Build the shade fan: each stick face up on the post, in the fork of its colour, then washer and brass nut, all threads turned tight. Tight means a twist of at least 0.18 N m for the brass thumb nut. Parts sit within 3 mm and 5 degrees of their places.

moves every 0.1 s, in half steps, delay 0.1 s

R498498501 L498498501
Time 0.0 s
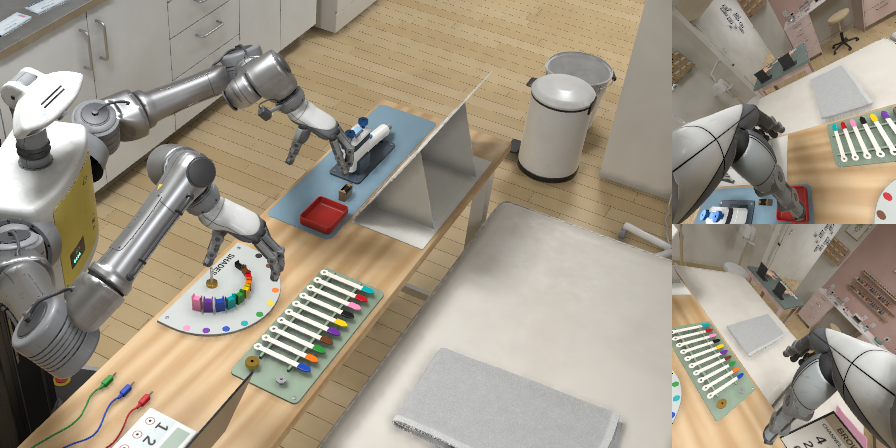C539 R471795585500600500599500487104t509490633i525612635m507613635r489613631e403780521 L504814686500600500401500513104t509510633i525388635m507387635r489387631e460804767

R498496501 L498496501
R496490501e504494500 L498490501e502494499
R496480501e503484501 L496480501e502484499
R496472501e503474501 L496472501e502476499
R498464501e503466501 L496464501e502468499
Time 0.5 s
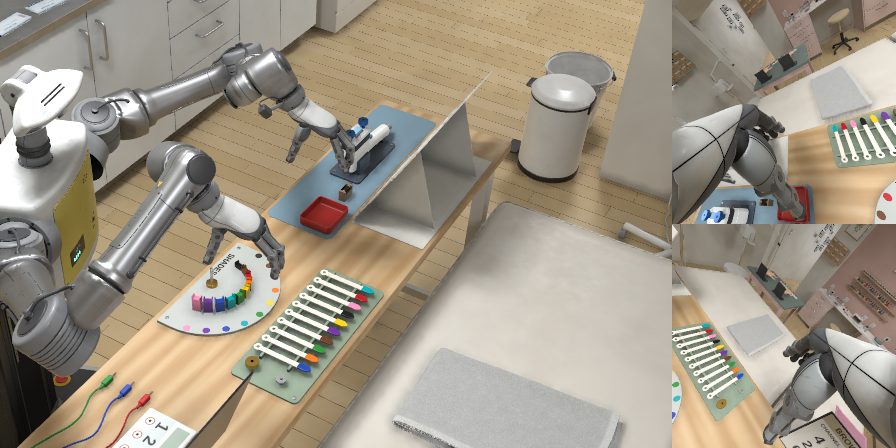C539 R471793585500600500599500487104t509490633i525612635m507613635r489613631e403777521 L504811686500600500401500513104t509510633i525388635m507387635r489387631e460800767

R498456501e504460500 L498456501e501460497
R498450501e505456502 L498450501e501456497
R496446501e506454504 L498446501e503454497
R497448503e505454502 L496448501e501454497
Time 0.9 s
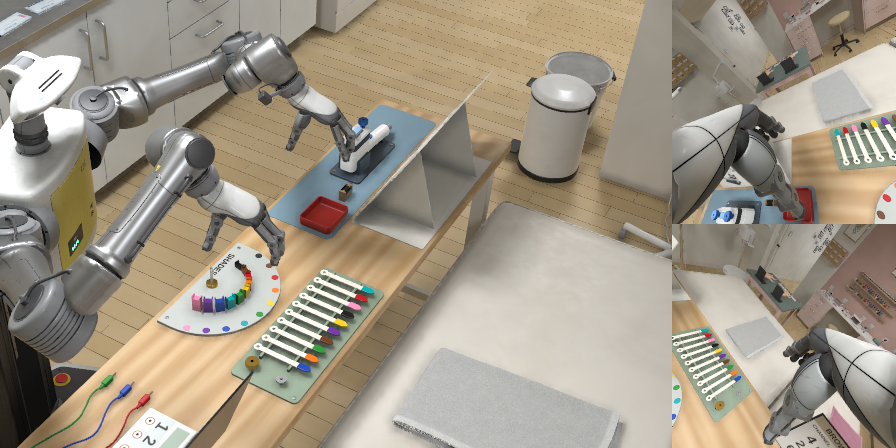C539 R471783585500600500599500487104t509490633i525612635m507613635r489613631e403767522 L504802686500600500401500513104t509510633i525388635m507387635r489387631e460791767

R499450503e505456502 L497450503e501456497
R498454501e505458502 L499454503e501460497
R498454501e503458501 L498454501e501460497
R498458501e503460501 L498458501e501460497
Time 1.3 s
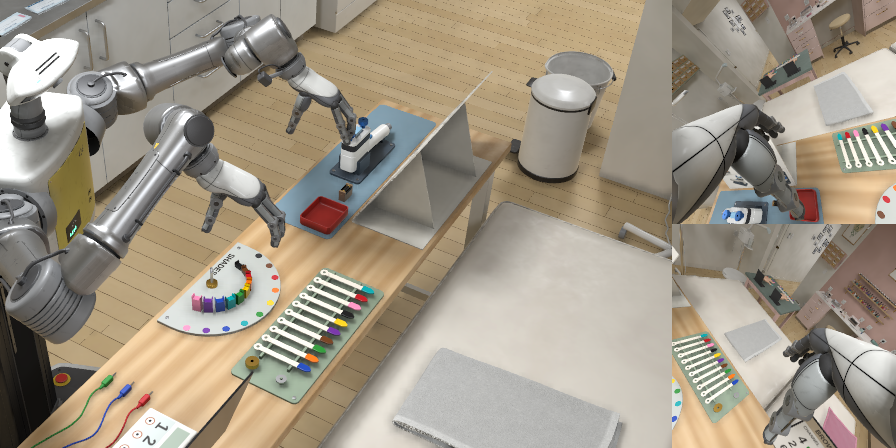C539 R471773585500600500599500487104t509490633i525612635m507613635r489613631e403758522 L504792686500600500401500513104t509510633i525388635m507387635r489387631e460781767

R496458501e504462500 L498460501e502462499
R496456501e504460500 L498456501e502460499
R498456501e503458501 L496456501e502460499
R498458501e503460501 L496458501e502462499
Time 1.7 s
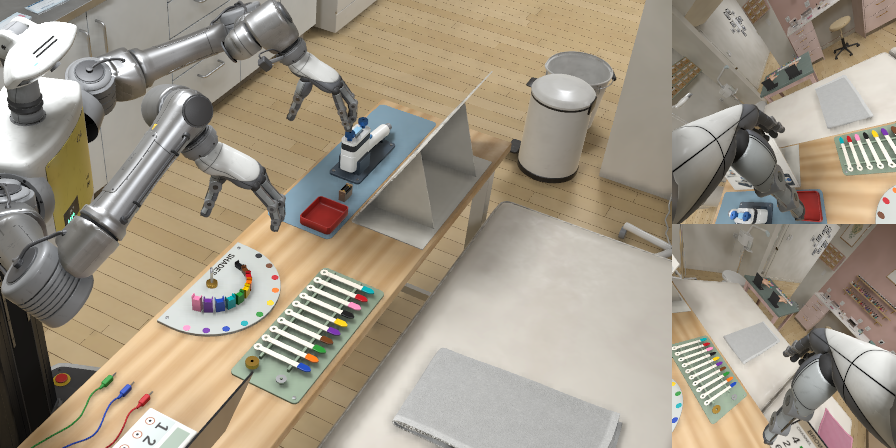C539 R471766585500600500599500487104t509490633i525612635m507613635r489613631e403751522 L504784686500600500401500513104t509510633i525388635m507387635r489387631e460774767

R496456501e505460502 L496456501e501462497
R497456503e505460502 L498456501e501460497
R498458501e504462500 L498458501e501462497
R498458501e504462500 L498460501e502462499
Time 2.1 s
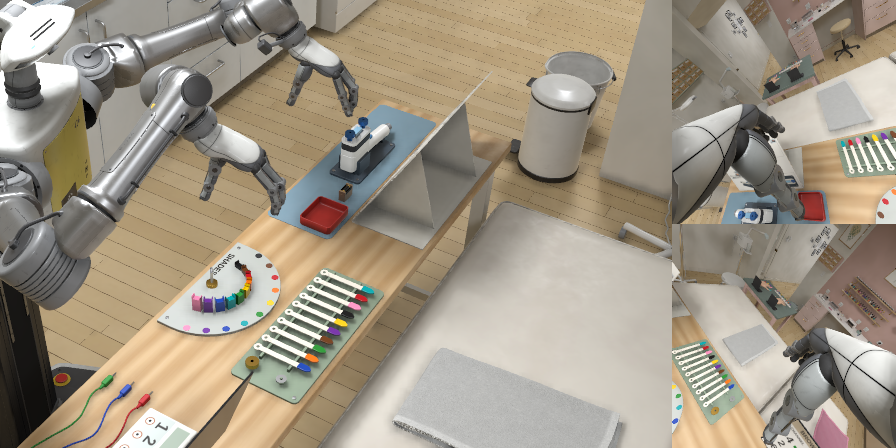C539 R471756585500600500599500487104t509490633i525612635m507613635r489613631e403740522 L504774686500600500401500513104t509510633i525388635m507387635r489387631e460764767

R496456501e504460500 L496456501e501460497
R496458501e503458501 L496456501e502462499
R496458501e503460501 L496456501e501462497
R498460501e504462500 L498460501e501464497
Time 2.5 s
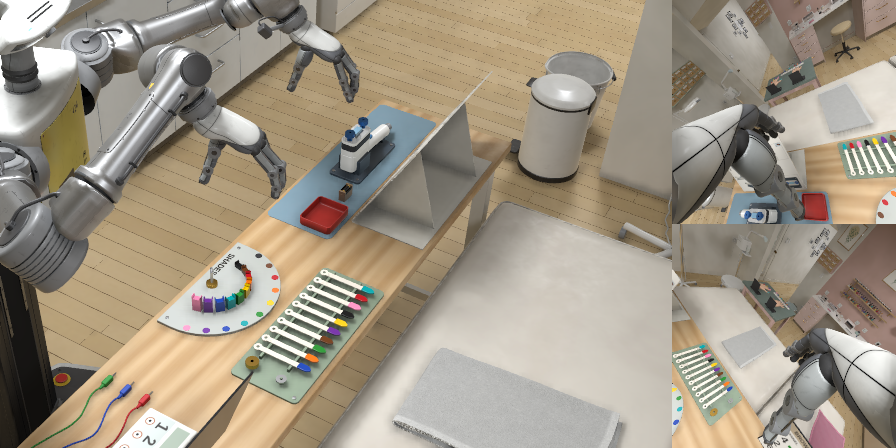C539 R471747585500600500599500487104t509490633i525612635m507613635r489613631e403732522 L504765686500600500401500513104t509510633i525388635m507387635r489387631e460755767

R498456501e505460502 L498456501e501460497
R499458503e504460500 L498458501e502462499
R496454501e505458502 L497456503e502460499
R496454501e504458500 L496456501e502460499
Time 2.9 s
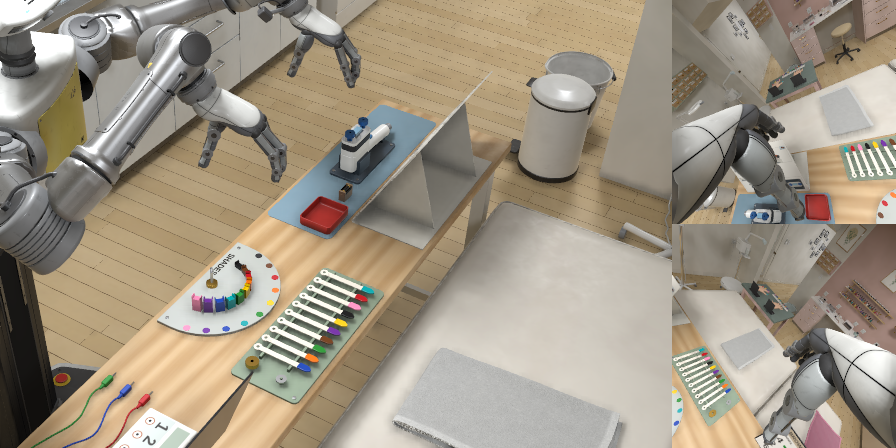C539 R471739585500600500599500487104t509490633i525612635m507613635r489613631e403723522 L504757686500600500401500513104t509510633i525388635m507387635r489387631e460746767

R496454501e504456500 L496454501e501458497
R496454501e504456500 L498454501e501456497
R496456501e504456500 L498456501e502458499
R498462501e502458499 L496462501e500462500
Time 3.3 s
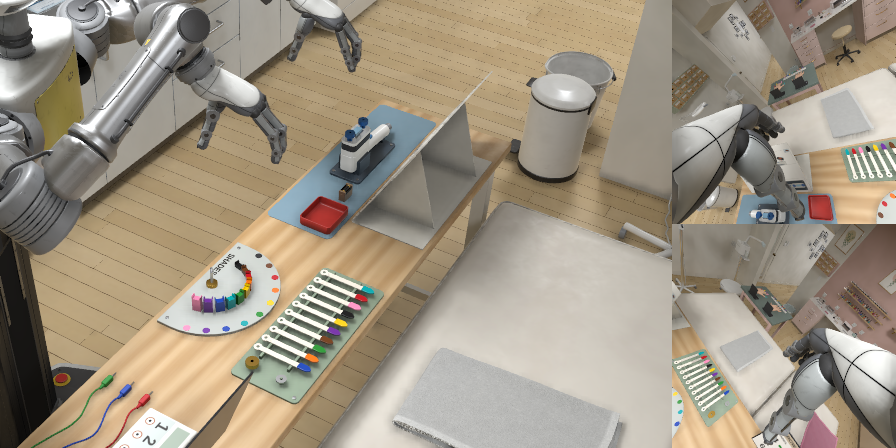C539 R471729585500600500599500487104t509490633i525612635m507613635r489613631e403713522 L504747686500600500401500513104t509510633i525388635m507387635r489387631e460737767

R498472501e502468499 L496472501e502472499
R496480501e504482500 L499480503e502482499
Re505494502 L498488501
hold
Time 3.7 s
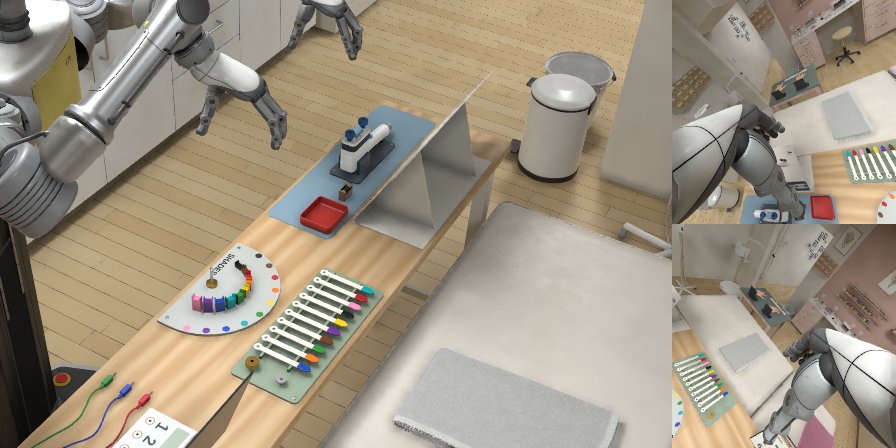C539 R471724585500600500599500487104t509490633i525612635m507613635r489613631e402708521 L504742686500600500401500513104t509510633i525388635m507387635r489387631e460732767

R499496503
hold
hold
hold
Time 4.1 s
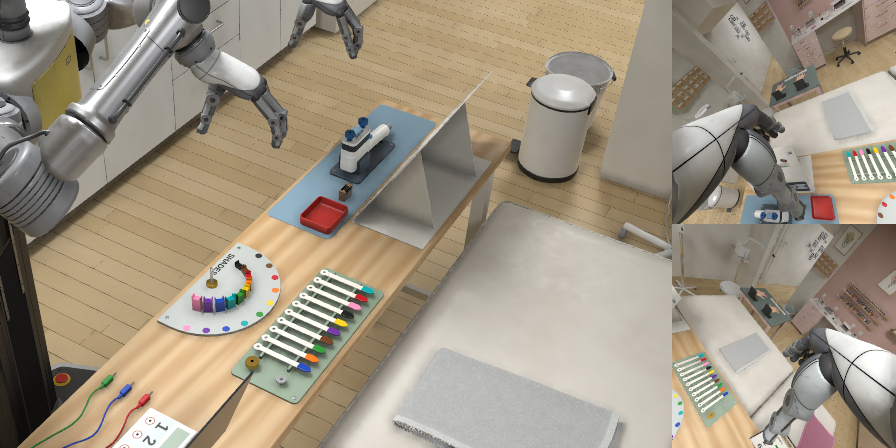C539 R471724585500600500599500487104t509490633i525612635m507613635r489613631e403708521 L504742686500600500401500513104t509510633i525388635m507387635r489387631e460732767

B498504494
B494512480
B490522461
R492494507 B486531446
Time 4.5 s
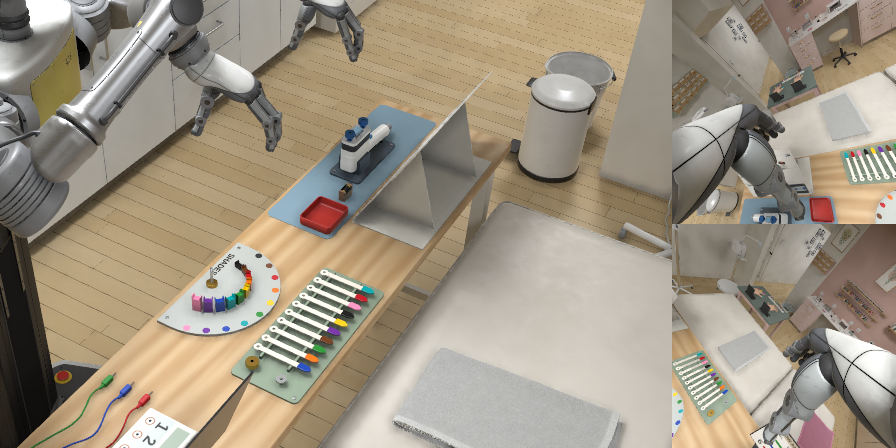C539 R465724582500600500598500481104t509490633i525612635m507613635r489613631e393708523 L504742681500600500402500519104t509510633i525388635m507387635r489387631e464732766

B483537438
B482539435
B484536439
B487530449
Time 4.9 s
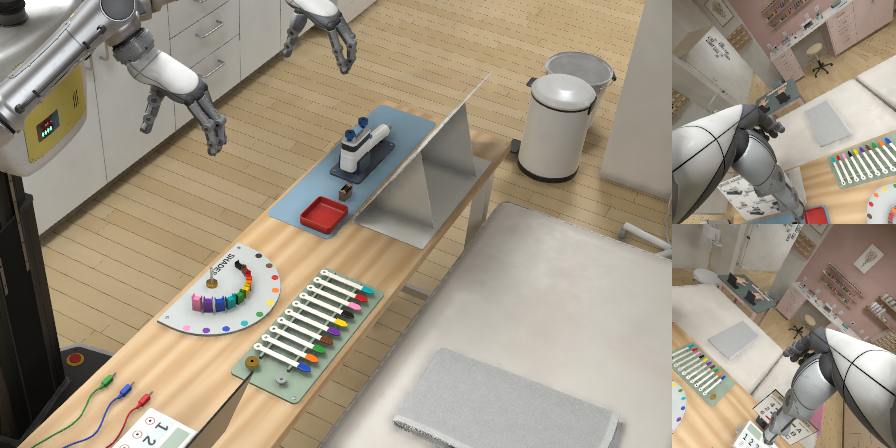C539 R446723580500600500594500466104t509490633i525612635m507613635r489613631e370708531 L500742672500600500406500534104t509510633i525388635m507387635r489387631e473732761

B491521463
B495510481
hold
hold
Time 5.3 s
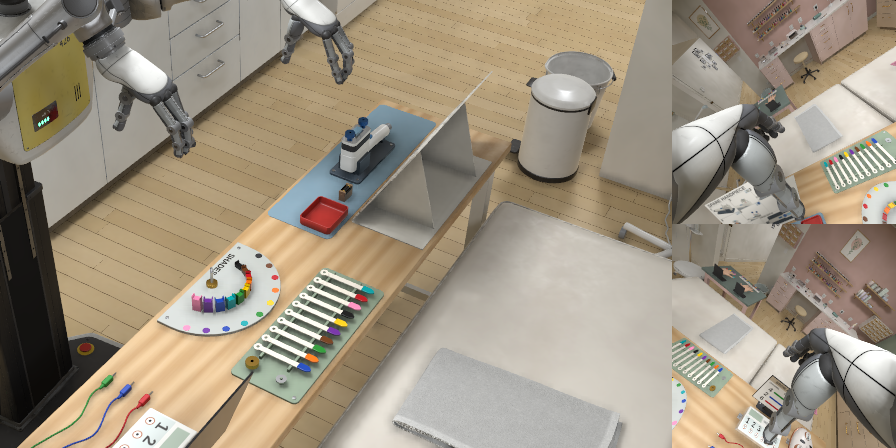C539 R437724579500600500590500457104t509490633i525612635m507613635r489613631e352708539 L499742666500600500410500543104t509510633i525388635m507387635r489387631e481732756

hold
hold
hold
hold
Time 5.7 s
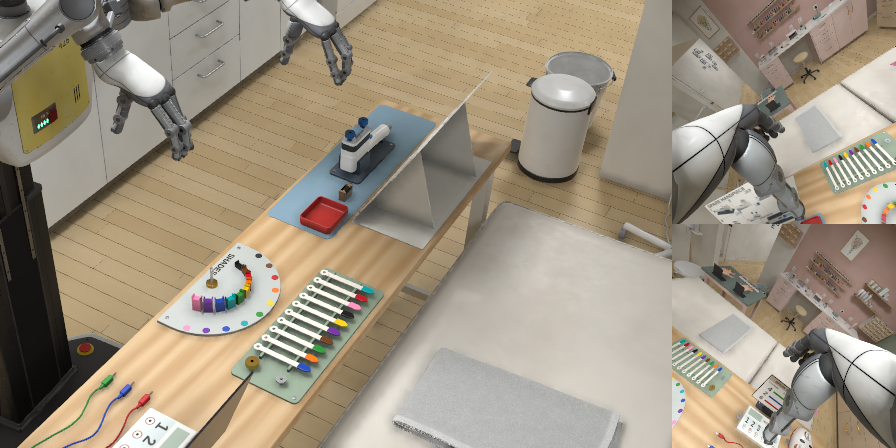C539 R436724579500600500590500457104t509490633i525612635m507613635r489613631e352708539 L499742665500600500410500543104t509510633i525388635m507387635r489387631e481732756

hold
hold
hold
hold
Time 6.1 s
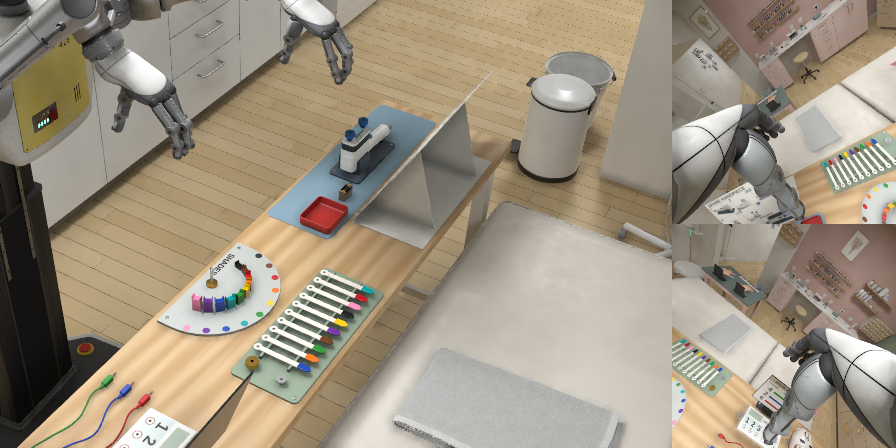C539 R437724579500600500590500457104t509490633i525612635m507613635r489613631e352708539 L499742665500600500410500543104t509510633i525388635m507387635r489387631e481732756

hold
Li498500500m499513500r500505501
Li495500500m498542489r499529498
Li493500500m500559463r499563474
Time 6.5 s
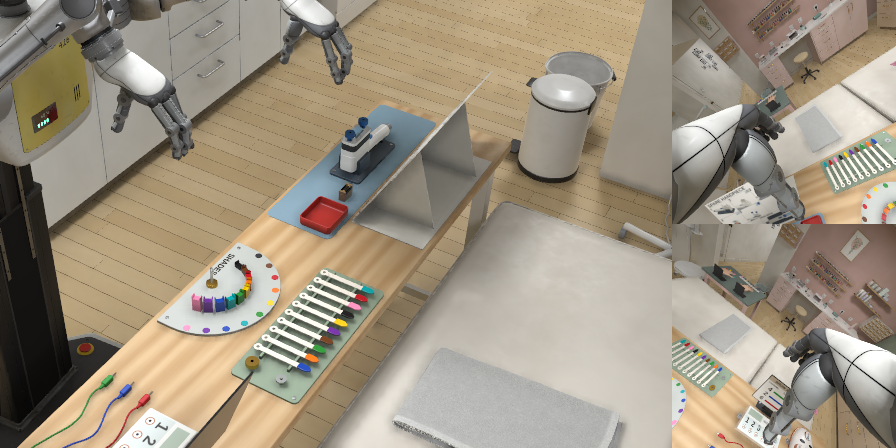C539 R437724579500600500590500457104t509490633i525612635m507613635r489613631e352708539 L499742665500600500410500543096t509510633i523388635m505407634r488398632e481732756

Li494500500m501546449r500560447
Lm502520460r506533450
Lr502507469
Lm500501495r500500490
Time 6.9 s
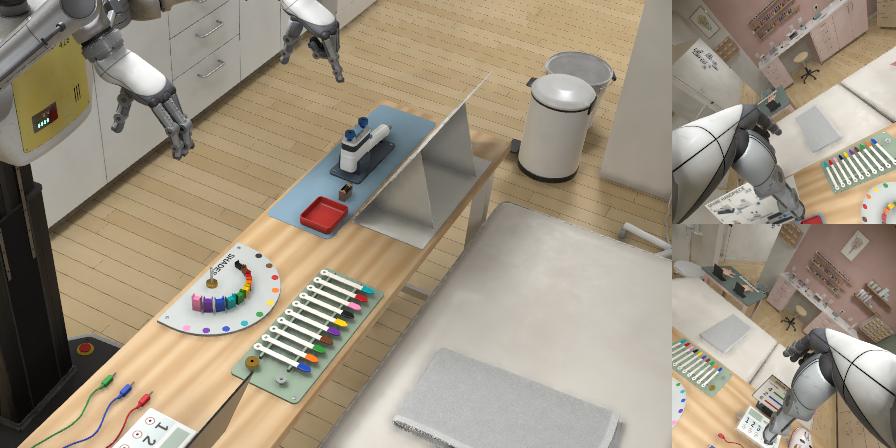C539 R437724579500600500590500457104t509490633i525612635m507613635r489613631e352708539 L499742665500600500410500543074t509510633i517388634m506452582r490457577e481732756

Lr500499495
hold
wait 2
Lt500498501i499502501
L498504501500502500500t501494501i500508501e500500504
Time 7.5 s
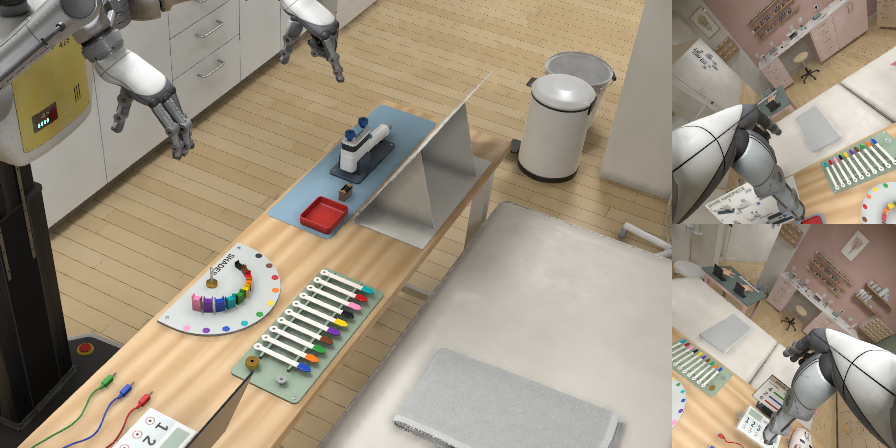C539 R437724579500600500590500457104t509490633i525612635m507613635r489613631e352708539 L499742665500600500410500543073t509510633i516388634m506453581r490456572e481732756

L499512498500506500500t502491501i500512501e497496510
L500526496499512498500t502490500i500512500e496500517
L502540493499518498500i500510500e497516516
L504554488499524498500i500510500
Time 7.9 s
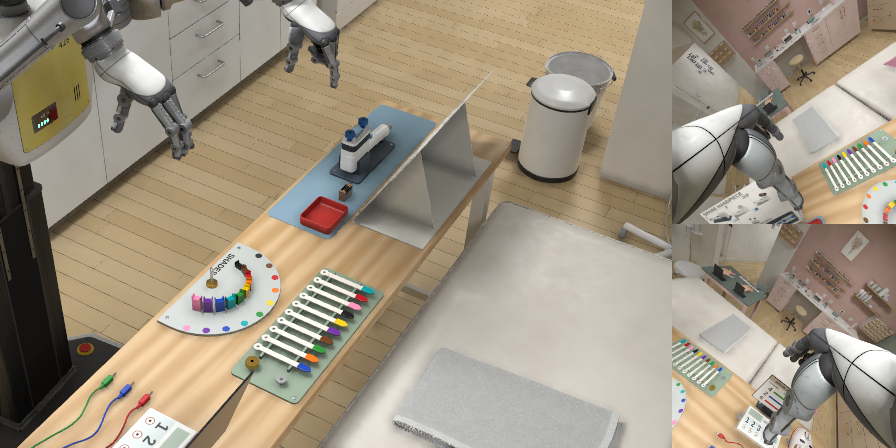C539 R436724579500600500590500457104t509490633i525612635m507613635r489613631e352708539 L499747664501600500413500550053t511498635i516404635m506453581r490456572e480732759

L506566483499530496500t501498499i500510500
L507580480499536496500t501495500i500510500e503572507
L507586480499538496500t502491500i500510500e502578506
L507588480499538496500t502490500i500511500e497570510
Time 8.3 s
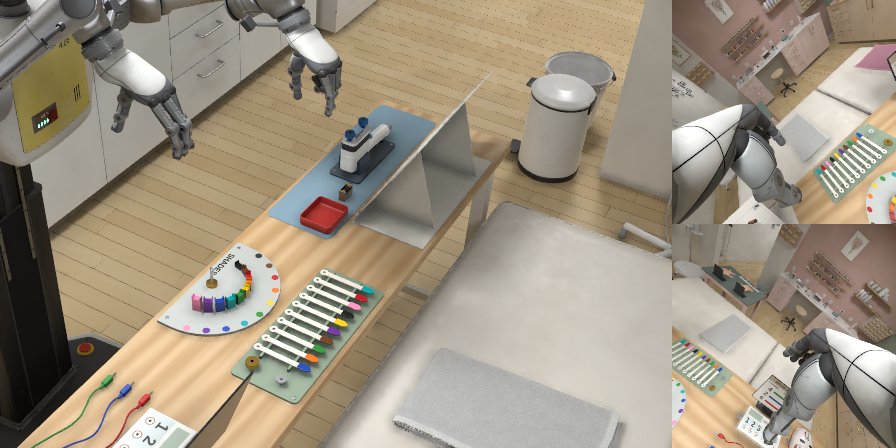C539 R437724579500600500590500457104t509490633i525612635m507613635r489613631e352708539 L501763660503600500428502569041t512493634i516417635m506453581r490456572e480745761

L507588478499540496500t502489500i500511500
L505588479499540496500t502490500i500511500
L507590478499538496500t501491500i500510500
L509588479499538496500t501492500i500505500
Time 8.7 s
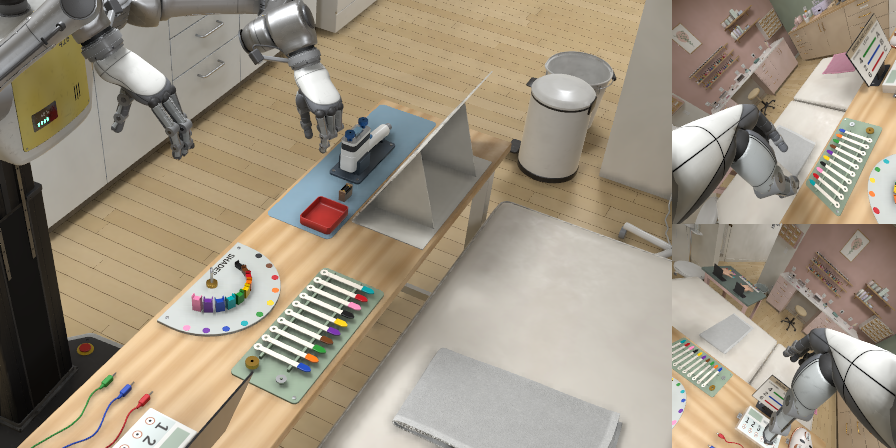C539 R437724579500600500590500457104t509490633i525612635m507613635r489613631e352708539 L503780655505600499448503585024t513481634i517428636m506453580r490456572e479754763

L509588479499540496500t501491500i500504500
L507588478498540494500t502490500
L507588478498538494500t501496500
L507588480500538496500t500492498i501511497m500500498r500500498
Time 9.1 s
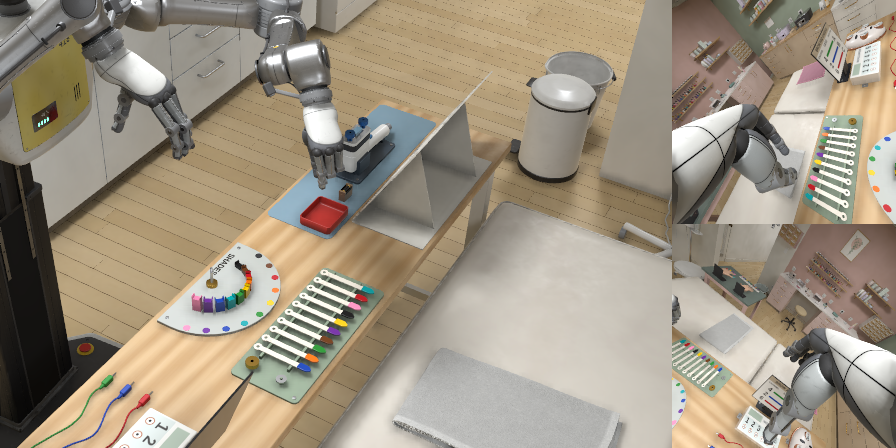C539 R437724579500600500590500457104t509490633i525612635m507613635r489613631e352708539 L506801650508600496478505597010t515470634i517434636m506453580r490456572e478767761

L507588480500538496500t500500501i499500500m501500500r500500499
L507586478499538496500t500498501i499497501
L509586478499540496500t500498501m500500501r500500501
L507586478499540496500i500498500
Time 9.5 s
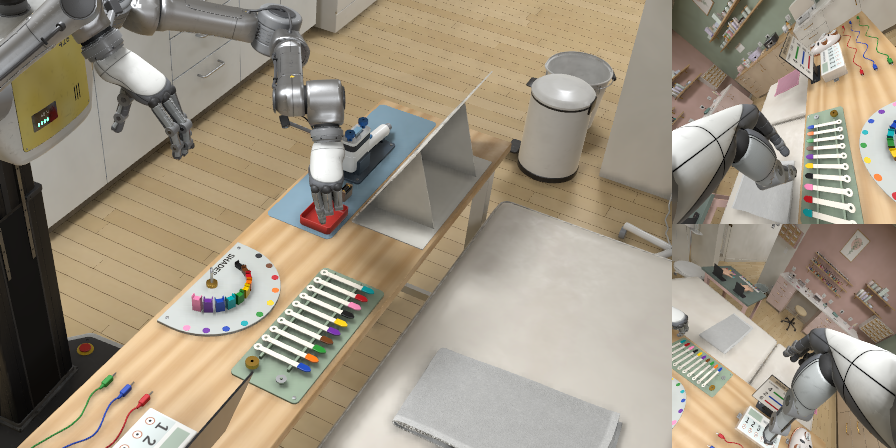C539 R437724579500600500590500457104t509490633i525612635m507613635r489613631e352708539 L507818645508599495502505600007t516468635i517435636m507453580r490456571e478772757

L507586480498538494500
L507588480500538494500
L507586480500538496500
L507584480500534496500
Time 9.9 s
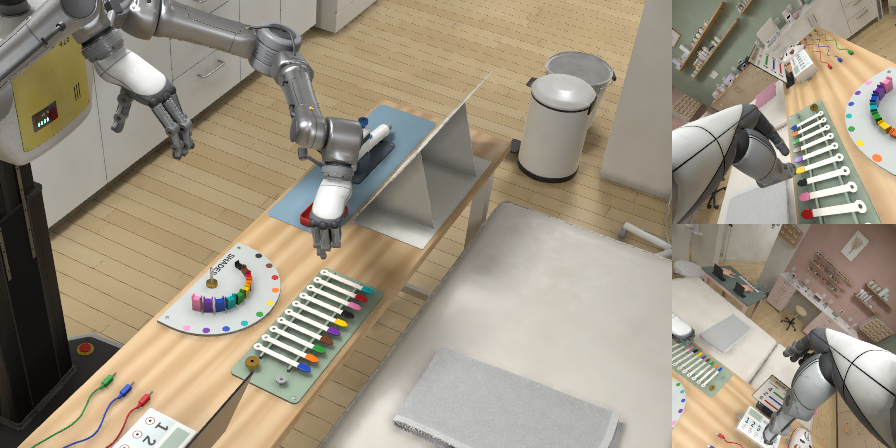C539 R437724579500600500590500457104t509490633i525612635m507613635r489613631e352708539 L510837640509599492531505595005t516465634i517434635m507453581r490456571e477779748

L505584485499528496500
L503580490499520496500
L502574495500514496500
L499560498501508497500
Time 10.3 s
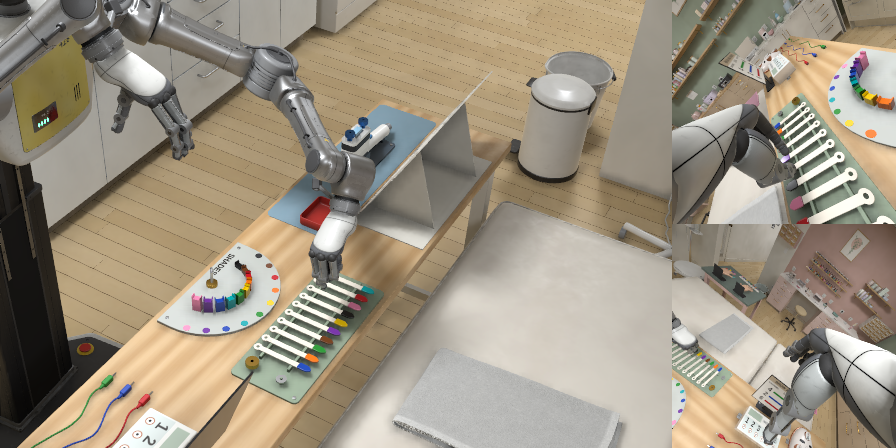C539 R437724579500600500590500457104t509490633i525612635m507613635r489613631e352708539 L511856637510599490548504587005t516465634i517434635m507453581r490456571e475788734

L498546501499504498500
L498530501
L499518503
L499506503
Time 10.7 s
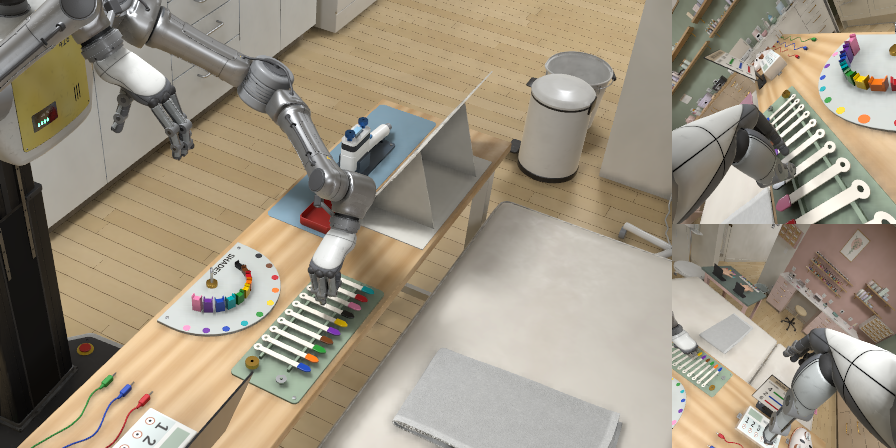C539 R437724579500600500590500457104t509490633i525612635m507613635r489613631e352708539 L511864637510599489550504586005t516465634i517434635m507453581r490456571e473792732

hold
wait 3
L497496503
hold
L497496503
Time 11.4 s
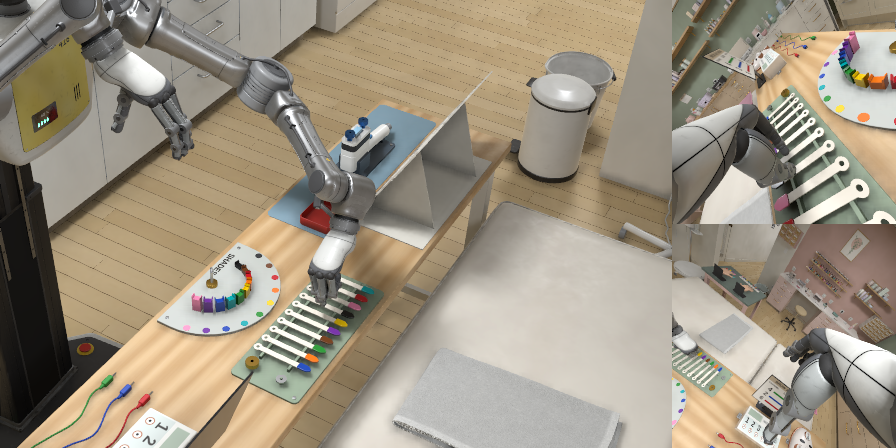C539 R437724579500600500590500457104t509490633i525612635m507613635r489613631e352708539 L511864637510599489550504586005t516465634i517434635m507453581r490456571e473792732

hold
hold
L504502509e506494493
L507504512e506494493
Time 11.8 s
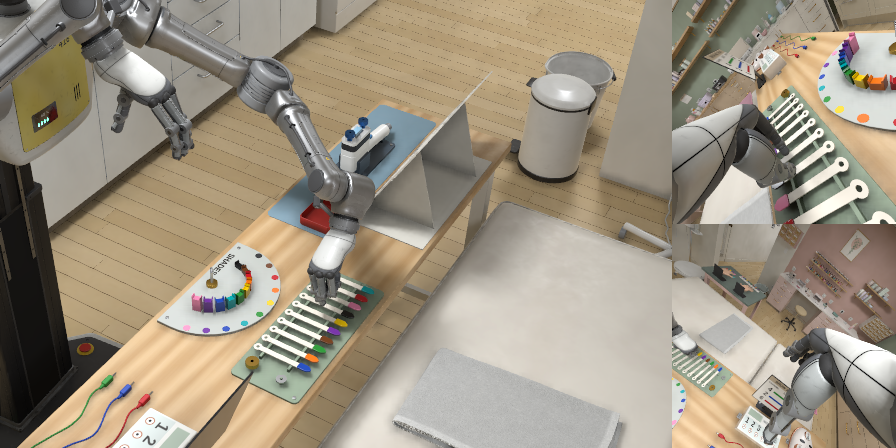C539 R437724579500600500590500457104t509490633i525612635m507613635r489613631e352708539 L511864637510599489550504586005t516465634i517434635m507453581r490456571e473792732

L506508511e502500489
L502510506e498506484
L499518503e495510481
L499522503e494514479
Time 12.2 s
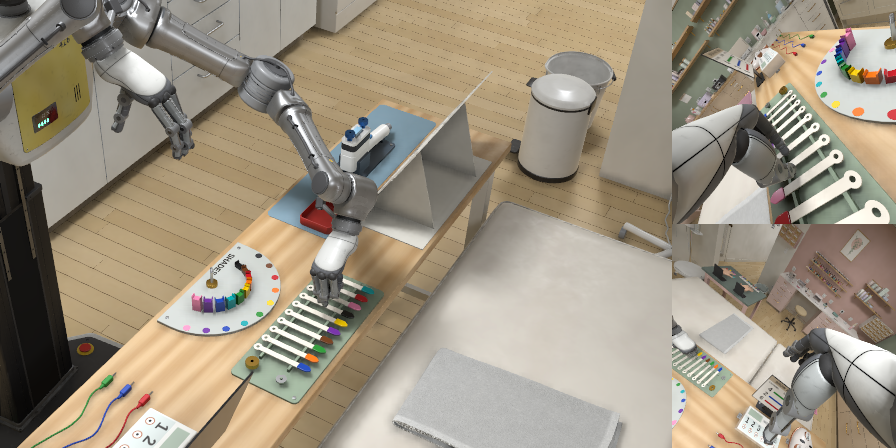C539 R437724579500600500590500457104t509490633i525612635m507613635r489613631e352708539 L513867638510599489550504586005t516465634i517434635m507453581r490456571e473792732

L496520501
L496516501
L499510503
L499504503
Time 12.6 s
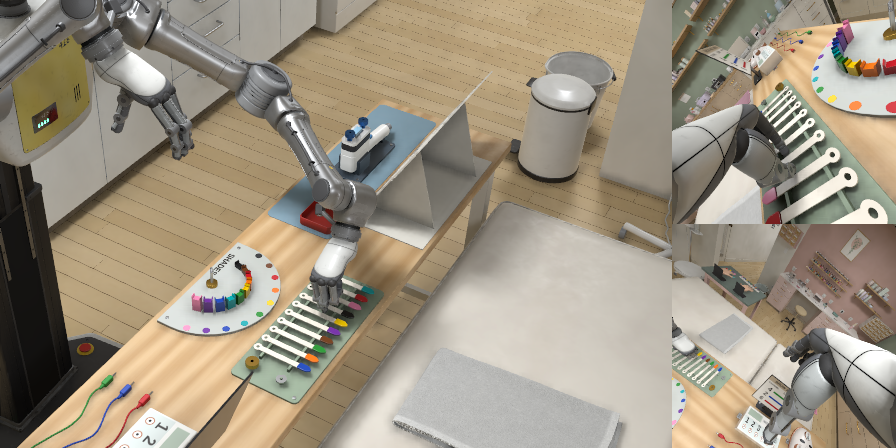C539 R437724579500600500590500457104t509490633i525612635m507613635r489613631e352708539 L512871638510599489550504586005t516465634i517434635m507453581r490456571e472794729

hold
hold
Lt501496500i500503500
Lt501495500i500505500
L499500503t501495500
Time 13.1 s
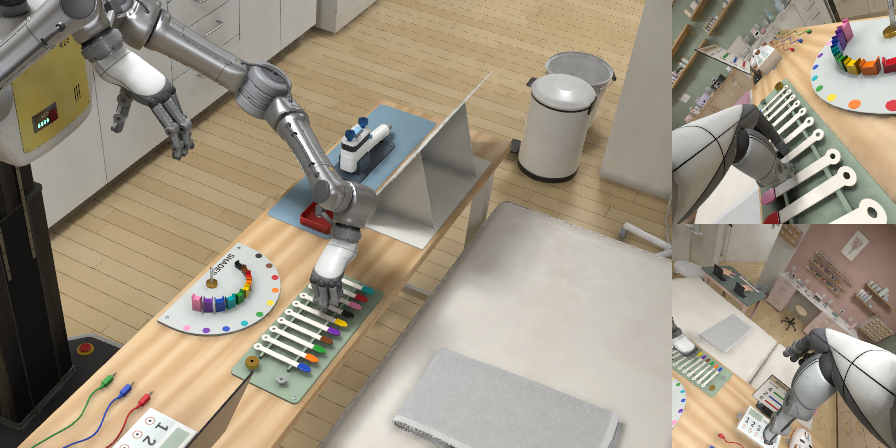C539 R437724579500600500590500457104t509490633i525612635m507613635r489613631e352708539 L512871638510599489550504586003t516463634i517435636m507453580r490456571e472794729

Lt500499499i500501499
Lt500495498i501505498m500500498r500500498
Lt500494498i501506498m500500496r500500497
Lt500494499r500500497
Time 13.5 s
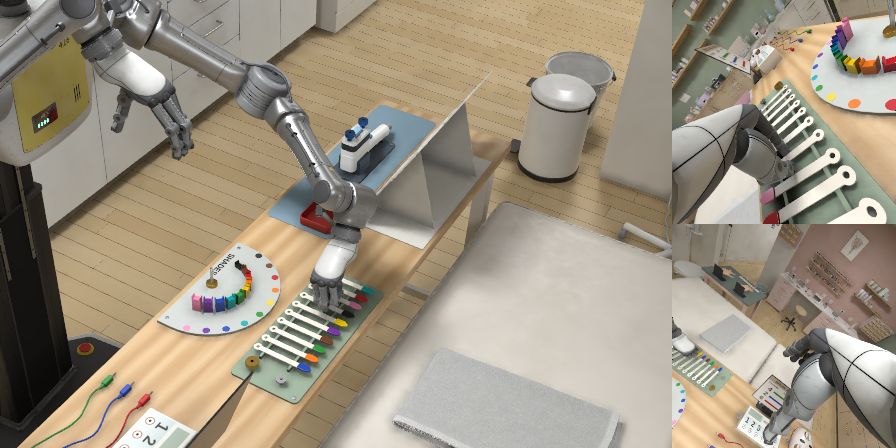C539 R437724579500600500590500457104t509490633i525612635m507613635r489613631e352708539 L513872638510599489550504586000t517462634i517437635m507453579r490456570e472794729

Lt500495499m500500497r500500497
Lm500500497r500500497
Lm500500497r500500497
hold
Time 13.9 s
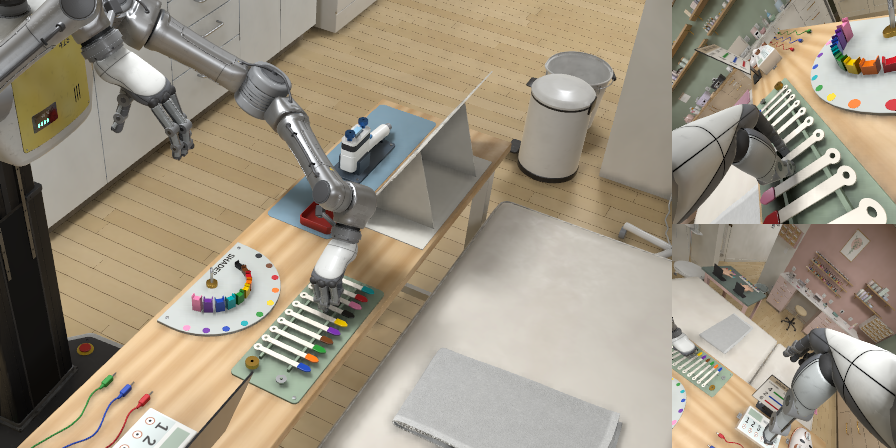C539 R437724579500600500590500457104t509490633i525612635m507613635r489613631e352708539 L513872638510599489550504586001t517462634i517437635m507453575r490456566e472794729

L497492503m500500497r500499498
L497482503
L495468504500498500500
L489454506500494500500
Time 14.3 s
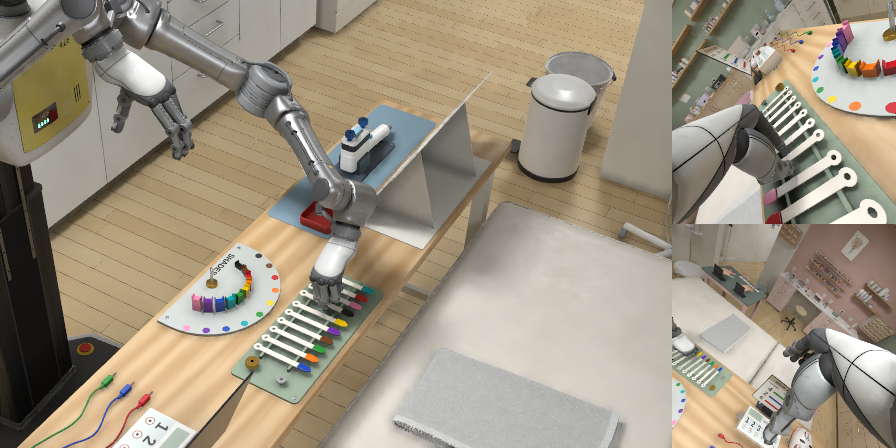C539 R437724579500600500590500457104t509490633i525612635m507613635r489613631e352708539 L512870638510599489550504587001t516462634i517437635m507452572r490455564e472794730

L472448517502482499500
L445450531502464499500
L419462545500446500500
L398476553498436501500
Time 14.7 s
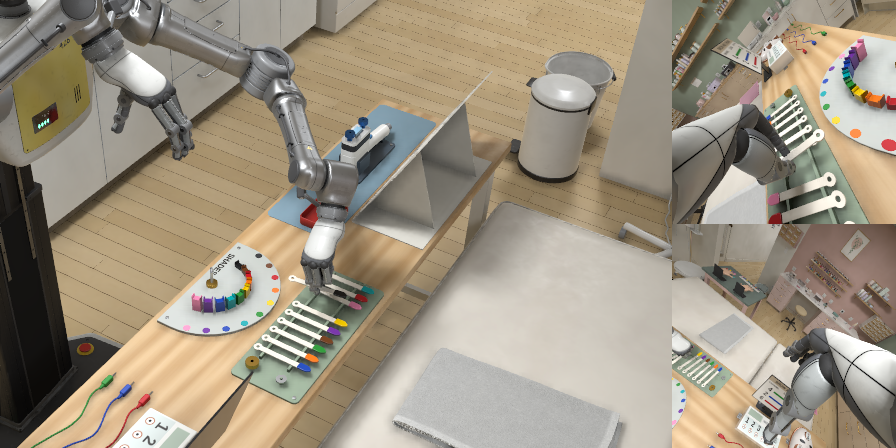C539 R437724579500600500590500457104t509490633i525612635m507613635r489613631e352708539 L503859644513599494527502596001t516462634i517437635m507452572r490455564e472791750

L388488555498432501500
L389494552497428499500e401608571
L391498552499426498500e385620545
L394500553499426498500
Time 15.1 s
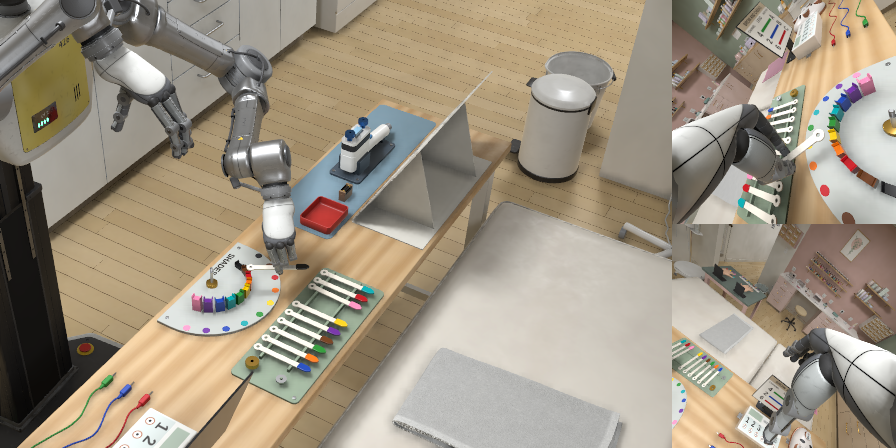C539 R437724579500600500590500457104t509490633i525612635m507613635r489613631e352708539 L480857655515599500478503597001t516462634i517437635m507452572r490455564e453811766

L396500554499428498500
L402502552502432499500
L418502544502442499500
L443504530502460499500
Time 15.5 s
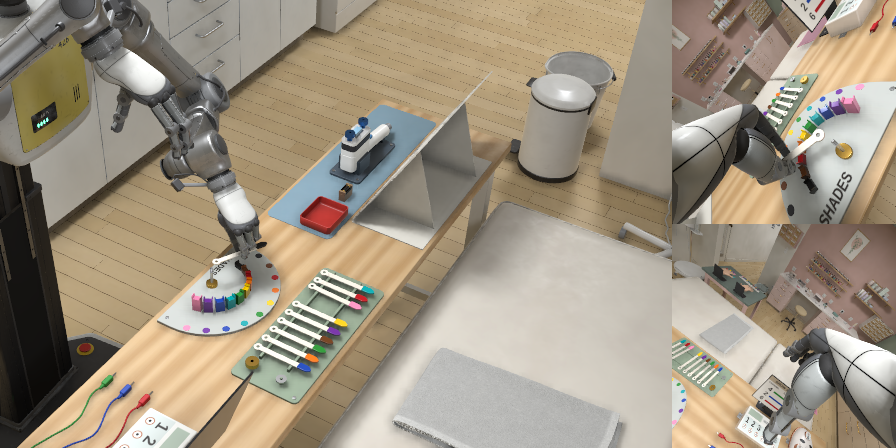C539 R436724579500600500590500457104t509490633i525612635m507613635r489613631e352708539 L460857665514599505436505576001t516462634i517437635m507452572r490455564e429829767

L470508516504476499500
L493512505
L502510499
L502504499
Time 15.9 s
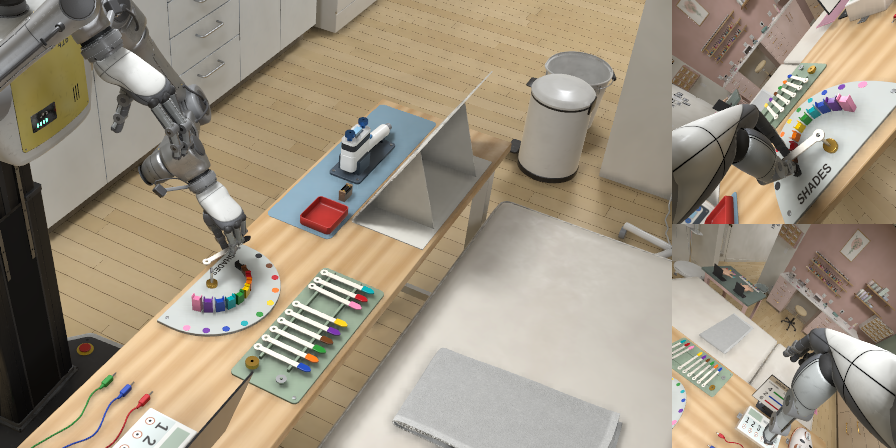C539 R437724579500600500590500457104t509490633i525612635m507613635r489613631e353708539 L457859667513599508428504569001t516462634i517437635m507452572r490455564e423833765

hold
hold
hold
L499500503
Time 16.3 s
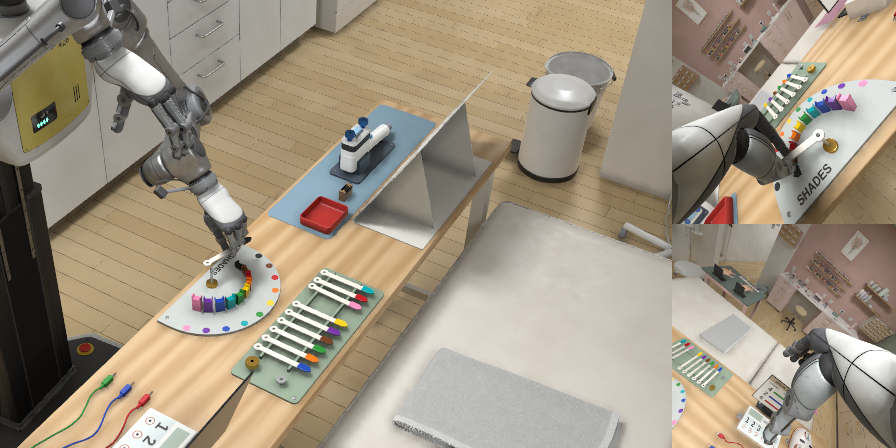C539 R436724579500600500590500457104t509490633i525612635m507613635r489613631e353708539 L457859667513599508428504569001t516462634i517437635m507452572r490455564e424833765

L501500502
L504504500500498500500
L508508499500496500500
L508510499
L506510500
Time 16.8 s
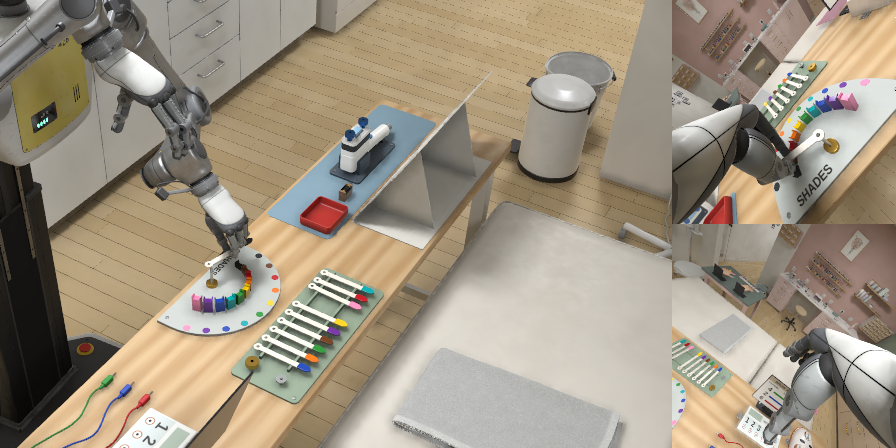C539 R437724579500600500590500457104t509490633i525612635m507613635r489613631e353708539 L458860666513599509427504568001t516462634i517437635m507452572r490455564e423833764

L503508501
L499508503
hold
hold
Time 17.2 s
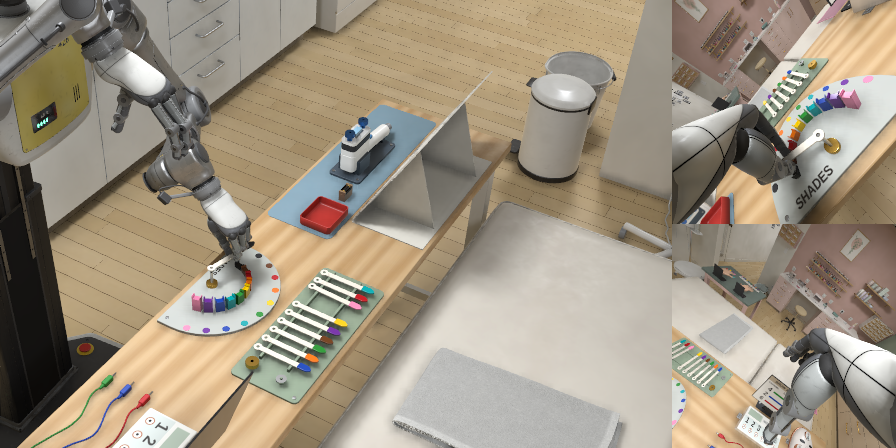C539 R437724579500600500590500457104t509490633i525612635m507613635r489613631e353708539 L459862666513599509427504568001t516462634i517437635m507452572r490455564e423833764

hold
L498508501e506498500
L498518501503500497500
L498526501504500494500t501494498i501504499
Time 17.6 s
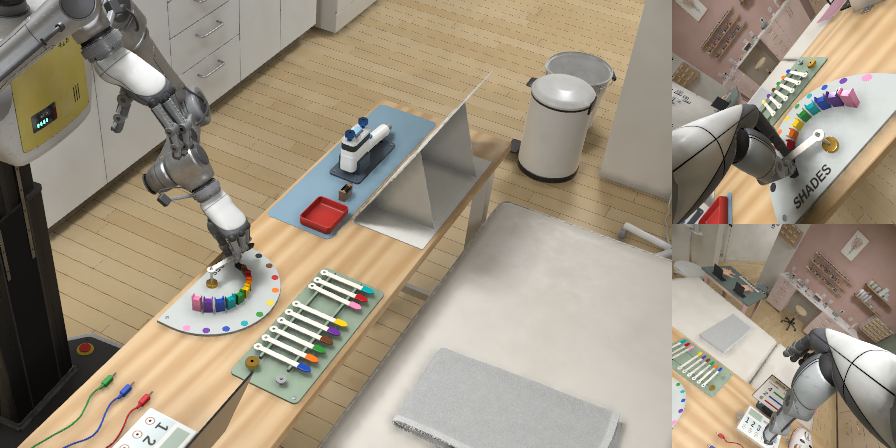C539 R436724579500600500590500457104t509490633i525612635m507613635r489613631e353708539 L459864666513599509427504568001t516462634i517437635m507452572r490455564e423833764

L498528501504500494500
L498526501505500496500
L498518501503500497500
L498510501501500497500
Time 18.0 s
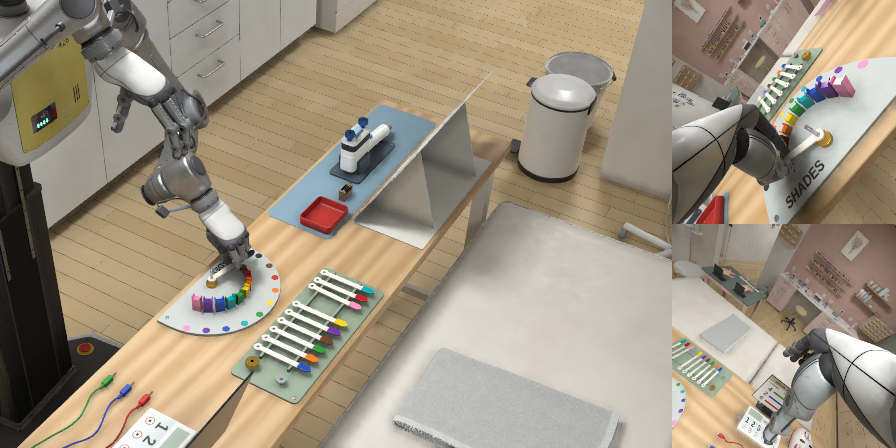C539 R436724579500600500590500457104t509490633i525612635m507613635r489613631e353708539 L459870666517598513427504568000t517461634i518437636m507452572r490455564e422834763

L499506503
hold
L499500503
hold
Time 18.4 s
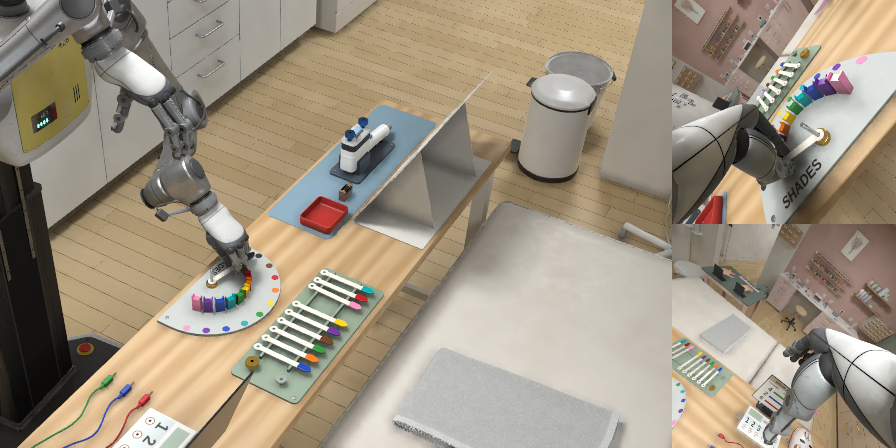C539 R437724579500600500590500457104t509490633i525612635m507613635r489613631e353708539 L459871666517598513427504568000t517461634i518437636m507452572r490455564e421834763

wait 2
Lt500497499i500504499
Lt500499500i500501500
Lt500501500i500499500
hold
Li500499500
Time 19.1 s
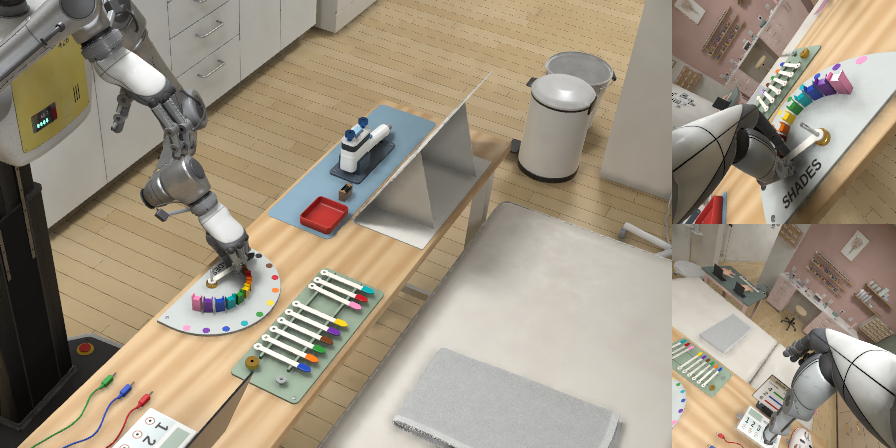C539 R437724579500600500590500457104t509490633i525612635m507613635r489613631e353708539 L459871666517598513427504568002t516463634i517436636m507453572r490455564e421834763

Lt500501500i500499500
Lt500503500i500497500
Lt499505500i499495500m500500502r500501502
Lt499505500m500502504r500501505
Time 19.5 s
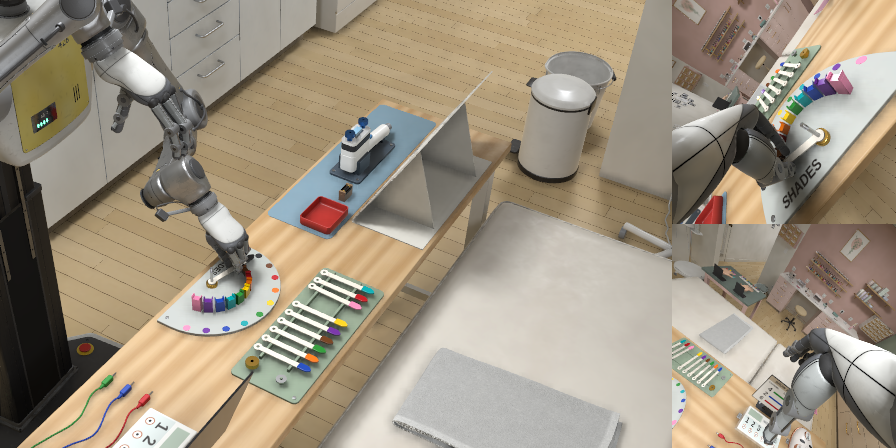C539 R437724579500600500590500457104t509490633i525612635m507613635r489613631e353708539 L459871666517598513427504568006t516465634i517433636m507453572r490455564e421834763

Lm500502504r500501505
Lm500501504r500500504
Lr500500503
Lm500500502
L499488503m500499502
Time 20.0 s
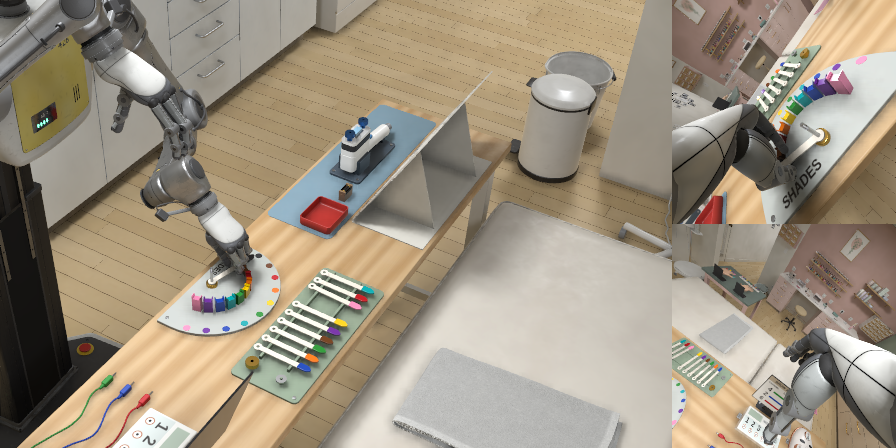C539 R437724579500600500590500457104t509490633i525612635m507613635r489613631e353708539 L459871666517598513427504568010t515468634i517430636m507454578r490456571e421834763

L499476503
L500464500500502500500
L502456495500506500500m500499501
L516460481500516500500
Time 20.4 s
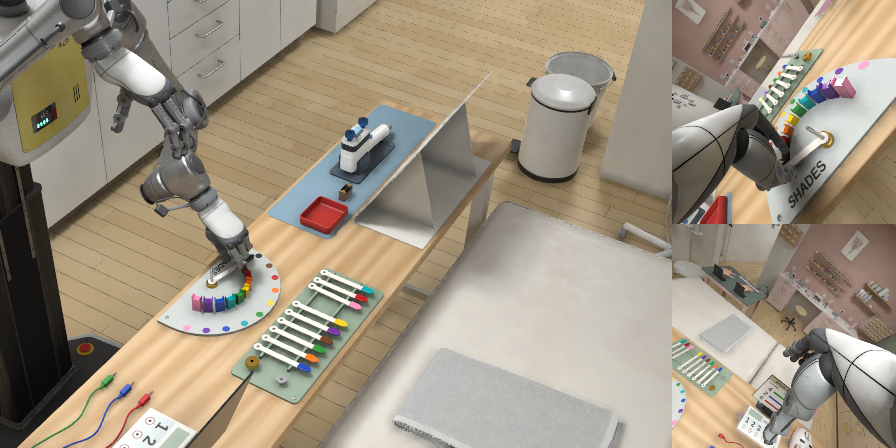C539 R437724579500600500590500457104t509490633i525612635m507613635r489613631e353708539 L459865666518598513427504569010t515468634i517430636m507454579r490456571e423833763

L532470465501530502500e568468487
L551482447501546502500e591452487
L560492433500558504500e601440484
L568498425498562505500e604430476
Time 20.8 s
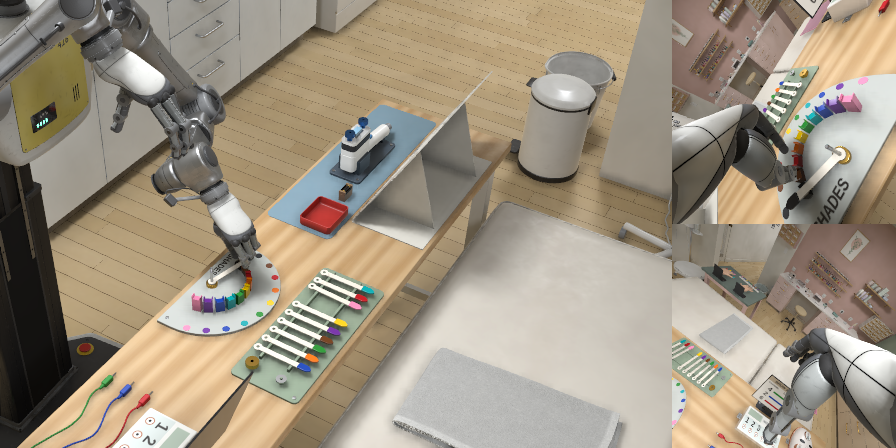C539 R436724579500600500590500457104t509490633i525612635m507613635r489613631e353708539 L467860657520598509447503585011t515468634i517430636m507453580r490456571e440825759

L568498425498564505500
L568498425498566505500
L568500425496566506500
L570506425496564506500
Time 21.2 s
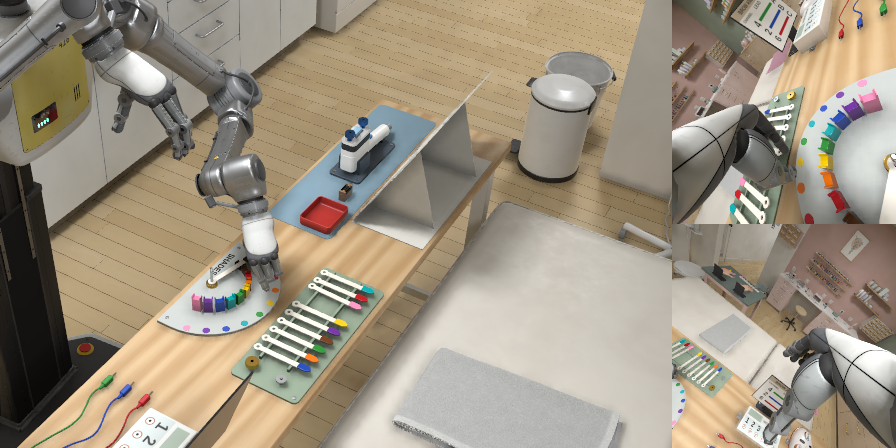C539 R437724579500600500590500457104t509490633i525612635m507613635r489613631e352708539 L481861640518598501491501600011t515468634i517430636m507453580r490456571e461807750

L572512424498564505500
L571514426498560505500e558416380
L566514432498554505500e526446371
L545510449497542503500e503476388
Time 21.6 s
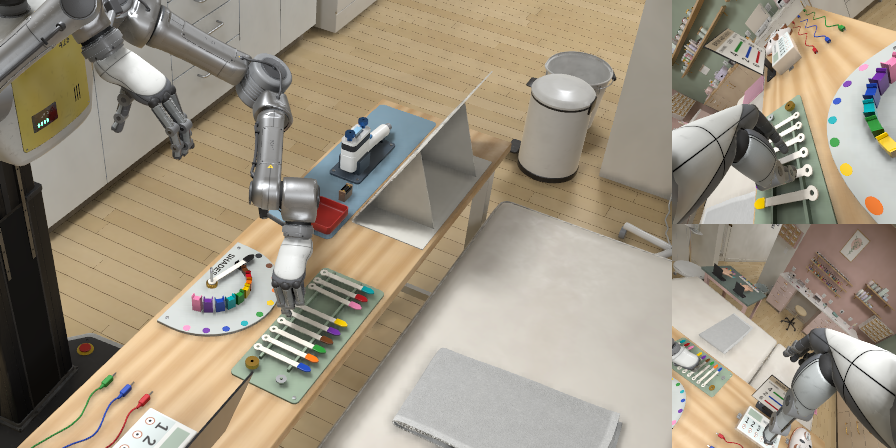C539 R437724579500600500590500457104t509490633i525612635m507613635r489613631e352708539 L496864625513599493535502594011t515469634i517430636m507453580r490456571e474791728

L524504467496528501500e494490417
L508502488498514501500
hold
hold
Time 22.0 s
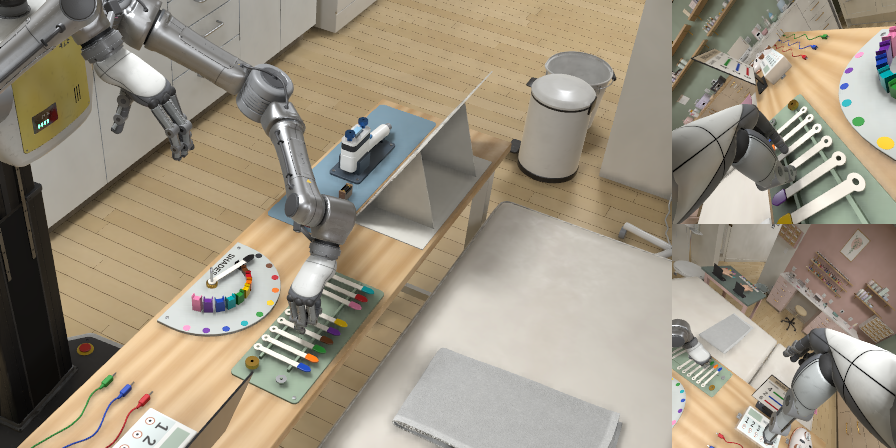C539 R436724579500600500590500457104t509490633i525612635m507613635r489613631e352708539 L501866618510599490551504586011t515469634i517430636m507453580r490456571e473789718

hold
hold
hold
L501506502t500497500i500504500
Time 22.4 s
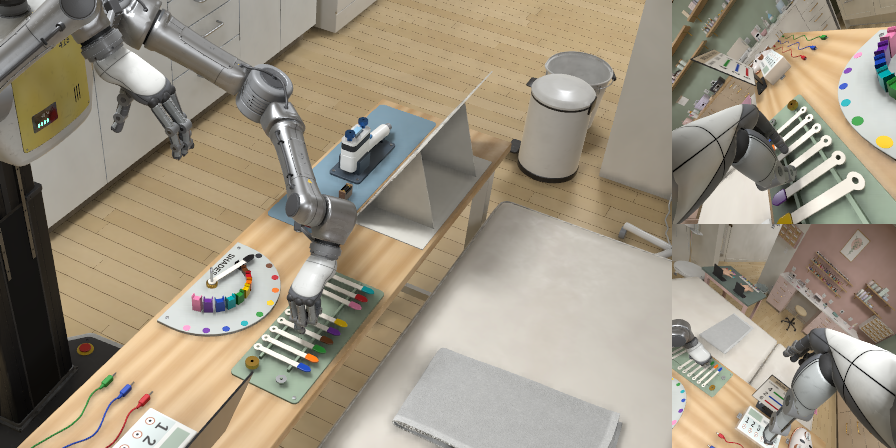C539 R437724579500600500590500457104t509490633i525612635m507613635r489613631e352708539 L501866618510599490551504586011t515469634i517430636m507453580r490456571e473789718

L503512503i500505499
L504518505t501494499i501507498m500500497r500500497
L501518504499500498500t500499500i500501500m499500500r499500500
L499516503t500498500i500502500
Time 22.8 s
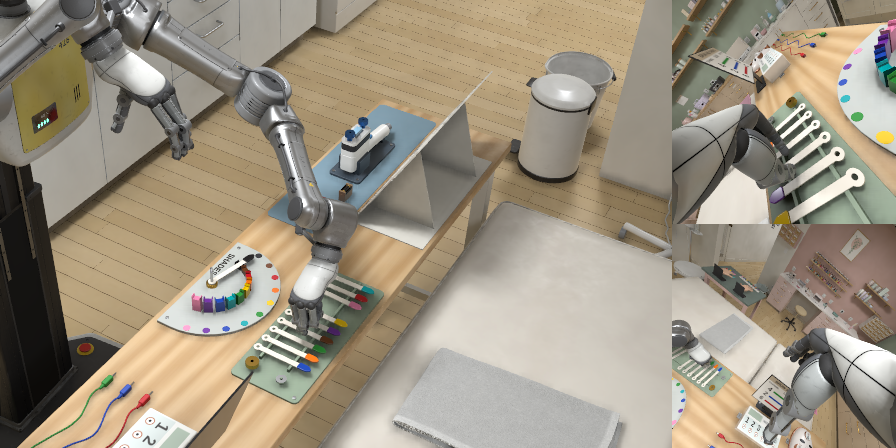C539 R436724579500600500590500457104t509490633i525612635m507613635r489613631e352708539 L502868618510599490551504586005t516465634i517435635m507453579r490456570e472791716

L497512503t500501501i500498501m500500502r500500502
L497506503
L499502503t500501500
Li499499500
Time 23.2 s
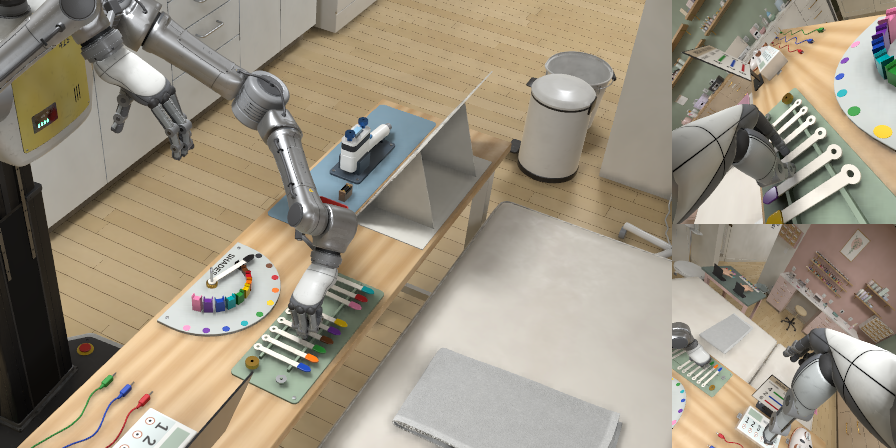C539 R436724579500600500590500457104t509490633i525612635m507613635r489613631e352708539 L502872618510599489551504586005t516465635i517435636m507453580r489456571e471792715

hold
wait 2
Lt501497500i501504500
Lt501495500i501505500
Li501505500
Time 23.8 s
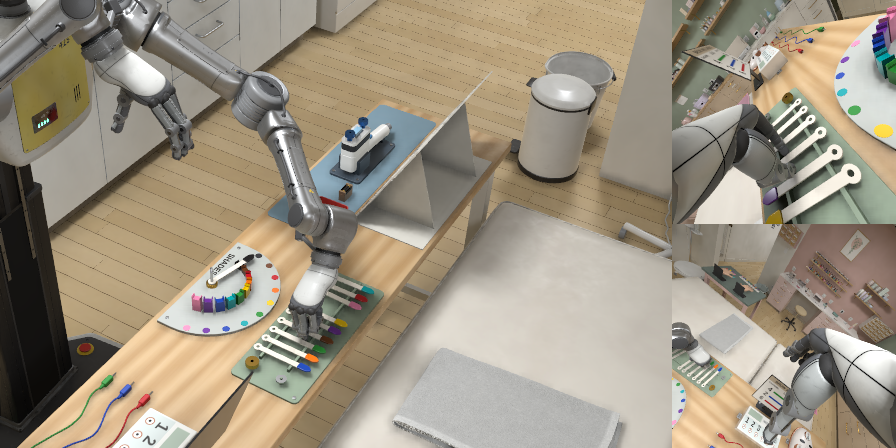C539 R437724579500600500590500457104t509490633i525612635m507613635r489613631e352708539 L502872618511599490551504586003t516464634i517436636m507453580r489456571e471792715

Lt500499500i500502500
Lt500495498i500506498m500500498r500500498
Lm500500496r500500497
Lt501493498i501507498r500500497
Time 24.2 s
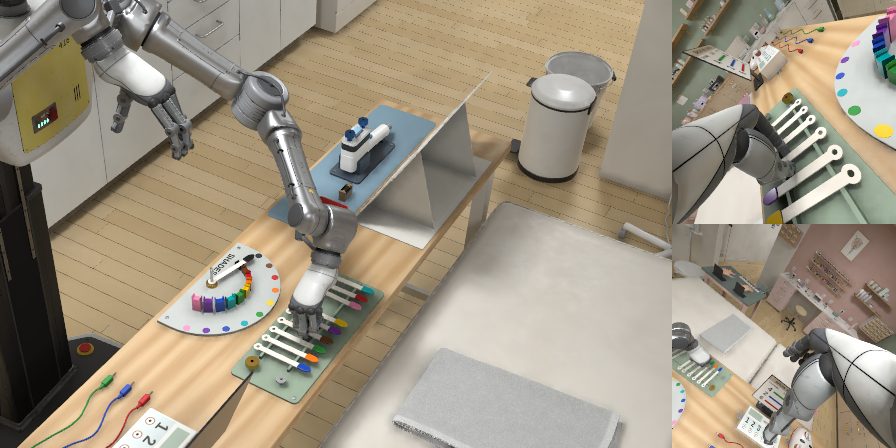C539 R436724579500600500590500457104t509490633i525612635m507613635r489613631e352708539 L502872618511599490551504586001t516463634i517437636m507453580r489456571e471792715

Lt501493498m500500497r500500497
Lt501493498m500500497r500500497
Lt500493499m500500497r500500497
Lt500493499m500500497r500499497
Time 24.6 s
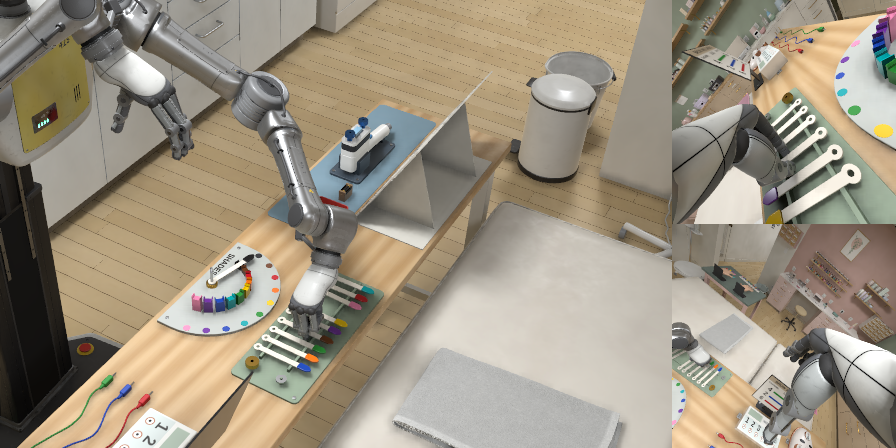C539 R437724579500600500590500457104t509490633i525612635m507613635r489613631e352708539 L502872618511599490551504586001t516462634i517438636m507452575r489456566e471792715

L498492505
L498482505
L496468506500498500500
L491454510500494500500
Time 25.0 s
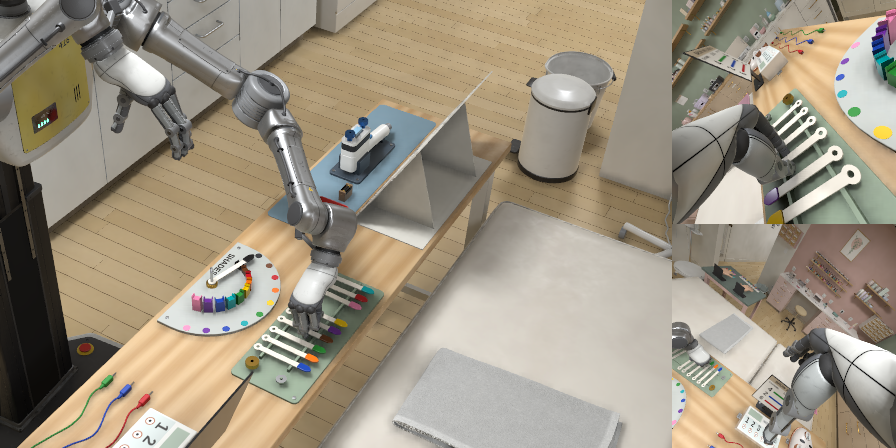C539 R437724579500600500590500457104t509490633i525612635m507613635r489613631e352708539 L502870618511599490550504586001t516462635i517438636m507452573r489455564e472791717

L479448525500484500500
L461450549500472500500
L441460569500460500500
L425476584500450500500
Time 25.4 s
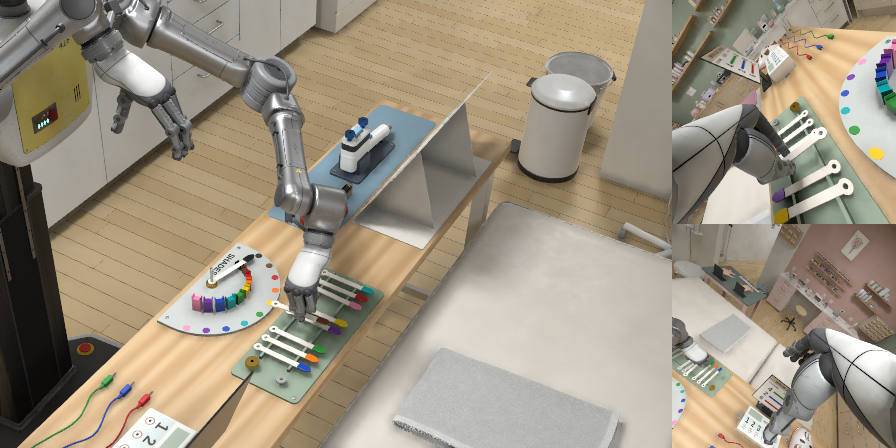C539 R437724579500600500590500457104t509490633i525612635m507613635r489613631e352708539 L496860625513599492537503593001t516462635i517438636m507452573r489455564e475788736

L418490588498446501500
L418496588498444501500
L420500588498444501500
L422500587500444500500
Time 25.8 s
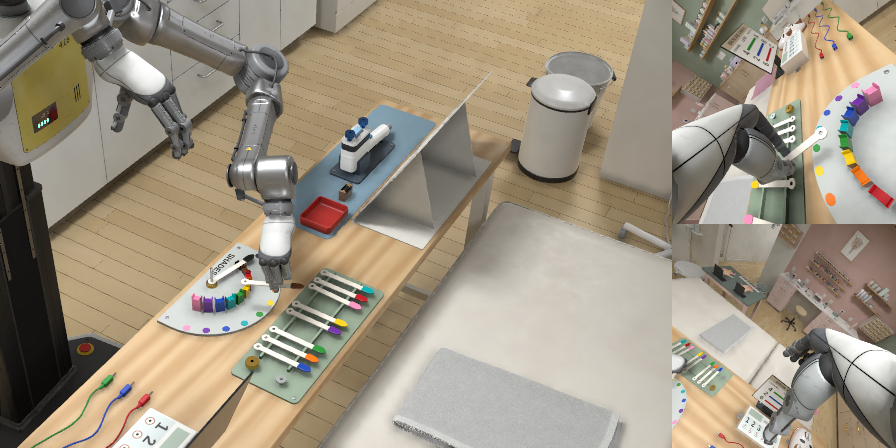C539 R436724579500600500590500457104t509490633i525612635m507613635r489613631e352708539 L480857643515599497499503600001t516462635i517438636m507452573r489455564e463802759

L423500585500444500500
L427500583499446498500
L439502570501456497500t500493498m500500499
L458504548502470499500
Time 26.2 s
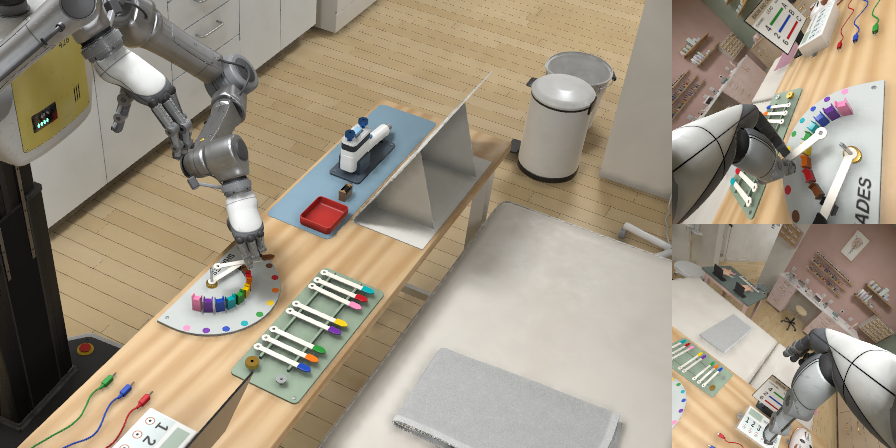C539 R437724579500600500590500457104t509490633i525612635m507613635r489613631e352708539 L465857660515599501461505592001t516462635i517438636m507452572r489455564e444817772

L479508523503482501500t500493498
L496514506t500493498
L502512499502498499500t500493498
Lt500493498
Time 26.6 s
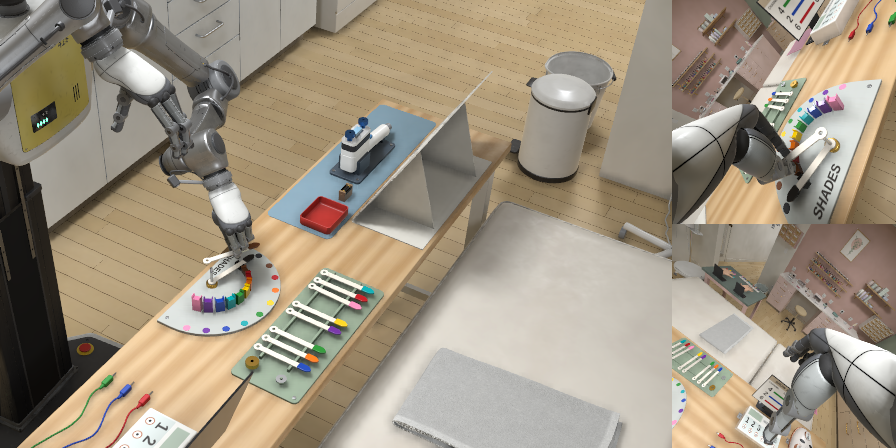C539 R437724579500600500590500457104t509490633i525612635m507613635r489613631e353708539 L461859664515599504451504587001t516462635i517438636m507452572r489455564e440820772

L498498501t500493498
Lt500493498
Lt500493498
L500502500t500493498
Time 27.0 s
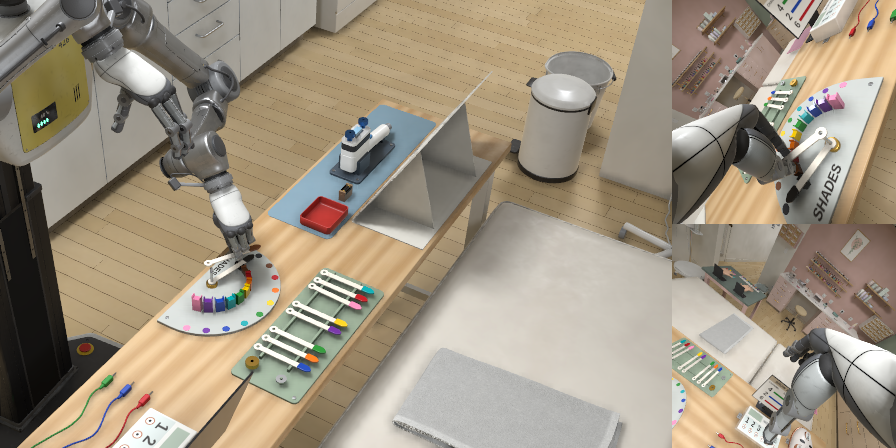C539 R436724579500600500590500457104t509490633i525612635m507613635r489613631e352708539 L461859664515599504451504587001t516462635i517438636m507452572r489455564e440820772

L506504498t500493498
L507506497t500493498
L506506498t500493498
L502508499t499493498
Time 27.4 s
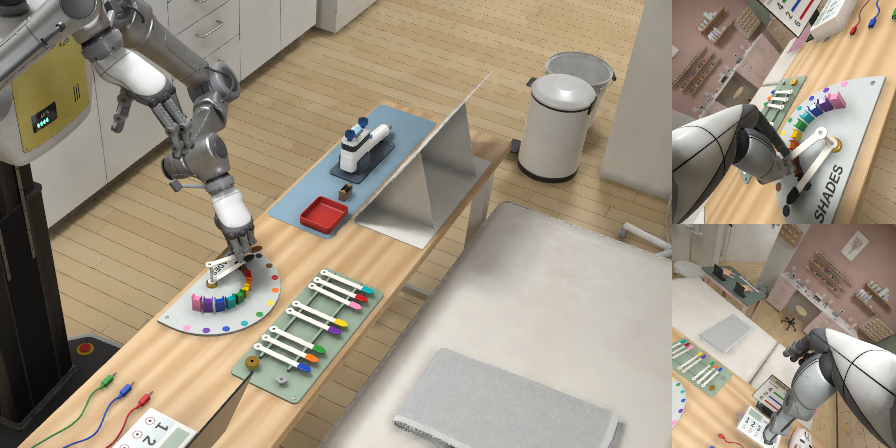C539 R437724579500600500590500457104t509490633i525612635m507613635r489613631e352708539 L462860663515599504451504587000t516462635i517438636m507452572r489455564e440820771

L500508500t499493498
L499506503t499493498
L499502503t499493498
Lt499493498
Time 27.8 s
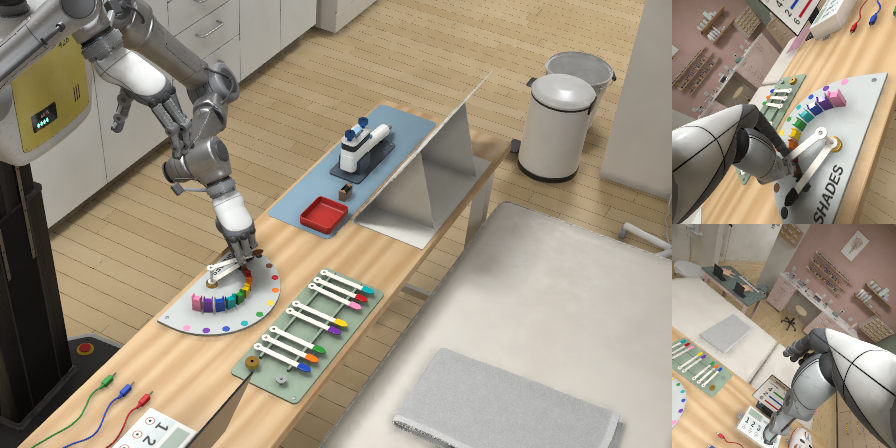C539 R437724579500600500590500457104t509490633i525612635m507613635r489613631e352708539 L463862663515599504451504587001t516462635i517438636m507452572r489455564e439820771

Lt499493498
Lt499493498
Lt499493498
L498500501t499493498
L498506501502500495500t499493498
L496514501505500492500t499493498
L496520501507498489500t499493498
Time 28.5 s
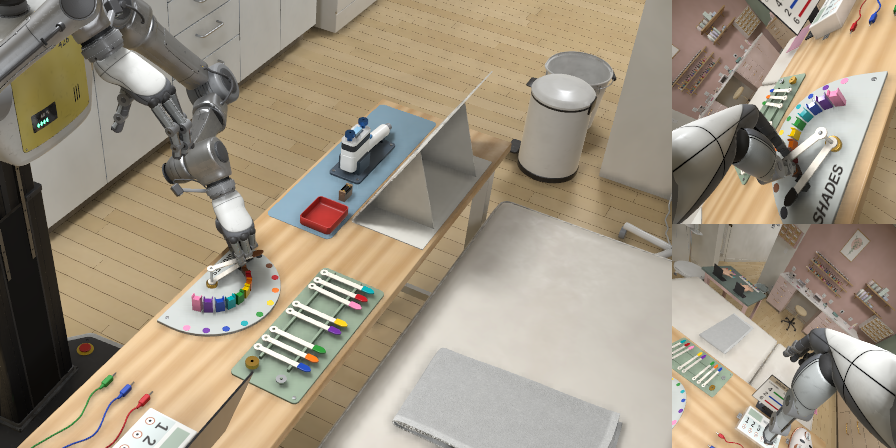C539 R437724579500600500590500457104t509490633i525612635m507613635r489613631e352708539 L463862663516599505451504587001t516462635i517438636m507452572r489455564e439821771

L496522500506500487500t499493498
L496520500506500487500t499493498
L496514500505500490500t499493498
L496510500t499493498
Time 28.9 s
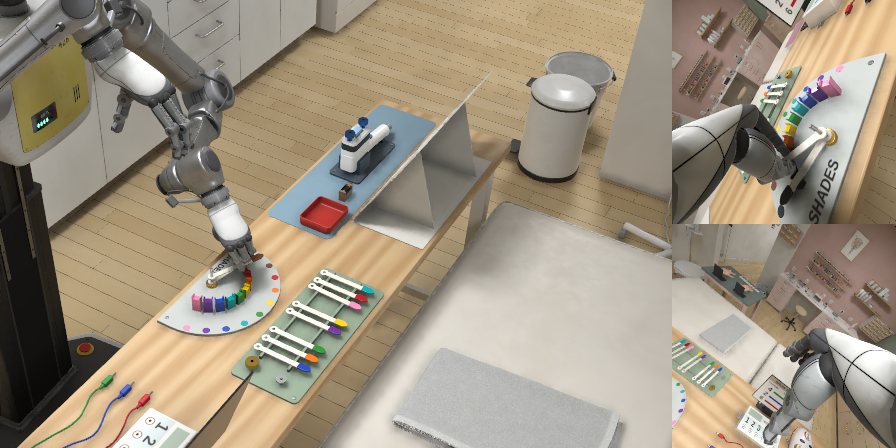C539 R437724579500600500590500457104t509490633i525612635m507613635r489613631e352708539 L463867663525596510451504587001t516462635i517438636m507452572r489455564e436824768

L498506501501500497500t499493498
Lt499493498
L499498503t499493498
Lt499493498
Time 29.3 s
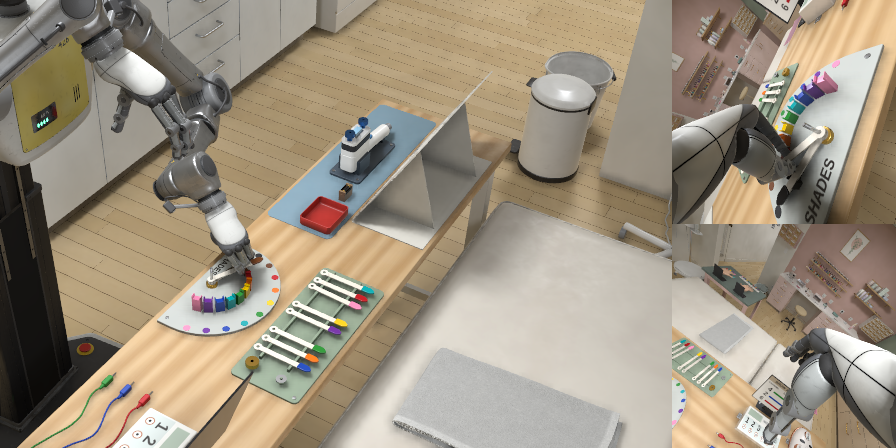C539 R437724579500600500590500457104t509490633i525612635m507613635r489613631e352708539 L462868663527596511452504587001t516462635i517438636m507452572r489455564e435825768

Lt499493498
Lt499493498
Lt499493498
Lt499493498
Lt499493498
Lt500496499i501504499
Lt500499500i500501500
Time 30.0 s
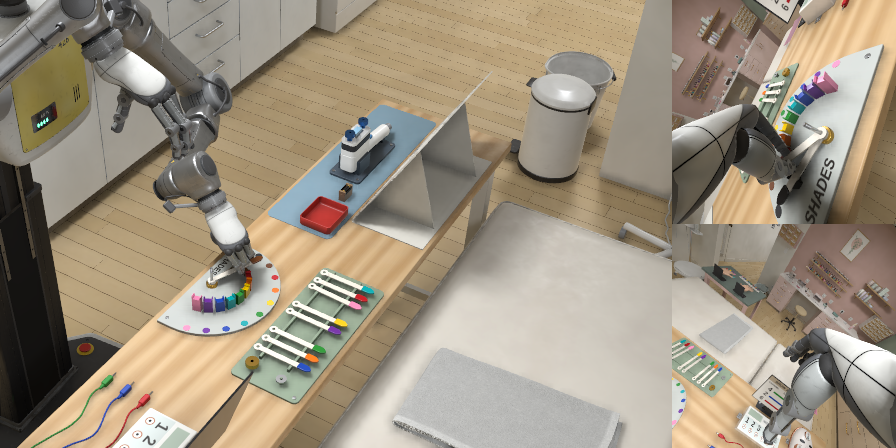C539 R437724579500600500590500457104t509490633i525612635m507613635r489613631e352708539 L462868663527596511452504587001t516462635i517438636m507452572r489455564e436825768

Lt500501500i500499500
hold
Lt500501500i500499500
Lt500501500i500499500
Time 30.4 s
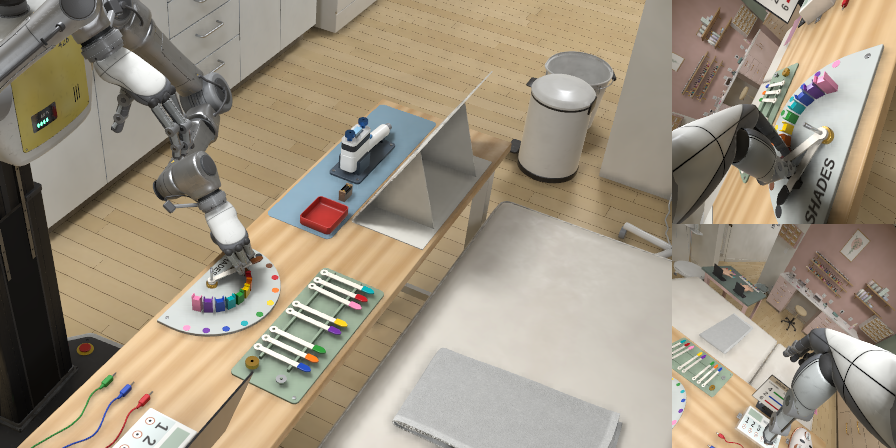C539 R437724579500600500590500457104t509490633i525612635m507613635r489613631e352708539 L462868663527596511452504587003t516463635i517436636m507452572r489455564e436825768

Lt499504500i499496500
Lt499505499i499494499m500500502r500501503
Lm500499504r500501505
Lt500501500i500497500r500501505
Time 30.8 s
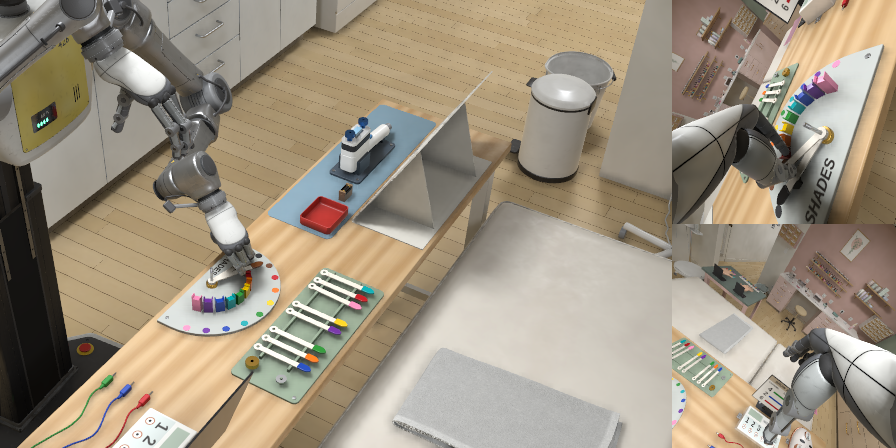C539 R437724579500600500590500457104t509490633i525612635m507613635r489613631e352708539 L462868663527596511452504587010t515468634i516431635m507452574r489456567e436825768

Li500499500m500500502r500500504
Lm499500502
L499496503i500501500m499500502
L499488503m500500502r500500501
L500478500m500500502
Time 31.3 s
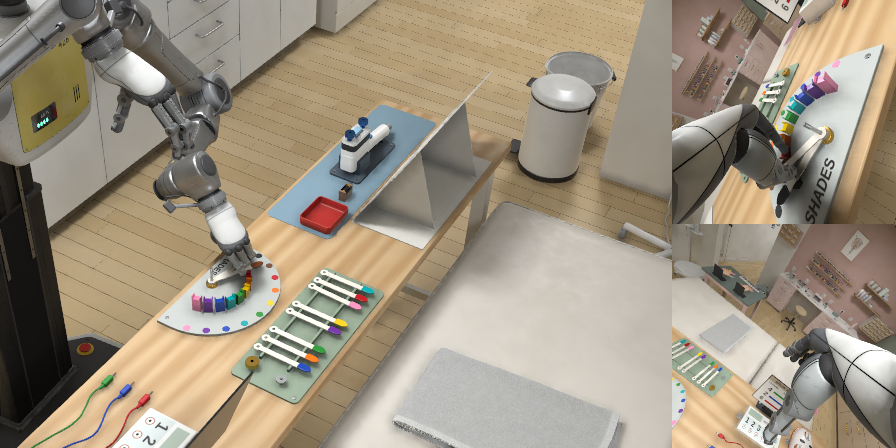C539 R437724579500600500590500457104t509490633i525612635m507613635r489613631e352708539 L462868663527596511452504587010t515468635i517430636m506452577r489456571e436825768

L502468499500502500500
L513466500500508500500m500500502
L535470496501518502500m500501501
L562480488500532506500m500501501
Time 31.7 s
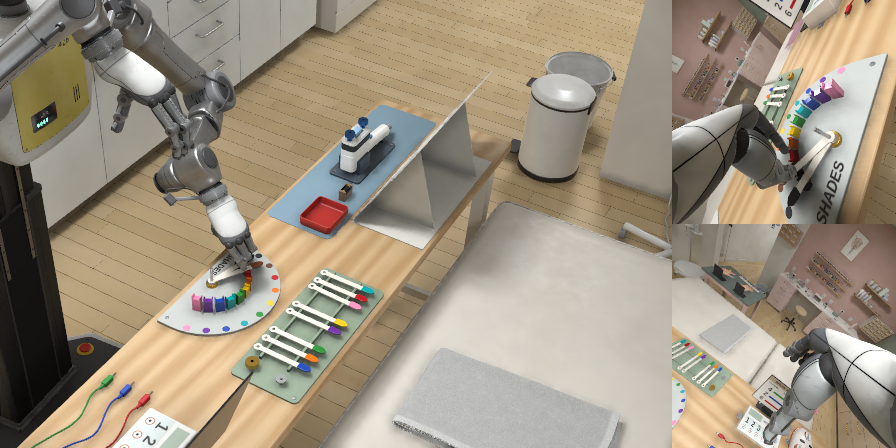C539 R436724579500600500590500457104t509490633i525612635m507613635r489613631e352708539 L464862663527596510455504589010t515468635i517431636m507452579r489456571e441821768

L588490484501548508500e596406511
L606496481499556509500e608384502
L614498481500560511500e608372485
L610500480498558511500e599370463
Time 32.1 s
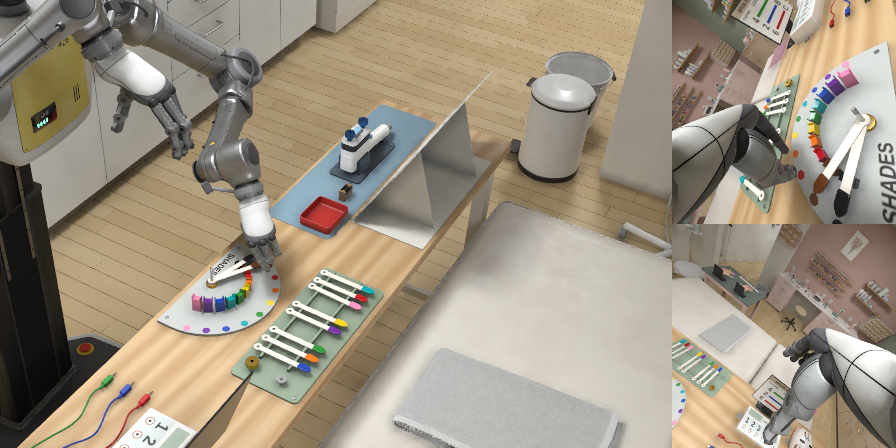C539 R437724579500600500590500457104t509490633i525612635m507613635r489613631e352708539 L483861658524597502488501599009t515468635i517431636m507453580r489456571e462799768

L600502482497550510500e588376444
L591504485498544507500e571394428
L589508486500542504500e548438418
L588510484500542506500e525486407
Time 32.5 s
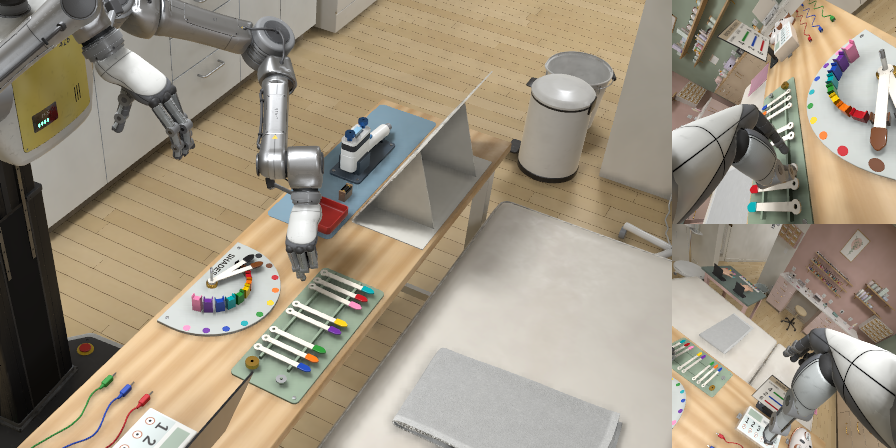C539 R437724579500600500590500457104t509490633i525612635m507613635r489613631e352708539 L504862654518598494524501597009t515468635i517431636m507453580r489456571e476779756

L577512482499542509500e510518396
L556508483498534507500
L534508489500522504500
L516504498500510500500
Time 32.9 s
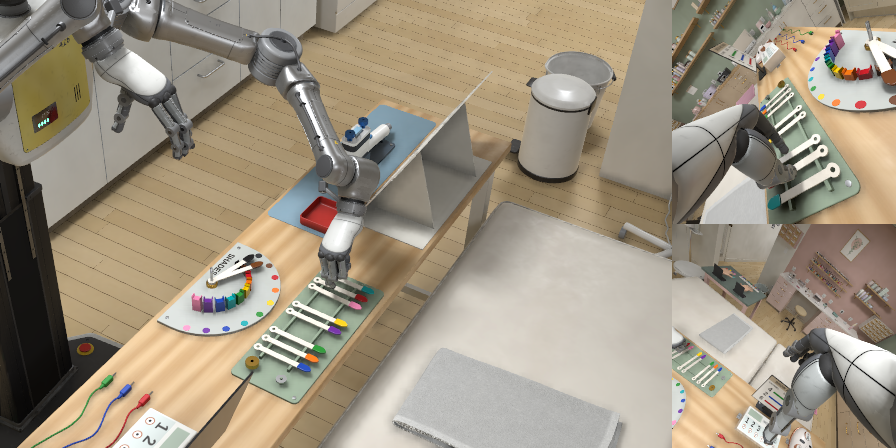C539 R437724579500600500590500457104t509490633i525612635m507613635r489613631e352708539 L518865651511599490547504588009t515468635i517431636m507453580r489456571e478781741

L503500503500504500500
hold
hold
L501502504t501497500i500503500
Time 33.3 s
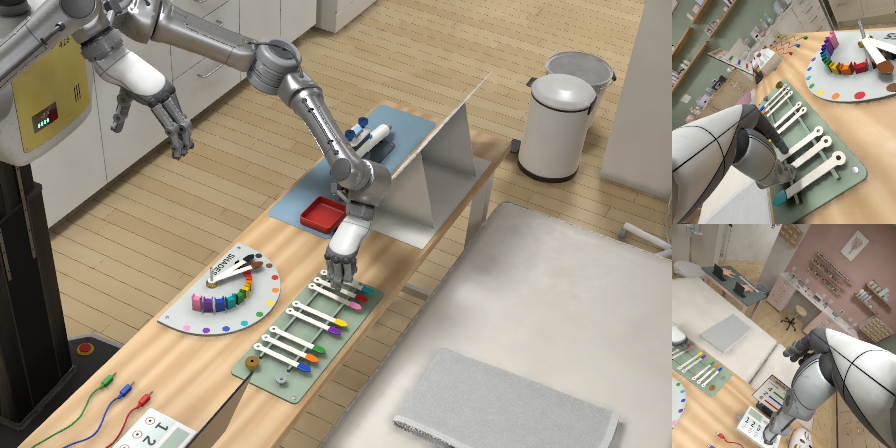C539 R436724579500600500590500457104t509490633i525612635m507613635r489613631e352708539 L520866651510599489551504586009t515468635i517431636m507453580r489456571e477783736

L506504504501498497500t500494499i500505499r500500499
L503506503t501498500i500502500r500501500
L499508503
L496514501r500500501
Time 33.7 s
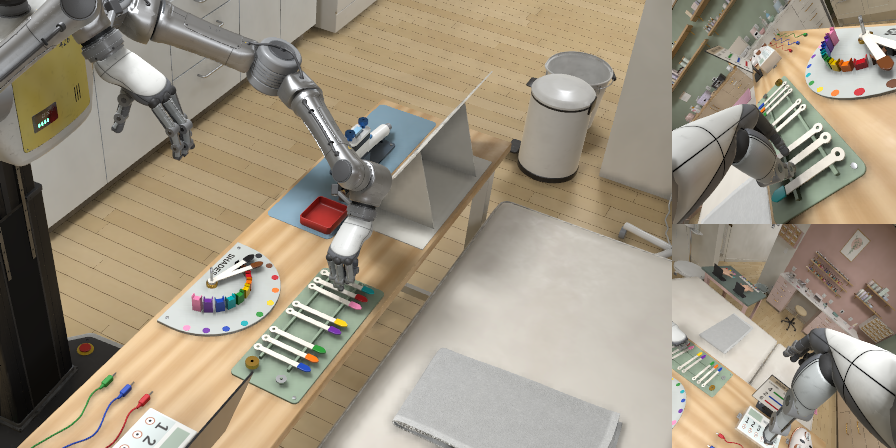C539 R437724579500600500590500457104t509490633i525612635m507613635r489613631e352708539 L521867651511599490550503586004t516464634i517434635m507453580r489457571e477783736

L498518501
L498516501
L499512503
L499506503
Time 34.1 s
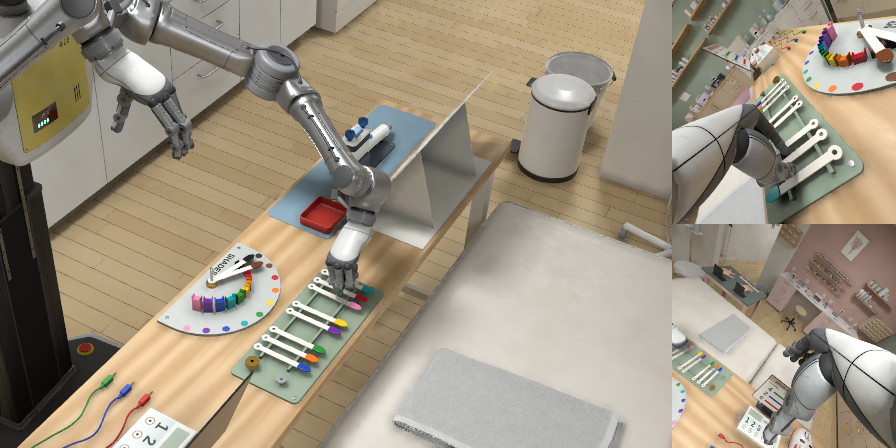C539 R437724579500600500590500457104t509490633i525612635m507613635r489613631e352708539 L521871651511599490550503586005t516465635i517433636m507453580r489457572e476786734

hold
L496498501
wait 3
Lt501495500i500504500
Lt501494500i500506500
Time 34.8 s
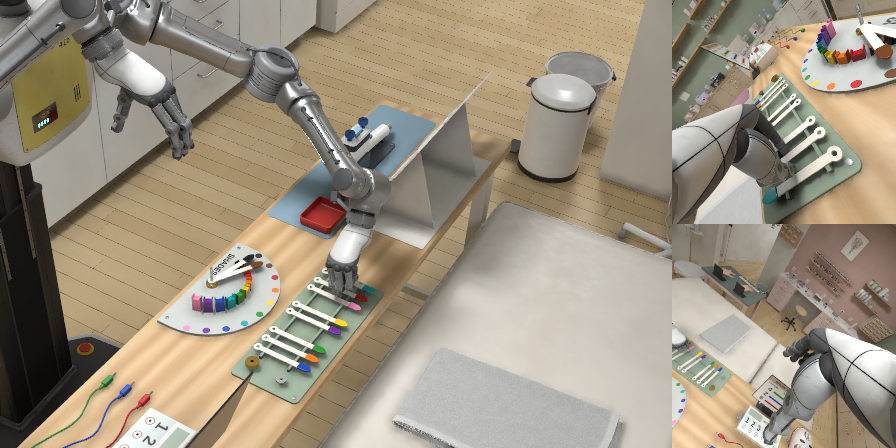C539 R437724579500600500590500457104t509490633i525612635m507613635r489613631e352708539 L521872651511599490550503586005t516465635i517434636m507453580r489457572e476786734

Lt501494500i501506500
Lt500497499i500503499
Lt501493497i501507497m500500498r500500498
Lt501493497m500500496r500500497
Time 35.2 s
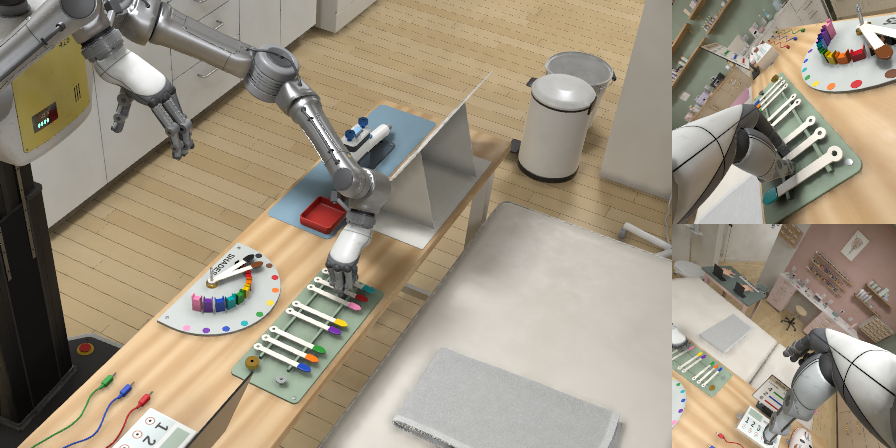C539 R437724579500600500590500457104t509490633i525612635m507613635r489613631e352708539 L521872651511599490550503586001t516462635i517437636m507453580r489457572e476786734

Lt501492498i501507498r500500497
Lt501492498m500500497r500500497
Lt501492498m500500497r500500497
hold
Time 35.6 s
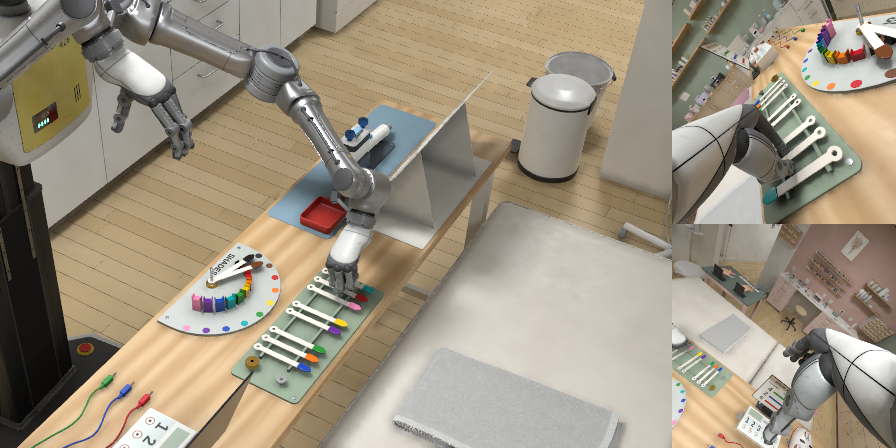C539 R437724579500600500590500457104t509490633i525612635m507613635r489613631e352708539 L521872651511599490550503586000t517461634i517437636m507453575r489457568e476786734

Lt500493498i501508498m500500497r500499497
L499492503
L499482503
L494468502500498500500
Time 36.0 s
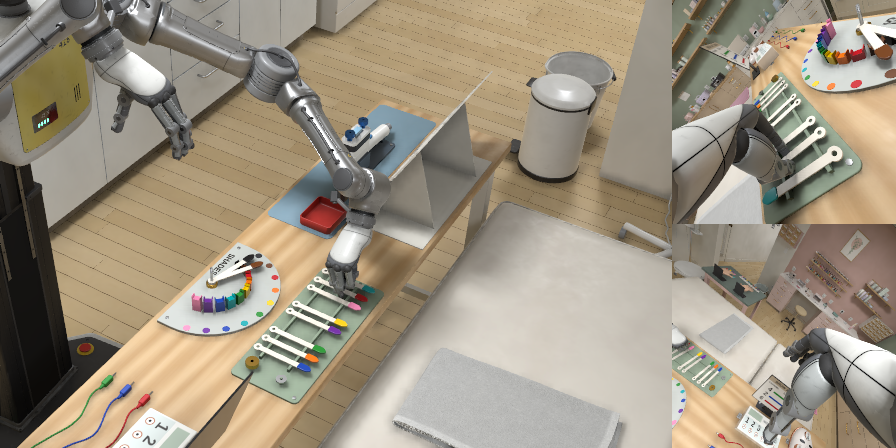C539 R437724579500600500590500457104t509490633i525612635m507613635r489613631e352708539 L521871651511599490550503586000t517461635i517437636m507452572r489456564e476785734

L489456504500496500500e511474524
L471448507500490500500e510464550
L443448513500480500500e510456573
L417460518500470500500
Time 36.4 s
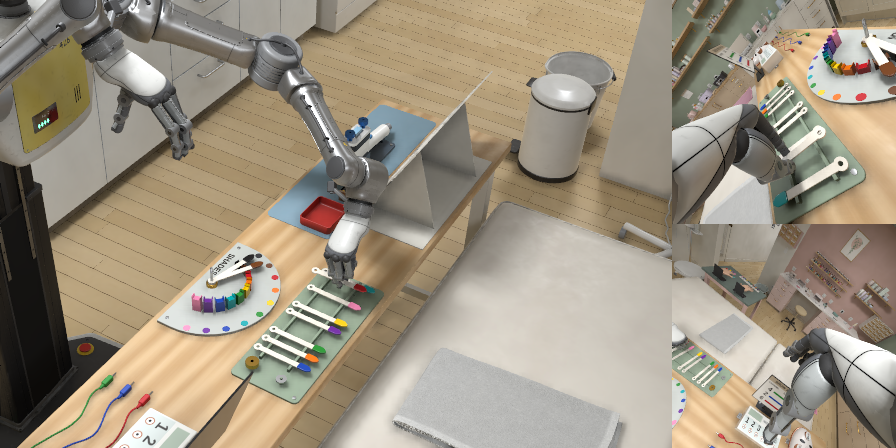C539 R437724579500600500590500457104t509490633i525612635m507613635r489613631e352708539 L517862652512599491545503589000t517461635i517437636m507452572r489456564e479777746

L399476521498464501500
L387488519498462501500
L380496517499462503500e461554572
L382500516496462501500
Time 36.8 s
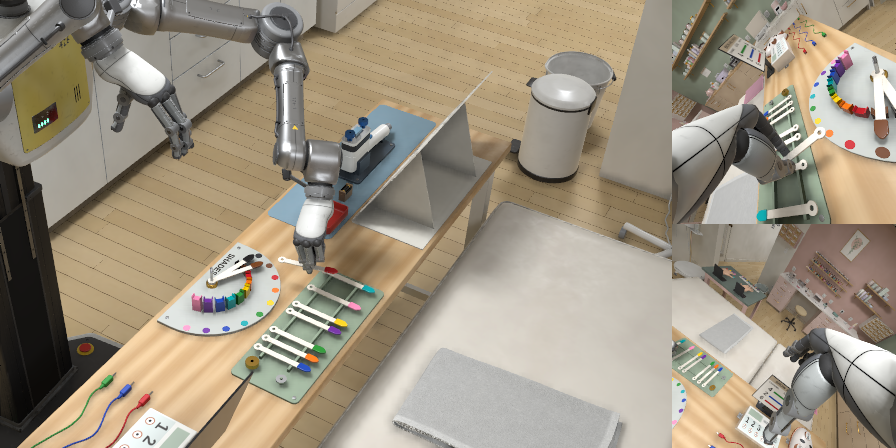C539 R436724579500600500590500457104t509490633i525612635m507613635r489613631e352708539 L496857655514599495522502598000t517461635i517437636m507452572r489456564e475777763

L387500519498460501500
L394500519497460499500
L399500516499460498500
L416502515500466500500
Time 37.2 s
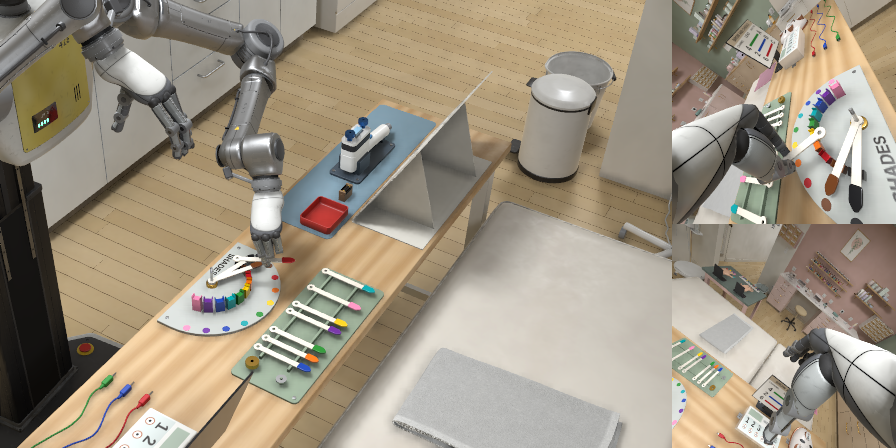C539 R437724579500600500590500457104t509490633i525612635m507613635r489613631e352708539 L476857658515599497497504600000t517461635i517437636m507452572r489456564e464793772

L443504508500476500500
L469508503500488500500
L489512498
L499510496
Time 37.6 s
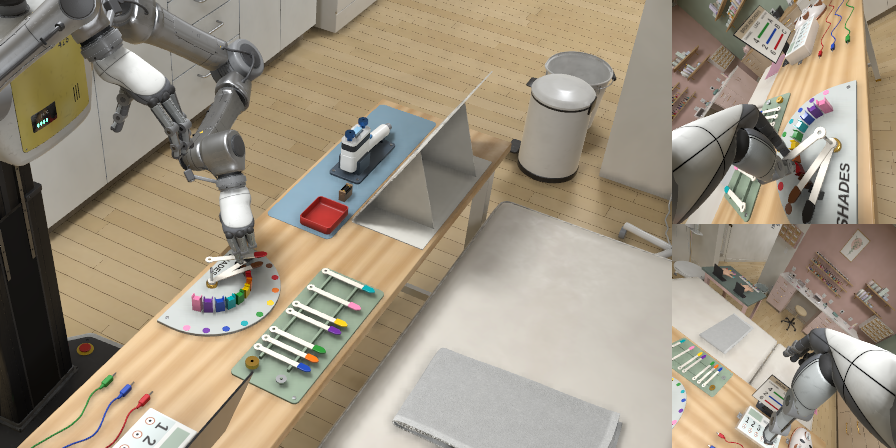C539 R436724579500600500590500457104t509490633i525612635m507613635r489613631e352708539 L463858660515599499480504598000t517461635i517437636m507453572r489456564e453806773

L501506497
hold
hold
hold
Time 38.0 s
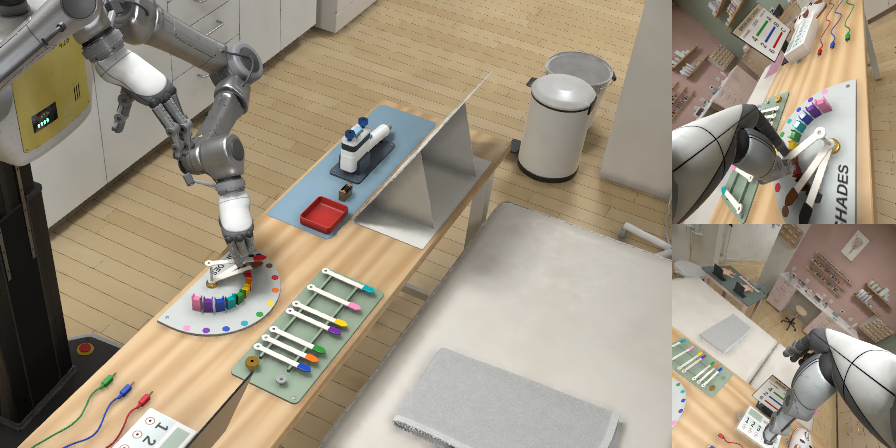C539 R437724579500600500590500457104t509490633i525612635m507613635r489613631e352708539 L463859659515599499480504598000t517461635i517437636m507453572r489456564e453807772

L503502503500498500500
L507506502
L506508498
L503508497
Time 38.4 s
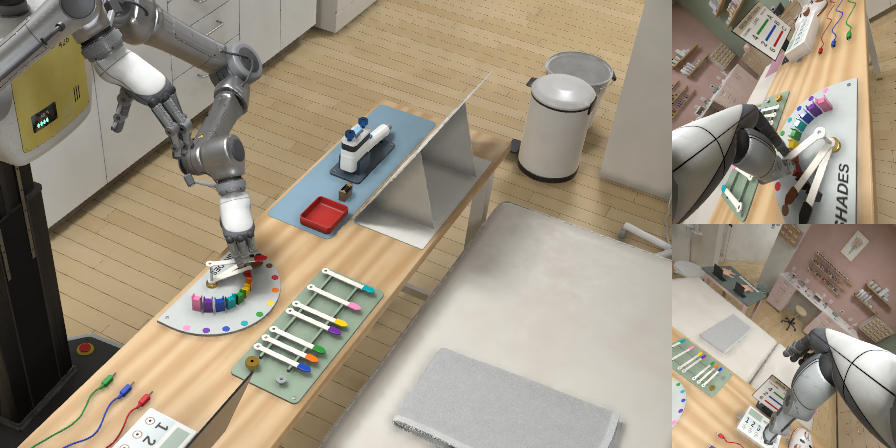C539 R437724579500600500590500457104t509490633i525612635m507613635r489613631e352708539 L464860659515599499479504598000t517461635i517437636m507453572r489456564e453807772

L499508498
L498508501
hold
hold
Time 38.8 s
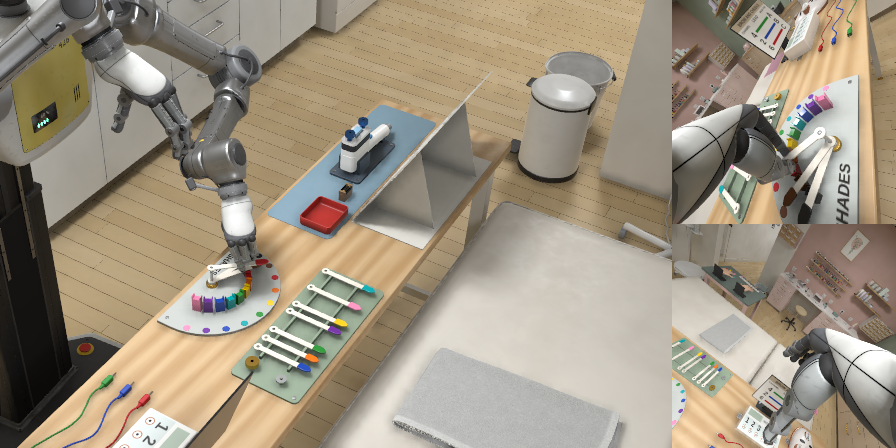C539 R437724579500600500590500457104t509490633i525612635m507613635r489613631e352708539 L464862659515599499479504598000t517461635i517437636m507453572r489456564e453808772

hold
L496504501502500493500
L494512500502500489500
L494518500503500486500
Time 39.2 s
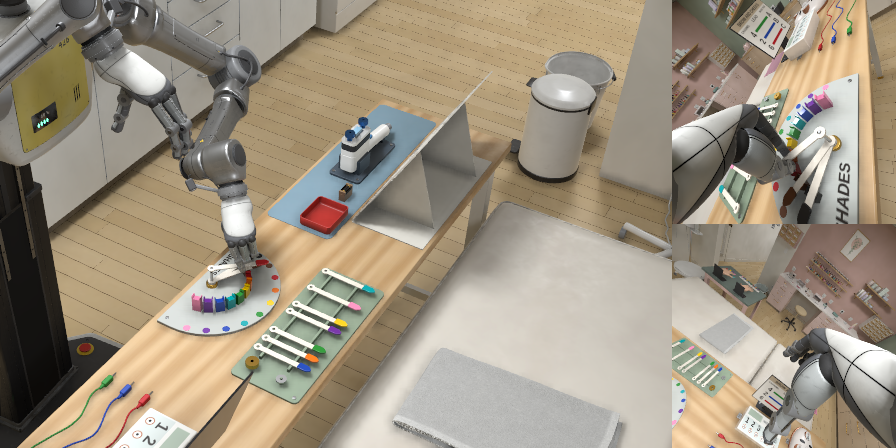C539 R437724579500600500590500457104t509490633i525612635m507613635r489613631e352708539 L464862659517599500479504598000t517461635i517437636m507453572r489456564e452809772

L496518500503500484500
L496514500503502486500
L496512501502502489500
L496508501502500493500
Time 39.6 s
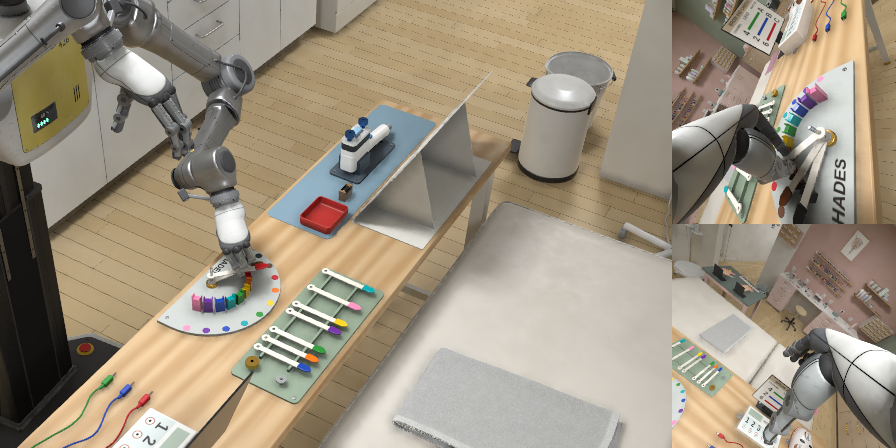C539 R437724579500600500590500457104t509490633i525612635m507613635r489613631e352708539 L464866659528596502480503598000t517461635i517437636m507452572r489456564e448814770

L496504501500500496500
L498500501
hold
hold
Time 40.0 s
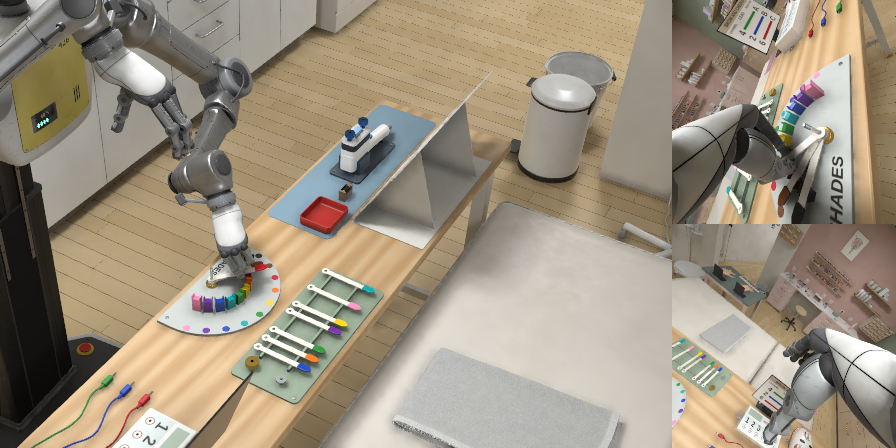C539 R437724579500600500590500457104t509490633i525612635m507613635r489613631e352708539 L464867659530595503480504598000t517461635i517437636m507453572r489456564e447815770

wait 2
Lt500496499i501505499
Lt500499500i500501500
Lt500501500i500499500
hold
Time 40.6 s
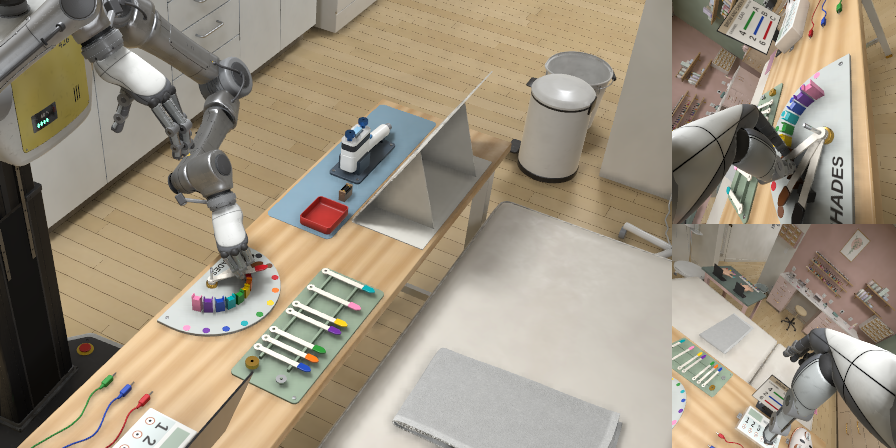C539 R437724579500600500590500457104t509490633i525612635m507613635r489613631e352708539 L464867659530595503480504598001t516462635i517437636m507453572r489456564e447815769

Lt500501500i500499500
Li500499500
Lt499504499i499496499
Lt499506499i499494499m500500502r500501503
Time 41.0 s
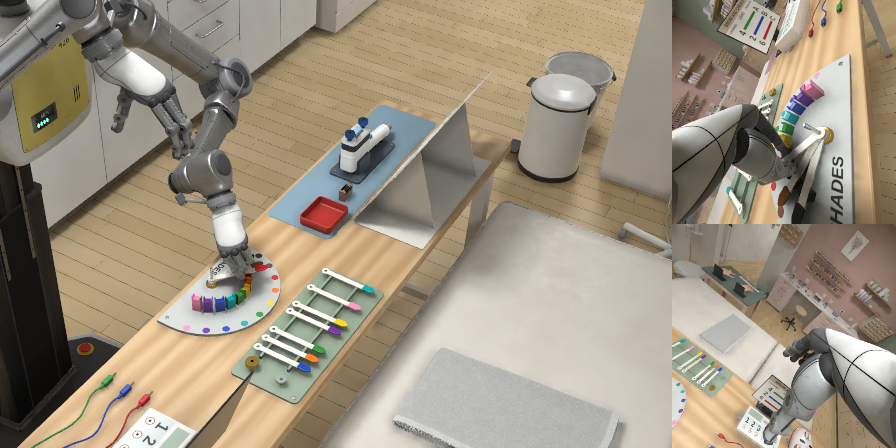C539 R437724579500600500590500457104t509490633i525612635m507613635r489613631e352708539 L464867659530595503480504598003t516463635i517435636m507453572r489456564e447815769

Lt499504500i499495500m500502504r500501505
Li500498500m500502504r500501505
L499496503m500501504r500500504
L499490503
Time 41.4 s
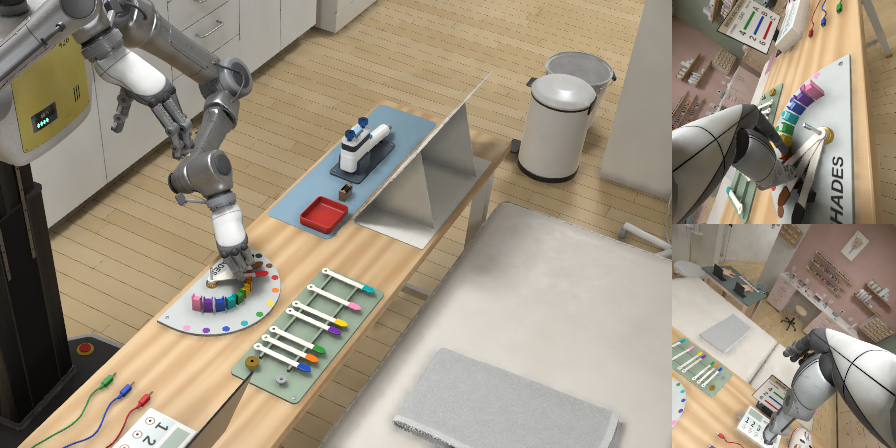C539 R437724579500600500590500457104t509490633i525612635m507613635r489613631e352708539 L464867659530595503480504598009t515468635i516431636m507454576r489457569e447815770

L498480501
L499472498m500499502
L507468489501504502500
L518472468501514504500e547466472
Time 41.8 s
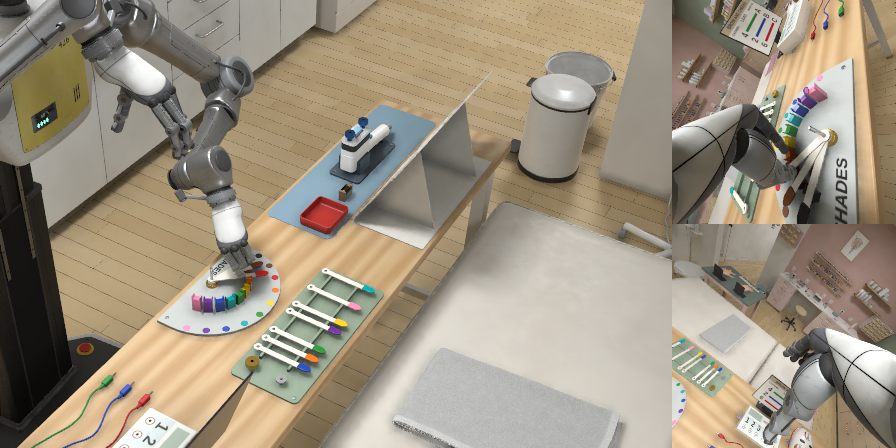C539 R437724579500600500590500457104t509490633i525612635m507613635r489613631e352708539 L464863658530595502480504598009t515468635i517431636m507454579r489457571e450813769

L532480443501524504500e565454450
L546490419500532506500
L555496402502538510500
L557498395500542511500
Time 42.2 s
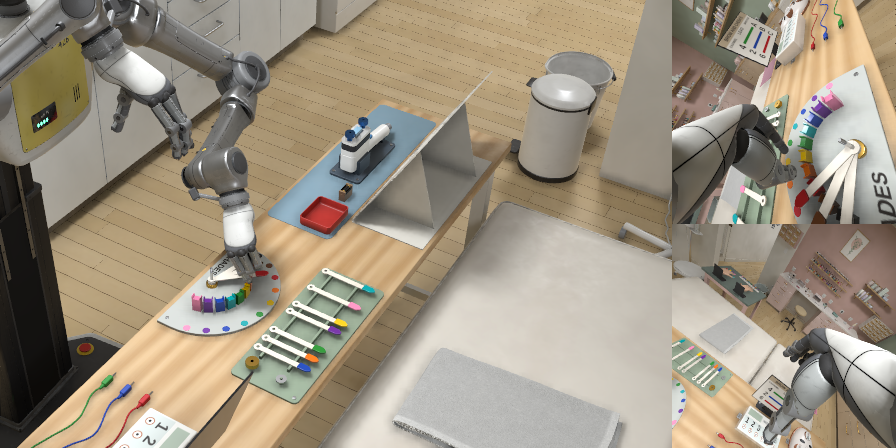C539 R437724579500600500590500457104t509490633i525612635m507613635r489613631e353708539 L472860645527596498499502600010t515468635i517431636m507453580r489457571e464802755

L558500397500544511500
L558506397500544511500
L560510398500542511500
L563514400501538508500e511446346
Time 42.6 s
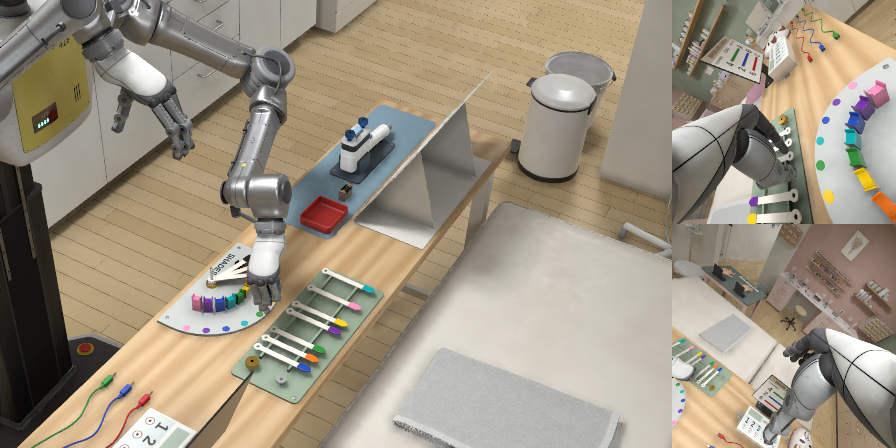C539 R437724579500600500590500457104t509490633i525612635m507613635r489613631e352708539 L483862623517598493530502595010t515468635i517431636m507453580r489456571e477783729

L554512411500532506500e478498363
L528512438498524507500e468522397
L513506467499516503500
L503502490
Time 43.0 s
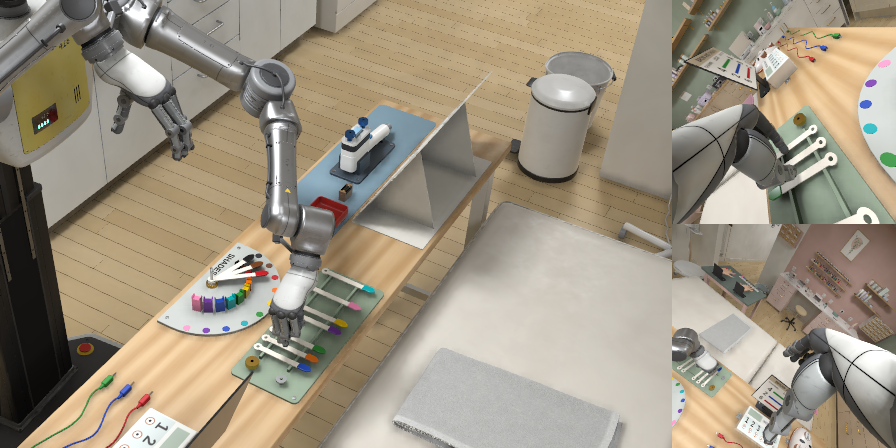C539 R437724578500600500590500457104t509490633i525612635m507613635r489613631e352708539 L493866606510599490549504587010t515468635i517431636m507453580r489456571e473783707

hold
hold
L499498503
L501502502t501497500i500503500
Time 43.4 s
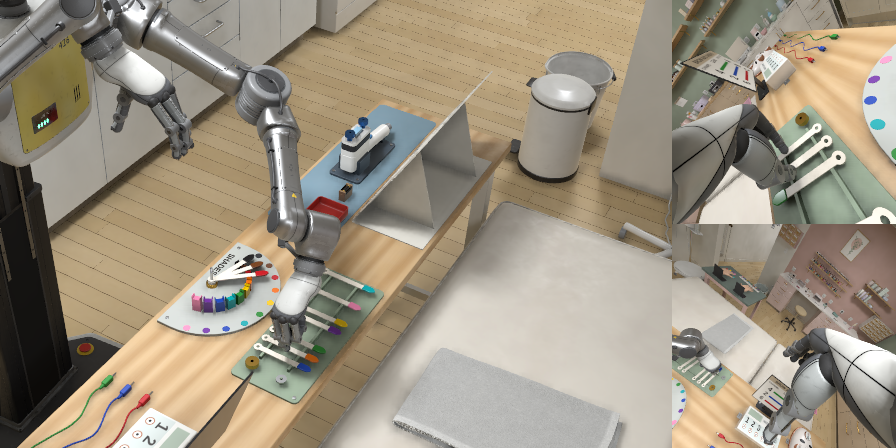C539 R436724579500600500590500457104t509490633i525612635m507613635r489613631e352708539 L493866605511599490551503586010t515468635i517431636m507453580r489456571e473783706

L501508504498500501500t500495499i500504499
L502514506t500498500i500501500
L502516506i500501500
L500516504
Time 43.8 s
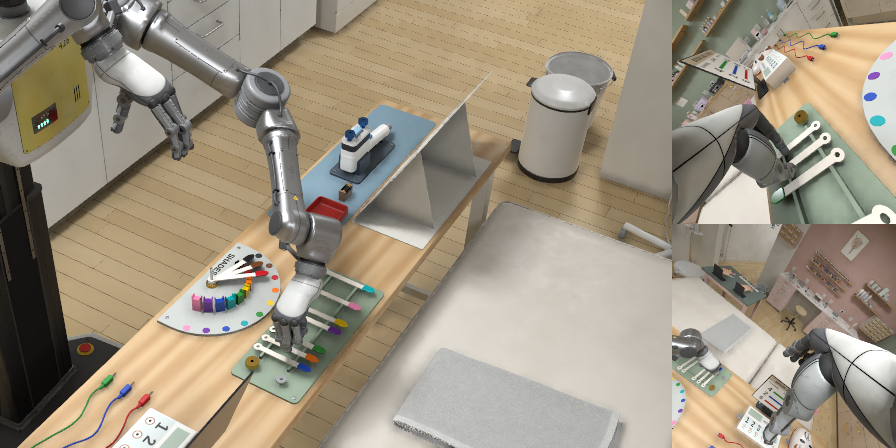C539 R436724579500600500590500457104t509490633i525612635m507613635r489613631e352708539 L494868605510599489551504586005t516464634i517434635m507453580r489456571e472785706

L499514503
L499510503500500500500
L497506503
L497502503
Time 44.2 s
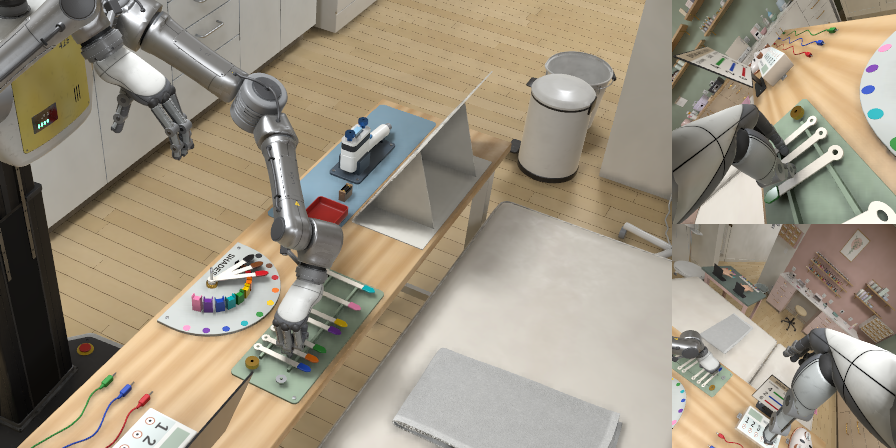C539 R437724579500600500590500457104t509490633i525612635m507613635r489613631e352708539 L494871605510599489551504586005t516465635i517434635m507453580r489456571e470787704

hold
hold
Lt501496500i500502500
Lt501494500i500504500
Lt501494500i500505500
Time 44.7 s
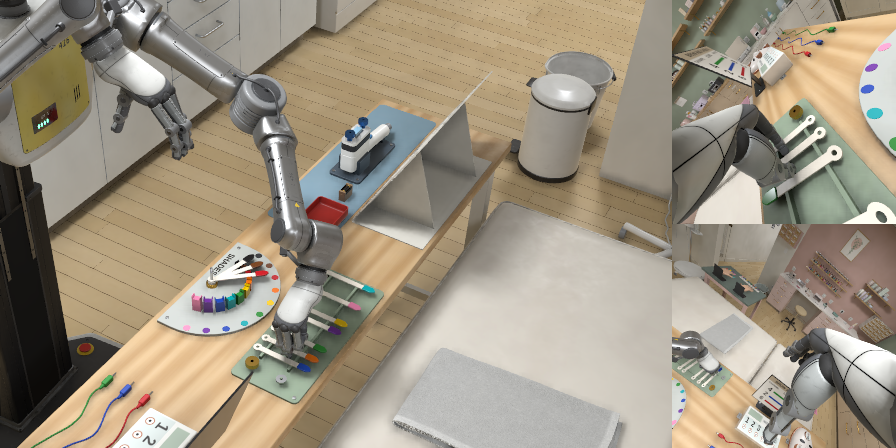C539 R436724579500600500590500457104t509490633i525612635m507613635r489613631e352708539 L494872605510599489551504586004t516465635i517434635m507453580r489456571e470788704

Li501505500
Lt501495498i501504498
Lt501493497i501506497m500500497r500500497
Li501505498
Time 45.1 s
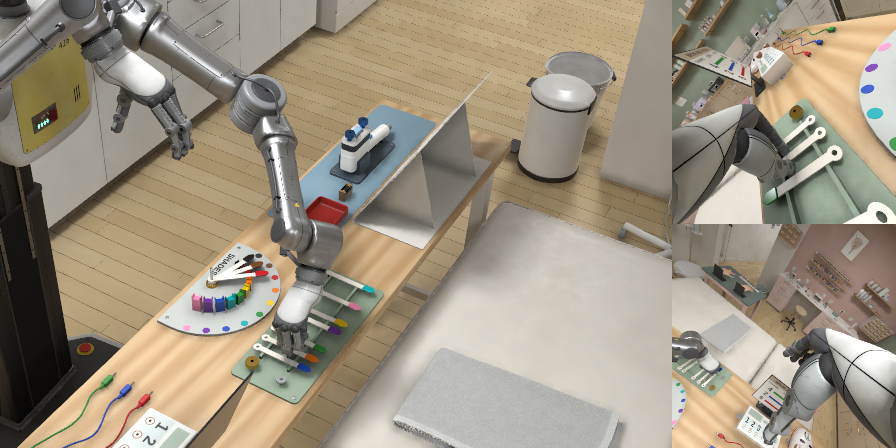C539 R436724579500600500590500457104t509490633i525612635m507613635r489613631e352708539 L494872605510599489551504586000t517461635i517437636m507453580r489456571e470788704

Lt501492498i501507498m500500496r500500497
Lt501492499m500500497r500500497
Lt501493499m500500497r500500497
hold
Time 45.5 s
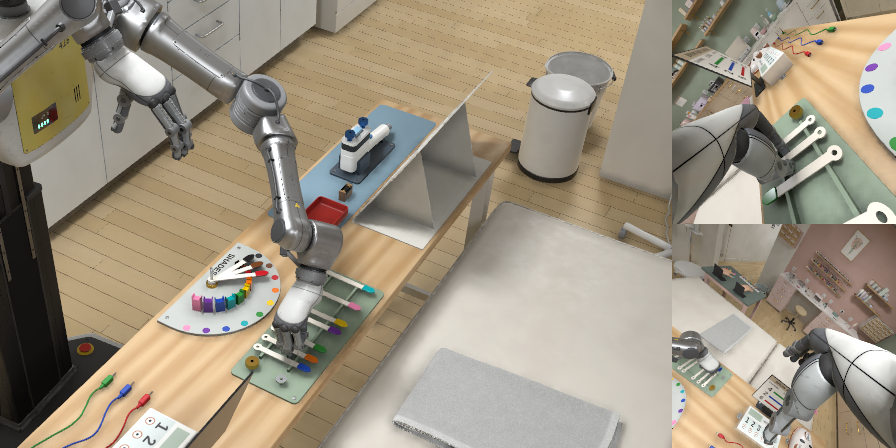C539 R437724579500600500590500457104t509490633i525612635m507613635r489613631e352708539 L494872605510599489551504586000t517460635i517437635m507453575r489456566e470788704

L499494503t501493498m500499497r500499498
L499484503
L498470505500498500500
L493456511
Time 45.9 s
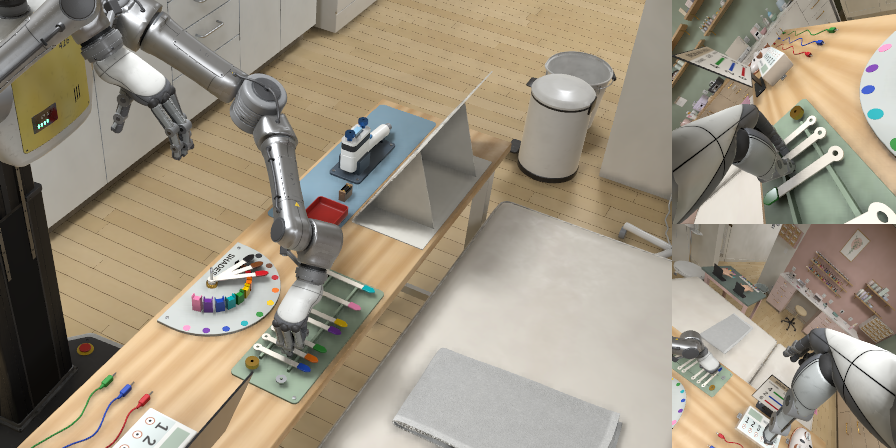C539 R437724579500600500590500457104t509490633i525612635m507613635r489613631e352708539 L495870605510599489550504586000t517460635i517437635m507452572r489455564e472786705

L486448525500494500500e528464541
L473446547500490500500
L458456571500484500500
L448472588500480500500
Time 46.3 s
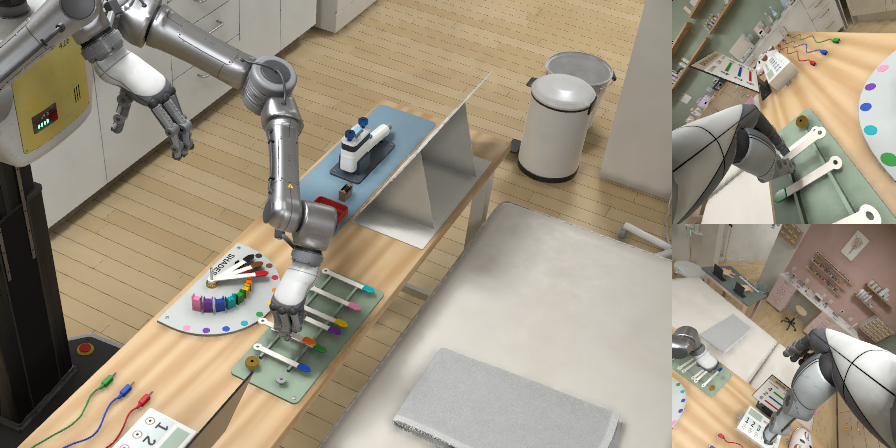C539 R437724579500600500590500457104t509490633i525612635m507613635r489613631e352708539 L492861610511599490547504588000t517460635i517437635m507452572r489455564e477779714

L440486595498478501500
L437496599499476503500
L438500598501476502500
L440500597500476500500
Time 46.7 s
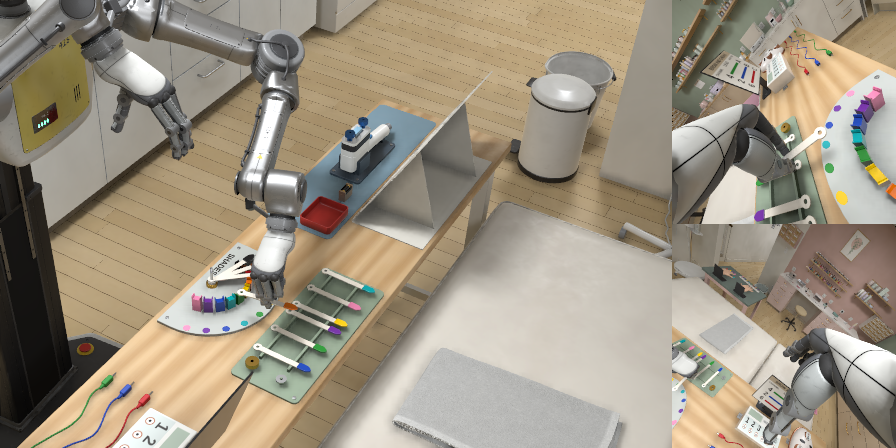C539 R436724579500600500590500457104t509490633i525612635m507613635r489613631e352708539 L479857631513599492530504595000t517460635i517437635m507452572r489455564e477782745

L441500595500476500500
L445502591500478500500
L453502580500480500500
L465504556500486500500
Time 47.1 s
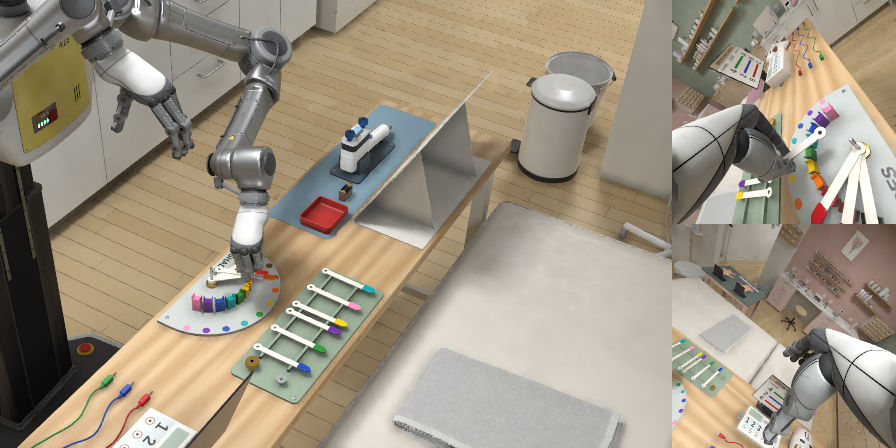C539 R436724579500600500590500457104t509490633i525612635m507613635r489613631e352708539 L467857650514599494514504599000t517460635i517437635m507452572r489455564e467791766

L479508529502492499500
L492512507
L499510496
hold
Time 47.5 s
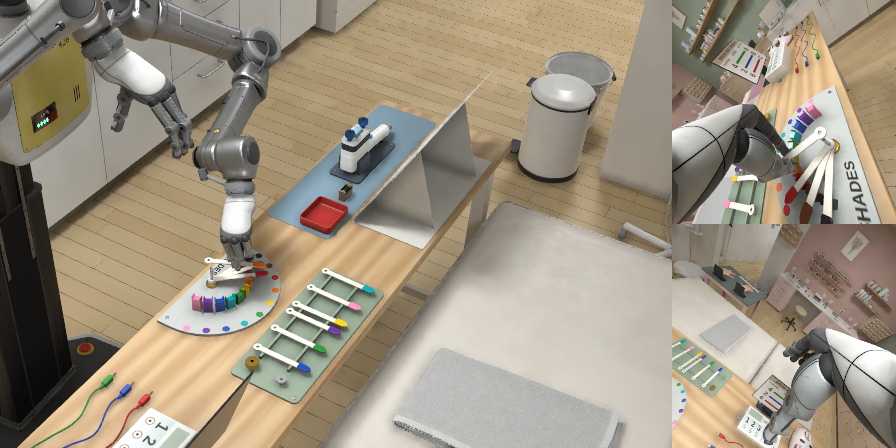C539 R437724579500600500590500457104t509490633i525612635m507613635r489613631e352708539 L463858655515599495509504600000t517460635i517437635m507452572r489455564e464794768

hold
hold
L501504504500498500500
L505508502500496500500
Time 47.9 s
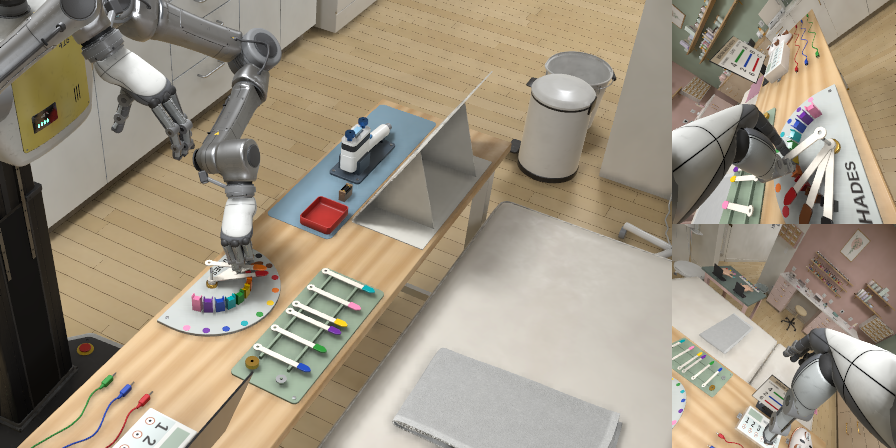C539 R437724579500600500590500457104t509490633i525612635m507613635r489613631e352708539 L463859655515599495509503600000t517460635i517437635m507452572r489455564e464795768

L506510498
L502508495
L499508498
L498508501
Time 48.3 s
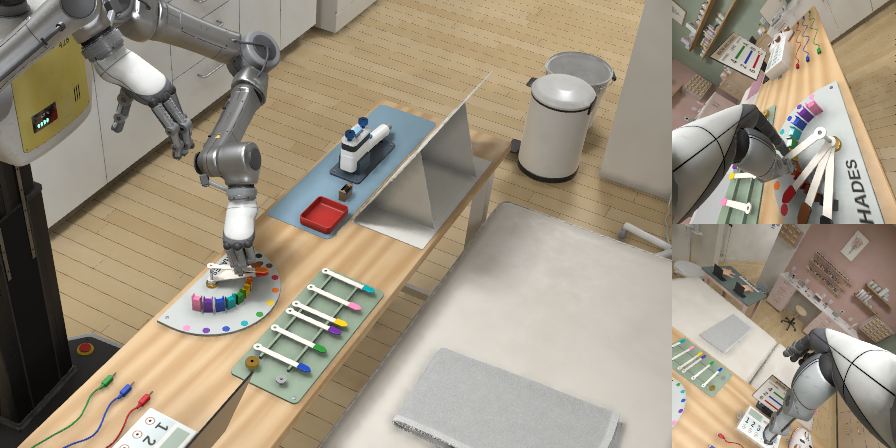C539 R437724579500600500590500457104t509490633i525612635m507613635r489613631e352708539 L465861654515599496507503600000t517460635i517437635m507452572r489455564e464796768

hold
hold
hold
L498504501498500494500
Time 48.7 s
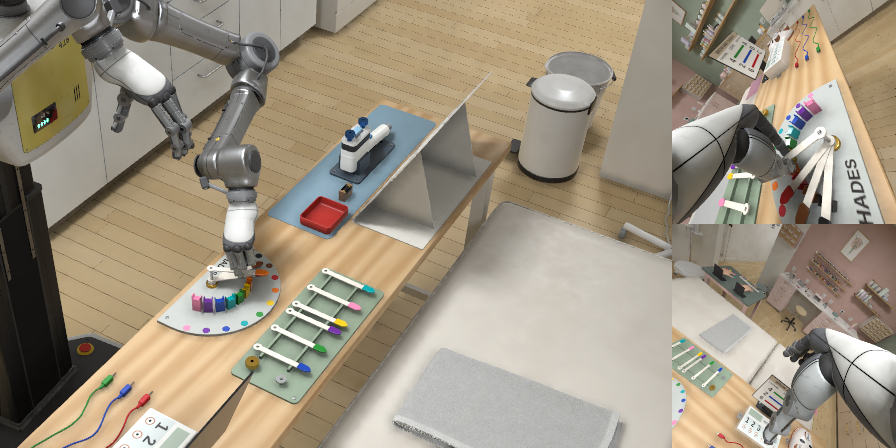C539 R437724579500600500590500457104t509490633i525612635m507613635r489613631e352708539 L465862654515599496507503600000t517460635i517437635m507452572r489455564e463797768

L496508501498500490500
L494514502499500485500
L496514501499500485500
L494514502499500485500
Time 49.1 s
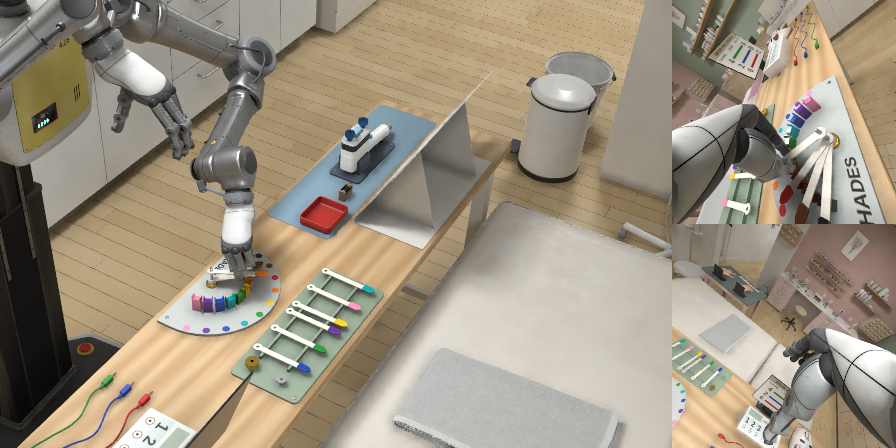C539 R437724579500600500590500457104t509490633i525612635m507613635r489613631e352708539 L464864654522597495507504600000t517460635i517437635m507452572r489455564e460802768

L496510501498502488500
L496506501
L498502501500500496500
hold
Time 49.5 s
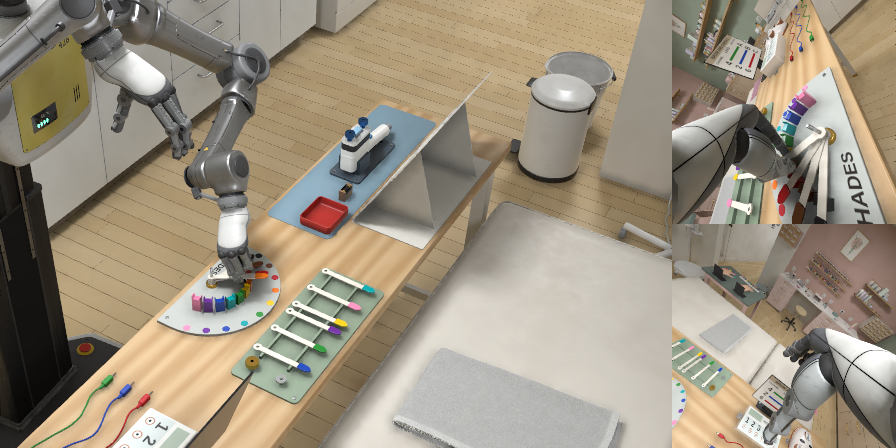C539 R437724579500600500590500457104t509490633i525612635m507613635r489613631e352708539 L464866654528596494508504600000t517460635i517437635m507452572r489455564e458805768

L498500501
hold
hold
Lt501494498i501505499
Lt500498500i500502500
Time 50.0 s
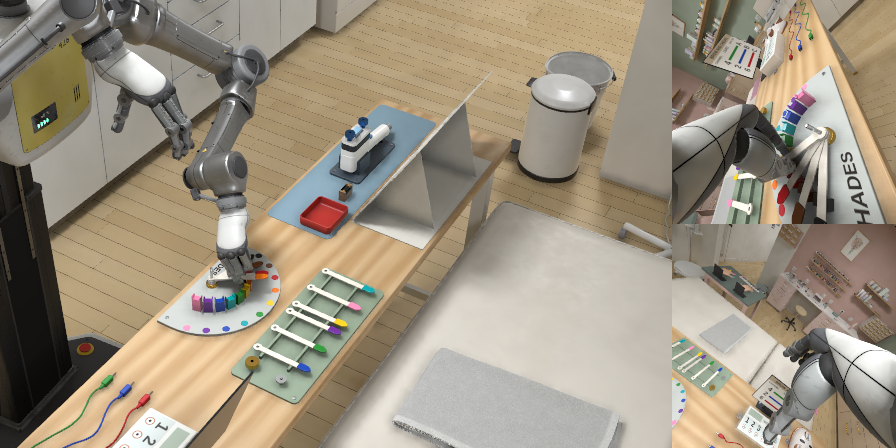C539 R437724579500600500590500457104t509490633i525612635m507613635r489613631e352708539 L464867654529595494508503600000t517460635i517436635m507452572r489455564e457805768

Lt500501500i500500499
Li500500499
Lt500501500i500499500
Li500499500
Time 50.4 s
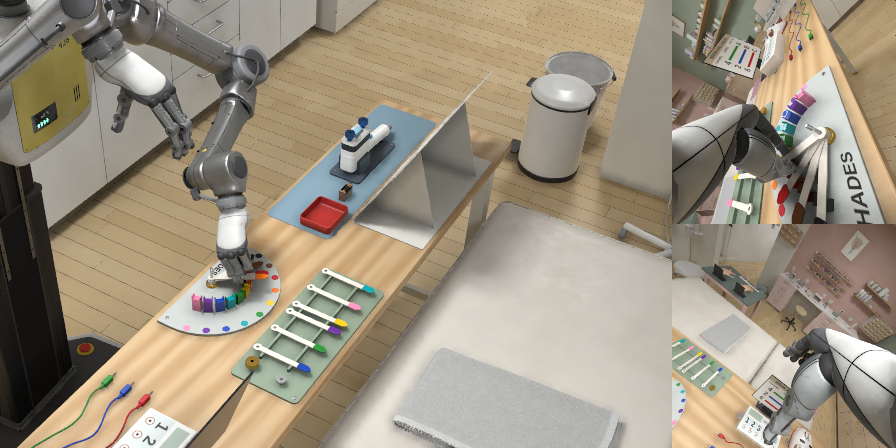C539 R437724579500600500590500457104t509490633i525612635m507613635r489613631e352708539 L464867654529595494508503600002t516462635i517435635m507452572r489455564e457805768

Lt500503500i500497500
Lt499507499i499494500m500500502r500501502
Lt499506499i499495500m500501505r500501505
Li499498500m500501505r500501505
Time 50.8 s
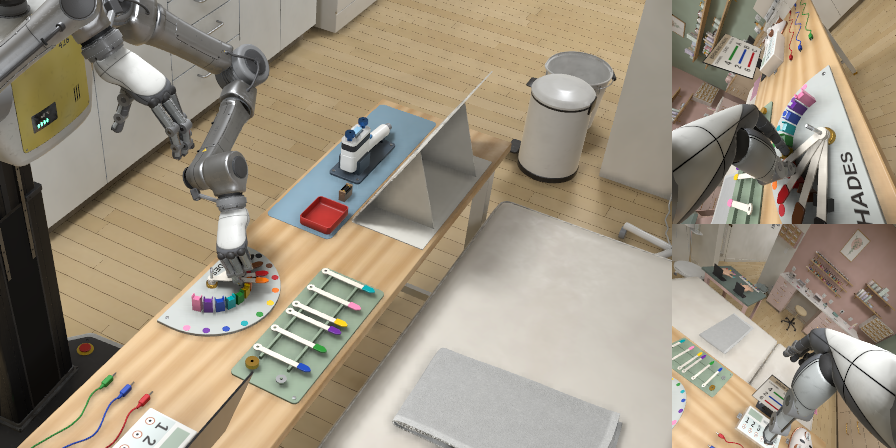C539 R437724579500600500590500457104t509490633i525612635m507613635r489613631e352708539 L464867654529595494508503600009t516467635i517431635m507452573r489456565e457805768

L499498503t500501500i500501500m499500505r500500504
L499492503m499500502r500500503
L499482503t500499500m500500502
L500472500m500500502
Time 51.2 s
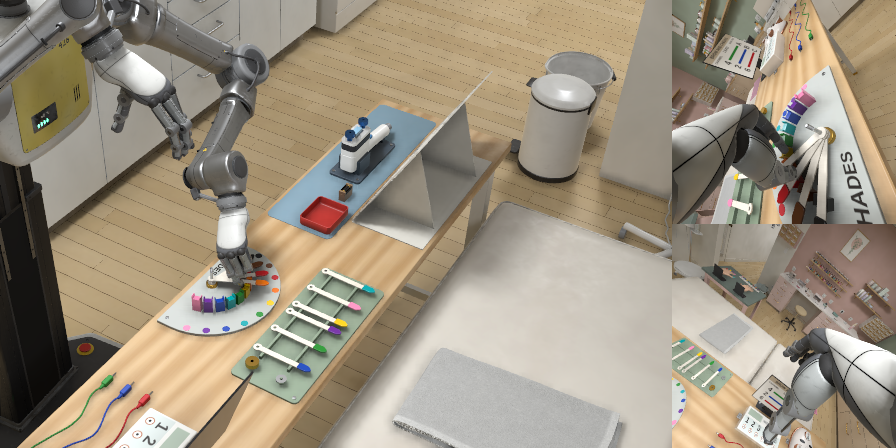C539 R437724579500600500590500457104t509490633i525612635m507613635r489613631e352708539 L464866654529595494508503600011t515469634i517430635m507453578r489457571e458804768

L507468497500502500500
L527472486501510504500
L552480474502516506500
L579490460502524510500
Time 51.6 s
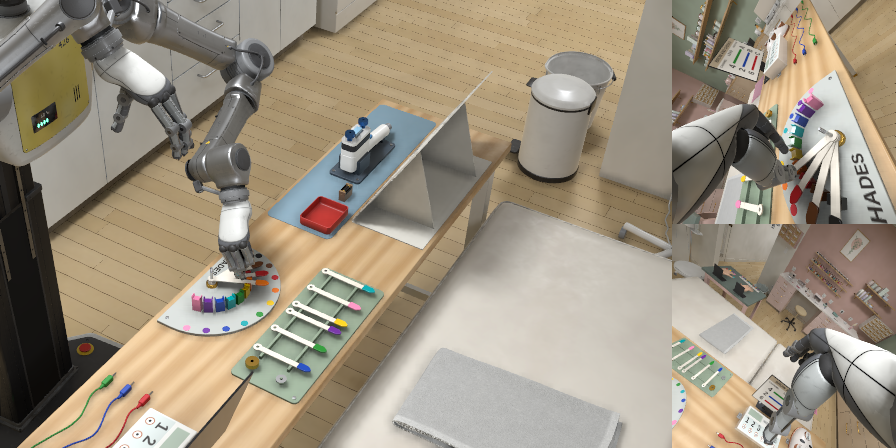C539 R436724579500600500590500457104t509490633i525612635m507613635r489613631e352708539 L467861653528596494511503599010t515468634i517431635m507453580r489457571e462800767

L597498451502528510500
L596500453502526510500
L583504460503522507500
L575508466503520507500e541416399
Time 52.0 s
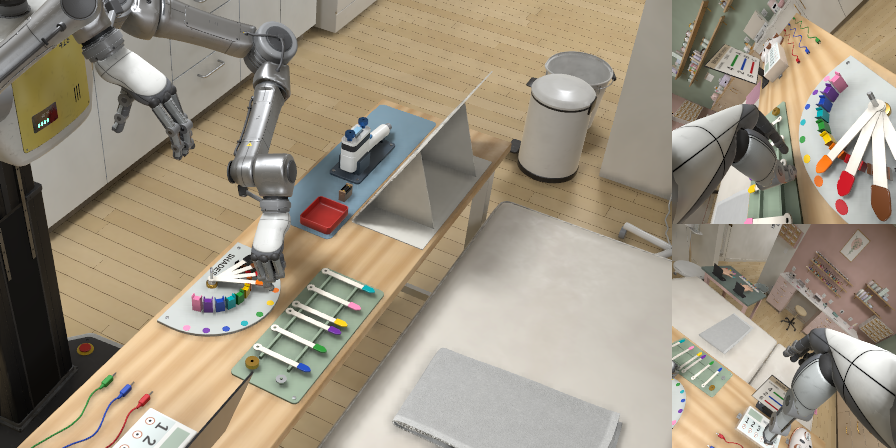C539 R437724579500600500590500457104t509490633i525612635m507613635r489613631e352708539 L485861643520597491529503596010t515468634i517431635m507453580r489457571e476781753

L577512465502520506500e520462405
L577512460502522506500e496526414
L564514465503520507500
L546514474501516508500
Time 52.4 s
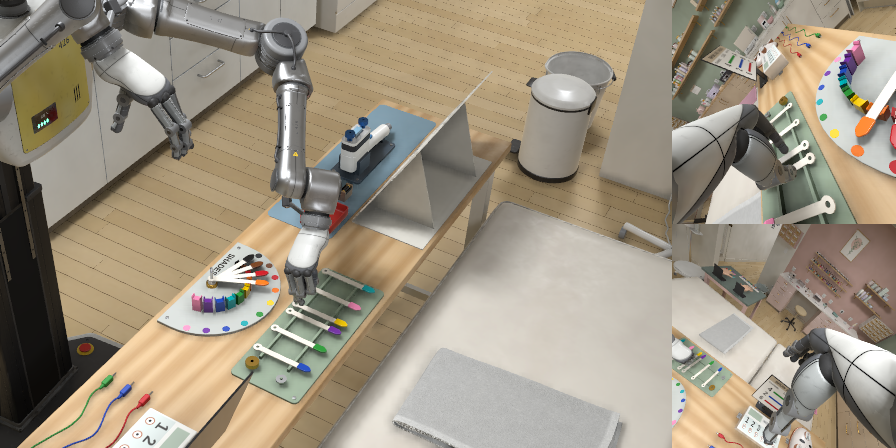C539 R436724579500600500590500457104t509490633i525612635m507613635r489613631e352708539 L503864634514598490545503589010t515468634i517431635m507453580r489457571e480776731

L529510485501510504500
hold
hold
L500498504499500498500
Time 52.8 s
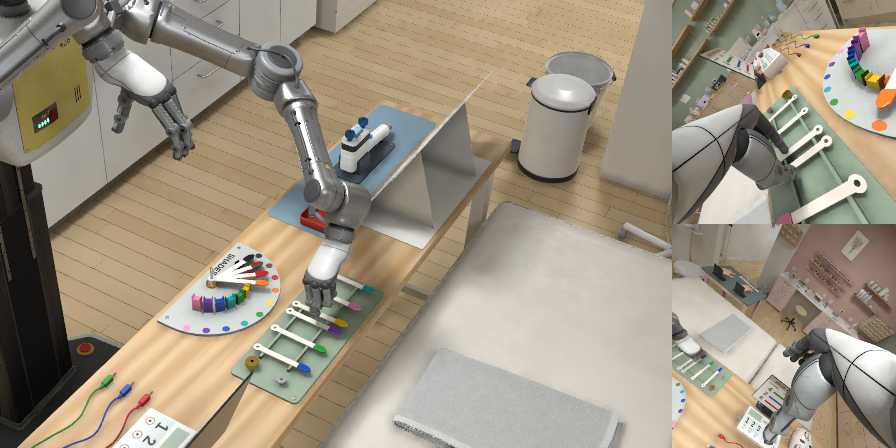C539 R437724579500600500590500457104t509490633i525612635m507613635r489613631e352708539 L509866631510599490550504587010t515468634i517431635m507453580r489457571e478779725

hold
hold
L501500504t501497500i500503500
L504502505501502502500t500497499
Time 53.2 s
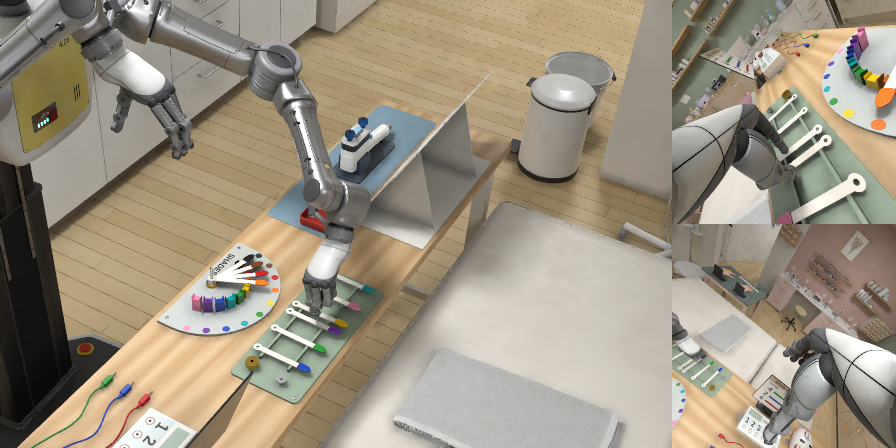C539 R436724579500600500590500457104t509490633i525612635m507613635r489613631e352708539 L509866631511599490550504587010t515468634i517431635m507453580r489457571e478780725

L504506505t500494499i500505499m500500497r500500497
L501508504t500501500i499500500m500500501r499500500
L497514503t500497499i500503499m500500499r500500499
L497518503t500501501i500499501m500500502r500500502
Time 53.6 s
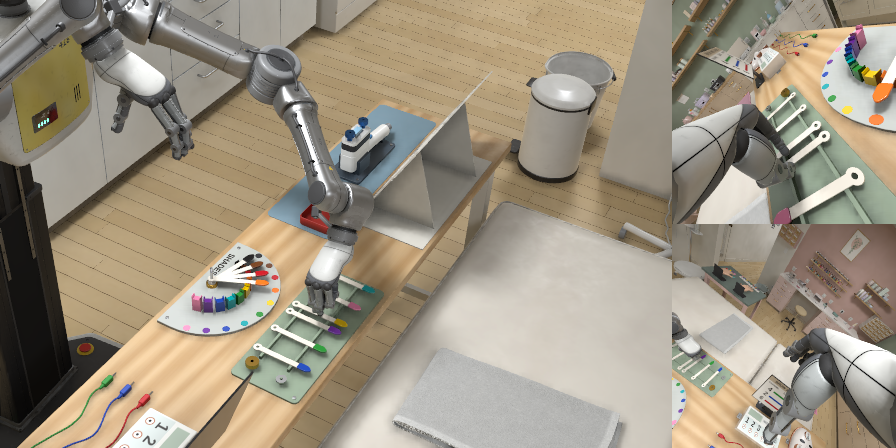C539 R437724579500600500590500457104t509490633i525612635m507613635r489613631e352708539 L510868632509599490551504586003t516464634i517435635m507453579r489457570e478781724

L497516503t500498500i500502500m500499500r500500501
L499512503t500496499i501504499m500500497r500499498
L499506503t500501500i500499500m500500501r500500501
L496502501r500500501
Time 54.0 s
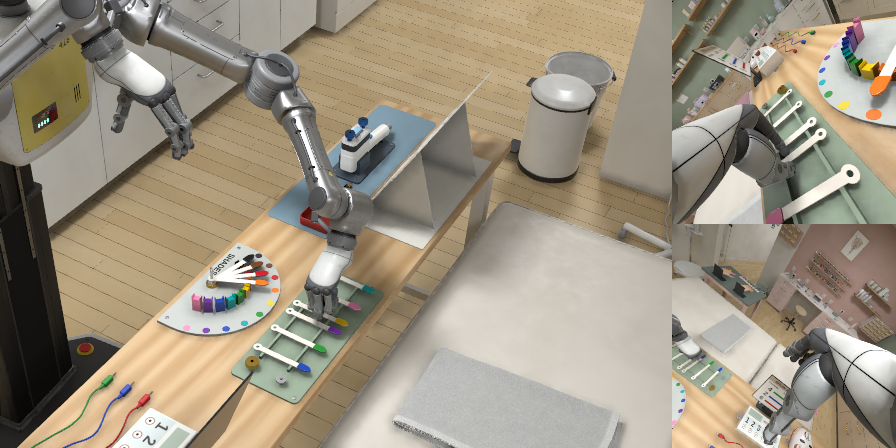C539 R437724579500600500590500457104t509490633i525612635m507613635r489613631e352708539 L510871632510599490551504586002t516462634i517436635m507453579r489456570e476783722

Lt499503501m500500502
hold
L499498503
hold
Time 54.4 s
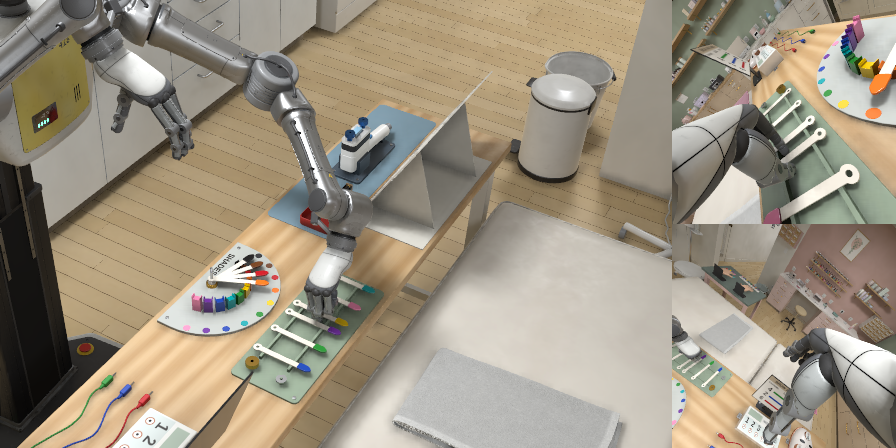C539 R436724579500600500590500457104t509490633i525612635m507613635r489613631e352708539 L510872632510599490551504586005t516465634i517434635m507453580r489456571e476784722

Lt501498500i500501500
Lt501494500i500505500
hold
Lt501495500i501505500
Lt500497499i500503499
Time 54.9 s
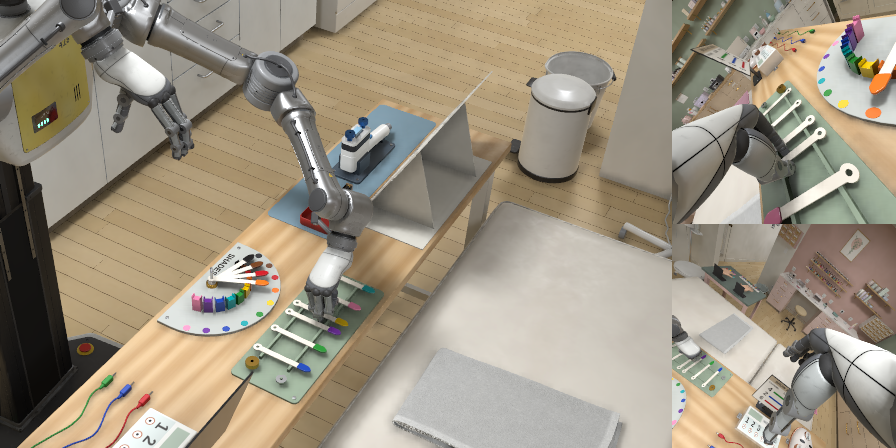C539 R436724579500600500590500457104t509490633i525612635m507613635r489613631e352708539 L510872632510599490551504586001t516462635i517437636m507453580r489456571e476784722

Lt501494498i501506498m500500497r500500497
hold
Lt501492498i501507498m500500496r500500497
Lt501492498m500500497r500500497
Lt501492498m500500497r500500497
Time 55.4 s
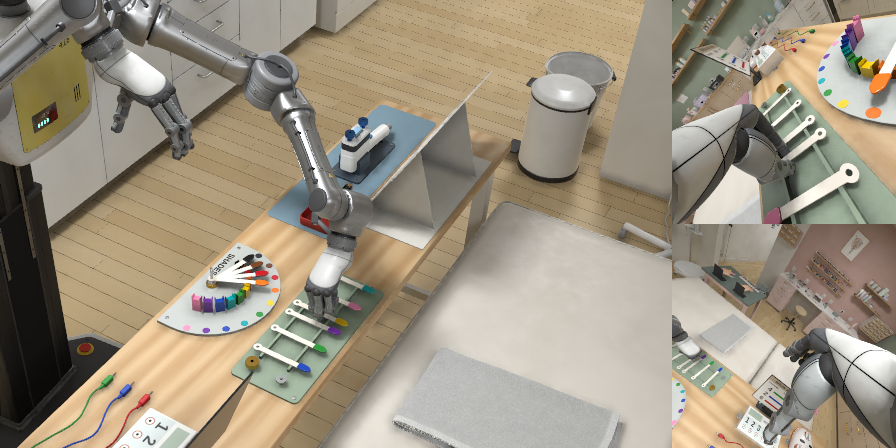C539 R437724579500600500590500457104t509490633i525612635m507613635r489613631e352708539 L510872632510599490551504586000t516462635i517438636m507453576r489456568e476784722

Lt501492498m500500497r500500497
L498496501
L498488501t501492498m500500497r500499498
L497476503
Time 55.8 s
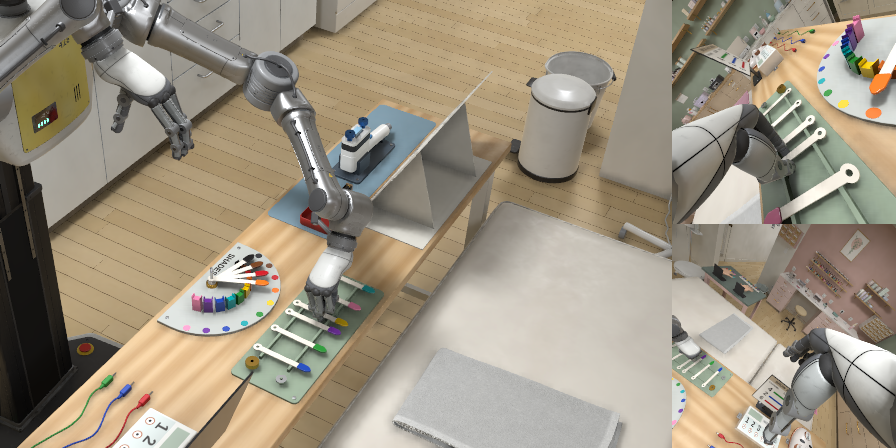C539 R437724579500600500590500457104t509490633i525612635m507613635r489613631e352708539 L510871632510599490551504586000t517461635i517437636m507452573r489456564e476784722

L492460507e513472517
L483450511499498498500
L456446521499496498500
L429452533500494500500
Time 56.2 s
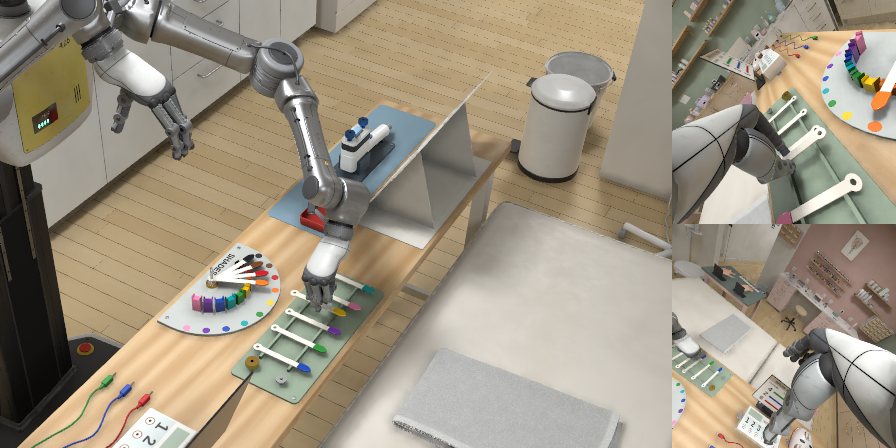C539 R437724579500600500590500457104t509490633i525612635m507613635r489613631e352708539 L506862633511599490549503587000t517461635i517437636m507452572r489455564e480776730

L409466543500492500500e513448570
L396482548500490500500
L388492548498490501500
L385498547499490503500
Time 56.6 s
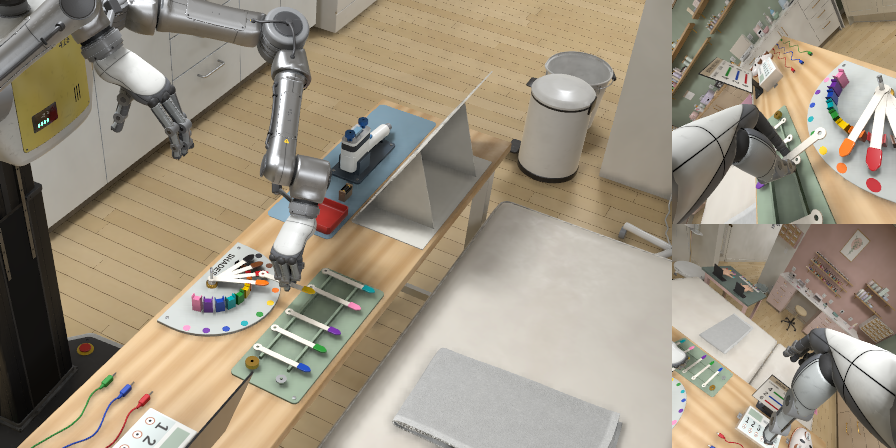C539 R436724579500600500590500457104t509490633i525612635m507613635r489613631e352708539 L485857642513599491544503590000t517461635i517437636m507452571r489455564e482767746

L391500545499492503500
L402500541498492501500
L426502530498492501500
L453506518
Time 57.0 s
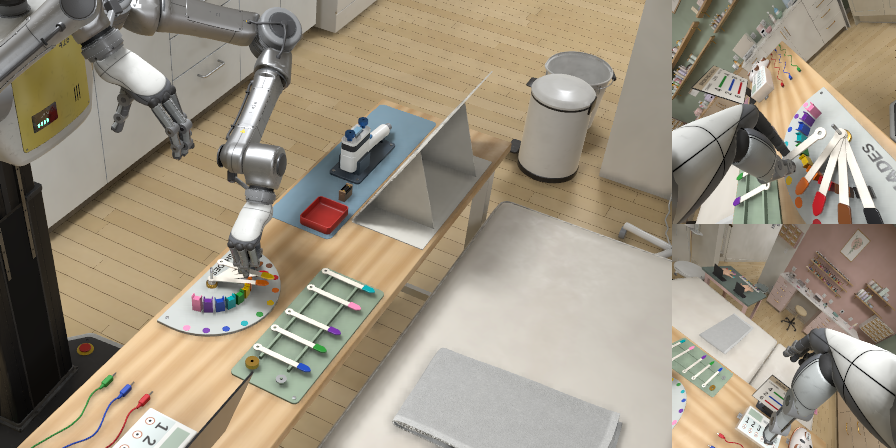C539 R437724579500600500590500457104t509490633i525612635m507613635r489613631e352708539 L465857650513599490538504592000t517461635i517437636m507452571r489455564e475778760

L478510504
L492510495
hold
L498502501
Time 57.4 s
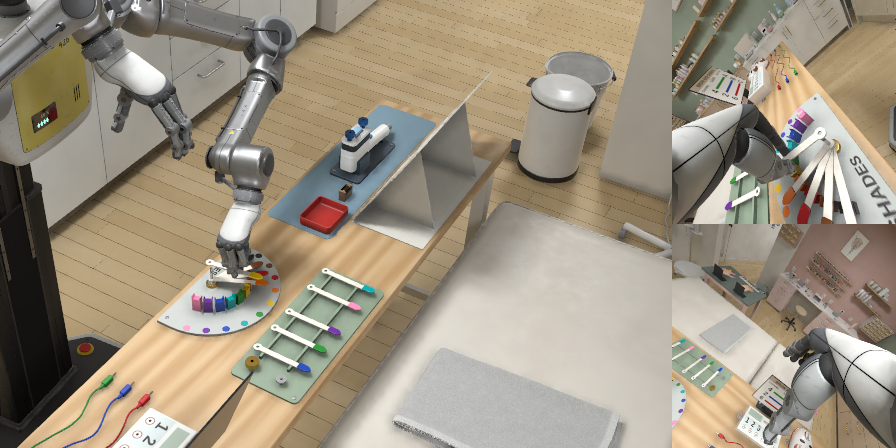C539 R437724579500600500590500457104t509490633i525612635m507613635r489613631e352708539 L463859650512599491538504593000t517461635i517437636m507452571r489455564e474781760

hold
hold
L503502501500498500500
L506506498
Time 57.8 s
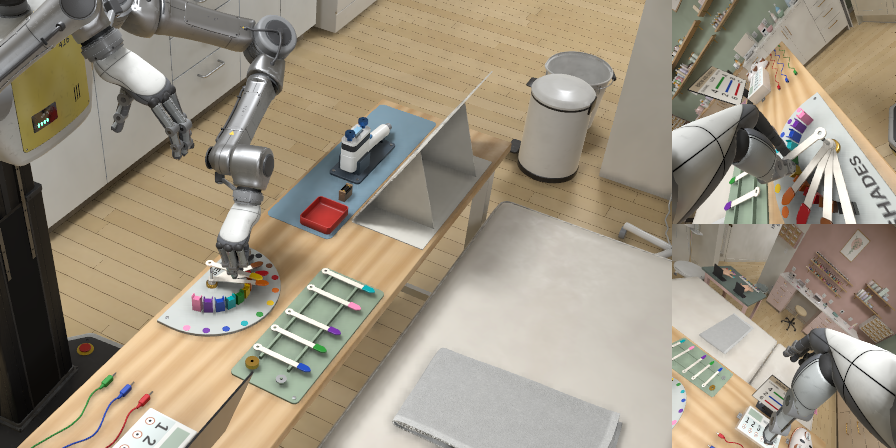C539 R436724579500600500590500457104t509490633i525612635m507613635r489613631e352708539 L463859650512599490537504593000t517461635i517437636m507452571r489455564e474781760

L503508497
L499508496
L497508499
L498506501
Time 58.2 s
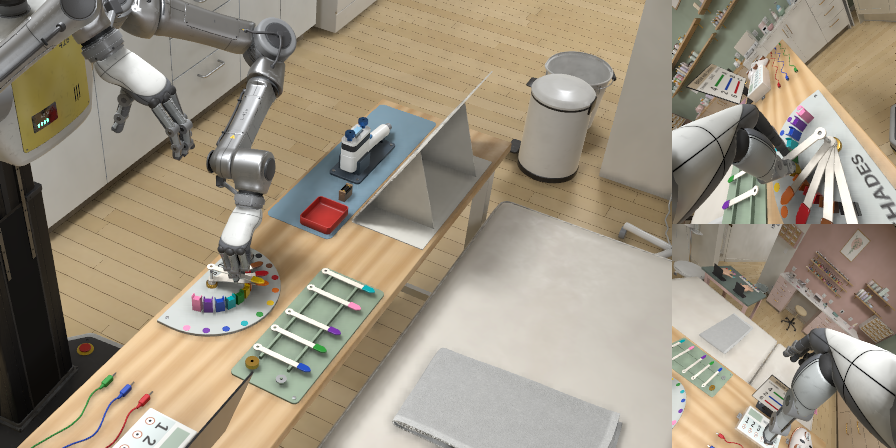C539 R437724579500600500590500457104t509490633i525612635m507613635r489613631e352708539 L463861649512599491537504593000t517461635i517437636m507452571r489455564e474783759

L499504503
hold
hold
hold
L496502501498500494500
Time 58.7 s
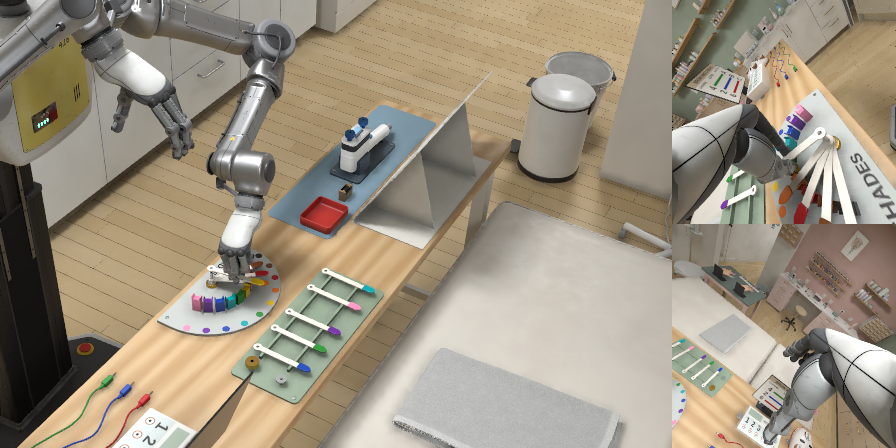C539 R437724579500600500590500457104t509490633i525612635m507613635r489613631e352708539 L463862649512599491537504593000t517461635i517437636m507452571r489455564e473783759

L496508501496500491500
L494512502495500487500
L494512502495500487500
L495512504495502487500
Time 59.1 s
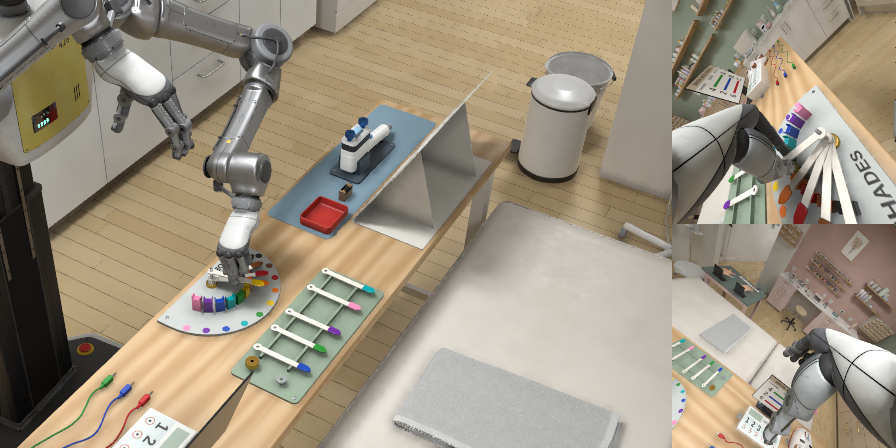C539 R437724579500600500590500457104t509490633i525612635m507613635r489613631e352708539 L463864649519598488537504593000t517461635i517437636m507452571r489455564e470790761

L497510503496502491500t500493498
L496506501497500493500
hold
hold
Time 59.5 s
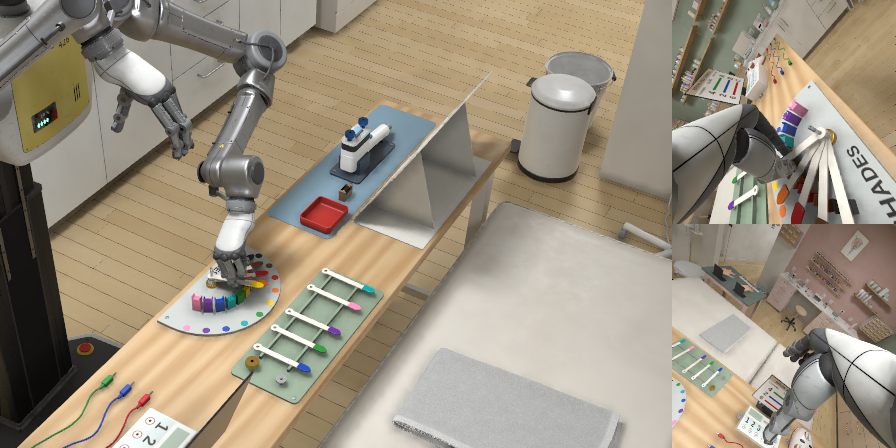C539 R437724579500600500590500457104t509490633i525612635m507613635r489613631e352708539 L463866649525596486538503593000t517461635i517437636m507452571r489455564e467793762

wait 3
Lt500495498i501506498
Lt500498500i500502500
Lt500501500i500499500
hold
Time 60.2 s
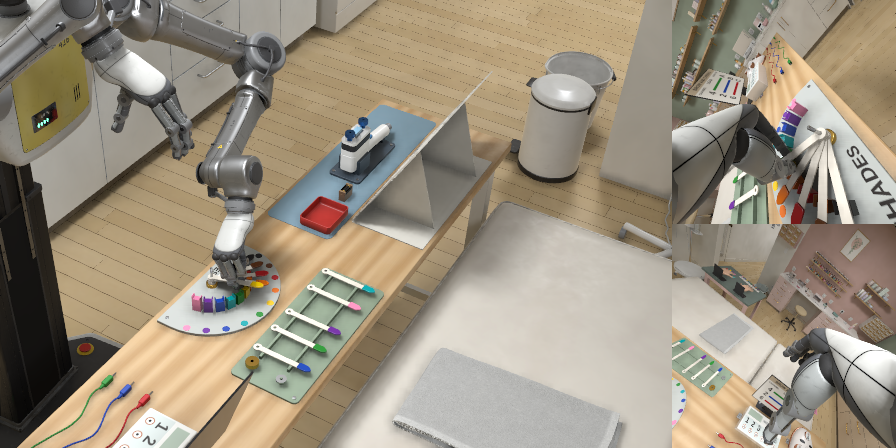C539 R437724579500600500590500457104t509490633i525612635m507613635r489613631e352708539 L463866649525596486538503593001t516462635i517437636m507452571r489455564e467793762

Li500499500
Lt500501500i500499500
Lt499503500i499497500
Lt499506499i499494499m500500502r500501502
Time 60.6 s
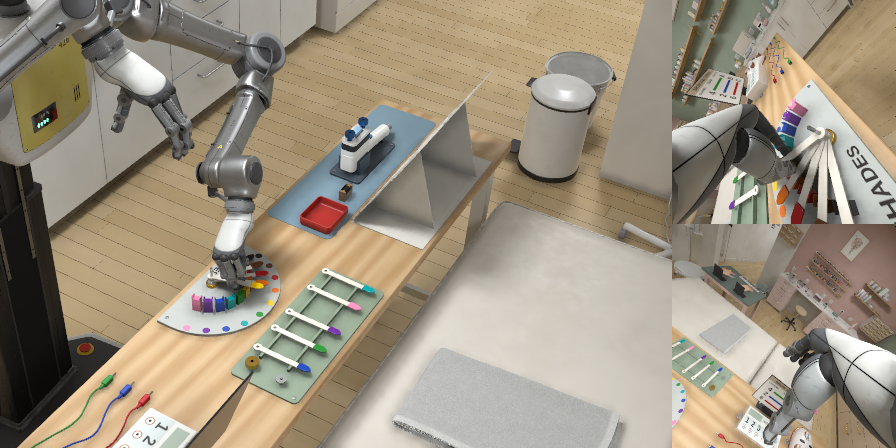C539 R437724579500600500590500457104t509490633i525612635m507613635r489613631e352708539 L463866649525596486538503593003t516463635i517436636m507452571r489455564e467793762

Lt499504499i499495499m500501505r500501505
Li500497500m500501506r500501506
Lm500500505
L499492503r500500503
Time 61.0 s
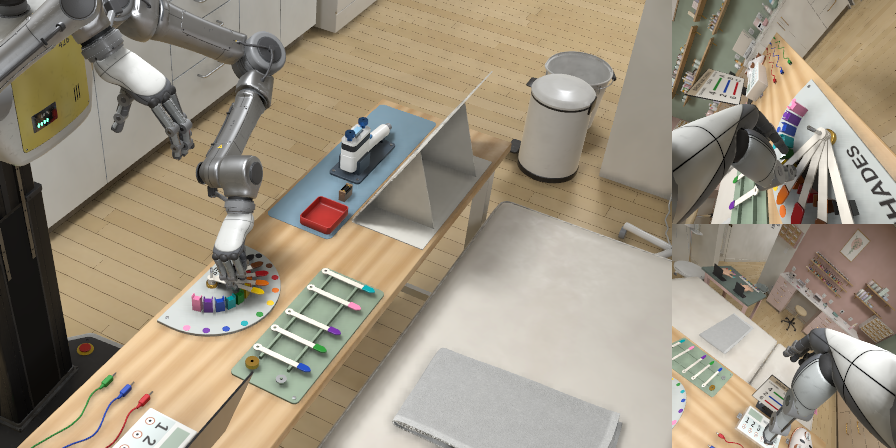C539 R437724579500600500590500457104t509490633i525612635m507613635r489613631e352708539 L463866649525596486538503593010t516468634i516430635m507454577r489457569e467793762

L499482503i500501500m499500502
L500472500
L504468494m500500501
L521472477501504502500
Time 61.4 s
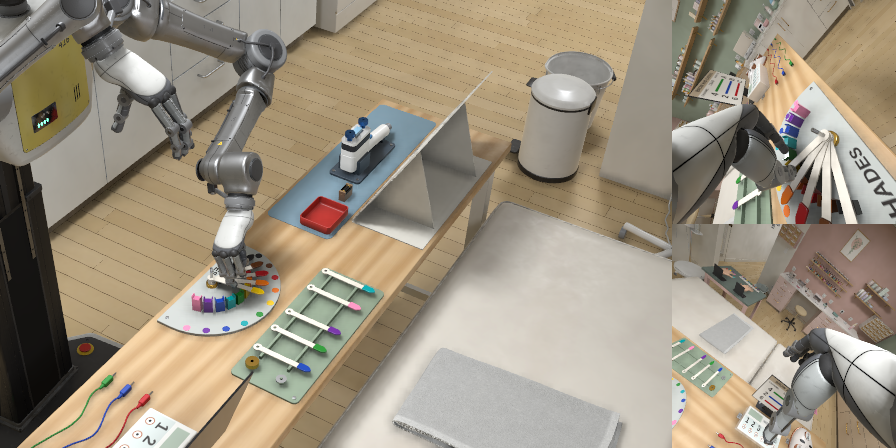C539 R437724579500600500590500457104t509490633i525612635m507613635r489613631e352708539 L463862649525596486538504593010t516468634i517431636m506453579r489457571e469790762

L541478457502506506500
L563488434503508507500
L576500418505510509500
L584508411505512509500
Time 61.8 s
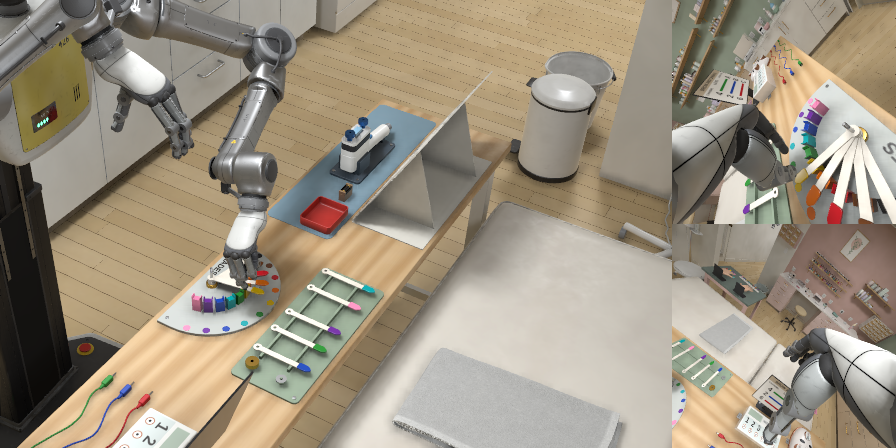C539 R437724579500600500590500457104t509490633i525612635m507613635r489613631e352708539 L473859639521597486542504591010t516468634i517431636m507453580r489457571e478778746

L587512412505510509500e522444359
L584516415505510507500e495500374
L570520420504510509500e474542384
L550520441503508507500e468548403
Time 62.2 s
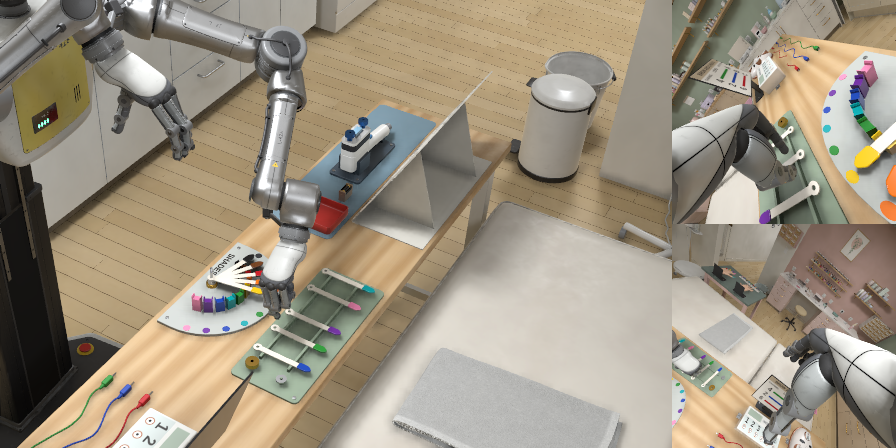C539 R437724578500600500590500457104t509490633i525612635m507613635r489613631e352708539 L492863620514598489549503587010t516468634i517431636m507453580r489457571e479774719

L531516463501504504500e471536430
L514508486501502502500
hold
L498500505
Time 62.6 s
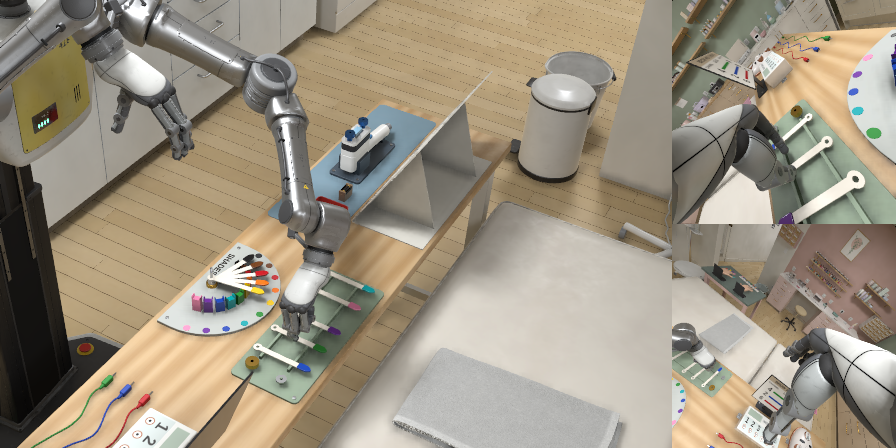C539 R437724579500600500590500457104t509490633i525612635m507613635r489613631e352708539 L498866612510599489552504585010t516468634i517431636m507453580r489457571e476779710

hold
Li500502500
L501504504t500499500i500501499
L504512505t500496499i500505498m500500499r500500499
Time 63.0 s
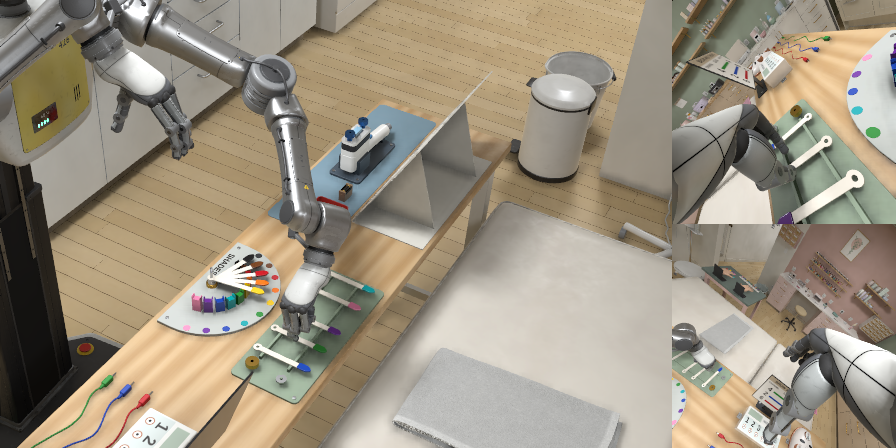C539 R436724579500600500590500457104t509490633i525612635m507613635r489613631e352708539 L498866612510599489552504585009t516468634i517432636m507453580r489457571e476779710

L502518506t500500501i500501500m500500501r500500501
L500520504499500498500t500498501i500501501
L500516504t500498500i500501500m499500500r500500499
L499512503t500499500i499500500m499500500r500500499
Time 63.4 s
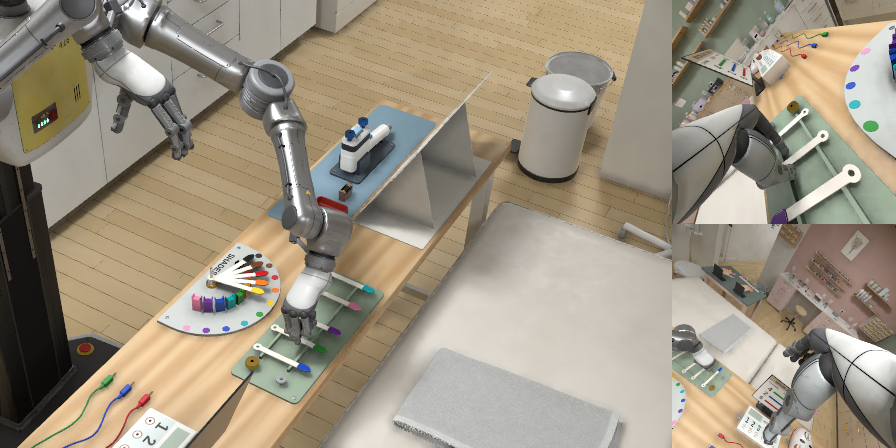C539 R437724579500600500590500457104t509490633i525612635m507613635r489613631e352708539 L499870613510599489552504585006t516466635i517434635m507453580r489457572e474783709

L499506503i500499500
L497502503i500499501r500500501
L497500503
hold
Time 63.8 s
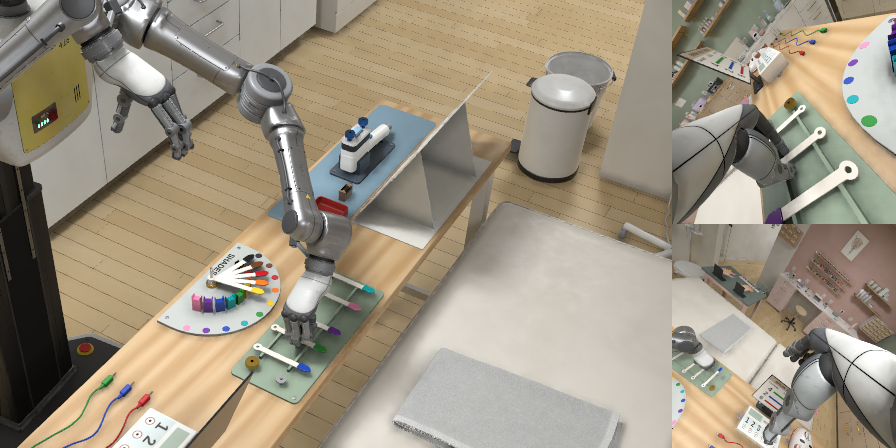C539 R436724579500600500590500457104t509490633i525612635m507613635r489613631e352708539 L499872613510599489552504585006t516465634i517434636m506453580r489457571e473783708

Lt500499500
hold
Lt500498500i500503500
Lt501495500i501506500
Lt501494500i501507500
Lt501494500i501507500
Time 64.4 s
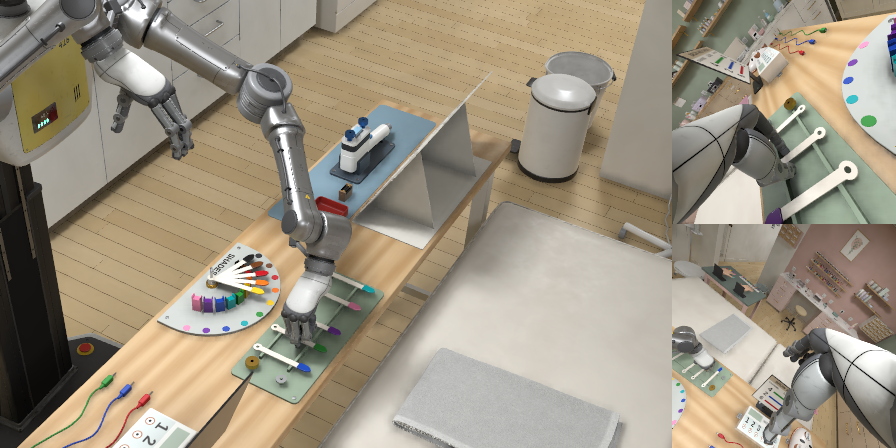C539 R436724579500600500590500457104t509490633i525612635m507613635r489613631e352708539 L499872613511599489552504586002t516464635i517437636m506453580r489457571e473783708

L499498503t500496498i500505498
Lt501493497i501507496m501500497r500500497
Lt501492497i501507497
Lt501493498i501506498m500500496r500500497
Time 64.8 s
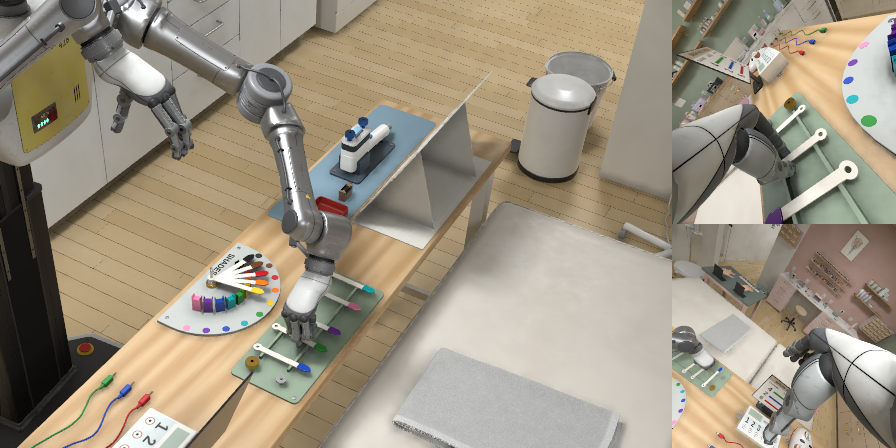C539 R437724579500600500590500457104t509490633i525612635m507613635r489613631e352708539 L499872613511599489552504586001t516463634i517439635m507453579r489456570e473784708

L497496503t500496499i500503499m500500497r500500497
L497496503m500500497r500500497
Lr500499498
Lr500499499
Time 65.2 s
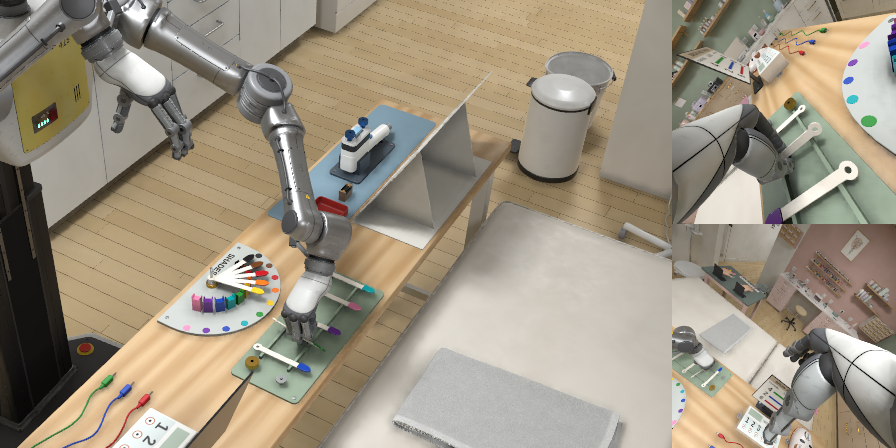C539 R436724579500600500590500457104t509490633i525612635m507613635r489613631e352708539 L499872613510599489552504585000t517458633i518444634m507453575r489456566e473783708

Lt499502500i499497500m500500501r500499501
Lt499506501i499492501m500500502r500501503
Lt498509501i498489501m500500502r500501505
Li499491501m500500502r500501505
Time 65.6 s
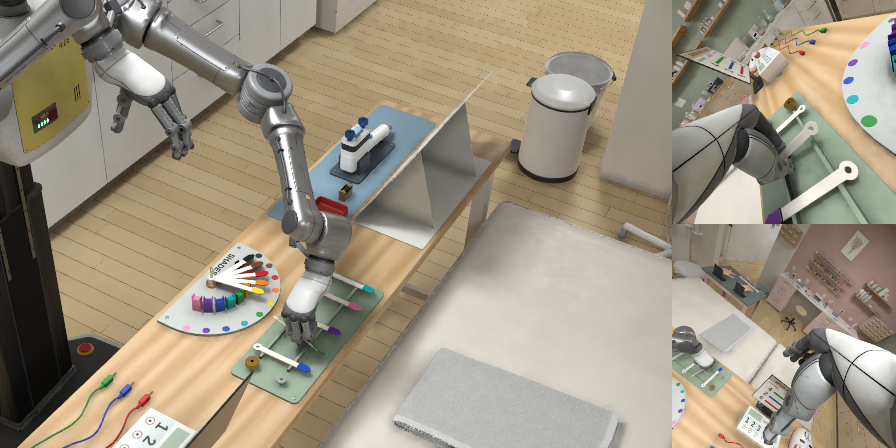C539 R437724579500600500590500457104t509490633i525612635m507613635r489613631e352708539 L499872613510599489552504585000t517460633i518441634m507453575r489456567e473784708

Lm500500502r500500503
Lm500500502
Lm500500502
Lm500500502
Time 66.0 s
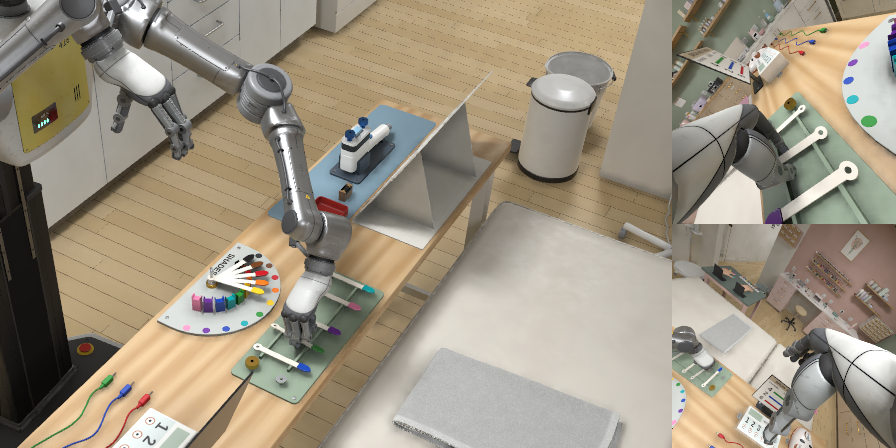C539 R436724579500600500590500457104t509490633i525612635m507613635r489613631e352708539 L499872613510599489552504585008t516467634i517432635m507453578r489457572e473783708

hold
hold
L497496503500504500500t500499500
L494496502500508500500t500498500i500501500
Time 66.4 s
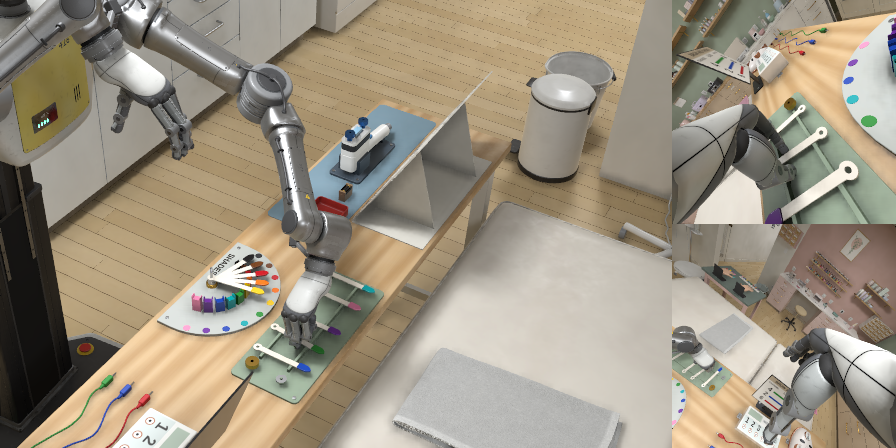C539 R437724579500600500590500457104t509490633i525612635m507613635r489613631e352708539 L499872613510599489552504585009t516467634i517432635m507453580r489457572e473784708

L493496503500510500500t500494499i500505499m500500498r500500498
L494496502500508500500t500499500i500502500m499500500r500500499
Lt500497499i500503499
Lt500501501i500499501r500500501
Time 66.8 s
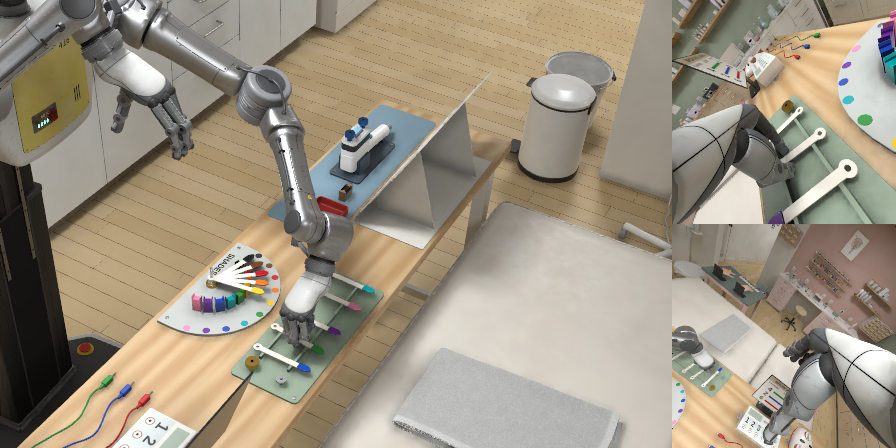C539 R436724579500600500590500457104t509490633i525612635m507613635r489613631e352708539 L498871613510599489557504582003t516464634i517435635m507453579r489457570e473784707

Lm500500501
Lt500501500i500499500
Lt500498500i500502500
Lt501495500i500505500
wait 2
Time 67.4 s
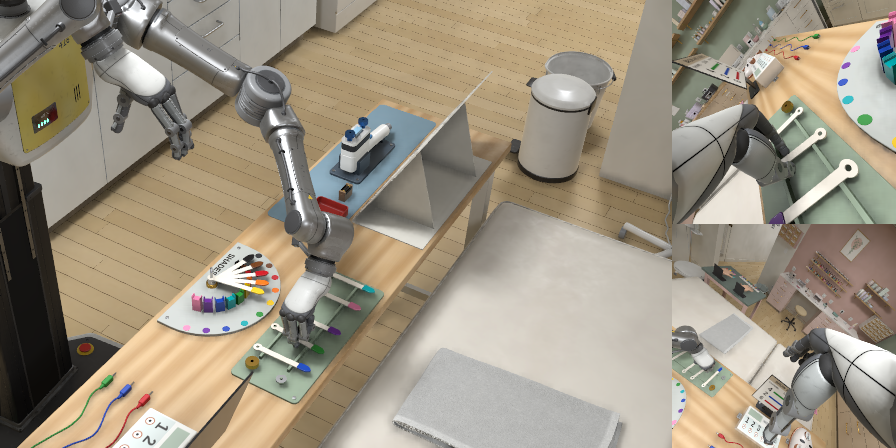C539 R437724579500600500590500457104t509490633i525612635m507613635r489613631e352708539 L498871612510599489557504582001t516462635i517436636m506453580r489457571e473784707

Lt501496498i501505498m500500499r500500499
Lt500494498i501506498m500500497r500500497
Lt501492498i501507498m500500496
Lt501492498r500500497
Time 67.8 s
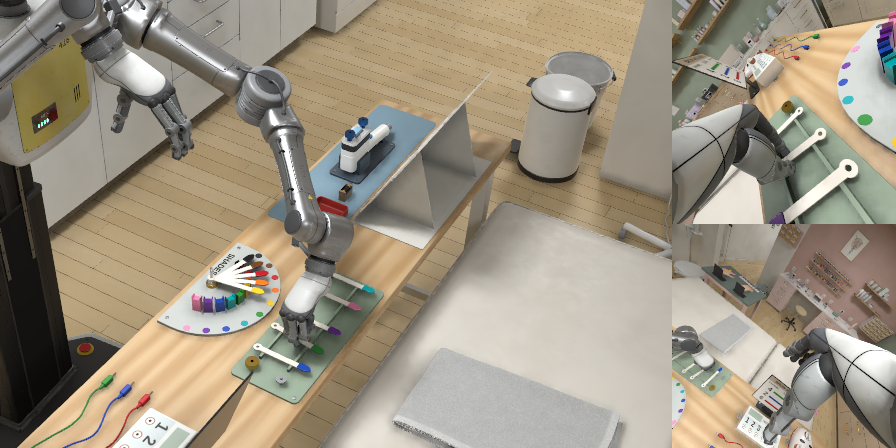C539 R437724579500600500590500457104t509490633i525612635m507613635r489613631e352708539 L498871612510599489557504582000t516462634i517437636m506453578r489456569e473784707

Lt501493498m500500497r500500497
Lt500493498m500500497r500500497
hold
L499496503t500493498m500500497r500499498
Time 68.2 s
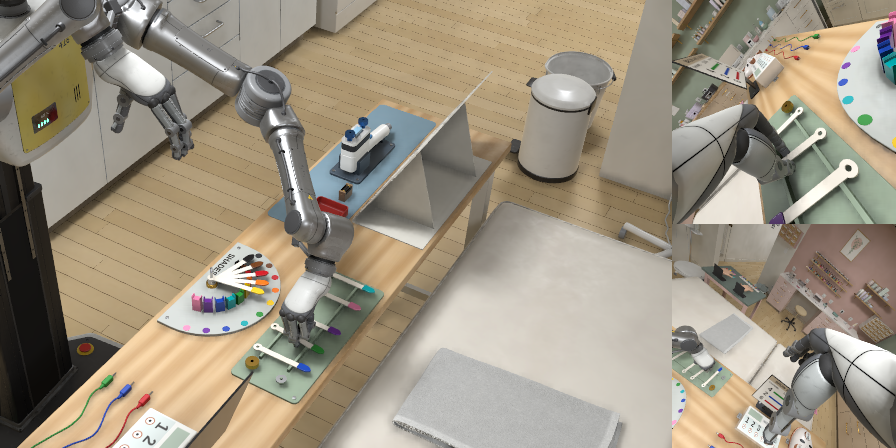C539 R436724579500600500590500457104t509490633i525612635m507613635r489613631e352708539 L498871612510599489557504582000t517461635i517437636m507453574r489456565e473784707

L499488503
L497476503
L493460509e516474513
L485450518e523464528
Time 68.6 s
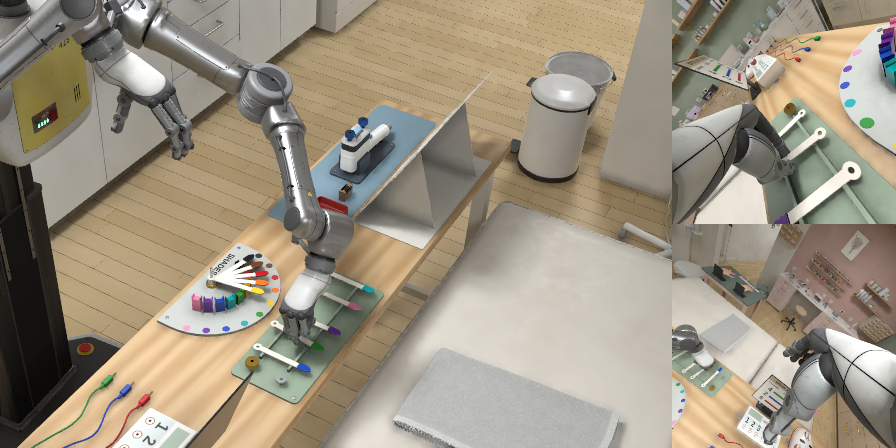C539 R437724579500600500590500457104t509490633i525612635m507613635r489613631e352708539 L497867613510599489557503582000t517461635i517437636m507453572r489455564e475781709

L466448534500502500500e528458551
L446454555500504500500e529458572
L429466572498504501500e525460585
L419480580498504501500e518464583
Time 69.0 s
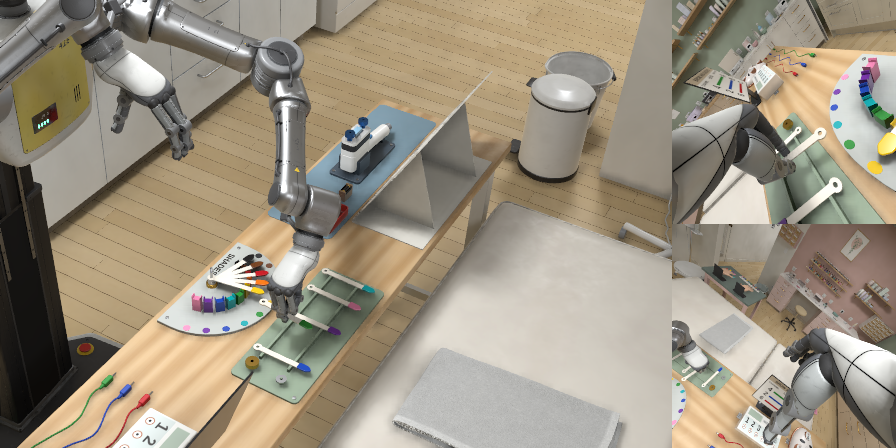C539 R437724579500600500590500457104t509490633i525612635m507613635r489613631e352708539 L488858622510599488559503581000t517461635i517437636m507453572r489455564e481771724

L412492584501506502500
L411498582501506502500
L416500578
L423500574498504501500
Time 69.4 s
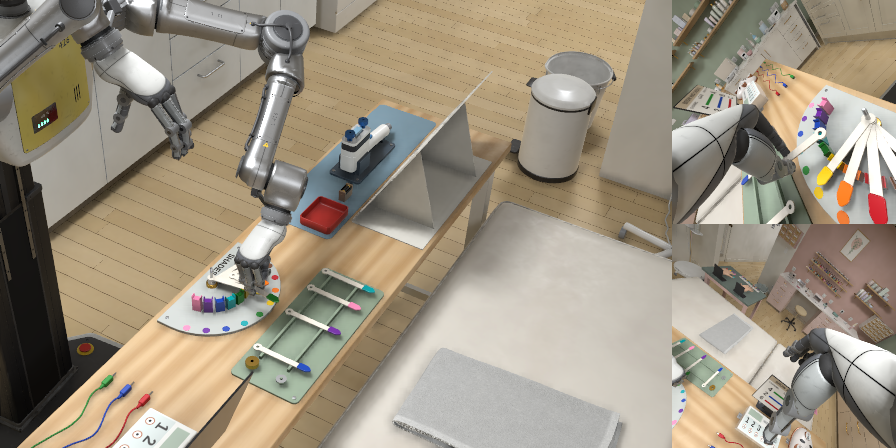C539 R436724579500600500590500457104t509490633i525612635m507613635r489613631e352708539 L472857637510599488561503579000t517461635i517437636m507453572r489455564e482766737

L439502555
L460504534501504502500
L479508512
L489510500
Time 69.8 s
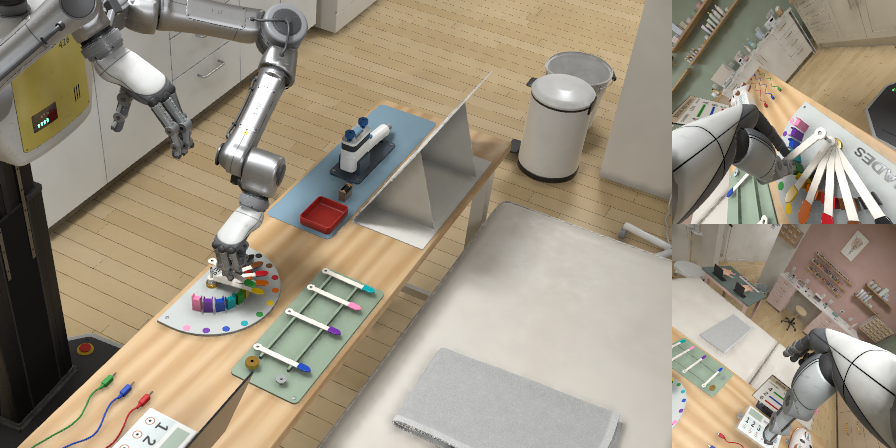C539 R437724579500600500590500457104t509490633i525612635m507613635r489613631e352708539 L461858647509599487563504578000t517461635i517437636m507453572r489455564e481768748

L494506496
hold
L498498501
hold
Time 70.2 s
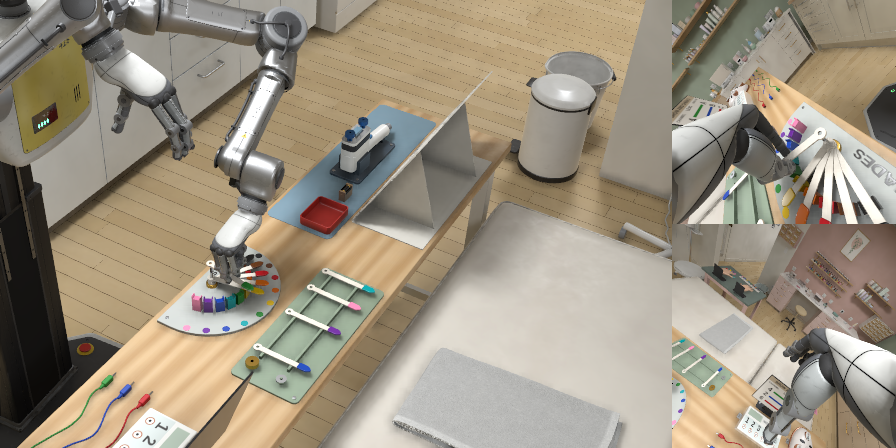C539 R437724579500600500590500457104t509490633i525612635m507613635r489613631e352708539 L461859646509599488563504578000t517461635i517437636m507453572r489455564e481769748

hold
L500502500
L504506499
L501508497
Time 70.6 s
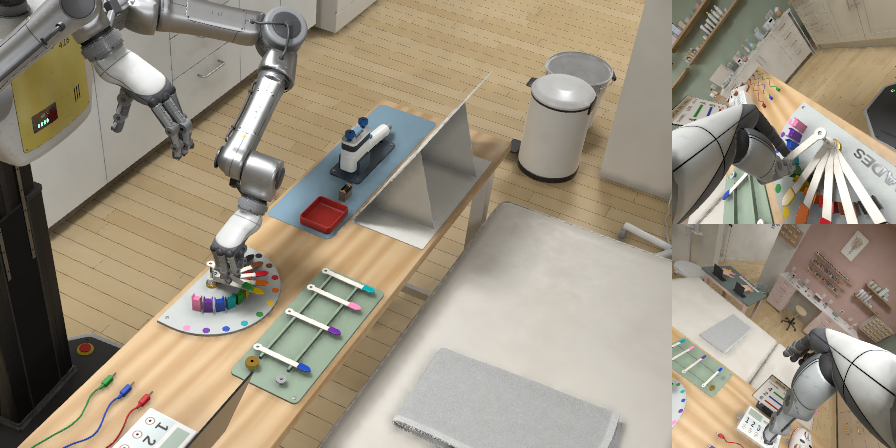C539 R437724579500600500590500457104t509490633i525612635m507613635r489613631e352708539 L461860645509599488563504578000t517461635i517437636m507453572r489455564e481770747

L497508499
L496508500t500493498i501507498m500500499r500499499
L498508501t500493498
L499504503t500493498
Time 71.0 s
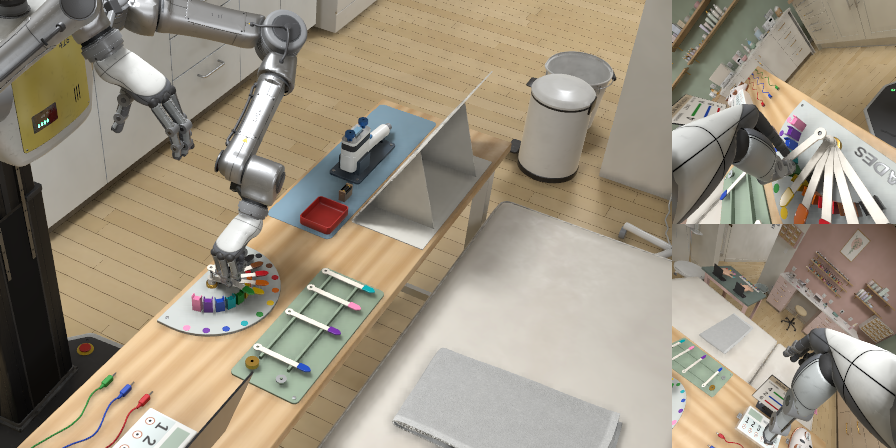C539 R437724579500600500590500457104t509490633i525612635m507613635r489613631e352708539 L461862645509599488563504578000t517461635i517437636m507452572r489455563e480771746

Lt500493498
Lt500493498
Lt500493498
L498500501499498498500t500493498
L496502501496498495500t500493498
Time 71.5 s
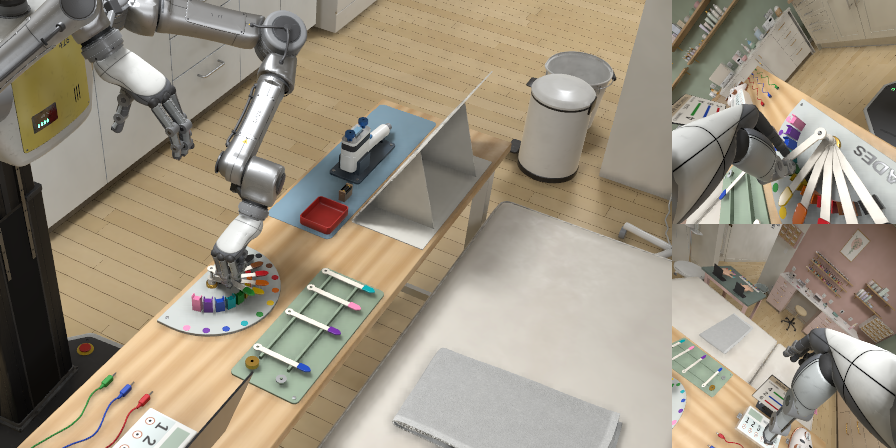C539 R437724579500600500590500457104t509490633i525612635m507613635r489613631e352708539 L461862645509599488563504578000t517461635i517437636m507452572r489454563e480772746

L495506504493500492500t500493498
L496510506492500490500t500493498
L495510504491500488500t500493498
L495508504492500490500t500493498
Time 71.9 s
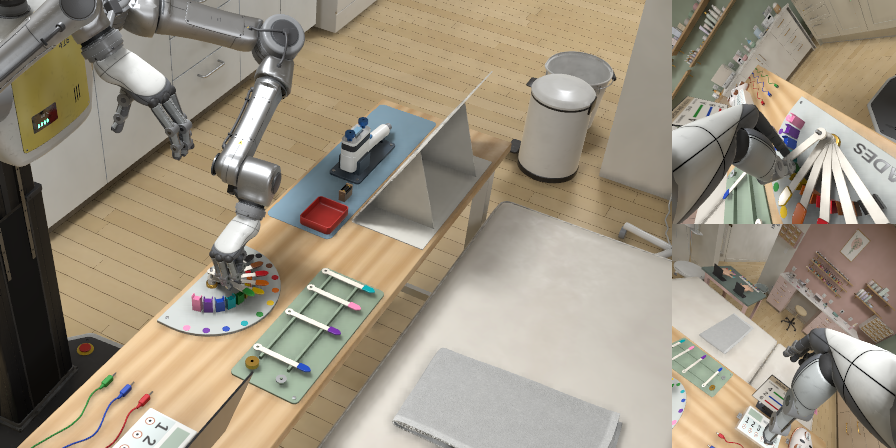C539 R437724579500600500590500457104t509490633i525612635m507613635r489613631e352708539 L461863645514598484563504578000t517461635i517437636m507452572r489454563e479776749

L497506503493500492500t500493498
L497504503493500494500t500493498
Lt500493498
Lt500493498
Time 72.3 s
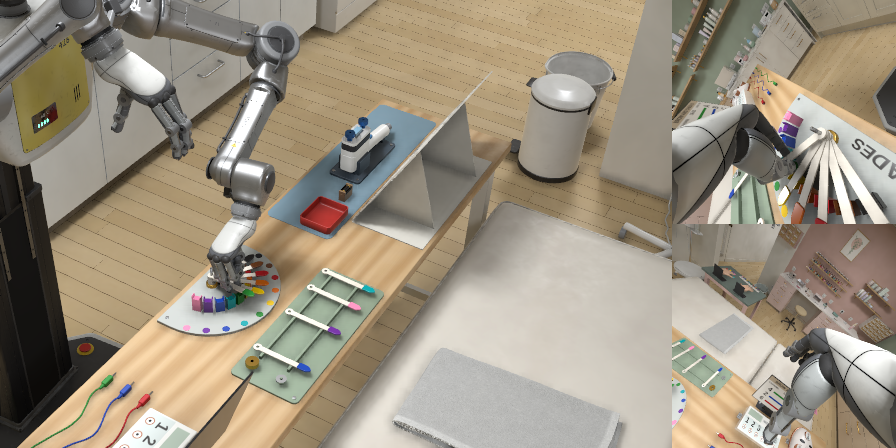C539 R437724579500600500590500457104t509490633i525612635m507613635r489613631e352708539 L461865645520596479563504578000t517461635i517437636m507452572r489454563e476782753

L498500501t500493498
Lt499493498
Lt499493498
Lt499493498
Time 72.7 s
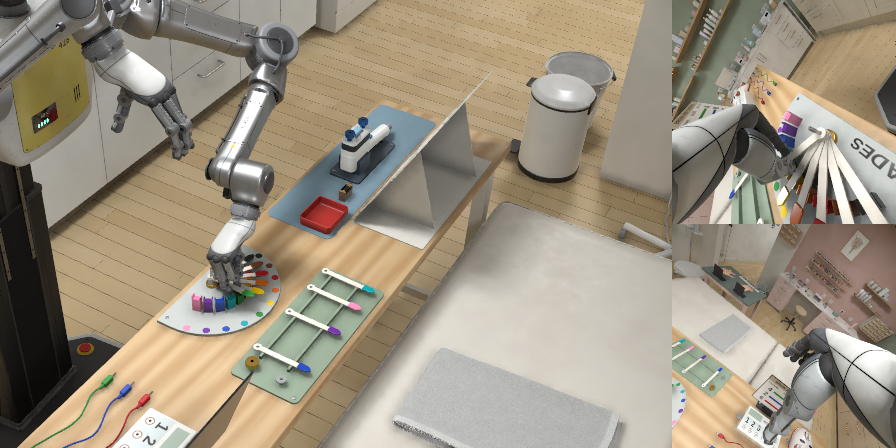C539 R437724579500600500590500457104t509490633i525612635m507613635r489613631e352708539 L461865645520596479563504578000t517461635i517437636m507452572r489454563e475782754

Lt499493498
Lt499493498
Lt499493498
Lt500496499i501504499
Lt500499500i500501500
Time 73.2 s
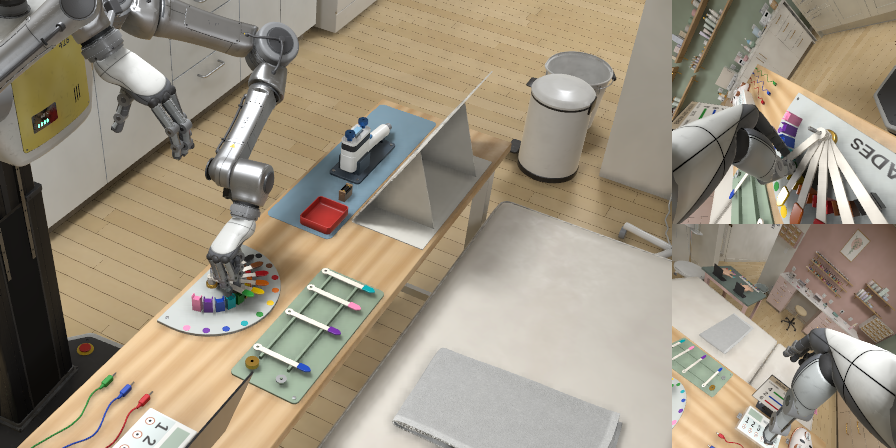C539 R437724579500600500590500457104t509490633i525612635m507613635r489613631e352708539 L461865645520596479563504578000t517461635i517437636m507452572r489454563e475782754

Lt500501500i500499500
hold
Lt500501500i500499500
Lt500501500i500499500
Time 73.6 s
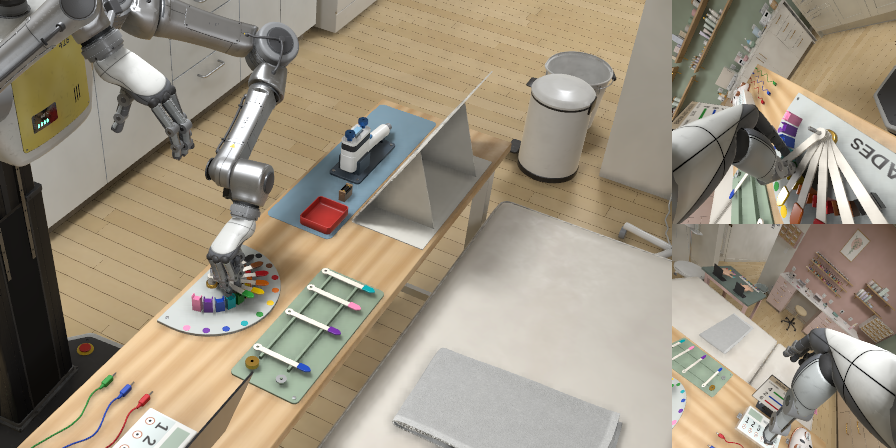C539 R437724579500600500590500457104t509490633i525612635m507613635r489613631e352708539 L461865645520596479563504578002t516463635i517436636m507452572r489454563e475782754

Lt499504500i499495500
Lt499505499i499494499m500500502r500501503
Li499496499r500501505
Lm500500502r500501506
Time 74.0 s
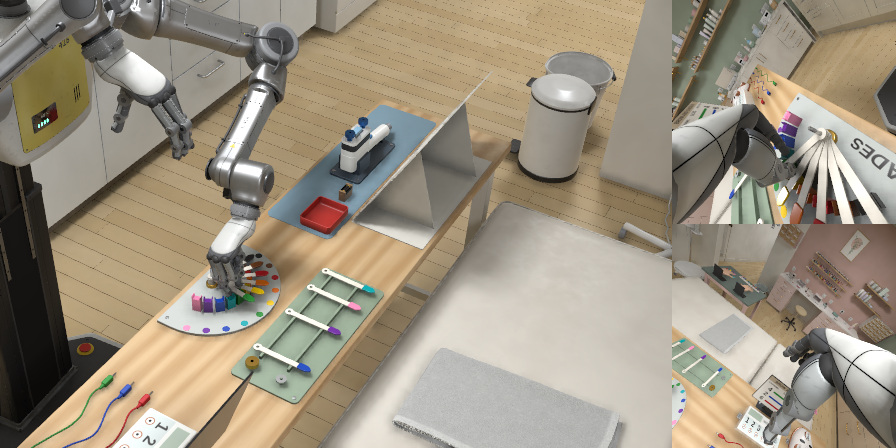C539 R437724579500600500590500457104t509490633i525612635m507613635r489613631e352708539 L461865645520596479563504578009t516467634i517431635m507452573r489455565e475782754

L499496503m500500502r500501505
L499488503m500500502
L499480503m500500502
L501470502m500500502
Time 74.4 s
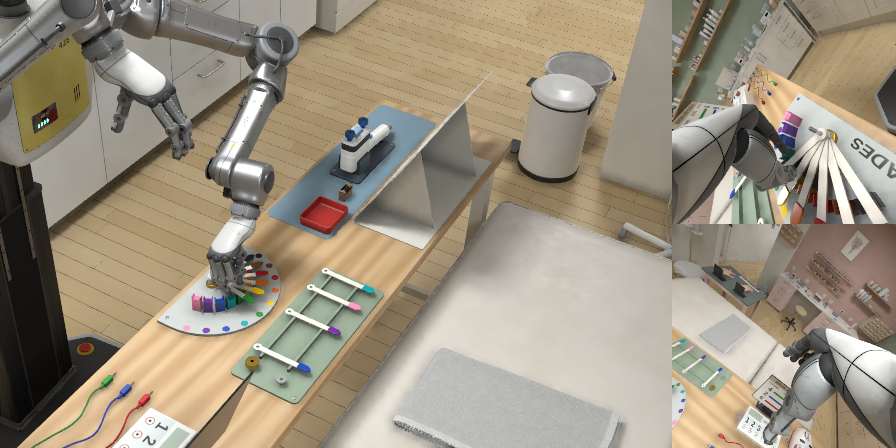C539 R437724579500600500590500457104t509490633i525612635m507613635r489613631e352708539 L461864645520596479563504578010t516468634i516431635m507453575r489456571e476782754

L514468503m500500502
L540472509501498502500m500500502e521440488
L568482515504496505500m500500502e528418479
L598490521505494507500m500500502e531402463
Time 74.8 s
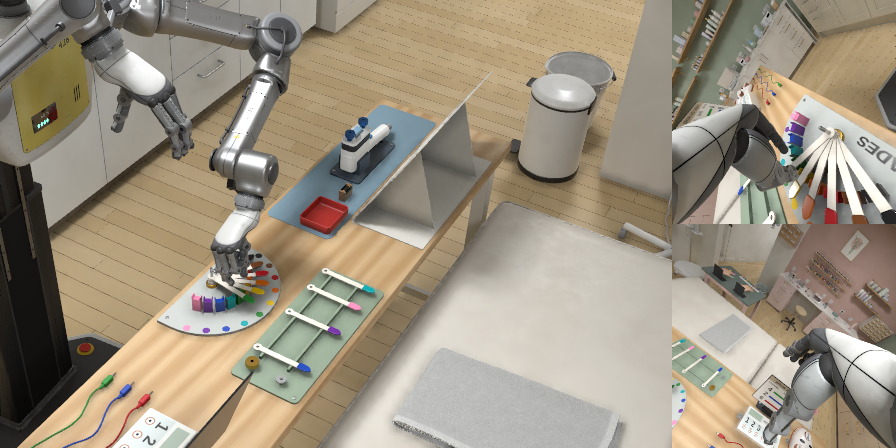C539 R436724579500600500590500457104t509490633i525612635m507613635r489613631e352708539 L466858646519596479562504578010t516468634i516430635m507453577r489456571e479770753

L620496523507492506500m500500502e523420464
L629498524507492506500m500500502e509472478
L622504525505494507500e497522493
L619512526505494509500
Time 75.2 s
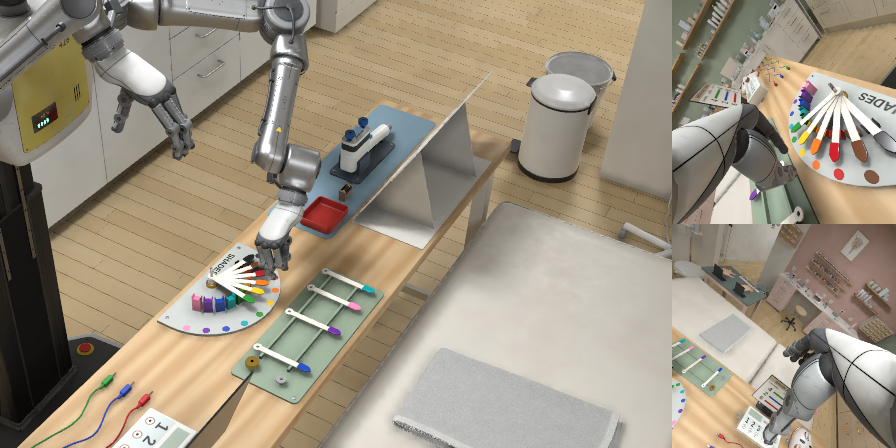C539 R437724579500600500590500457104t509490633i525612635m507613635r489613631e352708539 L491858651516597484558504581010t515468634i516430635m507453580r489456571e482762750

L619520526505494507500
L615528523507494506500
L601528520506494504500
L571522514503494503500
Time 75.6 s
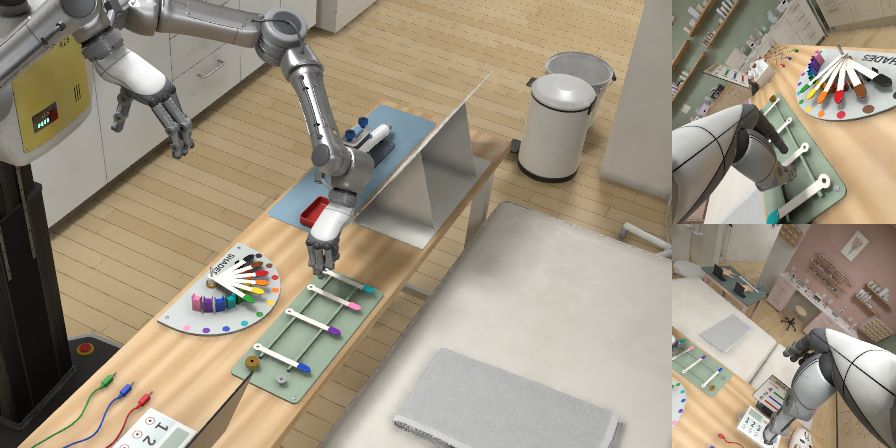C539 R437724579500600500590500457104t509490633i525612635m507613635r489613631e352708539 L514862656511598487555505583010t515468634i516430635m507453580r489456571e481771745

L540514511503496501500
L515506507
hold
hold
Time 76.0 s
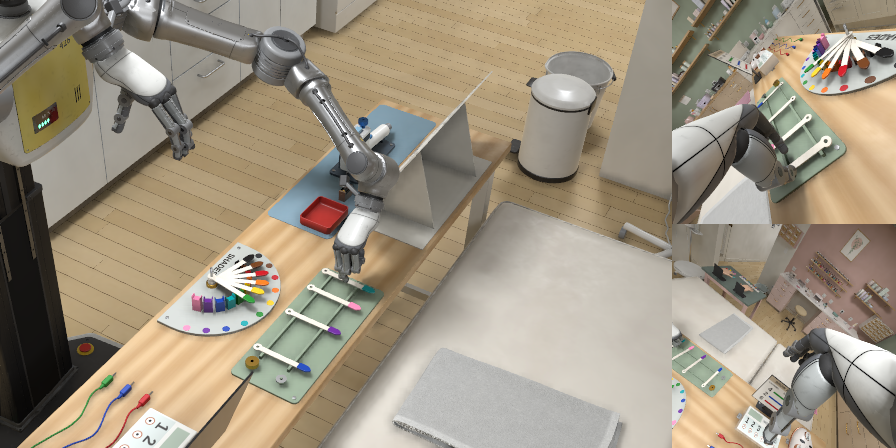C539 R437724579500600500590500457104t509490633i525612635m507613635r489613631e352708539 L524866658509599489553505585010t515468634i516430635m507453580r489456571e480777737

hold
L501506502t500499500i500502500e498502484
L503514501501498497500i500501500
L503518501t500495499i501505499m500500498r500500498
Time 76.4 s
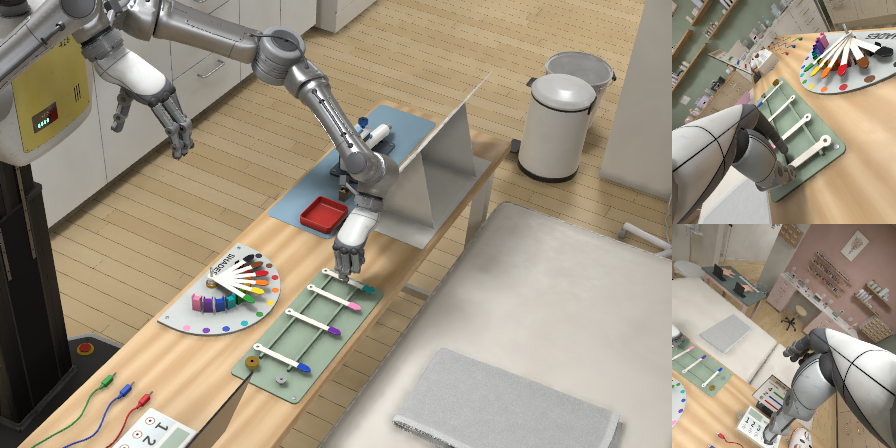C539 R437724579500600500590500457104t509490633i525612635m507613635r489613631e352708539 L524866658510599489553504585010t516468634i516431635m507453580r489456571e480777737

L498518501t500499500i500502500m499500500r500500501
L496516501i500501500r500500501
L496512501t500497499i500503499m500500499r500500499
L499506503t500500501i500500501m500500501r500500501
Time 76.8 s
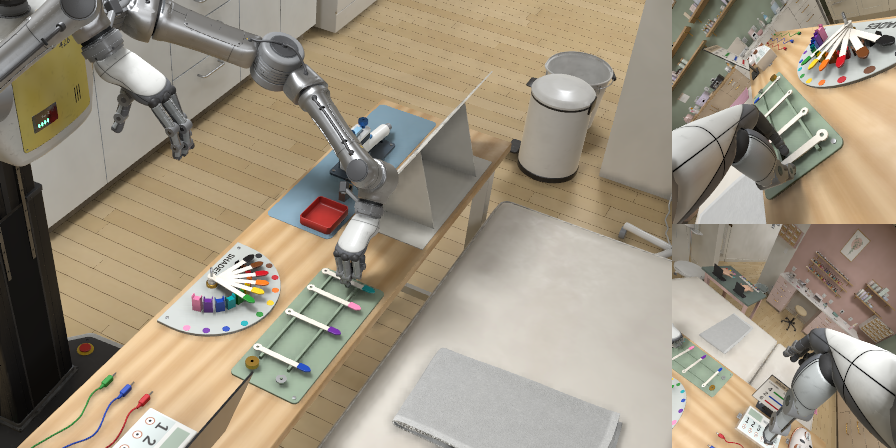C539 R437724579500600500590500457104t509490633i525612635m507613635r489613631e352708539 L525871658511599490552503585006t516466634i517433635m506453580r489456571e479779734

Lt500499500i500501500m500500501r501500500
Lt500497499i501503499m500500498r500500498
Lt500501500i500501500m500499500r499500500
Lt500501501i500498501m500500501r500500501
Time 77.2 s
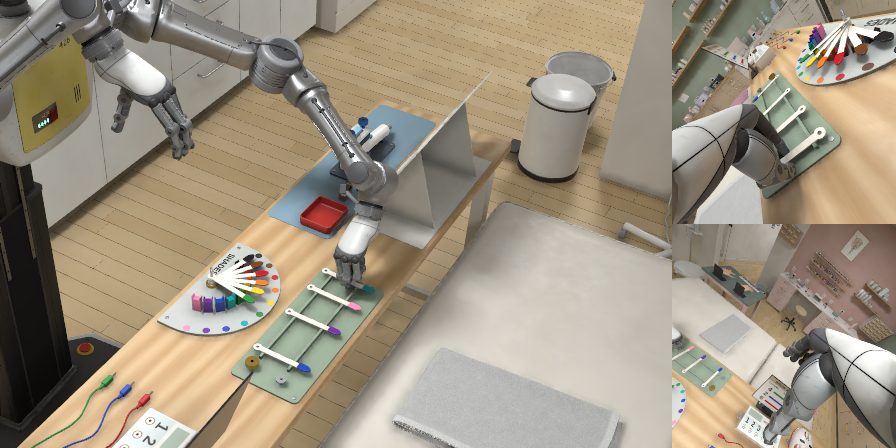C539 R437724579500600500590500457104t509490633i525612635m507613635r489613631e352708539 L525872658511599490552503585002t516463633i517436634m507453579r489456570e479780734

Lt499500500i499500500m500500501r500500501
Lt500496499i500504499m500500497r500500498
Lt500498500i500502500m500500501r500500501
Lt500498501i500502501m500500501r500500501
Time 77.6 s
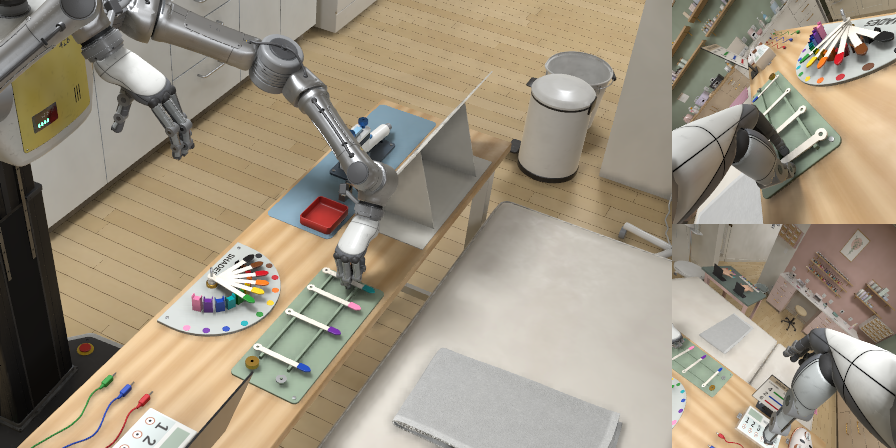C539 R437724579500600500590500457104t509490633i525612635m507613635r489613631e352708539 L525872658511599490552503585002t516463633i517437635m507453578r489457570e479780734

Lt500499500i500501500r500500501
Lt500497499i501503499m500500497r500500497
Li501503498
Lt501494499i501506499m500500496r500500497
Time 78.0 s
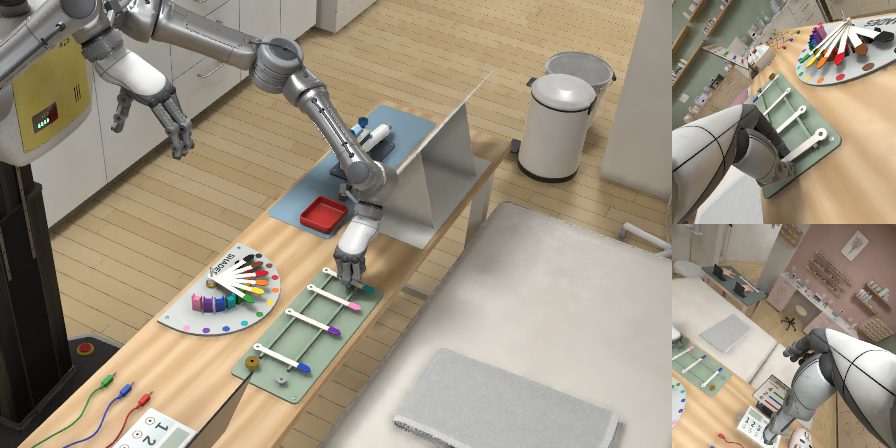C539 R437724579500600500590500457104t509490633i525612635m507613635r489613631e352708539 L525872658511599490552503585001t516463634i517437635m507453578r489457569e479780734

Lm500500497r500500497
L496498501m500500497r500500497
Lm500500497r500499497
Lm500500497
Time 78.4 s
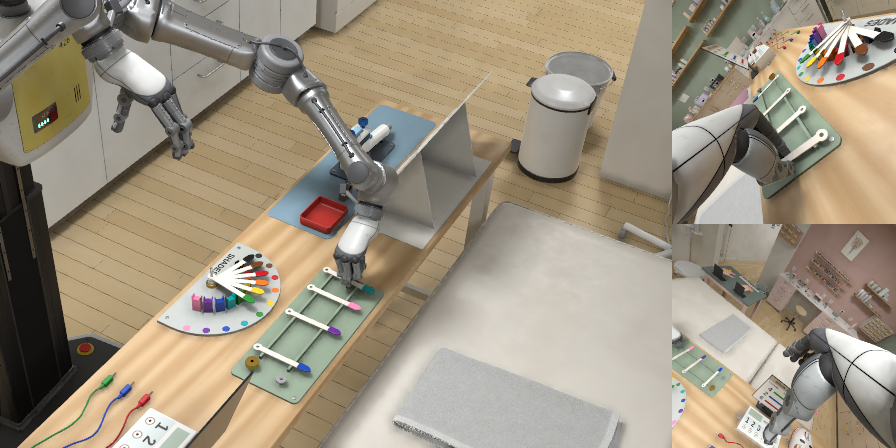C539 R437724579500600500590500457104t509490633i525612635m507613635r489613631e352708539 L525872658511599490552503585001t516462634i518438636m507453574r489456566e479780734

hold
L496500501
hold
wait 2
L498488501
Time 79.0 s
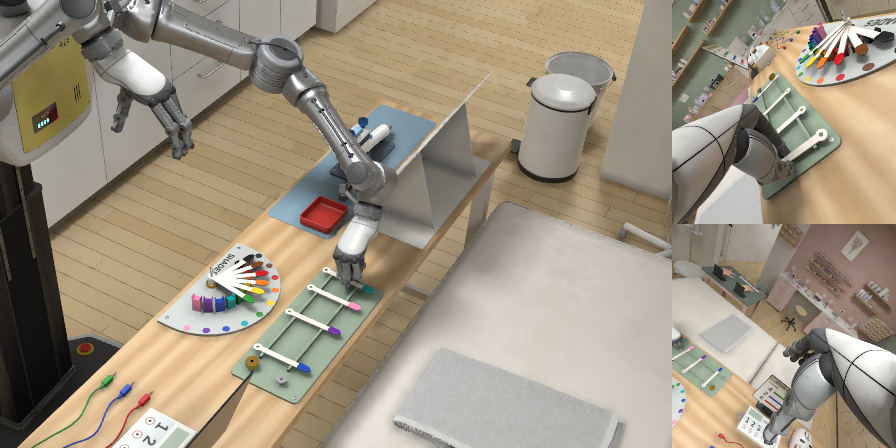C539 R437724579500600500590500457104t509490633i525612635m507613635r489613631e352708539 L525872658511599490552503585001t516462634i518438636m507453572r489456564e479780734

L496476501
L492460501500502500500
L478450500500504500500
L448448492500510500500e511460528
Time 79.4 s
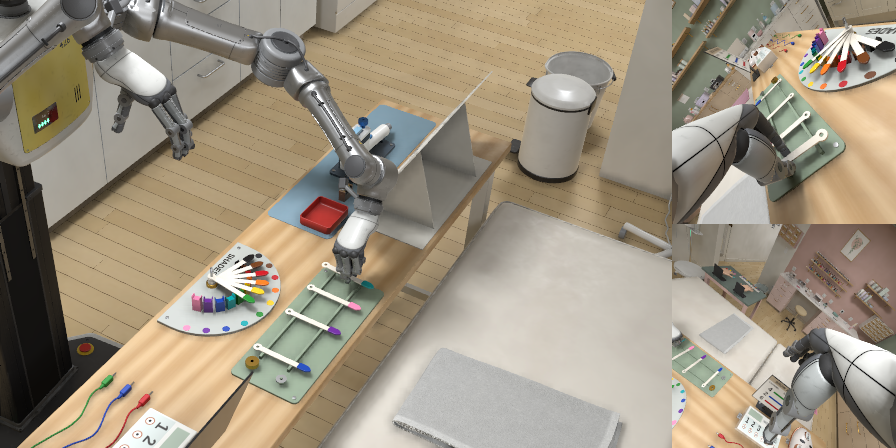C539 R437724579500600500590500457104t509490633i525612635m507613635r489613631e352708539 L523865658511599490553503585001t516462634i518438636m507453572r489456564e480775738

L417452484498514501500e511456530
L393464478498520501500
L379480475499522503500
L373492475501524502500
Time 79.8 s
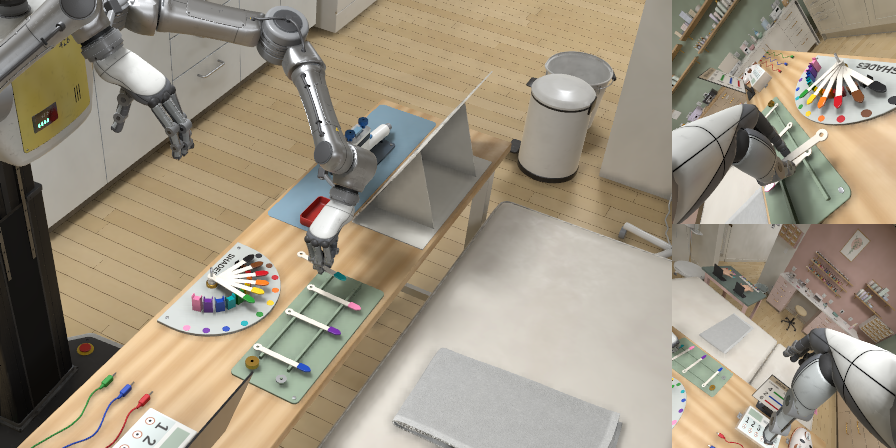C539 R436724579500600500590500457104t509490633i525612635m507613635r489613631e352708539 L503858653509599488563503577001t516462634i518438636m507453572r489456564e482767745

L373498475500524500500e504486492
L375498474498522501500e504486483
L373498475499522503500
L379498475499522503500
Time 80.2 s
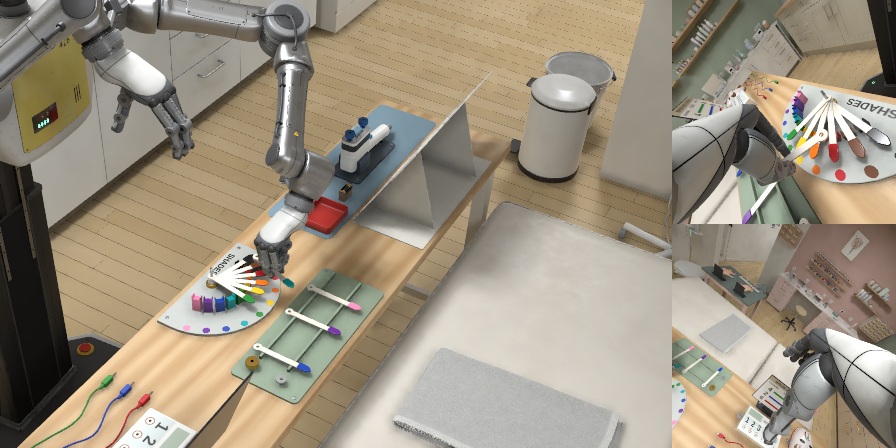C539 R437724579500600500590500457104t509490633i525612635m507613635r489613631e352708539 L480858648508599487574503567001t516462634i518438636m507453572r489456564e482764744

L389498478500522500500
L415500483500516500500e502500465
L445502489498510501500
L469506492
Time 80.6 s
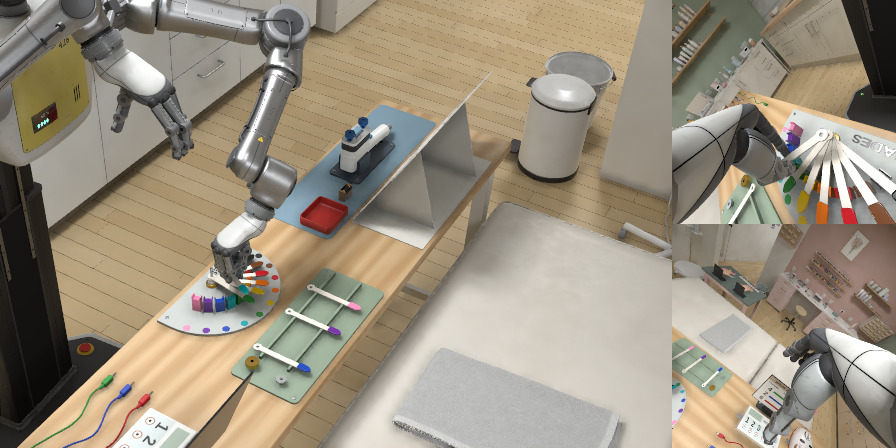C539 R436724579500600500590500457104t509490633i525612635m507613635r489613631e352708539 L460858643506599486582503557001t516462634i518438636m507453572r489456564e483763738

L486508497
L494506500
hold
hold
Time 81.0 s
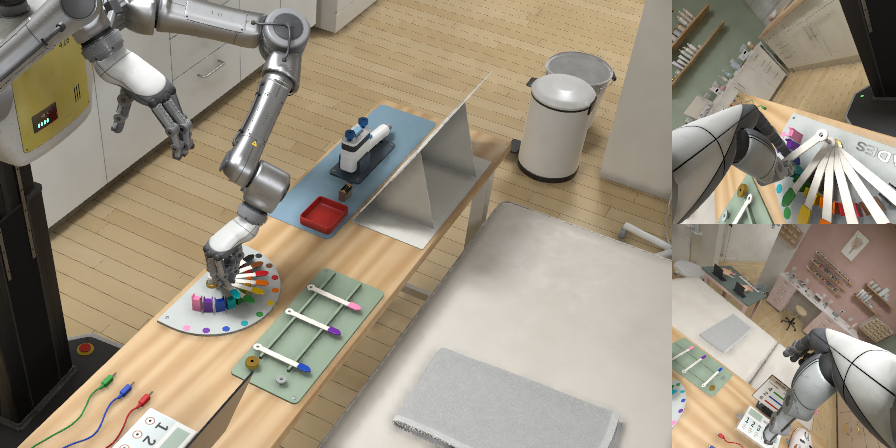C539 R437724579500600500590500457104t509490633i525612635m507613635r489613631e352708539 L457859642505599485583504556001t516462634i518438636m507453572r489456564e483765736

hold
L501500502500496500500
L503504501500492500500
L500506500500492500500
L497506499
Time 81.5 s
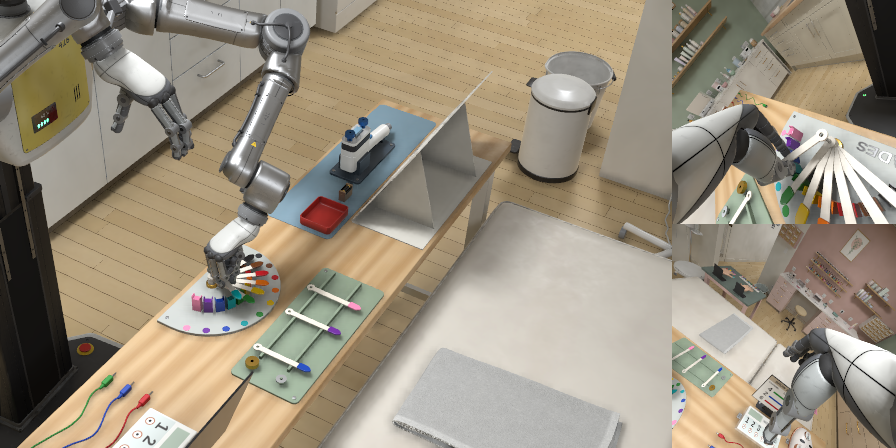C539 R437724579500600500590500457104t509490633i525612635m507613635r489613631e352708539 L458860642506599486580504559001t516462634i518438636m507453572r489456564e483765736

L496508500
L496508501
L499504503
hold
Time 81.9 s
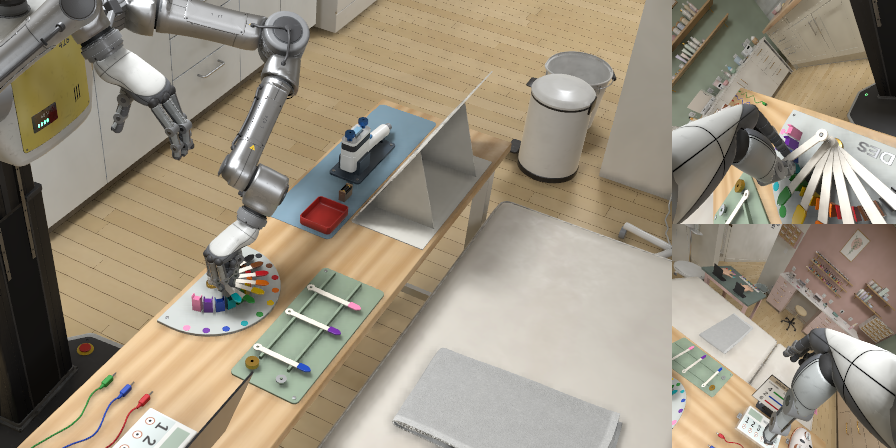C539 R437724579500600500590500457104t509490633i525612635m507613635r489613631e352708539 L457862641506599486580504560001t516462634i518438636m507453572r489456564e482766735

hold
hold
hold
L497504503494500496500
L496508506488500492500
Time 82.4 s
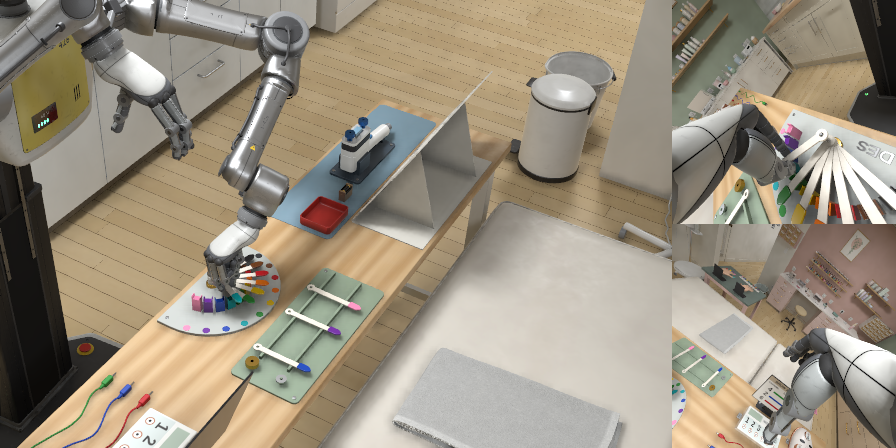C539 R437724579500600500590500457104t509490633i525612635m507613635r489613631e352708539 L458862641507599484580504560001t516462634i518438636m507453572r489456564e482766736

L496510506486502490500
L496508506486502490500e498508511
L496506506489500493500
L495502504494500496500
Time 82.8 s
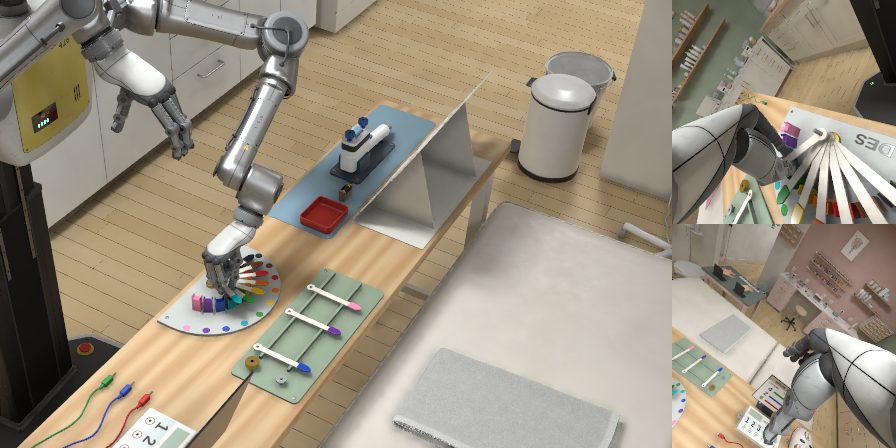C539 R437724579500600500590500457104t509490633i525612635m507613635r489613631e352708539 L457864642512596476581504559001t516462634i518438636m507453572r489456564e482768739

L494500502497500499500
L496500501
hold
Lt502494498r500499499
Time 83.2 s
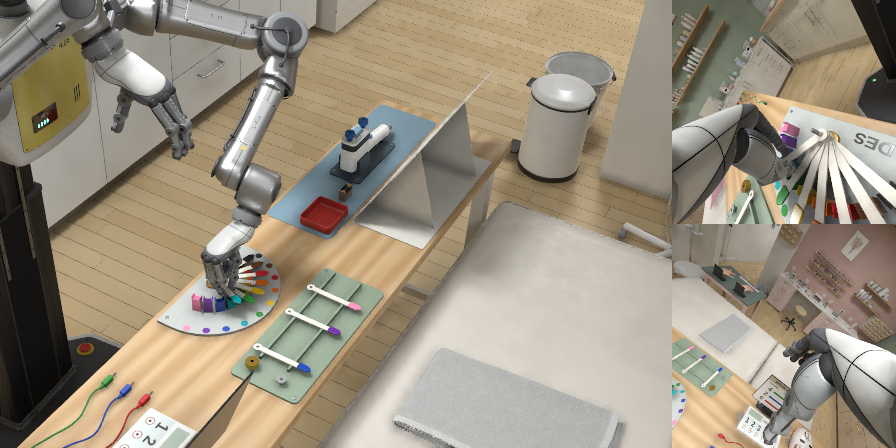C539 R437724579500600500590500457104t509490633i525612635m507613635r489613631e352708539 L457864642513596474581505559001t516462634i518438636m507453572r489456564e482769740

Lt502496499i500503499
Lt500499500i500501500r500501500
Lt500501500i500499500r500501501
hold
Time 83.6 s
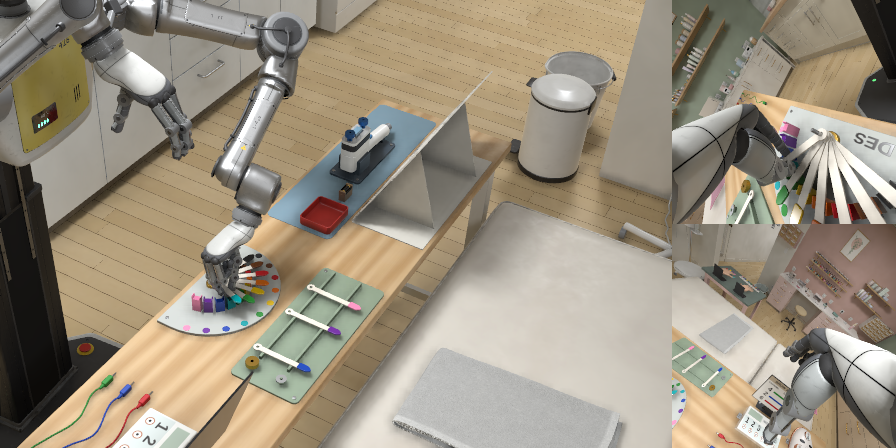C539 R437724579500600500590500457104t509490633i525612635m507613635r489613631e352708539 L457864642513596474581505559002t516463634i517437636m507453572r489456564e482769740

Lt500501500
Lt500501500i500499500
Lt500503500i500497500
Lt499505500i499494500m500500502r500500502
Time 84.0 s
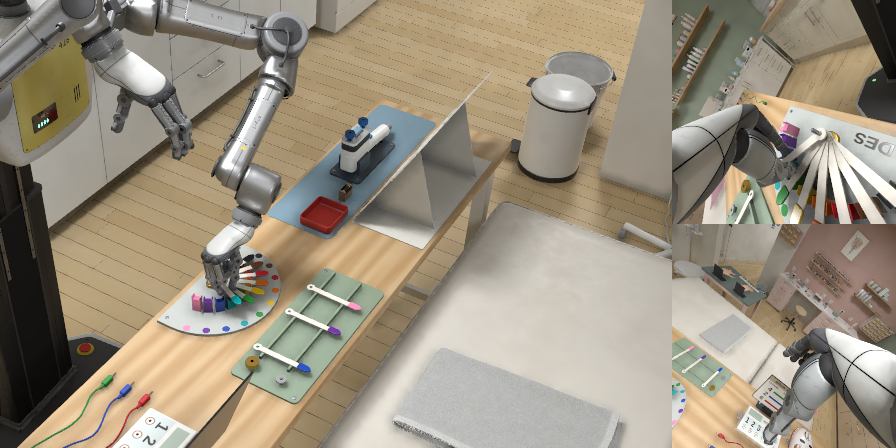C539 R437724579500600500590500457104t509490633i525612635m507613635r489613631e352708539 L457864642513596474581505559003t516464634i517436636m507453572r489456564e482769740

Lt499504500m500499504r500501504
Lt500501500m500499504r500501505
Lm500499503r500500504
Lm500500502r500500503
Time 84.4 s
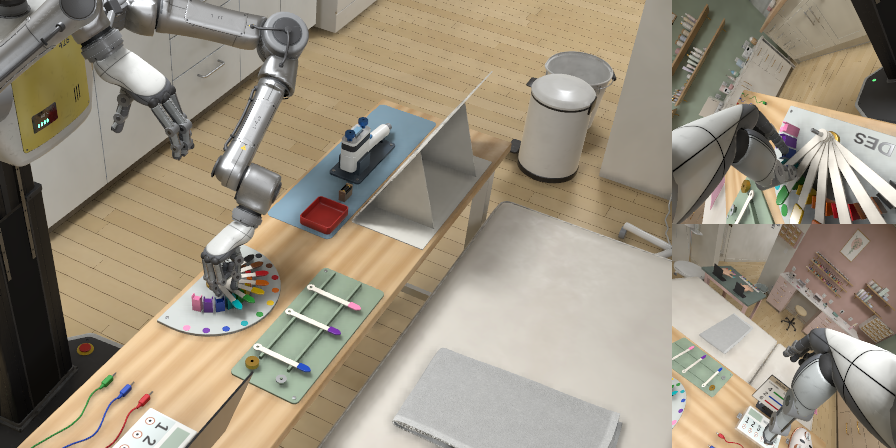C539 R437724579500600500590500457104t509490633i525612635m507613635r489613631e352708539 L457864642513596474581505559010t515468634i517430636m507452576r489457569e482769740

Lm500500502
L499490503m500500502
L499482503
L498474501m500500502
L502468495500498500500m500501501
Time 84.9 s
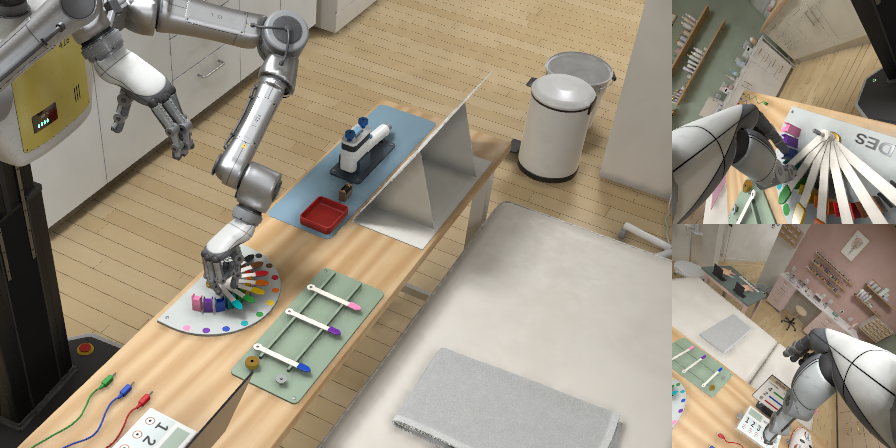C539 R437724579500600500590500457104t509490633i525612635m507613635r489613631e352708539 L457862642513596474581504559010t516468634i517430636m507452578r489457571e482767741

L513470478501494502500m500501501
L528478460503488503500
L543486439504482505500
L554494422506478504500
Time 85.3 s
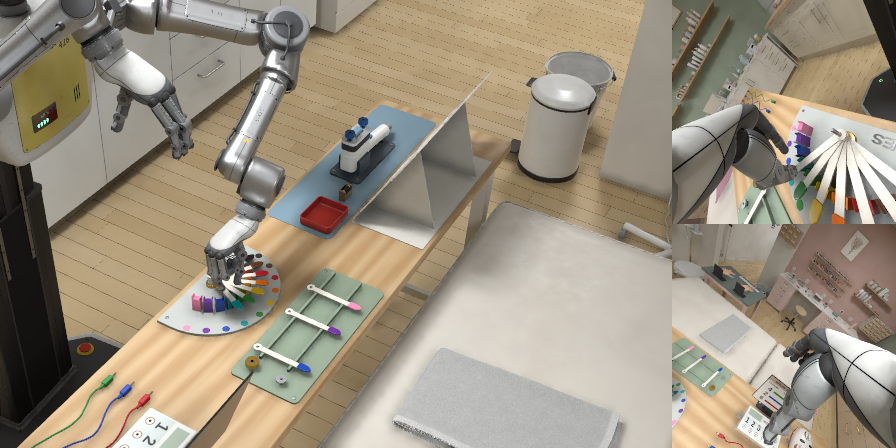C539 R436724579500600500590500457104t509490633i525612635m507613635r489613631e352708539 L462857636513596477577505563010t516468634i517430636m507453580r489457571e483765735

L560498415506478504500e495510419
L561502413506476504500e490514416
L562510415504476505500e483530415
L561522417504476505500e475540411
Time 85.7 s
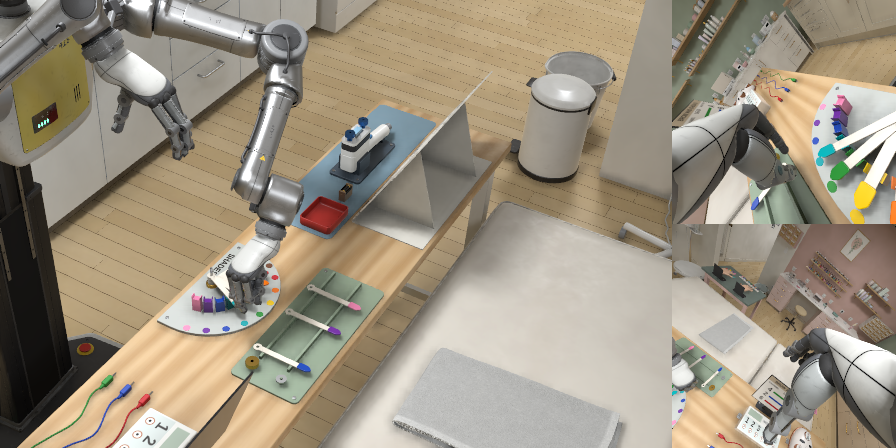C539 R437724579500600500590500457104t509490633i525612635m507613635r489613631e352708539 L473857620512598482567505574010t516468634i517430636m507453580r489457571e482766723

L560528420504476505500
L555530426503478503500
L542526446503484501500
L526520467502490499500
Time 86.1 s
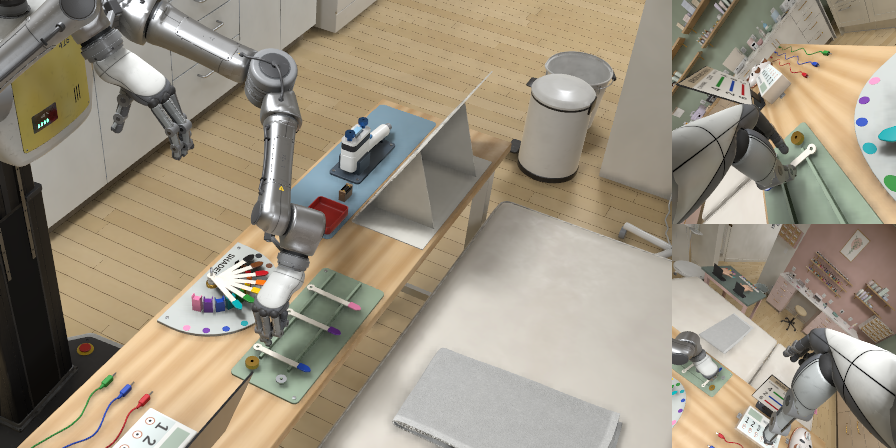C539 R437724579500600500590500457104t509490633i525612635m507613635r489613631e352708539 L487864602510599488553505585010t516468634i517430636m507453580r489457571e474777702

L512510487
L502502499499498498500
hold
hold
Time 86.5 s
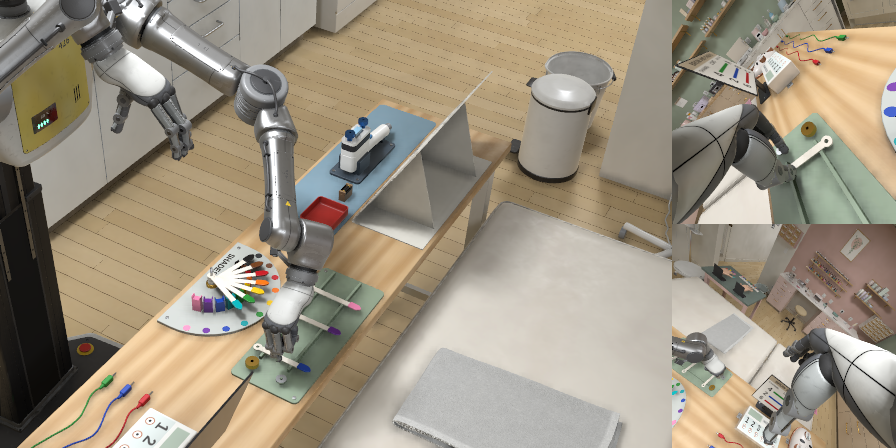C539 R436724579500600500590500457104t509490633i525612635m507613635r489613631e352708539 L490866599510599489550504586010t516468634i517430636m507453580r489457571e472778699

hold
hold
L501504504t500498500i500503499
L504512505t501494499i501508498m500500498r500500498
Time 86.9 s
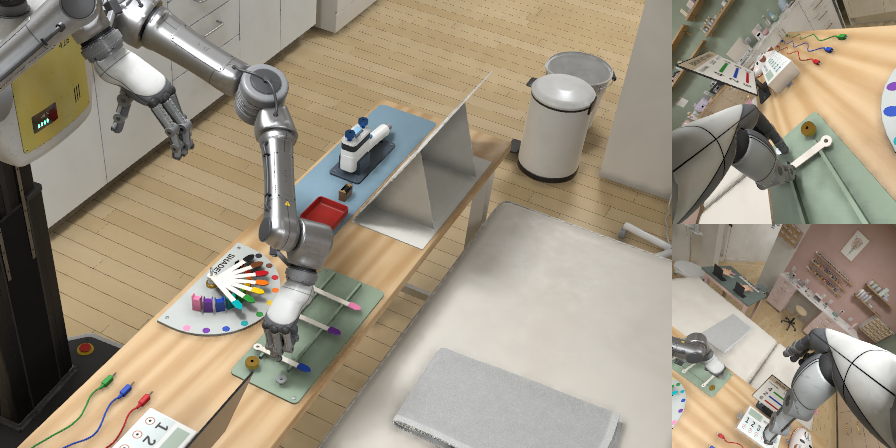C539 R437724579500600500590500457104t509490633i525612635m507613635r489613631e352708539 L490866598510599489550504586009t516467634i517431636m507453580r489457571e472779698

L502516506t500499500i500503500m499500500r500500501
L499516503t500498500i500501500r500500501
L499514503t500501501i500498501r500500501
L499512503i500499500m500500501
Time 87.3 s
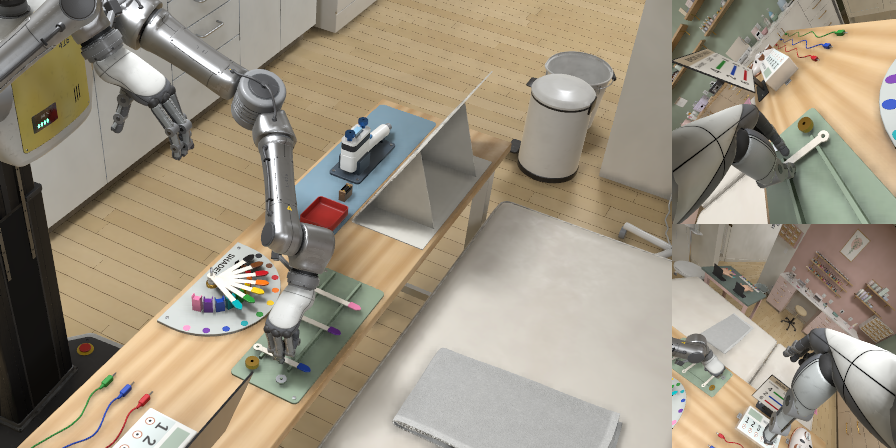C539 R437724579500600500590500457104t509490633i525612635m507613635r489613631e352708539 L490870599510599489550504586004t516464634i517435635m506453580r489457572e470782697

L497506503t500501500
L497502503
hold
hold
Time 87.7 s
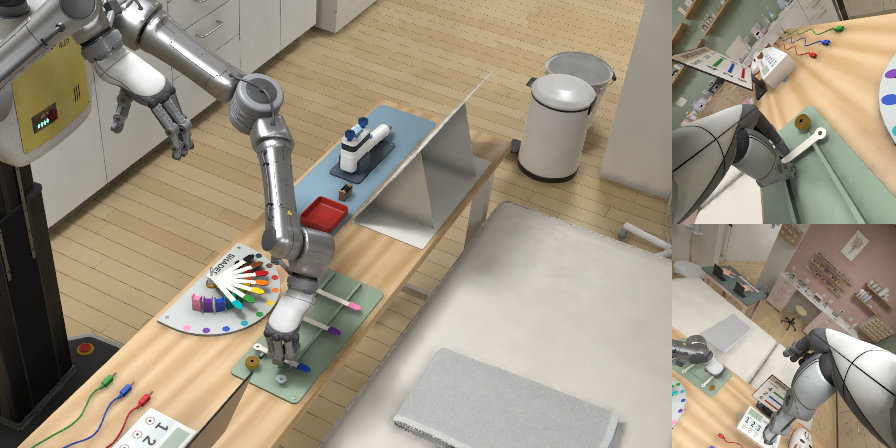C539 R436724579500600500590500457104t509490633i525612635m507613635r489613631e352708539 L491872599510599489550504586005t516465634i517434635m506453580r489457572e469783697

hold
hold
hold
L498496505
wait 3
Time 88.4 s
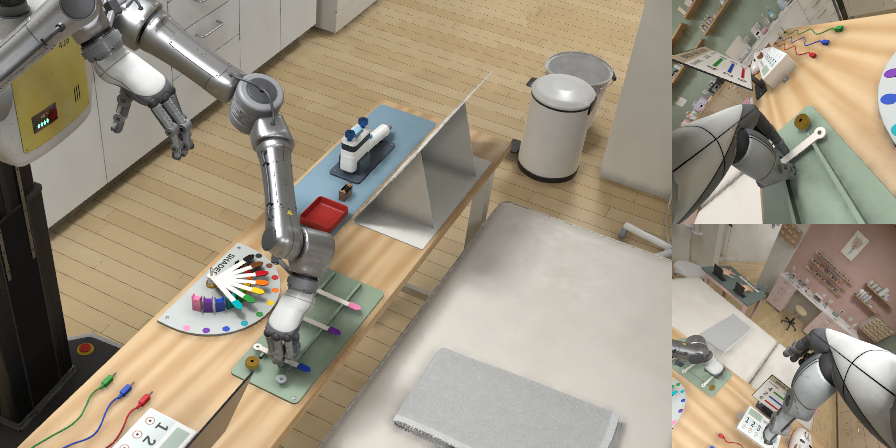C539 R437724579500600500590500457104t509490633i525612635m507613635r489613631e352708539 L491871599510599489550504586005t516465634i517434635m506453580r489457572e470783697

Lt501496500i500503500
Lt501495500i500504500
Lt501495500i500504500
Lt500499500i500501500
Lt500495498i500505498m500500498r500500498
Li501506498m500500496r500500497
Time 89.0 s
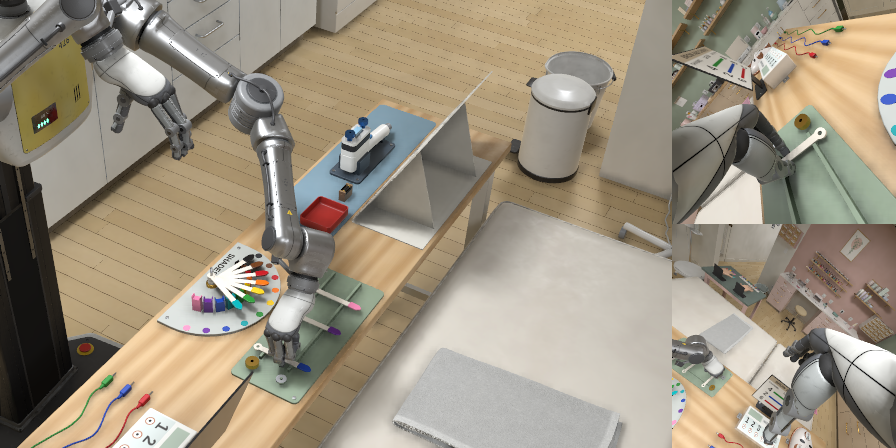C539 R436724579500600500590500457104t509490633i525612635m507613635r489613631e352708539 L490871599510599489550504586001t516462635i517436636m506453580r489457572e470783697

Lt501493498i501506498r500500497
Lt501493498m500500497r500500497
Lt501493499m500500497r500500497
Lt500494499m500500497r500500497
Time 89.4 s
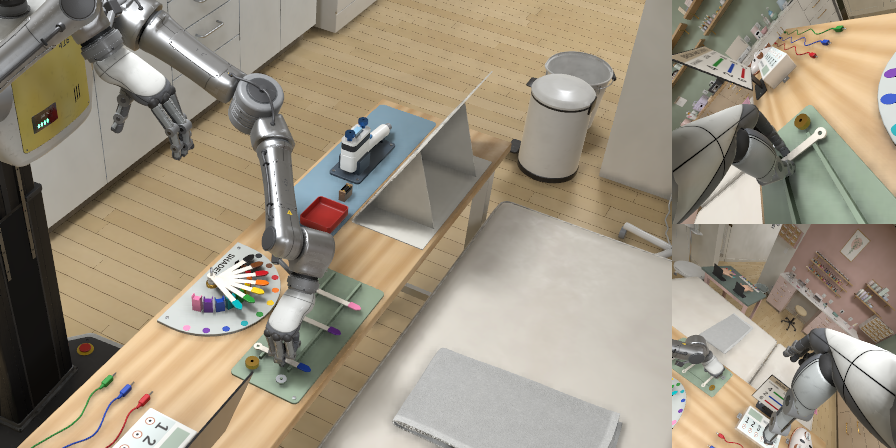C539 R437724579500600500590500457104t509490633i525612635m507613635r489613631e352708539 L491872599510599489550504586000t517461634i517437635m507452576r489457567e470783697

hold
L499490503m500500497r500499498
L499480503
L496468508e514476503
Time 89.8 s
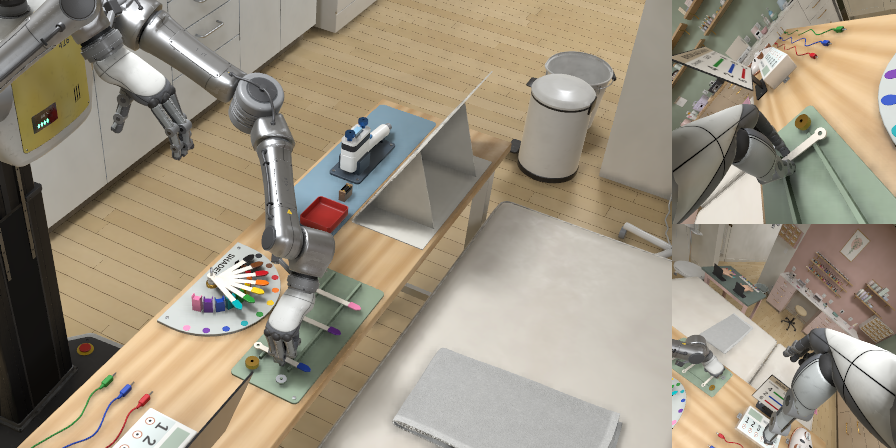C539 R437724579500600500590500457104t509490633i525612635m507613635r489613631e352708539 L490870599510599489550504586001t516462635i517437635m507452572r489456564e470782697

L490456514500504500500
L475448531500514500500
L456448553500526500500
L437458577500538500500e530474568
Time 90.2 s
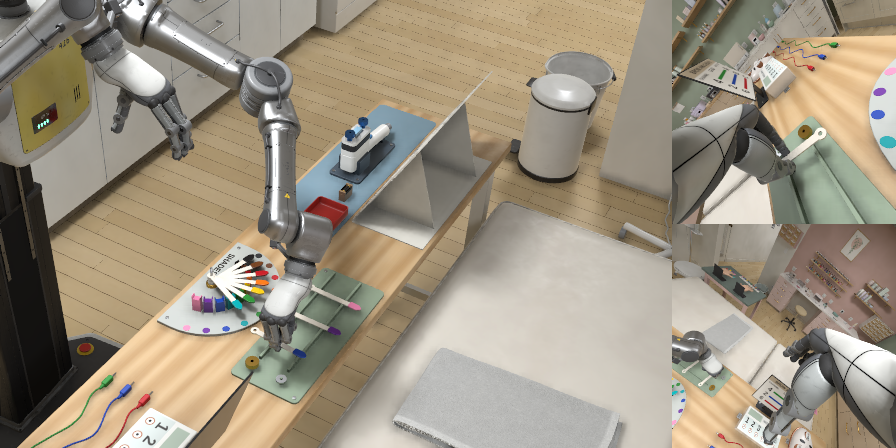C539 R437724579500600500590500457104t509490633i525612635m507613635r489613631e352708539 L486861604510599488558504581001t516462635i517437635m507452572r489456564e476774706

L424474593500546500500e524482570
L416486600501550502500e516496571
L414496601501550502500t500493498r500499500e510504567
L418498599501550502500e507504557
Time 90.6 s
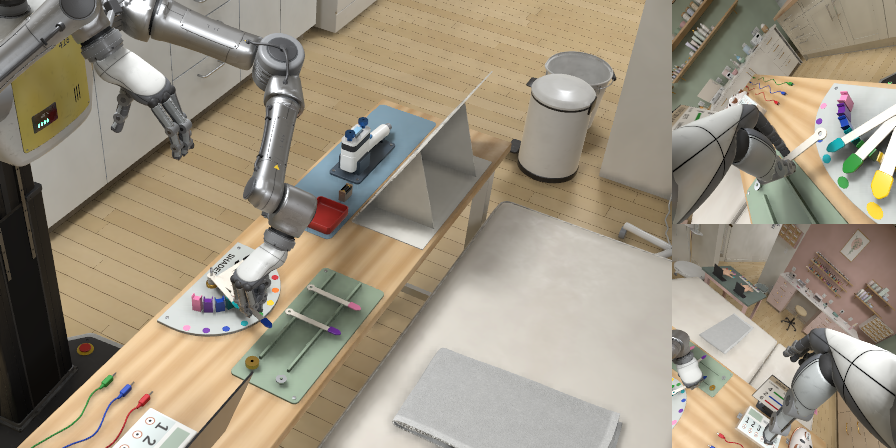C539 R436724579500600500590500457104t509490633i525612635m507613635r489613631e352708539 L469857623506599485582504558000t517462635i517437635m507452572r489455564e481770722

L421500596501548502500e505502547
L433500578501542502500e503502535
L450504555501530502500e500506522
L469506531503516501500
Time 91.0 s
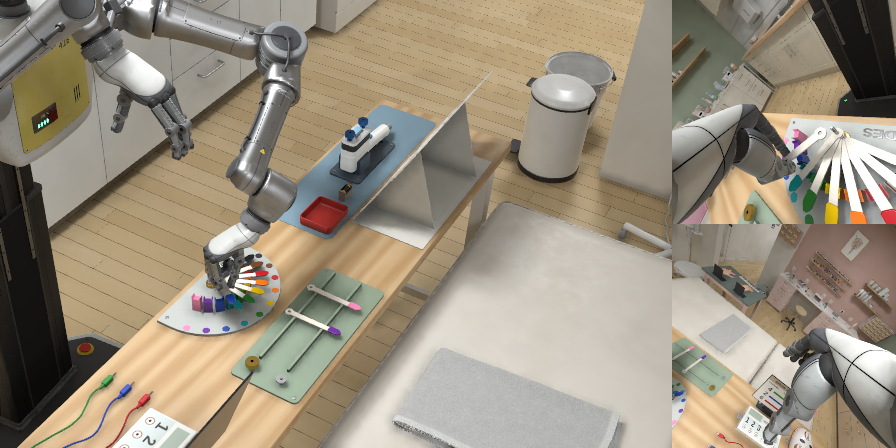C539 R436724579500600500590500457104t509490633i525612635m507613635r489613631e352708539 L455857639502599484595504532000t517461635i517437635m507452572r489455564e482770730

L483510511503506501500
L490508502
L496504500
hold
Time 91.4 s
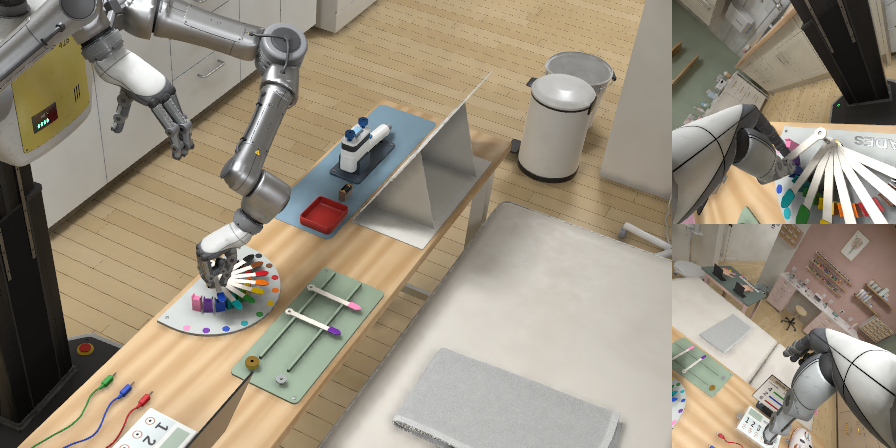C539 R437724579500600500590500457104t509490633i525612635m507613635r489613631e352708539 L453859640501599485595504530000t517461635i517437635m507452572r489455564e481771730

hold
Lt500494498
Lt500494498
Lt500494498
L499500503t500494498
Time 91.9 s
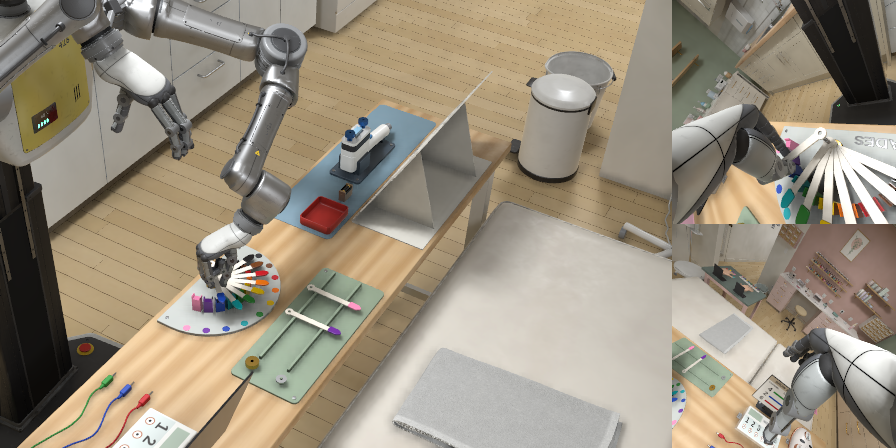C539 R437724579500600500590500457104t509490633i525612635m507613635r489613631e352708539 L453859640501599485595504530000t517461634i517437635m507452572r489455564e481771730

Lt500493498
Lt500493498
Lt500494498
Lt500494498
L501498502t500494498
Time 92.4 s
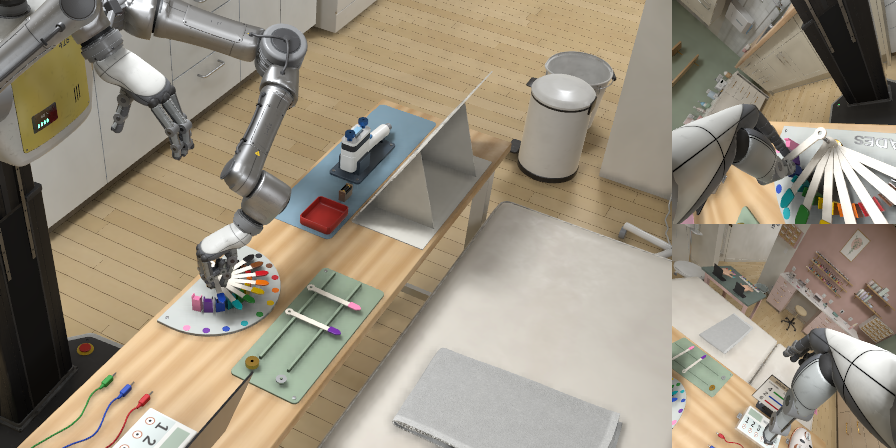C539 R437724579500600500590500457104t509490633i525612635m507613635r489613631e352708539 L453859640501599485595504530000t517461634i517437635m507452572r489455564e481771730

L503502501t500494498
L504504500t500494499
L500506500t500494499
L496508500t500493498
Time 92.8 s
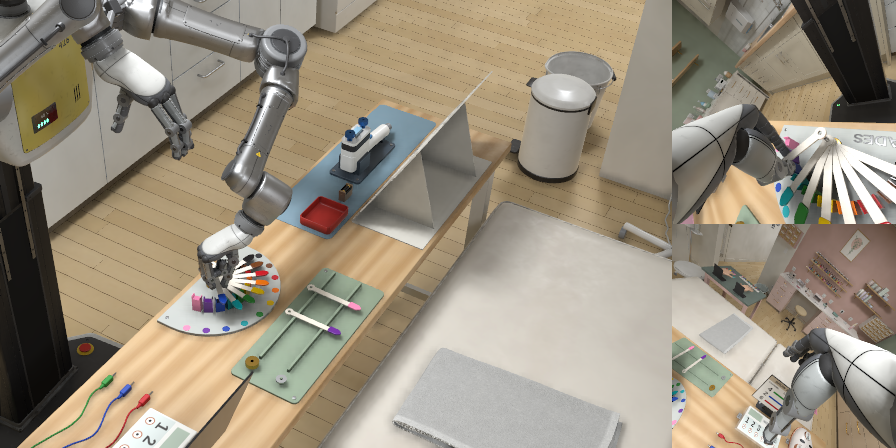C539 R437724579500600500590500457104t509490633i525612635m507613635r489613631e352708539 L454860640501599485595504530001t517462634i517437635m507452572r489455564e481772729

L496510500t500493498
L496508501t500493498
L499504503t500494498
Lt500494498
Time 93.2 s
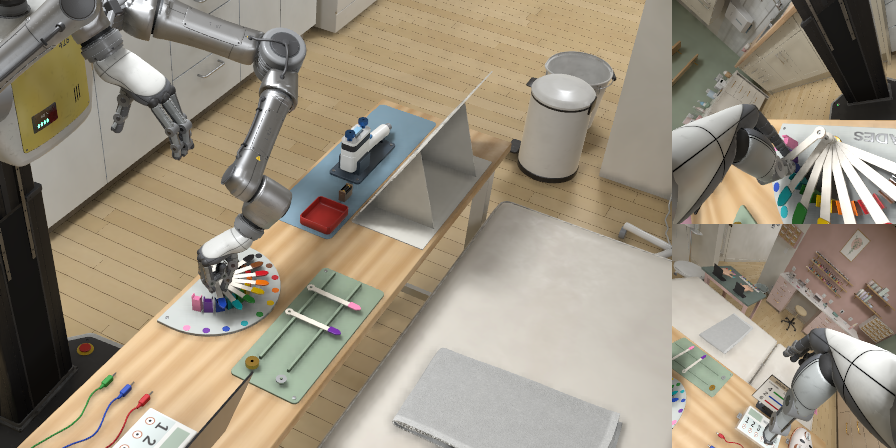C539 R437724579500600500590500457104t509490633i525612635m507613635r489613631e352708539 L453862639501599485595504530000t517461634i517437635m507452572r489455564e481773729

Lt500494498
Lt500494498
L497498503497500499500t500494498
L498502505493500498500t500494498
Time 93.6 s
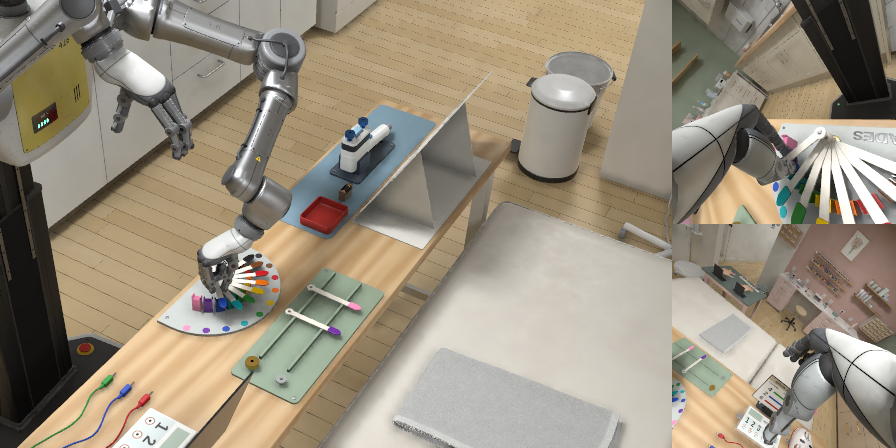C539 R437724579500600500590500457104t509490633i525612635m507613635r489613631e352708539 L453862639501599485595504530000t517461634i517437635m507452572r489455564e481773729

L496504508486500497500t500494499
L496506508481500494500t500494499
L496504508483500494500t500493498
L496504506488500496500t500493498
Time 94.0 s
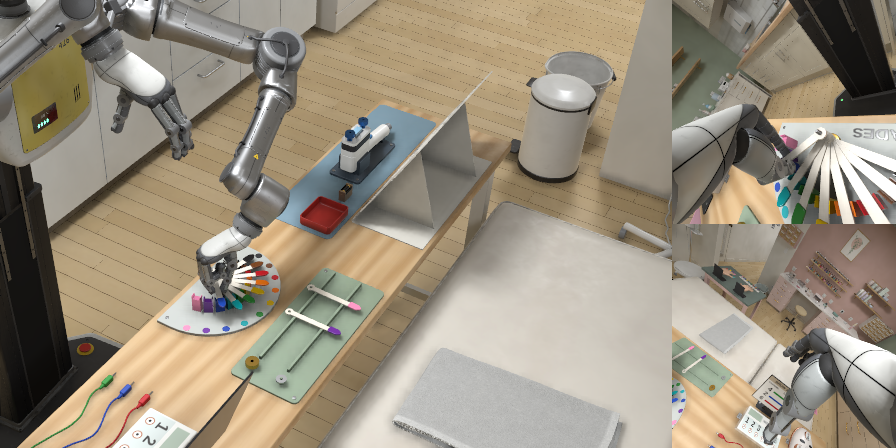C539 R437724579500600500590500457104t509490633i525612635m507613635r489613631e352708539 L453863640504597475596504529000t517461635i517437635m507452572r489455564e480775735

L500502504492500496500t500493498
L499500503496500500500t499494498
Lt499494498
Lt499494498
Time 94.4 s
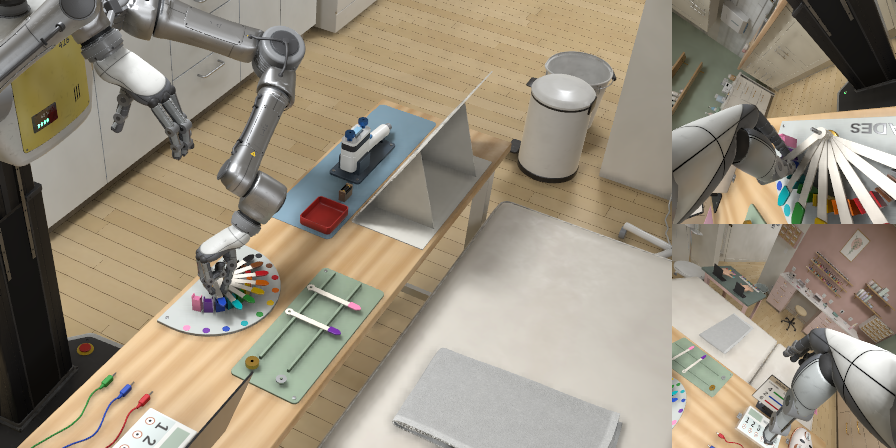C539 R437724579500600500590500457104t509490633i525612635m507613635r489613631e352708539 L453864640505595470596504529000t517461634i517437635m507452572r489455564e480776737

Lt499494498
Lt500495499i501504499
Lt500498500i500501500
Lt500501500i500499500
hold
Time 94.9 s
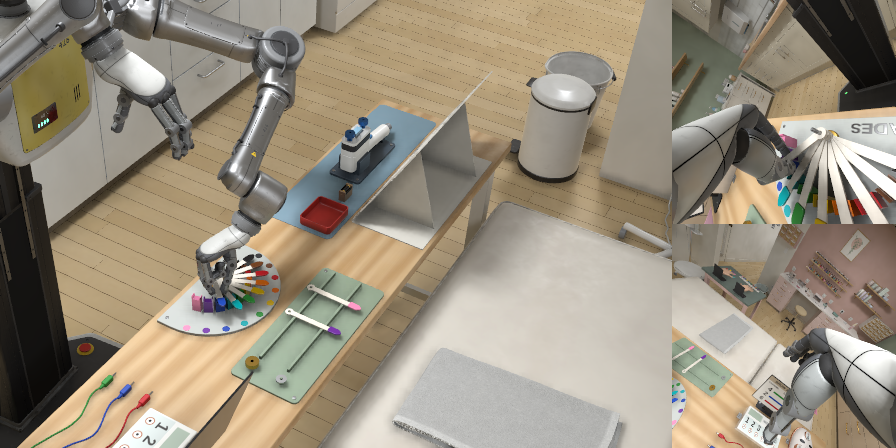C539 R437724579500600500590500457104t509490633i525612635m507613635r489613631e352708539 L453864640505595470596504529001t516462635i517437636m507452572r489455564e480776737

Lt500501500i500499500
Lt500501500
Lt499503500i499497500
Lt499505500i499495500m500500502r500501502
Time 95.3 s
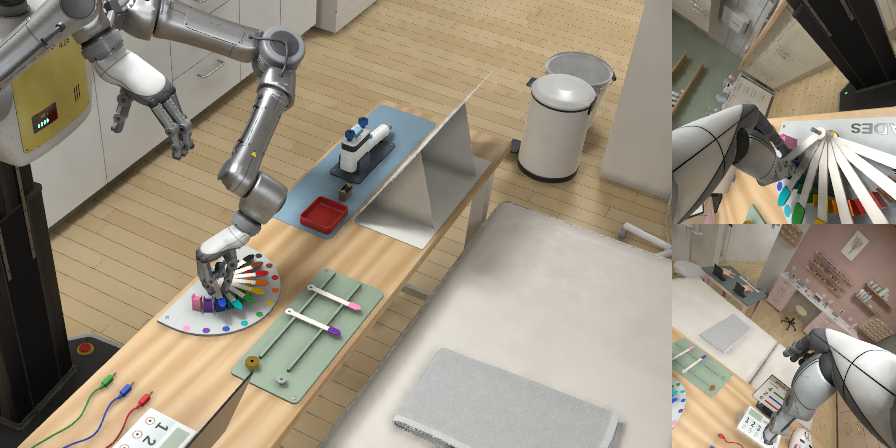C539 R437724579500600500590500457104t509490633i525612635m507613635r489613631e352708539 L453864640505595470596504529003t516463635i517436636m507452572r489455564e480776737

Lm500502504r500501505
Lm500502504r500501505
Lm500501504r500501504
Lr500501503
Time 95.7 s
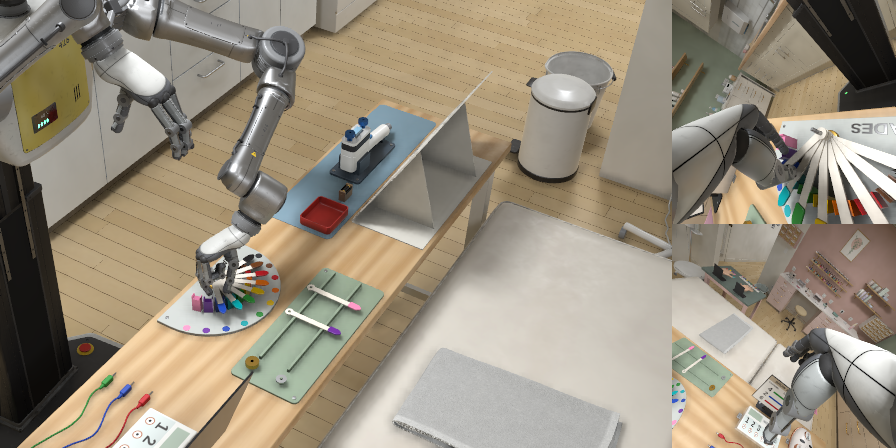C539 R437724579500600500590500457104t509490633i525612635m507613635r489613631e352708539 L453864640505595470596504529009t515468635i517431636m507454576r489456569e480776737

Lm500500502
L499492503m500499502
L499484503e505486496
L501474502m500499502
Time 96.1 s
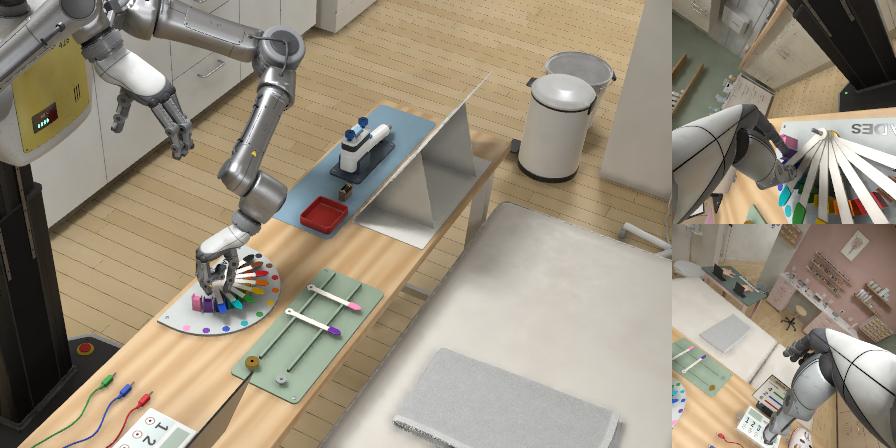C539 R437724579500600500590500457104t509490633i525612635m507613635r489613631e352708539 L453862640505595470596504529010t515468635i516430636m507454579r489457571e480775737

L506470500500496500500
L525472493503488501500
L546480487503480503500
L571488480506470504500
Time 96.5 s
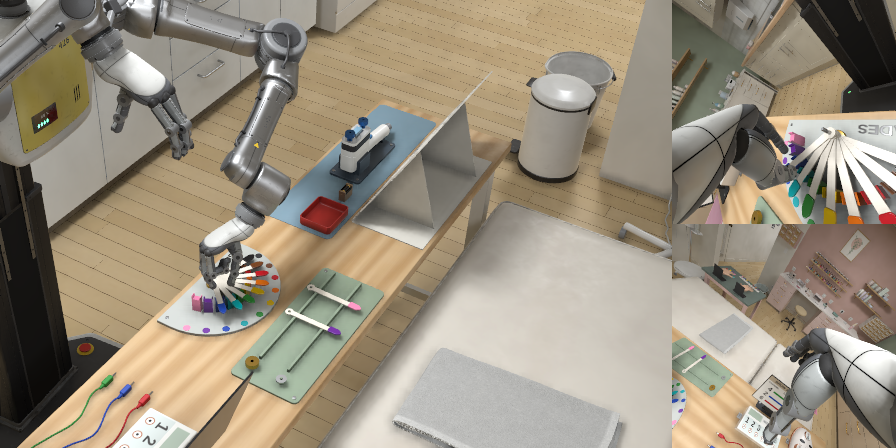C539 R436724579500600500590500457104t509490633i525612635m507613635r489613631e352708539 L457857639506596472594504534010t515468635i516430636m507453580r489457571e481772737

L591494474507462506500e501496485
L600498471507458506500e500498478
L602502470506458504500e500502470
L600514471508458504500e497510463
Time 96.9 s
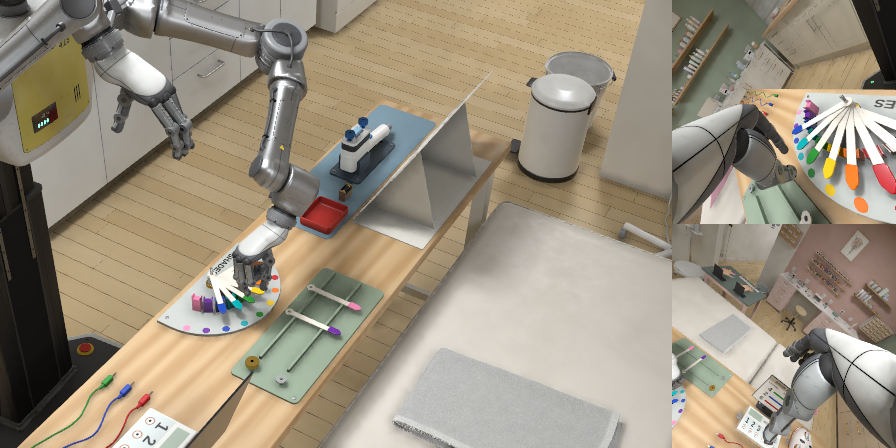C539 R437724579500600500590500457104t509490633i525612635m507613635r489613631e352708539 L479857633509597479579506561010t515468635i516430636m507453580r489457571e481771734

L600522471508456504500e494518455
L596530470506458504500e489526449
L588530473505462502500e487526443
L568526481504472500500e487524449
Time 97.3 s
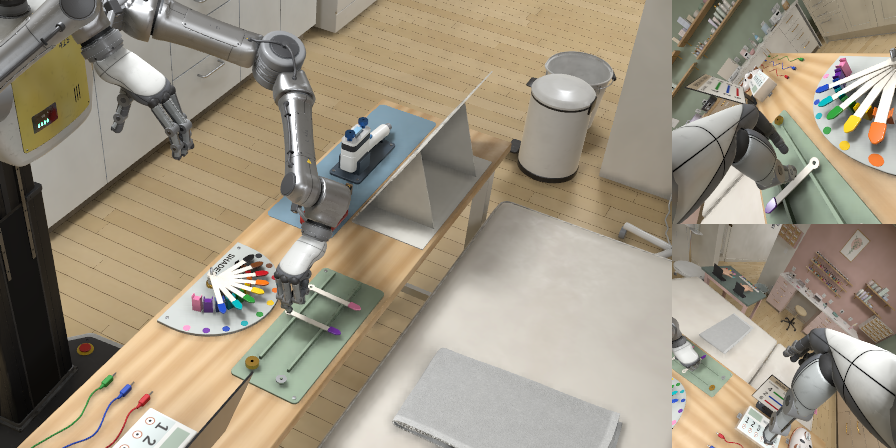C539 R437724579500600500590500457104t509490633i525612635m507613635r489613631e352708539 L499863627509599487557505582010t515468635i516430636m507453580r489457571e480775724

L541520489502482499500e489516466
L518510497500490500500e493510481
Le496506489
hold
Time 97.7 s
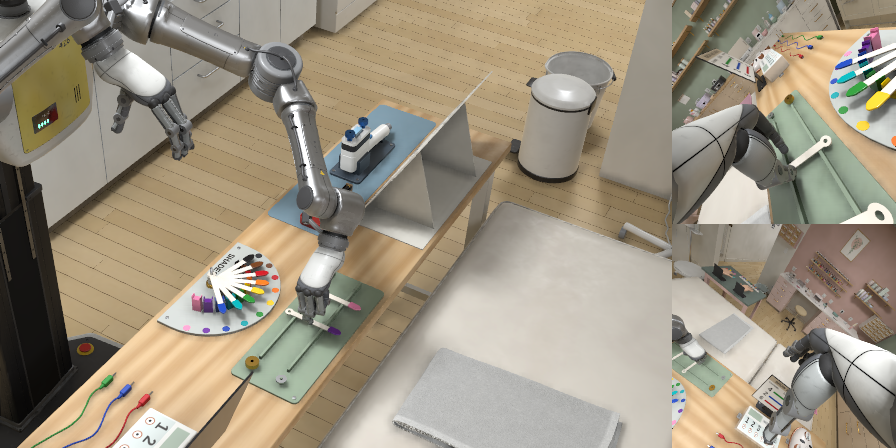C539 R437724579500600500590500457104t509490633i525612635m507613635r489613631e352708539 L505866625509599489550505587010t515468635i516430636m507453580r489457571e479777720

hold
L501506502501502497500t500497500i500502500
L503512501t500496499i500503499
L503518501t501493498i501507498m500500497r500499498
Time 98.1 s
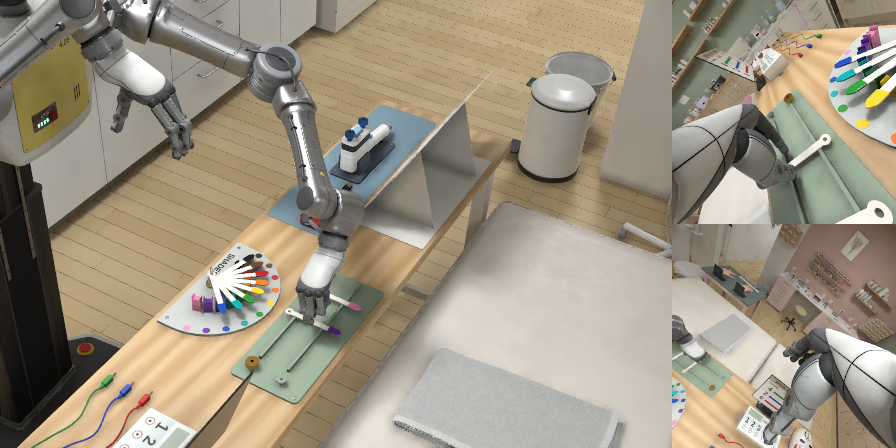C539 R437724579500600500590500457104t509490633i525612635m507613635r489613631e352708539 L506867625510599490551503586007t516466634i517432635m507453580r489457571e478778719

L498518501t500499500i500501500m499500500r500499500
L497516503t500497499i500503499m500500499r500500499
L497512503499500498500t500497499i500503499m500500497r500500497
L499506503t500496499
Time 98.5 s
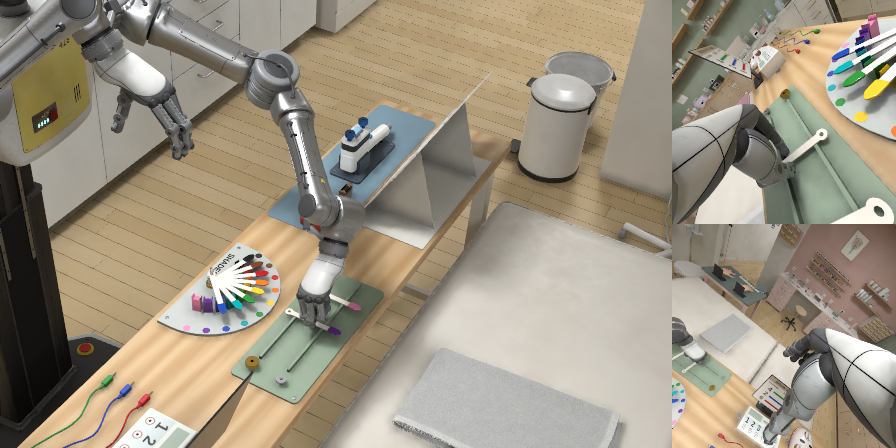C539 R437724579500600500590500457104t509490633i525612635m507613635r489613631e352708539 L506871625511599490551503586001t517462633i517436634m507453578r489456569e477781717

L499502503t500498500i500502500m500500497r500500497
Lt500498500m500500497r500500497
Lm500500497
Lt500497499i500503499m500500497r500499498
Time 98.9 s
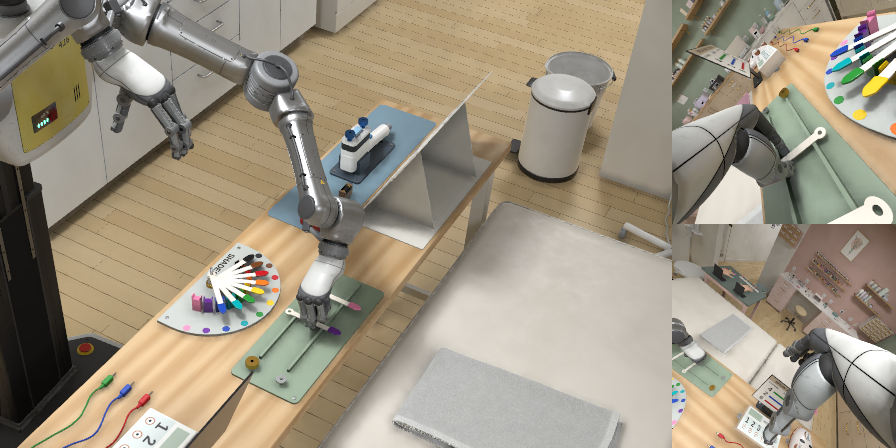C539 R436724579500600500590500457104t509490633i525612635m507613635r489613631e352708539 L506871625511599490551503586001t517462633i517436635m507453574r489456566e477781717

Lt500498500i500502500
Lm500499500
Lt500497499
Lt500496499i501504499
Lt500496499m500500499
Lt500496499
Lt500496499
Lt500496499r500500499
L497496503t500496499i500504499
L497488503
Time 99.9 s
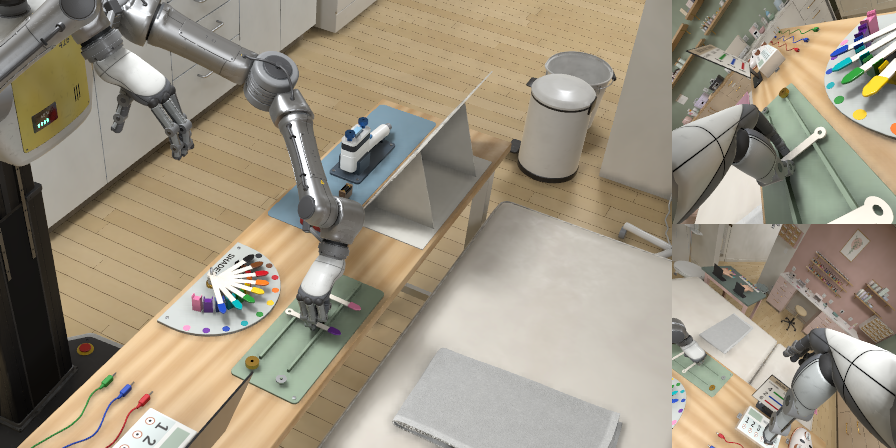C539 R437724579500600500590500457104t509490633i525612635m507613635r489613631e352708539 L506871625511599490551503586001t517461634i517436635m507452572r489455563e477781717

L497476503
L493462505500504500500
L481452507500508500500
L457448512500522500500
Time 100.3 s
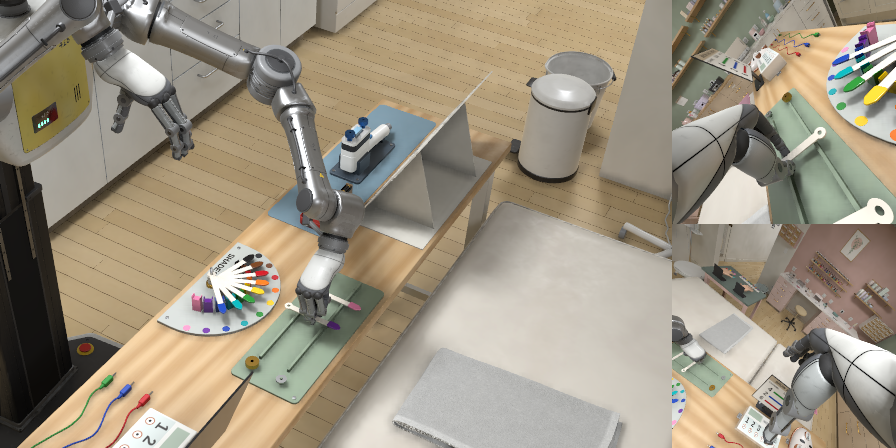C539 R437724579500600500590500457104t509490633i525612635m507613635r489613631e352708539 L504865625511599489553503585001t517461634i517436635m507452572r489455563e479777721

L433452521500536500500e512472521
L412466527499546503500e508480521
L400480529501552502500
L395490529501556502500
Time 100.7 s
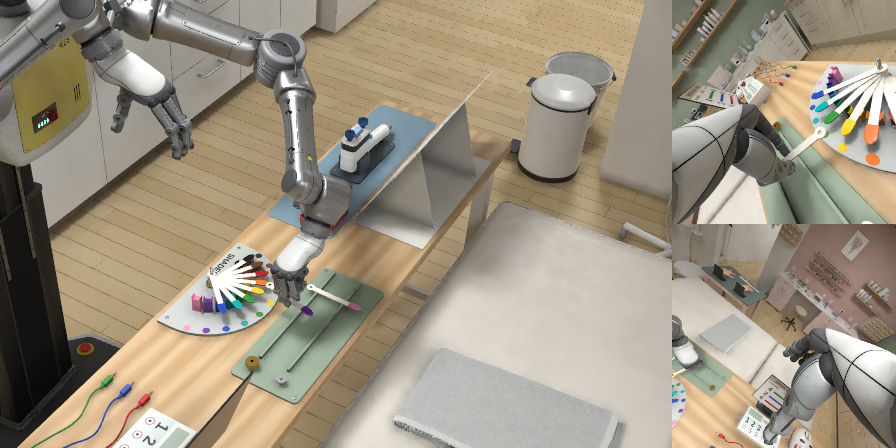C539 R436724579500600500590500457104t509490633i525612635m507613635r489613631e352708539 L488858630508599486576503565001t517461634i517436635m507452572r489455563e481771726

L393496527501558502500
L393500529501558502500e497508486
L393500529501558502500e497504482
L399500527501554502500e496506478
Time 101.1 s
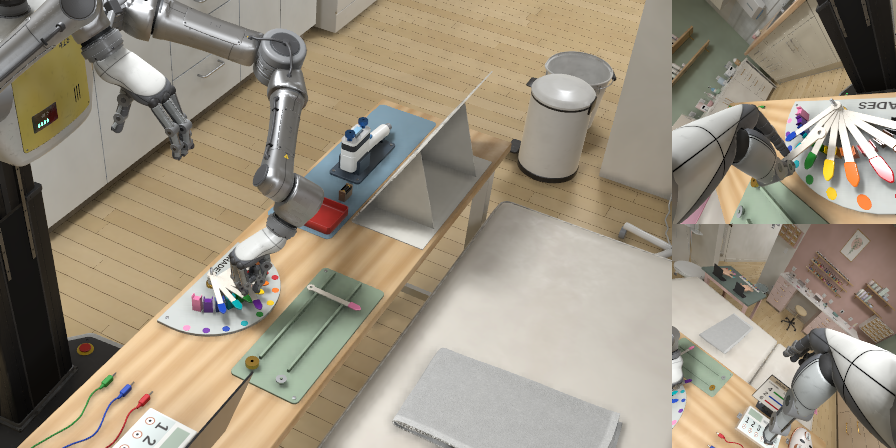C539 R437724579500600500590500457104t509490633i525612635m507613635r489613631e352708539 L468857635502599485594503534001t517461634i517436635m507452572r489455563e481772727

L405500525501550502500e495508476
L428500519501538502500e495508476
L451502512501526502500e495508481
L472506506e494510485
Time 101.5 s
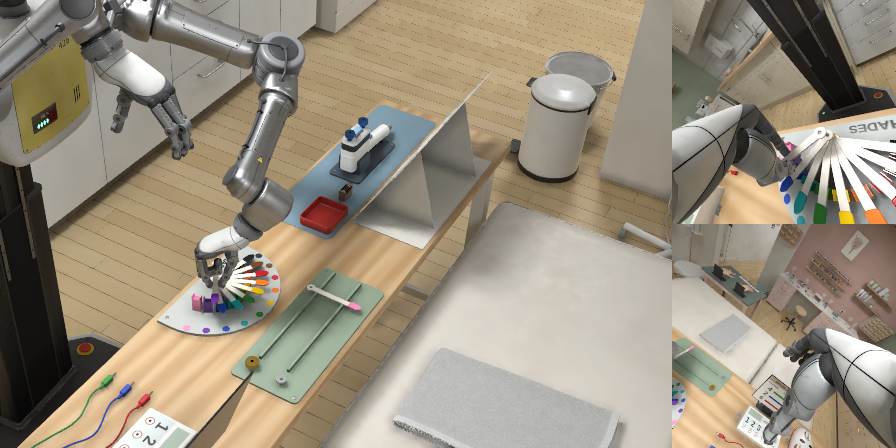C539 R436724579500600500590500457104t509490633i525612635m507613635r489613631e352708539 L450858639497599485600503502001t517461634i517436635m507452572r489455563e480773722

L484510504e495510493
L493506503
hold
hold
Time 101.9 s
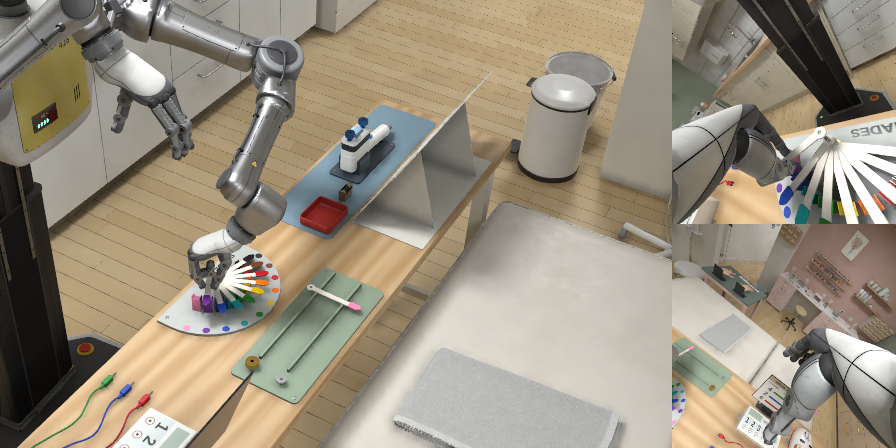C539 R437724579500600500590500457104t509490633i525612635m507613635r489613631e352708539 L448859639496599485600504501001t517461634i517436635m507452572r489455563e480774722

hold
L501502502500502500500
L503504503
L501506504500502500500
L496506501
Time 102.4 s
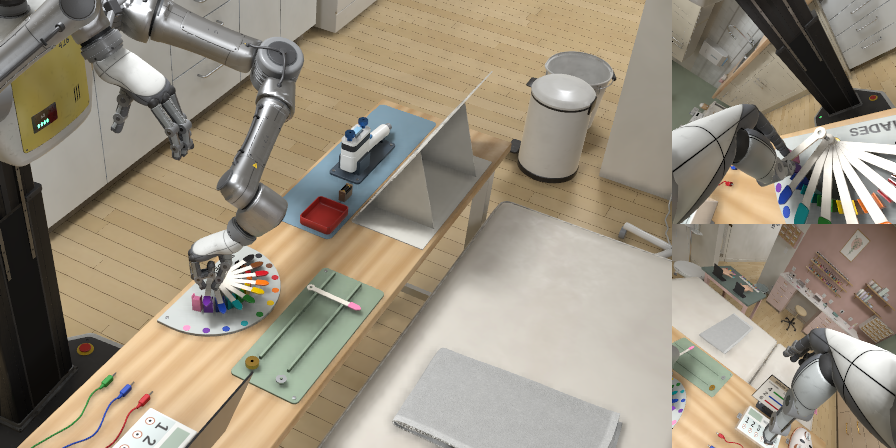C539 R437724579500600500590500457104t509490633i525612635m507613635r489613631e352708539 L449860639496599485600504499001t517461634i517436635m507452572r489455563e479775721

L494508502t500496499i501505498
L497508503
hold
hold
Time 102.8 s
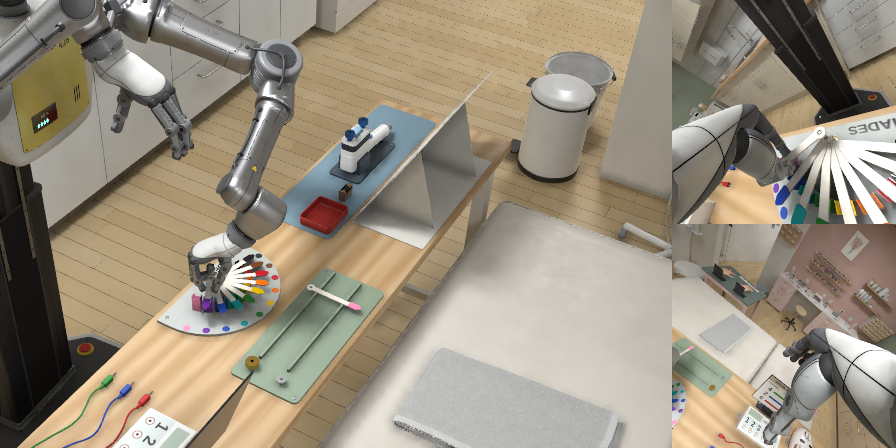C539 R436724579500600500590500457104t509490633i525612635m507613635r489613631e352708539 L448862639496599486600504499001t517462634i517437635m507452572r489455563e479776721

hold
L499500503489500500500
L500504504480500499500
L499504509478500500500
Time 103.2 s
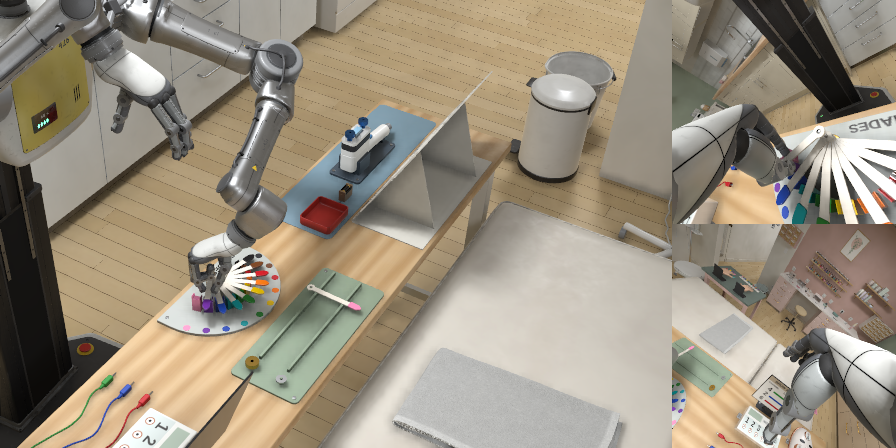C539 R436724579500600500590500457104t509490633i525612635m507613635r489613631e352708539 L448862638496598479600504499001t517462634i517437635m507452572r489455563e479777724

L499504509481500501500
L498502507485500499500
L500500504489500500500
hold
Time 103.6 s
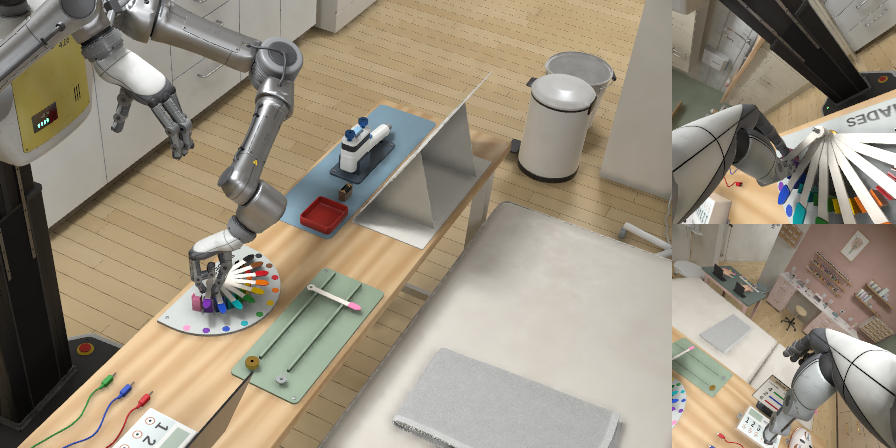C539 R437724579500600500590500457104t509490633i525612635m507613635r489613631e352708539 L448863639496595469600503498001t517462634i517437635m507452572r489455563e479779730

hold
hold
Lt500497499i500503499
Lt500499500i500501500
Lt500501500i500499500
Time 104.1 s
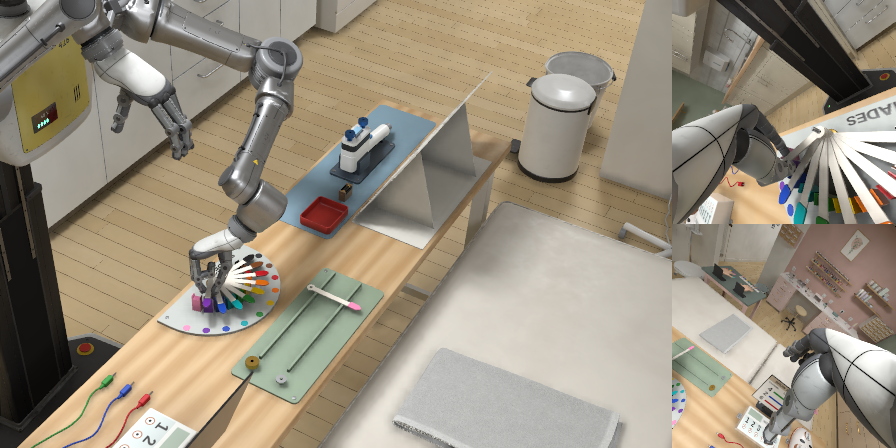C539 R437724579500600500590500457104t509490633i525612635m507613635r489613631e352708539 L449863639496595468600504498001t517462634i517437635m507452572r489455563e479780731

hold
Lt500501500i500499500
Lt500501500i500499500
Lt500503500i500497500
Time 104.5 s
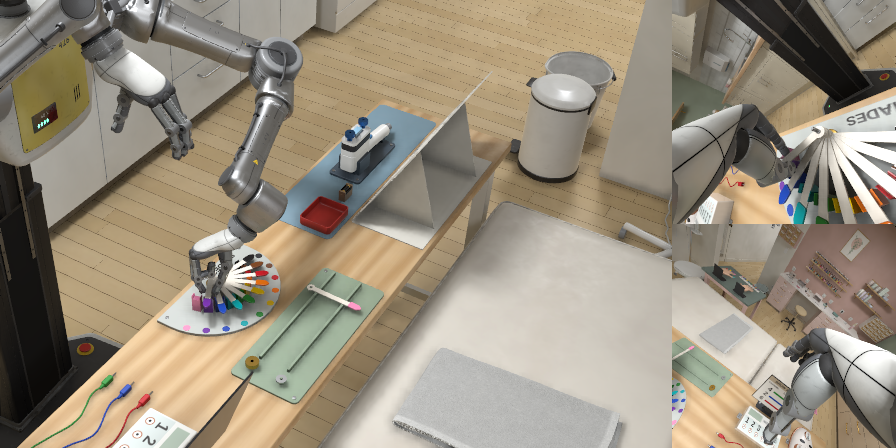C539 R437724579500600500590500457104t509490633i525612635m507613635r489613631e352708539 L449863639496595468600504498003t516463634i517436635m507452572r489455563e479780731

Lt499506500i499494500m500500502r500501502
Lt499506500m500502504r500501505
Lm500501504r500501506
Li500498500m500501504r500500505
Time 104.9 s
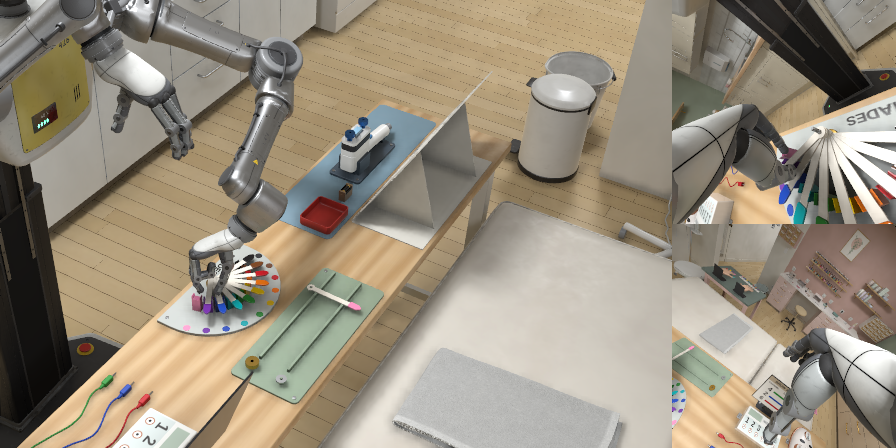C539 R437724579500600500590500457104t509490633i525612635m507613635r489613631e352708539 L449863639496595468600504498010t515468634i517430635m507453574r489456566e479780731

L499492503t500501500r500500503
L499486503m500500502
L501478502m499500502e506484498
L506474504500496500500
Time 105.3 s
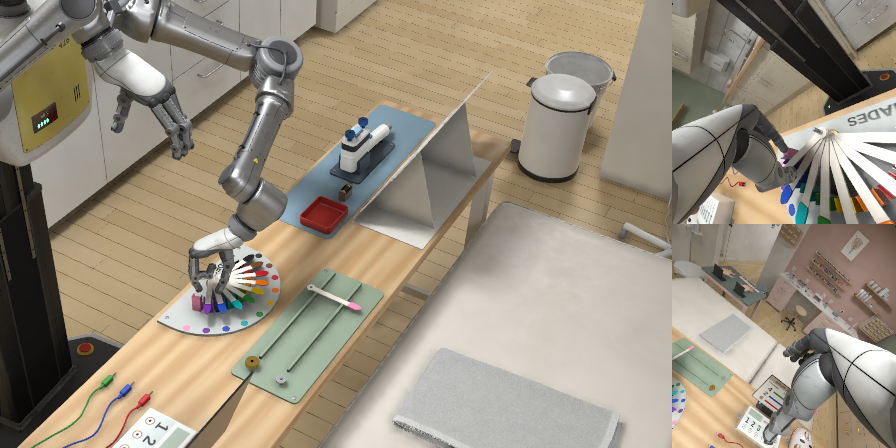C539 R437724579500600500590500457104t509490633i525612635m507613635r489613631e352708539 L449861639496595468600504498013t515470634i517428635m507454578r489456571e479778731

L527474505503488501500m500499502
L551480504503478503500
L579488507506464504500m500499501
L597496508508456504500e502490523
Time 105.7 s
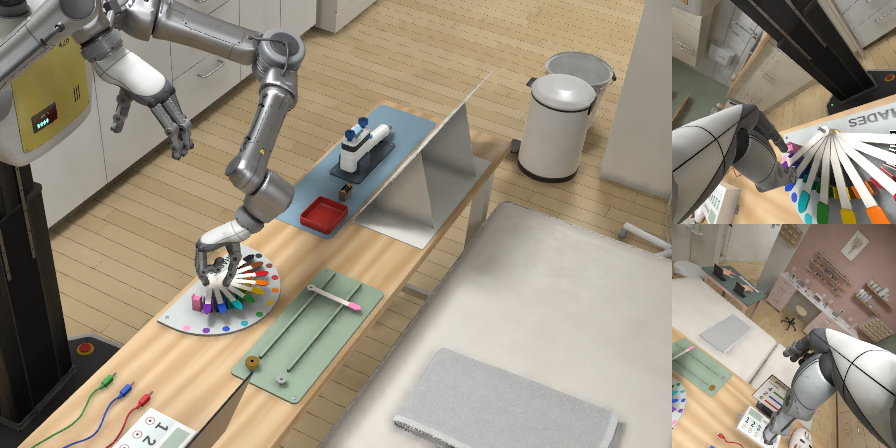C539 R436724579500600500590500457104t509490633i525612635m507613635r489613631e352708539 L456857640498595470599505510013t515470634i517428635m507453580r489456571e480775735

L607498511508452504500e503486520
L609498511508452504500e502494512
L608500509506452504500e501498508
L608504509508450504500e500500500
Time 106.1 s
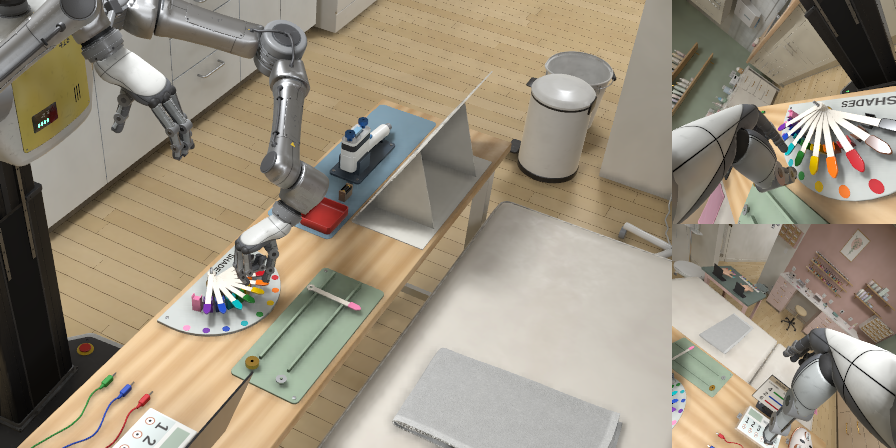C539 R437724579500600500590500457104t509490633i525612635m507613635r489613631e352708539 L479857642504597476590507544013t515470634i517428635m507453580r489456571e481773739

L608512509508450504500e499502492
L607522507507452502500e497514480
L605530507507454502500e495518470
L595532507507458502500e495520463
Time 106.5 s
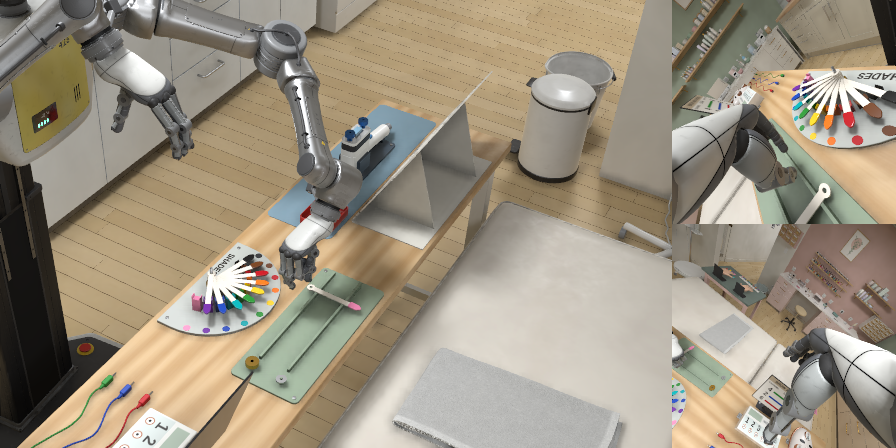C539 R437724579500600500590500457104t509490633i525612635m507613635r489613631e352708539 L503860643508598484569506572013t515470634i517428635m507453580r489456571e480774736

L569528506504468500500e496520465
L542520504504480499500
L518510502502490499500
L503502501
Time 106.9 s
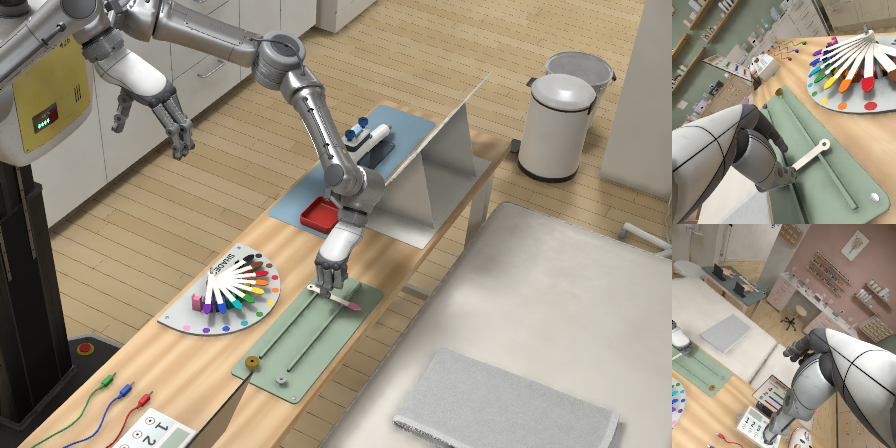C539 R437724579500600500590500457104t509490633i525612635m507613635r489613631e352708539 L516866645509599489553504585013t515470634i517428635m507453580r489456571e479777731

hold
hold
hold
hold
L500504500499500498500t500497500
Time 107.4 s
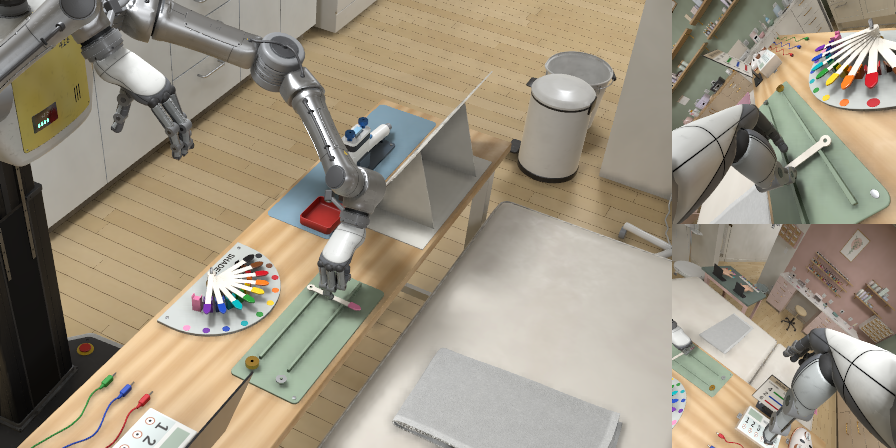C539 R437724579500600500590500457104t509490633i525612635m507613635r489613631e352708539 L516866645509599489552504585013t515470634i517428635m507453580r489456571e479777731

L504512500t501496500i500502500
L503516501t501496500
L501516502t500497500i499502500
L496514501i499503500
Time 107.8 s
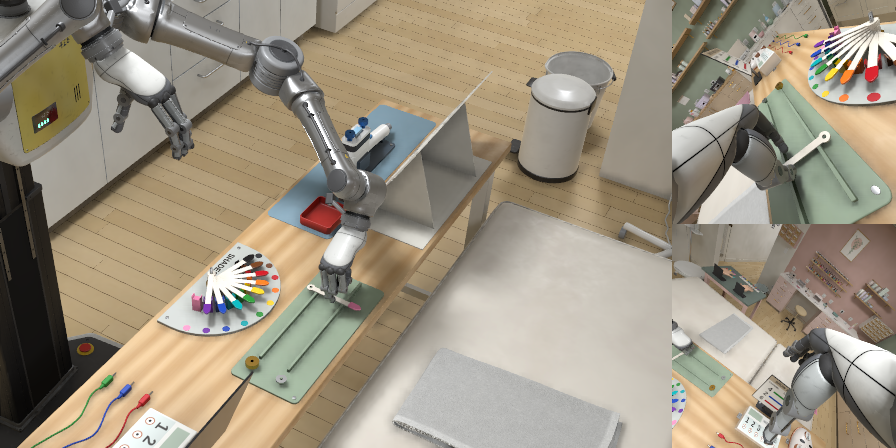C539 R437724579500600500590500457104t509490633i525612635m507613635r489613631e352708539 L517869644510599489552504585009t516466634i517430635m507453580r489456571e478780729

L496512501
L497506503i500503500
L499502503t500497499m500500499
Lt500500501i500500501m500500501
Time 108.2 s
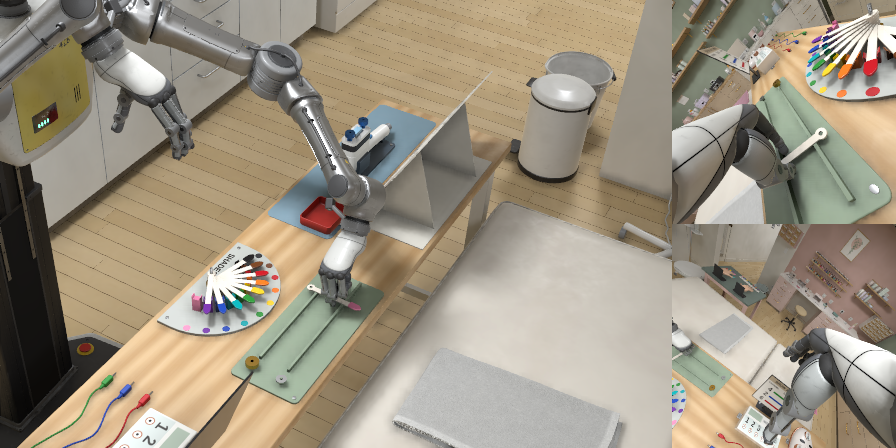C539 R437724579500600500590500457104t509490633i525612635m507613635r489613631e352708539 L517871644510599489552504585006t516465634i516432635m507453580r489456571e478781728

Lt500501500i500499500m500500501
L497498503t500496499i501505499m500500499r500500499
Lt500501500i500502500m500500499r500500501
Lt500500501m499500500r500500501
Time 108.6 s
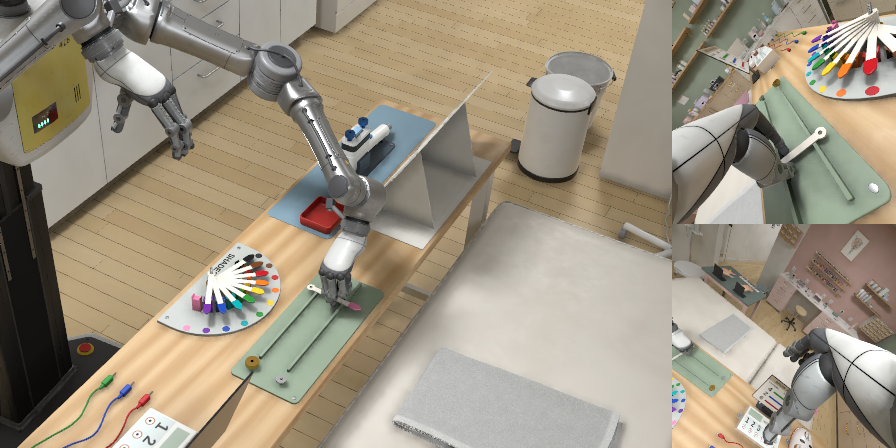C539 R437724579500600500590500457104t509490633i525612635m507613635r489613631e352708539 L517872644510599489552504585002t516463634i517435635m507453579r489456571e478781728

Lt500498501i500502501m500500501
Lt501495500i501505500
Lt501494500i501506500
Lt500498499i500503499
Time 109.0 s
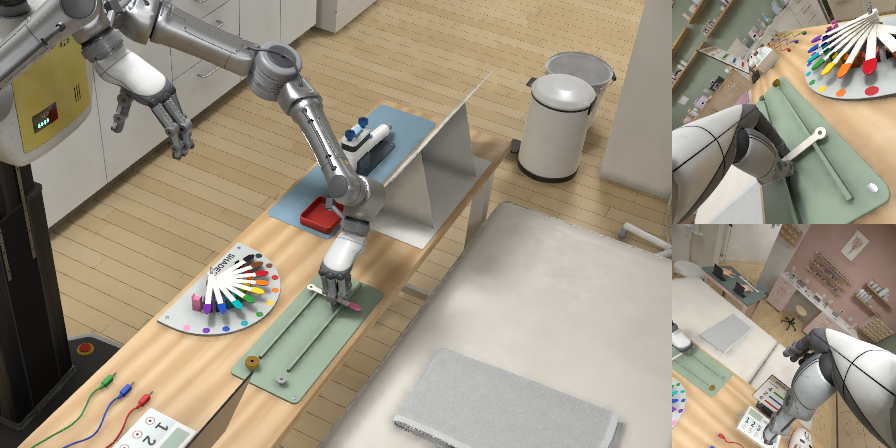C539 R437724579500600500590500457104t509490633i525612635m507613635r489613631e352708539 L517872644510599489552504585001t516462635i517436636m507453580r489456572e478781728

Lt501494498i501507498m500500498r500500498
Lt501493497i501507497m500500496r500500497
Lt501492498i501507498r500500497
Lt501493498m500500497r500500497
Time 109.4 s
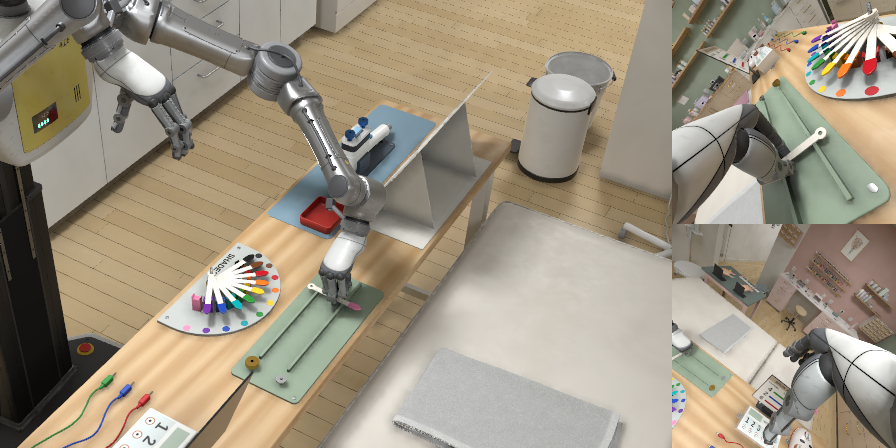C539 R437724579500600500590500457104t509490633i525612635m507613635r489613631e352708539 L517872644510599489552504585000t517461634i517437636m507453577r489456569e478781728

Lt501493498m500500497r500500497
hold
Lt501493498m500500497r500499497
hold
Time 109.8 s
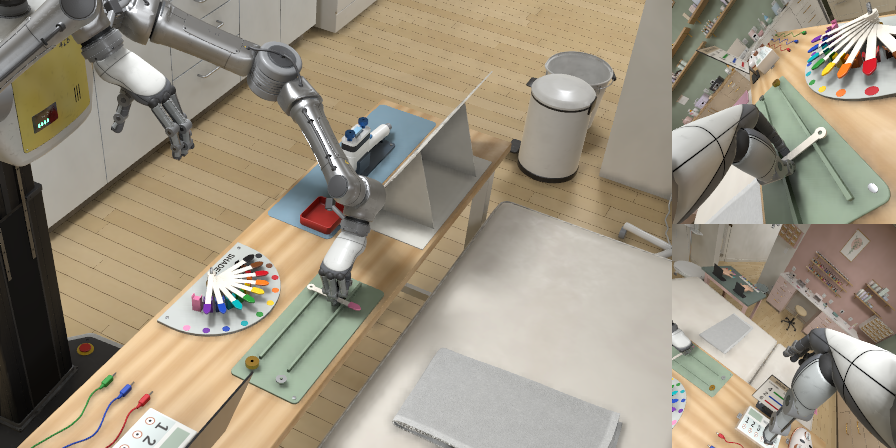C539 R437724579500600500590500457104t509490633i525612635m507613635r489613631e352708539 L517872644510599489552504585000t517461634i517437636m507453574r489456565e478781728

L498492501
L498482501
L494468502499502498500
L486456503500506500500
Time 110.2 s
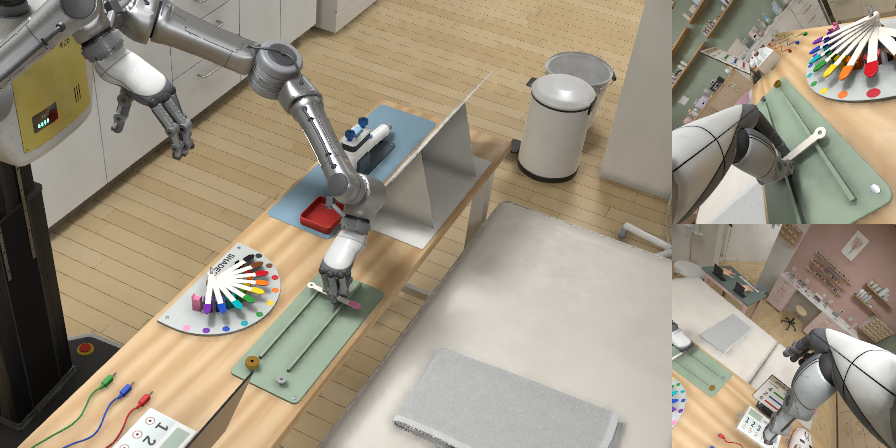C539 R437724579500600500590500457104t509490633i525612635m507613635r489613631e352708539 L517868644510599489552504585000t517461634i517437636m507453573r489455564e479779730

L468450501500516500500e511466511
L442448498500530500500
L415458496500544500500
L397474494500554500500
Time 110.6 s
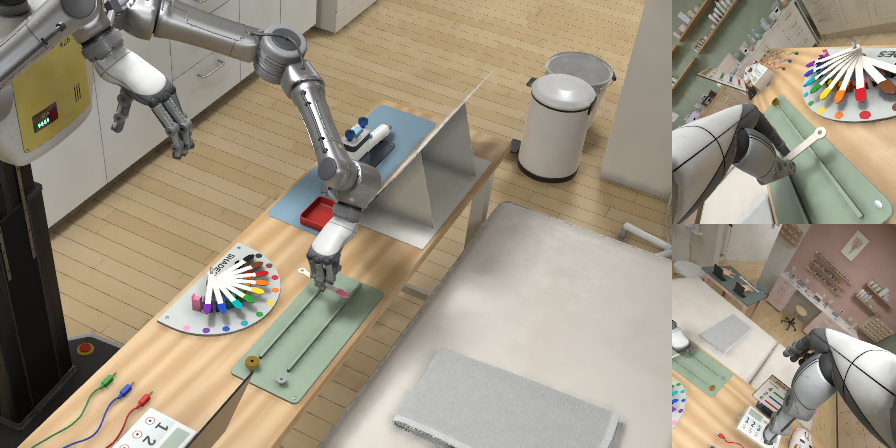C539 R437724579500600500590500457104t509490633i525612635m507613635r489613631e352708539 L509860644509599488565504576000t517461634i517437636m507453573r489455564e481774733

L386488493501558502500e500500483
L385496494501560502500e498502473
L385498494501560502500e497506465
L385498494501560502500e496506461
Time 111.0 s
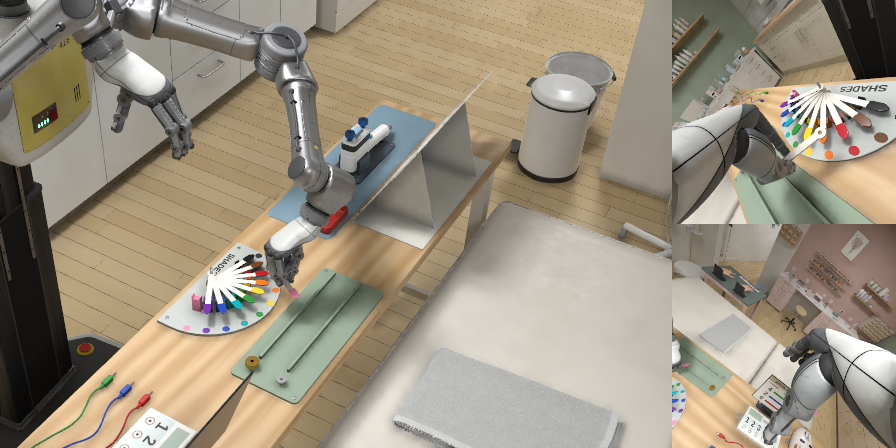C539 R437724579500600500590500457104t509490633i525612635m507613635r489613631e352708539 L483857642503599485592503539000t517461634i517437636m507453573r489455564e481772731

L385498494501560502500e495510453
L386498492501562502500e492510445
L388500493501560502500e490512440
L393498493501556502500e488510438
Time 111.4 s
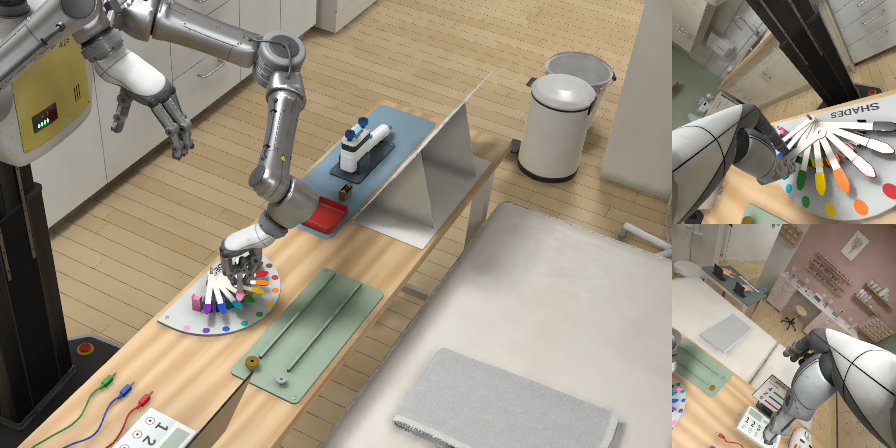C539 R436724579500600500590500457104t509490633i525612635m507613635r489613631e352708539 L459858640496599485600504496000t517461634i517437636m507453573r489455564e480773722

L411498495501546502500e489508447
L435502497501532502500e489508459
L460506500500518500500
L480508503
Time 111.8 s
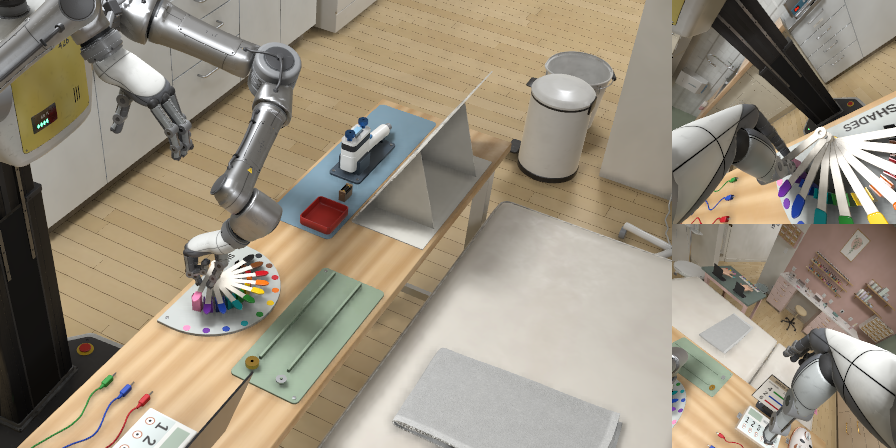C539 R436724579500600500590500457104t509490633i525612635m507613635r489613631e352708539 L445858639492599487596504472000t517461634i517437636m507453573r489455564e478774714

L489508504
L497502503499500503500
hold
hold
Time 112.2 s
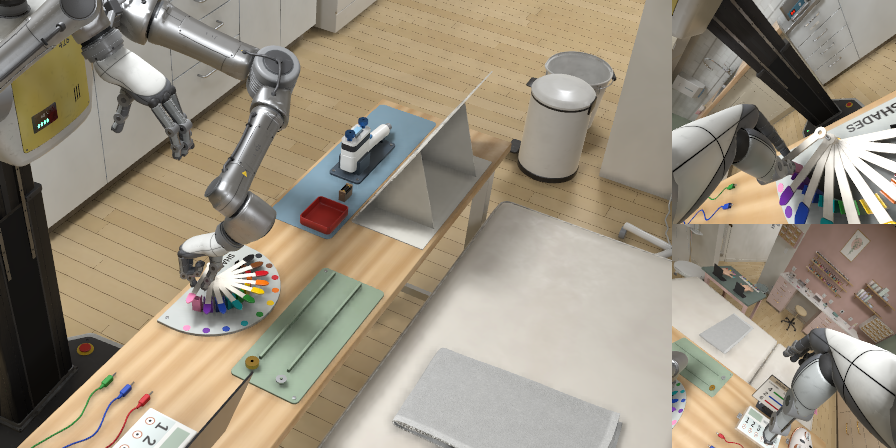C539 R437724579500600500590500457104t509490633i525612635m507613635r489613631e352708539 L444859639491599487596505471000t517461634i517437636m507453573r489455564e478776714

hold
L500502504
L502506506500498500500
L500508506
L498506505
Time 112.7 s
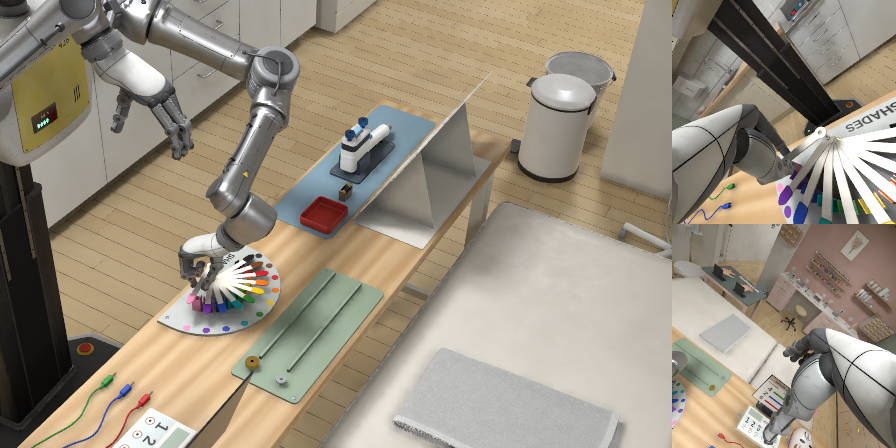C539 R436724579500600500590500457104t509490633i525612635m507613635r489613631e352708539 L444860639491599487596505472000t517461634i517437636m507453573r489455564e478776714

L495508504
L496508501
L498504501499500498500
hold
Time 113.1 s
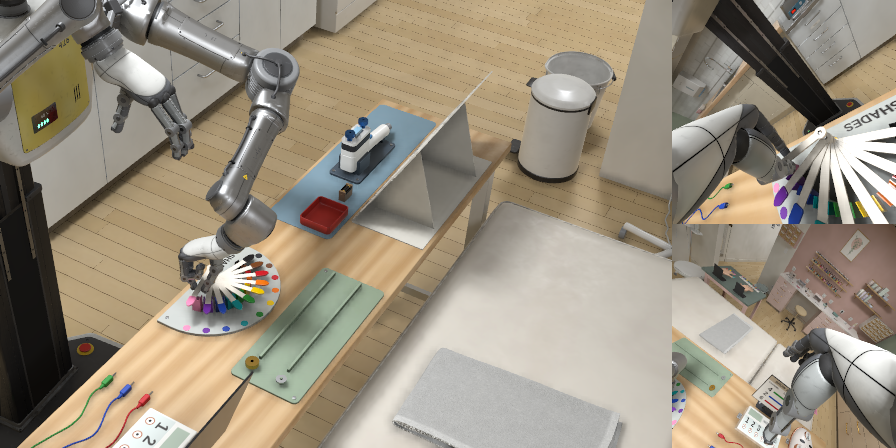C539 R436724579500600500590500457104t509490633i525612635m507613635r489613631e352708539 L443862639491599487596505472000t517461634i517437636m507453573r489455564e477777714

hold
L500498506493500503500
L501498508485500506500
L501500508481500505500
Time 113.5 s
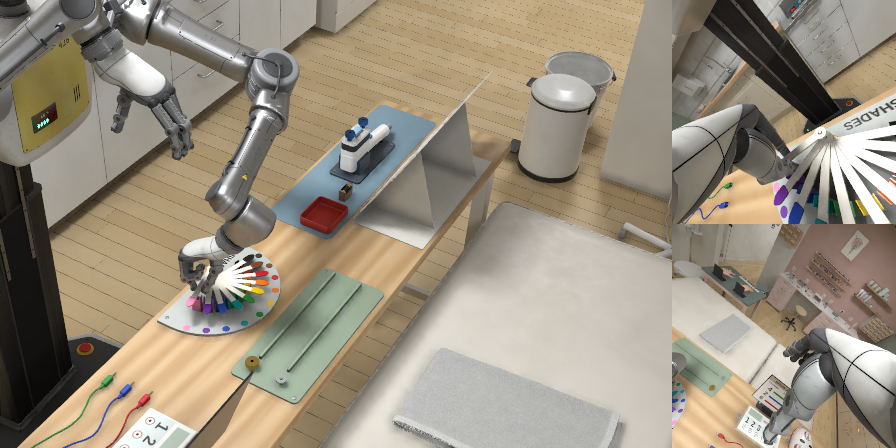C539 R436724579500600500590500457104t509490633i525612635m507613635r489613631e352708539 L444862639491598485596504472000t517461634i517437636m507453573r489455564e477778715

L501500508482500504500
L500498506487500505500
L500500504493500503500
hold
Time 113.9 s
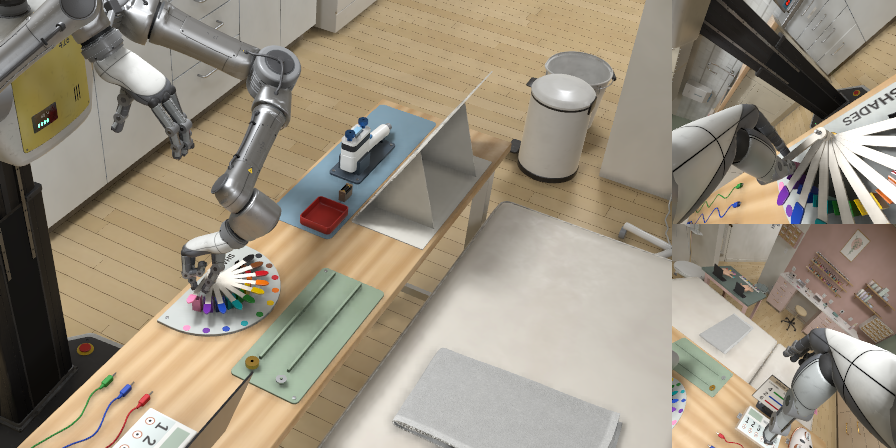C539 R437724579500600500590500457104t509490633i525612635m507613635r489613631e352708539 L444862640487595473596504471000t517461634i517437636m507453573r489455564e478780723

hold
hold
L499498503
Lt500494499i501508498m500500499
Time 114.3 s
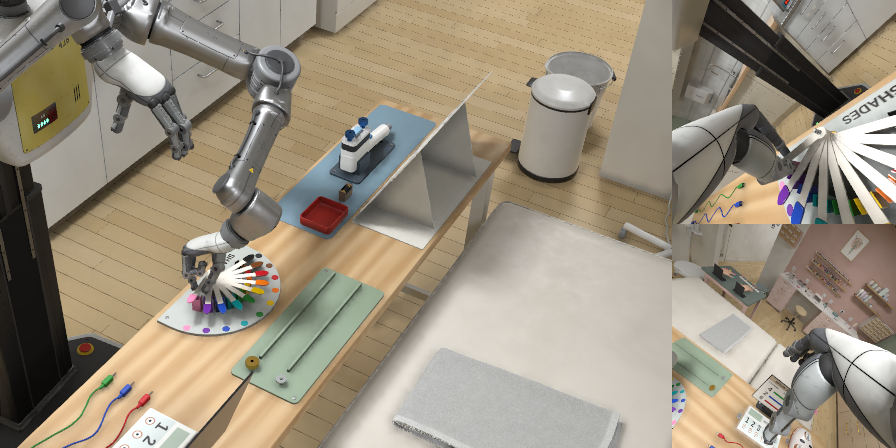C539 R437724579500600500590500457104t509490633i525612635m507613635r489613631e352708539 L444862640487595472596504471000t517461634i517437636m507453573r489455564e478781723

Lt500497499i500504499
Lt500499500i500501500m500500501
Lt500500499i500499500m500500501
Li500499500
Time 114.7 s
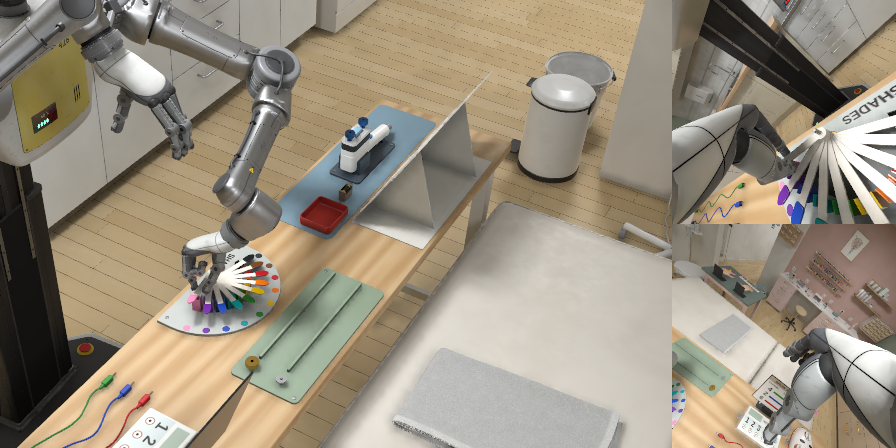C539 R437724579500600500590500457104t509490633i525612635m507613635r489613631e352708539 L444862640487595472596504471002t516463635i517437636m507453573r489455564e478781723

Lt500501500i500499500
Lt500501500i500498500
Lt499504500i499495499
Lt499505500i499494499m500500502r500501503
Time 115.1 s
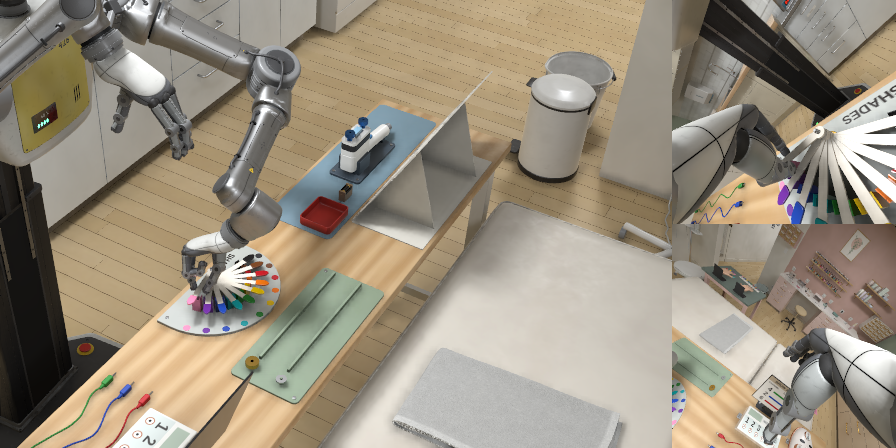C539 R437724579500600500590500457104t509490633i525612635m507613635r489613631e352708539 L444862640487595472596504471003t516464634i517435636m507453573r489455564e478781723

Lt499504500i499496500r500501505
Lm500500502r500501505
L499494503m500500502r500500504
L499488503m500500502
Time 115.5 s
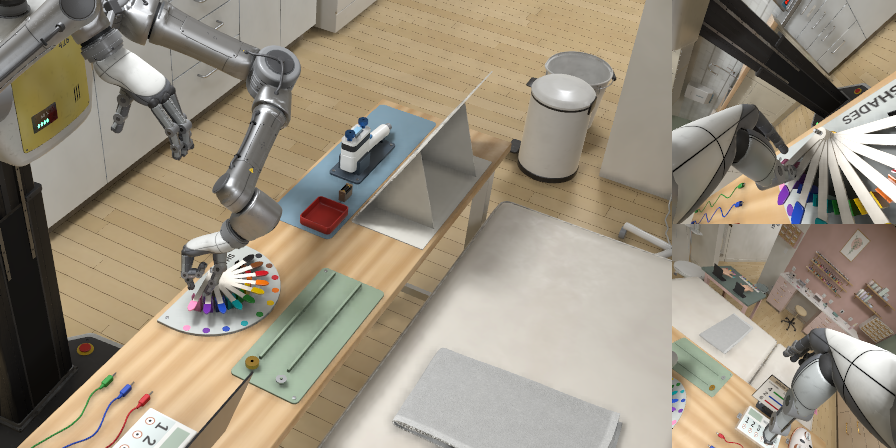C539 R437724579500600500590500457104t509490633i525612635m507613635r489613631e352708539 L444862640487595472596504471010t515468634i516430636m507453575r489457570e478780723

L499478503m500500502e506484498
L501466502500498500500m500500502r500500501e508478499
L504460494501492502500m499500502e507478502
L513458484503480503500m499500502
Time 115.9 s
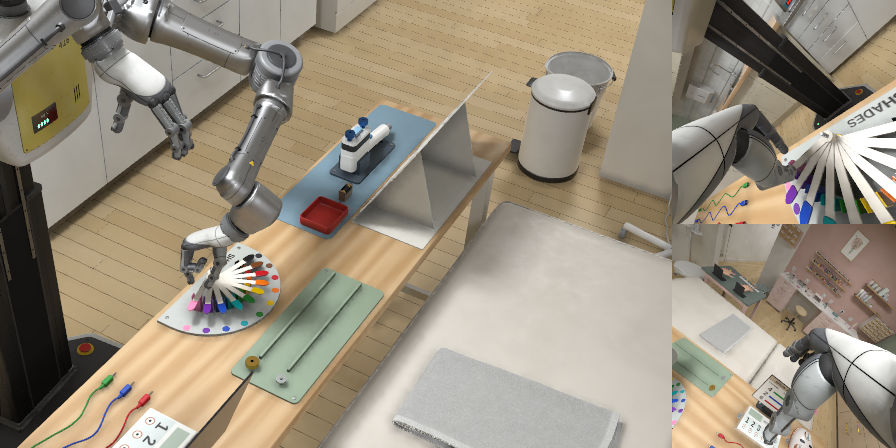C539 R436724579500600500590500457104t509490633i525612635m507613635r489613631e352708539 L444856639488595472596505473010t515468634i516430636m507453578r489456571e479776723

L526462471504466505500m500500502
L534470459507452506500m500500502
L539480451507446506500
L539490451507446506500e501496491
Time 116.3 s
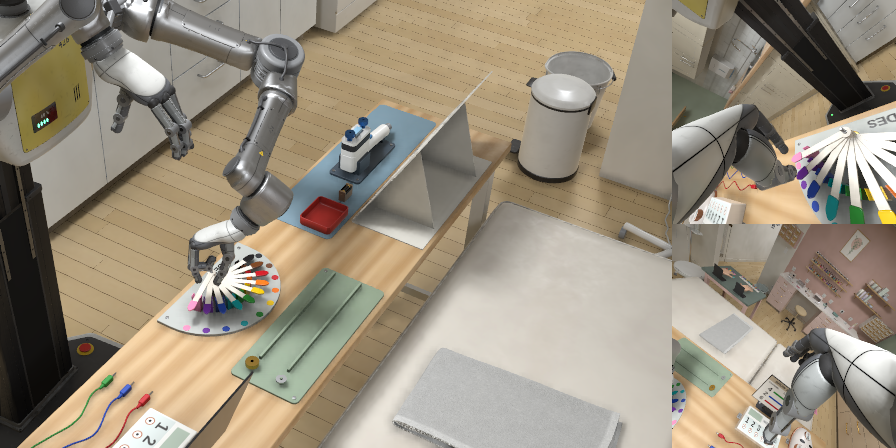C539 R437724579500600500590500457104t509490633i525612635m507613635r489613631e352708539 L451850631493596474600509504010t515468634i516430636m507453580r489456571e480774724

L533496458504452505500e501496491
L524498472503466503500
L514498486501480502500
hold
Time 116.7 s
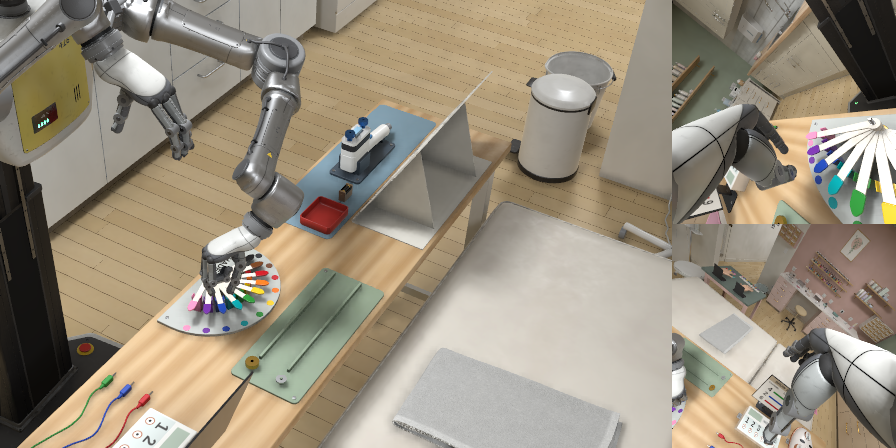C539 R437724579500600500590500457104t509490633i525612635m507613635r489613631e352708539 L457849624496597476595511529010t515468634i516430636m507453580r489456571e480773723

hold
hold
hold
L498500501
Lt499503501i500495501m500500503
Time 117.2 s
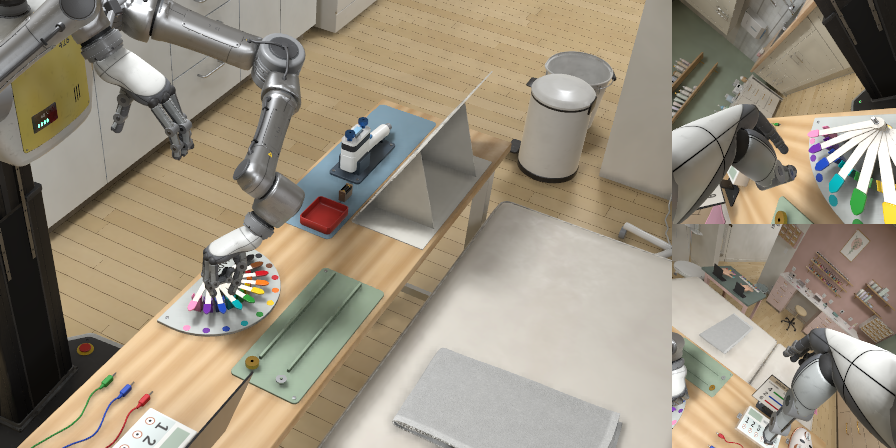C539 R437724579500600500590500457104t509490633i525612635m507613635r489613631e352708539 L457850624496597475594512531010t515468634i516430636m507453580r489456571e480773723

Lt497515502i501482502m499498518
Lt495530501i504471501m498479542
Lt495534498i507467498m499446548
Lt496526496i506477497m499445532
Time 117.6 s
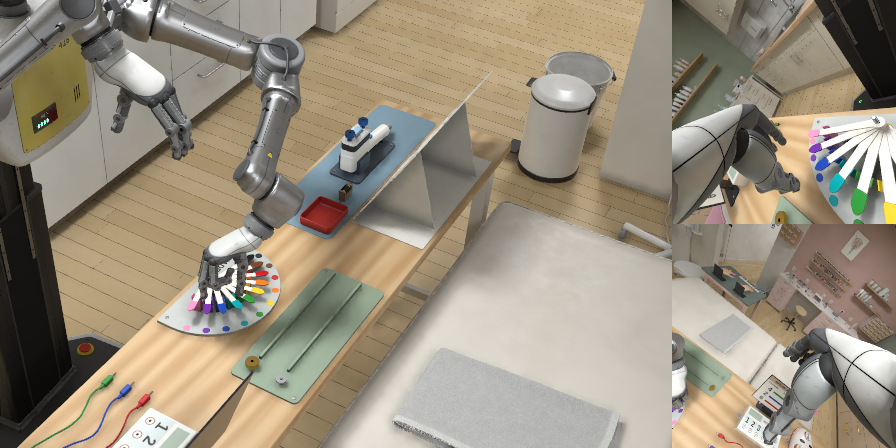C539 R436724579500600500590500457104t509490633i525612635m507613635r489613631e352708539 L457850624496597475594512531064t511496636i520400637m505431625r489456571e480773723

Lt498514497i506487497m502460511
Lm502481501
hold
hold
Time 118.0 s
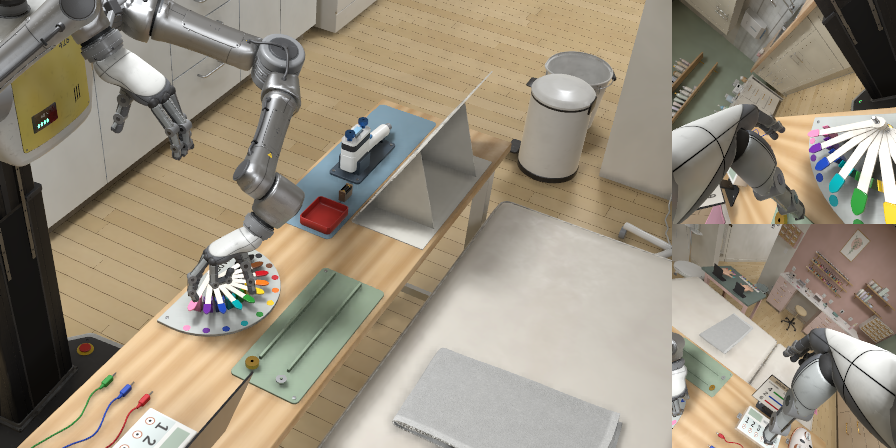C539 R437724579500600500590500457104t509490633i525612635m507613635r489613631e352708539 L457850624496597475594512531104t509510633i526388635m507390636r489456571e480773723

L504498499500494500500t501494501i500506501m500503500
L509498490503486501500t501491501i500509501m500507500
L518498478503474503500t502489501i500511501m500510500
L525498469504464505500t502490500i500510500m500511500
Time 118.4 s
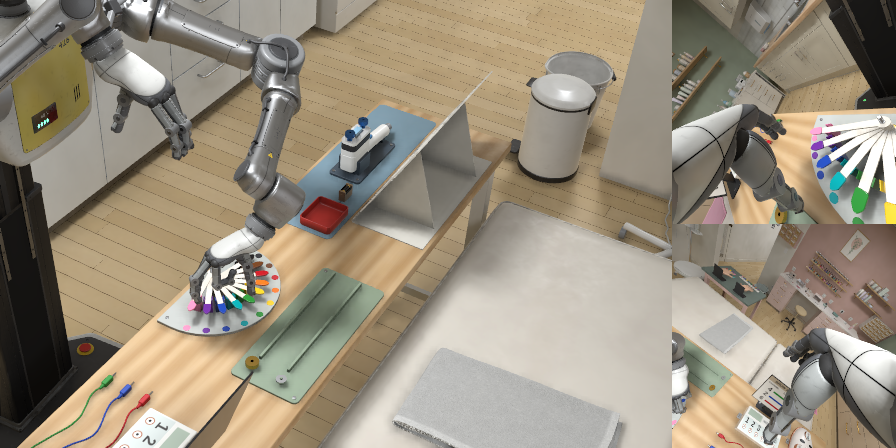C539 R436724579500600500590500457104t509490633i525612635m507613635r489613631e352708539 L459850621497597476591512540089t510501634i526397636m507395635r489456571e480773722

L530498465506458504500t502490500i500510500m500511500e501490485
L532496460506456504500t502490500i500510500m500511500e502484476
L533496458506454504500t502490500i500511500m500511500e500484472
L533498458504454505500t502490500i500511500m500511500e499484475
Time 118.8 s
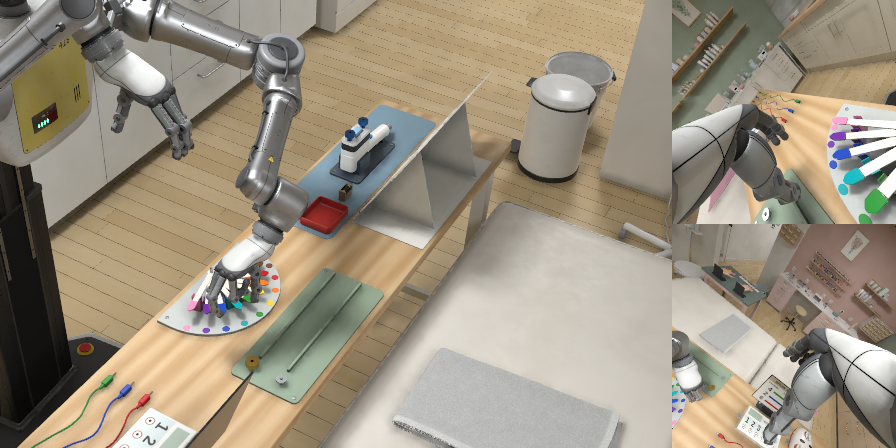C539 R437724579500600500590500457104t509490633i525612635m507613635r489613631e352708539 L467850613500598481573513567062t512488634i526410636m507409635r489456571e480770718

L532500460504454505500t502490500i500511500m500510500
L534504459506454504500t502491500i500510500m500510500
L534510459506454504500t501491500i500506500m500505500
L534518459505454502500t500498500i500505500m500505500
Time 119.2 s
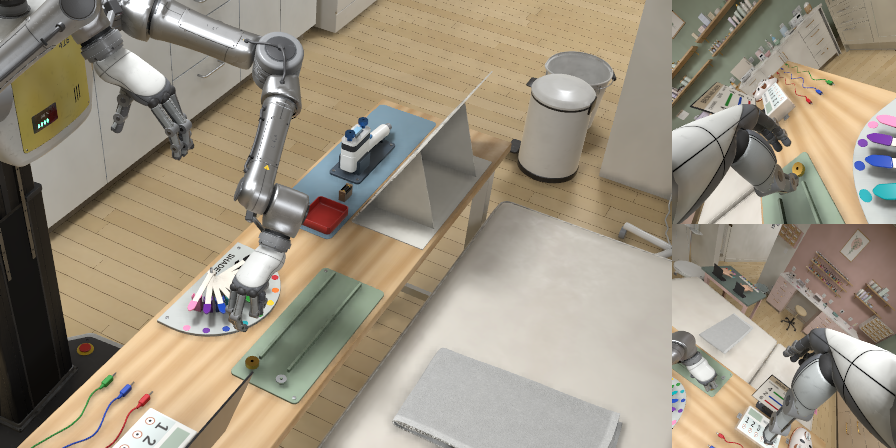C539 R436724579500600500590500457104t509490633i525612635m507613635r489613631e352708539 L474851604502599486547511587038t514476634i526423636m507422636r489456571e480766711

L534524459505452502500t500497500m500505500e487492449
L533526458504454505500t500499500m500501500e482512451
L533528458504454505500t500494499i499504499m500502499r500500498
L534530459505454502500t500498500i500501500m500501500r500501500
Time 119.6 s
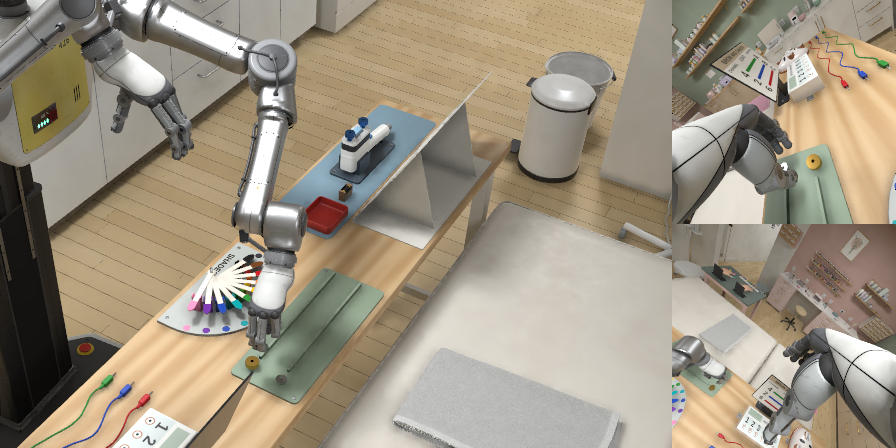C539 R436724579500600500590500457104t509490633i525612635m507613635r489613631e352708539 L481857595501600491515508598031t515473634i526427635m507425635r489456571e477768702

L533530462505454502500t500498500i500501500m500502500r500501500
L530528465503458503500t500497499i500501499m500503499r500500498
L522526474503468501500t500501500i500499500m501500500r500499500
L513522484502480499500t500501500m500499500
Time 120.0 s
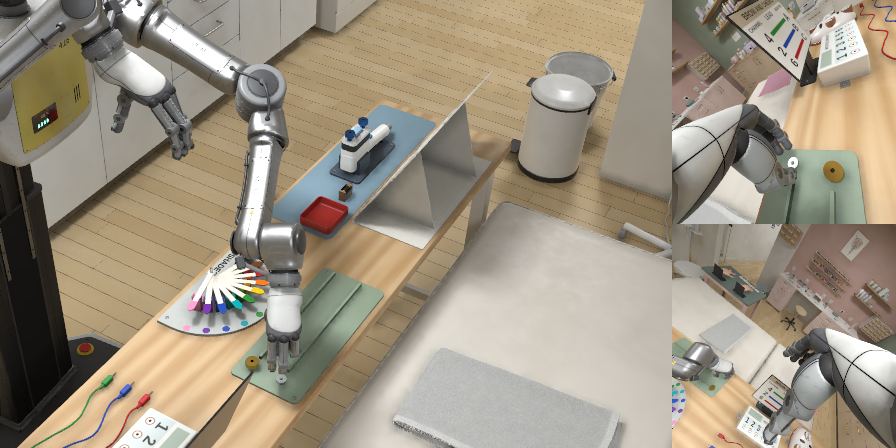C539 R437724579500600500590500457104t509490633i525612635m507613635r489613631e352708539 L487862588500600495489505599026t515470633i525428635m507428635r489457570e472777697

L506516493r500500502
L501510502
hold
L497500503
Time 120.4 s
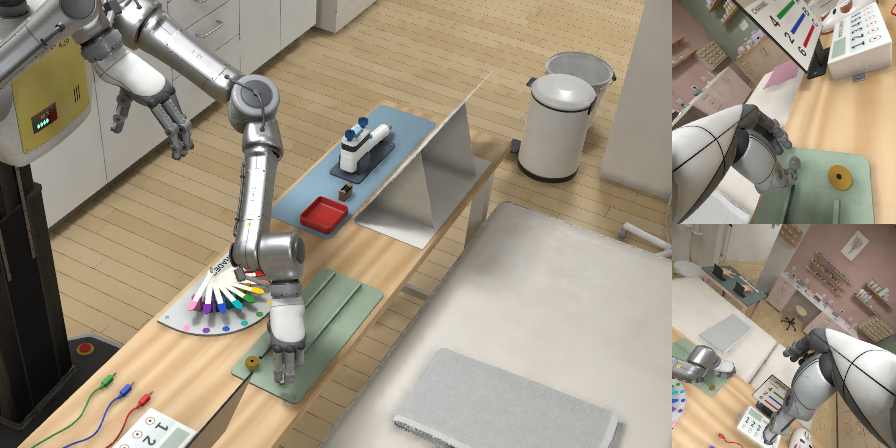C539 R436724579500600500590500457104t509490633i525612635m507613635r489613631e352708539 L489866586501600496483504598029t515472634i526426635m507426635r489457571e469781693

hold
hold
hold
hold
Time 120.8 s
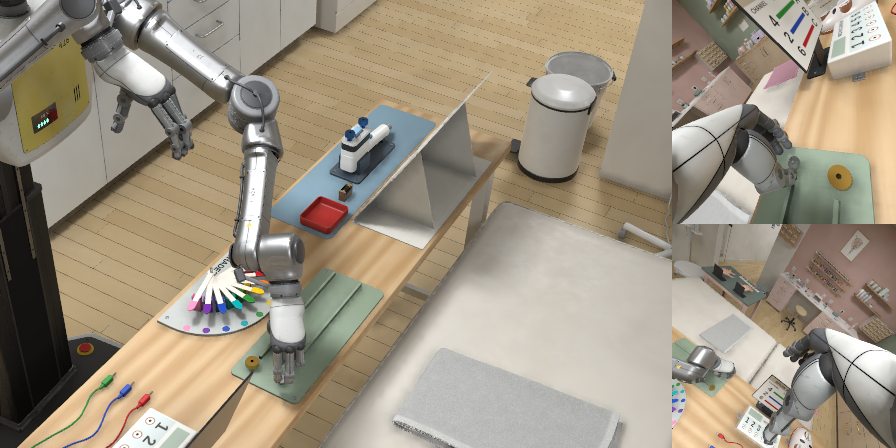C539 R436724579500600500590500457104t509490633i525612635m507613635r489613631e352708539 L489866586501600496483504598029t515472634i526426635m507426635r489457571e468782693

L497496503
L496496506
hold
hold
hold
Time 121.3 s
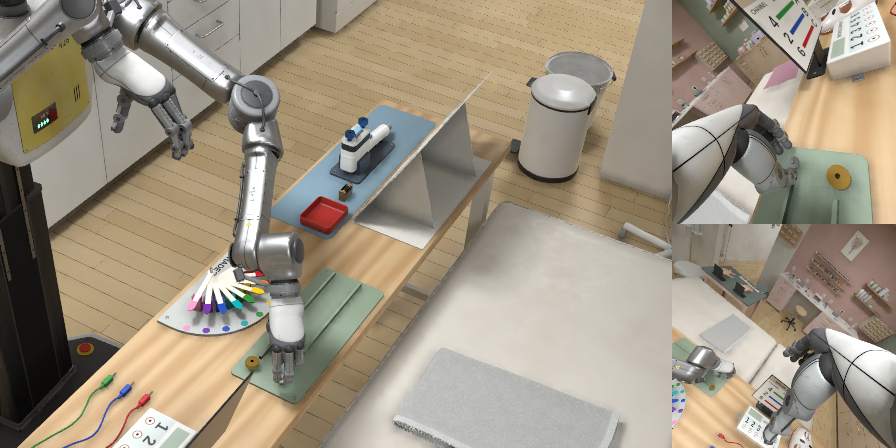C539 R437724579500600500590500457104t509490633i525612635m507613635r489613631e352708539 L489866587501600496483504598029t515472634i526426635m507426635r489457571e469782694

L501504502500498500500
L501512502
L499518503
L499518503
L500516504
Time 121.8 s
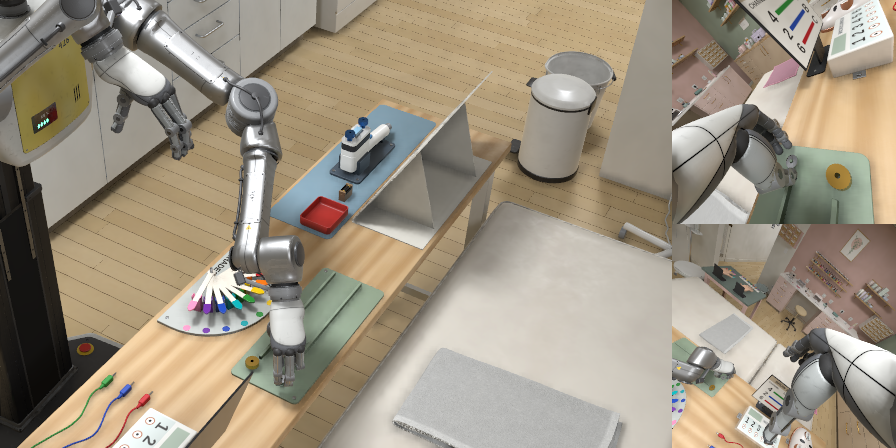C539 R436724579500600500590500457104t509490633i525612635m507613635r489613631e352708539 L489869586501600496482504598029t515472634i526426635m507426635r489457571e467784692

L498510505
L497506503
hold
hold
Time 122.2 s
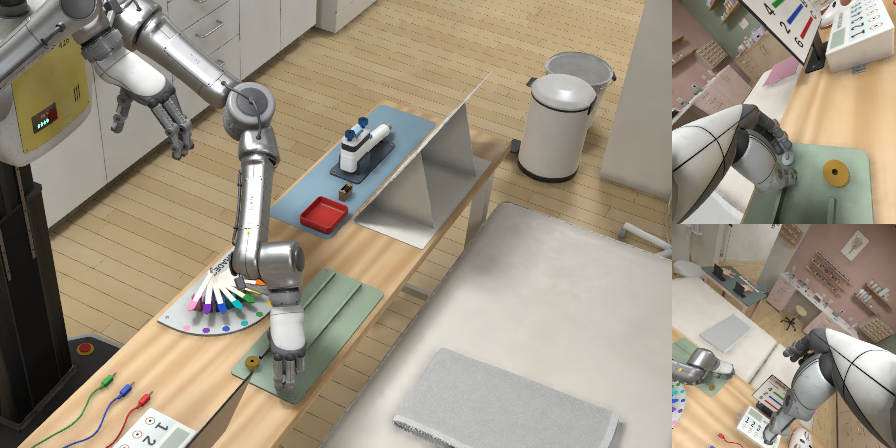C539 R437724579500600500590500457104t509490633i525612635m507613635r489613631e352708539 L489872586501600496482504598029t515472634i526426635m507426635r489457571e466785691

hold
Lt500498500i500504500m500503500
Lt501496500i500505500m500504500
Li500505500m500504501
Lt500497501i500506500m500504501
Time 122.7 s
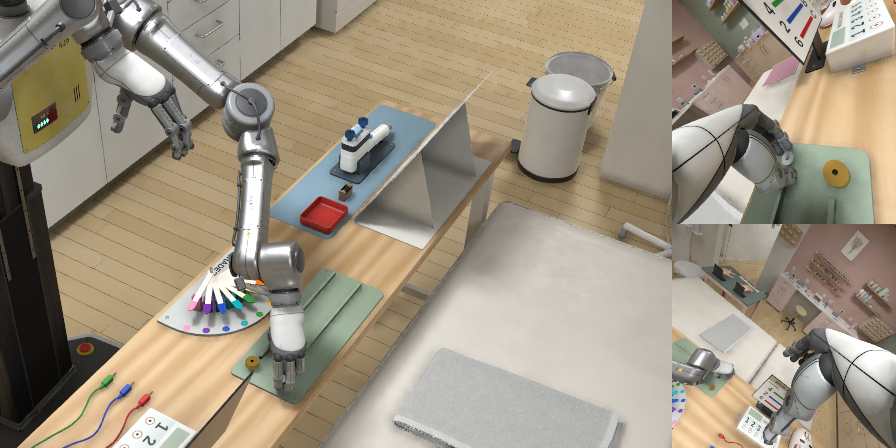C539 R437724579500600500590500457104t509490633i525612635m507613635r489613631e352708539 L489871586501600496482504598025t515470634i526430636m507429635r489457571e466785691

Lt500498501i500505500m500505500
Lt500497501i500506500m500506500
Lt501495500i500501500m500506500
L498498505t500498499i500502499m500502499
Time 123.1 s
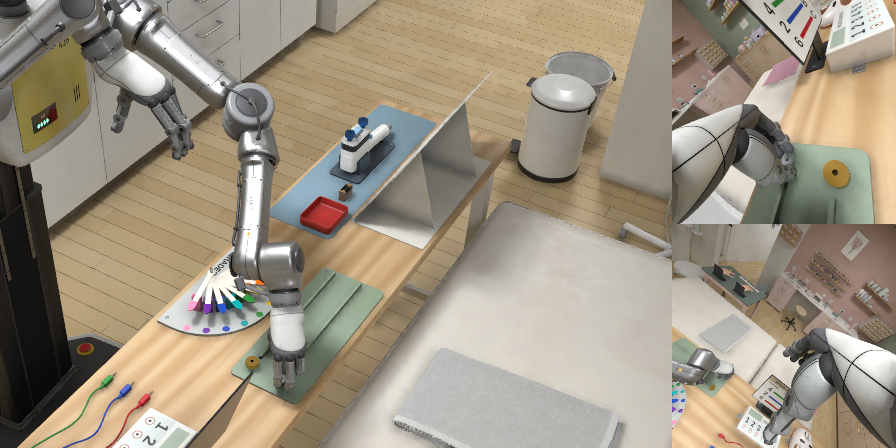C539 R436724579500600500590500457104t509490633i525612635m507613635r489613631e352708539 L489871586501600496482504598016t516467635i526435636m507434636r489457571e466785691

Lt501494498i499504498m500503498r500500499
Lt501490497i499507498m500505497r500500497
Lt501491498m500505498
Lt501492498r500500497
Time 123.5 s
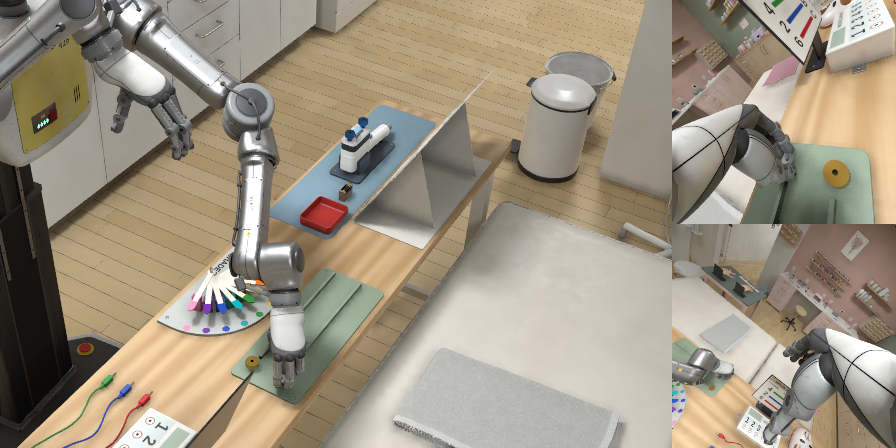C539 R437724579500600500590500457104t509490633i525612635m507613635r489613631e352708539 L489872586501600496482504598014t516466634i526435636m507435636r489457569e466785691

Lt501492498r500500497
Lt501491498r500500497
hold
L498492505t501491497r500499497
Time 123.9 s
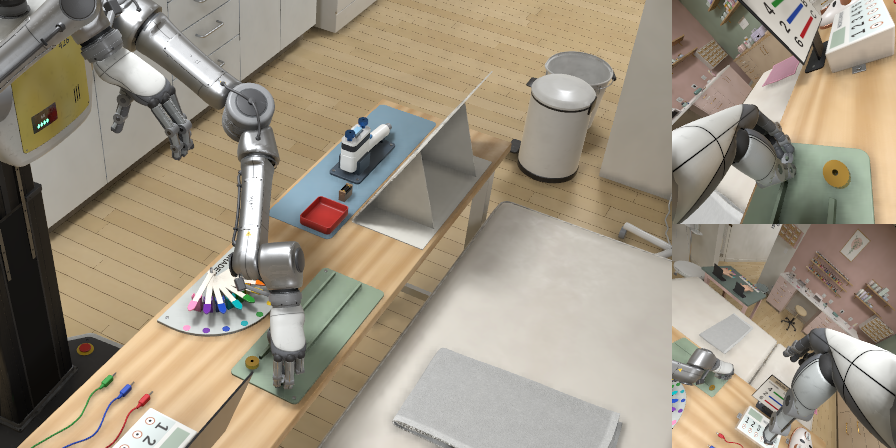C539 R436724579500600500590500457104t509490633i525612635m507613635r489613631e352708539 L489871586501600496482504598014t516465634i526436636m507435636r489457566e466785691

L498482505t501491497
L496468506t501490497i498507498m500506497r500499497
L495456508500502500500t501490497r500499497
L490450519500510500500t501489497e527458515
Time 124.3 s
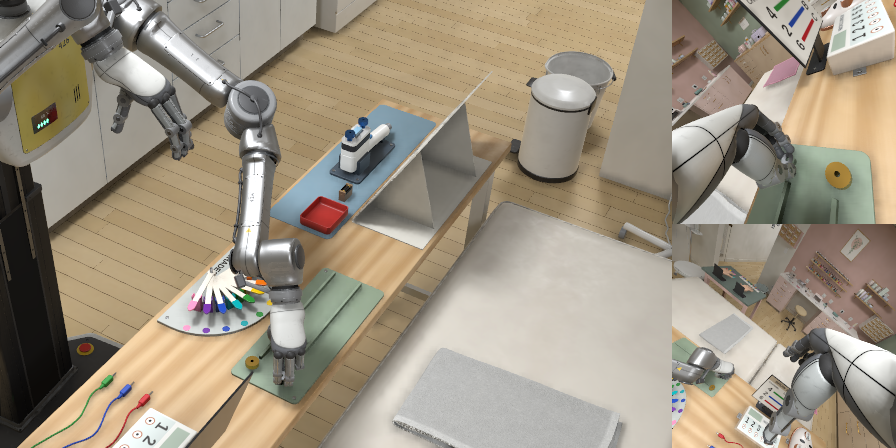C539 R437724579500600500590500457104t509490633i525612635m507613635r489613631e352708539 L489867586501600496482504598014t516466634i526436636m507435635r489455562e468782694

L480448533500524500500t501488497r500499499e535440525
L469456554500540500500t501488497r500499499
L460468575501554502500t501488497m499507498
L454484588501560502500t500496499i500502500
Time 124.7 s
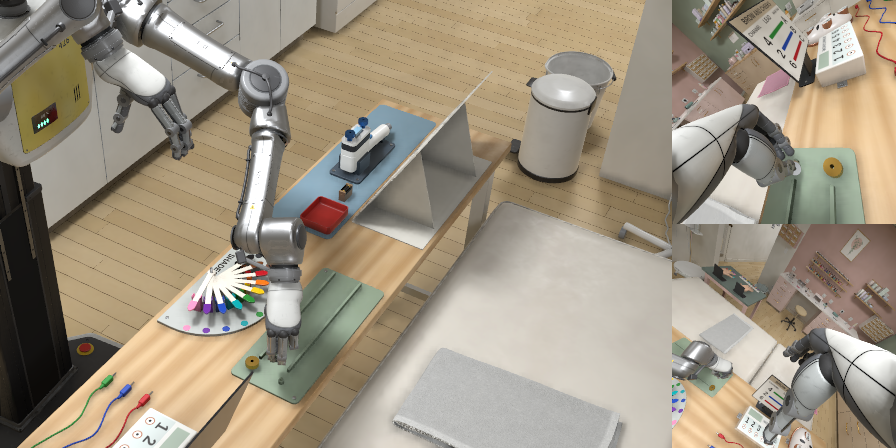C539 R437724579500600500590500457104t509490633i525612635m507613635r489613631e352708539 L486859592501600496498504600001t517457632i525441634m507439633r489454561e474773700

L451492591501564502500t498508502i501497501m500497502r500503511
L448496590501566502500t499505503i501501501m500500502
L448496588501568502500t499502503i501502501m500502502
L456498572501556502500t500498501i500504500m500504500
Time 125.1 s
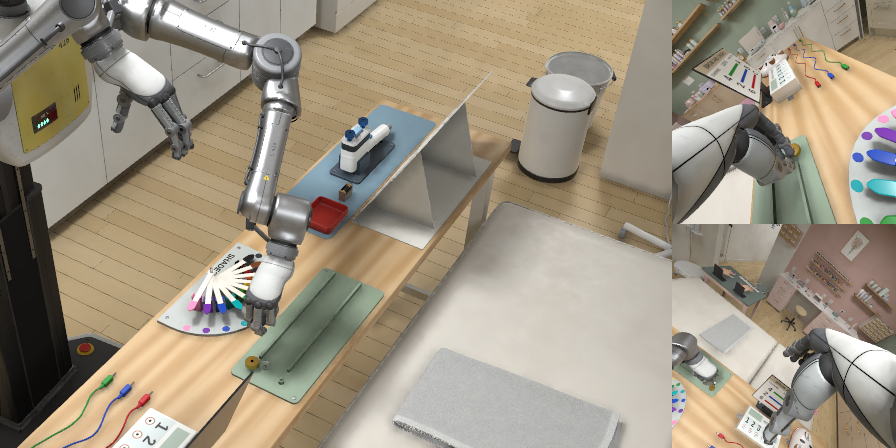C539 R436724579500600500590500457104t509490633i525612635m507613635r489613631e352708539 L475857612499600495547504588004t517460634i526441635m507440635r489457570e480768714

L476498539t501494500i500503500m500505500
L492498512503508503500t501496498i499502499m500502499
Lt501492498i499504499m500503499r500499498
Lt501489496i498506498m500505497r500500497
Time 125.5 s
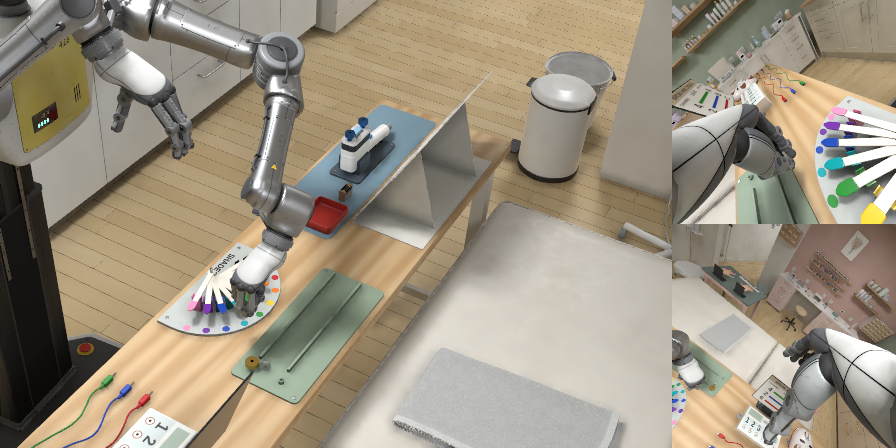C539 R436724579500600500590500457104t509490633i525612635m507613635r489613631e352708539 L471857619498600497563504578000t517456634i526444635m506444635r489457571e480770717

Lt500494498i499504499m500502499r500500497
Lt500497499i500503499m500501500r500500497
Lm500500501r500500497
Lt500497499m500501500r500499498
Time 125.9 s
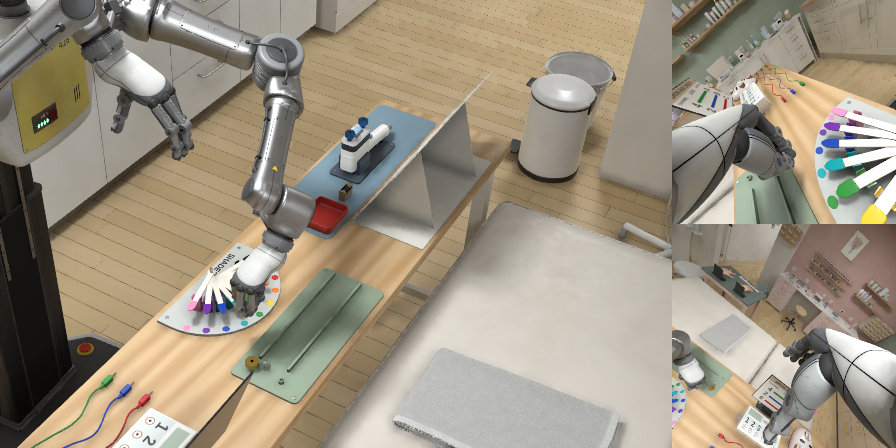C539 R437724579500600500590500457104t509490633i525612635m507613635r489613631e352708539 L471857619497600497563504578000t518455634i526445636m507446635r489456567e480770717

Lt500497499i499502499m500500499r500499498
Lr500499499
hold
hold
L501498497500496500500t500499500i499500500m500499501r500500501
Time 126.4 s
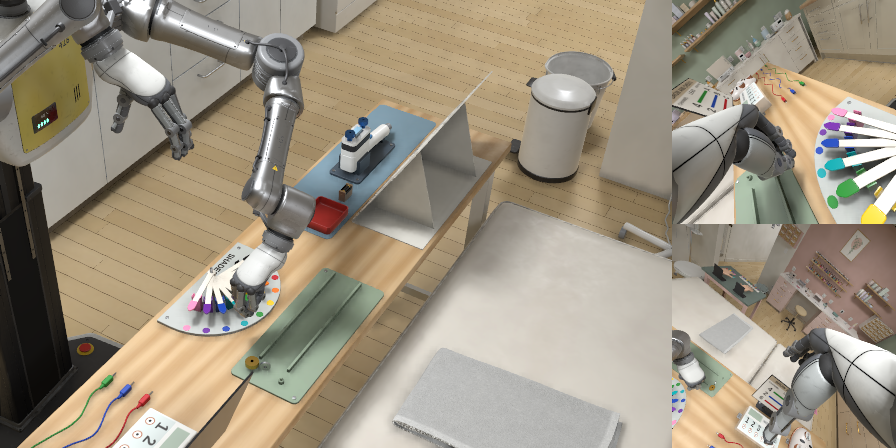C539 R437724579500600500590500457104t509490633i525612635m507613635r489613631e352708539 L471857619497600497562504578000t518455634i526445635m507445634r489455565e480770717

L502498489500492500500t499507500i501492500m500491501r500501503
L507498474500486500500t497516500i501486501m500485500r500501505
L511498462500478500500t497518500i500482500m500482500r500501505
L512498453499474498500
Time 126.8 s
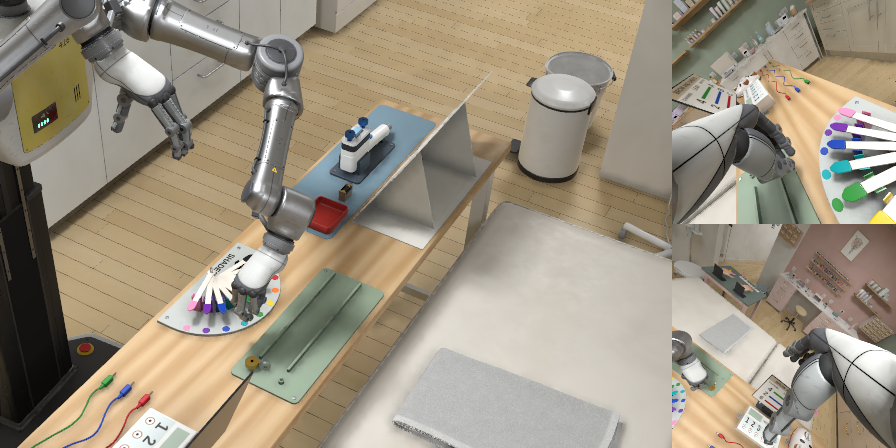C539 R437724579500600500590500457104t509490633i525612635m507613635r489613631e352708539 L472857615497600497556504583015t516466634i527434636m507434635r489456569e479769713

L514498452499472498500r500500502
L513496450497472499500
L516498451497472499500i500499500e489492453
L513506450497472499500
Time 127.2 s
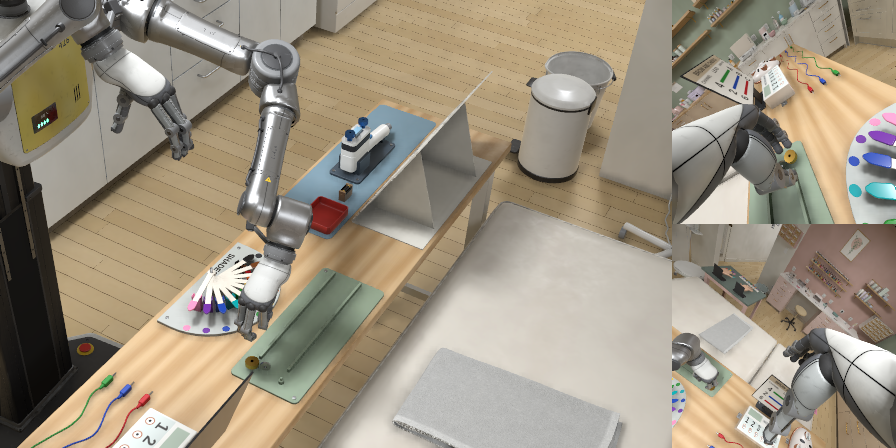C539 R436724579500600500590500457104t509490633i525612635m507613635r489613631e352708539 L476857604498600496539504592033t514474634i526425635m507425635r489457571e478768705

L514514452499472498500
L512526459499476498500
L511532466499480498500
L506530481
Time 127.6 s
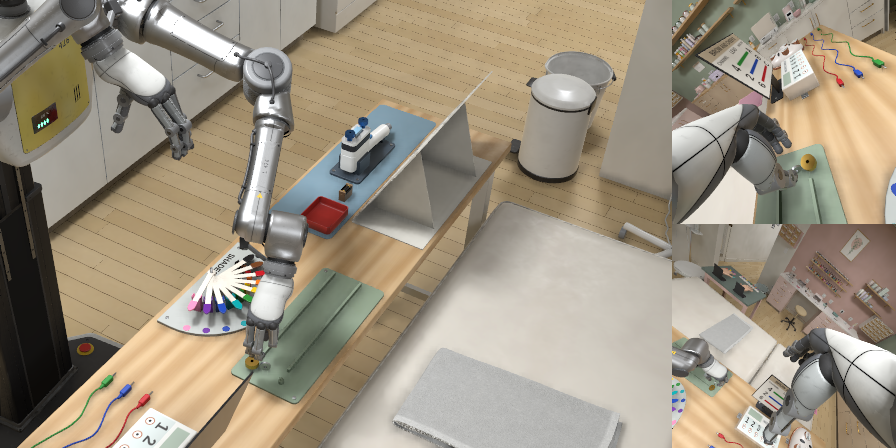C539 R436724579500600500590500457104t509490633i525612635m507613635r489613631e352708539 L479861594499600496522504598034t514475634i526424635m507424635r489456572e474770695

L500522494497494499500
hold
hold
hold
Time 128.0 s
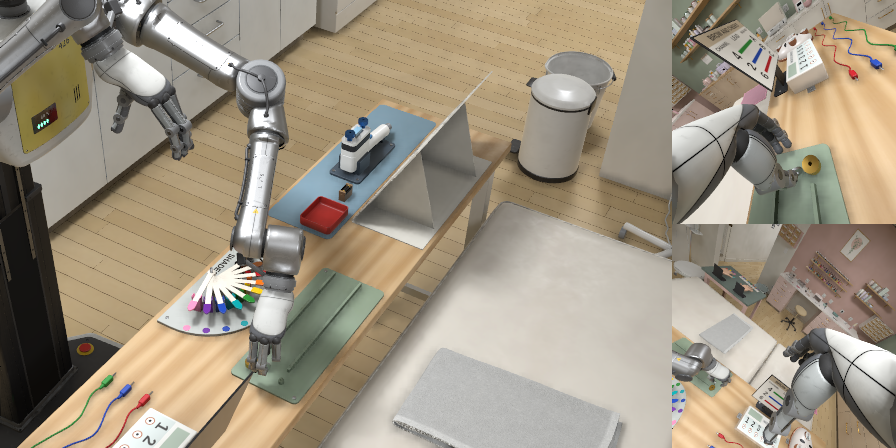C539 R437724579500600500590500457104t509490633i525612635m507613635r489613631e352708539 L480865592499600496517504598034t514475634i526424635m507424635r489456572e472772694

hold
L498508505
L496518506
L495520504
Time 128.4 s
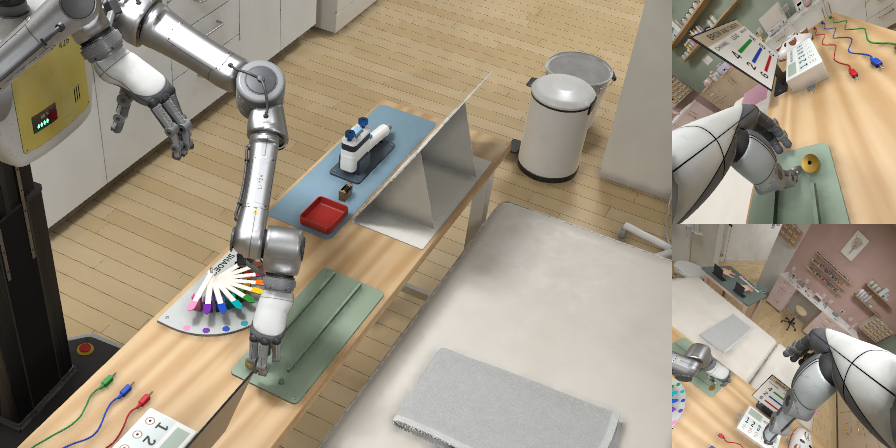C539 R436724579500600500590500457104t509490633i525612635m507613635r489613631e352708539 L480867592499600496517505598034t514475634i526424635m507424635r489456572e472774694

L496514501
L497508499
L496502495
L496498495
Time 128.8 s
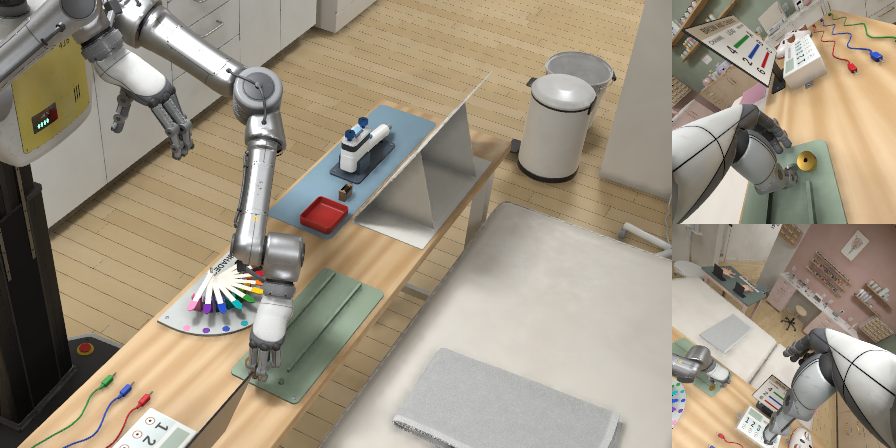C539 R437724579500600500590500457104t509490633i525612635m507613635r489613631e352708539 L479870591499600495517505598034t514475634i526424635m507424635r489456572e470776692

L496498495
L496498495
L496496495
L497492499
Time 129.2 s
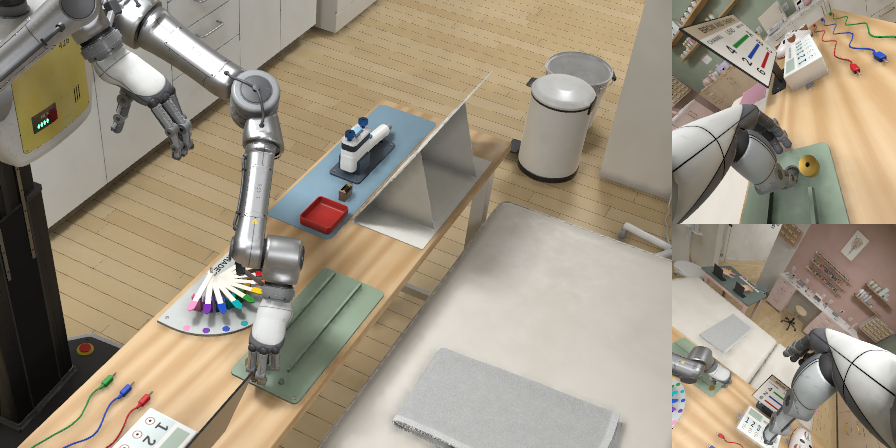C539 R436724579500600500590500457104t509490633i525612635m507613635r489613631e352708539 L479870589499600495517505598034t514475634i526424635m507424635r489456572e469777691

L499490503
L504488509502504499500
L506486515502508499500
L508488516500508500500
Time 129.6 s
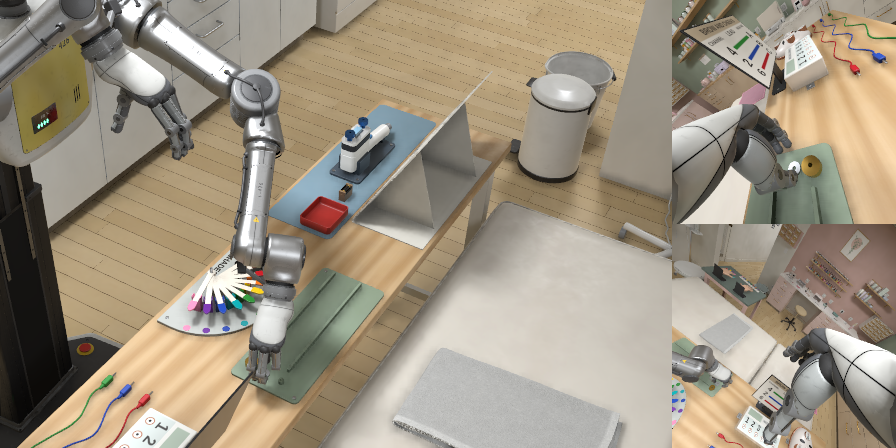C539 R436724579500600500590500457104t509490633i525612635m507613635r489613631e352708539 L480868590499600496520504598034t514475634i526424635m507424635r489456572e470776692

L506490515500506500500
Le499498498
hold
hold
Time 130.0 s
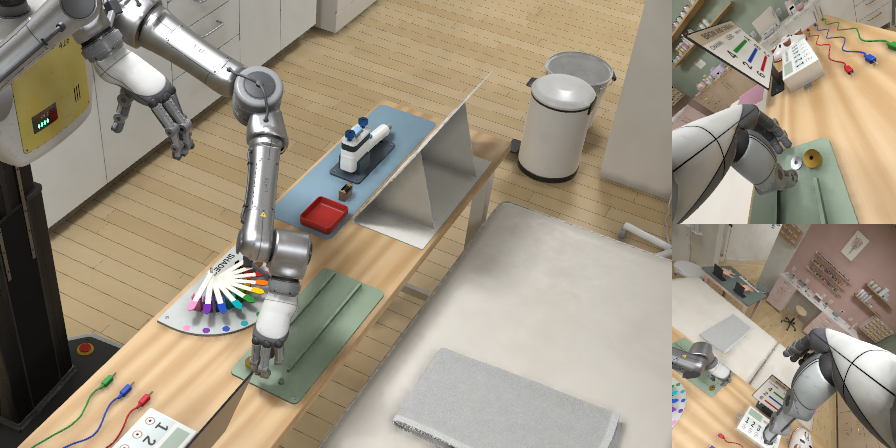C539 R437724579500600500590500457104t509490633i525612635m507613635r489613631e352708539 L481867591499600496523504597034t514475634i526424635m507424635r489456572e471775692

L498504505
L498510505
L498516505
L498516505
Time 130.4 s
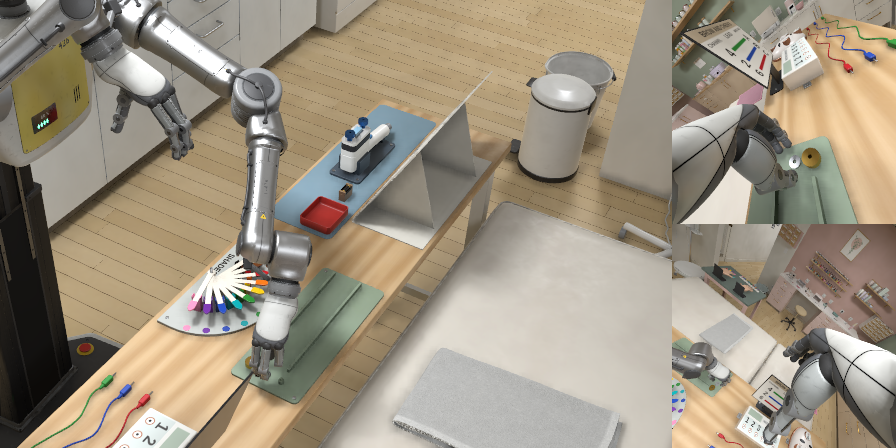C539 R436724579500600500590500457104t509490633i525612635m507613635r489613631e352708539 L481869591499600496523504597034t514475634i526424635m507424635r489456572e470777692

L498512505
L499506503
L496502501
L497500503
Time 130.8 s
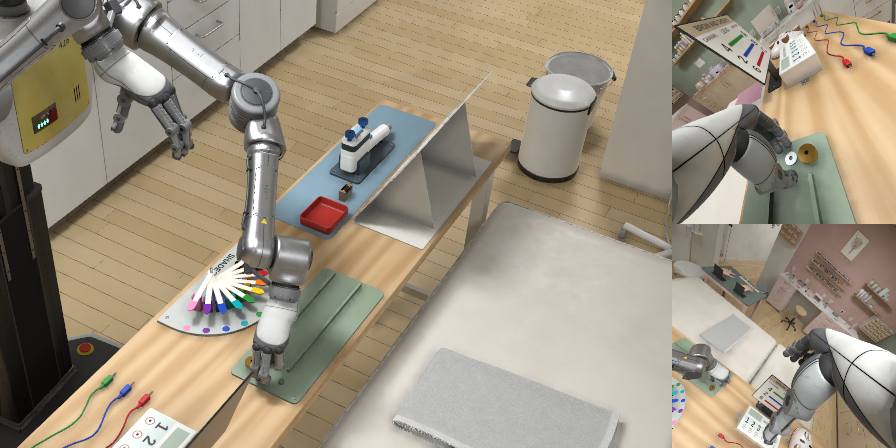C539 R437724579500600500590500457104t509490633i525612635m507613635r489613631e352708539 L481872592499600497523504597034t514475634i526424635m507424635r489456572e469780692

hold
L499498503
hold
hold
Lt500498500i500502500m500501500
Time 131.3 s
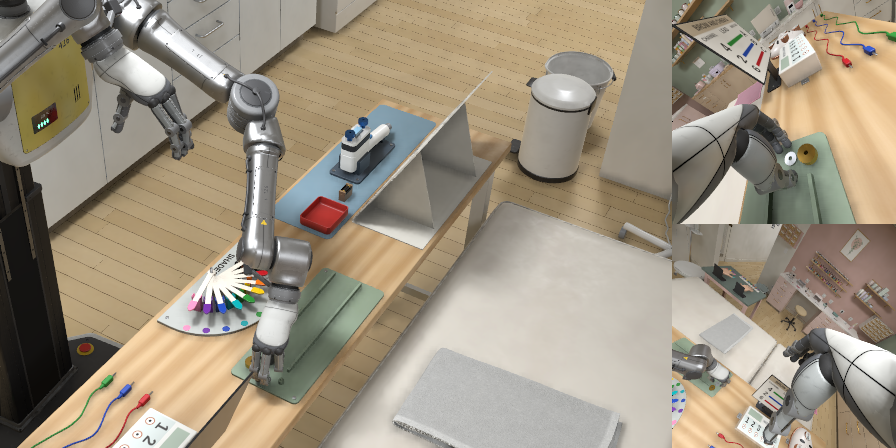C539 R437724579500600500590500457104t509490633i525612635m507613635r489613631e352708539 L481872591499600497523504597034t514475634i526424635m507424635r489456572e468780691

Lt501495500i500505500m500504500
Li500505500m500504500
Lt501496500i500505500m500504500
Lt501496500i500505500m500504500
Li500505500m500504500
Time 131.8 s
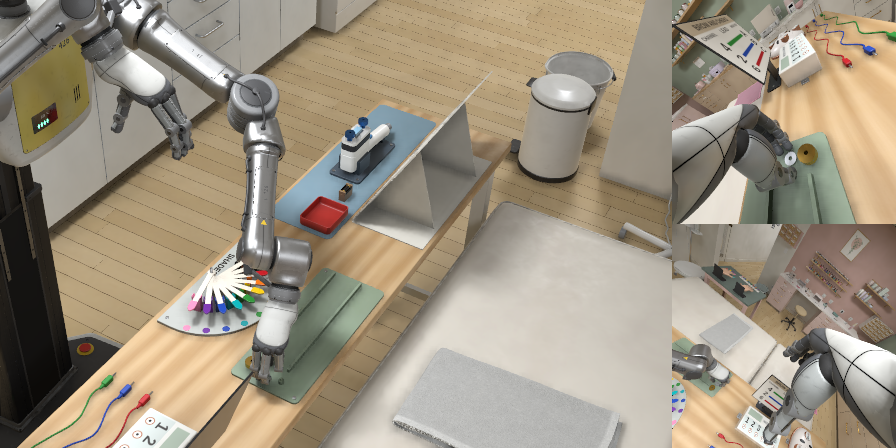C539 R437724579500600500590500457104t509490633i525612635m507613635r489613631e352708539 L481872591499600497523504597023t515469634i526430636m507429635r489456572e468780691

Lt501497500i500506500m500504500
Lt501497500i500506500m500504500
Lt501496500i500506500m500504500
Li500506499m500505500
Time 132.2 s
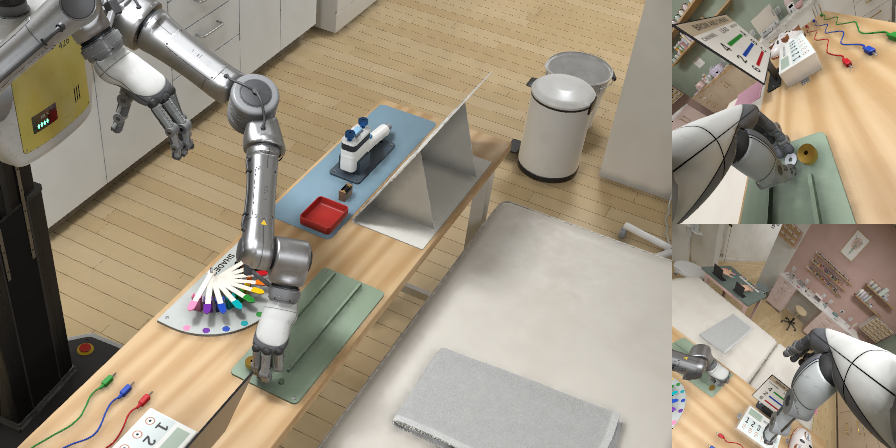C539 R436724579500600500590500457104t509490633i525612635m507613635r489613631e352708539 L481872591499600497523504597013t516465634i526438636m507434635r489456572e468780691

Lt500501500i500506499m500505500
Li500506500m500505500
Lm500505500
Lm500505500
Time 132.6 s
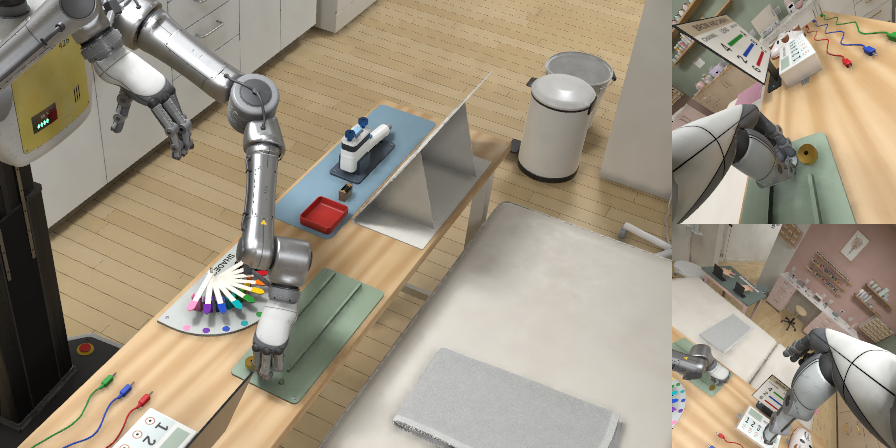C539 R436724579500600500590500457104t509490633i525612635m507613635r489613631e352708539 L481872591499600496523504597007t516466634i526444636m507441635r489456572e468780691

Lt500497500i499502499m500501500
Lt501492498i499504498m500502498r500500498
Lt501488497i498505498m500503497r500500497
Lt501489497r500500497
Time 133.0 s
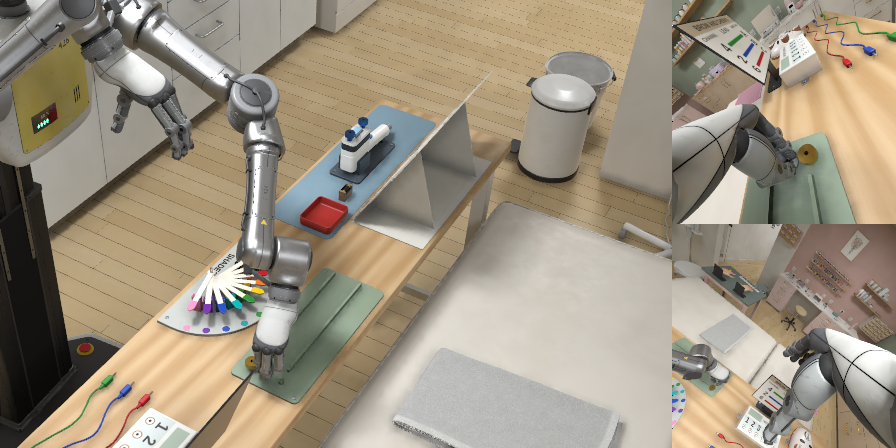C539 R436724579500600500590500457104t509490633i525612635m507613635r489613631e352708539 L481872591499600497523504597001t516462634i526447635m507443634r489456570e468780691

Lt501491497i498505498r500500497
Lt501491497r500500497
Lt501491497r500500497
Lt501491497r500500497
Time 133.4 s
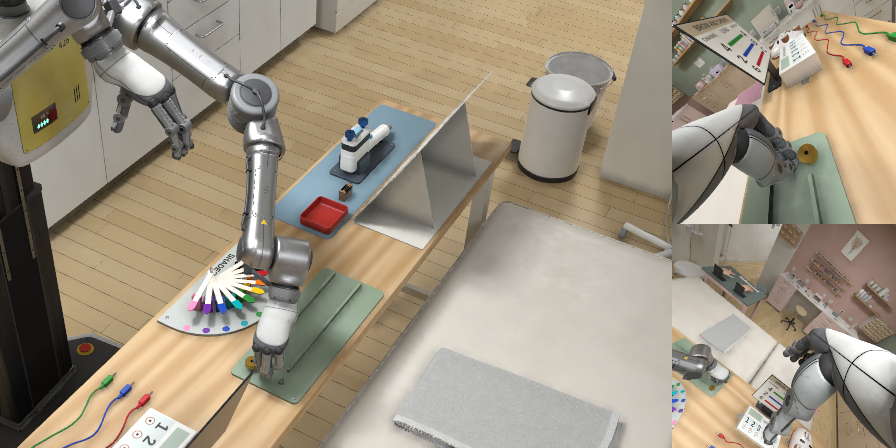C539 R436724579500600500590500457104t509490633i525612635m507613635r489613631e352708539 L481872591499600497523504597001t517462633i525446635m507443634r489456567e468780692

hold
Lt501491497r500499497
L498494505
L498490505
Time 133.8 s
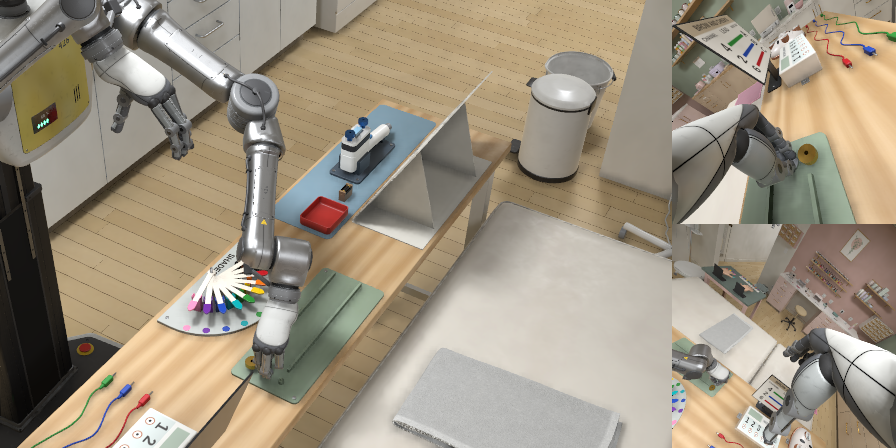C539 R436724579500600500590500457104t509490633i525612635m507613635r489613631e352708539 L481872592499600497523504597001t517462633i525446635m507443634r489456563e468780692

L497484503t500492498r500499498
L496480501t500492498
L497476503t500493498r500499499
L498478505t500493498r500499499
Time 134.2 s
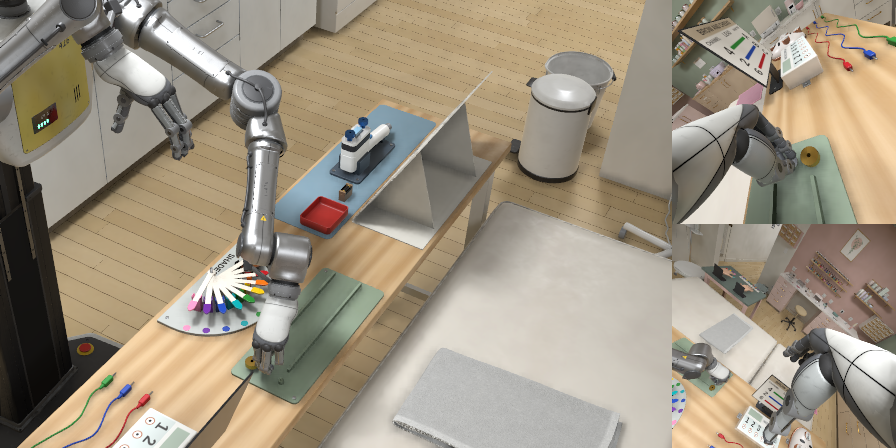C539 R437724579500600500590500457104t509490633i525612635m507613635r489613631e352708539 L481868592499600497523504597000t517460633i525446635m507446633r489454561e470777693

L498486505t500493498
hold
hold
L496488501
L495476504e504484500
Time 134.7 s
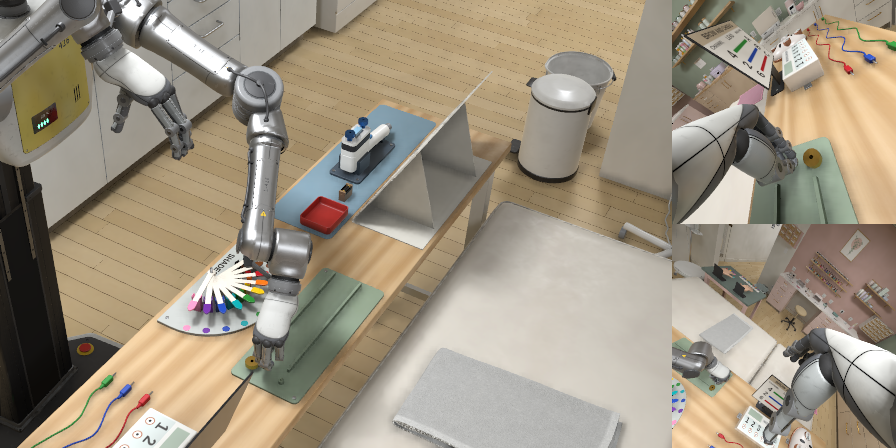C539 R437724579500600500590500457104t509490633i525612635m507613635r489613631e352708539 L481867592499600497523504597000t517460633i525446635m507446633r489454560e471776693

L492462518498508501500e515476516
L484456536498520501500
L469454565500540500500
L455458592500556500500
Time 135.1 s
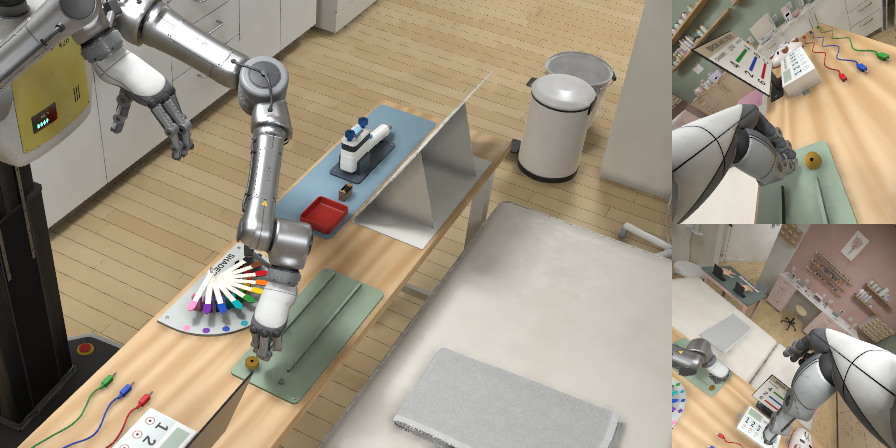C539 R436724579500600500590500457104t509490633i525612635m507613635r489613631e352708539 L480861595499600496529504596000t517460633i525446635m507446633r489454560e474771697

L448470607501568502500
L445484615501574502500e514510561
L442494614501574502500e510508550
L442498614503574501500e507506542
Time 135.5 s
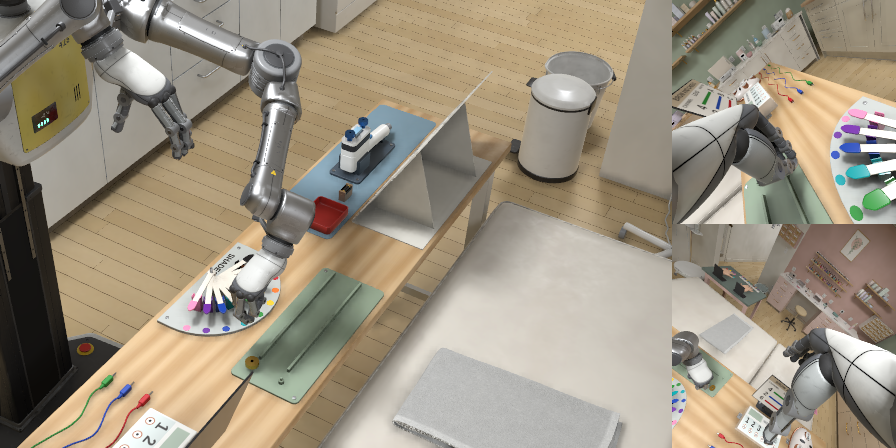C539 R437724579500600500590500457104t509490633i525612635m507613635r489613631e352708539 L468855618498600496572504569000t517460633i525446635m507446633r489454560e480770716

L443500615503574503500e505506537
L443498615503574503500e504502535
L446498612503572501500e504498528
L449498603503566501500e503496520
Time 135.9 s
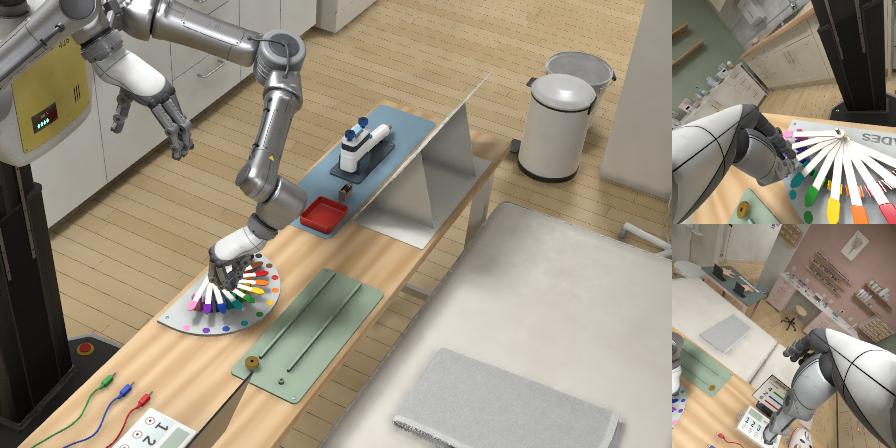C539 R436724579500600500590500457104t509490633i525612635m507613635r489613631e352708539 L457855641497600498597503524000t517460633i525446635m507446633r489454560e481770725

L460502577503550501500e502498510
L471504549503532501500
L483506523503518501500
L490508508
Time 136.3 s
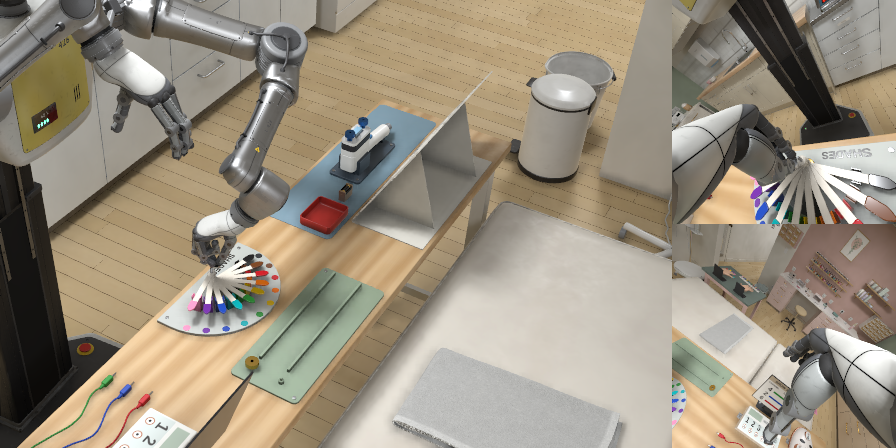C539 R436724579500600500590500457104t509490633i525612635m507613635r489613631e352708539 L450855654497600499600503494000t517460633i525446635m507446633r489454560e482769727

L494506500
L496502501
hold
hold
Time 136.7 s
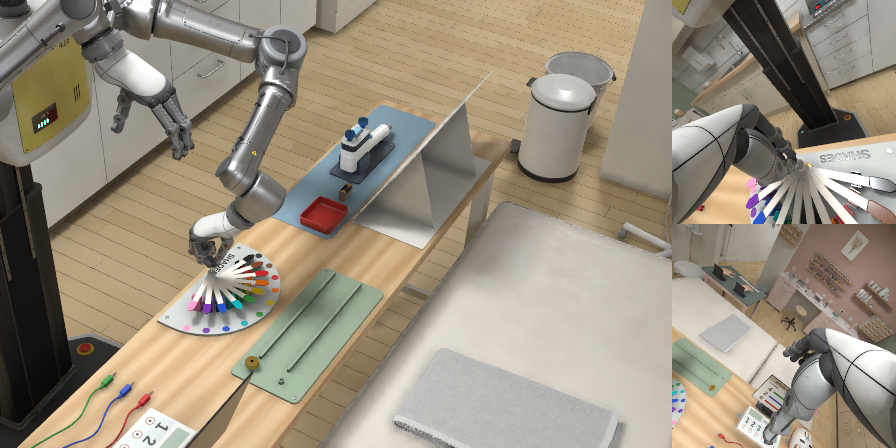C539 R437724579500600500590500457104t509490633i525612635m507613635r489613631e352708539 L448856654496600500600504491000t517460633i525446635m507446633r489454560e481770726

hold
hold
L501500502
hold
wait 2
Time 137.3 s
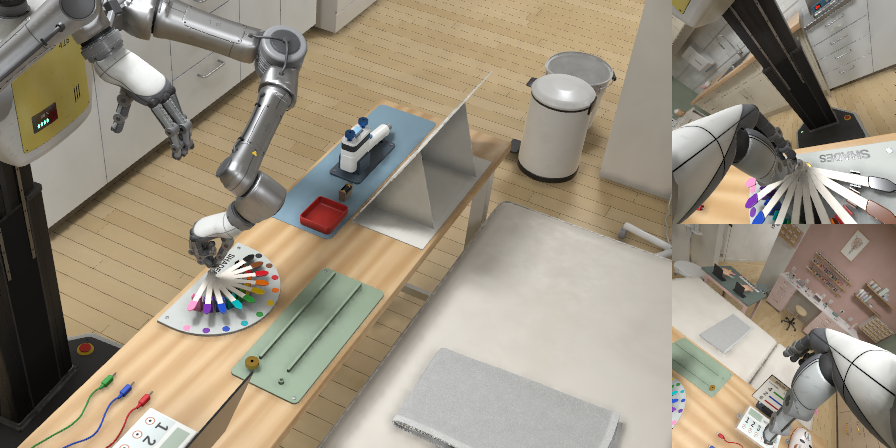C539 R437724579500600500590500457104t509490633i525612635m507613635r489613631e352708539 L449857654496600500600504491000t517460633i525446635m507446633r489454560e481770726

L496502506
L495504508
L494506507
L494508502
L496508501
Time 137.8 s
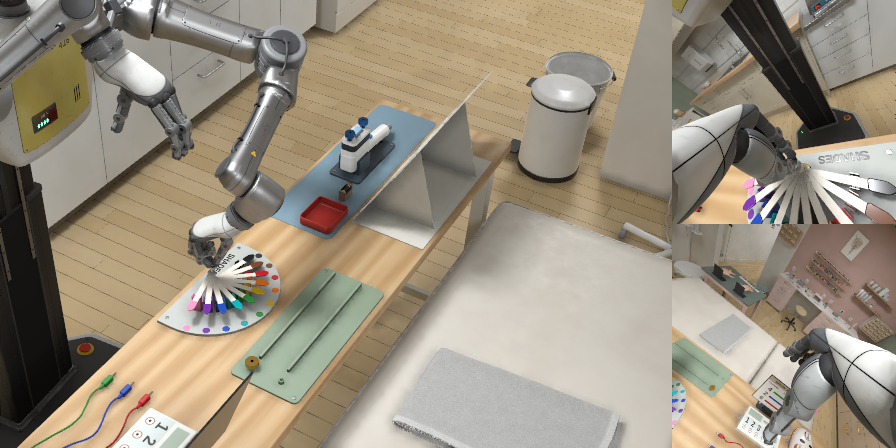C539 R437724579500600500590500457104t509490633i525612635m507613635r489613631e352708539 L448858655496600500600504491000t517460633i525446635m507446633r489454560e481771727

L498508501
L499504503
hold
L499498503
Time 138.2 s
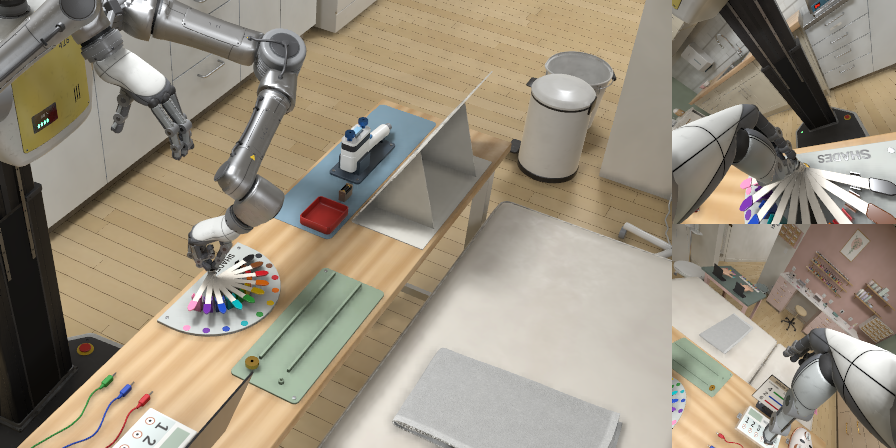C539 R437724579500600500590500457104t509490633i525612635m507613635r489613631e352708539 L448859655496600500600504491000t517460633i525446635m507446633r489454560e481772726

hold
Lt500493497
Lt499499499i500499500m500494502r500501503
Lt498509501i501487502m500483503r500501506
Lt497516501i501477500m500479502r500504508
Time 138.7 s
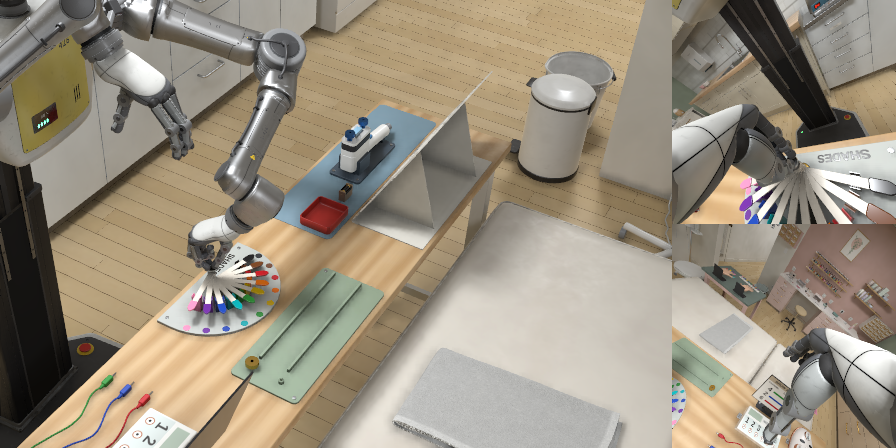C539 R437724579500600500590500457104t509490633i525612635m507613635r489613631e352708539 L448859655496600500600504491005t517461633i526442636m507439635r489455563e481772726

Lt497516501i500482500m500483501r500503508
Li499488499r500501506
Lm500496500r500499503
hold
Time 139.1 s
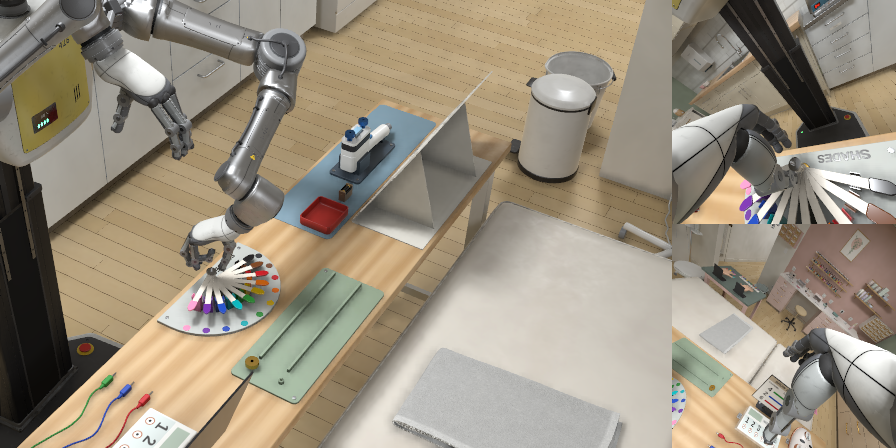C539 R437724579500600500590500457104t509490633i525612635m507613635r489613631e352708539 L448859655496600500600504491038t514477634i525423636m507422636r489457571e481772726

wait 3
L499496503
L499492503
L499488503500498500500
L501486497500494500500
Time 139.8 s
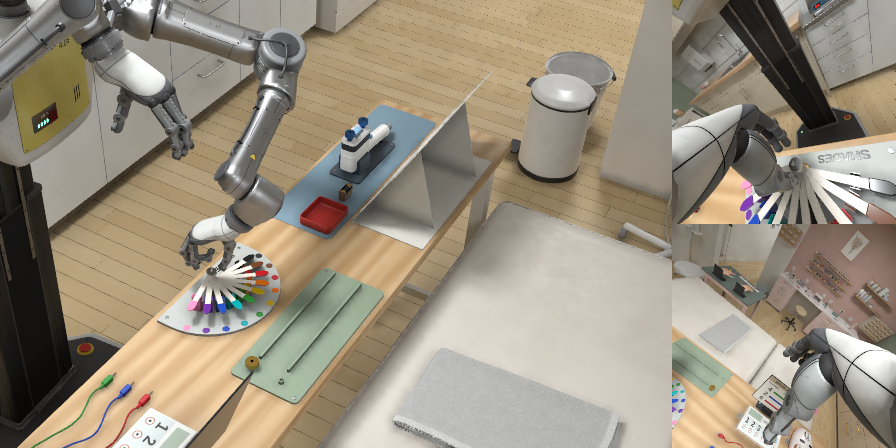C539 R437724579500600500590500457104t509490633i525612635m507613635r489613631e352708539 L448858655496600500600504491040t514477634i525422636m507421635r489457571e481771727

L506486487500482500500
L511488477500468500500
L516494464500454500500e500500506
L522498451498442501500e500500506
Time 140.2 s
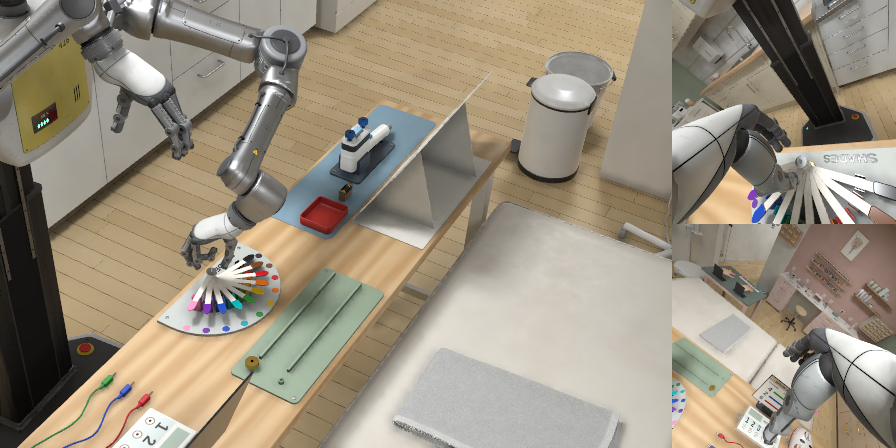C539 R436724579500600500590500457104t509490633i525612635m507613635r489613631e352708539 L449856651496600500600504508040t514477634i525422636m507421635r489457571e481771728

L525498446498436501500
L523498447498434501500
L523498447497434499500
L522498445497434499500e502492499
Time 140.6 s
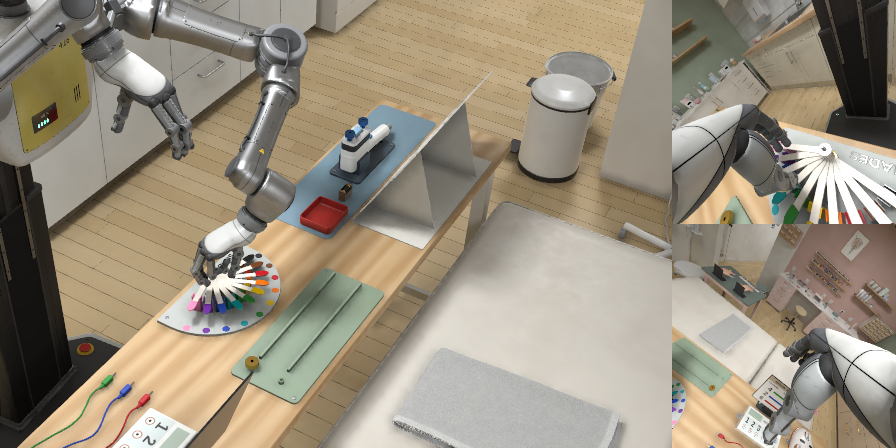C539 R437724579500600500590500457104t509490633i525612635m507613635r489613631e352708539 L454856641496600499589504546040t514477634i525422636m507421635r489457571e481771729

L524498444497432499500
L524498444499432498500
L522498445497434499500
L520496445497434499500e484556504
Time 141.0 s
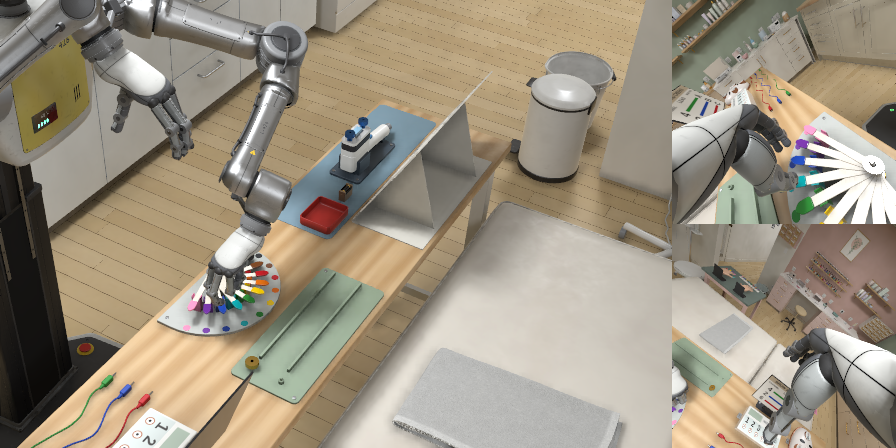C539 R436724579500600500590500457104t509490633i525612635m507613635r489613631e352708539 L460856627498600498552503585040t514477634i525422636m507421635r489457571e482769727

L520498445497434499500
L523500447497432497500
L522502445497432497500
L522504445497432497500
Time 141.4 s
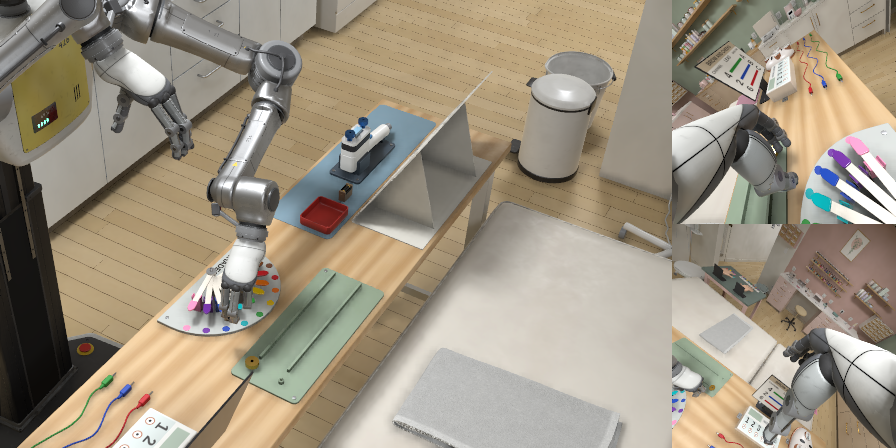C539 R437724579500600500590500457104t509490633i525612635m507613635r489613631e352708539 L465856615499600497507503600040t514477634i525422636m507421635r489457571e475788727

L524514444497434497500
L524526444499434496500
L523534447499436498500e437568430
L518534451499440498500e439554429
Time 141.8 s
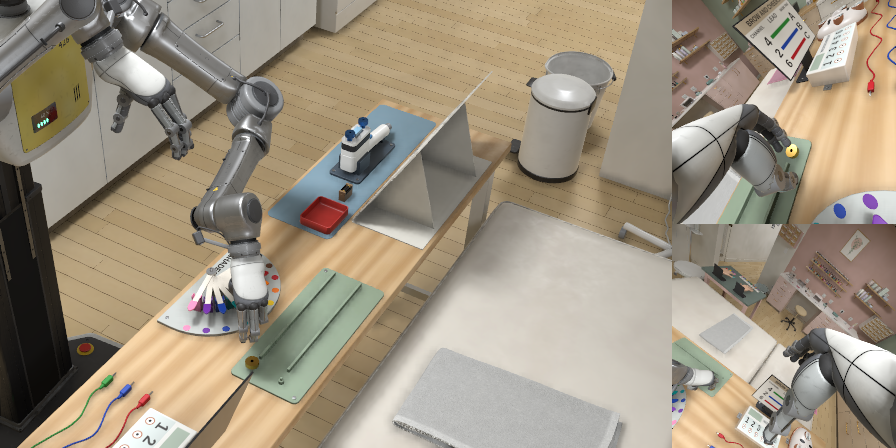C539 R436724579500600500590500457104t509490633i525612635m507613635r489613631e352708539 L471860603500600497461503592040t514477634i525422636m507421635r489457571e463804715

L513528465499456496500e452536441
L507520478499472496500
L504510492499486496500
hold
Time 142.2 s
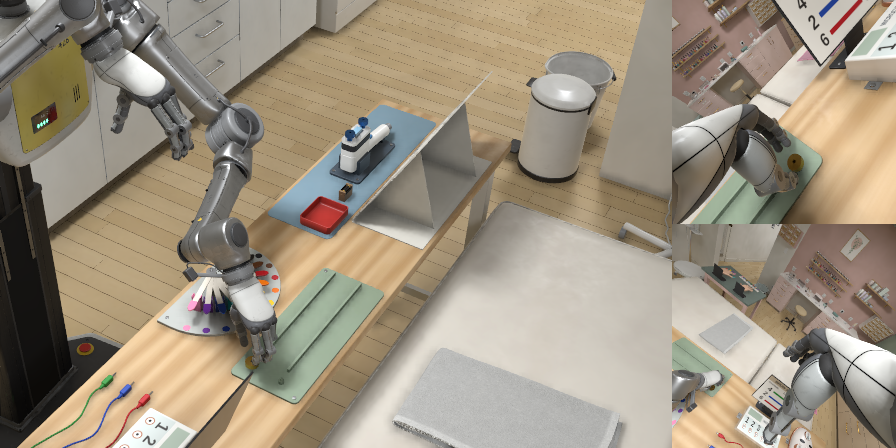C539 R436724579500600500590500457104t509490633i525612635m507613635r489613631e353708539 L474865596502600497437504577040t514477634i525422636m507421635r489457571e456810707

L499498503
L499498503500500500500
hold
hold
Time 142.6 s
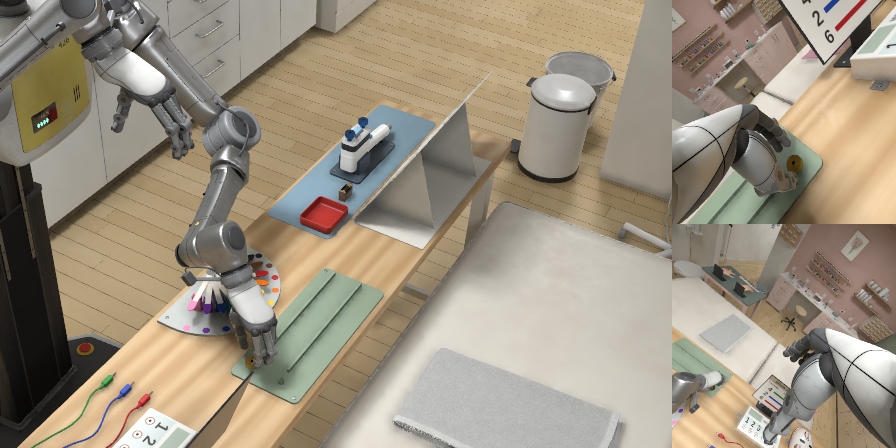C539 R437724579500600500590500457104t509490633i525612635m507613635r489613631e352708539 L474866596502600497436504577040t514477634i525422636m507421635r489457571e456810707

L498504501
L496512500
L496518501
L499518503
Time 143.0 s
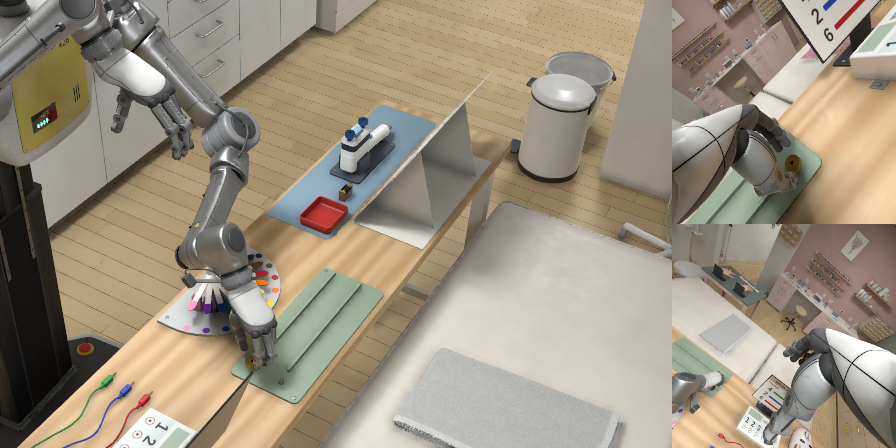C539 R436724579500600500590500457104t509490633i525612635m507613635r489613631e352708539 L474868596502600497436504577040t514477634i525422636m507421635r489457571e455811706

L499514503499500498500
L499510503
L499504503
L499502503
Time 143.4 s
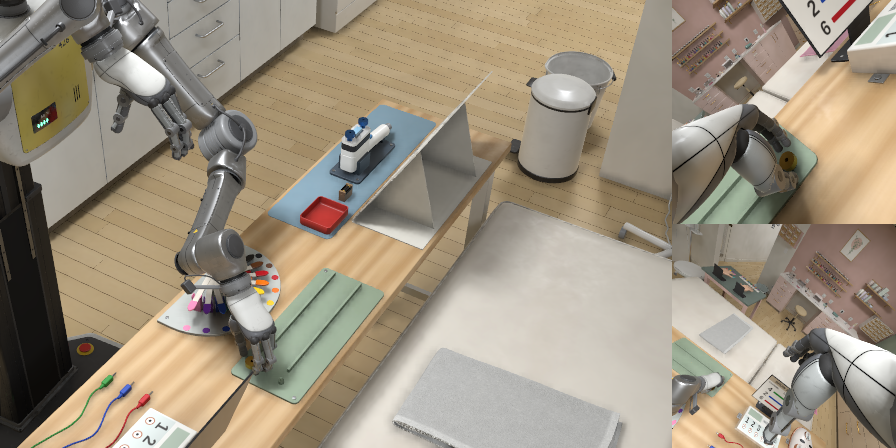C539 R437724579500600500590500457104t509490633i525612635m507613635r489613631e352708539 L474871596503600497436505577040t514477634i525422636m507421635r489457571e454812706

hold
hold
hold
Lt501495500i500505500m500504500
Lt501494500i500506500m500505500
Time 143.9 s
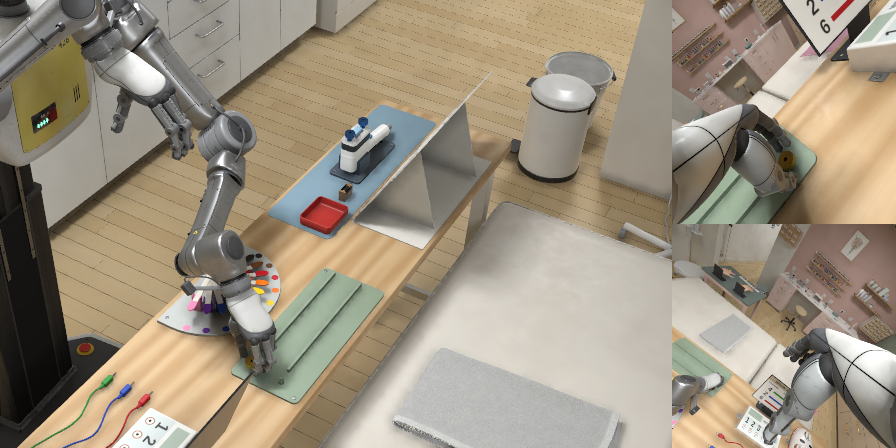C539 R437724579500600500590500457104t509490633i525612635m507613635r489613631e352708539 L473871596503600497436505577039t514477634i525422636m507421635r489457571e453812706

Li500506500m500505500
Lt501496500i500506500m500505500
Lt501496500i500506500m500505500
Li500506500m500505500
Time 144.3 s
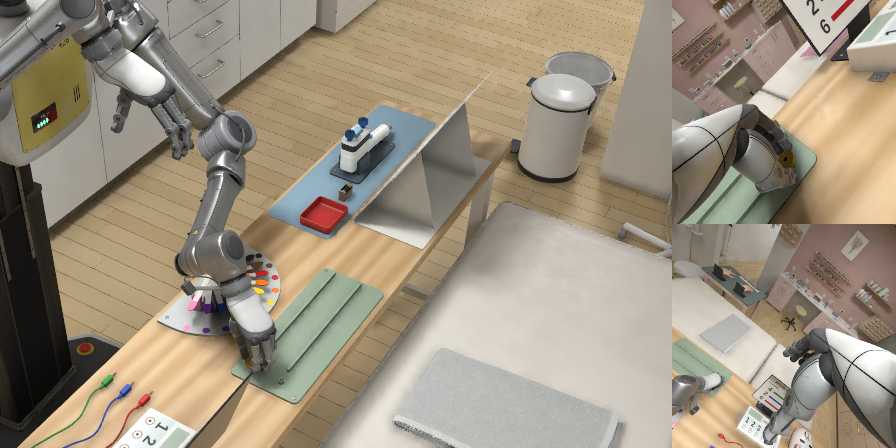C539 R436724579500600500590500457104t509490633i525612635m507613635r489613631e352708539 L474871596503600497436505577024t515470634i525431636m507429635r489457571e453812706

Lt501496500i500507499m500505500
Lt500498499i500502499m500501499
Lt501491497i500503498m500503498r500500498
Lt501486496i499505498m500505497r500500497
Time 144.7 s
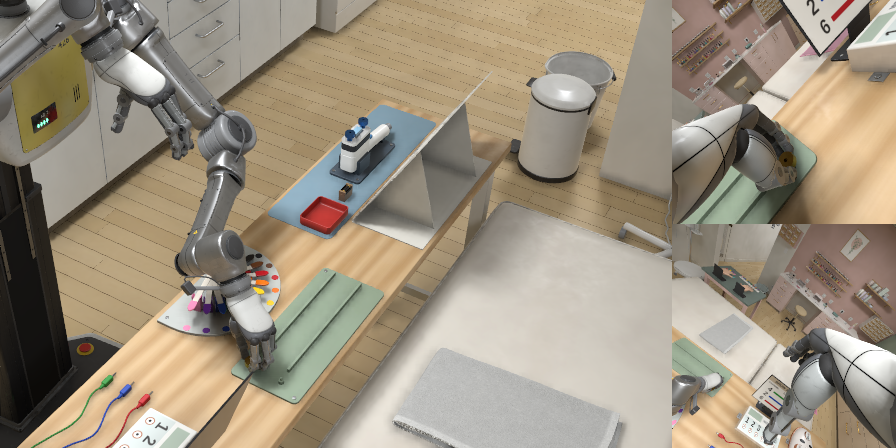C539 R436724579500600500590500457104t509490633i525612635m507613635r489613631e352708539 L474871596503600497436505577021t515469634i526434635m507431635r489457571e453812706

Lt501486496i499506498r500500497
Lt501487497i499507498m499506498r500500497
Lt501487497r500500497
Lt501488497r500500497
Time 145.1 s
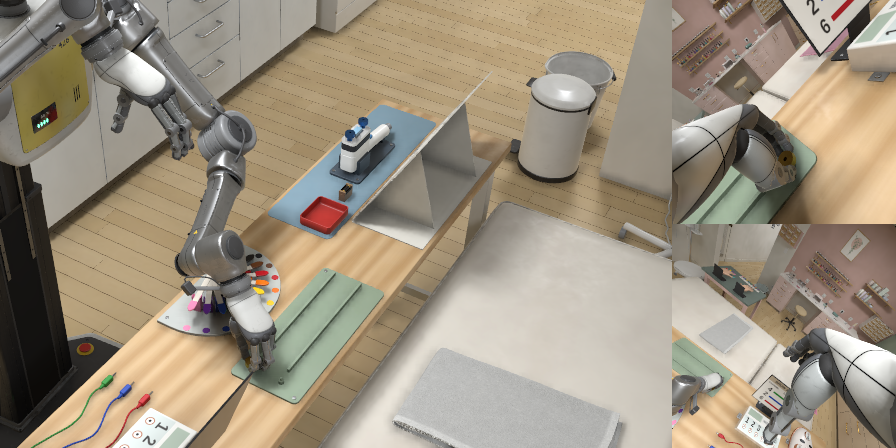C539 R437724579500600500590500457104t509490633i525612635m507613635r489613631e352708539 L474871596503600497436505577019t516468634i526434635m506431635r489457567e453812706

Lt501488497m500507498r500500497
L499492503t501488497r500499497
L499480503t501488496r500499497
L500466504t501488496r500499497
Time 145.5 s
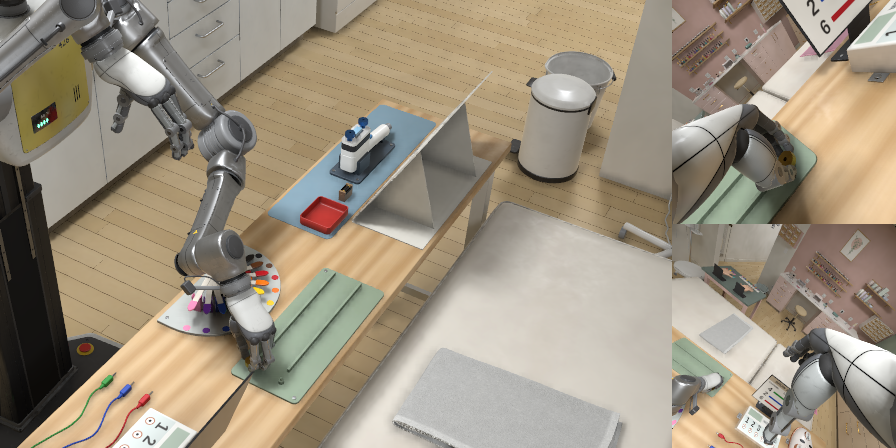C539 R437724579500600500590500457104t509490633i525612635m507613635r489613631e352708539 L473870596503600497436505577019t516468634i526435635m506431635r489456563e454812706

L498452505t501487496r500499498
L491444521500492500500t501488497r500499499
L478442544500482500500t501488497r500498499e514498525
L465452573500472500500t500488497
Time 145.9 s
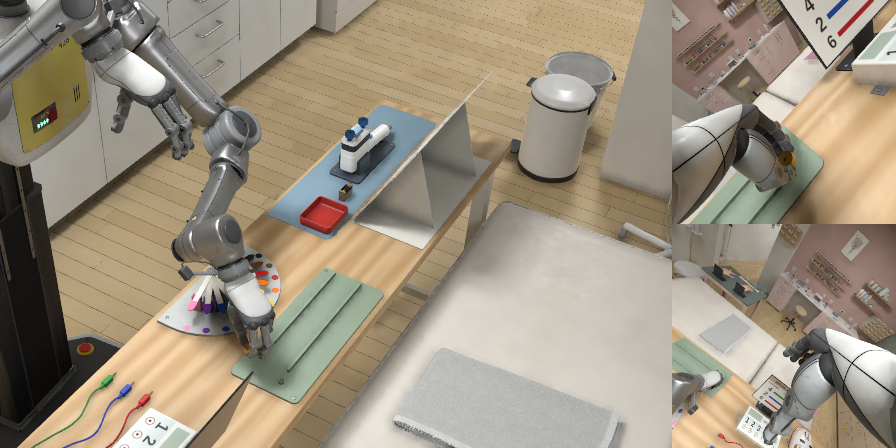C539 R437724579500600500590500457104t509490633i525612635m507613635r489613631e352708539 L472859600503600496431505573019t516468633i526435635m506431635r489454561e456811710

L453466597501462502500t501487497
L447482614503454501500t501487496
L444492617503452501500t500487496e459550556
L444498617503452501500t500487496e454548554
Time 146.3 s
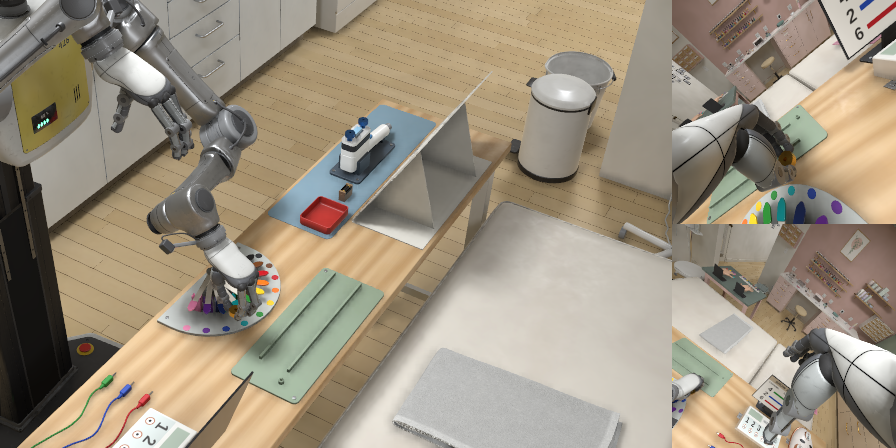C539 R436724579500600500590500457104t509490633i525612635m507613635r489613631e352708539 L461854621504600497413505549019t516468633i526435635m506431635r489453560e451820723

L444502617503452501500t500488497m500507497e449548551
L445502617502452499500t500488497e444546549
L448502611502454499500t500488497e442542545
L456502593503462501500t500487497e449534536
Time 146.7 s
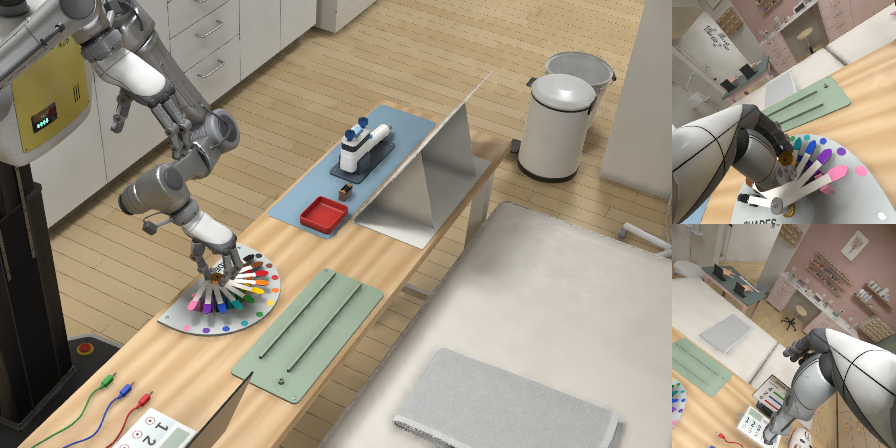C539 R436724579500600500590500457104t509490633i525612635m507613635r489613631e352708539 L450854645504600498402505518019t515468634i526435635m506431635r489453560e439829734

L469504565503474501500t500487497e441536524
L487506539503484501500t500487497e438534512
L499512520t500487496e462520508
L504510509t500487496e489504506
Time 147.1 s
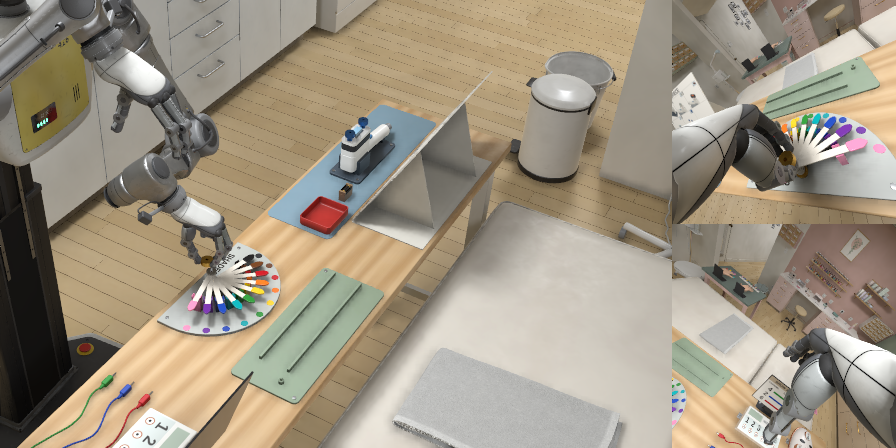C539 R436724579500600500590500457104t509490633i525612635m507613635r489613631e353708539 L447856654504600499400504505019t515468634i526435635m506431635r489453560e429835738

L502504506502500499500t500487496
Lt500487496
Lt500487496
Lt500487496
L501500502t500487497
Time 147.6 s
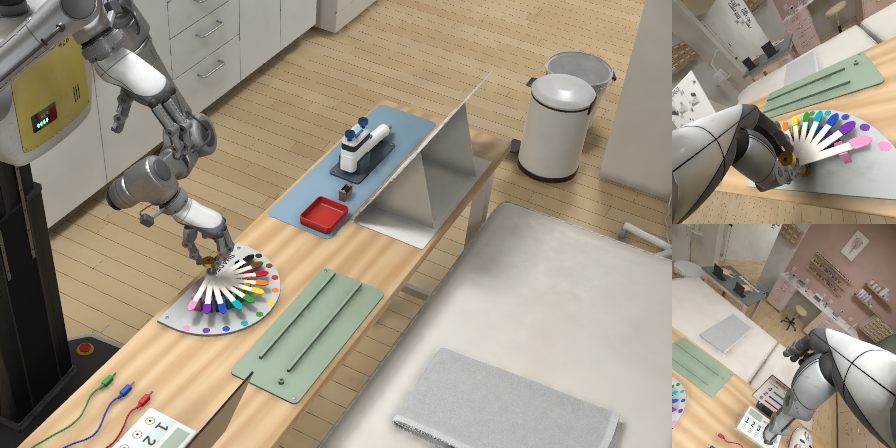C539 R437724579500600500590500457104t509490633i525612635m507613635r489613631e353708539 L447857654504600500400504505019t516468634i526435635m506431635r489453560e428835739

L503502501t500487497
L505504502t500487497
L506506504t500487496
L504508505t500487496
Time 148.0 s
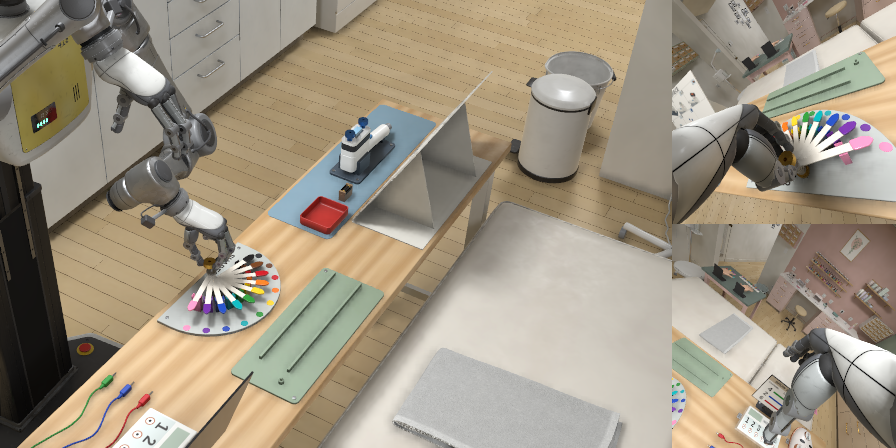C539 R437724579500600500590500457104t509490633i525612635m507613635r489613631e353708539 L448858654504600500400504505019t515468634i526435635m506431635r489453560e429835739

L501510504t500487496
L499508503t500487496
Lt500487496
Lt500487496
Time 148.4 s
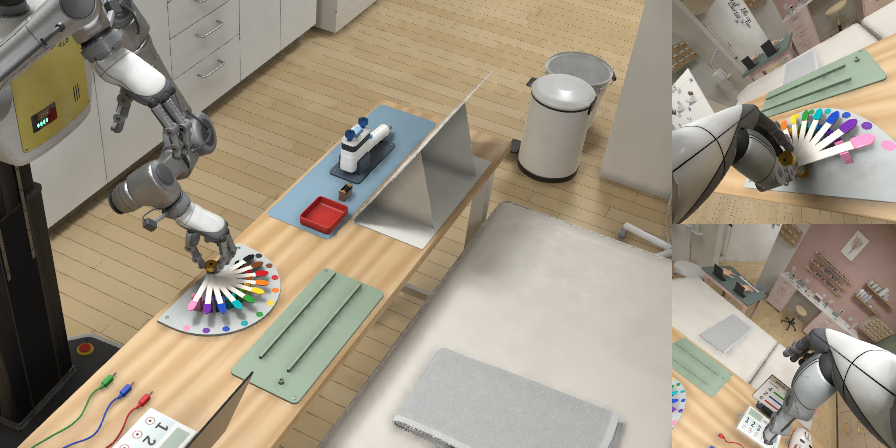C539 R436724579500600500590500457104t509490633i525612635m507613635r489613631e352708539 L448860655504600500400504505019t516468634i526435635m506431635r489453560e428835740

Lt500487497
Lt500487497
L499498503500508500500t500487497
L499500503500526500500t500487496
L500500504500552500500t500487496e550468558
L500500504498582501500t500487496
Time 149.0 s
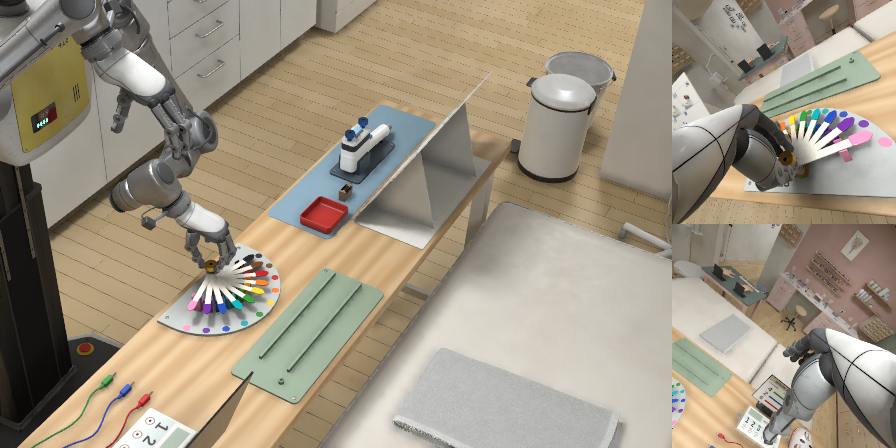C539 R436724579500600500590500457104t509490633i525612635m507613635r489613631e352708539 L448860655504600500401504513019t516468634i526435635m506431635r489453560e430834742

L500500506498604501500t500487496e594414603
L500498506498616501500t500487497i498505499
L500500506498618501500t500487497e605372580
L500500506499618503500t500487497
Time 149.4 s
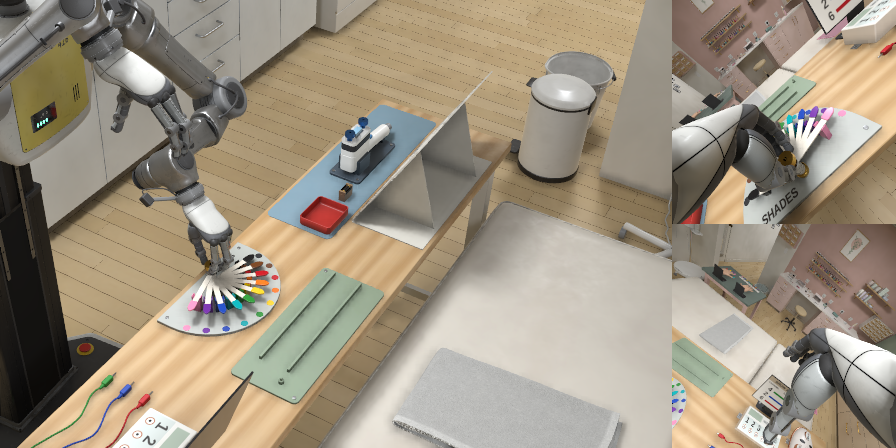C539 R436724579500600500590500457104t509490633i525612635m507613635r489613631e352708539 L448860655503600498432504573018t516468634i526435635m506431635r489453560e447818761

L501500508499616503500t500487496
L502500506499610503500t500487496
L504500505499596503500t500488496
L506498504499570503500t499488497
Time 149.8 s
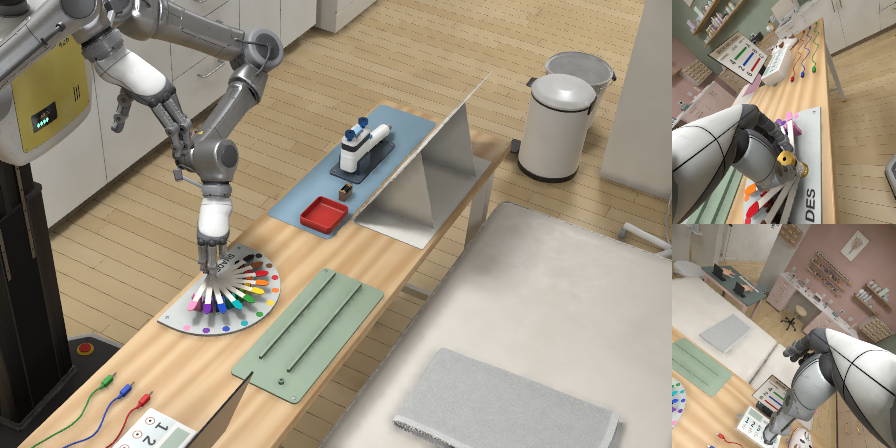C539 R437724579500600500590500457104t509490633i525612635m507613635r489613631e352708539 L448860655500600496516504599018t516467633i525434636m506431635r489453560e473781762

L505498502501548502500t499488497
L503498503501540502500t499489497
L503498501501538502500t499489497
L500498500501538502500t499489497
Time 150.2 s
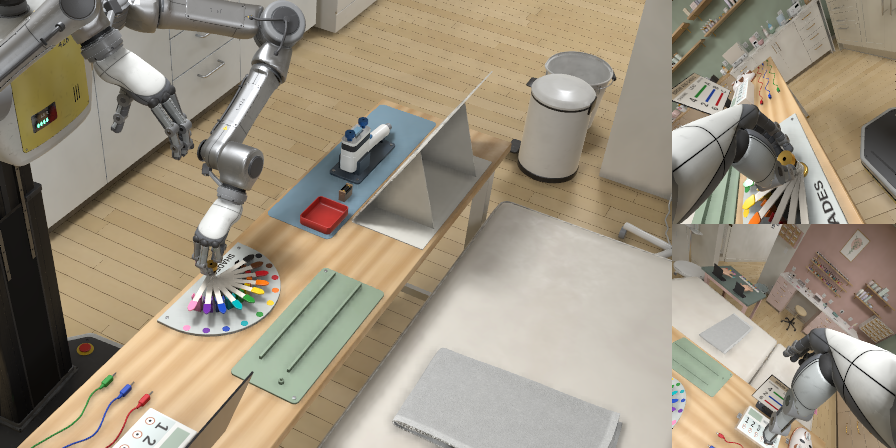C539 R436724579500600500590500457104t509490633i525612635m507613635r489613631e352708539 L448860656498600496550505586018t516467633i525434636m506431635r489453560e482761748

L497500499500538500500t499488497
L502500499501536497500t499488497e482336263
L508498499500536496500t499487496e463376292
L506496500503538497500t499487496e470448379
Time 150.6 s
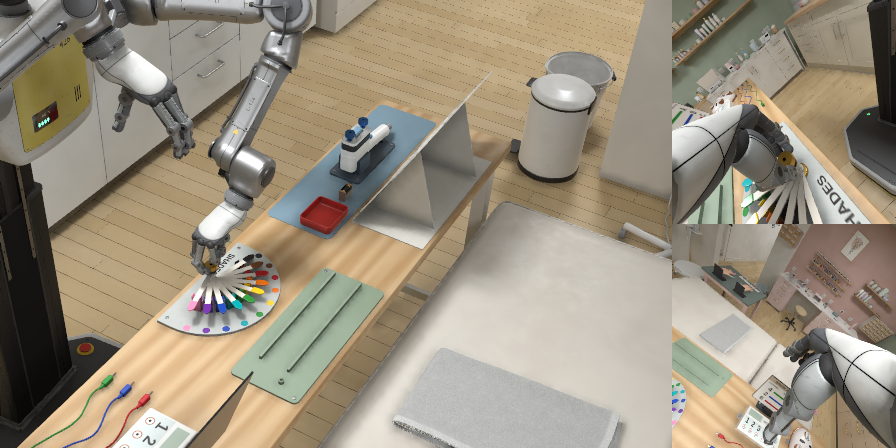C539 R437724579500600500590500457104t509490633i525612635m507613635r489613631e352708539 L448860656497600496571506570018t516467634i525434636m507431635r489453560e482733712

L504496500502540499500t499489496i499508497m500507497e489500459
L505498502502540499500t499488497i499507498e497518480
L505498502500540500500t499487497e495516474
L504498499500564500500t498489497e485514450
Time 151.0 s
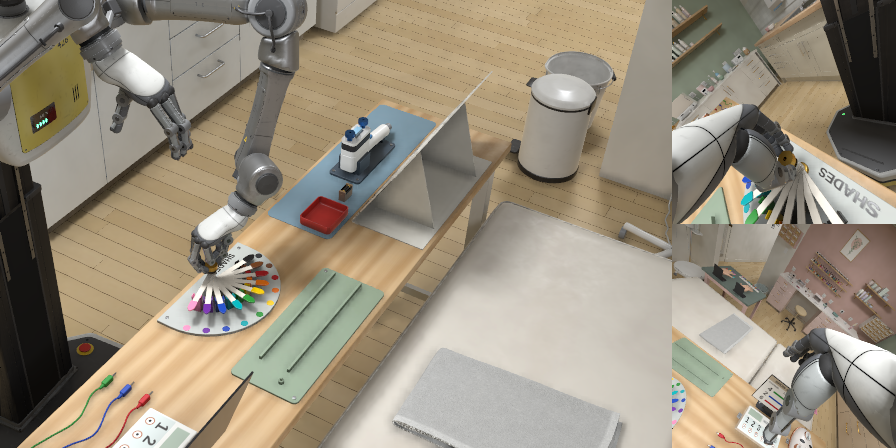C539 R437724579500600500590500457104t509490633i525612635m507613635r489613631e352708539 L448860656496600497588504548019t516467633i526433636m507430635r489453560e481734706

L501498497500594500500t498490497i498509497e472518421
L501498497501614497500t498490497e468528414
L501498497501618497500t498489497i499507497e471542428
Re504500499 L501498497501618497500t498488497e478556446
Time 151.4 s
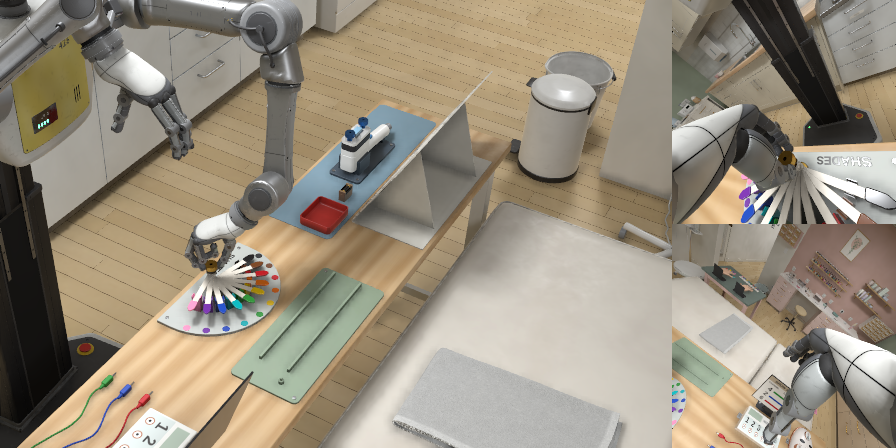C539 R437724578500600500590500457104t509490633i525612635m507613635r489613631e353709539 L449860656496600499598504483019t516467634i525434636m507431635r489453560e476739692

Re504498499 L501498497502620499500t498488497e479562455
L501500497503618497500t498488496i499506498e474554454
L499500498500618496500t498488496e468534444
L499498498501618497500t498488497e468520450
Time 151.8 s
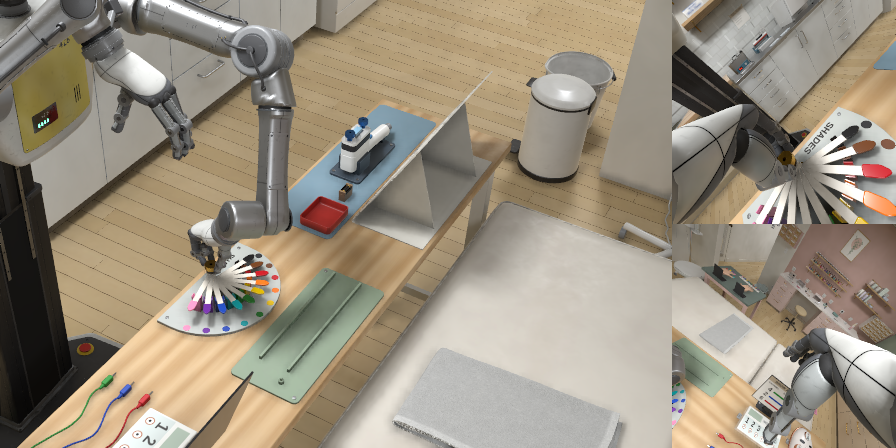C539 R437724579500600500590500457104t509490633i525612635m507613635r489613631e352708539 L449860655497600503552504415018t516467634i525434635m507431635r489453560e471748683

L497498499501620497500t498488497e481532473
L497500499501618497500t498488497e482518475
L496500500499618498500t498487496i499505499m500506498e481502473
L496498500499616498500t498487496e482492475
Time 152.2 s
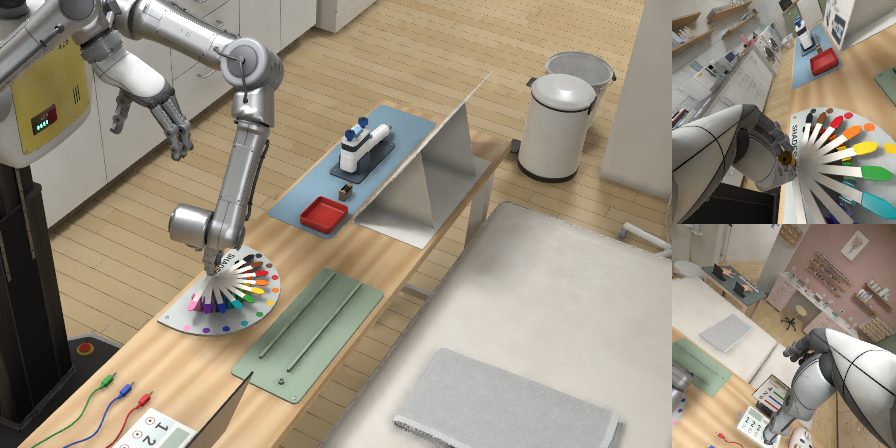C539 R437724579500600500590500457104t509490633i525612635m507613635r489613631e353709539 L449860655500600504470503405018t515468634i525435635m507432634r489453560e468750678

L494500500499612498500t498487496e495496493
L494500502501590497500t498487496e504504505
L496500501499562498500t498487496
L497500503499532498500t498487496
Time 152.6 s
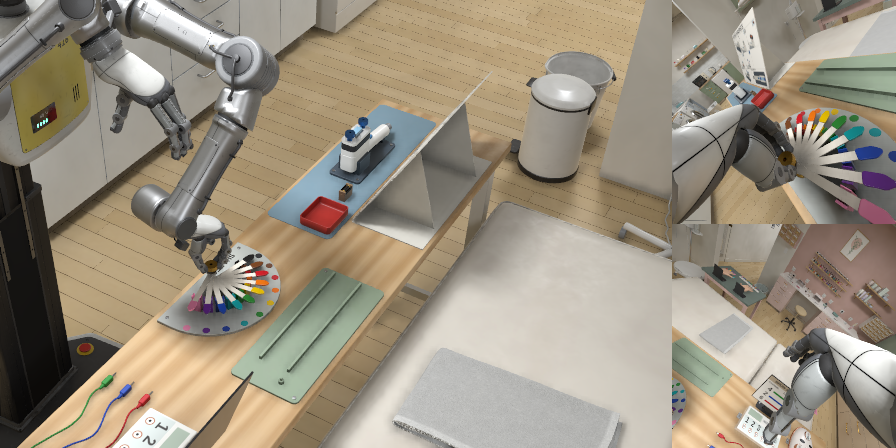C539 R436724579500600500590500457104t509490633i525612635m507613635r489613631e353708539 L449860654503600502415504447018t516468634i525435635m507432635r489453560e467749678

L497500503500512500500t498487496
Lt498487496m500505498
Lt498487496
Lt498487496
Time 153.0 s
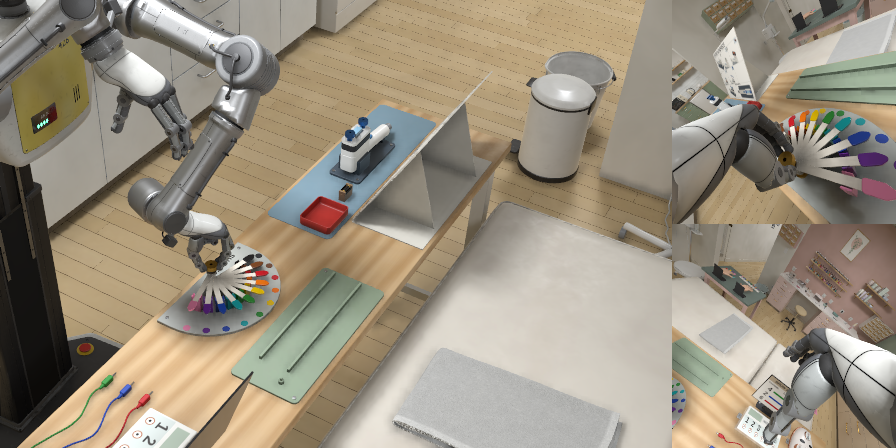C539 R436724578500600500590500457104t509490633i525612635m507613635r489613631e353708539 L449860654503600502411504456018t516468634i525435635m507432635r489453560e467748677

Lt498487496e495492491
Lt498487496e485478478
Lt498490497i499504498m500504498e478472470
Lt499496499i500501499m500502499
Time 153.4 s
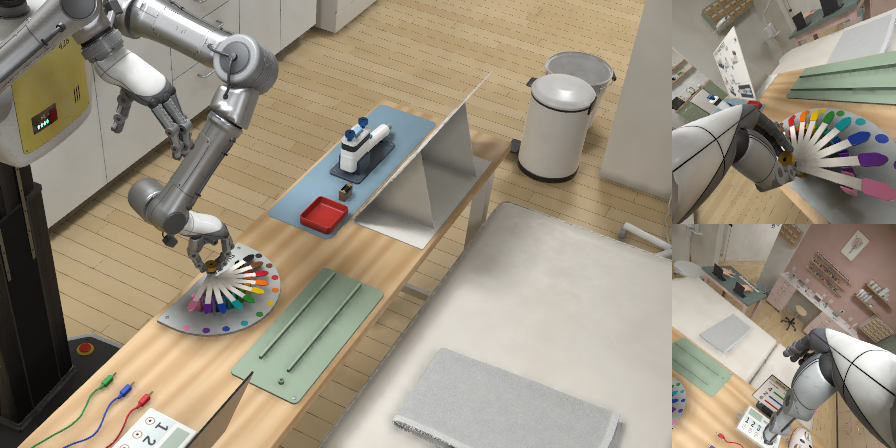C539 R437724579500600500590500457104t509490633i525612635m507613635r489613631e353709539 L449860654503600502411504455018t516468634i525435635m507432635r489453560e466746675

Lt500501500i500500501m500500501
Li500500501m500499500
L499498503500496500500t500501500i499500500
L499498503500484500500t500501500i500499499m500499499
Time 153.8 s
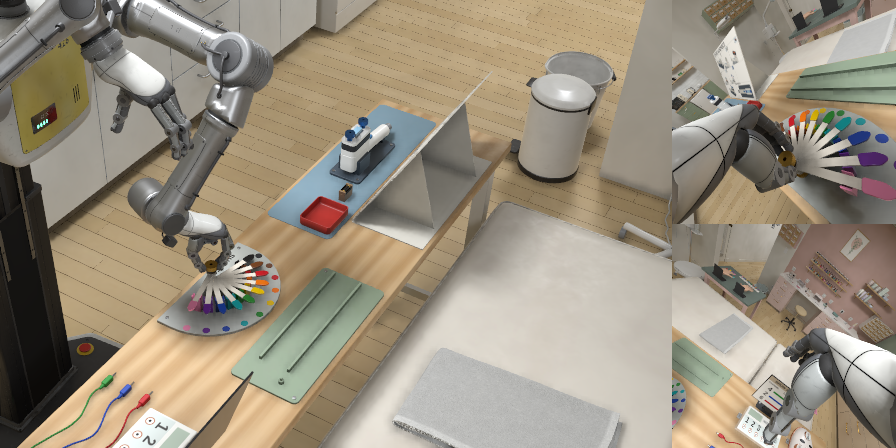C539 R437724579500600500590500457104t509490633i525612635m507613635r489613631e353708539 L449860655503600502411504455022t515470634i526434636m507430635r489453560e464744673

L499498503500468500500t500502500i500497499m500498500
L501500502500438500500t499504500i500496499m500497500
L501500502500408500500t500502500i500497500
L503500503498390501500r500500501
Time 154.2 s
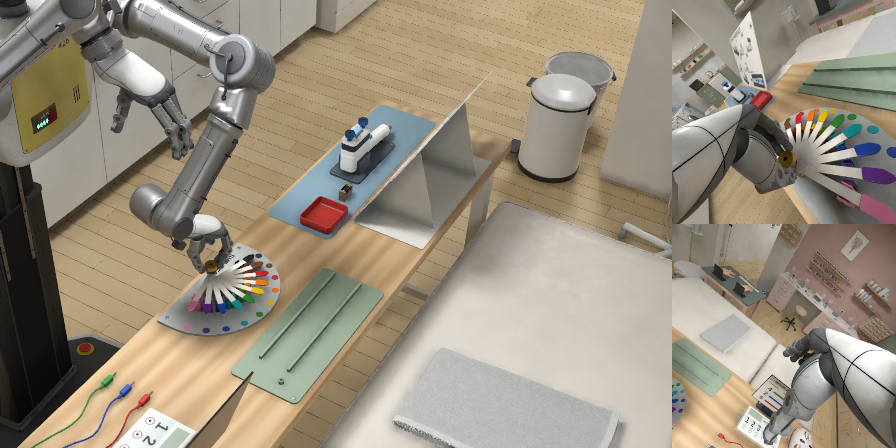C539 R436724579500600500590500457104t509490633i525612635m507613635r489613631e353708539 L449860655503600503424504435026t515472634i525431635m507428635r489453560e465747675

L503500503498386501500t500499500i500498500r500502504
L502500506500384500500i500497500r500501505e527548554
L500498504500384500500r500501506
L500498504498382501500t500500501r500501506
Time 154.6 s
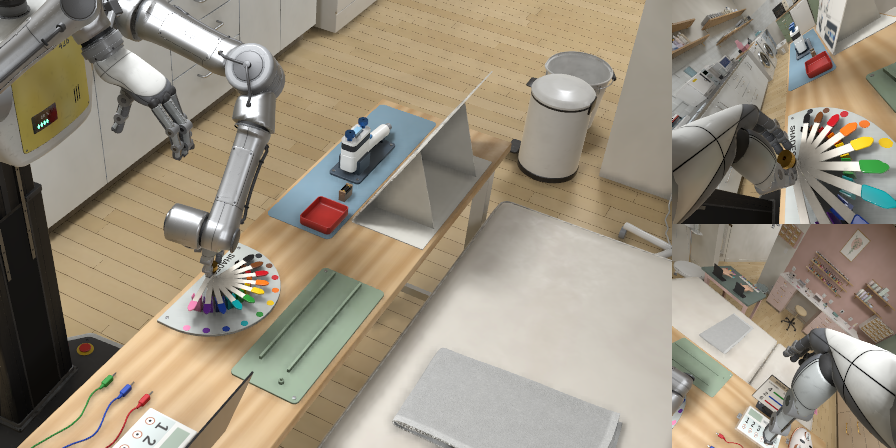C539 R437724579500600500590500457104t509490633i525612635m507613635r489613631e353708539 L449860655500600504496504400029t515472634i525428635m507427635r489455564e471757685

L500500506498382501500
L502500506498384501500r500501503
L502500506498384501500m499499501r500501502e530526604
L500500506498382501500
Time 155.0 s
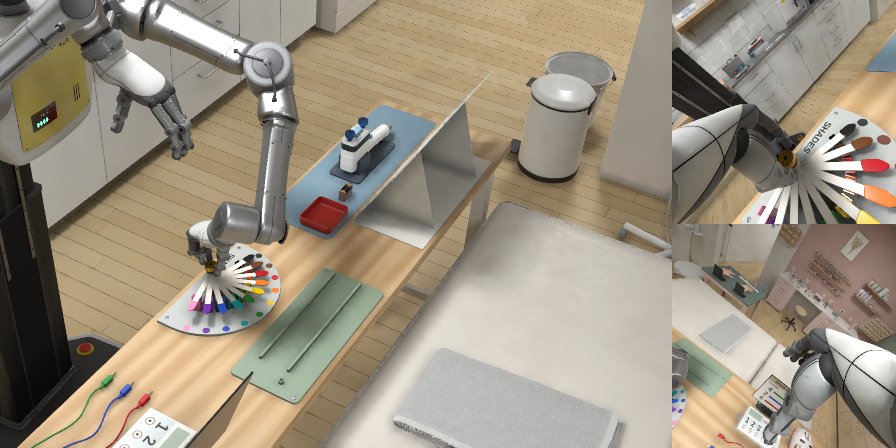C539 R437724579500600500590500457104t509490633i525612635m507613635r489613631e352708539 L449860655497600503572504431030t515472635i526426635m507427635r489456570e477765702

L498498505498382501500
L498498505498384501500
L498498505497384499500
L496498506497382499500
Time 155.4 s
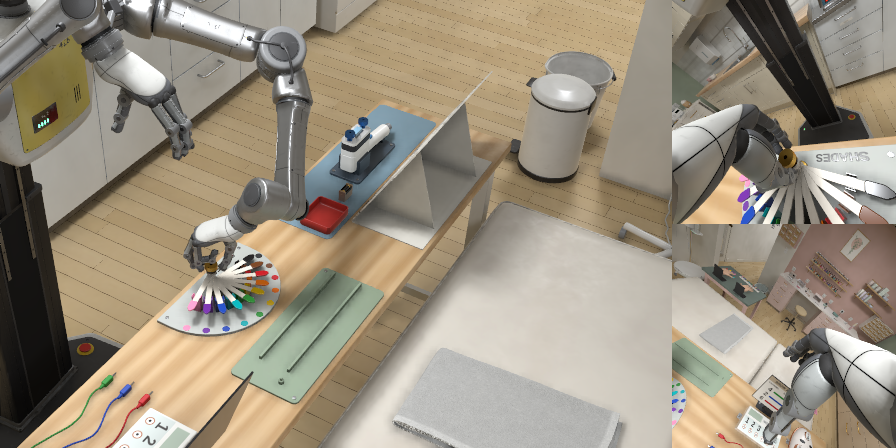C539 R437724579500600500590500457104t509490633i525612635m507613635r489613631e352708539 L449860655496600501598503519030t515472635i525426635m506425636r489457571e482768732

L495498504496384500500e501478589
L496498501496392500500
L496496500496404500500
L490496497496410501500
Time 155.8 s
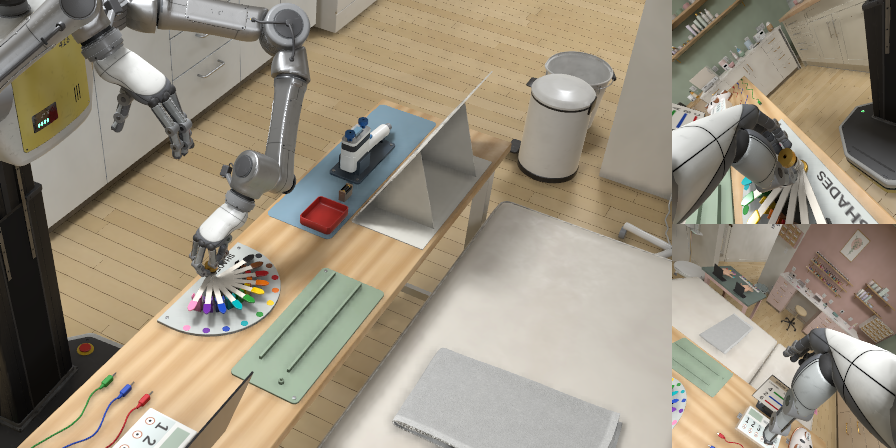C539 R437724579500600500590500457104t509490633i525612635m507613635r489613631e352708539 L449860655498600498554503584030t515472635i525426635m506426636r489457571e484758741

L490494497496410501500e509400388
L496492500498410501500e500452421
L501498504499402498500e498528484
L500500504501392497500t500499499e495600532
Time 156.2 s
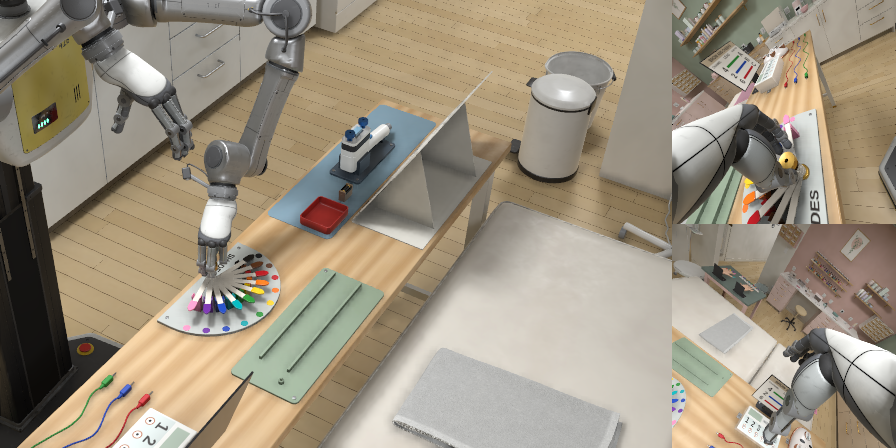C539 R437724578500600500590500457104t509490633i525612635m507613635r489613631e352708539 L448859654499600495491505599032t514474635i525426635m506426636r489457571e485747727

L497502510503386497500e485648544
L495502510503384497500t501496499e475646507
L493500505501384497500e468626465
L492498496501388497500t500499500e464602439
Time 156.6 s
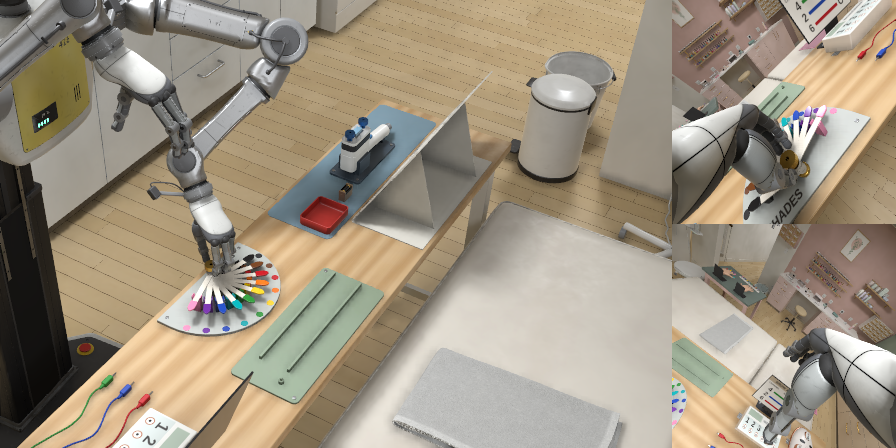C539 R437724580500600500590500457104t509490633i525612635m507613635r489613631e353708539 L449860656502600497421503561030t515473634i525426635m506426636r489457571e480774730

L494498496501408497500e467574440
L495496498500436496500t500501500
L496496501500466496500
hold
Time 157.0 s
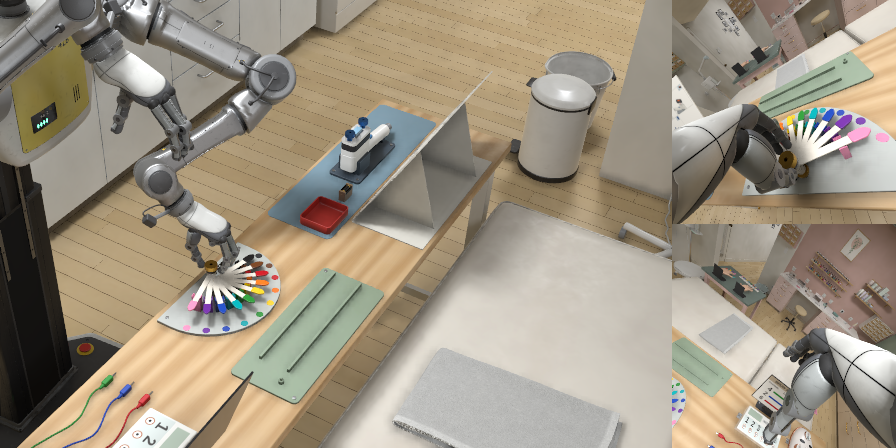C539 R436724578500600500590500457104t509490633i525612635m507613635r489613631e352708539 L449860655504600499400504507030t515473634i525426635m506426636r489457571e475786721

L499498503500498500500
L498498501500500500500
Lm500501499
Lt501496500i500503500m500505499
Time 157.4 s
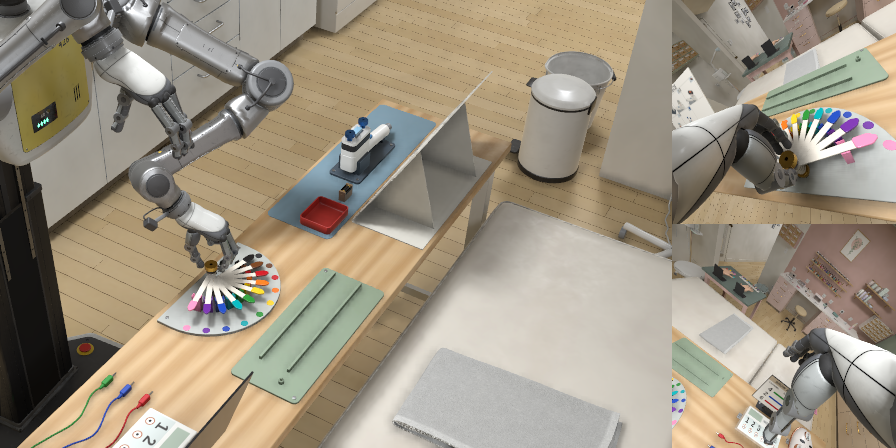C539 R437724579500600500590500457104t509490633i525612635m507613635r489613631e352708539 L448860655504600500400504504031t515473634i525426635m506426636r489457571e475787721

Lt501493500i500507500m500505500
Lt501496500i500504500
Lt500501500i500504500m500504500
L501500502500502500500t500500499m500502500
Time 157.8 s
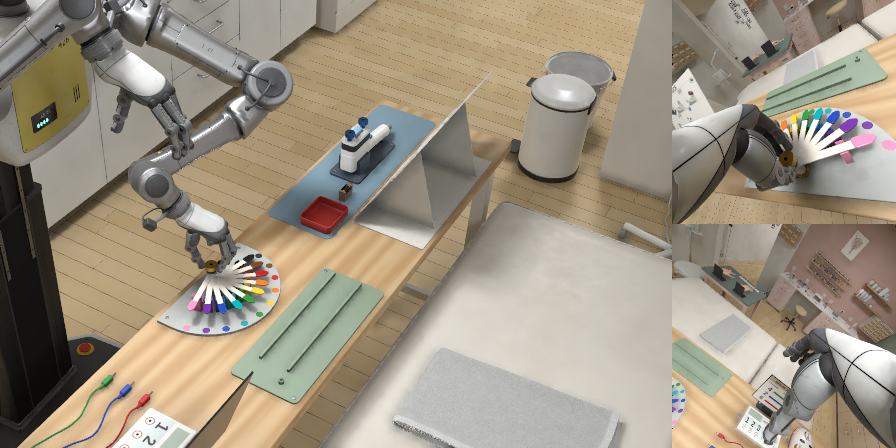C539 R436724579500600500590500457104t509490633i525612635m507613635r489613631e352708539 L448860655504600500400504505023t515470634i526431635m506430636r489457571e475787721

Lt501494499m500502499r500500499
L499500503500512500500t501487497i499504499m500504498r500500497
L497498503500528500500t501486497e514472510
L500498504500558500500t501487497i499505498m500506498r500500497e527442522
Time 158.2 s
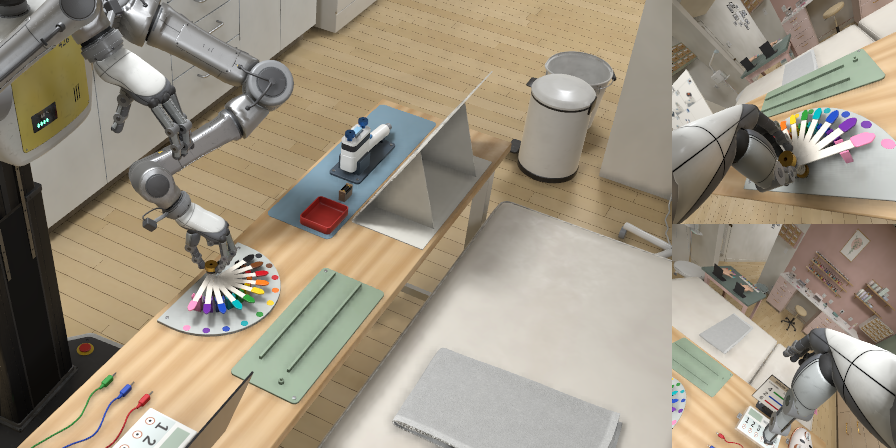C539 R437724579500600500590500457104t509490633i525612635m507613635r489613631e352708539 L448860655504600500400504508020t515469634i525433635m506431635r489457570e475786721

L501498504498588501500t501486497i499506498r500500497e534416540
L501498504498608501500t501486496r500500497e536400555
L502498506498616501500t501486496i500504499r500500497
L502498506500618500500t501486496r500499497e518424581
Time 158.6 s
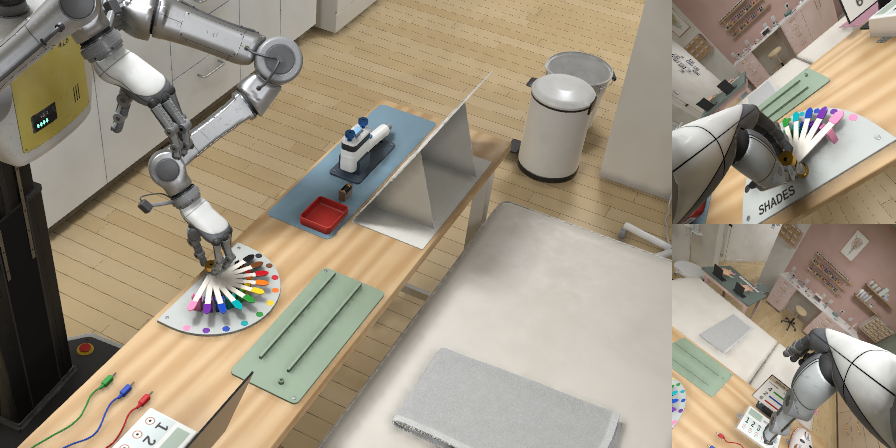C539 R436724579500600500590500457104t509490633i525612635m507613635r489613631e353708539 L448860655503600497427504568019t515468634i525434635m506432635r489457565e482767731

L501498504500618500500t501486496r500499497
L503498503499618503500t501486497r500499497e507438542
L503498503499620503500t501486497r500499498
L503498503499620503500t501486496
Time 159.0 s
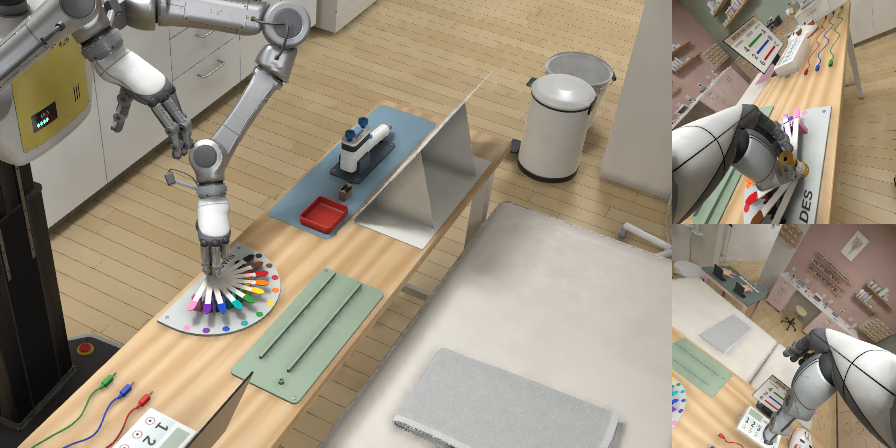C539 R437724579500600500590500457104t509490633i525612635m507613635r489613631e352708539 L448860655501600496502504600019t516468634i526434635m506432635r489455562e484754740

L503498503501618502500t501486496r499498499
L503498503500618500500t501486496e500518460
L503500501500618500500t500488496i498506498m500508497
L502500499503618501500t500488496
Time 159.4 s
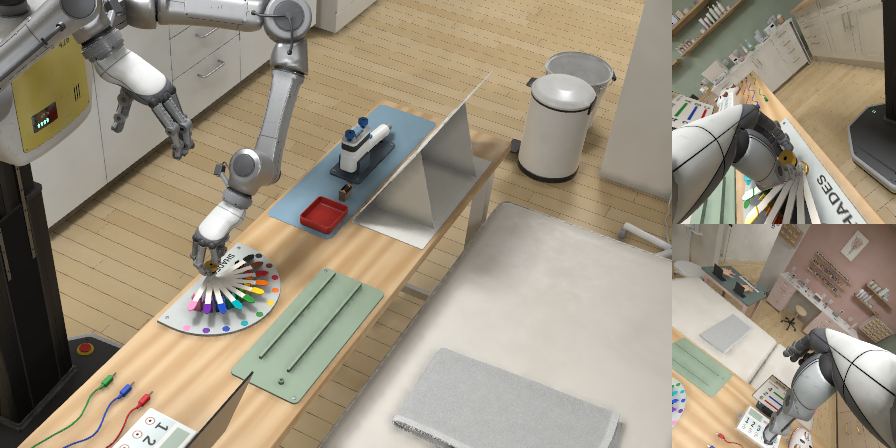C539 R437724579500600500590500457104t509490633i525612635m507613635r489613631e352708539 L448860656498600496577504564019t516467634i526433635m506430636r489453560e484756733

L502498499503618501500t500489497
L502498499502620499500t500488497
L501498497502618499500t500488497
L499498498502618499500t500488497
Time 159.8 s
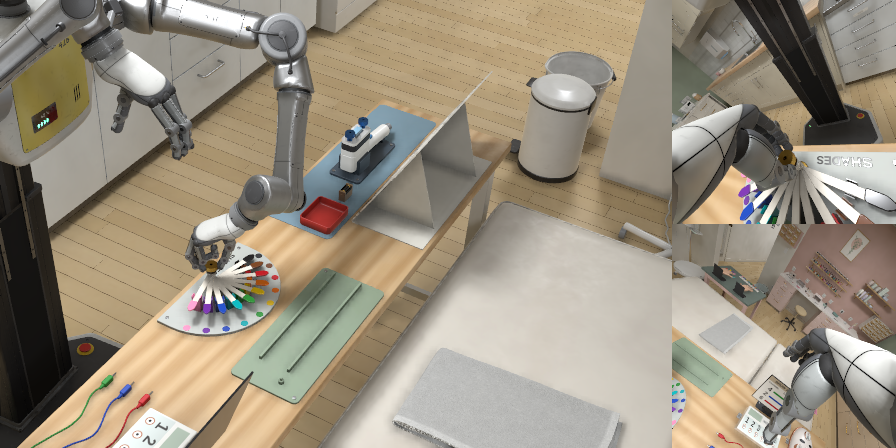C539 R437724579500600500590500457104t509490633i525612635m507613635r489613631e352708539 L449860655496600500599504484019t516467634i525433635m507431635r488453560e481757709

L500498500501618497500t500488497e459482379
L498498501501618497500t500488497
L498498501501620497500t500488497
L498498501502620499500t500488496
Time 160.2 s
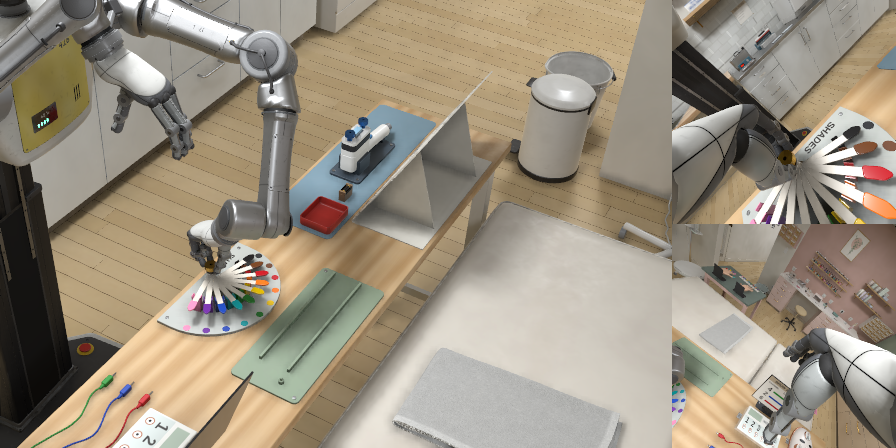C539 R437724579500600500590500457104t509490633i525612635m507613635r489613631e352708539 L449860655497600502563503422019t516467634i525433635m507431635r488453560e475753692

L497498503502620499500t500488496e466502444
L498498501501618497500t500487496e476506464
L499500503499618498500t500487496m500507497e481500471
L497498503499616498500t500487496e485492478
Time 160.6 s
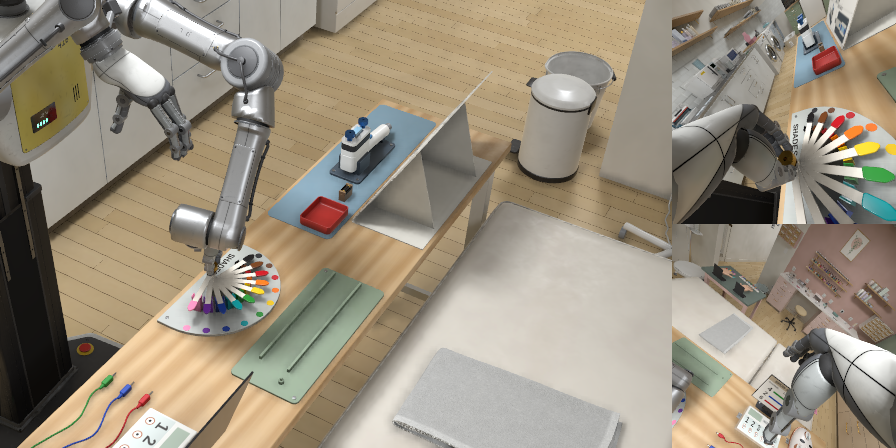C539 R436724578500600500590500457104t509490633i525612635m507613635r489613631e353708539 L449860655500600504482503402019t516468634i525434635m507431635r488453560e469751680

L496498501501614497500t500486496i500504499e494490489
L496498501501592497500t500486496e500500500
L497498503499564498500t500486496e506508511
L499498503499534498500t500486497
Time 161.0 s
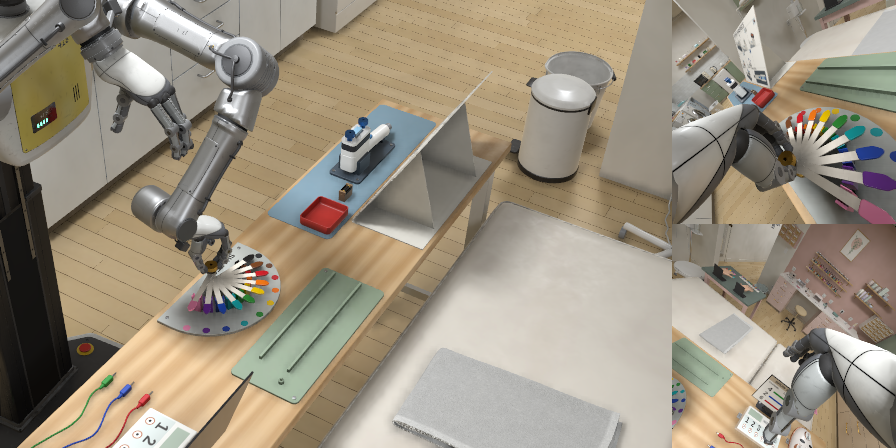C539 R436724579500600500590500457104t509490633i525612635m507613635r489613631e353708539 L448860655503600502415504447019t516468634i525434635m507432635r488453560e468750678

L499498503499514498500t500487497
Lt500488497i499503499m500506498
Lt500488497
Lt499492498i500502499m500504498
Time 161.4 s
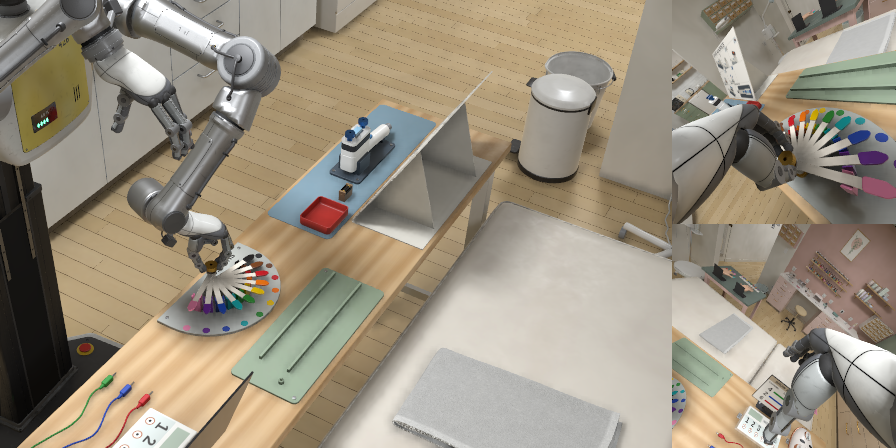C539 R437724579500600500590500457104t509490633i525612635m507613635r489613631e353708539 L448860655504600502410504456019t516468634i525434635m507431635r488453560e468750678

Lt500496499i500501500m500502499
L500498504500498500500t500501500i500501500m500501500
Li500499500m500499500
L499498503500498500500
L499500503500488500500t500501500i500499500m500499500
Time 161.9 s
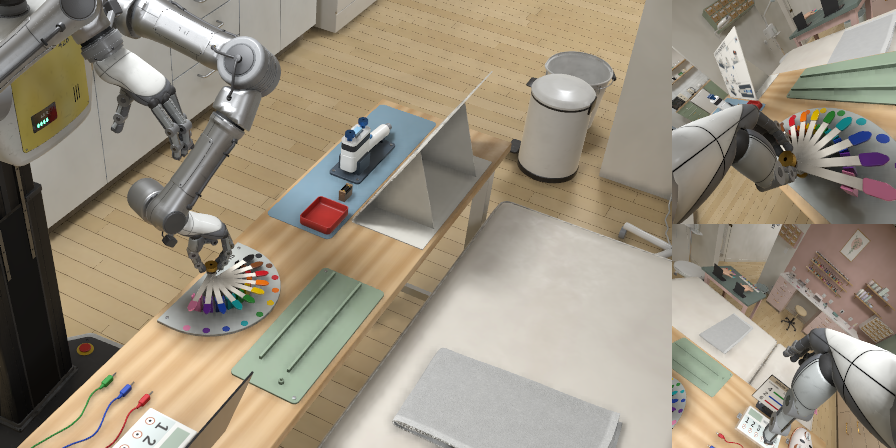C539 R437724579500600500590500457104t509490633i525612635m507613635r489613631e353708539 L449860655504600502411504455022t515470634i526432635m507430635r488453560e468750678

L499500503500472500500i500498500m500498500
L501498502500444500500t499504500i500496500m500497500
L501498502500412500500t500503500i500497500
L501500504498392501500i500497500m500498500r500502504
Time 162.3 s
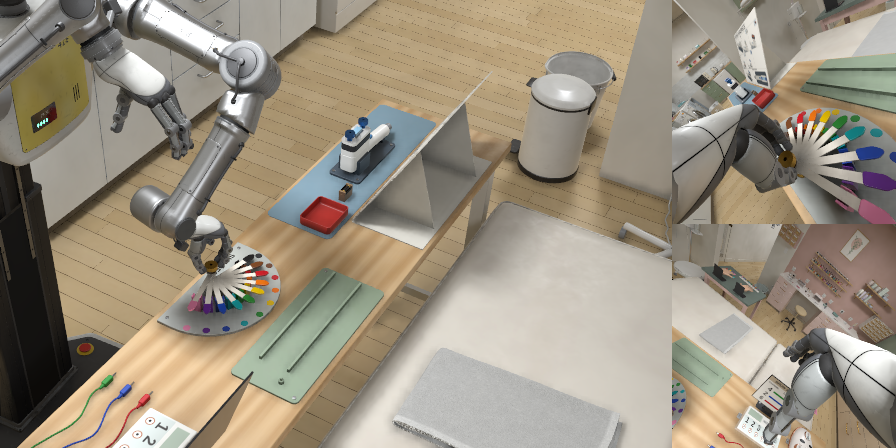C539 R436724579500600500590500457104t509490633i525612635m507613635r489613631e353708539 L449860655503600503435505424029t515473634i526429635m507427635r488453560e469755681

L501500504498386501500i500498500r500501505
L501500504498384501500i500498500r501501506
L500500504499384503500r501501506
L500500504498384501500r500501505
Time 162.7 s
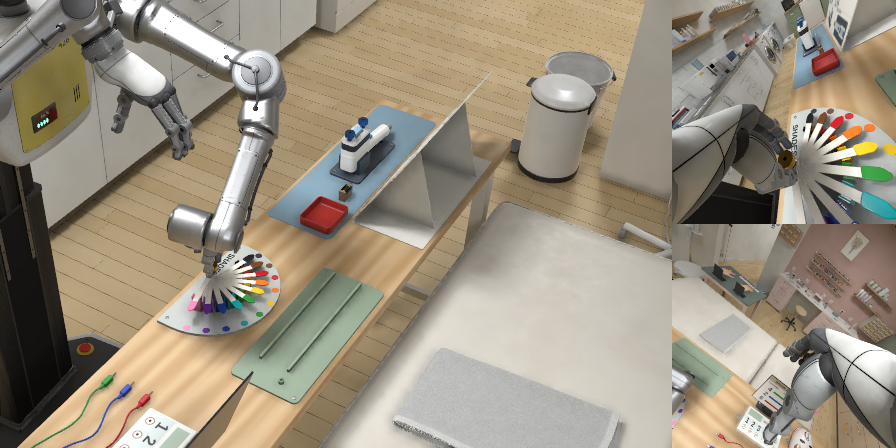C539 R437724579500600500590500457104t509490633i525612635m507613635r489613631e353708539 L449860655500600504513504401031t515473634i526427635m507426635r489455567e473766692

L501500504498384501500r500501504
L501500504498384501500r500501502
L500500506498382501500
L498498507498382501500
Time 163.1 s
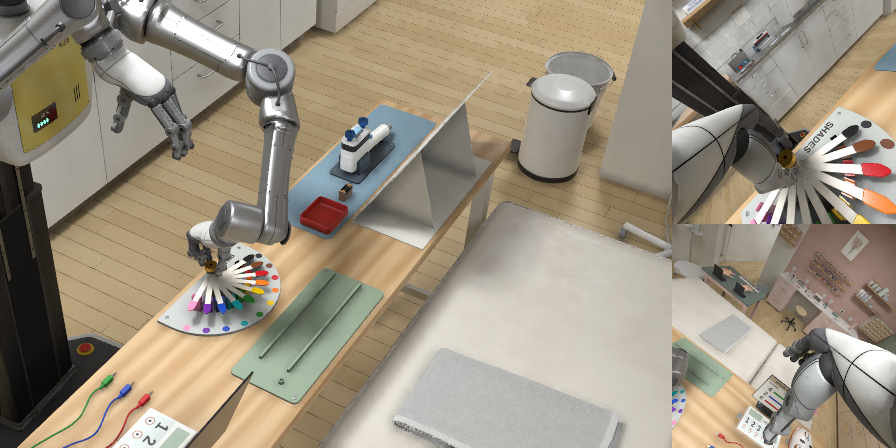C539 R437724579500600500590500457104t509490633i525612635m507613635r489613631e352708539 L449860655497600503583504444031t515473634i526426635m507426635r489456571e478773710

L498498505498384501500
L498498505498384501500e509514621
L498500505498382501500
L497498503496382500500
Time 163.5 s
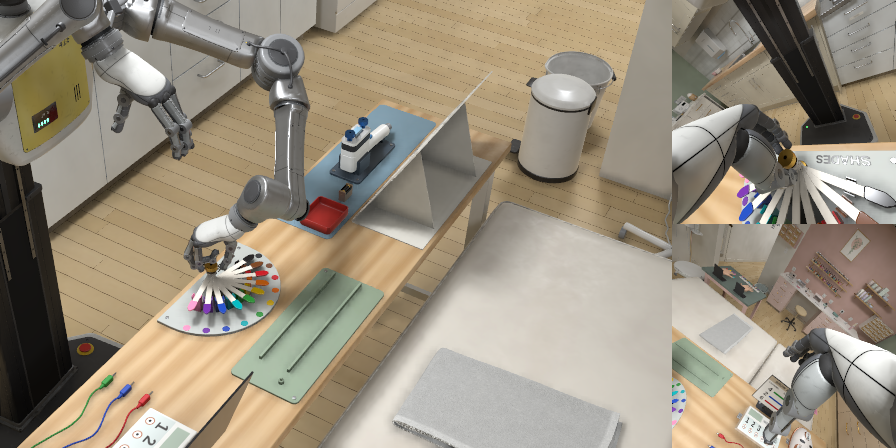C539 R437724579500600500590500457104t509490633i525612635m507613635r489613631e352708539 L449860655497600501597503525031t515473634i526426635m507426635r489457571e480776735

L497498503496384500500
L497496503496408500500
L494496502496440501500
L494496500496462501500
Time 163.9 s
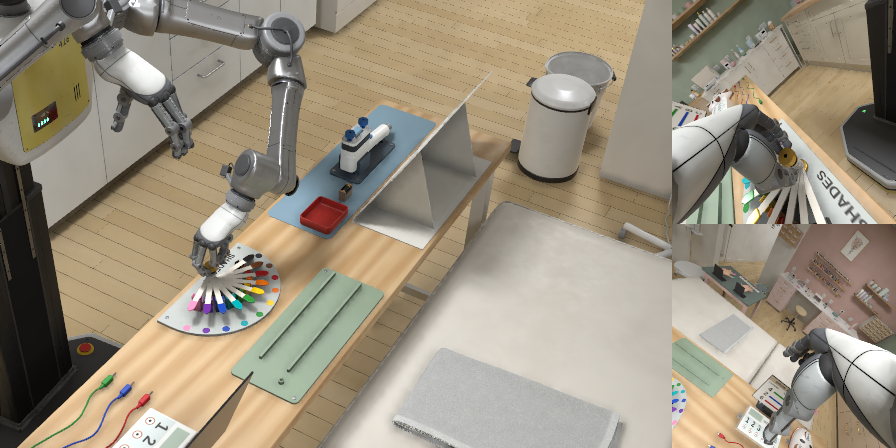C539 R436724579500600500590500457104t509490633i525612635m507613635r489613631e352708539 L449860656498600498560503580031t515473634i526426635m507426635r489457571e479772750

L496498500497468499500e509470495
L498500501499468498500e517448477
L496498501500468500500e520432456
L491498499500468500500
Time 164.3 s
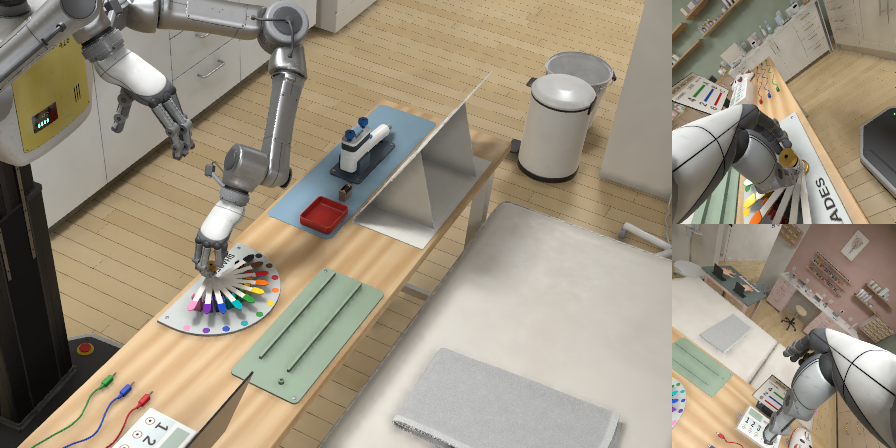C539 R437724579500600500590500457104t509490633i525612635m507613635r489613631e352709539 L449860655498600496540504592031t515473634i526426635m507426635r489457571e483762746

L484498497499472503500e515370347
L491496499501474502500e494370325
L501496504502472499500e484416371
L505498507501470497500
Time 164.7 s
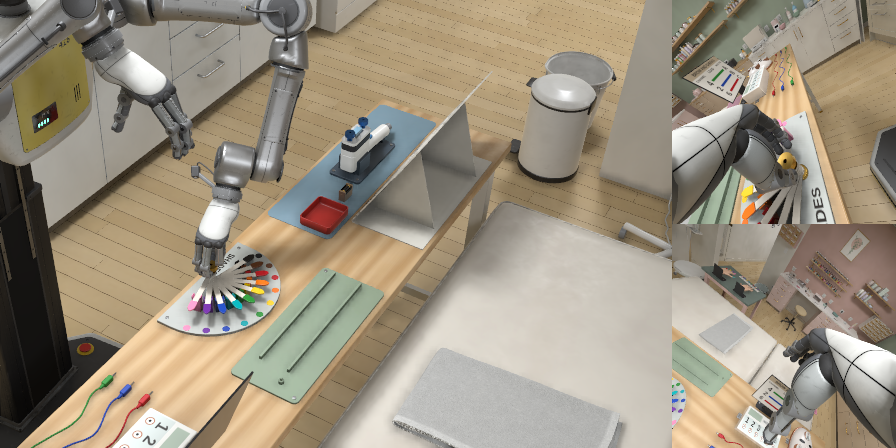C539 R437724578500600500590500457104t509490633i525612635m507613635r489613631e352708539 L448860655498600496520504598031t515473634i526426635m507426635r489457571e483737715

L501500508499472498500e494498479
L498502507499474498500e502512506
L500500504500474500500e504520516
L498498501500472500500e505516513
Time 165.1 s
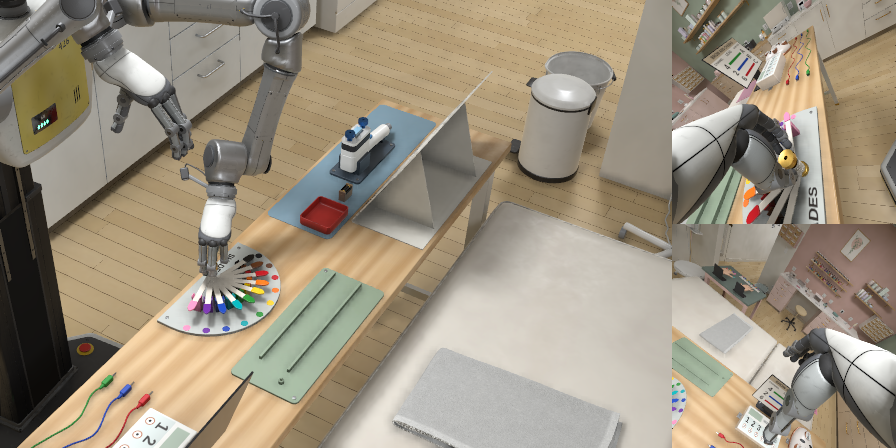C539 R437723579500600500590500457104t509490633i525612635m507613635r489613631e353708539 L449860655500600496501504600031t515473634i526426635m507426635r489457571e483737714

L496500500499468498500e504522509
L494498496497440499500e507544519
L497498497497406499500e508590544
L500500504500388500500t500499500e500644568
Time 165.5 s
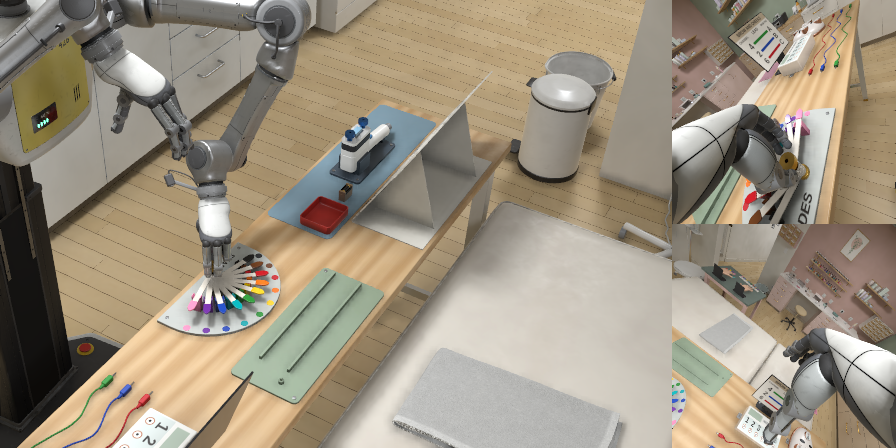C539 R436724578500600500590500457104t509490633i525612635m507613635r489613631e352708539 L448860654501600495458504591032t514475634i526426635m507426635r489457571e484747718

L499502509502384499500t500498500e484672559
L498502507501384497500
L497500503501390497500
L497498499499414496500e468584465
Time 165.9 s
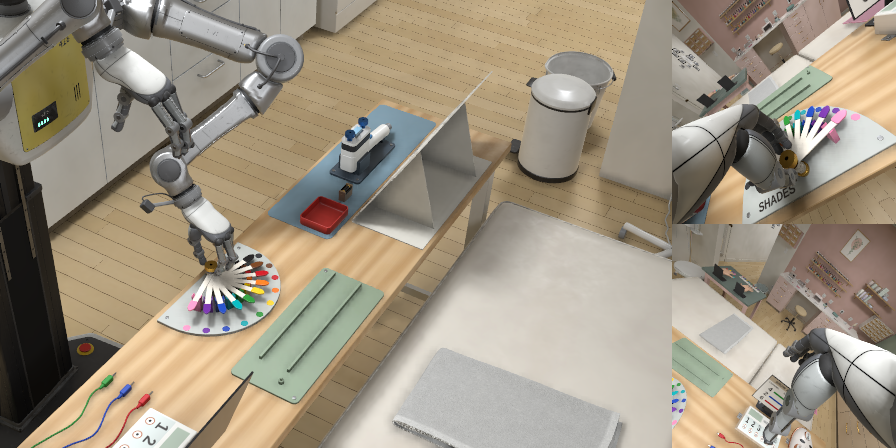C539 R437724579500600500590500457104t509490633i525612635m507613635r489613631e352708539 L449860655502600499409503541030t515473634i526426635m507426635r489457571e481772725

L497498499499440496500e478544463
L499498498499468496500
hold
hold
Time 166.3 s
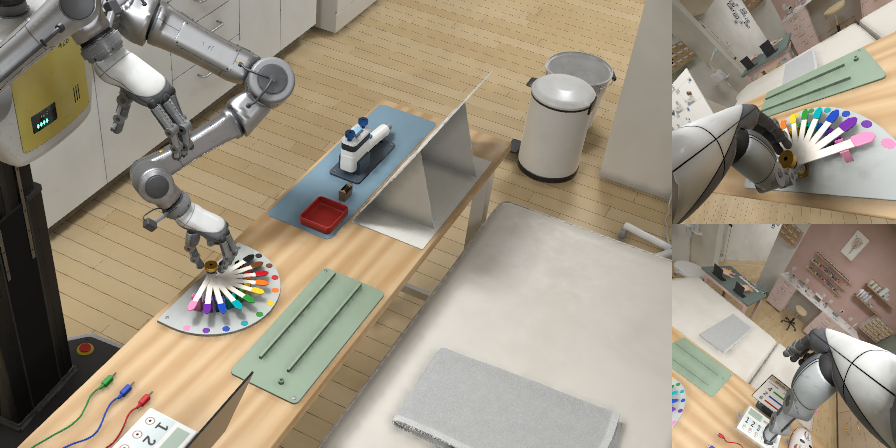C539 R436724578500600500590500457104t509490633i525612635m507613635r489613631e353708539 L448860655504600500400504505030t515473634i526426635m507426635r489457571e476783719

hold
hold
hold
hold
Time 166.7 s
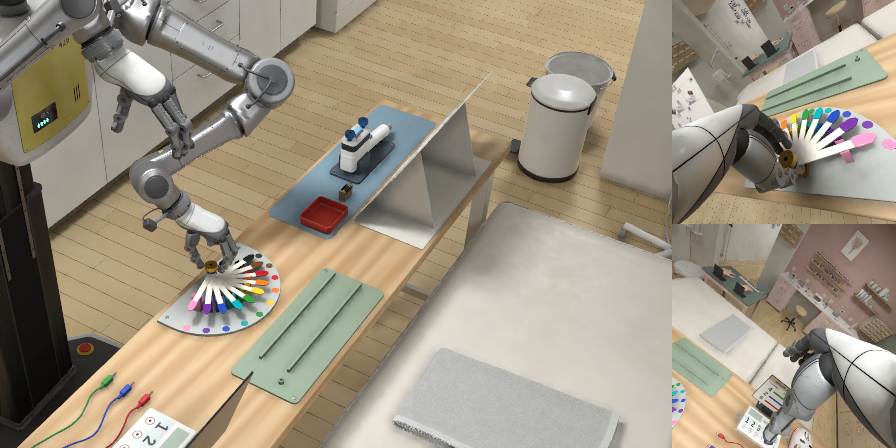C539 R437724579500600500590500457104t509490633i525612635m507613635r489613631e352708539 L448860655504600500400504505030t515473634i526426635m507426635r489457571e476784718

L500498500
hold
hold
hold
Lt501496500i500502501m500503500
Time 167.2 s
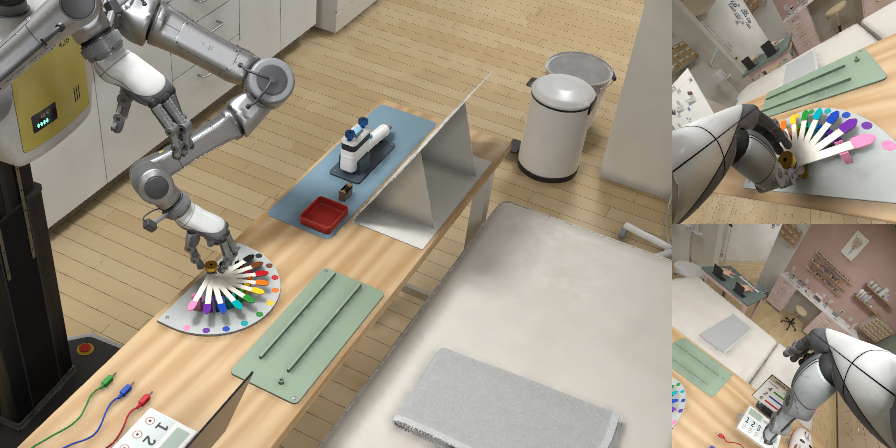C539 R437724579500600500590500457104t509490633i525612635m507613635r489613631e352708539 L448860655504600500400504505030t515473634i526426635m507426635r489457571e476783718

Lt501495500i500505501m500505500
Lt501495500i500505500m500505500
Lt500500499i500507500m500505500
L499498503500502500500t500498499i500502499m500501499
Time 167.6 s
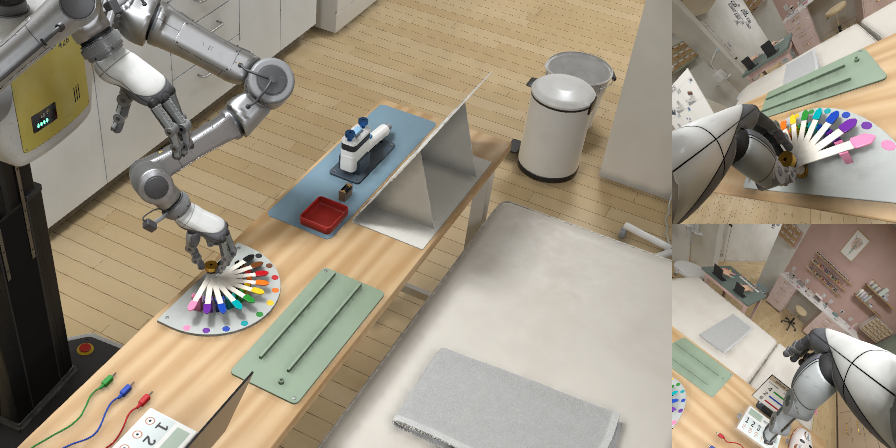C539 R436724579500600500590500457104t509490633i525612635m507613635r489613631e352708539 L448860655504600500400504505023t515470635i526432636m507431636r489457571e476783718

L499498503500504500500t501492498i499503499m500503498r500500499
L499500503500516500500t501486497i499504498m500505498r500500497e510478503
L499498503500534500500t501486497i499505499r500500497
L499498503500566500500t501489498r500500497e527438526
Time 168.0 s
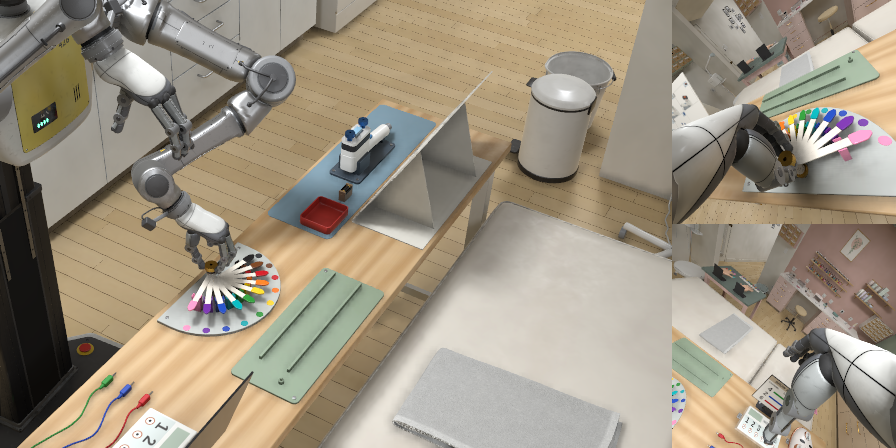C539 R437724579500600500590500457104t509490633i525612635m507613635r489613631e352708539 L448860655504600500401504513020t515469634i525433635m507431635r489456569e476782718

L501498504498594501500t501488497m500506498r500500497e533414543
L501498504498612501500t501487496i499505498r500500497e529420572
L502498506500618500500t501485496m499506497r500500497e520438599
L502498506500620500500t501485496r500499497
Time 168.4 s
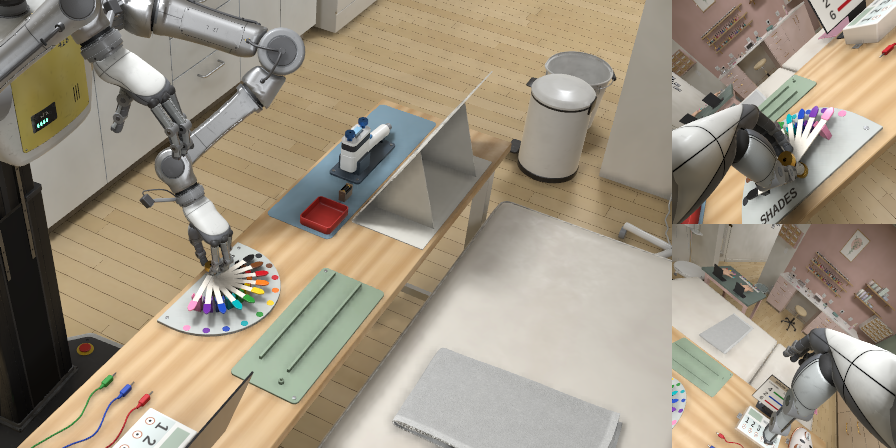C539 R437724579500600500590500457104t509490633i525612635m507613635r489613631e353708539 L448860655503600497439504579019t515469634i525435635m507432635r489456565e483765732

L503498503498618501500t501485496i500504499r500499497
L505498502498620501500t501486496r500499497
L505498502499620503500t501486496r500499498
L504496500499618503500t500486496
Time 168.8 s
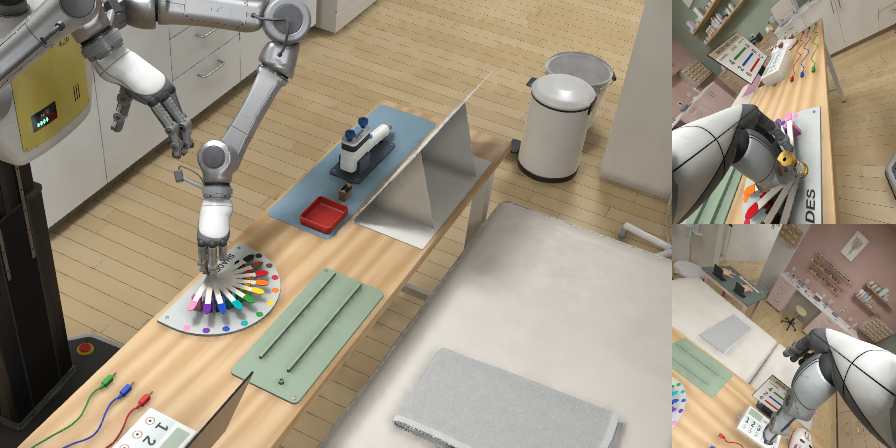C539 R436724579500600500590500457104t509490633i525612635m507613635r489613631e352708539 L448860655500600496520504598019t515468634i526435635m506432635r489455561e484754740

L504498500501618502500t500486496r500498499e500512477
L504498500500618500500t500486496
L506498498500618500500t500486496
L503498497500618500500t500488497i498506498m501507498
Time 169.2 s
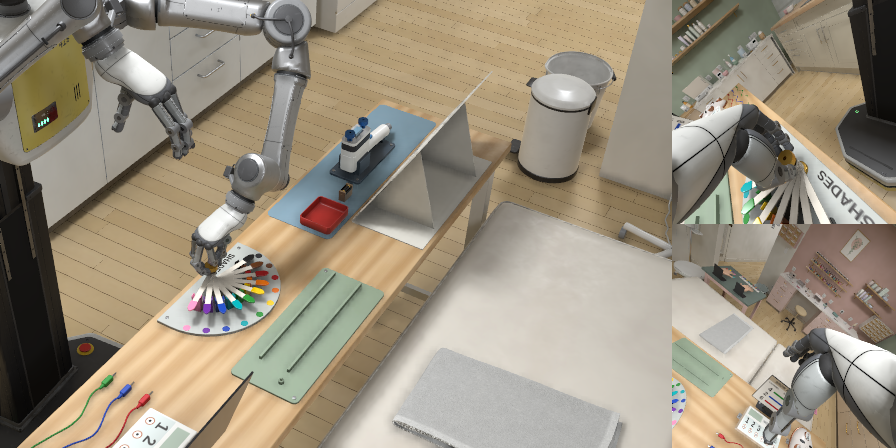C539 R437724579500600500590500457104t509490633i525612635m507613635r489613631e352708539 L448860656497600497587504550018t516467634i526433635m506431635r489453560e484757731

L503498497502618499500t500488497
L500498496502618499500t499488497e479496369
L500498496502618499500t499488497
L499498496502618499500t499488497
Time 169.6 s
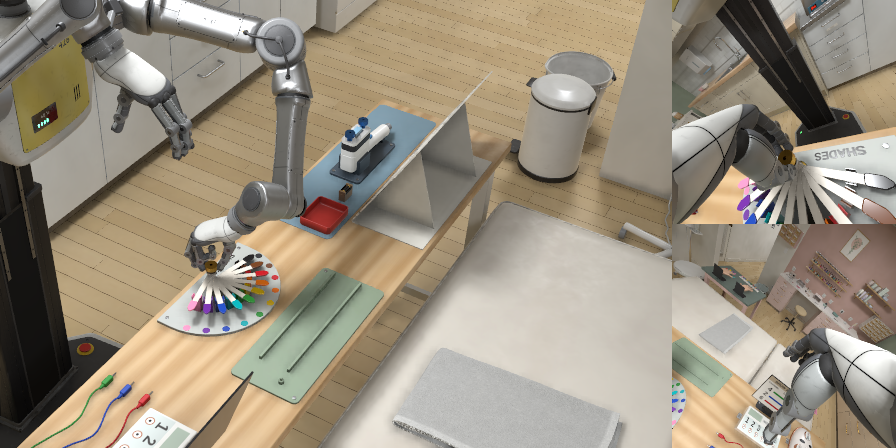C539 R437724579500600500590500457104t509490633i525612635m507613635r489613631e353709539 L449860655496600500595504468019t516467634i526433635m507430635r489453560e481756707

L499498496501620497500t499488497
L499498498501618497500t499488497e451476386
L497498499501618497500t499489497
L497498499502620499500t499488497e456484423
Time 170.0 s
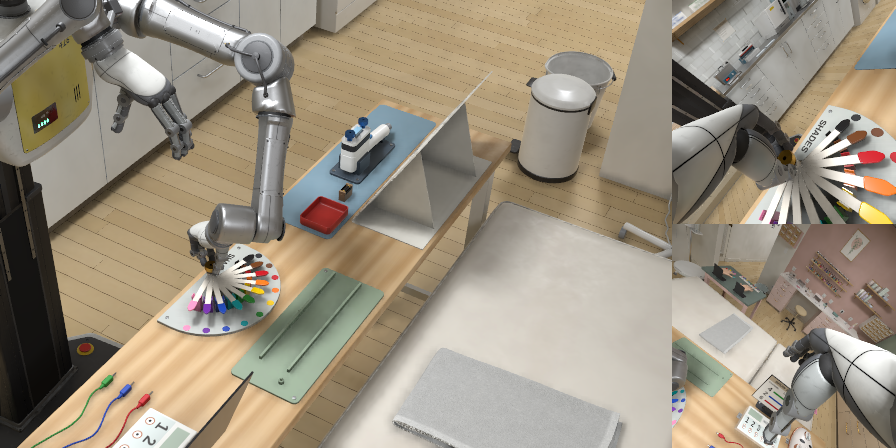C539 R437724579500600500590500457104t509490633i525612635m507613635r489613631e352708539 L449860655498600503549504413019t516467634i526433635m507430635r489453560e474753690

L498498501502620499500t499488496e474508460
L498498501499618498500t499488496
L496498501499618498500t499488496e481492471
L496498501501616497500t499487496i499505498e487498482
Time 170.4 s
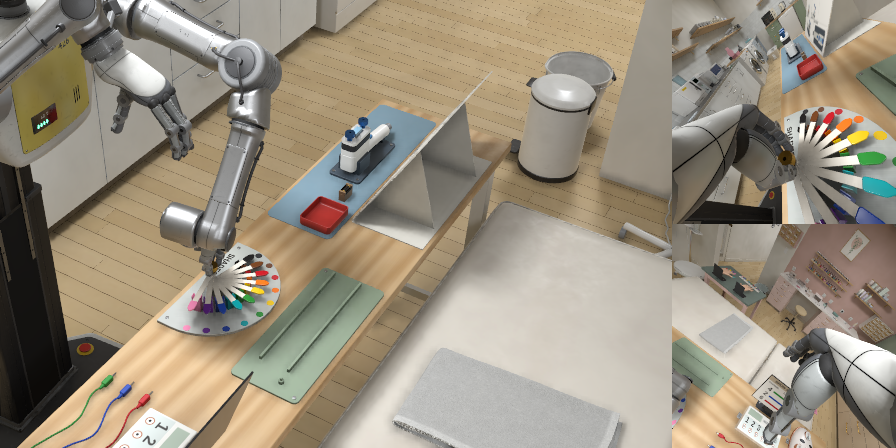C539 R437724579500600500590500457104t509490633i525612635m507613635r489613631e353708539 L449860655501600503456503410019t515468634i525434635m507431635r489453560e467750677

L496498501501608497500t499486496e495496493
L496498501499584498500t499487496i499504499e505502507
L498498501499554498500t499487496
L499498503500526500500t499487497
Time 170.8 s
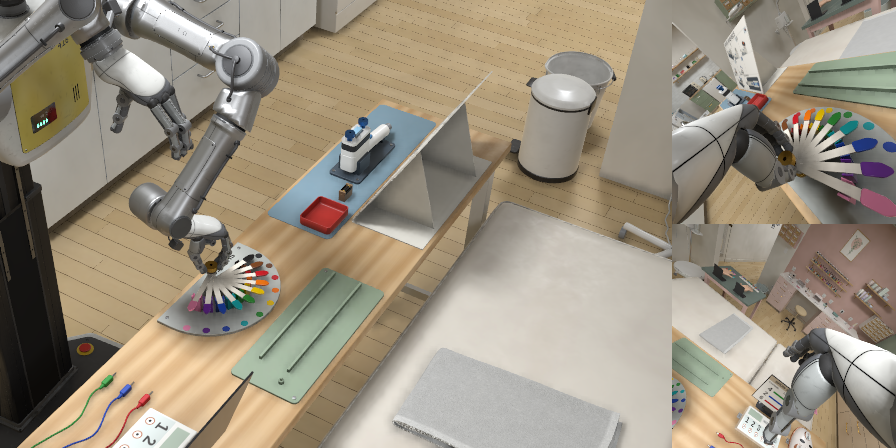C539 R436724579500600500590500457104t509490633i525612635m507613635r489613631e353708539 L448860655503600502414504449019t516468634i525434635m507431635r489453560e467750677

L499498503500510500500t498489498i500504499
Lt498490498i500503499m500505498
Lt498491497i500502499
Lt498491497
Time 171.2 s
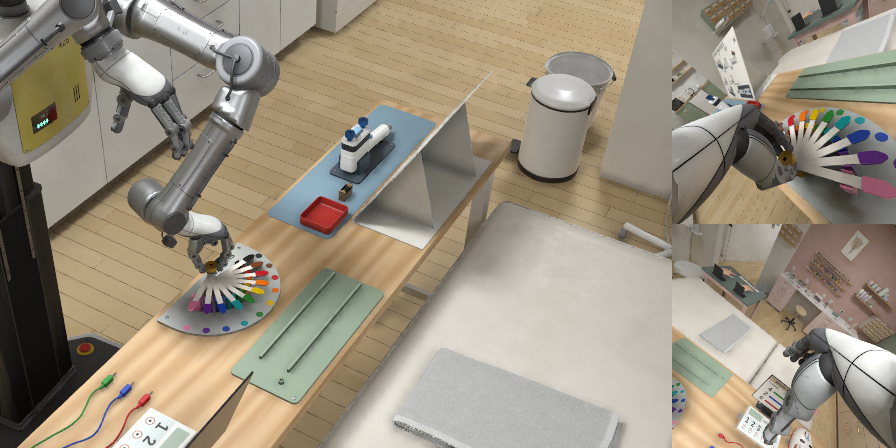C539 R436724579500600500590500457104t509490633i525612635m507613635r489613631e353708539 L448860655503600502410504456020t515468634i526434635m507431635r489453560e467749677

Lt498491498
Lt498491498
L500498504t498491498
Lt498491498
Lt498491498
Lt498491498
Lt498491498
Lt499495499i500501500m500503499
Lt500500499i500499500m500500501
L499498503500498500500t500501500m500499500
Li500499500
L499498503500490500500t500501500i500499500m500499499
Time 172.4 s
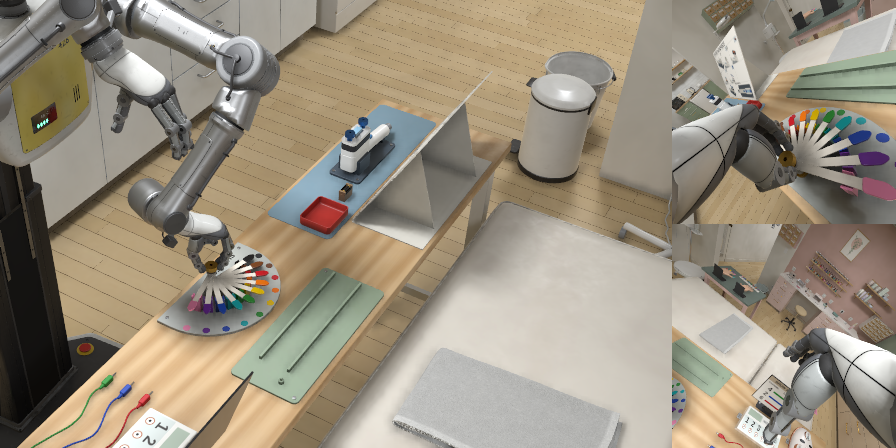C539 R436724579500600500590500457104t509490633i525612635m507613635r489613631e353708539 L449860655503600502411504455023t515470634i526433635m507430636r489453560e467749678

L499498503500476500500i500498500m500498500
L501500502499450498500t499503500i500496500m500496500
L501500502499418498500m500497500
L501500502498396501500i500497500r500501502
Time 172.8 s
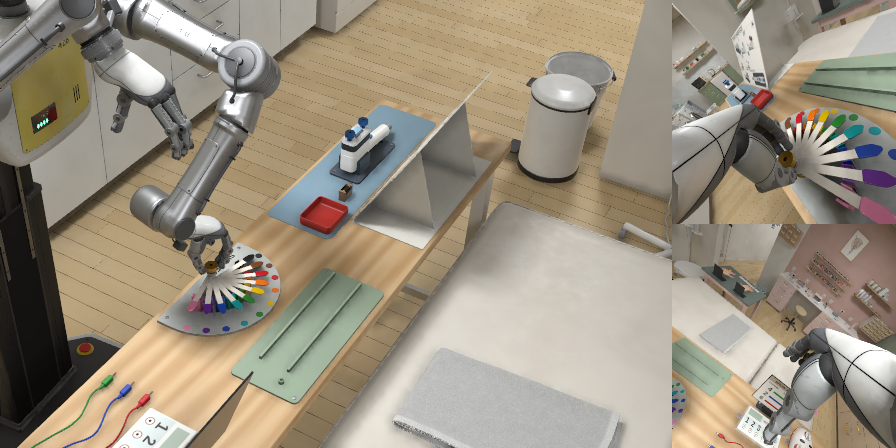C539 R436724579500600500590500457104t509490633i525612635m507613635r489613631e353708539 L448860655503600503432504427029t515473634i526429635m507426635r489453560e469754680

L501498504498386501500r500502505
L501500504499384503500i500498500r500501506
L501500504499384503500r500501506
L501500504500384500500r500501505
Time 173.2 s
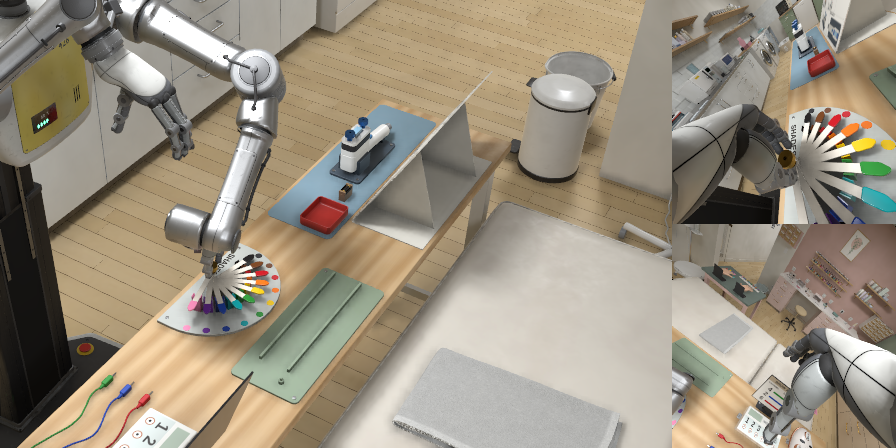C539 R437724579500600500590500457104t509490633i525612635m507613635r489613631e353708539 L449860655500600504509504400031t515473634i526426635m507426635r489455567e473765691

L500498504500384500500t500499500r500502504
L500500504498384501500r500501503
L500500506498384501500
L500500506498382501500
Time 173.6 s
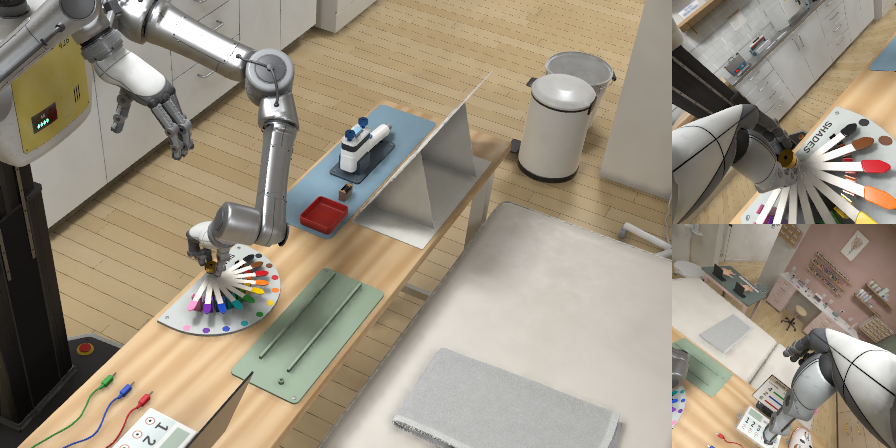C539 R436724579500600500590500457104t509490633i525612635m507613635r489613631e352708539 L449860655497600503580504440030t515473634i526426635m507426635r489457571e478772709

L500498504498382501500
L500498504497382499500
L498498505497384499500
L496498506496382500500
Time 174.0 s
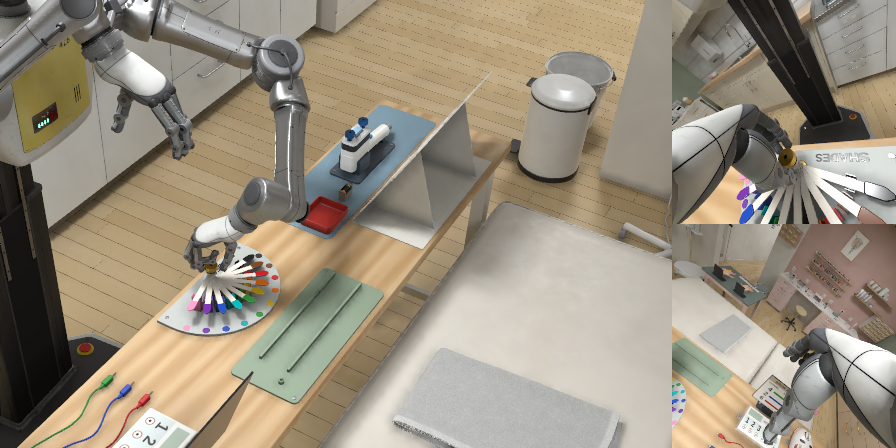C539 R437724579500600500590500457104t509490633i525612635m507613635r489613631e352708539 L449860655497600501598503521030t515473634i526426635m507426635r489456571e480776733

L497498503496382500500
L497498503496402501500
L494496502496434501500
L494498500496458500500
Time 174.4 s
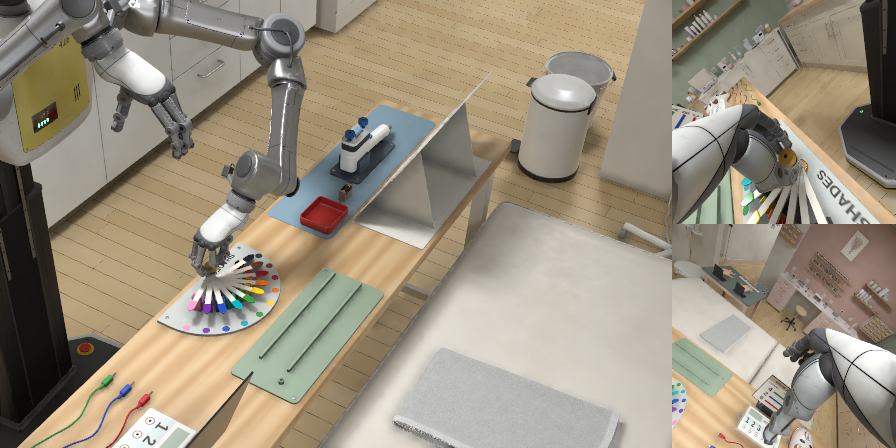C539 R436724579500600500590500457104t509490633i525612635m507613635r489613631e352708539 L449860656497600498562503579030t515473634i526426635m507426635r489456571e479773749

L496498500497468499500
L498498501500468500500e512460487
L496498501500468500500e519436465
L493498498500468500500e524402416
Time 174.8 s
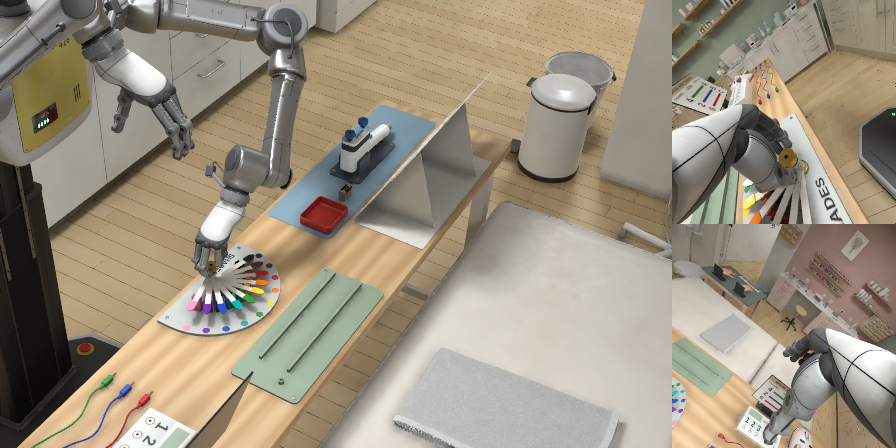C539 R437724579500600500590500457104t509490633i525612635m507613635r489613631e352708539 L449860655498600497541504591030t515473634i526426635m507426635r489456571e482763746

L486498497498470501500
Re504502500 L492496501500472500500e498362319
L502496506502472499500e485410369
L504498505502472499500
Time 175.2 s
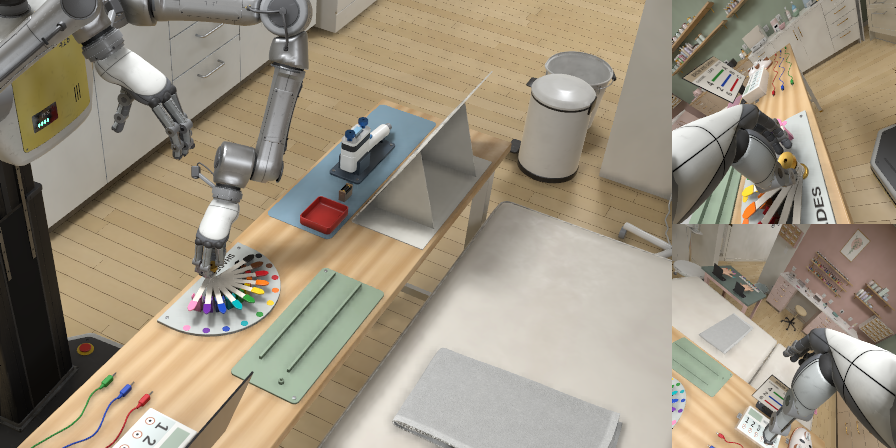C539 R437724578500600500590500457104t509490633i525612635m507613635r489613631e352708539 L448860655498600496521504598030t515473634i526426635m507426635r489456571e483738716

L500500506499472498500e494494472
L500500506499472498500e499510498
L498500505499474498500e504514511
L499500503500474500500e503520514
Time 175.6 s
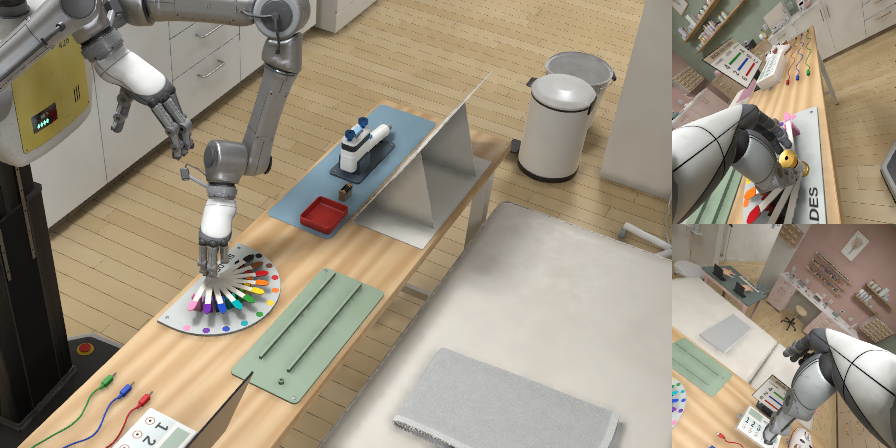C539 R437724579500600500590500457104t509490633i525612635m507613635r489613631e353708539 L449860655500600496503504600030t515473634i526426635m507426635r489456571e482737713

L496500501500470500500e504518509
L494498496498444501500e504540516
L496496495497410499500e507586542
L497500503499388498500e501644566
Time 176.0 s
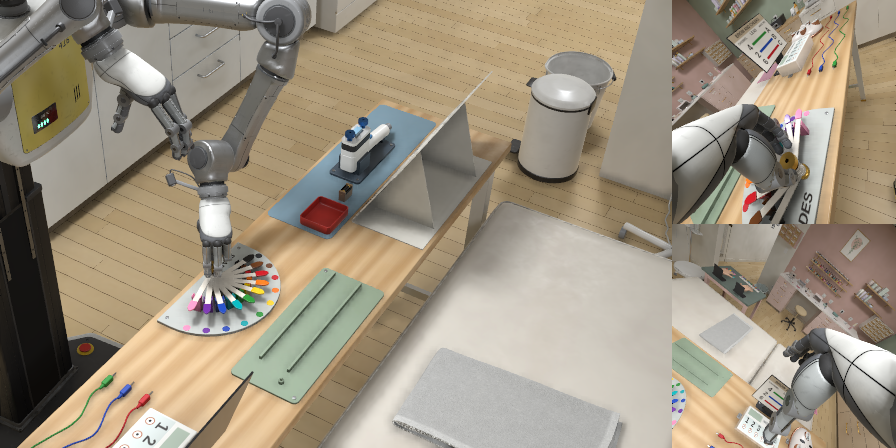C539 R436724579500600500590500457104t509490633i525612635m507613635r489613631e352708539 L448860654500600496470504595031t515474635i526426635m507426635r489456571e483741715

L499500509501382497500e485674563
L499502509501384497500
L499500503501388497500
L497500497499410498500e467588463
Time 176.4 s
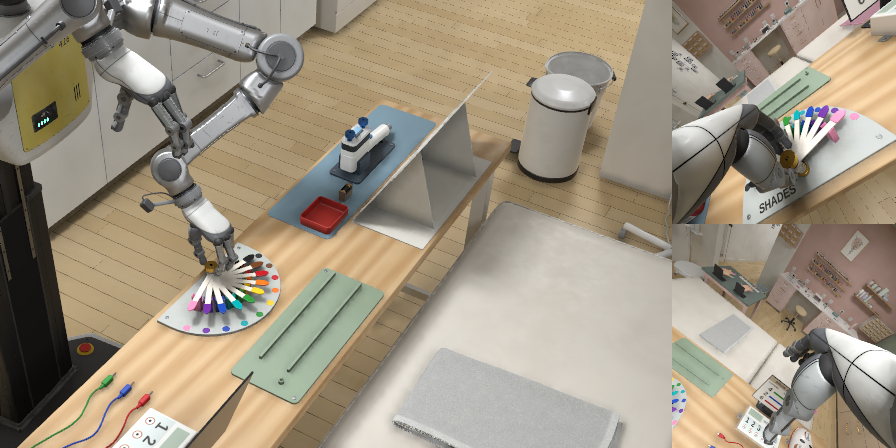C539 R437724579500600500590500457104t509490633i525612635m507613635r489613631e352708539 L449860655503600499406503533030t515473634i526426635m507426635r489456571e479777723

L497500497499438498500e478546463
L500498500499468496500
L501496502499488496500
L499498503
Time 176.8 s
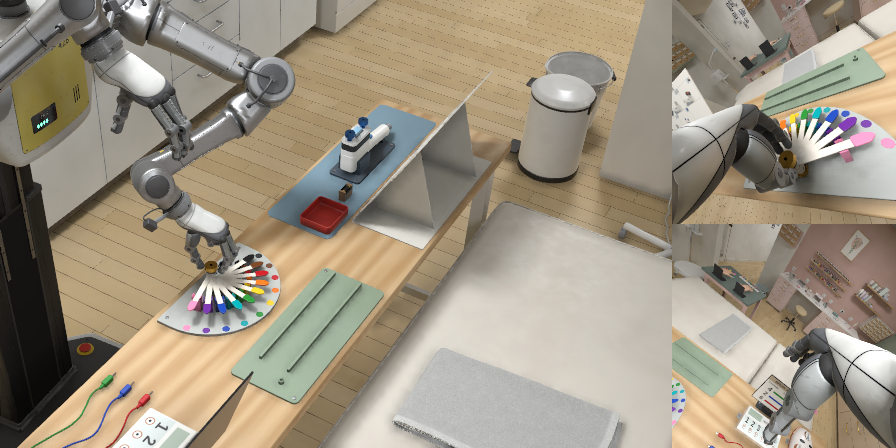C539 R436724578500600500590500457104t509490633i525612635m507613635r489613631e352708539 L448860655504600500400504505030t515473634i526426635m507426635r489456571e476783719

hold
L498500501500500500500
hold
Lt501496500i499501500m500503500
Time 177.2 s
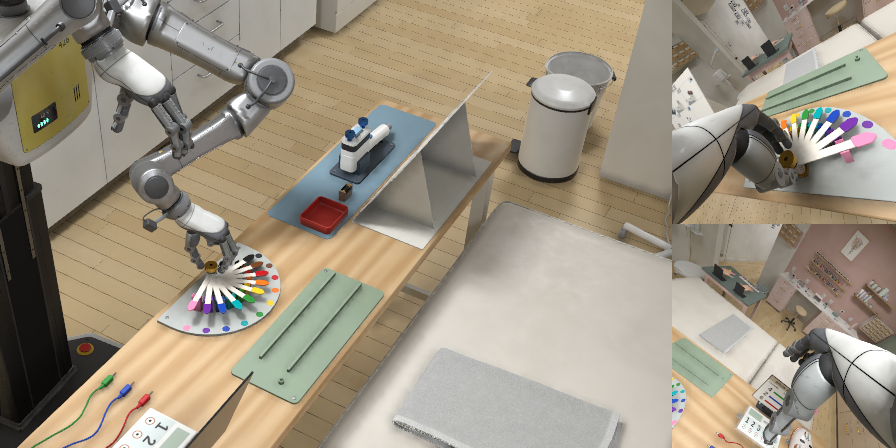C539 R437724579500600500590500457104t509490633i525612635m507613635r489613631e352708539 L448860655504600500400504505030t515473634i526426635m507426635r489456571e476784718

Lt501494500i499505500m500505500
Li500508500
Lt500500499i500504500m500505500
Li500504500m500505500
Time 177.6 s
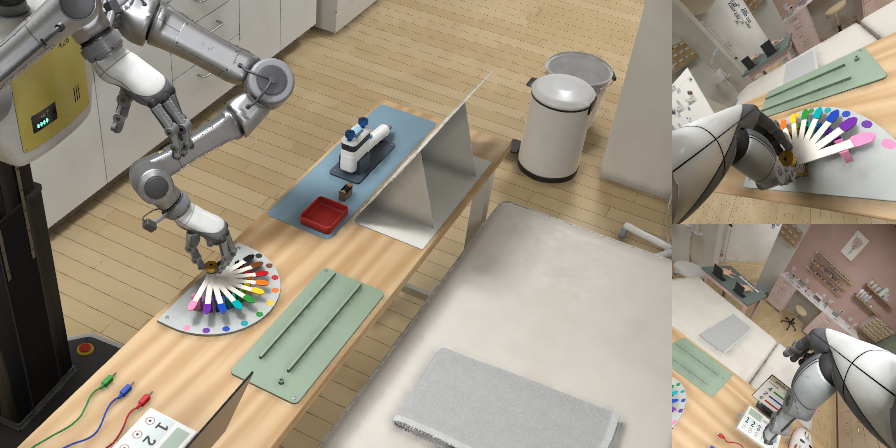C539 R436724579500600500590500457104t509490633i525612635m507613635r489613631e352708539 L448860655504600500400504505023t515470635i526432635m507431635r489456571e476784718

L501498502500502500500t501495499i500501500m500501500
L499498503500508500500t501488498i499502499m499501499r500500498e506484500
L499498503500522500500t502486497i499503499m499502498r500500497e512472504
L499498503500544500500t501487497i499504499m500504498r500500497
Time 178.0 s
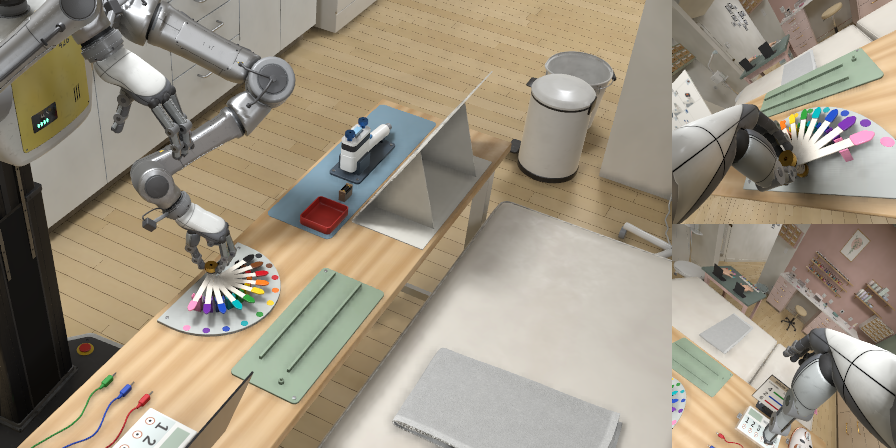C539 R436724579500600500590500457104t509490633i525612635m507613635r489613631e352708539 L448860655504600500401504512021t515469634i525432635m506432635r489456569e477781719

L501498504500574500500t501487497i499506499r500500497e527436533
L503498503498600501500t501486496i499507498m500505498r500500497e533410548
L501498504498614501500t501485496r500500497e528420579
L501498504498618501500t501485496r500500497e517442603
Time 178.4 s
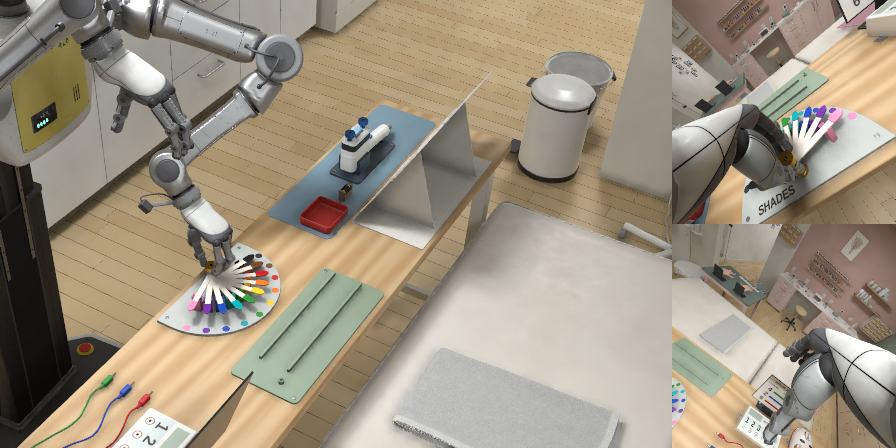C539 R437724579500600500590500457104t509490633i525612635m507613635r489613631e352708539 L448860655503600498428504569020t515469634i525433635m506433635r489456566e482767728

L501498504498620501500t501485496r500499497
L503498503498620501500t501485496r500499497
L503498501498618501500t501485496
L503498501499620503500t501485496r500499498
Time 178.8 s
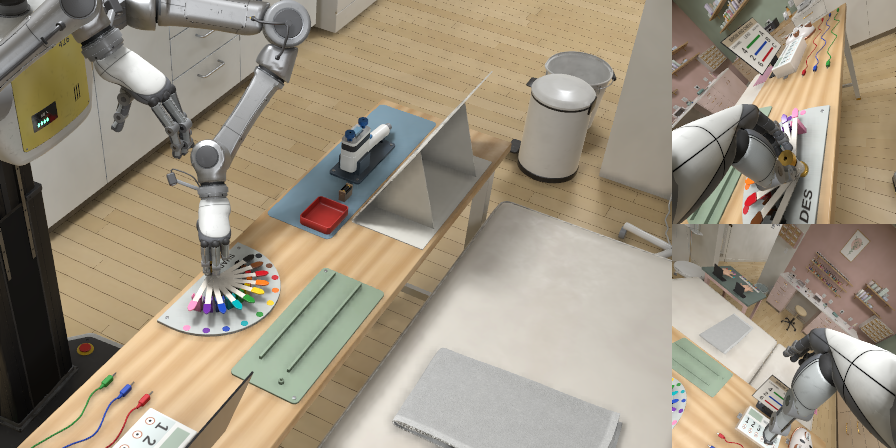C539 R437724579500600500590500457104t509490633i525612635m507613635r489613631e352708539 L448861655501600496494504600020t515468634i525432635m506433635r489455562e484758739

L503498501501620502500t501485496
L503498503500618500500t500485496r500499499e500514466
L503498501500618500500t500486496r500499499
L503498501500620500500t500486496
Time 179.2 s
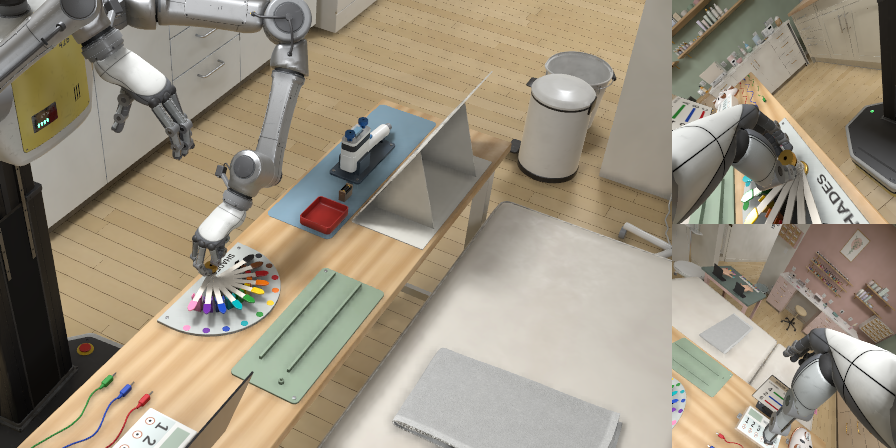C539 R437724579500600500590500457104t509490633i525612635m507613635r489613631e352708539 L448861655498600497578504563019t516467634i525431635m506432635r489454560e484756734

L502498499503620501500t500487497i499508498m500506498
L502498499502618499500t500487497
L500498500502618499500t499487497
L500498500502618499500t499488496i499509497
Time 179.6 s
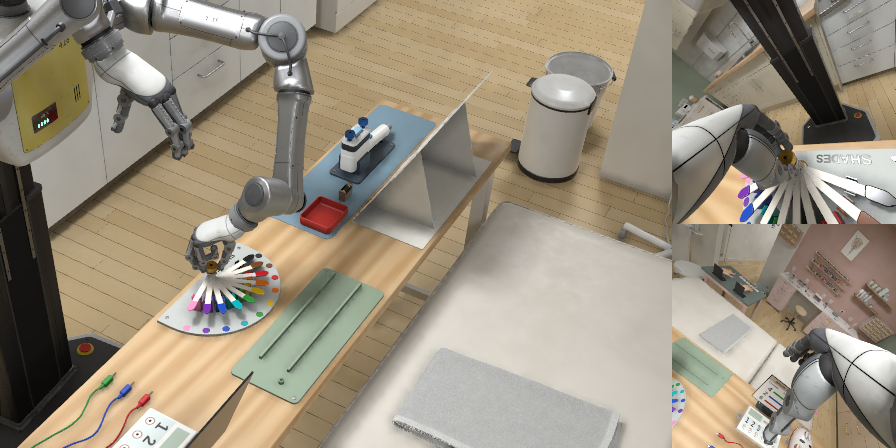C539 R437724579500600500590500457104t509490633i525612635m507613635r489613631e352708539 L449860655496600499598504483019t516467634i526431636m506431635r489454560e482757712

L500498500502618499500t499487496
L498498501501618497500t499487496
L498498501501618497500t499487497e450472390
L498498501501620497500t499487496
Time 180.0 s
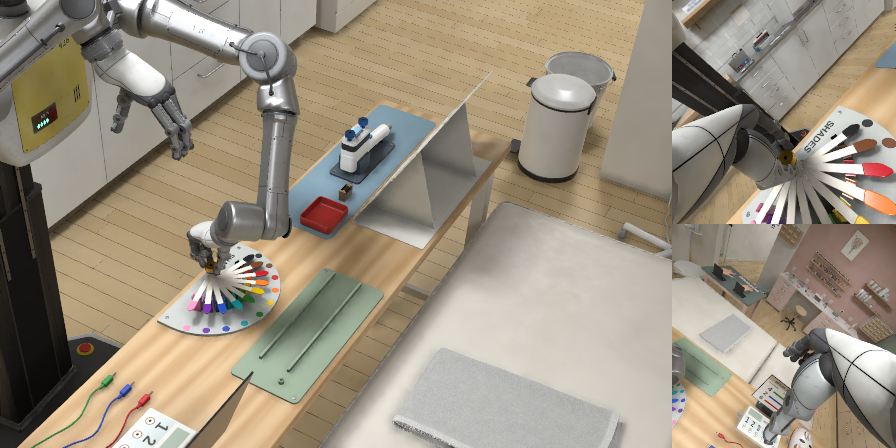C539 R436724579500600500590500457104t509490633i525612635m507613635r489613631e352708539 L449861655497600502561503421019t516467634i526432635m506432635r489454560e476755695

L499498503501620497500t499486496i499507498e461492431
L499498503501620497500t499487496e478510465
L501498502501618497500t499486496m500505498
L499498503501616497500t499486496e481488471
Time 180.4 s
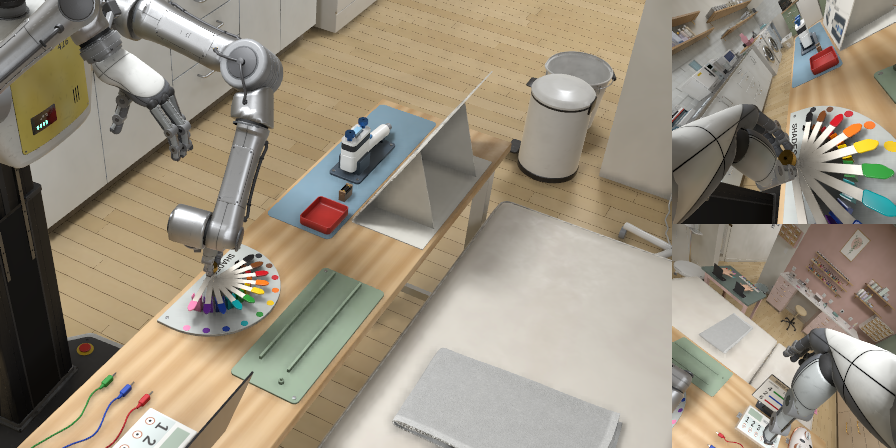C539 R436724579500600500590500457104t509490633i525612635m507613635r489613631e353709539 L449861655500600503470503405019t515468634i526432635m506432635r489454560e468751678

L499498503501614497500t499486496e491496488
L499498503501602497500t499485496e501502502
L499498503499576498500t499485496e505504509
L499498503499546498500t499485496
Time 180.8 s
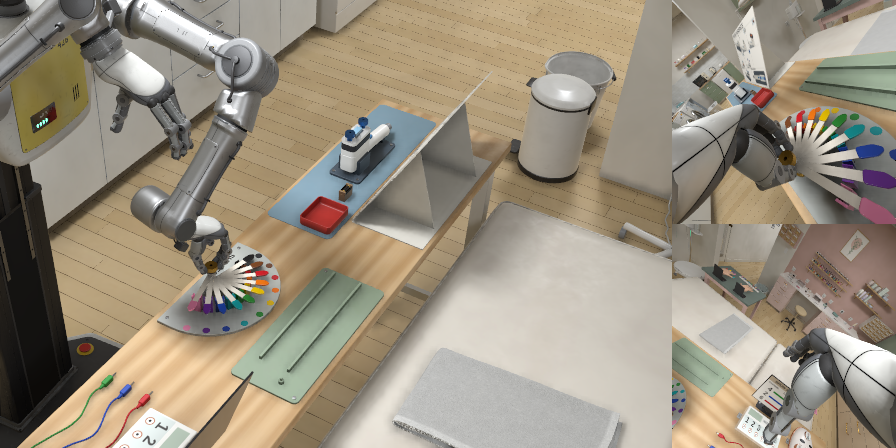C539 R436724579500600500590500457104t509490633i525612635m507613635r489613631e353708539 L448861655503600502415504448019t515468634i526433635m506432635r489454560e467750678

L499498503500520500500t499486496
Lt499486496
L501498502t499486496i498506498
Lt499486496
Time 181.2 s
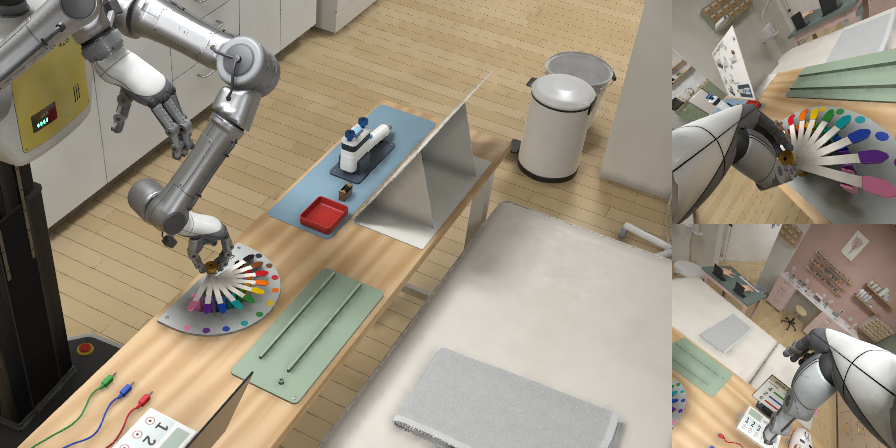C539 R436724579500600500590500457104t509490633i525612635m507613635r489613631e353708539 L448861655503600502410504456019t515468634i526433635m506432635r489454560e467750678

Lt499491498i499504499m500503499
Lt500498500i500501500m500501500
Lt500501500i501500500m500499500
L499498503499498498500i500499500
L499498503499492498500i500499500m500499500
L499500503500478500500t500500499i500498500m500499500
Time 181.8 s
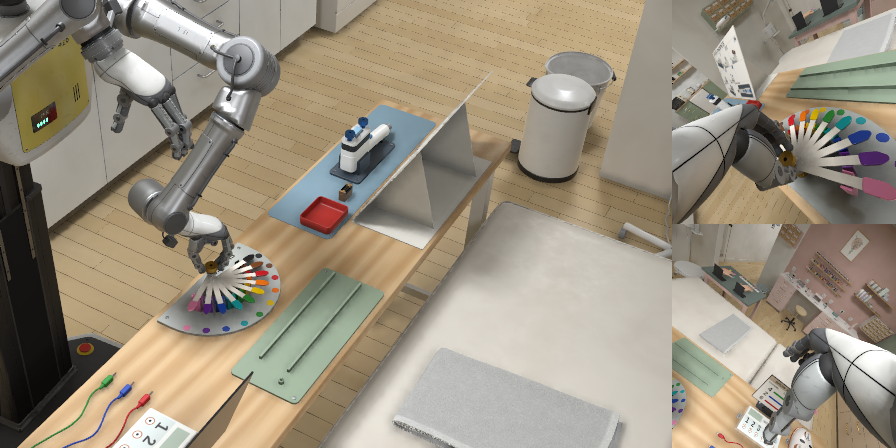C539 R437724579500600500590500457104t509490633i525612635m507613635r489613631e353708539 L449860655504600502411504455023t515471635i526432635m506431635r489454560e467750678

L499500503500456500500t500503500i500496500m500496500
L501500502500424500500t499504500
L501498504500400500500r500500501
L501500504498388501500t500501500i500499500r500502505
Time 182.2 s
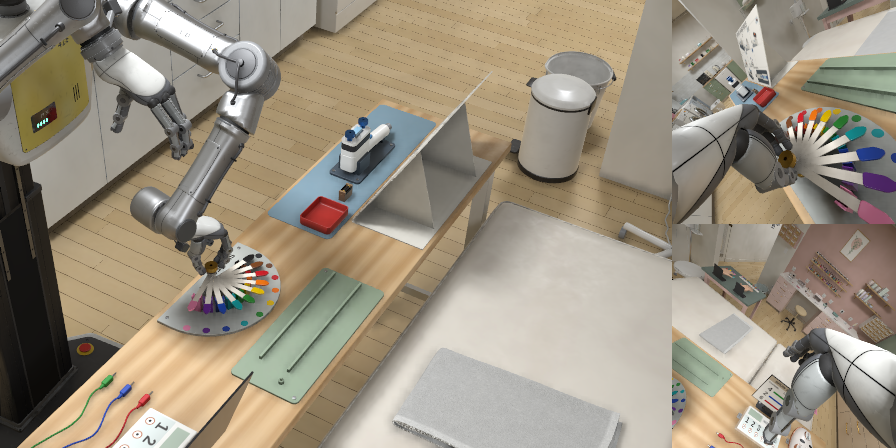C539 R436724579500600500590500457104t509490633i525612635m507613635r489613631e353708539 L448860655503600503430504429029t515473634i526428635m506428635r489454560e468754680

L501500504498386501500t500499500i500499500m500499500r500501506
L501500504499384503500i500499500r500501506
L500498504499384503500r500501506
L500500504498384501500
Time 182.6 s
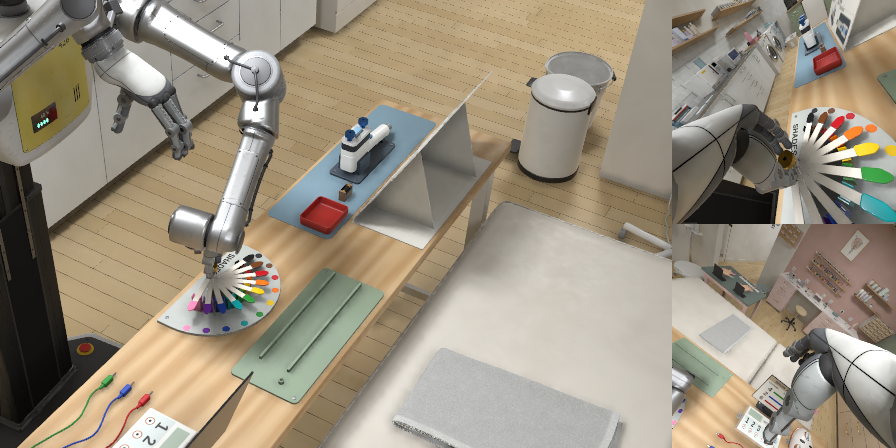C539 R437724579500600500590500457104t509490633i525612635m507613635r489613631e353708539 L449860655500600504505504400031t515473634i526427635m506426635r489455566e473765690

L500500504498384501500r500501503
L500500504498382501500
L500500504498382501500
L500500504498382501500
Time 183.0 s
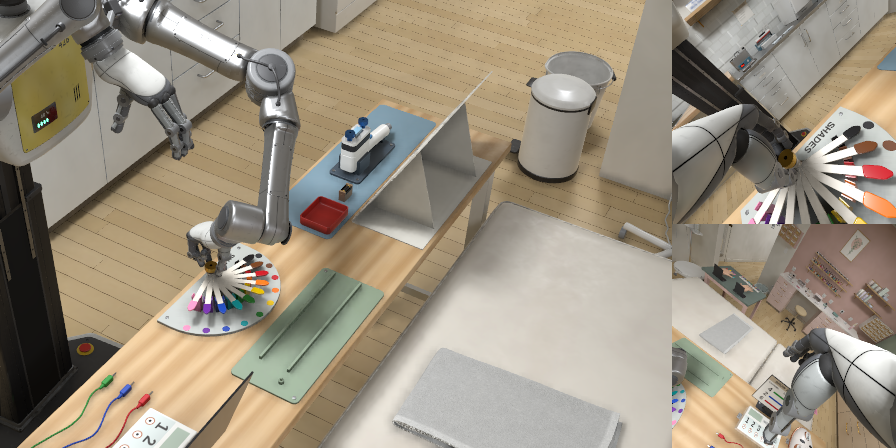C539 R437724579500600500590500457104t509490633i525612635m507613635r489613631e352708539 L449860655497600503584504446030t515473634i526426635m506426635r489457571e478774713

L500498506498384501500
L498498505498384501500
L498498505497382499500
L495500504497382499500
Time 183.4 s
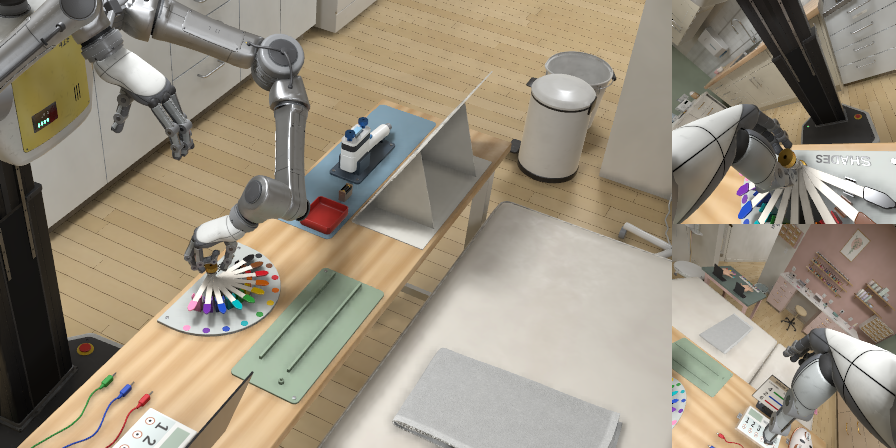C539 R437724579500600500590500457104t509490633i525612635m507613635r489613631e352708539 L449861655496600501596503527030t515473634i526426635m506426635r489457571e479777738

L495498504496396500500
L494496502494426502500
L496496501496454500500
L496498500497466499500e509470501
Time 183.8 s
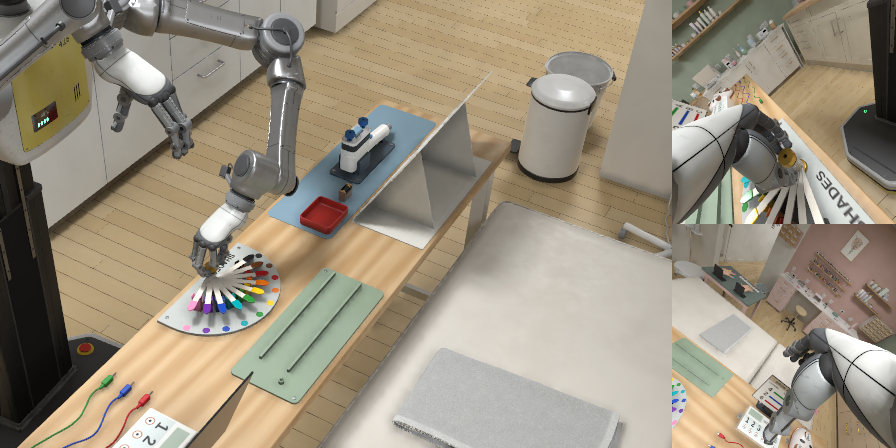C539 R436724579500600500590500457104t509490633i525612635m507613635r489613631e352708539 L449861656497600497560504580030t515473634i526426635m506426635r489457571e479772750

L496498500499468498500e516450481
L496498501500468500500e519438465
L495498498500468500500
L488498496499470503500
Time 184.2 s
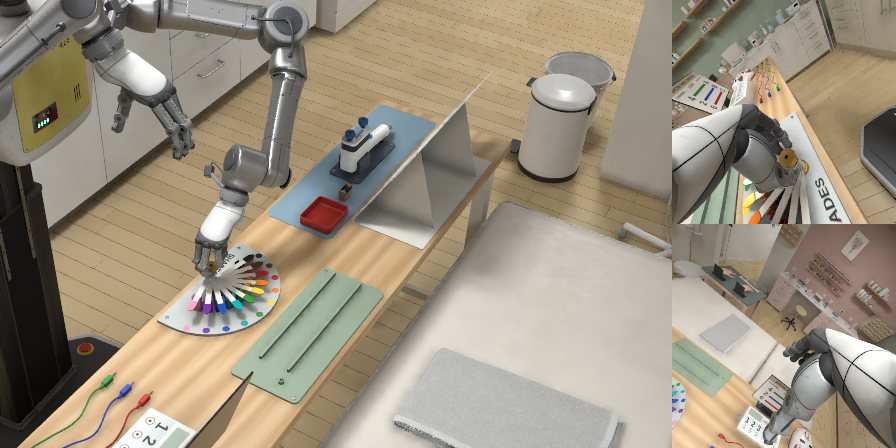C539 R437724579500600500590500457104t509490633i525612635m507613635r489613631e352708539 L449861655498600497542504591030t515473634i526426635m506426635r489457571e482763746

Re504502500 L489496500499472503500e502358318
L498496505500472500500e487388340
L507498506502472495500
L500500506501472497500
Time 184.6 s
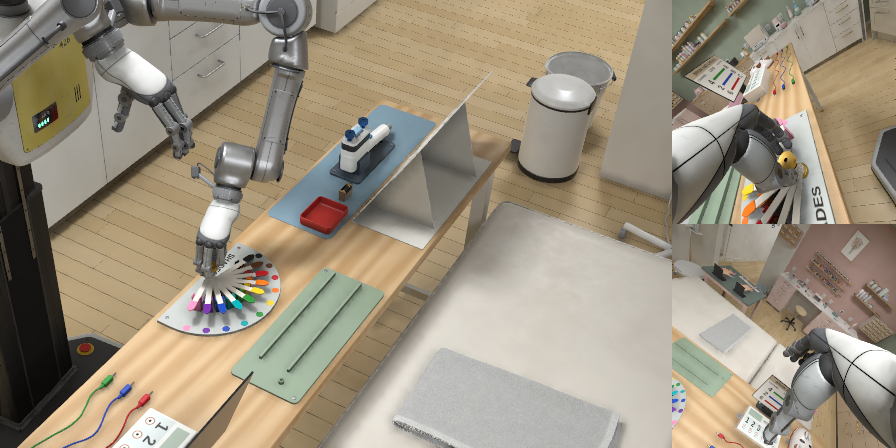C539 R436724578500600500590500457104t509490633i525612635m507613635r489613631e353709539 L448860655498600496519505598031t515473635i526426635m506426635r489457571e482737714

L500498506500472500500e500504494
L498500507500474500500e506516517
L498500505499474498500e506522521
L496502501499474498500
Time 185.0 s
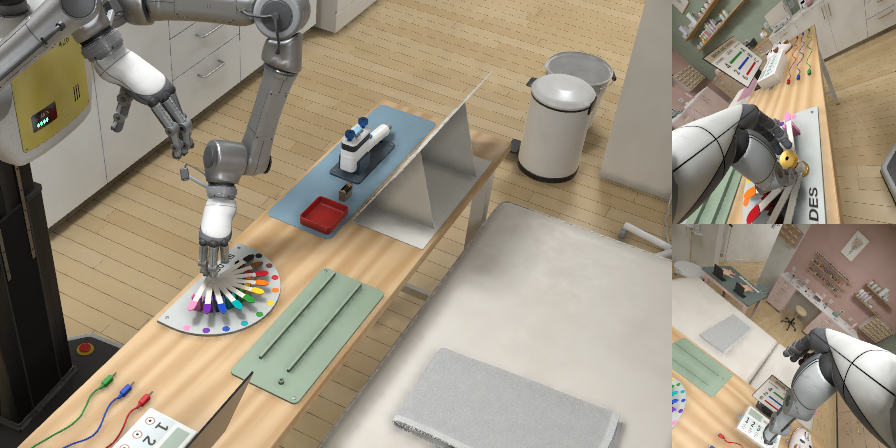C539 R437724579500600500590500457104t509490633i525612635m507613635r489613631e352708539 L449860656500600496500504600031t515473635i526426635m506426635r489457571e483738714

L497498497498454501500e505528513
L497496493498418501500e507572536
L496500501497392499500e504630562
L497504510501384497500e491674572
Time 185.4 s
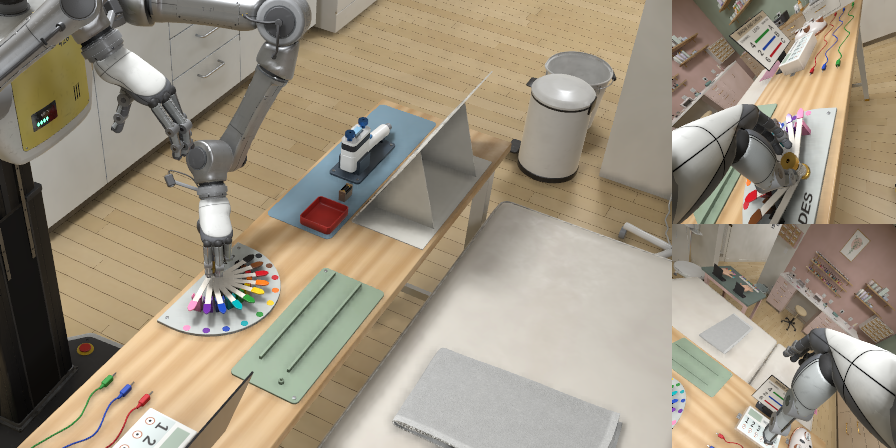C539 R436724578500600500590500457104t509490633i525612635m507613635r489613631e352709539 L448860654501600496457504590032t514475635i526426635m506426635r489457571e484752721

L499500509502384499500t500497499e473666536
L500502506502386499500t500499499e463636486
L497498499499402496500
L497498497499430496500e473558461
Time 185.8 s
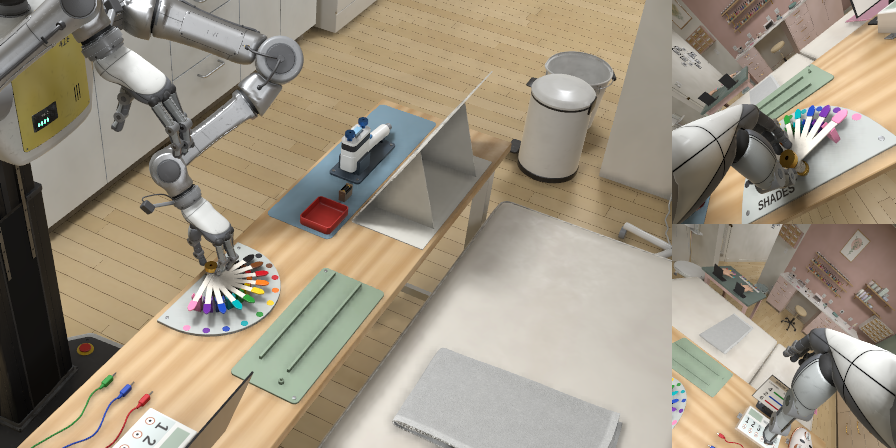C539 R437724579500600500590500457104t509490633i525612635m507613635r489613631e352708539 L449861655502600499405502531030t515473634i526426635m506426635r489457571e478780723

L497498499499458496500e485522467
L498498501499482498500
hold
hold
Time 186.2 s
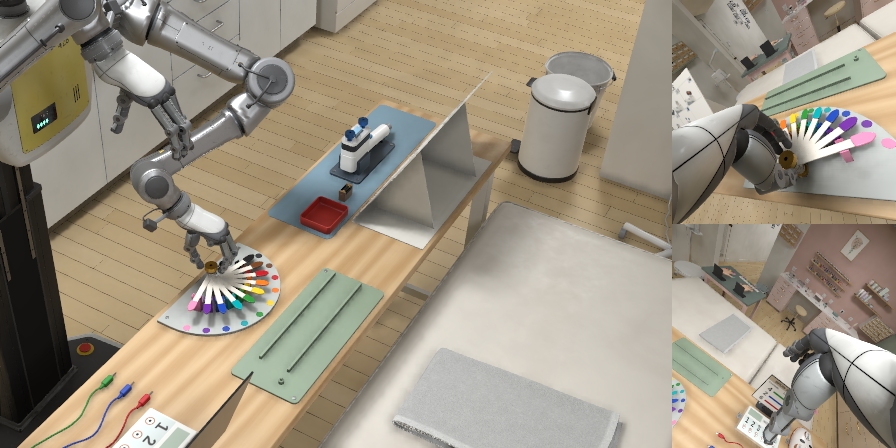C539 R436724579500600500590500457104t509490633i525612635m507613635r489613631e352708539 L448860655504600500400504505030t515473634i526426635m506426635r489457571e476783719

hold
Lt500498500i500503500m500503500
Lt501495500i500504500m500505500
Lt501492501i500504500
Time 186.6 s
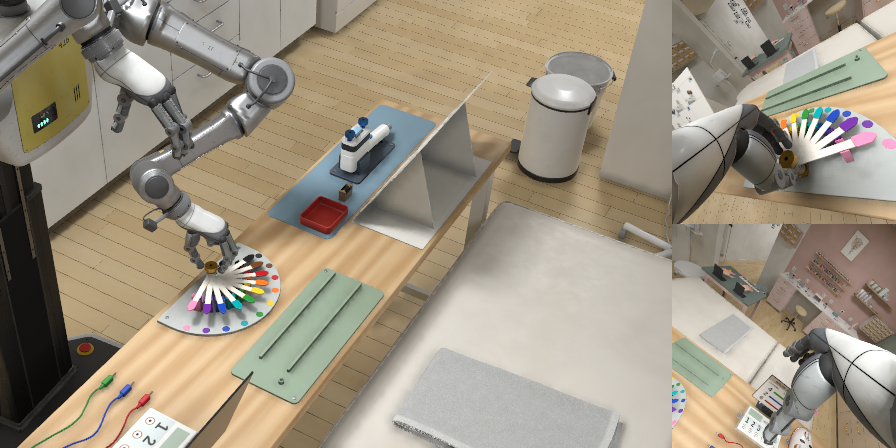C539 R437724579500600500590500457104t509490633i525612635m507613635r489613631e352708539 L448860655504600500400504505028t515472634i526428635m506428635r489457571e476783718

Lt501495501i500504500m501505500
Lt500503500i500504500m501505500
L501500502500504500500t500500499i500502500m500501500
L501500502500516500500t502484496i499504499m499504498r500500499
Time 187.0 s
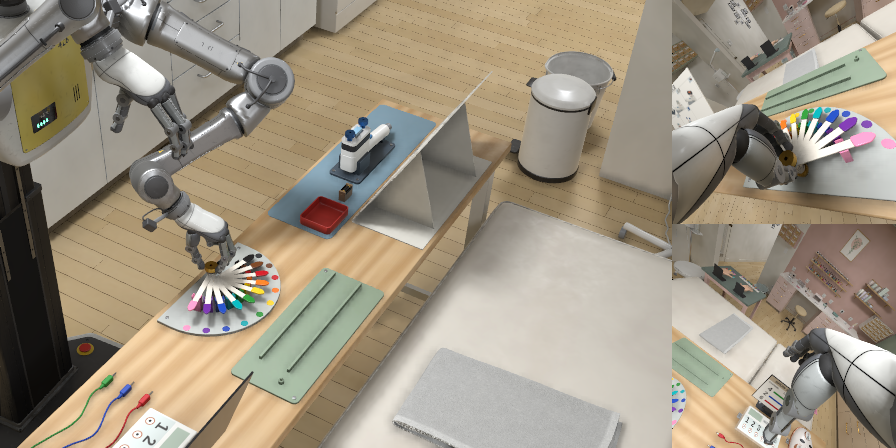C539 R436724579500600500590500457104t509490633i525612635m507613635r489613631e352708539 L448860655504600500400504505022t515470635i526432635m507432636r489457571e476783718

L499500503500534500500t503472491i498508497m499509495r500500497
L499498503499562498500t504465487i498513495m499513494e526442522
L501498504500588500500t504467487i498513495r500500497e532416535
L503498503500604500500t503468488m500514494r500500497e530418563
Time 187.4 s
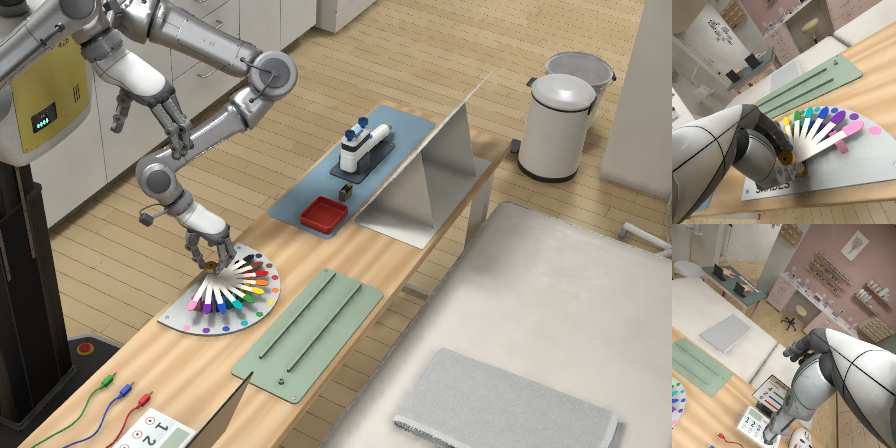C539 R436724579500600500590500457104t509490633i525612635m507613635r489613631e352708539 L448861655504600499407504537018t516467634i526433635m506432635r489457568e480773722

L503498503498608501500t503468488r500500497e522434588
L504498505498610501500t503468488r500500497e515444597
L503498503498612501500t503468487r500499497
L503498501498612501500t503468488m499513494r500499497
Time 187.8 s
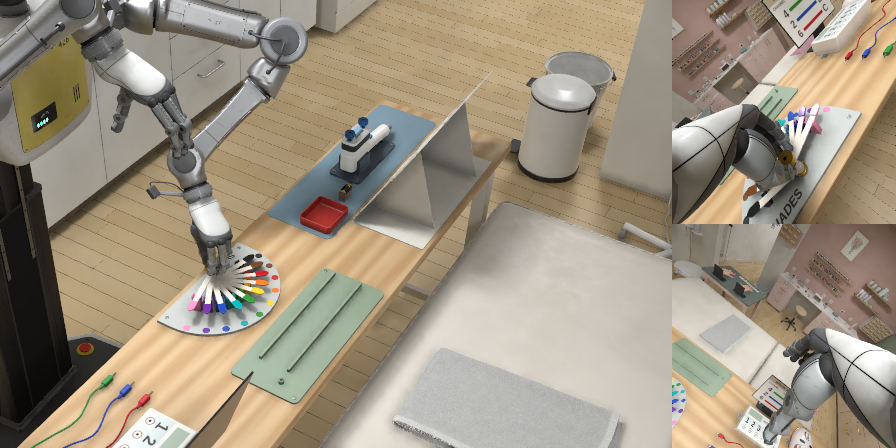C539 R437724579500600500590500457104t509490633i525612635m507613635r489613631e352708539 L448861655502600497460504591018t516468634i526434635m507432635r489457564e483761738

L503498501498612501500t503468488
L503498501498612501500t503468488i498512496r500499498
L504498500501612502500t503469488
L504498500501612502500t503469488r500499499e500514466
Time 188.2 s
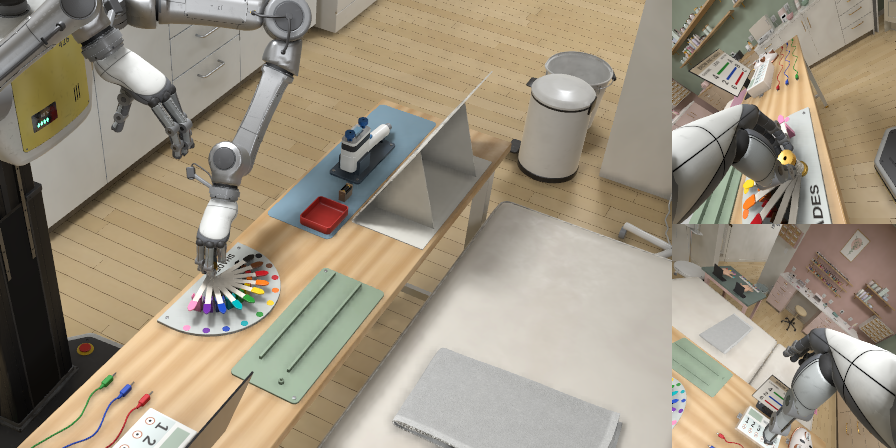C539 R437724579500600500590500457104t509490633i525612635m507613635r489613631e352708539 L448861655500600496528504596018t516468634i526434635m506432635r489455562e484755740

L502498499500610500500t503470488r500498499
L502498499500610500500t503470488
L502498499500610500500t502471489
L501498497502608499500t502471489
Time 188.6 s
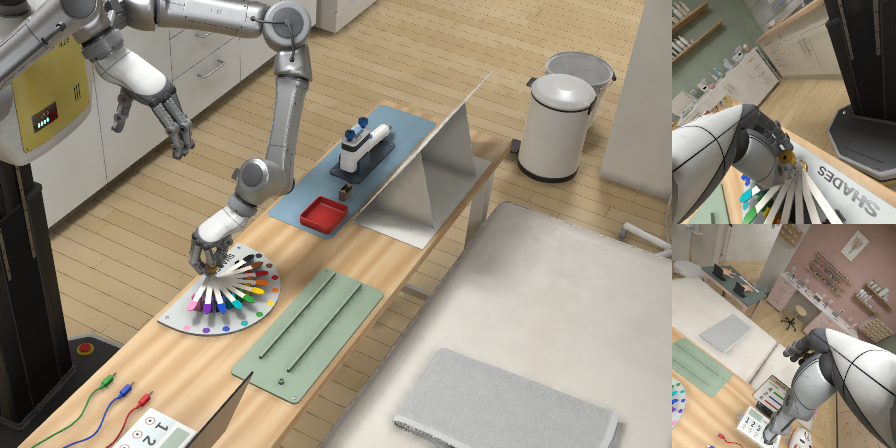C539 R437724579500600500590500457104t509490633i525612635m507613635r489613631e352708539 L449861656497600497588504547018t516467634i526433635m506432635r489453560e484757730

L499498498502602499500t502471489
L500498500502578499500t502471489
L500498500502554499500t502471489
L498498501502528499500t502472489
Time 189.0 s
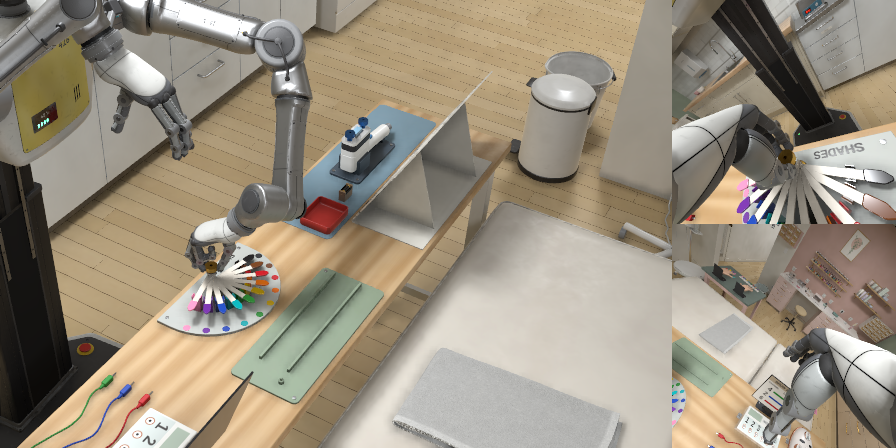C539 R437724578500600500590500457104t509490633i525612635m507613635r489613631e352708539 L449861655496600500597504476018t516466634i526433635m506431635r489453560e481757708

Lt502472489
L499498503t502472489
Lt501475491i497511496m500513495
L499498503500502500500t501480494i498509497m500511496
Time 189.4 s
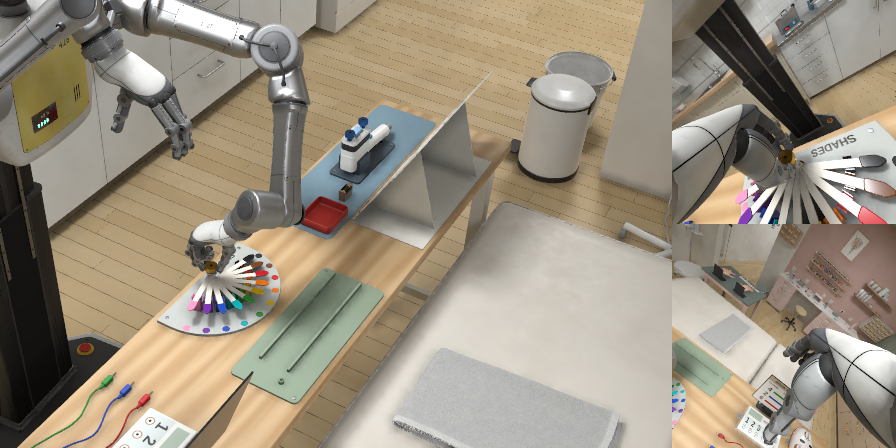C539 R437724579500600500590500457104t509490633i525612635m507613635r489613631e352708539 L449861655496600501595504468018t516466634i526433635m506431635r489453560e480757707

L498498501500514500500t501480494
L498498501500530500500t501480493
L500498500500548500500t501479493
L498498501500564500500t501476492i498511497m500512495
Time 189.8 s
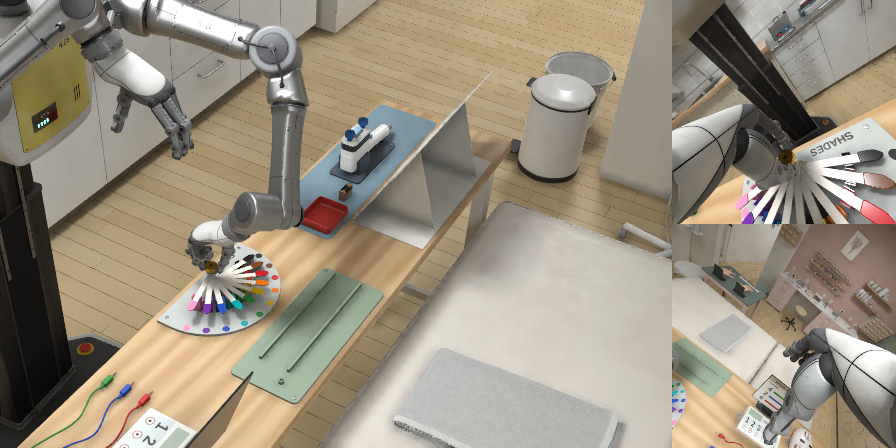C539 R436724579500600500590500457104t509490633i525612635m507613635r489613631e352708539 L449861655496600502589504455019t516467634i526432635m506431635r489453560e479756701

L498498501499580498500t501473490i498513496m500514494
L498498501499590498500t502470489i497514495m500516493
L498498501500594500500t502470489e462478420
L499498503502596499500t502471489
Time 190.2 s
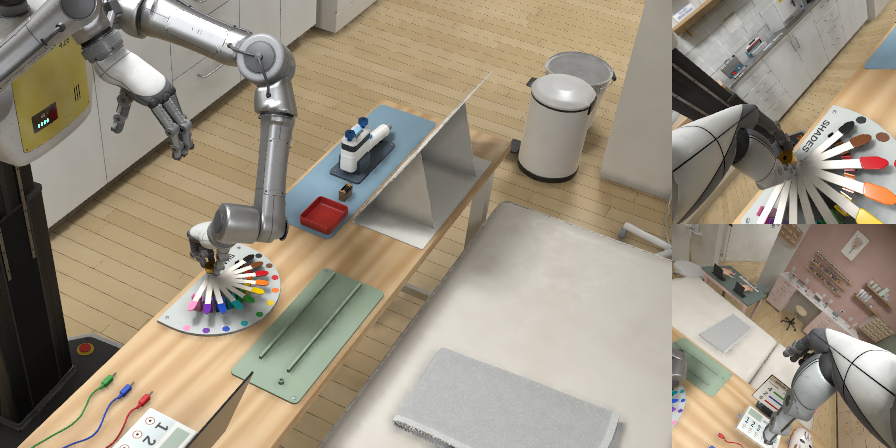C539 R436724579500600500590500457104t509490633i525612635m507613635r489613631e352708539 L449861655498600503550503413018t516466634i526433635m507431635r489453560e472753686

L497498503502596499500t501471489m499515493e472496453
L497498503501596497500t501472489i498512495e481506473
L497498503499594498500t501472489e487506482
L497498503499594498500t501472490i498512496e485492478
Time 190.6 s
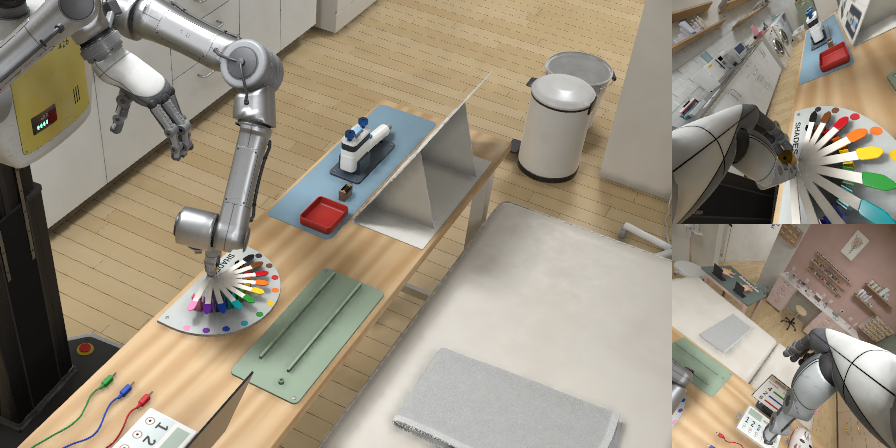C539 R437724578500600500590500457104t509490633i525612635m507613635r489613631e353708539 L449861655500600504483504402018t516467634i525433635m507431635r489453560e468752679

L499498503502586499500t501470488e490492485
L499498503501576497500t502469488i498513496e491496488
L501498504499564498500t502470488i498514495e496496495
L503498501499554498500t501471489m499512495e505502507
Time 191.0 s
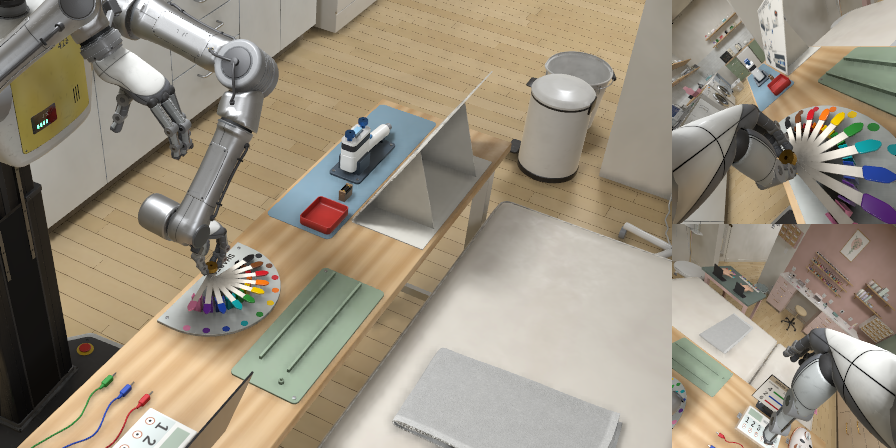C539 R436723579500600500590500457104t509490633i525612635m507613635r489613631e353708539 L448861655503600503431504428017t516466634i525431635m507434634r489453560e467750677

L504498499500544500500t501472489m499510495
L504498499500534500500t501472490m500509496
L504498500499524498500t501473490e501500502
L504498500499516498500t500473490
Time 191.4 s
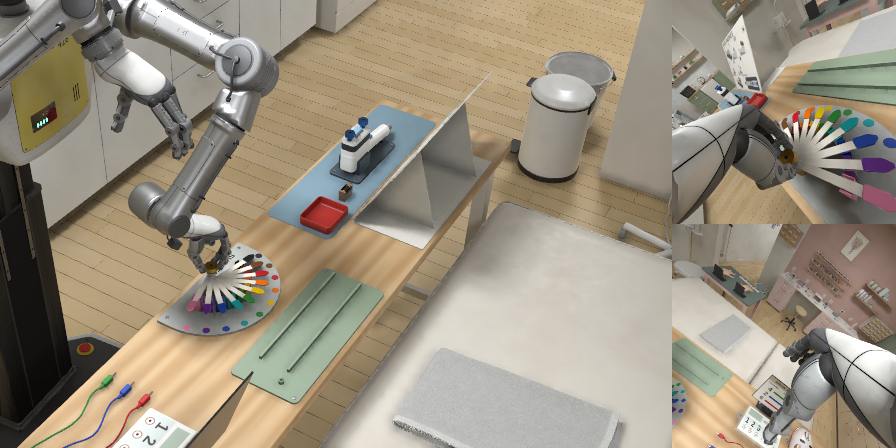C539 R437724579500600500590500457104t509490633i525612635m507613635r489613631e353708539 L448861655503600502414503449017t516466634i525431635m505435634r489453560e467750677

L504498500499510498500t500473490e505504507
Lt500473490
Lt500473490
Lt500473490
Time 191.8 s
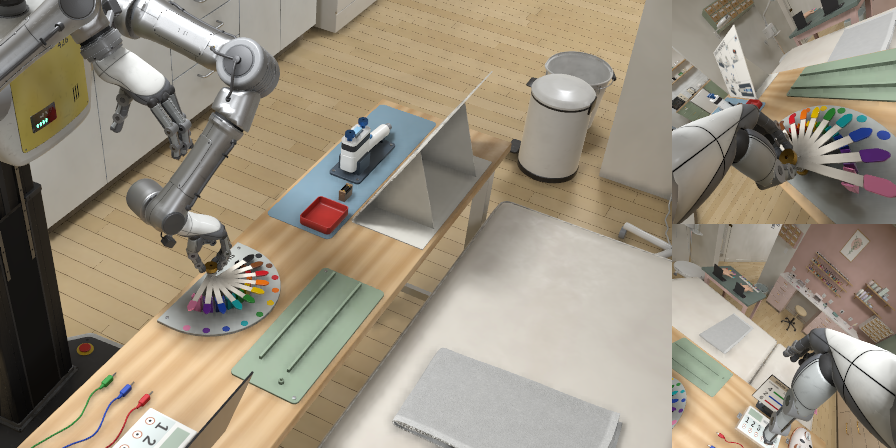C539 R436724579500600500590500457104t509490633i525612635m507613635r489613631e353708539 L448861655503600502411504455017t516467634i525431635m505435634r489453560e468751678

Lt500479493i499511496m501506497
Lt500493498i500504499m500502499
Lt500501500i499500500m500499500
Li499499500
hold
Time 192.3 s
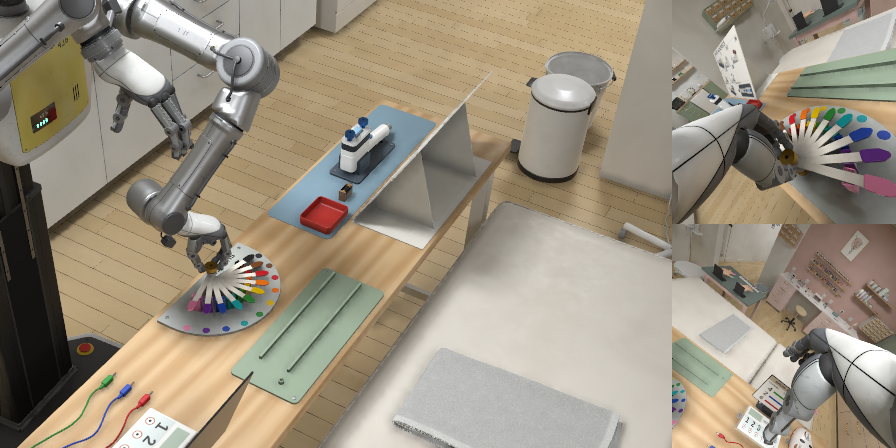C539 R436724579500600500590500457104t509490633i525612635m507613635r489613631e353708539 L448861655504600502410504456021t515469635i525431635m505434634r489453560e468751678

Lt500499500i500498500m500500499
Lt500501499i500496500m500498499
Lt499505499i500493500m500493500r500502503
Lt499508499i500492500m501488501r500503507
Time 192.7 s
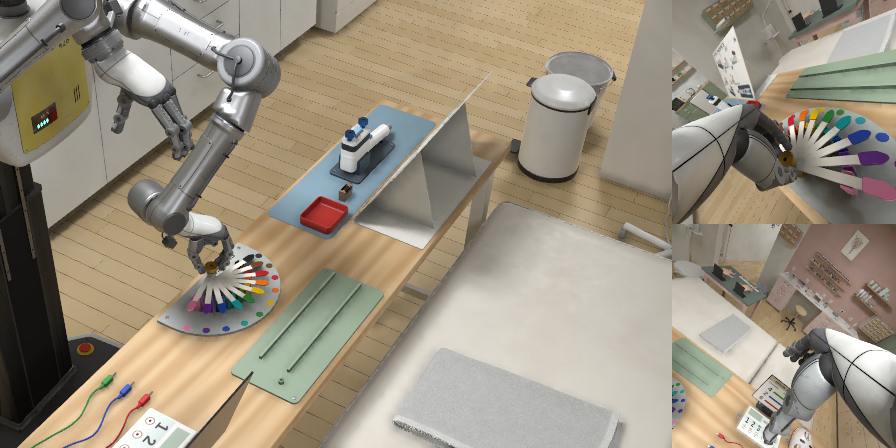C539 R437724579500600500590500457104t509490633i525612635m507613635r489613631e353708539 L449861655504600502410504456026t515471634i525427635m505431634r489453560e468750678

Lm501492501r500503507
Lt500503500i501498500r500501506
Lm501500500r500500504
L499498503t500499500r500500503
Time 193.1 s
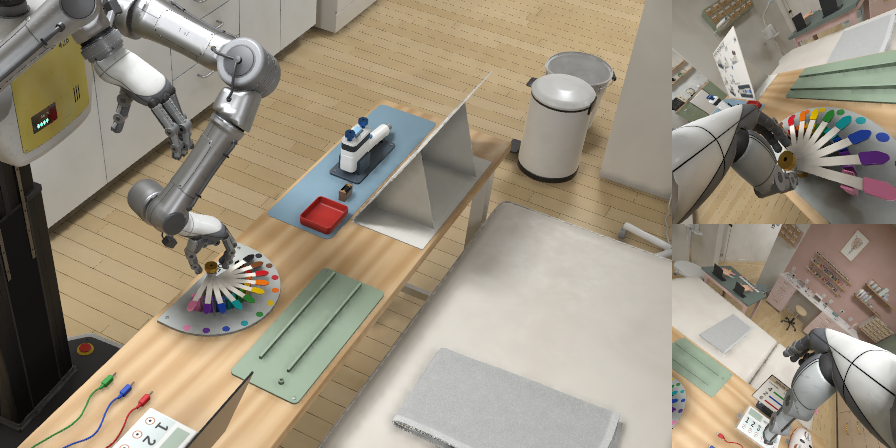C539 R437724579500600500590500457104t509490633i525612635m507613635r489613631e353708539 L449861655504600502410504456041t514478634i526421635m506421635r489456569e468750678

L499490503
L499478503r500500501
L499462503
L497448503
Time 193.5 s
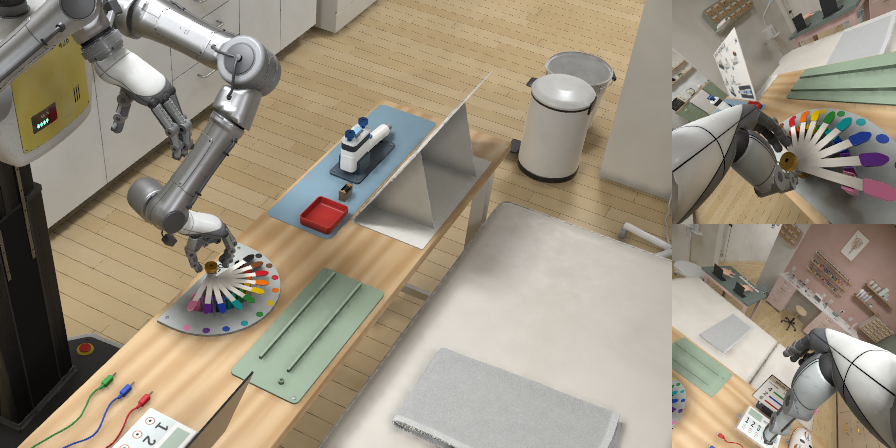C539 R437724579500600500590500457104t509490633i525612635m507613635r489613631e352708539 L449858655504600502410504456040t514477634i526421635m507421635r489456571e468747679

L496436508500494500500
L493428515500486500500
L489424528500472500500
L484426538501462502500
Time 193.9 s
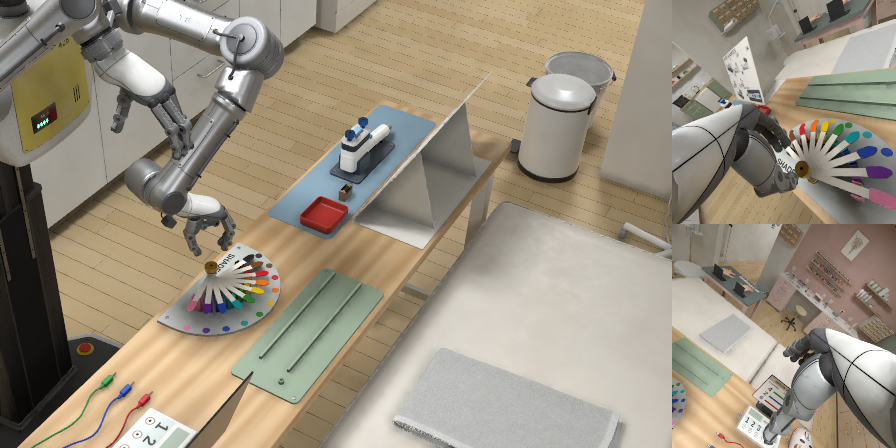C539 R436724579500600500590500457104t509490633i525612635m507613635r489613631e352708539 L448846656504600502413504452040t514477634i526421635m507421635r489456571e469739681

L484432542501456502500
L484442542500456500500
L487456533500466500500
L489470523503478501500
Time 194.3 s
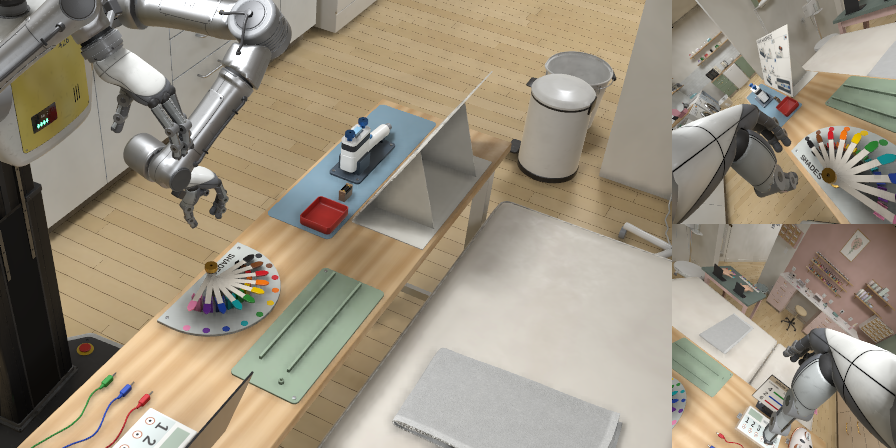C539 R437724579500600500590500457104t509490633i525612635m507613635r489613631e352708539 L445831665503600502432504426040t514477634i526421635m507421635r489456571e473731689

hold
L498496505
L499498503500500500500
hold
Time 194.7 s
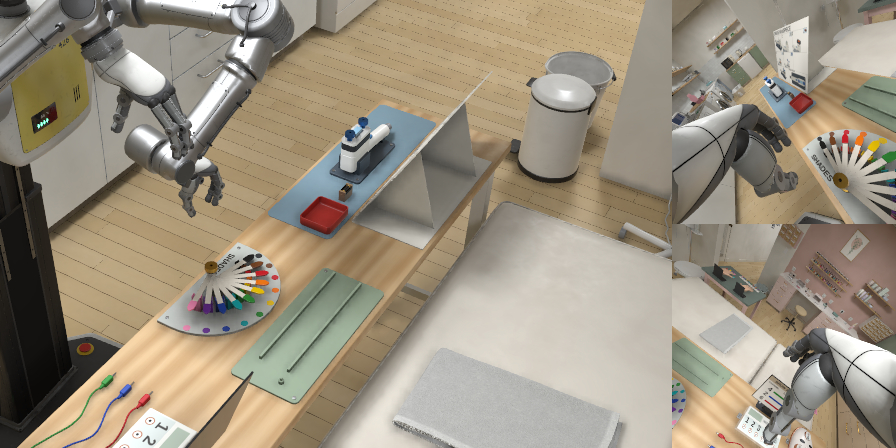C539 R436724579500600500590500457104t509490633i525612635m507613635r489613631e352708539 L444828666502600503437504422040t514477634i526421635m507421635r489456571e474730690

hold
hold
hold
L499500503
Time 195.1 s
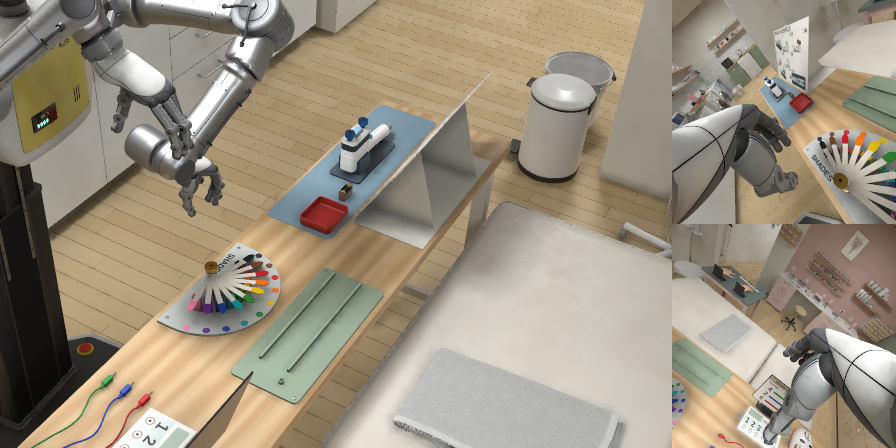C539 R437724579500600500590500457104t509490633i525612635m507613635r489613631e352708539 L444828666503600503437504422040t514477634i526421635m507421635r489456571e474730690

hold
hold
hold
hold
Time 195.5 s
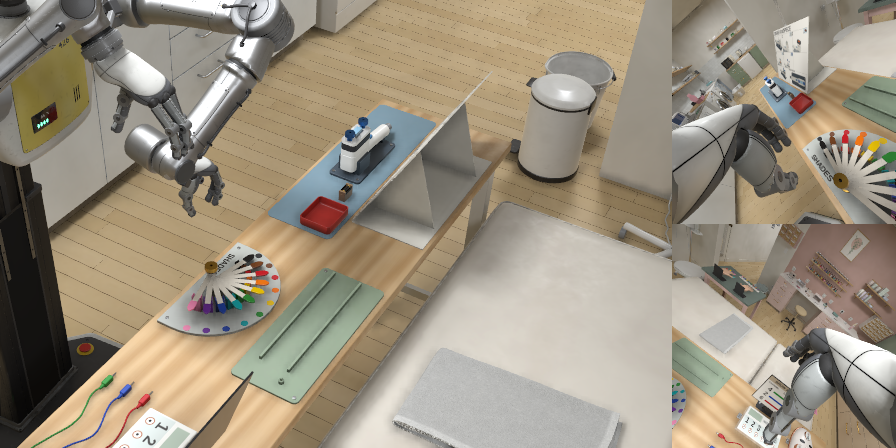C539 R436724579500600500590500457104t509490633i525612635m507613635r489613631e352708539 L444828666503600503437504422040t514477634i526421635m507421635r489456571e474730690

done
